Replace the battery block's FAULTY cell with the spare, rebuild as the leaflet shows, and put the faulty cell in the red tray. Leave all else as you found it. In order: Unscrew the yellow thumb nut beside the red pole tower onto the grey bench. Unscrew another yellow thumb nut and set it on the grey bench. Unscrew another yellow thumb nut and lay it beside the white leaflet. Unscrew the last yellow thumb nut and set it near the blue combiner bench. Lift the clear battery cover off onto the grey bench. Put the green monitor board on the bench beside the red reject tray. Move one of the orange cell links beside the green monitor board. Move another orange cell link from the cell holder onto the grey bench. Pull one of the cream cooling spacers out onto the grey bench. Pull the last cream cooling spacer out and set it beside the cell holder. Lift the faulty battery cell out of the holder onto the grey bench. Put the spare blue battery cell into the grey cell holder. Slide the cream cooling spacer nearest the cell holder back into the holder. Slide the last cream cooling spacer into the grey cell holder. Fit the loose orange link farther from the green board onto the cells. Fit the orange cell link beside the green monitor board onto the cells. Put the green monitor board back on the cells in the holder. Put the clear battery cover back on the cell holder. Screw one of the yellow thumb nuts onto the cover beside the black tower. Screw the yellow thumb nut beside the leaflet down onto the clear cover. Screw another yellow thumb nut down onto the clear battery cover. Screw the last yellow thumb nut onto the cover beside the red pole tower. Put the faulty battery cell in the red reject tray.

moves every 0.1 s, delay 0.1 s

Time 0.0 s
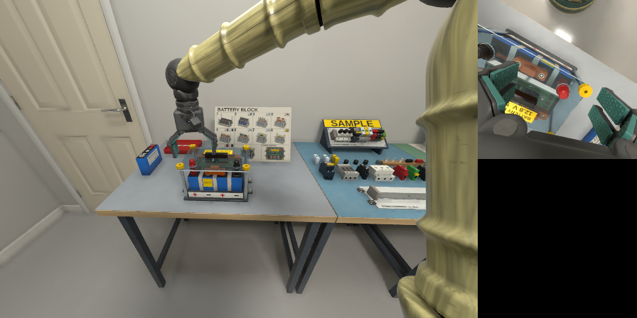C531 R463564370500600500402500481112e563470314

hold
B505500501
B518500505
B533500509
B540500511
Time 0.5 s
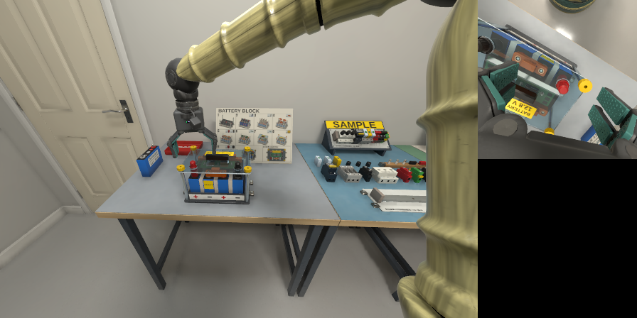C531 R463564370500600501402500481112e563470314

B538500510
B527500508
hold
hold
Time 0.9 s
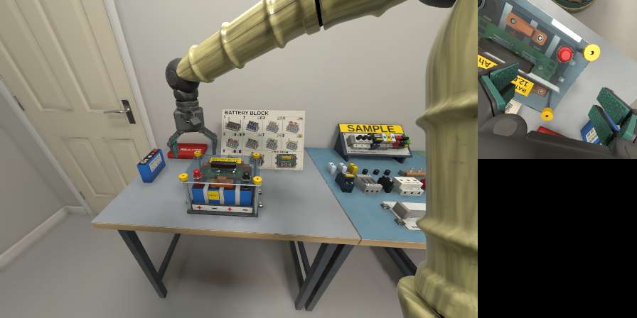C531 R463564370500600500402500481112e564470313

hold
hold
hold
hold
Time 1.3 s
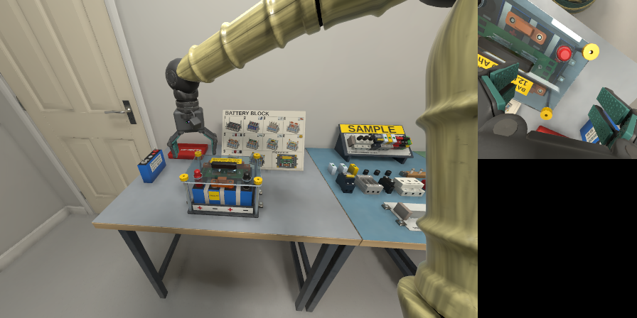C531 R463564370500600500402500481112e563470313

R497500492500519500460
R494501486500538500460
R492500482500545500460e472480464
R493500482500546500460e471482464
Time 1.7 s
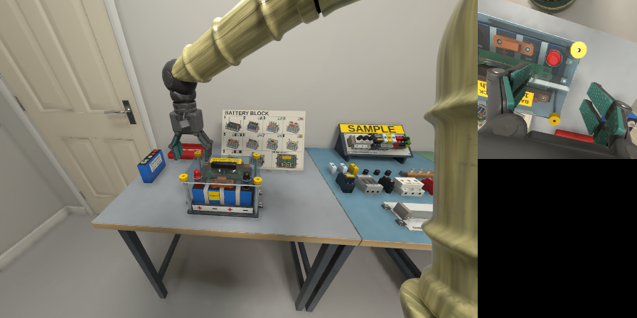C531 R461564366500600500403500526067e556464304

R494501484500545500470e469483462
R493501484500546500500e466485460
R492501483500546500500e464488459
R493503483500545500500e463491459
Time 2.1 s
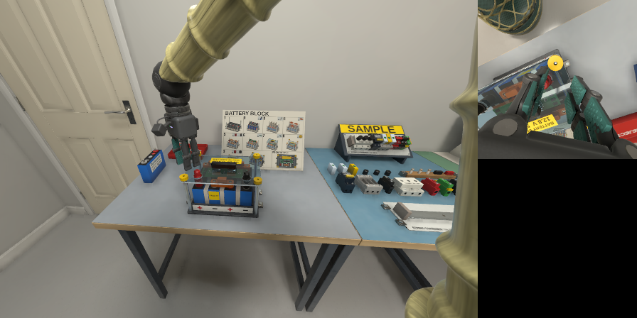C531 R458565358500600500441500581037e541458286

R494505485500542500500e476495474
R495507486500537500500e495499494
R497506492500523500500e504500504
Re503501503
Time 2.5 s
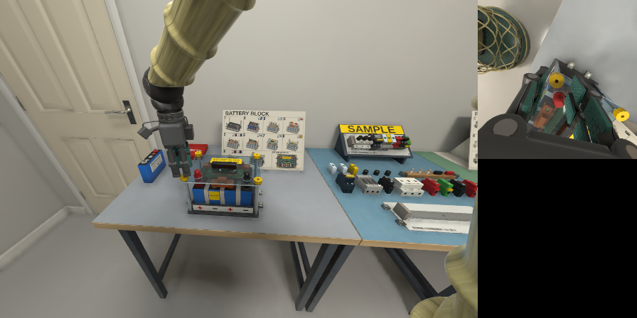C531 R456568353500600501489499599037e536456280

hold
hold
hold
Re513502514
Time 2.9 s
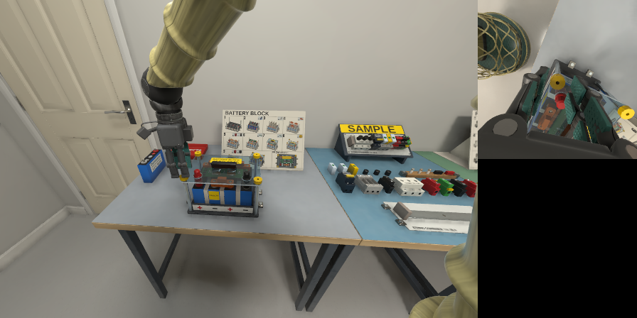C531 R456567353500600501489499599037e536456280

Re525505526
Re530508532
Re529510533
Re528511533
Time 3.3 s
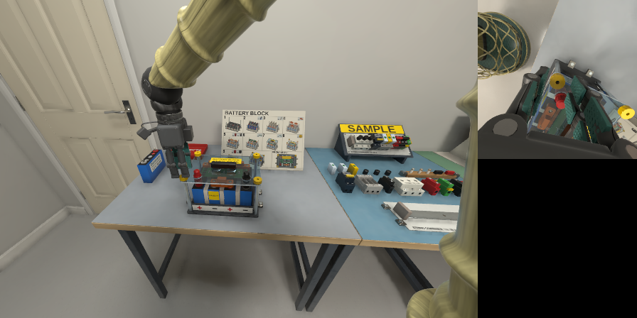C531 R456567353500600501489499599037e547459292

Re526513533
Re526516533
Re525518533
Re523520534
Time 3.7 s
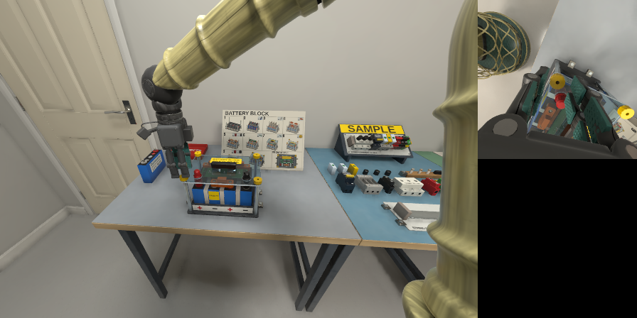C531 R456567353500600501489499599037e559466306

Re522521534
Re520523534
Re519525534
Re517527533
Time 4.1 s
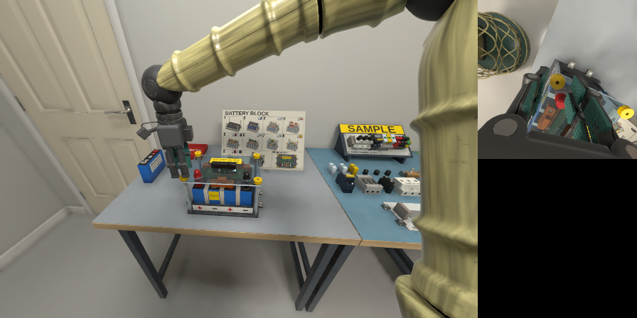C531 R456567353500600501490499599037e567475321

Re514526529
hold
hold
hold
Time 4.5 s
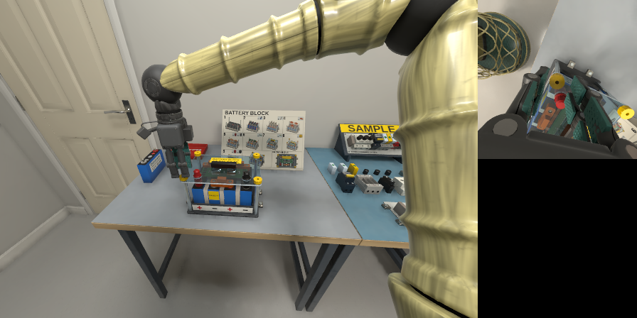C531 R456567353500600501490499599037e571482328

hold
hold
R500505500499500500500
R500509500e496497497
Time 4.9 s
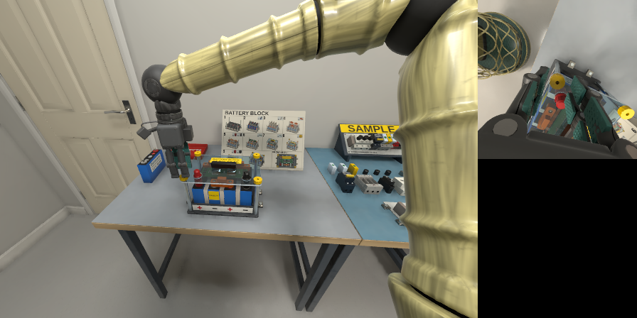C531 R456568353500600500490500599037e571482328

R500514500e492491491
R500514499e490488488
R500509499e493492492
Re497497497
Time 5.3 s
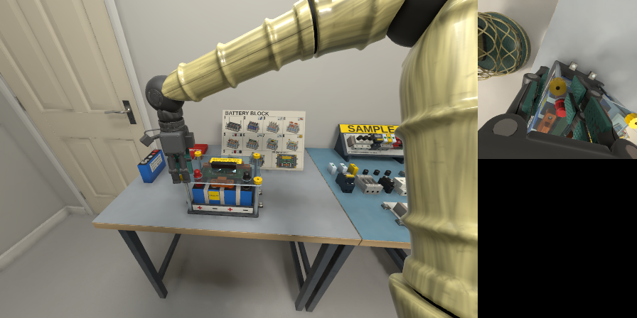C531 R456574353500600500490500599037e567479325

R500500500
hold
hold
hold
hold
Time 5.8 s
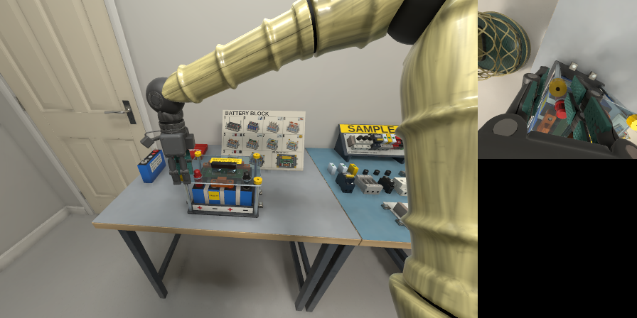C531 R456574353500600500490500599037e567478325

R499499500
hold
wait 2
R500500500500494500474
R500500500500485500500
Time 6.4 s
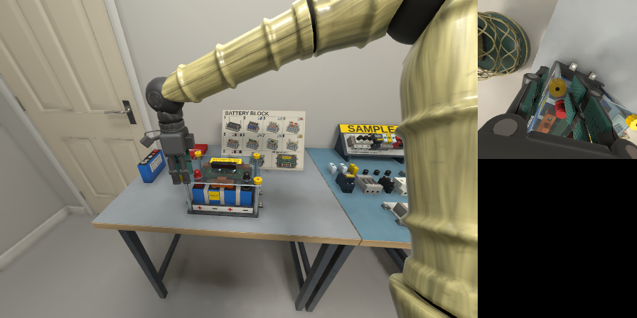C531 R456573353500600500489500599037e567479325

R500500500500468500500e510517519
R500500500500451500500e514527529
R500500500500442501500e514532531
R500500500500441501500e513532529
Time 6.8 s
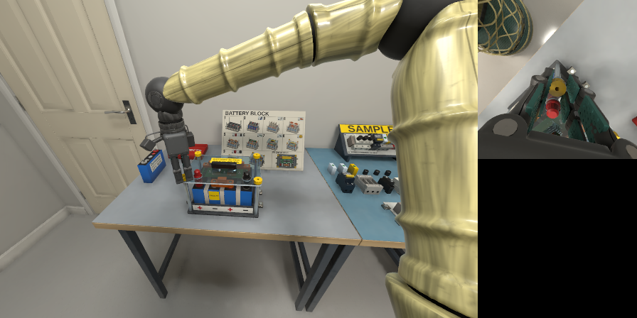C531 R456573353500600500438500579023e572488335

R499500500499441500500e510533529
R499500500499442500500e509532527
R499500500499443501500e507531524
R499500500499444501500e506530522
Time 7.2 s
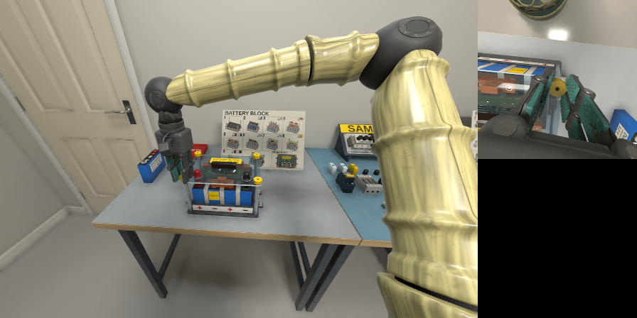C531 R456573353500600500400500504023e576501346

R499500500500444501500e504529520
R499500500500444501500e503529519
R499500500500444501500e502529518
R499500500500444501500e501528517
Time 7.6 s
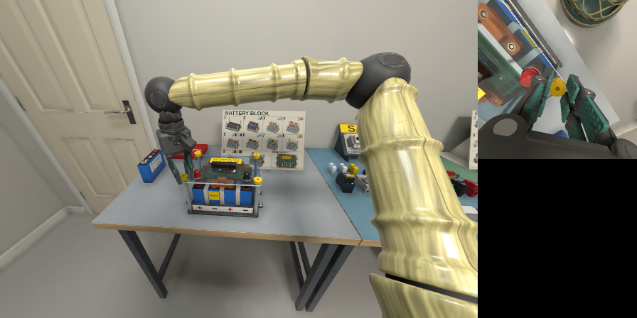C531 R456573353500600500430500429023e577513354

R499500500499444501500e500527516
R499500500499445501500e500526514
R499500500499445501500e499526513
R499500500499445501500e498526513
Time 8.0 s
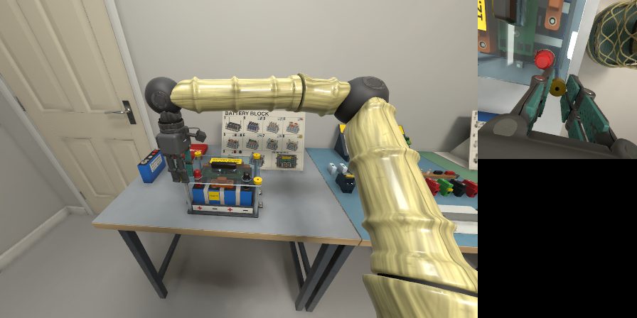C531 R456573353500600500505500400023e576524360

R499500500499445500500e497525512
R499500500500446500500e496524511
R499500500500447500500e496523510
R499500500499447500500e496521509
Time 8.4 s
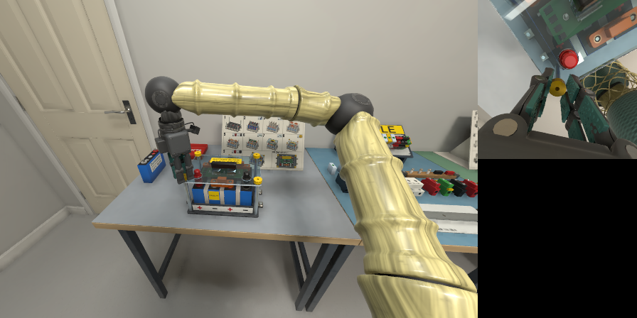C531 R456573353500600500576500435023e575534364

R499500500499447500500e495522509
R499500500500446500500e495521508
R499500500500447500500e494522508
R499500500500447500500
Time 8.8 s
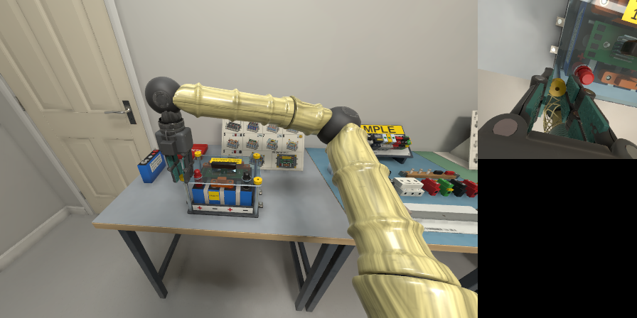C531 R456573353500600500600500509023e573543368

R499500500500447500500e494519506
R499500500500462500500
R499500500500484500500
hold
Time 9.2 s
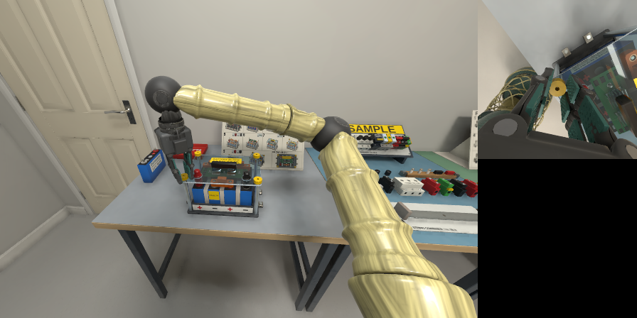C531 R456573353500600500576500565023e571548369

hold
R499492500500522500512e501489497
R499485500500544500500e503476493
R500487499500553500500e505472491
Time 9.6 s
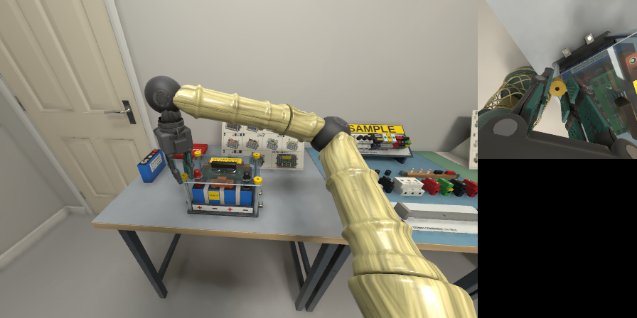C531 R456571353500600500588500548035e572543368

R500496499500554500500e506477492
R500500500500554500500e506480492
R500499500500554500500e505479491
R500499499500555500500e505477490
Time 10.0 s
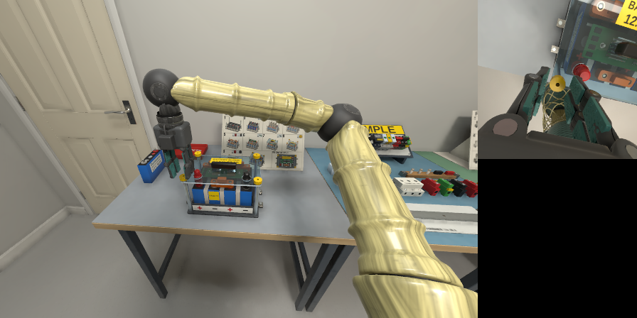C531 R456569353500600500595500470035e574534364

R500499500500554500500e505477490
R500500500500554500500e504478490
R500500500500554500500e504478489
R500499500500554500500e503477488
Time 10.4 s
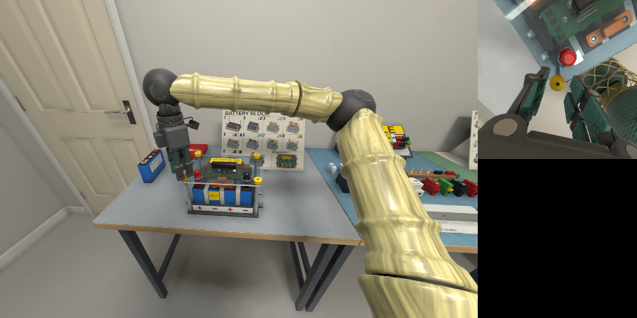C531 R456569353500600500544500410035e576524360

R500499500500555500500e503476487
R499499499500554500500e502475486
R499500499500554500500e501475485
R500500500500554500500e501475484
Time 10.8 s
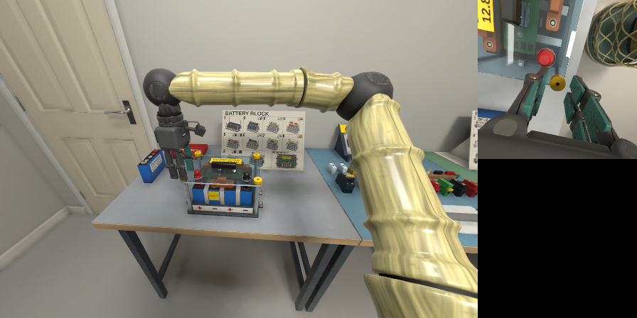C531 R455569353500600499465499406035e577513354

R500499500500555500500e500474483
R500499500500556500500e499473482
R500499499500557500500e497472480
R500500500500557500500e496472478
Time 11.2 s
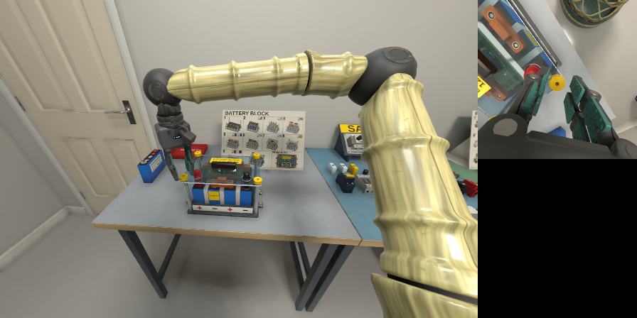C531 R456569353500600500407500462035e576502346

R500499500500557499500e494472477
R500499500500557499500e493471476
R499500499500557500500e492470474
R500501499500558500500e490470472
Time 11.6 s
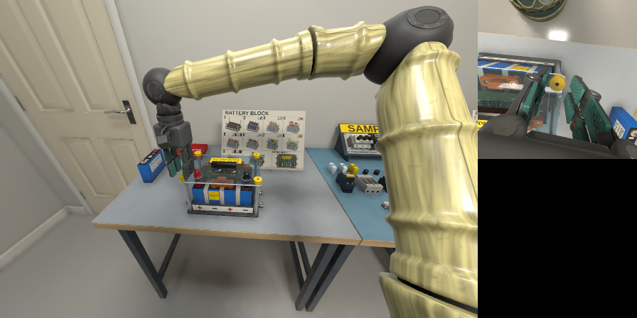C531 R456569353500600499411501545035e573489336

R500504500500560500500e487470470
R500510500500560500500e483471470
R500512499500548500500e483478475
R500507499500525500500e491489487
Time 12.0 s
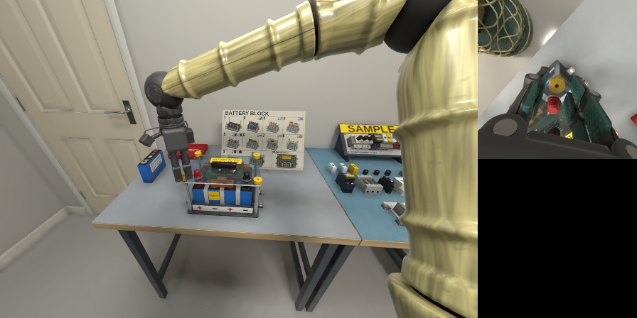C531 R456572353500600499476501597035e567478324

Re497497497
hold
hold
hold
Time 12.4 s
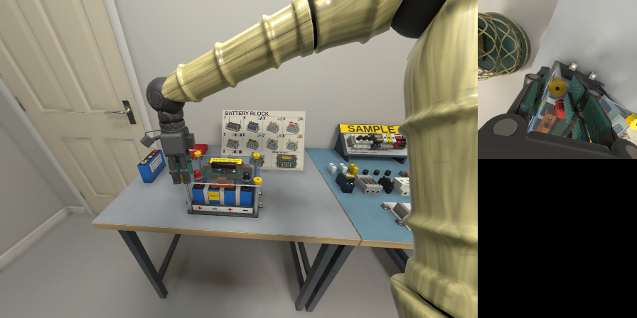C531 R456573353500600499489501599035e566477323

R500500500500494500482
R500500500500485500500e505508509
R500500500500468500500e510518520
R500500500500451500500e514527529
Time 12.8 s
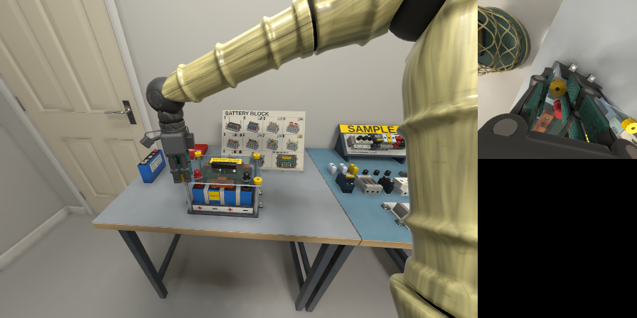C531 R456573353500600499474500596023e569480327

R500500500500443500500e515531532
R500500500500441501491e514532531
R500500500500441501500e512532529
R500500500500441501500e510532527
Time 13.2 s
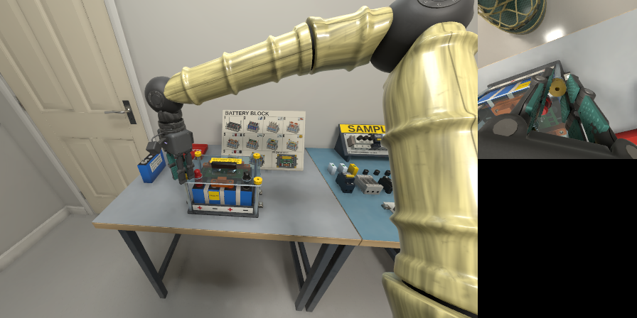C531 R456573353500600500411500545023e574493339

R499500500500443501500e508532525
R499500500499444501500
R499500500499444501500e505530521
R499500500500444501500e504530520
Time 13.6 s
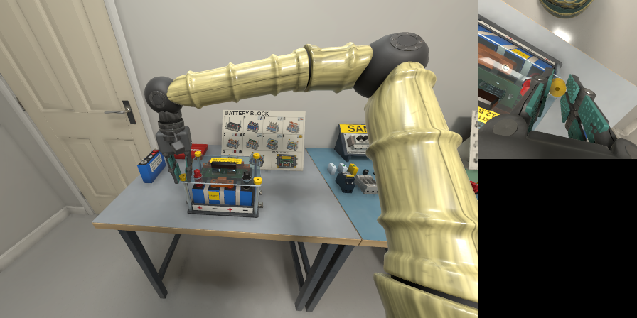C531 R456573353500600500407500463023e576505349

R499500500500445501500e503529519
R499500500499445501500e502528517
R499500500499444501500e501527516
R499500500499444501500e500527515
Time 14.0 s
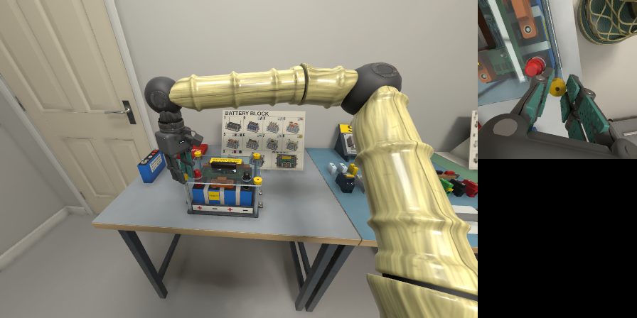C531 R456573353500600500464500407023e577517356

R499500500499445501500e499527514
R499500500499445501500e498526513
R499500500499444500500e497526513
R499500500499445500500e497525512
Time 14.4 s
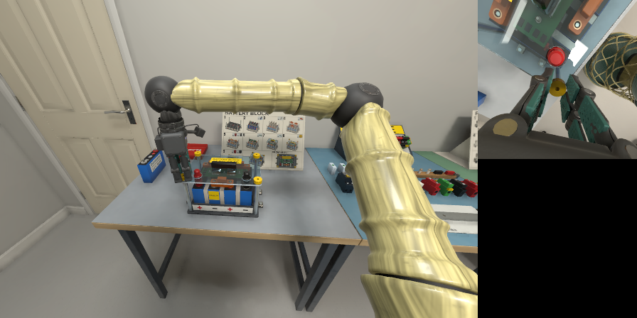C531 R456573353500600500545500411023e576527362

R499500500499447500500e497522510
R499500500499447500500e496523510
R499500500500447500500e495522509
R499500499500447500500e495523509
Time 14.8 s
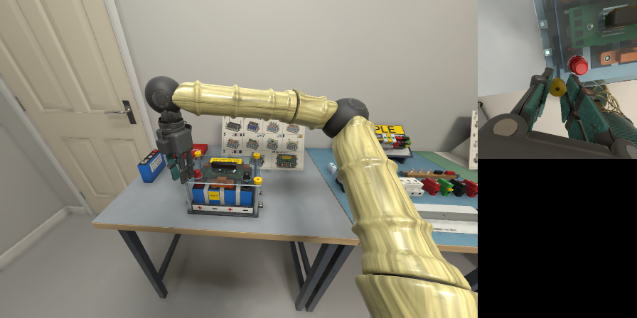C531 R456573353500600500595500469023e574537366

R499500499499447500500
R499500500499447500500e495519507
R499500500500447500500e494521507
R499500500500463500500
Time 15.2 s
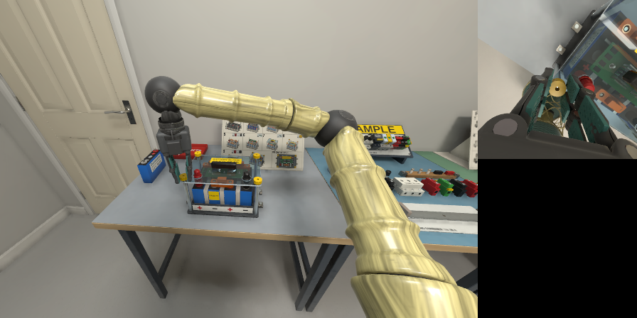C531 R456573353500600500589500546023e572546369

R499500500500484500500
hold
hold
R499492500500522500512e501489497
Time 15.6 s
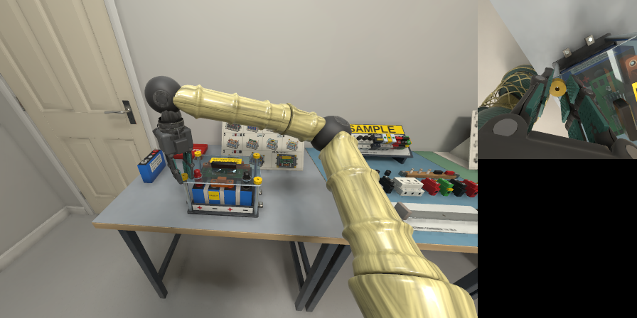C531 R456573353500600500575500566023e571547369

R499486500500545500500e503477493
R500487499500555500500e505473491
R500495498500555500500e506476491
R500500500500554500500e506478491
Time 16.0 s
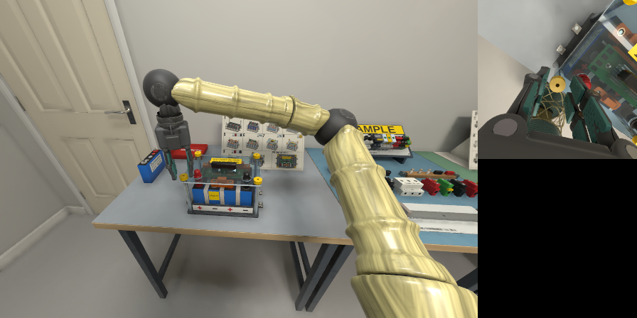C531 R456569353500600500600500509035e573537366

R500500500500554500500e505478491
R500499500500555500500e505477490
R500499500500555500500e505477489
R500500500500554500500e504477489
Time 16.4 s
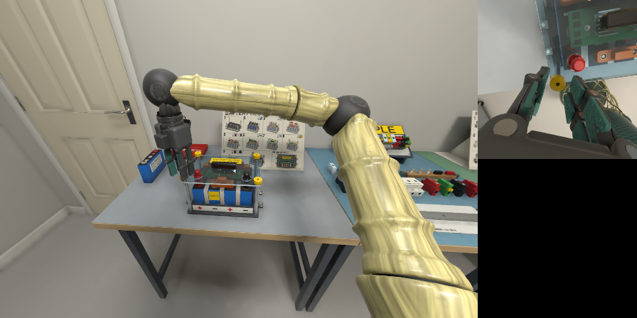C531 R456569353500600500575500434035e575528362

R500499500501554500500e503477488
R500499499501555500500
R500500499500555500500e502476487
R499499500499554500500e502478488
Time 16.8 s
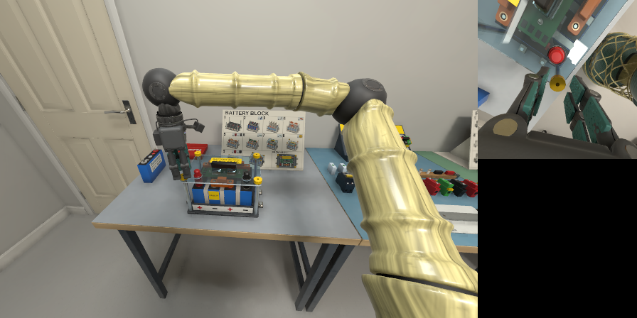C531 R456569353500600500504500400035e577517356

R499500501500555500500e501477486
R500500500500556500500
R500499499500557500500e500473482
R500499500500557500500e499474482
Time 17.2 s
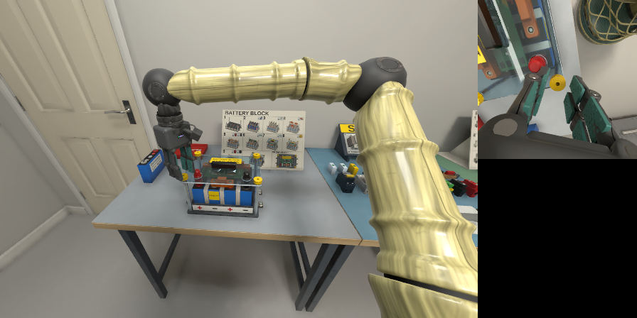C531 R456569353500600500429500429035e577506349

R500500500500556500500e497473480
R500499499500557500500e495471477
R500499499500557500500e494470476
R500499500500557500500e492471475
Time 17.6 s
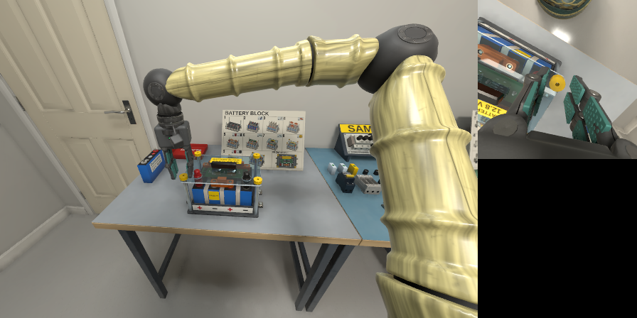C531 R456569353500600500400500506035e575494340

R500500500500557499500e490471473
R500501499500558499500e487470471
R499504500500559500500e485470470
R500510500500560500500e482472469
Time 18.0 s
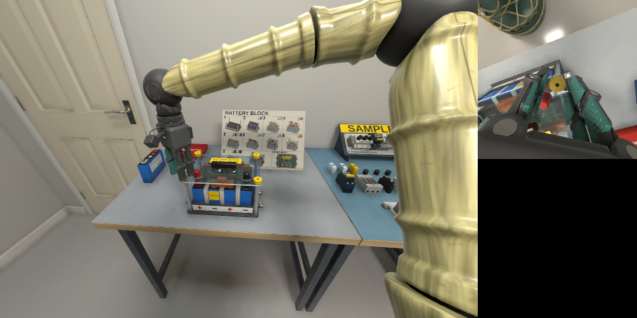C531 R456570353500600499440501580035e570481327

R500511500500546500500e484479476
R500506500501522500500e491490488
R500501500500506500500
hold
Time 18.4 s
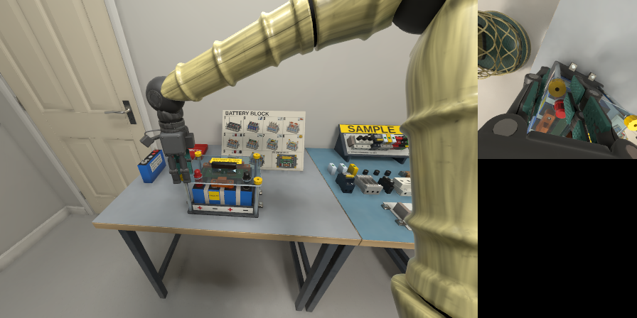C531 R456573353500600500489500599035e565476321

R500500500
R500500499501496500482
R500500500501491500500
R500500500500477500500e507512514
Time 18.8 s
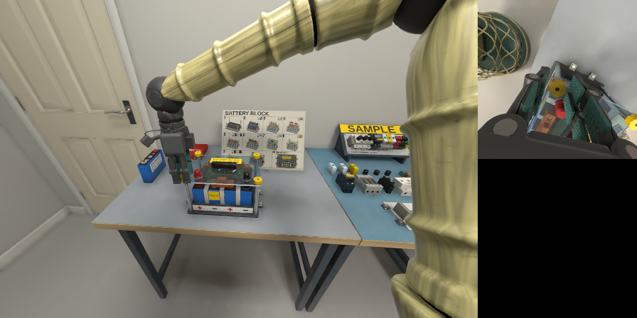C531 R456573353500600500486500599024e566476322

R499500500500459500500e514523526
R500500500500446500500e516530533
R500500500500441500491
R499500500499441501500e514532531
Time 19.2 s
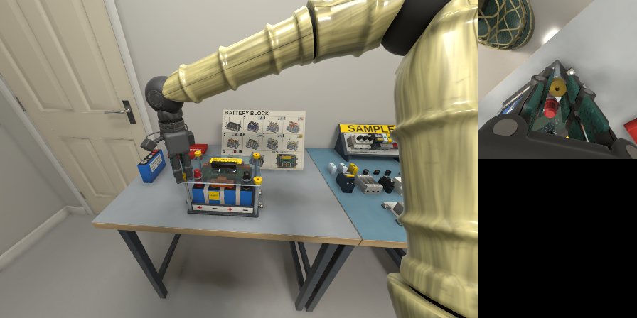C531 R456573353500600500430500571023e572486333

R499500500499442500500e512534531
R499500500499442500500e510534528
R499500500499443501500e508531525
R499500500499444501500e506530523
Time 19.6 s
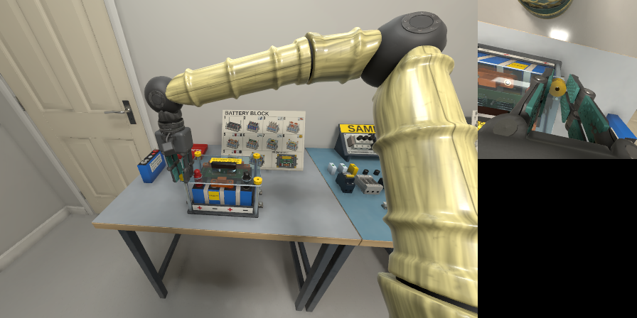C531 R456573353500600500400500494023e575500345

R500500500499444501500e505530521
R500500500500445501500e504529519
R500500500500444501500e503529519
R499500500500444501500e501529518
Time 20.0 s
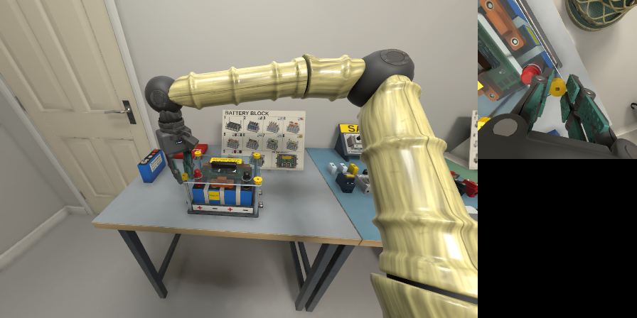C531 R456573353500600500438500422023e577512353

R499500500499445500500e500527516
R499500500499445500500e500526514
R499500500500445501500e500526513
R500500500499444501500e499526513
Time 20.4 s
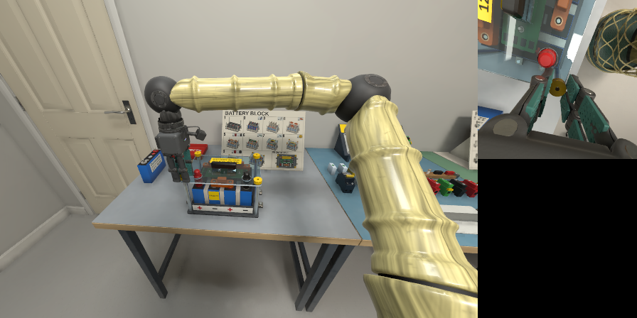C531 R456573353500600500515500401023e576523359

R500500500499445500500e498524512
R499500499500447500500e497523511
R499500499500447500500e496522510
R499500499499446500500e496523510
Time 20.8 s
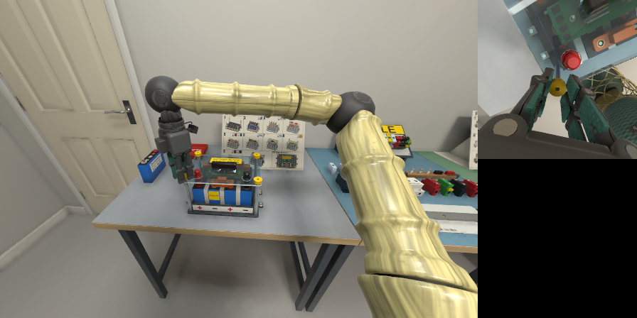C531 R456573353500600500582500443023e575532364

R499500499500447500500e496522509
R500500499500447500500e496521508
R500500499499447500500e495521508
R499500499499447500500e495520507
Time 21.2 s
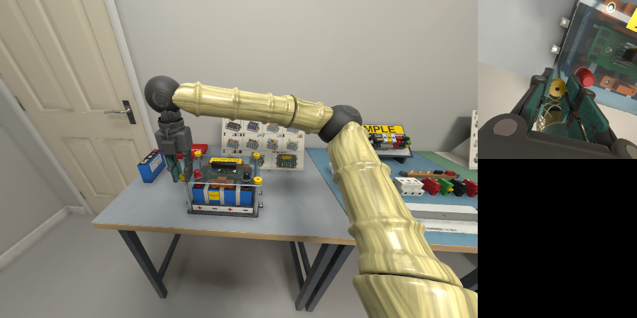C531 R456573353500600500598500518023e573542367

R499500499499454500500e495517506
R499500499500473500500
hold
hold
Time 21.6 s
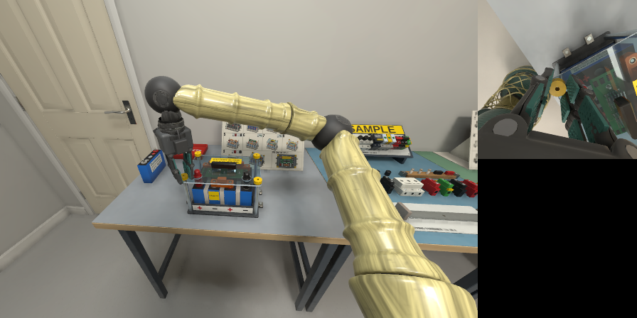C531 R456573353500600500575500566023e572546369

R500493499500522500512e501488496
R500487499500545500500e503476492
R499487499500555500500e504474491
R500495500500555500500e505477491
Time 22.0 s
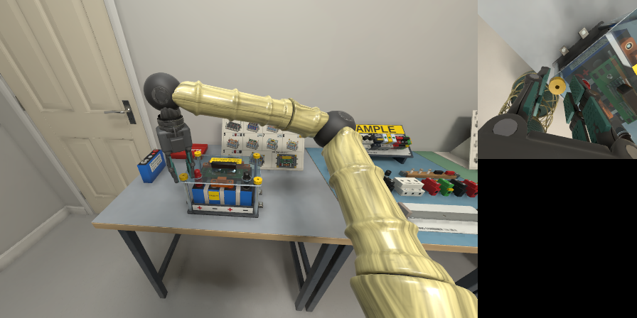C531 R456569353500600500596500529035e573538366

R500500501500554500500e506479491
R500499500500554500500e505478491
R500499500500554500500e505477490
R500500500500555500500e505477489
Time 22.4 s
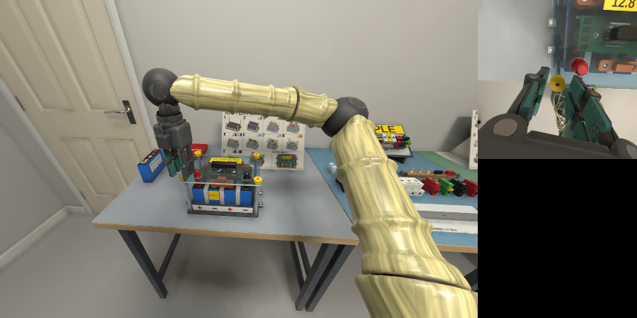C531 R456569353500600500587500451035e575529362

R500500500501554500500e504478489
R500499500501554500500
R500499499500554500500e503476487
R500499499500554500500e502478487
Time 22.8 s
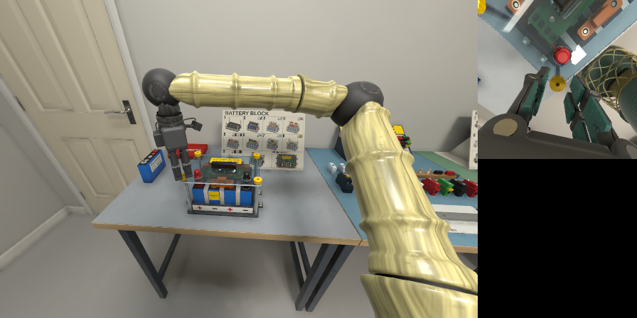C531 R456569353500600500524500403035e576519357

R500500500500555500500e502477486
R499500500500555500500
R499499500500556500500e500473483
R500499500500556500500e500475483
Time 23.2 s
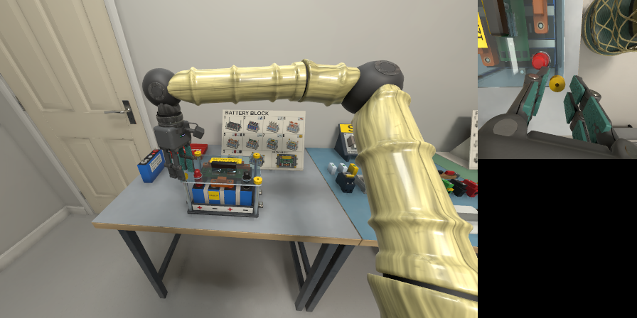C531 R456569353501600500446500416035e576507350

R500500500500557500500e499474481
R500499499500557500500e497472479
R499499499500557500500e495471478
R500499500500558500500e494470476
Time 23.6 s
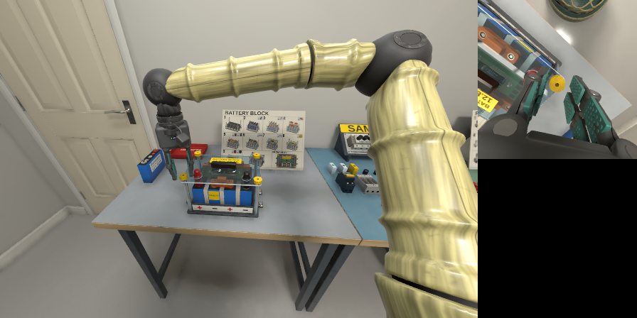C531 R456569353500600499401500485035e575496341

R500500500500558500500e492470473
R500500500500559500500e489470471
R500500499500560499500e487470469
R500504500500560499500e484470468
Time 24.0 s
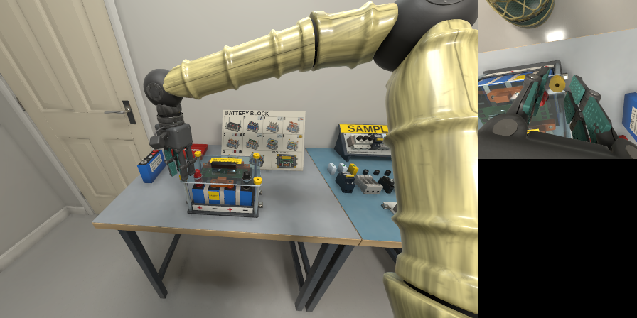C531 R456569353500600499425500567035e571483329

R500511500500559500500e480472469
R500511500500544500500e484480477
R500505500501520500500e492491489
R500501500501504500500
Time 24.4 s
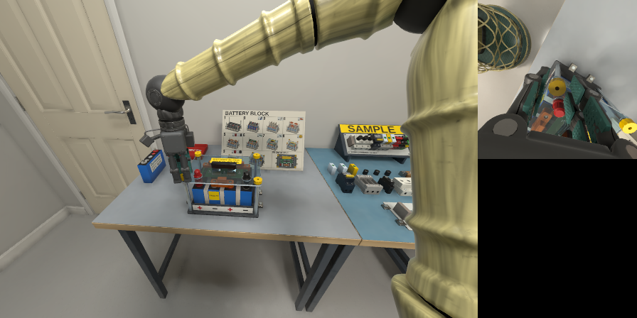C531 R456573353500600499488501599035e565474320

R500499500500500500500
R500499500500500500482
R500500500500496500500
R500500499500490500500
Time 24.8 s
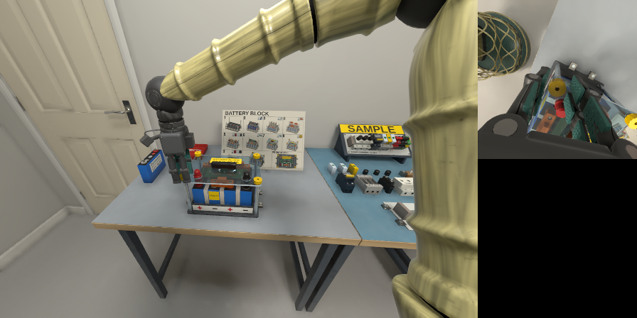C531 R456573353500600500489500599029e565474320

R500500500500475500500e509513516
R500500500500457500500e515523528
R500500500500446500491e517530533
R500500500500442501500
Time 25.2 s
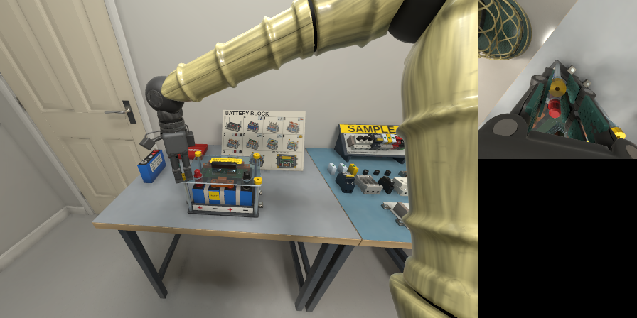C531 R456573353500600500445500584023e570483329

R499500500499441501500e514532531
R499500500499441500500e512533531
R500500500499441501500e511534529
R500500499500441501500e509532526
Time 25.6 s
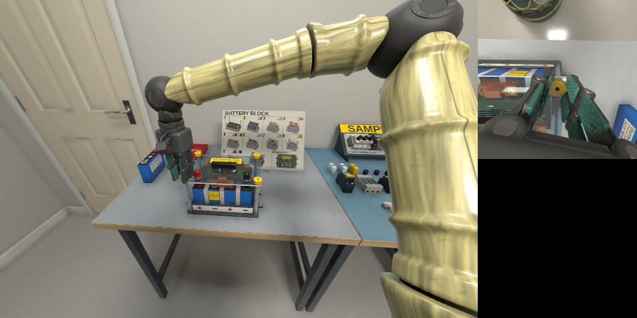C531 R456573353500600500401500512023e575496342

R500500499500443500500e506531523
R500500500499444500500
R500500500499444500500e503529520
R500500500500444500500e502528519
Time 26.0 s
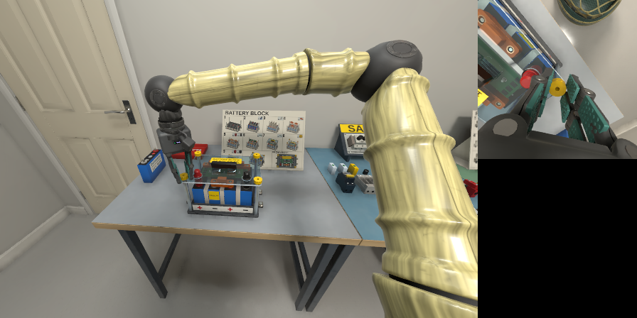C531 R456573353500600500426500433023e577508351

R500500500500444501500e502529518
R500500500500445500500
R500500500499444500500e499526515
R500500500500444500500e499528515
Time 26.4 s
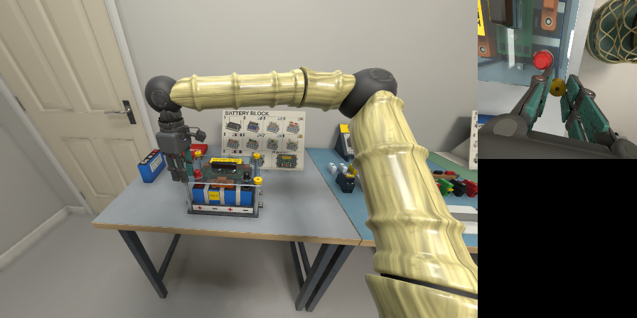C531 R456573353500600500499500400023e577519357

R500500500500445500500
R500500500499446500500e498524512
R500500500500447500500e497525512
R500500500500447500500
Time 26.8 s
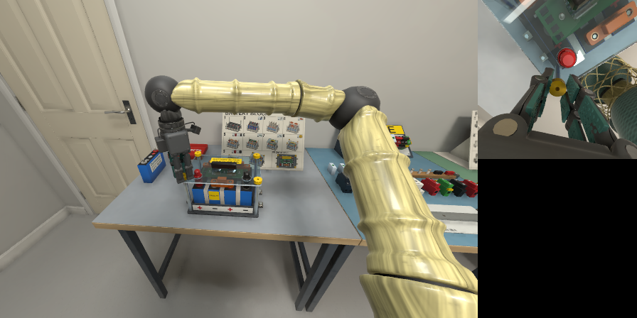C531 R456573353500600500572500431023e576530363

R500500500499447500500e496522509
R500500500499447500500e495524510
R500500500499447500500e495523509
R500500500500447500500e495521508
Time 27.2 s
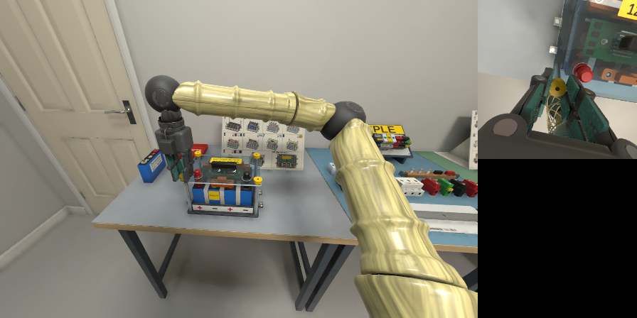C531 R456573353500600500600500502023e574539366

R500500500500447500500
R500500500500457500500e495515505
R500500500500477500500
hold
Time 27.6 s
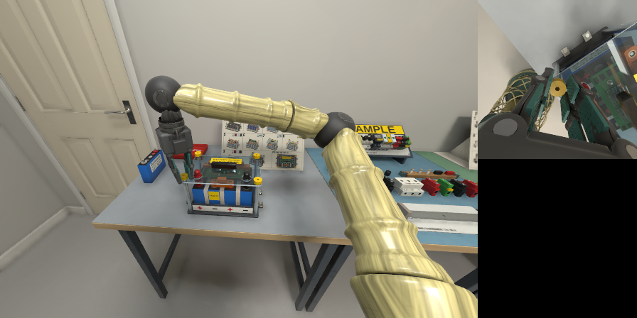C531 R456573353500600500576500565023e572546369

hold
R500493500500522500512e501488496
R500488500500544500500e503476492
R500487499500553500500e504471490
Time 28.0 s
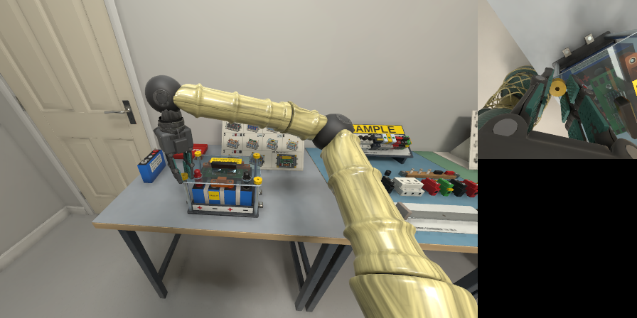C531 R456571353500600500587500549033e573541367

R499495499500555500500e504476491
R499500500500555500500e504478491
R500500500500554500500e505479491
R500499499500554500500
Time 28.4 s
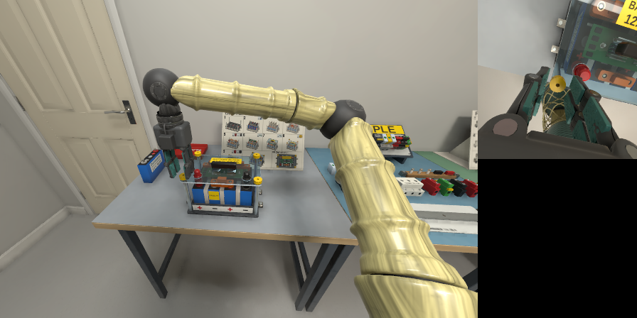C531 R456569353500600500596500471035e575531363

R500500499500554500500e504477489
R500500500500555500500e503478489
R500500500500555500500e503477488
R500499500500554500500e502476487
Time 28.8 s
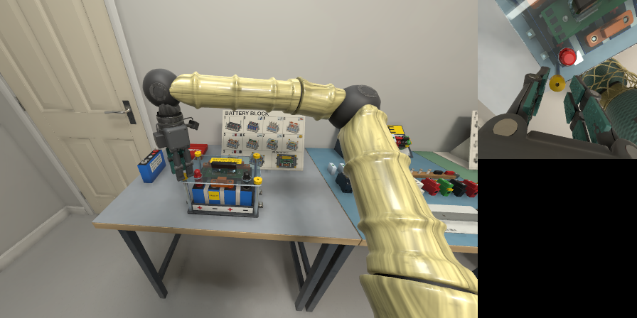C531 R456569353500600500544500410035e576521358

R500499499500554500500e502476486
R500499500500555500500e501475485
R500499500500555500500e500474484
R499499500500556500500e499474483
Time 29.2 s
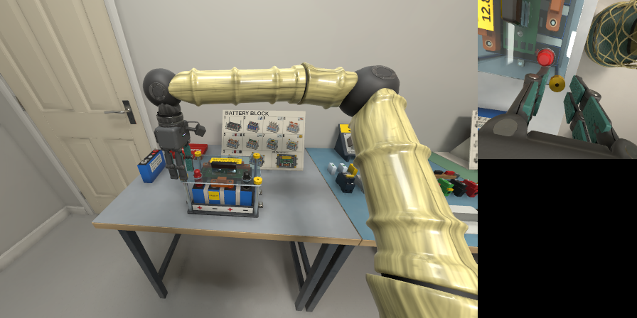C531 R456569353500600500466500406035e577510352

R499500500500556500500
R500500500500557500500e497472480
R500499499500557500500e496473480
R500499500500557500500e495472478
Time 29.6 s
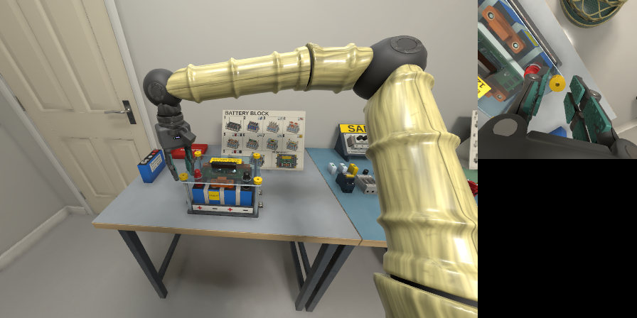C531 R456569353500600500407500463035e576498343

R500499500500557500500e493471475
R500499499500559500500e491470473
R500500499500560499500
R500501500500559499500e486469468
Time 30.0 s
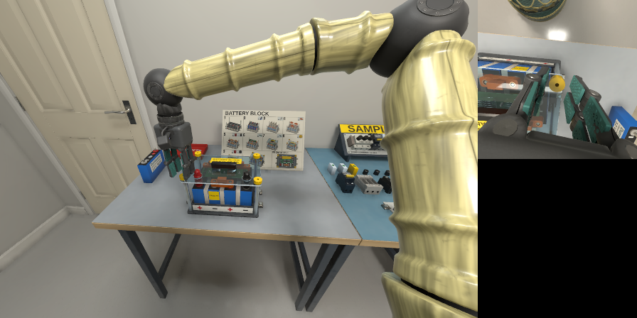C531 R456569353500600500412500547035e571485331

R499504500500559500500e485472469
R500510500500559500500e481473469
R500510500500547500500e482479475
R499505499500523500500
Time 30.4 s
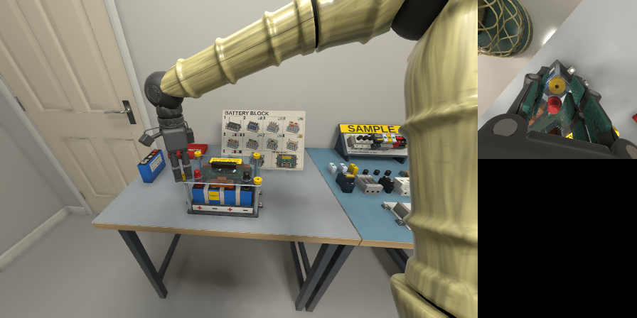C531 R456572353500600499478501598035e564474319

hold
hold
hold
R500500500501494500482
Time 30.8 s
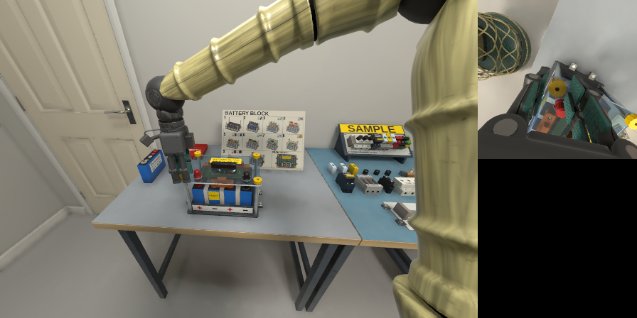C531 R456573353500600499489501599035e564473318

R500500500500486500500
R500500500500468500500e512517521
R500500499500451500500e518527532
R500500499500443500500
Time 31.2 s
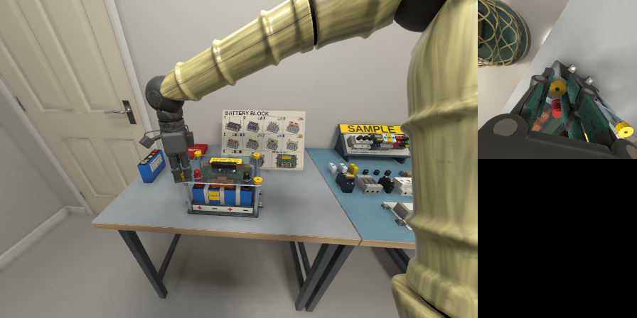C531 R456573353500600500457500590023e568480326

R500500499500441501500e516532533
R499500499499441501492e515534533
R499500500499441501500e512534531
R499500500499442501500e510532528
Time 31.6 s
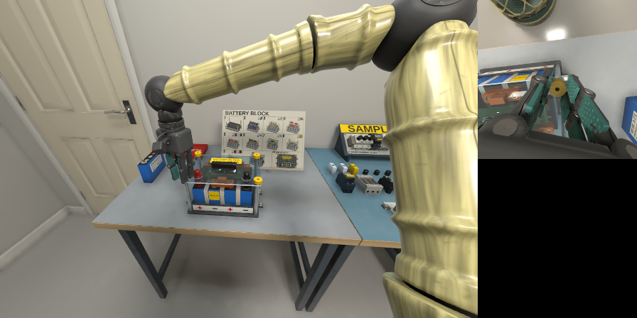C531 R456573353500600500403500525023e574493339

R499500500500442501500e508532526
R499500499500442501500e507531523
R499500500499444501500e505530521
R499500500499444501500e504529520
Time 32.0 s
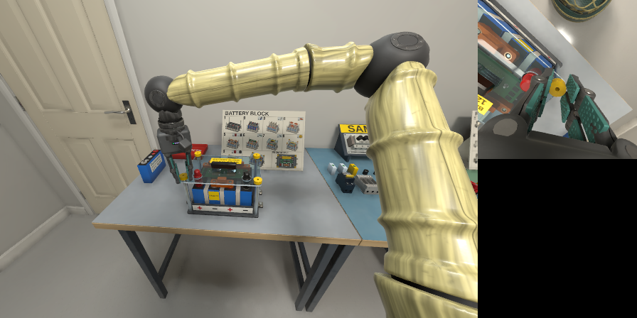C531 R456573353500600500418500443023e576505349

R499499500500444501500e503529519
R499499499500445501500e501528517
R499499499499445500500e500527516
R499499499499445500500e499527515
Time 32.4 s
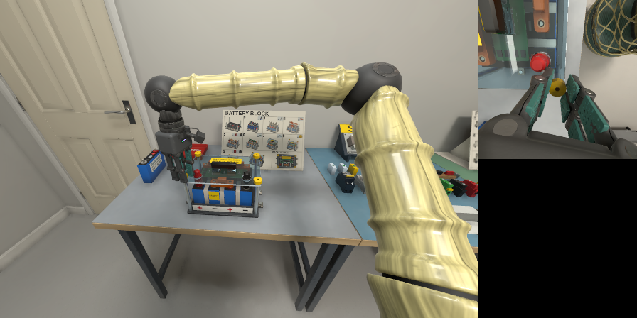C531 R456573353500600500486500401023e577517356

R499499499499444501500
R499499499499444501500e498525513
R499499499500444500500e497527514
R499499499500445500500
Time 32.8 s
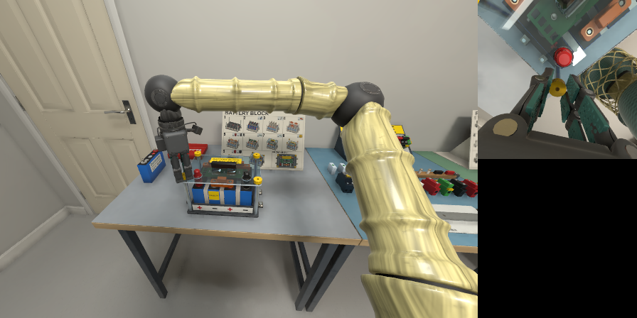C531 R456573353500600500564500423023e576528362

R499498499499446500500e496522510
R499497499499447500500e496523510
R499496499499447500500e495521509
R499496499500446500500e495520508
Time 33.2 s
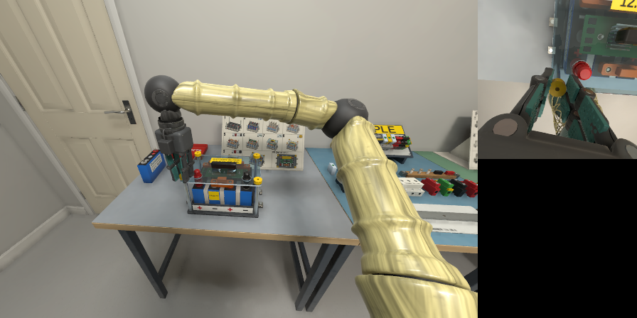C531 R456572353500600500600500492023e574537365

R499499500500447500500e495519507
R500499500500450500500e495520507
R500498499500467500500
R500500499500487500500
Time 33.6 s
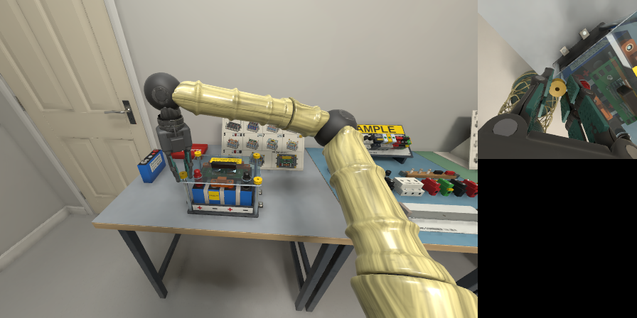C531 R456571353500600500578500562023e572544368

hold
R499500500500500500500
R499499500
R500492500e502486495
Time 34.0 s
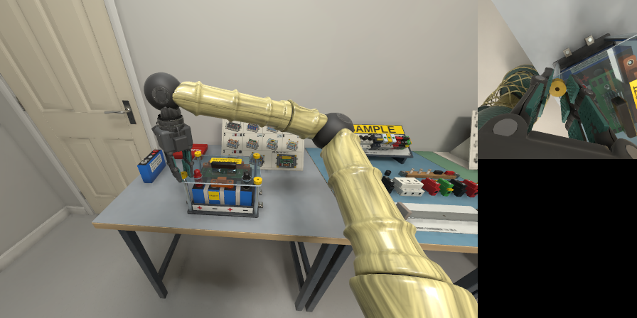C531 R456571353500600500575500566023e572544368

R499486499500503500500e504471490
R496484498500520500500e501468489
R491489498500540500500e496472490
R489495499500550500500e494474490
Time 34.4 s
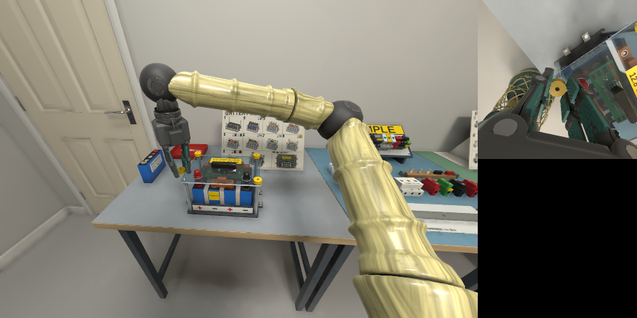C531 R454566352500600500591500541023e572532364

R488498498500552500500e493475490
R489500497500552500500e494476490
R489502498500552500500e493477490
R489504498500552500500e493477489
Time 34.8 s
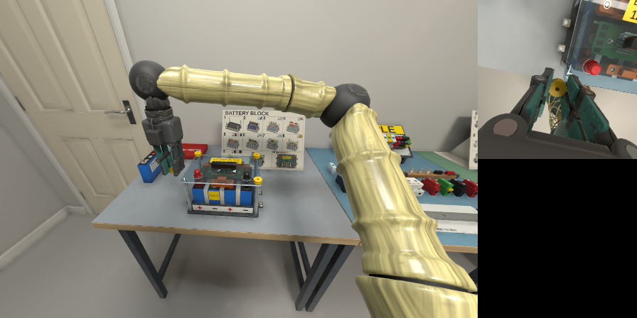C531 R449566351500600499594500466023e569522360

R488505498500553500500e492477489
R488507498501553500500e491477488
R489509498500552500500e491478488
R489511497500552500500e490479488
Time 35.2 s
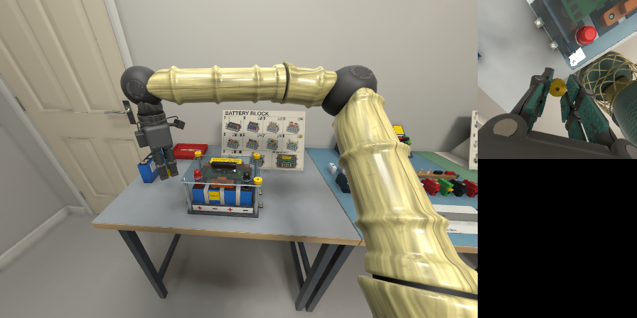C531 R444569351500600499542499409023e565512355

R489513498500553500500e488478487
R489516498500552500500e487479486
R489520497500552500500e485481487
R489528497500552500500e483483488
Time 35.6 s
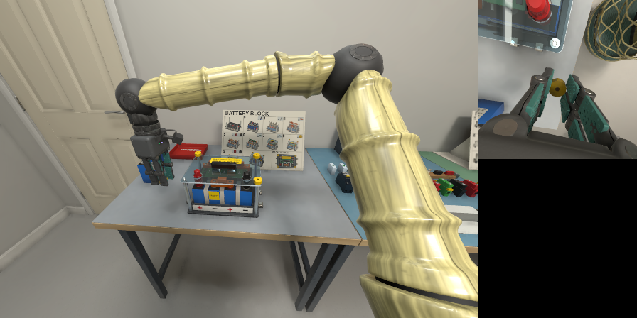C531 R439576350500600499466499406023e559503349

R489536498500551500500e480485489
R491546499501542500500e479493495
R494554498501530500500e479502501
R497554499500517500500e483509506
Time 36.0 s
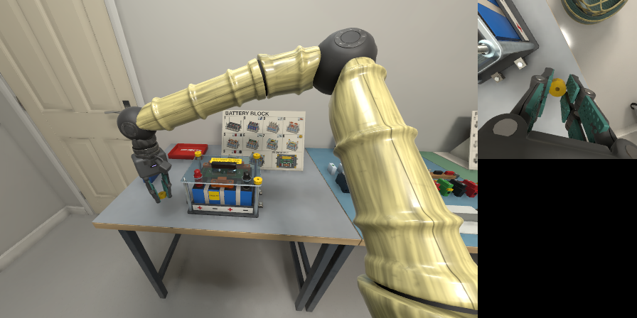C531 R435596349500600500418500443023e550500347

R499547500e488514510
R500532500500501501500e493511508
R500518499e496506504
R500507499e499503502
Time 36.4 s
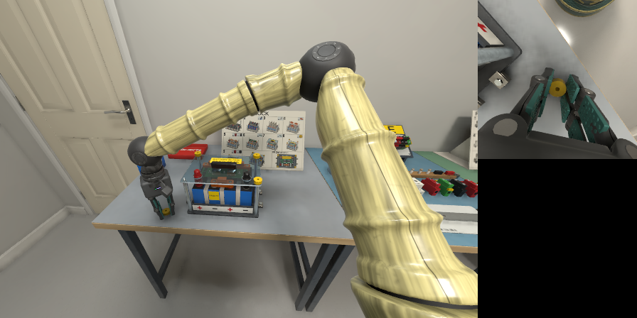C531 R435611349500600500415500448023e546504350

hold
hold
R500500500
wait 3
R500500500500500500515
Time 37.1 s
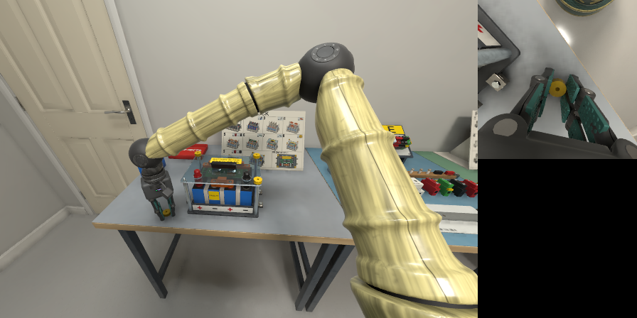C531 R435611349500600500415500448023e546504350

hold
hold
hold
R499494500
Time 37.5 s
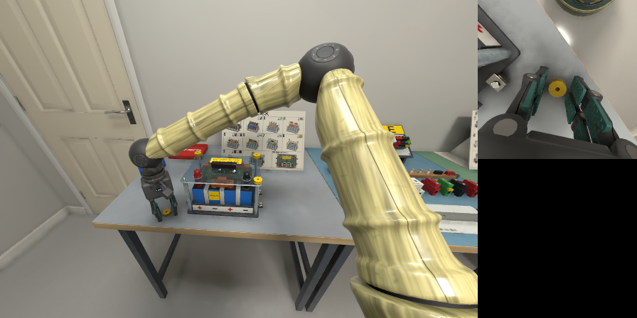C531 R435611349500600500415500448038e546504350

R499478500
R500461501501501500500e509485490
R502449502501504499500e512482487
R503444507500509499500e513479484
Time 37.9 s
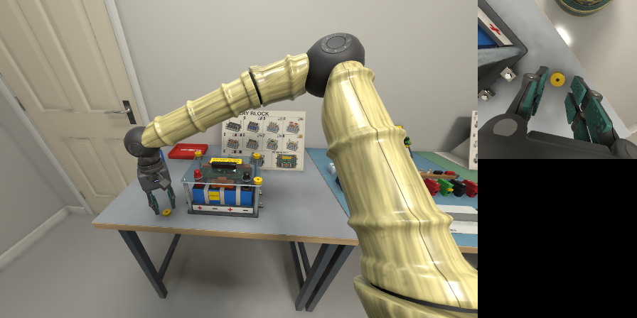C531 R435596349500600501413500450038e549499346

R507444513499518500500e514477480
R511447520500528500500e515475478
R516455528500539500500e512476477
R518465534500547500500e509477477
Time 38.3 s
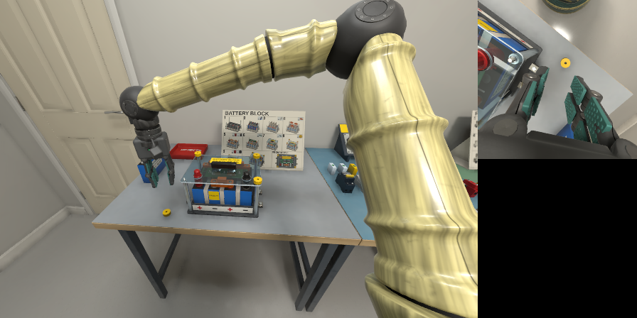C531 R440574358500600500401500488038e556488337

R520476536500549499500e505480478
R520484537500550499500e501482480
R519492536500550500500e497484483
R519497536501550500500e495486485
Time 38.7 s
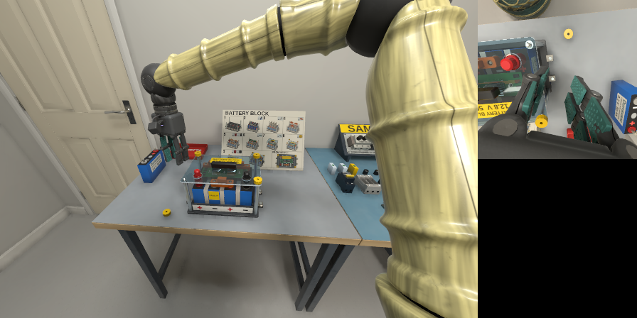C531 R448566374500600499419500559038e557481328

R520501536501550499500e492489486
R519503535500549499500e489491488
R517506531500544500500e488493491
R514506524501534500500e490495494
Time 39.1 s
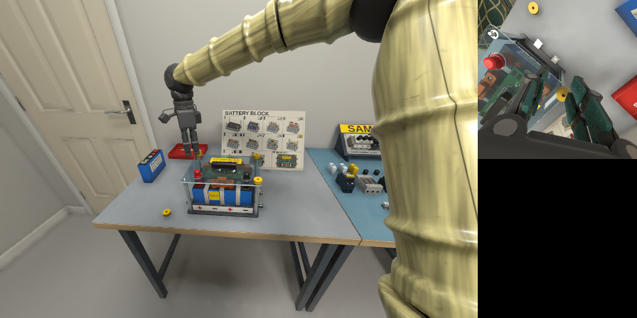C531 R456567388500600499478501597038e553477324

R508503513501518499500
hold
hold
hold
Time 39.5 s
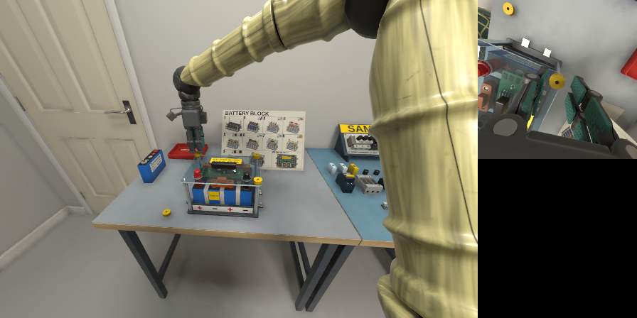C531 R458568392500600500494500600038e551477323

hold
hold
R500501499
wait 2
R499503499
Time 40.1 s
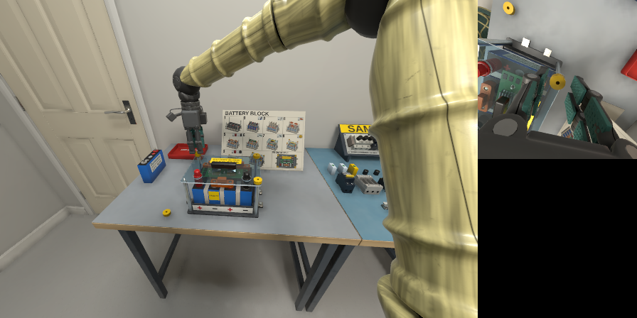C531 R458569392500600500493500600038e551477323

R498508499
R498512500
R499513500
R500508500
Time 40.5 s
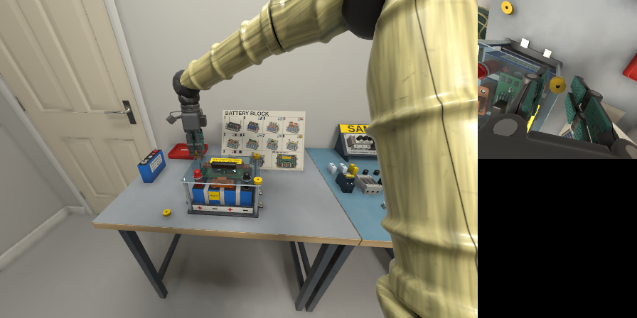C531 R458572392501600500493500600038e550477324

hold
hold
hold
R500500500
R500500500500497500474
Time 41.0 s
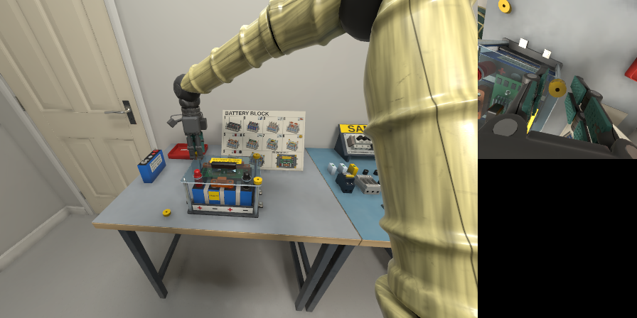C531 R458574392500600500493500600038e550477324

R500500500500491500500
R500500499500478501500e514509512
R500500499500459500500e522517521
R500500499500445500500
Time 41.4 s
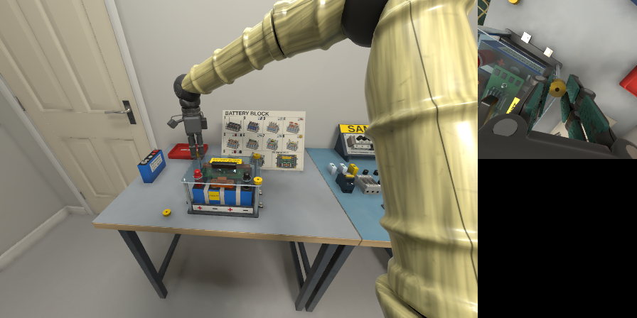C531 R458574392501600500461500592023e555481329

R499500499500441501500e524525526
R499500499499441501500
R499500499499441501500e521527525
R499500499499442500500e519528524
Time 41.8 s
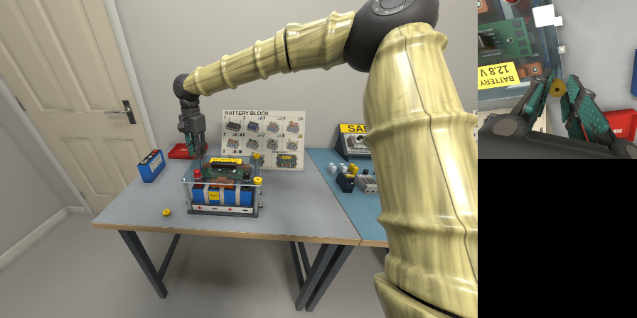C531 R458574392500600501404500529023e564491339

R499500500499442500500
R499500500499442500500e513527520
R499500499499443500500
R499500499499444500500e510525518
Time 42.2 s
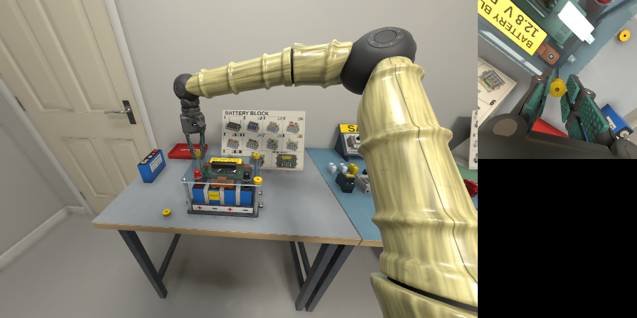C531 R458573391501600500415501447023e569501347

R498500499500444500500
R498500499500444500500e507524515
R498500499499444500500
R498500499499445500500e505523513
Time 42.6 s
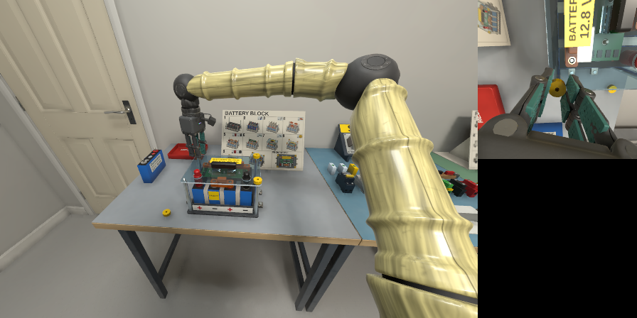C531 R458573392501600500482500402023e572511353

R498500499499446501500
R498500499499446501500e504521512
R498500499499447500500e503522512
R498500499499446500500
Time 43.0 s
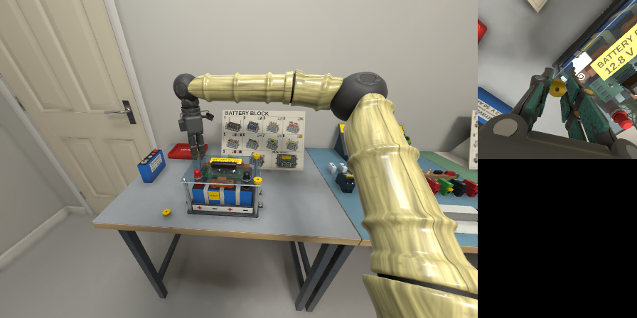C531 R458574392501600501558500419023e574520358

R498499498499447500500e501519509
R498499498499447500500
R498499498499447500500e500517508
R498499498499446500500e499519509
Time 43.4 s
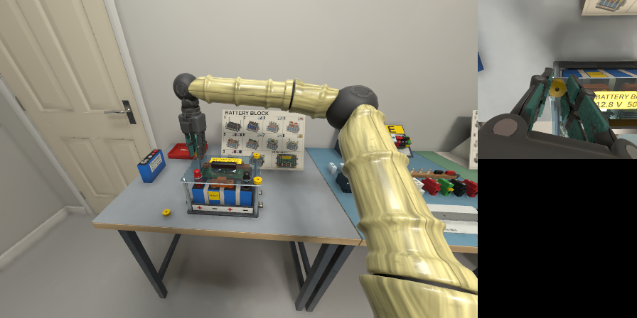C531 R458573392500600501599500484023e575527361

R498499498499446500500
R498499498499446500500e498516507
R498499498499453500500
R499499498499473499500
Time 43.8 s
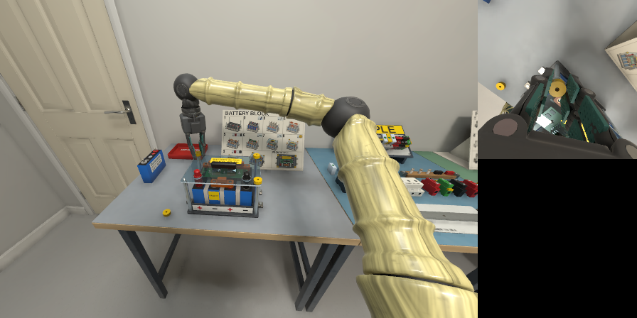C531 R458574392500600500583500556023e575533364

hold
hold
R500499499500500500500
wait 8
R500499499500521500512
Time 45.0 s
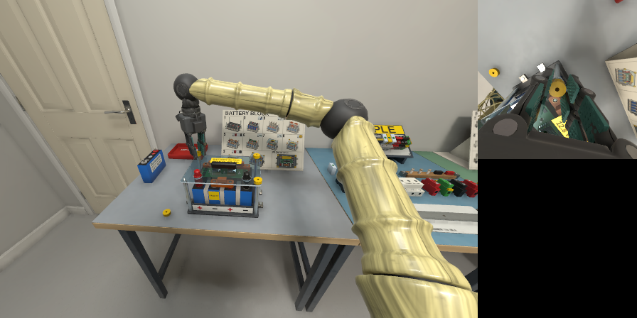C531 R458574392500600500578500563023e575534364

R499499498500541500500e500488495
R499499498500551500500
R499499498500553500500e499485494
R499499498500555500500
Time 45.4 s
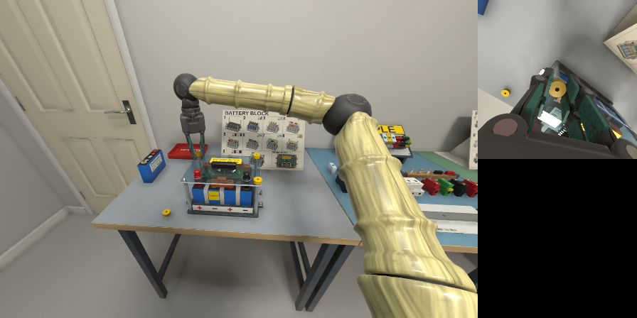C531 R458573392500600500600500509023e575528362

R499500499500554500500e499483492
R500500500500555500500e499484492
R500500500500554500500
R500499500500554500500e499482491
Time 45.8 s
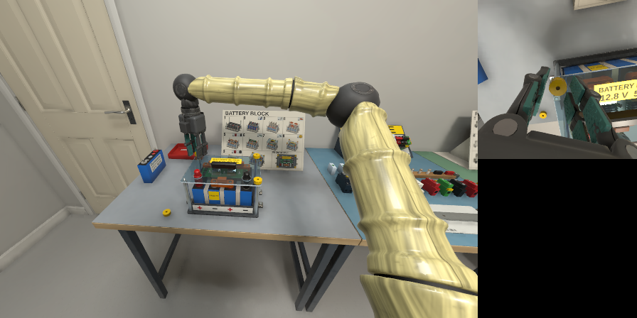C531 R458574392500600500575500434035e574520358

R499499499500554500500
R500500500500554500500e497482490
R500500500500554500500
R500500500500555500500e496480488
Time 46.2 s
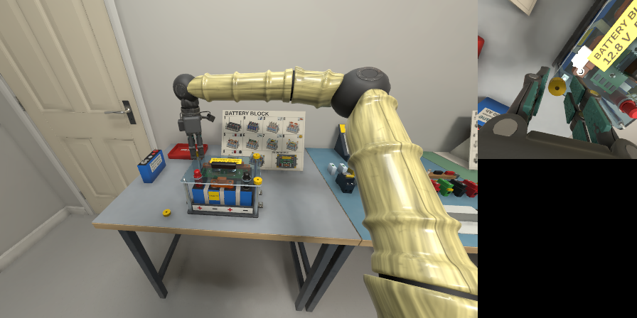C531 R458574391500600500505500400035e573512354

R500499500501555500500e495480488
R500499500501556500500
R500499499500556500500e492478485
R499499499500557500500
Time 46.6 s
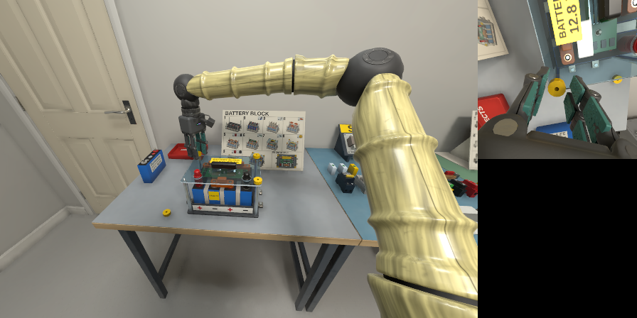C531 R458574392500600500430500429035e570503348

R500500500500556500500e490478484
R500499500500556500500
R500500500500557500500e487477481
R500499500500558500500
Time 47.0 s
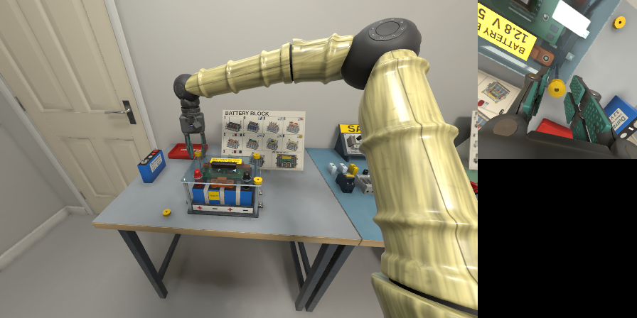C531 R458574392500600500400500505035e565492340

R500500500500559500500e482476478
R500499500500560500500e480476477
R500500500500559500500e478477476
R500499500500559499500e474477474
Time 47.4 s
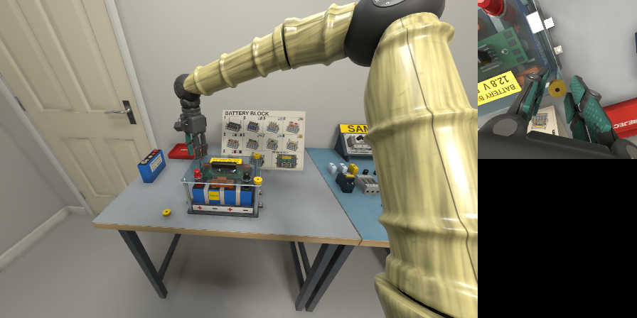C531 R458574392500600500440500580035e556482330

R500499499500551499500
R499499499501528500500
R500500500
R501500501500500500500
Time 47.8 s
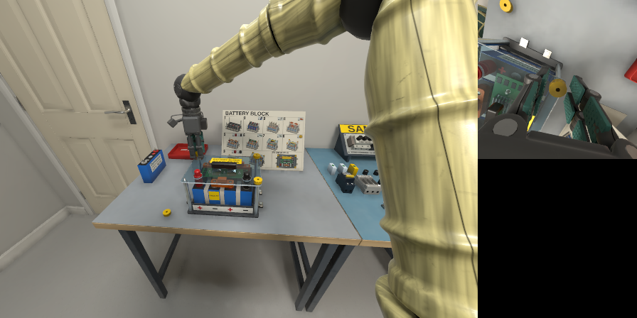C531 R458573392500600500494500600035e549476323

hold
hold
R499500499500494500482e505504505
R499500500500485500500
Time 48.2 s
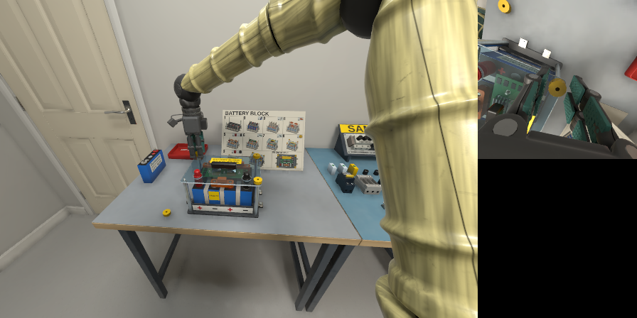C531 R458573392500600500493500600035e550477324

R500500500500468500500e517512516
R500500499500451500500
R500499499500443500500e525523526
R500499499500441500500
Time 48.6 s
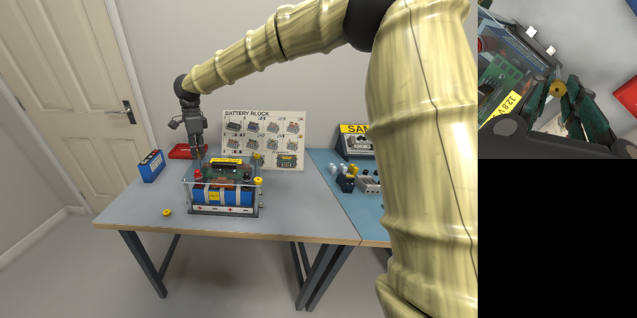C531 R458574392501600500442500581023e558484332

R500499500499441501490e522526525
R500500500499442501500e520527524
R499499500499442501500e517527523
R499499500500442500500e515527521
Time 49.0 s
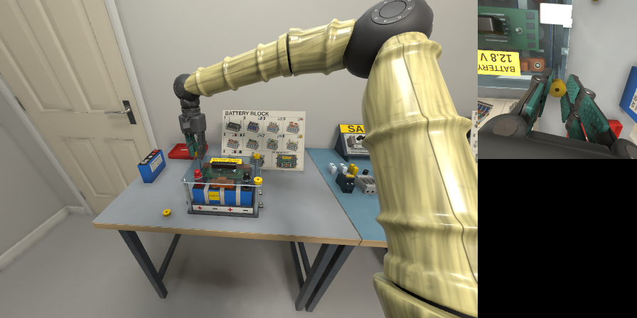C531 R458574392500600500400500508023e566495342

R499499500500443500500
R499499500500443501500e511524517
R499499500499444501500
R499499500499444500500e508524516
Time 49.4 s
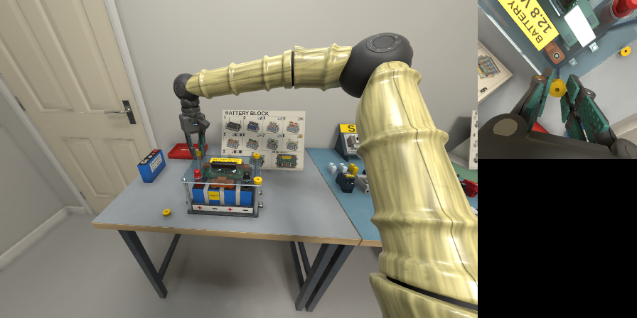C531 R458573392500600500428501430023e571505349

R499499500500444500500
R498499500500444501500e506523514
R498499500499446501500
R498499499499447501500e504521512
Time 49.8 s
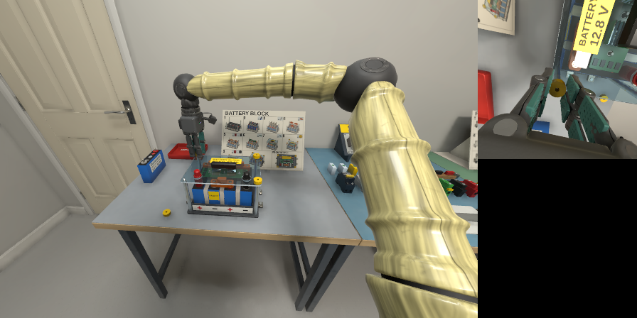C531 R458573392501600500503500400023e573514355

R498499499499446501500
R498499499499446500500e503521511
R498499499500447500500
R498499499499447500500e501519509
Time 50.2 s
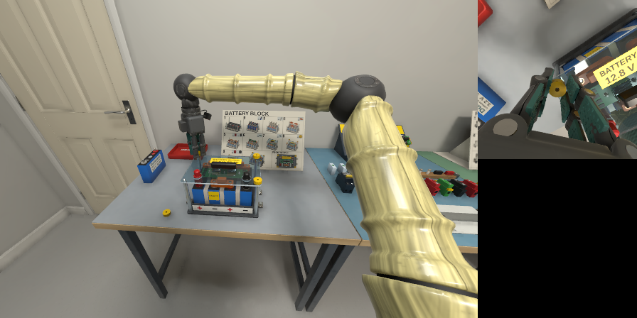C531 R458574392500600501573500432023e575522359

R499499499499447500500
R499499499499447500500e500518508
R499499499499447500500
R499499499499446500500e499517507
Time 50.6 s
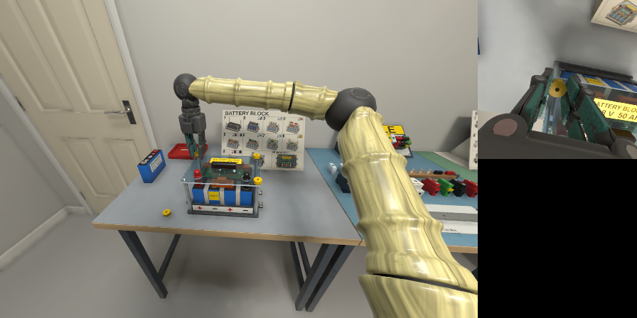C531 R458573392500600500600500504023e575529362

R499499499500448500500e499517507
R499499499500463500500
R499499499500483500500
hold
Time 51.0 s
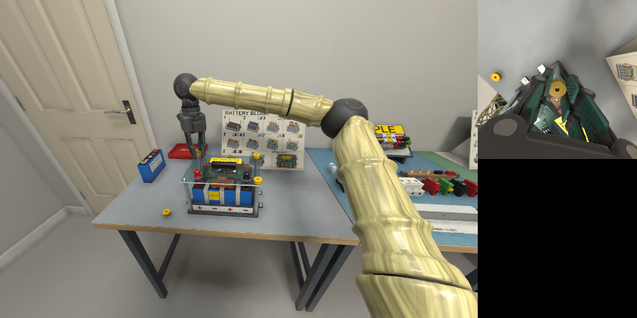C531 R458573392500600500578500562023e575534364

hold
R499499499500523500512e500495498
R499499499500545500500
R500499499500554500500e500485494
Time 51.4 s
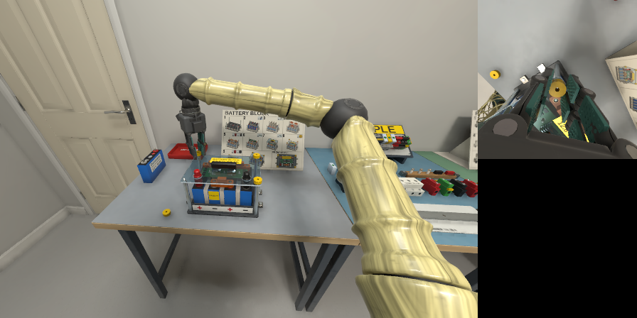C531 R458573392500600500590500544035e574531363

R500500500500554500500
R500501500500554500500e500485493
R500499499500554500500
R500499500500554500500e500483492
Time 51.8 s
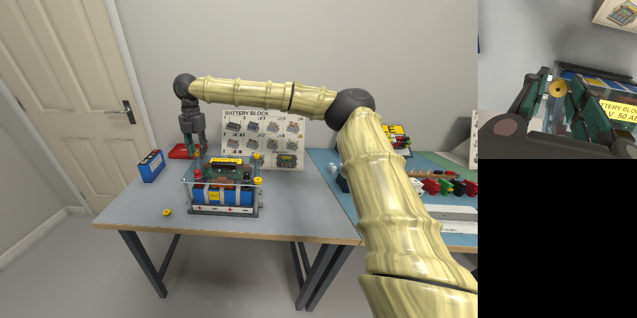C531 R458573392500600500594500466035e574524360

R500499500500554500500
R500500500500555500500e498483491
R499500499500555500500
R500500500500554500500e497482490
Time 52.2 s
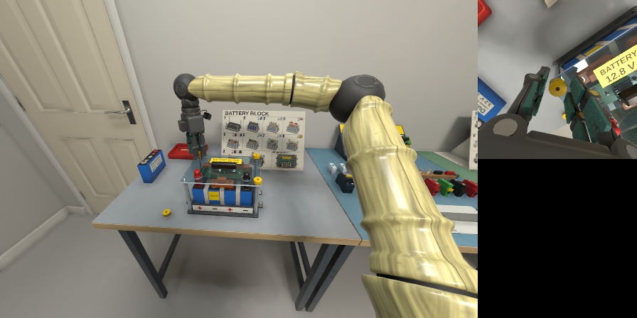C531 R458573392500600500540500408035e573516356

R500499500501554500500e497481490
R500499499500554500500
R500499500500554500500e495479487
R499499500500554500500
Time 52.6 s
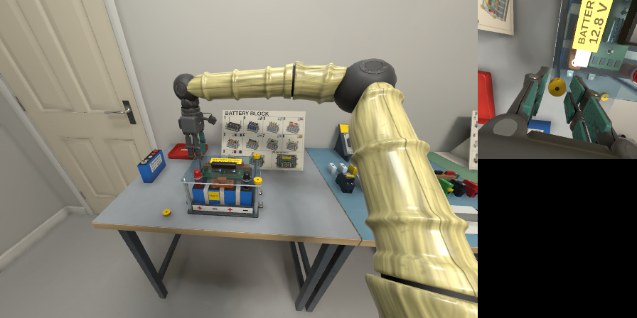C531 R458573392500600500462500408035e572508351

R500500500500555500500e492479486
R500499499500555500500e492479486
R500499499500556500500e490478484
R500500500500557500500e488476482
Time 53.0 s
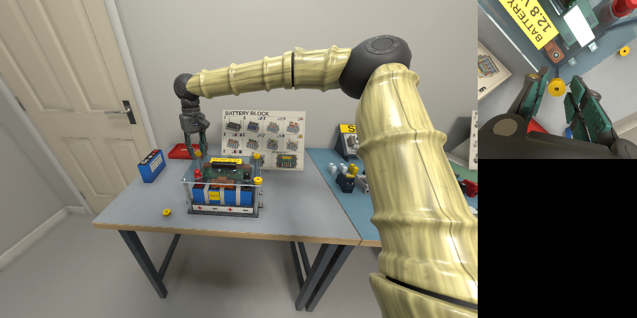C531 R458573392500600500406500465035e568498344

R499500500500557500500e486476481
R500499500500558499500e484476479
R500499499500559499500
R499499499500559500500e480475476
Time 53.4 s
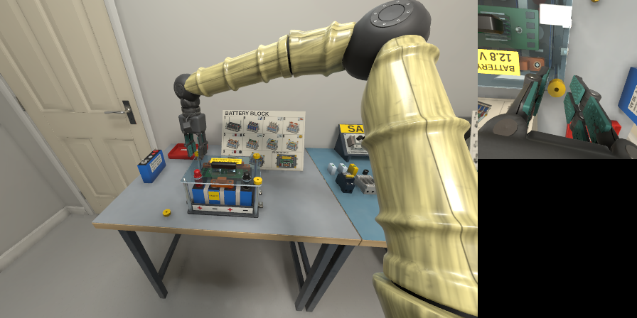C531 R458573392500600499413501549035e561487335

R500499500501559500500e479477476
R500500500500560500500e476477475
R500500500500549500500
R500499500500525500500
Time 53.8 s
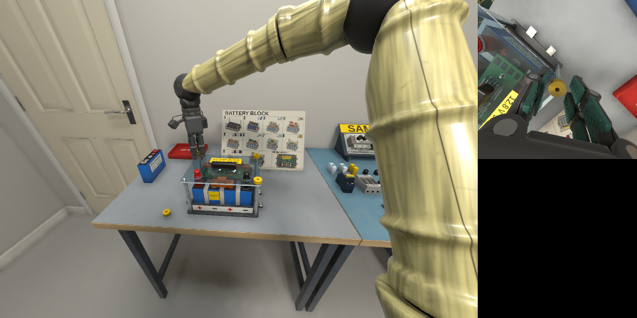C531 R458574392500600500481500598035e551478325

R500500500500507500500
Re501501501
hold
hold
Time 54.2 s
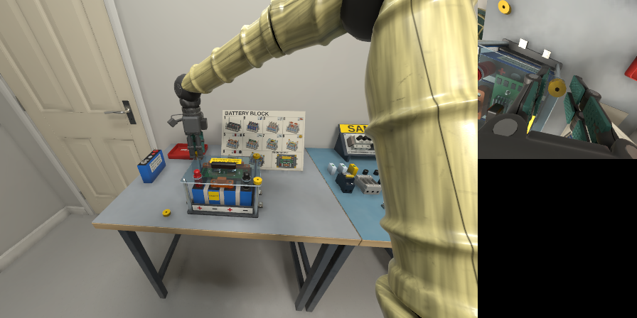C531 R458574392500600500494500600035e551478324

hold
R500500500500494499482
R500500500500485500500
R500500500500467500500e517513515
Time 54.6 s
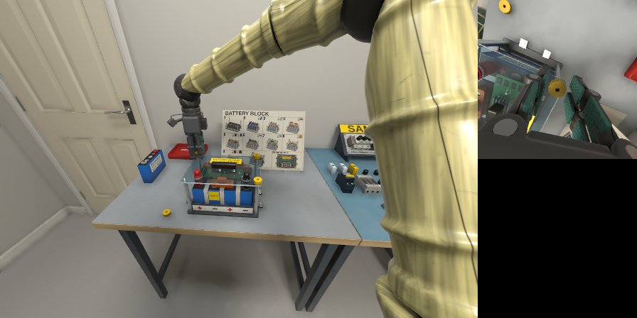C531 R458574392500600500487500599024e552478325

R500500499500451500500e524520523
R500500499500443500500
R500500500500441501500e524525526
R500500500500442501490e523527526
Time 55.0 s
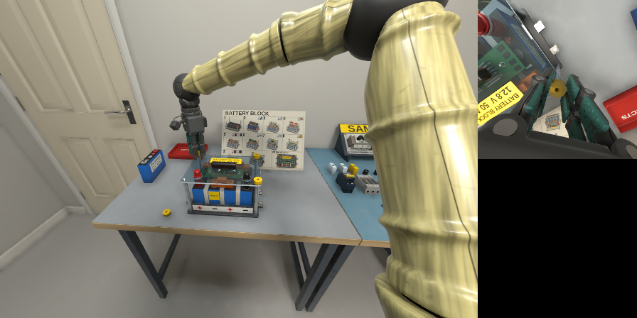C531 R458573392501600500425500566023e561487335

R500500500499442501500
R499500500499442500500e516527522
R499500500500442500500
R499500500500442501500e513526519
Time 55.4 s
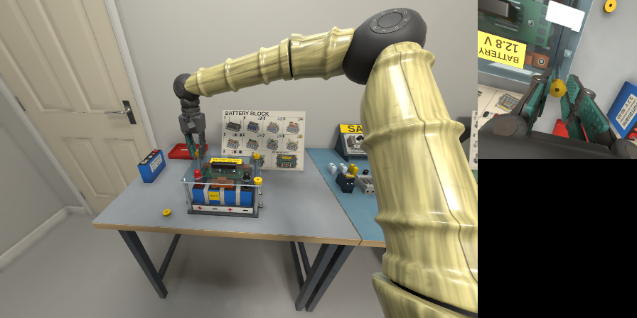C531 R458573392501600500401501486023e568498344

R499500500500444501500
R499500500499445500500e509525517
R498500500499444500500
R498500500499444501500e507524515
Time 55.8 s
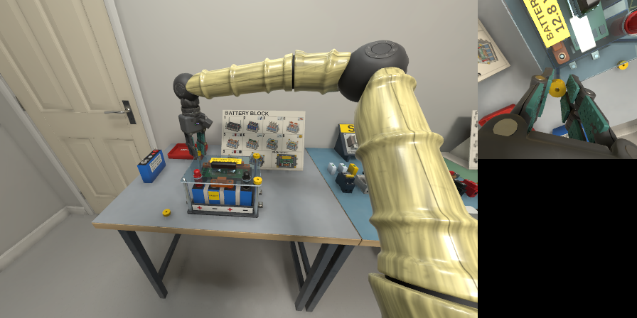C531 R458573392501600500444501417023e571508351

R498500500500445501500e507524514
R498500500499445501500
R498500500499446501500e504521512
R498500499499446501500e504522512
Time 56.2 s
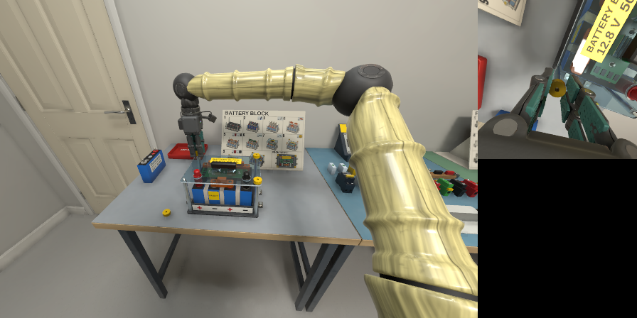C531 R458573392501600500522500403023e574517356

R498499499499447501500
R498499499499447500500e501519509
R498499499500447500500
R498499499499447500500e501519509
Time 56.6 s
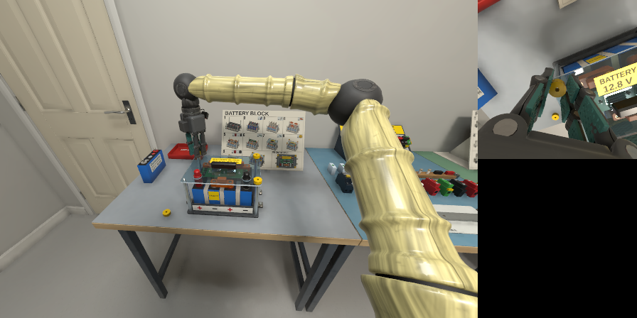C531 R458573392500600501585500447023e575524360

R499499499499447500500
R499499499499447500500e500516507
R499499499500447500500e499518508
R499499499500448500500
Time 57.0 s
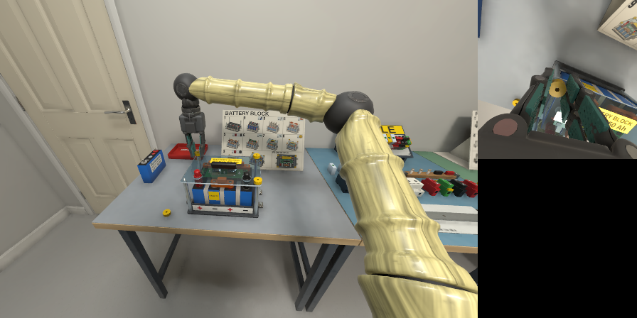C531 R458573392500600500597500523023e575532363

R499499499499462500500e498512505
R499499499500483500500
hold
hold
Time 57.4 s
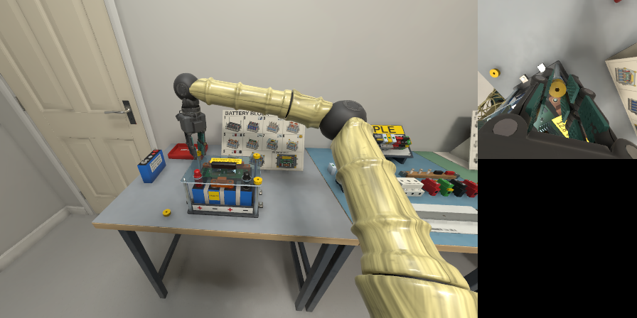C531 R458573392500600500578500563023e575535365

R499499499500523500512
R499499499500545500500e500487495
R499499499500554500500
R500500500500554500500e500485493
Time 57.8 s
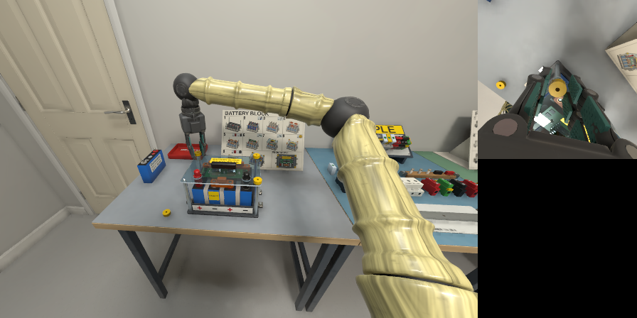C531 R458573392500600500597500525035e575530363

R501500500500554500500
R500500500500554500500e500484493
R500499500500554500500
R500500499500554500500e499484492
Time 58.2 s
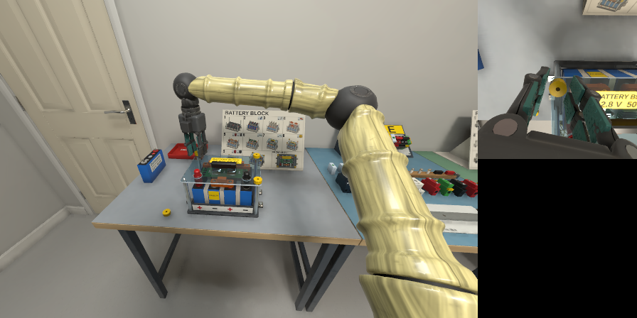C531 R458573392500600500585500448035e574523360

R500499499500554500500
R499500500500555500500e499482490
R499499500500554500500e497482491
R500500500500554500500
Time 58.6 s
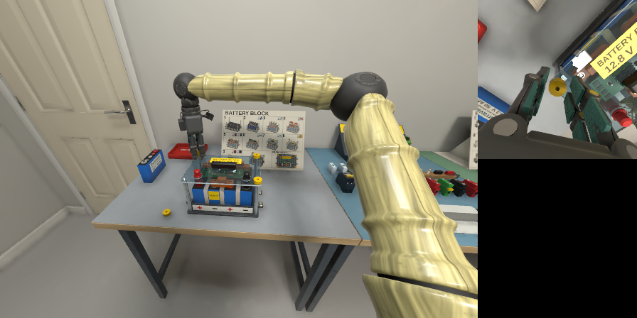C531 R458573392500600500521500402035e573515356

R500500500500554500500e496480488
R500499499501555500500e495481488
R500499500500554500500
R500499500500554500500e493478486
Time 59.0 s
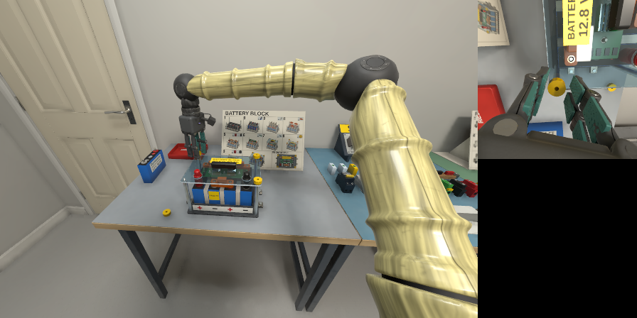C531 R458573392500600500444500417035e571506350

R500499500500556500500
R500500500500557500500e490477484
R500499499500556500500
R500500499500557500500e487477482
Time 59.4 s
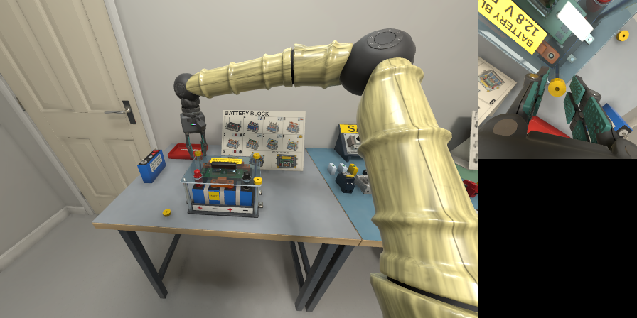C531 R458573392500600500401500486035e567496343

R500499500500558500500e485477481
R500500500500559500500e482476479
R500499500500560499500e480475476
R499499499500560499500
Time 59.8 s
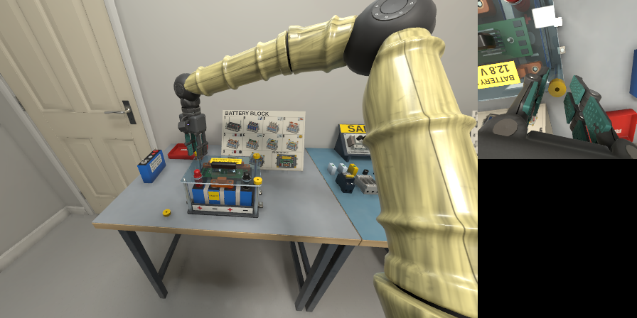C531 R458573392500600500425500567035e560486334

R499499500500559500500e476477474
R500499500501548500500
R501500500500525500500
R500500500500507500500
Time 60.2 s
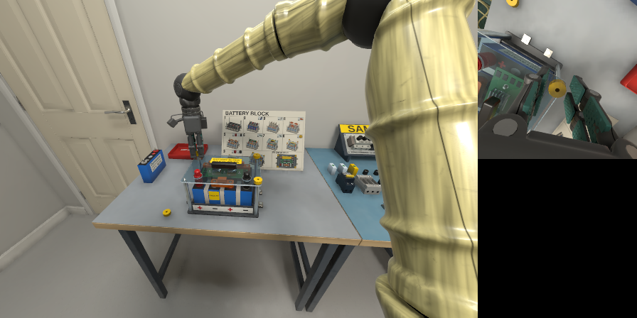C531 R458573392500600500492500600035e551478325

hold
hold
R500499499500493500482e505504505
R500500499500485500500
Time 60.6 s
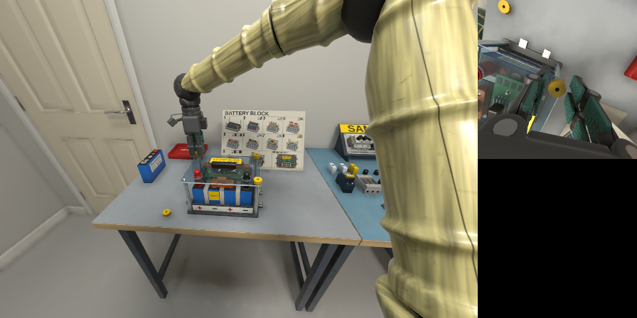C531 R458573392500600500493500600035e552478325

R500501500500468500500e516513516
R500500499500451500500
R500500499500443500500e524524526
R499500500500441500500
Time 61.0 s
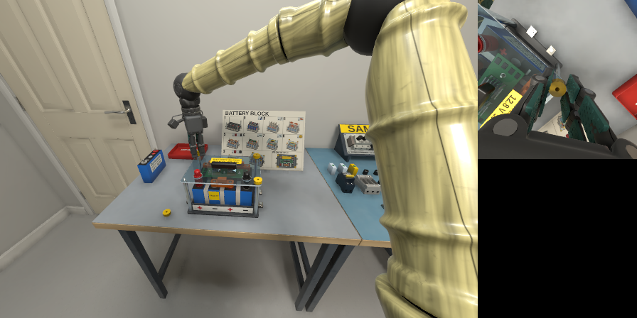C531 R458573392500600500442500581023e560485333

R499500500499441501490e520527525
R499500500499442501500e519527524
R499500500499443500500e516527522
R499500500500444500500
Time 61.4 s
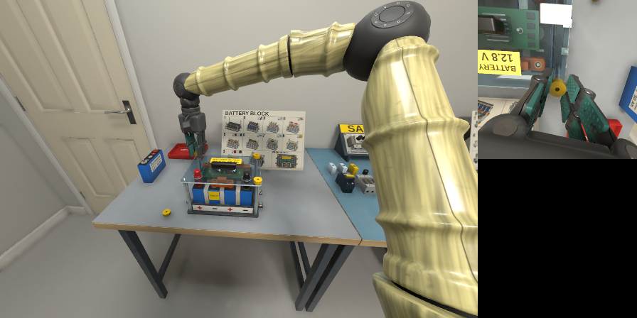C531 R458573392500600500400500509023e567496343

R499500500500443501500e512525518
R499500500500444500500
R499500500500445500500e508524517
R499500500499444500500
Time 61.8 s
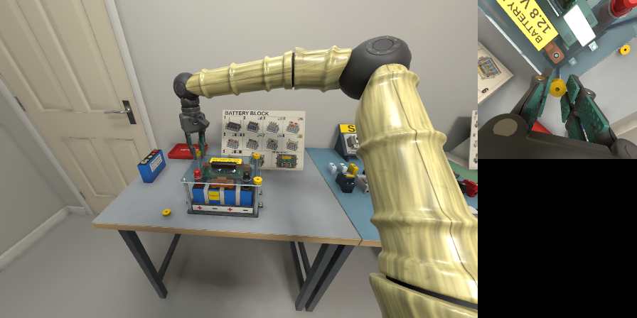C531 R458573392501600500427501432023e571506350

R499500500499444500500e506524515
R499500500500445501500
R499500500499445501500e505523513
R499500500499446500500
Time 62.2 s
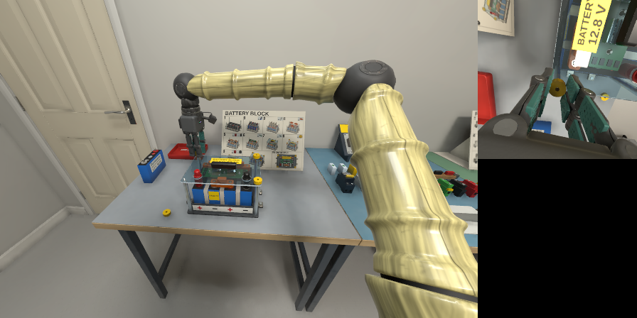C531 R458573392500600500501500400023e573515355

R499500500500447500500e503521511
R498500499499447500500
R499500500499446500500e501520510
R499500499500447500500
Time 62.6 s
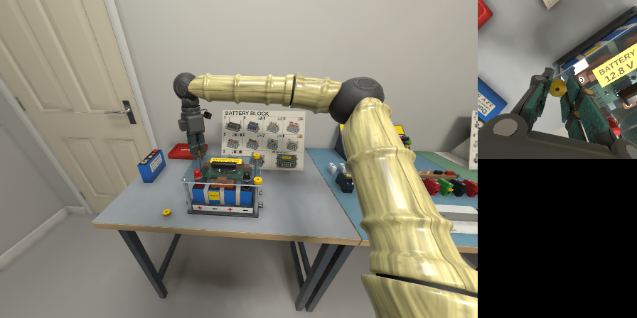C531 R458573392500600500572500430023e574523359

R499500500499447500500e500519509
R499500499499447500500
R499500499500446500500e500518508
R499500499500446500500
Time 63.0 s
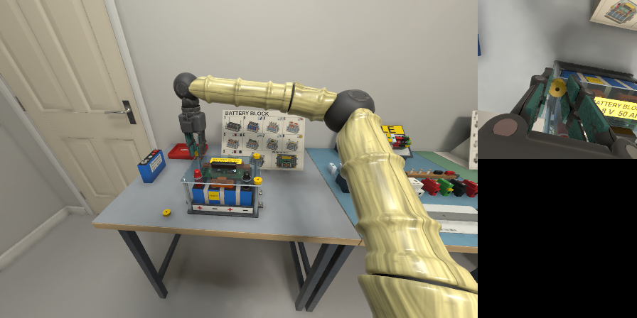C531 R458573392500600500600500502023e575530363

R499500500500447500500e499517507
R499500500500461500500
R499500500500483500500
R499500500500496500500
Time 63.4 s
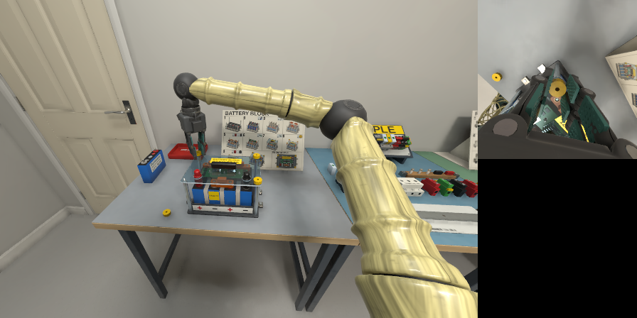C531 R458573392500600500579500562023e574535365

hold
R500500500500500500512
R499500500500514500500
R499500500500536500500e499492497
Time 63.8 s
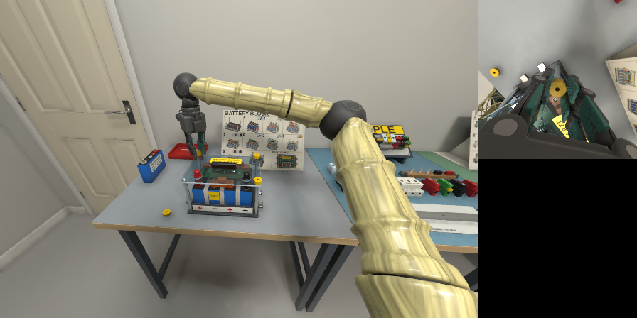C531 R458573392500600500579500561029e575534364

R500500499500550500500
R500500499500554500500e501486494
R500499499500554500500
R500500500500554500500e499484493
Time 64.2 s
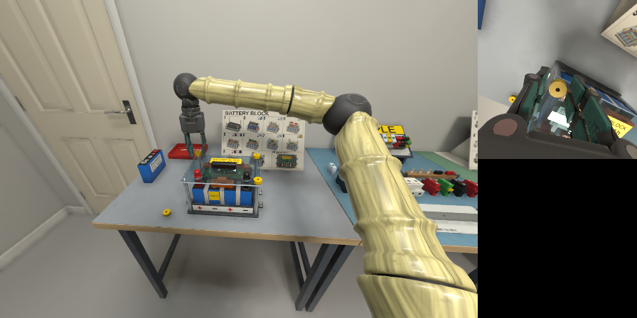C531 R458573392500600500600500493035e574528362

R500499500500554500500
R500499500500554500500e499483492
R500499500500554500500
R500500500500554500500e498483491
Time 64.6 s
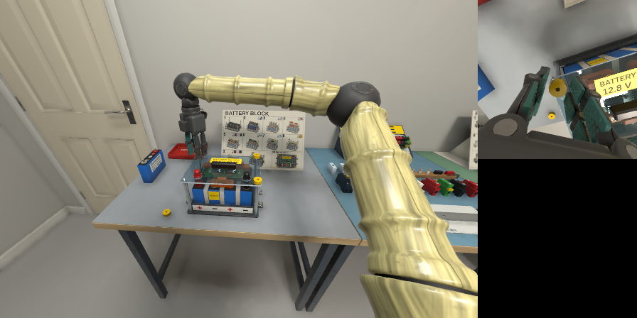C531 R458573392500600500564500423035e574520358

R500500499500554500500e497483491
R499500499500553500500e497482490
R499499500500554500500e496480489
R500499499500554500500e495480488
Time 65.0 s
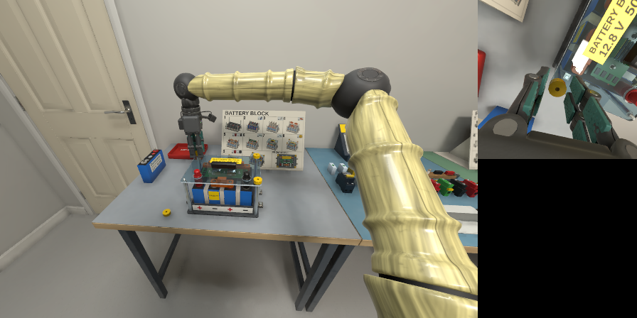C531 R458573392500600500489500401035e573512354

R500499500500554500500e495480488
R500499500500554500500
R500499500500555500500e492478486
R500499499500556499500
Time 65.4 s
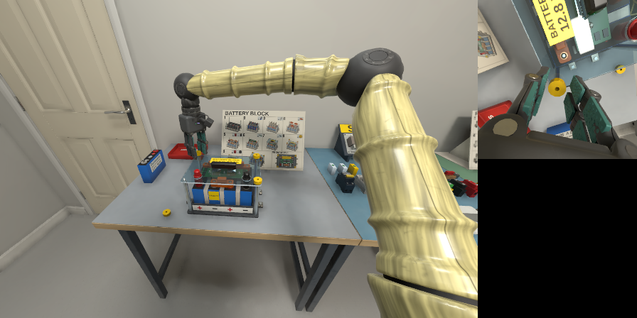C531 R458573392500600500420500440035e570503348

R500500500500556500500e489477483
R499499499500556500500e489478483
R500500499500557500500
R500500500500557500500e485476480
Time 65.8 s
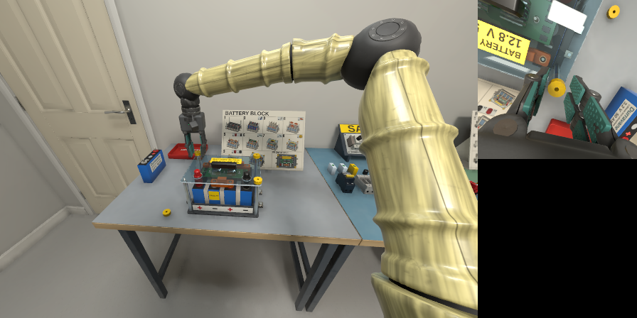C531 R458573392500600500402500519035e565492340

R499499499500558500500e483477479
R500499500500559499500e480476477
R500499500500559499500
R499499500501556500500e477478475
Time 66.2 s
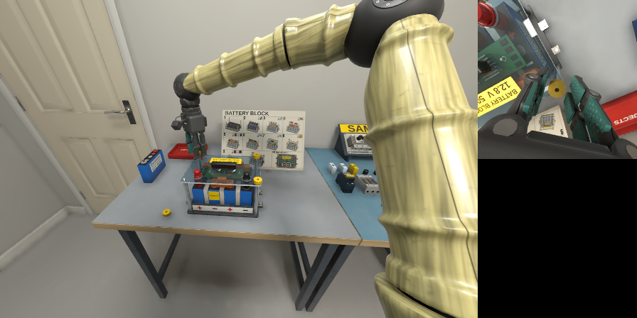C531 R458573392500600500451501587035e556482330

R500499500501537500500
R501500500500515500500
hold
hold
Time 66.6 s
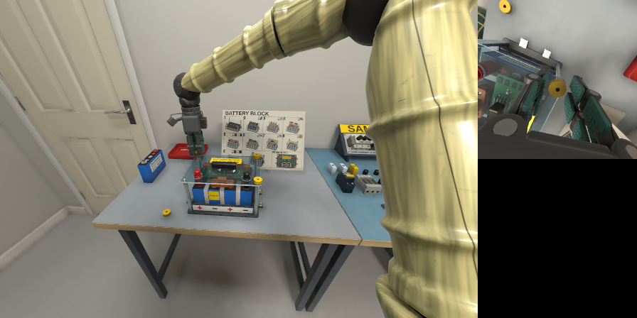C531 R458573392500600500494500600035e552479326

R500499499500494500482
R500499499500485500500
R500500500500467500500e515513516
R500501499500451500500
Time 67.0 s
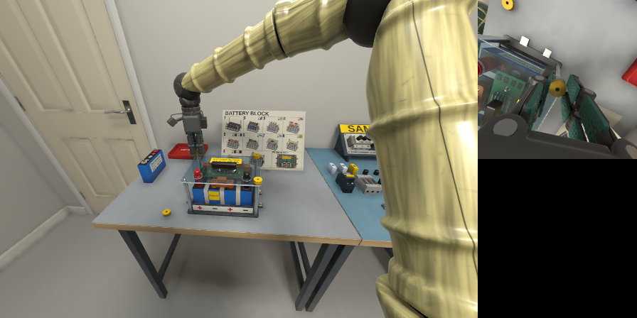C531 R458573392500600500478500598023e556481329

R500501500500443500500e523524526
R500501500500441500500
R500501500499441500490e520528525
R499501500499441500500
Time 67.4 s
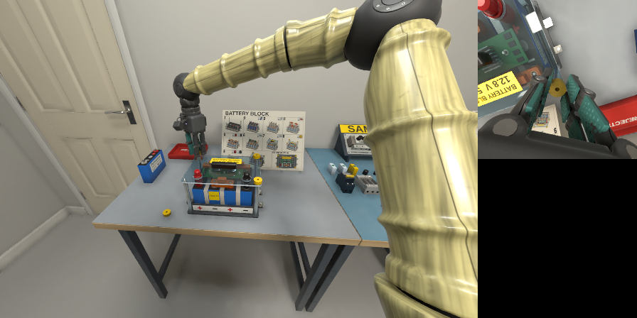C531 R458573392500600501413500549023e564491339

R499501500499442500500e515527522
R499501500500443500500
R499501500500444500500e512526519
R499501500500444500500
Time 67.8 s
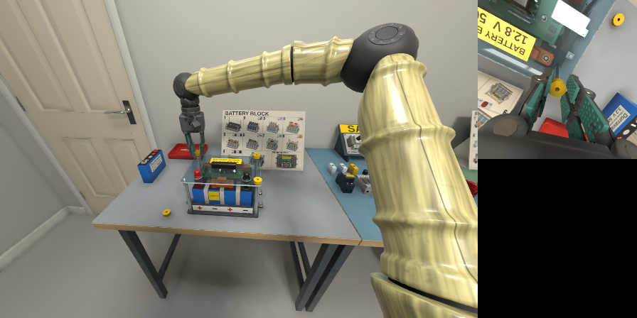C531 R458573392501600501406501467023e570502347

R499501500499444500500e508524516
R499501500499444500500
R499501500499444500500e506524514
R499501500500444500500
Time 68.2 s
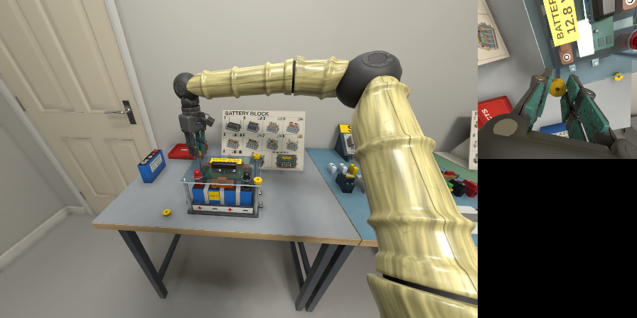C531 R458573392501600500460501408023e573511353

R499501500499445501500e505523513
R499501500499446500500e504523513
R499501499500446500500
R499501499499446500500e502520510
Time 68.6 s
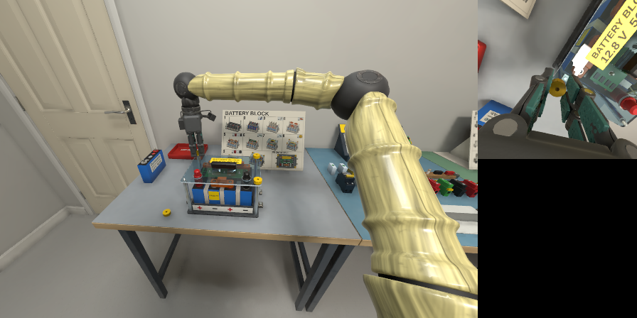C531 R458573392500600500539500408023e574519358

R499500499499446500500
R499500499499447500500e500519509
R499499499500447500500e500519509
R499498499500447500500
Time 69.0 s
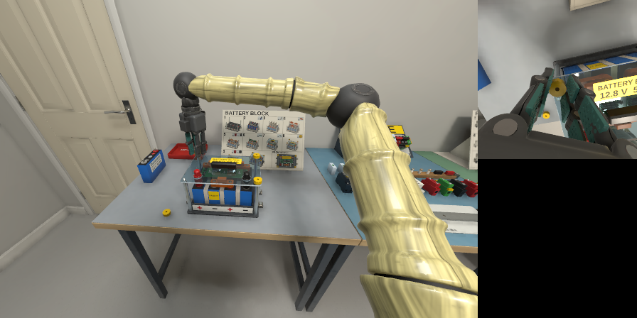C531 R458572392500600500593500463023e575527361

R499497499500447500500e499515507
R499496499500446500500e497517508
R500495499500447499500e498514506
R500495499500461499500e498509504
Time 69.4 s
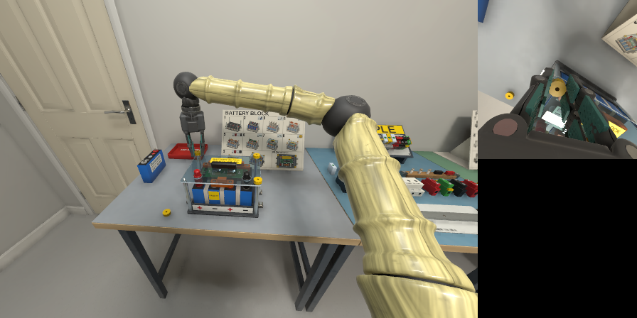C531 R458572392500600500591500541023e575534364

R499498500500482500500
hold
hold
hold
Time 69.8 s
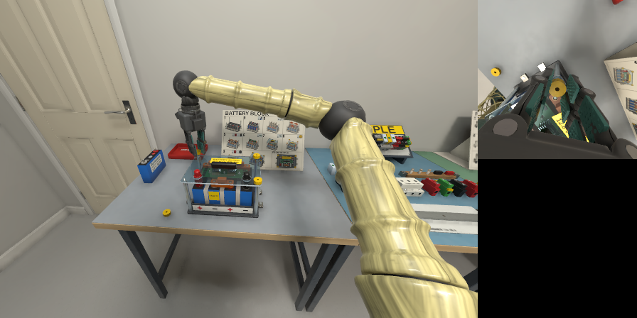C531 R458572392500600500578500563023e574535365

hold
R498493500500505500500
R494486500500513500500
R486487500500529500500e485485496
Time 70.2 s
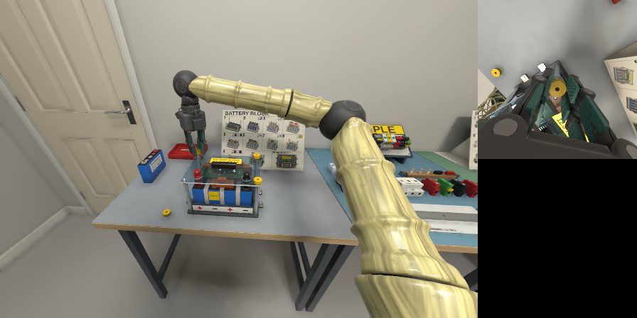C531 R457570392500600500581500558023e573533364

R478494501500545500500e478484496
R474500502500552500500e476484496
R474504502501553500500e476485496
R476508502501553500500e477487496
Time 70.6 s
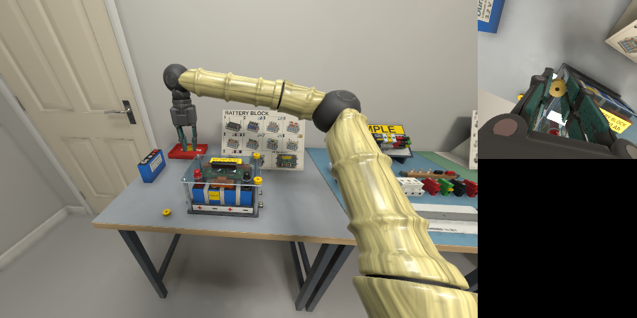C531 R448568393500600500600500496023e563526362

R476513502500553500500e477489496
R475517502500554501500e477491496
R474521502501554501500e477494497
R475530502501553500500e476497498
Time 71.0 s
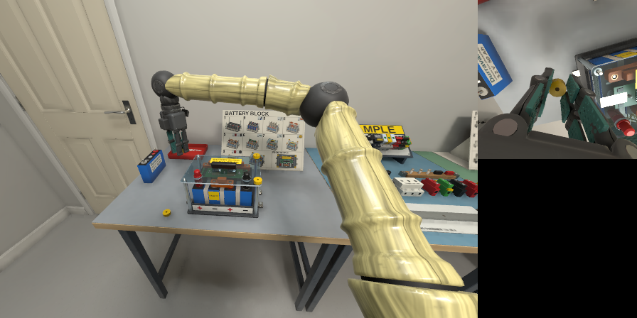C531 R437574393500600500567500426023e553522361

R477540502500551500500e476501500
R481550502500541501500e482509503
R487557501500529501500e487515506
R494555500500515500500e493520508
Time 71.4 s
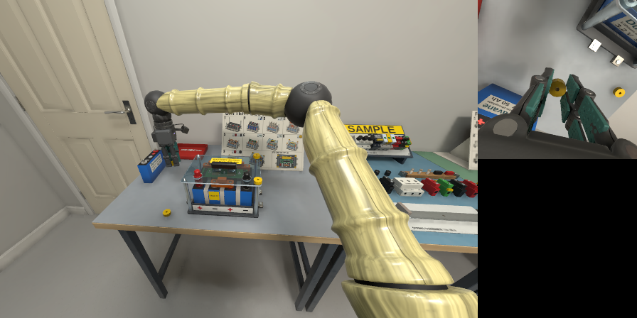C531 R428592394500600500506500400023e544525362

R498548499e498521509
R500532500
R501517500
R501507499
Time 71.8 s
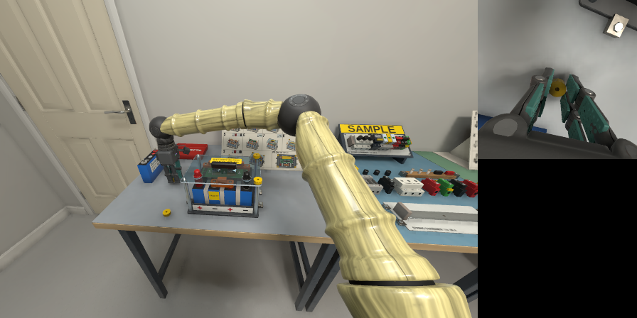C531 R427610394500600500498500400023e543532364

hold
R500503500500500500500
hold
R500500500
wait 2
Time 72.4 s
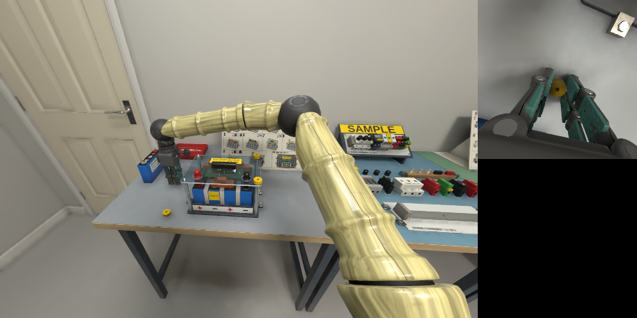C531 R428611394500600500498500400023e543531364

hold
R500500500500500500515
hold
hold
hold
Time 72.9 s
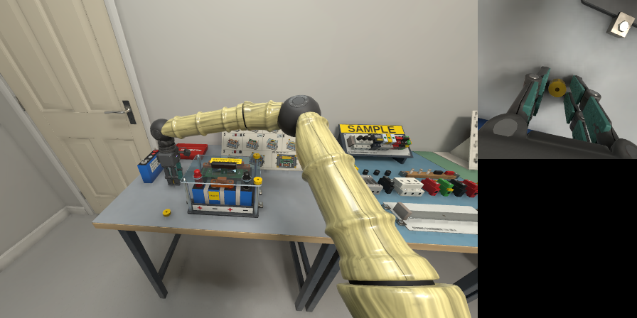C531 R428611394500600500498500400038e543531364

R500498500
R500484500
R500466500e502485494
R502450499500502500500e504479491
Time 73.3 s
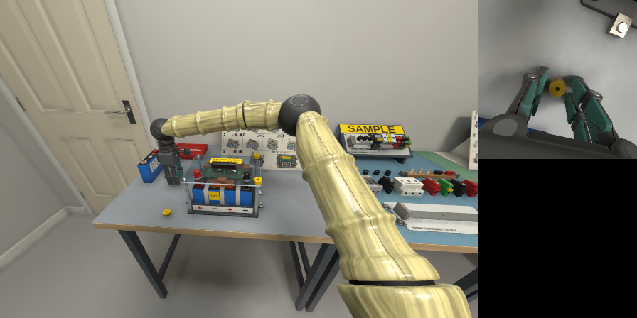C531 R428606394500600500498500400038e543528363

R505442499500506500500e506474488
R514442499500515500500e512470486
R523444497500525500500e520467484
R534452496500535500500e529466481
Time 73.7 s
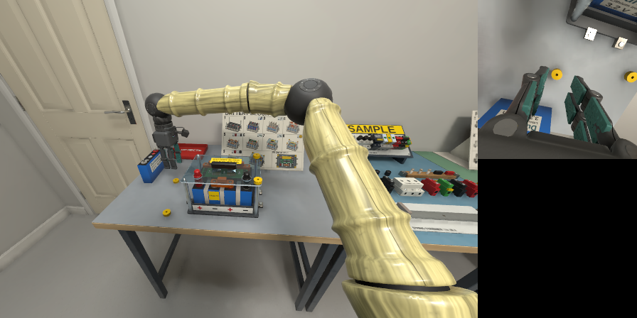C531 R432582394500600500482500402038e549516357

R542459497500544500500e536465478
R548469496500550500500e539467477
R549477496499552500500e539470476
R550486496499553499500e538473475
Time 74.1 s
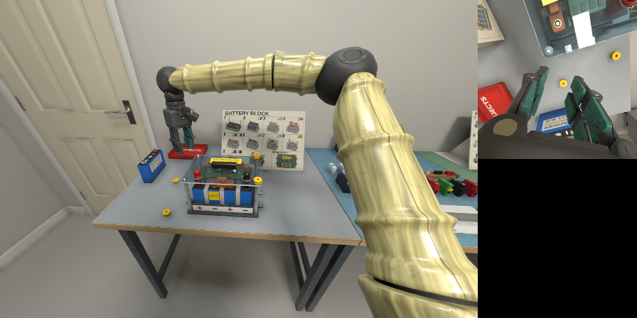C531 R450566392499600501425500434038e566501347

R550491496499553499500e537475473
R550494495500553500500e536476472
R550497495500553500500e534477471
R549500496499552500500e530479470
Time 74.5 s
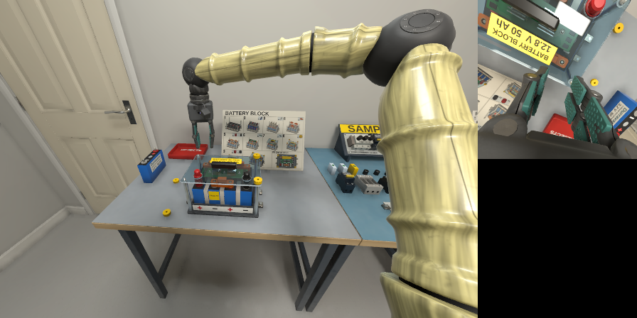C531 R472563391499600501400499507038e582491335

R549502496499552499500e527480469
R549503496499553499500e525481468
R549505496500553499500e523481467
R549507495500553499500e521482467
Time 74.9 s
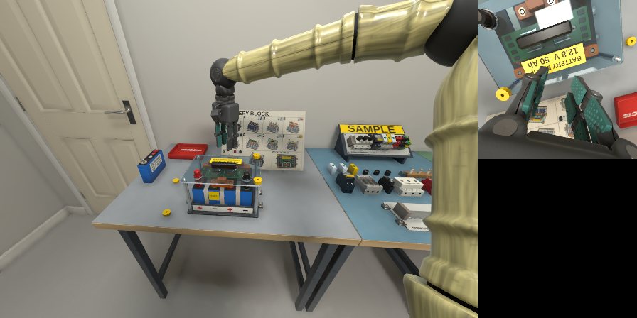C531 R493564390500600500435500576038e594483322

R548508495499552499500e517483467
R543509496499546500500e512485470
R535508497500537500500e508488476
R521505498500523499500e503492486
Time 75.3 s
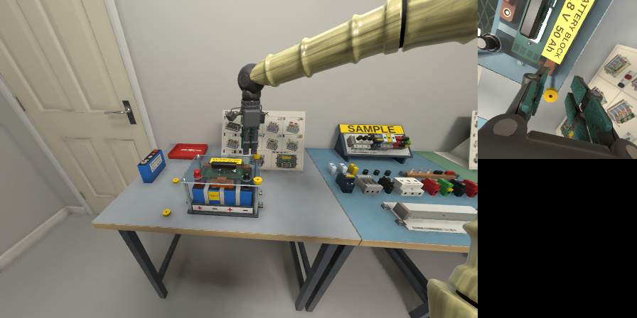C531 R513567388499600500501500600038e600476309

R507502499500509499500e499497495
Re498499500
hold
hold
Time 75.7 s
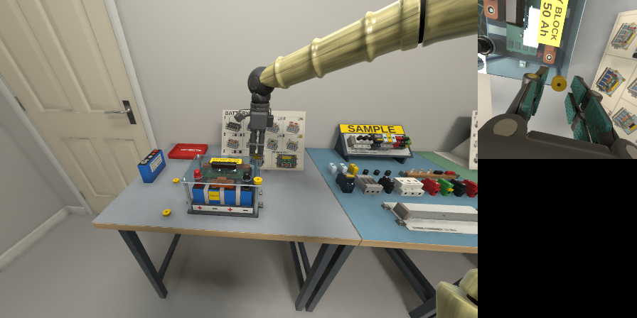C531 R517569388500600500515500599038e600476308

hold
R499499500
hold
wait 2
R500503501
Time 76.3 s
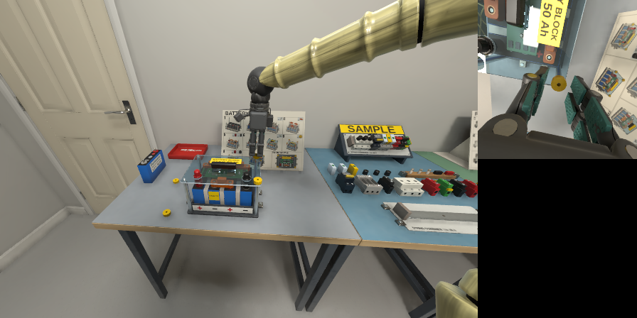C531 R517568388500600500515500599038e600476308

R501508502
R501512502
R500513501
R499508500
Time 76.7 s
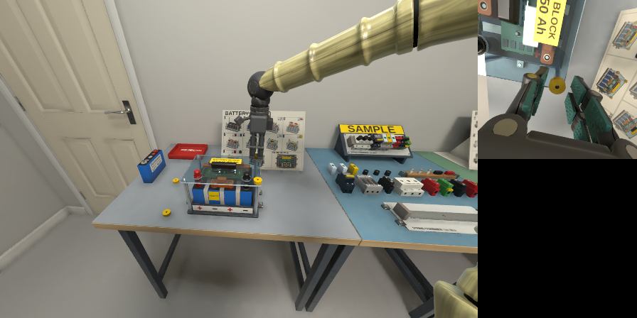C531 R517573389500600500515500599038e599476309

hold
R500500499
hold
R500500500
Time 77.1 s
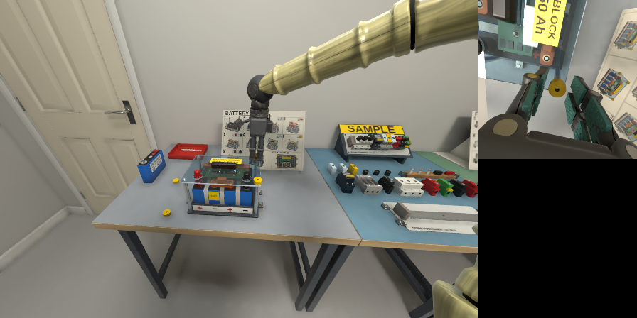C531 R517574389500600500515500599038e599476309

hold
R500500500500497500474e504504503
R500500500500491500500e507506504
R500500500500477500500e513512508
R499500500500459500500e522521515
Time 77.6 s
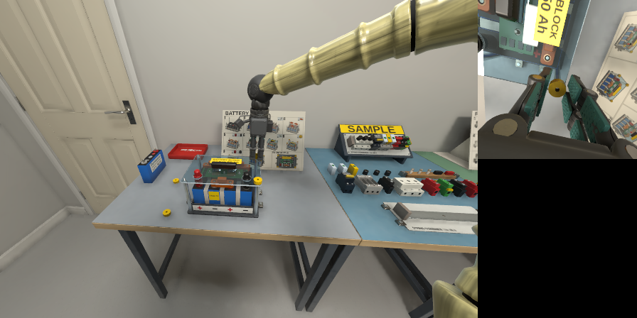C531 R517574389500600500505500600023e602479311

R499500500500446500500
R499500500500442501500e526529519
R499500500500442501500e525530519
R499500500500443501500e522529518
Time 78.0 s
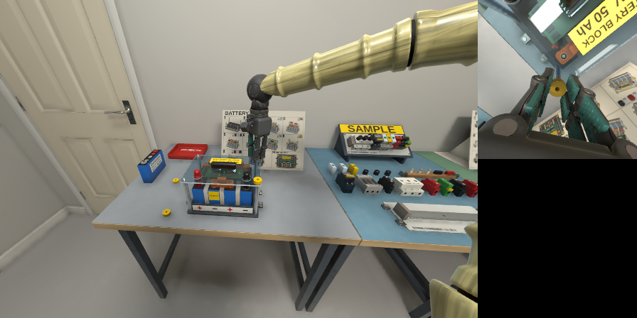C531 R517573389501600500433500574023e612490319

R499500500500444501500
R499499500500444501500e516526515
R499499500500444501500
R499499500500444501500e513525514
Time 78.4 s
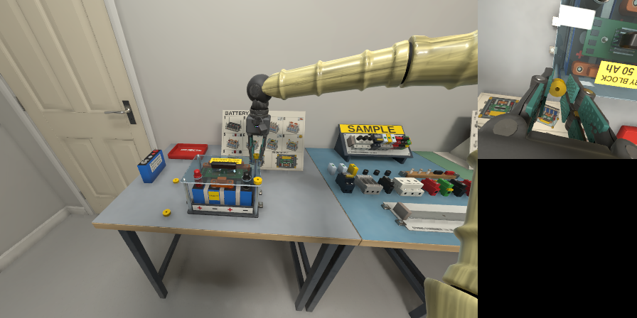C531 R517573389501600500400501500023e619500325

R499499500500445501500
R499499500500445501500e510522512
R499499500500444501500
R500499500500445501500e508521511
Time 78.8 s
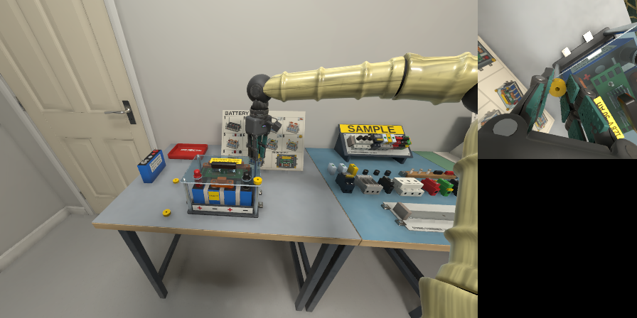C531 R517574389501600500432501427023e623510330

R500499500500446500500
R500499501500447500500e505519510
R499499501500447500500
R499499501499447500500e504517509
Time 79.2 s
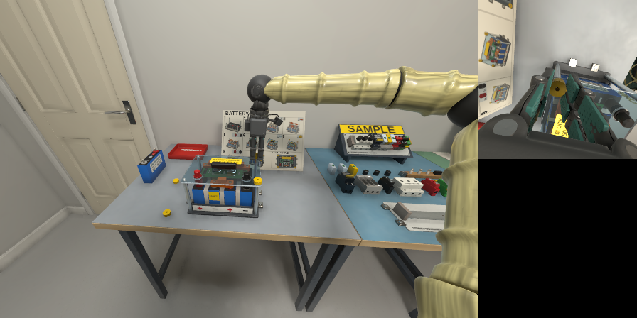C531 R517574389500600501506501400022e625517334

R500499501499447500500
R500499501500447500500e503516508
R500499501500447500500
R500499501500447500500e502515507
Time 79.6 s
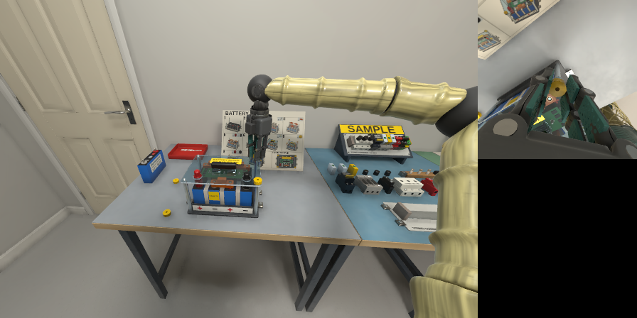C531 R517574389500600500575500434022e627524338

R500499501500447500500
R500499501500447500500e501514507
R500499501500447500500
R500499501500449500500e501513506
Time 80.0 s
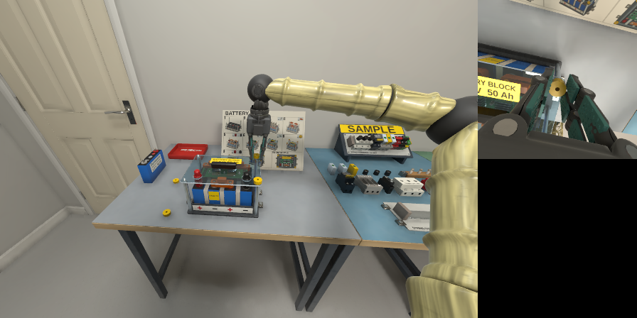C531 R517574389500600500600500506022e628530340

R500499501500467500500
R500499501500487500500
hold
hold
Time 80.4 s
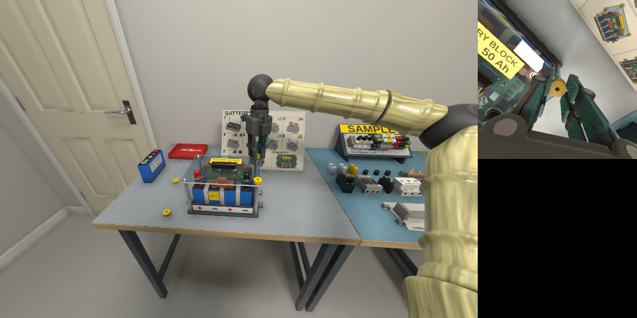C531 R517574389500600500589500545022e628532341

R500500500500500500500
hold
hold
hold
R500500500500500500500
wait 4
R500500500500520500512
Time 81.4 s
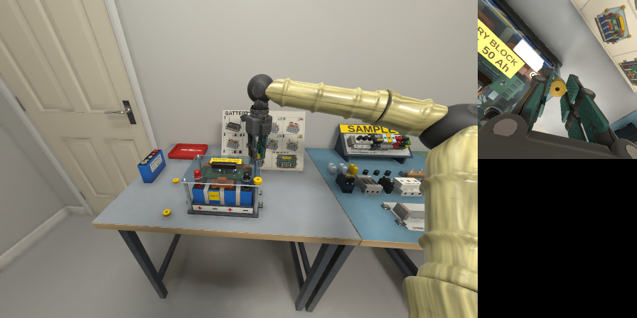C531 R517574389500600500589500546022e628532341

R500499501500540500500e499490496
R500499501500549500500
R499500500500551500500e499488494
R499500499500553500500
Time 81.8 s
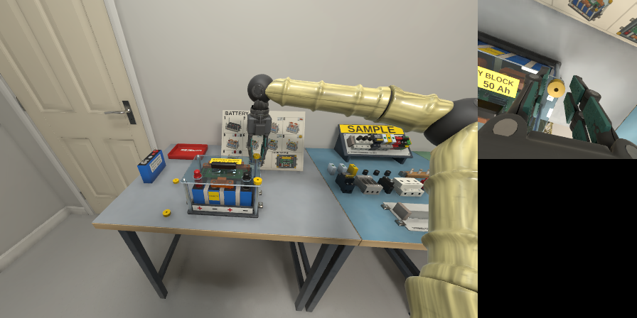C531 R517573389500600500598500482035e627527339

R499500499500554500500e498487494
R499499500500554500500
R499500500500554500500e498486493
R500499499500554500500
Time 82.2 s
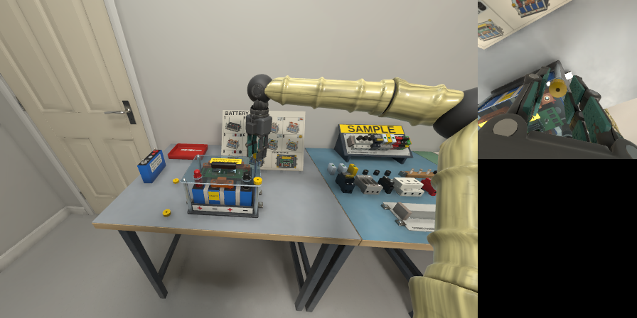C531 R517574389500600500555500416035e626521336

R500499499500554500500e497485492
R500499499500554500500
R499500500500554500500e495484492
R499499500500554500500
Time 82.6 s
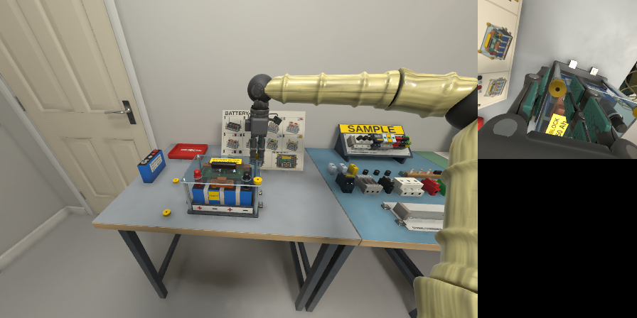C531 R517573389500600500478500402035e624514333

R499500500500554500500e494482491
R500499500500554500500
R500500500500554500500e492481490
R500499499500554500500e492482490
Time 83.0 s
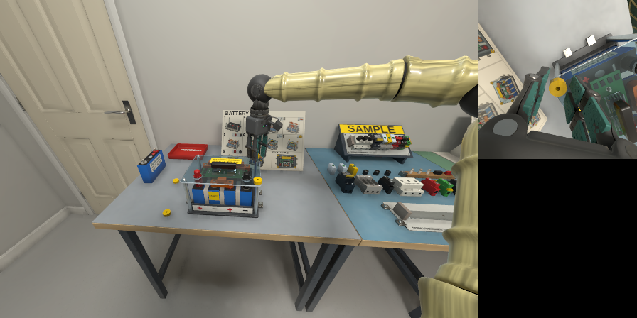C531 R517573389500600500414500449035e622506328

R499500499499554500500
R499499500500555500500e488478488
R499499500500556499500
R500500499500556500500e486477486
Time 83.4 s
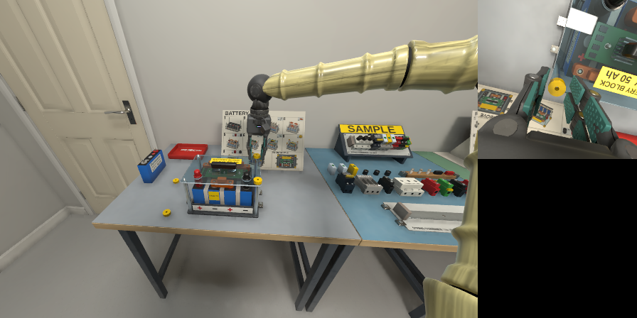C531 R517573389500600500404500528035e616496323

R500499499500557500500
R500499500500558500500e481475484
R499499500500558500500
R499500500500559500500e475473482
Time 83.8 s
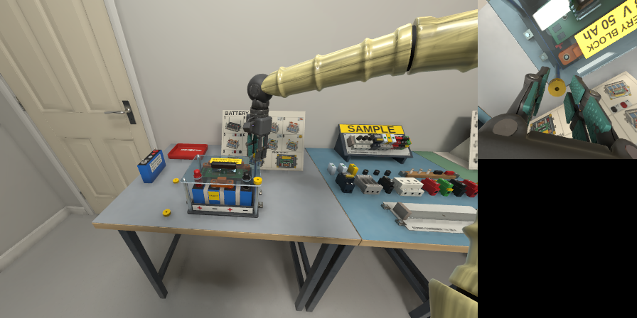C531 R517573389500600500459500591035e608485316

R499499499500557500500e473473482
R500499500500540500500
R500499500500516500500
hold
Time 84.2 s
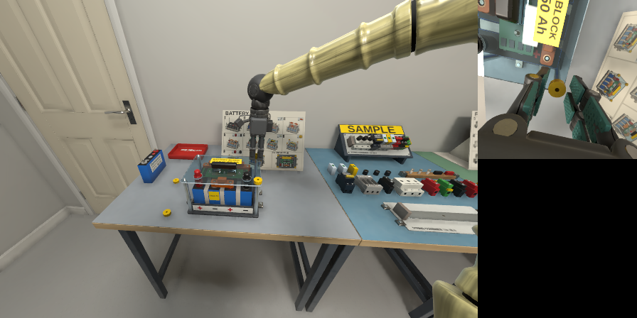C531 R517573389500600500515500599035e600477310

hold
R499500499500494499482
R499500499500485499500e509508507
R500500500500468500500
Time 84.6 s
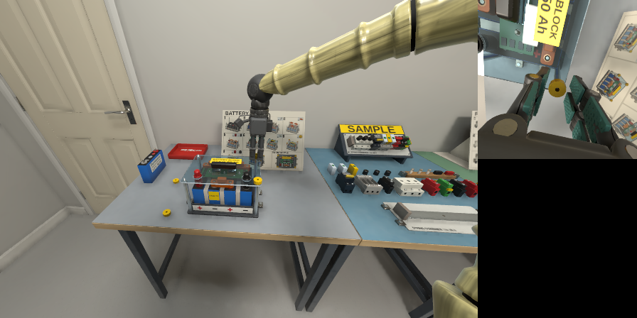C531 R517573389501600500505500600025e602479311

R501501500500451501500e526526517
R500501500500443501500e527530520
R500501500500441500500e525530520
R499501500500442500500
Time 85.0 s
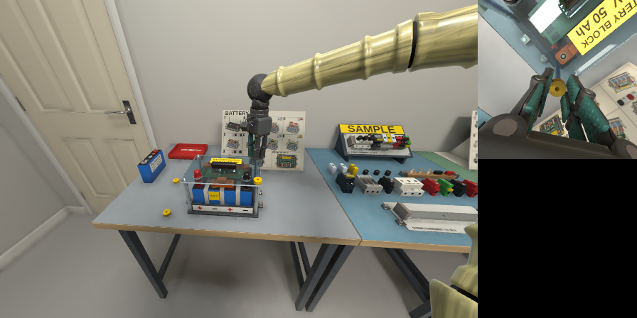C531 R517573389500600500433500574023e612490319

R499501500500443501490e518528517
R499501500500444501500
R499501501500444500500e515526515
R499501501500443500500
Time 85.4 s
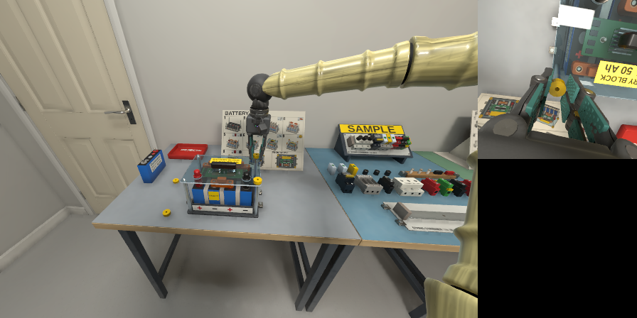C531 R517573389500600500400500501023e619500325

R499501501500443500500e512524514
R499501501500444500500
R499501501500444500500e509522512
R499501501500444500500
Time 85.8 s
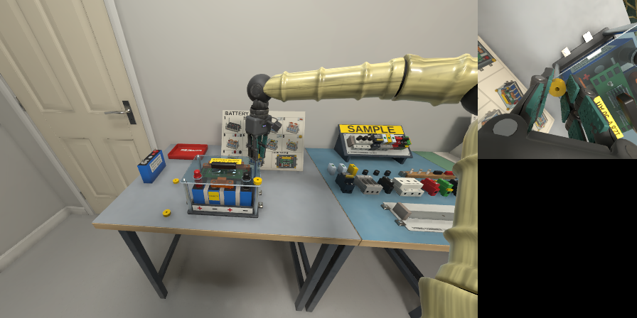C531 R517573389500600500432501427023e623509330

R499501501500445500500e507520510
R499501500500447500500
R499501500500447500500e505519509
R499501500500446500500
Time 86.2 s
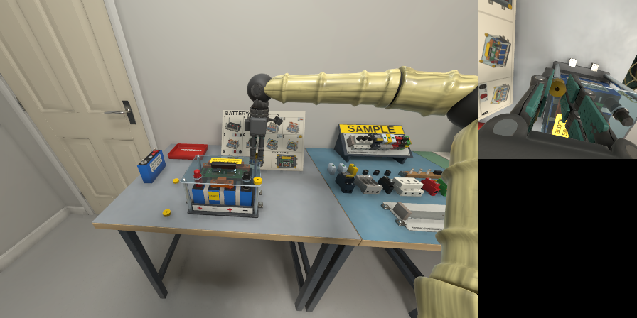C531 R517573389500600500504500400023e625517334

R499501500500446500500e504518509
R499501500500446500500
R499501500500446500500e503516508
R499501500500446500500
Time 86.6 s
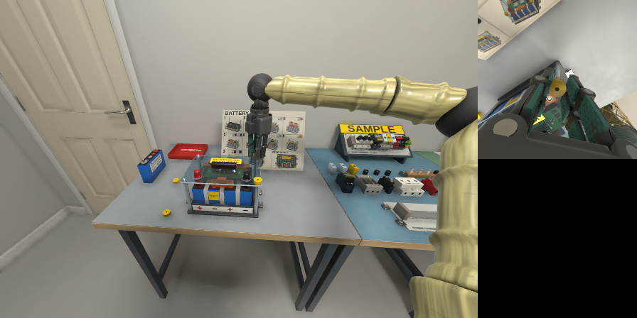C531 R517573389500600501575500434023e627523337

R499501500500447500500e501515508
R499501500500446500500
R499501500500446500500e501515507
R499501499500447500500
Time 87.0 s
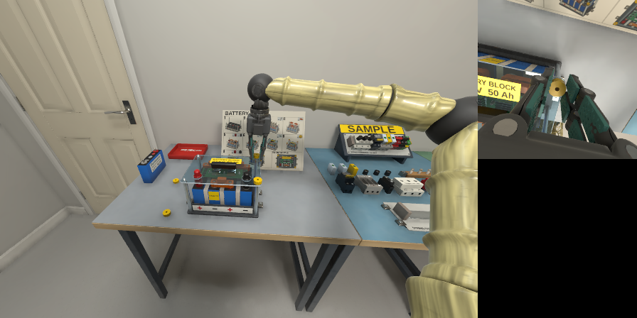C531 R517573389500600500600500506023e627529340

R499501499500457500500e500512506
R500501499500477500500
hold
hold
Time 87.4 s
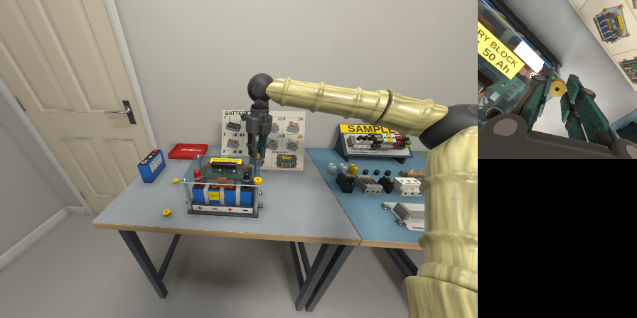C531 R517573389500600500589500545023e628532341

R500500500
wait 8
R500500500500521500512
R500501500500543500500e499490496
R499500499500552500500
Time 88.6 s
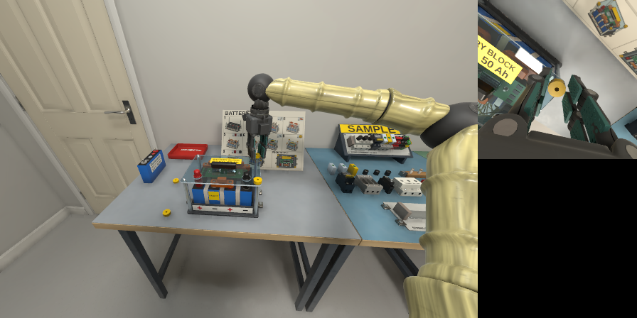C531 R517573389500600500599500515035e627530340

R499500499500553500500e498487494
R499499499500554500500
R500500500500555500500e497487494
R499499500500554500500
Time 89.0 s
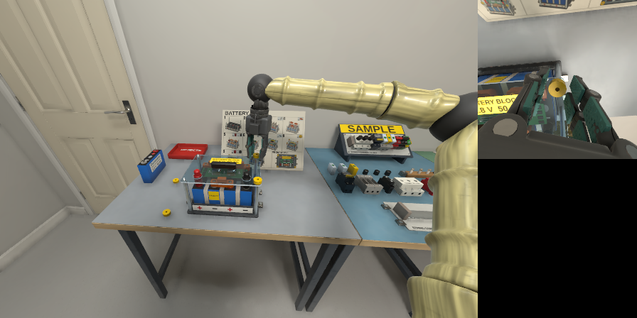C531 R517573389500600500580500440035e627524338

R499499500500554500500e497485493
R500499499500554500500
R500500500500554500500e497485493
R500500500500554500500
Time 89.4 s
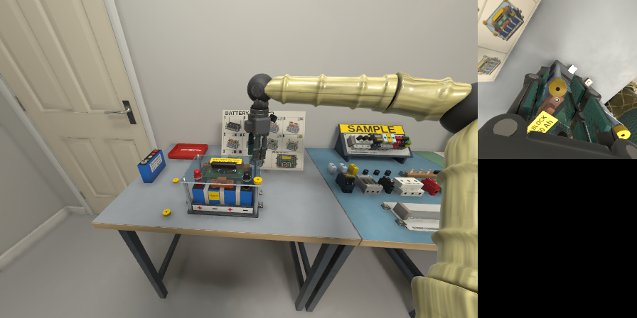C531 R517573389500600500512500401035e625517334

R499500500500554500500e495484492
R499499499500554500500
R500499499500554500500e495484491
R500499500500554500500
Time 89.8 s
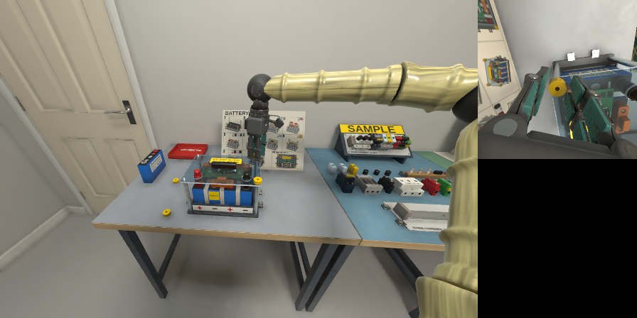C531 R517573389500600500436500423035e623510330

R499500500500554500500e492481490
R499499500500554500500
R500499499500554500500e491480489
R500499500500555500500
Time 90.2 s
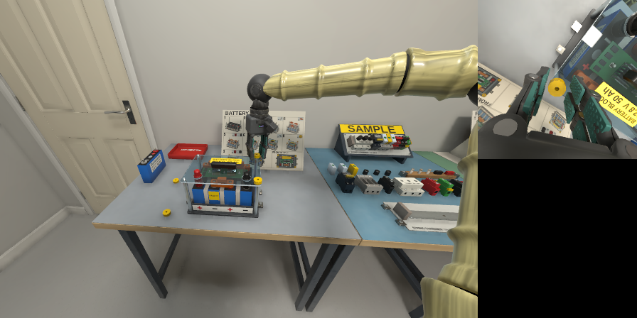C531 R517573389500600500400500493035e619501326

R500500500500556500500e487478487
R499500500500556500500
R499499499500557500500e483476485
R499499499500558500500
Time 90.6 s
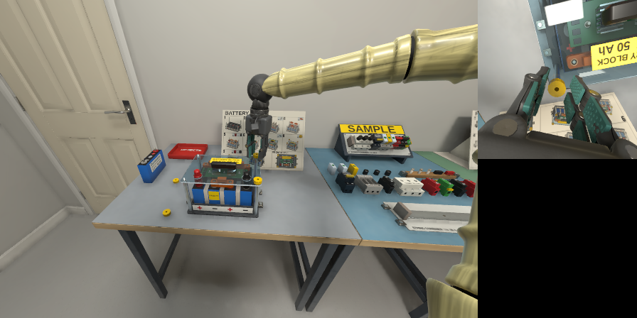C531 R517573389500600500428500570035e613491319

R500500500500558500500e478473483
R500499500500559500500e475473482
R500499500500554500500
R500499500500532500500e483485489
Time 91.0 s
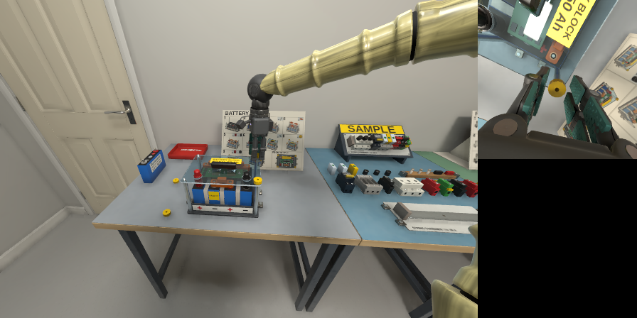C531 R517573389500600500505500600035e602479311

R499499500500511500500
hold
hold
R499499499500494500482
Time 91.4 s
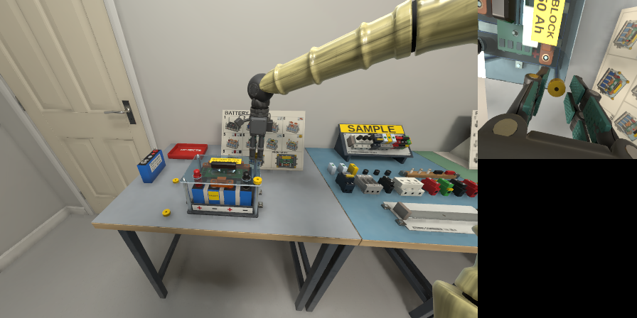C531 R517573389500600500515500599035e601478310

R500500499500485500500
R500501500500467500500e517516512
R499500500500451500500e525525518
R499500500500443500500e526529520
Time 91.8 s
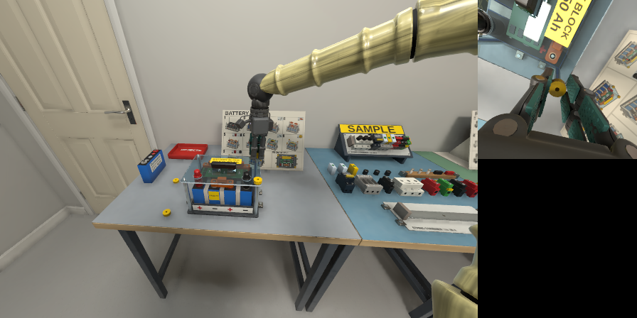C531 R517573389500600500471500596023e608484315

R499500500500441500500
R499500500500442501490e521528517
R499500500500444501500e520528517
R499500500500444501500
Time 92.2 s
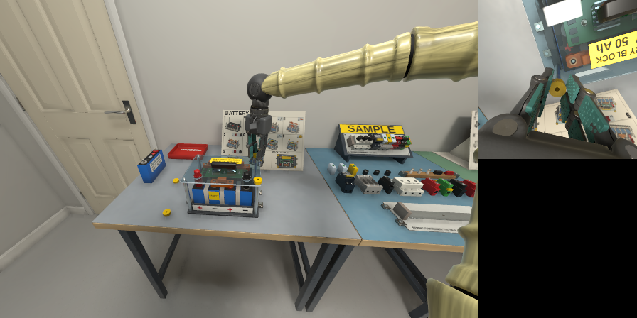C531 R517573389501600500409501541023e616496322

R499500500500444501500e515525514
R499500501500444501500
R499500501500444501500e511524513
R499500501500444501500
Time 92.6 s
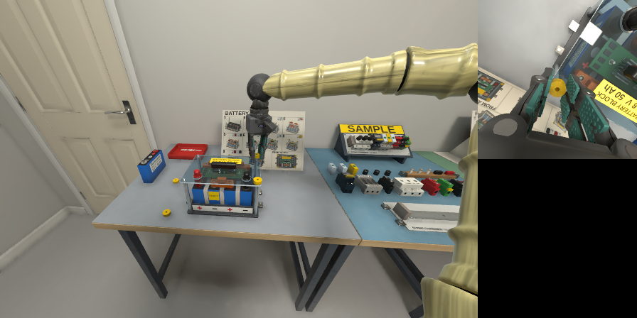C531 R517573389501600500408501460023e621505328

R499500501500444501500e509523512
R499500501500444501500
R499500500500446501500e507520510
R499500500500447501500
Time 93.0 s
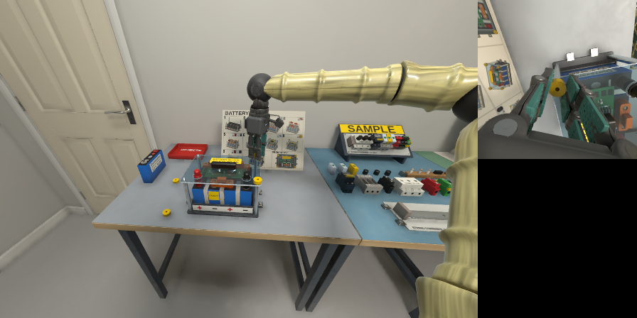C531 R517573389501600500466500406023e624513332

R499500500500447501500e506519509
R499500500500446501500
R499500500500446501500e504517509
R499500500500447500500
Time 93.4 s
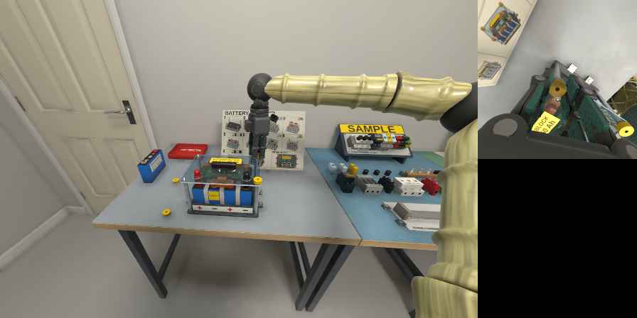C531 R517573389500600500544500410023e626521336

R499500500500447500500e503516508
R499500500500447501500
R499499500500447501500e502516507
R499499500500447500500
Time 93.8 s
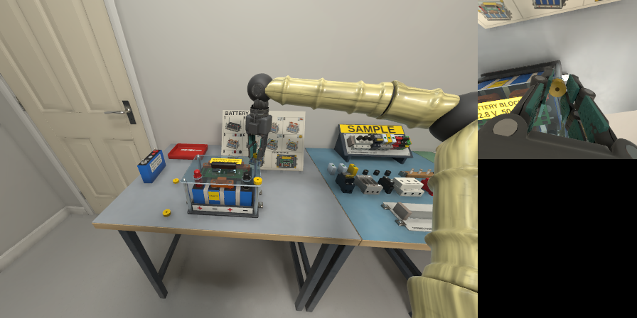C531 R517573389500600500595500468023e627527339

R499499500500448500500e502514506
R499499500500447500500
R499499500500457500500e501511505
R500499500500478500500
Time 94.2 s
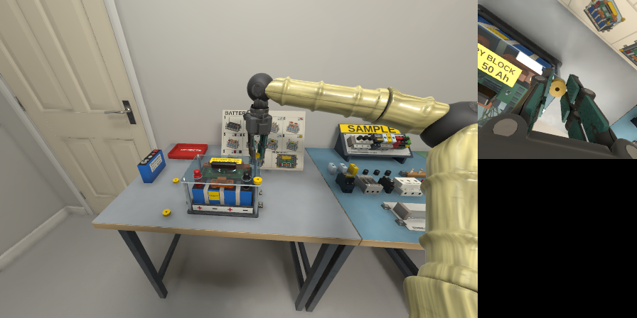C531 R517573389500600500592500539023e627532341

R500499500500493500500
hold
hold
R500500500500523500512
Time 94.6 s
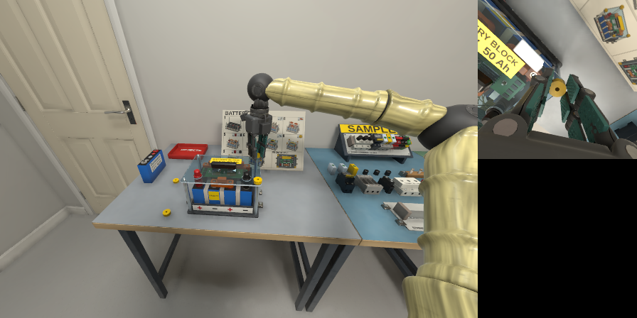C531 R517573389500600500589500545023e627533342

R500500500500545500500e499489495
R499499500500554500500
R499499500500554500500e499487494
R499499499500554500500
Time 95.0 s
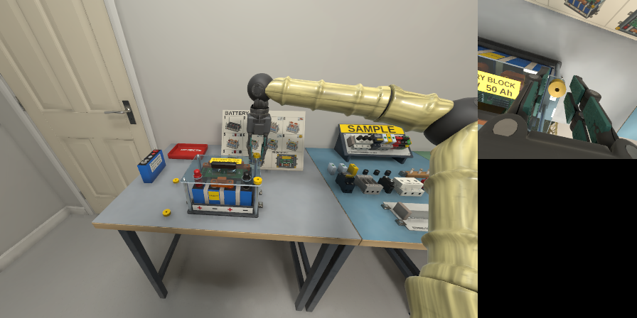C531 R517573389500600500597500474035e627527339

R499500499500554500500e498487494
R500500500500554500500
R500500500500554500500e498486493
R500499499500554500500
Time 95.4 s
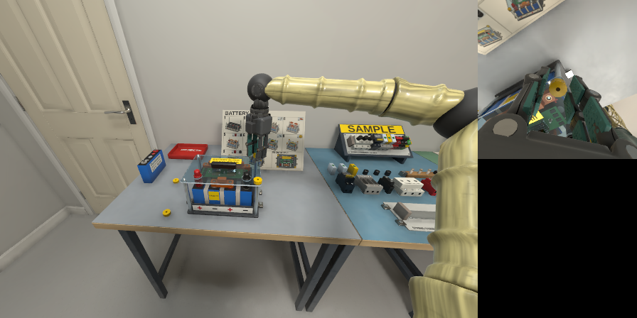C531 R517573389500600500548500412035e626521336

R499499499500554500500e497485492
R499499500500554500500
R499500500500554500500e495484492
R500499500500554499500
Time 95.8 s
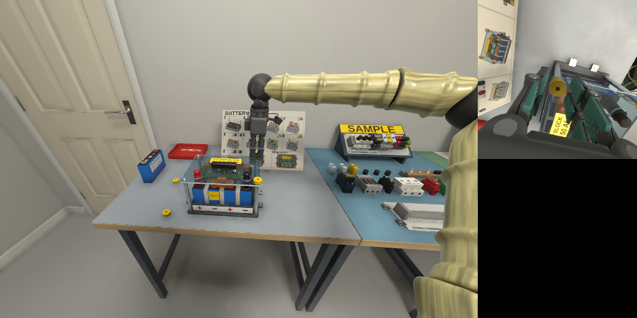C531 R517573389500600500470500405035e624514333

R500500499500554500500e494484492
R500499500500554500500
R500500500500554500500e493482490
R499499500500554500500
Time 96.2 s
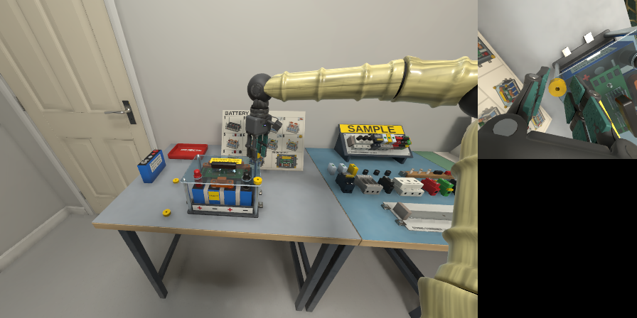C531 R517573389500600500410500456035e622506328

R499499499500554500500e491480489
R499499499500555500500
R500500500500557500500e487477487
R500500500500557500500
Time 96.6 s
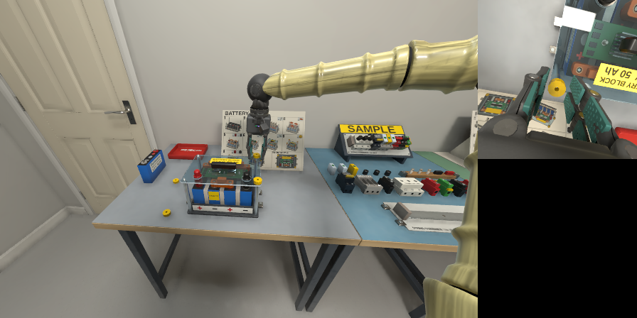C531 R517573389500600500407500536035e617497323

R500499500500557500500e484476485
R499499499500557500500
R499500499500557500500e479474484
R499499499500558500500e477474483
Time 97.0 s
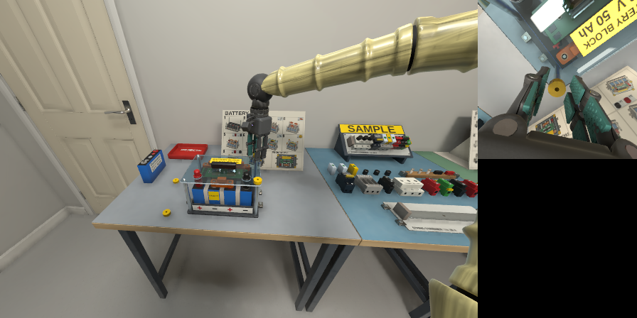C531 R517573389500600500465500594035e609486316

R500499500500553500500
R500499500500532500500
hold
R501501500500501500500
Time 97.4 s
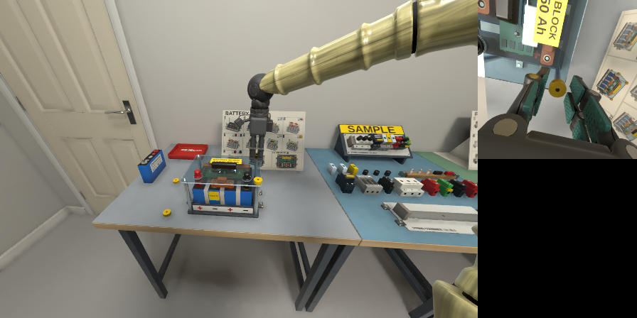C531 R517573389500600501515500599035e602478311

R500501500
R499500500500498500482e502503503
R499499500500493500500e505506504
R500500500500485500500
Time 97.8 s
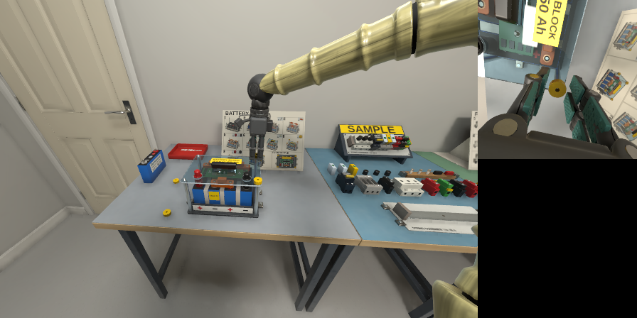C531 R517573389500600500511500599024e603479312

R500500499500467500500e517517512
R500500500500450500500e525526518
R500500500500442500500e525529520
R500500500500441500490
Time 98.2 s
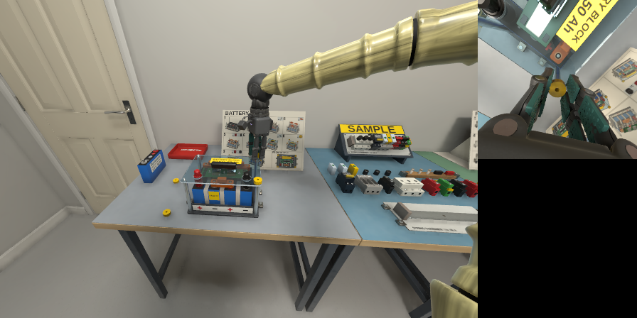C531 R517573389500600500449500586023e611488318

R500500500500442500500e520527517
R500500500500443501500
R500500501500444501500e515526515
R499500501500444500500e513525514
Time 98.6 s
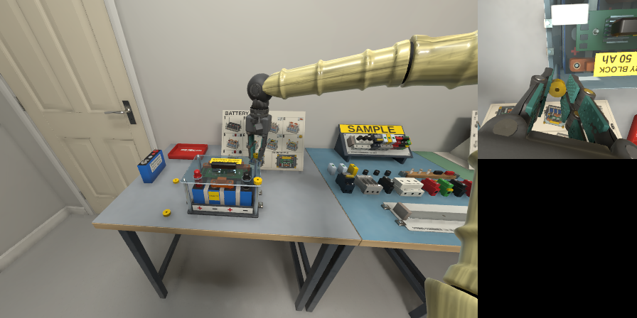C531 R517573389500600500402500518023e618499324

R499500501500445500500
R499500501500445501500e511522512
R499500501500444501500
R499500501500444501500e509522511
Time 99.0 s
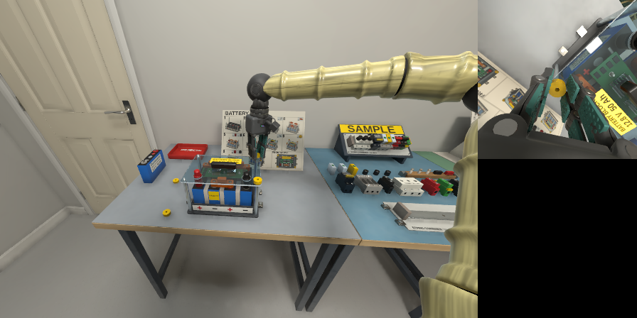C531 R517573389501600500420500440023e622508330

R499500501500445501500
R499500500500446501500e507520510
R498500500500446501500
R498500500500447501500e505518509
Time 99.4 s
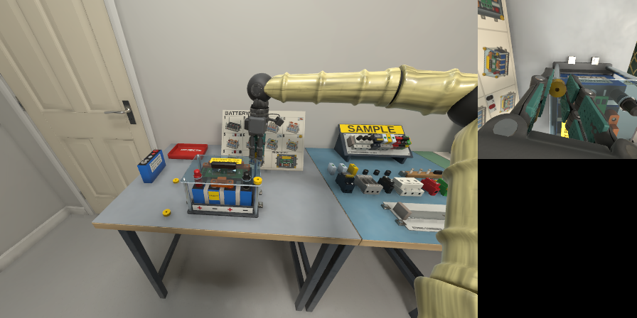C531 R517573389501600500488500401023e625516334

R498500500500447501500
R498500500500446501500e504517508
R498500500500447501500
R499500500500447500500e503517508
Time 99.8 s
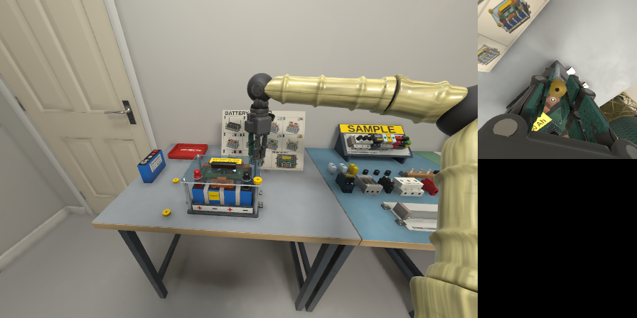C531 R517573389500600500562500421023e626522337

R499500499500447500500
R499500499500446501500e503516507
R499500499500447500500
R499500499499447500500e501514507
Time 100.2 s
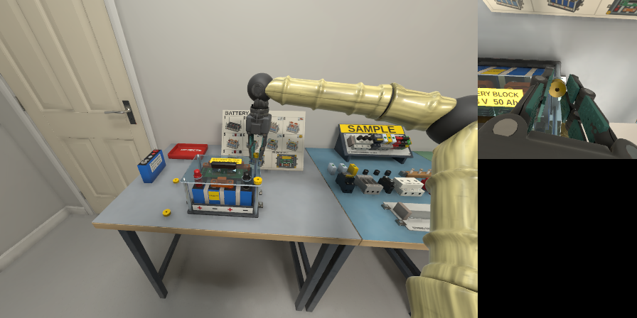C531 R517573389500600501599500488023e627528340

R499500499499447500500
R499500499500459500500e501512505
R499500499500479500500
hold
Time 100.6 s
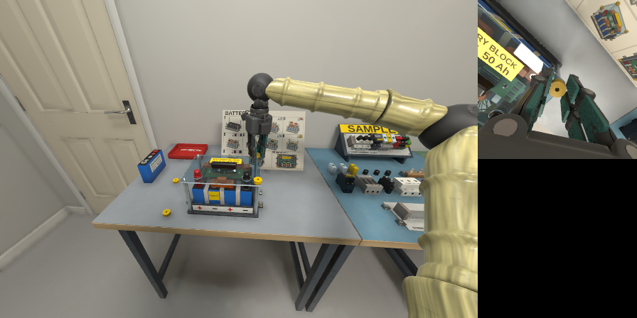C531 R517573389500600500590500544023e627533342

hold
R500500499499523500512
R500500499499545500500e500489495
R500500499500554500500
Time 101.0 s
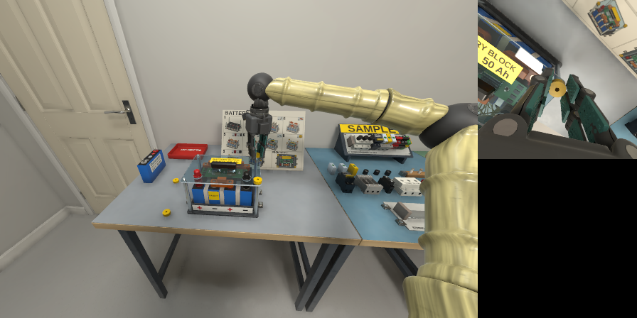C531 R517573389500600500599500514035e627531341

R499499500500554500500e499487494
R499499500500554500500
R499500500500554500500e498487494
R500499500500554500500
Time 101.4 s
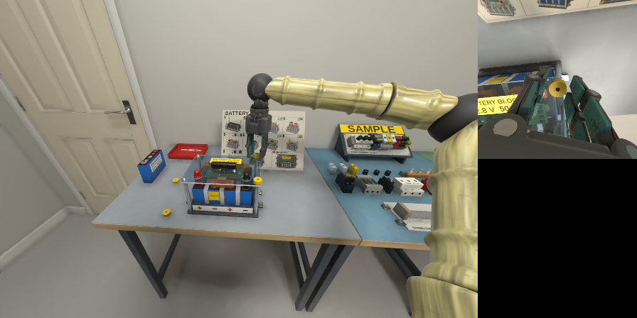C531 R517573389500600500579500438035e627525338

R500499500500554500500e498486493
R500499500500554500500
R499500499500555500500e497486493
R499499499500555500500
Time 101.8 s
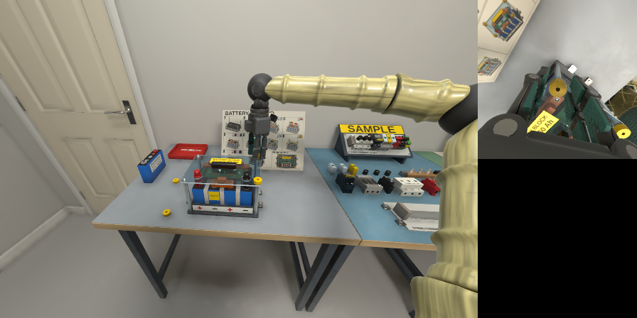C531 R517573389500600500509500400035e626518335

R500499500500554500500e495484492
R500499500500553500500
R500500499500554500500e494483491
R499499500500554500500
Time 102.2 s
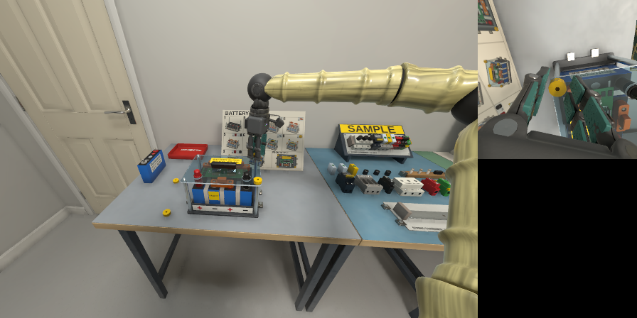C531 R517573389500600500435500424035e624511331

R499500500500554500500e492482491
R499500499500554500500
R500500499500555500500e491480489
R500498500499555500500
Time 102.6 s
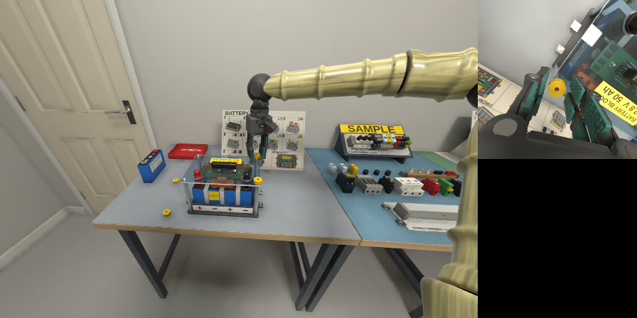C531 R517573389500600500400500495035e620502326

R499499500499556500500e488478488
R499500500500556500500
R500500500500557499500e484476485
R500499499500557499500
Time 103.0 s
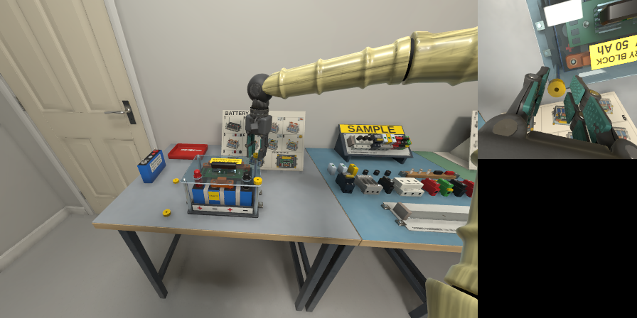C531 R517573389500600500430500571035e614492320

R500499500500557500500e481475483
R499499500500557500500e479474483
R500499500500553500500e477475483
R500499500500533500500
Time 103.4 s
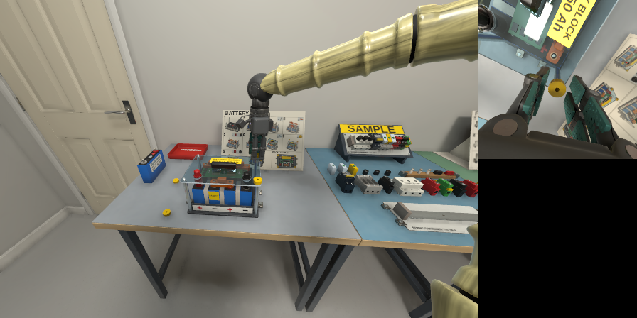C531 R517573389500600500505500600035e604481313

hold
hold
hold
R499500499500494499482
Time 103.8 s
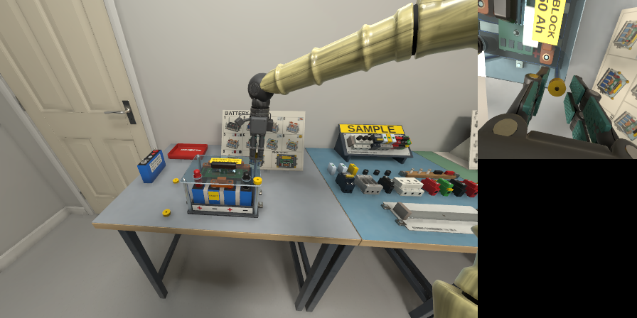C531 R517573389499600500515500599035e603480311

R499500499500486499500e507507506
R500500500500468500500
R500500500500451501500e524525516
R500500500500442501500e525530519
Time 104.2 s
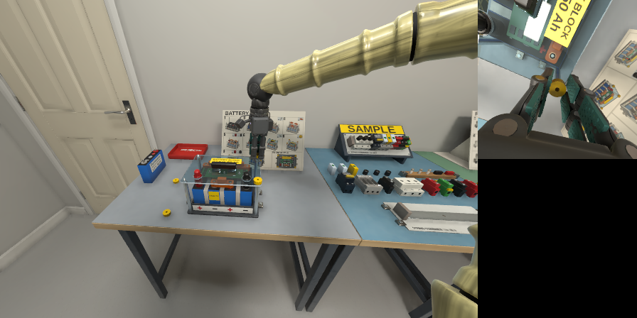C531 R517573389500600500470500595023e609486316

R500500500500442500500e522529518
R499500500500443500490
R499500500500444501500e517526516
R499500500500444501500
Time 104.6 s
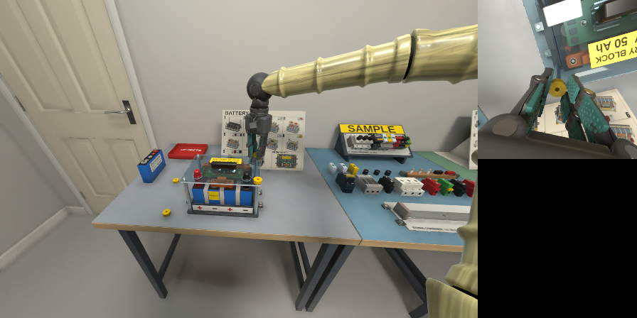C531 R517573389501600500409500541023e617497323

R499500500500444501500e514525514
R499500500500444501500
R499500500500444501500e511524513
R499500500500445501500
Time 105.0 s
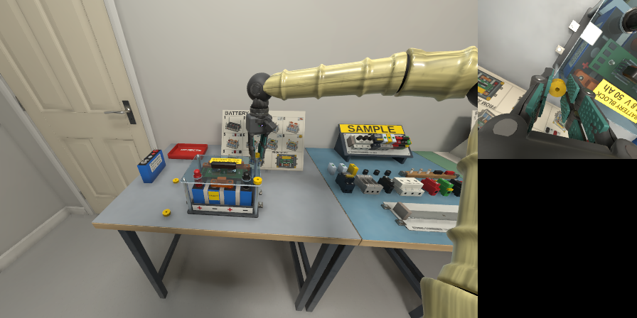C531 R517573389501600500409501460023e622506329

R499500500500445501500e508521511
R499500500500445500500
R499500500500446500500e506519510
R499500500500447500500
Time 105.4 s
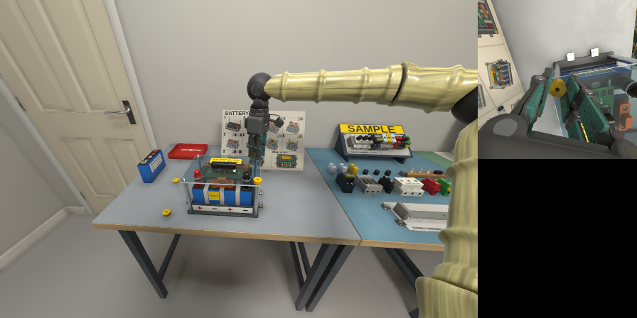C531 R517573389500600501467501406023e625514333

R499500500500447500500e504518509
R499500500500447500500
R499500500499447500500e503517509
R499500500500447500500
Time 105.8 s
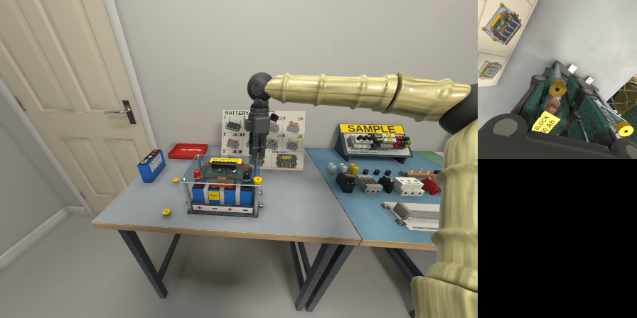C531 R517572389500600500544500410023e626521336

R499499500500447500500e502515508
R499498500500447500500
R499497500500447500500e501513507
R499497500500447500500
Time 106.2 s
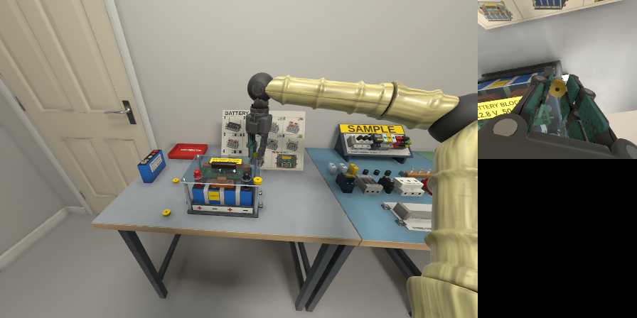C531 R517573389500600500595500468023e627528339

R500496500500447500500e500512506
R500495500500447500500e500512506
R499498500500457500500e499509505
R499500500500477500500
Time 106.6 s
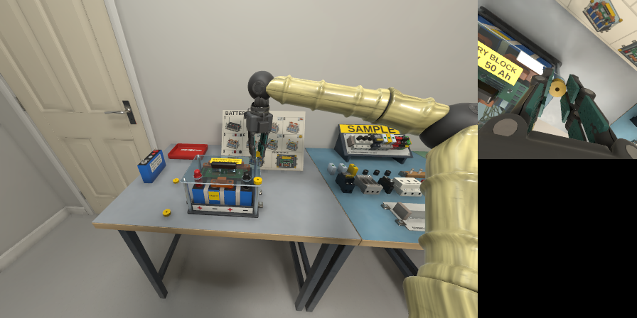C531 R517571389500600500592500539023e627532341

hold
hold
hold
R501493502500508500500
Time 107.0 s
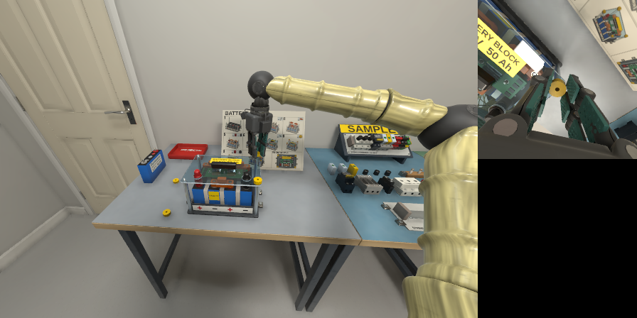C531 R517571389500600500589500545023e627533342

R502487504500518500500e497493498
R503489508500534499500e497491498
R504495512500547499500e497489497
R504499515500553500500e497488496
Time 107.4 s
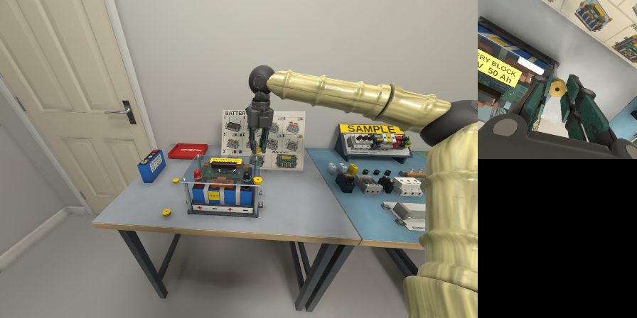C531 R519568392500600500600500499023e626529341

R505501514500554500500e498489495
R505502514501554500500e498489495
R505503514501554500500e498489495
R505504514500554500500e497490496
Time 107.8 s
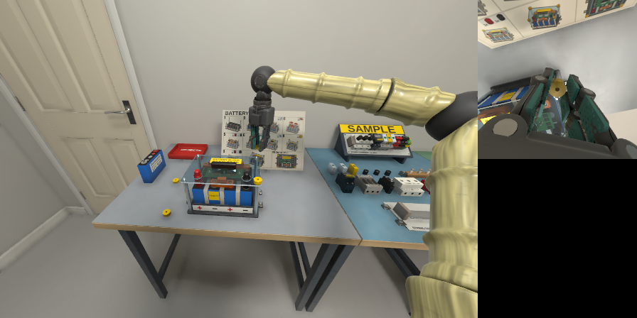C531 R521569399500600500569500428023e625524339

R505506514500554500500e497491497
R505510514500554500500e497491497
R505515513500551500500e497494498
R504531510500538500500e500503502
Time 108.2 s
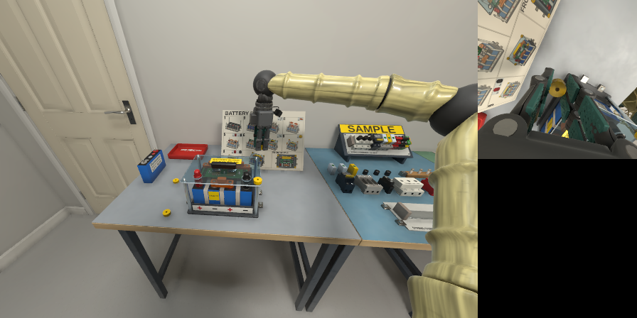C531 R523573405500600500497500400023e624521338

R502549505501522500500e503513506
R501560502500509500500e504518508
R500560500500502500500e503521510
R499553499e503520509
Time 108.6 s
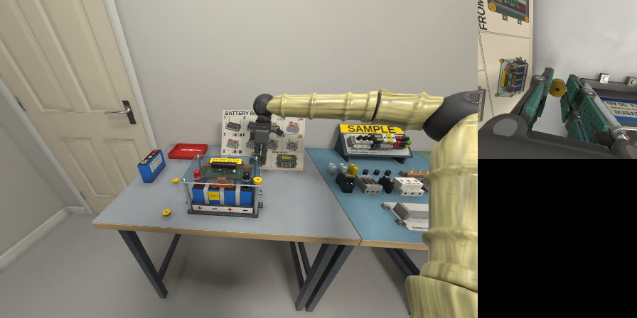C531 R524597406500600500477500403023e625528341

R499545499e502517507
R500529500e500511505
R500515499e501506502
R500506499
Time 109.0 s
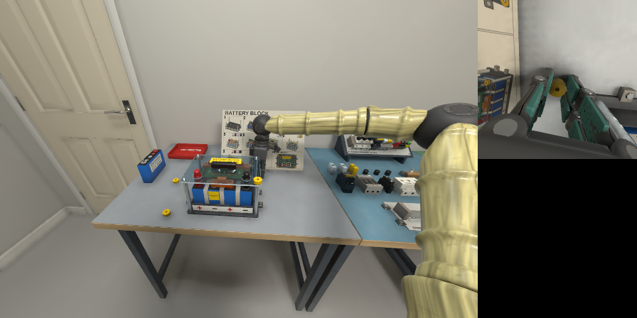C531 R524611406500600500477500403023e625533343

hold
hold
R500500500500500500500
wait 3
R500500500500500500515
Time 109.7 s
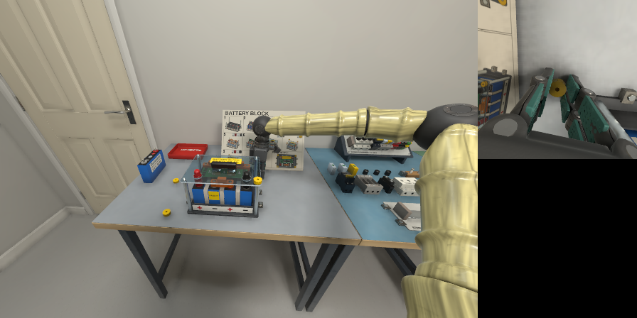C531 R524610406500600500477500403023e625533343

hold
hold
hold
R499492500
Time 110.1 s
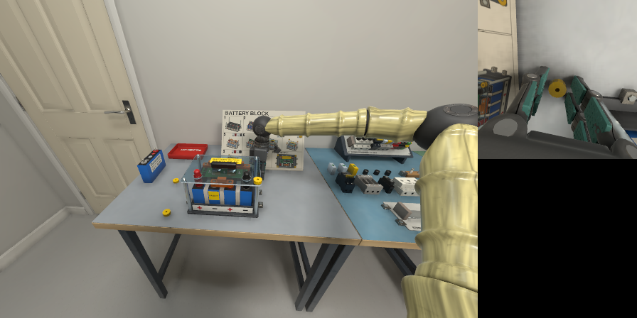C531 R524611406500600500477500403038e625533343

R499475500
R499457499e499485493
R499445499e499482491
R499441499500502500500e497480491
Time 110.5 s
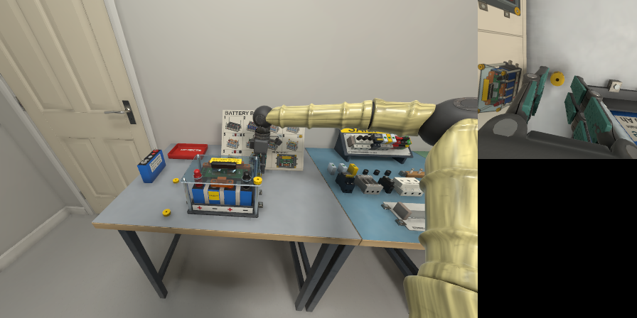C531 R524595406500600500477500403038e625527340

R499440496500507500500e495476489
R497444489500516499500e495474487
R496454479500532499500e497473484
R495467472499544500500e500473481
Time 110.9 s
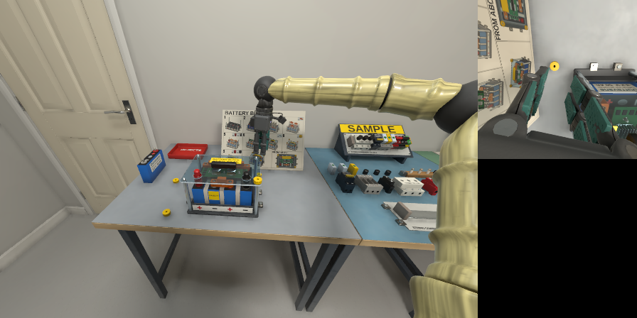C531 R523571402500600501452501412038e624516334

R495478469499548500500e501474479
R494485469500549500500e500475480
R493491469500549500500e500476479
R494493469499549500500e499476478
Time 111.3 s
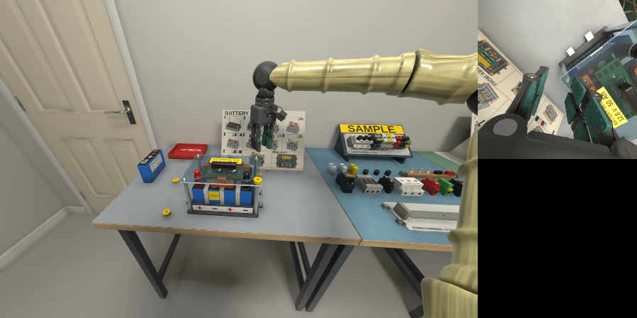C531 R521564388500600501406500466038e625505325

R494495469499549500500e498477478
R494497469499550500500e497476477
R494499468499550500500e496474475
R494500467500551500500e494473473
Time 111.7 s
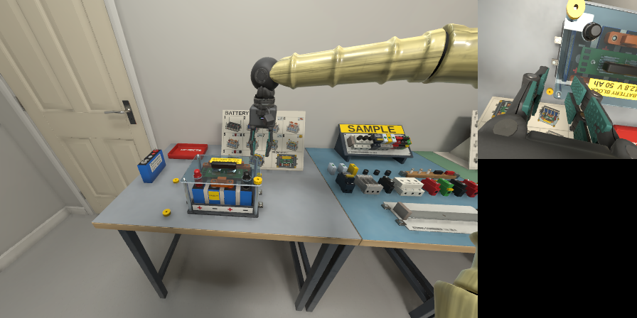C531 R519563375500600500408500538038e623494315

R494501467500551500500e492472471
R494502467499551500500e490472469
R494503467499552500500e486470467
R494505467500552500500e484469465
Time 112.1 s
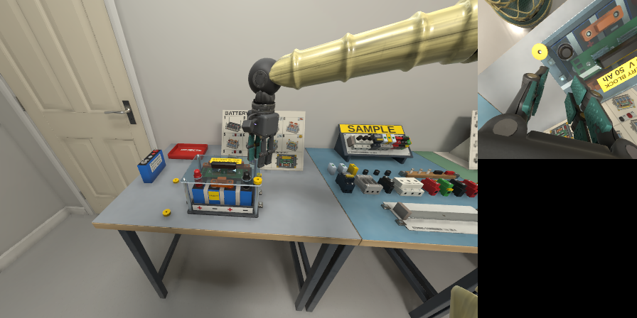C531 R516564360500600500460500592038e619482301

R494507470500547500500e482471466
R495509474499541500500e481476470
R497506485499525500500
R499502495
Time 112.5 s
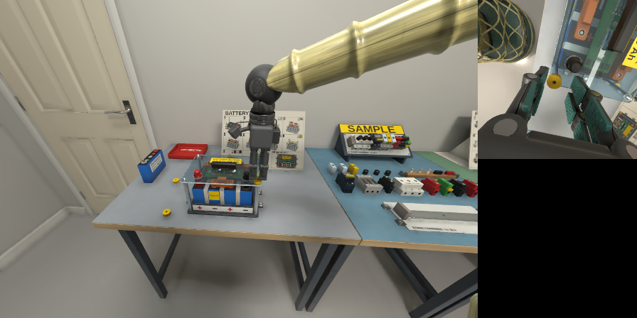C531 R514567350500600500516500599038e612472289

R501500500500501500500
R501500500
R500500499
R500504500
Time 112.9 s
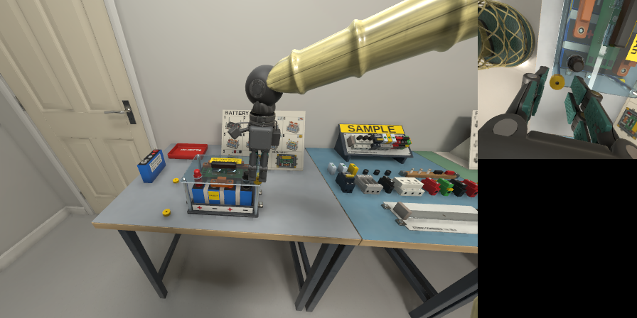C531 R515567350500600500517500598038e612471289

R501509501
R500513500
R500514500e500502507
R500510500
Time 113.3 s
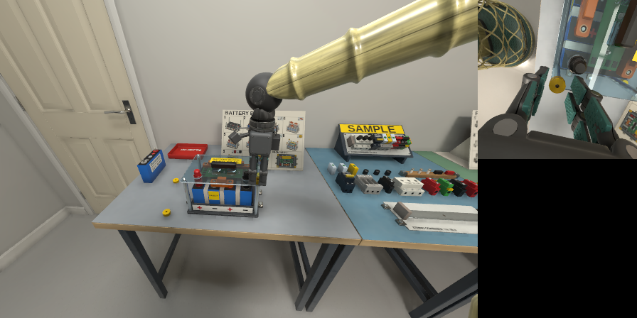C531 R515572350500600500517500599038e611472291

hold
hold
hold
R499500500500494500474
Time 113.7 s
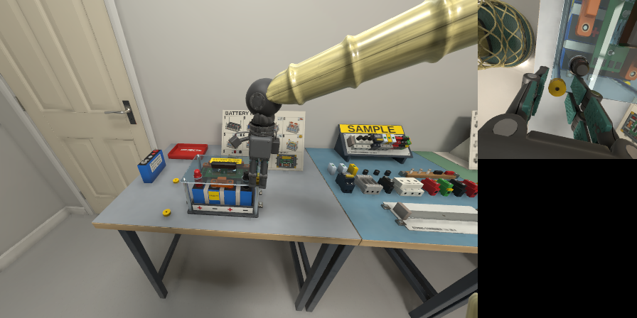C531 R515573350500600500517500599038e611472291

R499500500500486500500
R500500500500468500500e519519518
R500500500500451500500
R500500500500443501500e527533530
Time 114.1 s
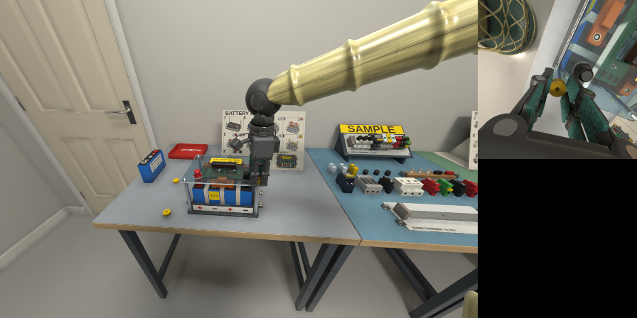C531 R515573350501600500473500596023e617479298

R500500500500441501500e526535530
R500500500500441501500e521533527
R500500500500441500500e518532525
R500500500500442500500
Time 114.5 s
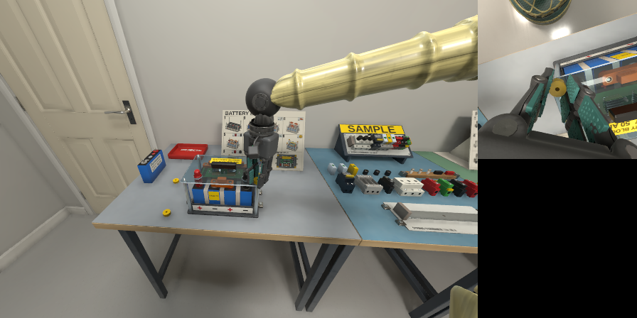C531 R515574350500600501409500541023e626493309

R500500500500444500500e513527520
R500500500500445500500
R500500500500444500500e509525518
R500500500500444500500
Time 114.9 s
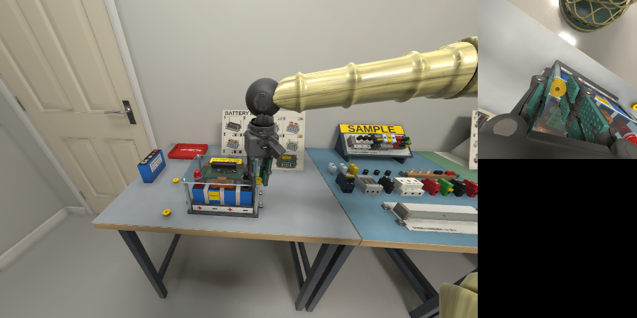C531 R515574350500600501408500460023e631503317

R500500500500445500500e507523516
R500500500500445500500
R500500500500445500500e505521514
R500500500500444500500
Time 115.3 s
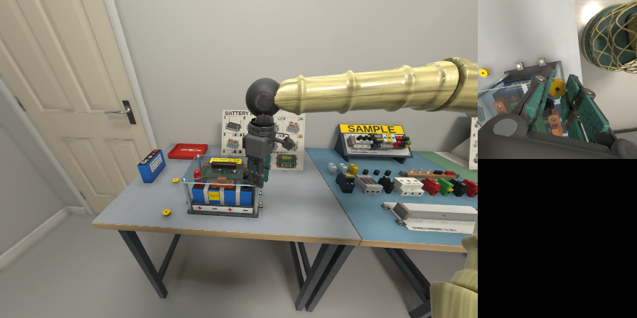C531 R515574350500600500467500406023e633512324

R500500501500444500500e503520513
R500500500500445500500
R500500500500446500500e502519512
R500500500500447500500
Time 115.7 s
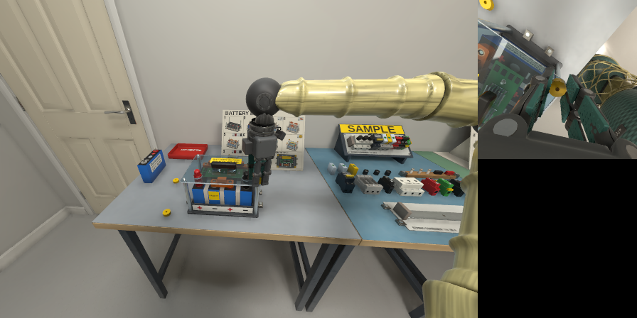C531 R515573350500600500546500411022e634520329

R500500501500447500500e501517511
R500500501500446500500
R500500501500446500500e500516510
R501500501500447500500
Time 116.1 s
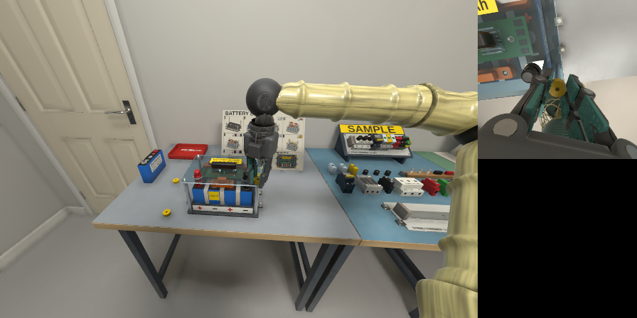C531 R515574350500600500596500471022e634527333

R501500501500447500500e500516509
R501500501500448500500
R501500501500463500500
R500500501501484500500
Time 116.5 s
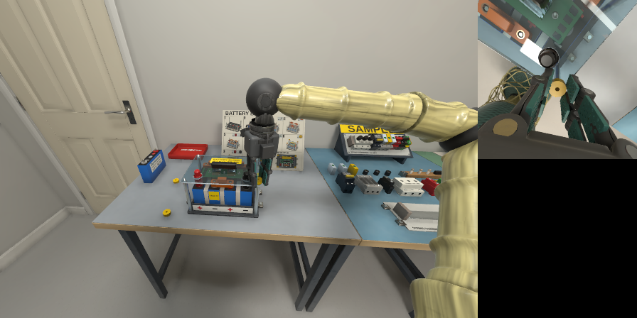C531 R515574350500600500592500539022e634533336

Re500504502
R501500501500500500500
hold
R501500501500501500512
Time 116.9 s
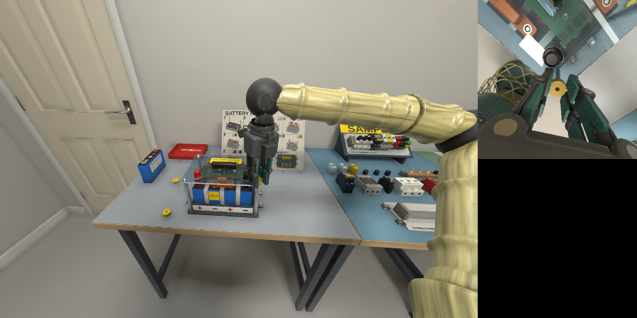C531 R515574350500600500590500543022e634534337

R501494501500511500500
R500485500500525500500
R499485499501539500500e499482491
R498493499500548500500e499483491
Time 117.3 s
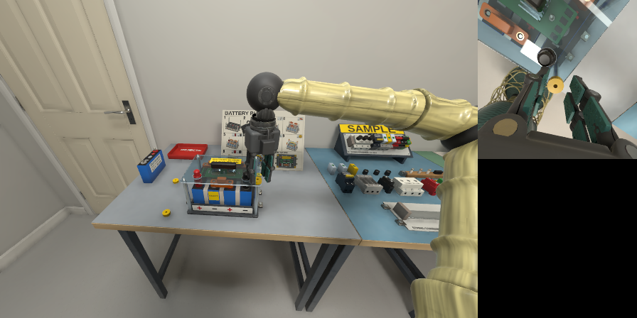C531 R515569350500600500599500510035e634529335

R499500500500552500500e500485491
R500500500500554500500
R499499499500554500500
R499499499500553500500e499483489
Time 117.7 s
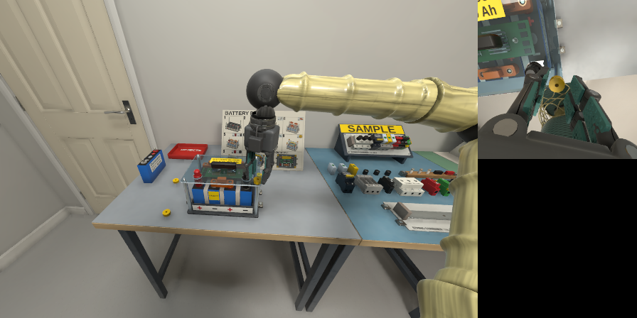C531 R515569350500600500577500437035e634522330

R499500500500554500500
R500500500500554500500e499484489
R500499500500554500500
R500499500500553500500e498483488
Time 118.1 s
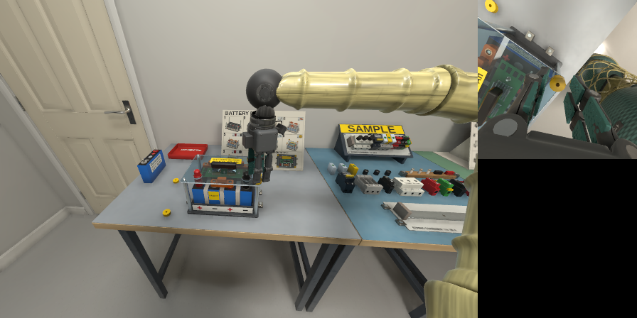C531 R515569350500600500508500400035e633514325

R499499500500553500500
R499500499500554500500e496481487
R499499499500556500500
R500499500500556500500e495479484
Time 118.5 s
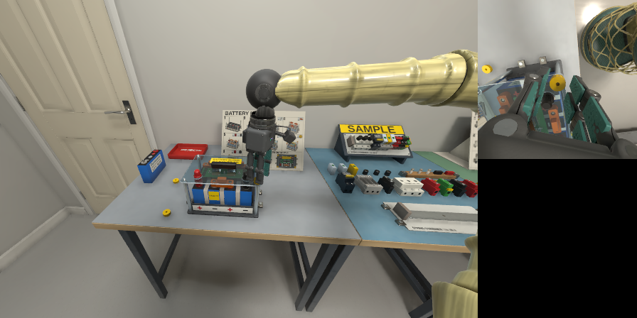C531 R515569350500600500433500426035e632506319

R500499500500556500500
R499500500500556500500e492478483
R499499499500556500500
R500500499500556500500e489475480
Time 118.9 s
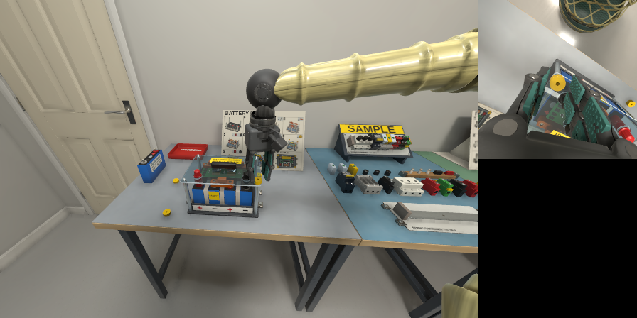C531 R515569350500600500400500499035e628496311

R500499500500558500500e487474479
R499500500500559500500
R499499500500559500500e481470474
R500499499500559500500e479471473
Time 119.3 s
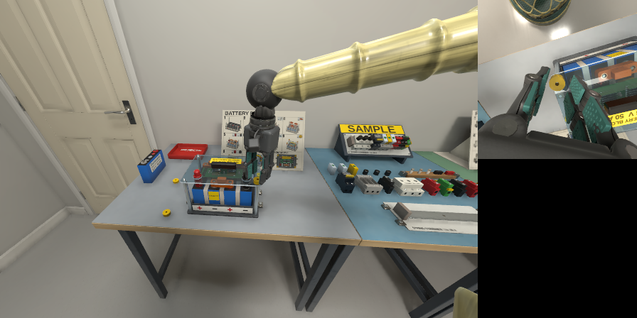C531 R515569350500600500435500576035e622484301

R500500500500559500500e475470471
R500504500500553500500
R499511499500542500500e475478482
R500514499500528499500e482487491
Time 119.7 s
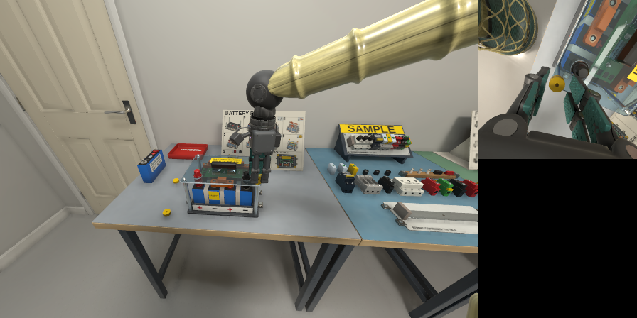C531 R515570350499600501507499600035e612472290

R501512500499512499500e490495499
hold
hold
hold
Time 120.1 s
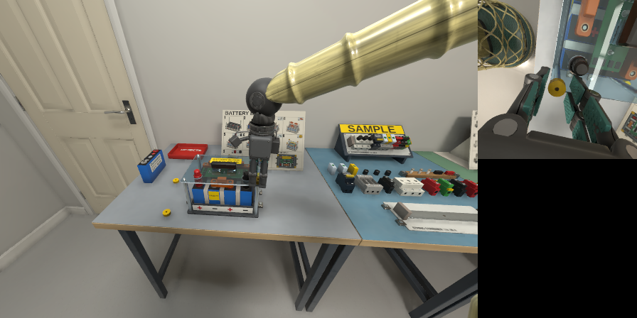C531 R515573350500600500518500598035e609470289

R499500500500494500482
R499500500500485500500
R500500500500468500500e520519519
R500501500500451500500
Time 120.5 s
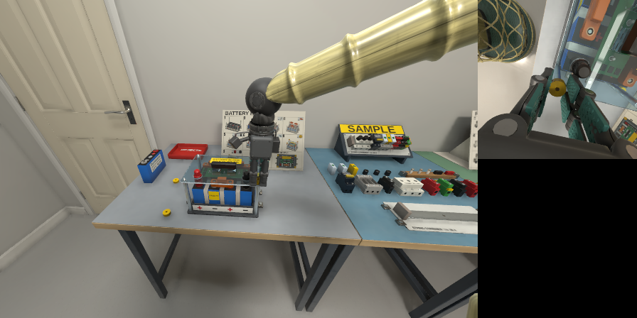C531 R515573350501600500493500600023e613474293

R500501500500443501500e529533530
R499501500500442501491e527534531
R499501500500442501500e523533528
R499501500500441500500e519532526
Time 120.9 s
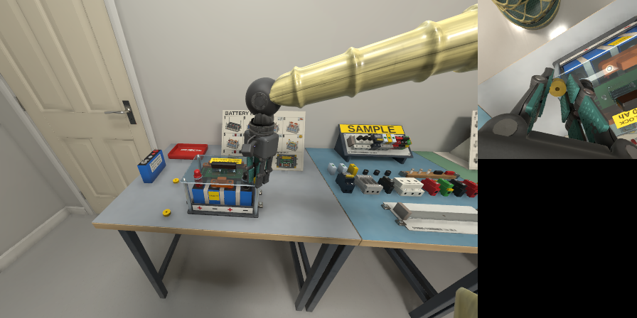C531 R515573350500600500420500560023e623488305

R500501500500441500500
R500501500500441501500e514529522
R500501500500443500500e512528522
R500501500499444500500
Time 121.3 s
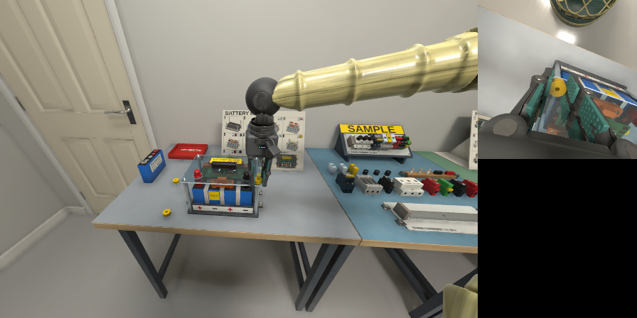C531 R515573350500600501402501478023e629499315

R499501500499444500500e508525518
R499501500500444500500
R500501500500445500500e506523516
R500501500500444500500
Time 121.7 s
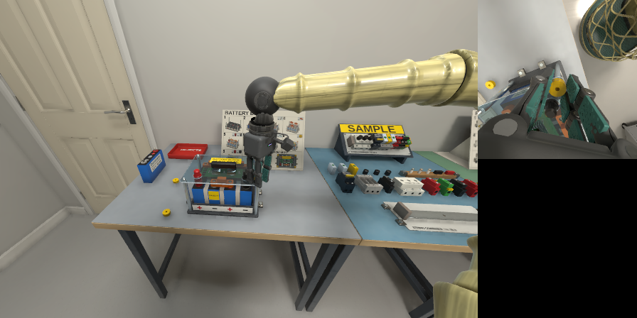C531 R515573350500600500450501413023e632509322

R500501500500444500500e505521514
R499501500500444500500
R499501500500445500500e503520513
R499501500500446500500
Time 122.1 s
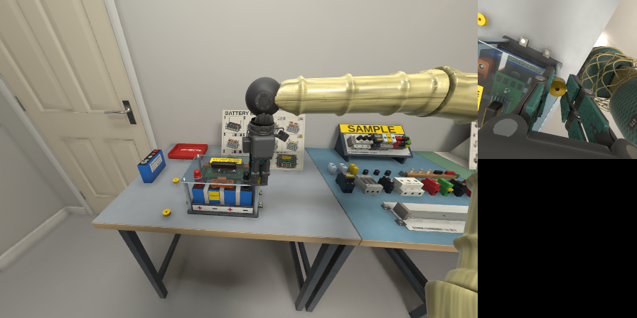C531 R515573350500600500530500405023e634517327

R500501500500447500500e502519512
R500501500500447500500
R500501500500447500500e501517510
R499501500500447500500
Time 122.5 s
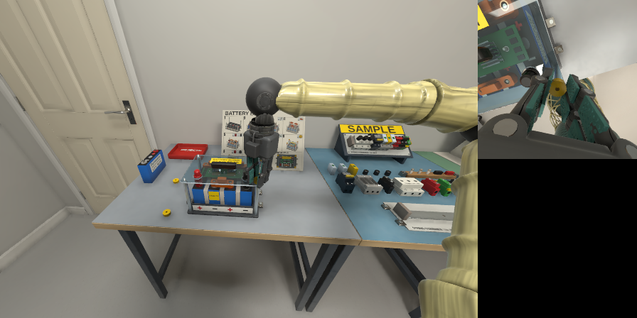C531 R515573350500600500589500454023e634525332

R499501500500447500500e499517511
R499501500500447500500
R499501500500448500500e499516510
R499501500500464500500
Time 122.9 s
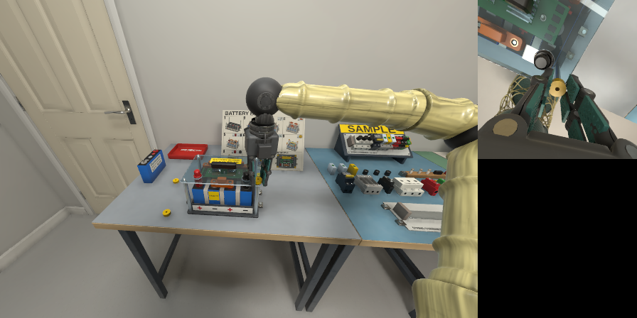C531 R515573350500600500595500531023e634532336

R499501500500486500500
hold
hold
R499492500500515500512
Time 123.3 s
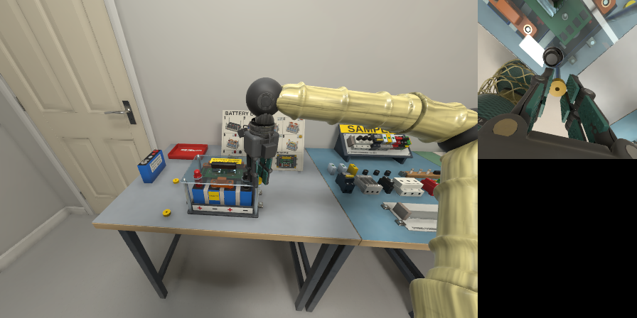C531 R515573350500600500591500542023e634533336

R500485500500532500500e498486493
R500484499500544500500e499482490
R499494499500550500500e499482490
R499499501500553500500e499483490
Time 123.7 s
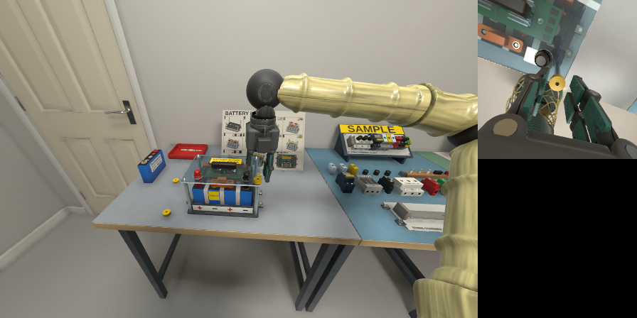C531 R515569350500600500599500484035e634526333

R499500500500553500500
R500500499500553500500e499484489
R500499500500554500500
R500500500500554500500e498483488
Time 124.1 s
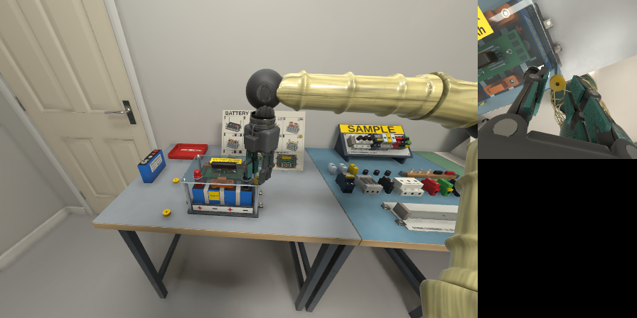C531 R515569350500600500558500419035e634518328

R499499500500555500500
R499499500500555500500e497482488
R500499500500556500500
R500500499500556500500e496480486
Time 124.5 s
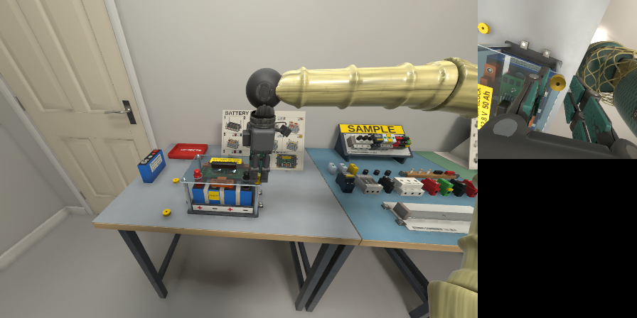C531 R515569350500600500480500402035e633510322

R499500499500556500500
R500500500500556500500e494479485
R500499500500556500500
R500499500500556500500e492478483
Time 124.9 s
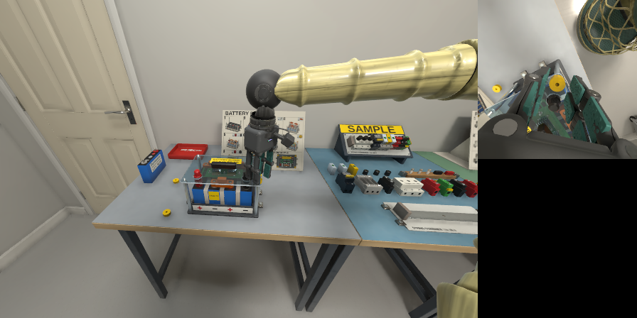C531 R515569350500600500414500449035e630501315

R499499500500556500500
R499500500500556500500e489476481
R499499500500557500500
R500499499500558500500e485473477
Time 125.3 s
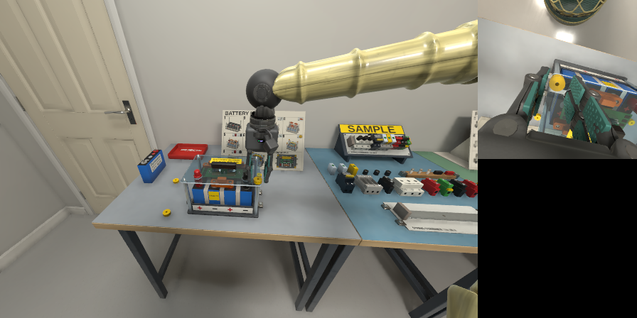C531 R515569350500600500405500531035e626490307

R500499499500559500500
R500500500500558500500e479470473
R499499500500558500500e475470472
R500500500500557500500e472470471
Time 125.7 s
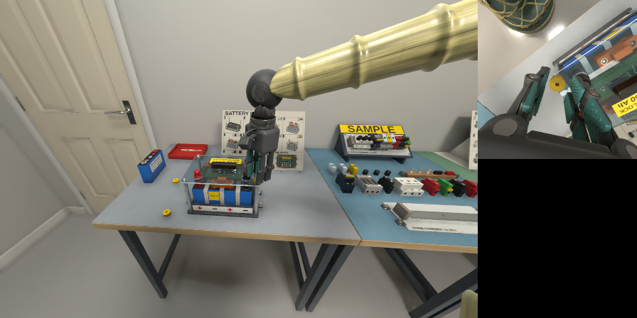C531 R515569350500600500463500593035e617477295

R500507500500548500500
R500514499500536500500e476482485
R500512500500520499500e486492494
Re494498499
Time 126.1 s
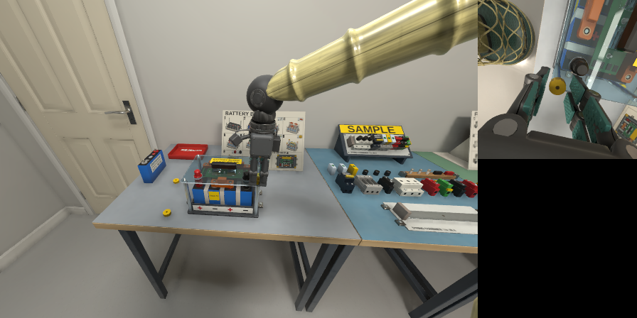C531 R515573350500600500517500599035e608469288

R500500500500501500500
hold
R500500500500499500482
R499500500500494500500
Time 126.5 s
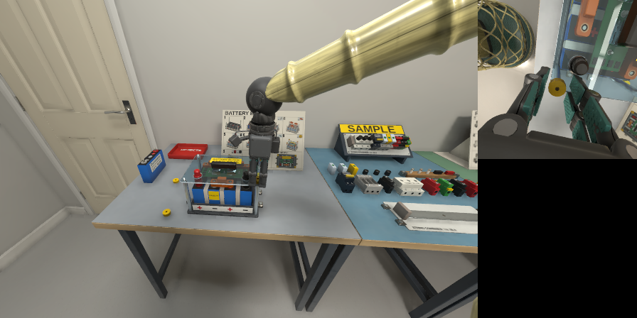C531 R515573350500600500517500598029e607469287

R499500499500487500500
R499500500500470500500e519517518
R499500500500452500500
R500500500500443501492e531532531
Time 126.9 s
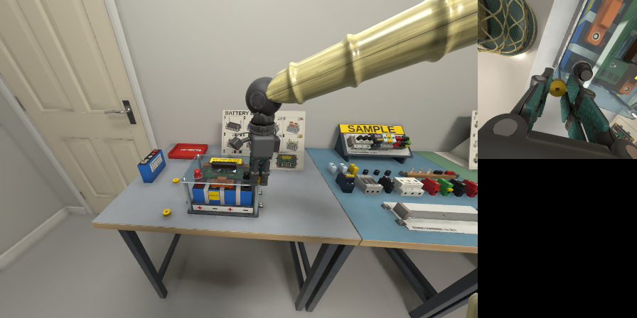C531 R515573350501600500475500597023e614475294

R499500500500442501500e529534532
R499500500500442501500e525534530
R499500500500441501500e521533527
R499500500500441501500e518532525
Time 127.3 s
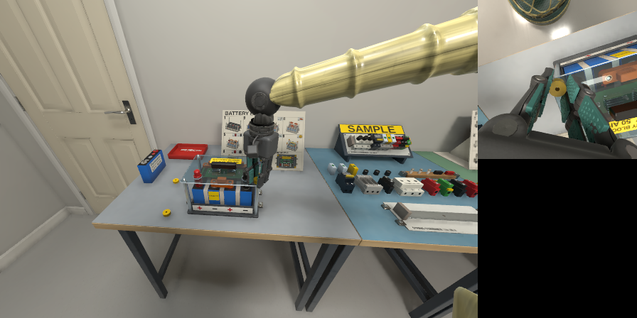C531 R515573350500600500410500543023e624489306

R499500500500442501500
R500500500500443500500e513529521
R500500500500444500500
R500500500500444500500e509525518
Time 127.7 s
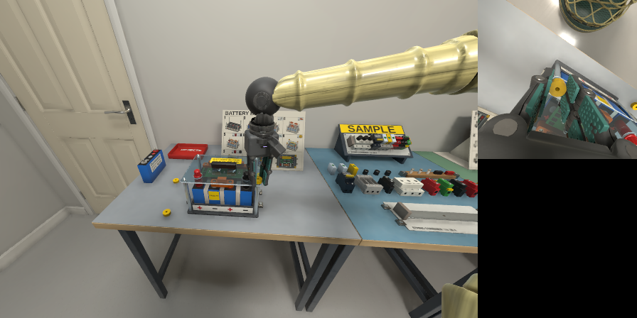C531 R515573350500600500408500461023e630500315

R499500500500444500500
R500500500500444500500e507523517
R500500500500445500500
R500500500500445500500e505521514
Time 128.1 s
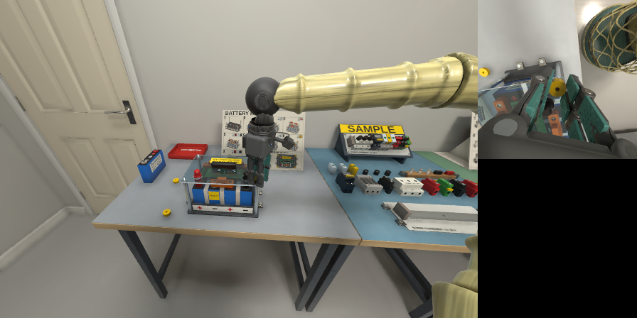C531 R515573350500600501467501406023e633510322

R500500500500445500500
R500500500500444500500e503520513
R500500500500444500500
R500500500500444500500e501519512
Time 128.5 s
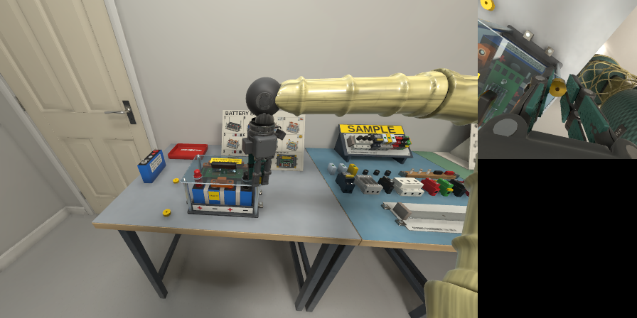C531 R515573350500600500547500412023e634518328

R500500500500446500500
R500500500500447500500e500517511
R500500500500447500500
R500500500500447500500e499516510
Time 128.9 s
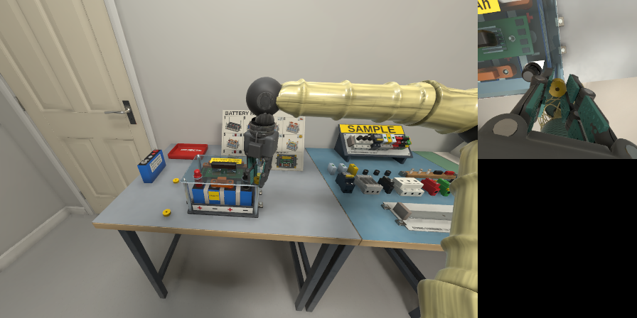C531 R515573350500600500596500473023e634526332

R499500500500447500500
R500500500500448500500e498516510
R500500500501464500500
R500500500500485500500
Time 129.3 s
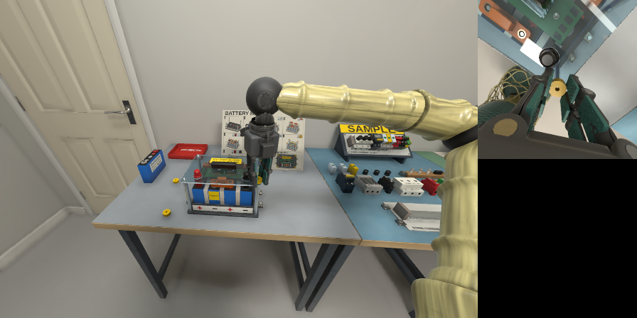C531 R515573350500600500592500540023e634532336

hold
hold
R500492500501517500512
R500486500500534499500e498483492
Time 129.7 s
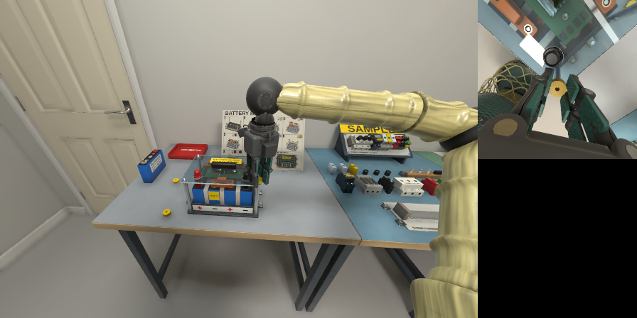C531 R515572350500600500594500534028e634530335

R499487499500545499500e498481491
R498495500500550500500e499484491
R500499500500553500500e500484490
R500500499500553500500
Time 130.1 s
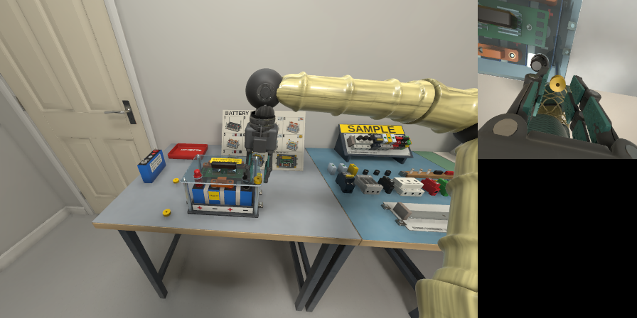C531 R515569350500600500593500464035e634523331

R499500499500554500500e499483488
R499500500500555500500
R500499501500555500500e499483488
R500499500500555500500
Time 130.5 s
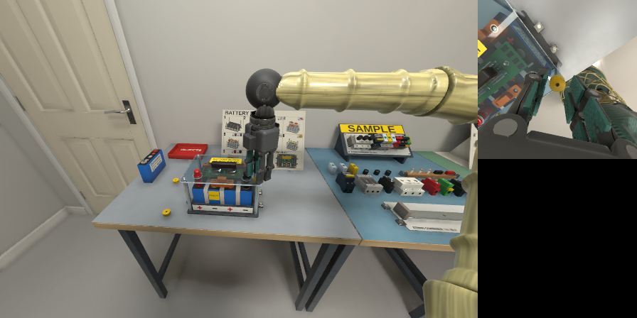C531 R515569350500600500538500408035e633515326

R500500500500556499500e497481487
R500500499500556499500
R499499500500555500500e496480486
R499499500501555500500
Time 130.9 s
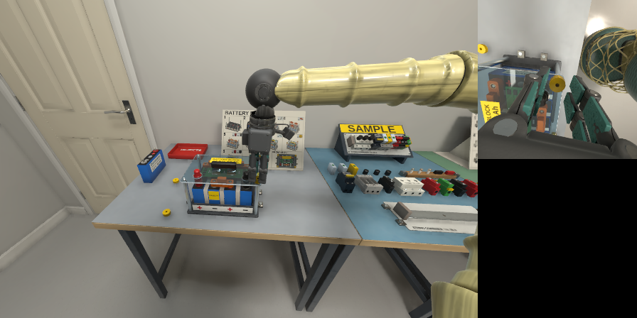C531 R515569350500600500457500410035e632507320

R500500500500556500500e494479484
R500499499500556500500e494480484
R500499500500556500500
R499500500500557500500e489475480
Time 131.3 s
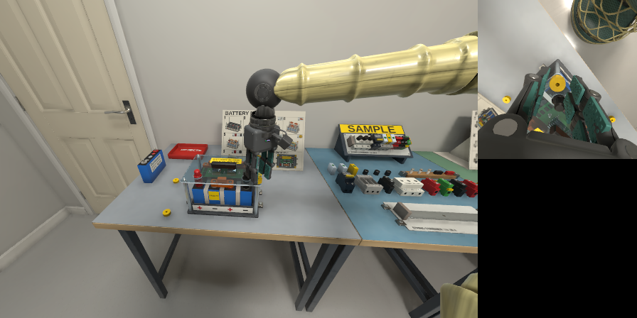C531 R515569350500600500404500471035e629497312

R499500499500558500500
R500499500500558500500e486473477
R500499500500558500500
R499500500500558500500e480470475
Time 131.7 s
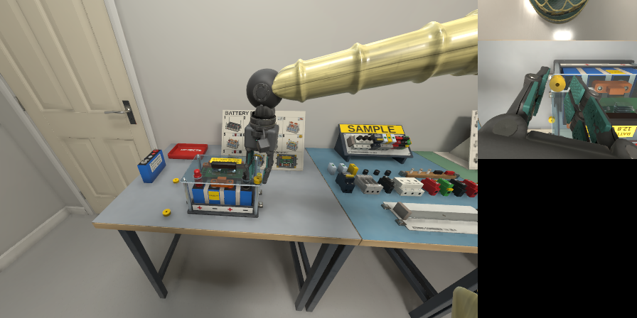C531 R515569350500600500416500554035e623485302

R499499499500558499500e477470473
R500499500500558499500
R500501500500556500500e471470470
R499508499500547500500
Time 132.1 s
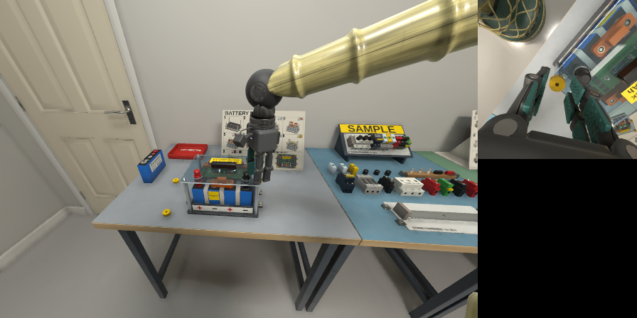C531 R515569350500600500486500599035e612472290

R500513500500534500500e477484486
R500511500500518500500e487493495
R500505500
hold
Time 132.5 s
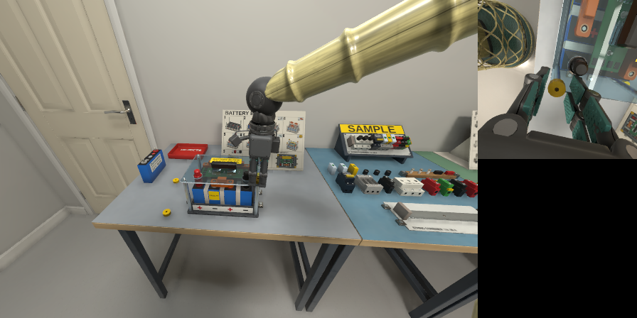C531 R515573350500600500518500598035e606468286

hold
R499499500500494500482
R500500500500485500500
R500500500500468500500e521518519
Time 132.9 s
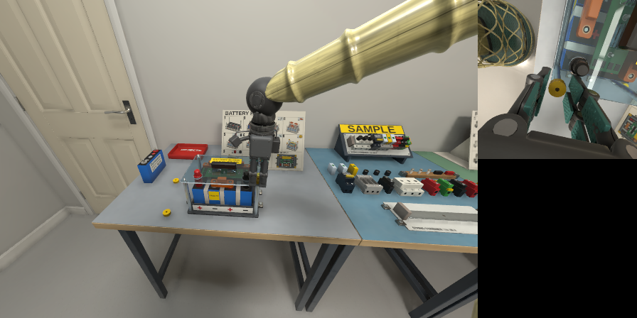C531 R515573350500600500507500600023e608469287

R500500500500451500500e530528529
R500500500500443500500e532533532
R499500500500441500491e528533531
R499500500500441500500e526533529
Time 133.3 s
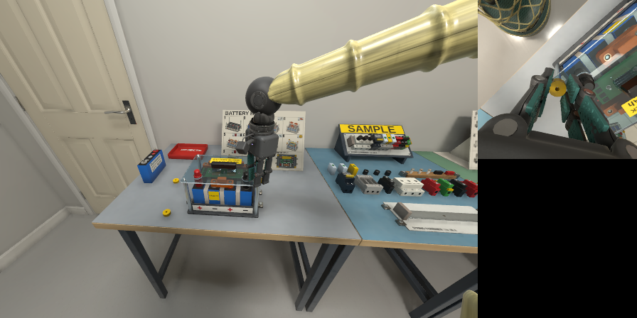C531 R515573350501600500435500576023e619481300

R499500500500441501500
R500500500500441501500e518531525
R500500500500442500500e517531525
R500500500500443500500
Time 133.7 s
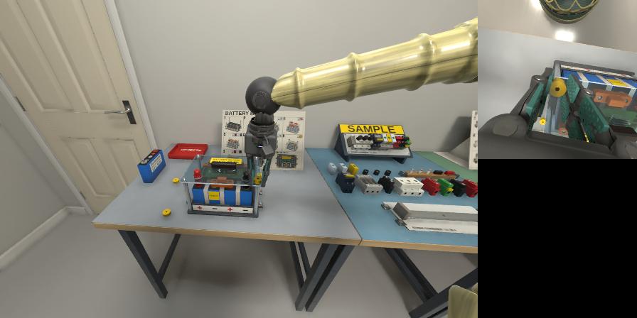C531 R515573350501600500400501499023e627494311

R499500500500444501500e511526519
R499500500500445500500
R499500500500445500500e508525518
R500500500500444500500
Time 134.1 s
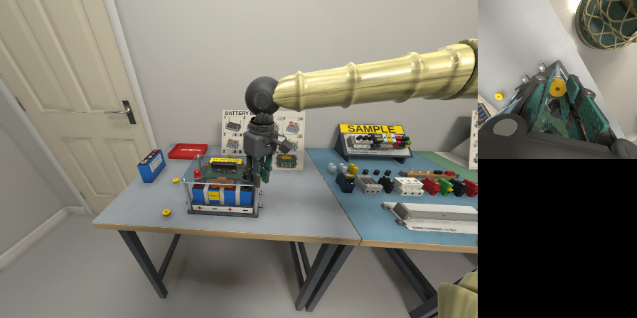C531 R515573350500600501434501425023e631505319

R500500500500445500500e506522515
R499500500500445500500
R499500500499444500500e504521515
R499500500500444500500
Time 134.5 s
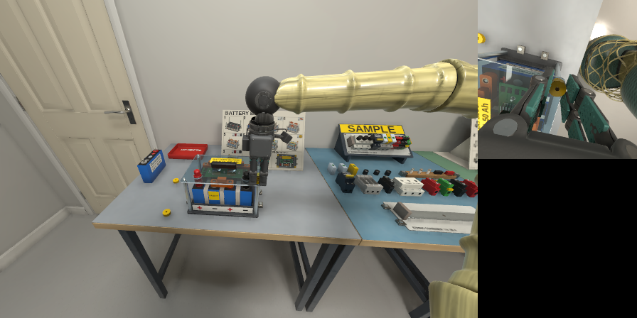C531 R515573350500600500510500401023e633514325

R499500499500445500500e503519512
R499500499500445500500
R499500499500446500500e502518512
R499500499500447500500
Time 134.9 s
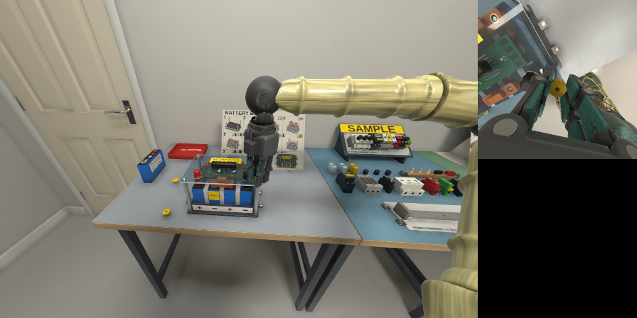C531 R515573350500600501579500439023e634521330

R499500500499447500500e501517511
R499500499500447500500
R499500499500447500500e500516510
R499500499500449500500
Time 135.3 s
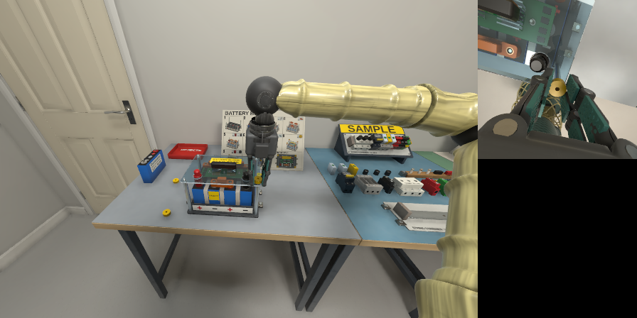C531 R515573350500600500599500513023e634528334

R499500499500466500500
hold
R499500499500498500500
hold
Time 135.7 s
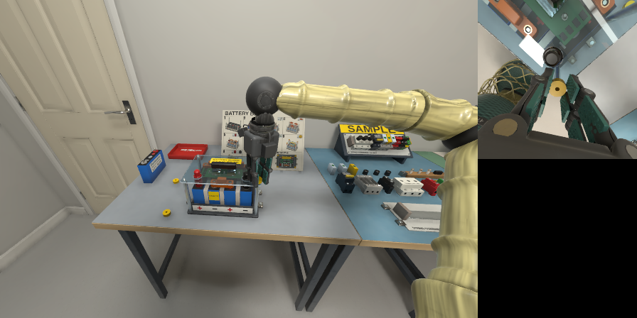C531 R515573350500600500591500542023e634531335

R499500499500502500512
R499494499500515500500e499496498
R499487500500532500500e499488494
R500488500500545500500e499483490
R500495500500552500500e500482489
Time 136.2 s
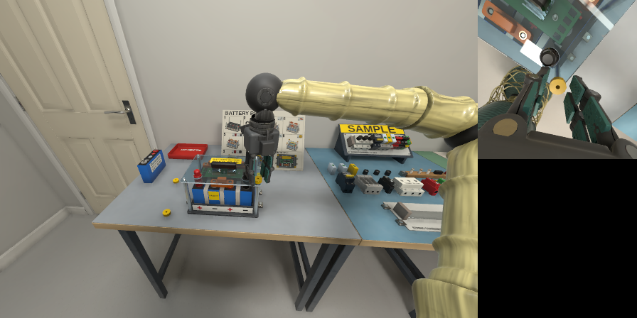C531 R515569350500600500599500512035e634526333

R500499500500554500500e500483489
R500500500500555500500
R499500500500555500500e499482488
R499499500500556500500
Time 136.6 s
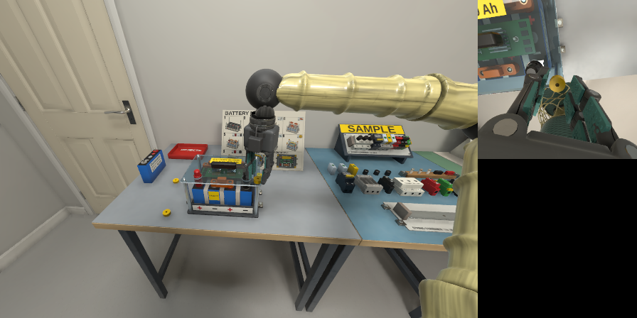C531 R515569350500600500577500436035e634518328

R500499500500556500500e499483488
R500499499500555500500
R499500500500555500500e497482487
R499500500500555500500
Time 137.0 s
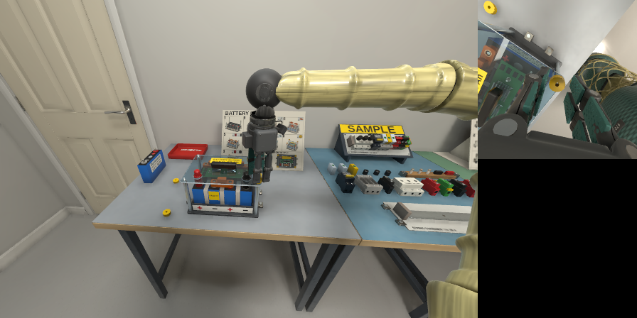C531 R515569350500600500505500400035e632510322

R500499500500555500500e496480485
R500499500500555500500
R499500500500555500500e494479484
R499500500500556500500
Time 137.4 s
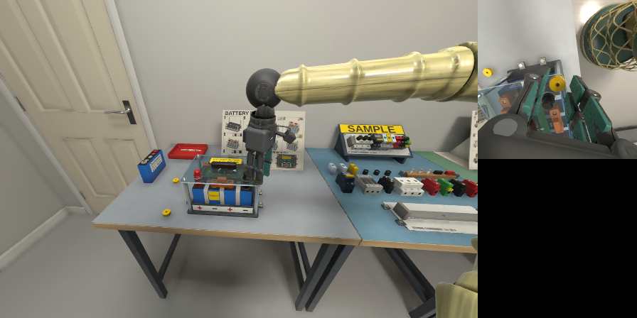C531 R515569350500600500430500428035e630501315

R500499499500556500500e491477482
R500499499500556499500
R500500500500557500500e487473478
R499499500500558500500e485473476
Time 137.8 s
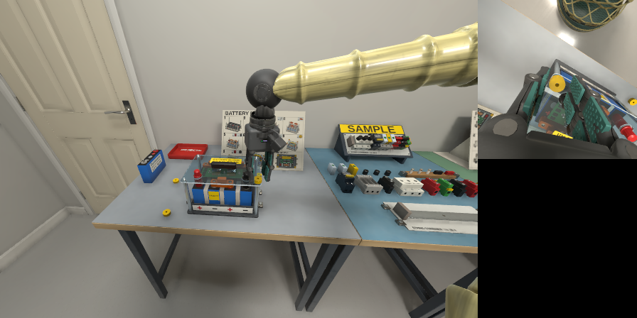C531 R515569350500600500400500504035e626490307

R500499499500558500500e483472475
R500499500500558500500
R499499500500558500500e475469471
R499499500500558499500e472470471
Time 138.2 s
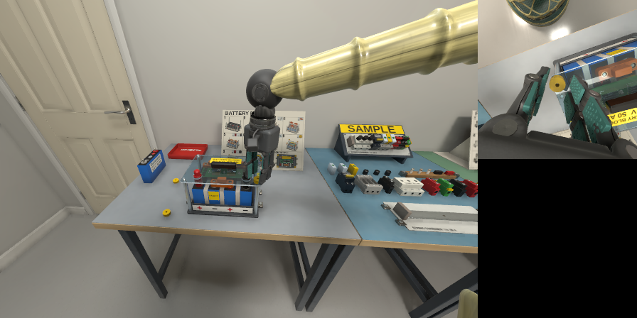C531 R515569350500600500438500579035e617477295

R500502500500555499500
R500509500500547500500e471475476
R500512499500534500500e477484486
R501511500500517500500
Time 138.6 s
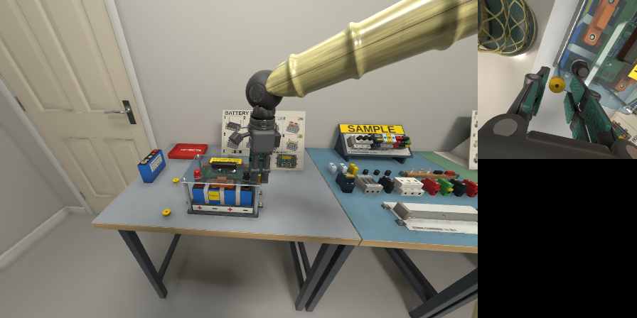C531 R515571350500600500508500600034e606467285

R500505501500505500500
hold
hold
R499500500500494500482
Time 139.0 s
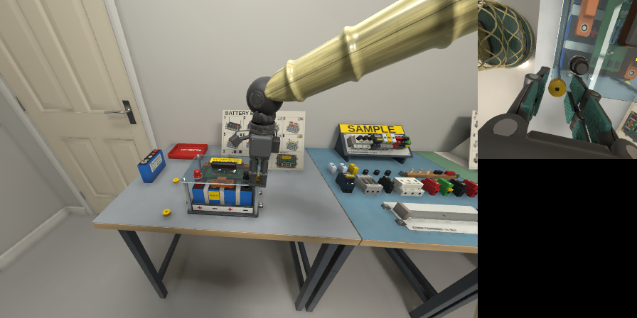C531 R515573350500600500518500598035e604466285

R499500500500485500500
R500500500500467500500e522518520
R500500500500451500500e533528530
R500500500500443500500e534533533
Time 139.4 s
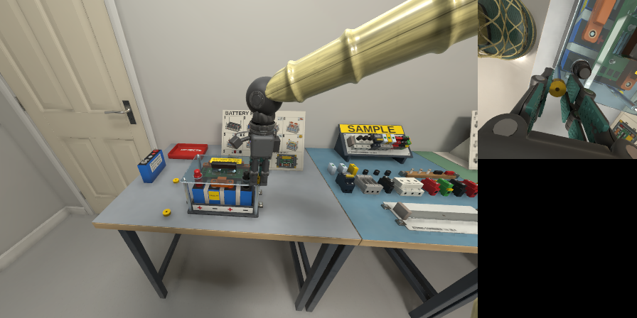C531 R515573350500600500483500599023e612473292

R500500500500441501491
R499500500500442501500e527533529
R499500500500442500500e523533529
R500500500500442501500
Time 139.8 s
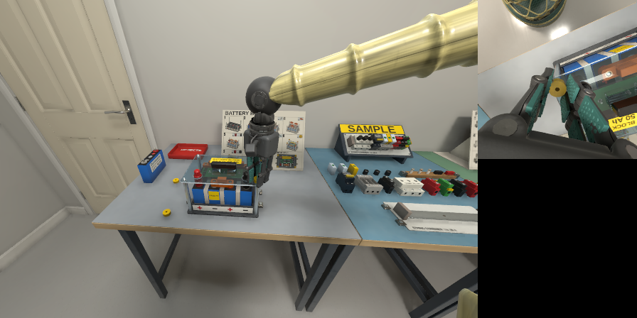C531 R515573350501600500414500551023e623487305

R500500500500442501500e517530523
R500500500500443500500
R500500500500443500500e512527521
R500500500500444500500
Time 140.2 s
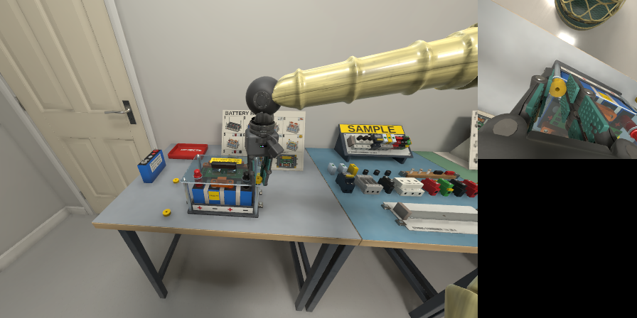C531 R515573350500600500405500468023e629499314

R500500500500444501500e509525518
R500500500500444500500
R500500500500445500500e506523516
R500500500500445500500
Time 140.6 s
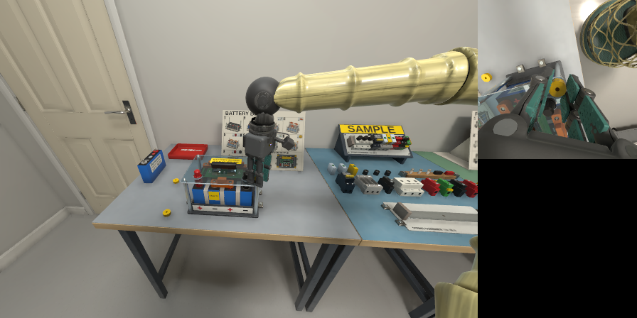C531 R515573350500600500459500409023e632509321

R500500500500444500500e504521514
R500500500500444500500
R500500500500444500500e503520513
R500499500500445500500
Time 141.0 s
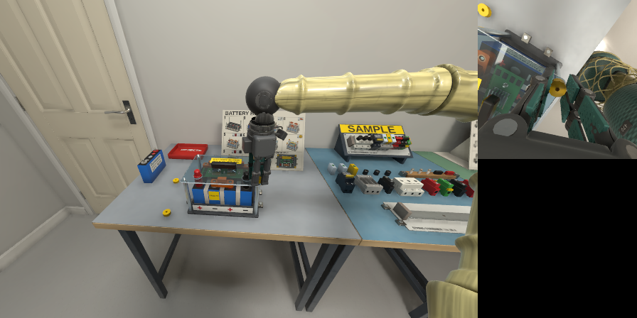C531 R515573350500600500540500408023e634517327

R500498500500446500500e502518511
R500498500500447500500
R500497500500447500500e500516510
R500496500500446500500
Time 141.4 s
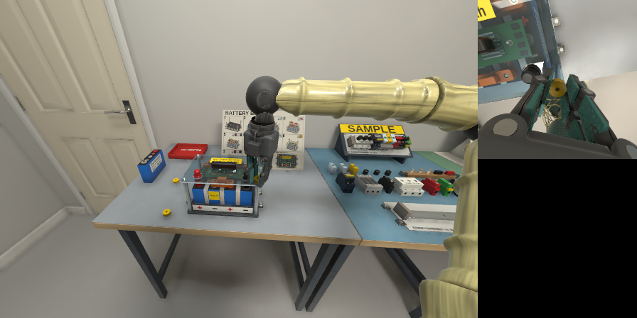C531 R515572350500600500594500465023e634524331

R499498499500447500500e499515510
R499498499500450500500
R499499500500467500500
R499500500500487500500
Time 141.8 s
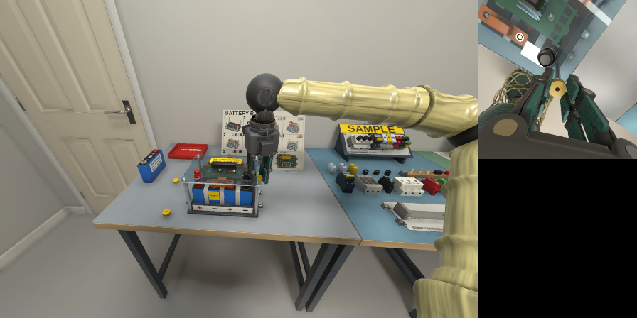C531 R515571350500600500593500538023e634529335

hold
hold
R500492500
R503485501500502500500
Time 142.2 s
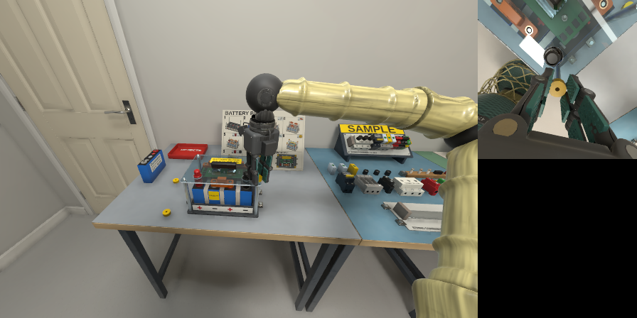C531 R515571350500600500591500542023e634529334

R515486509500513500500e510500491
R530493518500527500500e521507484
R542505525500537500500e529514479
R548514528500542500500e532518476
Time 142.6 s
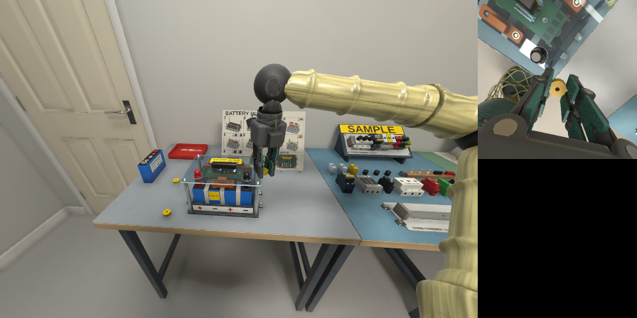C531 R524567355499600500599501516023e642531328

R548519529500543499500e531519476
R548523529500543499500e528520477
R547525528500542499500e526523479
R547526528501542499500e524524480
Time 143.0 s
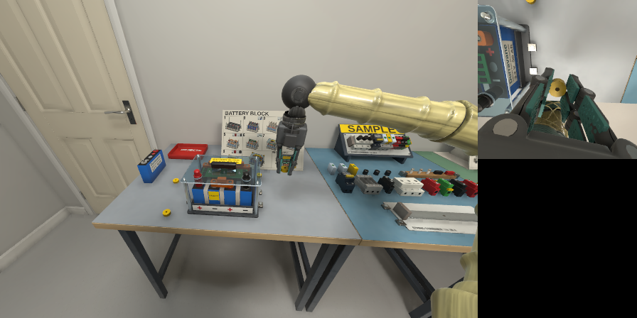C531 R544576368499600499589500454023e655541318

R547527528501542499500
R546528527500541499500
R545529527500541499500
R545531527501541499500
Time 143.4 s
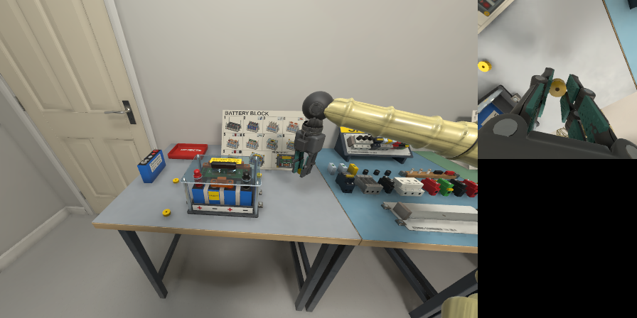C531 R565587380500600499546499411023e663550310

R544533527501540499500e514522486
R542534525501538499500
R535534521501531499500
R527532516501524500500
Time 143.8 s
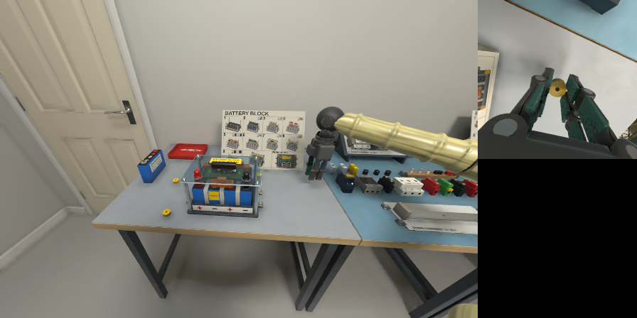C531 R583602391500600499490499400023e668558305

R514524509501513500500
R504516503
R499507500
hold
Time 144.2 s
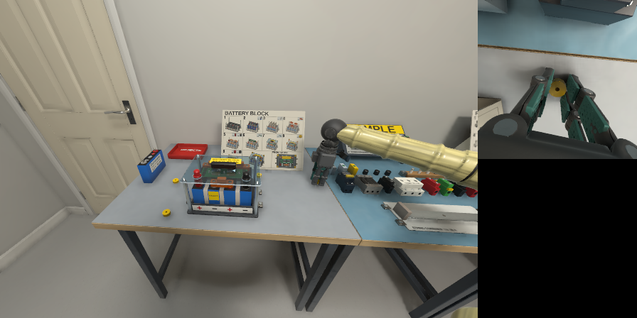C531 R589611395500600500474500403023e669560304

hold
R500500500
hold
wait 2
R499500500500500500513
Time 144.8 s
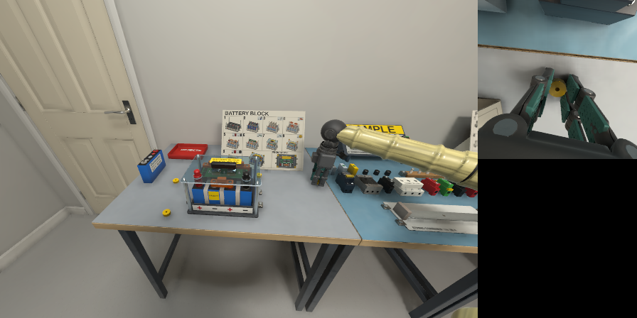C531 R589611395500600500474500403023e669560304

hold
hold
hold
R499498500
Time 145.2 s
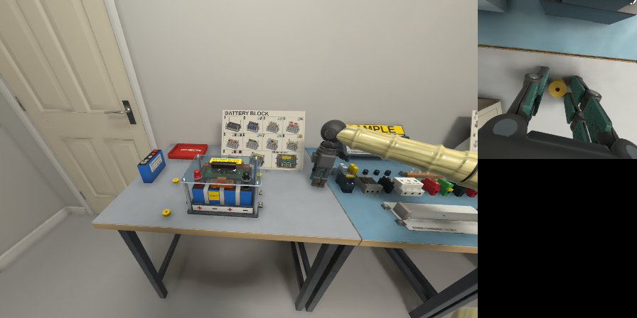C531 R589611395500600500474500403036e669560304

R497484499
R494466498
R481454495
R467453493500498499500
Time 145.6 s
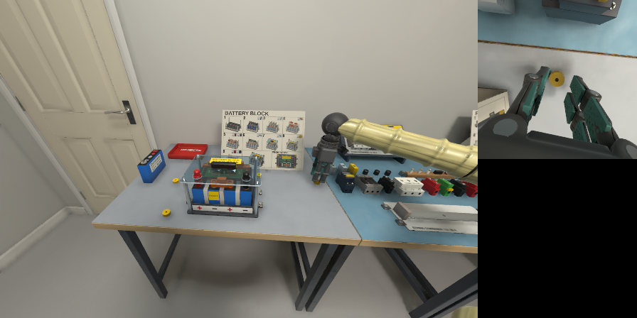C531 R585599394499600501474500403036e667555306

R456458491499497499500e482475521
R450464489499497500500
R447469488500497500500
R445471488500497500500
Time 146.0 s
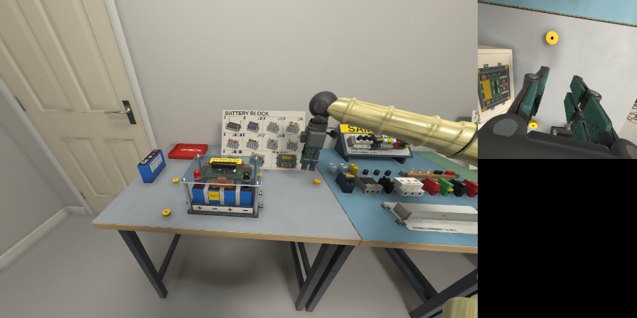C531 R565583389500600500479501402036e658544315

R444473488500497500500e471472524
R444476488500497500500e470475525
R443479488499497501500e467474524
R441480488499497501500e464472523
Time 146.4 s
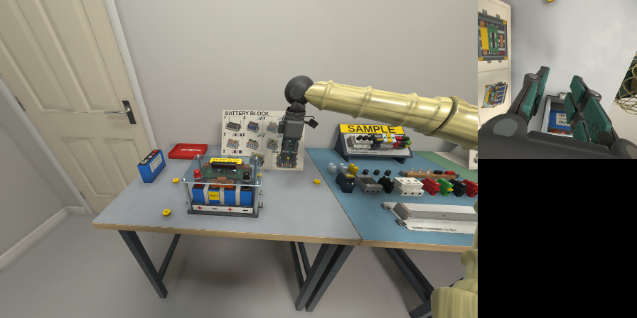C531 R540572384501600500483500401036e645531325

R441482488500497501500e462474522
R441483487500497501500e460474522
R441485487500497500500e458476521
R440488487500497500500e456477520
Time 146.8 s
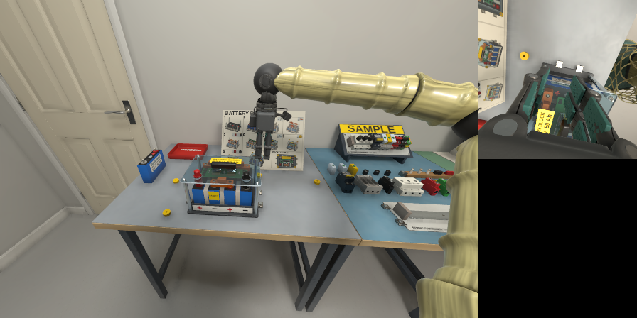C531 R515565378501600500488500401036e627520334

R440493487500496501500e455480519
R442496488500496501500e455483518
R453505490e463491516
R467512493500499501500
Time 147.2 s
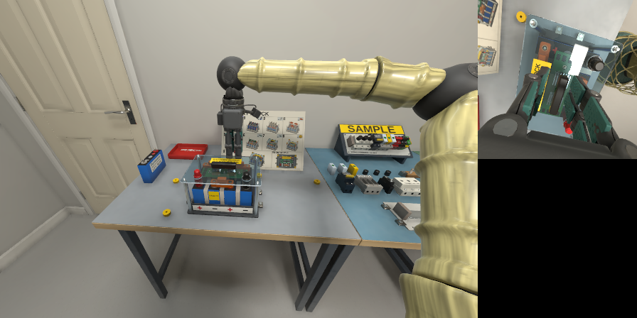C531 R491563372501600500492500400036e608512342

R484511497500499501500
R495505499
hold
hold
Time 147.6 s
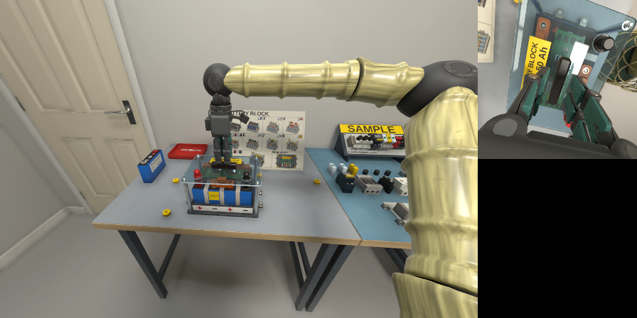C531 R487567371500600500493500400036e605512344

hold
hold
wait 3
R499505499
R497511498
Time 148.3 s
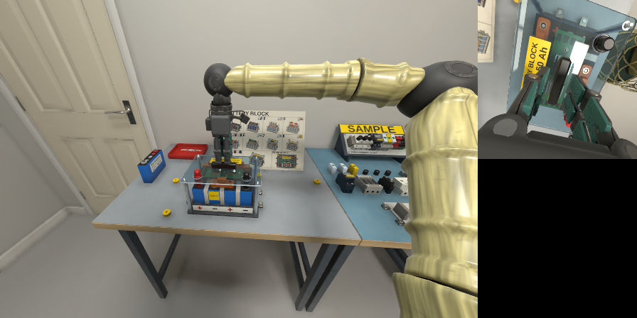C531 R487567371500600500493500400036e605512344

R497517498
R499519499e501508505
R500512499
R500504500
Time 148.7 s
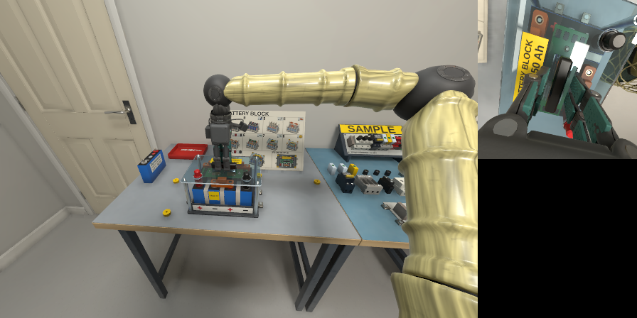C531 R486574371500600500493500400036e605515345

hold
hold
R500500500500500500472
hold
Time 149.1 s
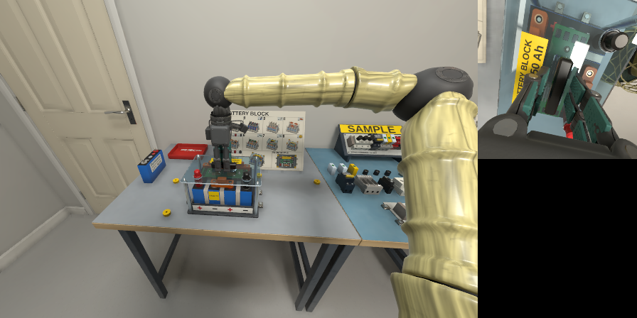C531 R486574371500600500493500400031e605515345

hold
hold
R500498500
R500492500
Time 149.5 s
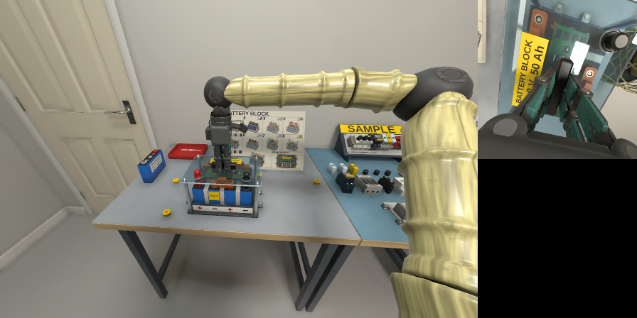C531 R486574371500600500493500400017e605515345

R501483500500501500500
R508472500500506500500
R519467501500513500500e515490485
R538473502500524500500e530494478
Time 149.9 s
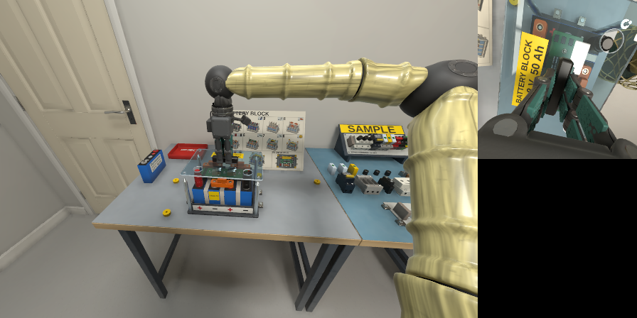C531 R490564371500600500484500401017e608511341

R553486504500534500500e542499472
R560495504500540500500e547503469
R561500503500541499500e546506469
R561504503500541499500e545509468
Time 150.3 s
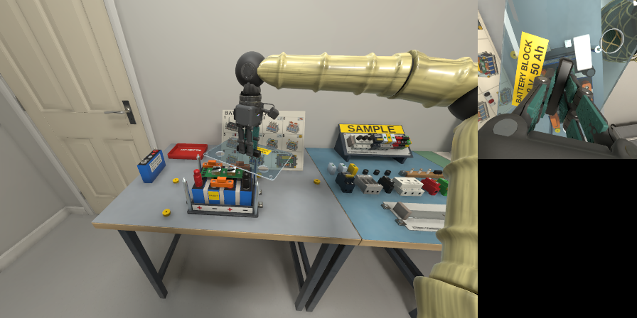C531 R515560373499600500434500425017e627512329

R560508503499540499500e543512469
R560511504499539500500e541517470
R558515504500538499500e539520471
R554522503500536499500e536524474
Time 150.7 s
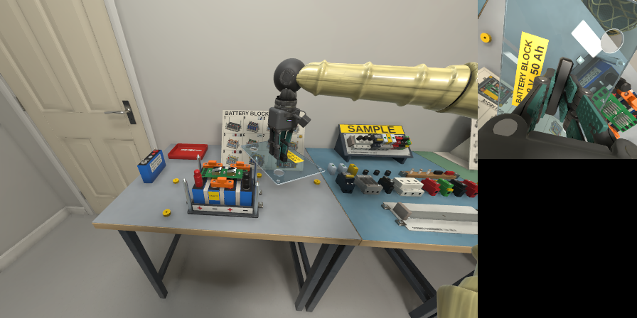C531 R541565375499600500403499475017e646519315

R547531503500532499500e531526478
R529545502500520499500e522526489
R511556501500508499500e512523500
R500560500e507520506
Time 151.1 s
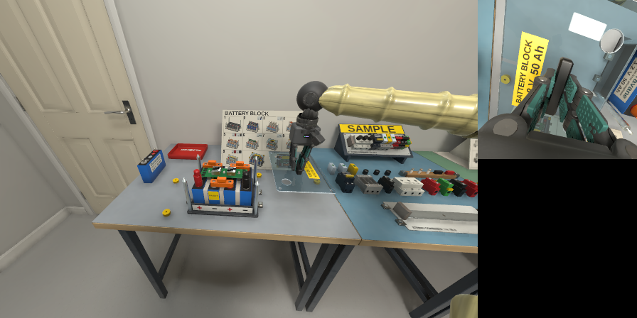C531 R554584376500600500400500506017e655530310

R499559499e505519507
R500551498e503516506
R499541499e503513505
R498526499
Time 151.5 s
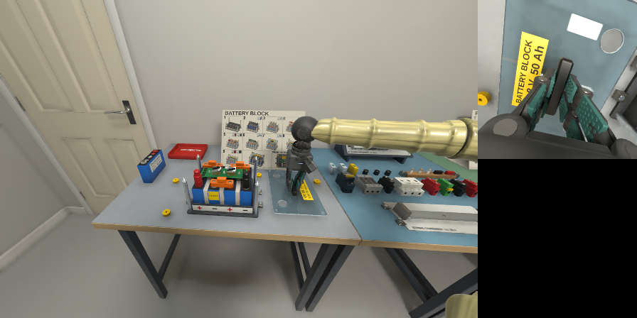C531 R554607376500600500400500506017e657537313

R499513499
R500504499
hold
R499501500
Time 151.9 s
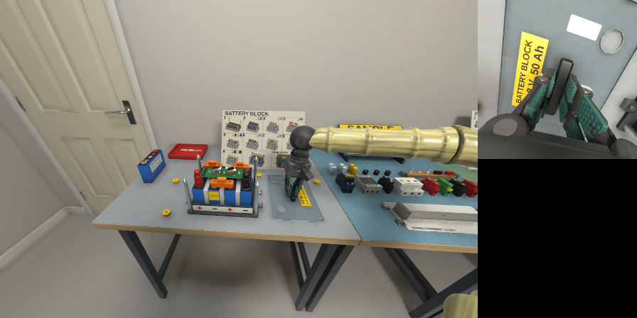C531 R554610376500600500400500506017e657538314

hold
R499502500500500500528
hold
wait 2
R500496500
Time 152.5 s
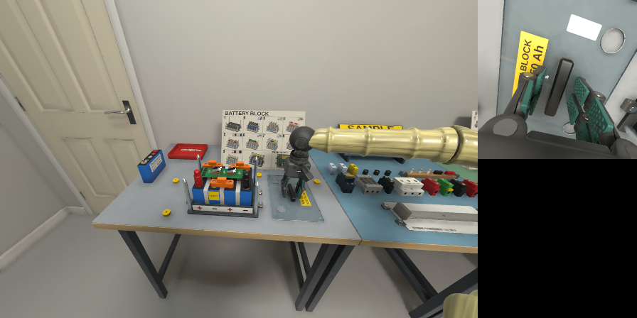C531 R554611376500600500400500506045e657538314

R499479500
R495460500500497500500
R483450498500489500500e488479503
R469449498500480500500e480475511
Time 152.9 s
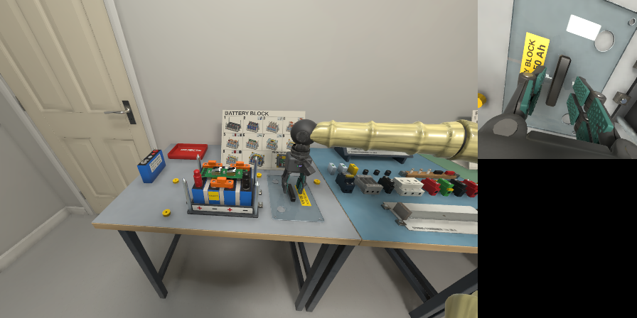C531 R553599376500600500400500503045e655533314

R459452498499473500500e472471518
R454456497499470500500e466470521
R450460496500467500500e463472522
R447464496500465500500e461475523
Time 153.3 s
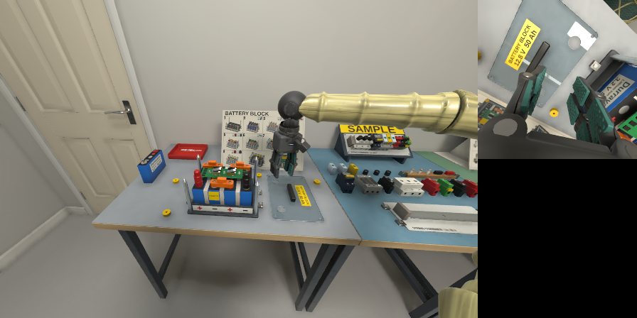C531 R535579375500600500407500463045e641520322

R445467497500464500500e459478525
R444471497500463500500e457481525
R442477496500462501500e455485526
R440484496500461501500e453490528
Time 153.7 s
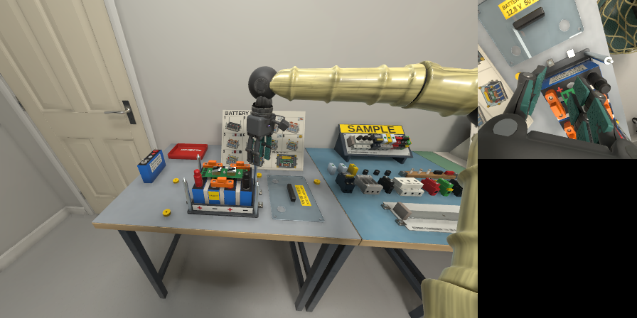C531 R511565373501600500440500420045e622511332

R442500496500462500500e454498530
R448516496500466500500e459505529
R466527498500477501500e475510521
R485528499500490501500e491511512
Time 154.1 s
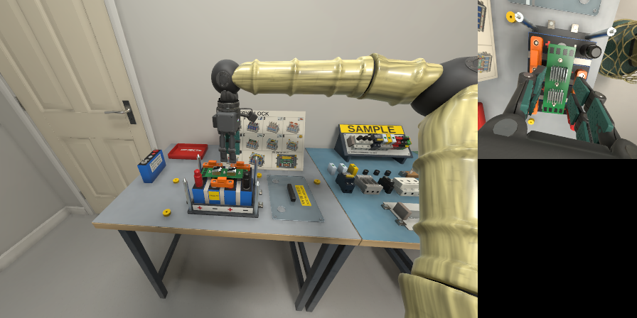C531 R488567371501600500489500401045e605512344

R498518500500497501500
hold
R500501500
hold
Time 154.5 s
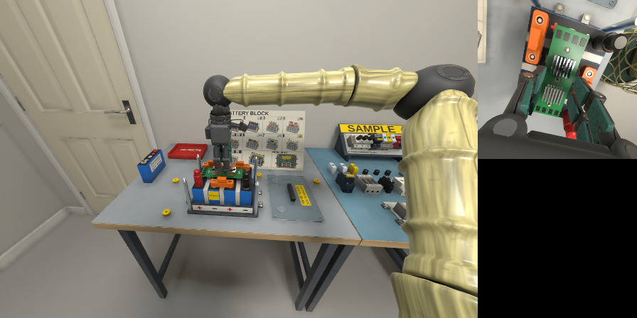C531 R486573371500600500494500400045e604514345

R500500500
hold
R500502500
R500507500
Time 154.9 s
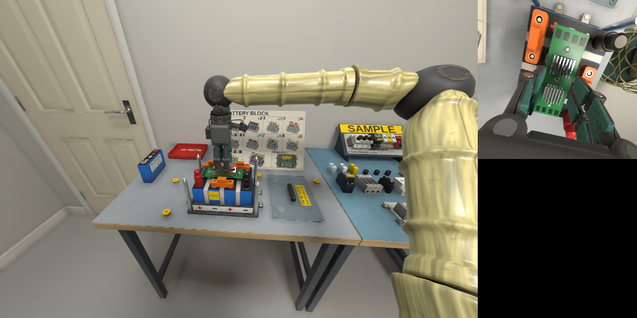C531 R486574371500600500494500400045e604514345

R500512500
R500515499
R500513499
hold
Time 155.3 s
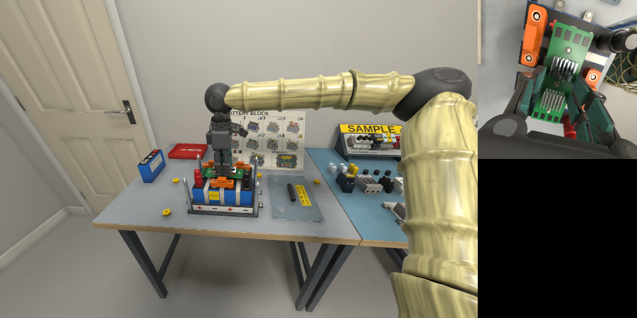C531 R486579371500600500494500400046e605515346

hold
hold
hold
R500500500500500500480
hold
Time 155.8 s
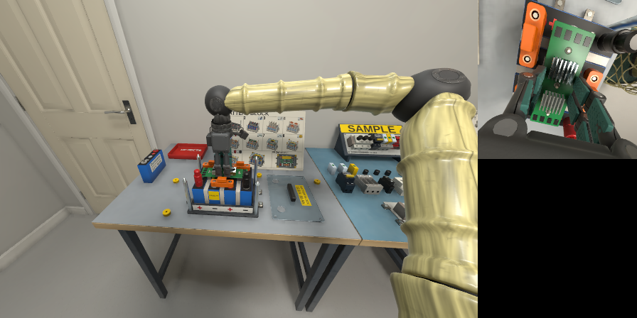C531 R486580371500600500494500400044e605515346

hold
hold
R499498500
R499492500e501500500
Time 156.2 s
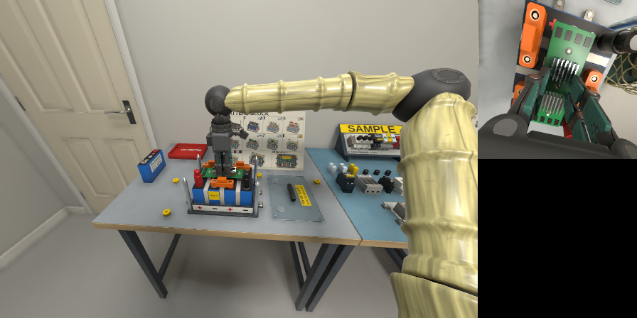C531 R486580371500600500494500400033e604515346

R498483502500500500490e499497499
R492474511e491492500
R483469522e480490503
R473474535e467492509
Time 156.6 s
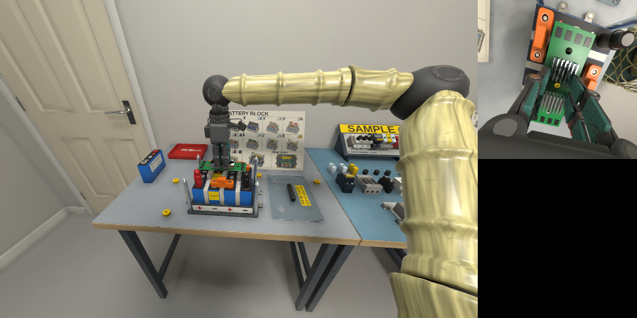C531 R483570376500600499494499400033e600513346

R467484545e458497514
R463494550e454502517
R462501551e452506518
R462507551e451510518
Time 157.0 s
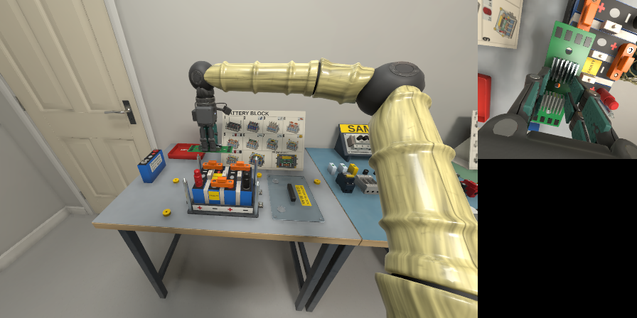C531 R468565395500600498494498400033e581513353

R463513550e451514517
R465521548e453519516
R467529545e455523516
R470538541e460527515
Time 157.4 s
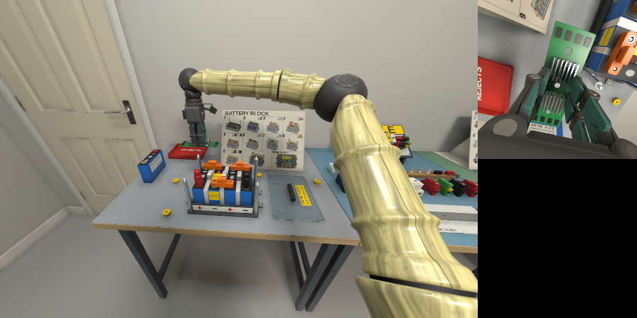C531 R453574416500600498494498400033e559521360

R474546535e465528513
R480554527e475530512
R486557518e485530511
R493555510e495527509
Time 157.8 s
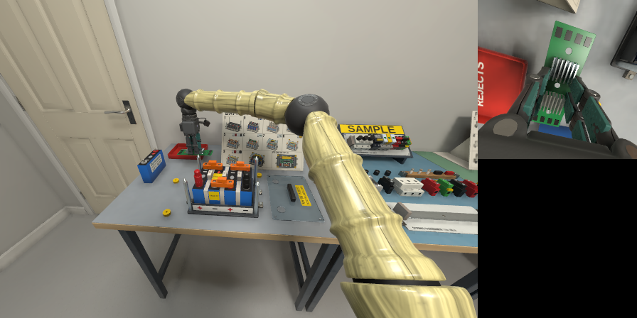C531 R444595428500600499494499400033e547534366

R497549504e500522507
R500534501e502515505
R500519499e502509503
R500508499
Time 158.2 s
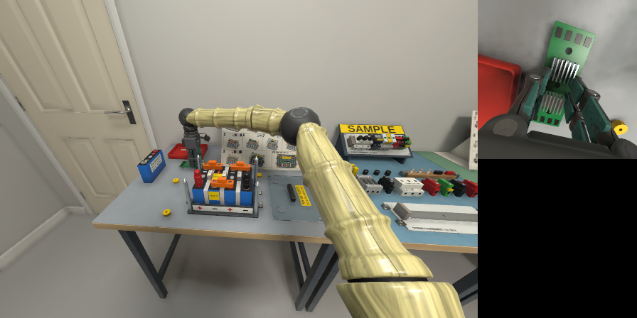C531 R443611429500600499494500400033e547541368

R500502500
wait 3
R500502499
R500504499
R500500500
hold
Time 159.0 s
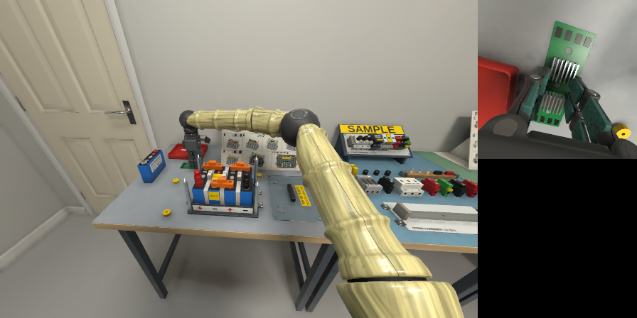C531 R443611429500600500494500400033e546541368

hold
hold
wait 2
R500500500500500500513
hold
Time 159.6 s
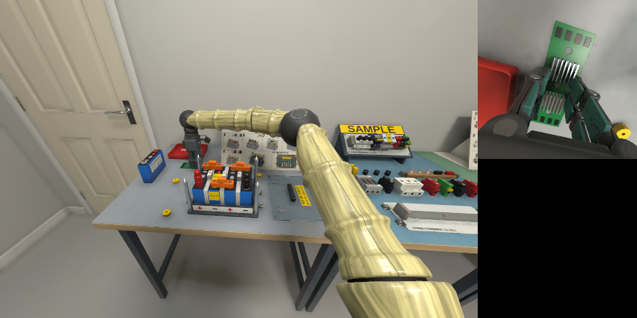C531 R443611429500600500494500400035e547541368

hold
hold
R500495499
R500477499
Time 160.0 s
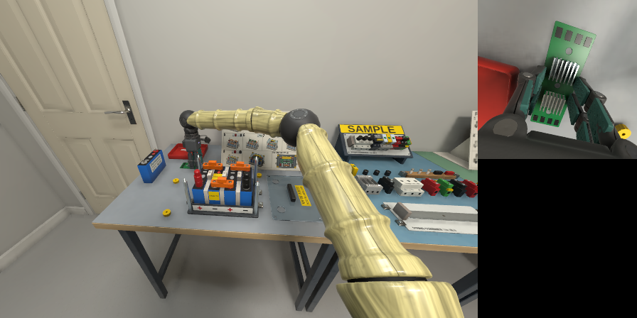C531 R443611429500600499494500400046e547541368

R501457498e502481493
R503444494e504475491
R505448491e506476491
R504467494
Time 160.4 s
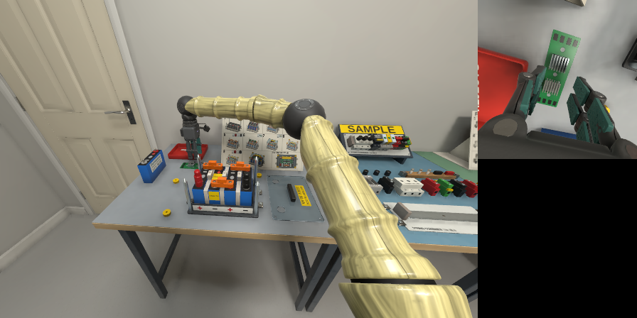C531 R444590427500600500494500400046e548531365

hold
R500502500500500500500
R499501500
hold
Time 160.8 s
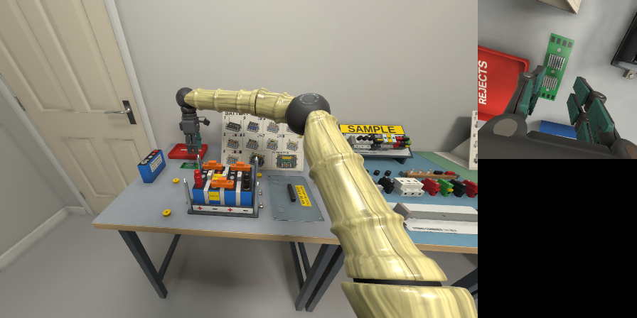C531 R445588426500600500494500400046e549530364

R501495497500500500481
R509477487
R517458475e524475489
R525454463e535473487
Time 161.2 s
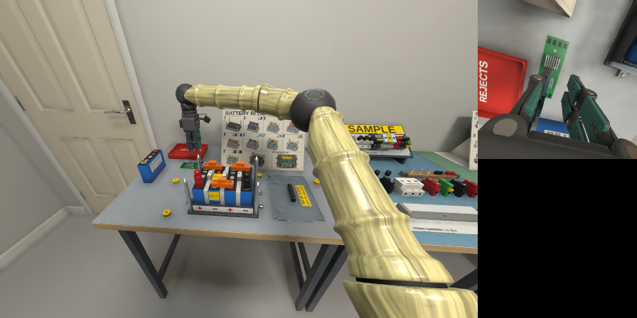C531 R448578421500600500494500400027e554524362

R528467457e542476486
R532479454e547480485
R534488450e548485485
R535498448e548491486
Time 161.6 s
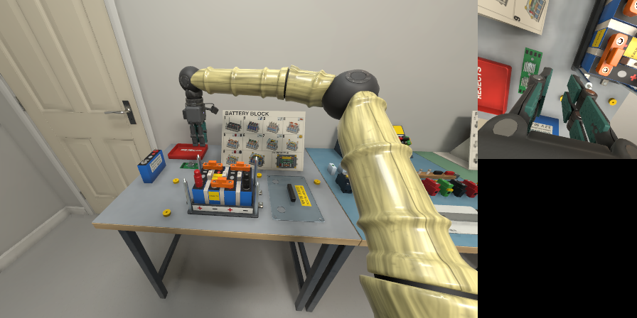C531 R462568401499600501494501400027e574515355

R532507452e544496487
R525515463e533500491
R516517476e521504496
R507512488
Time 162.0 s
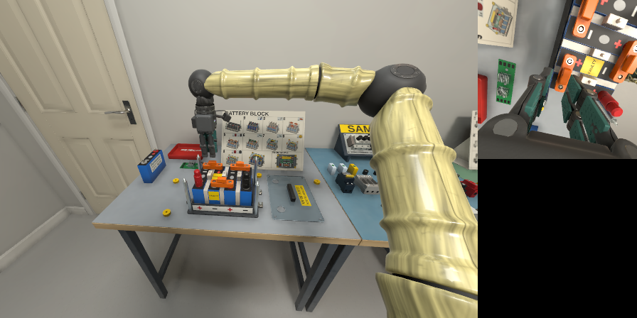C531 R473572386500600501494501400027e589514351

hold
hold
hold
R500500500
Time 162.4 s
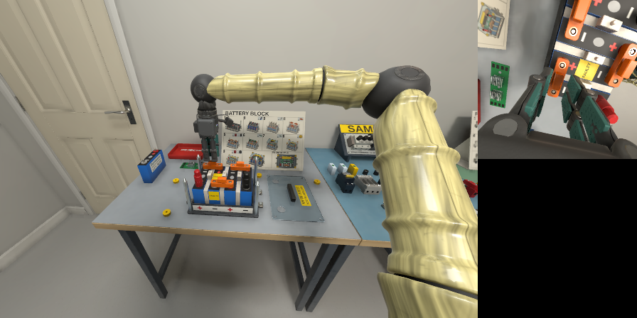C531 R473573385500600500494500400027e590514351

R500501500
R500505499
R499509499
R499513499
R500514499
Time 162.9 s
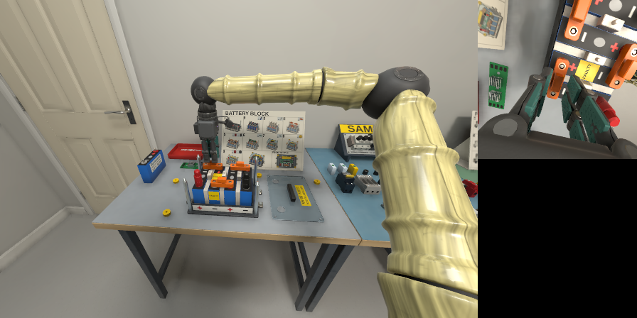C531 R473576384500600500494500400027e590515352

R500510500
hold
hold
hold
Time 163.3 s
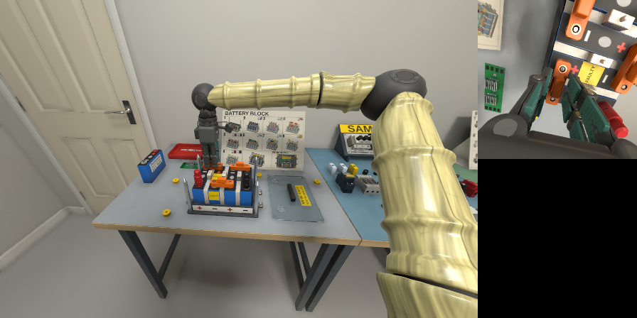C531 R473580384500600500494500400027e590516352

R500499499500500500480
hold
hold
R500500500
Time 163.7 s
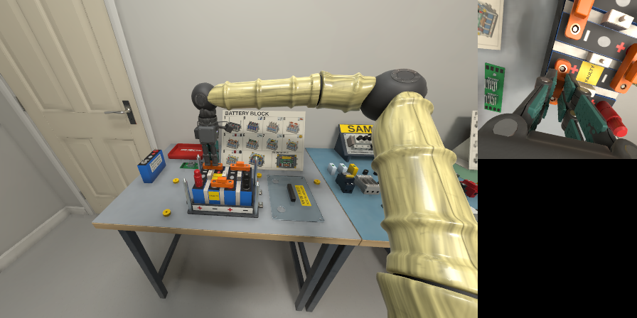C531 R473579384500600500494500400013e590516352

R500498500
R500492500e500500500
R499483500e499497499
R497471502e495490496
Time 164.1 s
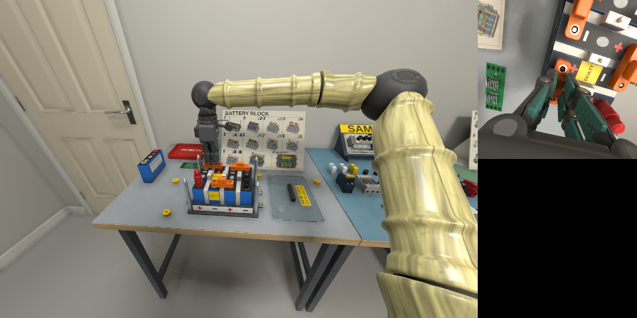C531 R473576384500600500494500400013e590515352

R492462507e488486495
R479464517e473488500
R467475528e459494507
R460495534e452502512
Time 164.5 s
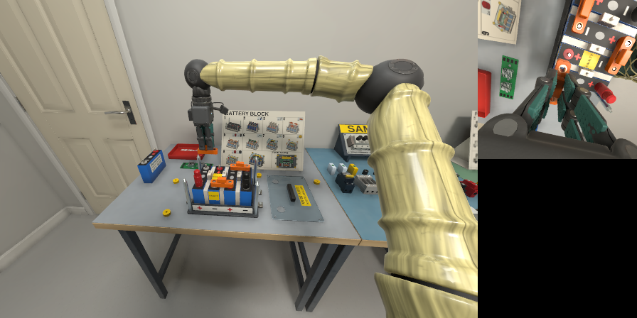C531 R465562391500600500494500400013e579511352

R459513534e452510515
R462528532e457517516
R467539528e464521515
R473548523e472524515
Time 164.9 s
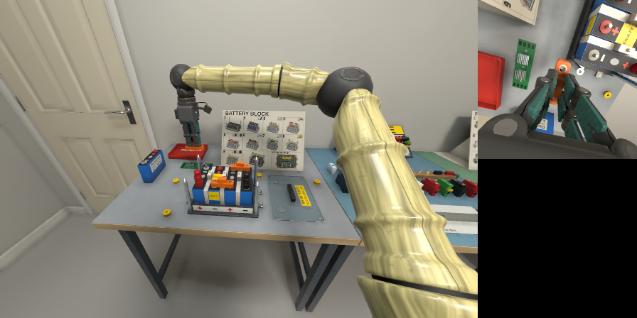C531 R449572404500600499494499400013e561517358

R479552518e479526514
R485555513e486526513
R490556508e491526512
R495550504e495522510
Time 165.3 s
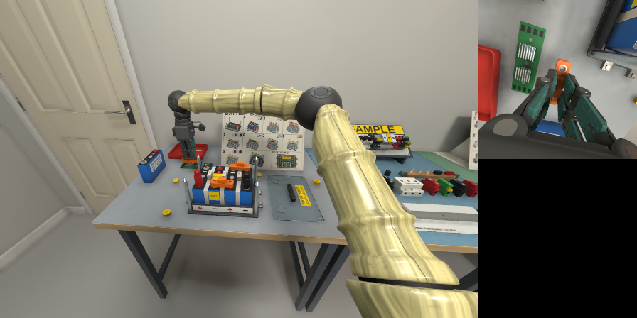C531 R442594410500600500494500400013e553528364

R498541502e498518507
R499526501e500512505
R500515499
R500505499
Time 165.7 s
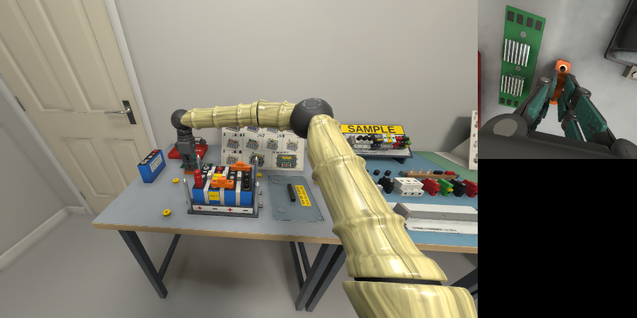C531 R441607411500600500494500400013e553534366

hold
R500501500
hold
R500501500500500500514
hold
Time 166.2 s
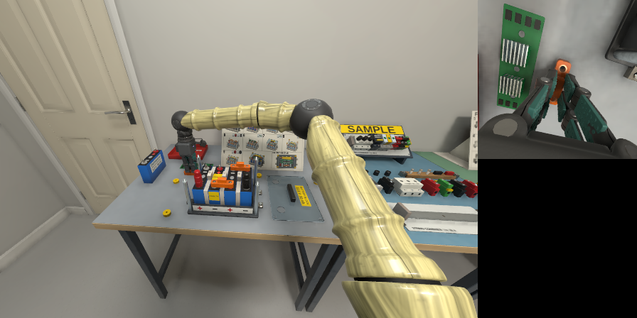C531 R441607411500600500494500400019e553534366

hold
hold
R500495499
R500479500
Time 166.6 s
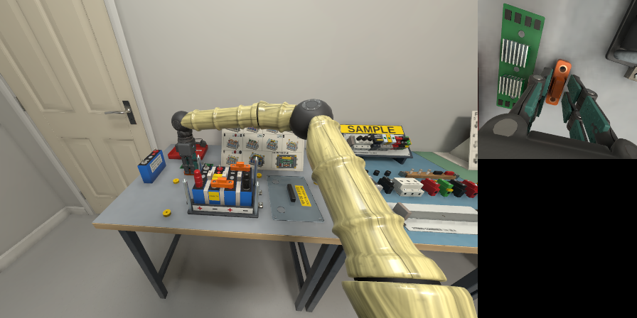C531 R441607411500600500494500400027e553534366

R500461499e500484493
R502448496e502479491
R505444493e505476489
R510443488e510473487
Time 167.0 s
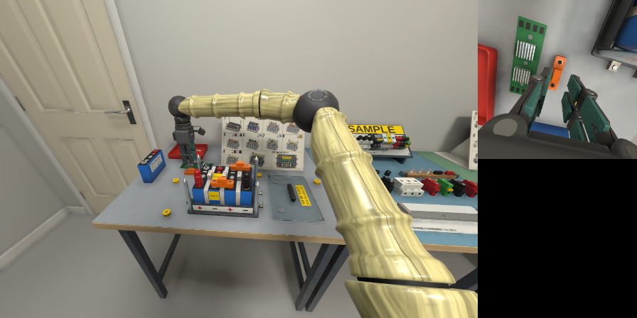C531 R442587410500600500494500400027e554525362

R514446482e515473487
R521452475e524474486
R526460468e531477485
R531471461e538481484
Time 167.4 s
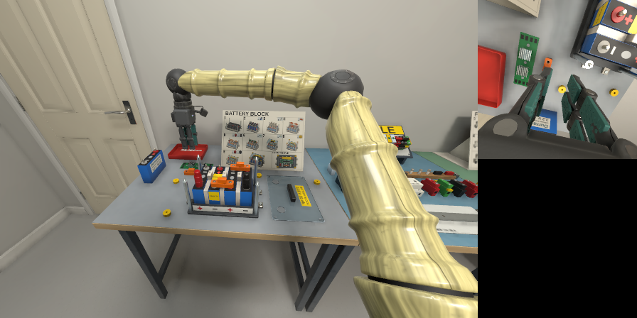C531 R451566399499600501494500400027e564514356

R534480457e542484484
R536490455e544489485
R536499454e545493485
R536507454e544497486
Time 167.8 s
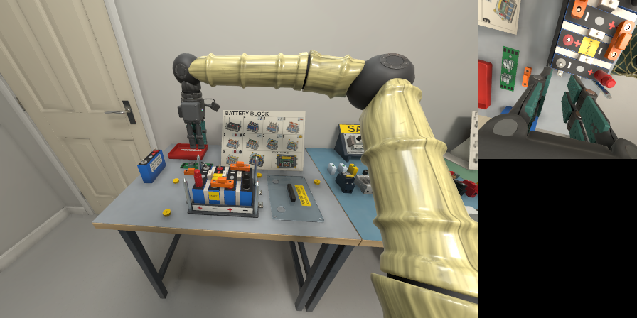C531 R466561381499600501494501400027e583508349

R536513455e542501487
R535519456e540505488
R531523460e535507489
R524523470e526507493
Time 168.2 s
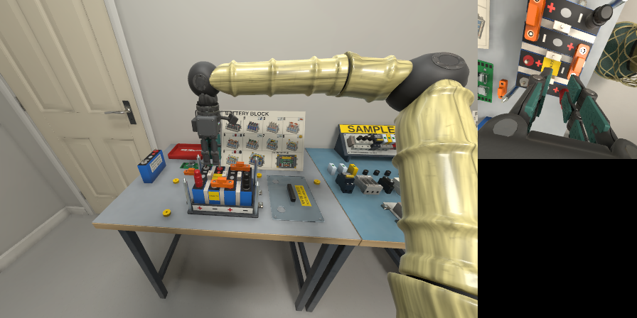C531 R481568362499600501494501400027e601509343

R515521481e516507497
R507513491e507505500
hold
hold
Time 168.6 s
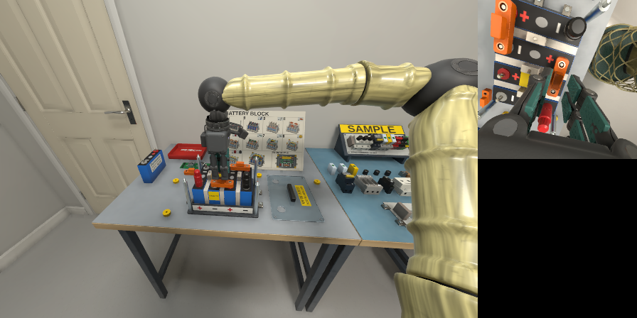C531 R485574358500600500494500400027e606511343

hold
R500505500
R500509500
R500513500
R500514500
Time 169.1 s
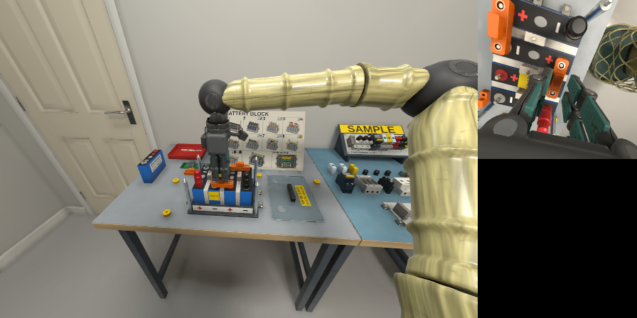C531 R485576358500600500494500400027e605512343

R500510500
hold
hold
hold
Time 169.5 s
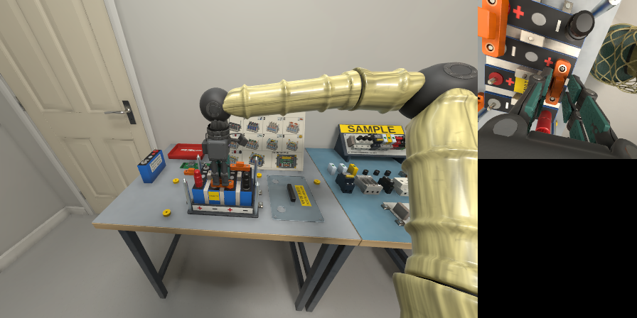C531 R485580358500600500494500400027e605513344

R500500500500501500480
hold
R499500500500500500500
hold
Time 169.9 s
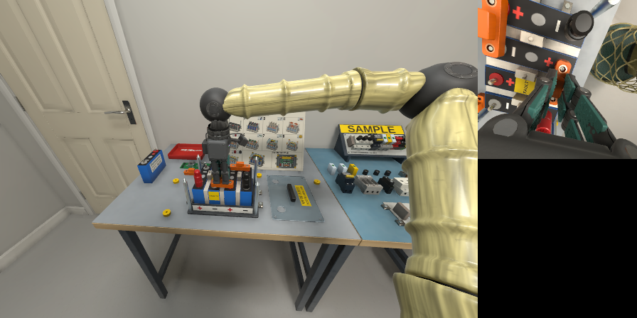C531 R485580358500600500493500400013e605513344

hold
hold
R500495500
R500487500e501498498
R498475500500502500500e498493496
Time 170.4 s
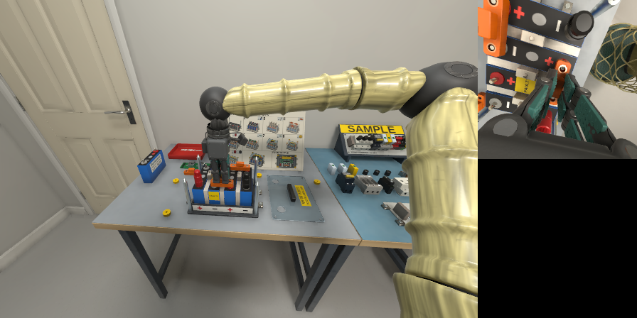C531 R485577358500600500493500400013e606512343

R494462501500504500500e493485493
R482456503500513500500e480476492
R465458506500526499500e463469493
R451471510500536499500e448466495
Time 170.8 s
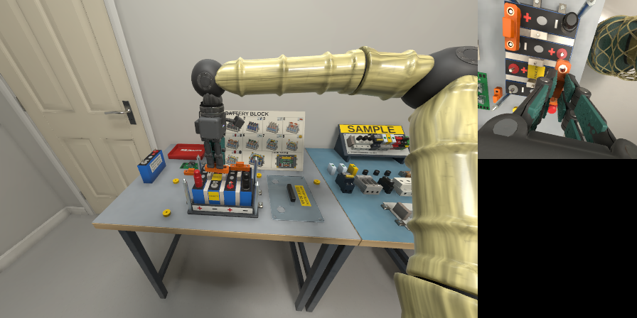C531 R477560359500600500472500404013e597503340

R443487512500542500500e441469495
R441503513501545500500e438475496
R442515513501544500500e438482497
R445526512501542501500e440488499
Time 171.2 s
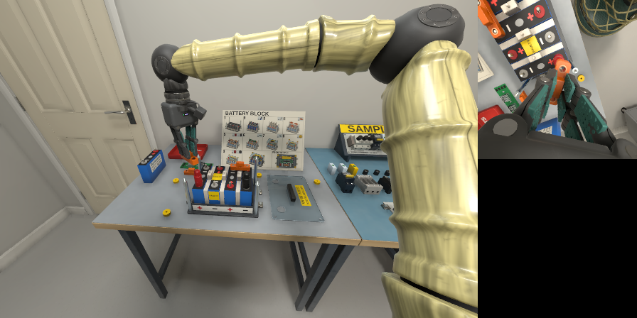C531 R453559364501600499420500440013e570492339

R450535511501539501500e445494500
R456543509501534501500e449500502
R462549508501529501500e454506504
R470555507501523501500e461510507
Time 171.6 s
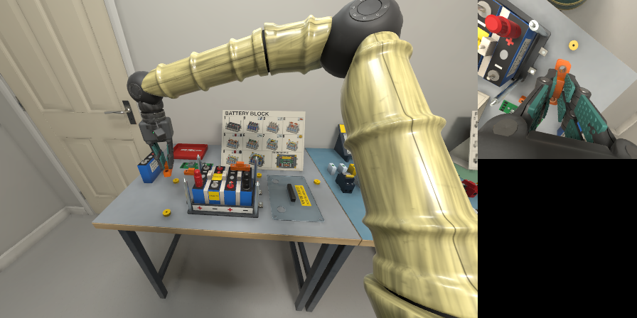C531 R433576368501600500401501487013e547491339

R478559505500517501500e468514510
R486557503500512501500e475516511
R493552501500507500500e483517511
R498540500e490513509
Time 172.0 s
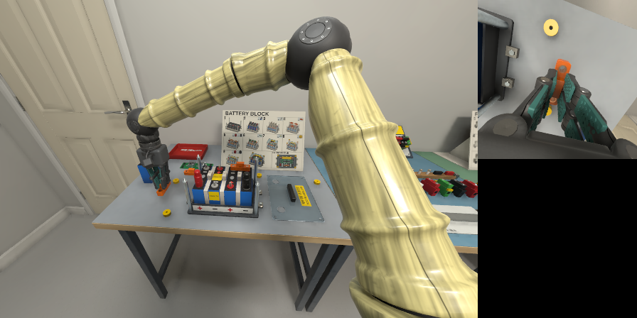C531 R426600370500600500400500506013e536498343

R500526499e495509506
R501512500
hold
hold
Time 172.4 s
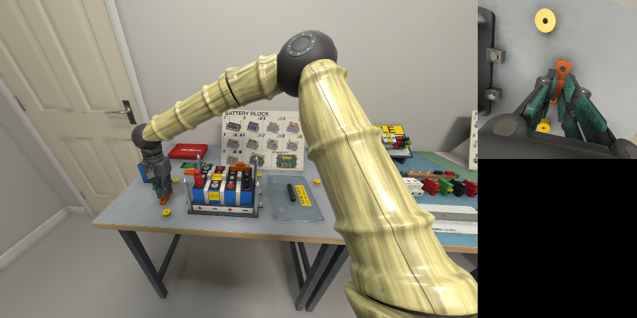C531 R426607370500600500400500506013e534500345

R500501500
R500503500
R500500500
hold
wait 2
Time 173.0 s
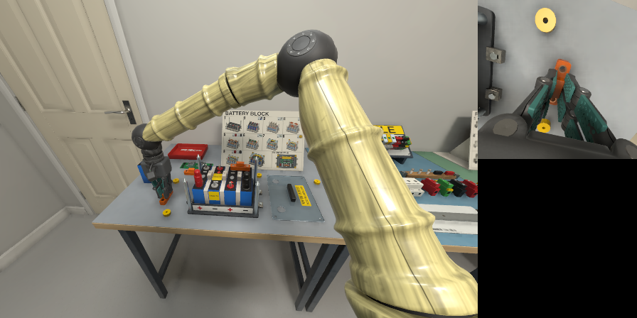C531 R426607370500600500400500506013e534500345

hold
hold
R500500500500500500514
hold
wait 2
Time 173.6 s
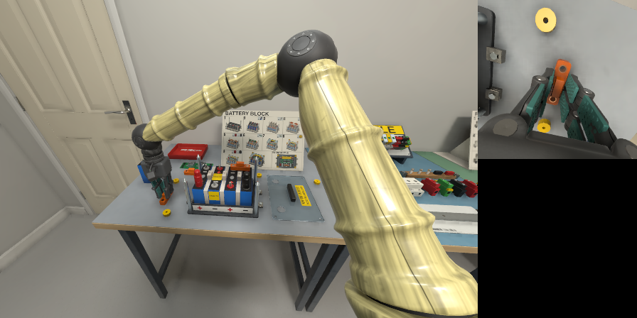C531 R426607370500600500400500506027e534500345

R500498499
R500484499
R501465500e509487491
R506450500e516482488
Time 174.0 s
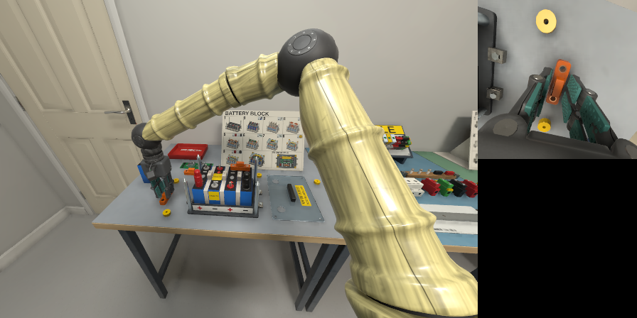C531 R426603369500600500400500506027e536497343

R513446501e522481487
R521446501e529480486
R530450501e535482486
R539456500e541484486
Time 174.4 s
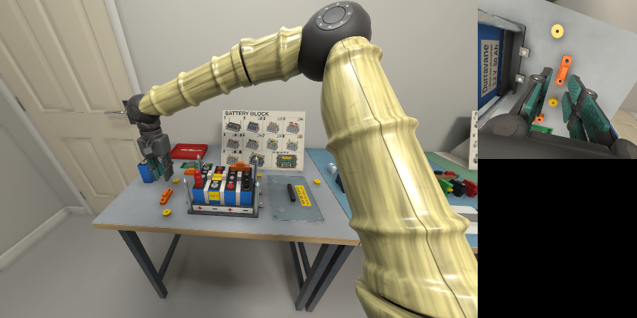C531 R433580370500600500400500506027e548489337

R545463501e545487487
R551473502e550490488
R555484502e552494489
R555500502e551500491
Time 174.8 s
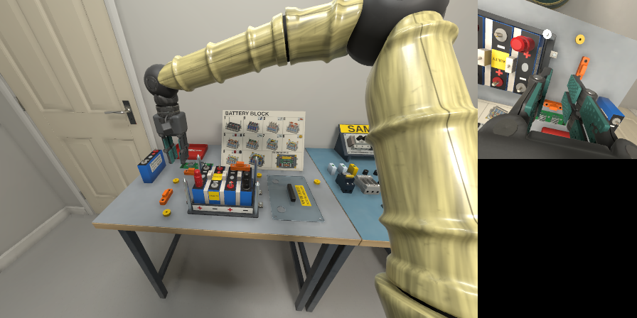C531 R453566371500600500400500506027e569485332

R551515501e546506495
R536526501e531508500
R518527500e514507504
R505520500
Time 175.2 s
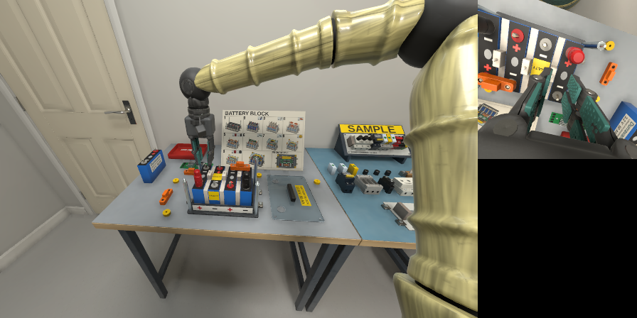C531 R472572372500600500400500506027e583487331

hold
hold
hold
R500504499
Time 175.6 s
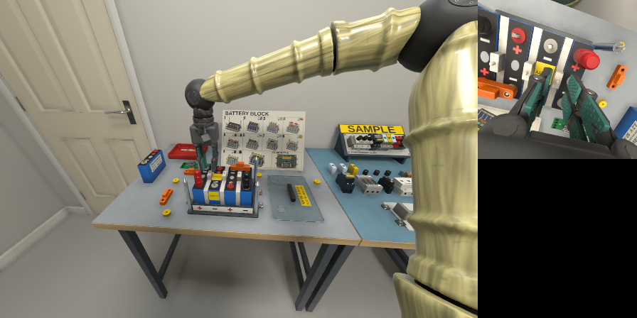C531 R473576372500600500400500506027e583488332

R500508499
R500513500
R499516500
R500517500e499506506
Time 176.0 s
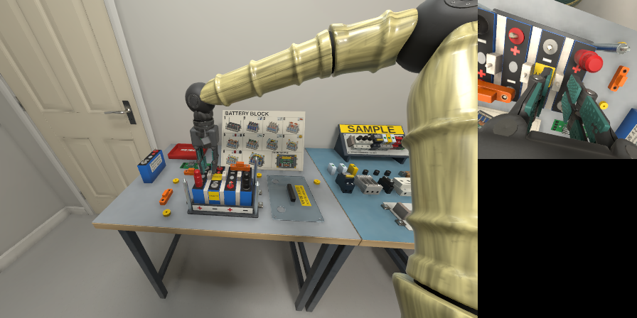C531 R473580372500600500400500506027e582489333

R500515500e500506506
R500509500e500504504
hold
hold
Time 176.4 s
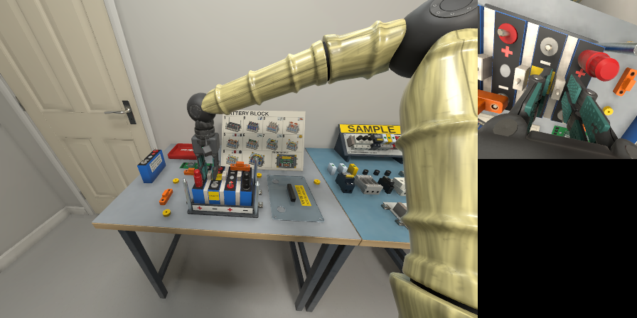C531 R473585372500600500400500506027e582490335

hold
R500500500500500500473
hold
hold
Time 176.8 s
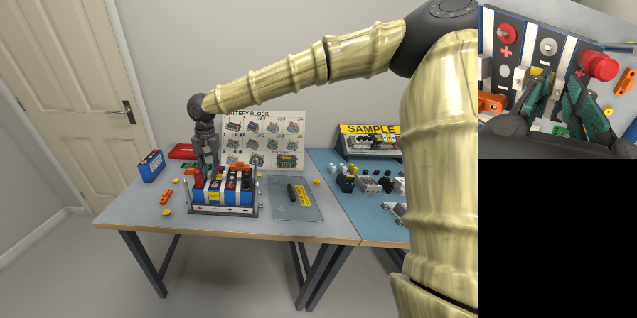C531 R473585372500600500400500506021e582490335

hold
R500498500
R500491500
R500481500
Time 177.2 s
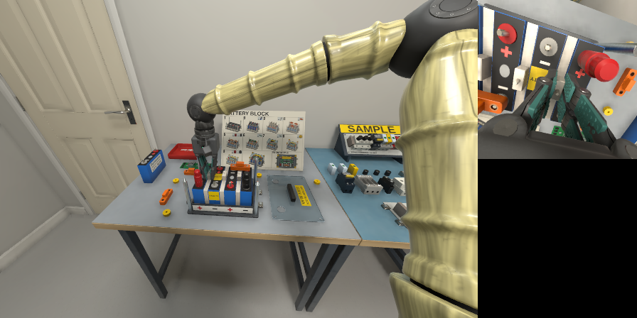C531 R473584372500600500400500506013e582490334

R500466499e504491490
R499452499e505489487
R499443500e504487485
R499439500e501486484
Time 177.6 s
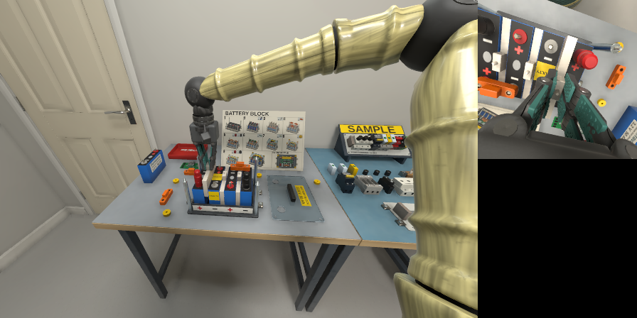C531 R473568371500600500400500506013e584485329

R495440501e496486485
R488445501e487487489
R469470503e469492499
R450498504e453498509
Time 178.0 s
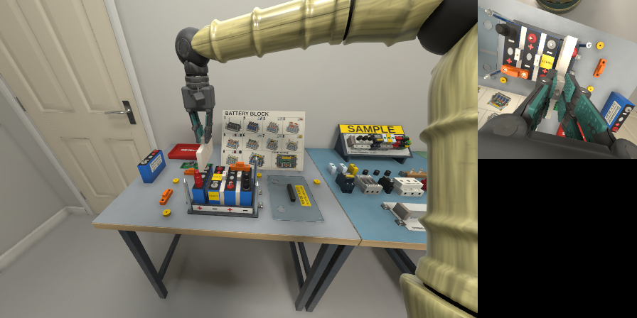C531 R469544372500600500400500506013e578480325

R442521505e447504515
R444530505e449508516
R448536504e452511516
R450540504e454514516
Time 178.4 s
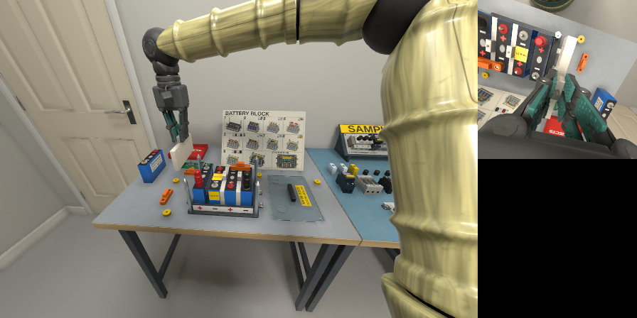C531 R446552373501600499400501506013e555483331

R451543504e455517516
R454545504e457520515
R458547503e458521514
R461550503e461523513
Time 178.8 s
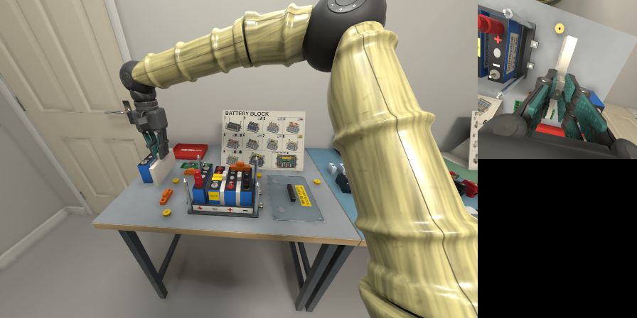C531 R425570375501600499400501506013e535491337

R470549502e469521512
R481544501e479519510
R491531501e489512507
R497520501e496507505
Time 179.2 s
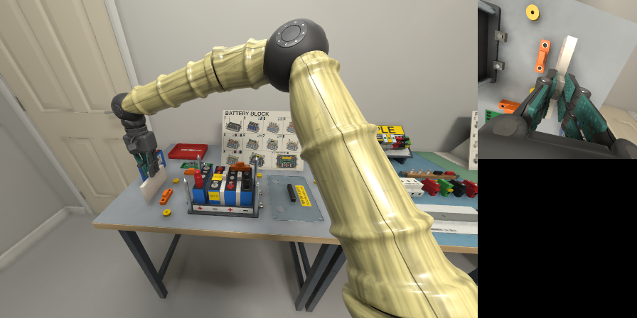C531 R414589375501600499400501506013e525499342

R500508500e500502502
Re501501500
hold
hold
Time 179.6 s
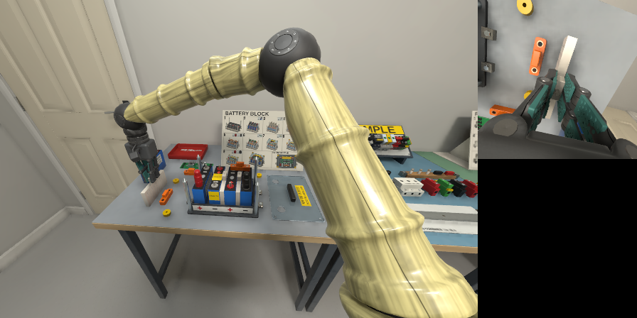C531 R414593375500600500400500506013e525500342

R500501500
R500503500
R500505500
R500500500
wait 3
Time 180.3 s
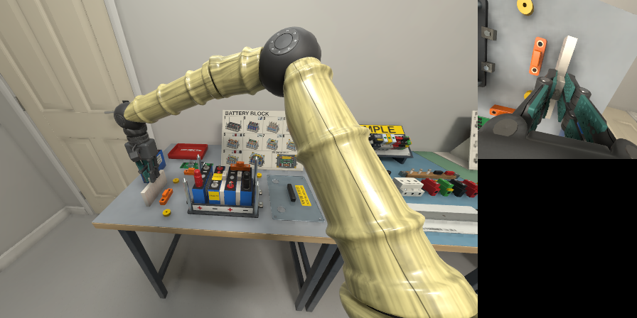C531 R414592376500600500400500506013e525500342

hold
hold
R500500500500500500514
hold
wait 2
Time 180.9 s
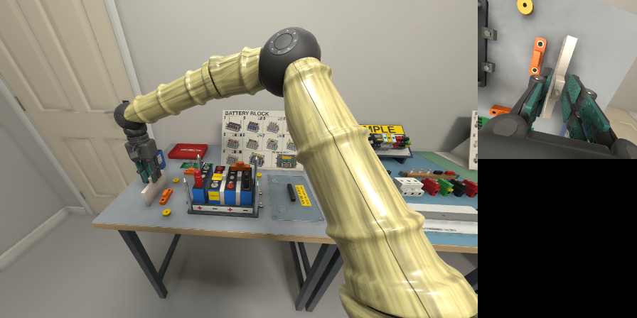C531 R414593376500600500400500506027e525500342

R500492499
R501474499
R511462499e515485491
R532465497e535481492
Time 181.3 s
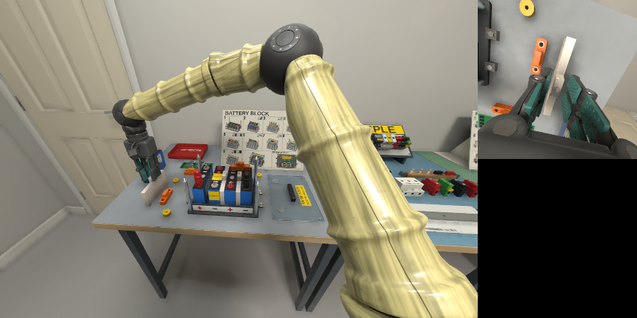C531 R415585375500600500400500506027e528496339

R552476496e551480493
R560484495e558482493
R561489495e559486492
R561493495e559490491
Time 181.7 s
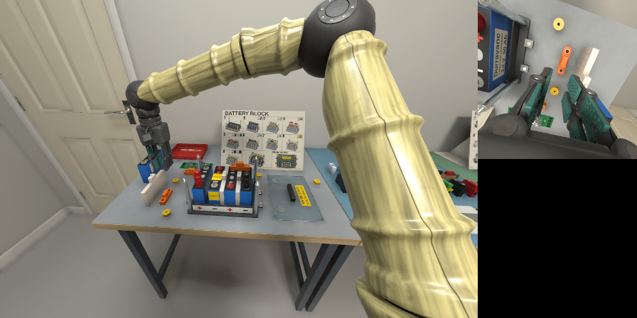C531 R436576374500600500400500506027e551488336

R563495495e559493490
R562496494e558495488
R561498494e557498487
R561500495e557501486
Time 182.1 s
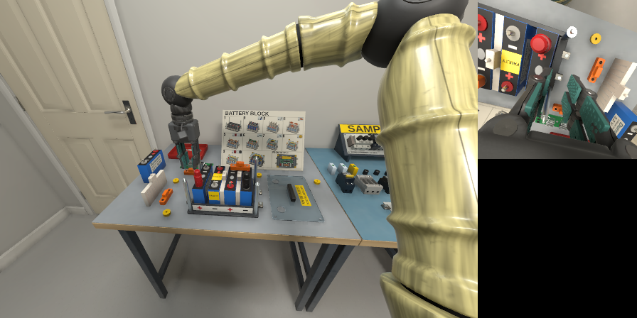C531 R463573372499600500400499506027e576486331

R556502496e552503487
R545506496e541504490
R529508497e526504493
R513505499
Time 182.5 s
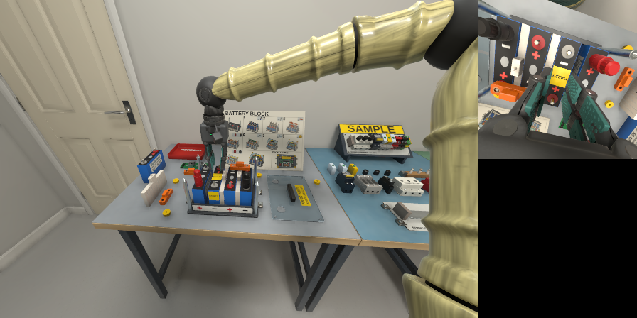C531 R484575371499600500400499506027e594488327

hold
R500500500
hold
hold
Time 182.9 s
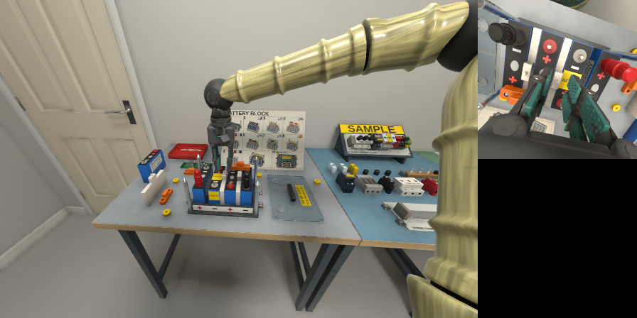C531 R486575371500600500400500506027e595488327

R500504500
R500508500
R500513500
R500516500
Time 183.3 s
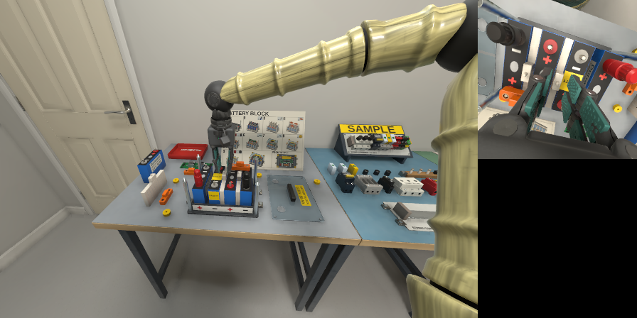C531 R486578371500600500400500506027e594488328

R500517500e500506507
R500515500
R500509500
hold
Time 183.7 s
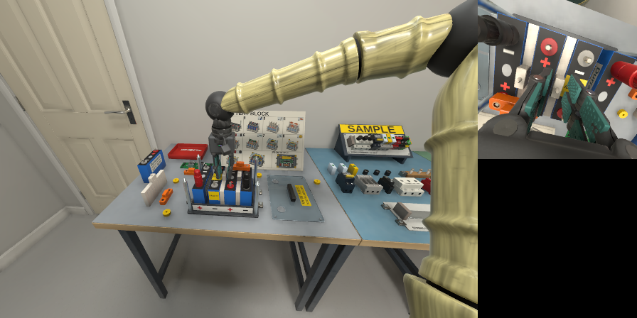C531 R486585371500600500400500506027e594490330

hold
R500500500
R500500500500500500473
hold
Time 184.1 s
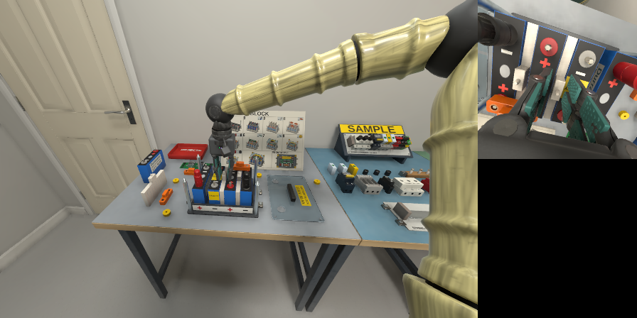C531 R486585371500600500400500506026e594490330

hold
hold
R500499500
R500492500
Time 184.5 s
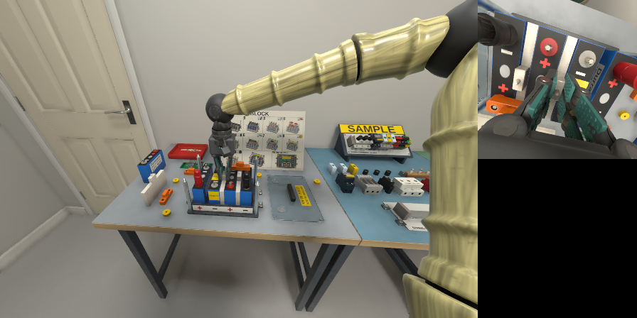C531 R487585371500600500400500506013e594490330

R500482500
R499468500e504493490
R499455500e505491487
R500446500e504488485
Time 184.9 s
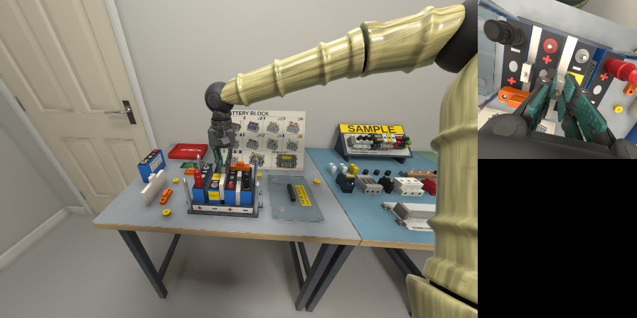C531 R486572371500600500400500506013e595487326

R497443500e499487485
R483446503e485486491
R467455506e468487499
R453466509e455488505
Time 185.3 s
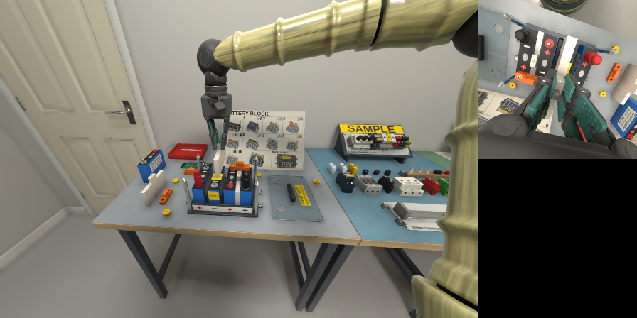C531 R480549372500600500400500506013e589481322

R445478510e448493509
R442495511e445498513
R443512511e447504516
R450528509e455509517
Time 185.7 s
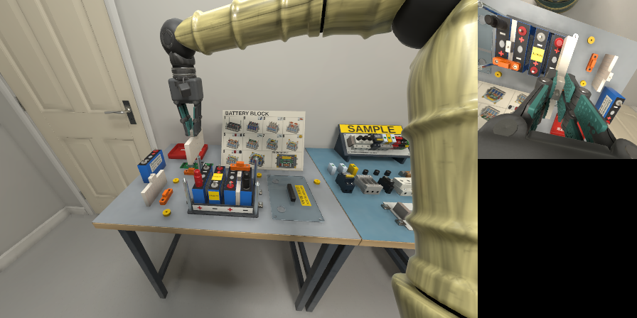C531 R457546376501600499400501506013e566480327

R459542507e463513518
R469552506e472515518
R478557505e479516518
R485560503e484517517
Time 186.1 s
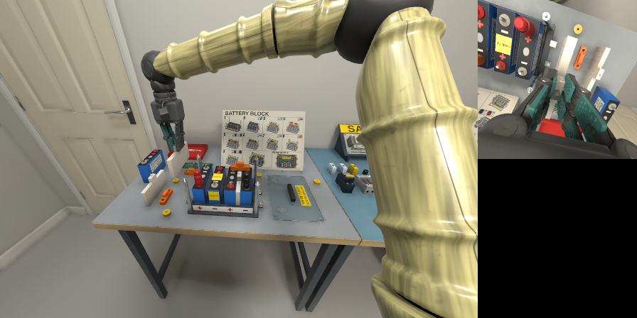C531 R442566379501600499400501506013e552486334

R491560501e488517516
R495553500e491516514
R498544500e494513512
R500529499e497509508
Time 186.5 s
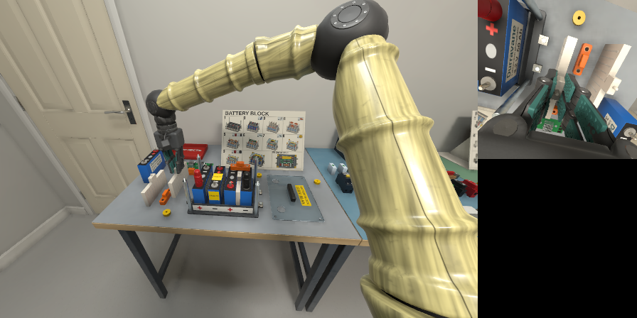C531 R439588379500600500400500506013e548493341

R500517499
R500507499
R500502500
hold
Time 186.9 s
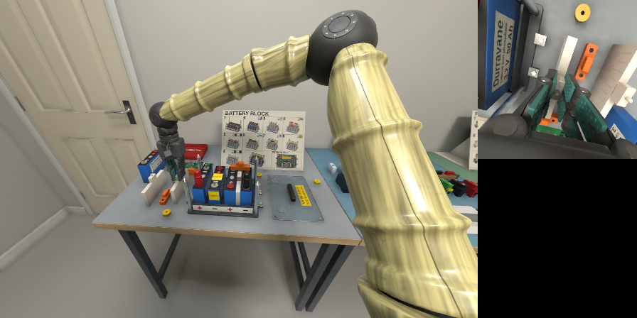C531 R439593379500600500400500506013e547494342

hold
R500501500500500500529
hold
hold
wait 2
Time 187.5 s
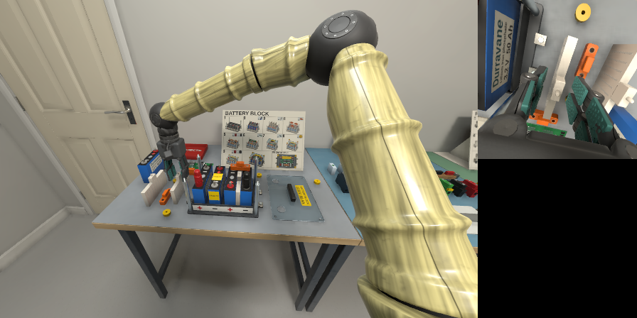C531 R439593379500600500400500506042e547494342

hold
R500490500
R500473500
R511464497e517487489
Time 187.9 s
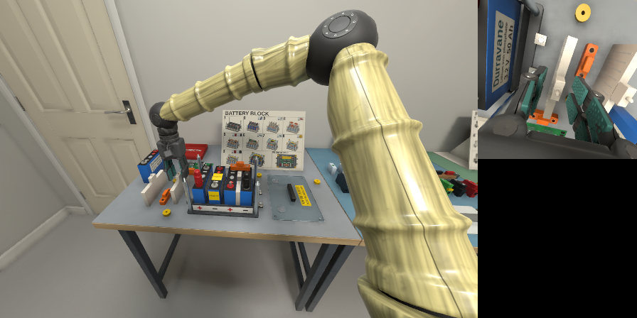C531 R439590379500600500400500506042e548492340

R531469493e535486488
R548482491e547488487
R554492489e552491487
R554500488e553494487
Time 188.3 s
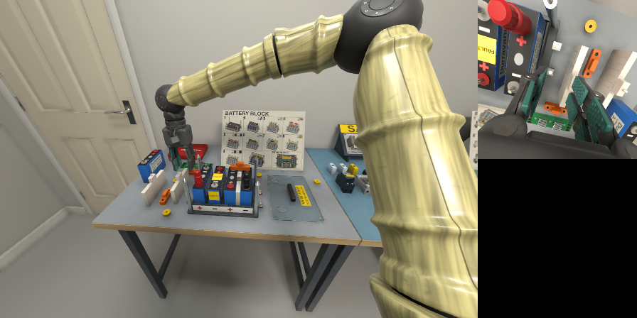C531 R454579376500600500400500506042e566487335

R554505489e551497487
R549508490e545500489
R537509492e534502492
R522507495
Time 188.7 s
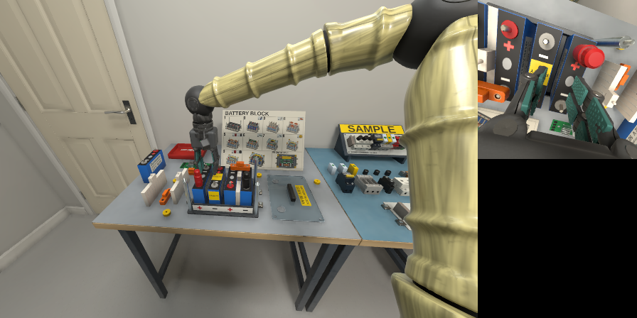C531 R475581372500600500400500506042e585487330

R509504498
hold
hold
hold
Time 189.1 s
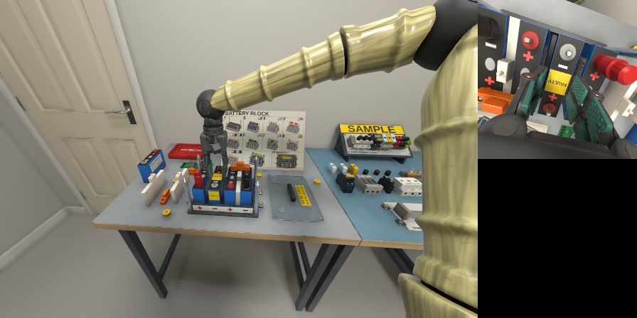C531 R480582371500600500400500506042e587487330

R500502499
R499504499
R499505499
R500505500
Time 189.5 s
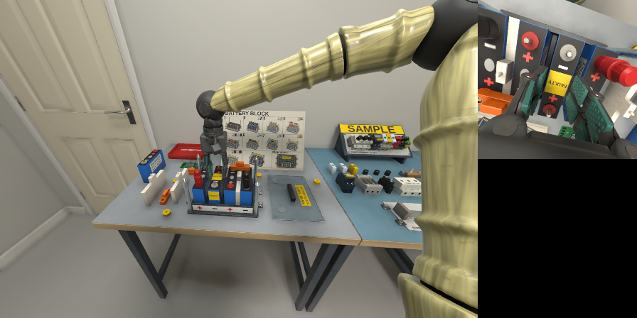C531 R479584371500600500400500506042e586487330

R500505500
R500505500
R499505500
R499504500
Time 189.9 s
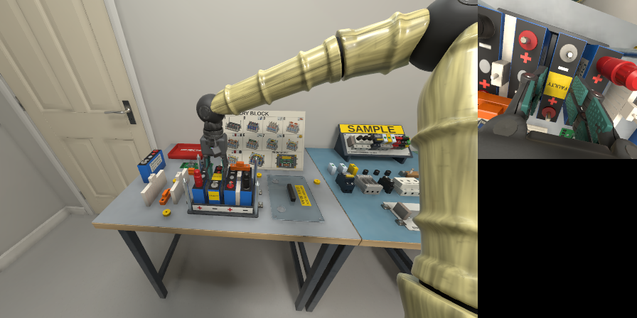C531 R480586371500600500400500506042e586488331

R500504499
R500505499
R500505500
R500505500
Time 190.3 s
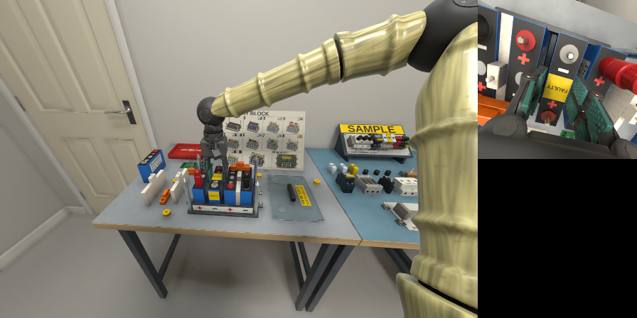C531 R479588371500600500400500506042e585488331

Re502503503
hold
hold
hold
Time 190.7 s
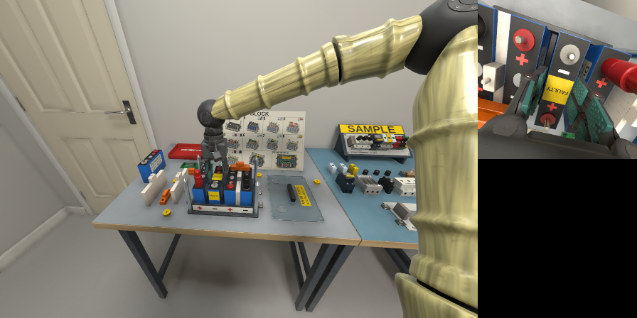C531 R480589371500600500400500506042e586489332

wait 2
R499500500500501500460
R499500500500501500460
R500500500500500500461
hold
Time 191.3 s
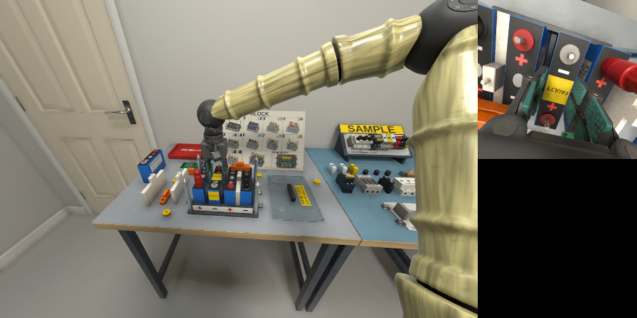C531 R479589371500600500400500507038e585489332

R500495500
R500487500
R499474500
R499460499e507491488
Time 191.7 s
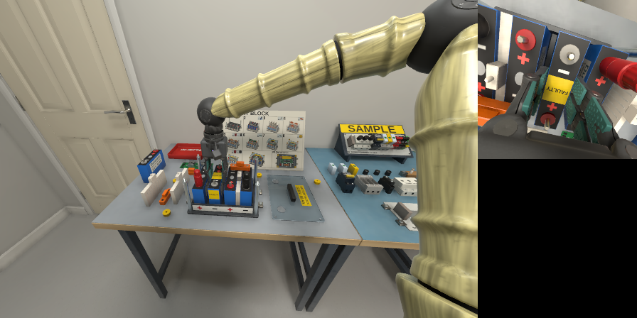C531 R480585371500600499400500507038e586487330

R500447499e508490486
R500442501e507488484
R499441500e504487483
R499442500e502487483
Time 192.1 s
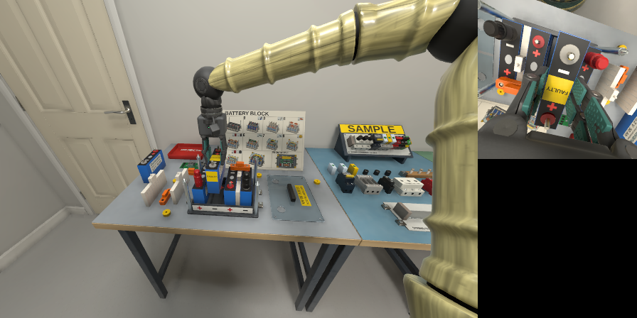C531 R480563371500600499400501507038e589483324

R492445500e494488486
R481453499e483488492
R465468498e470490498
R452482498501500500500e458492504
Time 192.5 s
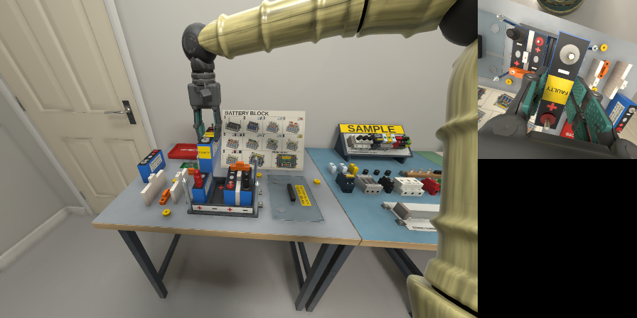C531 R472544371500600499400500507038e581478321

R446494498e452495507
R445499498e450498507
R446502497e450501507
R445504497e450503507
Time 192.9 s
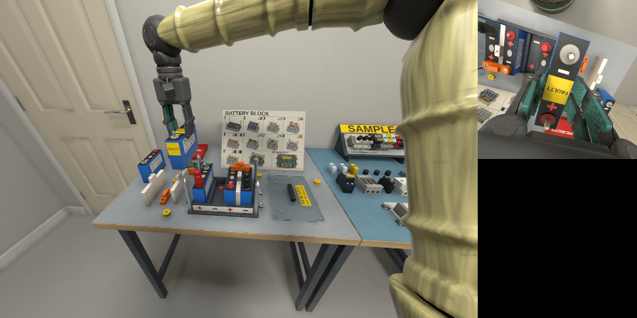C531 R449544370501600500400501507038e560477324

R445507497e449505507
R446510498e450508506
R448513498e451510505
R449516498e451512505
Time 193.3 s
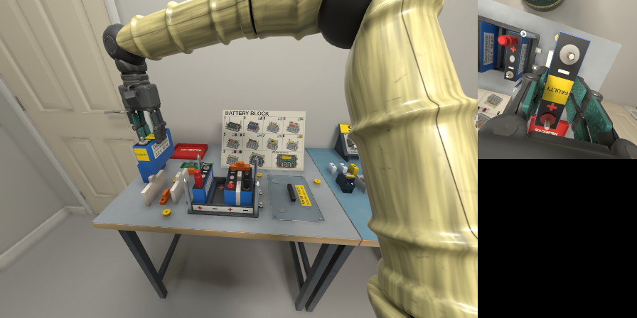C531 R426549368500600500400500507038e538481327

R450521497e453515505
R453525498e455517505
R457530498e459519506
R463535498e463520507
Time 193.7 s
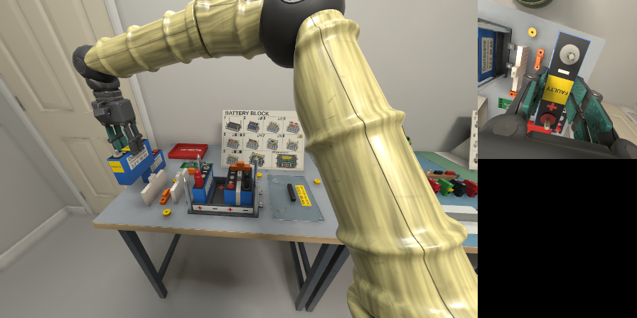C531 R405561367500600500400500507038e519488329

R472541499e471520507
R483546500e480519509
R492546500e487517510
R498539500
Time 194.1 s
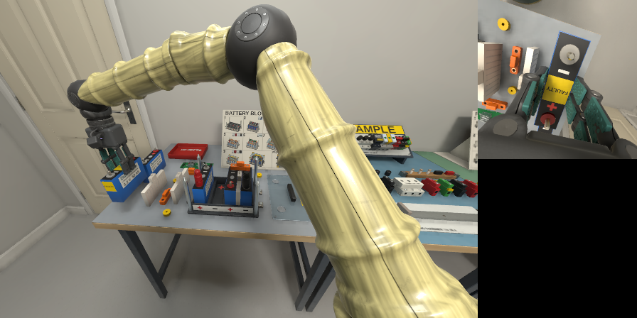C531 R396582367500600500400500507038e509497332

R501528500
R502516500
R501507500
hold
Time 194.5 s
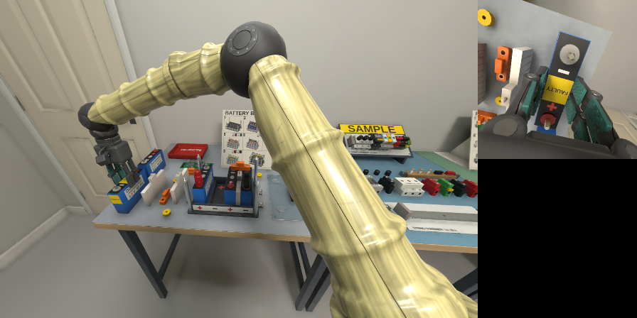C531 R396591367500600500400500507038e507499334

hold
R500496500
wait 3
R501499499500500500517
hold
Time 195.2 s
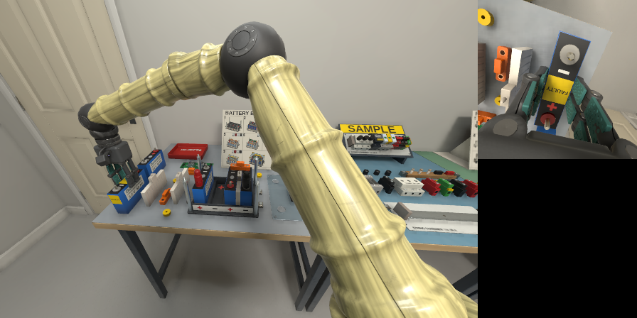C531 R396591367500600500400500507038e507499334

hold
R500501500
hold
R500489502
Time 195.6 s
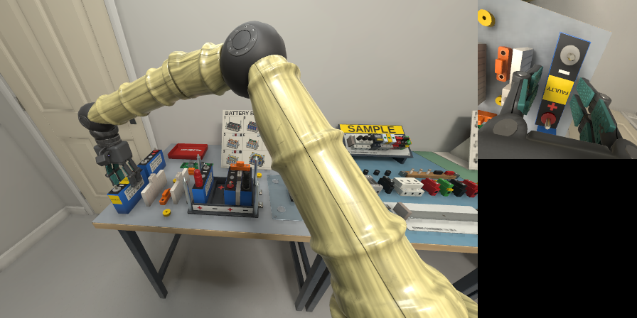C531 R396591367500600500400500507056e507499334

R500472505
R501469520e503500501
R501477540500499500500e498513511
R501490556e493523516
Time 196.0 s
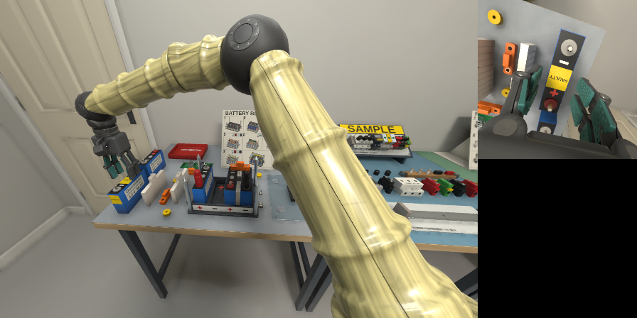C531 R396581373500600500400500506056e507500335

R501497560500499500500e488528517
R500500558e485531516
R501503557501499500500e482534515
R500505550e482533512
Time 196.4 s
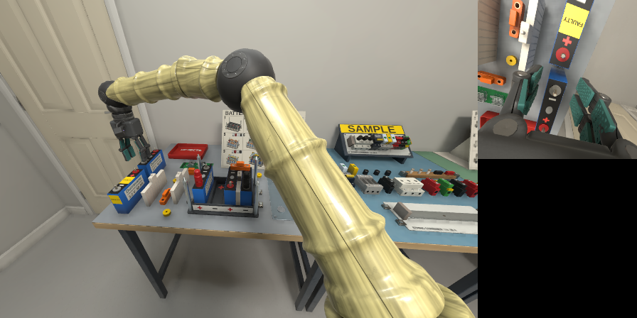C531 R396579397500600499400500505056e501513342

R500505538501499500500
R500502523
hold
hold
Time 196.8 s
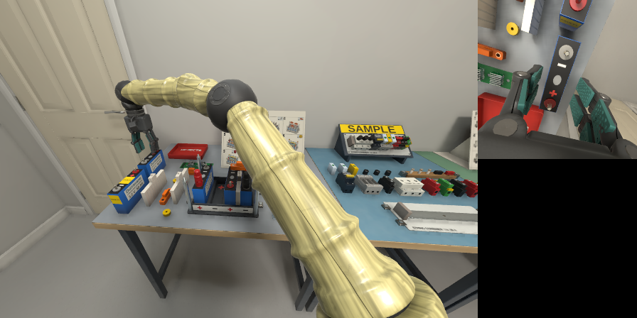C531 R396580411500600499400500504056e497521344

R500501499
hold
hold
R500504499
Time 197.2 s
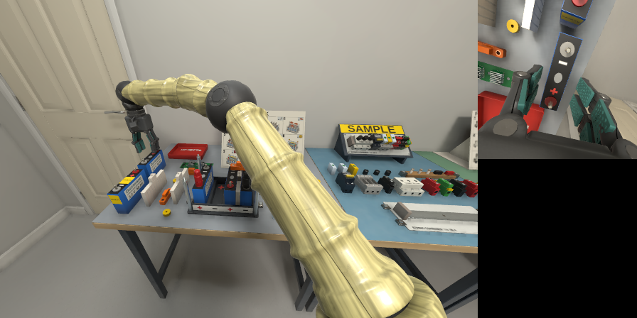C531 R396581411500600500400500504056e497521344

R499509498
R499515498
R499518498
R500519499
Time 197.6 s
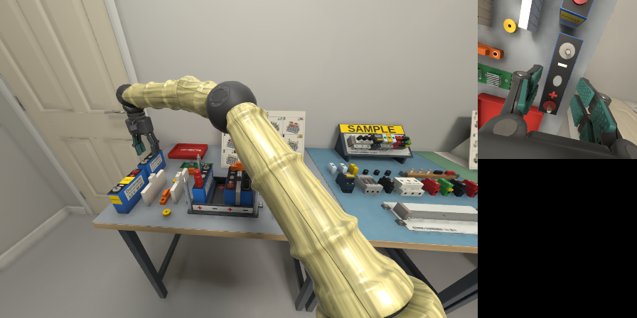C531 R396585411500600500400500504056e497522345

R500516500
R501510500
hold
R500499500
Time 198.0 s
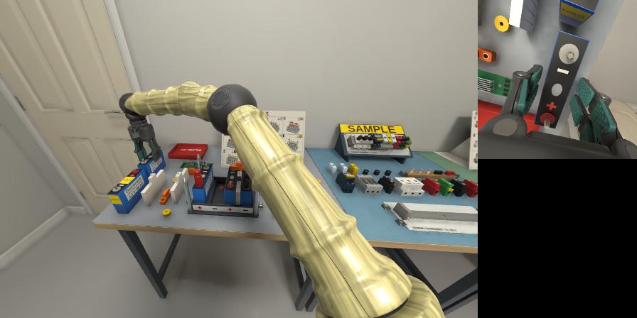C531 R396591410500600500400500504056e498523346

hold
R500500500500500500460
R500500500500500500460
R500499500500500500460
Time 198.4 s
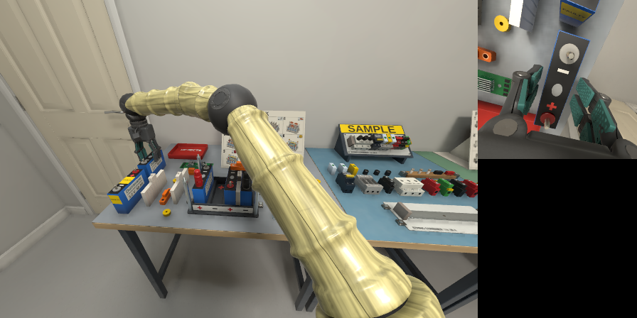C531 R396591411500600500400500504048e497523346

R500499499500500500461
R500498500
R500492500
R500483500e499498499
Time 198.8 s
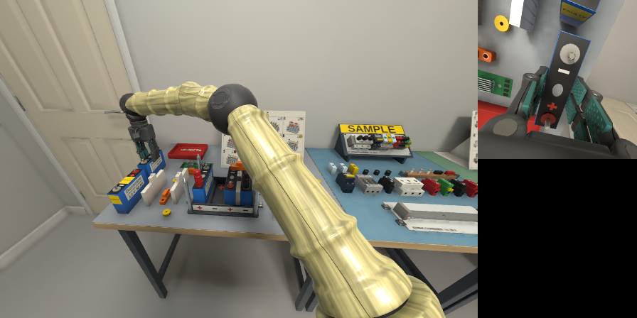C531 R396591410500600500400500504038e497523345

R500469499e499494496
R502459498e498489493
R506449496e503482491
R513447493
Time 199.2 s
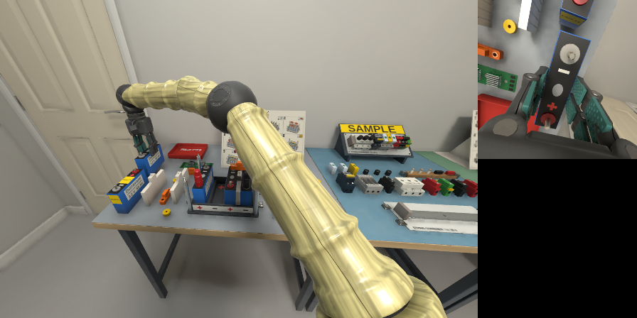C531 R396579410500600500400500504038e498518343

R523450489
R531458485
R537464482
R540468480500501500500e547465494
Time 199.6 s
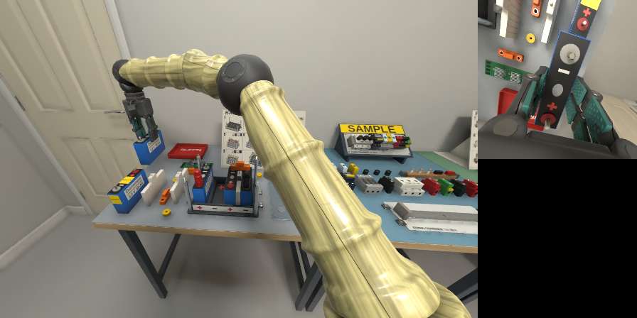C531 R407561405500600500400500504038e511503339

R543471478
R544476478
R545479478
R545481478e549477488
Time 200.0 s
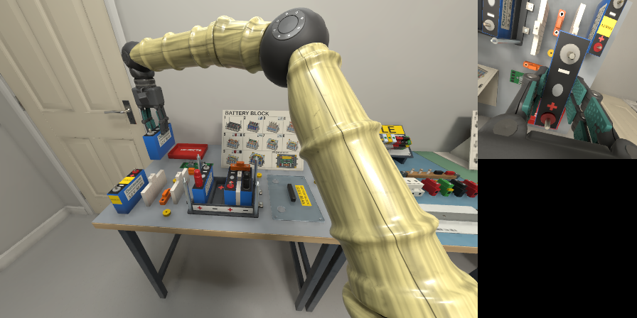C531 R425551397500600501400500505038e533490335

R546483477e550480488
R547485477499501500500e549482486
R546487476e548484485
R547489476e549486484
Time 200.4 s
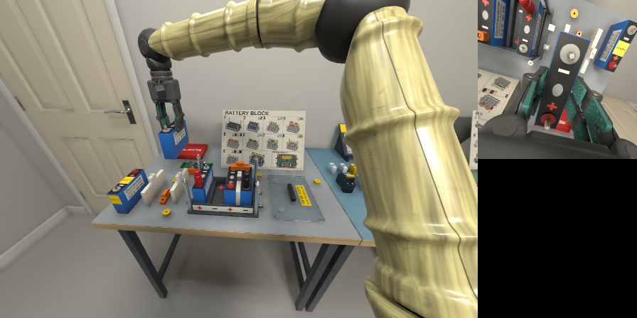C531 R445545388500600500400500505038e554482330

R547492477e549488483
R547493477e548491483
R547497476e548493482
R546502477500501500500e546497482
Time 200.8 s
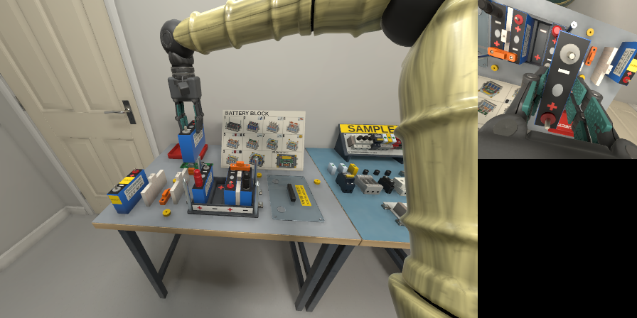C531 R465543378500600500400500506038e576478322

R537514481e537501489
R526527486e527505497
R513540493499500499500e513508506
R504546497e502510511
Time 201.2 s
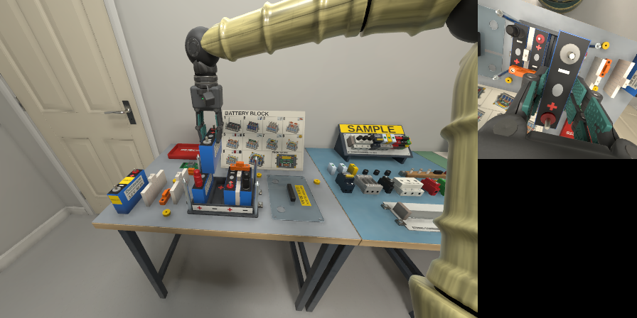C531 R479553371499600501400499506038e588480320

R500546499e497510513
R500543499e496509513
R500534499e496508511
R500524499
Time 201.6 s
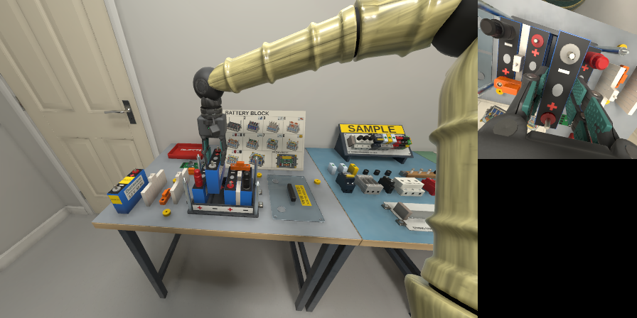C531 R479573371500600500400500506038e587484326

R500511499
hold
hold
hold
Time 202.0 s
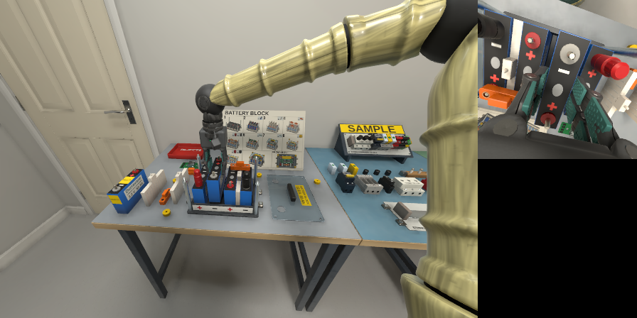C531 R480579371500600500400500507038e586484327

hold
hold
R499496499
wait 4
R500499500
R500501500
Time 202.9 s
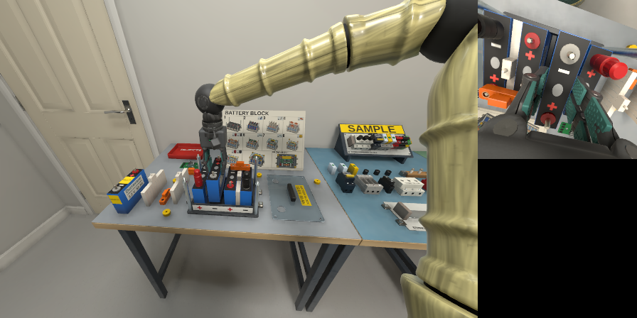C531 R479579371500600500400500506038e586484327

R499502500
R499502499
R500502499
R500502499
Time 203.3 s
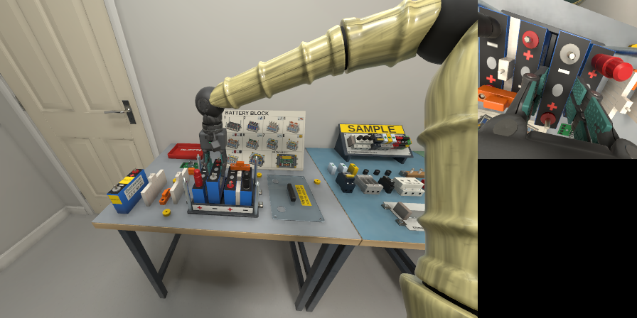C531 R479581371500600500400500506038e585485328

R500502499
R500502499
R500501500
R500501500
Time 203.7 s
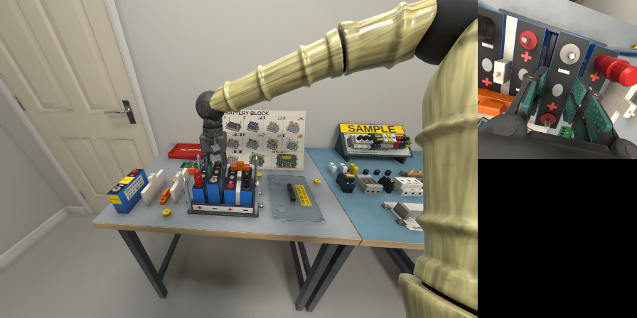C531 R479584371500600500400500506038e585485328

R500502500
R500502499e501503504
R500502499
R500502499
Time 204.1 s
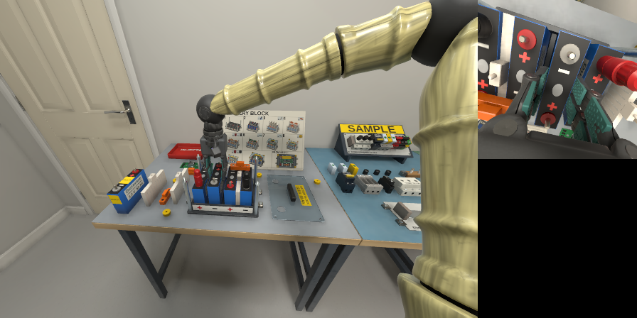C531 R479586371500600500400500506038e585486330

R500502499
R500502499
R500502499
R499501499
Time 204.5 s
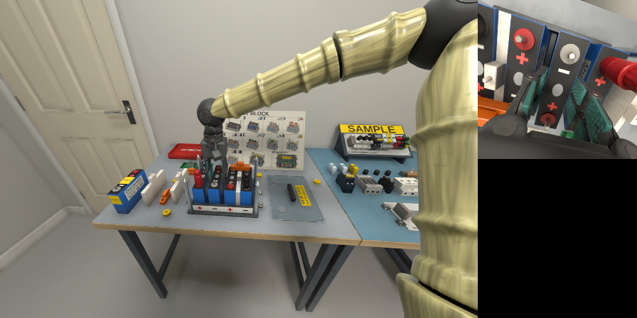C531 R479589371500600500400500507038e584487330

R500496499
R500496500
hold
hold
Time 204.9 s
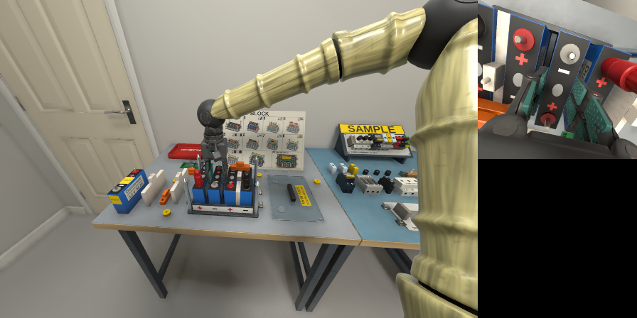C531 R480589371500600500400500506038e584487330

hold
hold
R499499499500500500510
R499500499500500500504
hold
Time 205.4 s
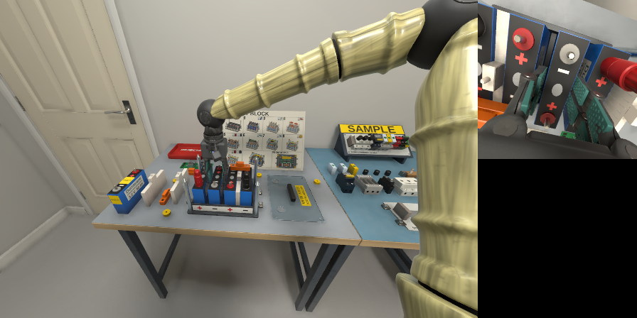C531 R479589371500600500400500506045e584487330

R500497500
R500492500
R500488499
R500486500
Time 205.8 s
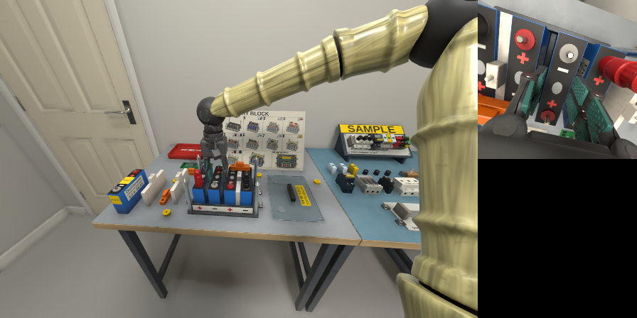C531 R479586371500600500400500506043e584486329

R500490500
hold
hold
hold
hold
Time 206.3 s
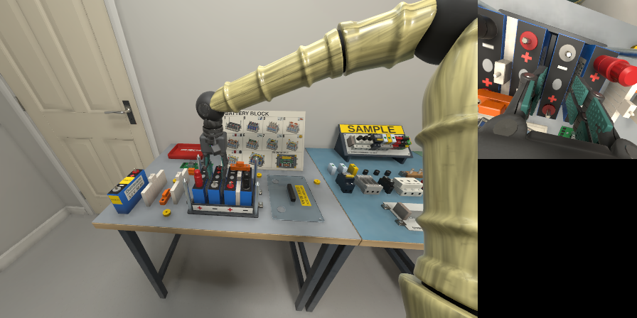C531 R479584371500600500400500506043e585485328

R483492504500500500484e487501505
R465487508e471500509
R450490510e456500511
R443495510e448502513
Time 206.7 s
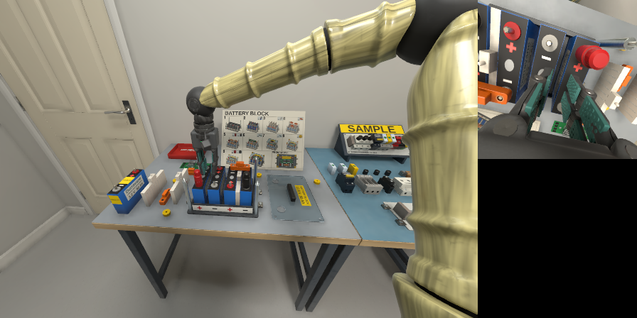C531 R467580374500600500400500506027e574485331

R441500511e445506514
R443505512e447509514
R454509509e457510511
R467511506e470509508
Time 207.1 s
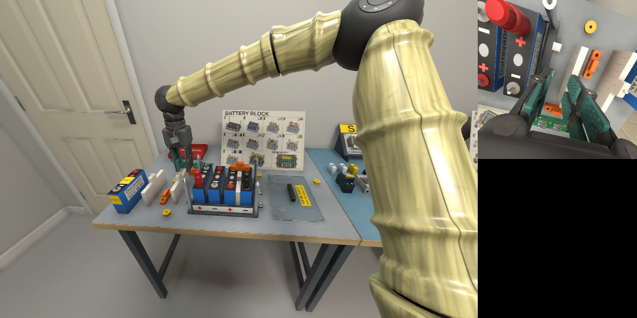C531 R443582378501600499400501506027e551489337

R484507503e485506504
R495503501e496502502
hold
hold
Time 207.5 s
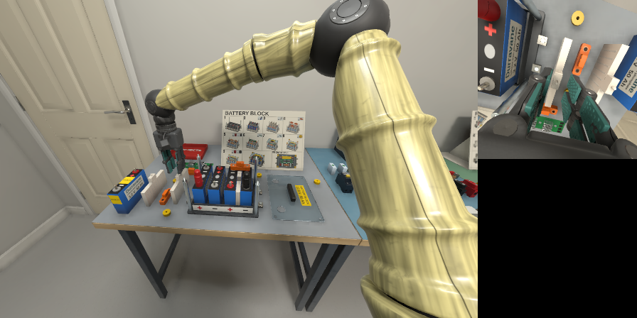C531 R439584379500600500400500506027e547490338

hold
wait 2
R500500501
hold
hold
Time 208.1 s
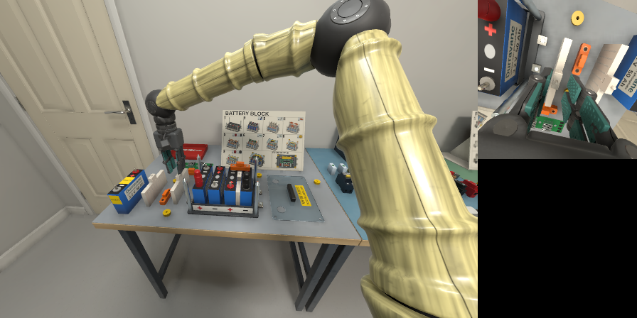C531 R439584379500600500400500506027e547490338

hold
R500507499
R500514500
R500520500
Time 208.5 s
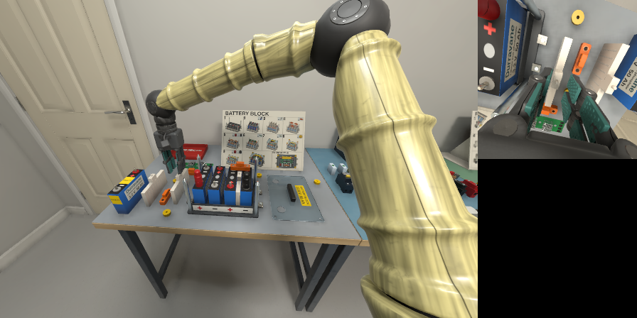C531 R439586379500600500400500506027e547491339

R500521500e498507506
R500514499e499506505
hold
hold
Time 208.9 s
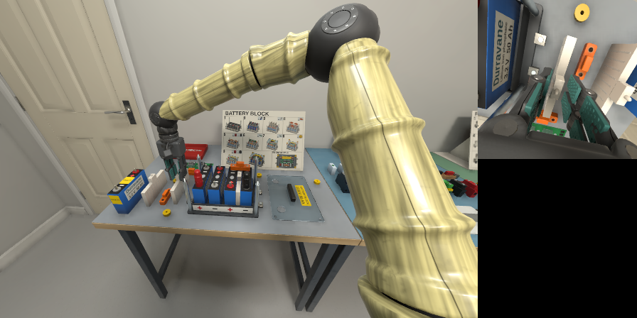C531 R439593379500600500400500506027e546493340

hold
R500500500500500500473
hold
R500500500
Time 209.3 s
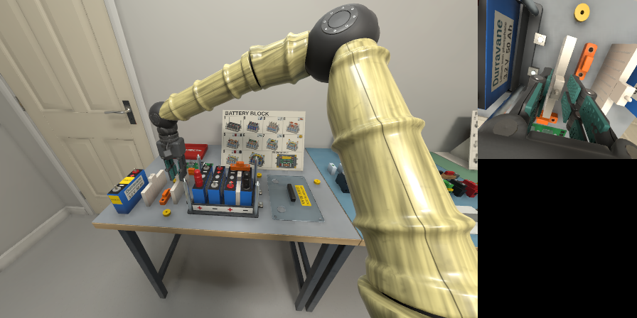C531 R439592379500600500400500506013e546493340

hold
R500499500
R500492500
R500483500
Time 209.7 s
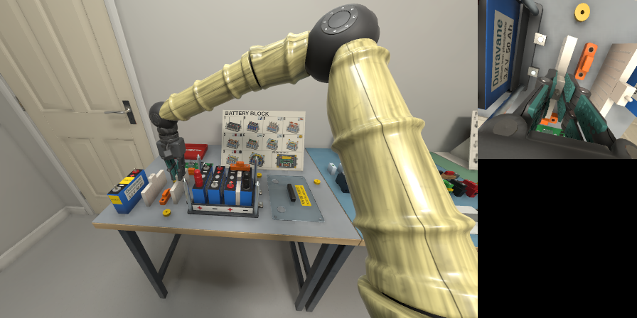C531 R439592379500600500400500506013e546492340

R501468499e506491492
R502457499e509488489
R505448499e511485486
R509444499e513484485
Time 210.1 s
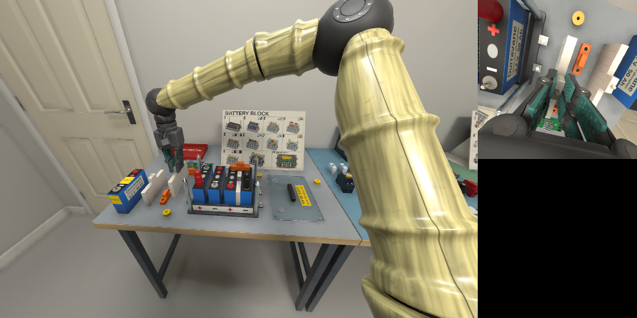C531 R440577379500600500400500506013e550487335

R514444497e517484484
R520446496e521485483
R529452495e528486482
R537458493e535487482
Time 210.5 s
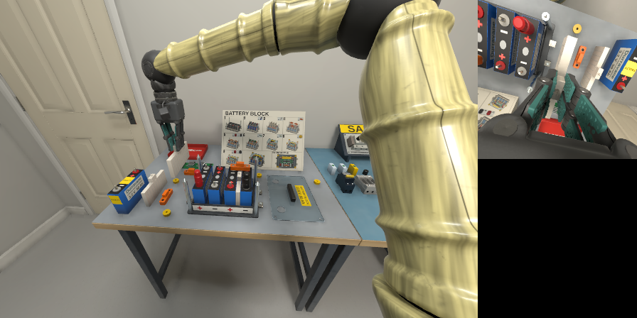C531 R447554378500600500400500506013e559481328

R547472491e544491484
R553487490e550495485
R555504490e552501487
R553518490e550505490
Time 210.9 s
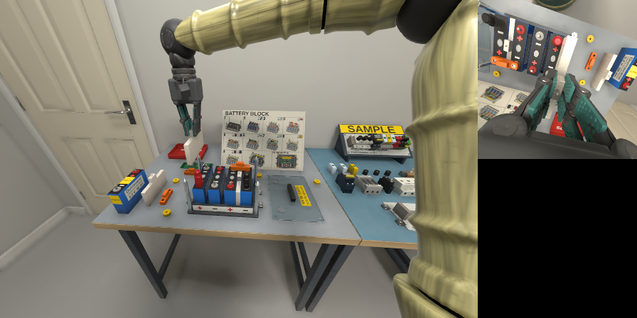C531 R468544374499600500400499506013e580478321

R545531491e543509494
R536539493e534511499
R521538496e519510503
R507531498e506507506
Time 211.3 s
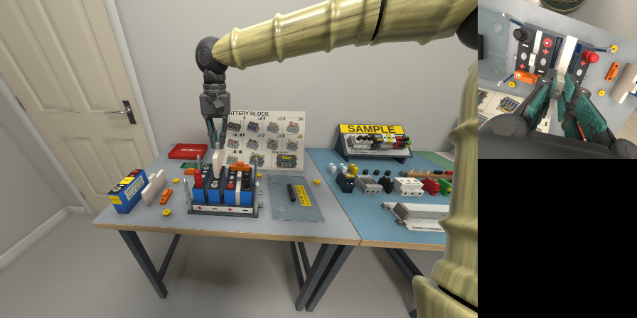C531 R486557371500600500400500506013e595482321

R499518499
hold
hold
hold
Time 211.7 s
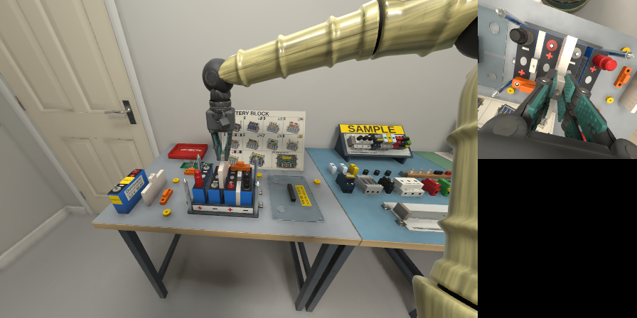C531 R486564371500600500400500506013e595483322

hold
hold
hold
hold
R499500500
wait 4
R500502499
R500504499
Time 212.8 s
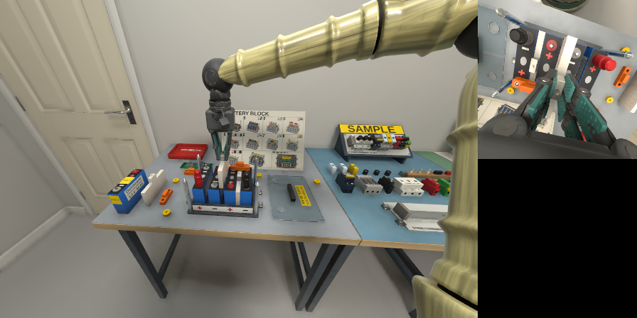C531 R486564371500600500400500506013e594483322

R500505500
R500504500
R500504500
R499503500
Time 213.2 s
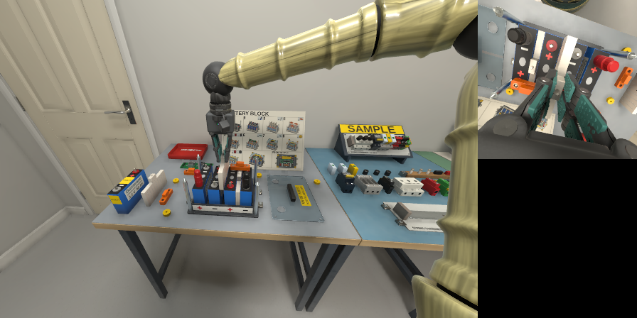C531 R486566371500600500400500506013e594484322

R499504500
hold
R500501500
hold
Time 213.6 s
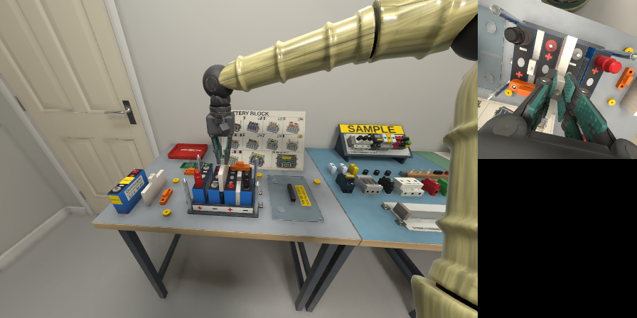C531 R486567371500600500400500506013e594484323

hold
R500510499
R500520499e500506507
R500525500e500508509
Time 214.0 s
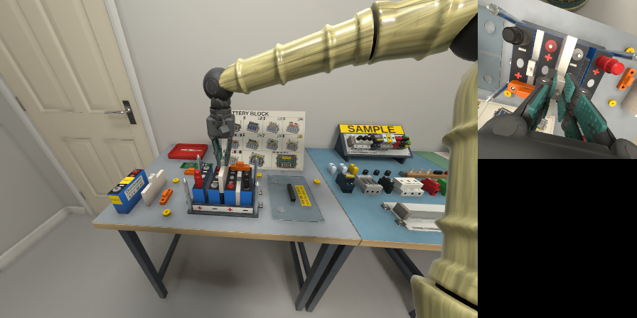C531 R486572371500600500400500506013e594485324

R500524500e499507508
R499523499e498505508
R499522499
R500518500
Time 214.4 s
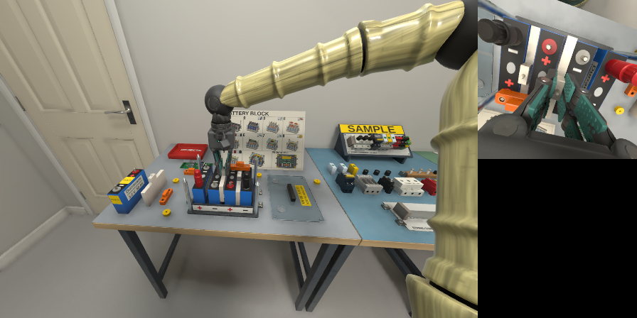C531 R486582371500600500400500506013e593487328

R500511500
hold
hold
R500500500
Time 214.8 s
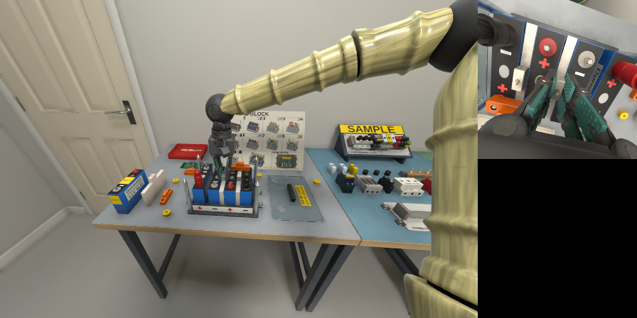C531 R486585371500600500400500506013e592488328

hold
R500500500500500500514
hold
hold
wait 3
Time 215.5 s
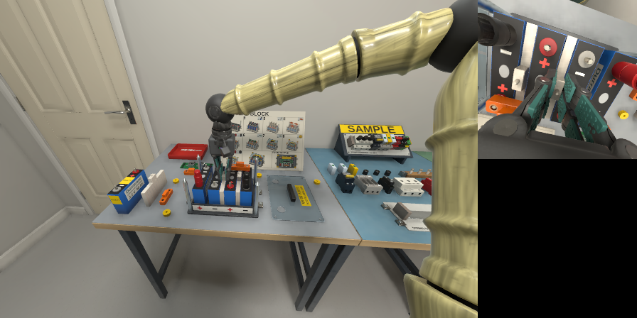C531 R486585371500600500400500506028e592488328

hold
hold
R499497500
R498481500
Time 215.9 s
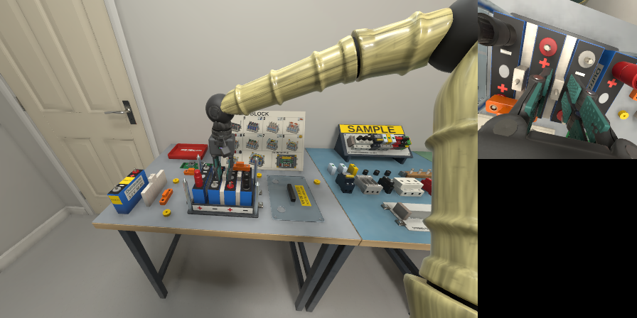C531 R486585371500600500400500506027e592488328

R493466500e499493491
R473470501e480493500
R451485504e457494510
R439499506e444497515
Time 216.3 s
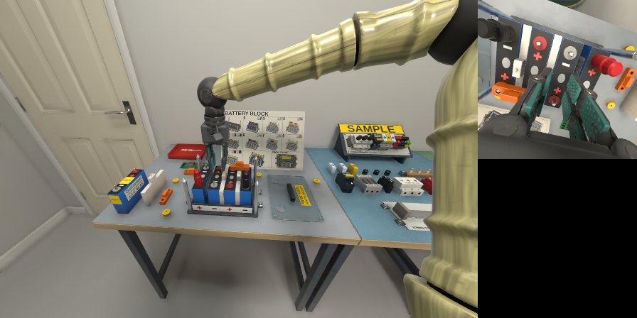C531 R475573372500600500400500506027e583484328

R438505505e442501516
R440507504e443504515
R438509505e442507514
R438512505e442510512
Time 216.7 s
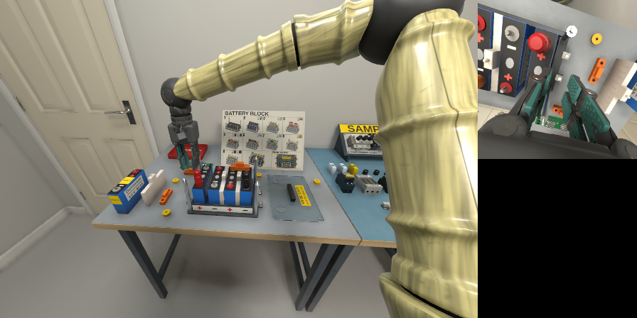C531 R449576373501600499400501506027e558486334

R439512505e443512510
R440512504e444515509
R442512505e447517507
R452511504e456516505
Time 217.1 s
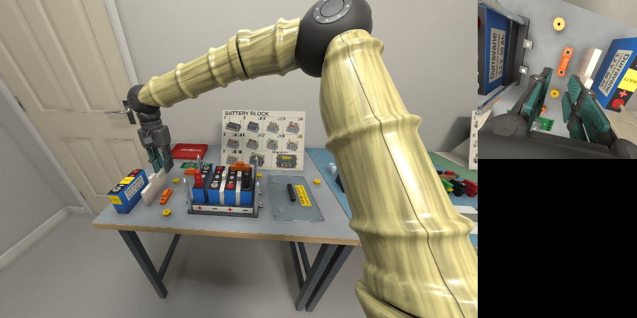C531 R424581375501600499400501506027e534492338

R464509503e468512503
R481504501e483506501
Re495502501
hold
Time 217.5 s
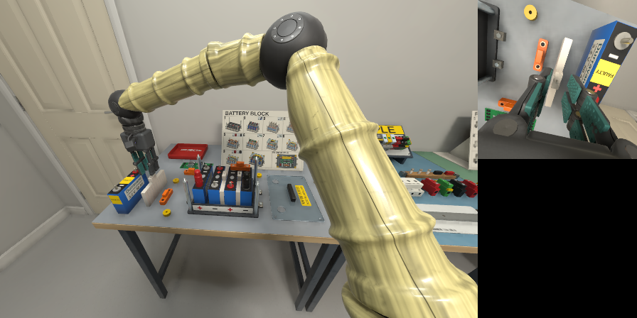C531 R414584375500600499400501506027e525496338

hold
hold
hold
hold
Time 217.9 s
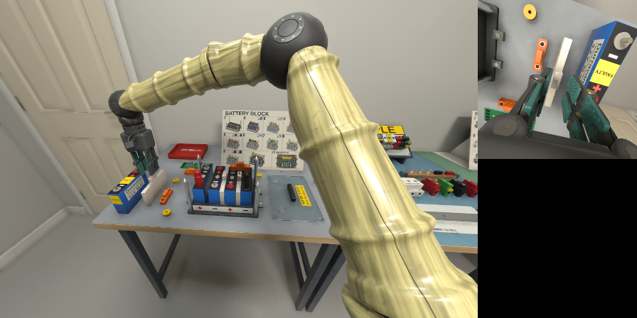C531 R414584375500600500400500506027e525496338

R500507500
R499515500
R500521500
R500522500e498508506
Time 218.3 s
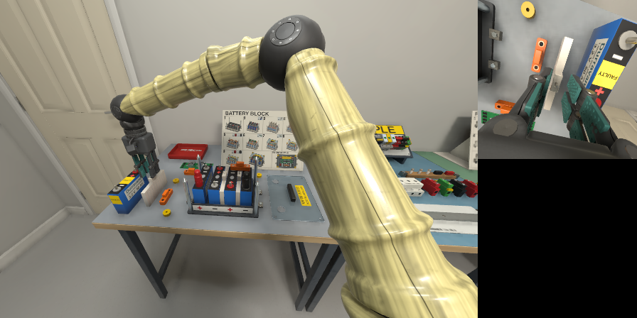C531 R414589375500600500400500506027e524497339

R500514500
R500505500
hold
hold
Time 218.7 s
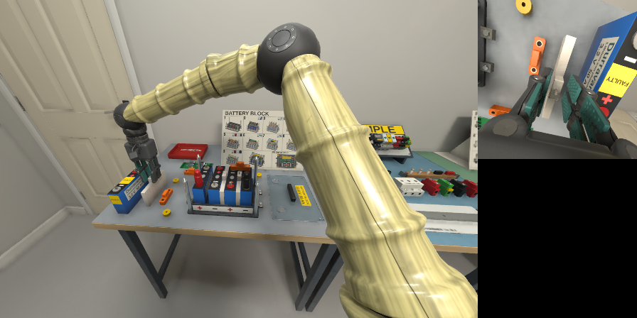C531 R414593375500600500400500506027e524498341

hold
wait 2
R500500500500500500473
hold
hold
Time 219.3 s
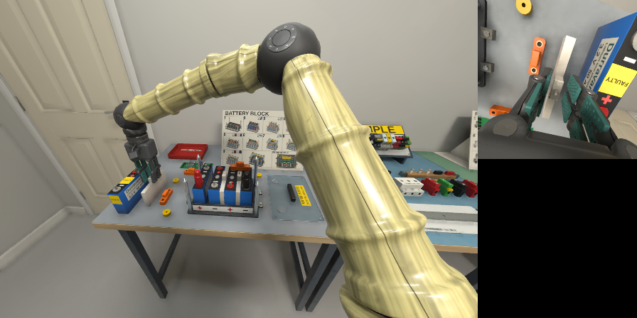C531 R414593375500600500400500506019e524498340

hold
R500499500
R500492500
R502482500
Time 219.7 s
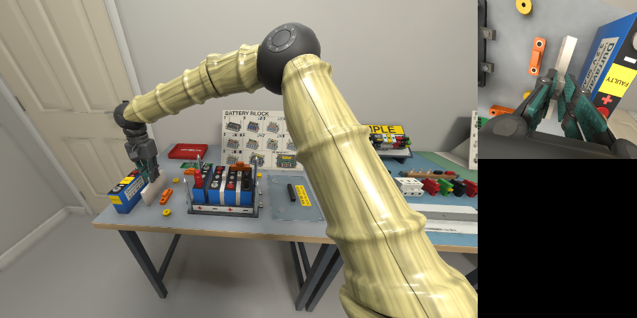C531 R414592375500600500400500506013e524498340

R509469499e513487493
R518458498e522483491
R529452497e532479488
R537452496e538478487
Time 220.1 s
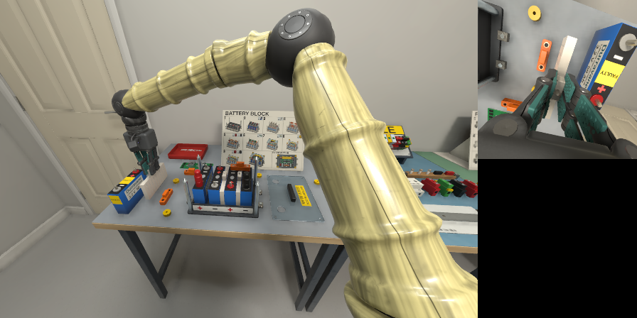C531 R419578375500600500400500506013e533491336

R542454496e542479486
R545456496e544481486
R547459496e545484485
R549461496e546485485
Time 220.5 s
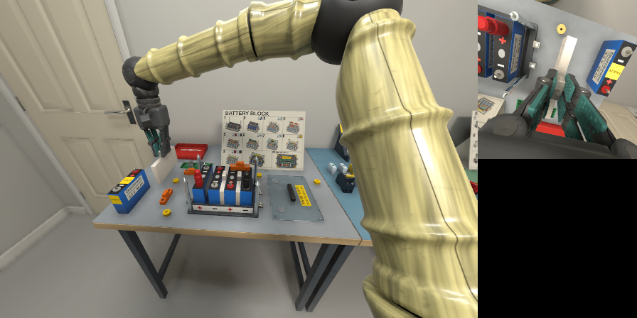C531 R437558374499600500400499506013e552482330

R550465495e547488484
R552469495e548491484
R556481495e551496485
R554497495e549501489
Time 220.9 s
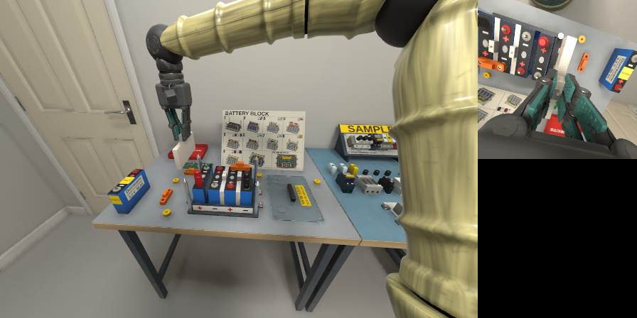C531 R459544372499600500400499506013e574478324

R536524497e534506498
R515547499e514510508
R502550500e502510512
R500537500e500508510
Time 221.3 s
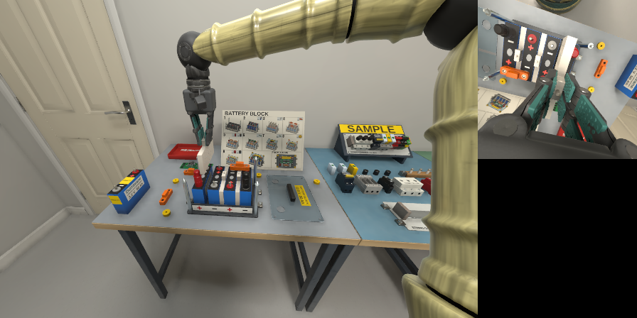C531 R472556371500600500400500506013e583482325

R501518499
R500506499
hold
hold
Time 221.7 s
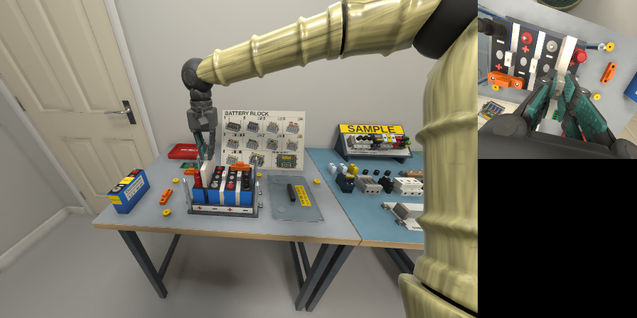C531 R472564371500600500400500506013e582483327

R500500500
R500502500
R500503500
R500504500
R500504500
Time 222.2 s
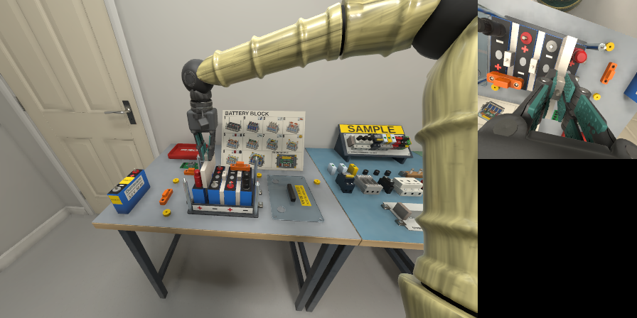C531 R472565371500600500400500506013e582483327

R500504500
R500504500
R499504499
R499504499
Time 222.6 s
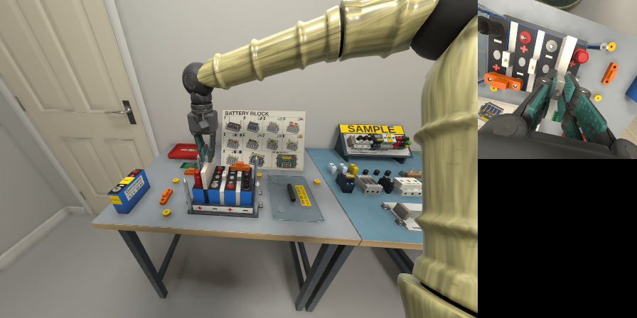C531 R472567371500600500400500506013e582483327

hold
hold
hold
R500510500
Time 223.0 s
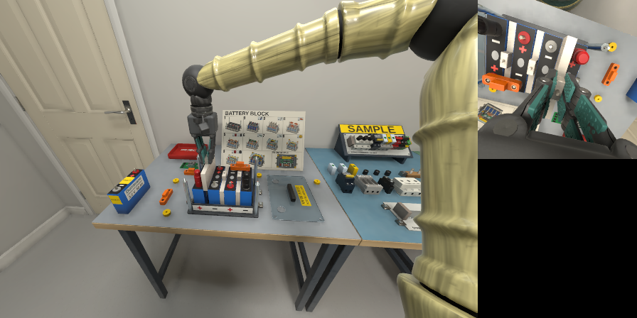C531 R472567371500600500400500506013e582484327

R500520500e500506507
R500525500e499508509
R500524500e498507508
R500523499e497506507
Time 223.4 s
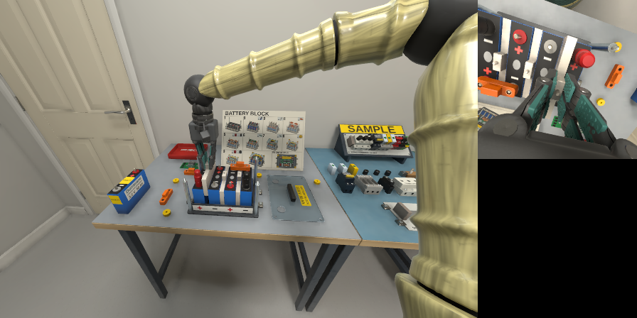C531 R472576371500600500400500506013e581486330

R500522499e497505506
R500517500e497504505
R500511500
hold
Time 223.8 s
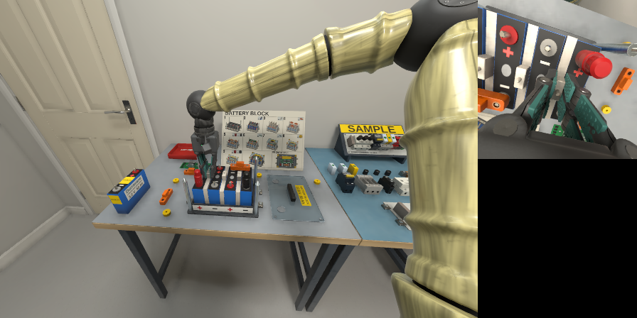C531 R472584371500600500400500506013e580488333

hold
hold
R499500500500500500514
hold
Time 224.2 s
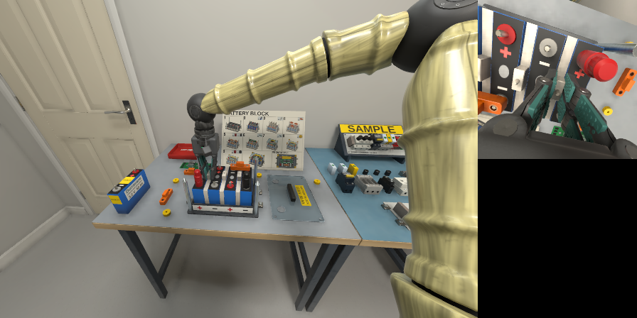C531 R472585371500600500400500506014e580488333

hold
hold
R500496499
R500479500
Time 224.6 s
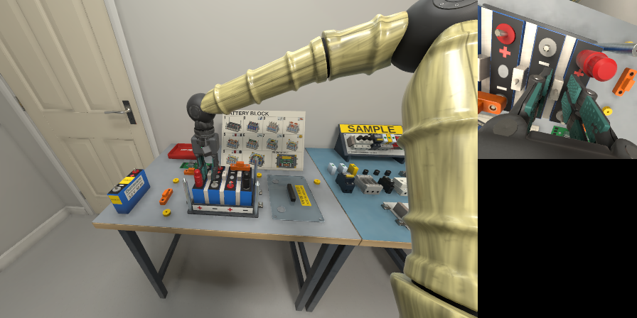C531 R472584371500600500400500506027e580488333

R497461500e502491490
R482454499e489489491
R465459499e472489496
R448476499e455493502
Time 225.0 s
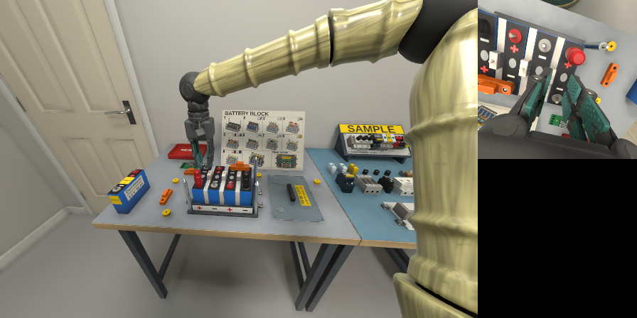C531 R465567371500600500400500506027e575483329

R440494499e445499508
R440513499e443505511
R443526499e445510513
R451539498e451515514
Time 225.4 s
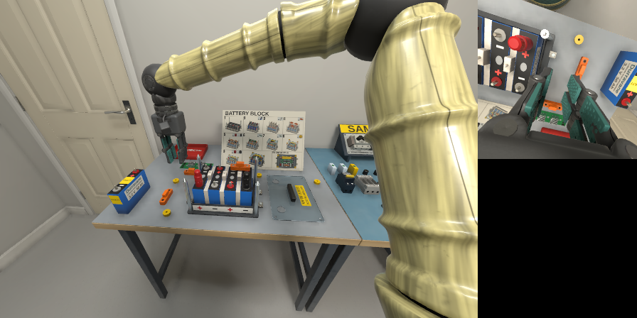C531 R440570370501600499400501506027e552485333

R459548499e458518515
R471556500e466520516
R481556500e474520515
R490547499e483517512
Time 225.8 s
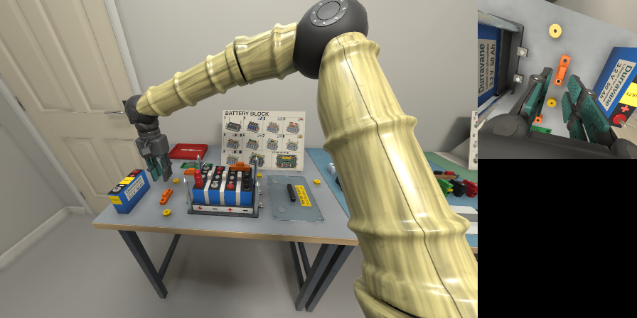C531 R427592370501600499400501506027e536493339

R496534499e490512508
R499518499e496506505
Re499502502
R500501500
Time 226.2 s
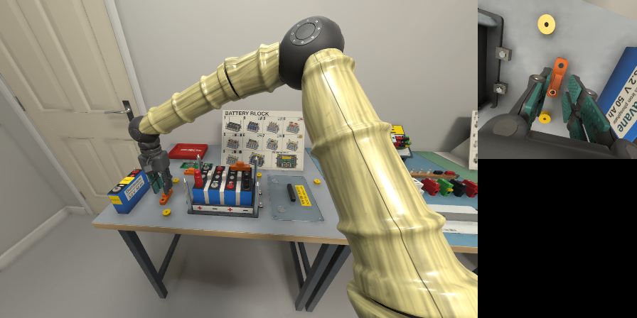C531 R426601369500600500400500506027e534496341

hold
hold
hold
R500504500
R500508500
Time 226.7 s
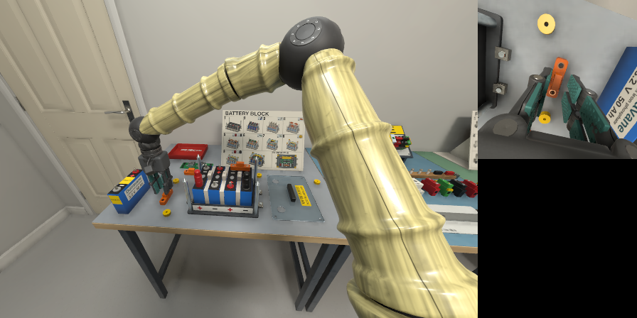C531 R426602370500600500400500506027e534497342

R500513500
R500514500
R500510500
hold
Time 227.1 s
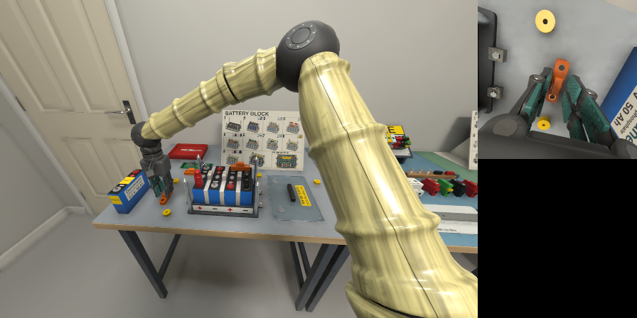C531 R426607370500600500400500506027e532498342

hold
hold
R500500500500500500480
hold
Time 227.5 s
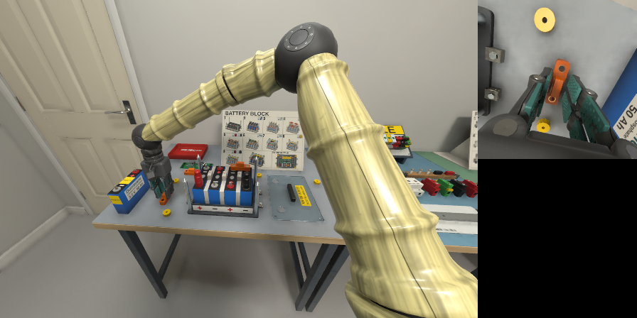C531 R426607370500600500400500506027e532498342

hold
hold
hold
hold
R500495500
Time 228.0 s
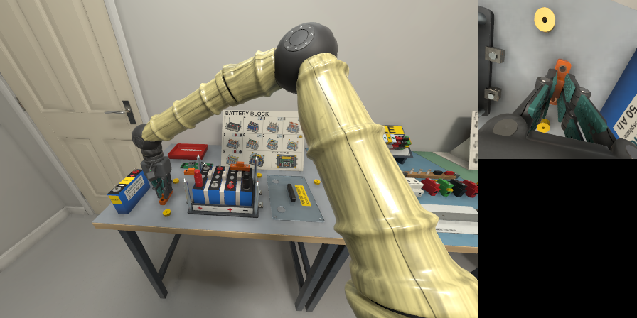C531 R426607370500600500400500506013e532498342

R500487500e504497498
R501473499500499500500e509493495
R504458499500497500500e514487492
R509447498500493500500e521484490
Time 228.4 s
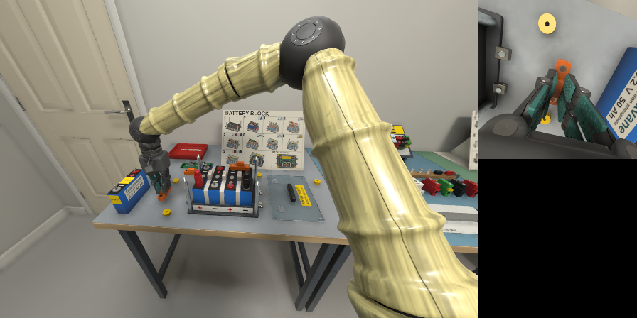C531 R427596369500600500400500504013e536495340

R515444496500488500500e527484490
R523446495500483500500e534487492
R530447493500477500500e541490494
R538452491500471499500e547495496
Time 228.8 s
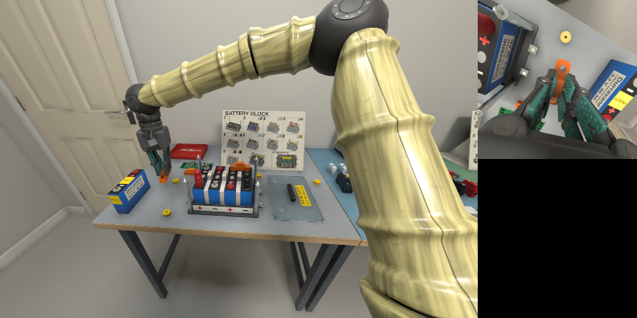C531 R436573367499600500402499479013e551489337

R544459491500467499500e552500499
R550467490499462499500e558507501
R555476488499458499500e561513502
R558487487500456499500e563520504
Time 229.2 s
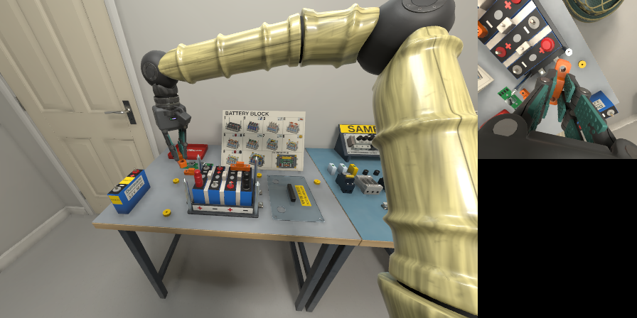C531 R457558363499600501427500431013e575491337

R559498487500455499500e563525505
R555514488499457499500e558530506
R547530490499463499500e549533507
R534538493499473499500e535531508
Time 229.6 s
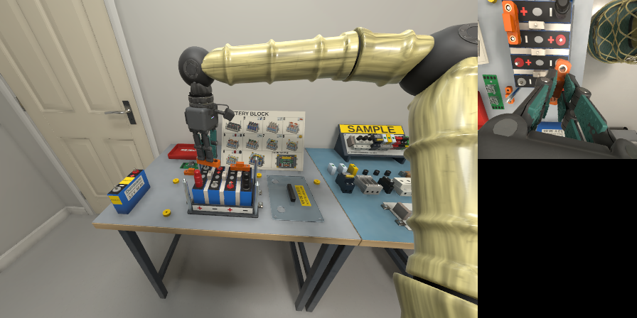C531 R480563359499600501480501402013e600503339

R518536496499486499500e518522508
R506526498500494499500
R500512499
R500502499500500500500
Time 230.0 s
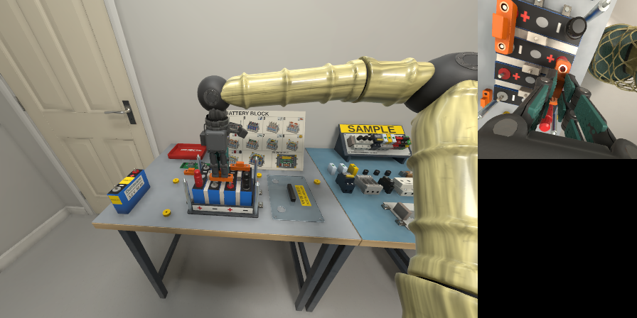C531 R485574358500600500494500400013e605509341

hold
hold
R499500500
R500502500
R500504500
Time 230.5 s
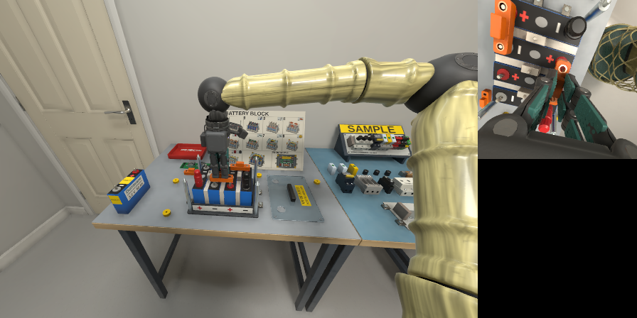C531 R485574358500600500493500400013e605509341

R500505500
R499505499
R499505499
R500505500
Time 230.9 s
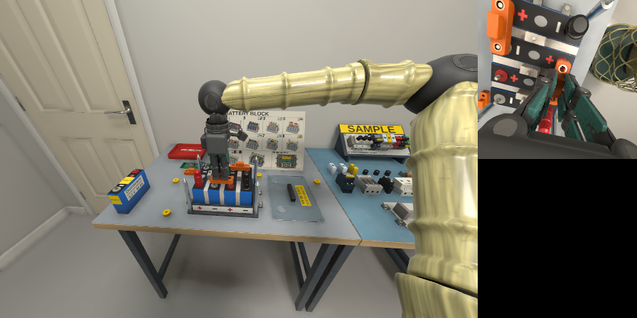C531 R485576358500600500493500400013e605510342

R500505500
R499506500
R499505499
R499505499
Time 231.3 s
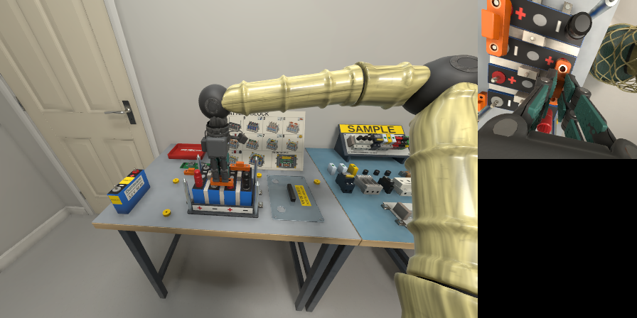C531 R485578358500600500493500400013e604510342

R500505500
R500504500
hold
hold
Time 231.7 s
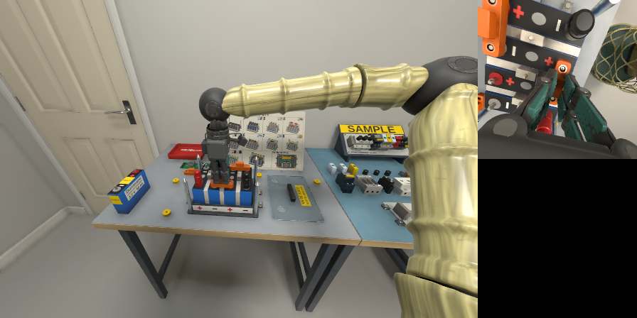C531 R485579358500600500493500400013e605510342

R500500500
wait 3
R499500500500500500514
hold
hold
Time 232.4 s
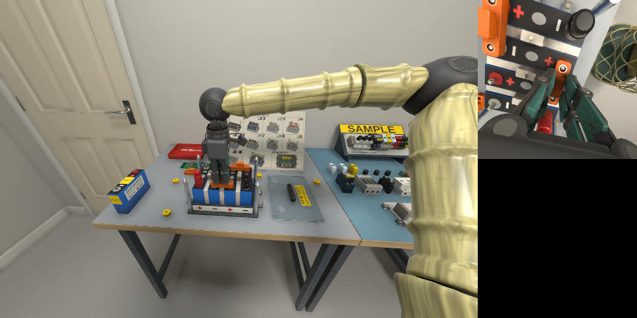C531 R485580358500600500493500400027e605510342

hold
R499493501
R497478503
R491465509e492489496
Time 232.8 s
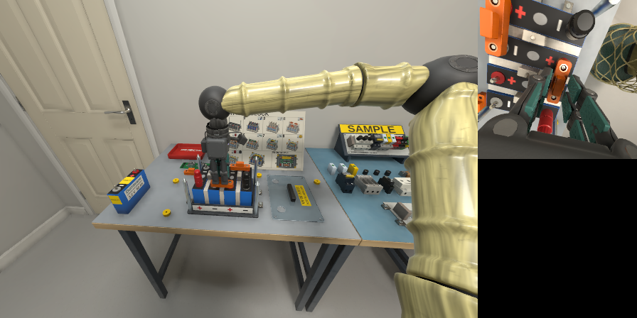C531 R485576358500600500493500400027e604509341

R480464523e479490503
R470471537e466493510
R464479545e459496514
R462486545e456500516
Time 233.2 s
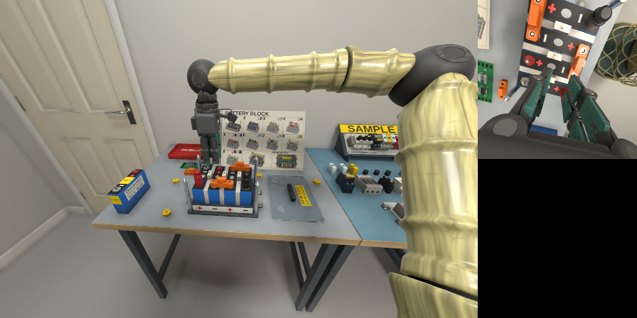C531 R473562372500600499493499400027e591505345

R462493546e454503516
R461502547e453507517
R462511547e454511517
R464519545e456516517
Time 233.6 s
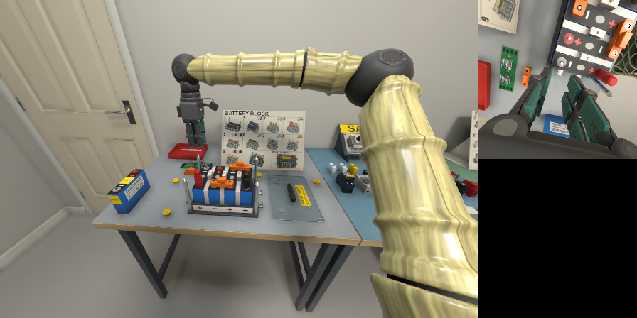C531 R457562391500600499493499400027e571508352

R467529541e459521517
R471539536e465524517
R477548529e473525516
R482553522e481526514
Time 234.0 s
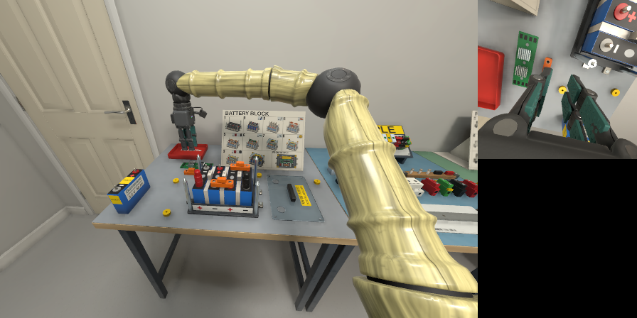C531 R445577406500600499493499400027e555518359

R488556514e488527513
R493552508e494524511
R497540504e498517508
R499525501e500510505
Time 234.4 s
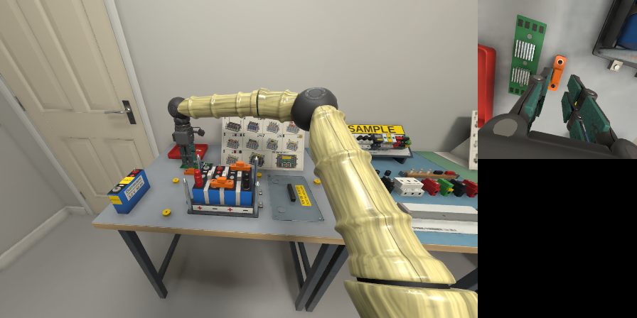C531 R441598411500600499493499400027e551528363

R500512500
hold
hold
hold
hold
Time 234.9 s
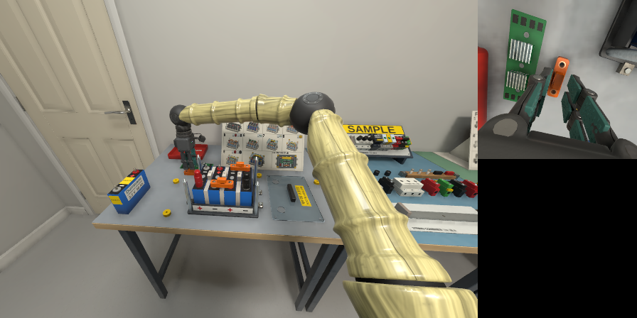C531 R441601411500600500493500400027e552529364

R500504500
R500508499
R500513499
R500514500
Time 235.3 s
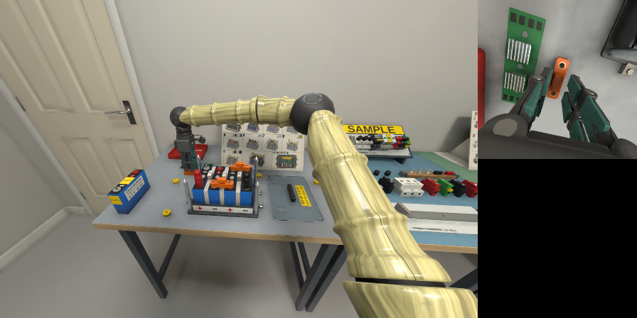C531 R441605411500600500493500400027e552530364

R500510500
hold
hold
hold
R500500500500500500480
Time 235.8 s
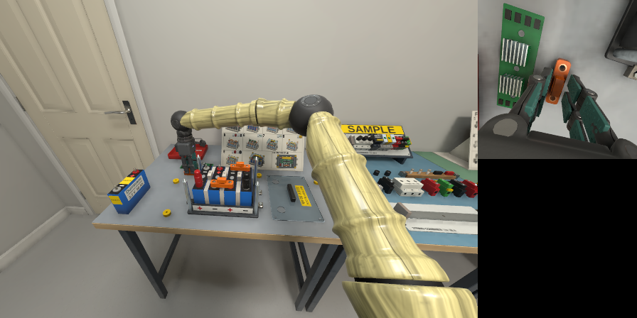C531 R441607411500600500493500400027e551531365

hold
hold
hold
R500498500
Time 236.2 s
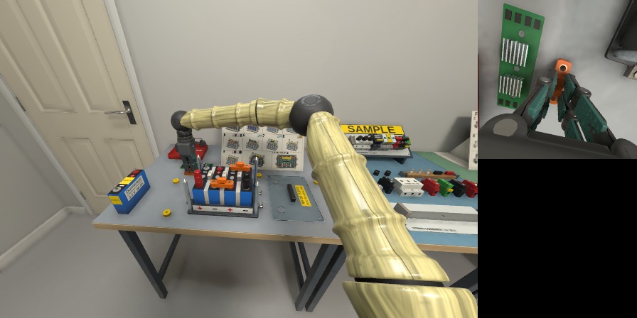C531 R441607411500600500493500400013e551531365

R500491500
R500480499e501494497
R501463497e503486494
R505448496e506478490
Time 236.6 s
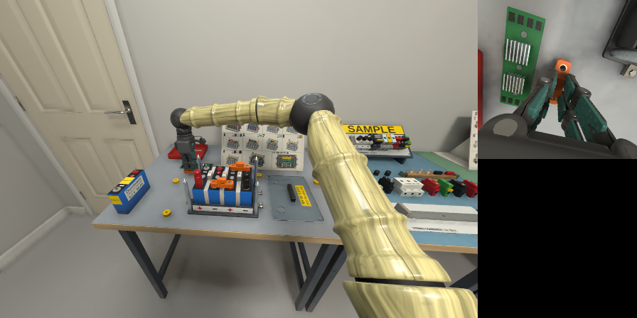C531 R441601411500600500493500400013e552528363

R510439491e511473487
R516440486e516472486
R523444481e524472484
R529450475e532474483
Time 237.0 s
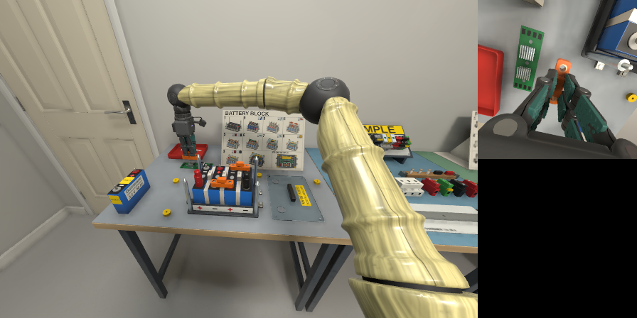C531 R447576406500600500493500400013e560516357

R537460468e542478482
R543473463e549482482
R544496462e551492485
R541516465e548502490
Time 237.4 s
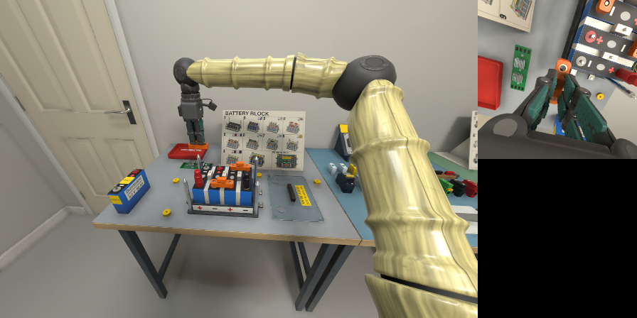C531 R463562393499600501493501400013e580508350

R527529477e533509497
R513531489e516510502
R503521496
hold
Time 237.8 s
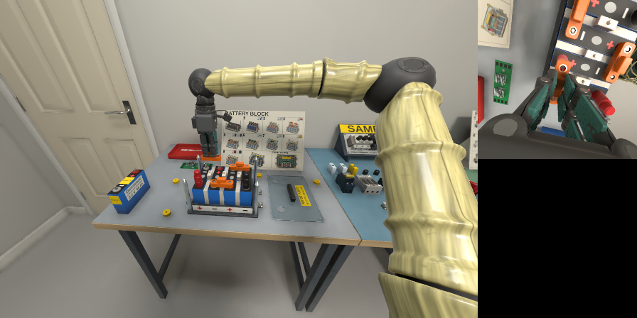C531 R473573384500600500493500400013e589512350

R501500499
hold
hold
hold
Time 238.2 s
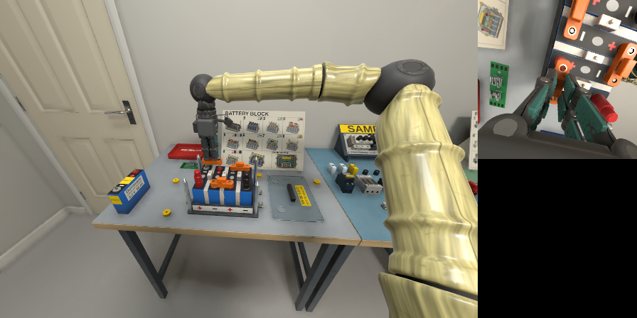C531 R473573384500600500493500400013e589512350

R499501500
R499503500
R499504500
R499505500
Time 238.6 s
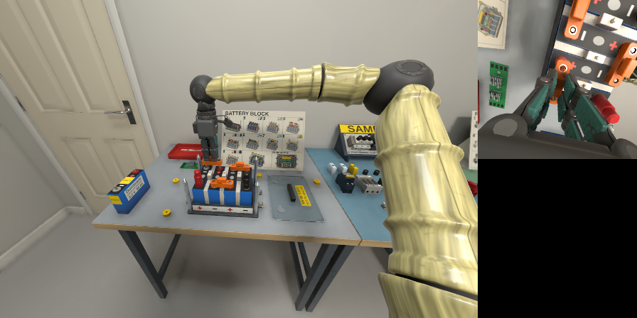C531 R473575384500600500493500400013e589512350

R500505500
R500505500
R500505500
R499505499
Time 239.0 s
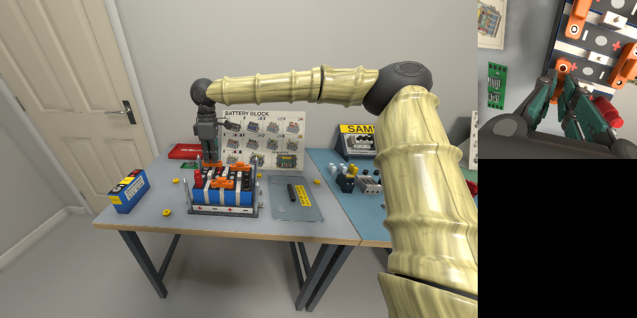C531 R473577385500600500493500400013e589512350

R499505499
R499505500
R499505500
R499505500
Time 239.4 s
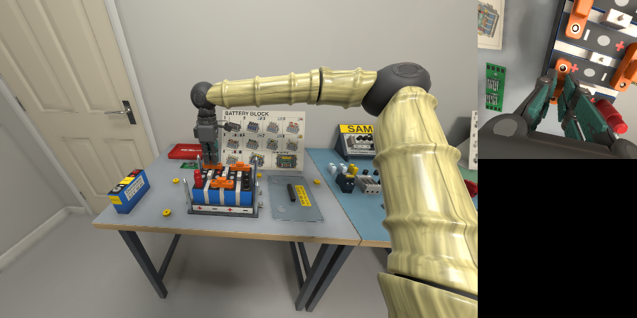C531 R473579385500600500493500400013e588513351

R500503499
hold
R499503500
hold
R499500500
hold
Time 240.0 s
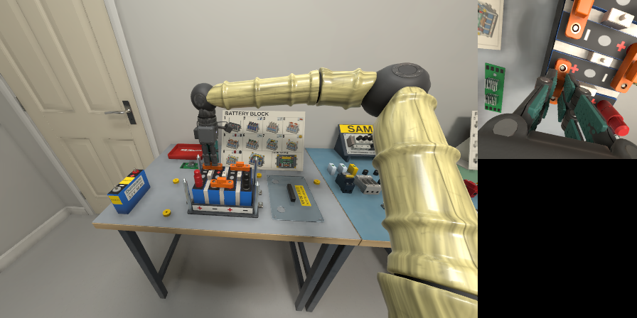C531 R473579384500600500493500400013e589513351

hold
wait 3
R499500500500500500533
hold
hold
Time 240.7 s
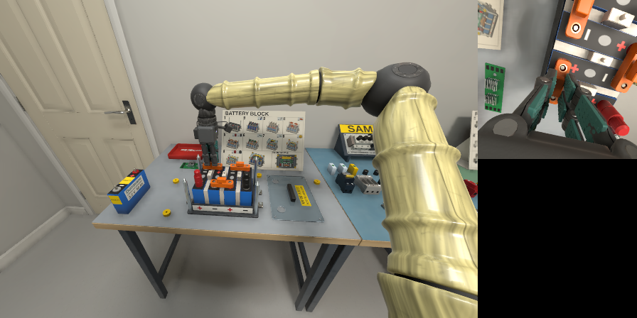C531 R473579384500600500493500400032e588513351

hold
R500498500
R497485504
R493469510
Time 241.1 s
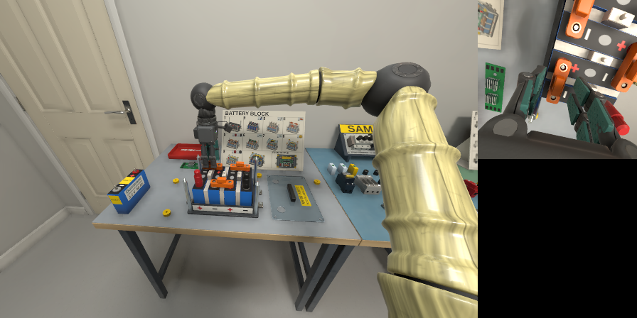C531 R472577385500600500493500400046e588512350

R482468525e477494503
R471480541e462502511
R466496552e453509516
R465505552e450514517
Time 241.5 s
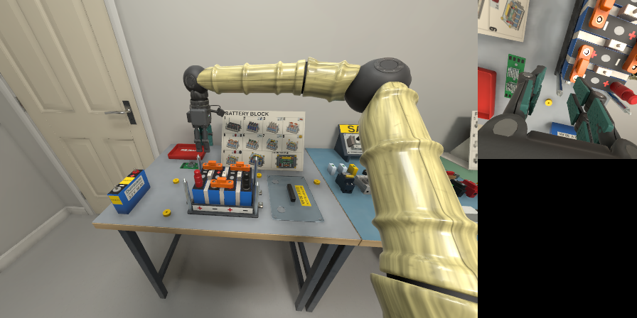C531 R462568400500600499493499400046e573512353

R466515549e451518516
R468526548e453523516
R472539543e459528516
R476548536e466531515
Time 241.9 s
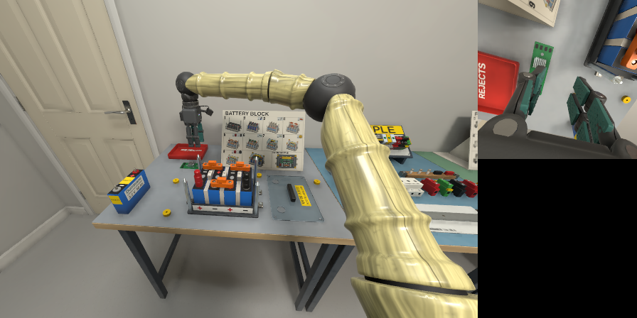C531 R448578420500600499493499400046e553522360

R482554526e477531513
R488557518e486529511
R494550509e494524509
R498537504e499518507
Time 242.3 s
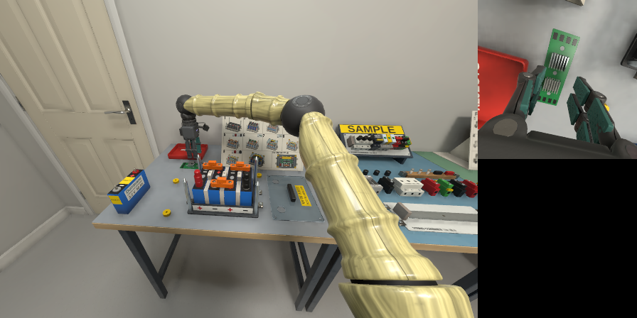C531 R442600428500600499493499400046e545534365

R500520501
R500508500
hold
hold
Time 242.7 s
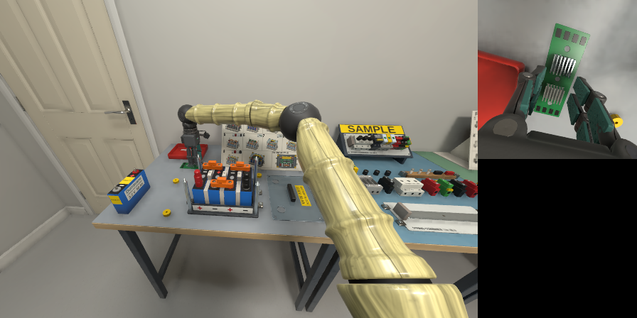C531 R442605429500600500493500400046e545536366

R500504499
R500509500
R500514500
R500515500
R500509500
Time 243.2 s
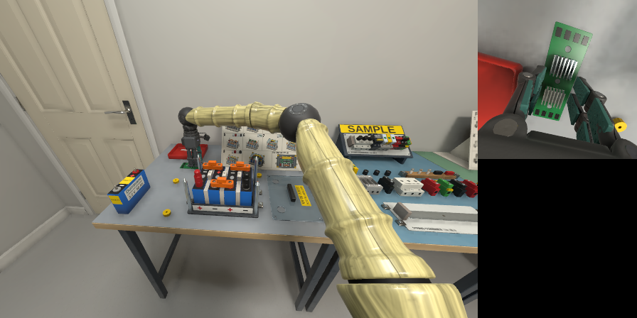C531 R442610429500600500493500400046e545538367

hold
hold
hold
R500500499500500500480
hold
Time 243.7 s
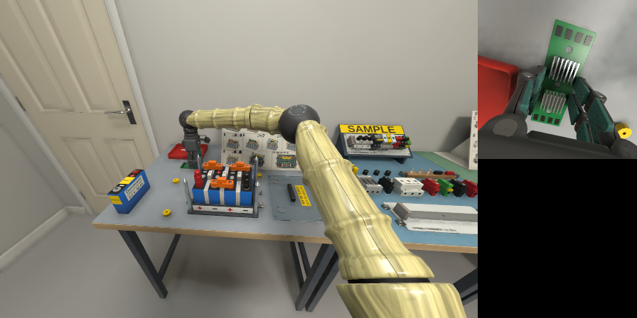C531 R442611429500600500493500400046e545538367

hold
hold
R500498500
R500491500
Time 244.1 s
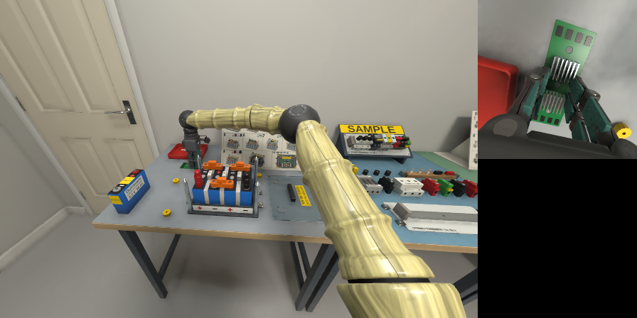C531 R442611429500600500493500400033e545538367

R500481500500500500490
R501465497e503486495
R504451493e506479493
R509445487e513473489
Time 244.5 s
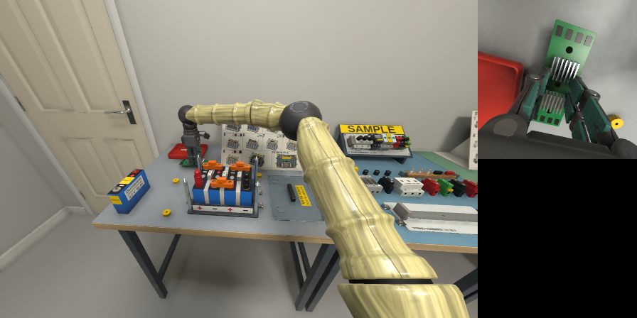C531 R443601428500600500493500400033e547532365

R514443481e519469487
R520449472e528470486
R525455465e536471485
R530463459e542474484
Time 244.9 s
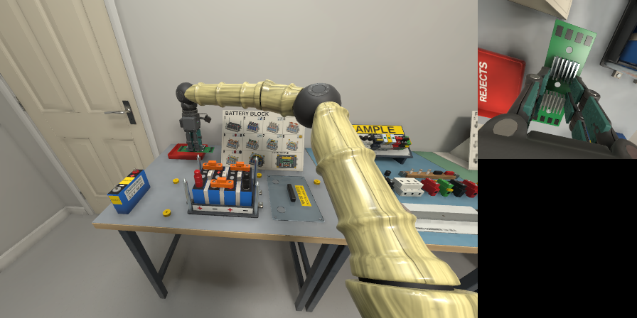C531 R450578418500600501493501400033e559519359

R533471455e545477483
R535480452e548481482
R536487450e548486482
R537495449e549490482
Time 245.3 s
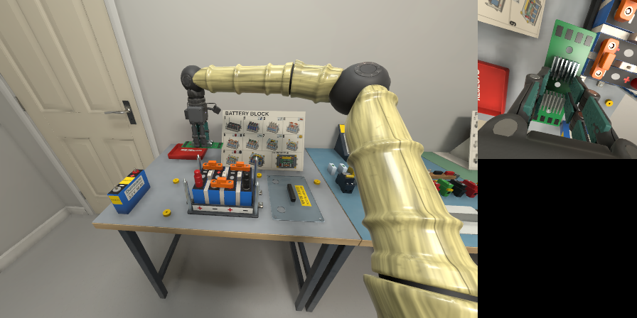C531 R464566400500600501493501400033e579510351

R537501449e548493481
R537509449e546498482
R534516452e542503485
R525522466
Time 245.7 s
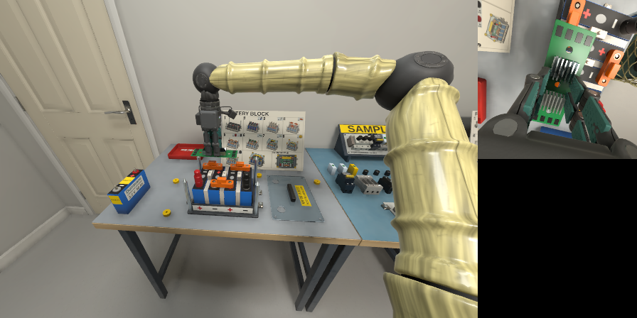C531 R480568378500600501493501400033e599509344

R514525480
R505518491
hold
hold
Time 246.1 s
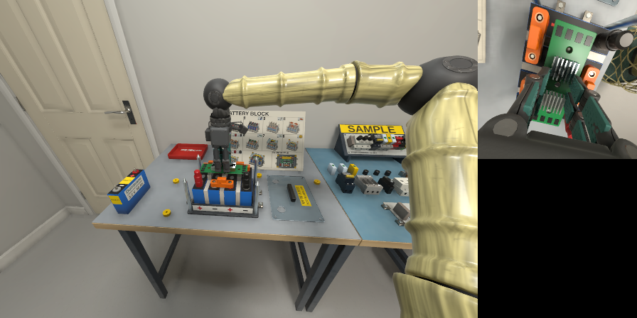C531 R486576371500600500493500400033e604510343

hold
hold
R500502499
R500504499
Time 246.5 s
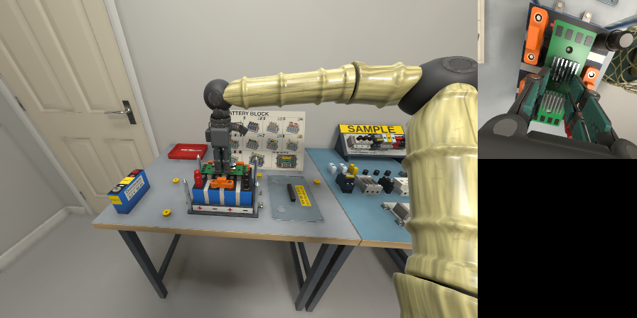C531 R486576371500600500493500400033e603510343

R499504500
R499504500
R499504500
R500504500
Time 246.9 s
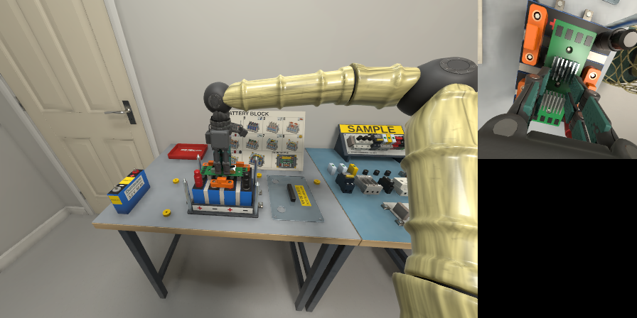C531 R486578371500600500493500400033e603511344

R500504500
R500505499
R500505499e501505503
R500504500
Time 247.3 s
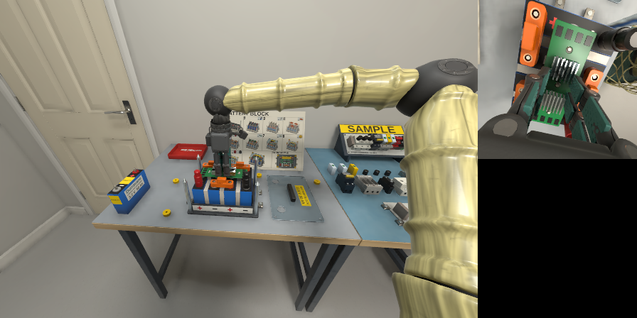C531 R486580371500600500493500400033e604512344

hold
hold
R500500500
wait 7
R500500500500500500513
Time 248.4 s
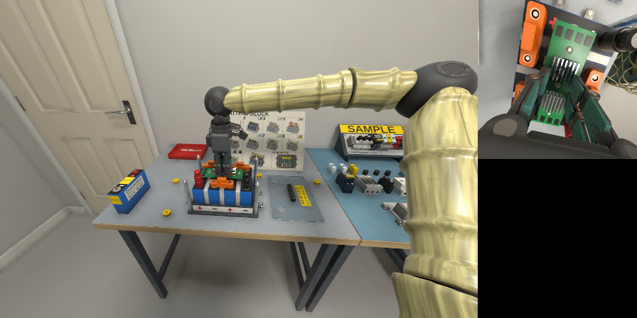C531 R486580371500600500493500400033e604512344

hold
hold
hold
hold
R500488500
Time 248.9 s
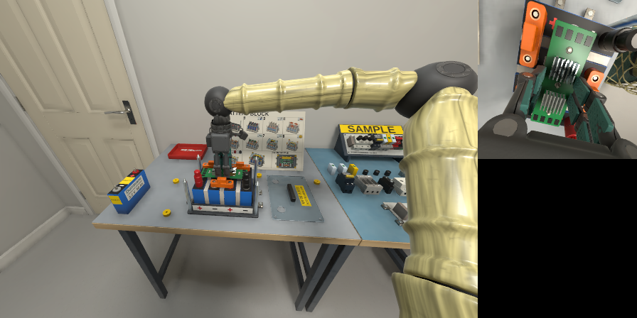C531 R486580371500600500493500400046e604512344

R501469500500501500500
R513459500500509500500e512487484
R532462501500522500500e527490477
R534476502500521500500
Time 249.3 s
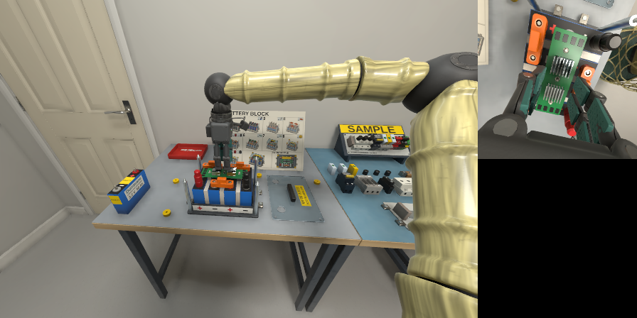C531 R490567371500600500484500401046e610507338

R517489501500510500500
hold
hold
hold
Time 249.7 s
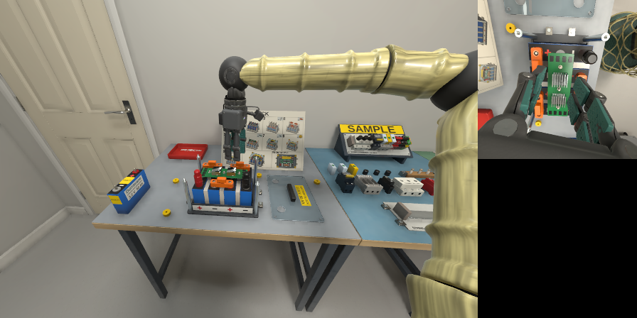C531 R497563372500600500469500405046e613506335

hold
R525504501500517500490
R550509503500534500500e541506476
R563514503500540501500e548512473
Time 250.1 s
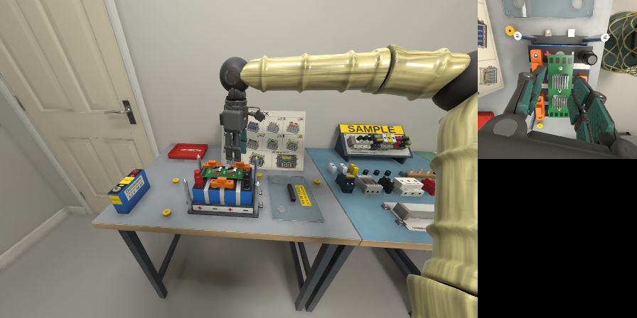C531 R504564372500600500454500411040e622507330

R559521504500539500500e545515474
R554527503499538499500e542518475
R553531502500536499500e538521476
R551535503500534500500e536523477
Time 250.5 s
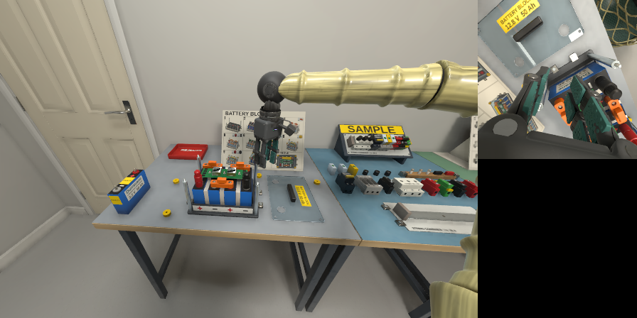C531 R529574374500600500413500451036e640516319

R548538503500532500500e533526480
R542542502500529499500e529527484
R535545502500524499500e524526488
R524541501500516499500e516521493
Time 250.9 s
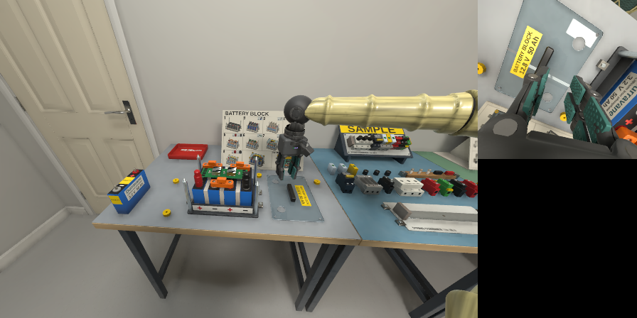C531 R549591376499600500400499495036e653527312

R512531501500508499500e508514499
R503516500500503499500e503507501
R500505499e501501500
hold
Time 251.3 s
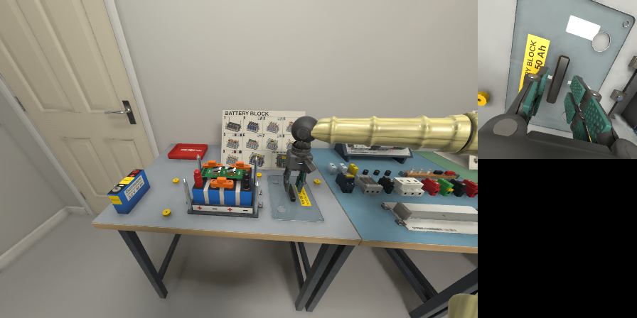C531 R554603376500600500400500507036e655531311

hold
R499505501
R500511501
R500516500
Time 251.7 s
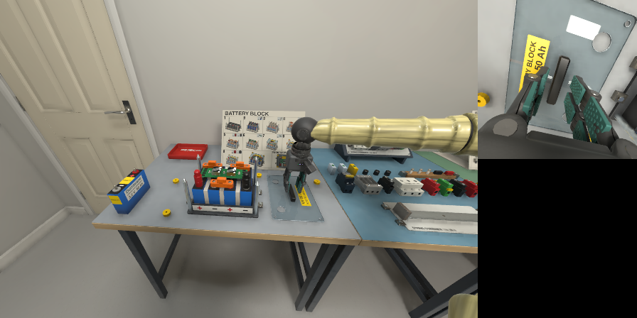C531 R554604376500600500400500507036e655531312

R500517499
R499511499
hold
hold
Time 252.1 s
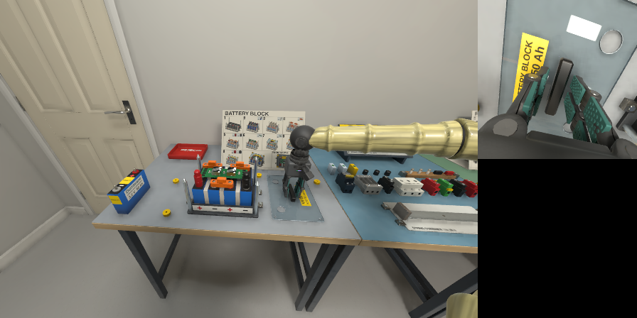C531 R554610376500600500400500506036e655532313

hold
R500500500500500500472
hold
hold
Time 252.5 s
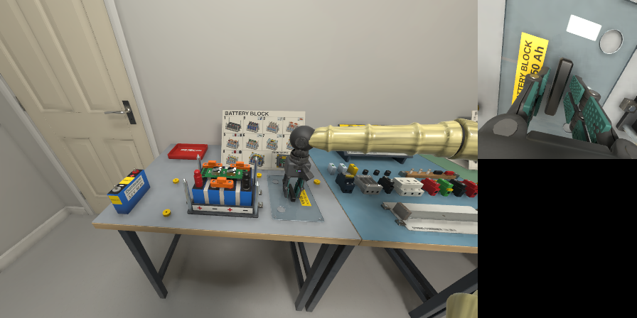C531 R554610376500600500400500506017e655533313

hold
R499498500
R500491500
R500480500
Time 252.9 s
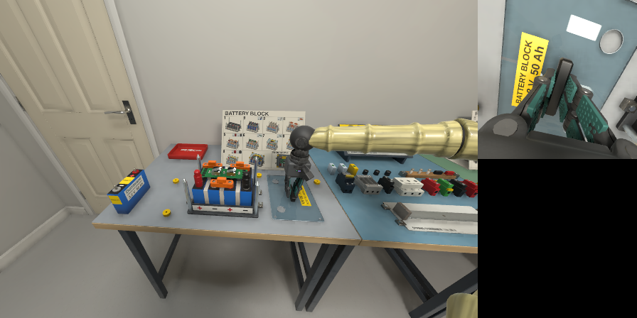C531 R554609376500600500400500506017e655532312

R499464500e502492493
R498449500e499488493
R496440500500498500500e495482493
R492437500500495500500e491477495
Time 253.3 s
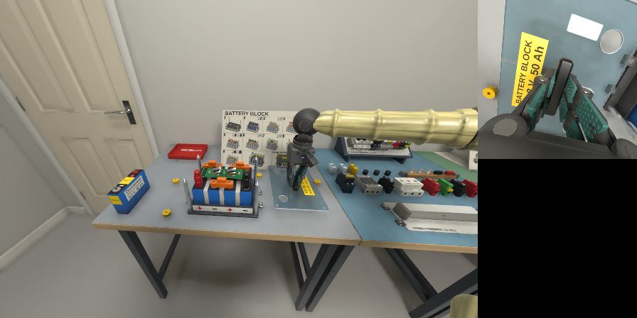C531 R554589376500600500400500505017e655527309

R482439499500489500500e484473501
R471443498500482500500e477470507
R459453497500473499500e469470515
R449463497500467500500e464473521
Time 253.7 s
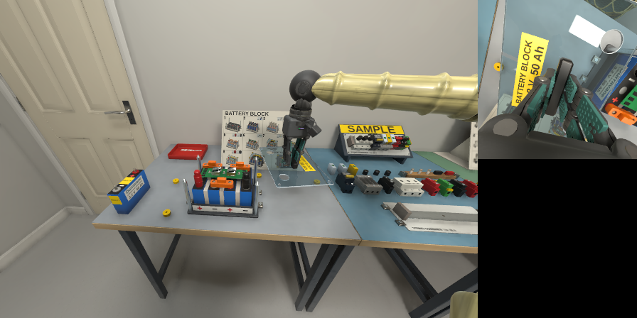C531 R542565375500600500402500479017e645515312

R441477497500462500500e460478527
R438488496500459500500e458483530
R436497496500458501500e456489533
R436503496500459501500e456494534
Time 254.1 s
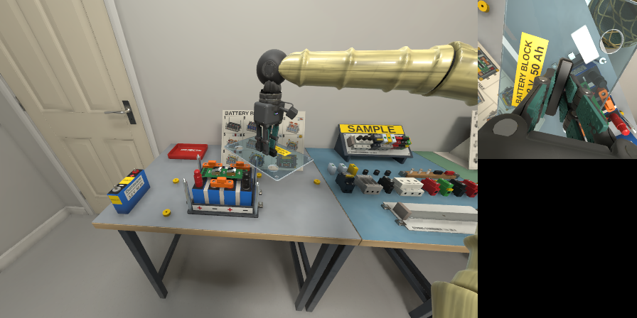C531 R516559373501600500431500427017e627507325

R437510496500458501500e455498535
R440514496500460501500e456502533
R450514497500468501500e463505527
R464513498501477501500e472506520
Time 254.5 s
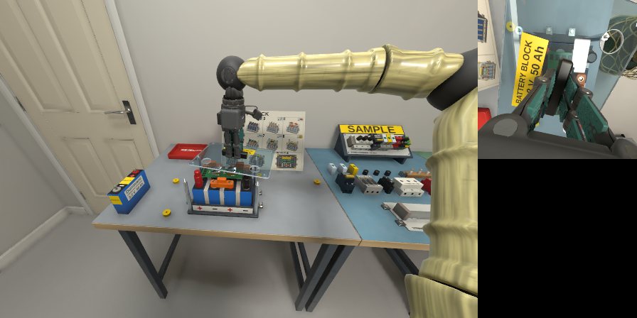C531 R491564371501600499482500402017e607507338

R481507499501487501500
hold
hold
hold
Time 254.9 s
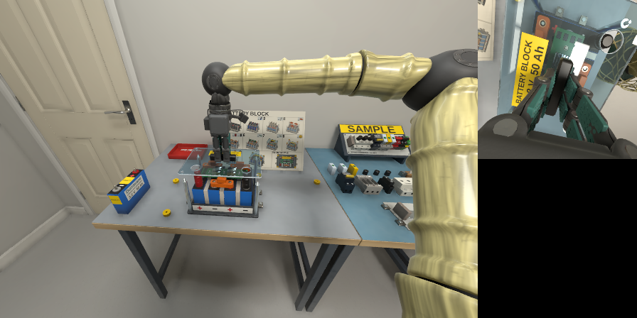C531 R486566371500600500494500400017e604508341

R500500500
hold
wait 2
R500500500
hold
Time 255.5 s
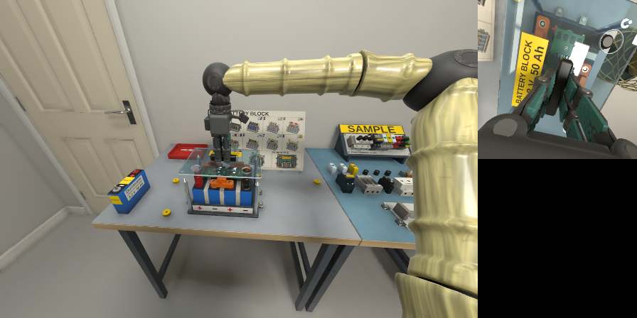C531 R486566371500600500493500400017e604508341

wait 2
R500499499
R500501499
R500503499
R499504500
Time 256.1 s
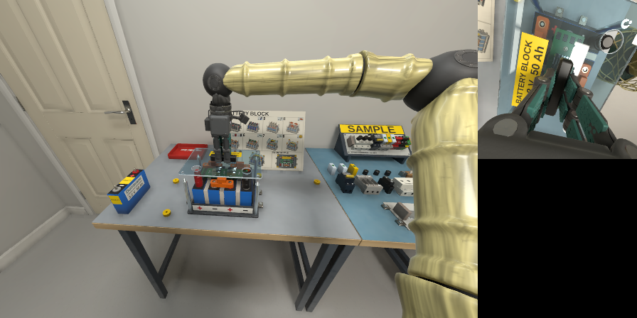C531 R486567371500600500493500400017e604508341

R499505500
R500505500
R500504499
R500504499
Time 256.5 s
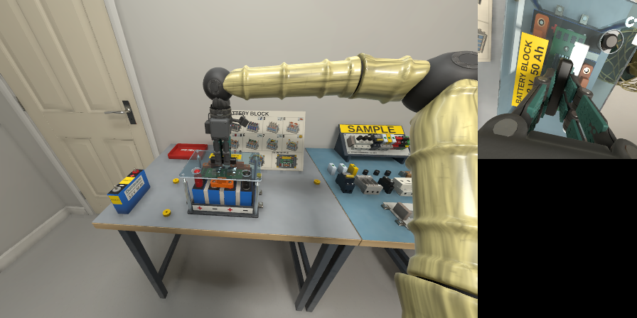C531 R486569371500600500493500400017e604509342

R500504500
R500504500
R500504500
R500504499
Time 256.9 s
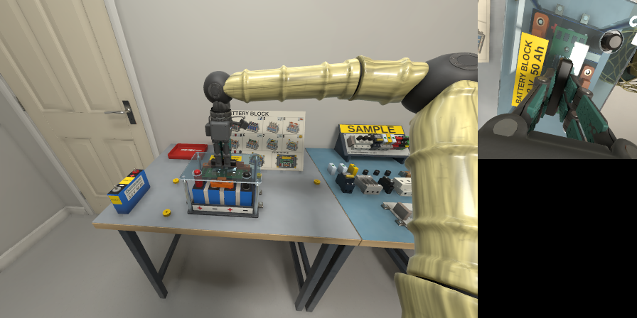C531 R486572371500600500493500400017e604509342

R499504499
R499504500
R500504500
R500504500e501505503
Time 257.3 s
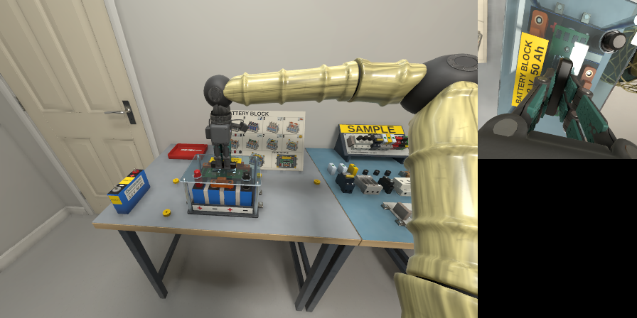C531 R486574371500600500493500400017e604510342

R500503499
hold
R500499500
hold
hold
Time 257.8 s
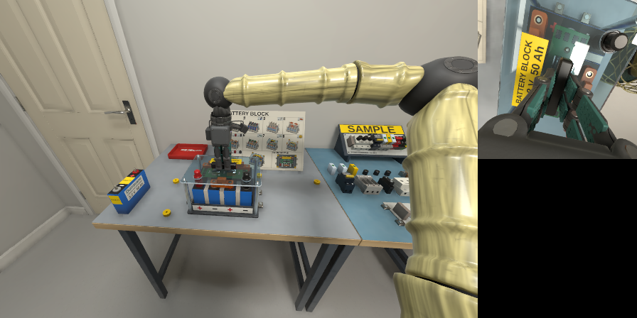C531 R486574371500600500493500400017e604510343

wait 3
R499499500500500500520
R499500500
hold
hold
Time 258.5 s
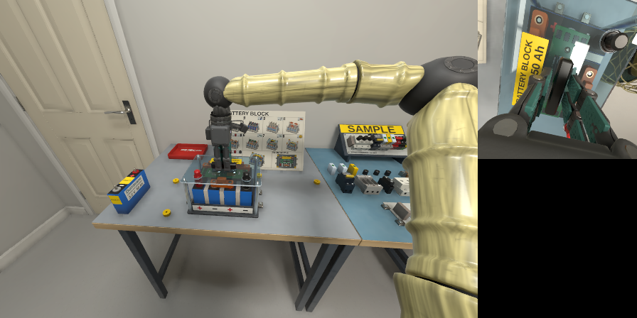C531 R486574371500600500493500400038e604510343

hold
R503488500500499500500
R507470501500498500500
R523467504500493500500e519499489
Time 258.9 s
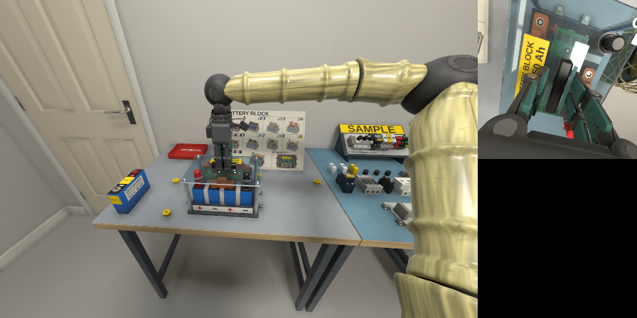C531 R488568371500600500495500400037e605508341

R544480509500487500500e537513488
R559496514500483500500e549524487
R563505514500482500500e550528485
R561509513500482499500e548530483
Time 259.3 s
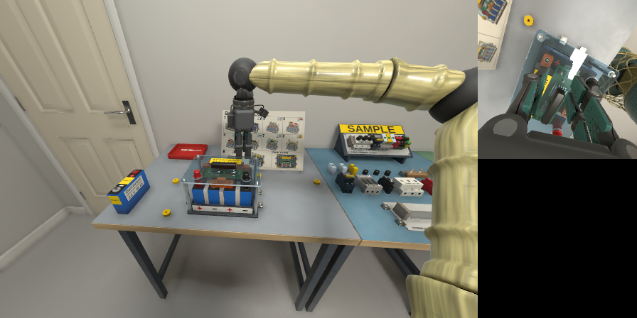C531 R510564376499600500517500401037e624517335

R560512513500482499500e545531482
R561515513500482499500e543531481
R560517513500482499500e540531480
R559519513500483499500e537532479
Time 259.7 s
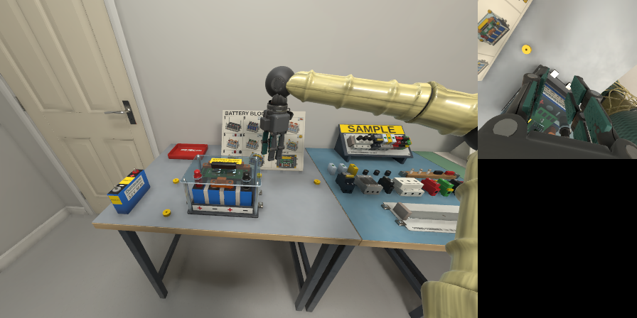C531 R536570382499600500543501410037e643531327

R558521513500483499500e535532477
R559523513500483499500e533531476
R557524513500483500500e529529476
R555527512500483499500e528531476
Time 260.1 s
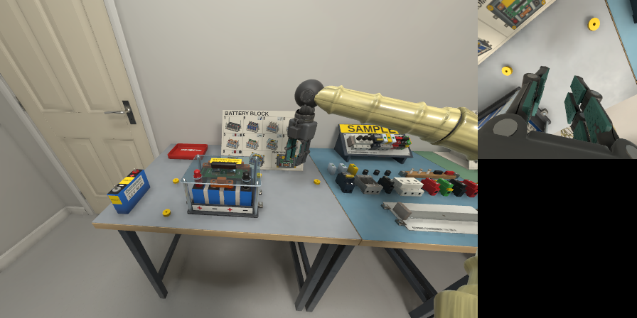C531 R561580388499600500564500423037e657544317

R554531511500484499500
R550537511500485499500
R545541510501487499500
R533539507501490499500
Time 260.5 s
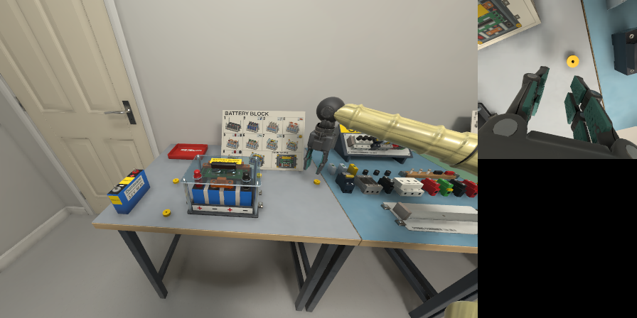C531 R583595393500600500579500439037e667556307

R519535504500494500500
R507522502
R501510501
R499501500501500499500
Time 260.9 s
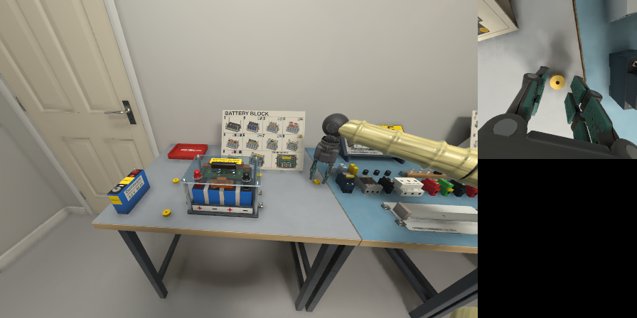C531 R589606395499600499583500444037e669560305

hold
hold
R500501499
R500505499
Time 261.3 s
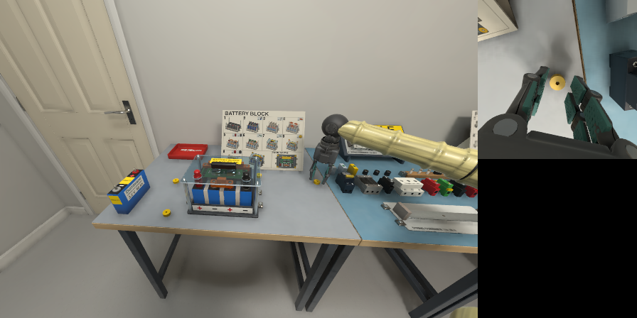C531 R589606395500600500583500444037e669560305

R500509500
R499512500
R499510500
hold
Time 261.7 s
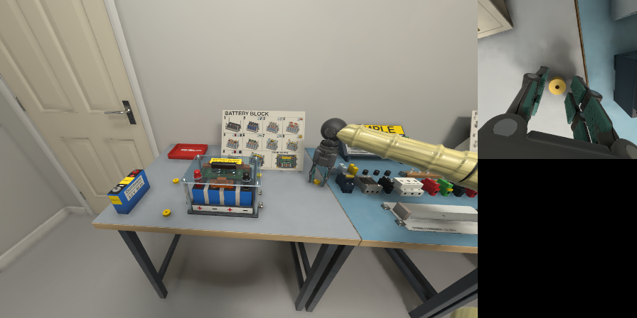C531 R589610395500600500583500444037e669561305

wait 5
R499499500
hold
hold
R500499499500500500479
hold
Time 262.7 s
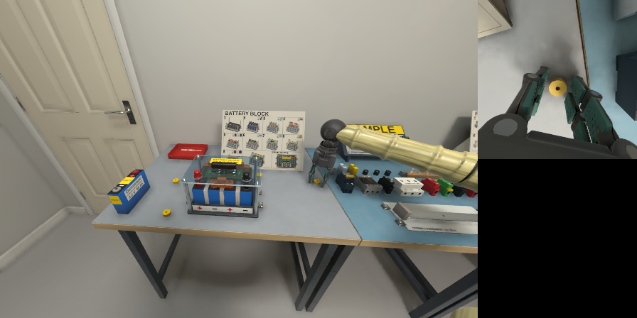C531 R589610395500600500583500444037e669561305

hold
hold
R499500500
R498495499
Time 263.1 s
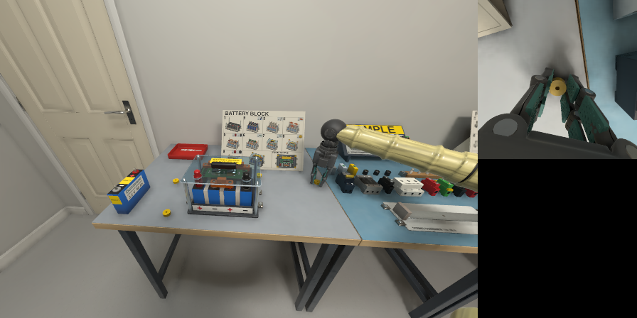C531 R589610395500600500583500444023e669561304

R497487499500499500500
R489477494500496500490e498496503
R476469486500492500500
R464465479500487500500
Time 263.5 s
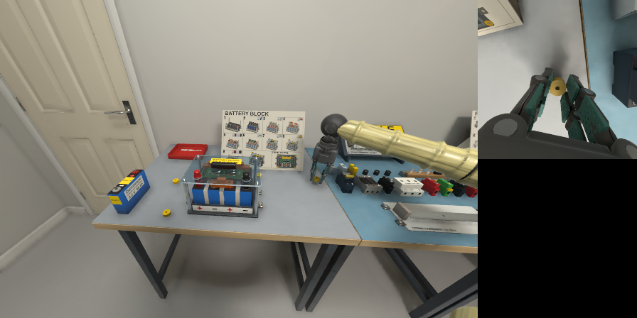C531 R584602392500600500586500449023e668559306

R457463475500484500500
R454465473499483500500
R453467473499483500500e484480518
R452468472499483500500
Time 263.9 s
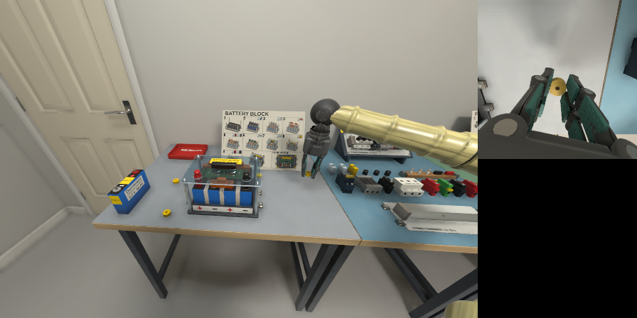C531 R565586380500600501596500471023e662550312

R452470471499482500500
R451471471499481501500
R450472471500482501500e476475520
R450474471500482501500e473475521
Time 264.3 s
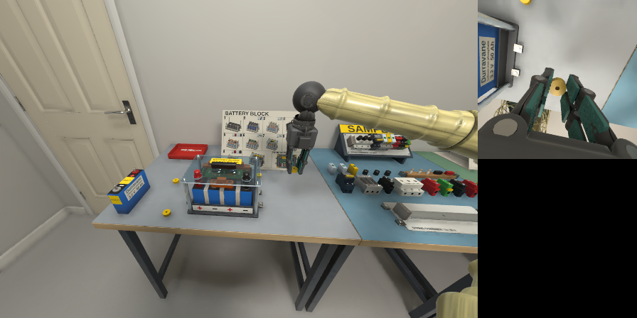C531 R545574368500600501600500498023e653539320

R449476470499481500500e470473522
R448480470499481500500e467473522
R447484469499480501500e464474522
R456496475499484501500e470483519
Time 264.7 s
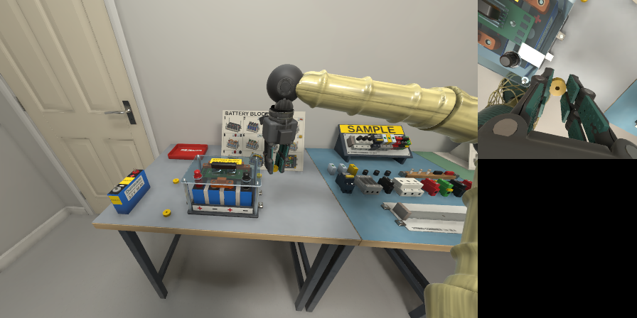C531 R523565354501600501597499526023e639527329

R471511483499489501500
R486516492
R495508497500498501500
hold
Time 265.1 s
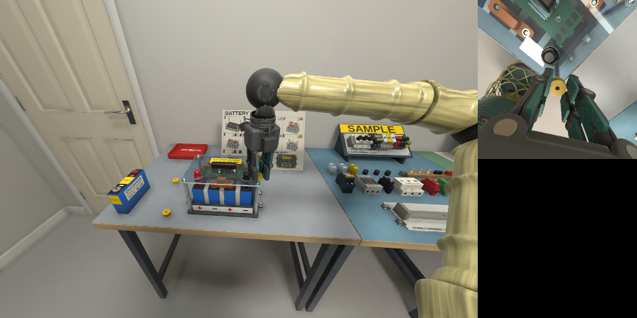C531 R515569350500600500593500536023e634526333

R499500500
hold
hold
hold
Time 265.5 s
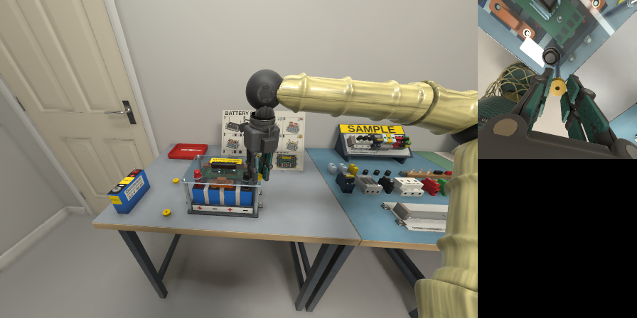C531 R515569350500600500593500536023e634526333

R500502499500498500500
R500504499500496500500
R500506499500495500500
R500505500500496500500
R500505500
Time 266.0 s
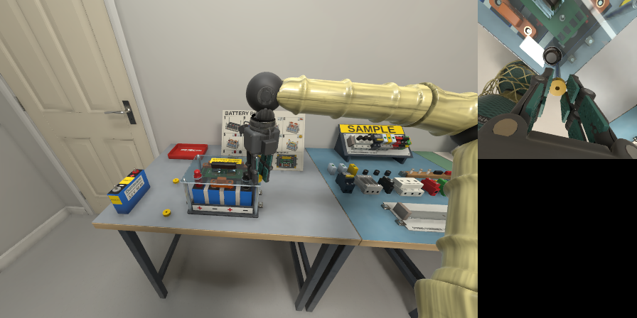C531 R515571349500600500591500541023e634527333

R500505500500499500500
R499505499
R500506499
R500500500
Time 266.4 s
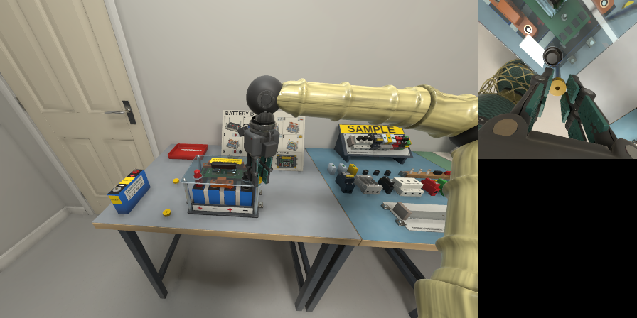C531 R515572350500600500591500542023e634527333

hold
hold
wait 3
R500500499500523499500
R499501499500545499500e499486493
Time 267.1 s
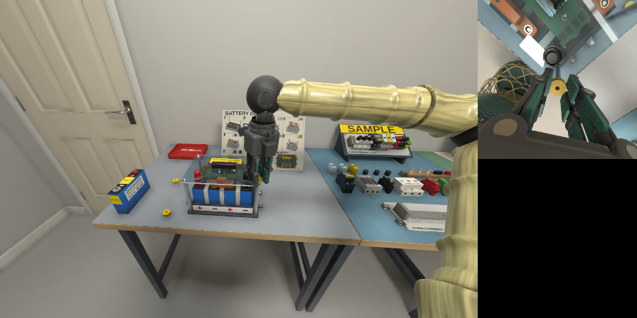C531 R515572350499600500592500539023e634526332

R499501499500554500500
R499501499499555500500
R499501499499554500500e498483490
R499501499499554500500
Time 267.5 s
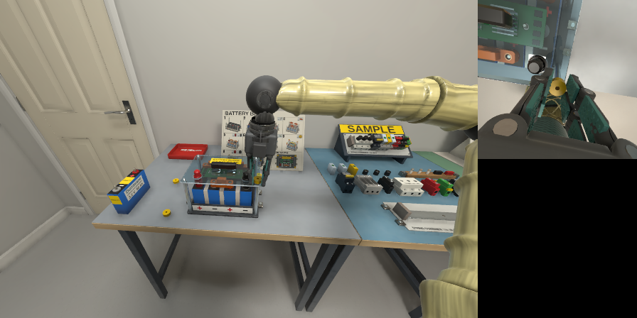C531 R515572350500600500592500462023e634519328

R499501499499554500500e497484490
R499501499499555500500
R499501500499555500500e496482488
R499501500499554500500
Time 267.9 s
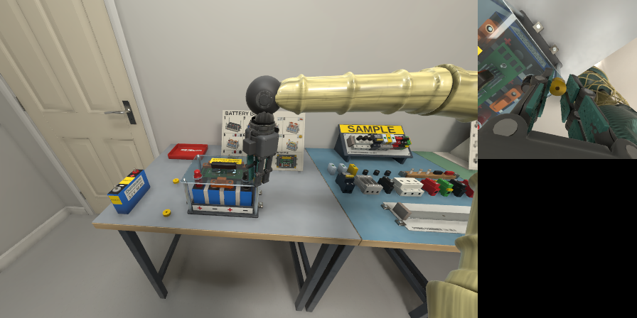C531 R515572350500600500536501407023e633511323

R499501500499554500500e495481487
R499501500499555500500
R499501500499556500500e493478485
R499501500499557500500
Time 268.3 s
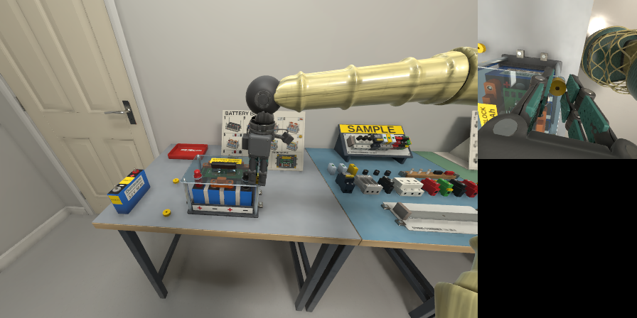C531 R515572350500600500457500410023e630502316

R499501500499557500500e490477483
R499501500499557500500
R499501500500556500500e487475480
R499501500500558500500
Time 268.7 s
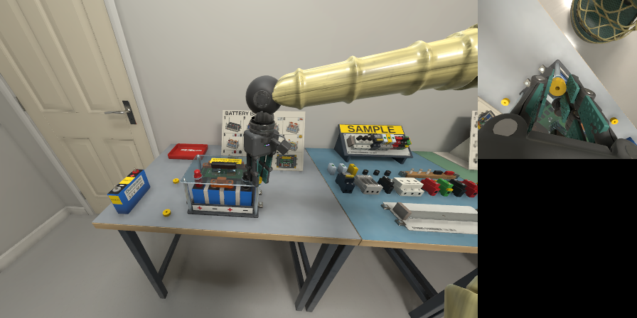C531 R515572350500600500404500472023e625491308

R499501500500559500500e482471477
R499501500500560500500
R499501500499559500500e475468472
R499501500499559499500e470468470
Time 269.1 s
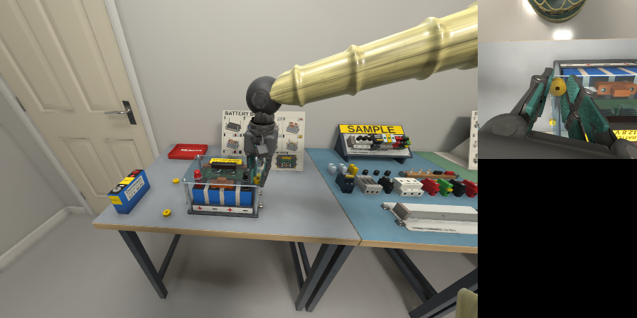C531 R515573350499600500417499556023e617478296

R500501499500559499500e466468468
R500501499500557499500
R500501499500554499500e469476476
R500501499500542499500e484490489
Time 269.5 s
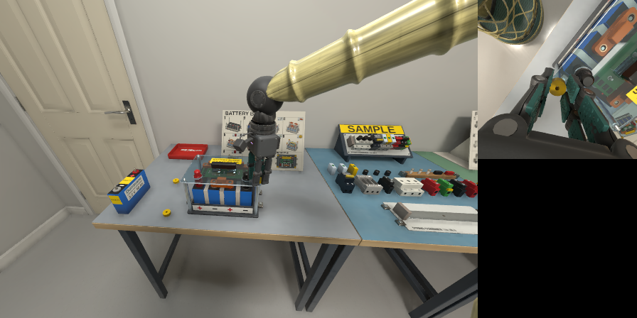C531 R515573350499600500489500599023e604466284

R500501500499521500500
hold
R500501500500501499500
hold
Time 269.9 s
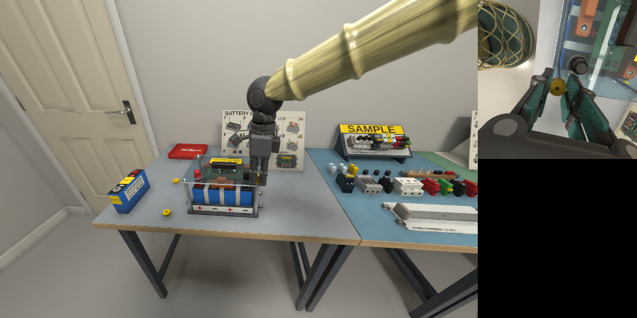C531 R515572350499600500518500598023e602465282

hold
R500494500500484500512e515509510
R500489500500467500500e527518518
R500488499500454500500e533525524
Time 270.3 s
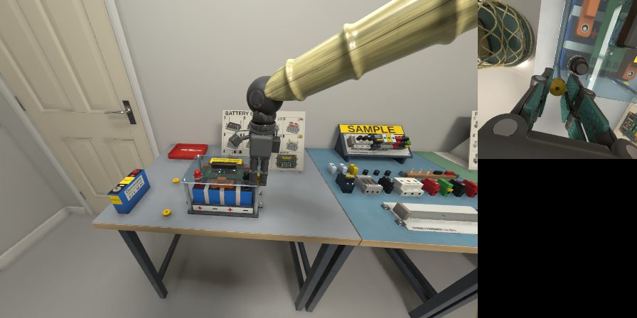C531 R515571350499600500503500600030e608468285

R499495499500446500500e532530530
R499500501500443500500e530532533
R500501501500442500500e527533532
R500500500500443500500e523532530
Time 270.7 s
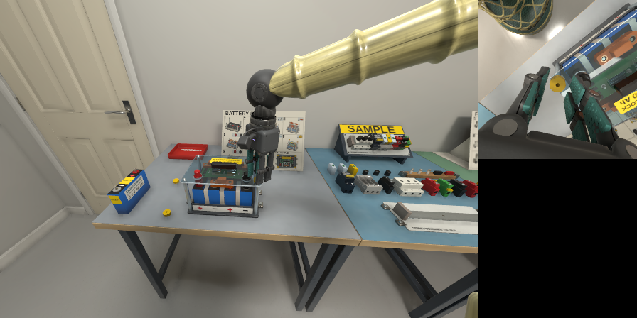C531 R515569350500600500431500573035e620481298

R499500500500442500500
R499500500500442500500e517529526
R499500499500442500500
R500500500500443500500e512528522
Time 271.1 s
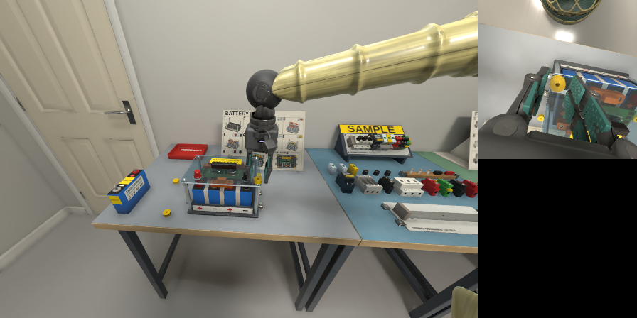C531 R515569350500600500400500495035e628494309

R500500500500443500500
R500500500500444500500e509526520
R499500500500445500500
R499501500500445500500e506522517
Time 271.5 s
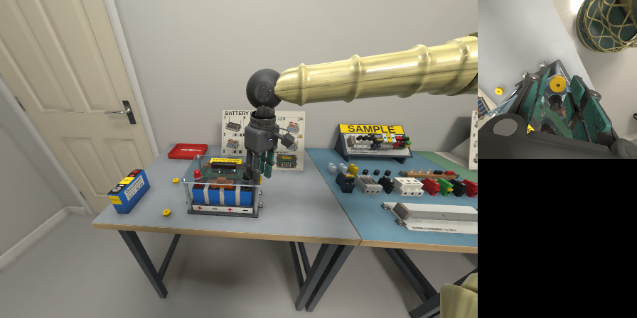C531 R515569350500600500438500422035e631504318

R499501500500445500500
R500500499500445500500e504521515
R500500499500445500500
R499500500500446500500e503520514
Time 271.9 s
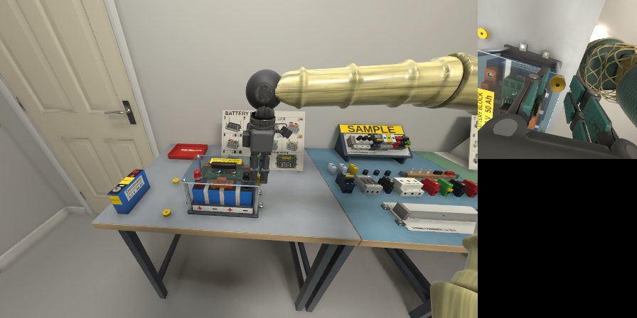C531 R515569350500600500515500401035e633513324

R499500500500445500500
R499500500500445500500e501519513
R500500500500445500500
R500500500500445500500e501518512
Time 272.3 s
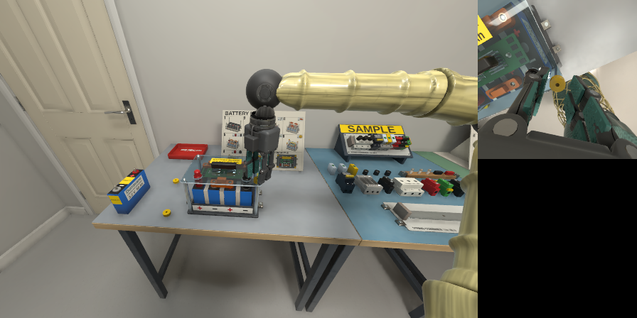C531 R515569350500600500582500443035e634521329

R500500500500446500500
R499504500500448500500
R499510499500452500500e500519511
R499512499500463500500e500518510
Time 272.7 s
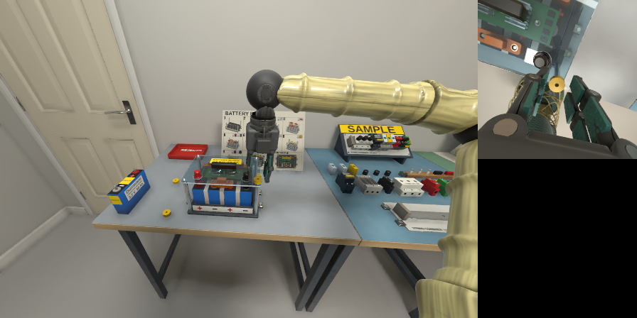C531 R515570350500600500598500518035e634528334

R500507500500482500500
R500501499500495500500
hold
hold
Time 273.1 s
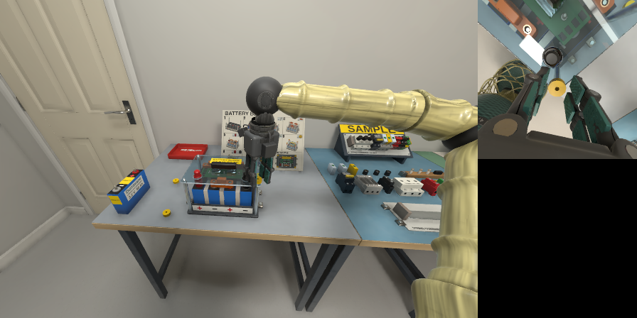C531 R515573350500600500591500542035e634531335

R500500500500506500482
R499500500500514500500
R499500500500530500500
R500500500500545500500e500487492
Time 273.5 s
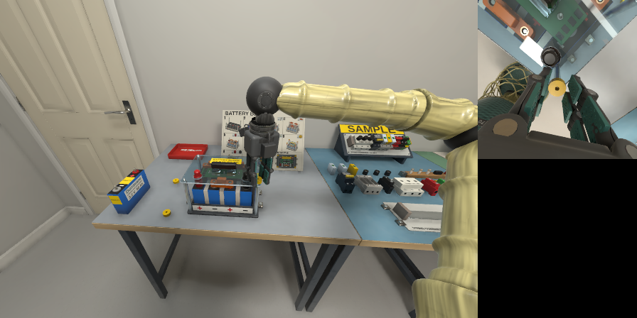C531 R515573350500600500596500528023e634528334

R500500500500552500500
R500500500500553500500e499485491
R500500500500553500490
R500500500500553500500e498484490
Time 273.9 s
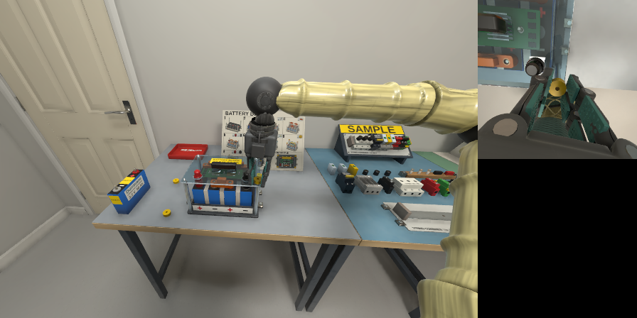C531 R515573350500600500589500454023e634522330

R500500500500554500500
R500500500499555500500e497483489
R500500500500556500500
R500500500500555500500e496482488
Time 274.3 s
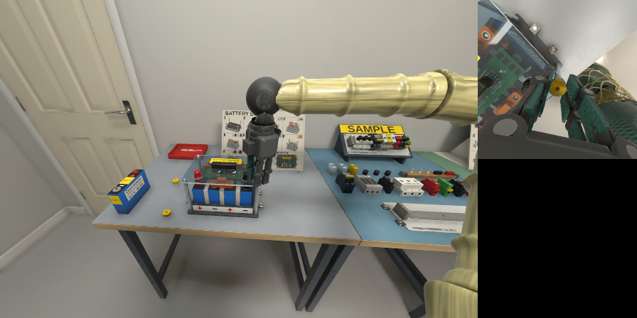C531 R515573350500600500528500404023e634514325

R500500500499556500500
R500500500499556500500e495480487
R500500500499555500500
R500500500499555500500e493479485
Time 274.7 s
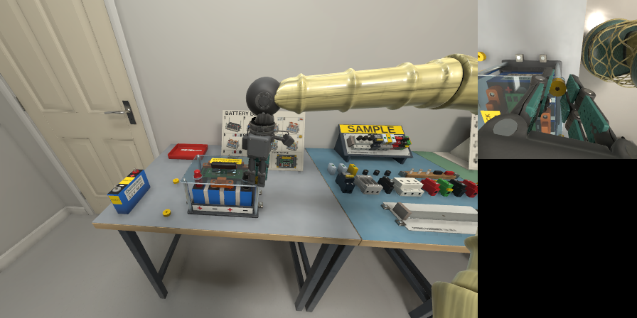C531 R515573350500600500449500414023e632505319

R499500499499556499500e492479485
R499500499499556500500
R499500499500556500500e490475481
R499500499500557499500
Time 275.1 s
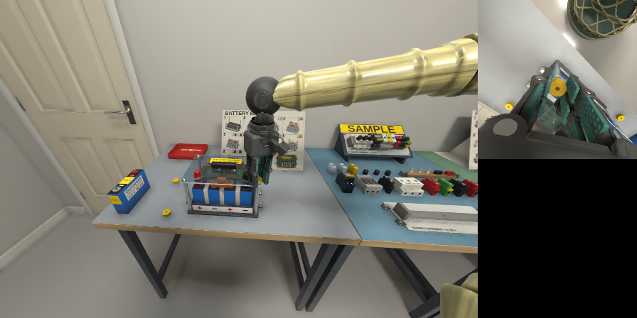C531 R515573350500600500402500480023e628495311

R499500499499558500500e485472479
R499500499500558500500e484472477
R499500499500558499500
R499500499499558499500e476469473
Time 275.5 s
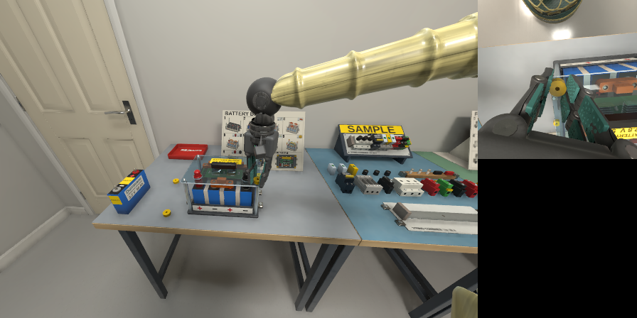C531 R515573350500600500421499561023e620483301

R499500499499559500500e474470472
R499500499499558500500e469468470
R499500499500556499500e465469469
R499500500500537499500
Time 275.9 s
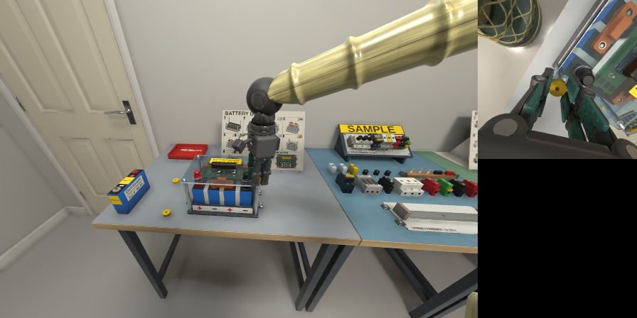C531 R515573350499600500495500600023e608470288

hold
hold
hold
R499492500500486500512
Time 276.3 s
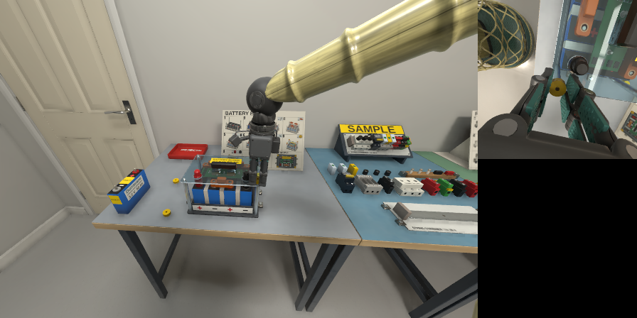C531 R515573350500600500518500598023e606467286

R499487500500470500500e522515514
R500489500500455500500e529524524
R500497500500446500500e530530530
R499500501500443500500e528533531
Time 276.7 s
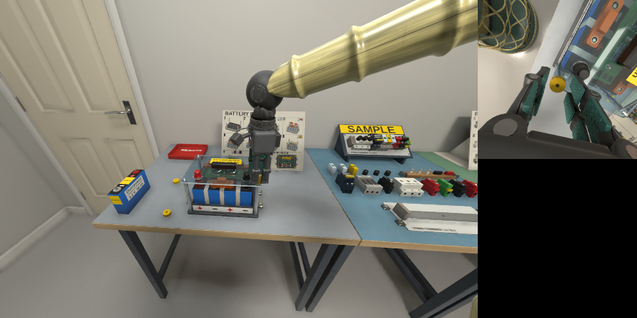C531 R515569350500600500468500595035e617477295

R500500500500443500500e524532530
R500500500500442500500e521531528
R499501500500442500500e517529526
R499501500500442500500e515529525
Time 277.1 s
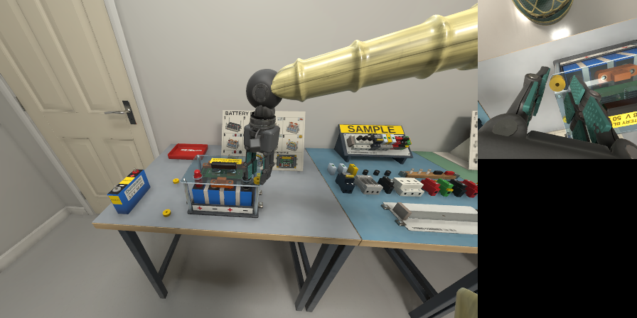C531 R515569350500600500407500538035e626490307

R500500500500443500500
R500500500500443500500e511526520
R499500499500444500500
R499500500500445500500e508524518
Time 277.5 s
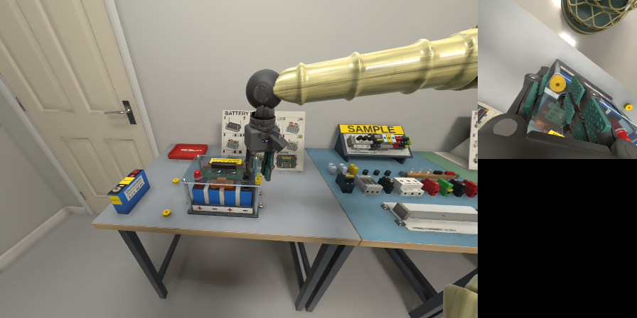C531 R515569350500600500411500455035e630501315

R499500500500445500500
R500500500500445500500e506522517
R500500499500445500500
R500500500500445500500e504521515
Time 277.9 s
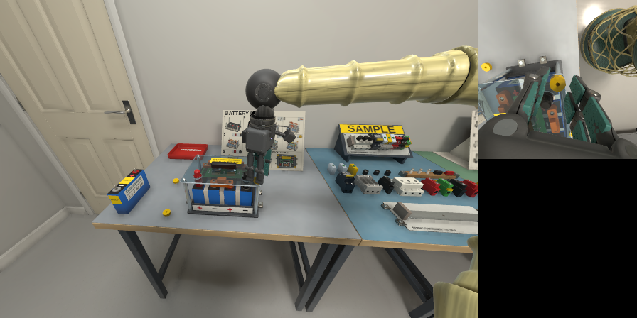C531 R515569350500600500472500404035e633510322

R499500500500445500500
R499500500500444500500e502520513
R499500500500445500500
R500500500500445500500e501519513
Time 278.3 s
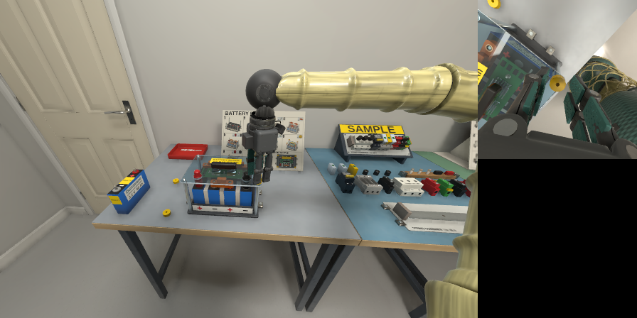C531 R515569350500600500552500414035e634518328

R500500500500445500500
R500501500500445500500e501518512
R500500500500445500500
R500503499500447500500e500517510
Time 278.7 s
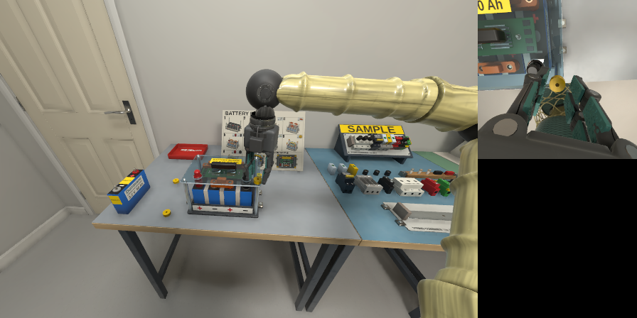C531 R515569350500600500598500479035e634526333

R499510499500452500500
R499513500500463500500
R499507500500481500500e500510505
R500502499
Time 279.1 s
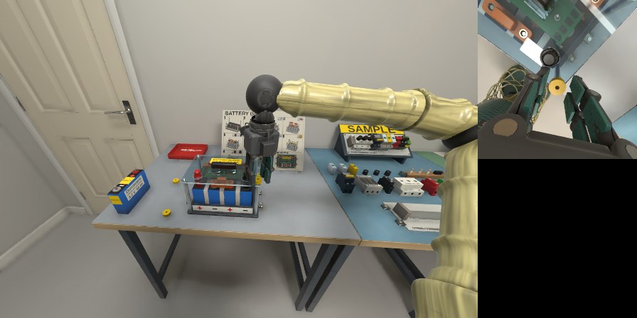C531 R515573350500600500591500541035e634532336

hold
hold
R499500500500506500482
R499500500500514500500
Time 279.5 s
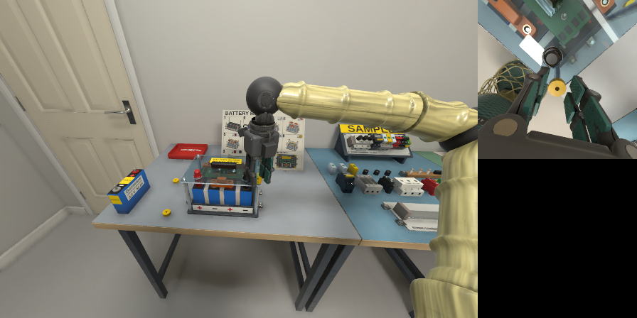C531 R515573350500600500591500541035e634532336

R500499500500530500500
R500499499500545500500e500487493
R500499499500552500500
R499499499500553500500e499484491
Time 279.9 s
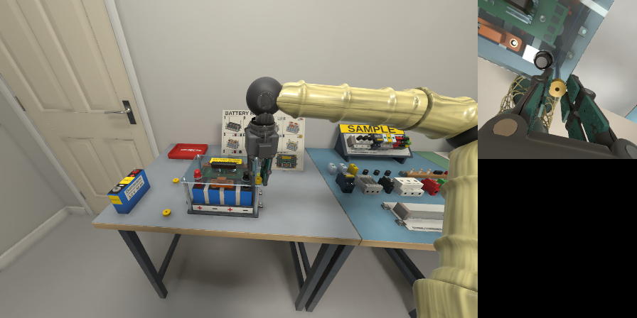C531 R515573350500600500600501492023e634527333

R499499499500553499490
R499499500499553500500e498484491
R499499499500553500500
R499499500500554500500e498483489
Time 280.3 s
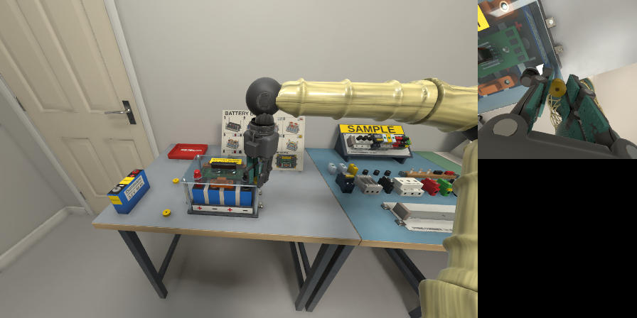C531 R515573350500600500564500423023e634520329

R499499500499555500500
R499499500499556500500e497482488
R499499500500556500500
R499499500500556500500e495480488
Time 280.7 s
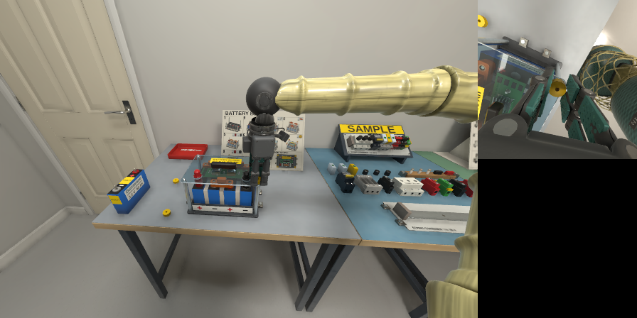C531 R515573350500600500487500401023e633511323

R499499500499556500500
R499499500499556500500e494479486
R499499500499555500500
R499499500500555500500e492478484
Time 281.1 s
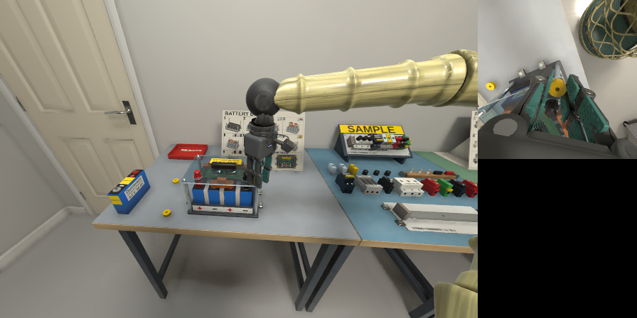C531 R515573350500600500418500443023e631503317

R499499500500556500500
R499499500500557500500e489476482
R499499500500557500500
R499499500499557500500e485472478
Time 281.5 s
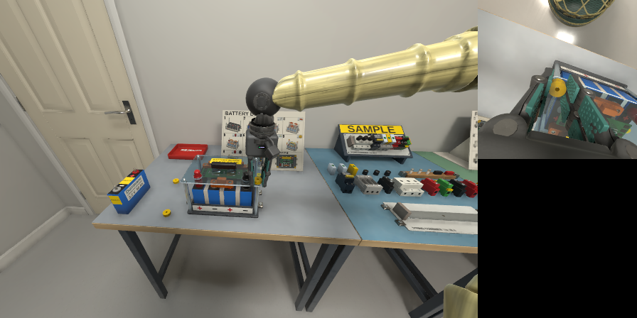C531 R515573350500600500403500522023e626492309

R499500500499559500500e482471476
R499500500500559499500e479470475
R499500500500558499500
R499500500499558499500e471467470
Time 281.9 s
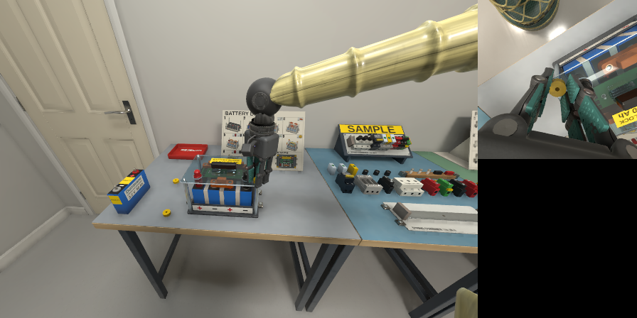C531 R515573350499600500454499589023e618479297

R499500500499555499500e470469471
R500499500500537499500
R500499500500514499500
hold
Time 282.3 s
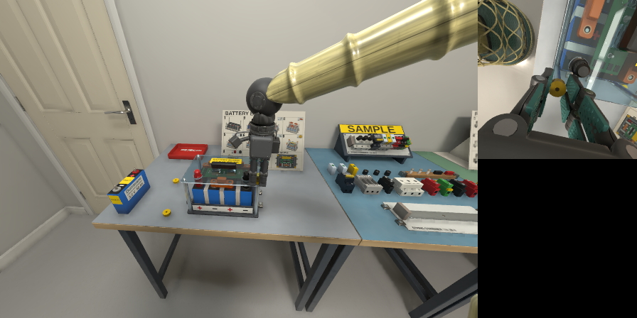C531 R515573350500600500517500598023e609470289

hold
R499492500500486500512e511508507
R499485500500471500500e521516513
R500487499500457500500e526523521
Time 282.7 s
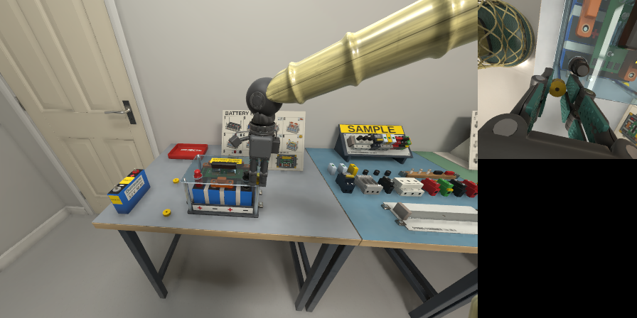C531 R515571350499600500504500600034e613473291

R500496499500447499500e526529528
R500501501500442500500e525533531
R500501501500442500500e522532529
R500500500500442500500
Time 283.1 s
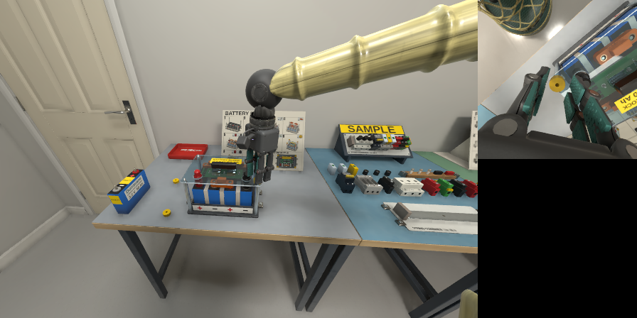C531 R515569350500600500433500574035e624486303

R499500500500442500500e515529524
R499500500500443500500
R500500500500444500500e511527522
R500500499500444500500
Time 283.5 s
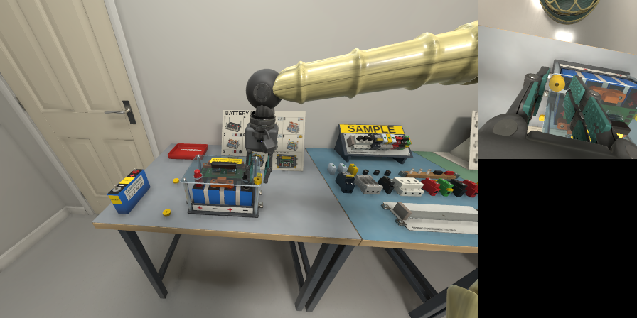C531 R515569350500600500400500497035e629498313

R500500500500445500500e508524519
R499500500500445500500
R499500500500444500500e505522517
R499500500500445500500
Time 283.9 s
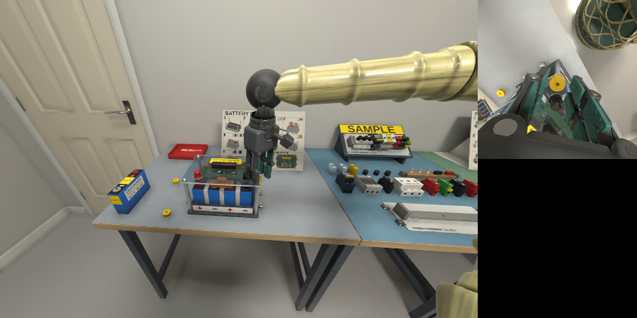C531 R515569350500600500434500425035e632508320

R500500500500445500500e504521515
R500500500500445500500
R500501500500444500500e502520514
R499500500500444500500
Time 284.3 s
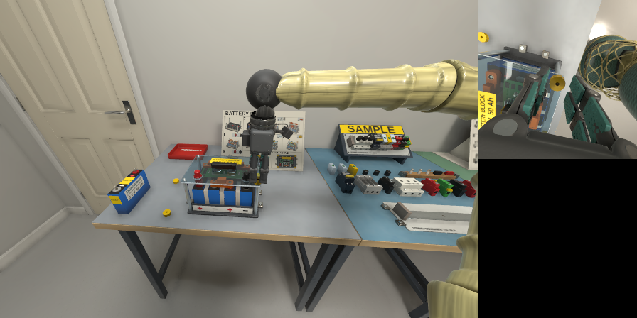C531 R515569350500600500511500401035e634516326

R499500500500445500500e501518512
R500500499500445500500
R500500499500446500500e501519512
R500500500500447500500
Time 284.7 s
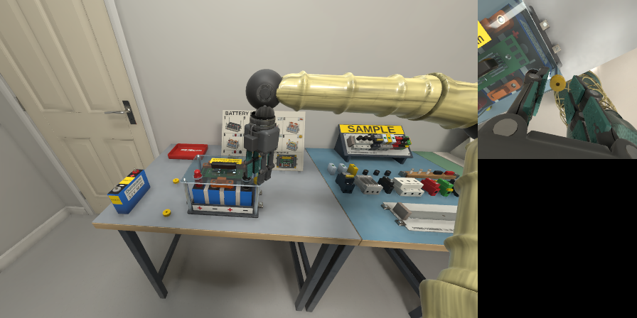C531 R515569350500600500580500441035e634524331

R499500500500447500500e499516511
R499501500500448500500
R500508500500452500500e500518510
R500513500500460500500e500518509
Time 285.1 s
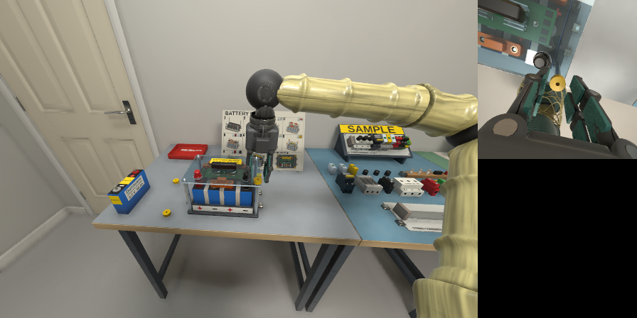C531 R515570350500600500599500514035e634531336

R500511500500476500500e500512506
hold
hold
hold
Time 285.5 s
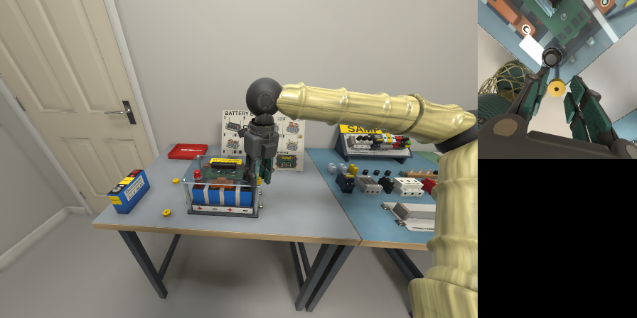C531 R515573350500600500591500542035e634534337

R499500500500506500482
R499500499500514500500
R499499499500530500500
R500499499500545500500e501488492
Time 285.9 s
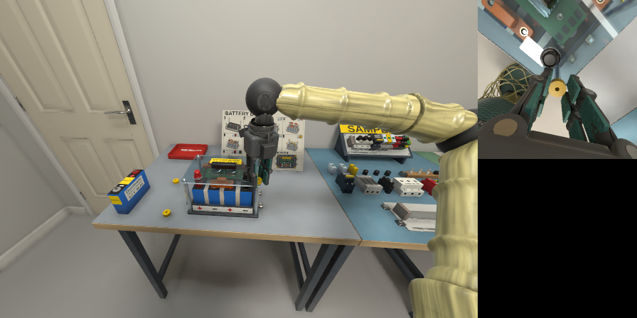C531 R515574350500600500596500528023e634531336

R500499499500552500500
R500499499500553500500e500486491
R499499499500553500492
R499499499500553500500e499484491
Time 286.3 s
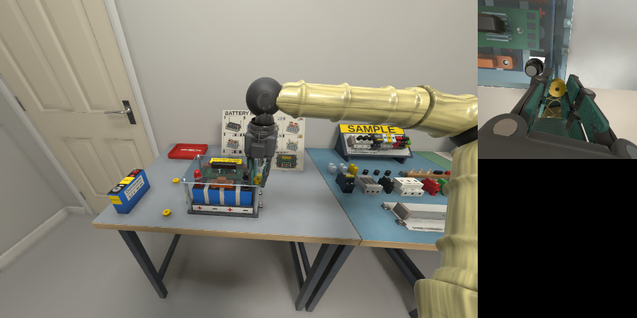C531 R515573350500600500589500454023e634525332

R499499499500553500500
R499499500500553500500e499484490
R499499500500554500500
R499499500500554500500e498483489
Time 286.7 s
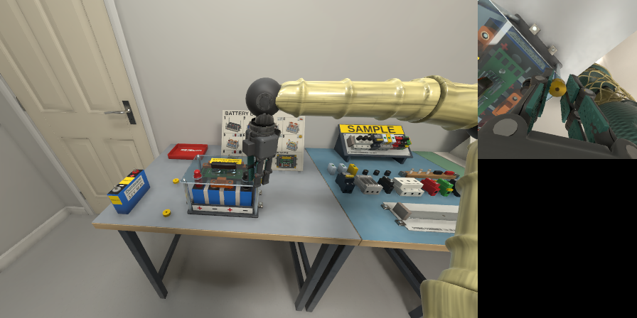C531 R515573350500600500529500404023e634518327

R499499500500555500500
R499499500500555500500e497481488
R499499500500556500500
R499499500499556500500e495480486
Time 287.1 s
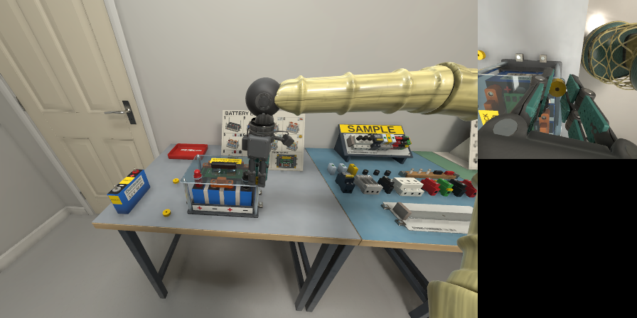C531 R515573350500600500450500413023e632510322

R499499500500556500500
R499499500500556500500e494479485
R499500500500555500500
R499500500500555500500e491477483
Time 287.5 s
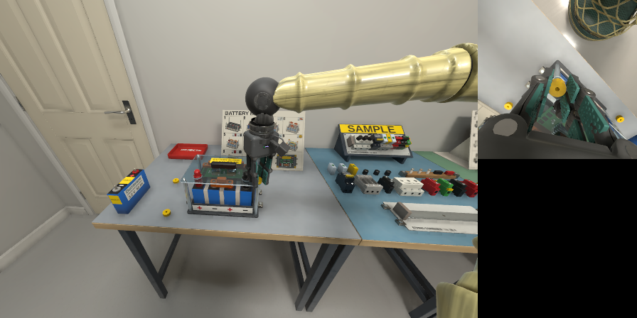C531 R515573350500600500402500478023e630500315

R499500500500556500500
R499500500500556500500e488475480
R499500500500557500500e486474480
R499500500500558500500e483471477
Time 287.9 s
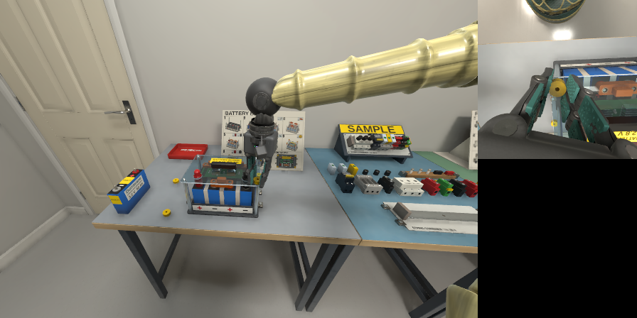C531 R515573350500600500418500558023e625489307

R499500500500558499500e479469475
R499500500499559499500
R499500499499558500500e472468471
R499499499500540499500
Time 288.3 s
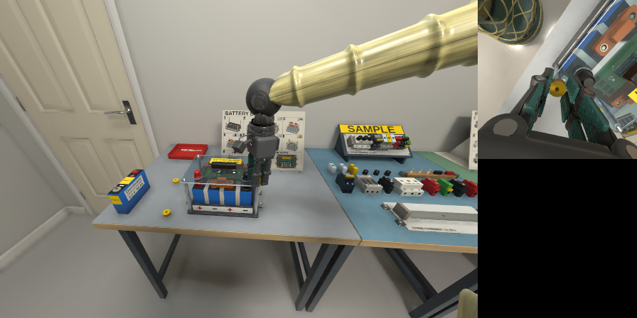C531 R515573350499600500492500600023e615476295

R499499499500518499500
hold
hold
R499491499500486500512e511509507
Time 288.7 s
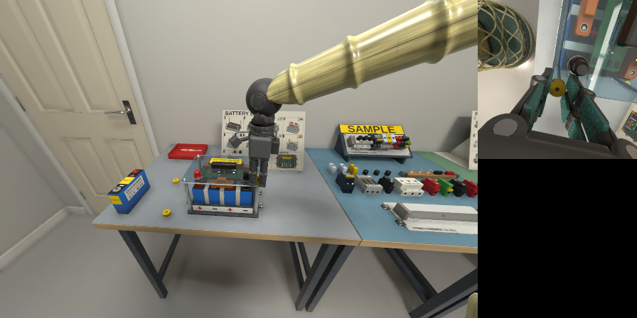C531 R515573350500600500519500598023e612473292

R499485499500471500500e520517513
R499483499500457500500e524523519
R499485499501446500500e525528524
R499489500500441501500e524531526
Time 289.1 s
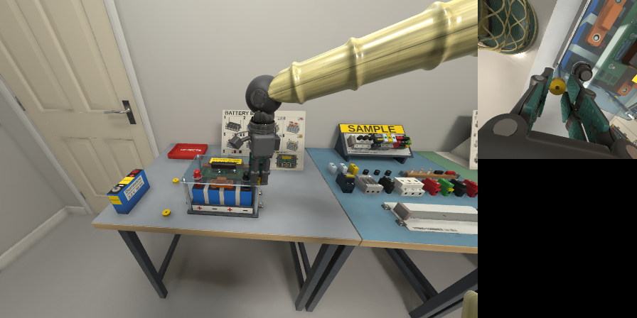C531 R515571350501600500471500596024e621482300

R500495499500441500500e520531526
R500502501500441500500e517531526
R500502501499442500500e514530524
R500500500499443500500e511528522
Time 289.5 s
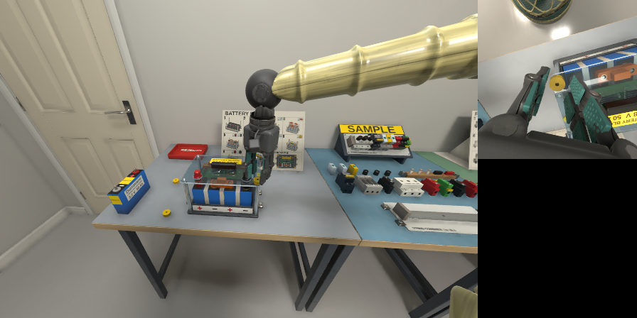C531 R515569350500600501408500539035e628495310

R500500500500444500500
R500500500500444500500e508524519
R499500499500444500500
R499501500500444500500e506523517
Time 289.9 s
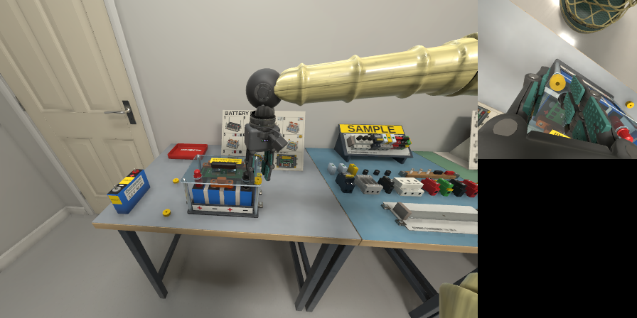C531 R515569350500600500410500457035e632505319

R500500500500445500500
R500500500500445500500e504521515
R500500500500444500500
R499501500500445500500e502519514
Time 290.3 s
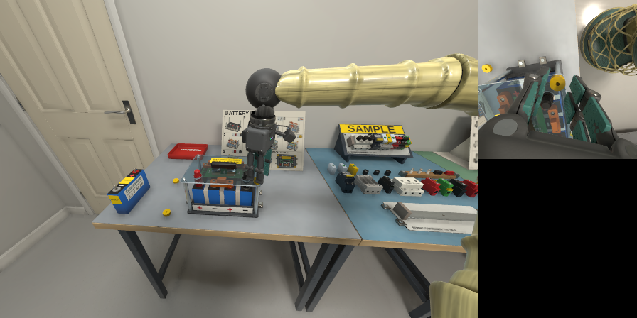C531 R515569350500600500470500404035e633514325

R499500499500446500500
R500500500500447500500e502518512
R500499500500447500500
R500500500500447500500e501518512
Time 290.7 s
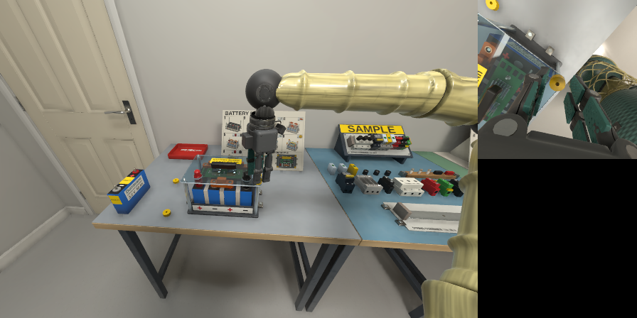C531 R515569350500600500548500412035e634521330

R499500500500447500500
R499500500500446500500e500517511
R499500499500447500500
R500501499500448500500e499517510
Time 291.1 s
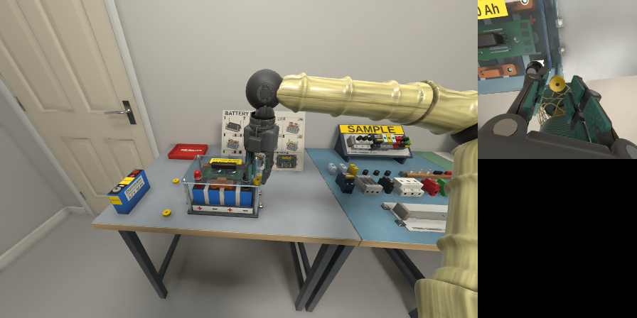C531 R515569350500600500596500473035e634528334

R500506500500452500500
R500514500500458500500
R499512500500473500500
Re500507504
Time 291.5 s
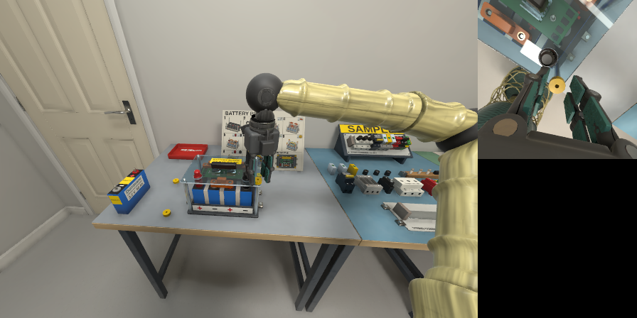C531 R515573350500600500592500538035e634535338

hold
R500500499500500500500
hold
R500500500500500500477
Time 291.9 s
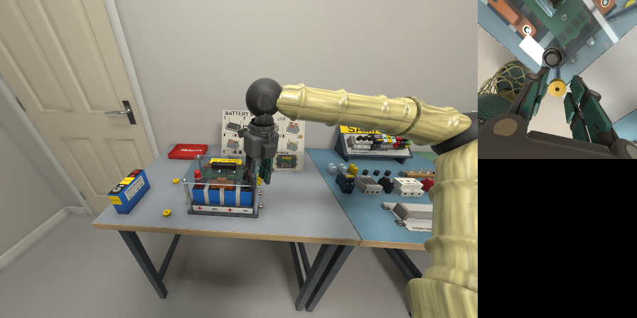C531 R515574350500600500591500542035e634536338

R500500500500505500500
R500500500500512500500
R500500500500527500500
R500500500500542500500e499488493
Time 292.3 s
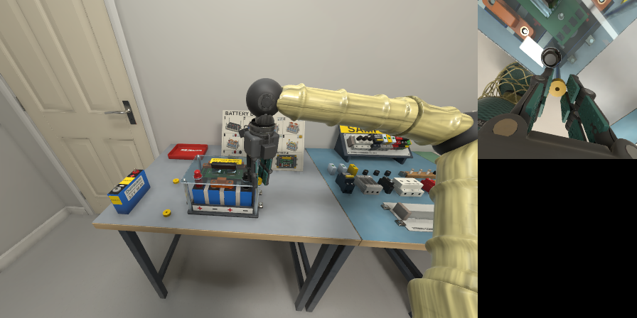C531 R515574350500600500595500530023e634534337

R499500500500551500500
R499500500500553500500e500486492
R499500500500553500500
R499500500500553500500e499484491
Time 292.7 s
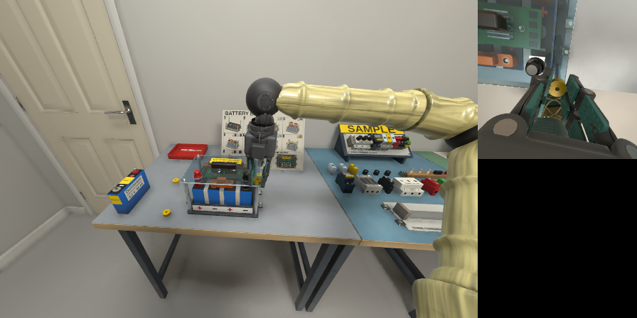C531 R515573350500600500590500457023e634527333

R499500500500554500500
R499500500499553500500e499485491
R499500500499553500500
R499500500499554500500e498484490
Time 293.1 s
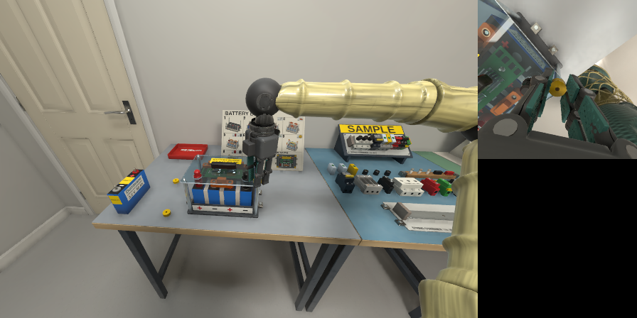C531 R515573350500600500533500406023e634520329

R499500500500554500500
R499500500500554500500e497483490
R499500500499554500500
R499500500499556500500e496481488
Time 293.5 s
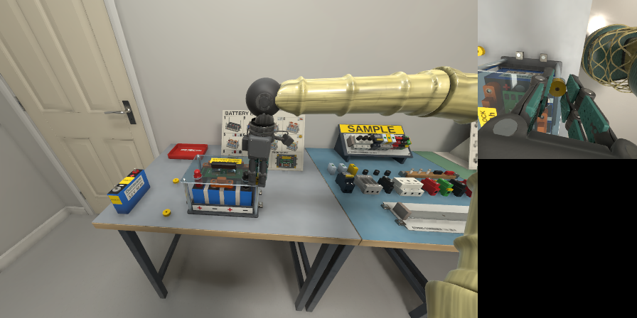C531 R515574350500600501455500411023e633513324

R499500500499556500500
R499500500499556500500e494480486
R499500500499555500500
R499500500499555500500e493479485
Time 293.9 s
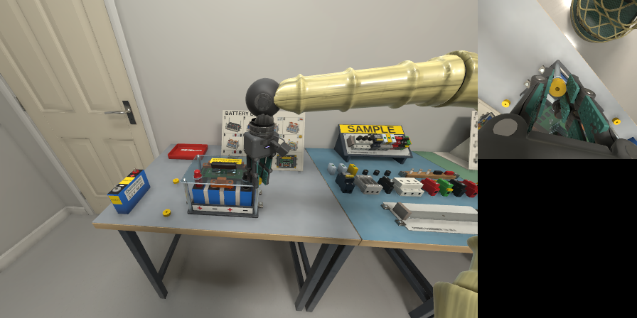C531 R515573350500600500404500473023e631503317

R499500500500556500500e492478484
R499500500500556500500e491477483
R499500500500558500500
R499500500500552500500e488475480
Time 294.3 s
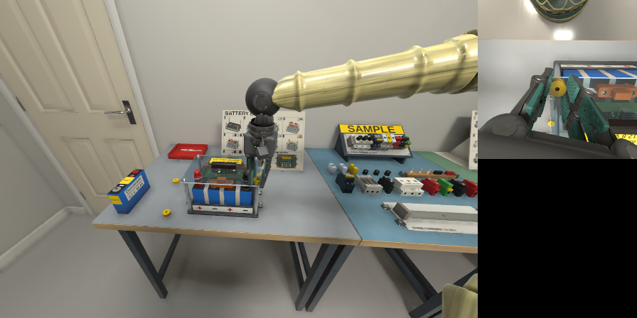C531 R515574350500600500416500554023e626492309

R499500500500538500500
R499500500500528500500e492487490
R499500500500525500500
R499500500500521500500
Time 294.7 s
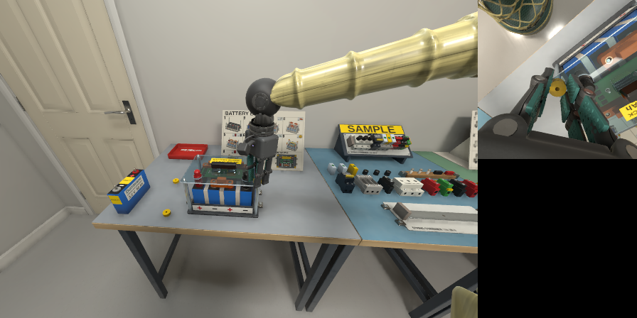C531 R515574350500600500456500590023e623486304

R499500500500515500500
R499500500500494500500e503504503
hold
hold
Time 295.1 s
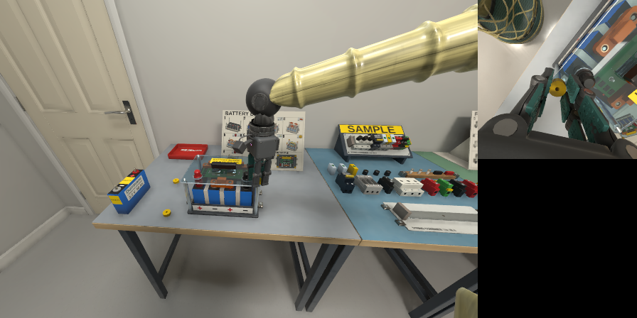C531 R515574350500600500463500593023e622485303

hold
hold
R500497500500498500510
R500494500500499500506
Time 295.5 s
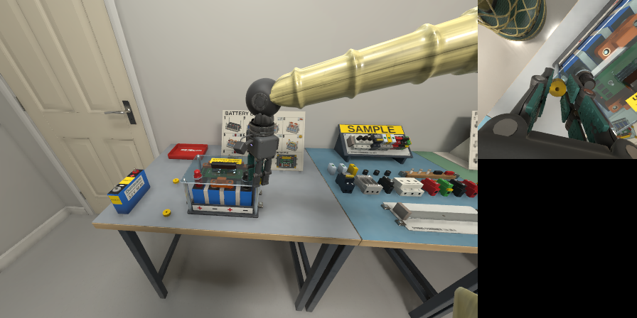C531 R515574350500600500462500593023e622485303

R499488500500499500500
R499485499
R499490500
hold
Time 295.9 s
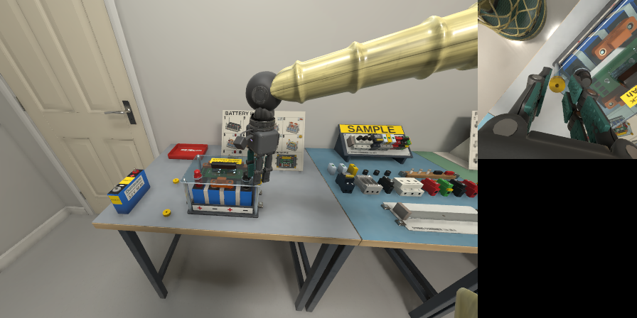C531 R515569350500600500461500592029e622484302

R500500500
hold
R500498502500497500509
R502488512500484500500e506510510
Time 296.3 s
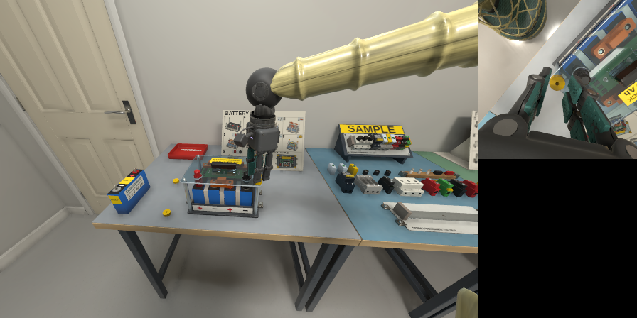C531 R515568350500600500461500592029e623485302

R503479524500469500500e509518518
R506482533500459500500e508523525
R506490537500453500500e507526529
R506495538500450500500e505527530
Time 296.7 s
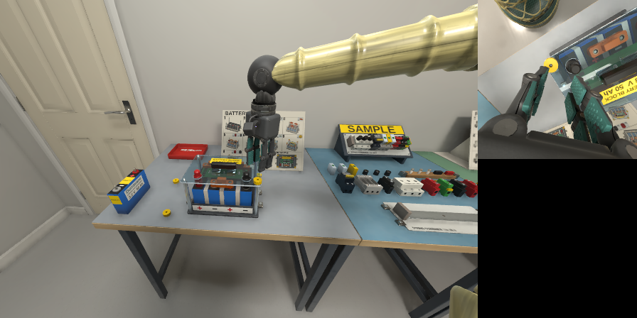C531 R517562361500600500423500564038e626494312

R506498538500451500500e503526528
R505501537501452500500e501525526
R505504537501451500500e500525525
R506506536501452500500e499524523
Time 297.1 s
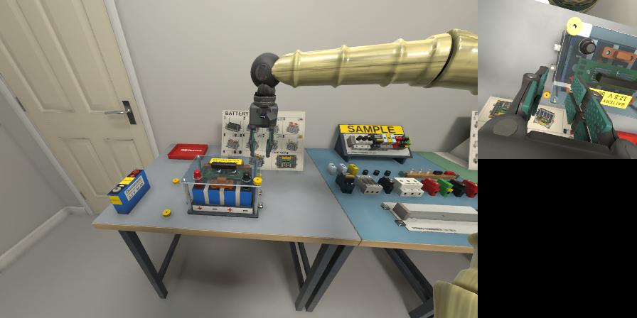C531 R519561377500600500400500496038e627505323

R506508536500452500500e498523522
R505511536500452500500e497523522
R505516536501452500500e497524522
R505521536501453500500e498525520
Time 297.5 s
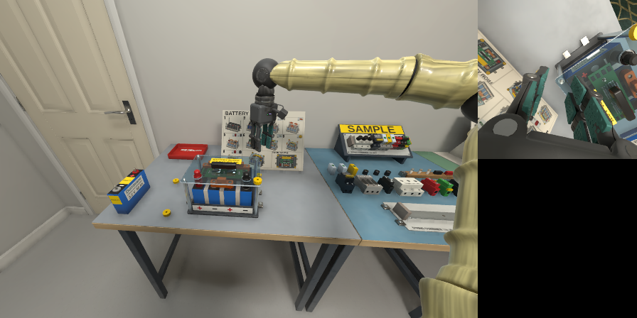C531 R521565393500600499428499431038e625515333

R505532532501458500500e498526519
R504546525501466500500e501528517
R502557516501477500500e503528514
R501563507501489500500e504526511
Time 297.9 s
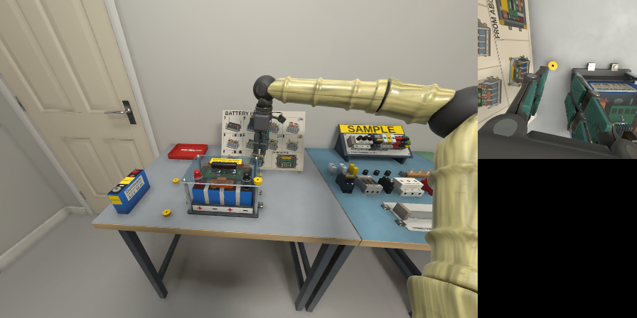C531 R523581405500600499476499403038e625527340

R499558500e505522508
R499546498
R499529498
R500512499
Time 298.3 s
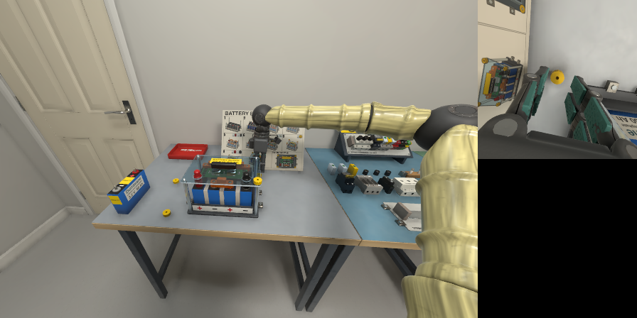C531 R523604406501600500482500402038e626534343

hold
hold
hold
R499504500
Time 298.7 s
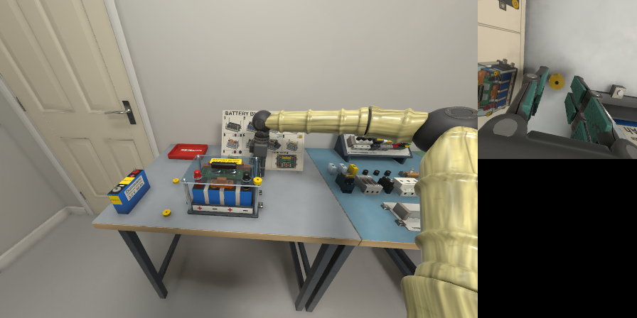C531 R523605406500600500482500402038e626534343

R499508500
R500512500
R500513500
R500508500
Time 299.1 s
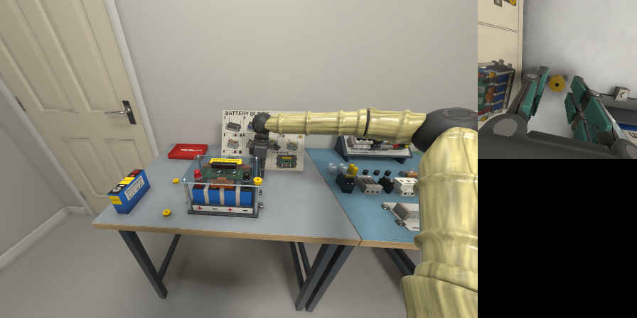C531 R523609406500600500482500402038e626536344

hold
hold
R500500499500500500479
R500500500
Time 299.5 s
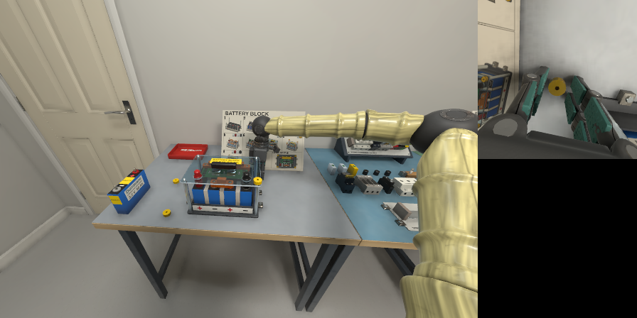C531 R523611406500600500482500402038e626536344

hold
hold
R499499499e501503501
R499492499e501501500
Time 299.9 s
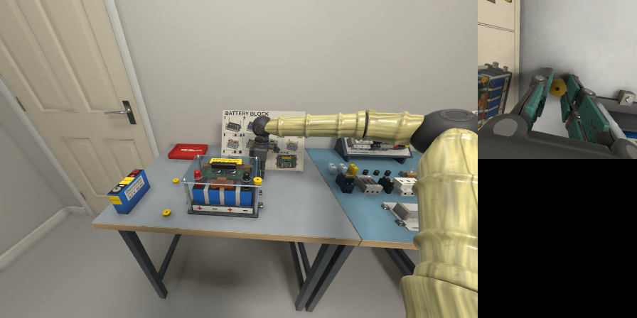C531 R523611406500600500482500402023e626536344

R500483500500500500490
R499468500
R499456500e498483493
R499447500e498483493
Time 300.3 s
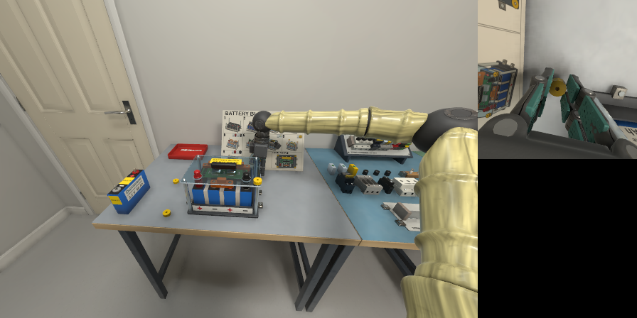C531 R523601406500600500482500402023e626532342

R500443500500498500500e497482493
R498444496500486500500e496483493
R496451491500471500500e497488495
R495465488500459499500e498495498
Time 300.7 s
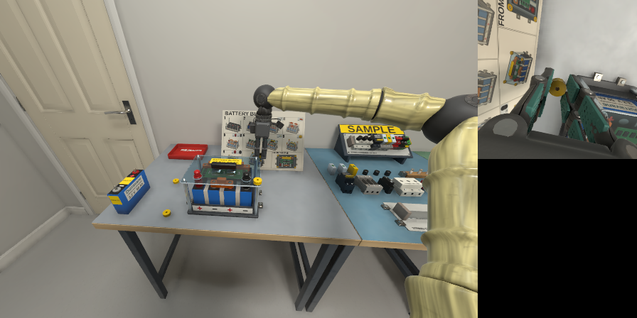C531 R523577405499600500496500400023e625525339

R495479487499452499500e500501501
R494490486499450500500e502507503
R494494486500449500500e503509503
R495497485500449500500e503510503
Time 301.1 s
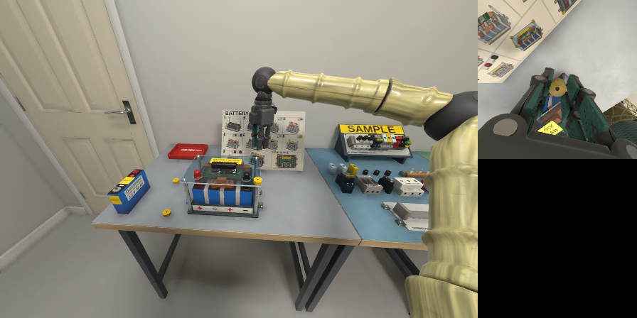C531 R521569399500600500562500421023e625527340

R494499485500449500500e503510503
R494501486500449500500e503511504
R494503486500449500500e502511504
R494504486499450500500e502512505
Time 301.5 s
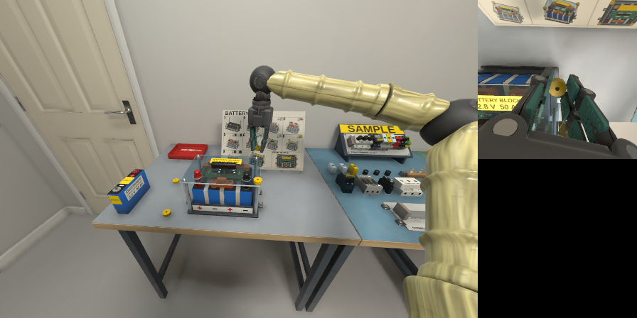C531 R519568393500600501599500486023e627531342

R495505486499455500500e502511504
R497503492500472500500e502507502
R499501497500490500500
hold
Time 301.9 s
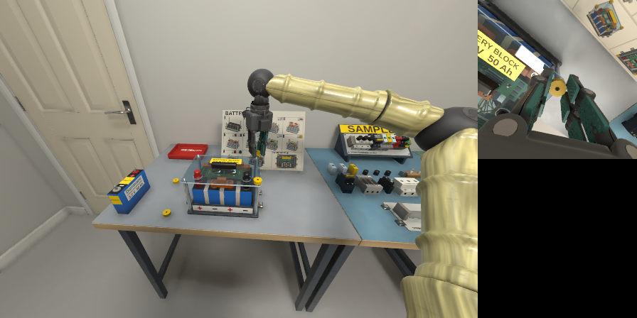C531 R517570389500600500593500538023e627534343

hold
R499500500500500500500
R499502499500498500500
R500504499500496500500
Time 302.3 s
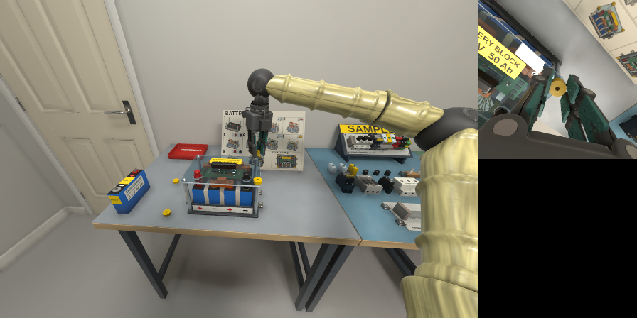C531 R517570389500600500592500538023e627535343

R500505500500495500500
R500505500500496500500
R500506500500498500500
R500506500
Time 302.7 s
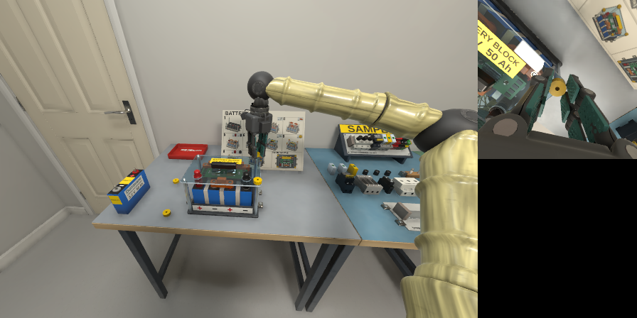C531 R517572389500600500590500544023e628536343

R500500500
hold
hold
hold
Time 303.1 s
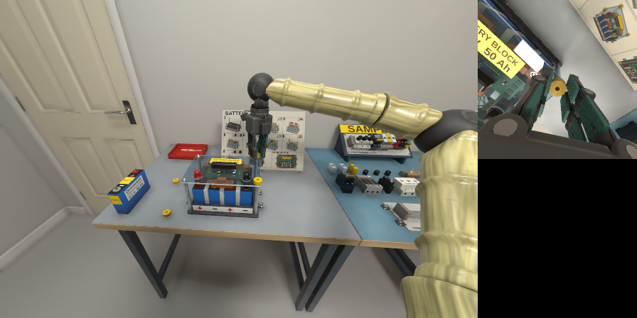C531 R517573389500600500590500544023e628536343

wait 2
R499500500500521500500
R499500500500542500500e500491496
R499501500500552500500
R499501500500554500500e500488494
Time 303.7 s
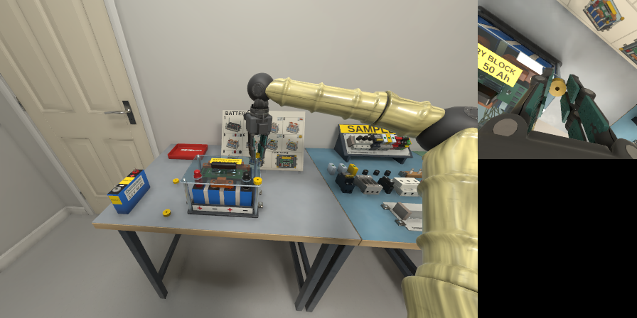C531 R517573389500600500600500506023e627532342

R499501500500554500500
R499501500500554500500e499488494
R499501500500554500500
R499501500500554500500e498487494
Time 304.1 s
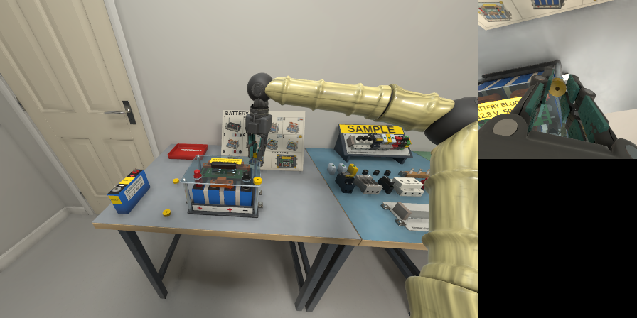C531 R517573389500600500573500432023e627526339

R499501500500554500500
R499501500500554500500e498487494
R499501500500554500500
R499501500500553500500e497485493
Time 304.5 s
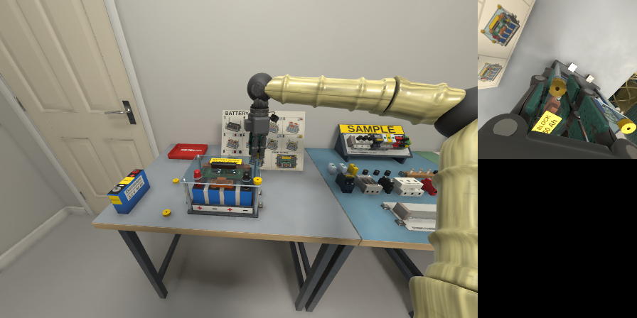C531 R517573389500600500502500400023e626520336

R499501500500554500500
R499501500500554500500e495484492
R499501500500554500500
R499501500499554500500e494484492
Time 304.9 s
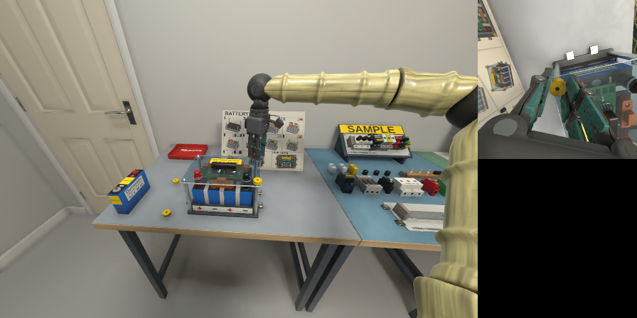C531 R517573389500600500429500429023e624513332

R499501500500555500500
R499501500500554500500e493482491
R499501500499554500500
R499501500499555500500e491481489
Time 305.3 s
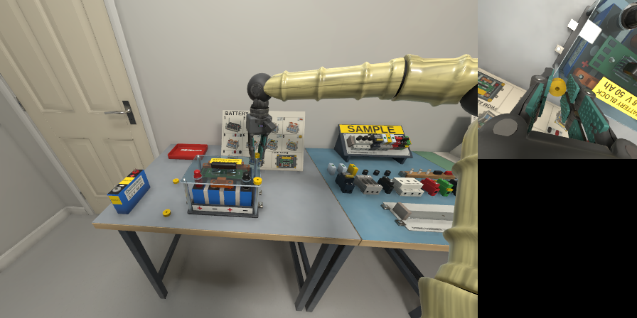C531 R517573389500600500400500502023e621505328

R499501500500555500500e490480488
R499501500500556500500e488479488
R499501500500556500500
R499501500500556500500e484476485
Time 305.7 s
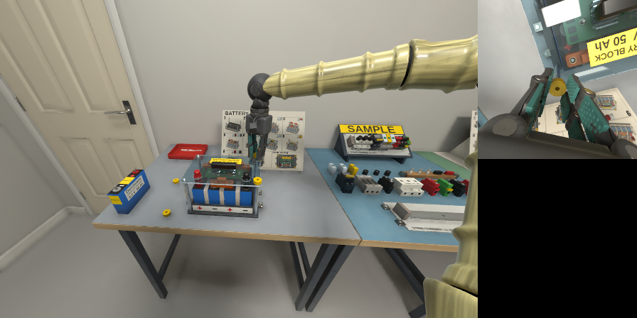C531 R517573389500600500434500576023e616495322

R499501500499557499500e482476486
R499501500499556500500
R499501500500538499500e484482489
R499501500500515499500
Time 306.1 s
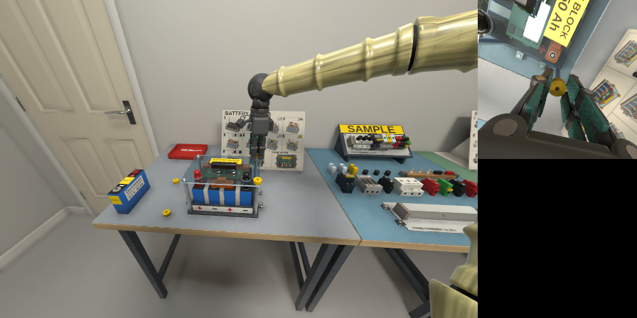C531 R517573389499600500509500600023e609485316

hold
hold
R500500500500500500500
hold
hold
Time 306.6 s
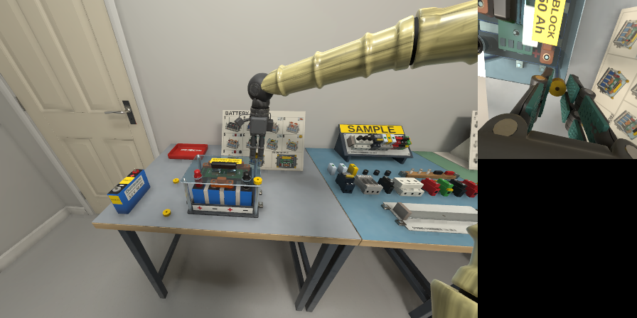C531 R517573389500600500515500599023e609485315

hold
R499500500500476500511e509512508
R499500500500452500500e518523516
R499500500500443501500
R499500499500443501500e518527517
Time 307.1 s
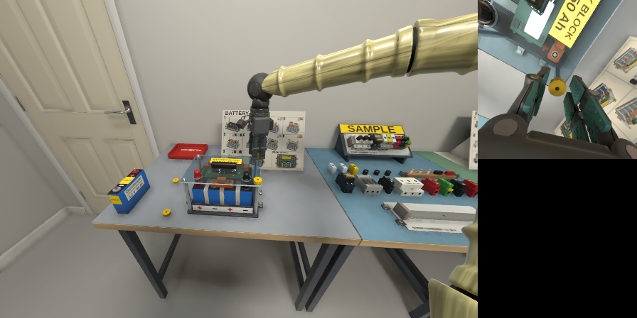C531 R517573389500600500461500592034e614492320

R499500499500443500500e516527516
R500500500500443500500e513526515
R500500500500444500500
R499500500500446500500e510522513
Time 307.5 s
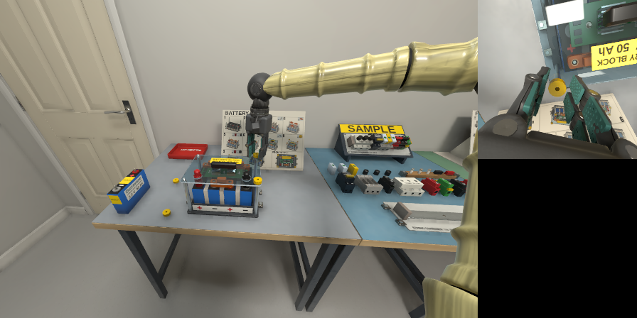C531 R517572389500600500405500532034e620502326

R499500500500447500500
R500501500500446500500e508520512
R499500499500445500500
R500499500500446500500e506519510
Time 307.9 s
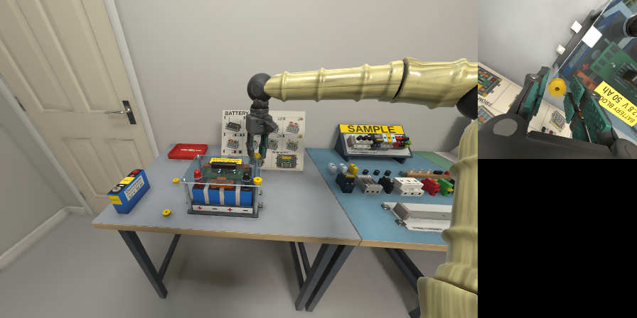C531 R517573389500600500411500454034e623511331

R499499500500446500500
R500500500500446500500e505519509
R500500500500446500500
R500501500500446500500e504517509
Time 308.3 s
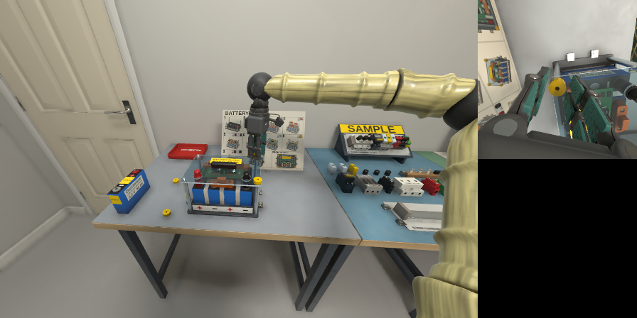C531 R517572389500600500471500404034e625518335

R499500500500446500500
R499500500500446501500e503516508
R500500500500446500500
R500500499500446500500e502516507
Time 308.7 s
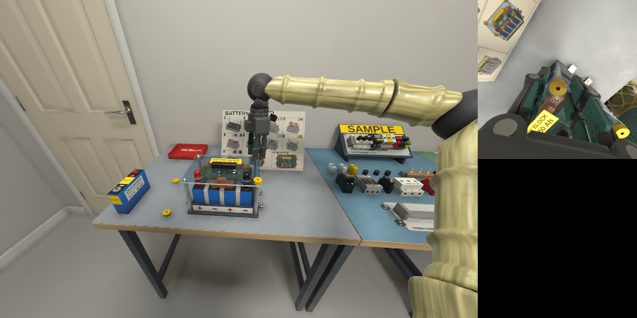C531 R517573389500600500550500413034e627525338

R499499499500446500500
R499500500500446500500e501515507
R499500500500446500500
R500500500500446500500e502514506
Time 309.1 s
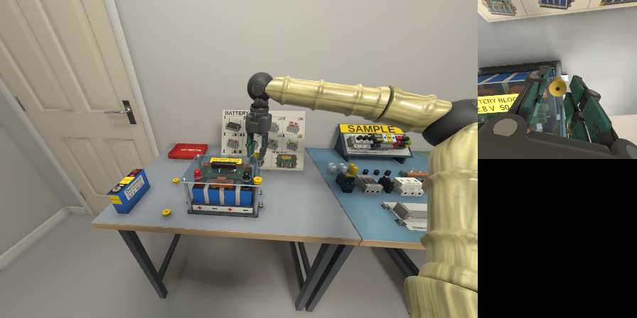C531 R517572389500600500597500476034e627531341

R500500500500447500500
R500500500500449500500e500512506
R499500499500466500500
R499500499500486500500
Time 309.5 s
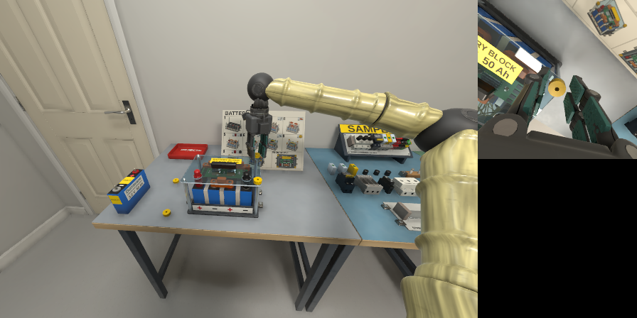C531 R517573389500600500591500542034e627536343

hold
hold
R500499500500506500483
R500499500500514500500
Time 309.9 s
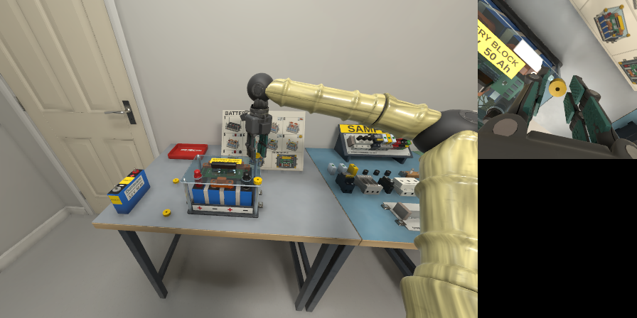C531 R517573389500600500591500542034e627535343

R499500500500530500500e501495497
R499500500500545500500
R499500500500552500500e500489495
R499500500500553500500
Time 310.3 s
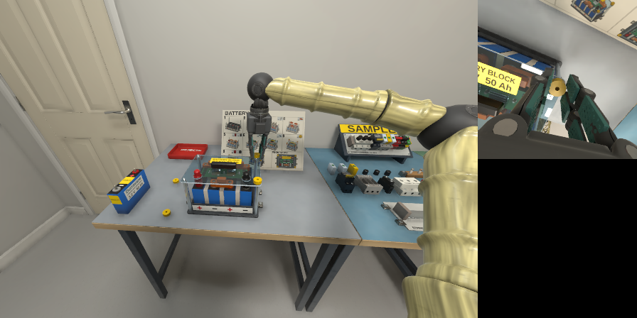C531 R517573389500600500599500485023e627532341

R499500500500553500490e499488494
R499500500500553500500
R499500500500553500500e499487494
R499500500500553500500
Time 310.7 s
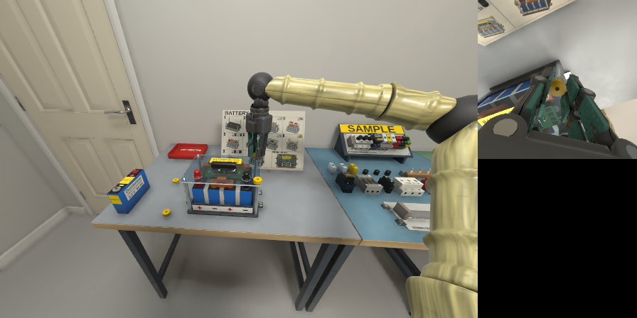C531 R517573389500600500559500419023e627526339

R499500500500553500500e498487494
R499500500500553500500
R499500500500553500500e496486493
R499500500500554500500
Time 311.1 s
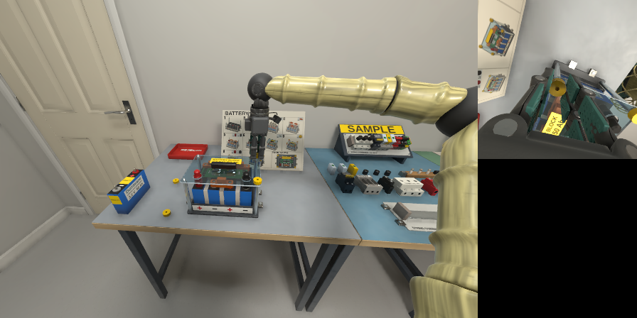C531 R517573389500600500483500401023e626520336

R499500500499553500500e496485493
R499500500500553500500
R499500500500553500500e494483492
R499500500499554500500
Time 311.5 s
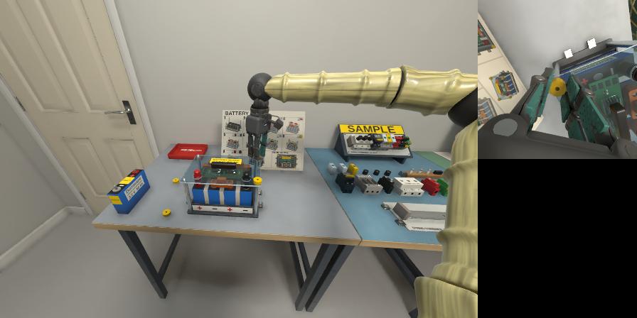C531 R517573389500600500418500442023e624513332

R499500500499555500500e493483491
R499500500500556500500
R499500500500556500500e491480490
R499500500499555500500e490480490
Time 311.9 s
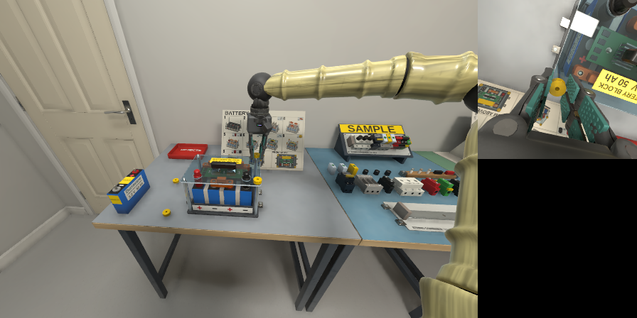C531 R517573389500600500402500521023e621504327

R499500500500556500500e489479489
R499500500500556499500
R499500500499555499500e485477487
R499500500499556499500
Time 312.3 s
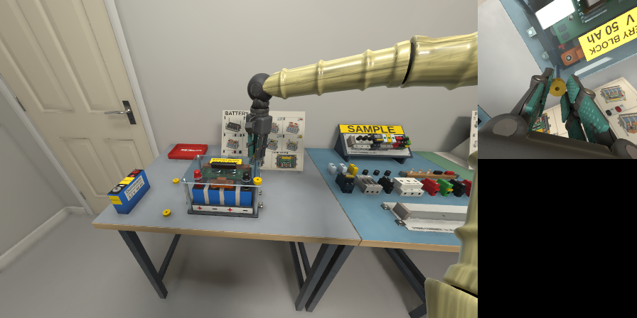C531 R517573389500600500449500586023e616495322

R499500500499557499500e480474484
R499500499500551499500e482477486
R499500499500530500500
hold
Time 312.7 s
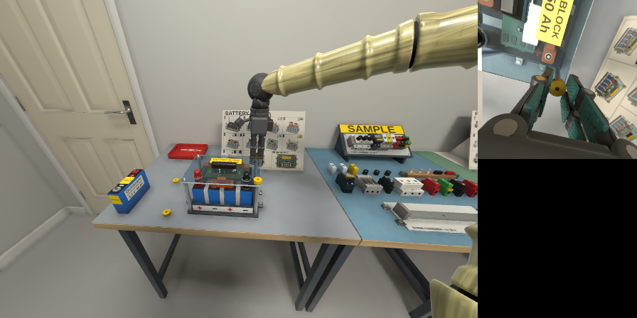C531 R517573389500600500515500599023e609486316

hold
R499500499499476500512e508512509
R499500499500453500500e517523516
R499500500500443500500
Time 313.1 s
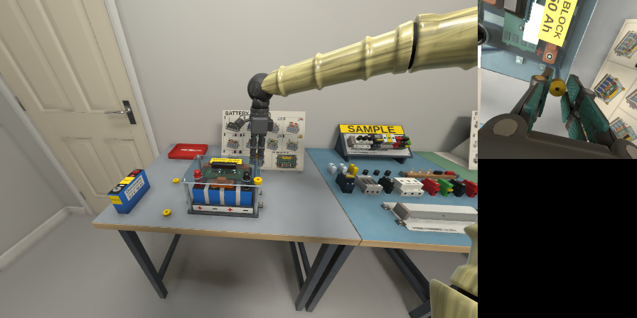C531 R517573389500600500483500598036e613490319

R500500500500442500500e517527517
R499500500500443500500
R500501500500444500500e514526515
R500500500500445500500
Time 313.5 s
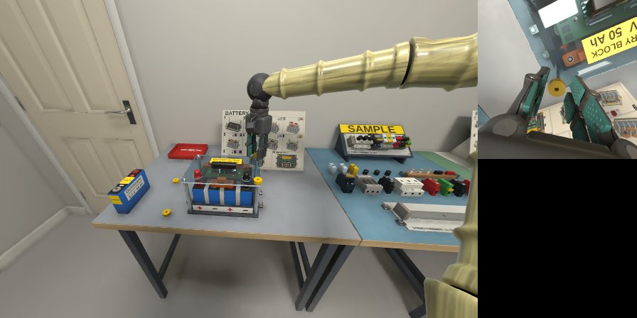C531 R517573389500600500414500552035e619501325

R499500500500445500500e511523513
R499499500500446501500
R500500500500446500500e508521511
R500500500500446500500
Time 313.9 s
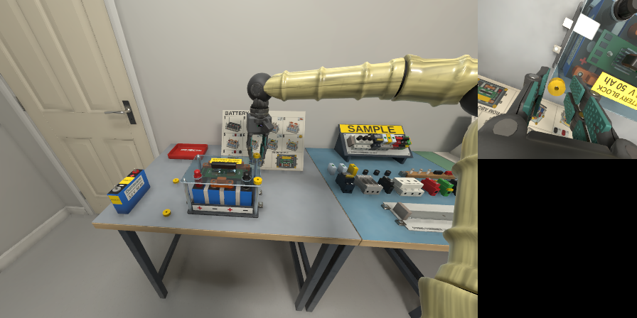C531 R517573389500600500404500473035e623510330

R499500500500446500500e506519510
R499500500500446500500
R500501500500446500500e505518509
R500500499500446500500
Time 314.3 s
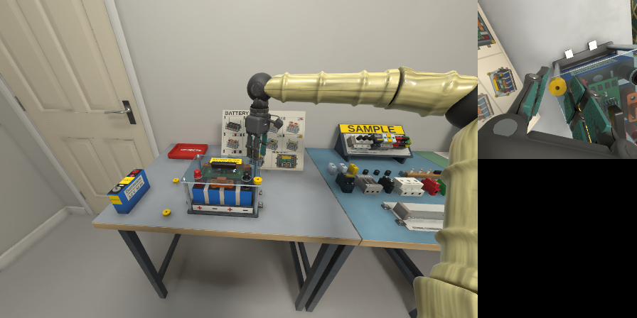C531 R517573389500600500452500412035e625517334

R500500500500446500500e504516508
R499499500500446500500
R499500500500446500500e503516508
R500500500500446500500
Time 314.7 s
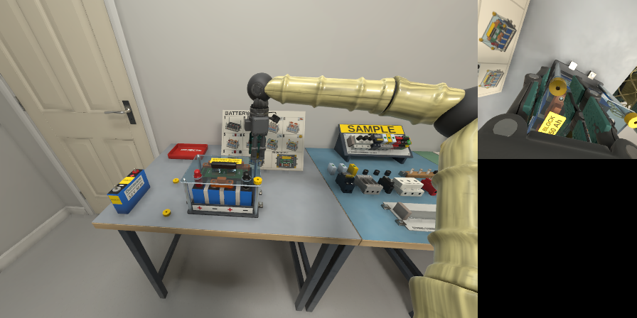C531 R517573389500600500531500405035e626524338

R500501500500446500500e503516507
R500500499500446500500
R499500499500446500500e502515507
R499499500500446500500
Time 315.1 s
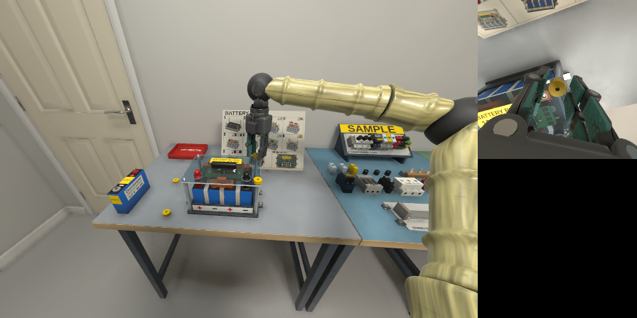C531 R517573389500600500590500456035e627530341

R500500500500446500500e501514506
R500500500500447500500
R500500500500449500500e501514506
R499499500500466500500
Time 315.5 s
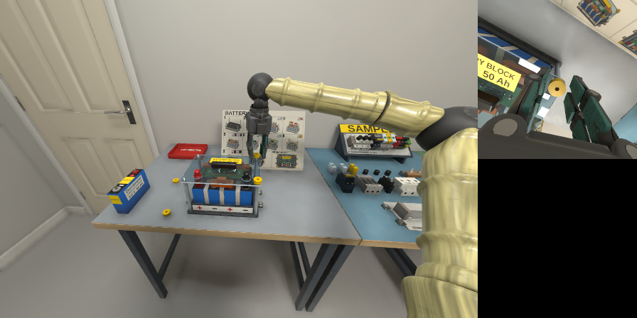C531 R517573389500600500594500533035e627535343

R499500500500486500500
hold
R500500499
R500500499500501500482
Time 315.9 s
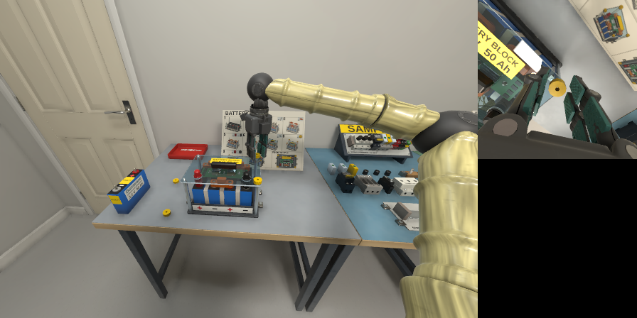C531 R517573389500600500590500544035e627536344

R500500500500505500500
R499500500500511500500
R499500500500526500500
R499500500500543500500e500491496
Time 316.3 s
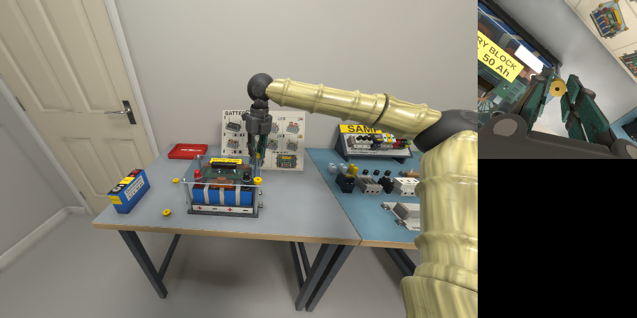C531 R517573389500600500597500526023e627535343

R499500500500551500500
R499500500500552500490e499488495
R499500500500553500500
R499500500500553500500e499488494
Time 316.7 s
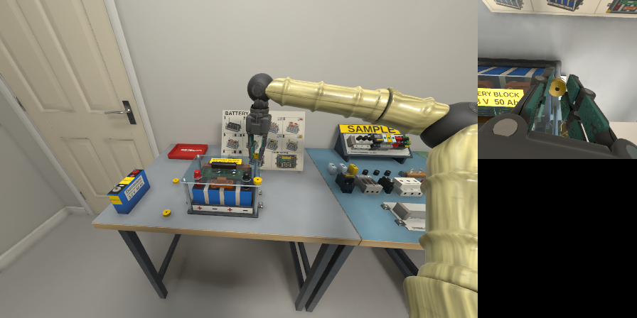C531 R517573389500600500587500451023e627530340

R499500500500553500500
R499500500500553500500e498487494
R499500500500553500500
R499500500499553500500e497486494
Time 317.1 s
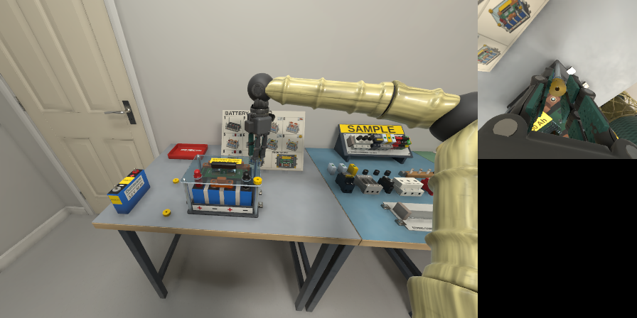C531 R517573389500600500527500404023e627524337

R499500500499554500500
R499500500500554500500e496486493
R499500500500553500500
R499500500500553500500e495485493
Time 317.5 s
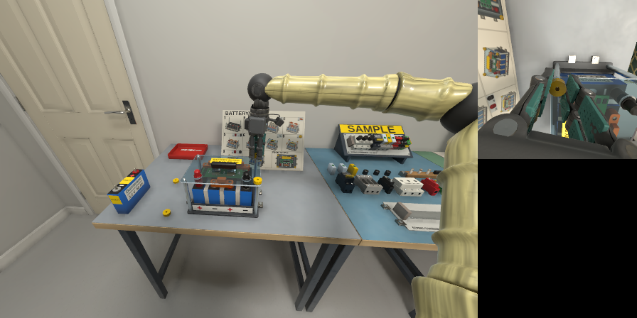C531 R517573389500600500450500413023e625517334

R499500500499553500500
R499500500499554500500e494483492
R499500500500554500500
R499500500500555500500e492481491
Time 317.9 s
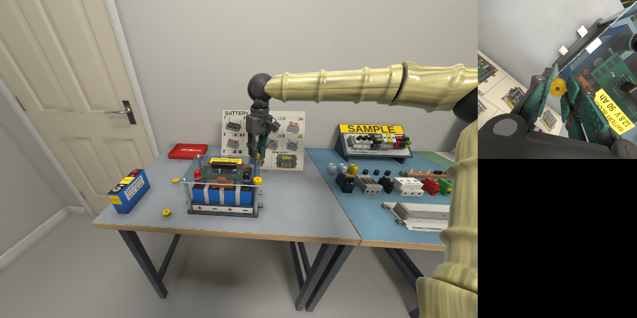C531 R517573389500600500403500476023e623509330

R499500500499555499500
R499500500499556500500e490480490
R499500500500556499500e490480489
R499500500500555499500
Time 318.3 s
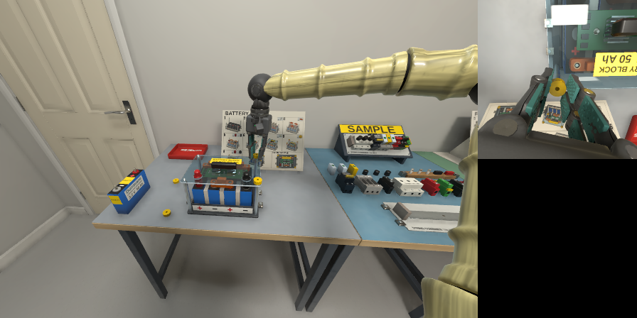C531 R517573389499600500417500555023e619501325

R499500500499555499500e486477487
R499500500499556499500
R499500500499557499500e482475485
R499500500500553499500
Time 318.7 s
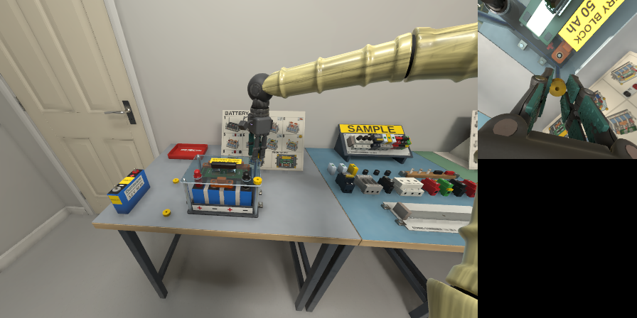C531 R517573389500600500485500599023e613490319

R499500500500534499500e487485491
hold
R499500500500502500500
hold
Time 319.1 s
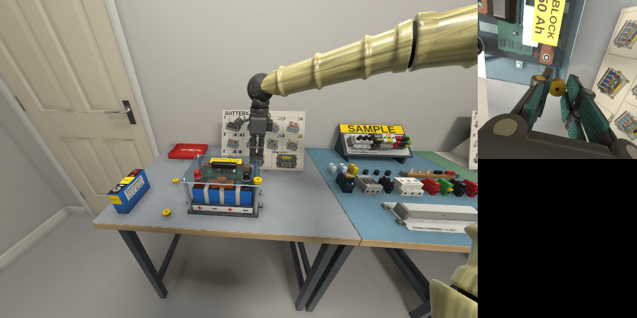C531 R517573389500600500516500599023e609486317

hold
R499500500500476500512
R499500500500452500500e517522514
R499500500500443501500e521528518
R500500500500443501500e519528517
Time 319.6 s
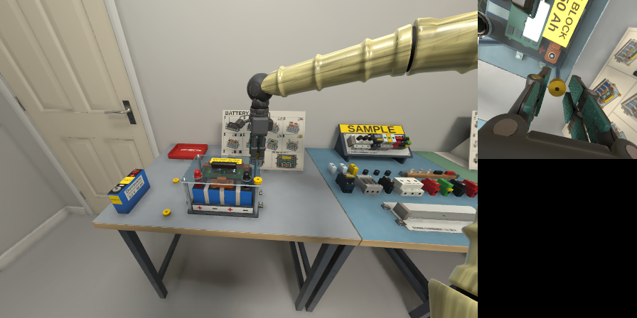C531 R517573389500600500472500596035e615494321

R500500500500444500500
R500500499500443500500e513524514
R500500500500444500500e512525514
R500500500500445500500
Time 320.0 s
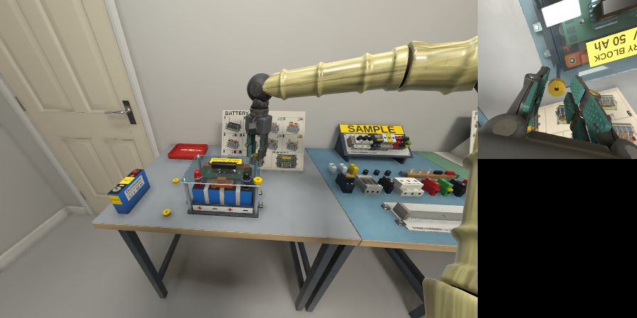C531 R517573389500600500410500543035e621504327

R499500500500446500500e508520511
R499499499500446500500
R500501500500446500500e507520511
R500501500500446500500
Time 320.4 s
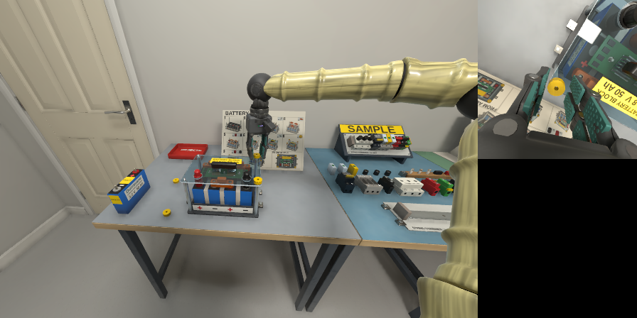C531 R517573389500600500407500463035e624512332

R500500500500446500500e506519509
R499499500500446500500
R500500500500446500500e504517509
R499500500500446500500
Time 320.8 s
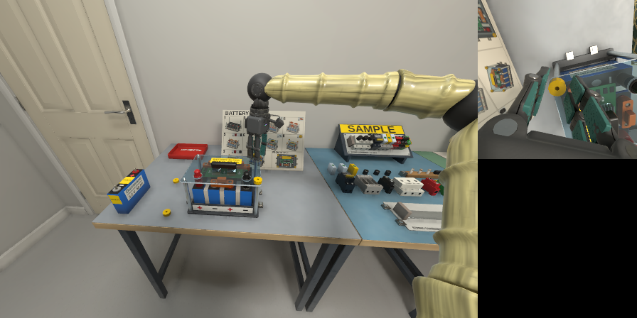C531 R517573389500600500462500407035e626519335

R499500499500446500500e504517508
R499500500500446500500
R500500500500446500500e503515507
R500500500500446501500
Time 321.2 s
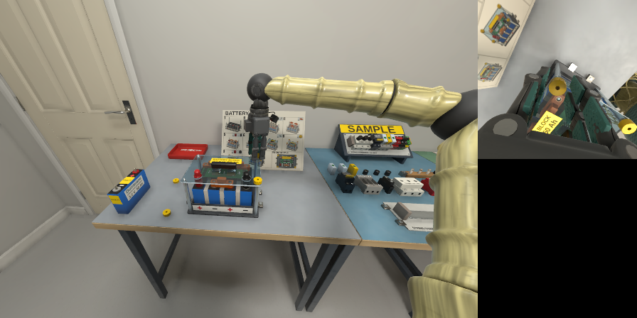C531 R517573389500600500541500409035e627526339

R500500499500447500500e502515506
R500500500500446500500
R499500500500446500500e501515507
R499500500500446500500
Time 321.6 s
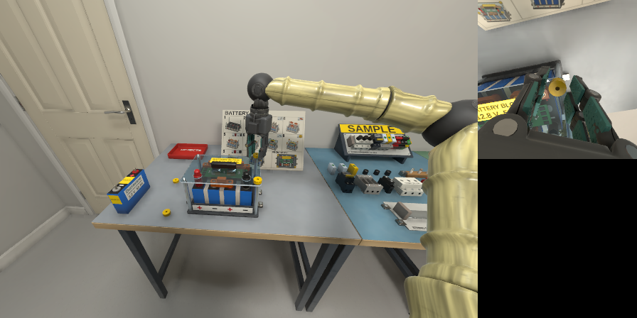C531 R517573389500600500594500466035e627532341

R500501500500447500500e500512506
R500500499500450500500
R500499499500466500500
R499500500500485500500
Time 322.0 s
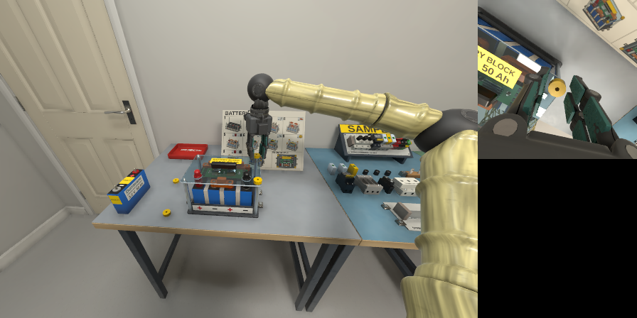C531 R517573389500600500592500539035e627536343

R499500500
hold
R500499500500501500482
R500499500500505500500e500502501
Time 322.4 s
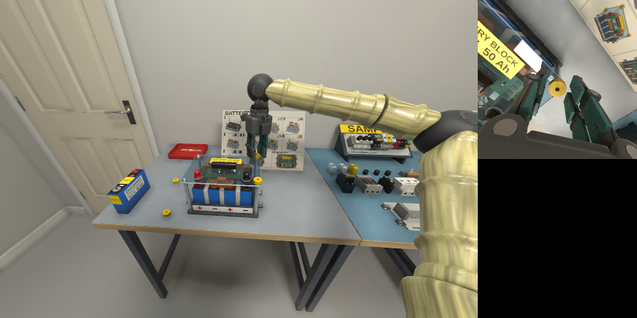C531 R517573389500600500590500545035e627536343

R499500500500512500500e500501500
R500500500500527500500
R499500500500542500500e500491496
R499500499500551500500
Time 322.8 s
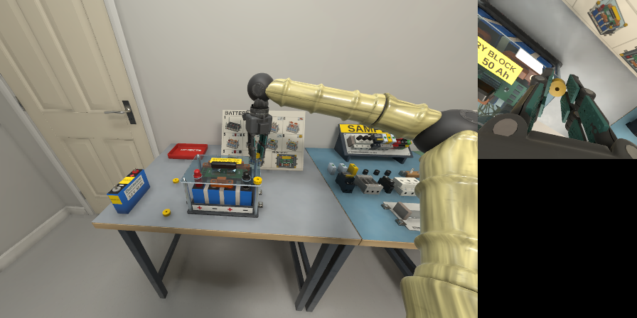C531 R517573389500600500598500517023e628534342

R499500499500553500490e498487495
R499500499500553500500
R499500499500553500500e498488495
R499500500500553500500
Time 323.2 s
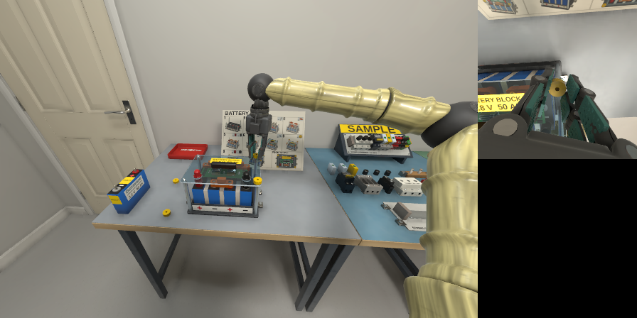C531 R517573389500600500582500442023e627529340

R499500500500553500500e498487494
R499500500499553500500
R499500500499553500500e497486494
R499500500500553500500
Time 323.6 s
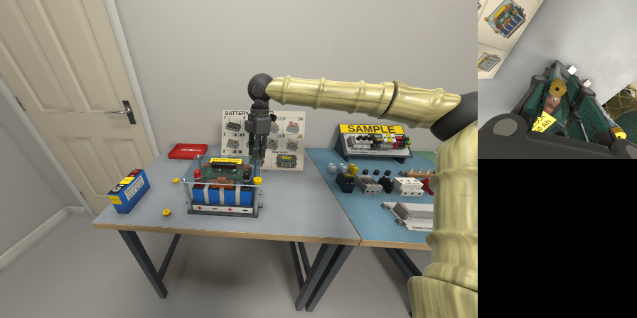C531 R517573389500600500517500401023e627523337

R499500500500554500500e496486494
R499500500499553500500
R499500500499553500500e495485493
R499500500499553499500
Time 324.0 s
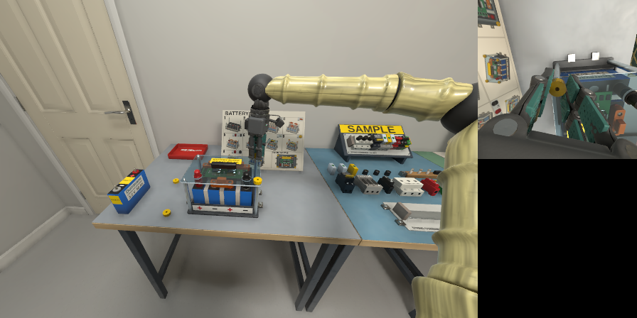C531 R517573389500600500442500419023e625516333

R499500500500553499500e494484492
R499500500500555500500
R499500500500555500500e493482491
R499500500500556499500
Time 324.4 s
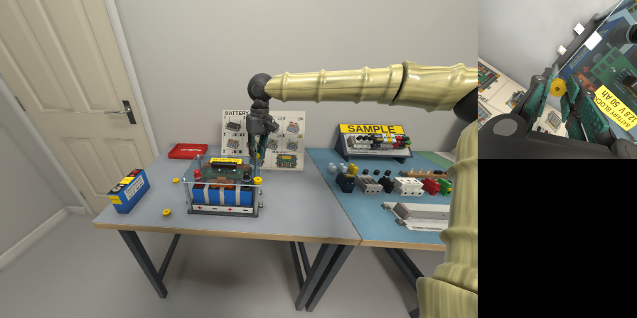C531 R517573389500600500401500486023e623508329

R499500500500555500500e491480490
R499500500500555500500
R499500500499556499500e488478488
R499500500499556499500
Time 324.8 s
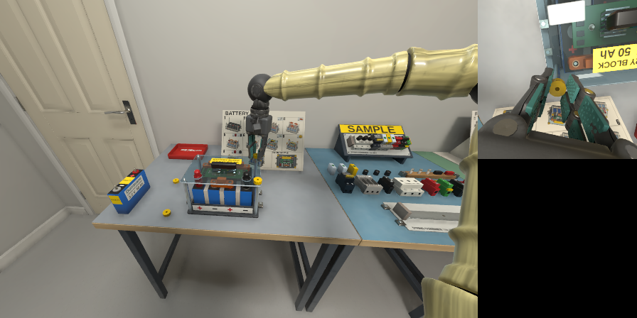C531 R517573389499600500423499564023e618499324

R499500500499555499500e485477487
R500500500499557499500
R500500500499554499500e482476486
R500500500500534499500
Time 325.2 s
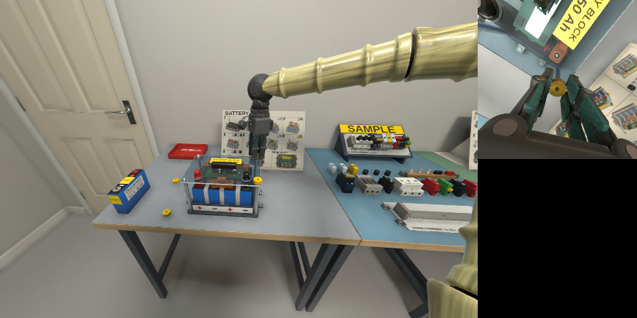C531 R517573389499600500495500600023e612489318

R500500500500512500500
hold
hold
R499500500500477500512e508511508
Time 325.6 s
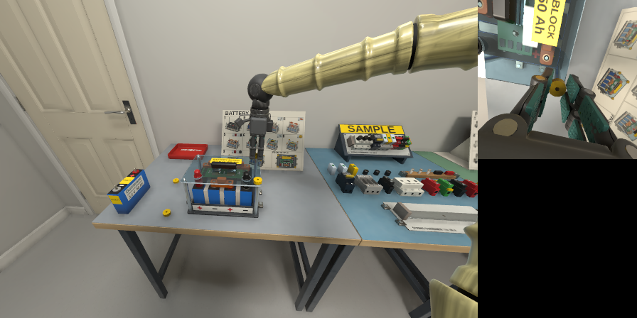C531 R517573389500600500515500599023e611487317

R499500500500453500500e516522515
R500500500500444500500e518527517
R500500500500443500500
R500500499500443500500e514525514
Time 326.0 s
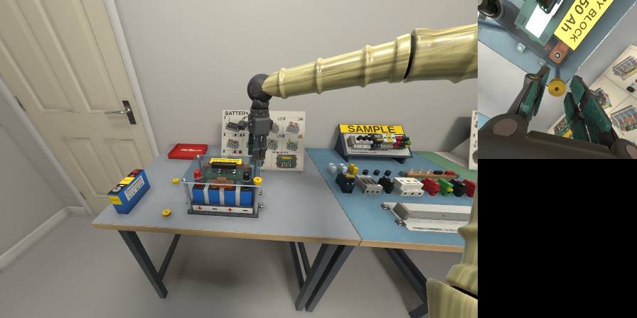C531 R517573389500600500453500588035e617497323

R499500500500443500500
R500501500500444500500e511523513
R499500500500445500500
R500500500500446500500e509522512
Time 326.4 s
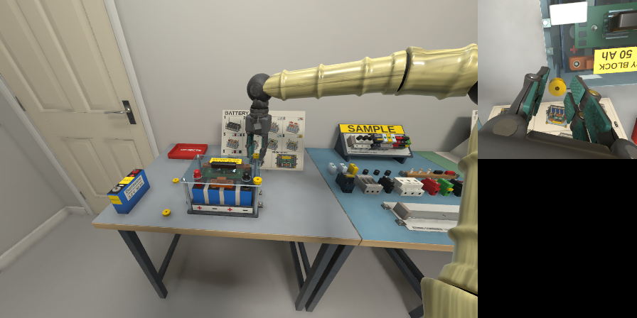C531 R517573389500600500403500523035e622506329

R500500500500446500500
R500500500500446500500e507520510
R499499499500446500500
R499500500500446500500e505517509
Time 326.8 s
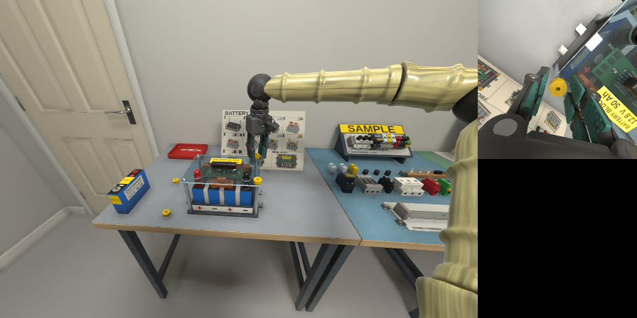C531 R517573389500600500416500446035e624515333

R500500500500446500500
R500501500500446500500e504518509
R499500499500446500500
R499500500500446500500e503516508
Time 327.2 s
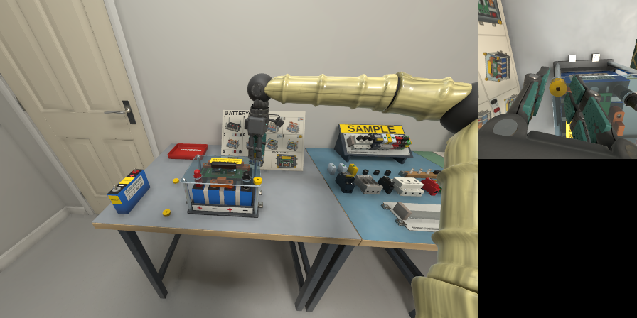C531 R517573389500600500481500402035e626522336

R500499500500446500500
R500500499500446500500e503516507
R499500499500446500500
R500501500500446500500e501515507
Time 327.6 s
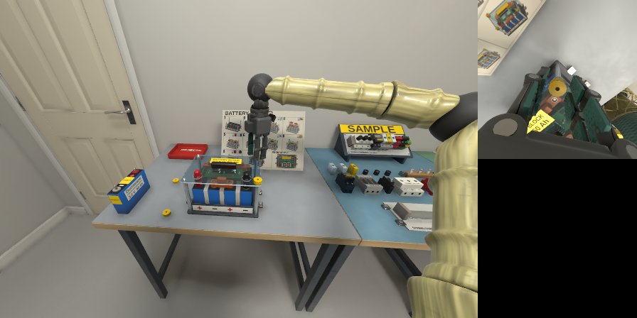C531 R517573389500600500558500418035e627528339

R499500500500446500500
R500500500500446500500e501514507
R499499500500447500500
R499500500500447500500e500513506
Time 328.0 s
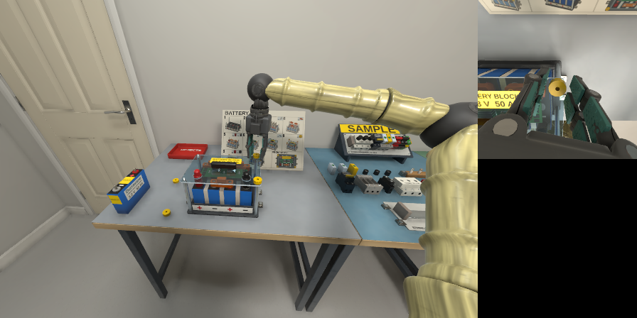C531 R517573389500600500599500485035e627534342

R500500499500449500500
R500500500500466500500
R500500500500486500500
R499500500500497500500
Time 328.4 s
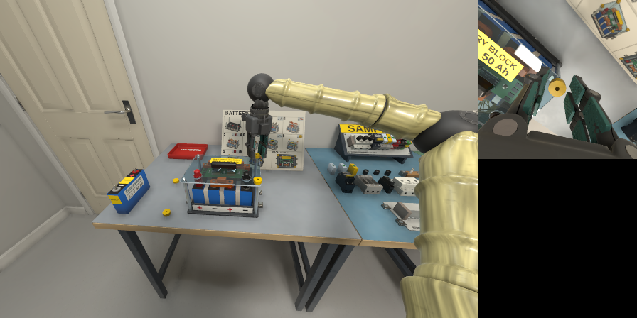C531 R517573389500600500590500543035e627536343

hold
R500499500500501500477
R500499499500505500500
R500500499500511500500e500500500
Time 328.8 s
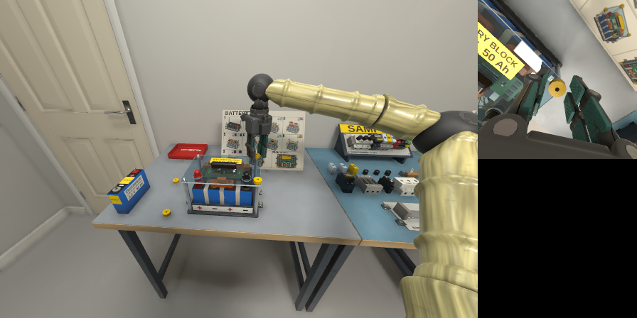C531 R517573389500600500590500543029e628536343

R500500500500526500500
R499500500500543500500e500493497
R499500500500552500500
R499500500500554500500e498487495
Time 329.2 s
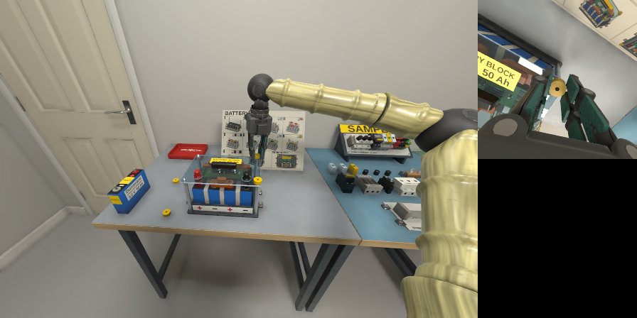C531 R517573389500600500600500498023e627533342

R499500500500553500500
R499500500500553500500e499487494
R499500500500553500500
R499500500499553500500e498487494
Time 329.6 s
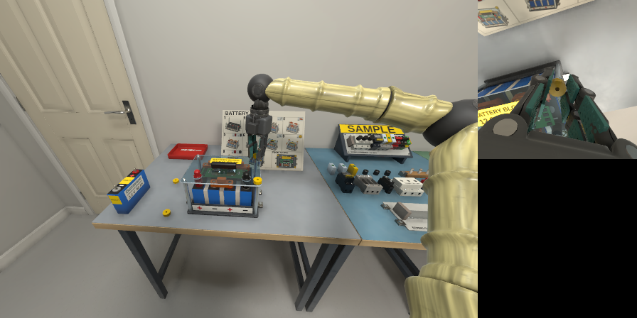C531 R517573389500600500568500427023e627527339

R499500500499553500500
R499500500499554500500e497487494
R499500500500554500500
R499500500499553500500e497486494
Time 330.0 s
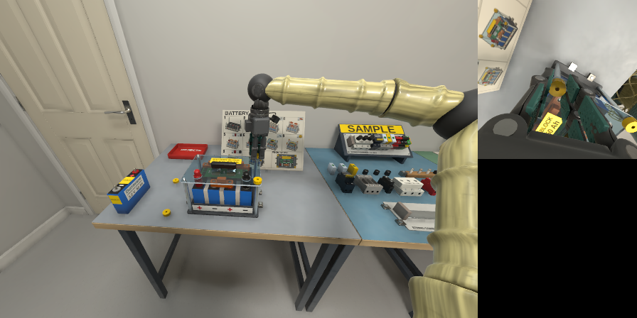C531 R517573389500600500496500400023e626521336

R499500500499553500500
R499500500499553500500e496486494
R499500500499553500500
R499500500499553500500e494484492
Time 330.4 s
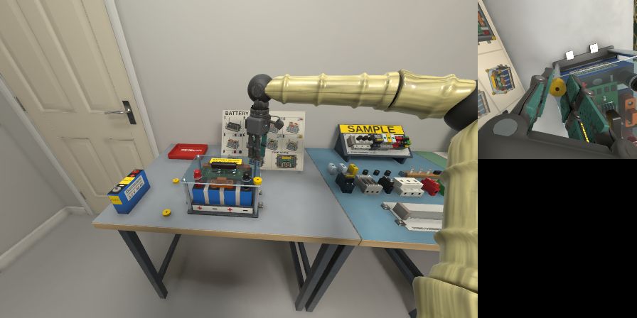C531 R517573389500600500426500433023e625515333

R499500500499553500500e494484492
R499500500499553500500e493483492
R499500500500555500500e492481490
R499500500500556500500
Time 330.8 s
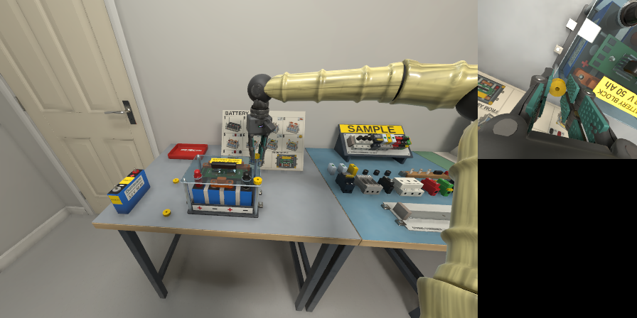C531 R517573389500600500400500506023e622507329

R499500500500556500500e490479489
R499500500500553499500
R499500500499542500500e491484491
R499500500499531500500
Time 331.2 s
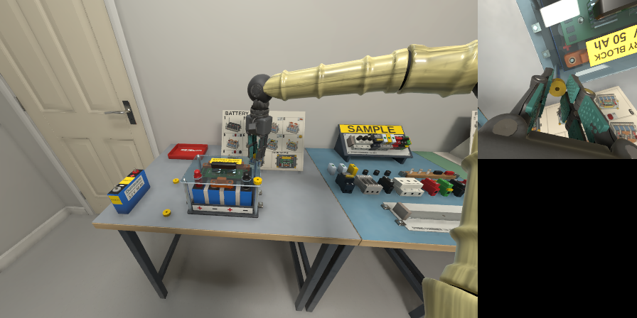C531 R517573389500600500434500575023e618499324

R499500500500525500500e493490495
R499500500500523499500
R499500500500494500500
hold
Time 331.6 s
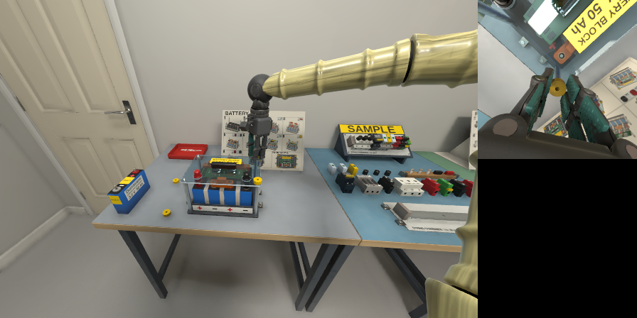C531 R517573389500600500461500592023e616496322

hold
hold
hold
R499500500500499500515
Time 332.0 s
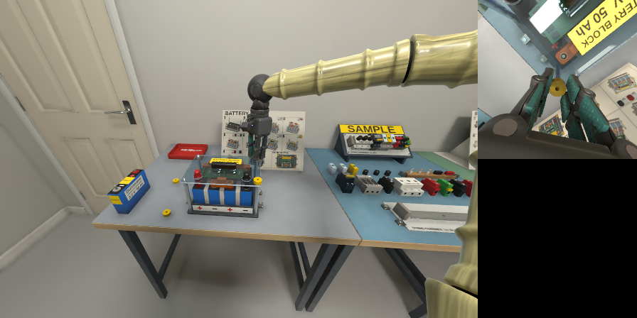C531 R517573389500600500450500587023e617496323

hold
hold
hold
R498494500500497500500
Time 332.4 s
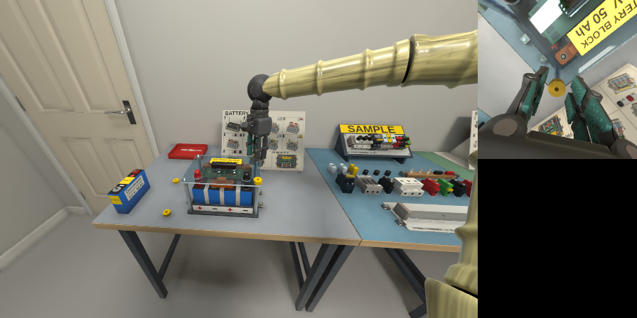C531 R517574389500600500450500587038e616496323

R490480500500492500500e495498502
R478470501500483500500e486496506
R460473502501469499500e472498517
R445482504501458499500e462502526
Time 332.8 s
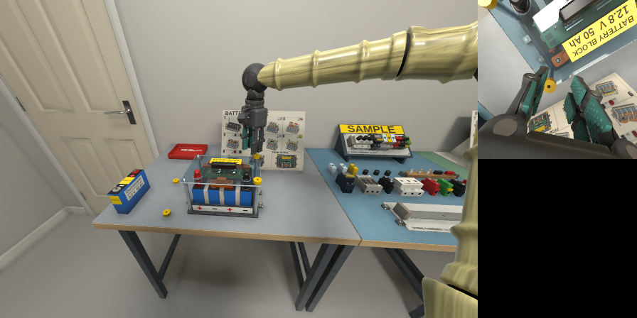C531 R508563389500600500429500570038e610495326

R438490505500453500500e457506531
R437494504500452500500e455509532
R438498503500452500500e454512532
R438502503500452501500e453515531
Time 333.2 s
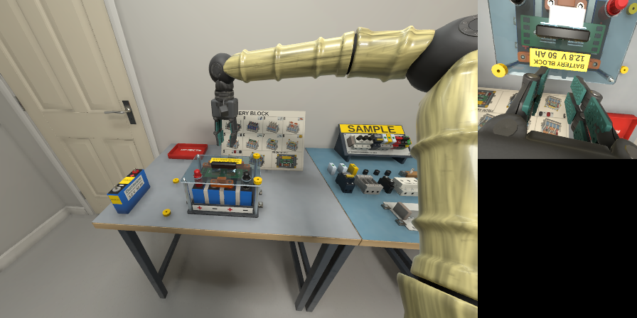C531 R481560390501600500400501508038e591498339

R437506504500451501500e451518529
R438509504500452501500e450521528
R439514504500453501500e450523526
R441520504501454500500e449525524
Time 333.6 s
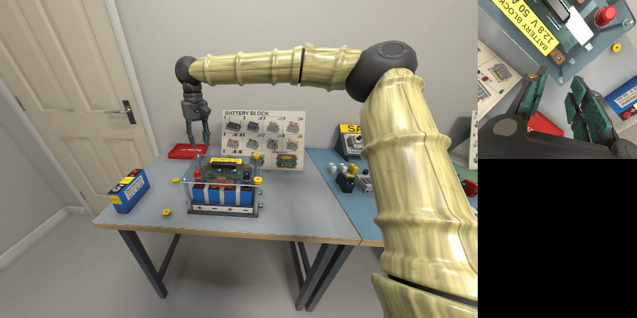C531 R455564392500600499420500440038e569507351

R445528503501457500500e452527521
R449535502500461501500e456529519
R457543502500467501500e463531517
R466551503501474501500e472532516
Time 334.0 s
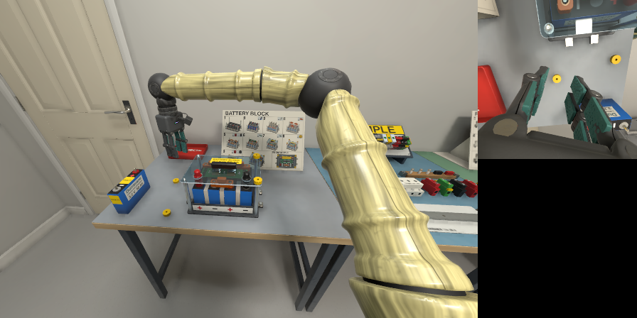C531 R433578393501600499466499406038e549519359

R479556502501483501500e483531514
R490556500501491501500e492527512
R497548499e498521509
R499534500e501514506
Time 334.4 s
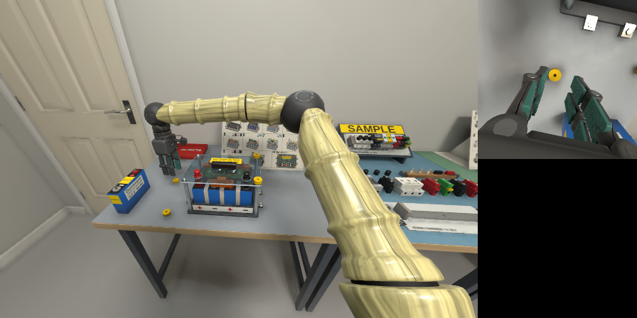C531 R427601393500600500483500402038e544530364

R500517500500500500500e500508503
hold
hold
hold
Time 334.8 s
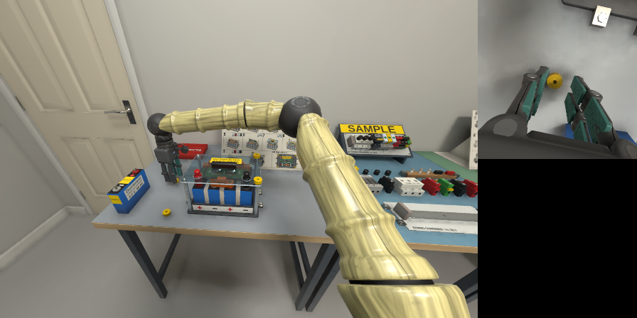C531 R427605393500600500483500402038e544532365

R500503501500501500500
R501507503
R501512503500501500500
R500513501
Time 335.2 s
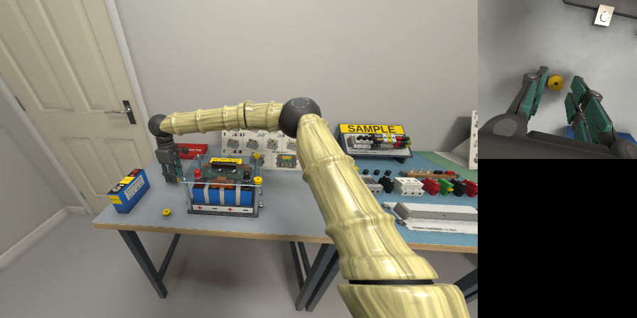C531 R427608394500600500481500402038e544533365

R499509499
hold
R500500500
hold
hold
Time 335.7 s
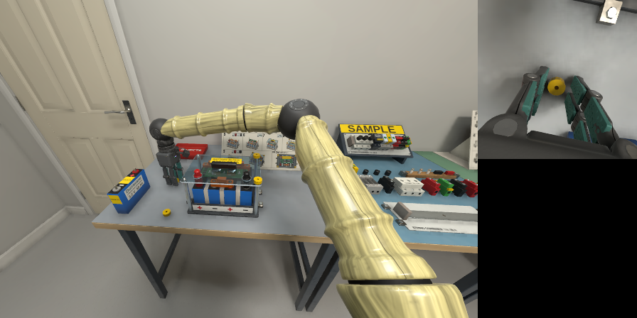C531 R427610394500600500481500402038e543534365

hold
R500500499500500500479
hold
R500500500
hold
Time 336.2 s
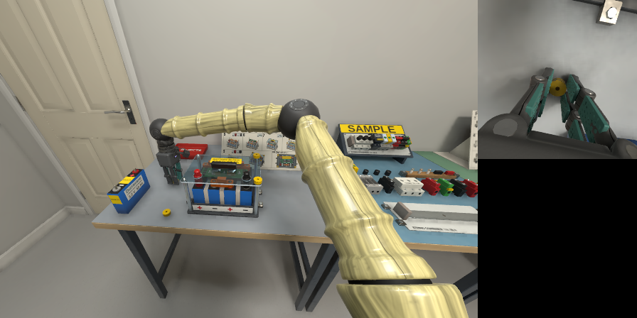C531 R427610394500600500481500402023e543534365

hold
hold
R500495500500500500490
R500488500e502499500
R500476500
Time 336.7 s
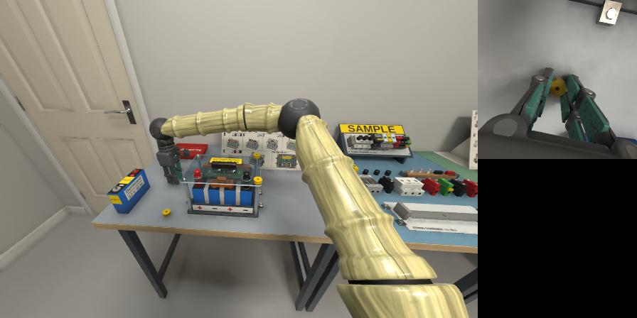C531 R427608394500600500481500402023e544534365

R500464500
R502452499500495500500e503480492
R505445498500488500500e507481492
R511446500500476500500e511485494
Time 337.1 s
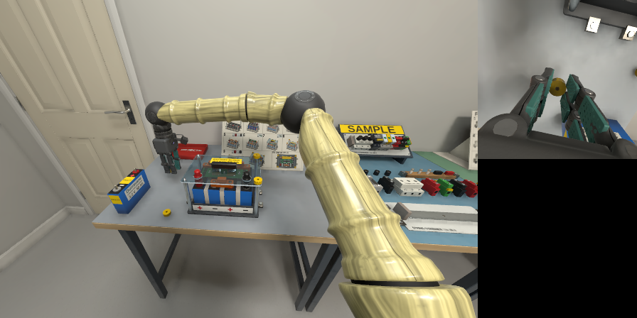C531 R428589394500600500490500401023e545526362

R517451499500463500500e517490496
R521461498500454500500e520497499
R523472498500450499500e521503502
R523482498500449499500e521507504
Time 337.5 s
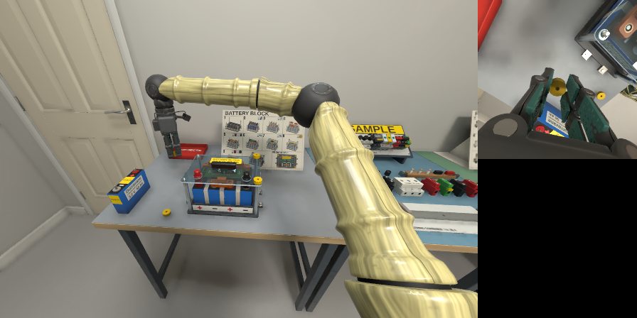C531 R437572393500600500550501414023e553524362

R522488498500449500500e521511505
R523493498500450500500e521512504
R523496498500449499500e521513504
R522498498500449499500e520514505
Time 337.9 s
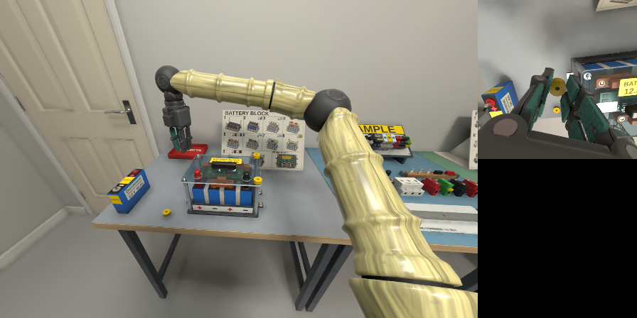C531 R447568392499600500596501472023e563529364

R523500498500449499500e521516505
R522504498499451500500e521511502
R521505498499453500500e522500497
R515505498500464500500
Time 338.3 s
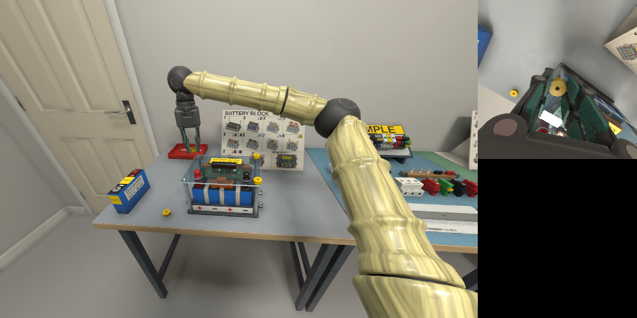C531 R456569392499600500590501544023e572533364

R507502499500483500500
R502501500500495499500
hold
hold
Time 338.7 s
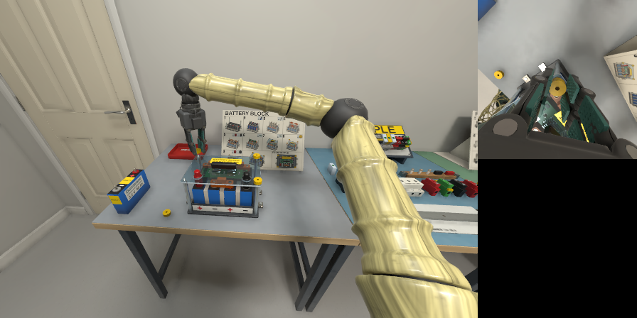C531 R458570392500600500582500557023e574533364

R499501500500500500500
R499503500500498500500
R499505500500496500500
R500505500500495500500
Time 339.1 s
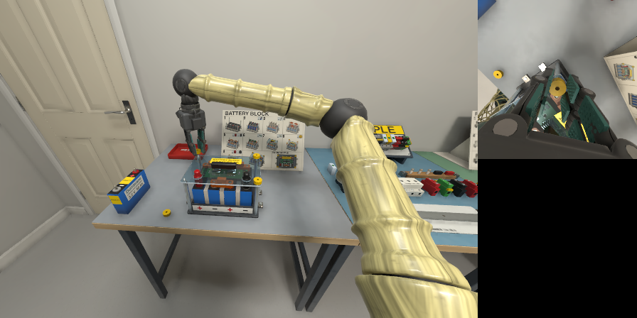C531 R458571392500600500580500560023e574534364

R500506500500496500500
R500506500
R500505500
R500500500
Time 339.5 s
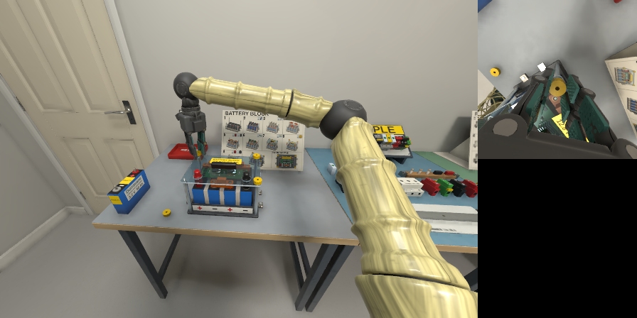C531 R458573392500600500578500563023e575535365

hold
hold
hold
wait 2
R499500500500522500500
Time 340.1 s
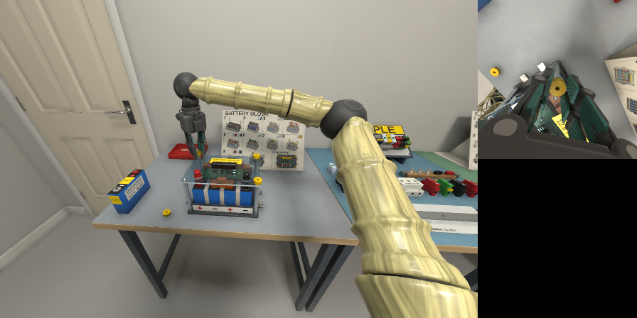C531 R458573392500600500578500563023e575534365

R499501500500543500500e501489495
R499501500500552500500
R499501500500553501500e501486494
R499501499500554501500e501486494
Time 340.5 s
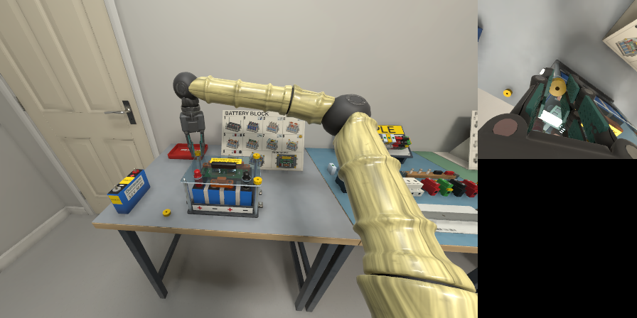C531 R458572392500600500600500507023e575528362

R499501500500554500500e500485493
R499501499500554500500
R499501499500555500500e500484492
R499501499500554500500
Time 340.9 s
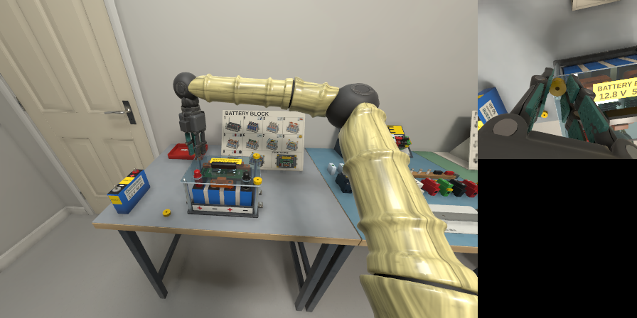C531 R458573392500600500574500433023e574521359

R499501500500554500500e498482491
R499501499500554500500
R499501500500554500500e496481489
R499501500500554500500
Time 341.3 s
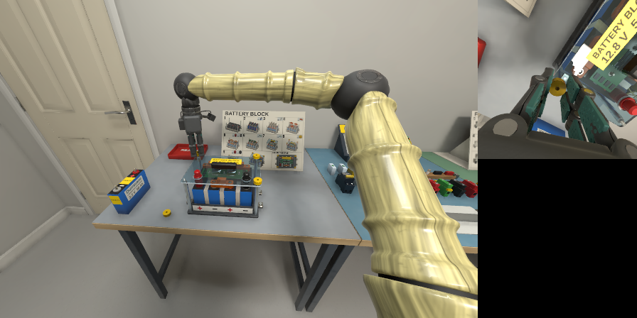C531 R458573392500600500503500400023e573513354

R499501500500554500500e495481489
R499501500500554500500
R499501500500554500500e493480487
R499501500500556500500
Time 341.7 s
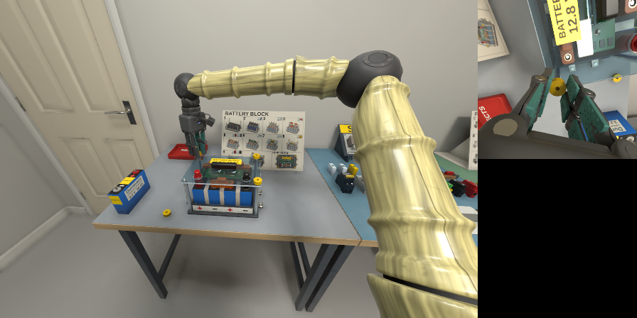C531 R458573392500600500430500429023e570504349

R499501500500557500500e490478484
R499501500500557500500
R499501500500557500500e487477482
R499501500500558500500
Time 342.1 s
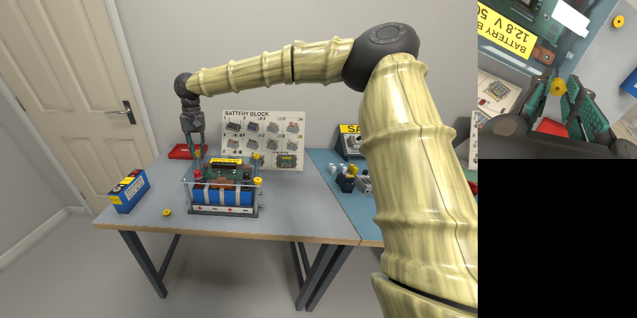C531 R458573392499600500400499505023e566494341

R499501500499558500500e482476479
R499501500500559499500e480476478
R499501500500560499500
R500501500500560499500e475476474
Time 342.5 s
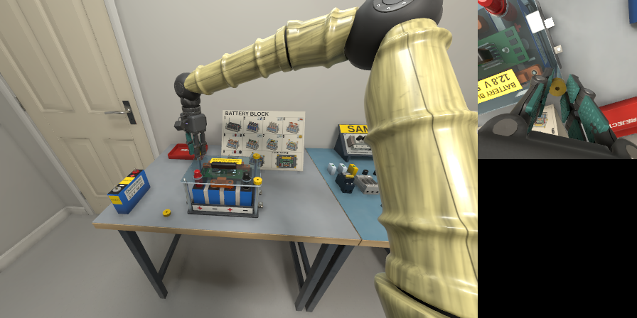C531 R458573392499600500440500580023e558483331

R500501500500550499500
R500501500500528500500
hold
hold
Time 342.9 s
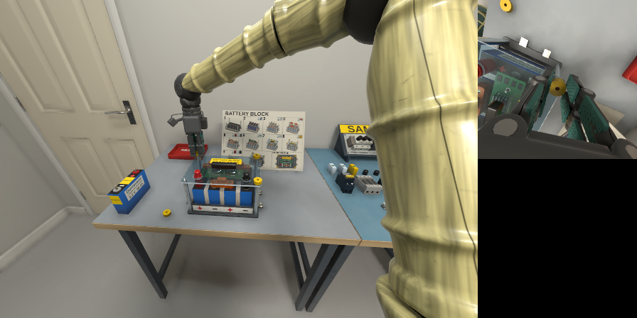C531 R458573392499600500494500600023e552478325

R500500500500500500500
hold
hold
hold
R500500500500495500512
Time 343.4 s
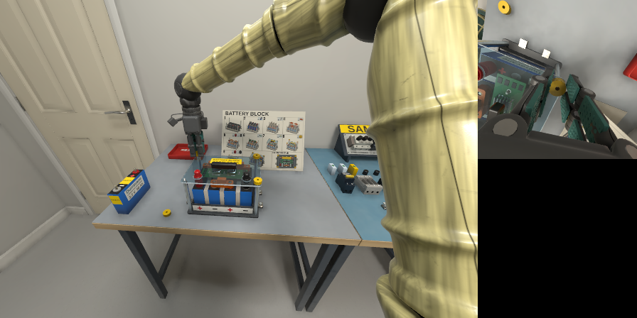C531 R458573392500600501494499600023e552478324

R500500500499475500500
R500501500499453500500e521519523
R500501500500442500500e525525528
R500500500500440500500
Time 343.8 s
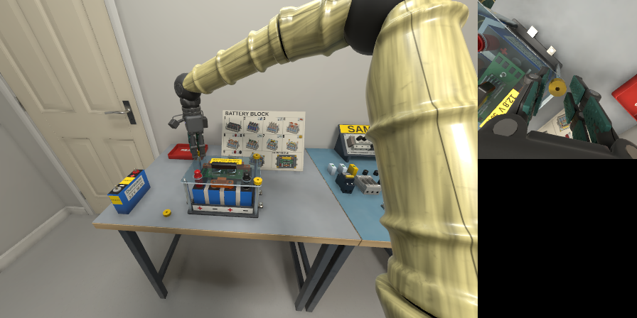C531 R458573392500600500440500580035e559484332

R499499499500441500500e521525524
R499500500500441500500
R500501501500442500500e517526522
R500500500500443500500
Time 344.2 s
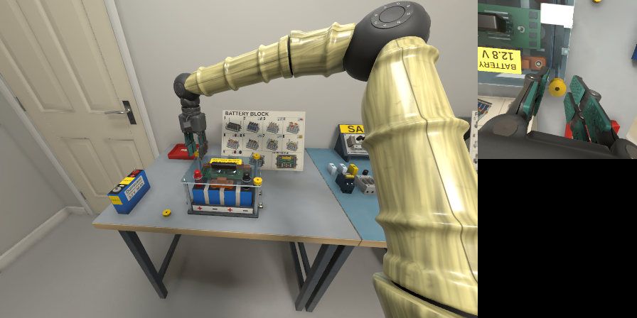C531 R458573392500600500400500505035e566495342

R500500499500443500500e513525519
R499500499500444500500
R499501500500444500500e509524516
R499500500500445500500
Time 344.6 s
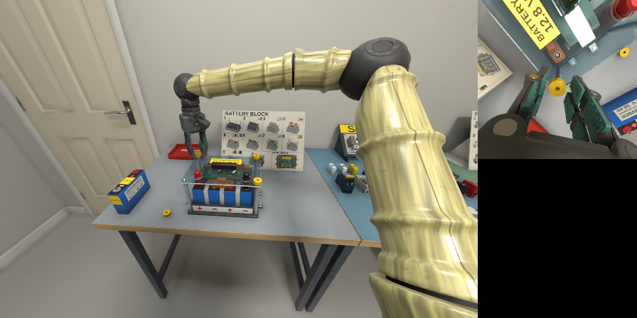C531 R458573392500600500430500429035e571505349

R500501500500446500500e507523514
R500500499500446500500
R500501500500446500500e505522513
R500500500500446500500
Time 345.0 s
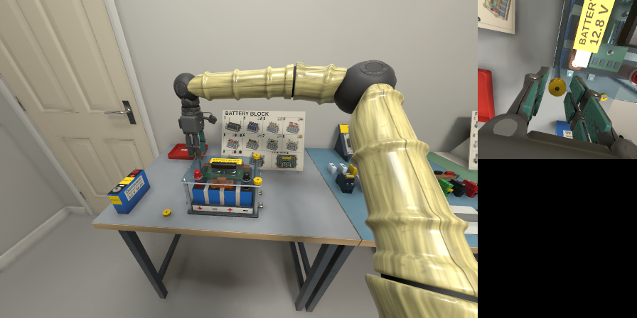C531 R458573392500600500503500400035e574514355

R500501500500446500500e503520511
R500500499500446500500e502521511
R499500499500446500500
R499500500500446500500e501517508
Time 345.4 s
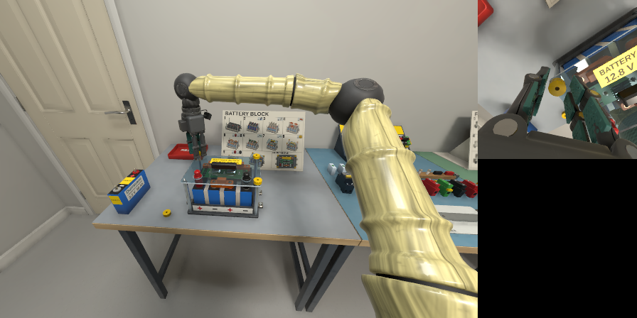C531 R458573392500600500574500433035e575522359

R499499500500446500500e500519509
R500500500500446500500
R501500500500446500500e500518508
R500500499501446500500
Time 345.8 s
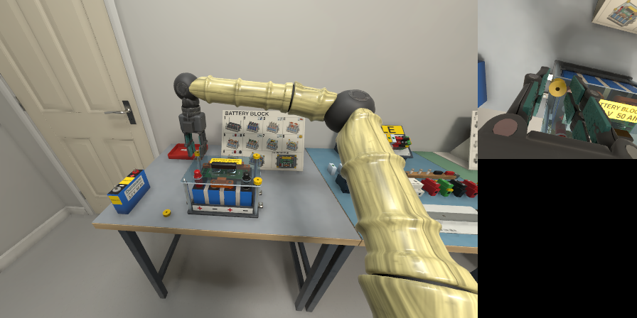C531 R458573392500600500600500507035e575530363

R500501500501446500500e499516507
R499500500500455500500
R499500500500477500500
R500500500500494500500
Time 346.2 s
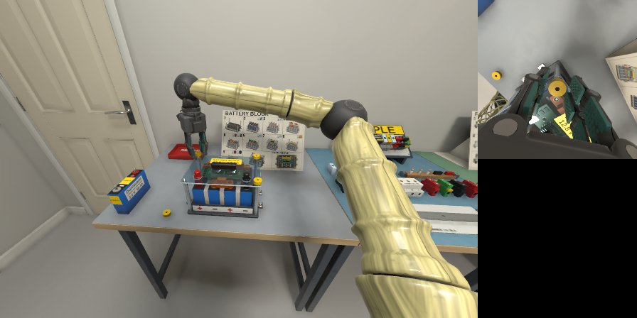C531 R458573392499600500578500562035e575535365

hold
hold
hold
R499500499500506499482
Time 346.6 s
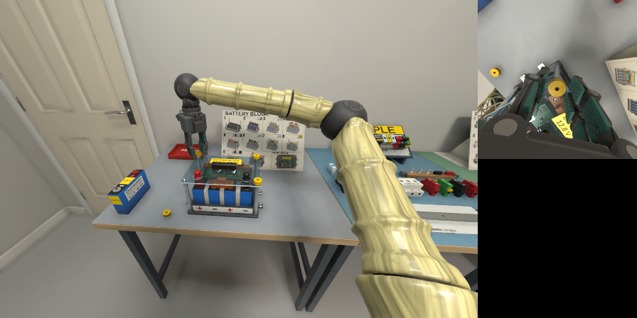C531 R458573392499600500578500563035e575535365

R500500499500514499500e499498499
R500500500500530500500
R500500500500545501500e501488495
R499500500500552500500e501486494
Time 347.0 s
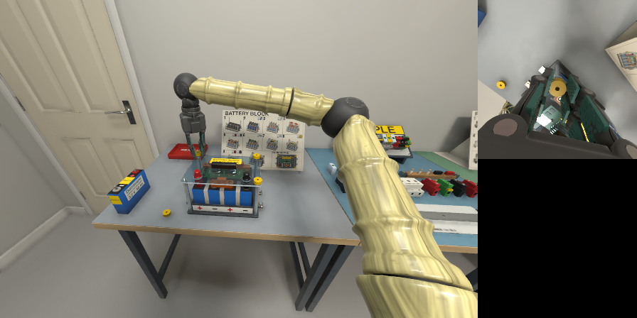C531 R458573392500600500597500525023e575531363

R499500500500553500491e500485494
R500500500500553500500
R500500500500553500500e500484492
R500500500500554500500
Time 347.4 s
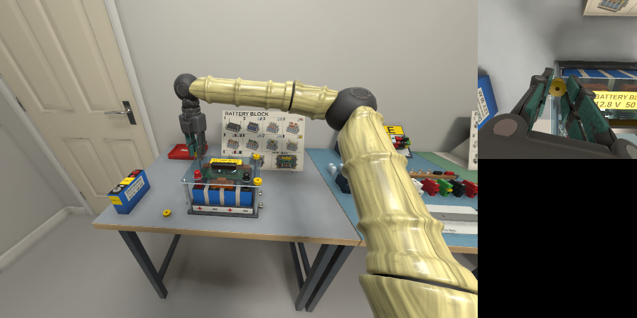C531 R458573392500600500586500449023e575524360

R500500500500554500500e498483492
R499500500500553500500
R499500500500553500500e497482491
R499500500500554499500
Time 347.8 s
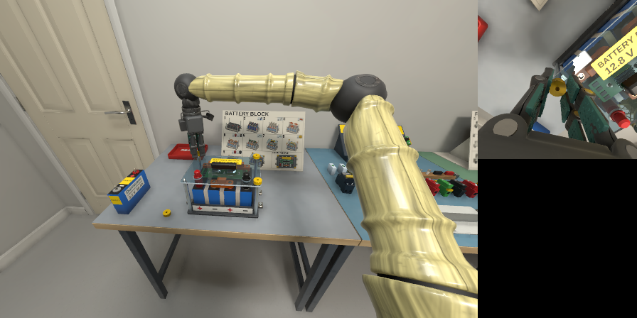C531 R458573392499600500524500403023e574517357

R500500500500554499500e495481489
R500500500500555500500
R500500500500555500500e494480488
R500500499500556500500
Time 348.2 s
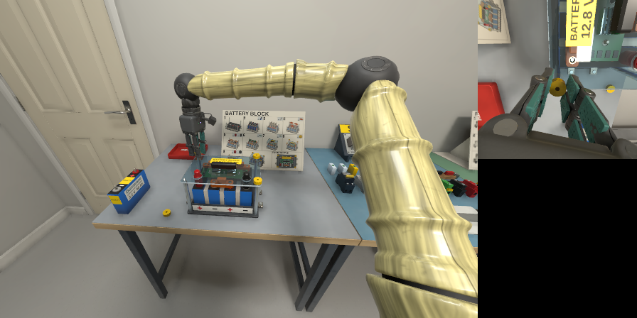C531 R458573392500600500446500416023e572508351

R499500499499556500500e492479486
R499500499499556500500e490479486
R499500499500555500500e490478485
R500500499500555500500
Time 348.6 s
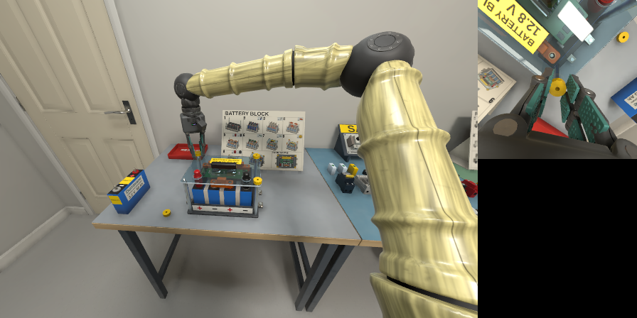C531 R458573392500600500402500483023e568498345

R500500499499557500500e486477481
R499500499499558499500e484478481
R499500499500558499500
R499500499500558500500e480475477
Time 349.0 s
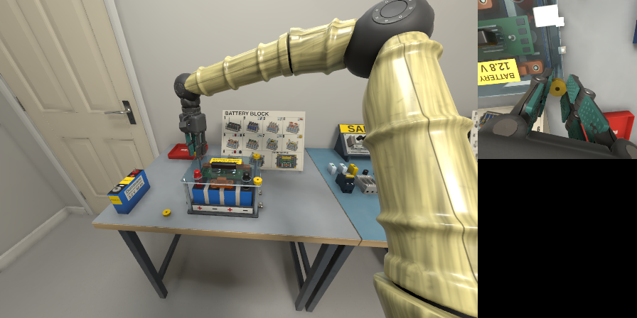C531 R458573392499600500422499563023e562488336

R499500499500558499500
R500500499499558499500e475478475
R500499499500543500500
R500499499500520500500
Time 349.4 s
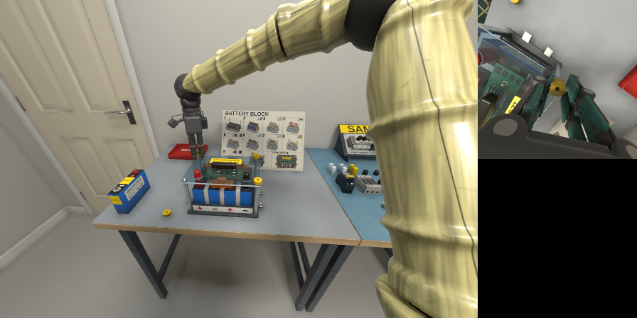C531 R458573392499600500490499599023e553479326

hold
hold
R499500499500475500512e512511514
R499500499500451500500
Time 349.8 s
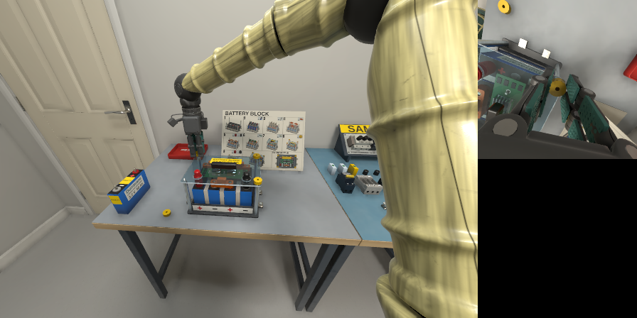C531 R458573392500600501480499598026e554480327

R500500500500441500500e524525528
R500500500500440500500
R500500500500440500500e521527526
R500500500500441500500
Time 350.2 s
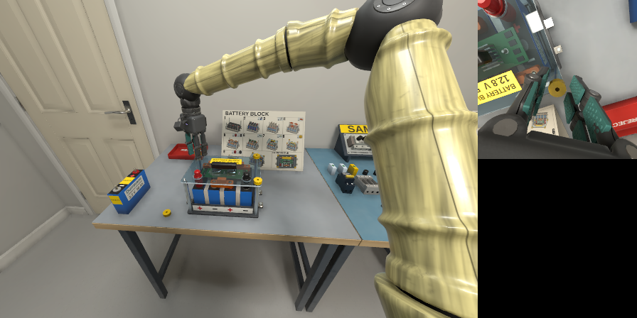C531 R458573392500600500412500547035e564490338

R500500500500442500500e515527522
R499500500500443500500
R500500500500443500500e511525519
R500500500500443500500
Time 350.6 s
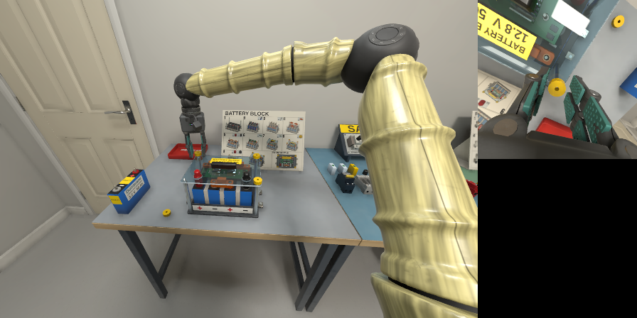C531 R458573392500600500407500463035e570501347

R500501500500445500500e508524516
R499501500500445500500
R499500500500446500500e506522514
R499499499500446500500
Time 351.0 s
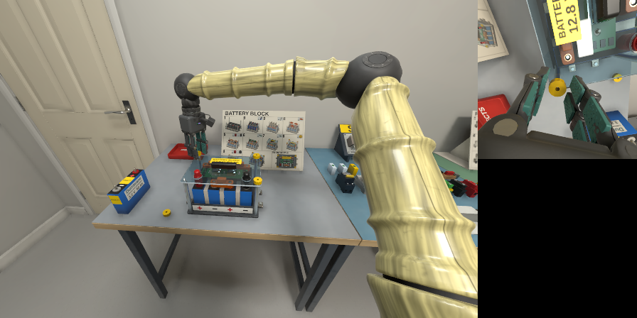C531 R458573392500600500463500407035e573511353

R500500500500446500500e505521512
R500501500500446500500
R500501500500447500500e503521511
R500500499501446500500
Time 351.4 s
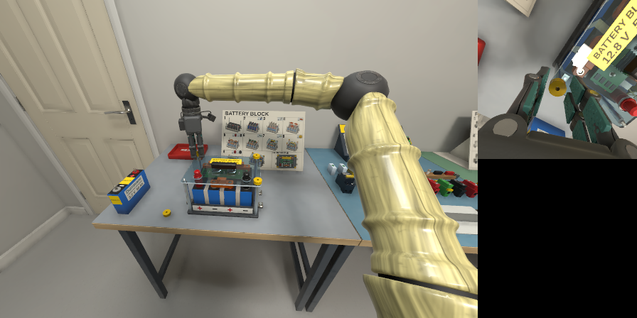C531 R458573392500600500541500409035e574519358

R500500500500446500500e502519509
R500499500500446500500e501519509
R499501500500446500500
R499500500500446500500e500517508
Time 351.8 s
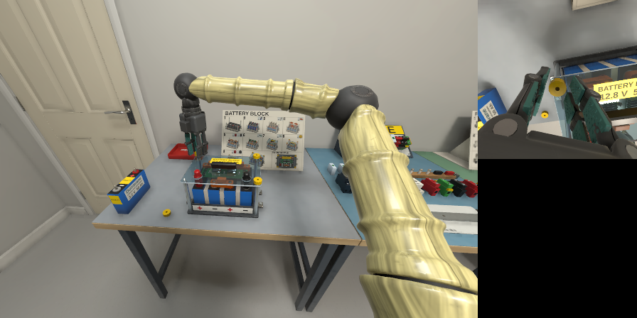C531 R458573392500600500594500467035e575526361

R500499499500446500500
R500501500500447500500e500517507
R500500500501447500500
R499500500500456500500e499513505
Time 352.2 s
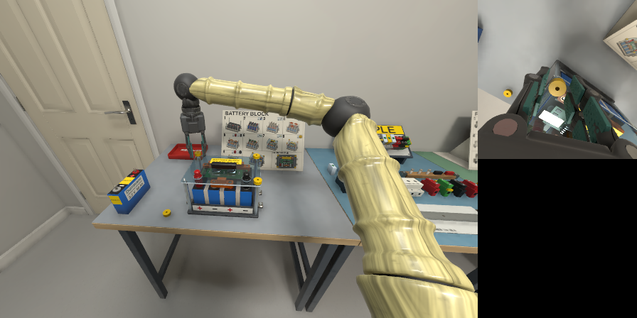C531 R458573392500600500590500544035e575533364

R500499499500476500500
R500501500500493500500
R500500500
hold
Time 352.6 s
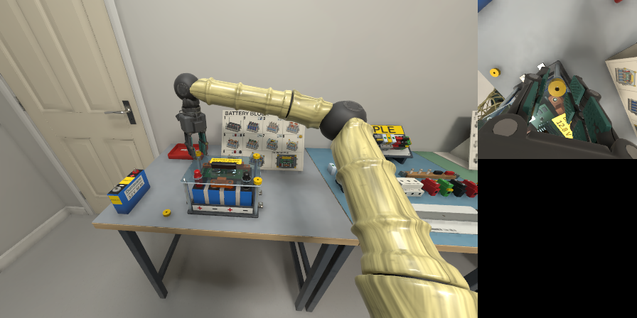C531 R458573392500600500578500562035e575535365

R499500499500502500482
R500500500500507500500
R500500500500518500500e500496499
R499499500500535500500
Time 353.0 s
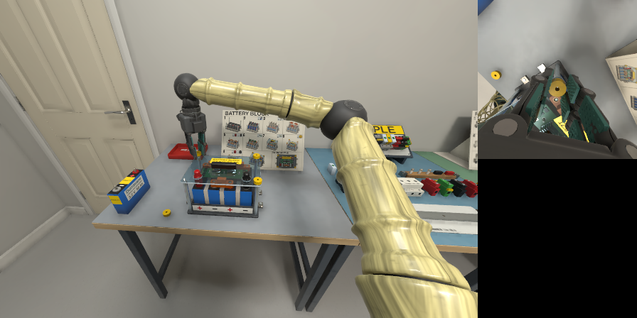C531 R458573392500600500586500552023e575534365

R499500500500548500500e500487495
R499500500500553500500
R499499500500553500490e499484493
R499499500500553500500e499485493
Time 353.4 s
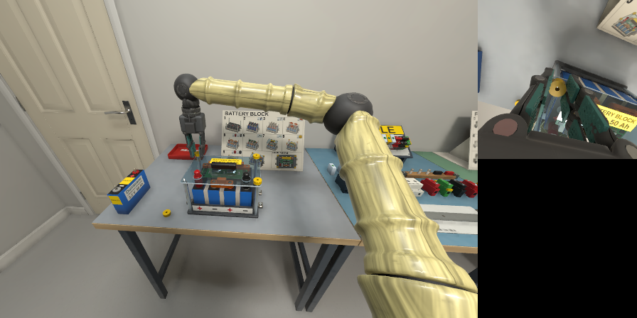C531 R458574392500600500598500481023e575528362

R499499500500554500500e499485493
R499499500500553500500
R499500500500553500500e498481491
R499500500500553500500e496483492
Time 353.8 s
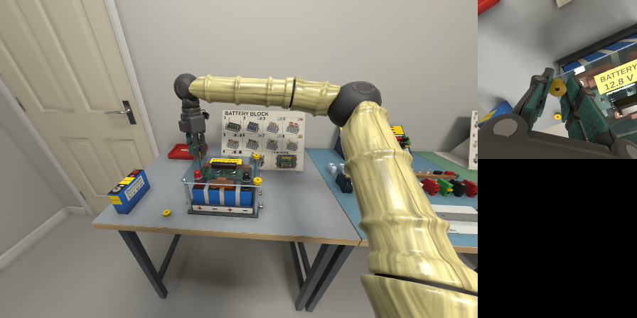C531 R458573392500600500555500417023e575521359

R499500500500554500500
R499500500500554500500e496481490
R499500500500554500500
R499500500499555500500e495480489
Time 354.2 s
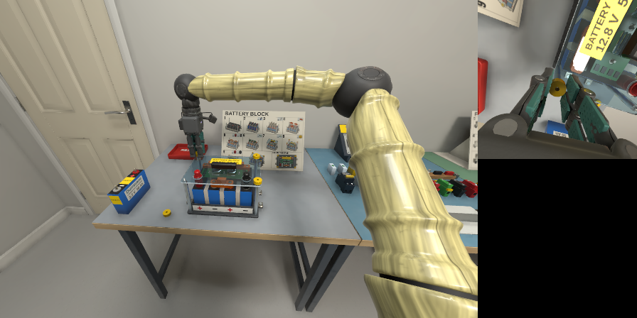C531 R458574392500600500478500402023e573512354

R499500500500555500500e494480488
R499500500500556500500
R499500500500556500500e492478485
R499500500500556500500
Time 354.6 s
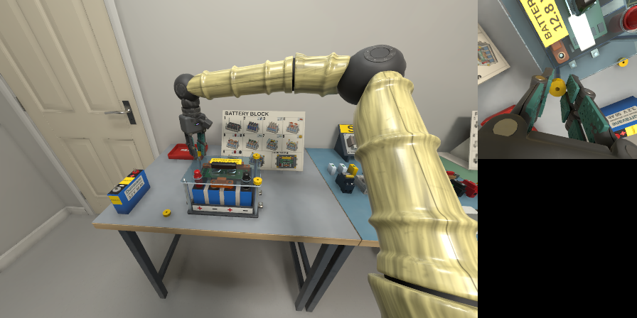C531 R458574392500600500413500450023e570503348

R499500500500555500500e490478484
R499500500500556500500
R499500500500557500500e486477482
R499500500500557500500
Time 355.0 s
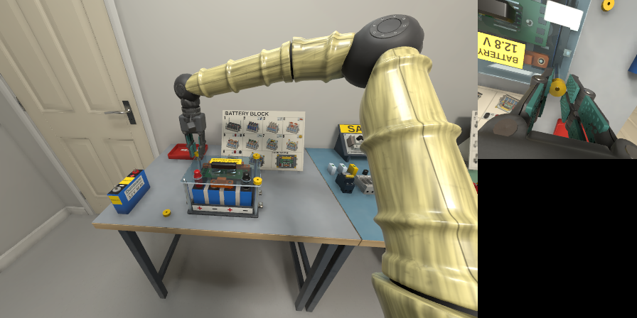C531 R458574392500600500405500531023e565493341

R499500500500558500500e482476479
R499500500500559499500
R500499500499559499500e477477476
R499499500499556499500
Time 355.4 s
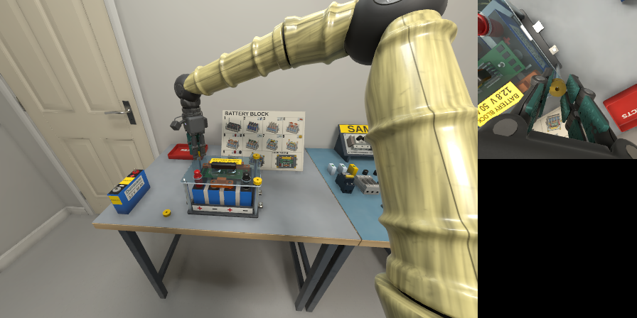C531 R458574392499600500462500593023e557483331

R500499500500536499500e484486484
R500499500500514499500
hold
hold
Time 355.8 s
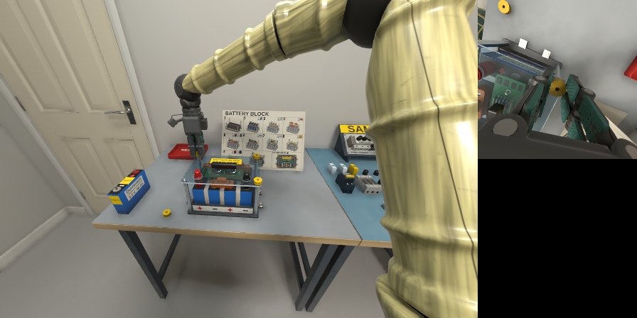C531 R458574392500600500494500600023e553479326

R499499499500475500512
R499499499500450500500e521520522
R500500500500440500500
R501501501500440500500e523526526
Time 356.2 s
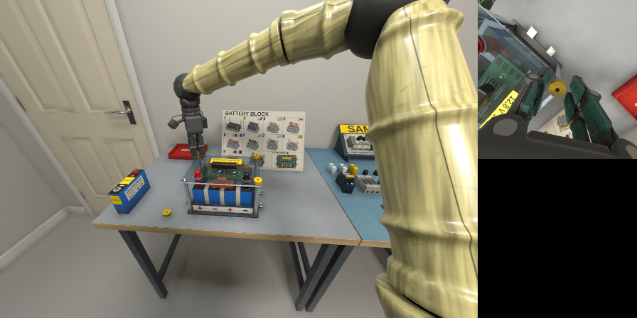C531 R458573392500600500441500581035e559485333

R499500499500441500500e521527525
R500500500500442500500
R500501500500443500500e515525520
R499500500500444500500
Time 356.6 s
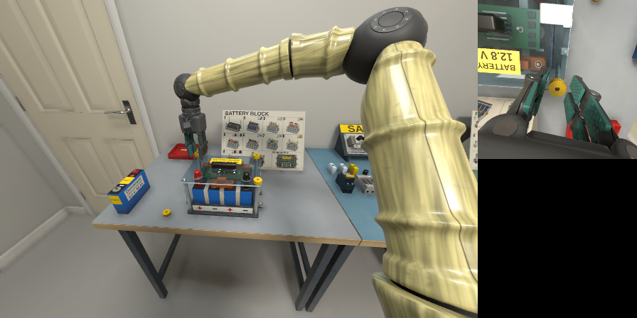C531 R458573392500600500400500507035e567496343

R500500500500444500500e511525519
R500500500500443500500
R500501500500444500500e509524516
R499500499500445500500
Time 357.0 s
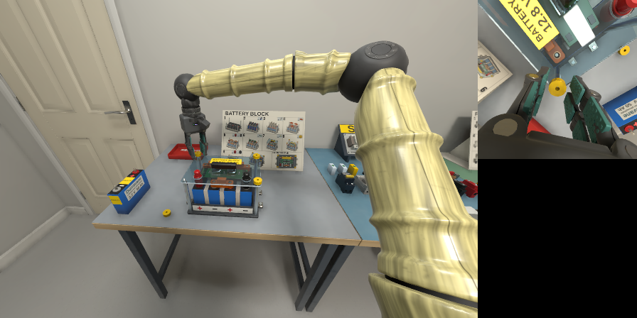C531 R458573392500600500428500430035e572506350

R499500499500446500500e506522514
R499500500500446500500
R500500500500446500500e504521512
R500500500500446500500
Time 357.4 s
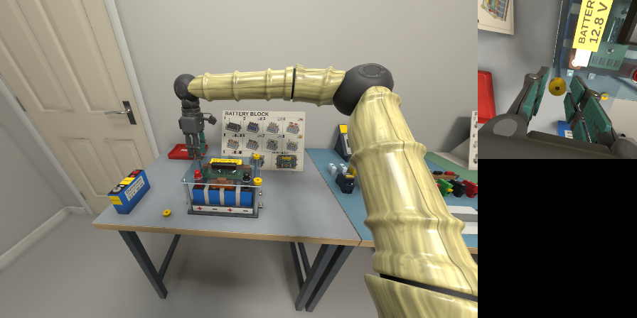C531 R458574392500600500500500400035e574515356

R500500500500446500500e503520510
R499500500500446500500e502520510
R500501499500446500500e502520510
R500500499500446500500
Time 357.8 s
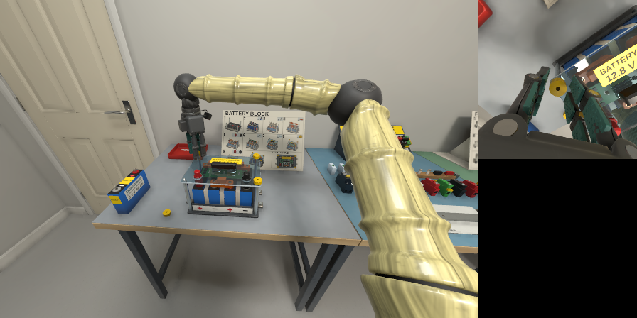C531 R458574392500600500573500431035e575524360

R500500500500446500500e501518508
R499500500500446500500
R500500501500446500500e500517507
R500499499500446500500
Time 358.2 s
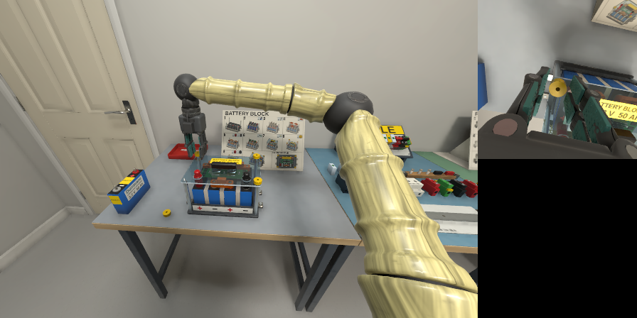C531 R458573392500600500600500505035e575531363

R500500500501447500500e500515506
R499500500500455500500
R500500500500474500500
hold
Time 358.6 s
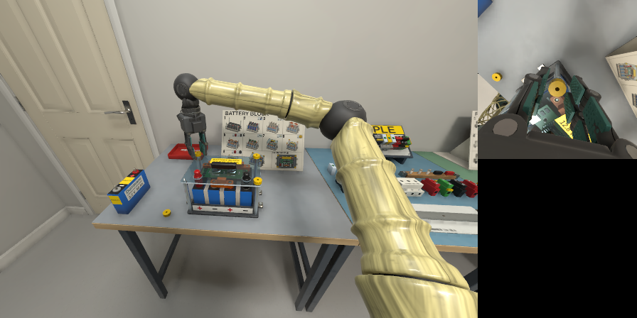C531 R458573392500600500579500562035e575535365

hold
hold
R499500500500506500482e499502501
R500500499500514500500
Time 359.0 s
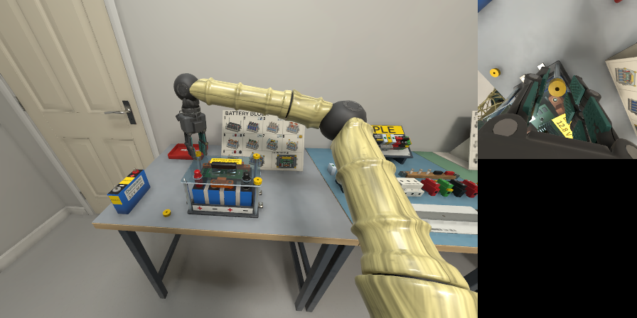C531 R458573392500600500580500560030e575535365

R500500500500530500500e500492497
R500500499500545500500e500488495
R499500499500552500500
R499500499500553500500e500485494
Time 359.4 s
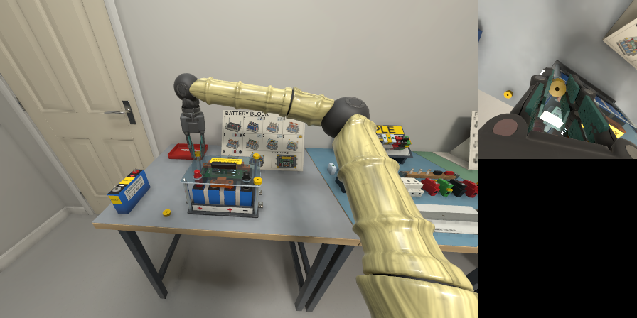C531 R458573392500600500600500505023e575530363

R499500499500553500490
R499500499499552500500e499484493
R499500499500553500500e499485493
R499500499500553500500
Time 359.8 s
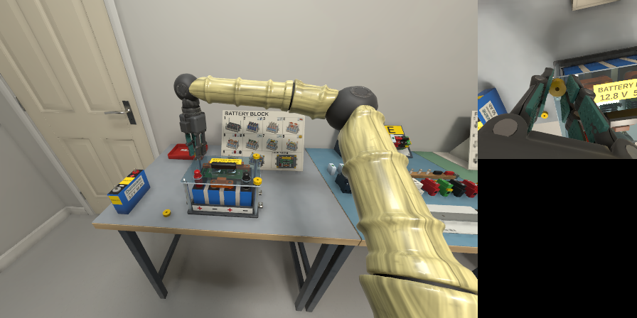C531 R458573392500600500574500433023e575524360

R499500499500553500500e498482491
R499500499500553500500
R499500499500554500500e496482491
R498500500500554500500
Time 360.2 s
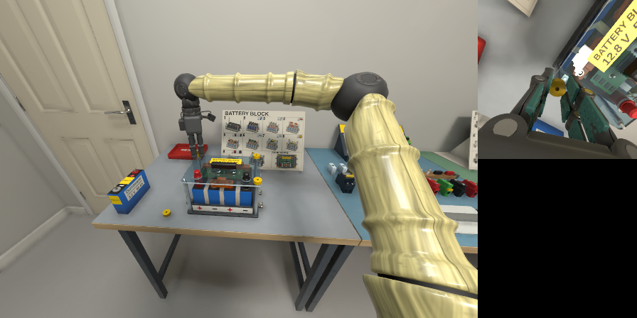C531 R458573392500600500504500400023e574516356

R498500500500555500500e495481489
R498500500500556500500
R499500500500555500500e493479488
R499500500500555500500
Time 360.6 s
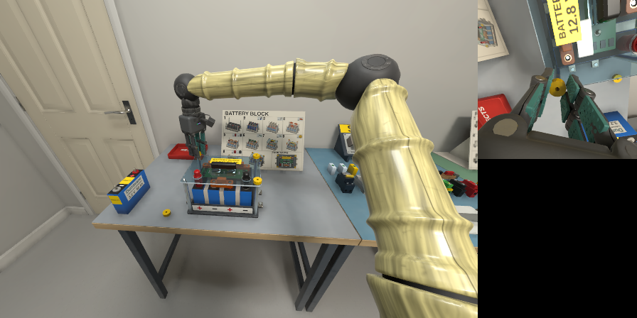C531 R458574392500600500430500429023e572507351

R499500500500555500500e491478486
R499500500500556500500
R499500500500556500500e488478484
R499500500500557500500
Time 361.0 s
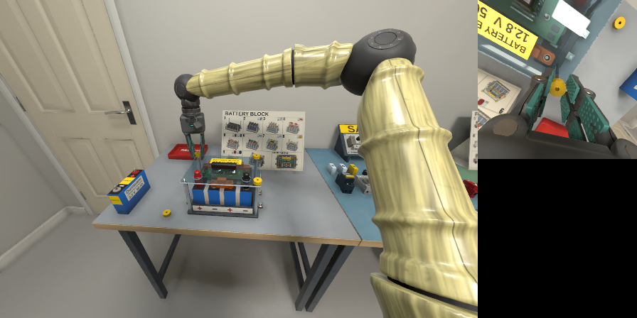C531 R458574392500600500400500504023e568497344

R499500500499557500500e485477481
R499500500500558499500e483477480
R499500500500559499500
R499500500500558499500e478476476
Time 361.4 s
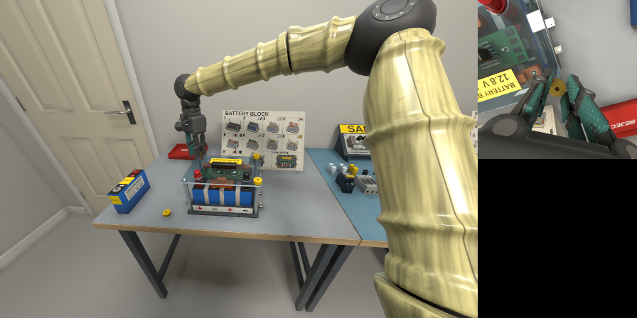C531 R458574392499600500437499578023e561487335

R499500500500558499500
R500500500499544499500e481483481
R500500500500520499500
hold
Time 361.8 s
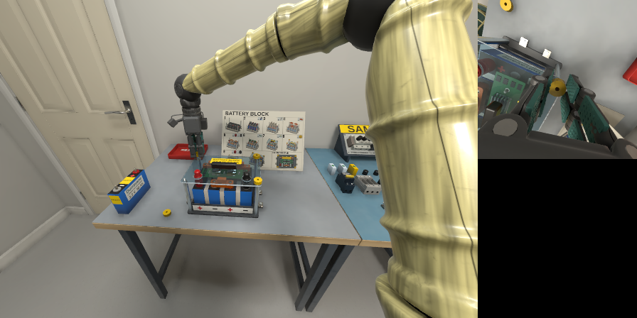C531 R458574392500600500494500600023e554480327

R500500500500500500500
R500500500500500500512
R500500499500484500500
R500500499500460500500e517516519
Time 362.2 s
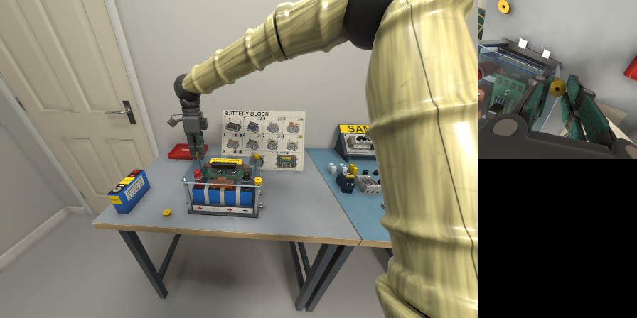C531 R458574392500600500485500599036e555481328

R500500500500445500500
R500501501500442500500e522526526
R499500500500442500500
R500500500500443500500e518526523
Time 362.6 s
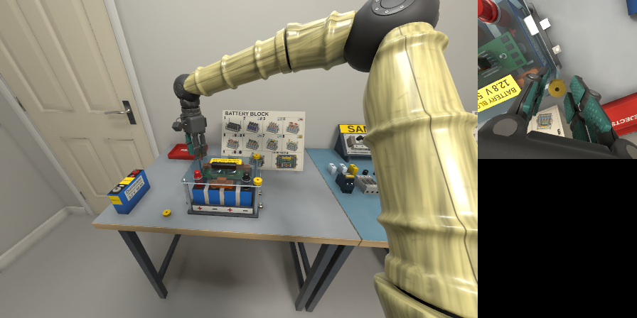C531 R458574392500600500416500555035e564491338

R500500500500443500500
R500500500500444500500e513525519
R499500500500444500500
R500501500500443500500e510525517
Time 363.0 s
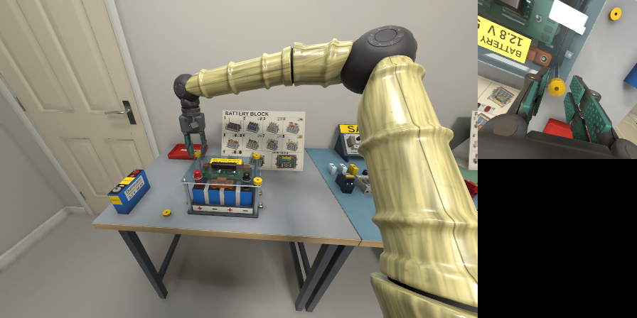C531 R458573392500600500404500474035e569501347

R500500500500444500500
R500500500500445500500e508523515
R499500499500445500500
R500501500500446500500e505522513
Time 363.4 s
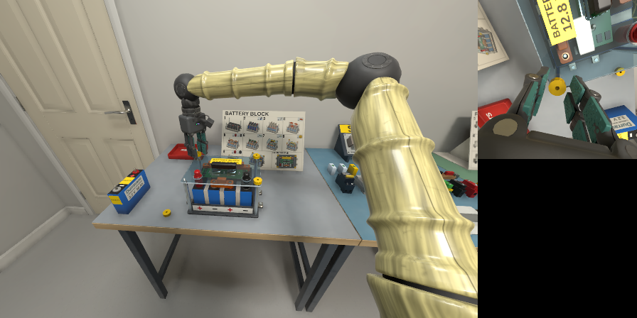C531 R458574392500600500454500411035e573511353

R500500500500446500500e505522512
R500500500500446500500e503521512
R499500500500446500500e502520511
R499500499500446500500
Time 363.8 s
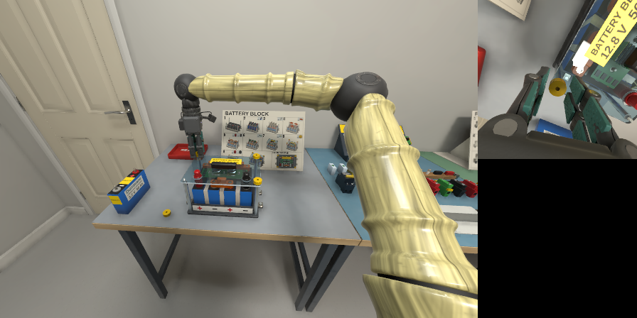C531 R458574392500600500532500405035e574520358

R500501500500446500500e501518509
R500500500500446500500e501519509
R500501500500446500500
R500500499500446500500e500518508
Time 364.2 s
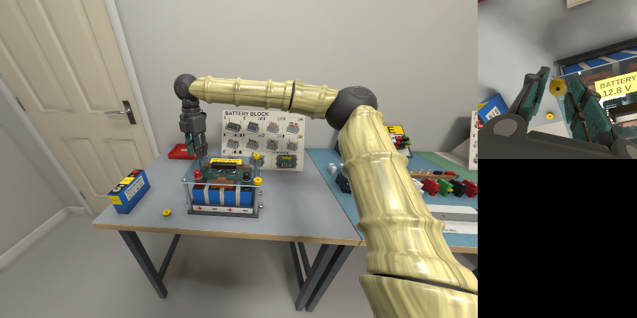C531 R458574392500600499591500458035e575527361

R500499499501446500500
R500501500500446500500e500516507
R500500500500447500500e499516507
R499500500500449500500
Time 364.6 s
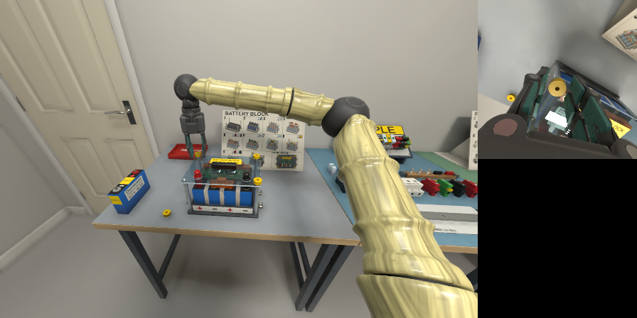C531 R458574392500600500593500536035e575534365

R500500500500465500500e499509503
hold
R499500500500498500500
hold
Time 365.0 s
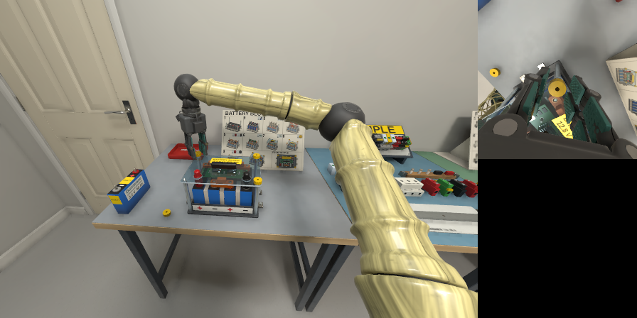C531 R458574392500600500578500562035e574536365

R500499499500501500477
R500500500500505500500
R500500500500511500500
R499500500500526500500e500494498
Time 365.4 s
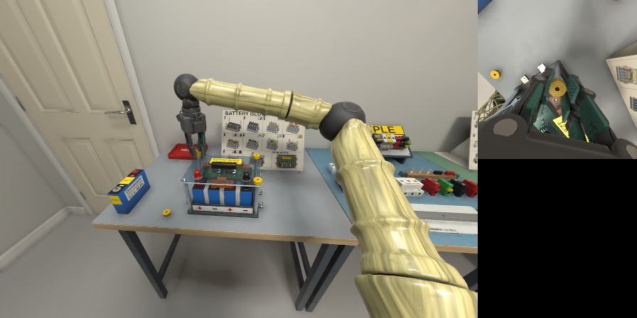C531 R458574392500600500583500556023e575535365

R499500500500543500500e500490496
R499500500500551500500e500487495
R499500499500553500500
R499500499500553500500e500484493
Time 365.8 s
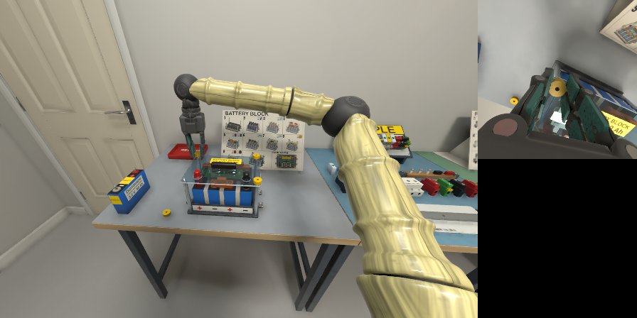C531 R458574392500600500600500490023e575530363

R499500499500554500500
R499500499500553500500e499484493
R499500500500553500500e498485494
R499500500500553500500
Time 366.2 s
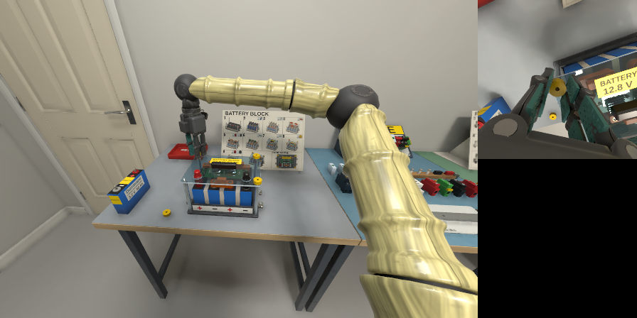C531 R458574392500600500563500422023e575523360

R499500500500554500500e497482491
R499500500500553500500
R499500500500553500500e496483491
R498500500500553500500
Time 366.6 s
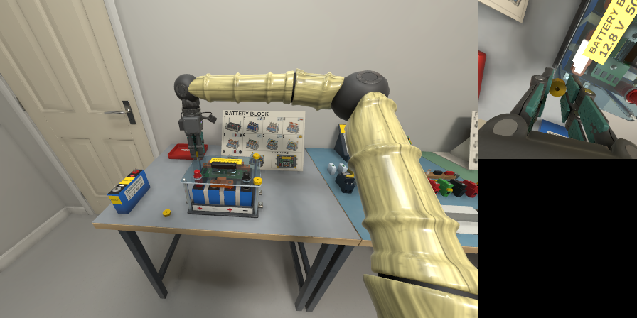C531 R458574392500600500488500401023e574515356

R498500500500554500500e494480489
R498500500499555500500
R499500500499555500500e493479487
R499500500500556500500e492479486
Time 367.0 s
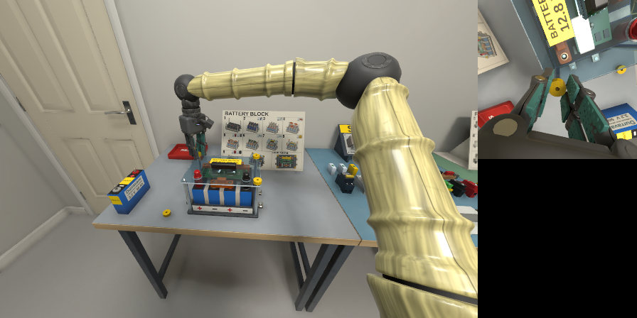C531 R458574392500600500419500441023e571506350

R499500500500555500500e490479486
R499500500500556500500
R499500500500556500500e487476483
R499500500500557500500e486478483
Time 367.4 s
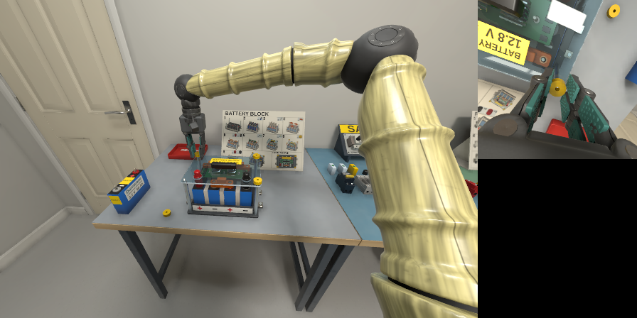C531 R458574392500600500402499519023e567496343

R499500500500553500500
R499500500500541499500e487483485
R499500500500528499500
R500500500500492500500
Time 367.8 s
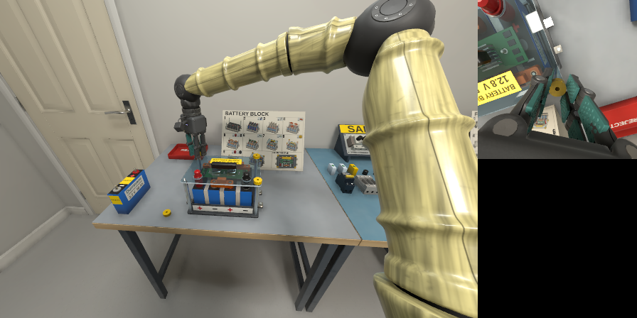C531 R458574392500600500430500572023e562489337

hold
hold
hold
R499500500
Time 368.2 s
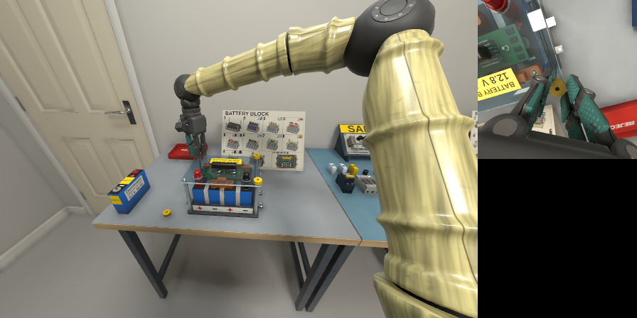C531 R458574392500600500421500561023e563490338

R499500500500499500515
hold
hold
hold
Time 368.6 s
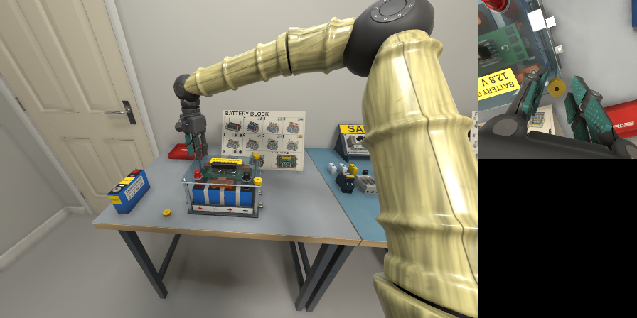C531 R458574392500600500421500561038e563490338

R499495498500498501500
R496481491500493501500
R490471480500484500500e502494495
R480477463500471500500e499498498
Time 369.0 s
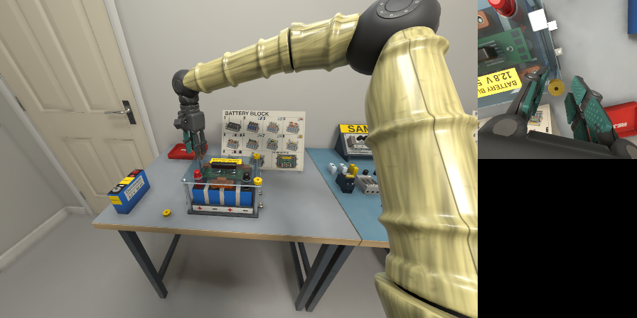C531 R456567388499600500414499551038e564489337

R473493452500461500500e496503503
R470506446500456500500e492507507
R471512446500456500500e489509510
R471520447500457500500e485512512
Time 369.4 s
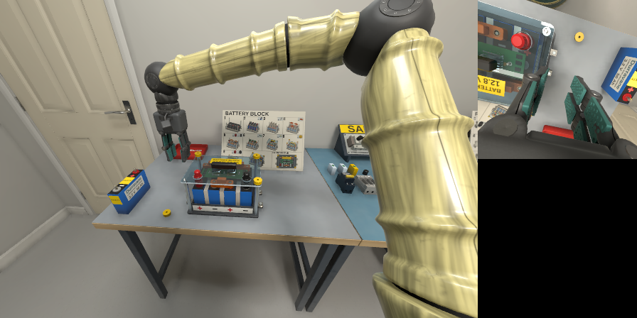C531 R444567366499600500400499492038e561491339

R474529453500462500500e482515514
R480541463500470500500e482519517
R487551475499480500500e484520518
R494558487499490500500e486521517
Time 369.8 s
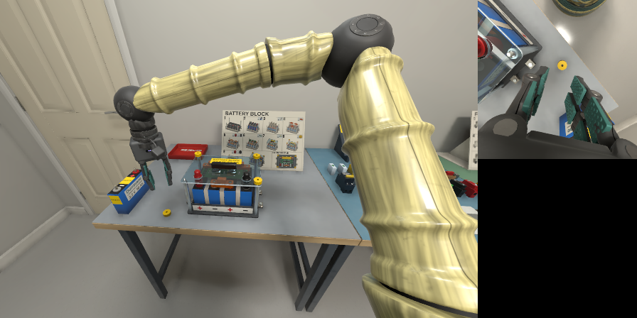C531 R436584349500600501414500449038e553498345

R498557496e489521516
R500547500e491518513
R500533500
R500517500
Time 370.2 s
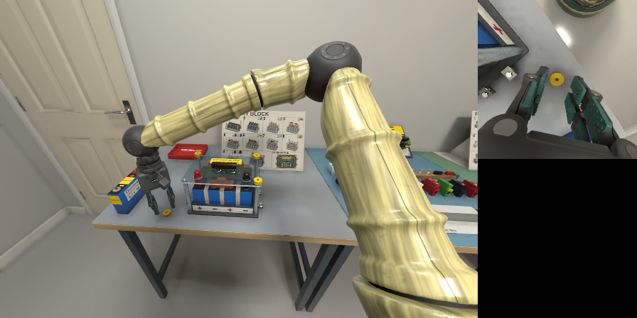C531 R435605348500600500416500446038e549505350

hold
hold
R500503500500501500500
R499508500
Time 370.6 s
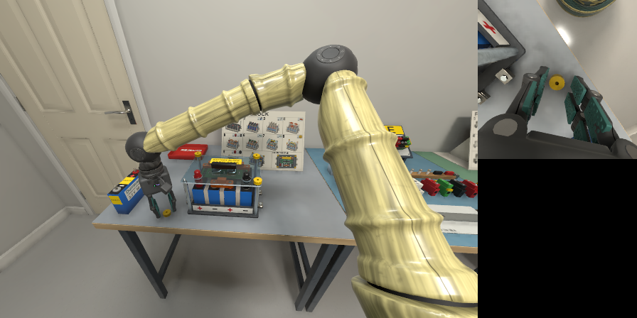C531 R435606349500600500415500447038e548505350

R500512500
R500513500
R500509500
hold
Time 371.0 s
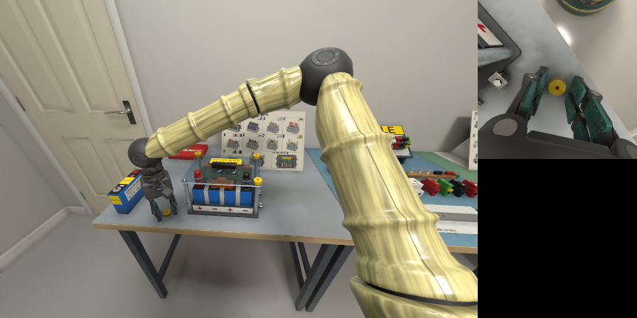C531 R435611349500600500415500447038e547506351

hold
hold
R500499500500500500479
hold
hold
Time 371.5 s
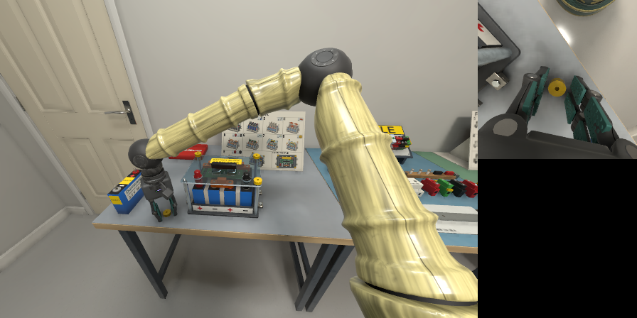C531 R435611349500600500415500447024e547506351

hold
R500496500e502502501
R500488500500500500491e504499500
R500475500500497500500e507494496
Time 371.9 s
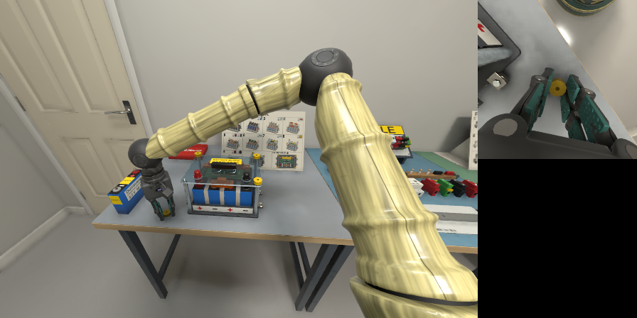C531 R435609349500600500415500447023e548506351

R501462500500493500500e511490493
R504452500500483500500e517492495
R507446502500470500500e521498499
R509450502500459500500e521505504
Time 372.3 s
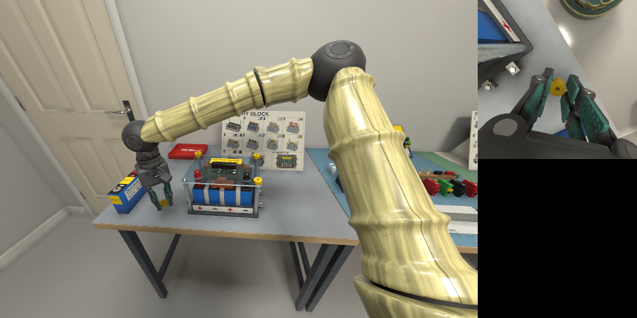C531 R436592349499600500427500432023e555503349

R511460502500453499500e519511507
R511468502500450499500e516515510
R511475503500449499500e514518511
R511481503500449500500e513519511
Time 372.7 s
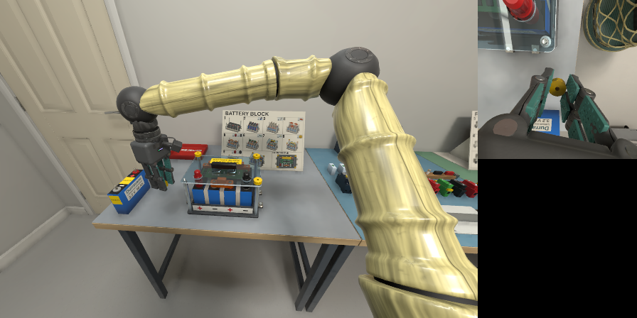C531 R441575350500600500488500401023e562509353

R511485502499449500500e511520511
R511487502500450500500e510520511
R511489502500450500500e509521511
R511491501500449499500e508521511
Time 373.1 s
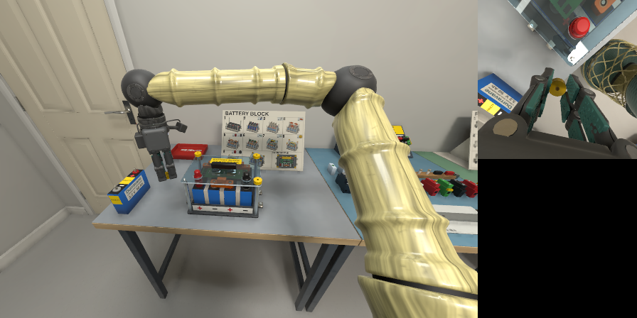C531 R446568351499600500559500419023e567518358

R511494502500449500500e507521510
R510496502500449500500e507522510
R511497502500450500500e506523510
R511499502501450500500e506522509
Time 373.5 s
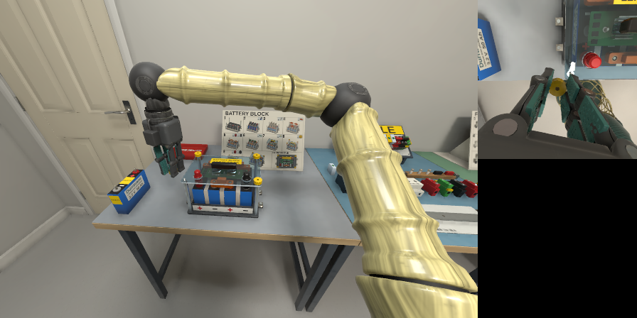C531 R450566352500600500598500482023e570527362

R511501502500449500500e506523509
R510506502500455500500e507515505
R507513501500465500500e509503500
R504513500500477500500e507500499
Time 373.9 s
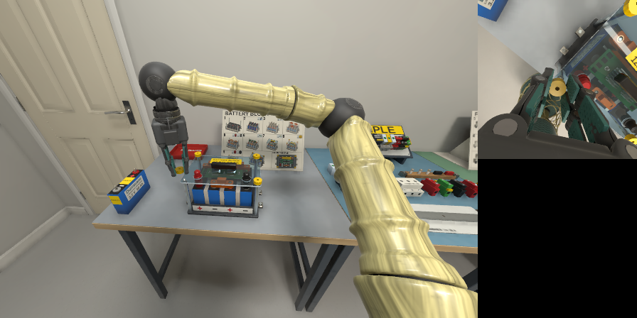C531 R455568353499600500587501549023e574533364

R502506500e503502500
R501501501500498500500
R500499500
hold
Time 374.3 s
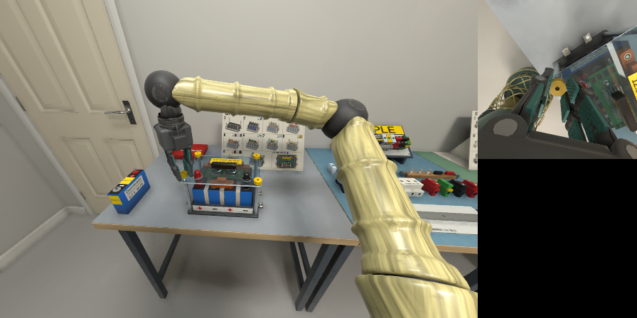C531 R456570353499600499580501560023e575534364

hold
R500501500
R500502500500498500500
R500504499500496500500
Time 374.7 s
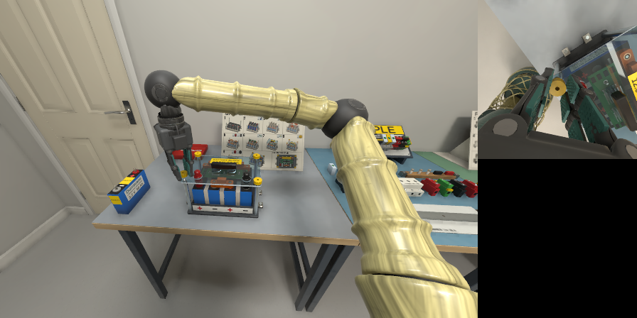C531 R456570353499600500579501561023e575534364

R500505499500495500500
R500506500500496500500
R500506500500497500500
R500505500
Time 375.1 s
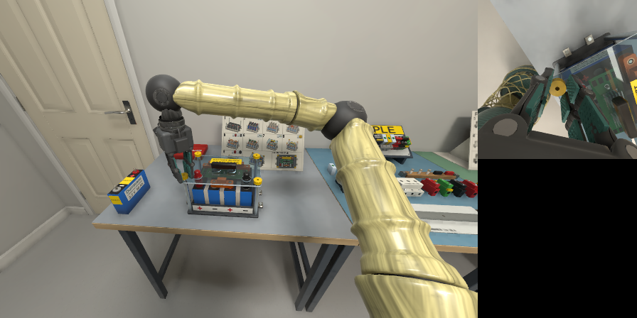C531 R456573353500600500575501566023e575535365

R500505500
R500500500
hold
hold
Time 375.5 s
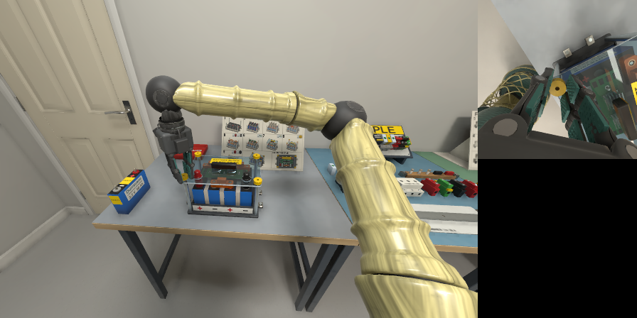C531 R456573353499600500575501566023e575535365

hold
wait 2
R500500500500504500500
R500500499500523500500e501491496
R500501499500543500500
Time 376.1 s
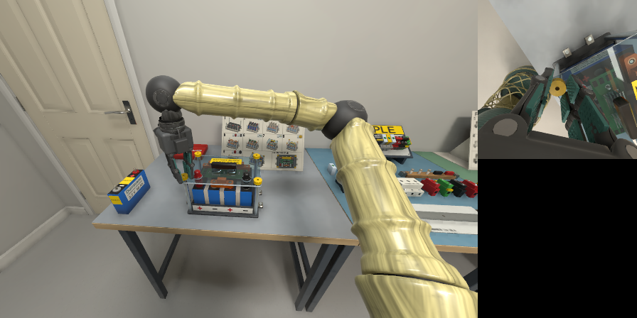C531 R456573353499600500584501555023e575533364

R500501499500552500500e503479491
R500501499500554499500
R500501499499554500500e502478489
R500501499500554500500e502479489
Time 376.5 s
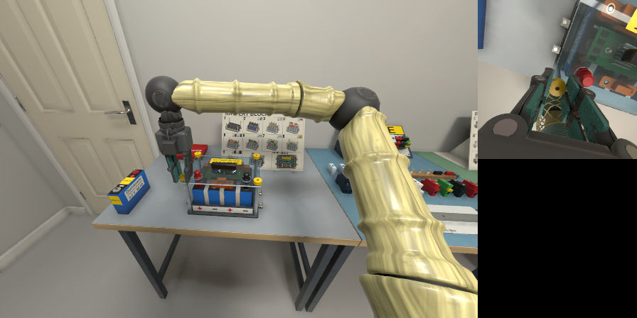C531 R456573353499600500598501479023e577524360

R500501499499554500500
R500501499499555500500e500476487
R499501499500554499500e499477487
R499501499499555499500
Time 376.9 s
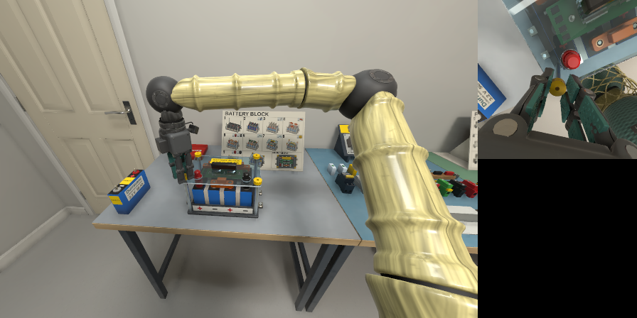C531 R456573353499600500553500415023e577514354

R499501499499556500500e498474483
R499501500499557499500e497475483
R499501500499557499500
R499501500500557500500e495472480
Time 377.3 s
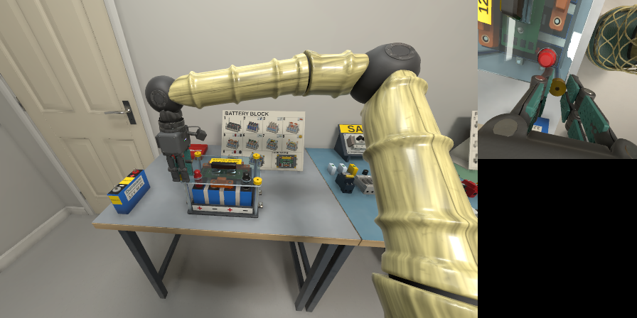C531 R456573353500600500471500404023e576501346

R499501500500556500500
R499501500499557500500e491472477
R499501500499559499500e489471474
R500501500499559499500e487470472
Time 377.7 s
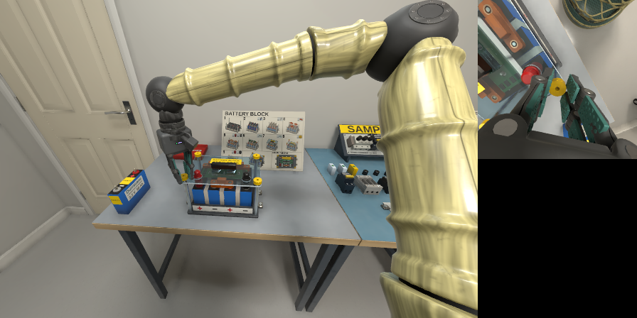C531 R456573353500600500409499459023e573489336

R500501500500559500500e486469470
R500501500500560499500e483469467
R500501500500560499500e480470465
R500501500500560499500
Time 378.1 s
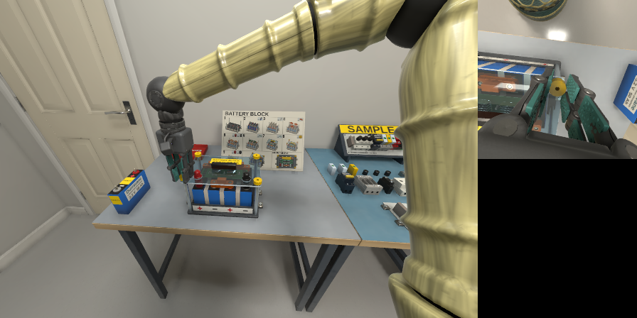C531 R456573353499600500411499545023e566476322

R500501500500559499500e473471461
R500501500500559499500
R501501500500557499500e469477460
R501501500500537499500
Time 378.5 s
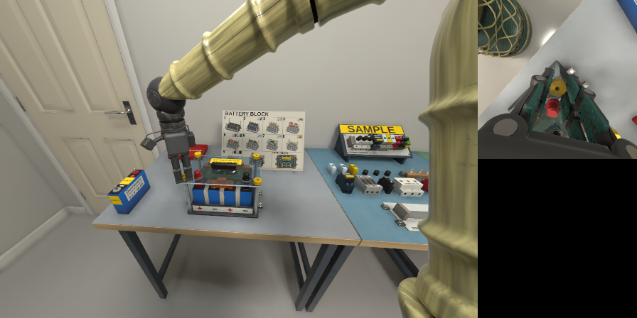C531 R456573353499600500477500597023e555465305

R501501500500514499500
hold
hold
R500494500500475499512
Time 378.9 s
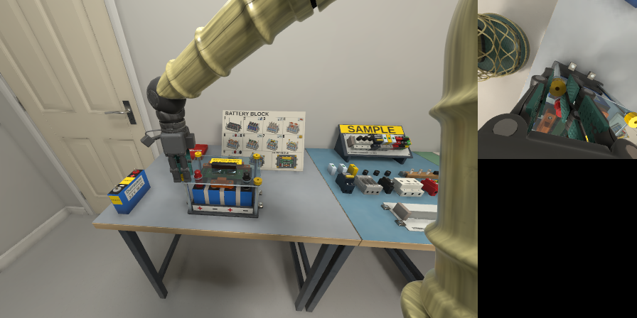C531 R456573353499600500490500599023e553463302

R500489500500450499500e528519534
R501488500500439499500e534525542
R501495500500440500500e528528542
R498499500500440500500e524530540
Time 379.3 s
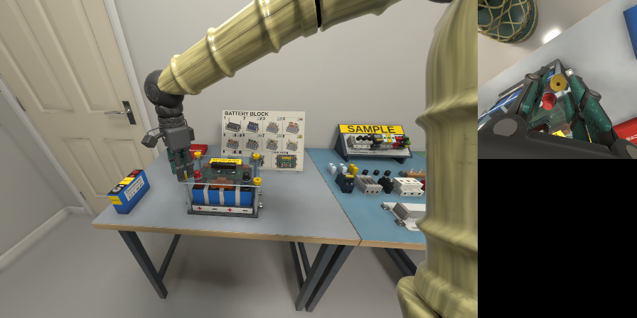C531 R456570353500600500422500562035e565472317

R499500500500440500500
R500500500500440500500e517532536
R500500499500440500500
R500501500500441500500e513532532
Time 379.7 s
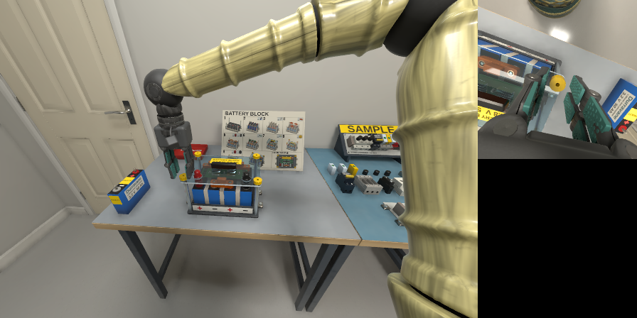C531 R456569353500600500403500477035e572485332

R500501500500441500500e510533531
R500500500500442500500e508532528
R499500500500443500500
R499500499500443500500e504529523
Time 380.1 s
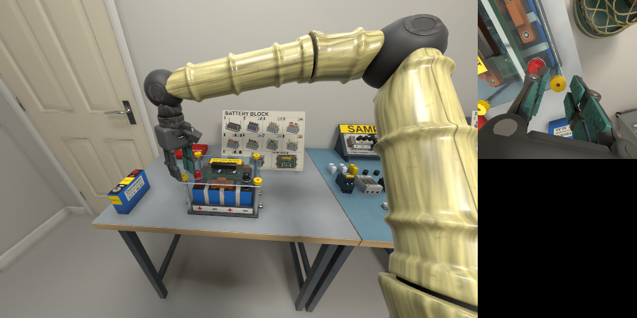C531 R456570353500600500454500411035e576499343

R500501499500443500500
R500501500500443500500e502529520
R500500500500443500500e501530519
R499500500500444500500e500528518
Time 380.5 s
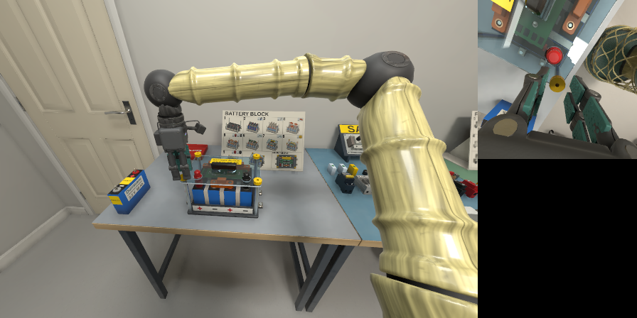C531 R456569353500600500536500407035e577511352

R499500500500445500500e499526516
R500500499500446500500
R500501499500446500500e498524513
R500500500501446500500e497525513
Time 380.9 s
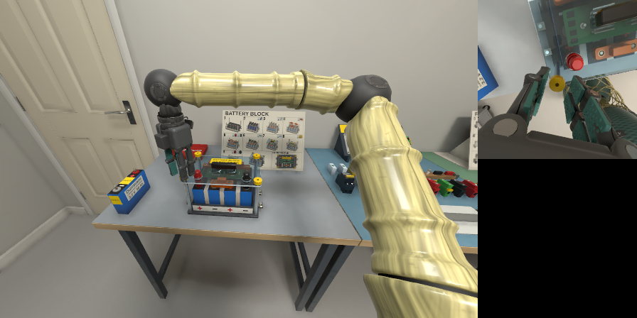C531 R456569353500600500593500462035e577522359

R499501500500446500500
R499502500500446500500e496523511
R500506499500447500500e496526512
R500511500500449500500e496528512
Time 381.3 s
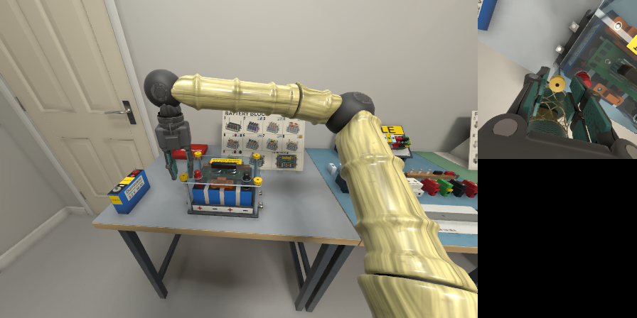C531 R456571353500600500591501540035e575532364

R500509500500466500500
hold
hold
hold
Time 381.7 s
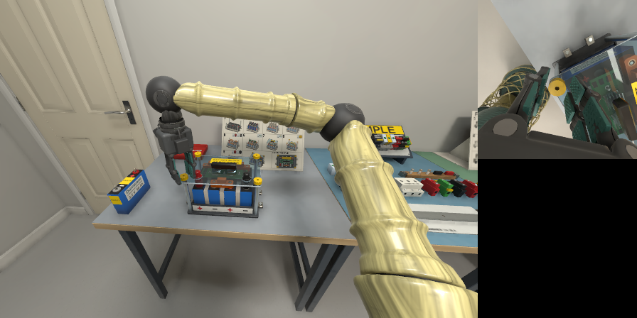C531 R456573353500600500575501566035e575537366

R500501500500500500500
hold
R500500500500503500482
R499499500500508500500
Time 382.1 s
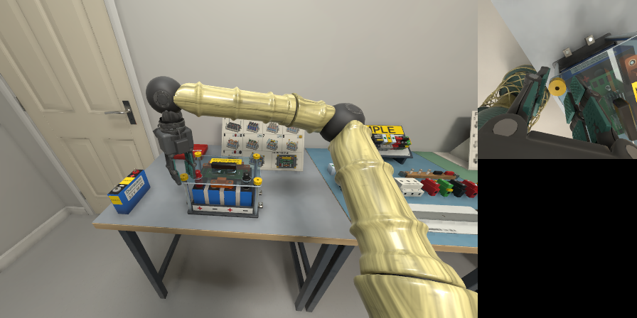C531 R456573353500600500576501565032e575537365

R499499500500520500500e501492497
R500499500500536500500e502486494
R500499500500548500500e503479491
R500499500500552499491e503477490
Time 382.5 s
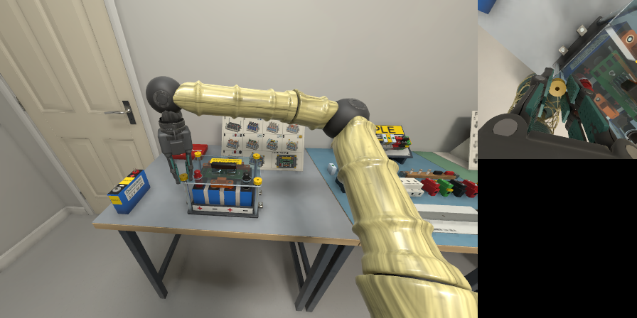C531 R456573353499600500597501522023e576531363

R500499500500554499500e502478490
R500499500500554500500
R500499500500555499500e501475488
R500499500500555499500
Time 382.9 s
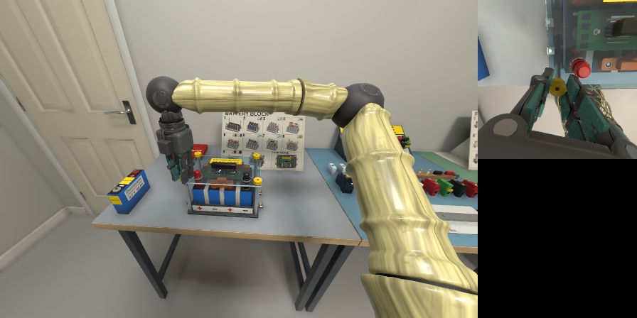C531 R456573353499600500583500445023e577521358

R500499500500556500500e500475486
R500499500500556499500
R500499500499556499500e498474484
R500499500500556500500e498475484
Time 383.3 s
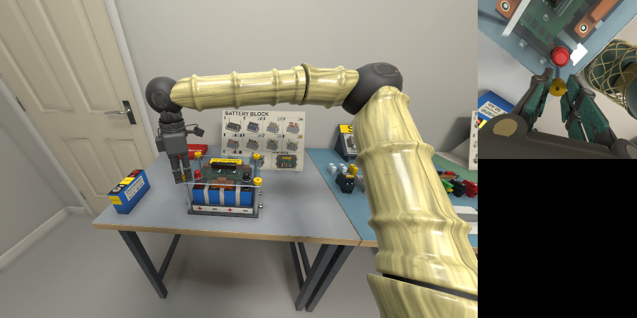C531 R456573353500600500516500401023e577510352

R500499500500556500500
R500499500499556500500e496472480
R500500500499557500500e495473479
R500500500499558500500e493471477
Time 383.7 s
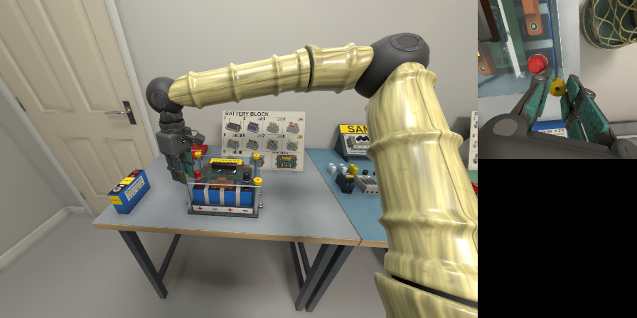C531 R456573353499600500437500422023e575498343

R500499500499558499500e491470476
R500499500500559499500e490470474
R500499499500558499500
R500499499500559499500e485469468
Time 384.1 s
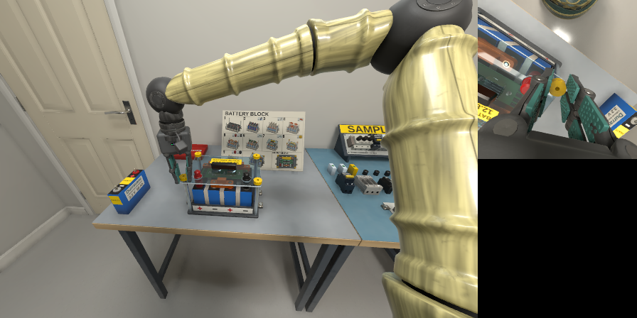C531 R456573353499600500400499498023e571485332

R500499499500559499500
R500499500500559499500e480470465
R500499499500558499500
R500499499499558499500e474472462
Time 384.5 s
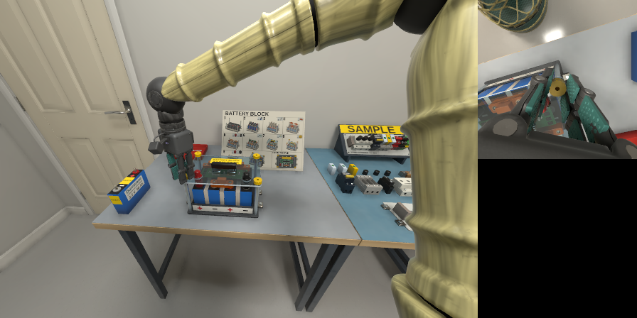C531 R456573353499600500434499575023e563473317

R500499499499558499500e471474461
R500499500500543499500
R500499500500520499500
hold
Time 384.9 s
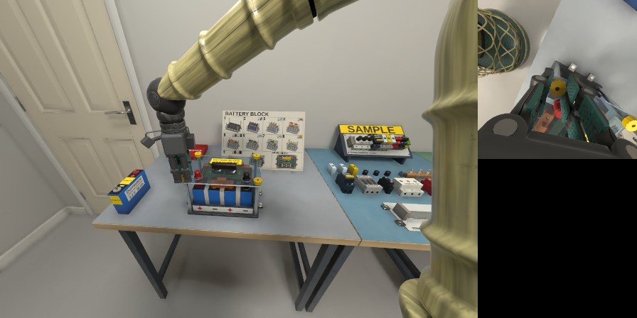C531 R456574353499600500489500599023e555465305

hold
R500493500500475499512e516511518
R500488500500450499500e529521534
R500487500500440500500e531525539
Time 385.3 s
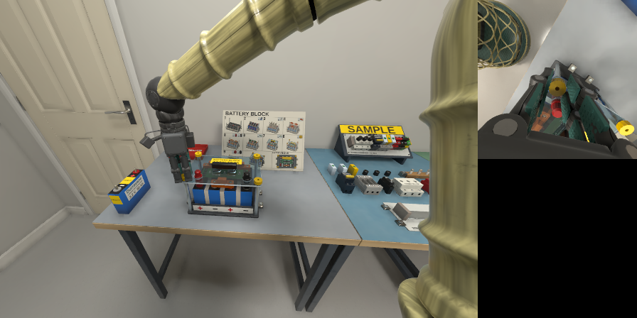C531 R456571353500600500456500590036e560469311

R500495499500440500500e527528540
R499500500500440500500e522531539
R500501500499441500500
R500500499499441500500e516532534
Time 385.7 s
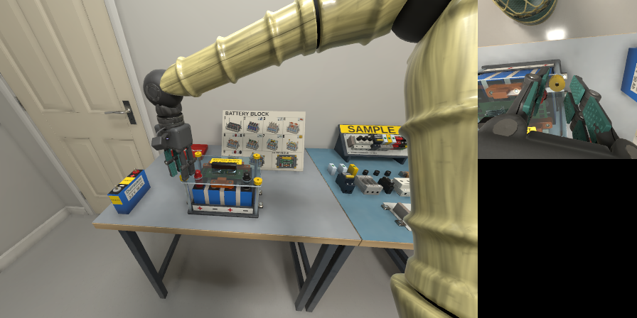C531 R456570353500600500402500522035e570481327

R499500499500440500500e514533534
R500501501500441500500e512532531
R500501500500443500500e509530527
R500501499500444500500
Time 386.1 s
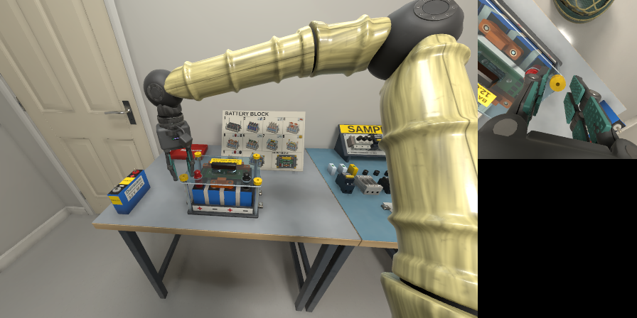C531 R456570353500600500421500439035e575495340

R500500500500443500500e506530523
R500500500500443500500
R499501500500444500500e503529521
R499500499500444500500
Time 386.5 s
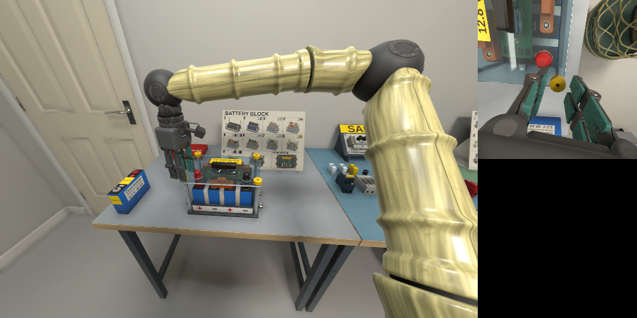C531 R456570353500600500493500400035e577507350

R500500500500445500500e501528518
R500500500500446500500
R500501500500446500500e499527515
R499500499500445500500
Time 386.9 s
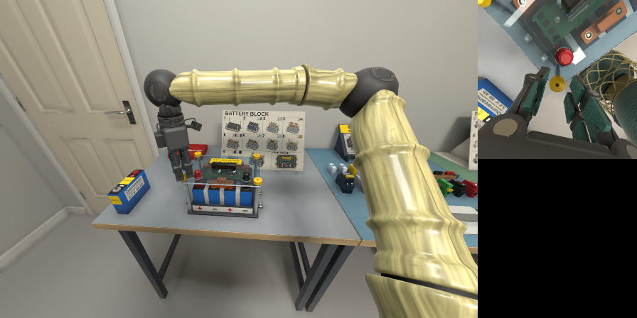C531 R456569353500600500567500426035e577518356

R499500500500445500500e497525514
R500500500500446500500e496526514
R500501500500446500500
R500501499500446500500e496524511
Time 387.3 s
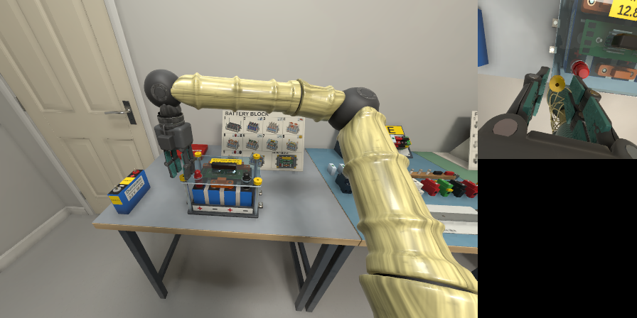C531 R456570353500600499600500498035e576528362

R499505499501445500500
R499513500500446500500e496527511
R500511500500464500500e497521508
R500504500500485500500
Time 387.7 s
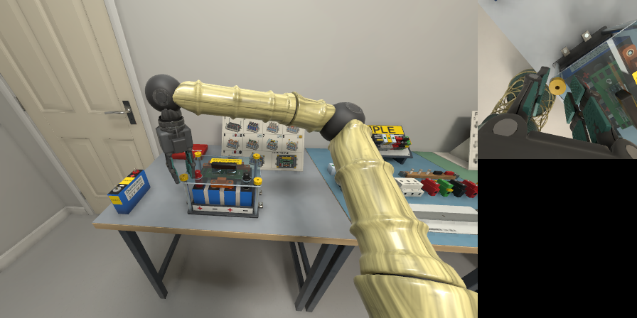C531 R456573353500600500577501564035e574539366

hold
hold
R500500500500506500482e503487495
R500500500500514500500e505475490
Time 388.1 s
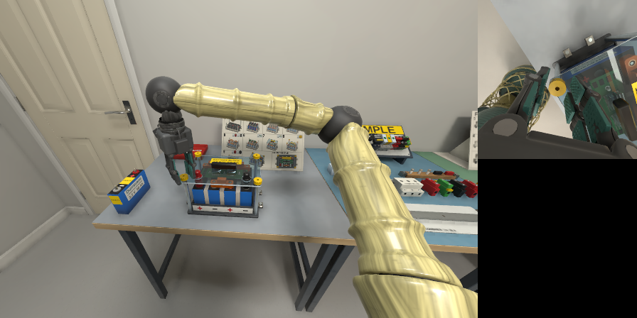C531 R456573353500600500577501564035e575537365

R500499499500530500500
R500500499500545500500e504476489
R500500499500553500500
R500500499500555500500e502476488
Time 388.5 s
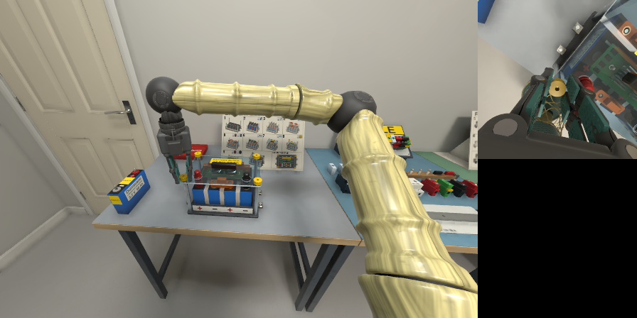C531 R456573353499600500600501510023e576525360

R500500499500555500490
R500500499499556500500e501477488
R499500499499556500500
R499500499500555500500e499475485
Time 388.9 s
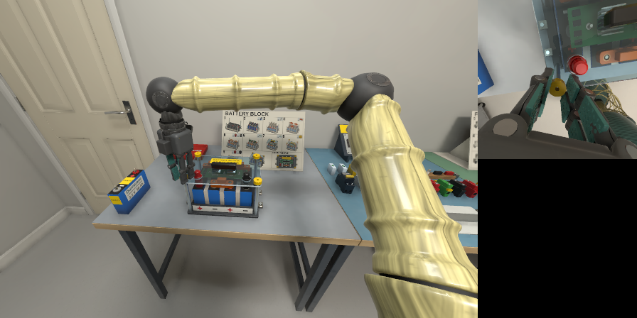C531 R456574353499600500574500433023e577515355

R499500499500555499500
R499500499499555499500e497475484
R499500499499556500500
R499500500499556500500e495474481
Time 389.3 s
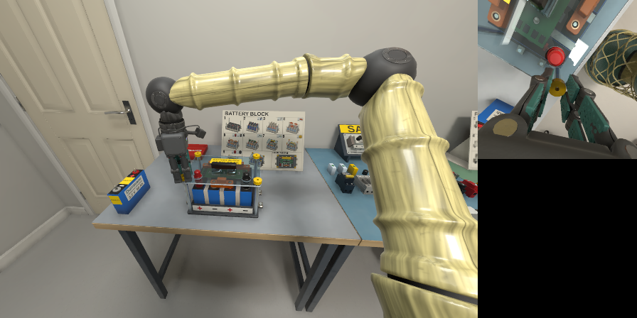C531 R456573353499600500501500400023e576503347

R499500500499556499500e494474480
R499500500499557499500e493472478
R499500500500558500500e491471476
R499500500500558500500
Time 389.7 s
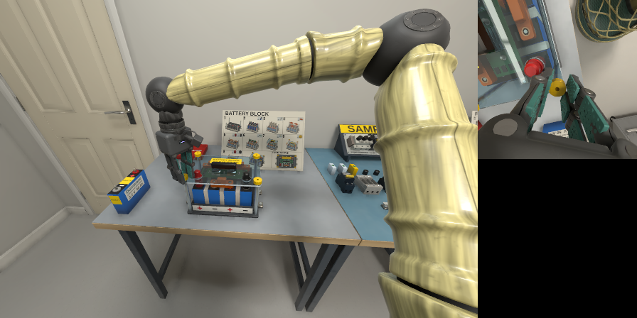C531 R456573353500600500425500433023e573491338

R499500500500558500500e487469471
R499500500500559499500e485470470
R500500500500556499500e486476474
R500500500500551499500e487480477
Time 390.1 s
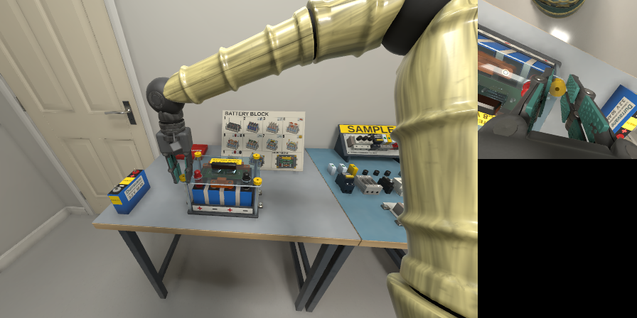C531 R456574353499600500401499513023e568479326

R500500500500547499500
R500500499500549499500e480477470
R500500499499554499500
R500500499499557499500e471475461
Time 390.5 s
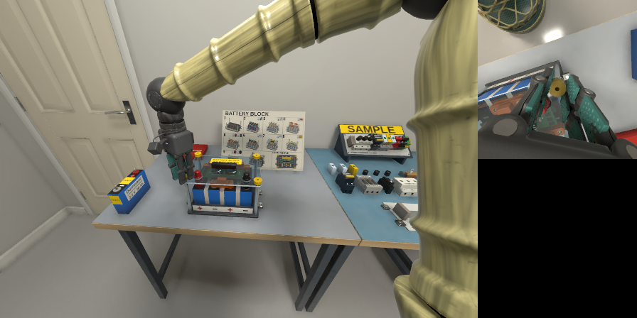C531 R456573353499600500436499577023e561470313

R500500499499558499500e468477460
R500500499500541499500
R500499499500517499500
hold
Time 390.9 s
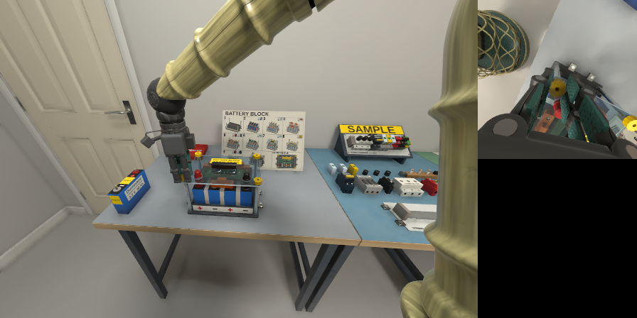C531 R456574353499600500489500599023e552463300

R500499499500500499500
hold
R500499499500499499512
R500495499500482499500e513507515
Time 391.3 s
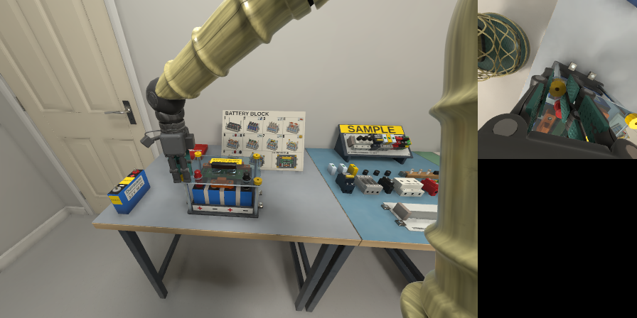C531 R456574353500600500489500599028e551463300

R500489499500458500500e527515530
R501490501500444500500e532522538
R500494501500440500500e530526541
R499498500500440500500e525529541
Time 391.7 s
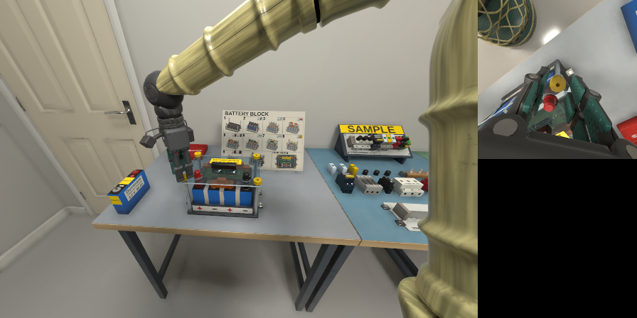C531 R456570353500600500425500566035e563471315

R500500500500441500500e522530539
R501501500500441500500
R500501500500441500500e516531534
R499500499500440500500e513533534
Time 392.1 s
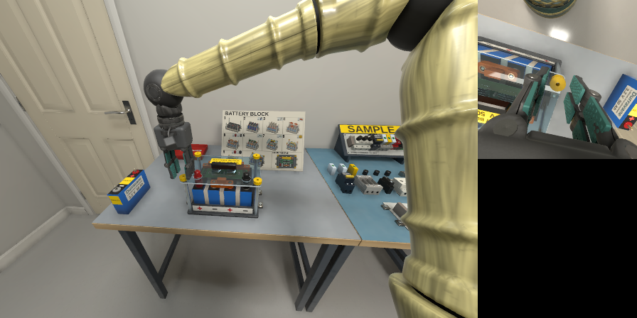C531 R456570353500600500401500484035e572484330

R500500500500440500500e511533531
R500500500500442500500e509532528
R499501500500443500500
R499501500500443500500e505530524
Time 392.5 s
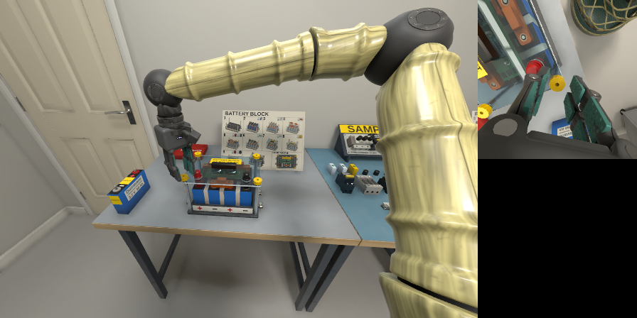C531 R456570353500600500449500414035e576497342

R500500500500443500500
R500500500500443500500e503529521
R499500499500444500500
R500501500500444500500e500528518
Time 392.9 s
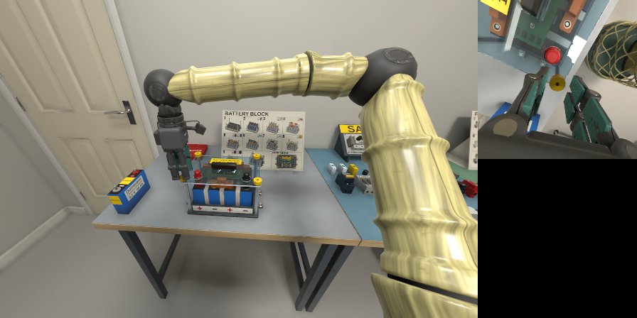C531 R456570353499600500531500405035e577509351

R500501500500445500500e500528517
R500501500500445500500e498527516
R499500499500445500500e497525514
R499500499500445500500e497524513
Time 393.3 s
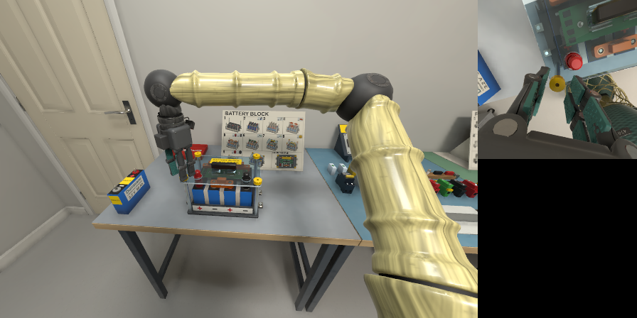C531 R456570353499600500591500458035e577521358

R500500500500446500500e497523512
R500500500501446500500e496524512
R500506499501446500500
R500513500500446500500e496528512
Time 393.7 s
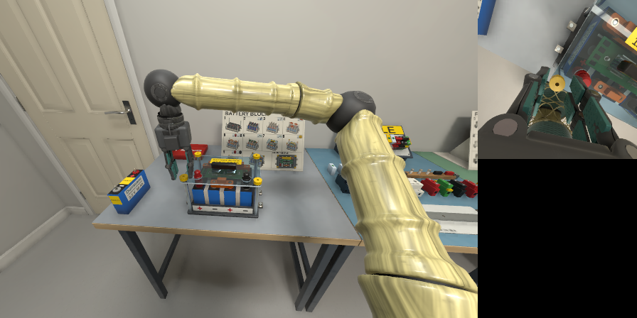C531 R456571353499600500593500536035e575531363

R500511500500462500500e497522509
R499505500500483500500
R499500499
hold
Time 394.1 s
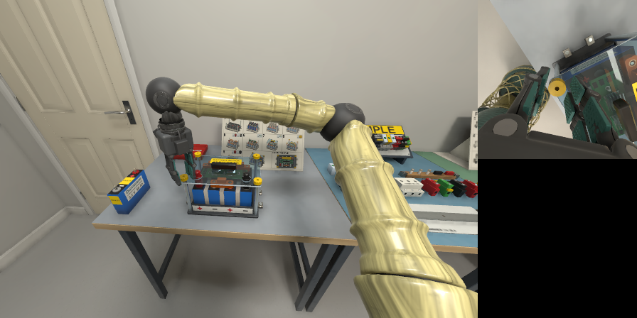C531 R456573353500600500575500566035e575537366

hold
hold
R500499499500506500482
R500500500500515500500
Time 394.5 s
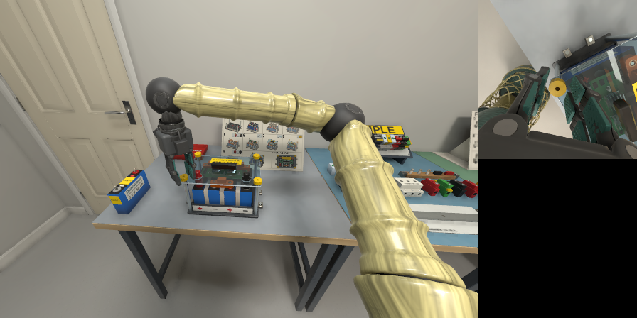C531 R456574353500600500577500563034e575536365

R500500500500530500500e502489495
R500500500500544500500
R500500500500551500500e503480491
R500500500500553500500
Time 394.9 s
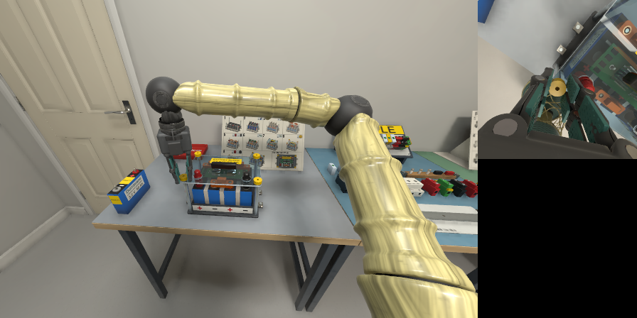C531 R456573353499600500599500510023e576529362

R500500500499554500490e502478490
R500500500500555500500e501478489
R500500500500556499500
R500500500500555499500e499475486
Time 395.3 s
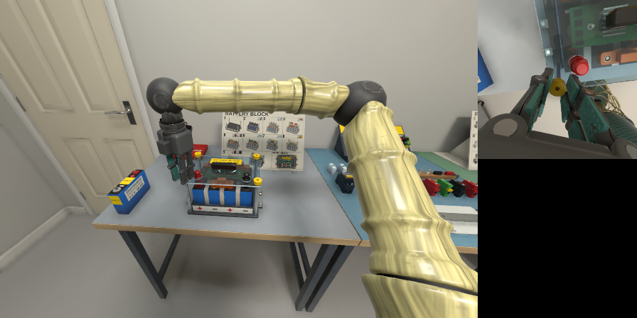C531 R456574353499600500576501435023e577519357

R499500500500556499500
R500500500499556500500e498475485
R500500500499556500500e498476485
R500500500499556500500
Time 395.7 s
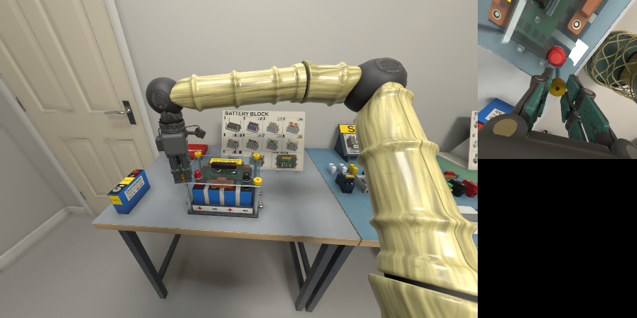C531 R456574353499600500503500400023e577508351

R500500500500556499500e495472481
R499500499500556499500
R499500499499558499500e493471478
R499500499500558499500e492471476
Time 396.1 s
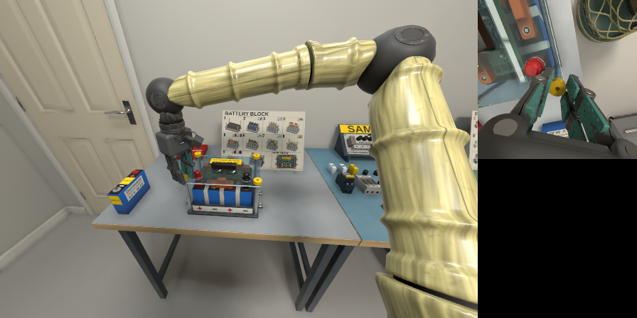C531 R456574353499600500427499431023e575496342

R500500499500559499500
R500500499500558499500e488469471
R499500499500558499500e486471471
R499500499500559499500
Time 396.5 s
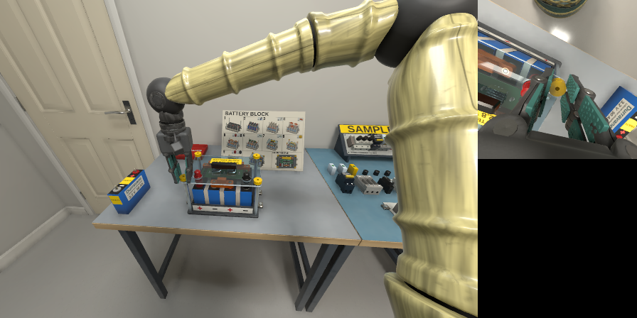C531 R456574353499600500401499511023e570483330

R499500499500559499500e480469465
R499500499500558499500
R499500499499558499500e475473463
R499500499499558499500e473475463
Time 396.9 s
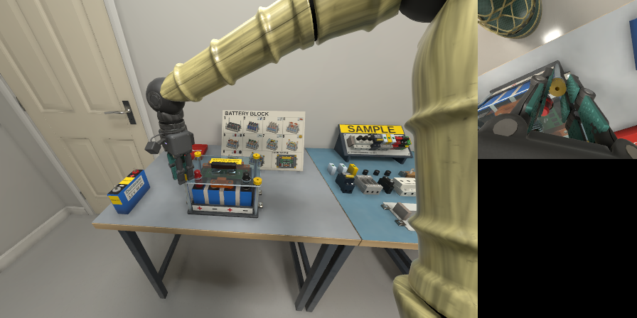C531 R456574353499600500445500583023e561470314

R499500499500551499500
R499500499500529499500e483488479
hold
R500499500500501500500
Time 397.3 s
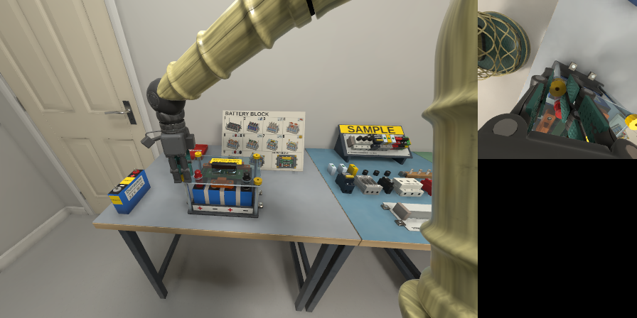C531 R456574353500600500490500599023e554465304

hold
R499497499500492500512
R499491499500470500500e518510519
R500487500500450500500e529519532
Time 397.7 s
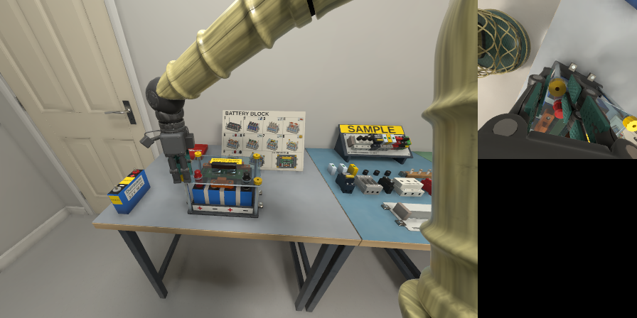C531 R455572353500600500471500596035e557466308

R501491501500441500500e530525539
R500497500500440500500e526529539
R499500500500440500500e522530538
R500501500500440500500e519531536
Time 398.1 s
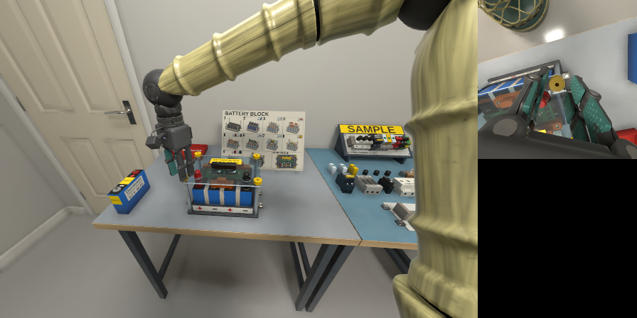C531 R456569353500600500408500539035e568478324

R501500500500440500500e517531534
R500500500500441500500e514532532
R499500500500442500500
R500501500500443500500e508530527
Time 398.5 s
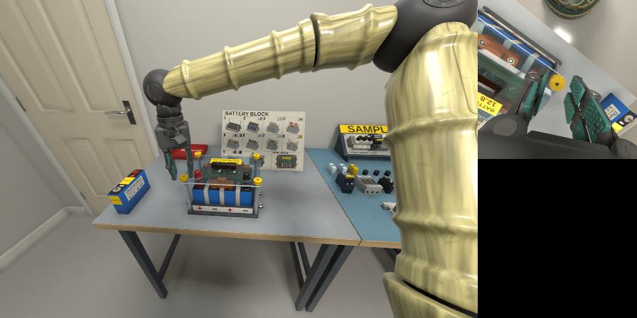C531 R456569353500600500412500453035e574491337

R500501499500444500500
R500501500500443500500e506531524
R500500500500443500500
R499500500500444500500e503530521
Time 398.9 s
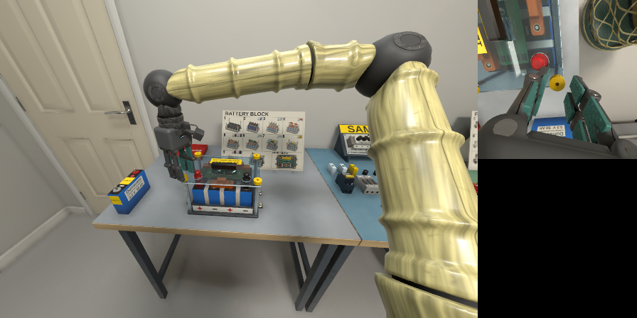C531 R456570353500600500477500403035e577504347

R499500499500444500500
R500501500500445500500e500528518
R500500500500445500500
R500500500500446500500e499526515
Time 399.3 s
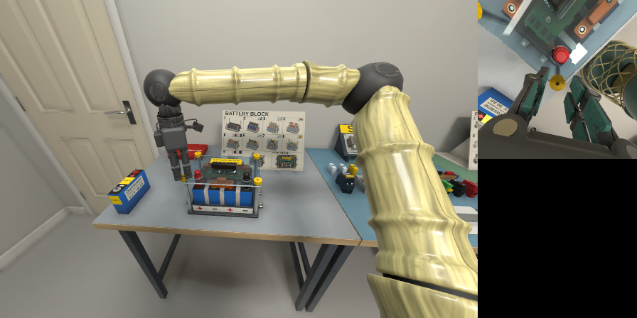C531 R456570353499600500556500417035e577515355

R499500499500446500500
R500501500500445500500e497526514
R500500500500446500500e496525513
R500501500500446500500e496524512
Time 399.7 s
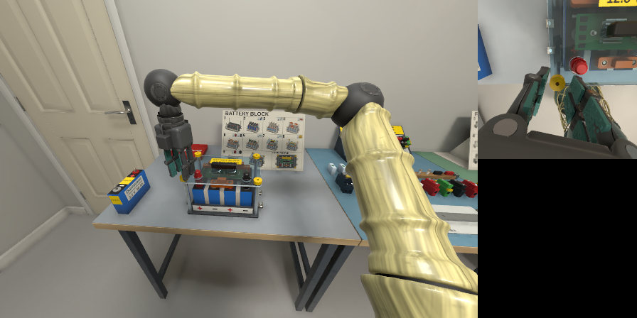C531 R456570353500600500599500483035e576526361

R499502499501446500500e495523511
R499508499501446500500e495526511
R500513500500449500500e496528511
R500510500500468500500
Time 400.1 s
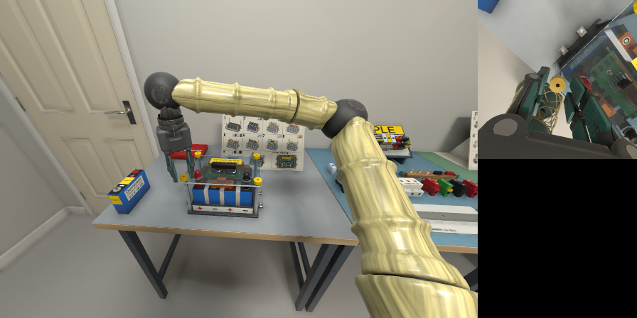C531 R456572353499600500582501558035e574537366

R500504500500488500500
hold
hold
hold
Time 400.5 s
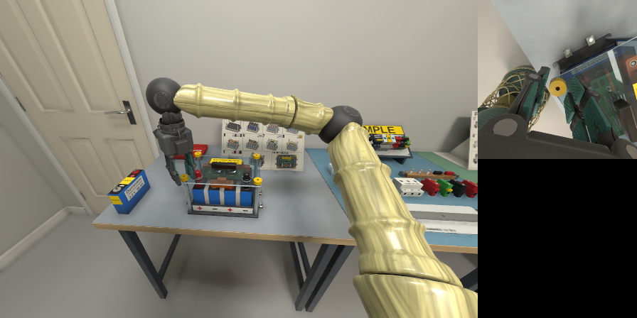C531 R456574353499600500575501566035e574539366

hold
R500499500500506500477
R500500500500515500500
R500500499500530500500e502488495
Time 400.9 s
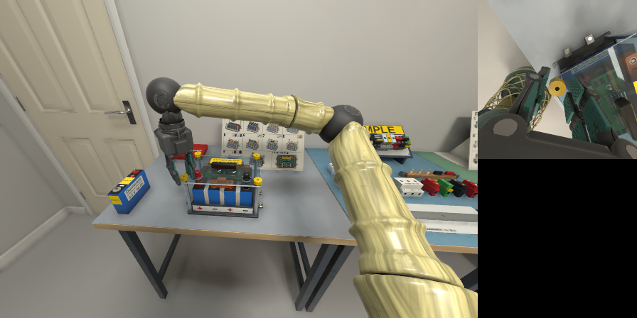C531 R456574353499600500582501558023e575537365

R500500499500545500500e502483493
R500500499500552500500e503480492
R500500499499553500500
R500500499499553500500e502478490
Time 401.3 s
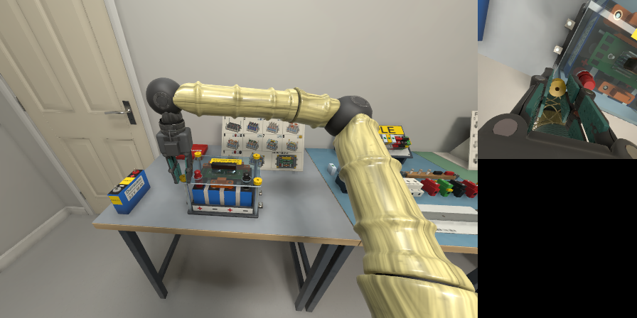C531 R456574353499600500600501490023e576529362

R500500499499554500500e501479489
R499500499500554499500e501478489
R499500499500554499500
R499500499499555500500e500475486
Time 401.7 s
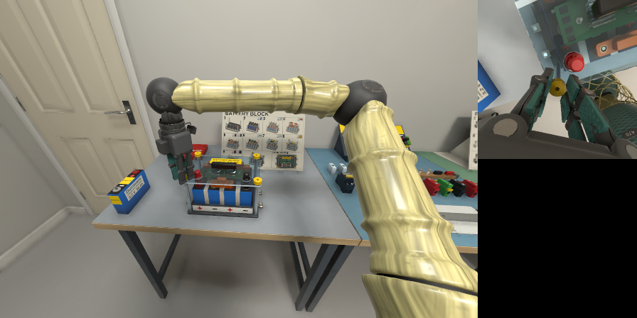C531 R456574353500600500562500422023e577519357

R499500499499556500500e500476486
R499500499499555500500e498475485
R499500499500556499500e497474484
R499500500499556499500
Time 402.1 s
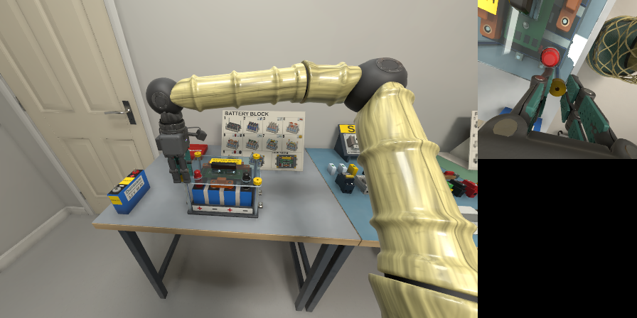C531 R456574353500600500484500401023e577508351

R499500500499556500500e496472481
R499500499500556500500e495473480
R499500500500557500500
R499500500500557500500e491471476
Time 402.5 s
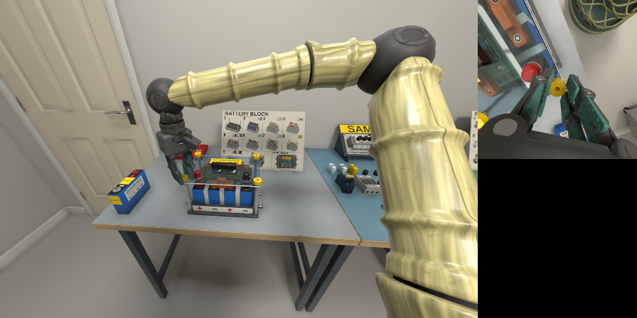C531 R456574353499600500416499446023e575495341

R499500500500558499500
R499500500500558499500e487470472
R499500499500559499500
R499500499500557499500e483471469
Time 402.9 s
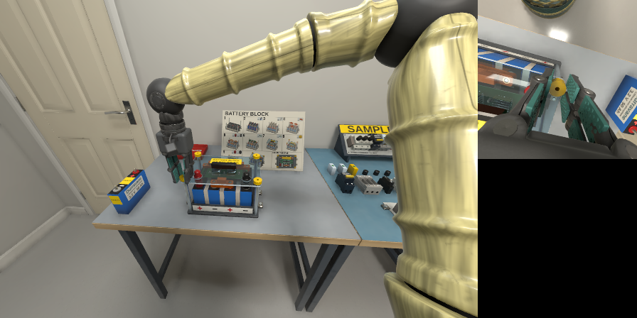C531 R456574353499600500405499530023e570482329

R499500499500544499500
R499500500500532499500
R500500500500526500500e490487485
R500500500500495500500
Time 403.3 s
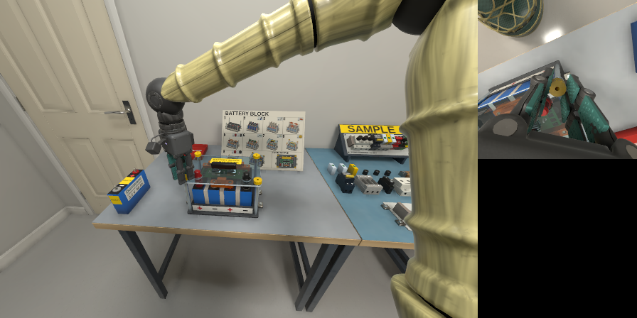C531 R456574353500600500433500574023e565475320

hold
hold
hold
hold
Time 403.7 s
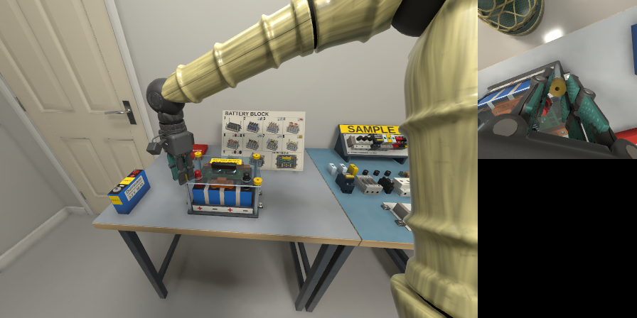C531 R456574353500600500425500566023e566476322

R499500500500498500533
hold
hold
hold
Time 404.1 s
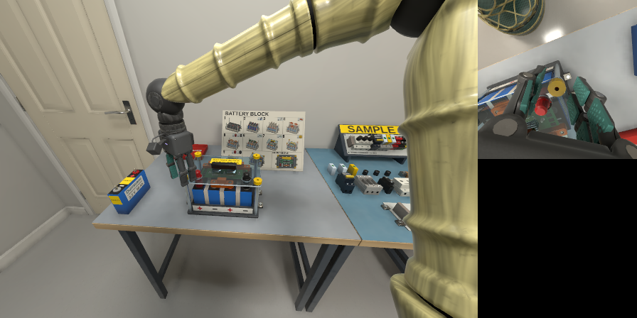C531 R456574353500600500424500565056e566477322

R499496500500499500500
R493482501500497500500
R483472503500495500500e491500499
R464481507500489499500e472507510
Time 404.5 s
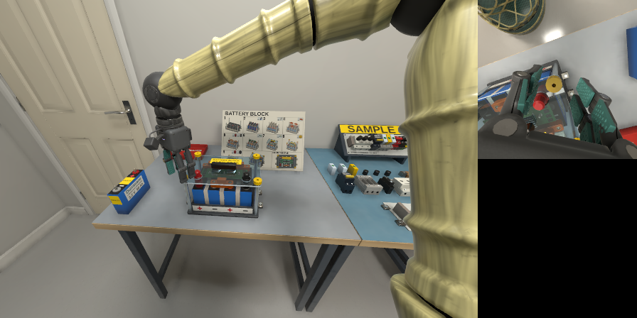C531 R452567354499600500421500561056e564476322

R447498513500484499500e454515521
R439511515500481499500e446520525
R438514514501481500500e445524524
R440516513501481501500e446527521
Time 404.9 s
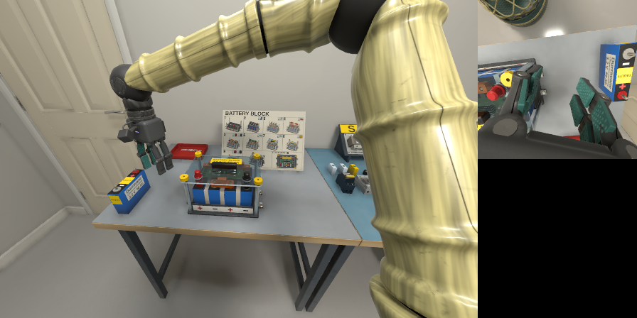C531 R428569359501600500408501539056e543484331

R441519513500482501500e446529519
R441521513500482501500e446531516
R445520513501483501500e449531513
R455519510501486501500e458528509
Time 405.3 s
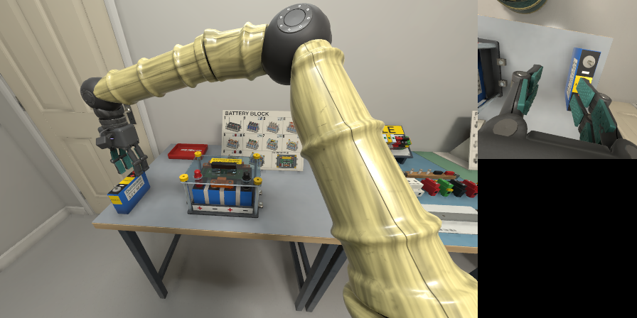C531 R404577364501600499401501514056e520497338

R468516507501490501500e470521506
R484509503
hold
R500500500
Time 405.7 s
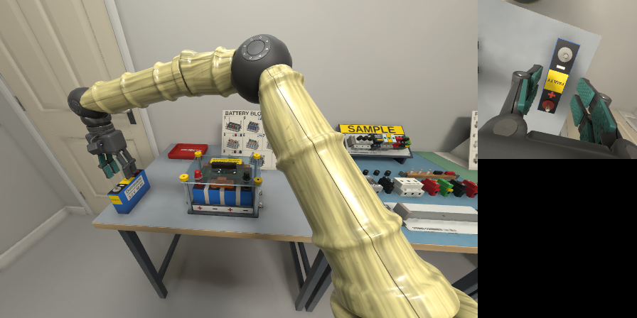C531 R395581366500600500400500505056e512502339

R500500500500499500500
hold
hold
hold
hold
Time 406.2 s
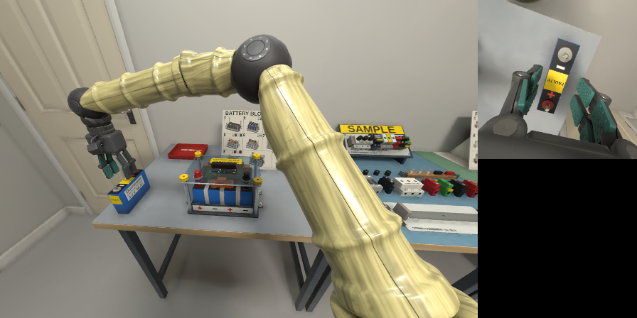C531 R395581366500600500400500504056e512503339

R501500500
R501500500
hold
hold
R500505502500501500500
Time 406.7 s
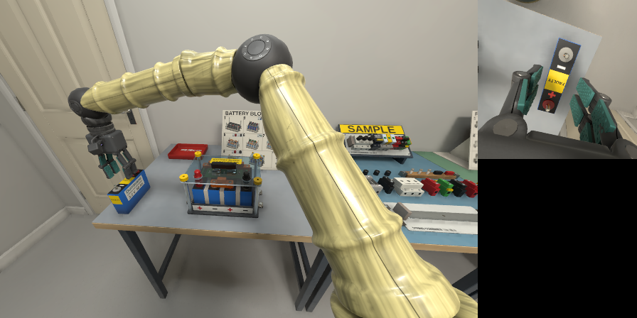C531 R395581366500600500400500504056e512502339

R500509503500502500500
R500515503
R500518502500501500500
R501519501e499507505
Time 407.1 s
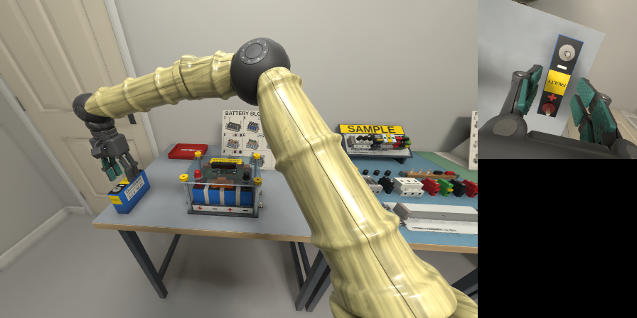C531 R395587367500600500400500507056e511504340

R501517500e500507505
R500510500e500504503
Re499501501
hold
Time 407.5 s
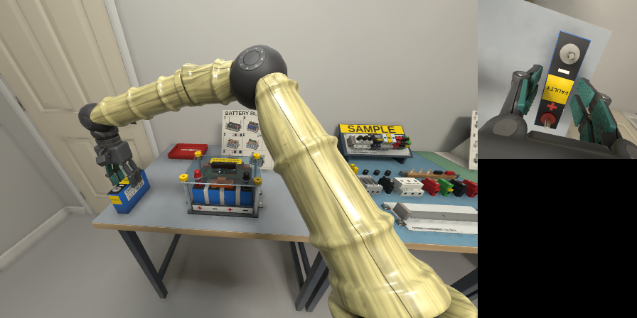C531 R395591367500600500400500507056e511506342

hold
R500500500500500500460
R500500500500500500460
R500500500500500500460
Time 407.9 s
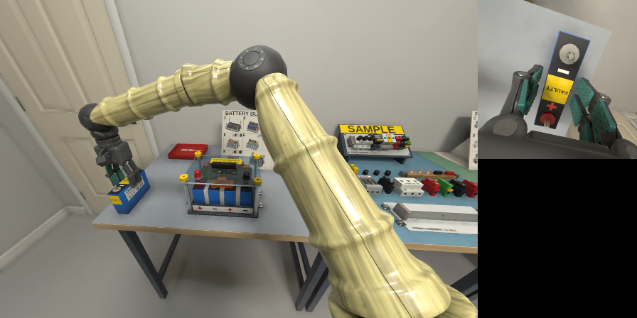C531 R396591367500600500400500507038e511506342

R500500500500500500461
R500498500
R500493501
R502486503500498500500
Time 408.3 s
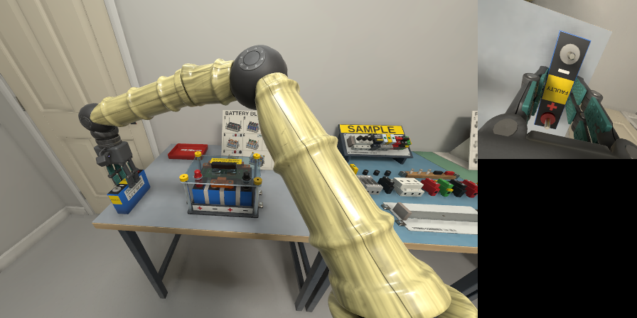C531 R396591367500600500400500507038e511506341

R506480513500491500500
R512479524501484500500e513506510
R517481535500477500500
R520484542500472500500
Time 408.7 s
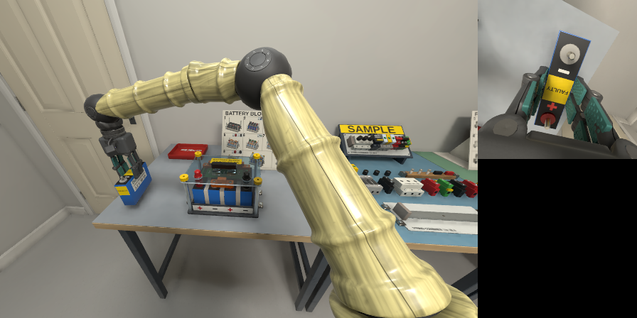C531 R400584376501600500401501484038e515508345

R521487545500471501500
R521491544500471501500e516520519
R522493545500470500500
R522494545500470500500
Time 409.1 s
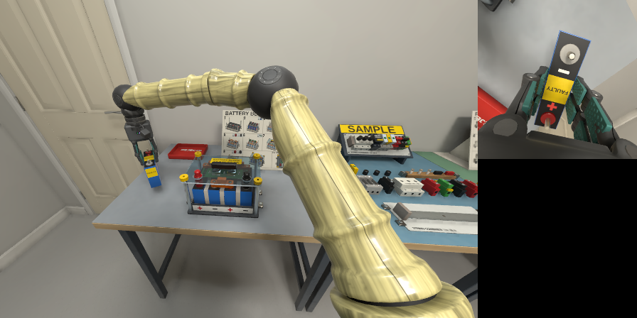C531 R409581396500600500418500443038e522517352

R521494544500470500500
R520494543501470500500e506520512
R521495544501470500500
R521495544500471500500
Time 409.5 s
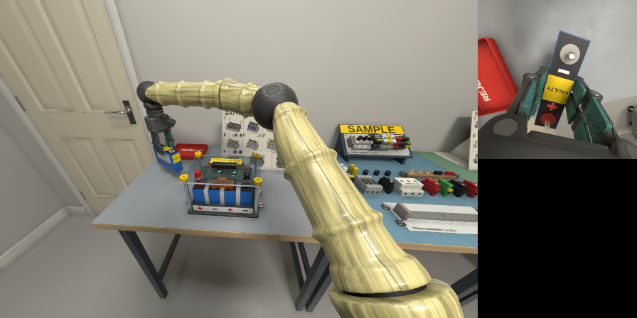C531 R418581416501600500452500413038e524525358

R520495543500471501500
R518496540501473501500
R516496532501478500500
R511496523501483500500e494513504
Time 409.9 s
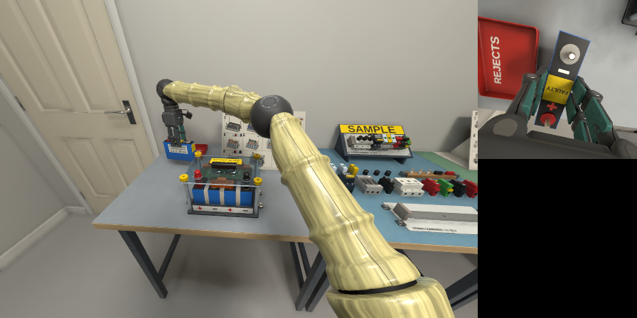C531 R426581433500600500489500401038e522532360

R505495512501491500500e495509503
Re497502500
R499495498500500500500
hold
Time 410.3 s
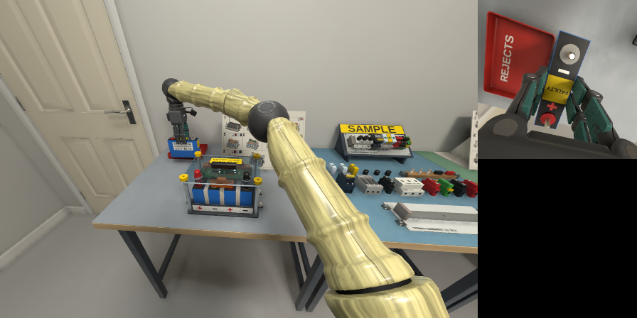C531 R428580437500600500497500400038e521534361

B501500500
B509500500
B523500500
B537500500
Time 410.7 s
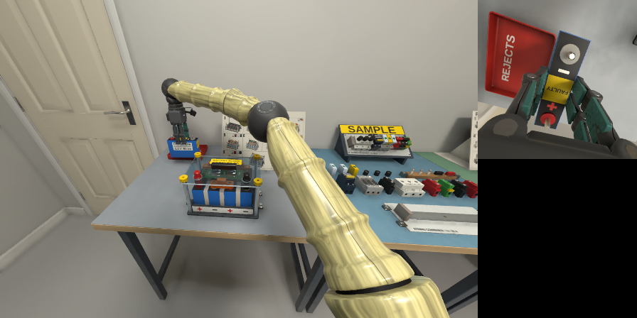C531 R427579437500600500497500400038e521534362

B545500501
B545500501
B538500501
B525500501
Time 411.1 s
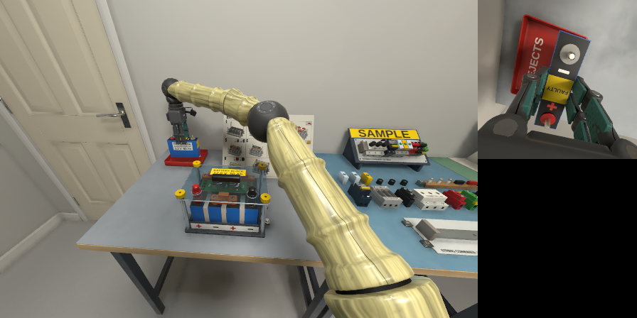C531 R428580437500600500497500400038e521534360

hold
hold
hold
hold
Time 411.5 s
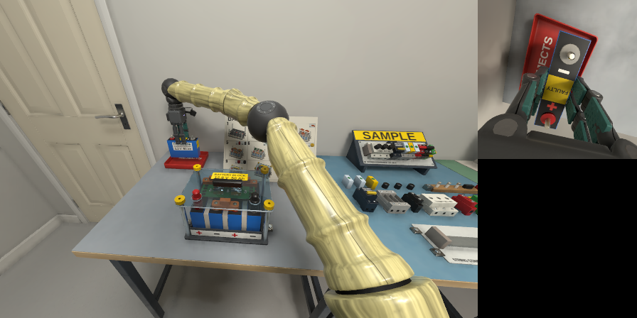C531 R427580437500600500497500400038e521534361

hold
hold
hold
hold
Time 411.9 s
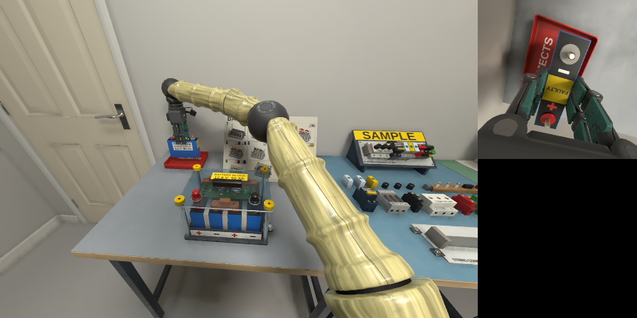C531 R428580437500600500497500400038e521534361

hold
hold
R500502499500501500500
R500509499500502500500
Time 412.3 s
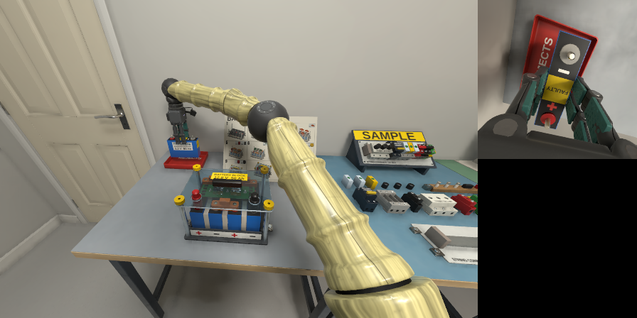C531 R428581437500600500496500400038e521535361

R500516500500502500500
R500518500500502500500
R500514499
R501507499
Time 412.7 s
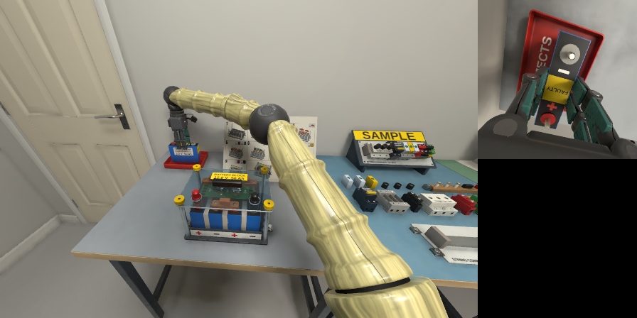C531 R427590437500600500494500400038e523537362

R501500499
R500499499
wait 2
R500496500
hold
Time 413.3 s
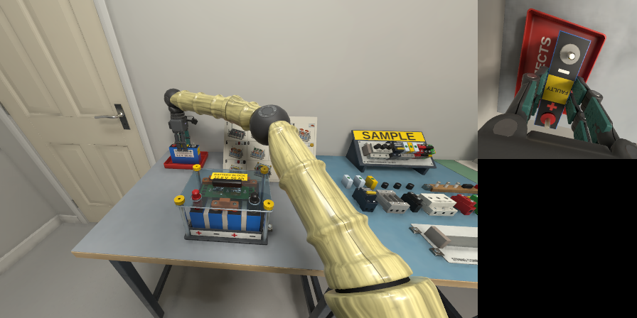C531 R428590437500600500494500400038e523538363

hold
hold
R500499499500500500523
hold
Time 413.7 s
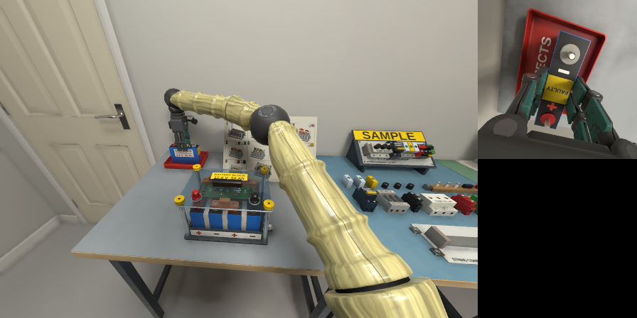C531 R428590437500600500494500400039e523537363

hold
hold
hold
R500490499
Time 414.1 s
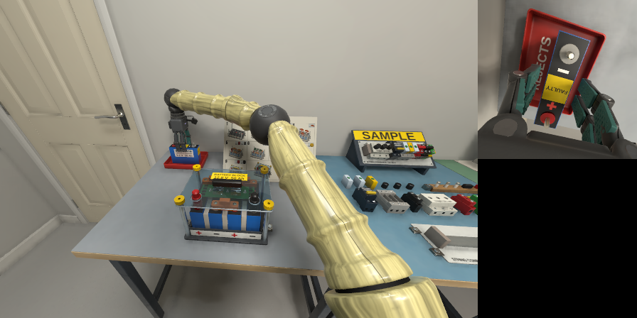C531 R428590437500600500494500400062e523537363

R500476498
R504463492
R510458484e516476494
R514458480e524476495
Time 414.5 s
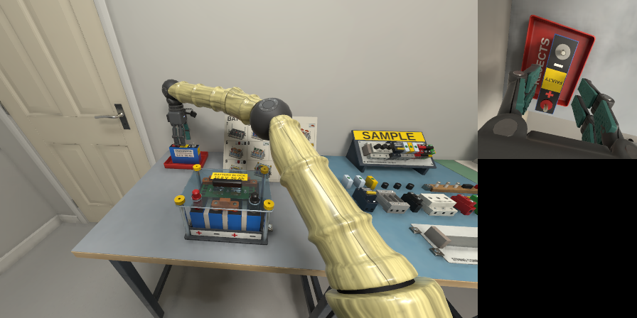C531 R430576434500600500494500400062e525530360

R515461478
R513467479
R511474483
R506485490
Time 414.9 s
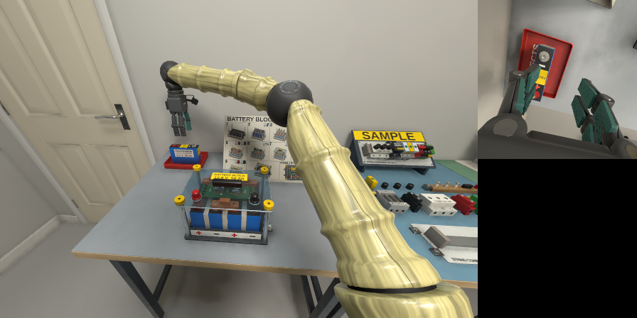C531 R435562425500600501494501400062e535520358

hold
hold
hold
R501500500
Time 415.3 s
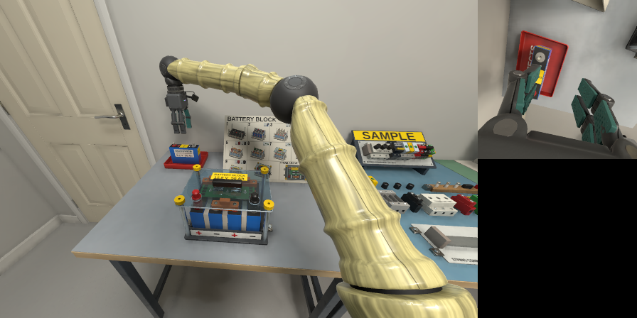C531 R436561424500600500494500400062e535519357

hold
hold
hold
hold
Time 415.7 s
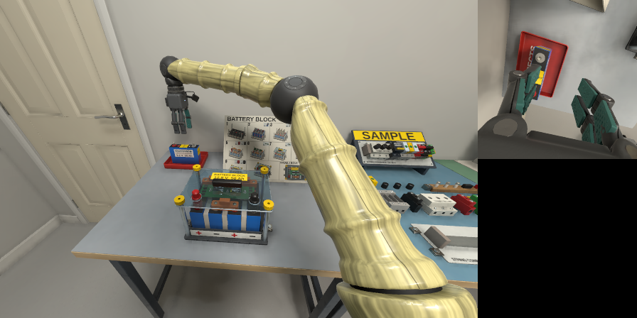C531 R436561424500600500494500400062e535519357

hold
hold
hold
hold
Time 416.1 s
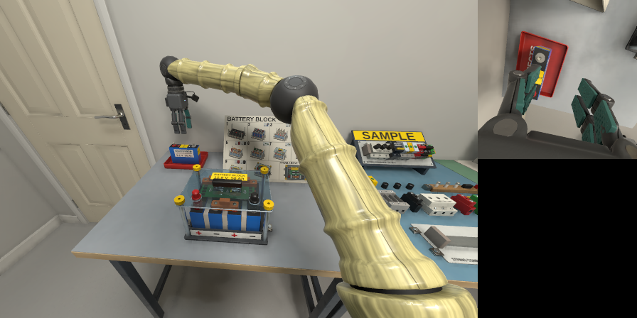C531 R436561424500600500494500400062e535519357

done
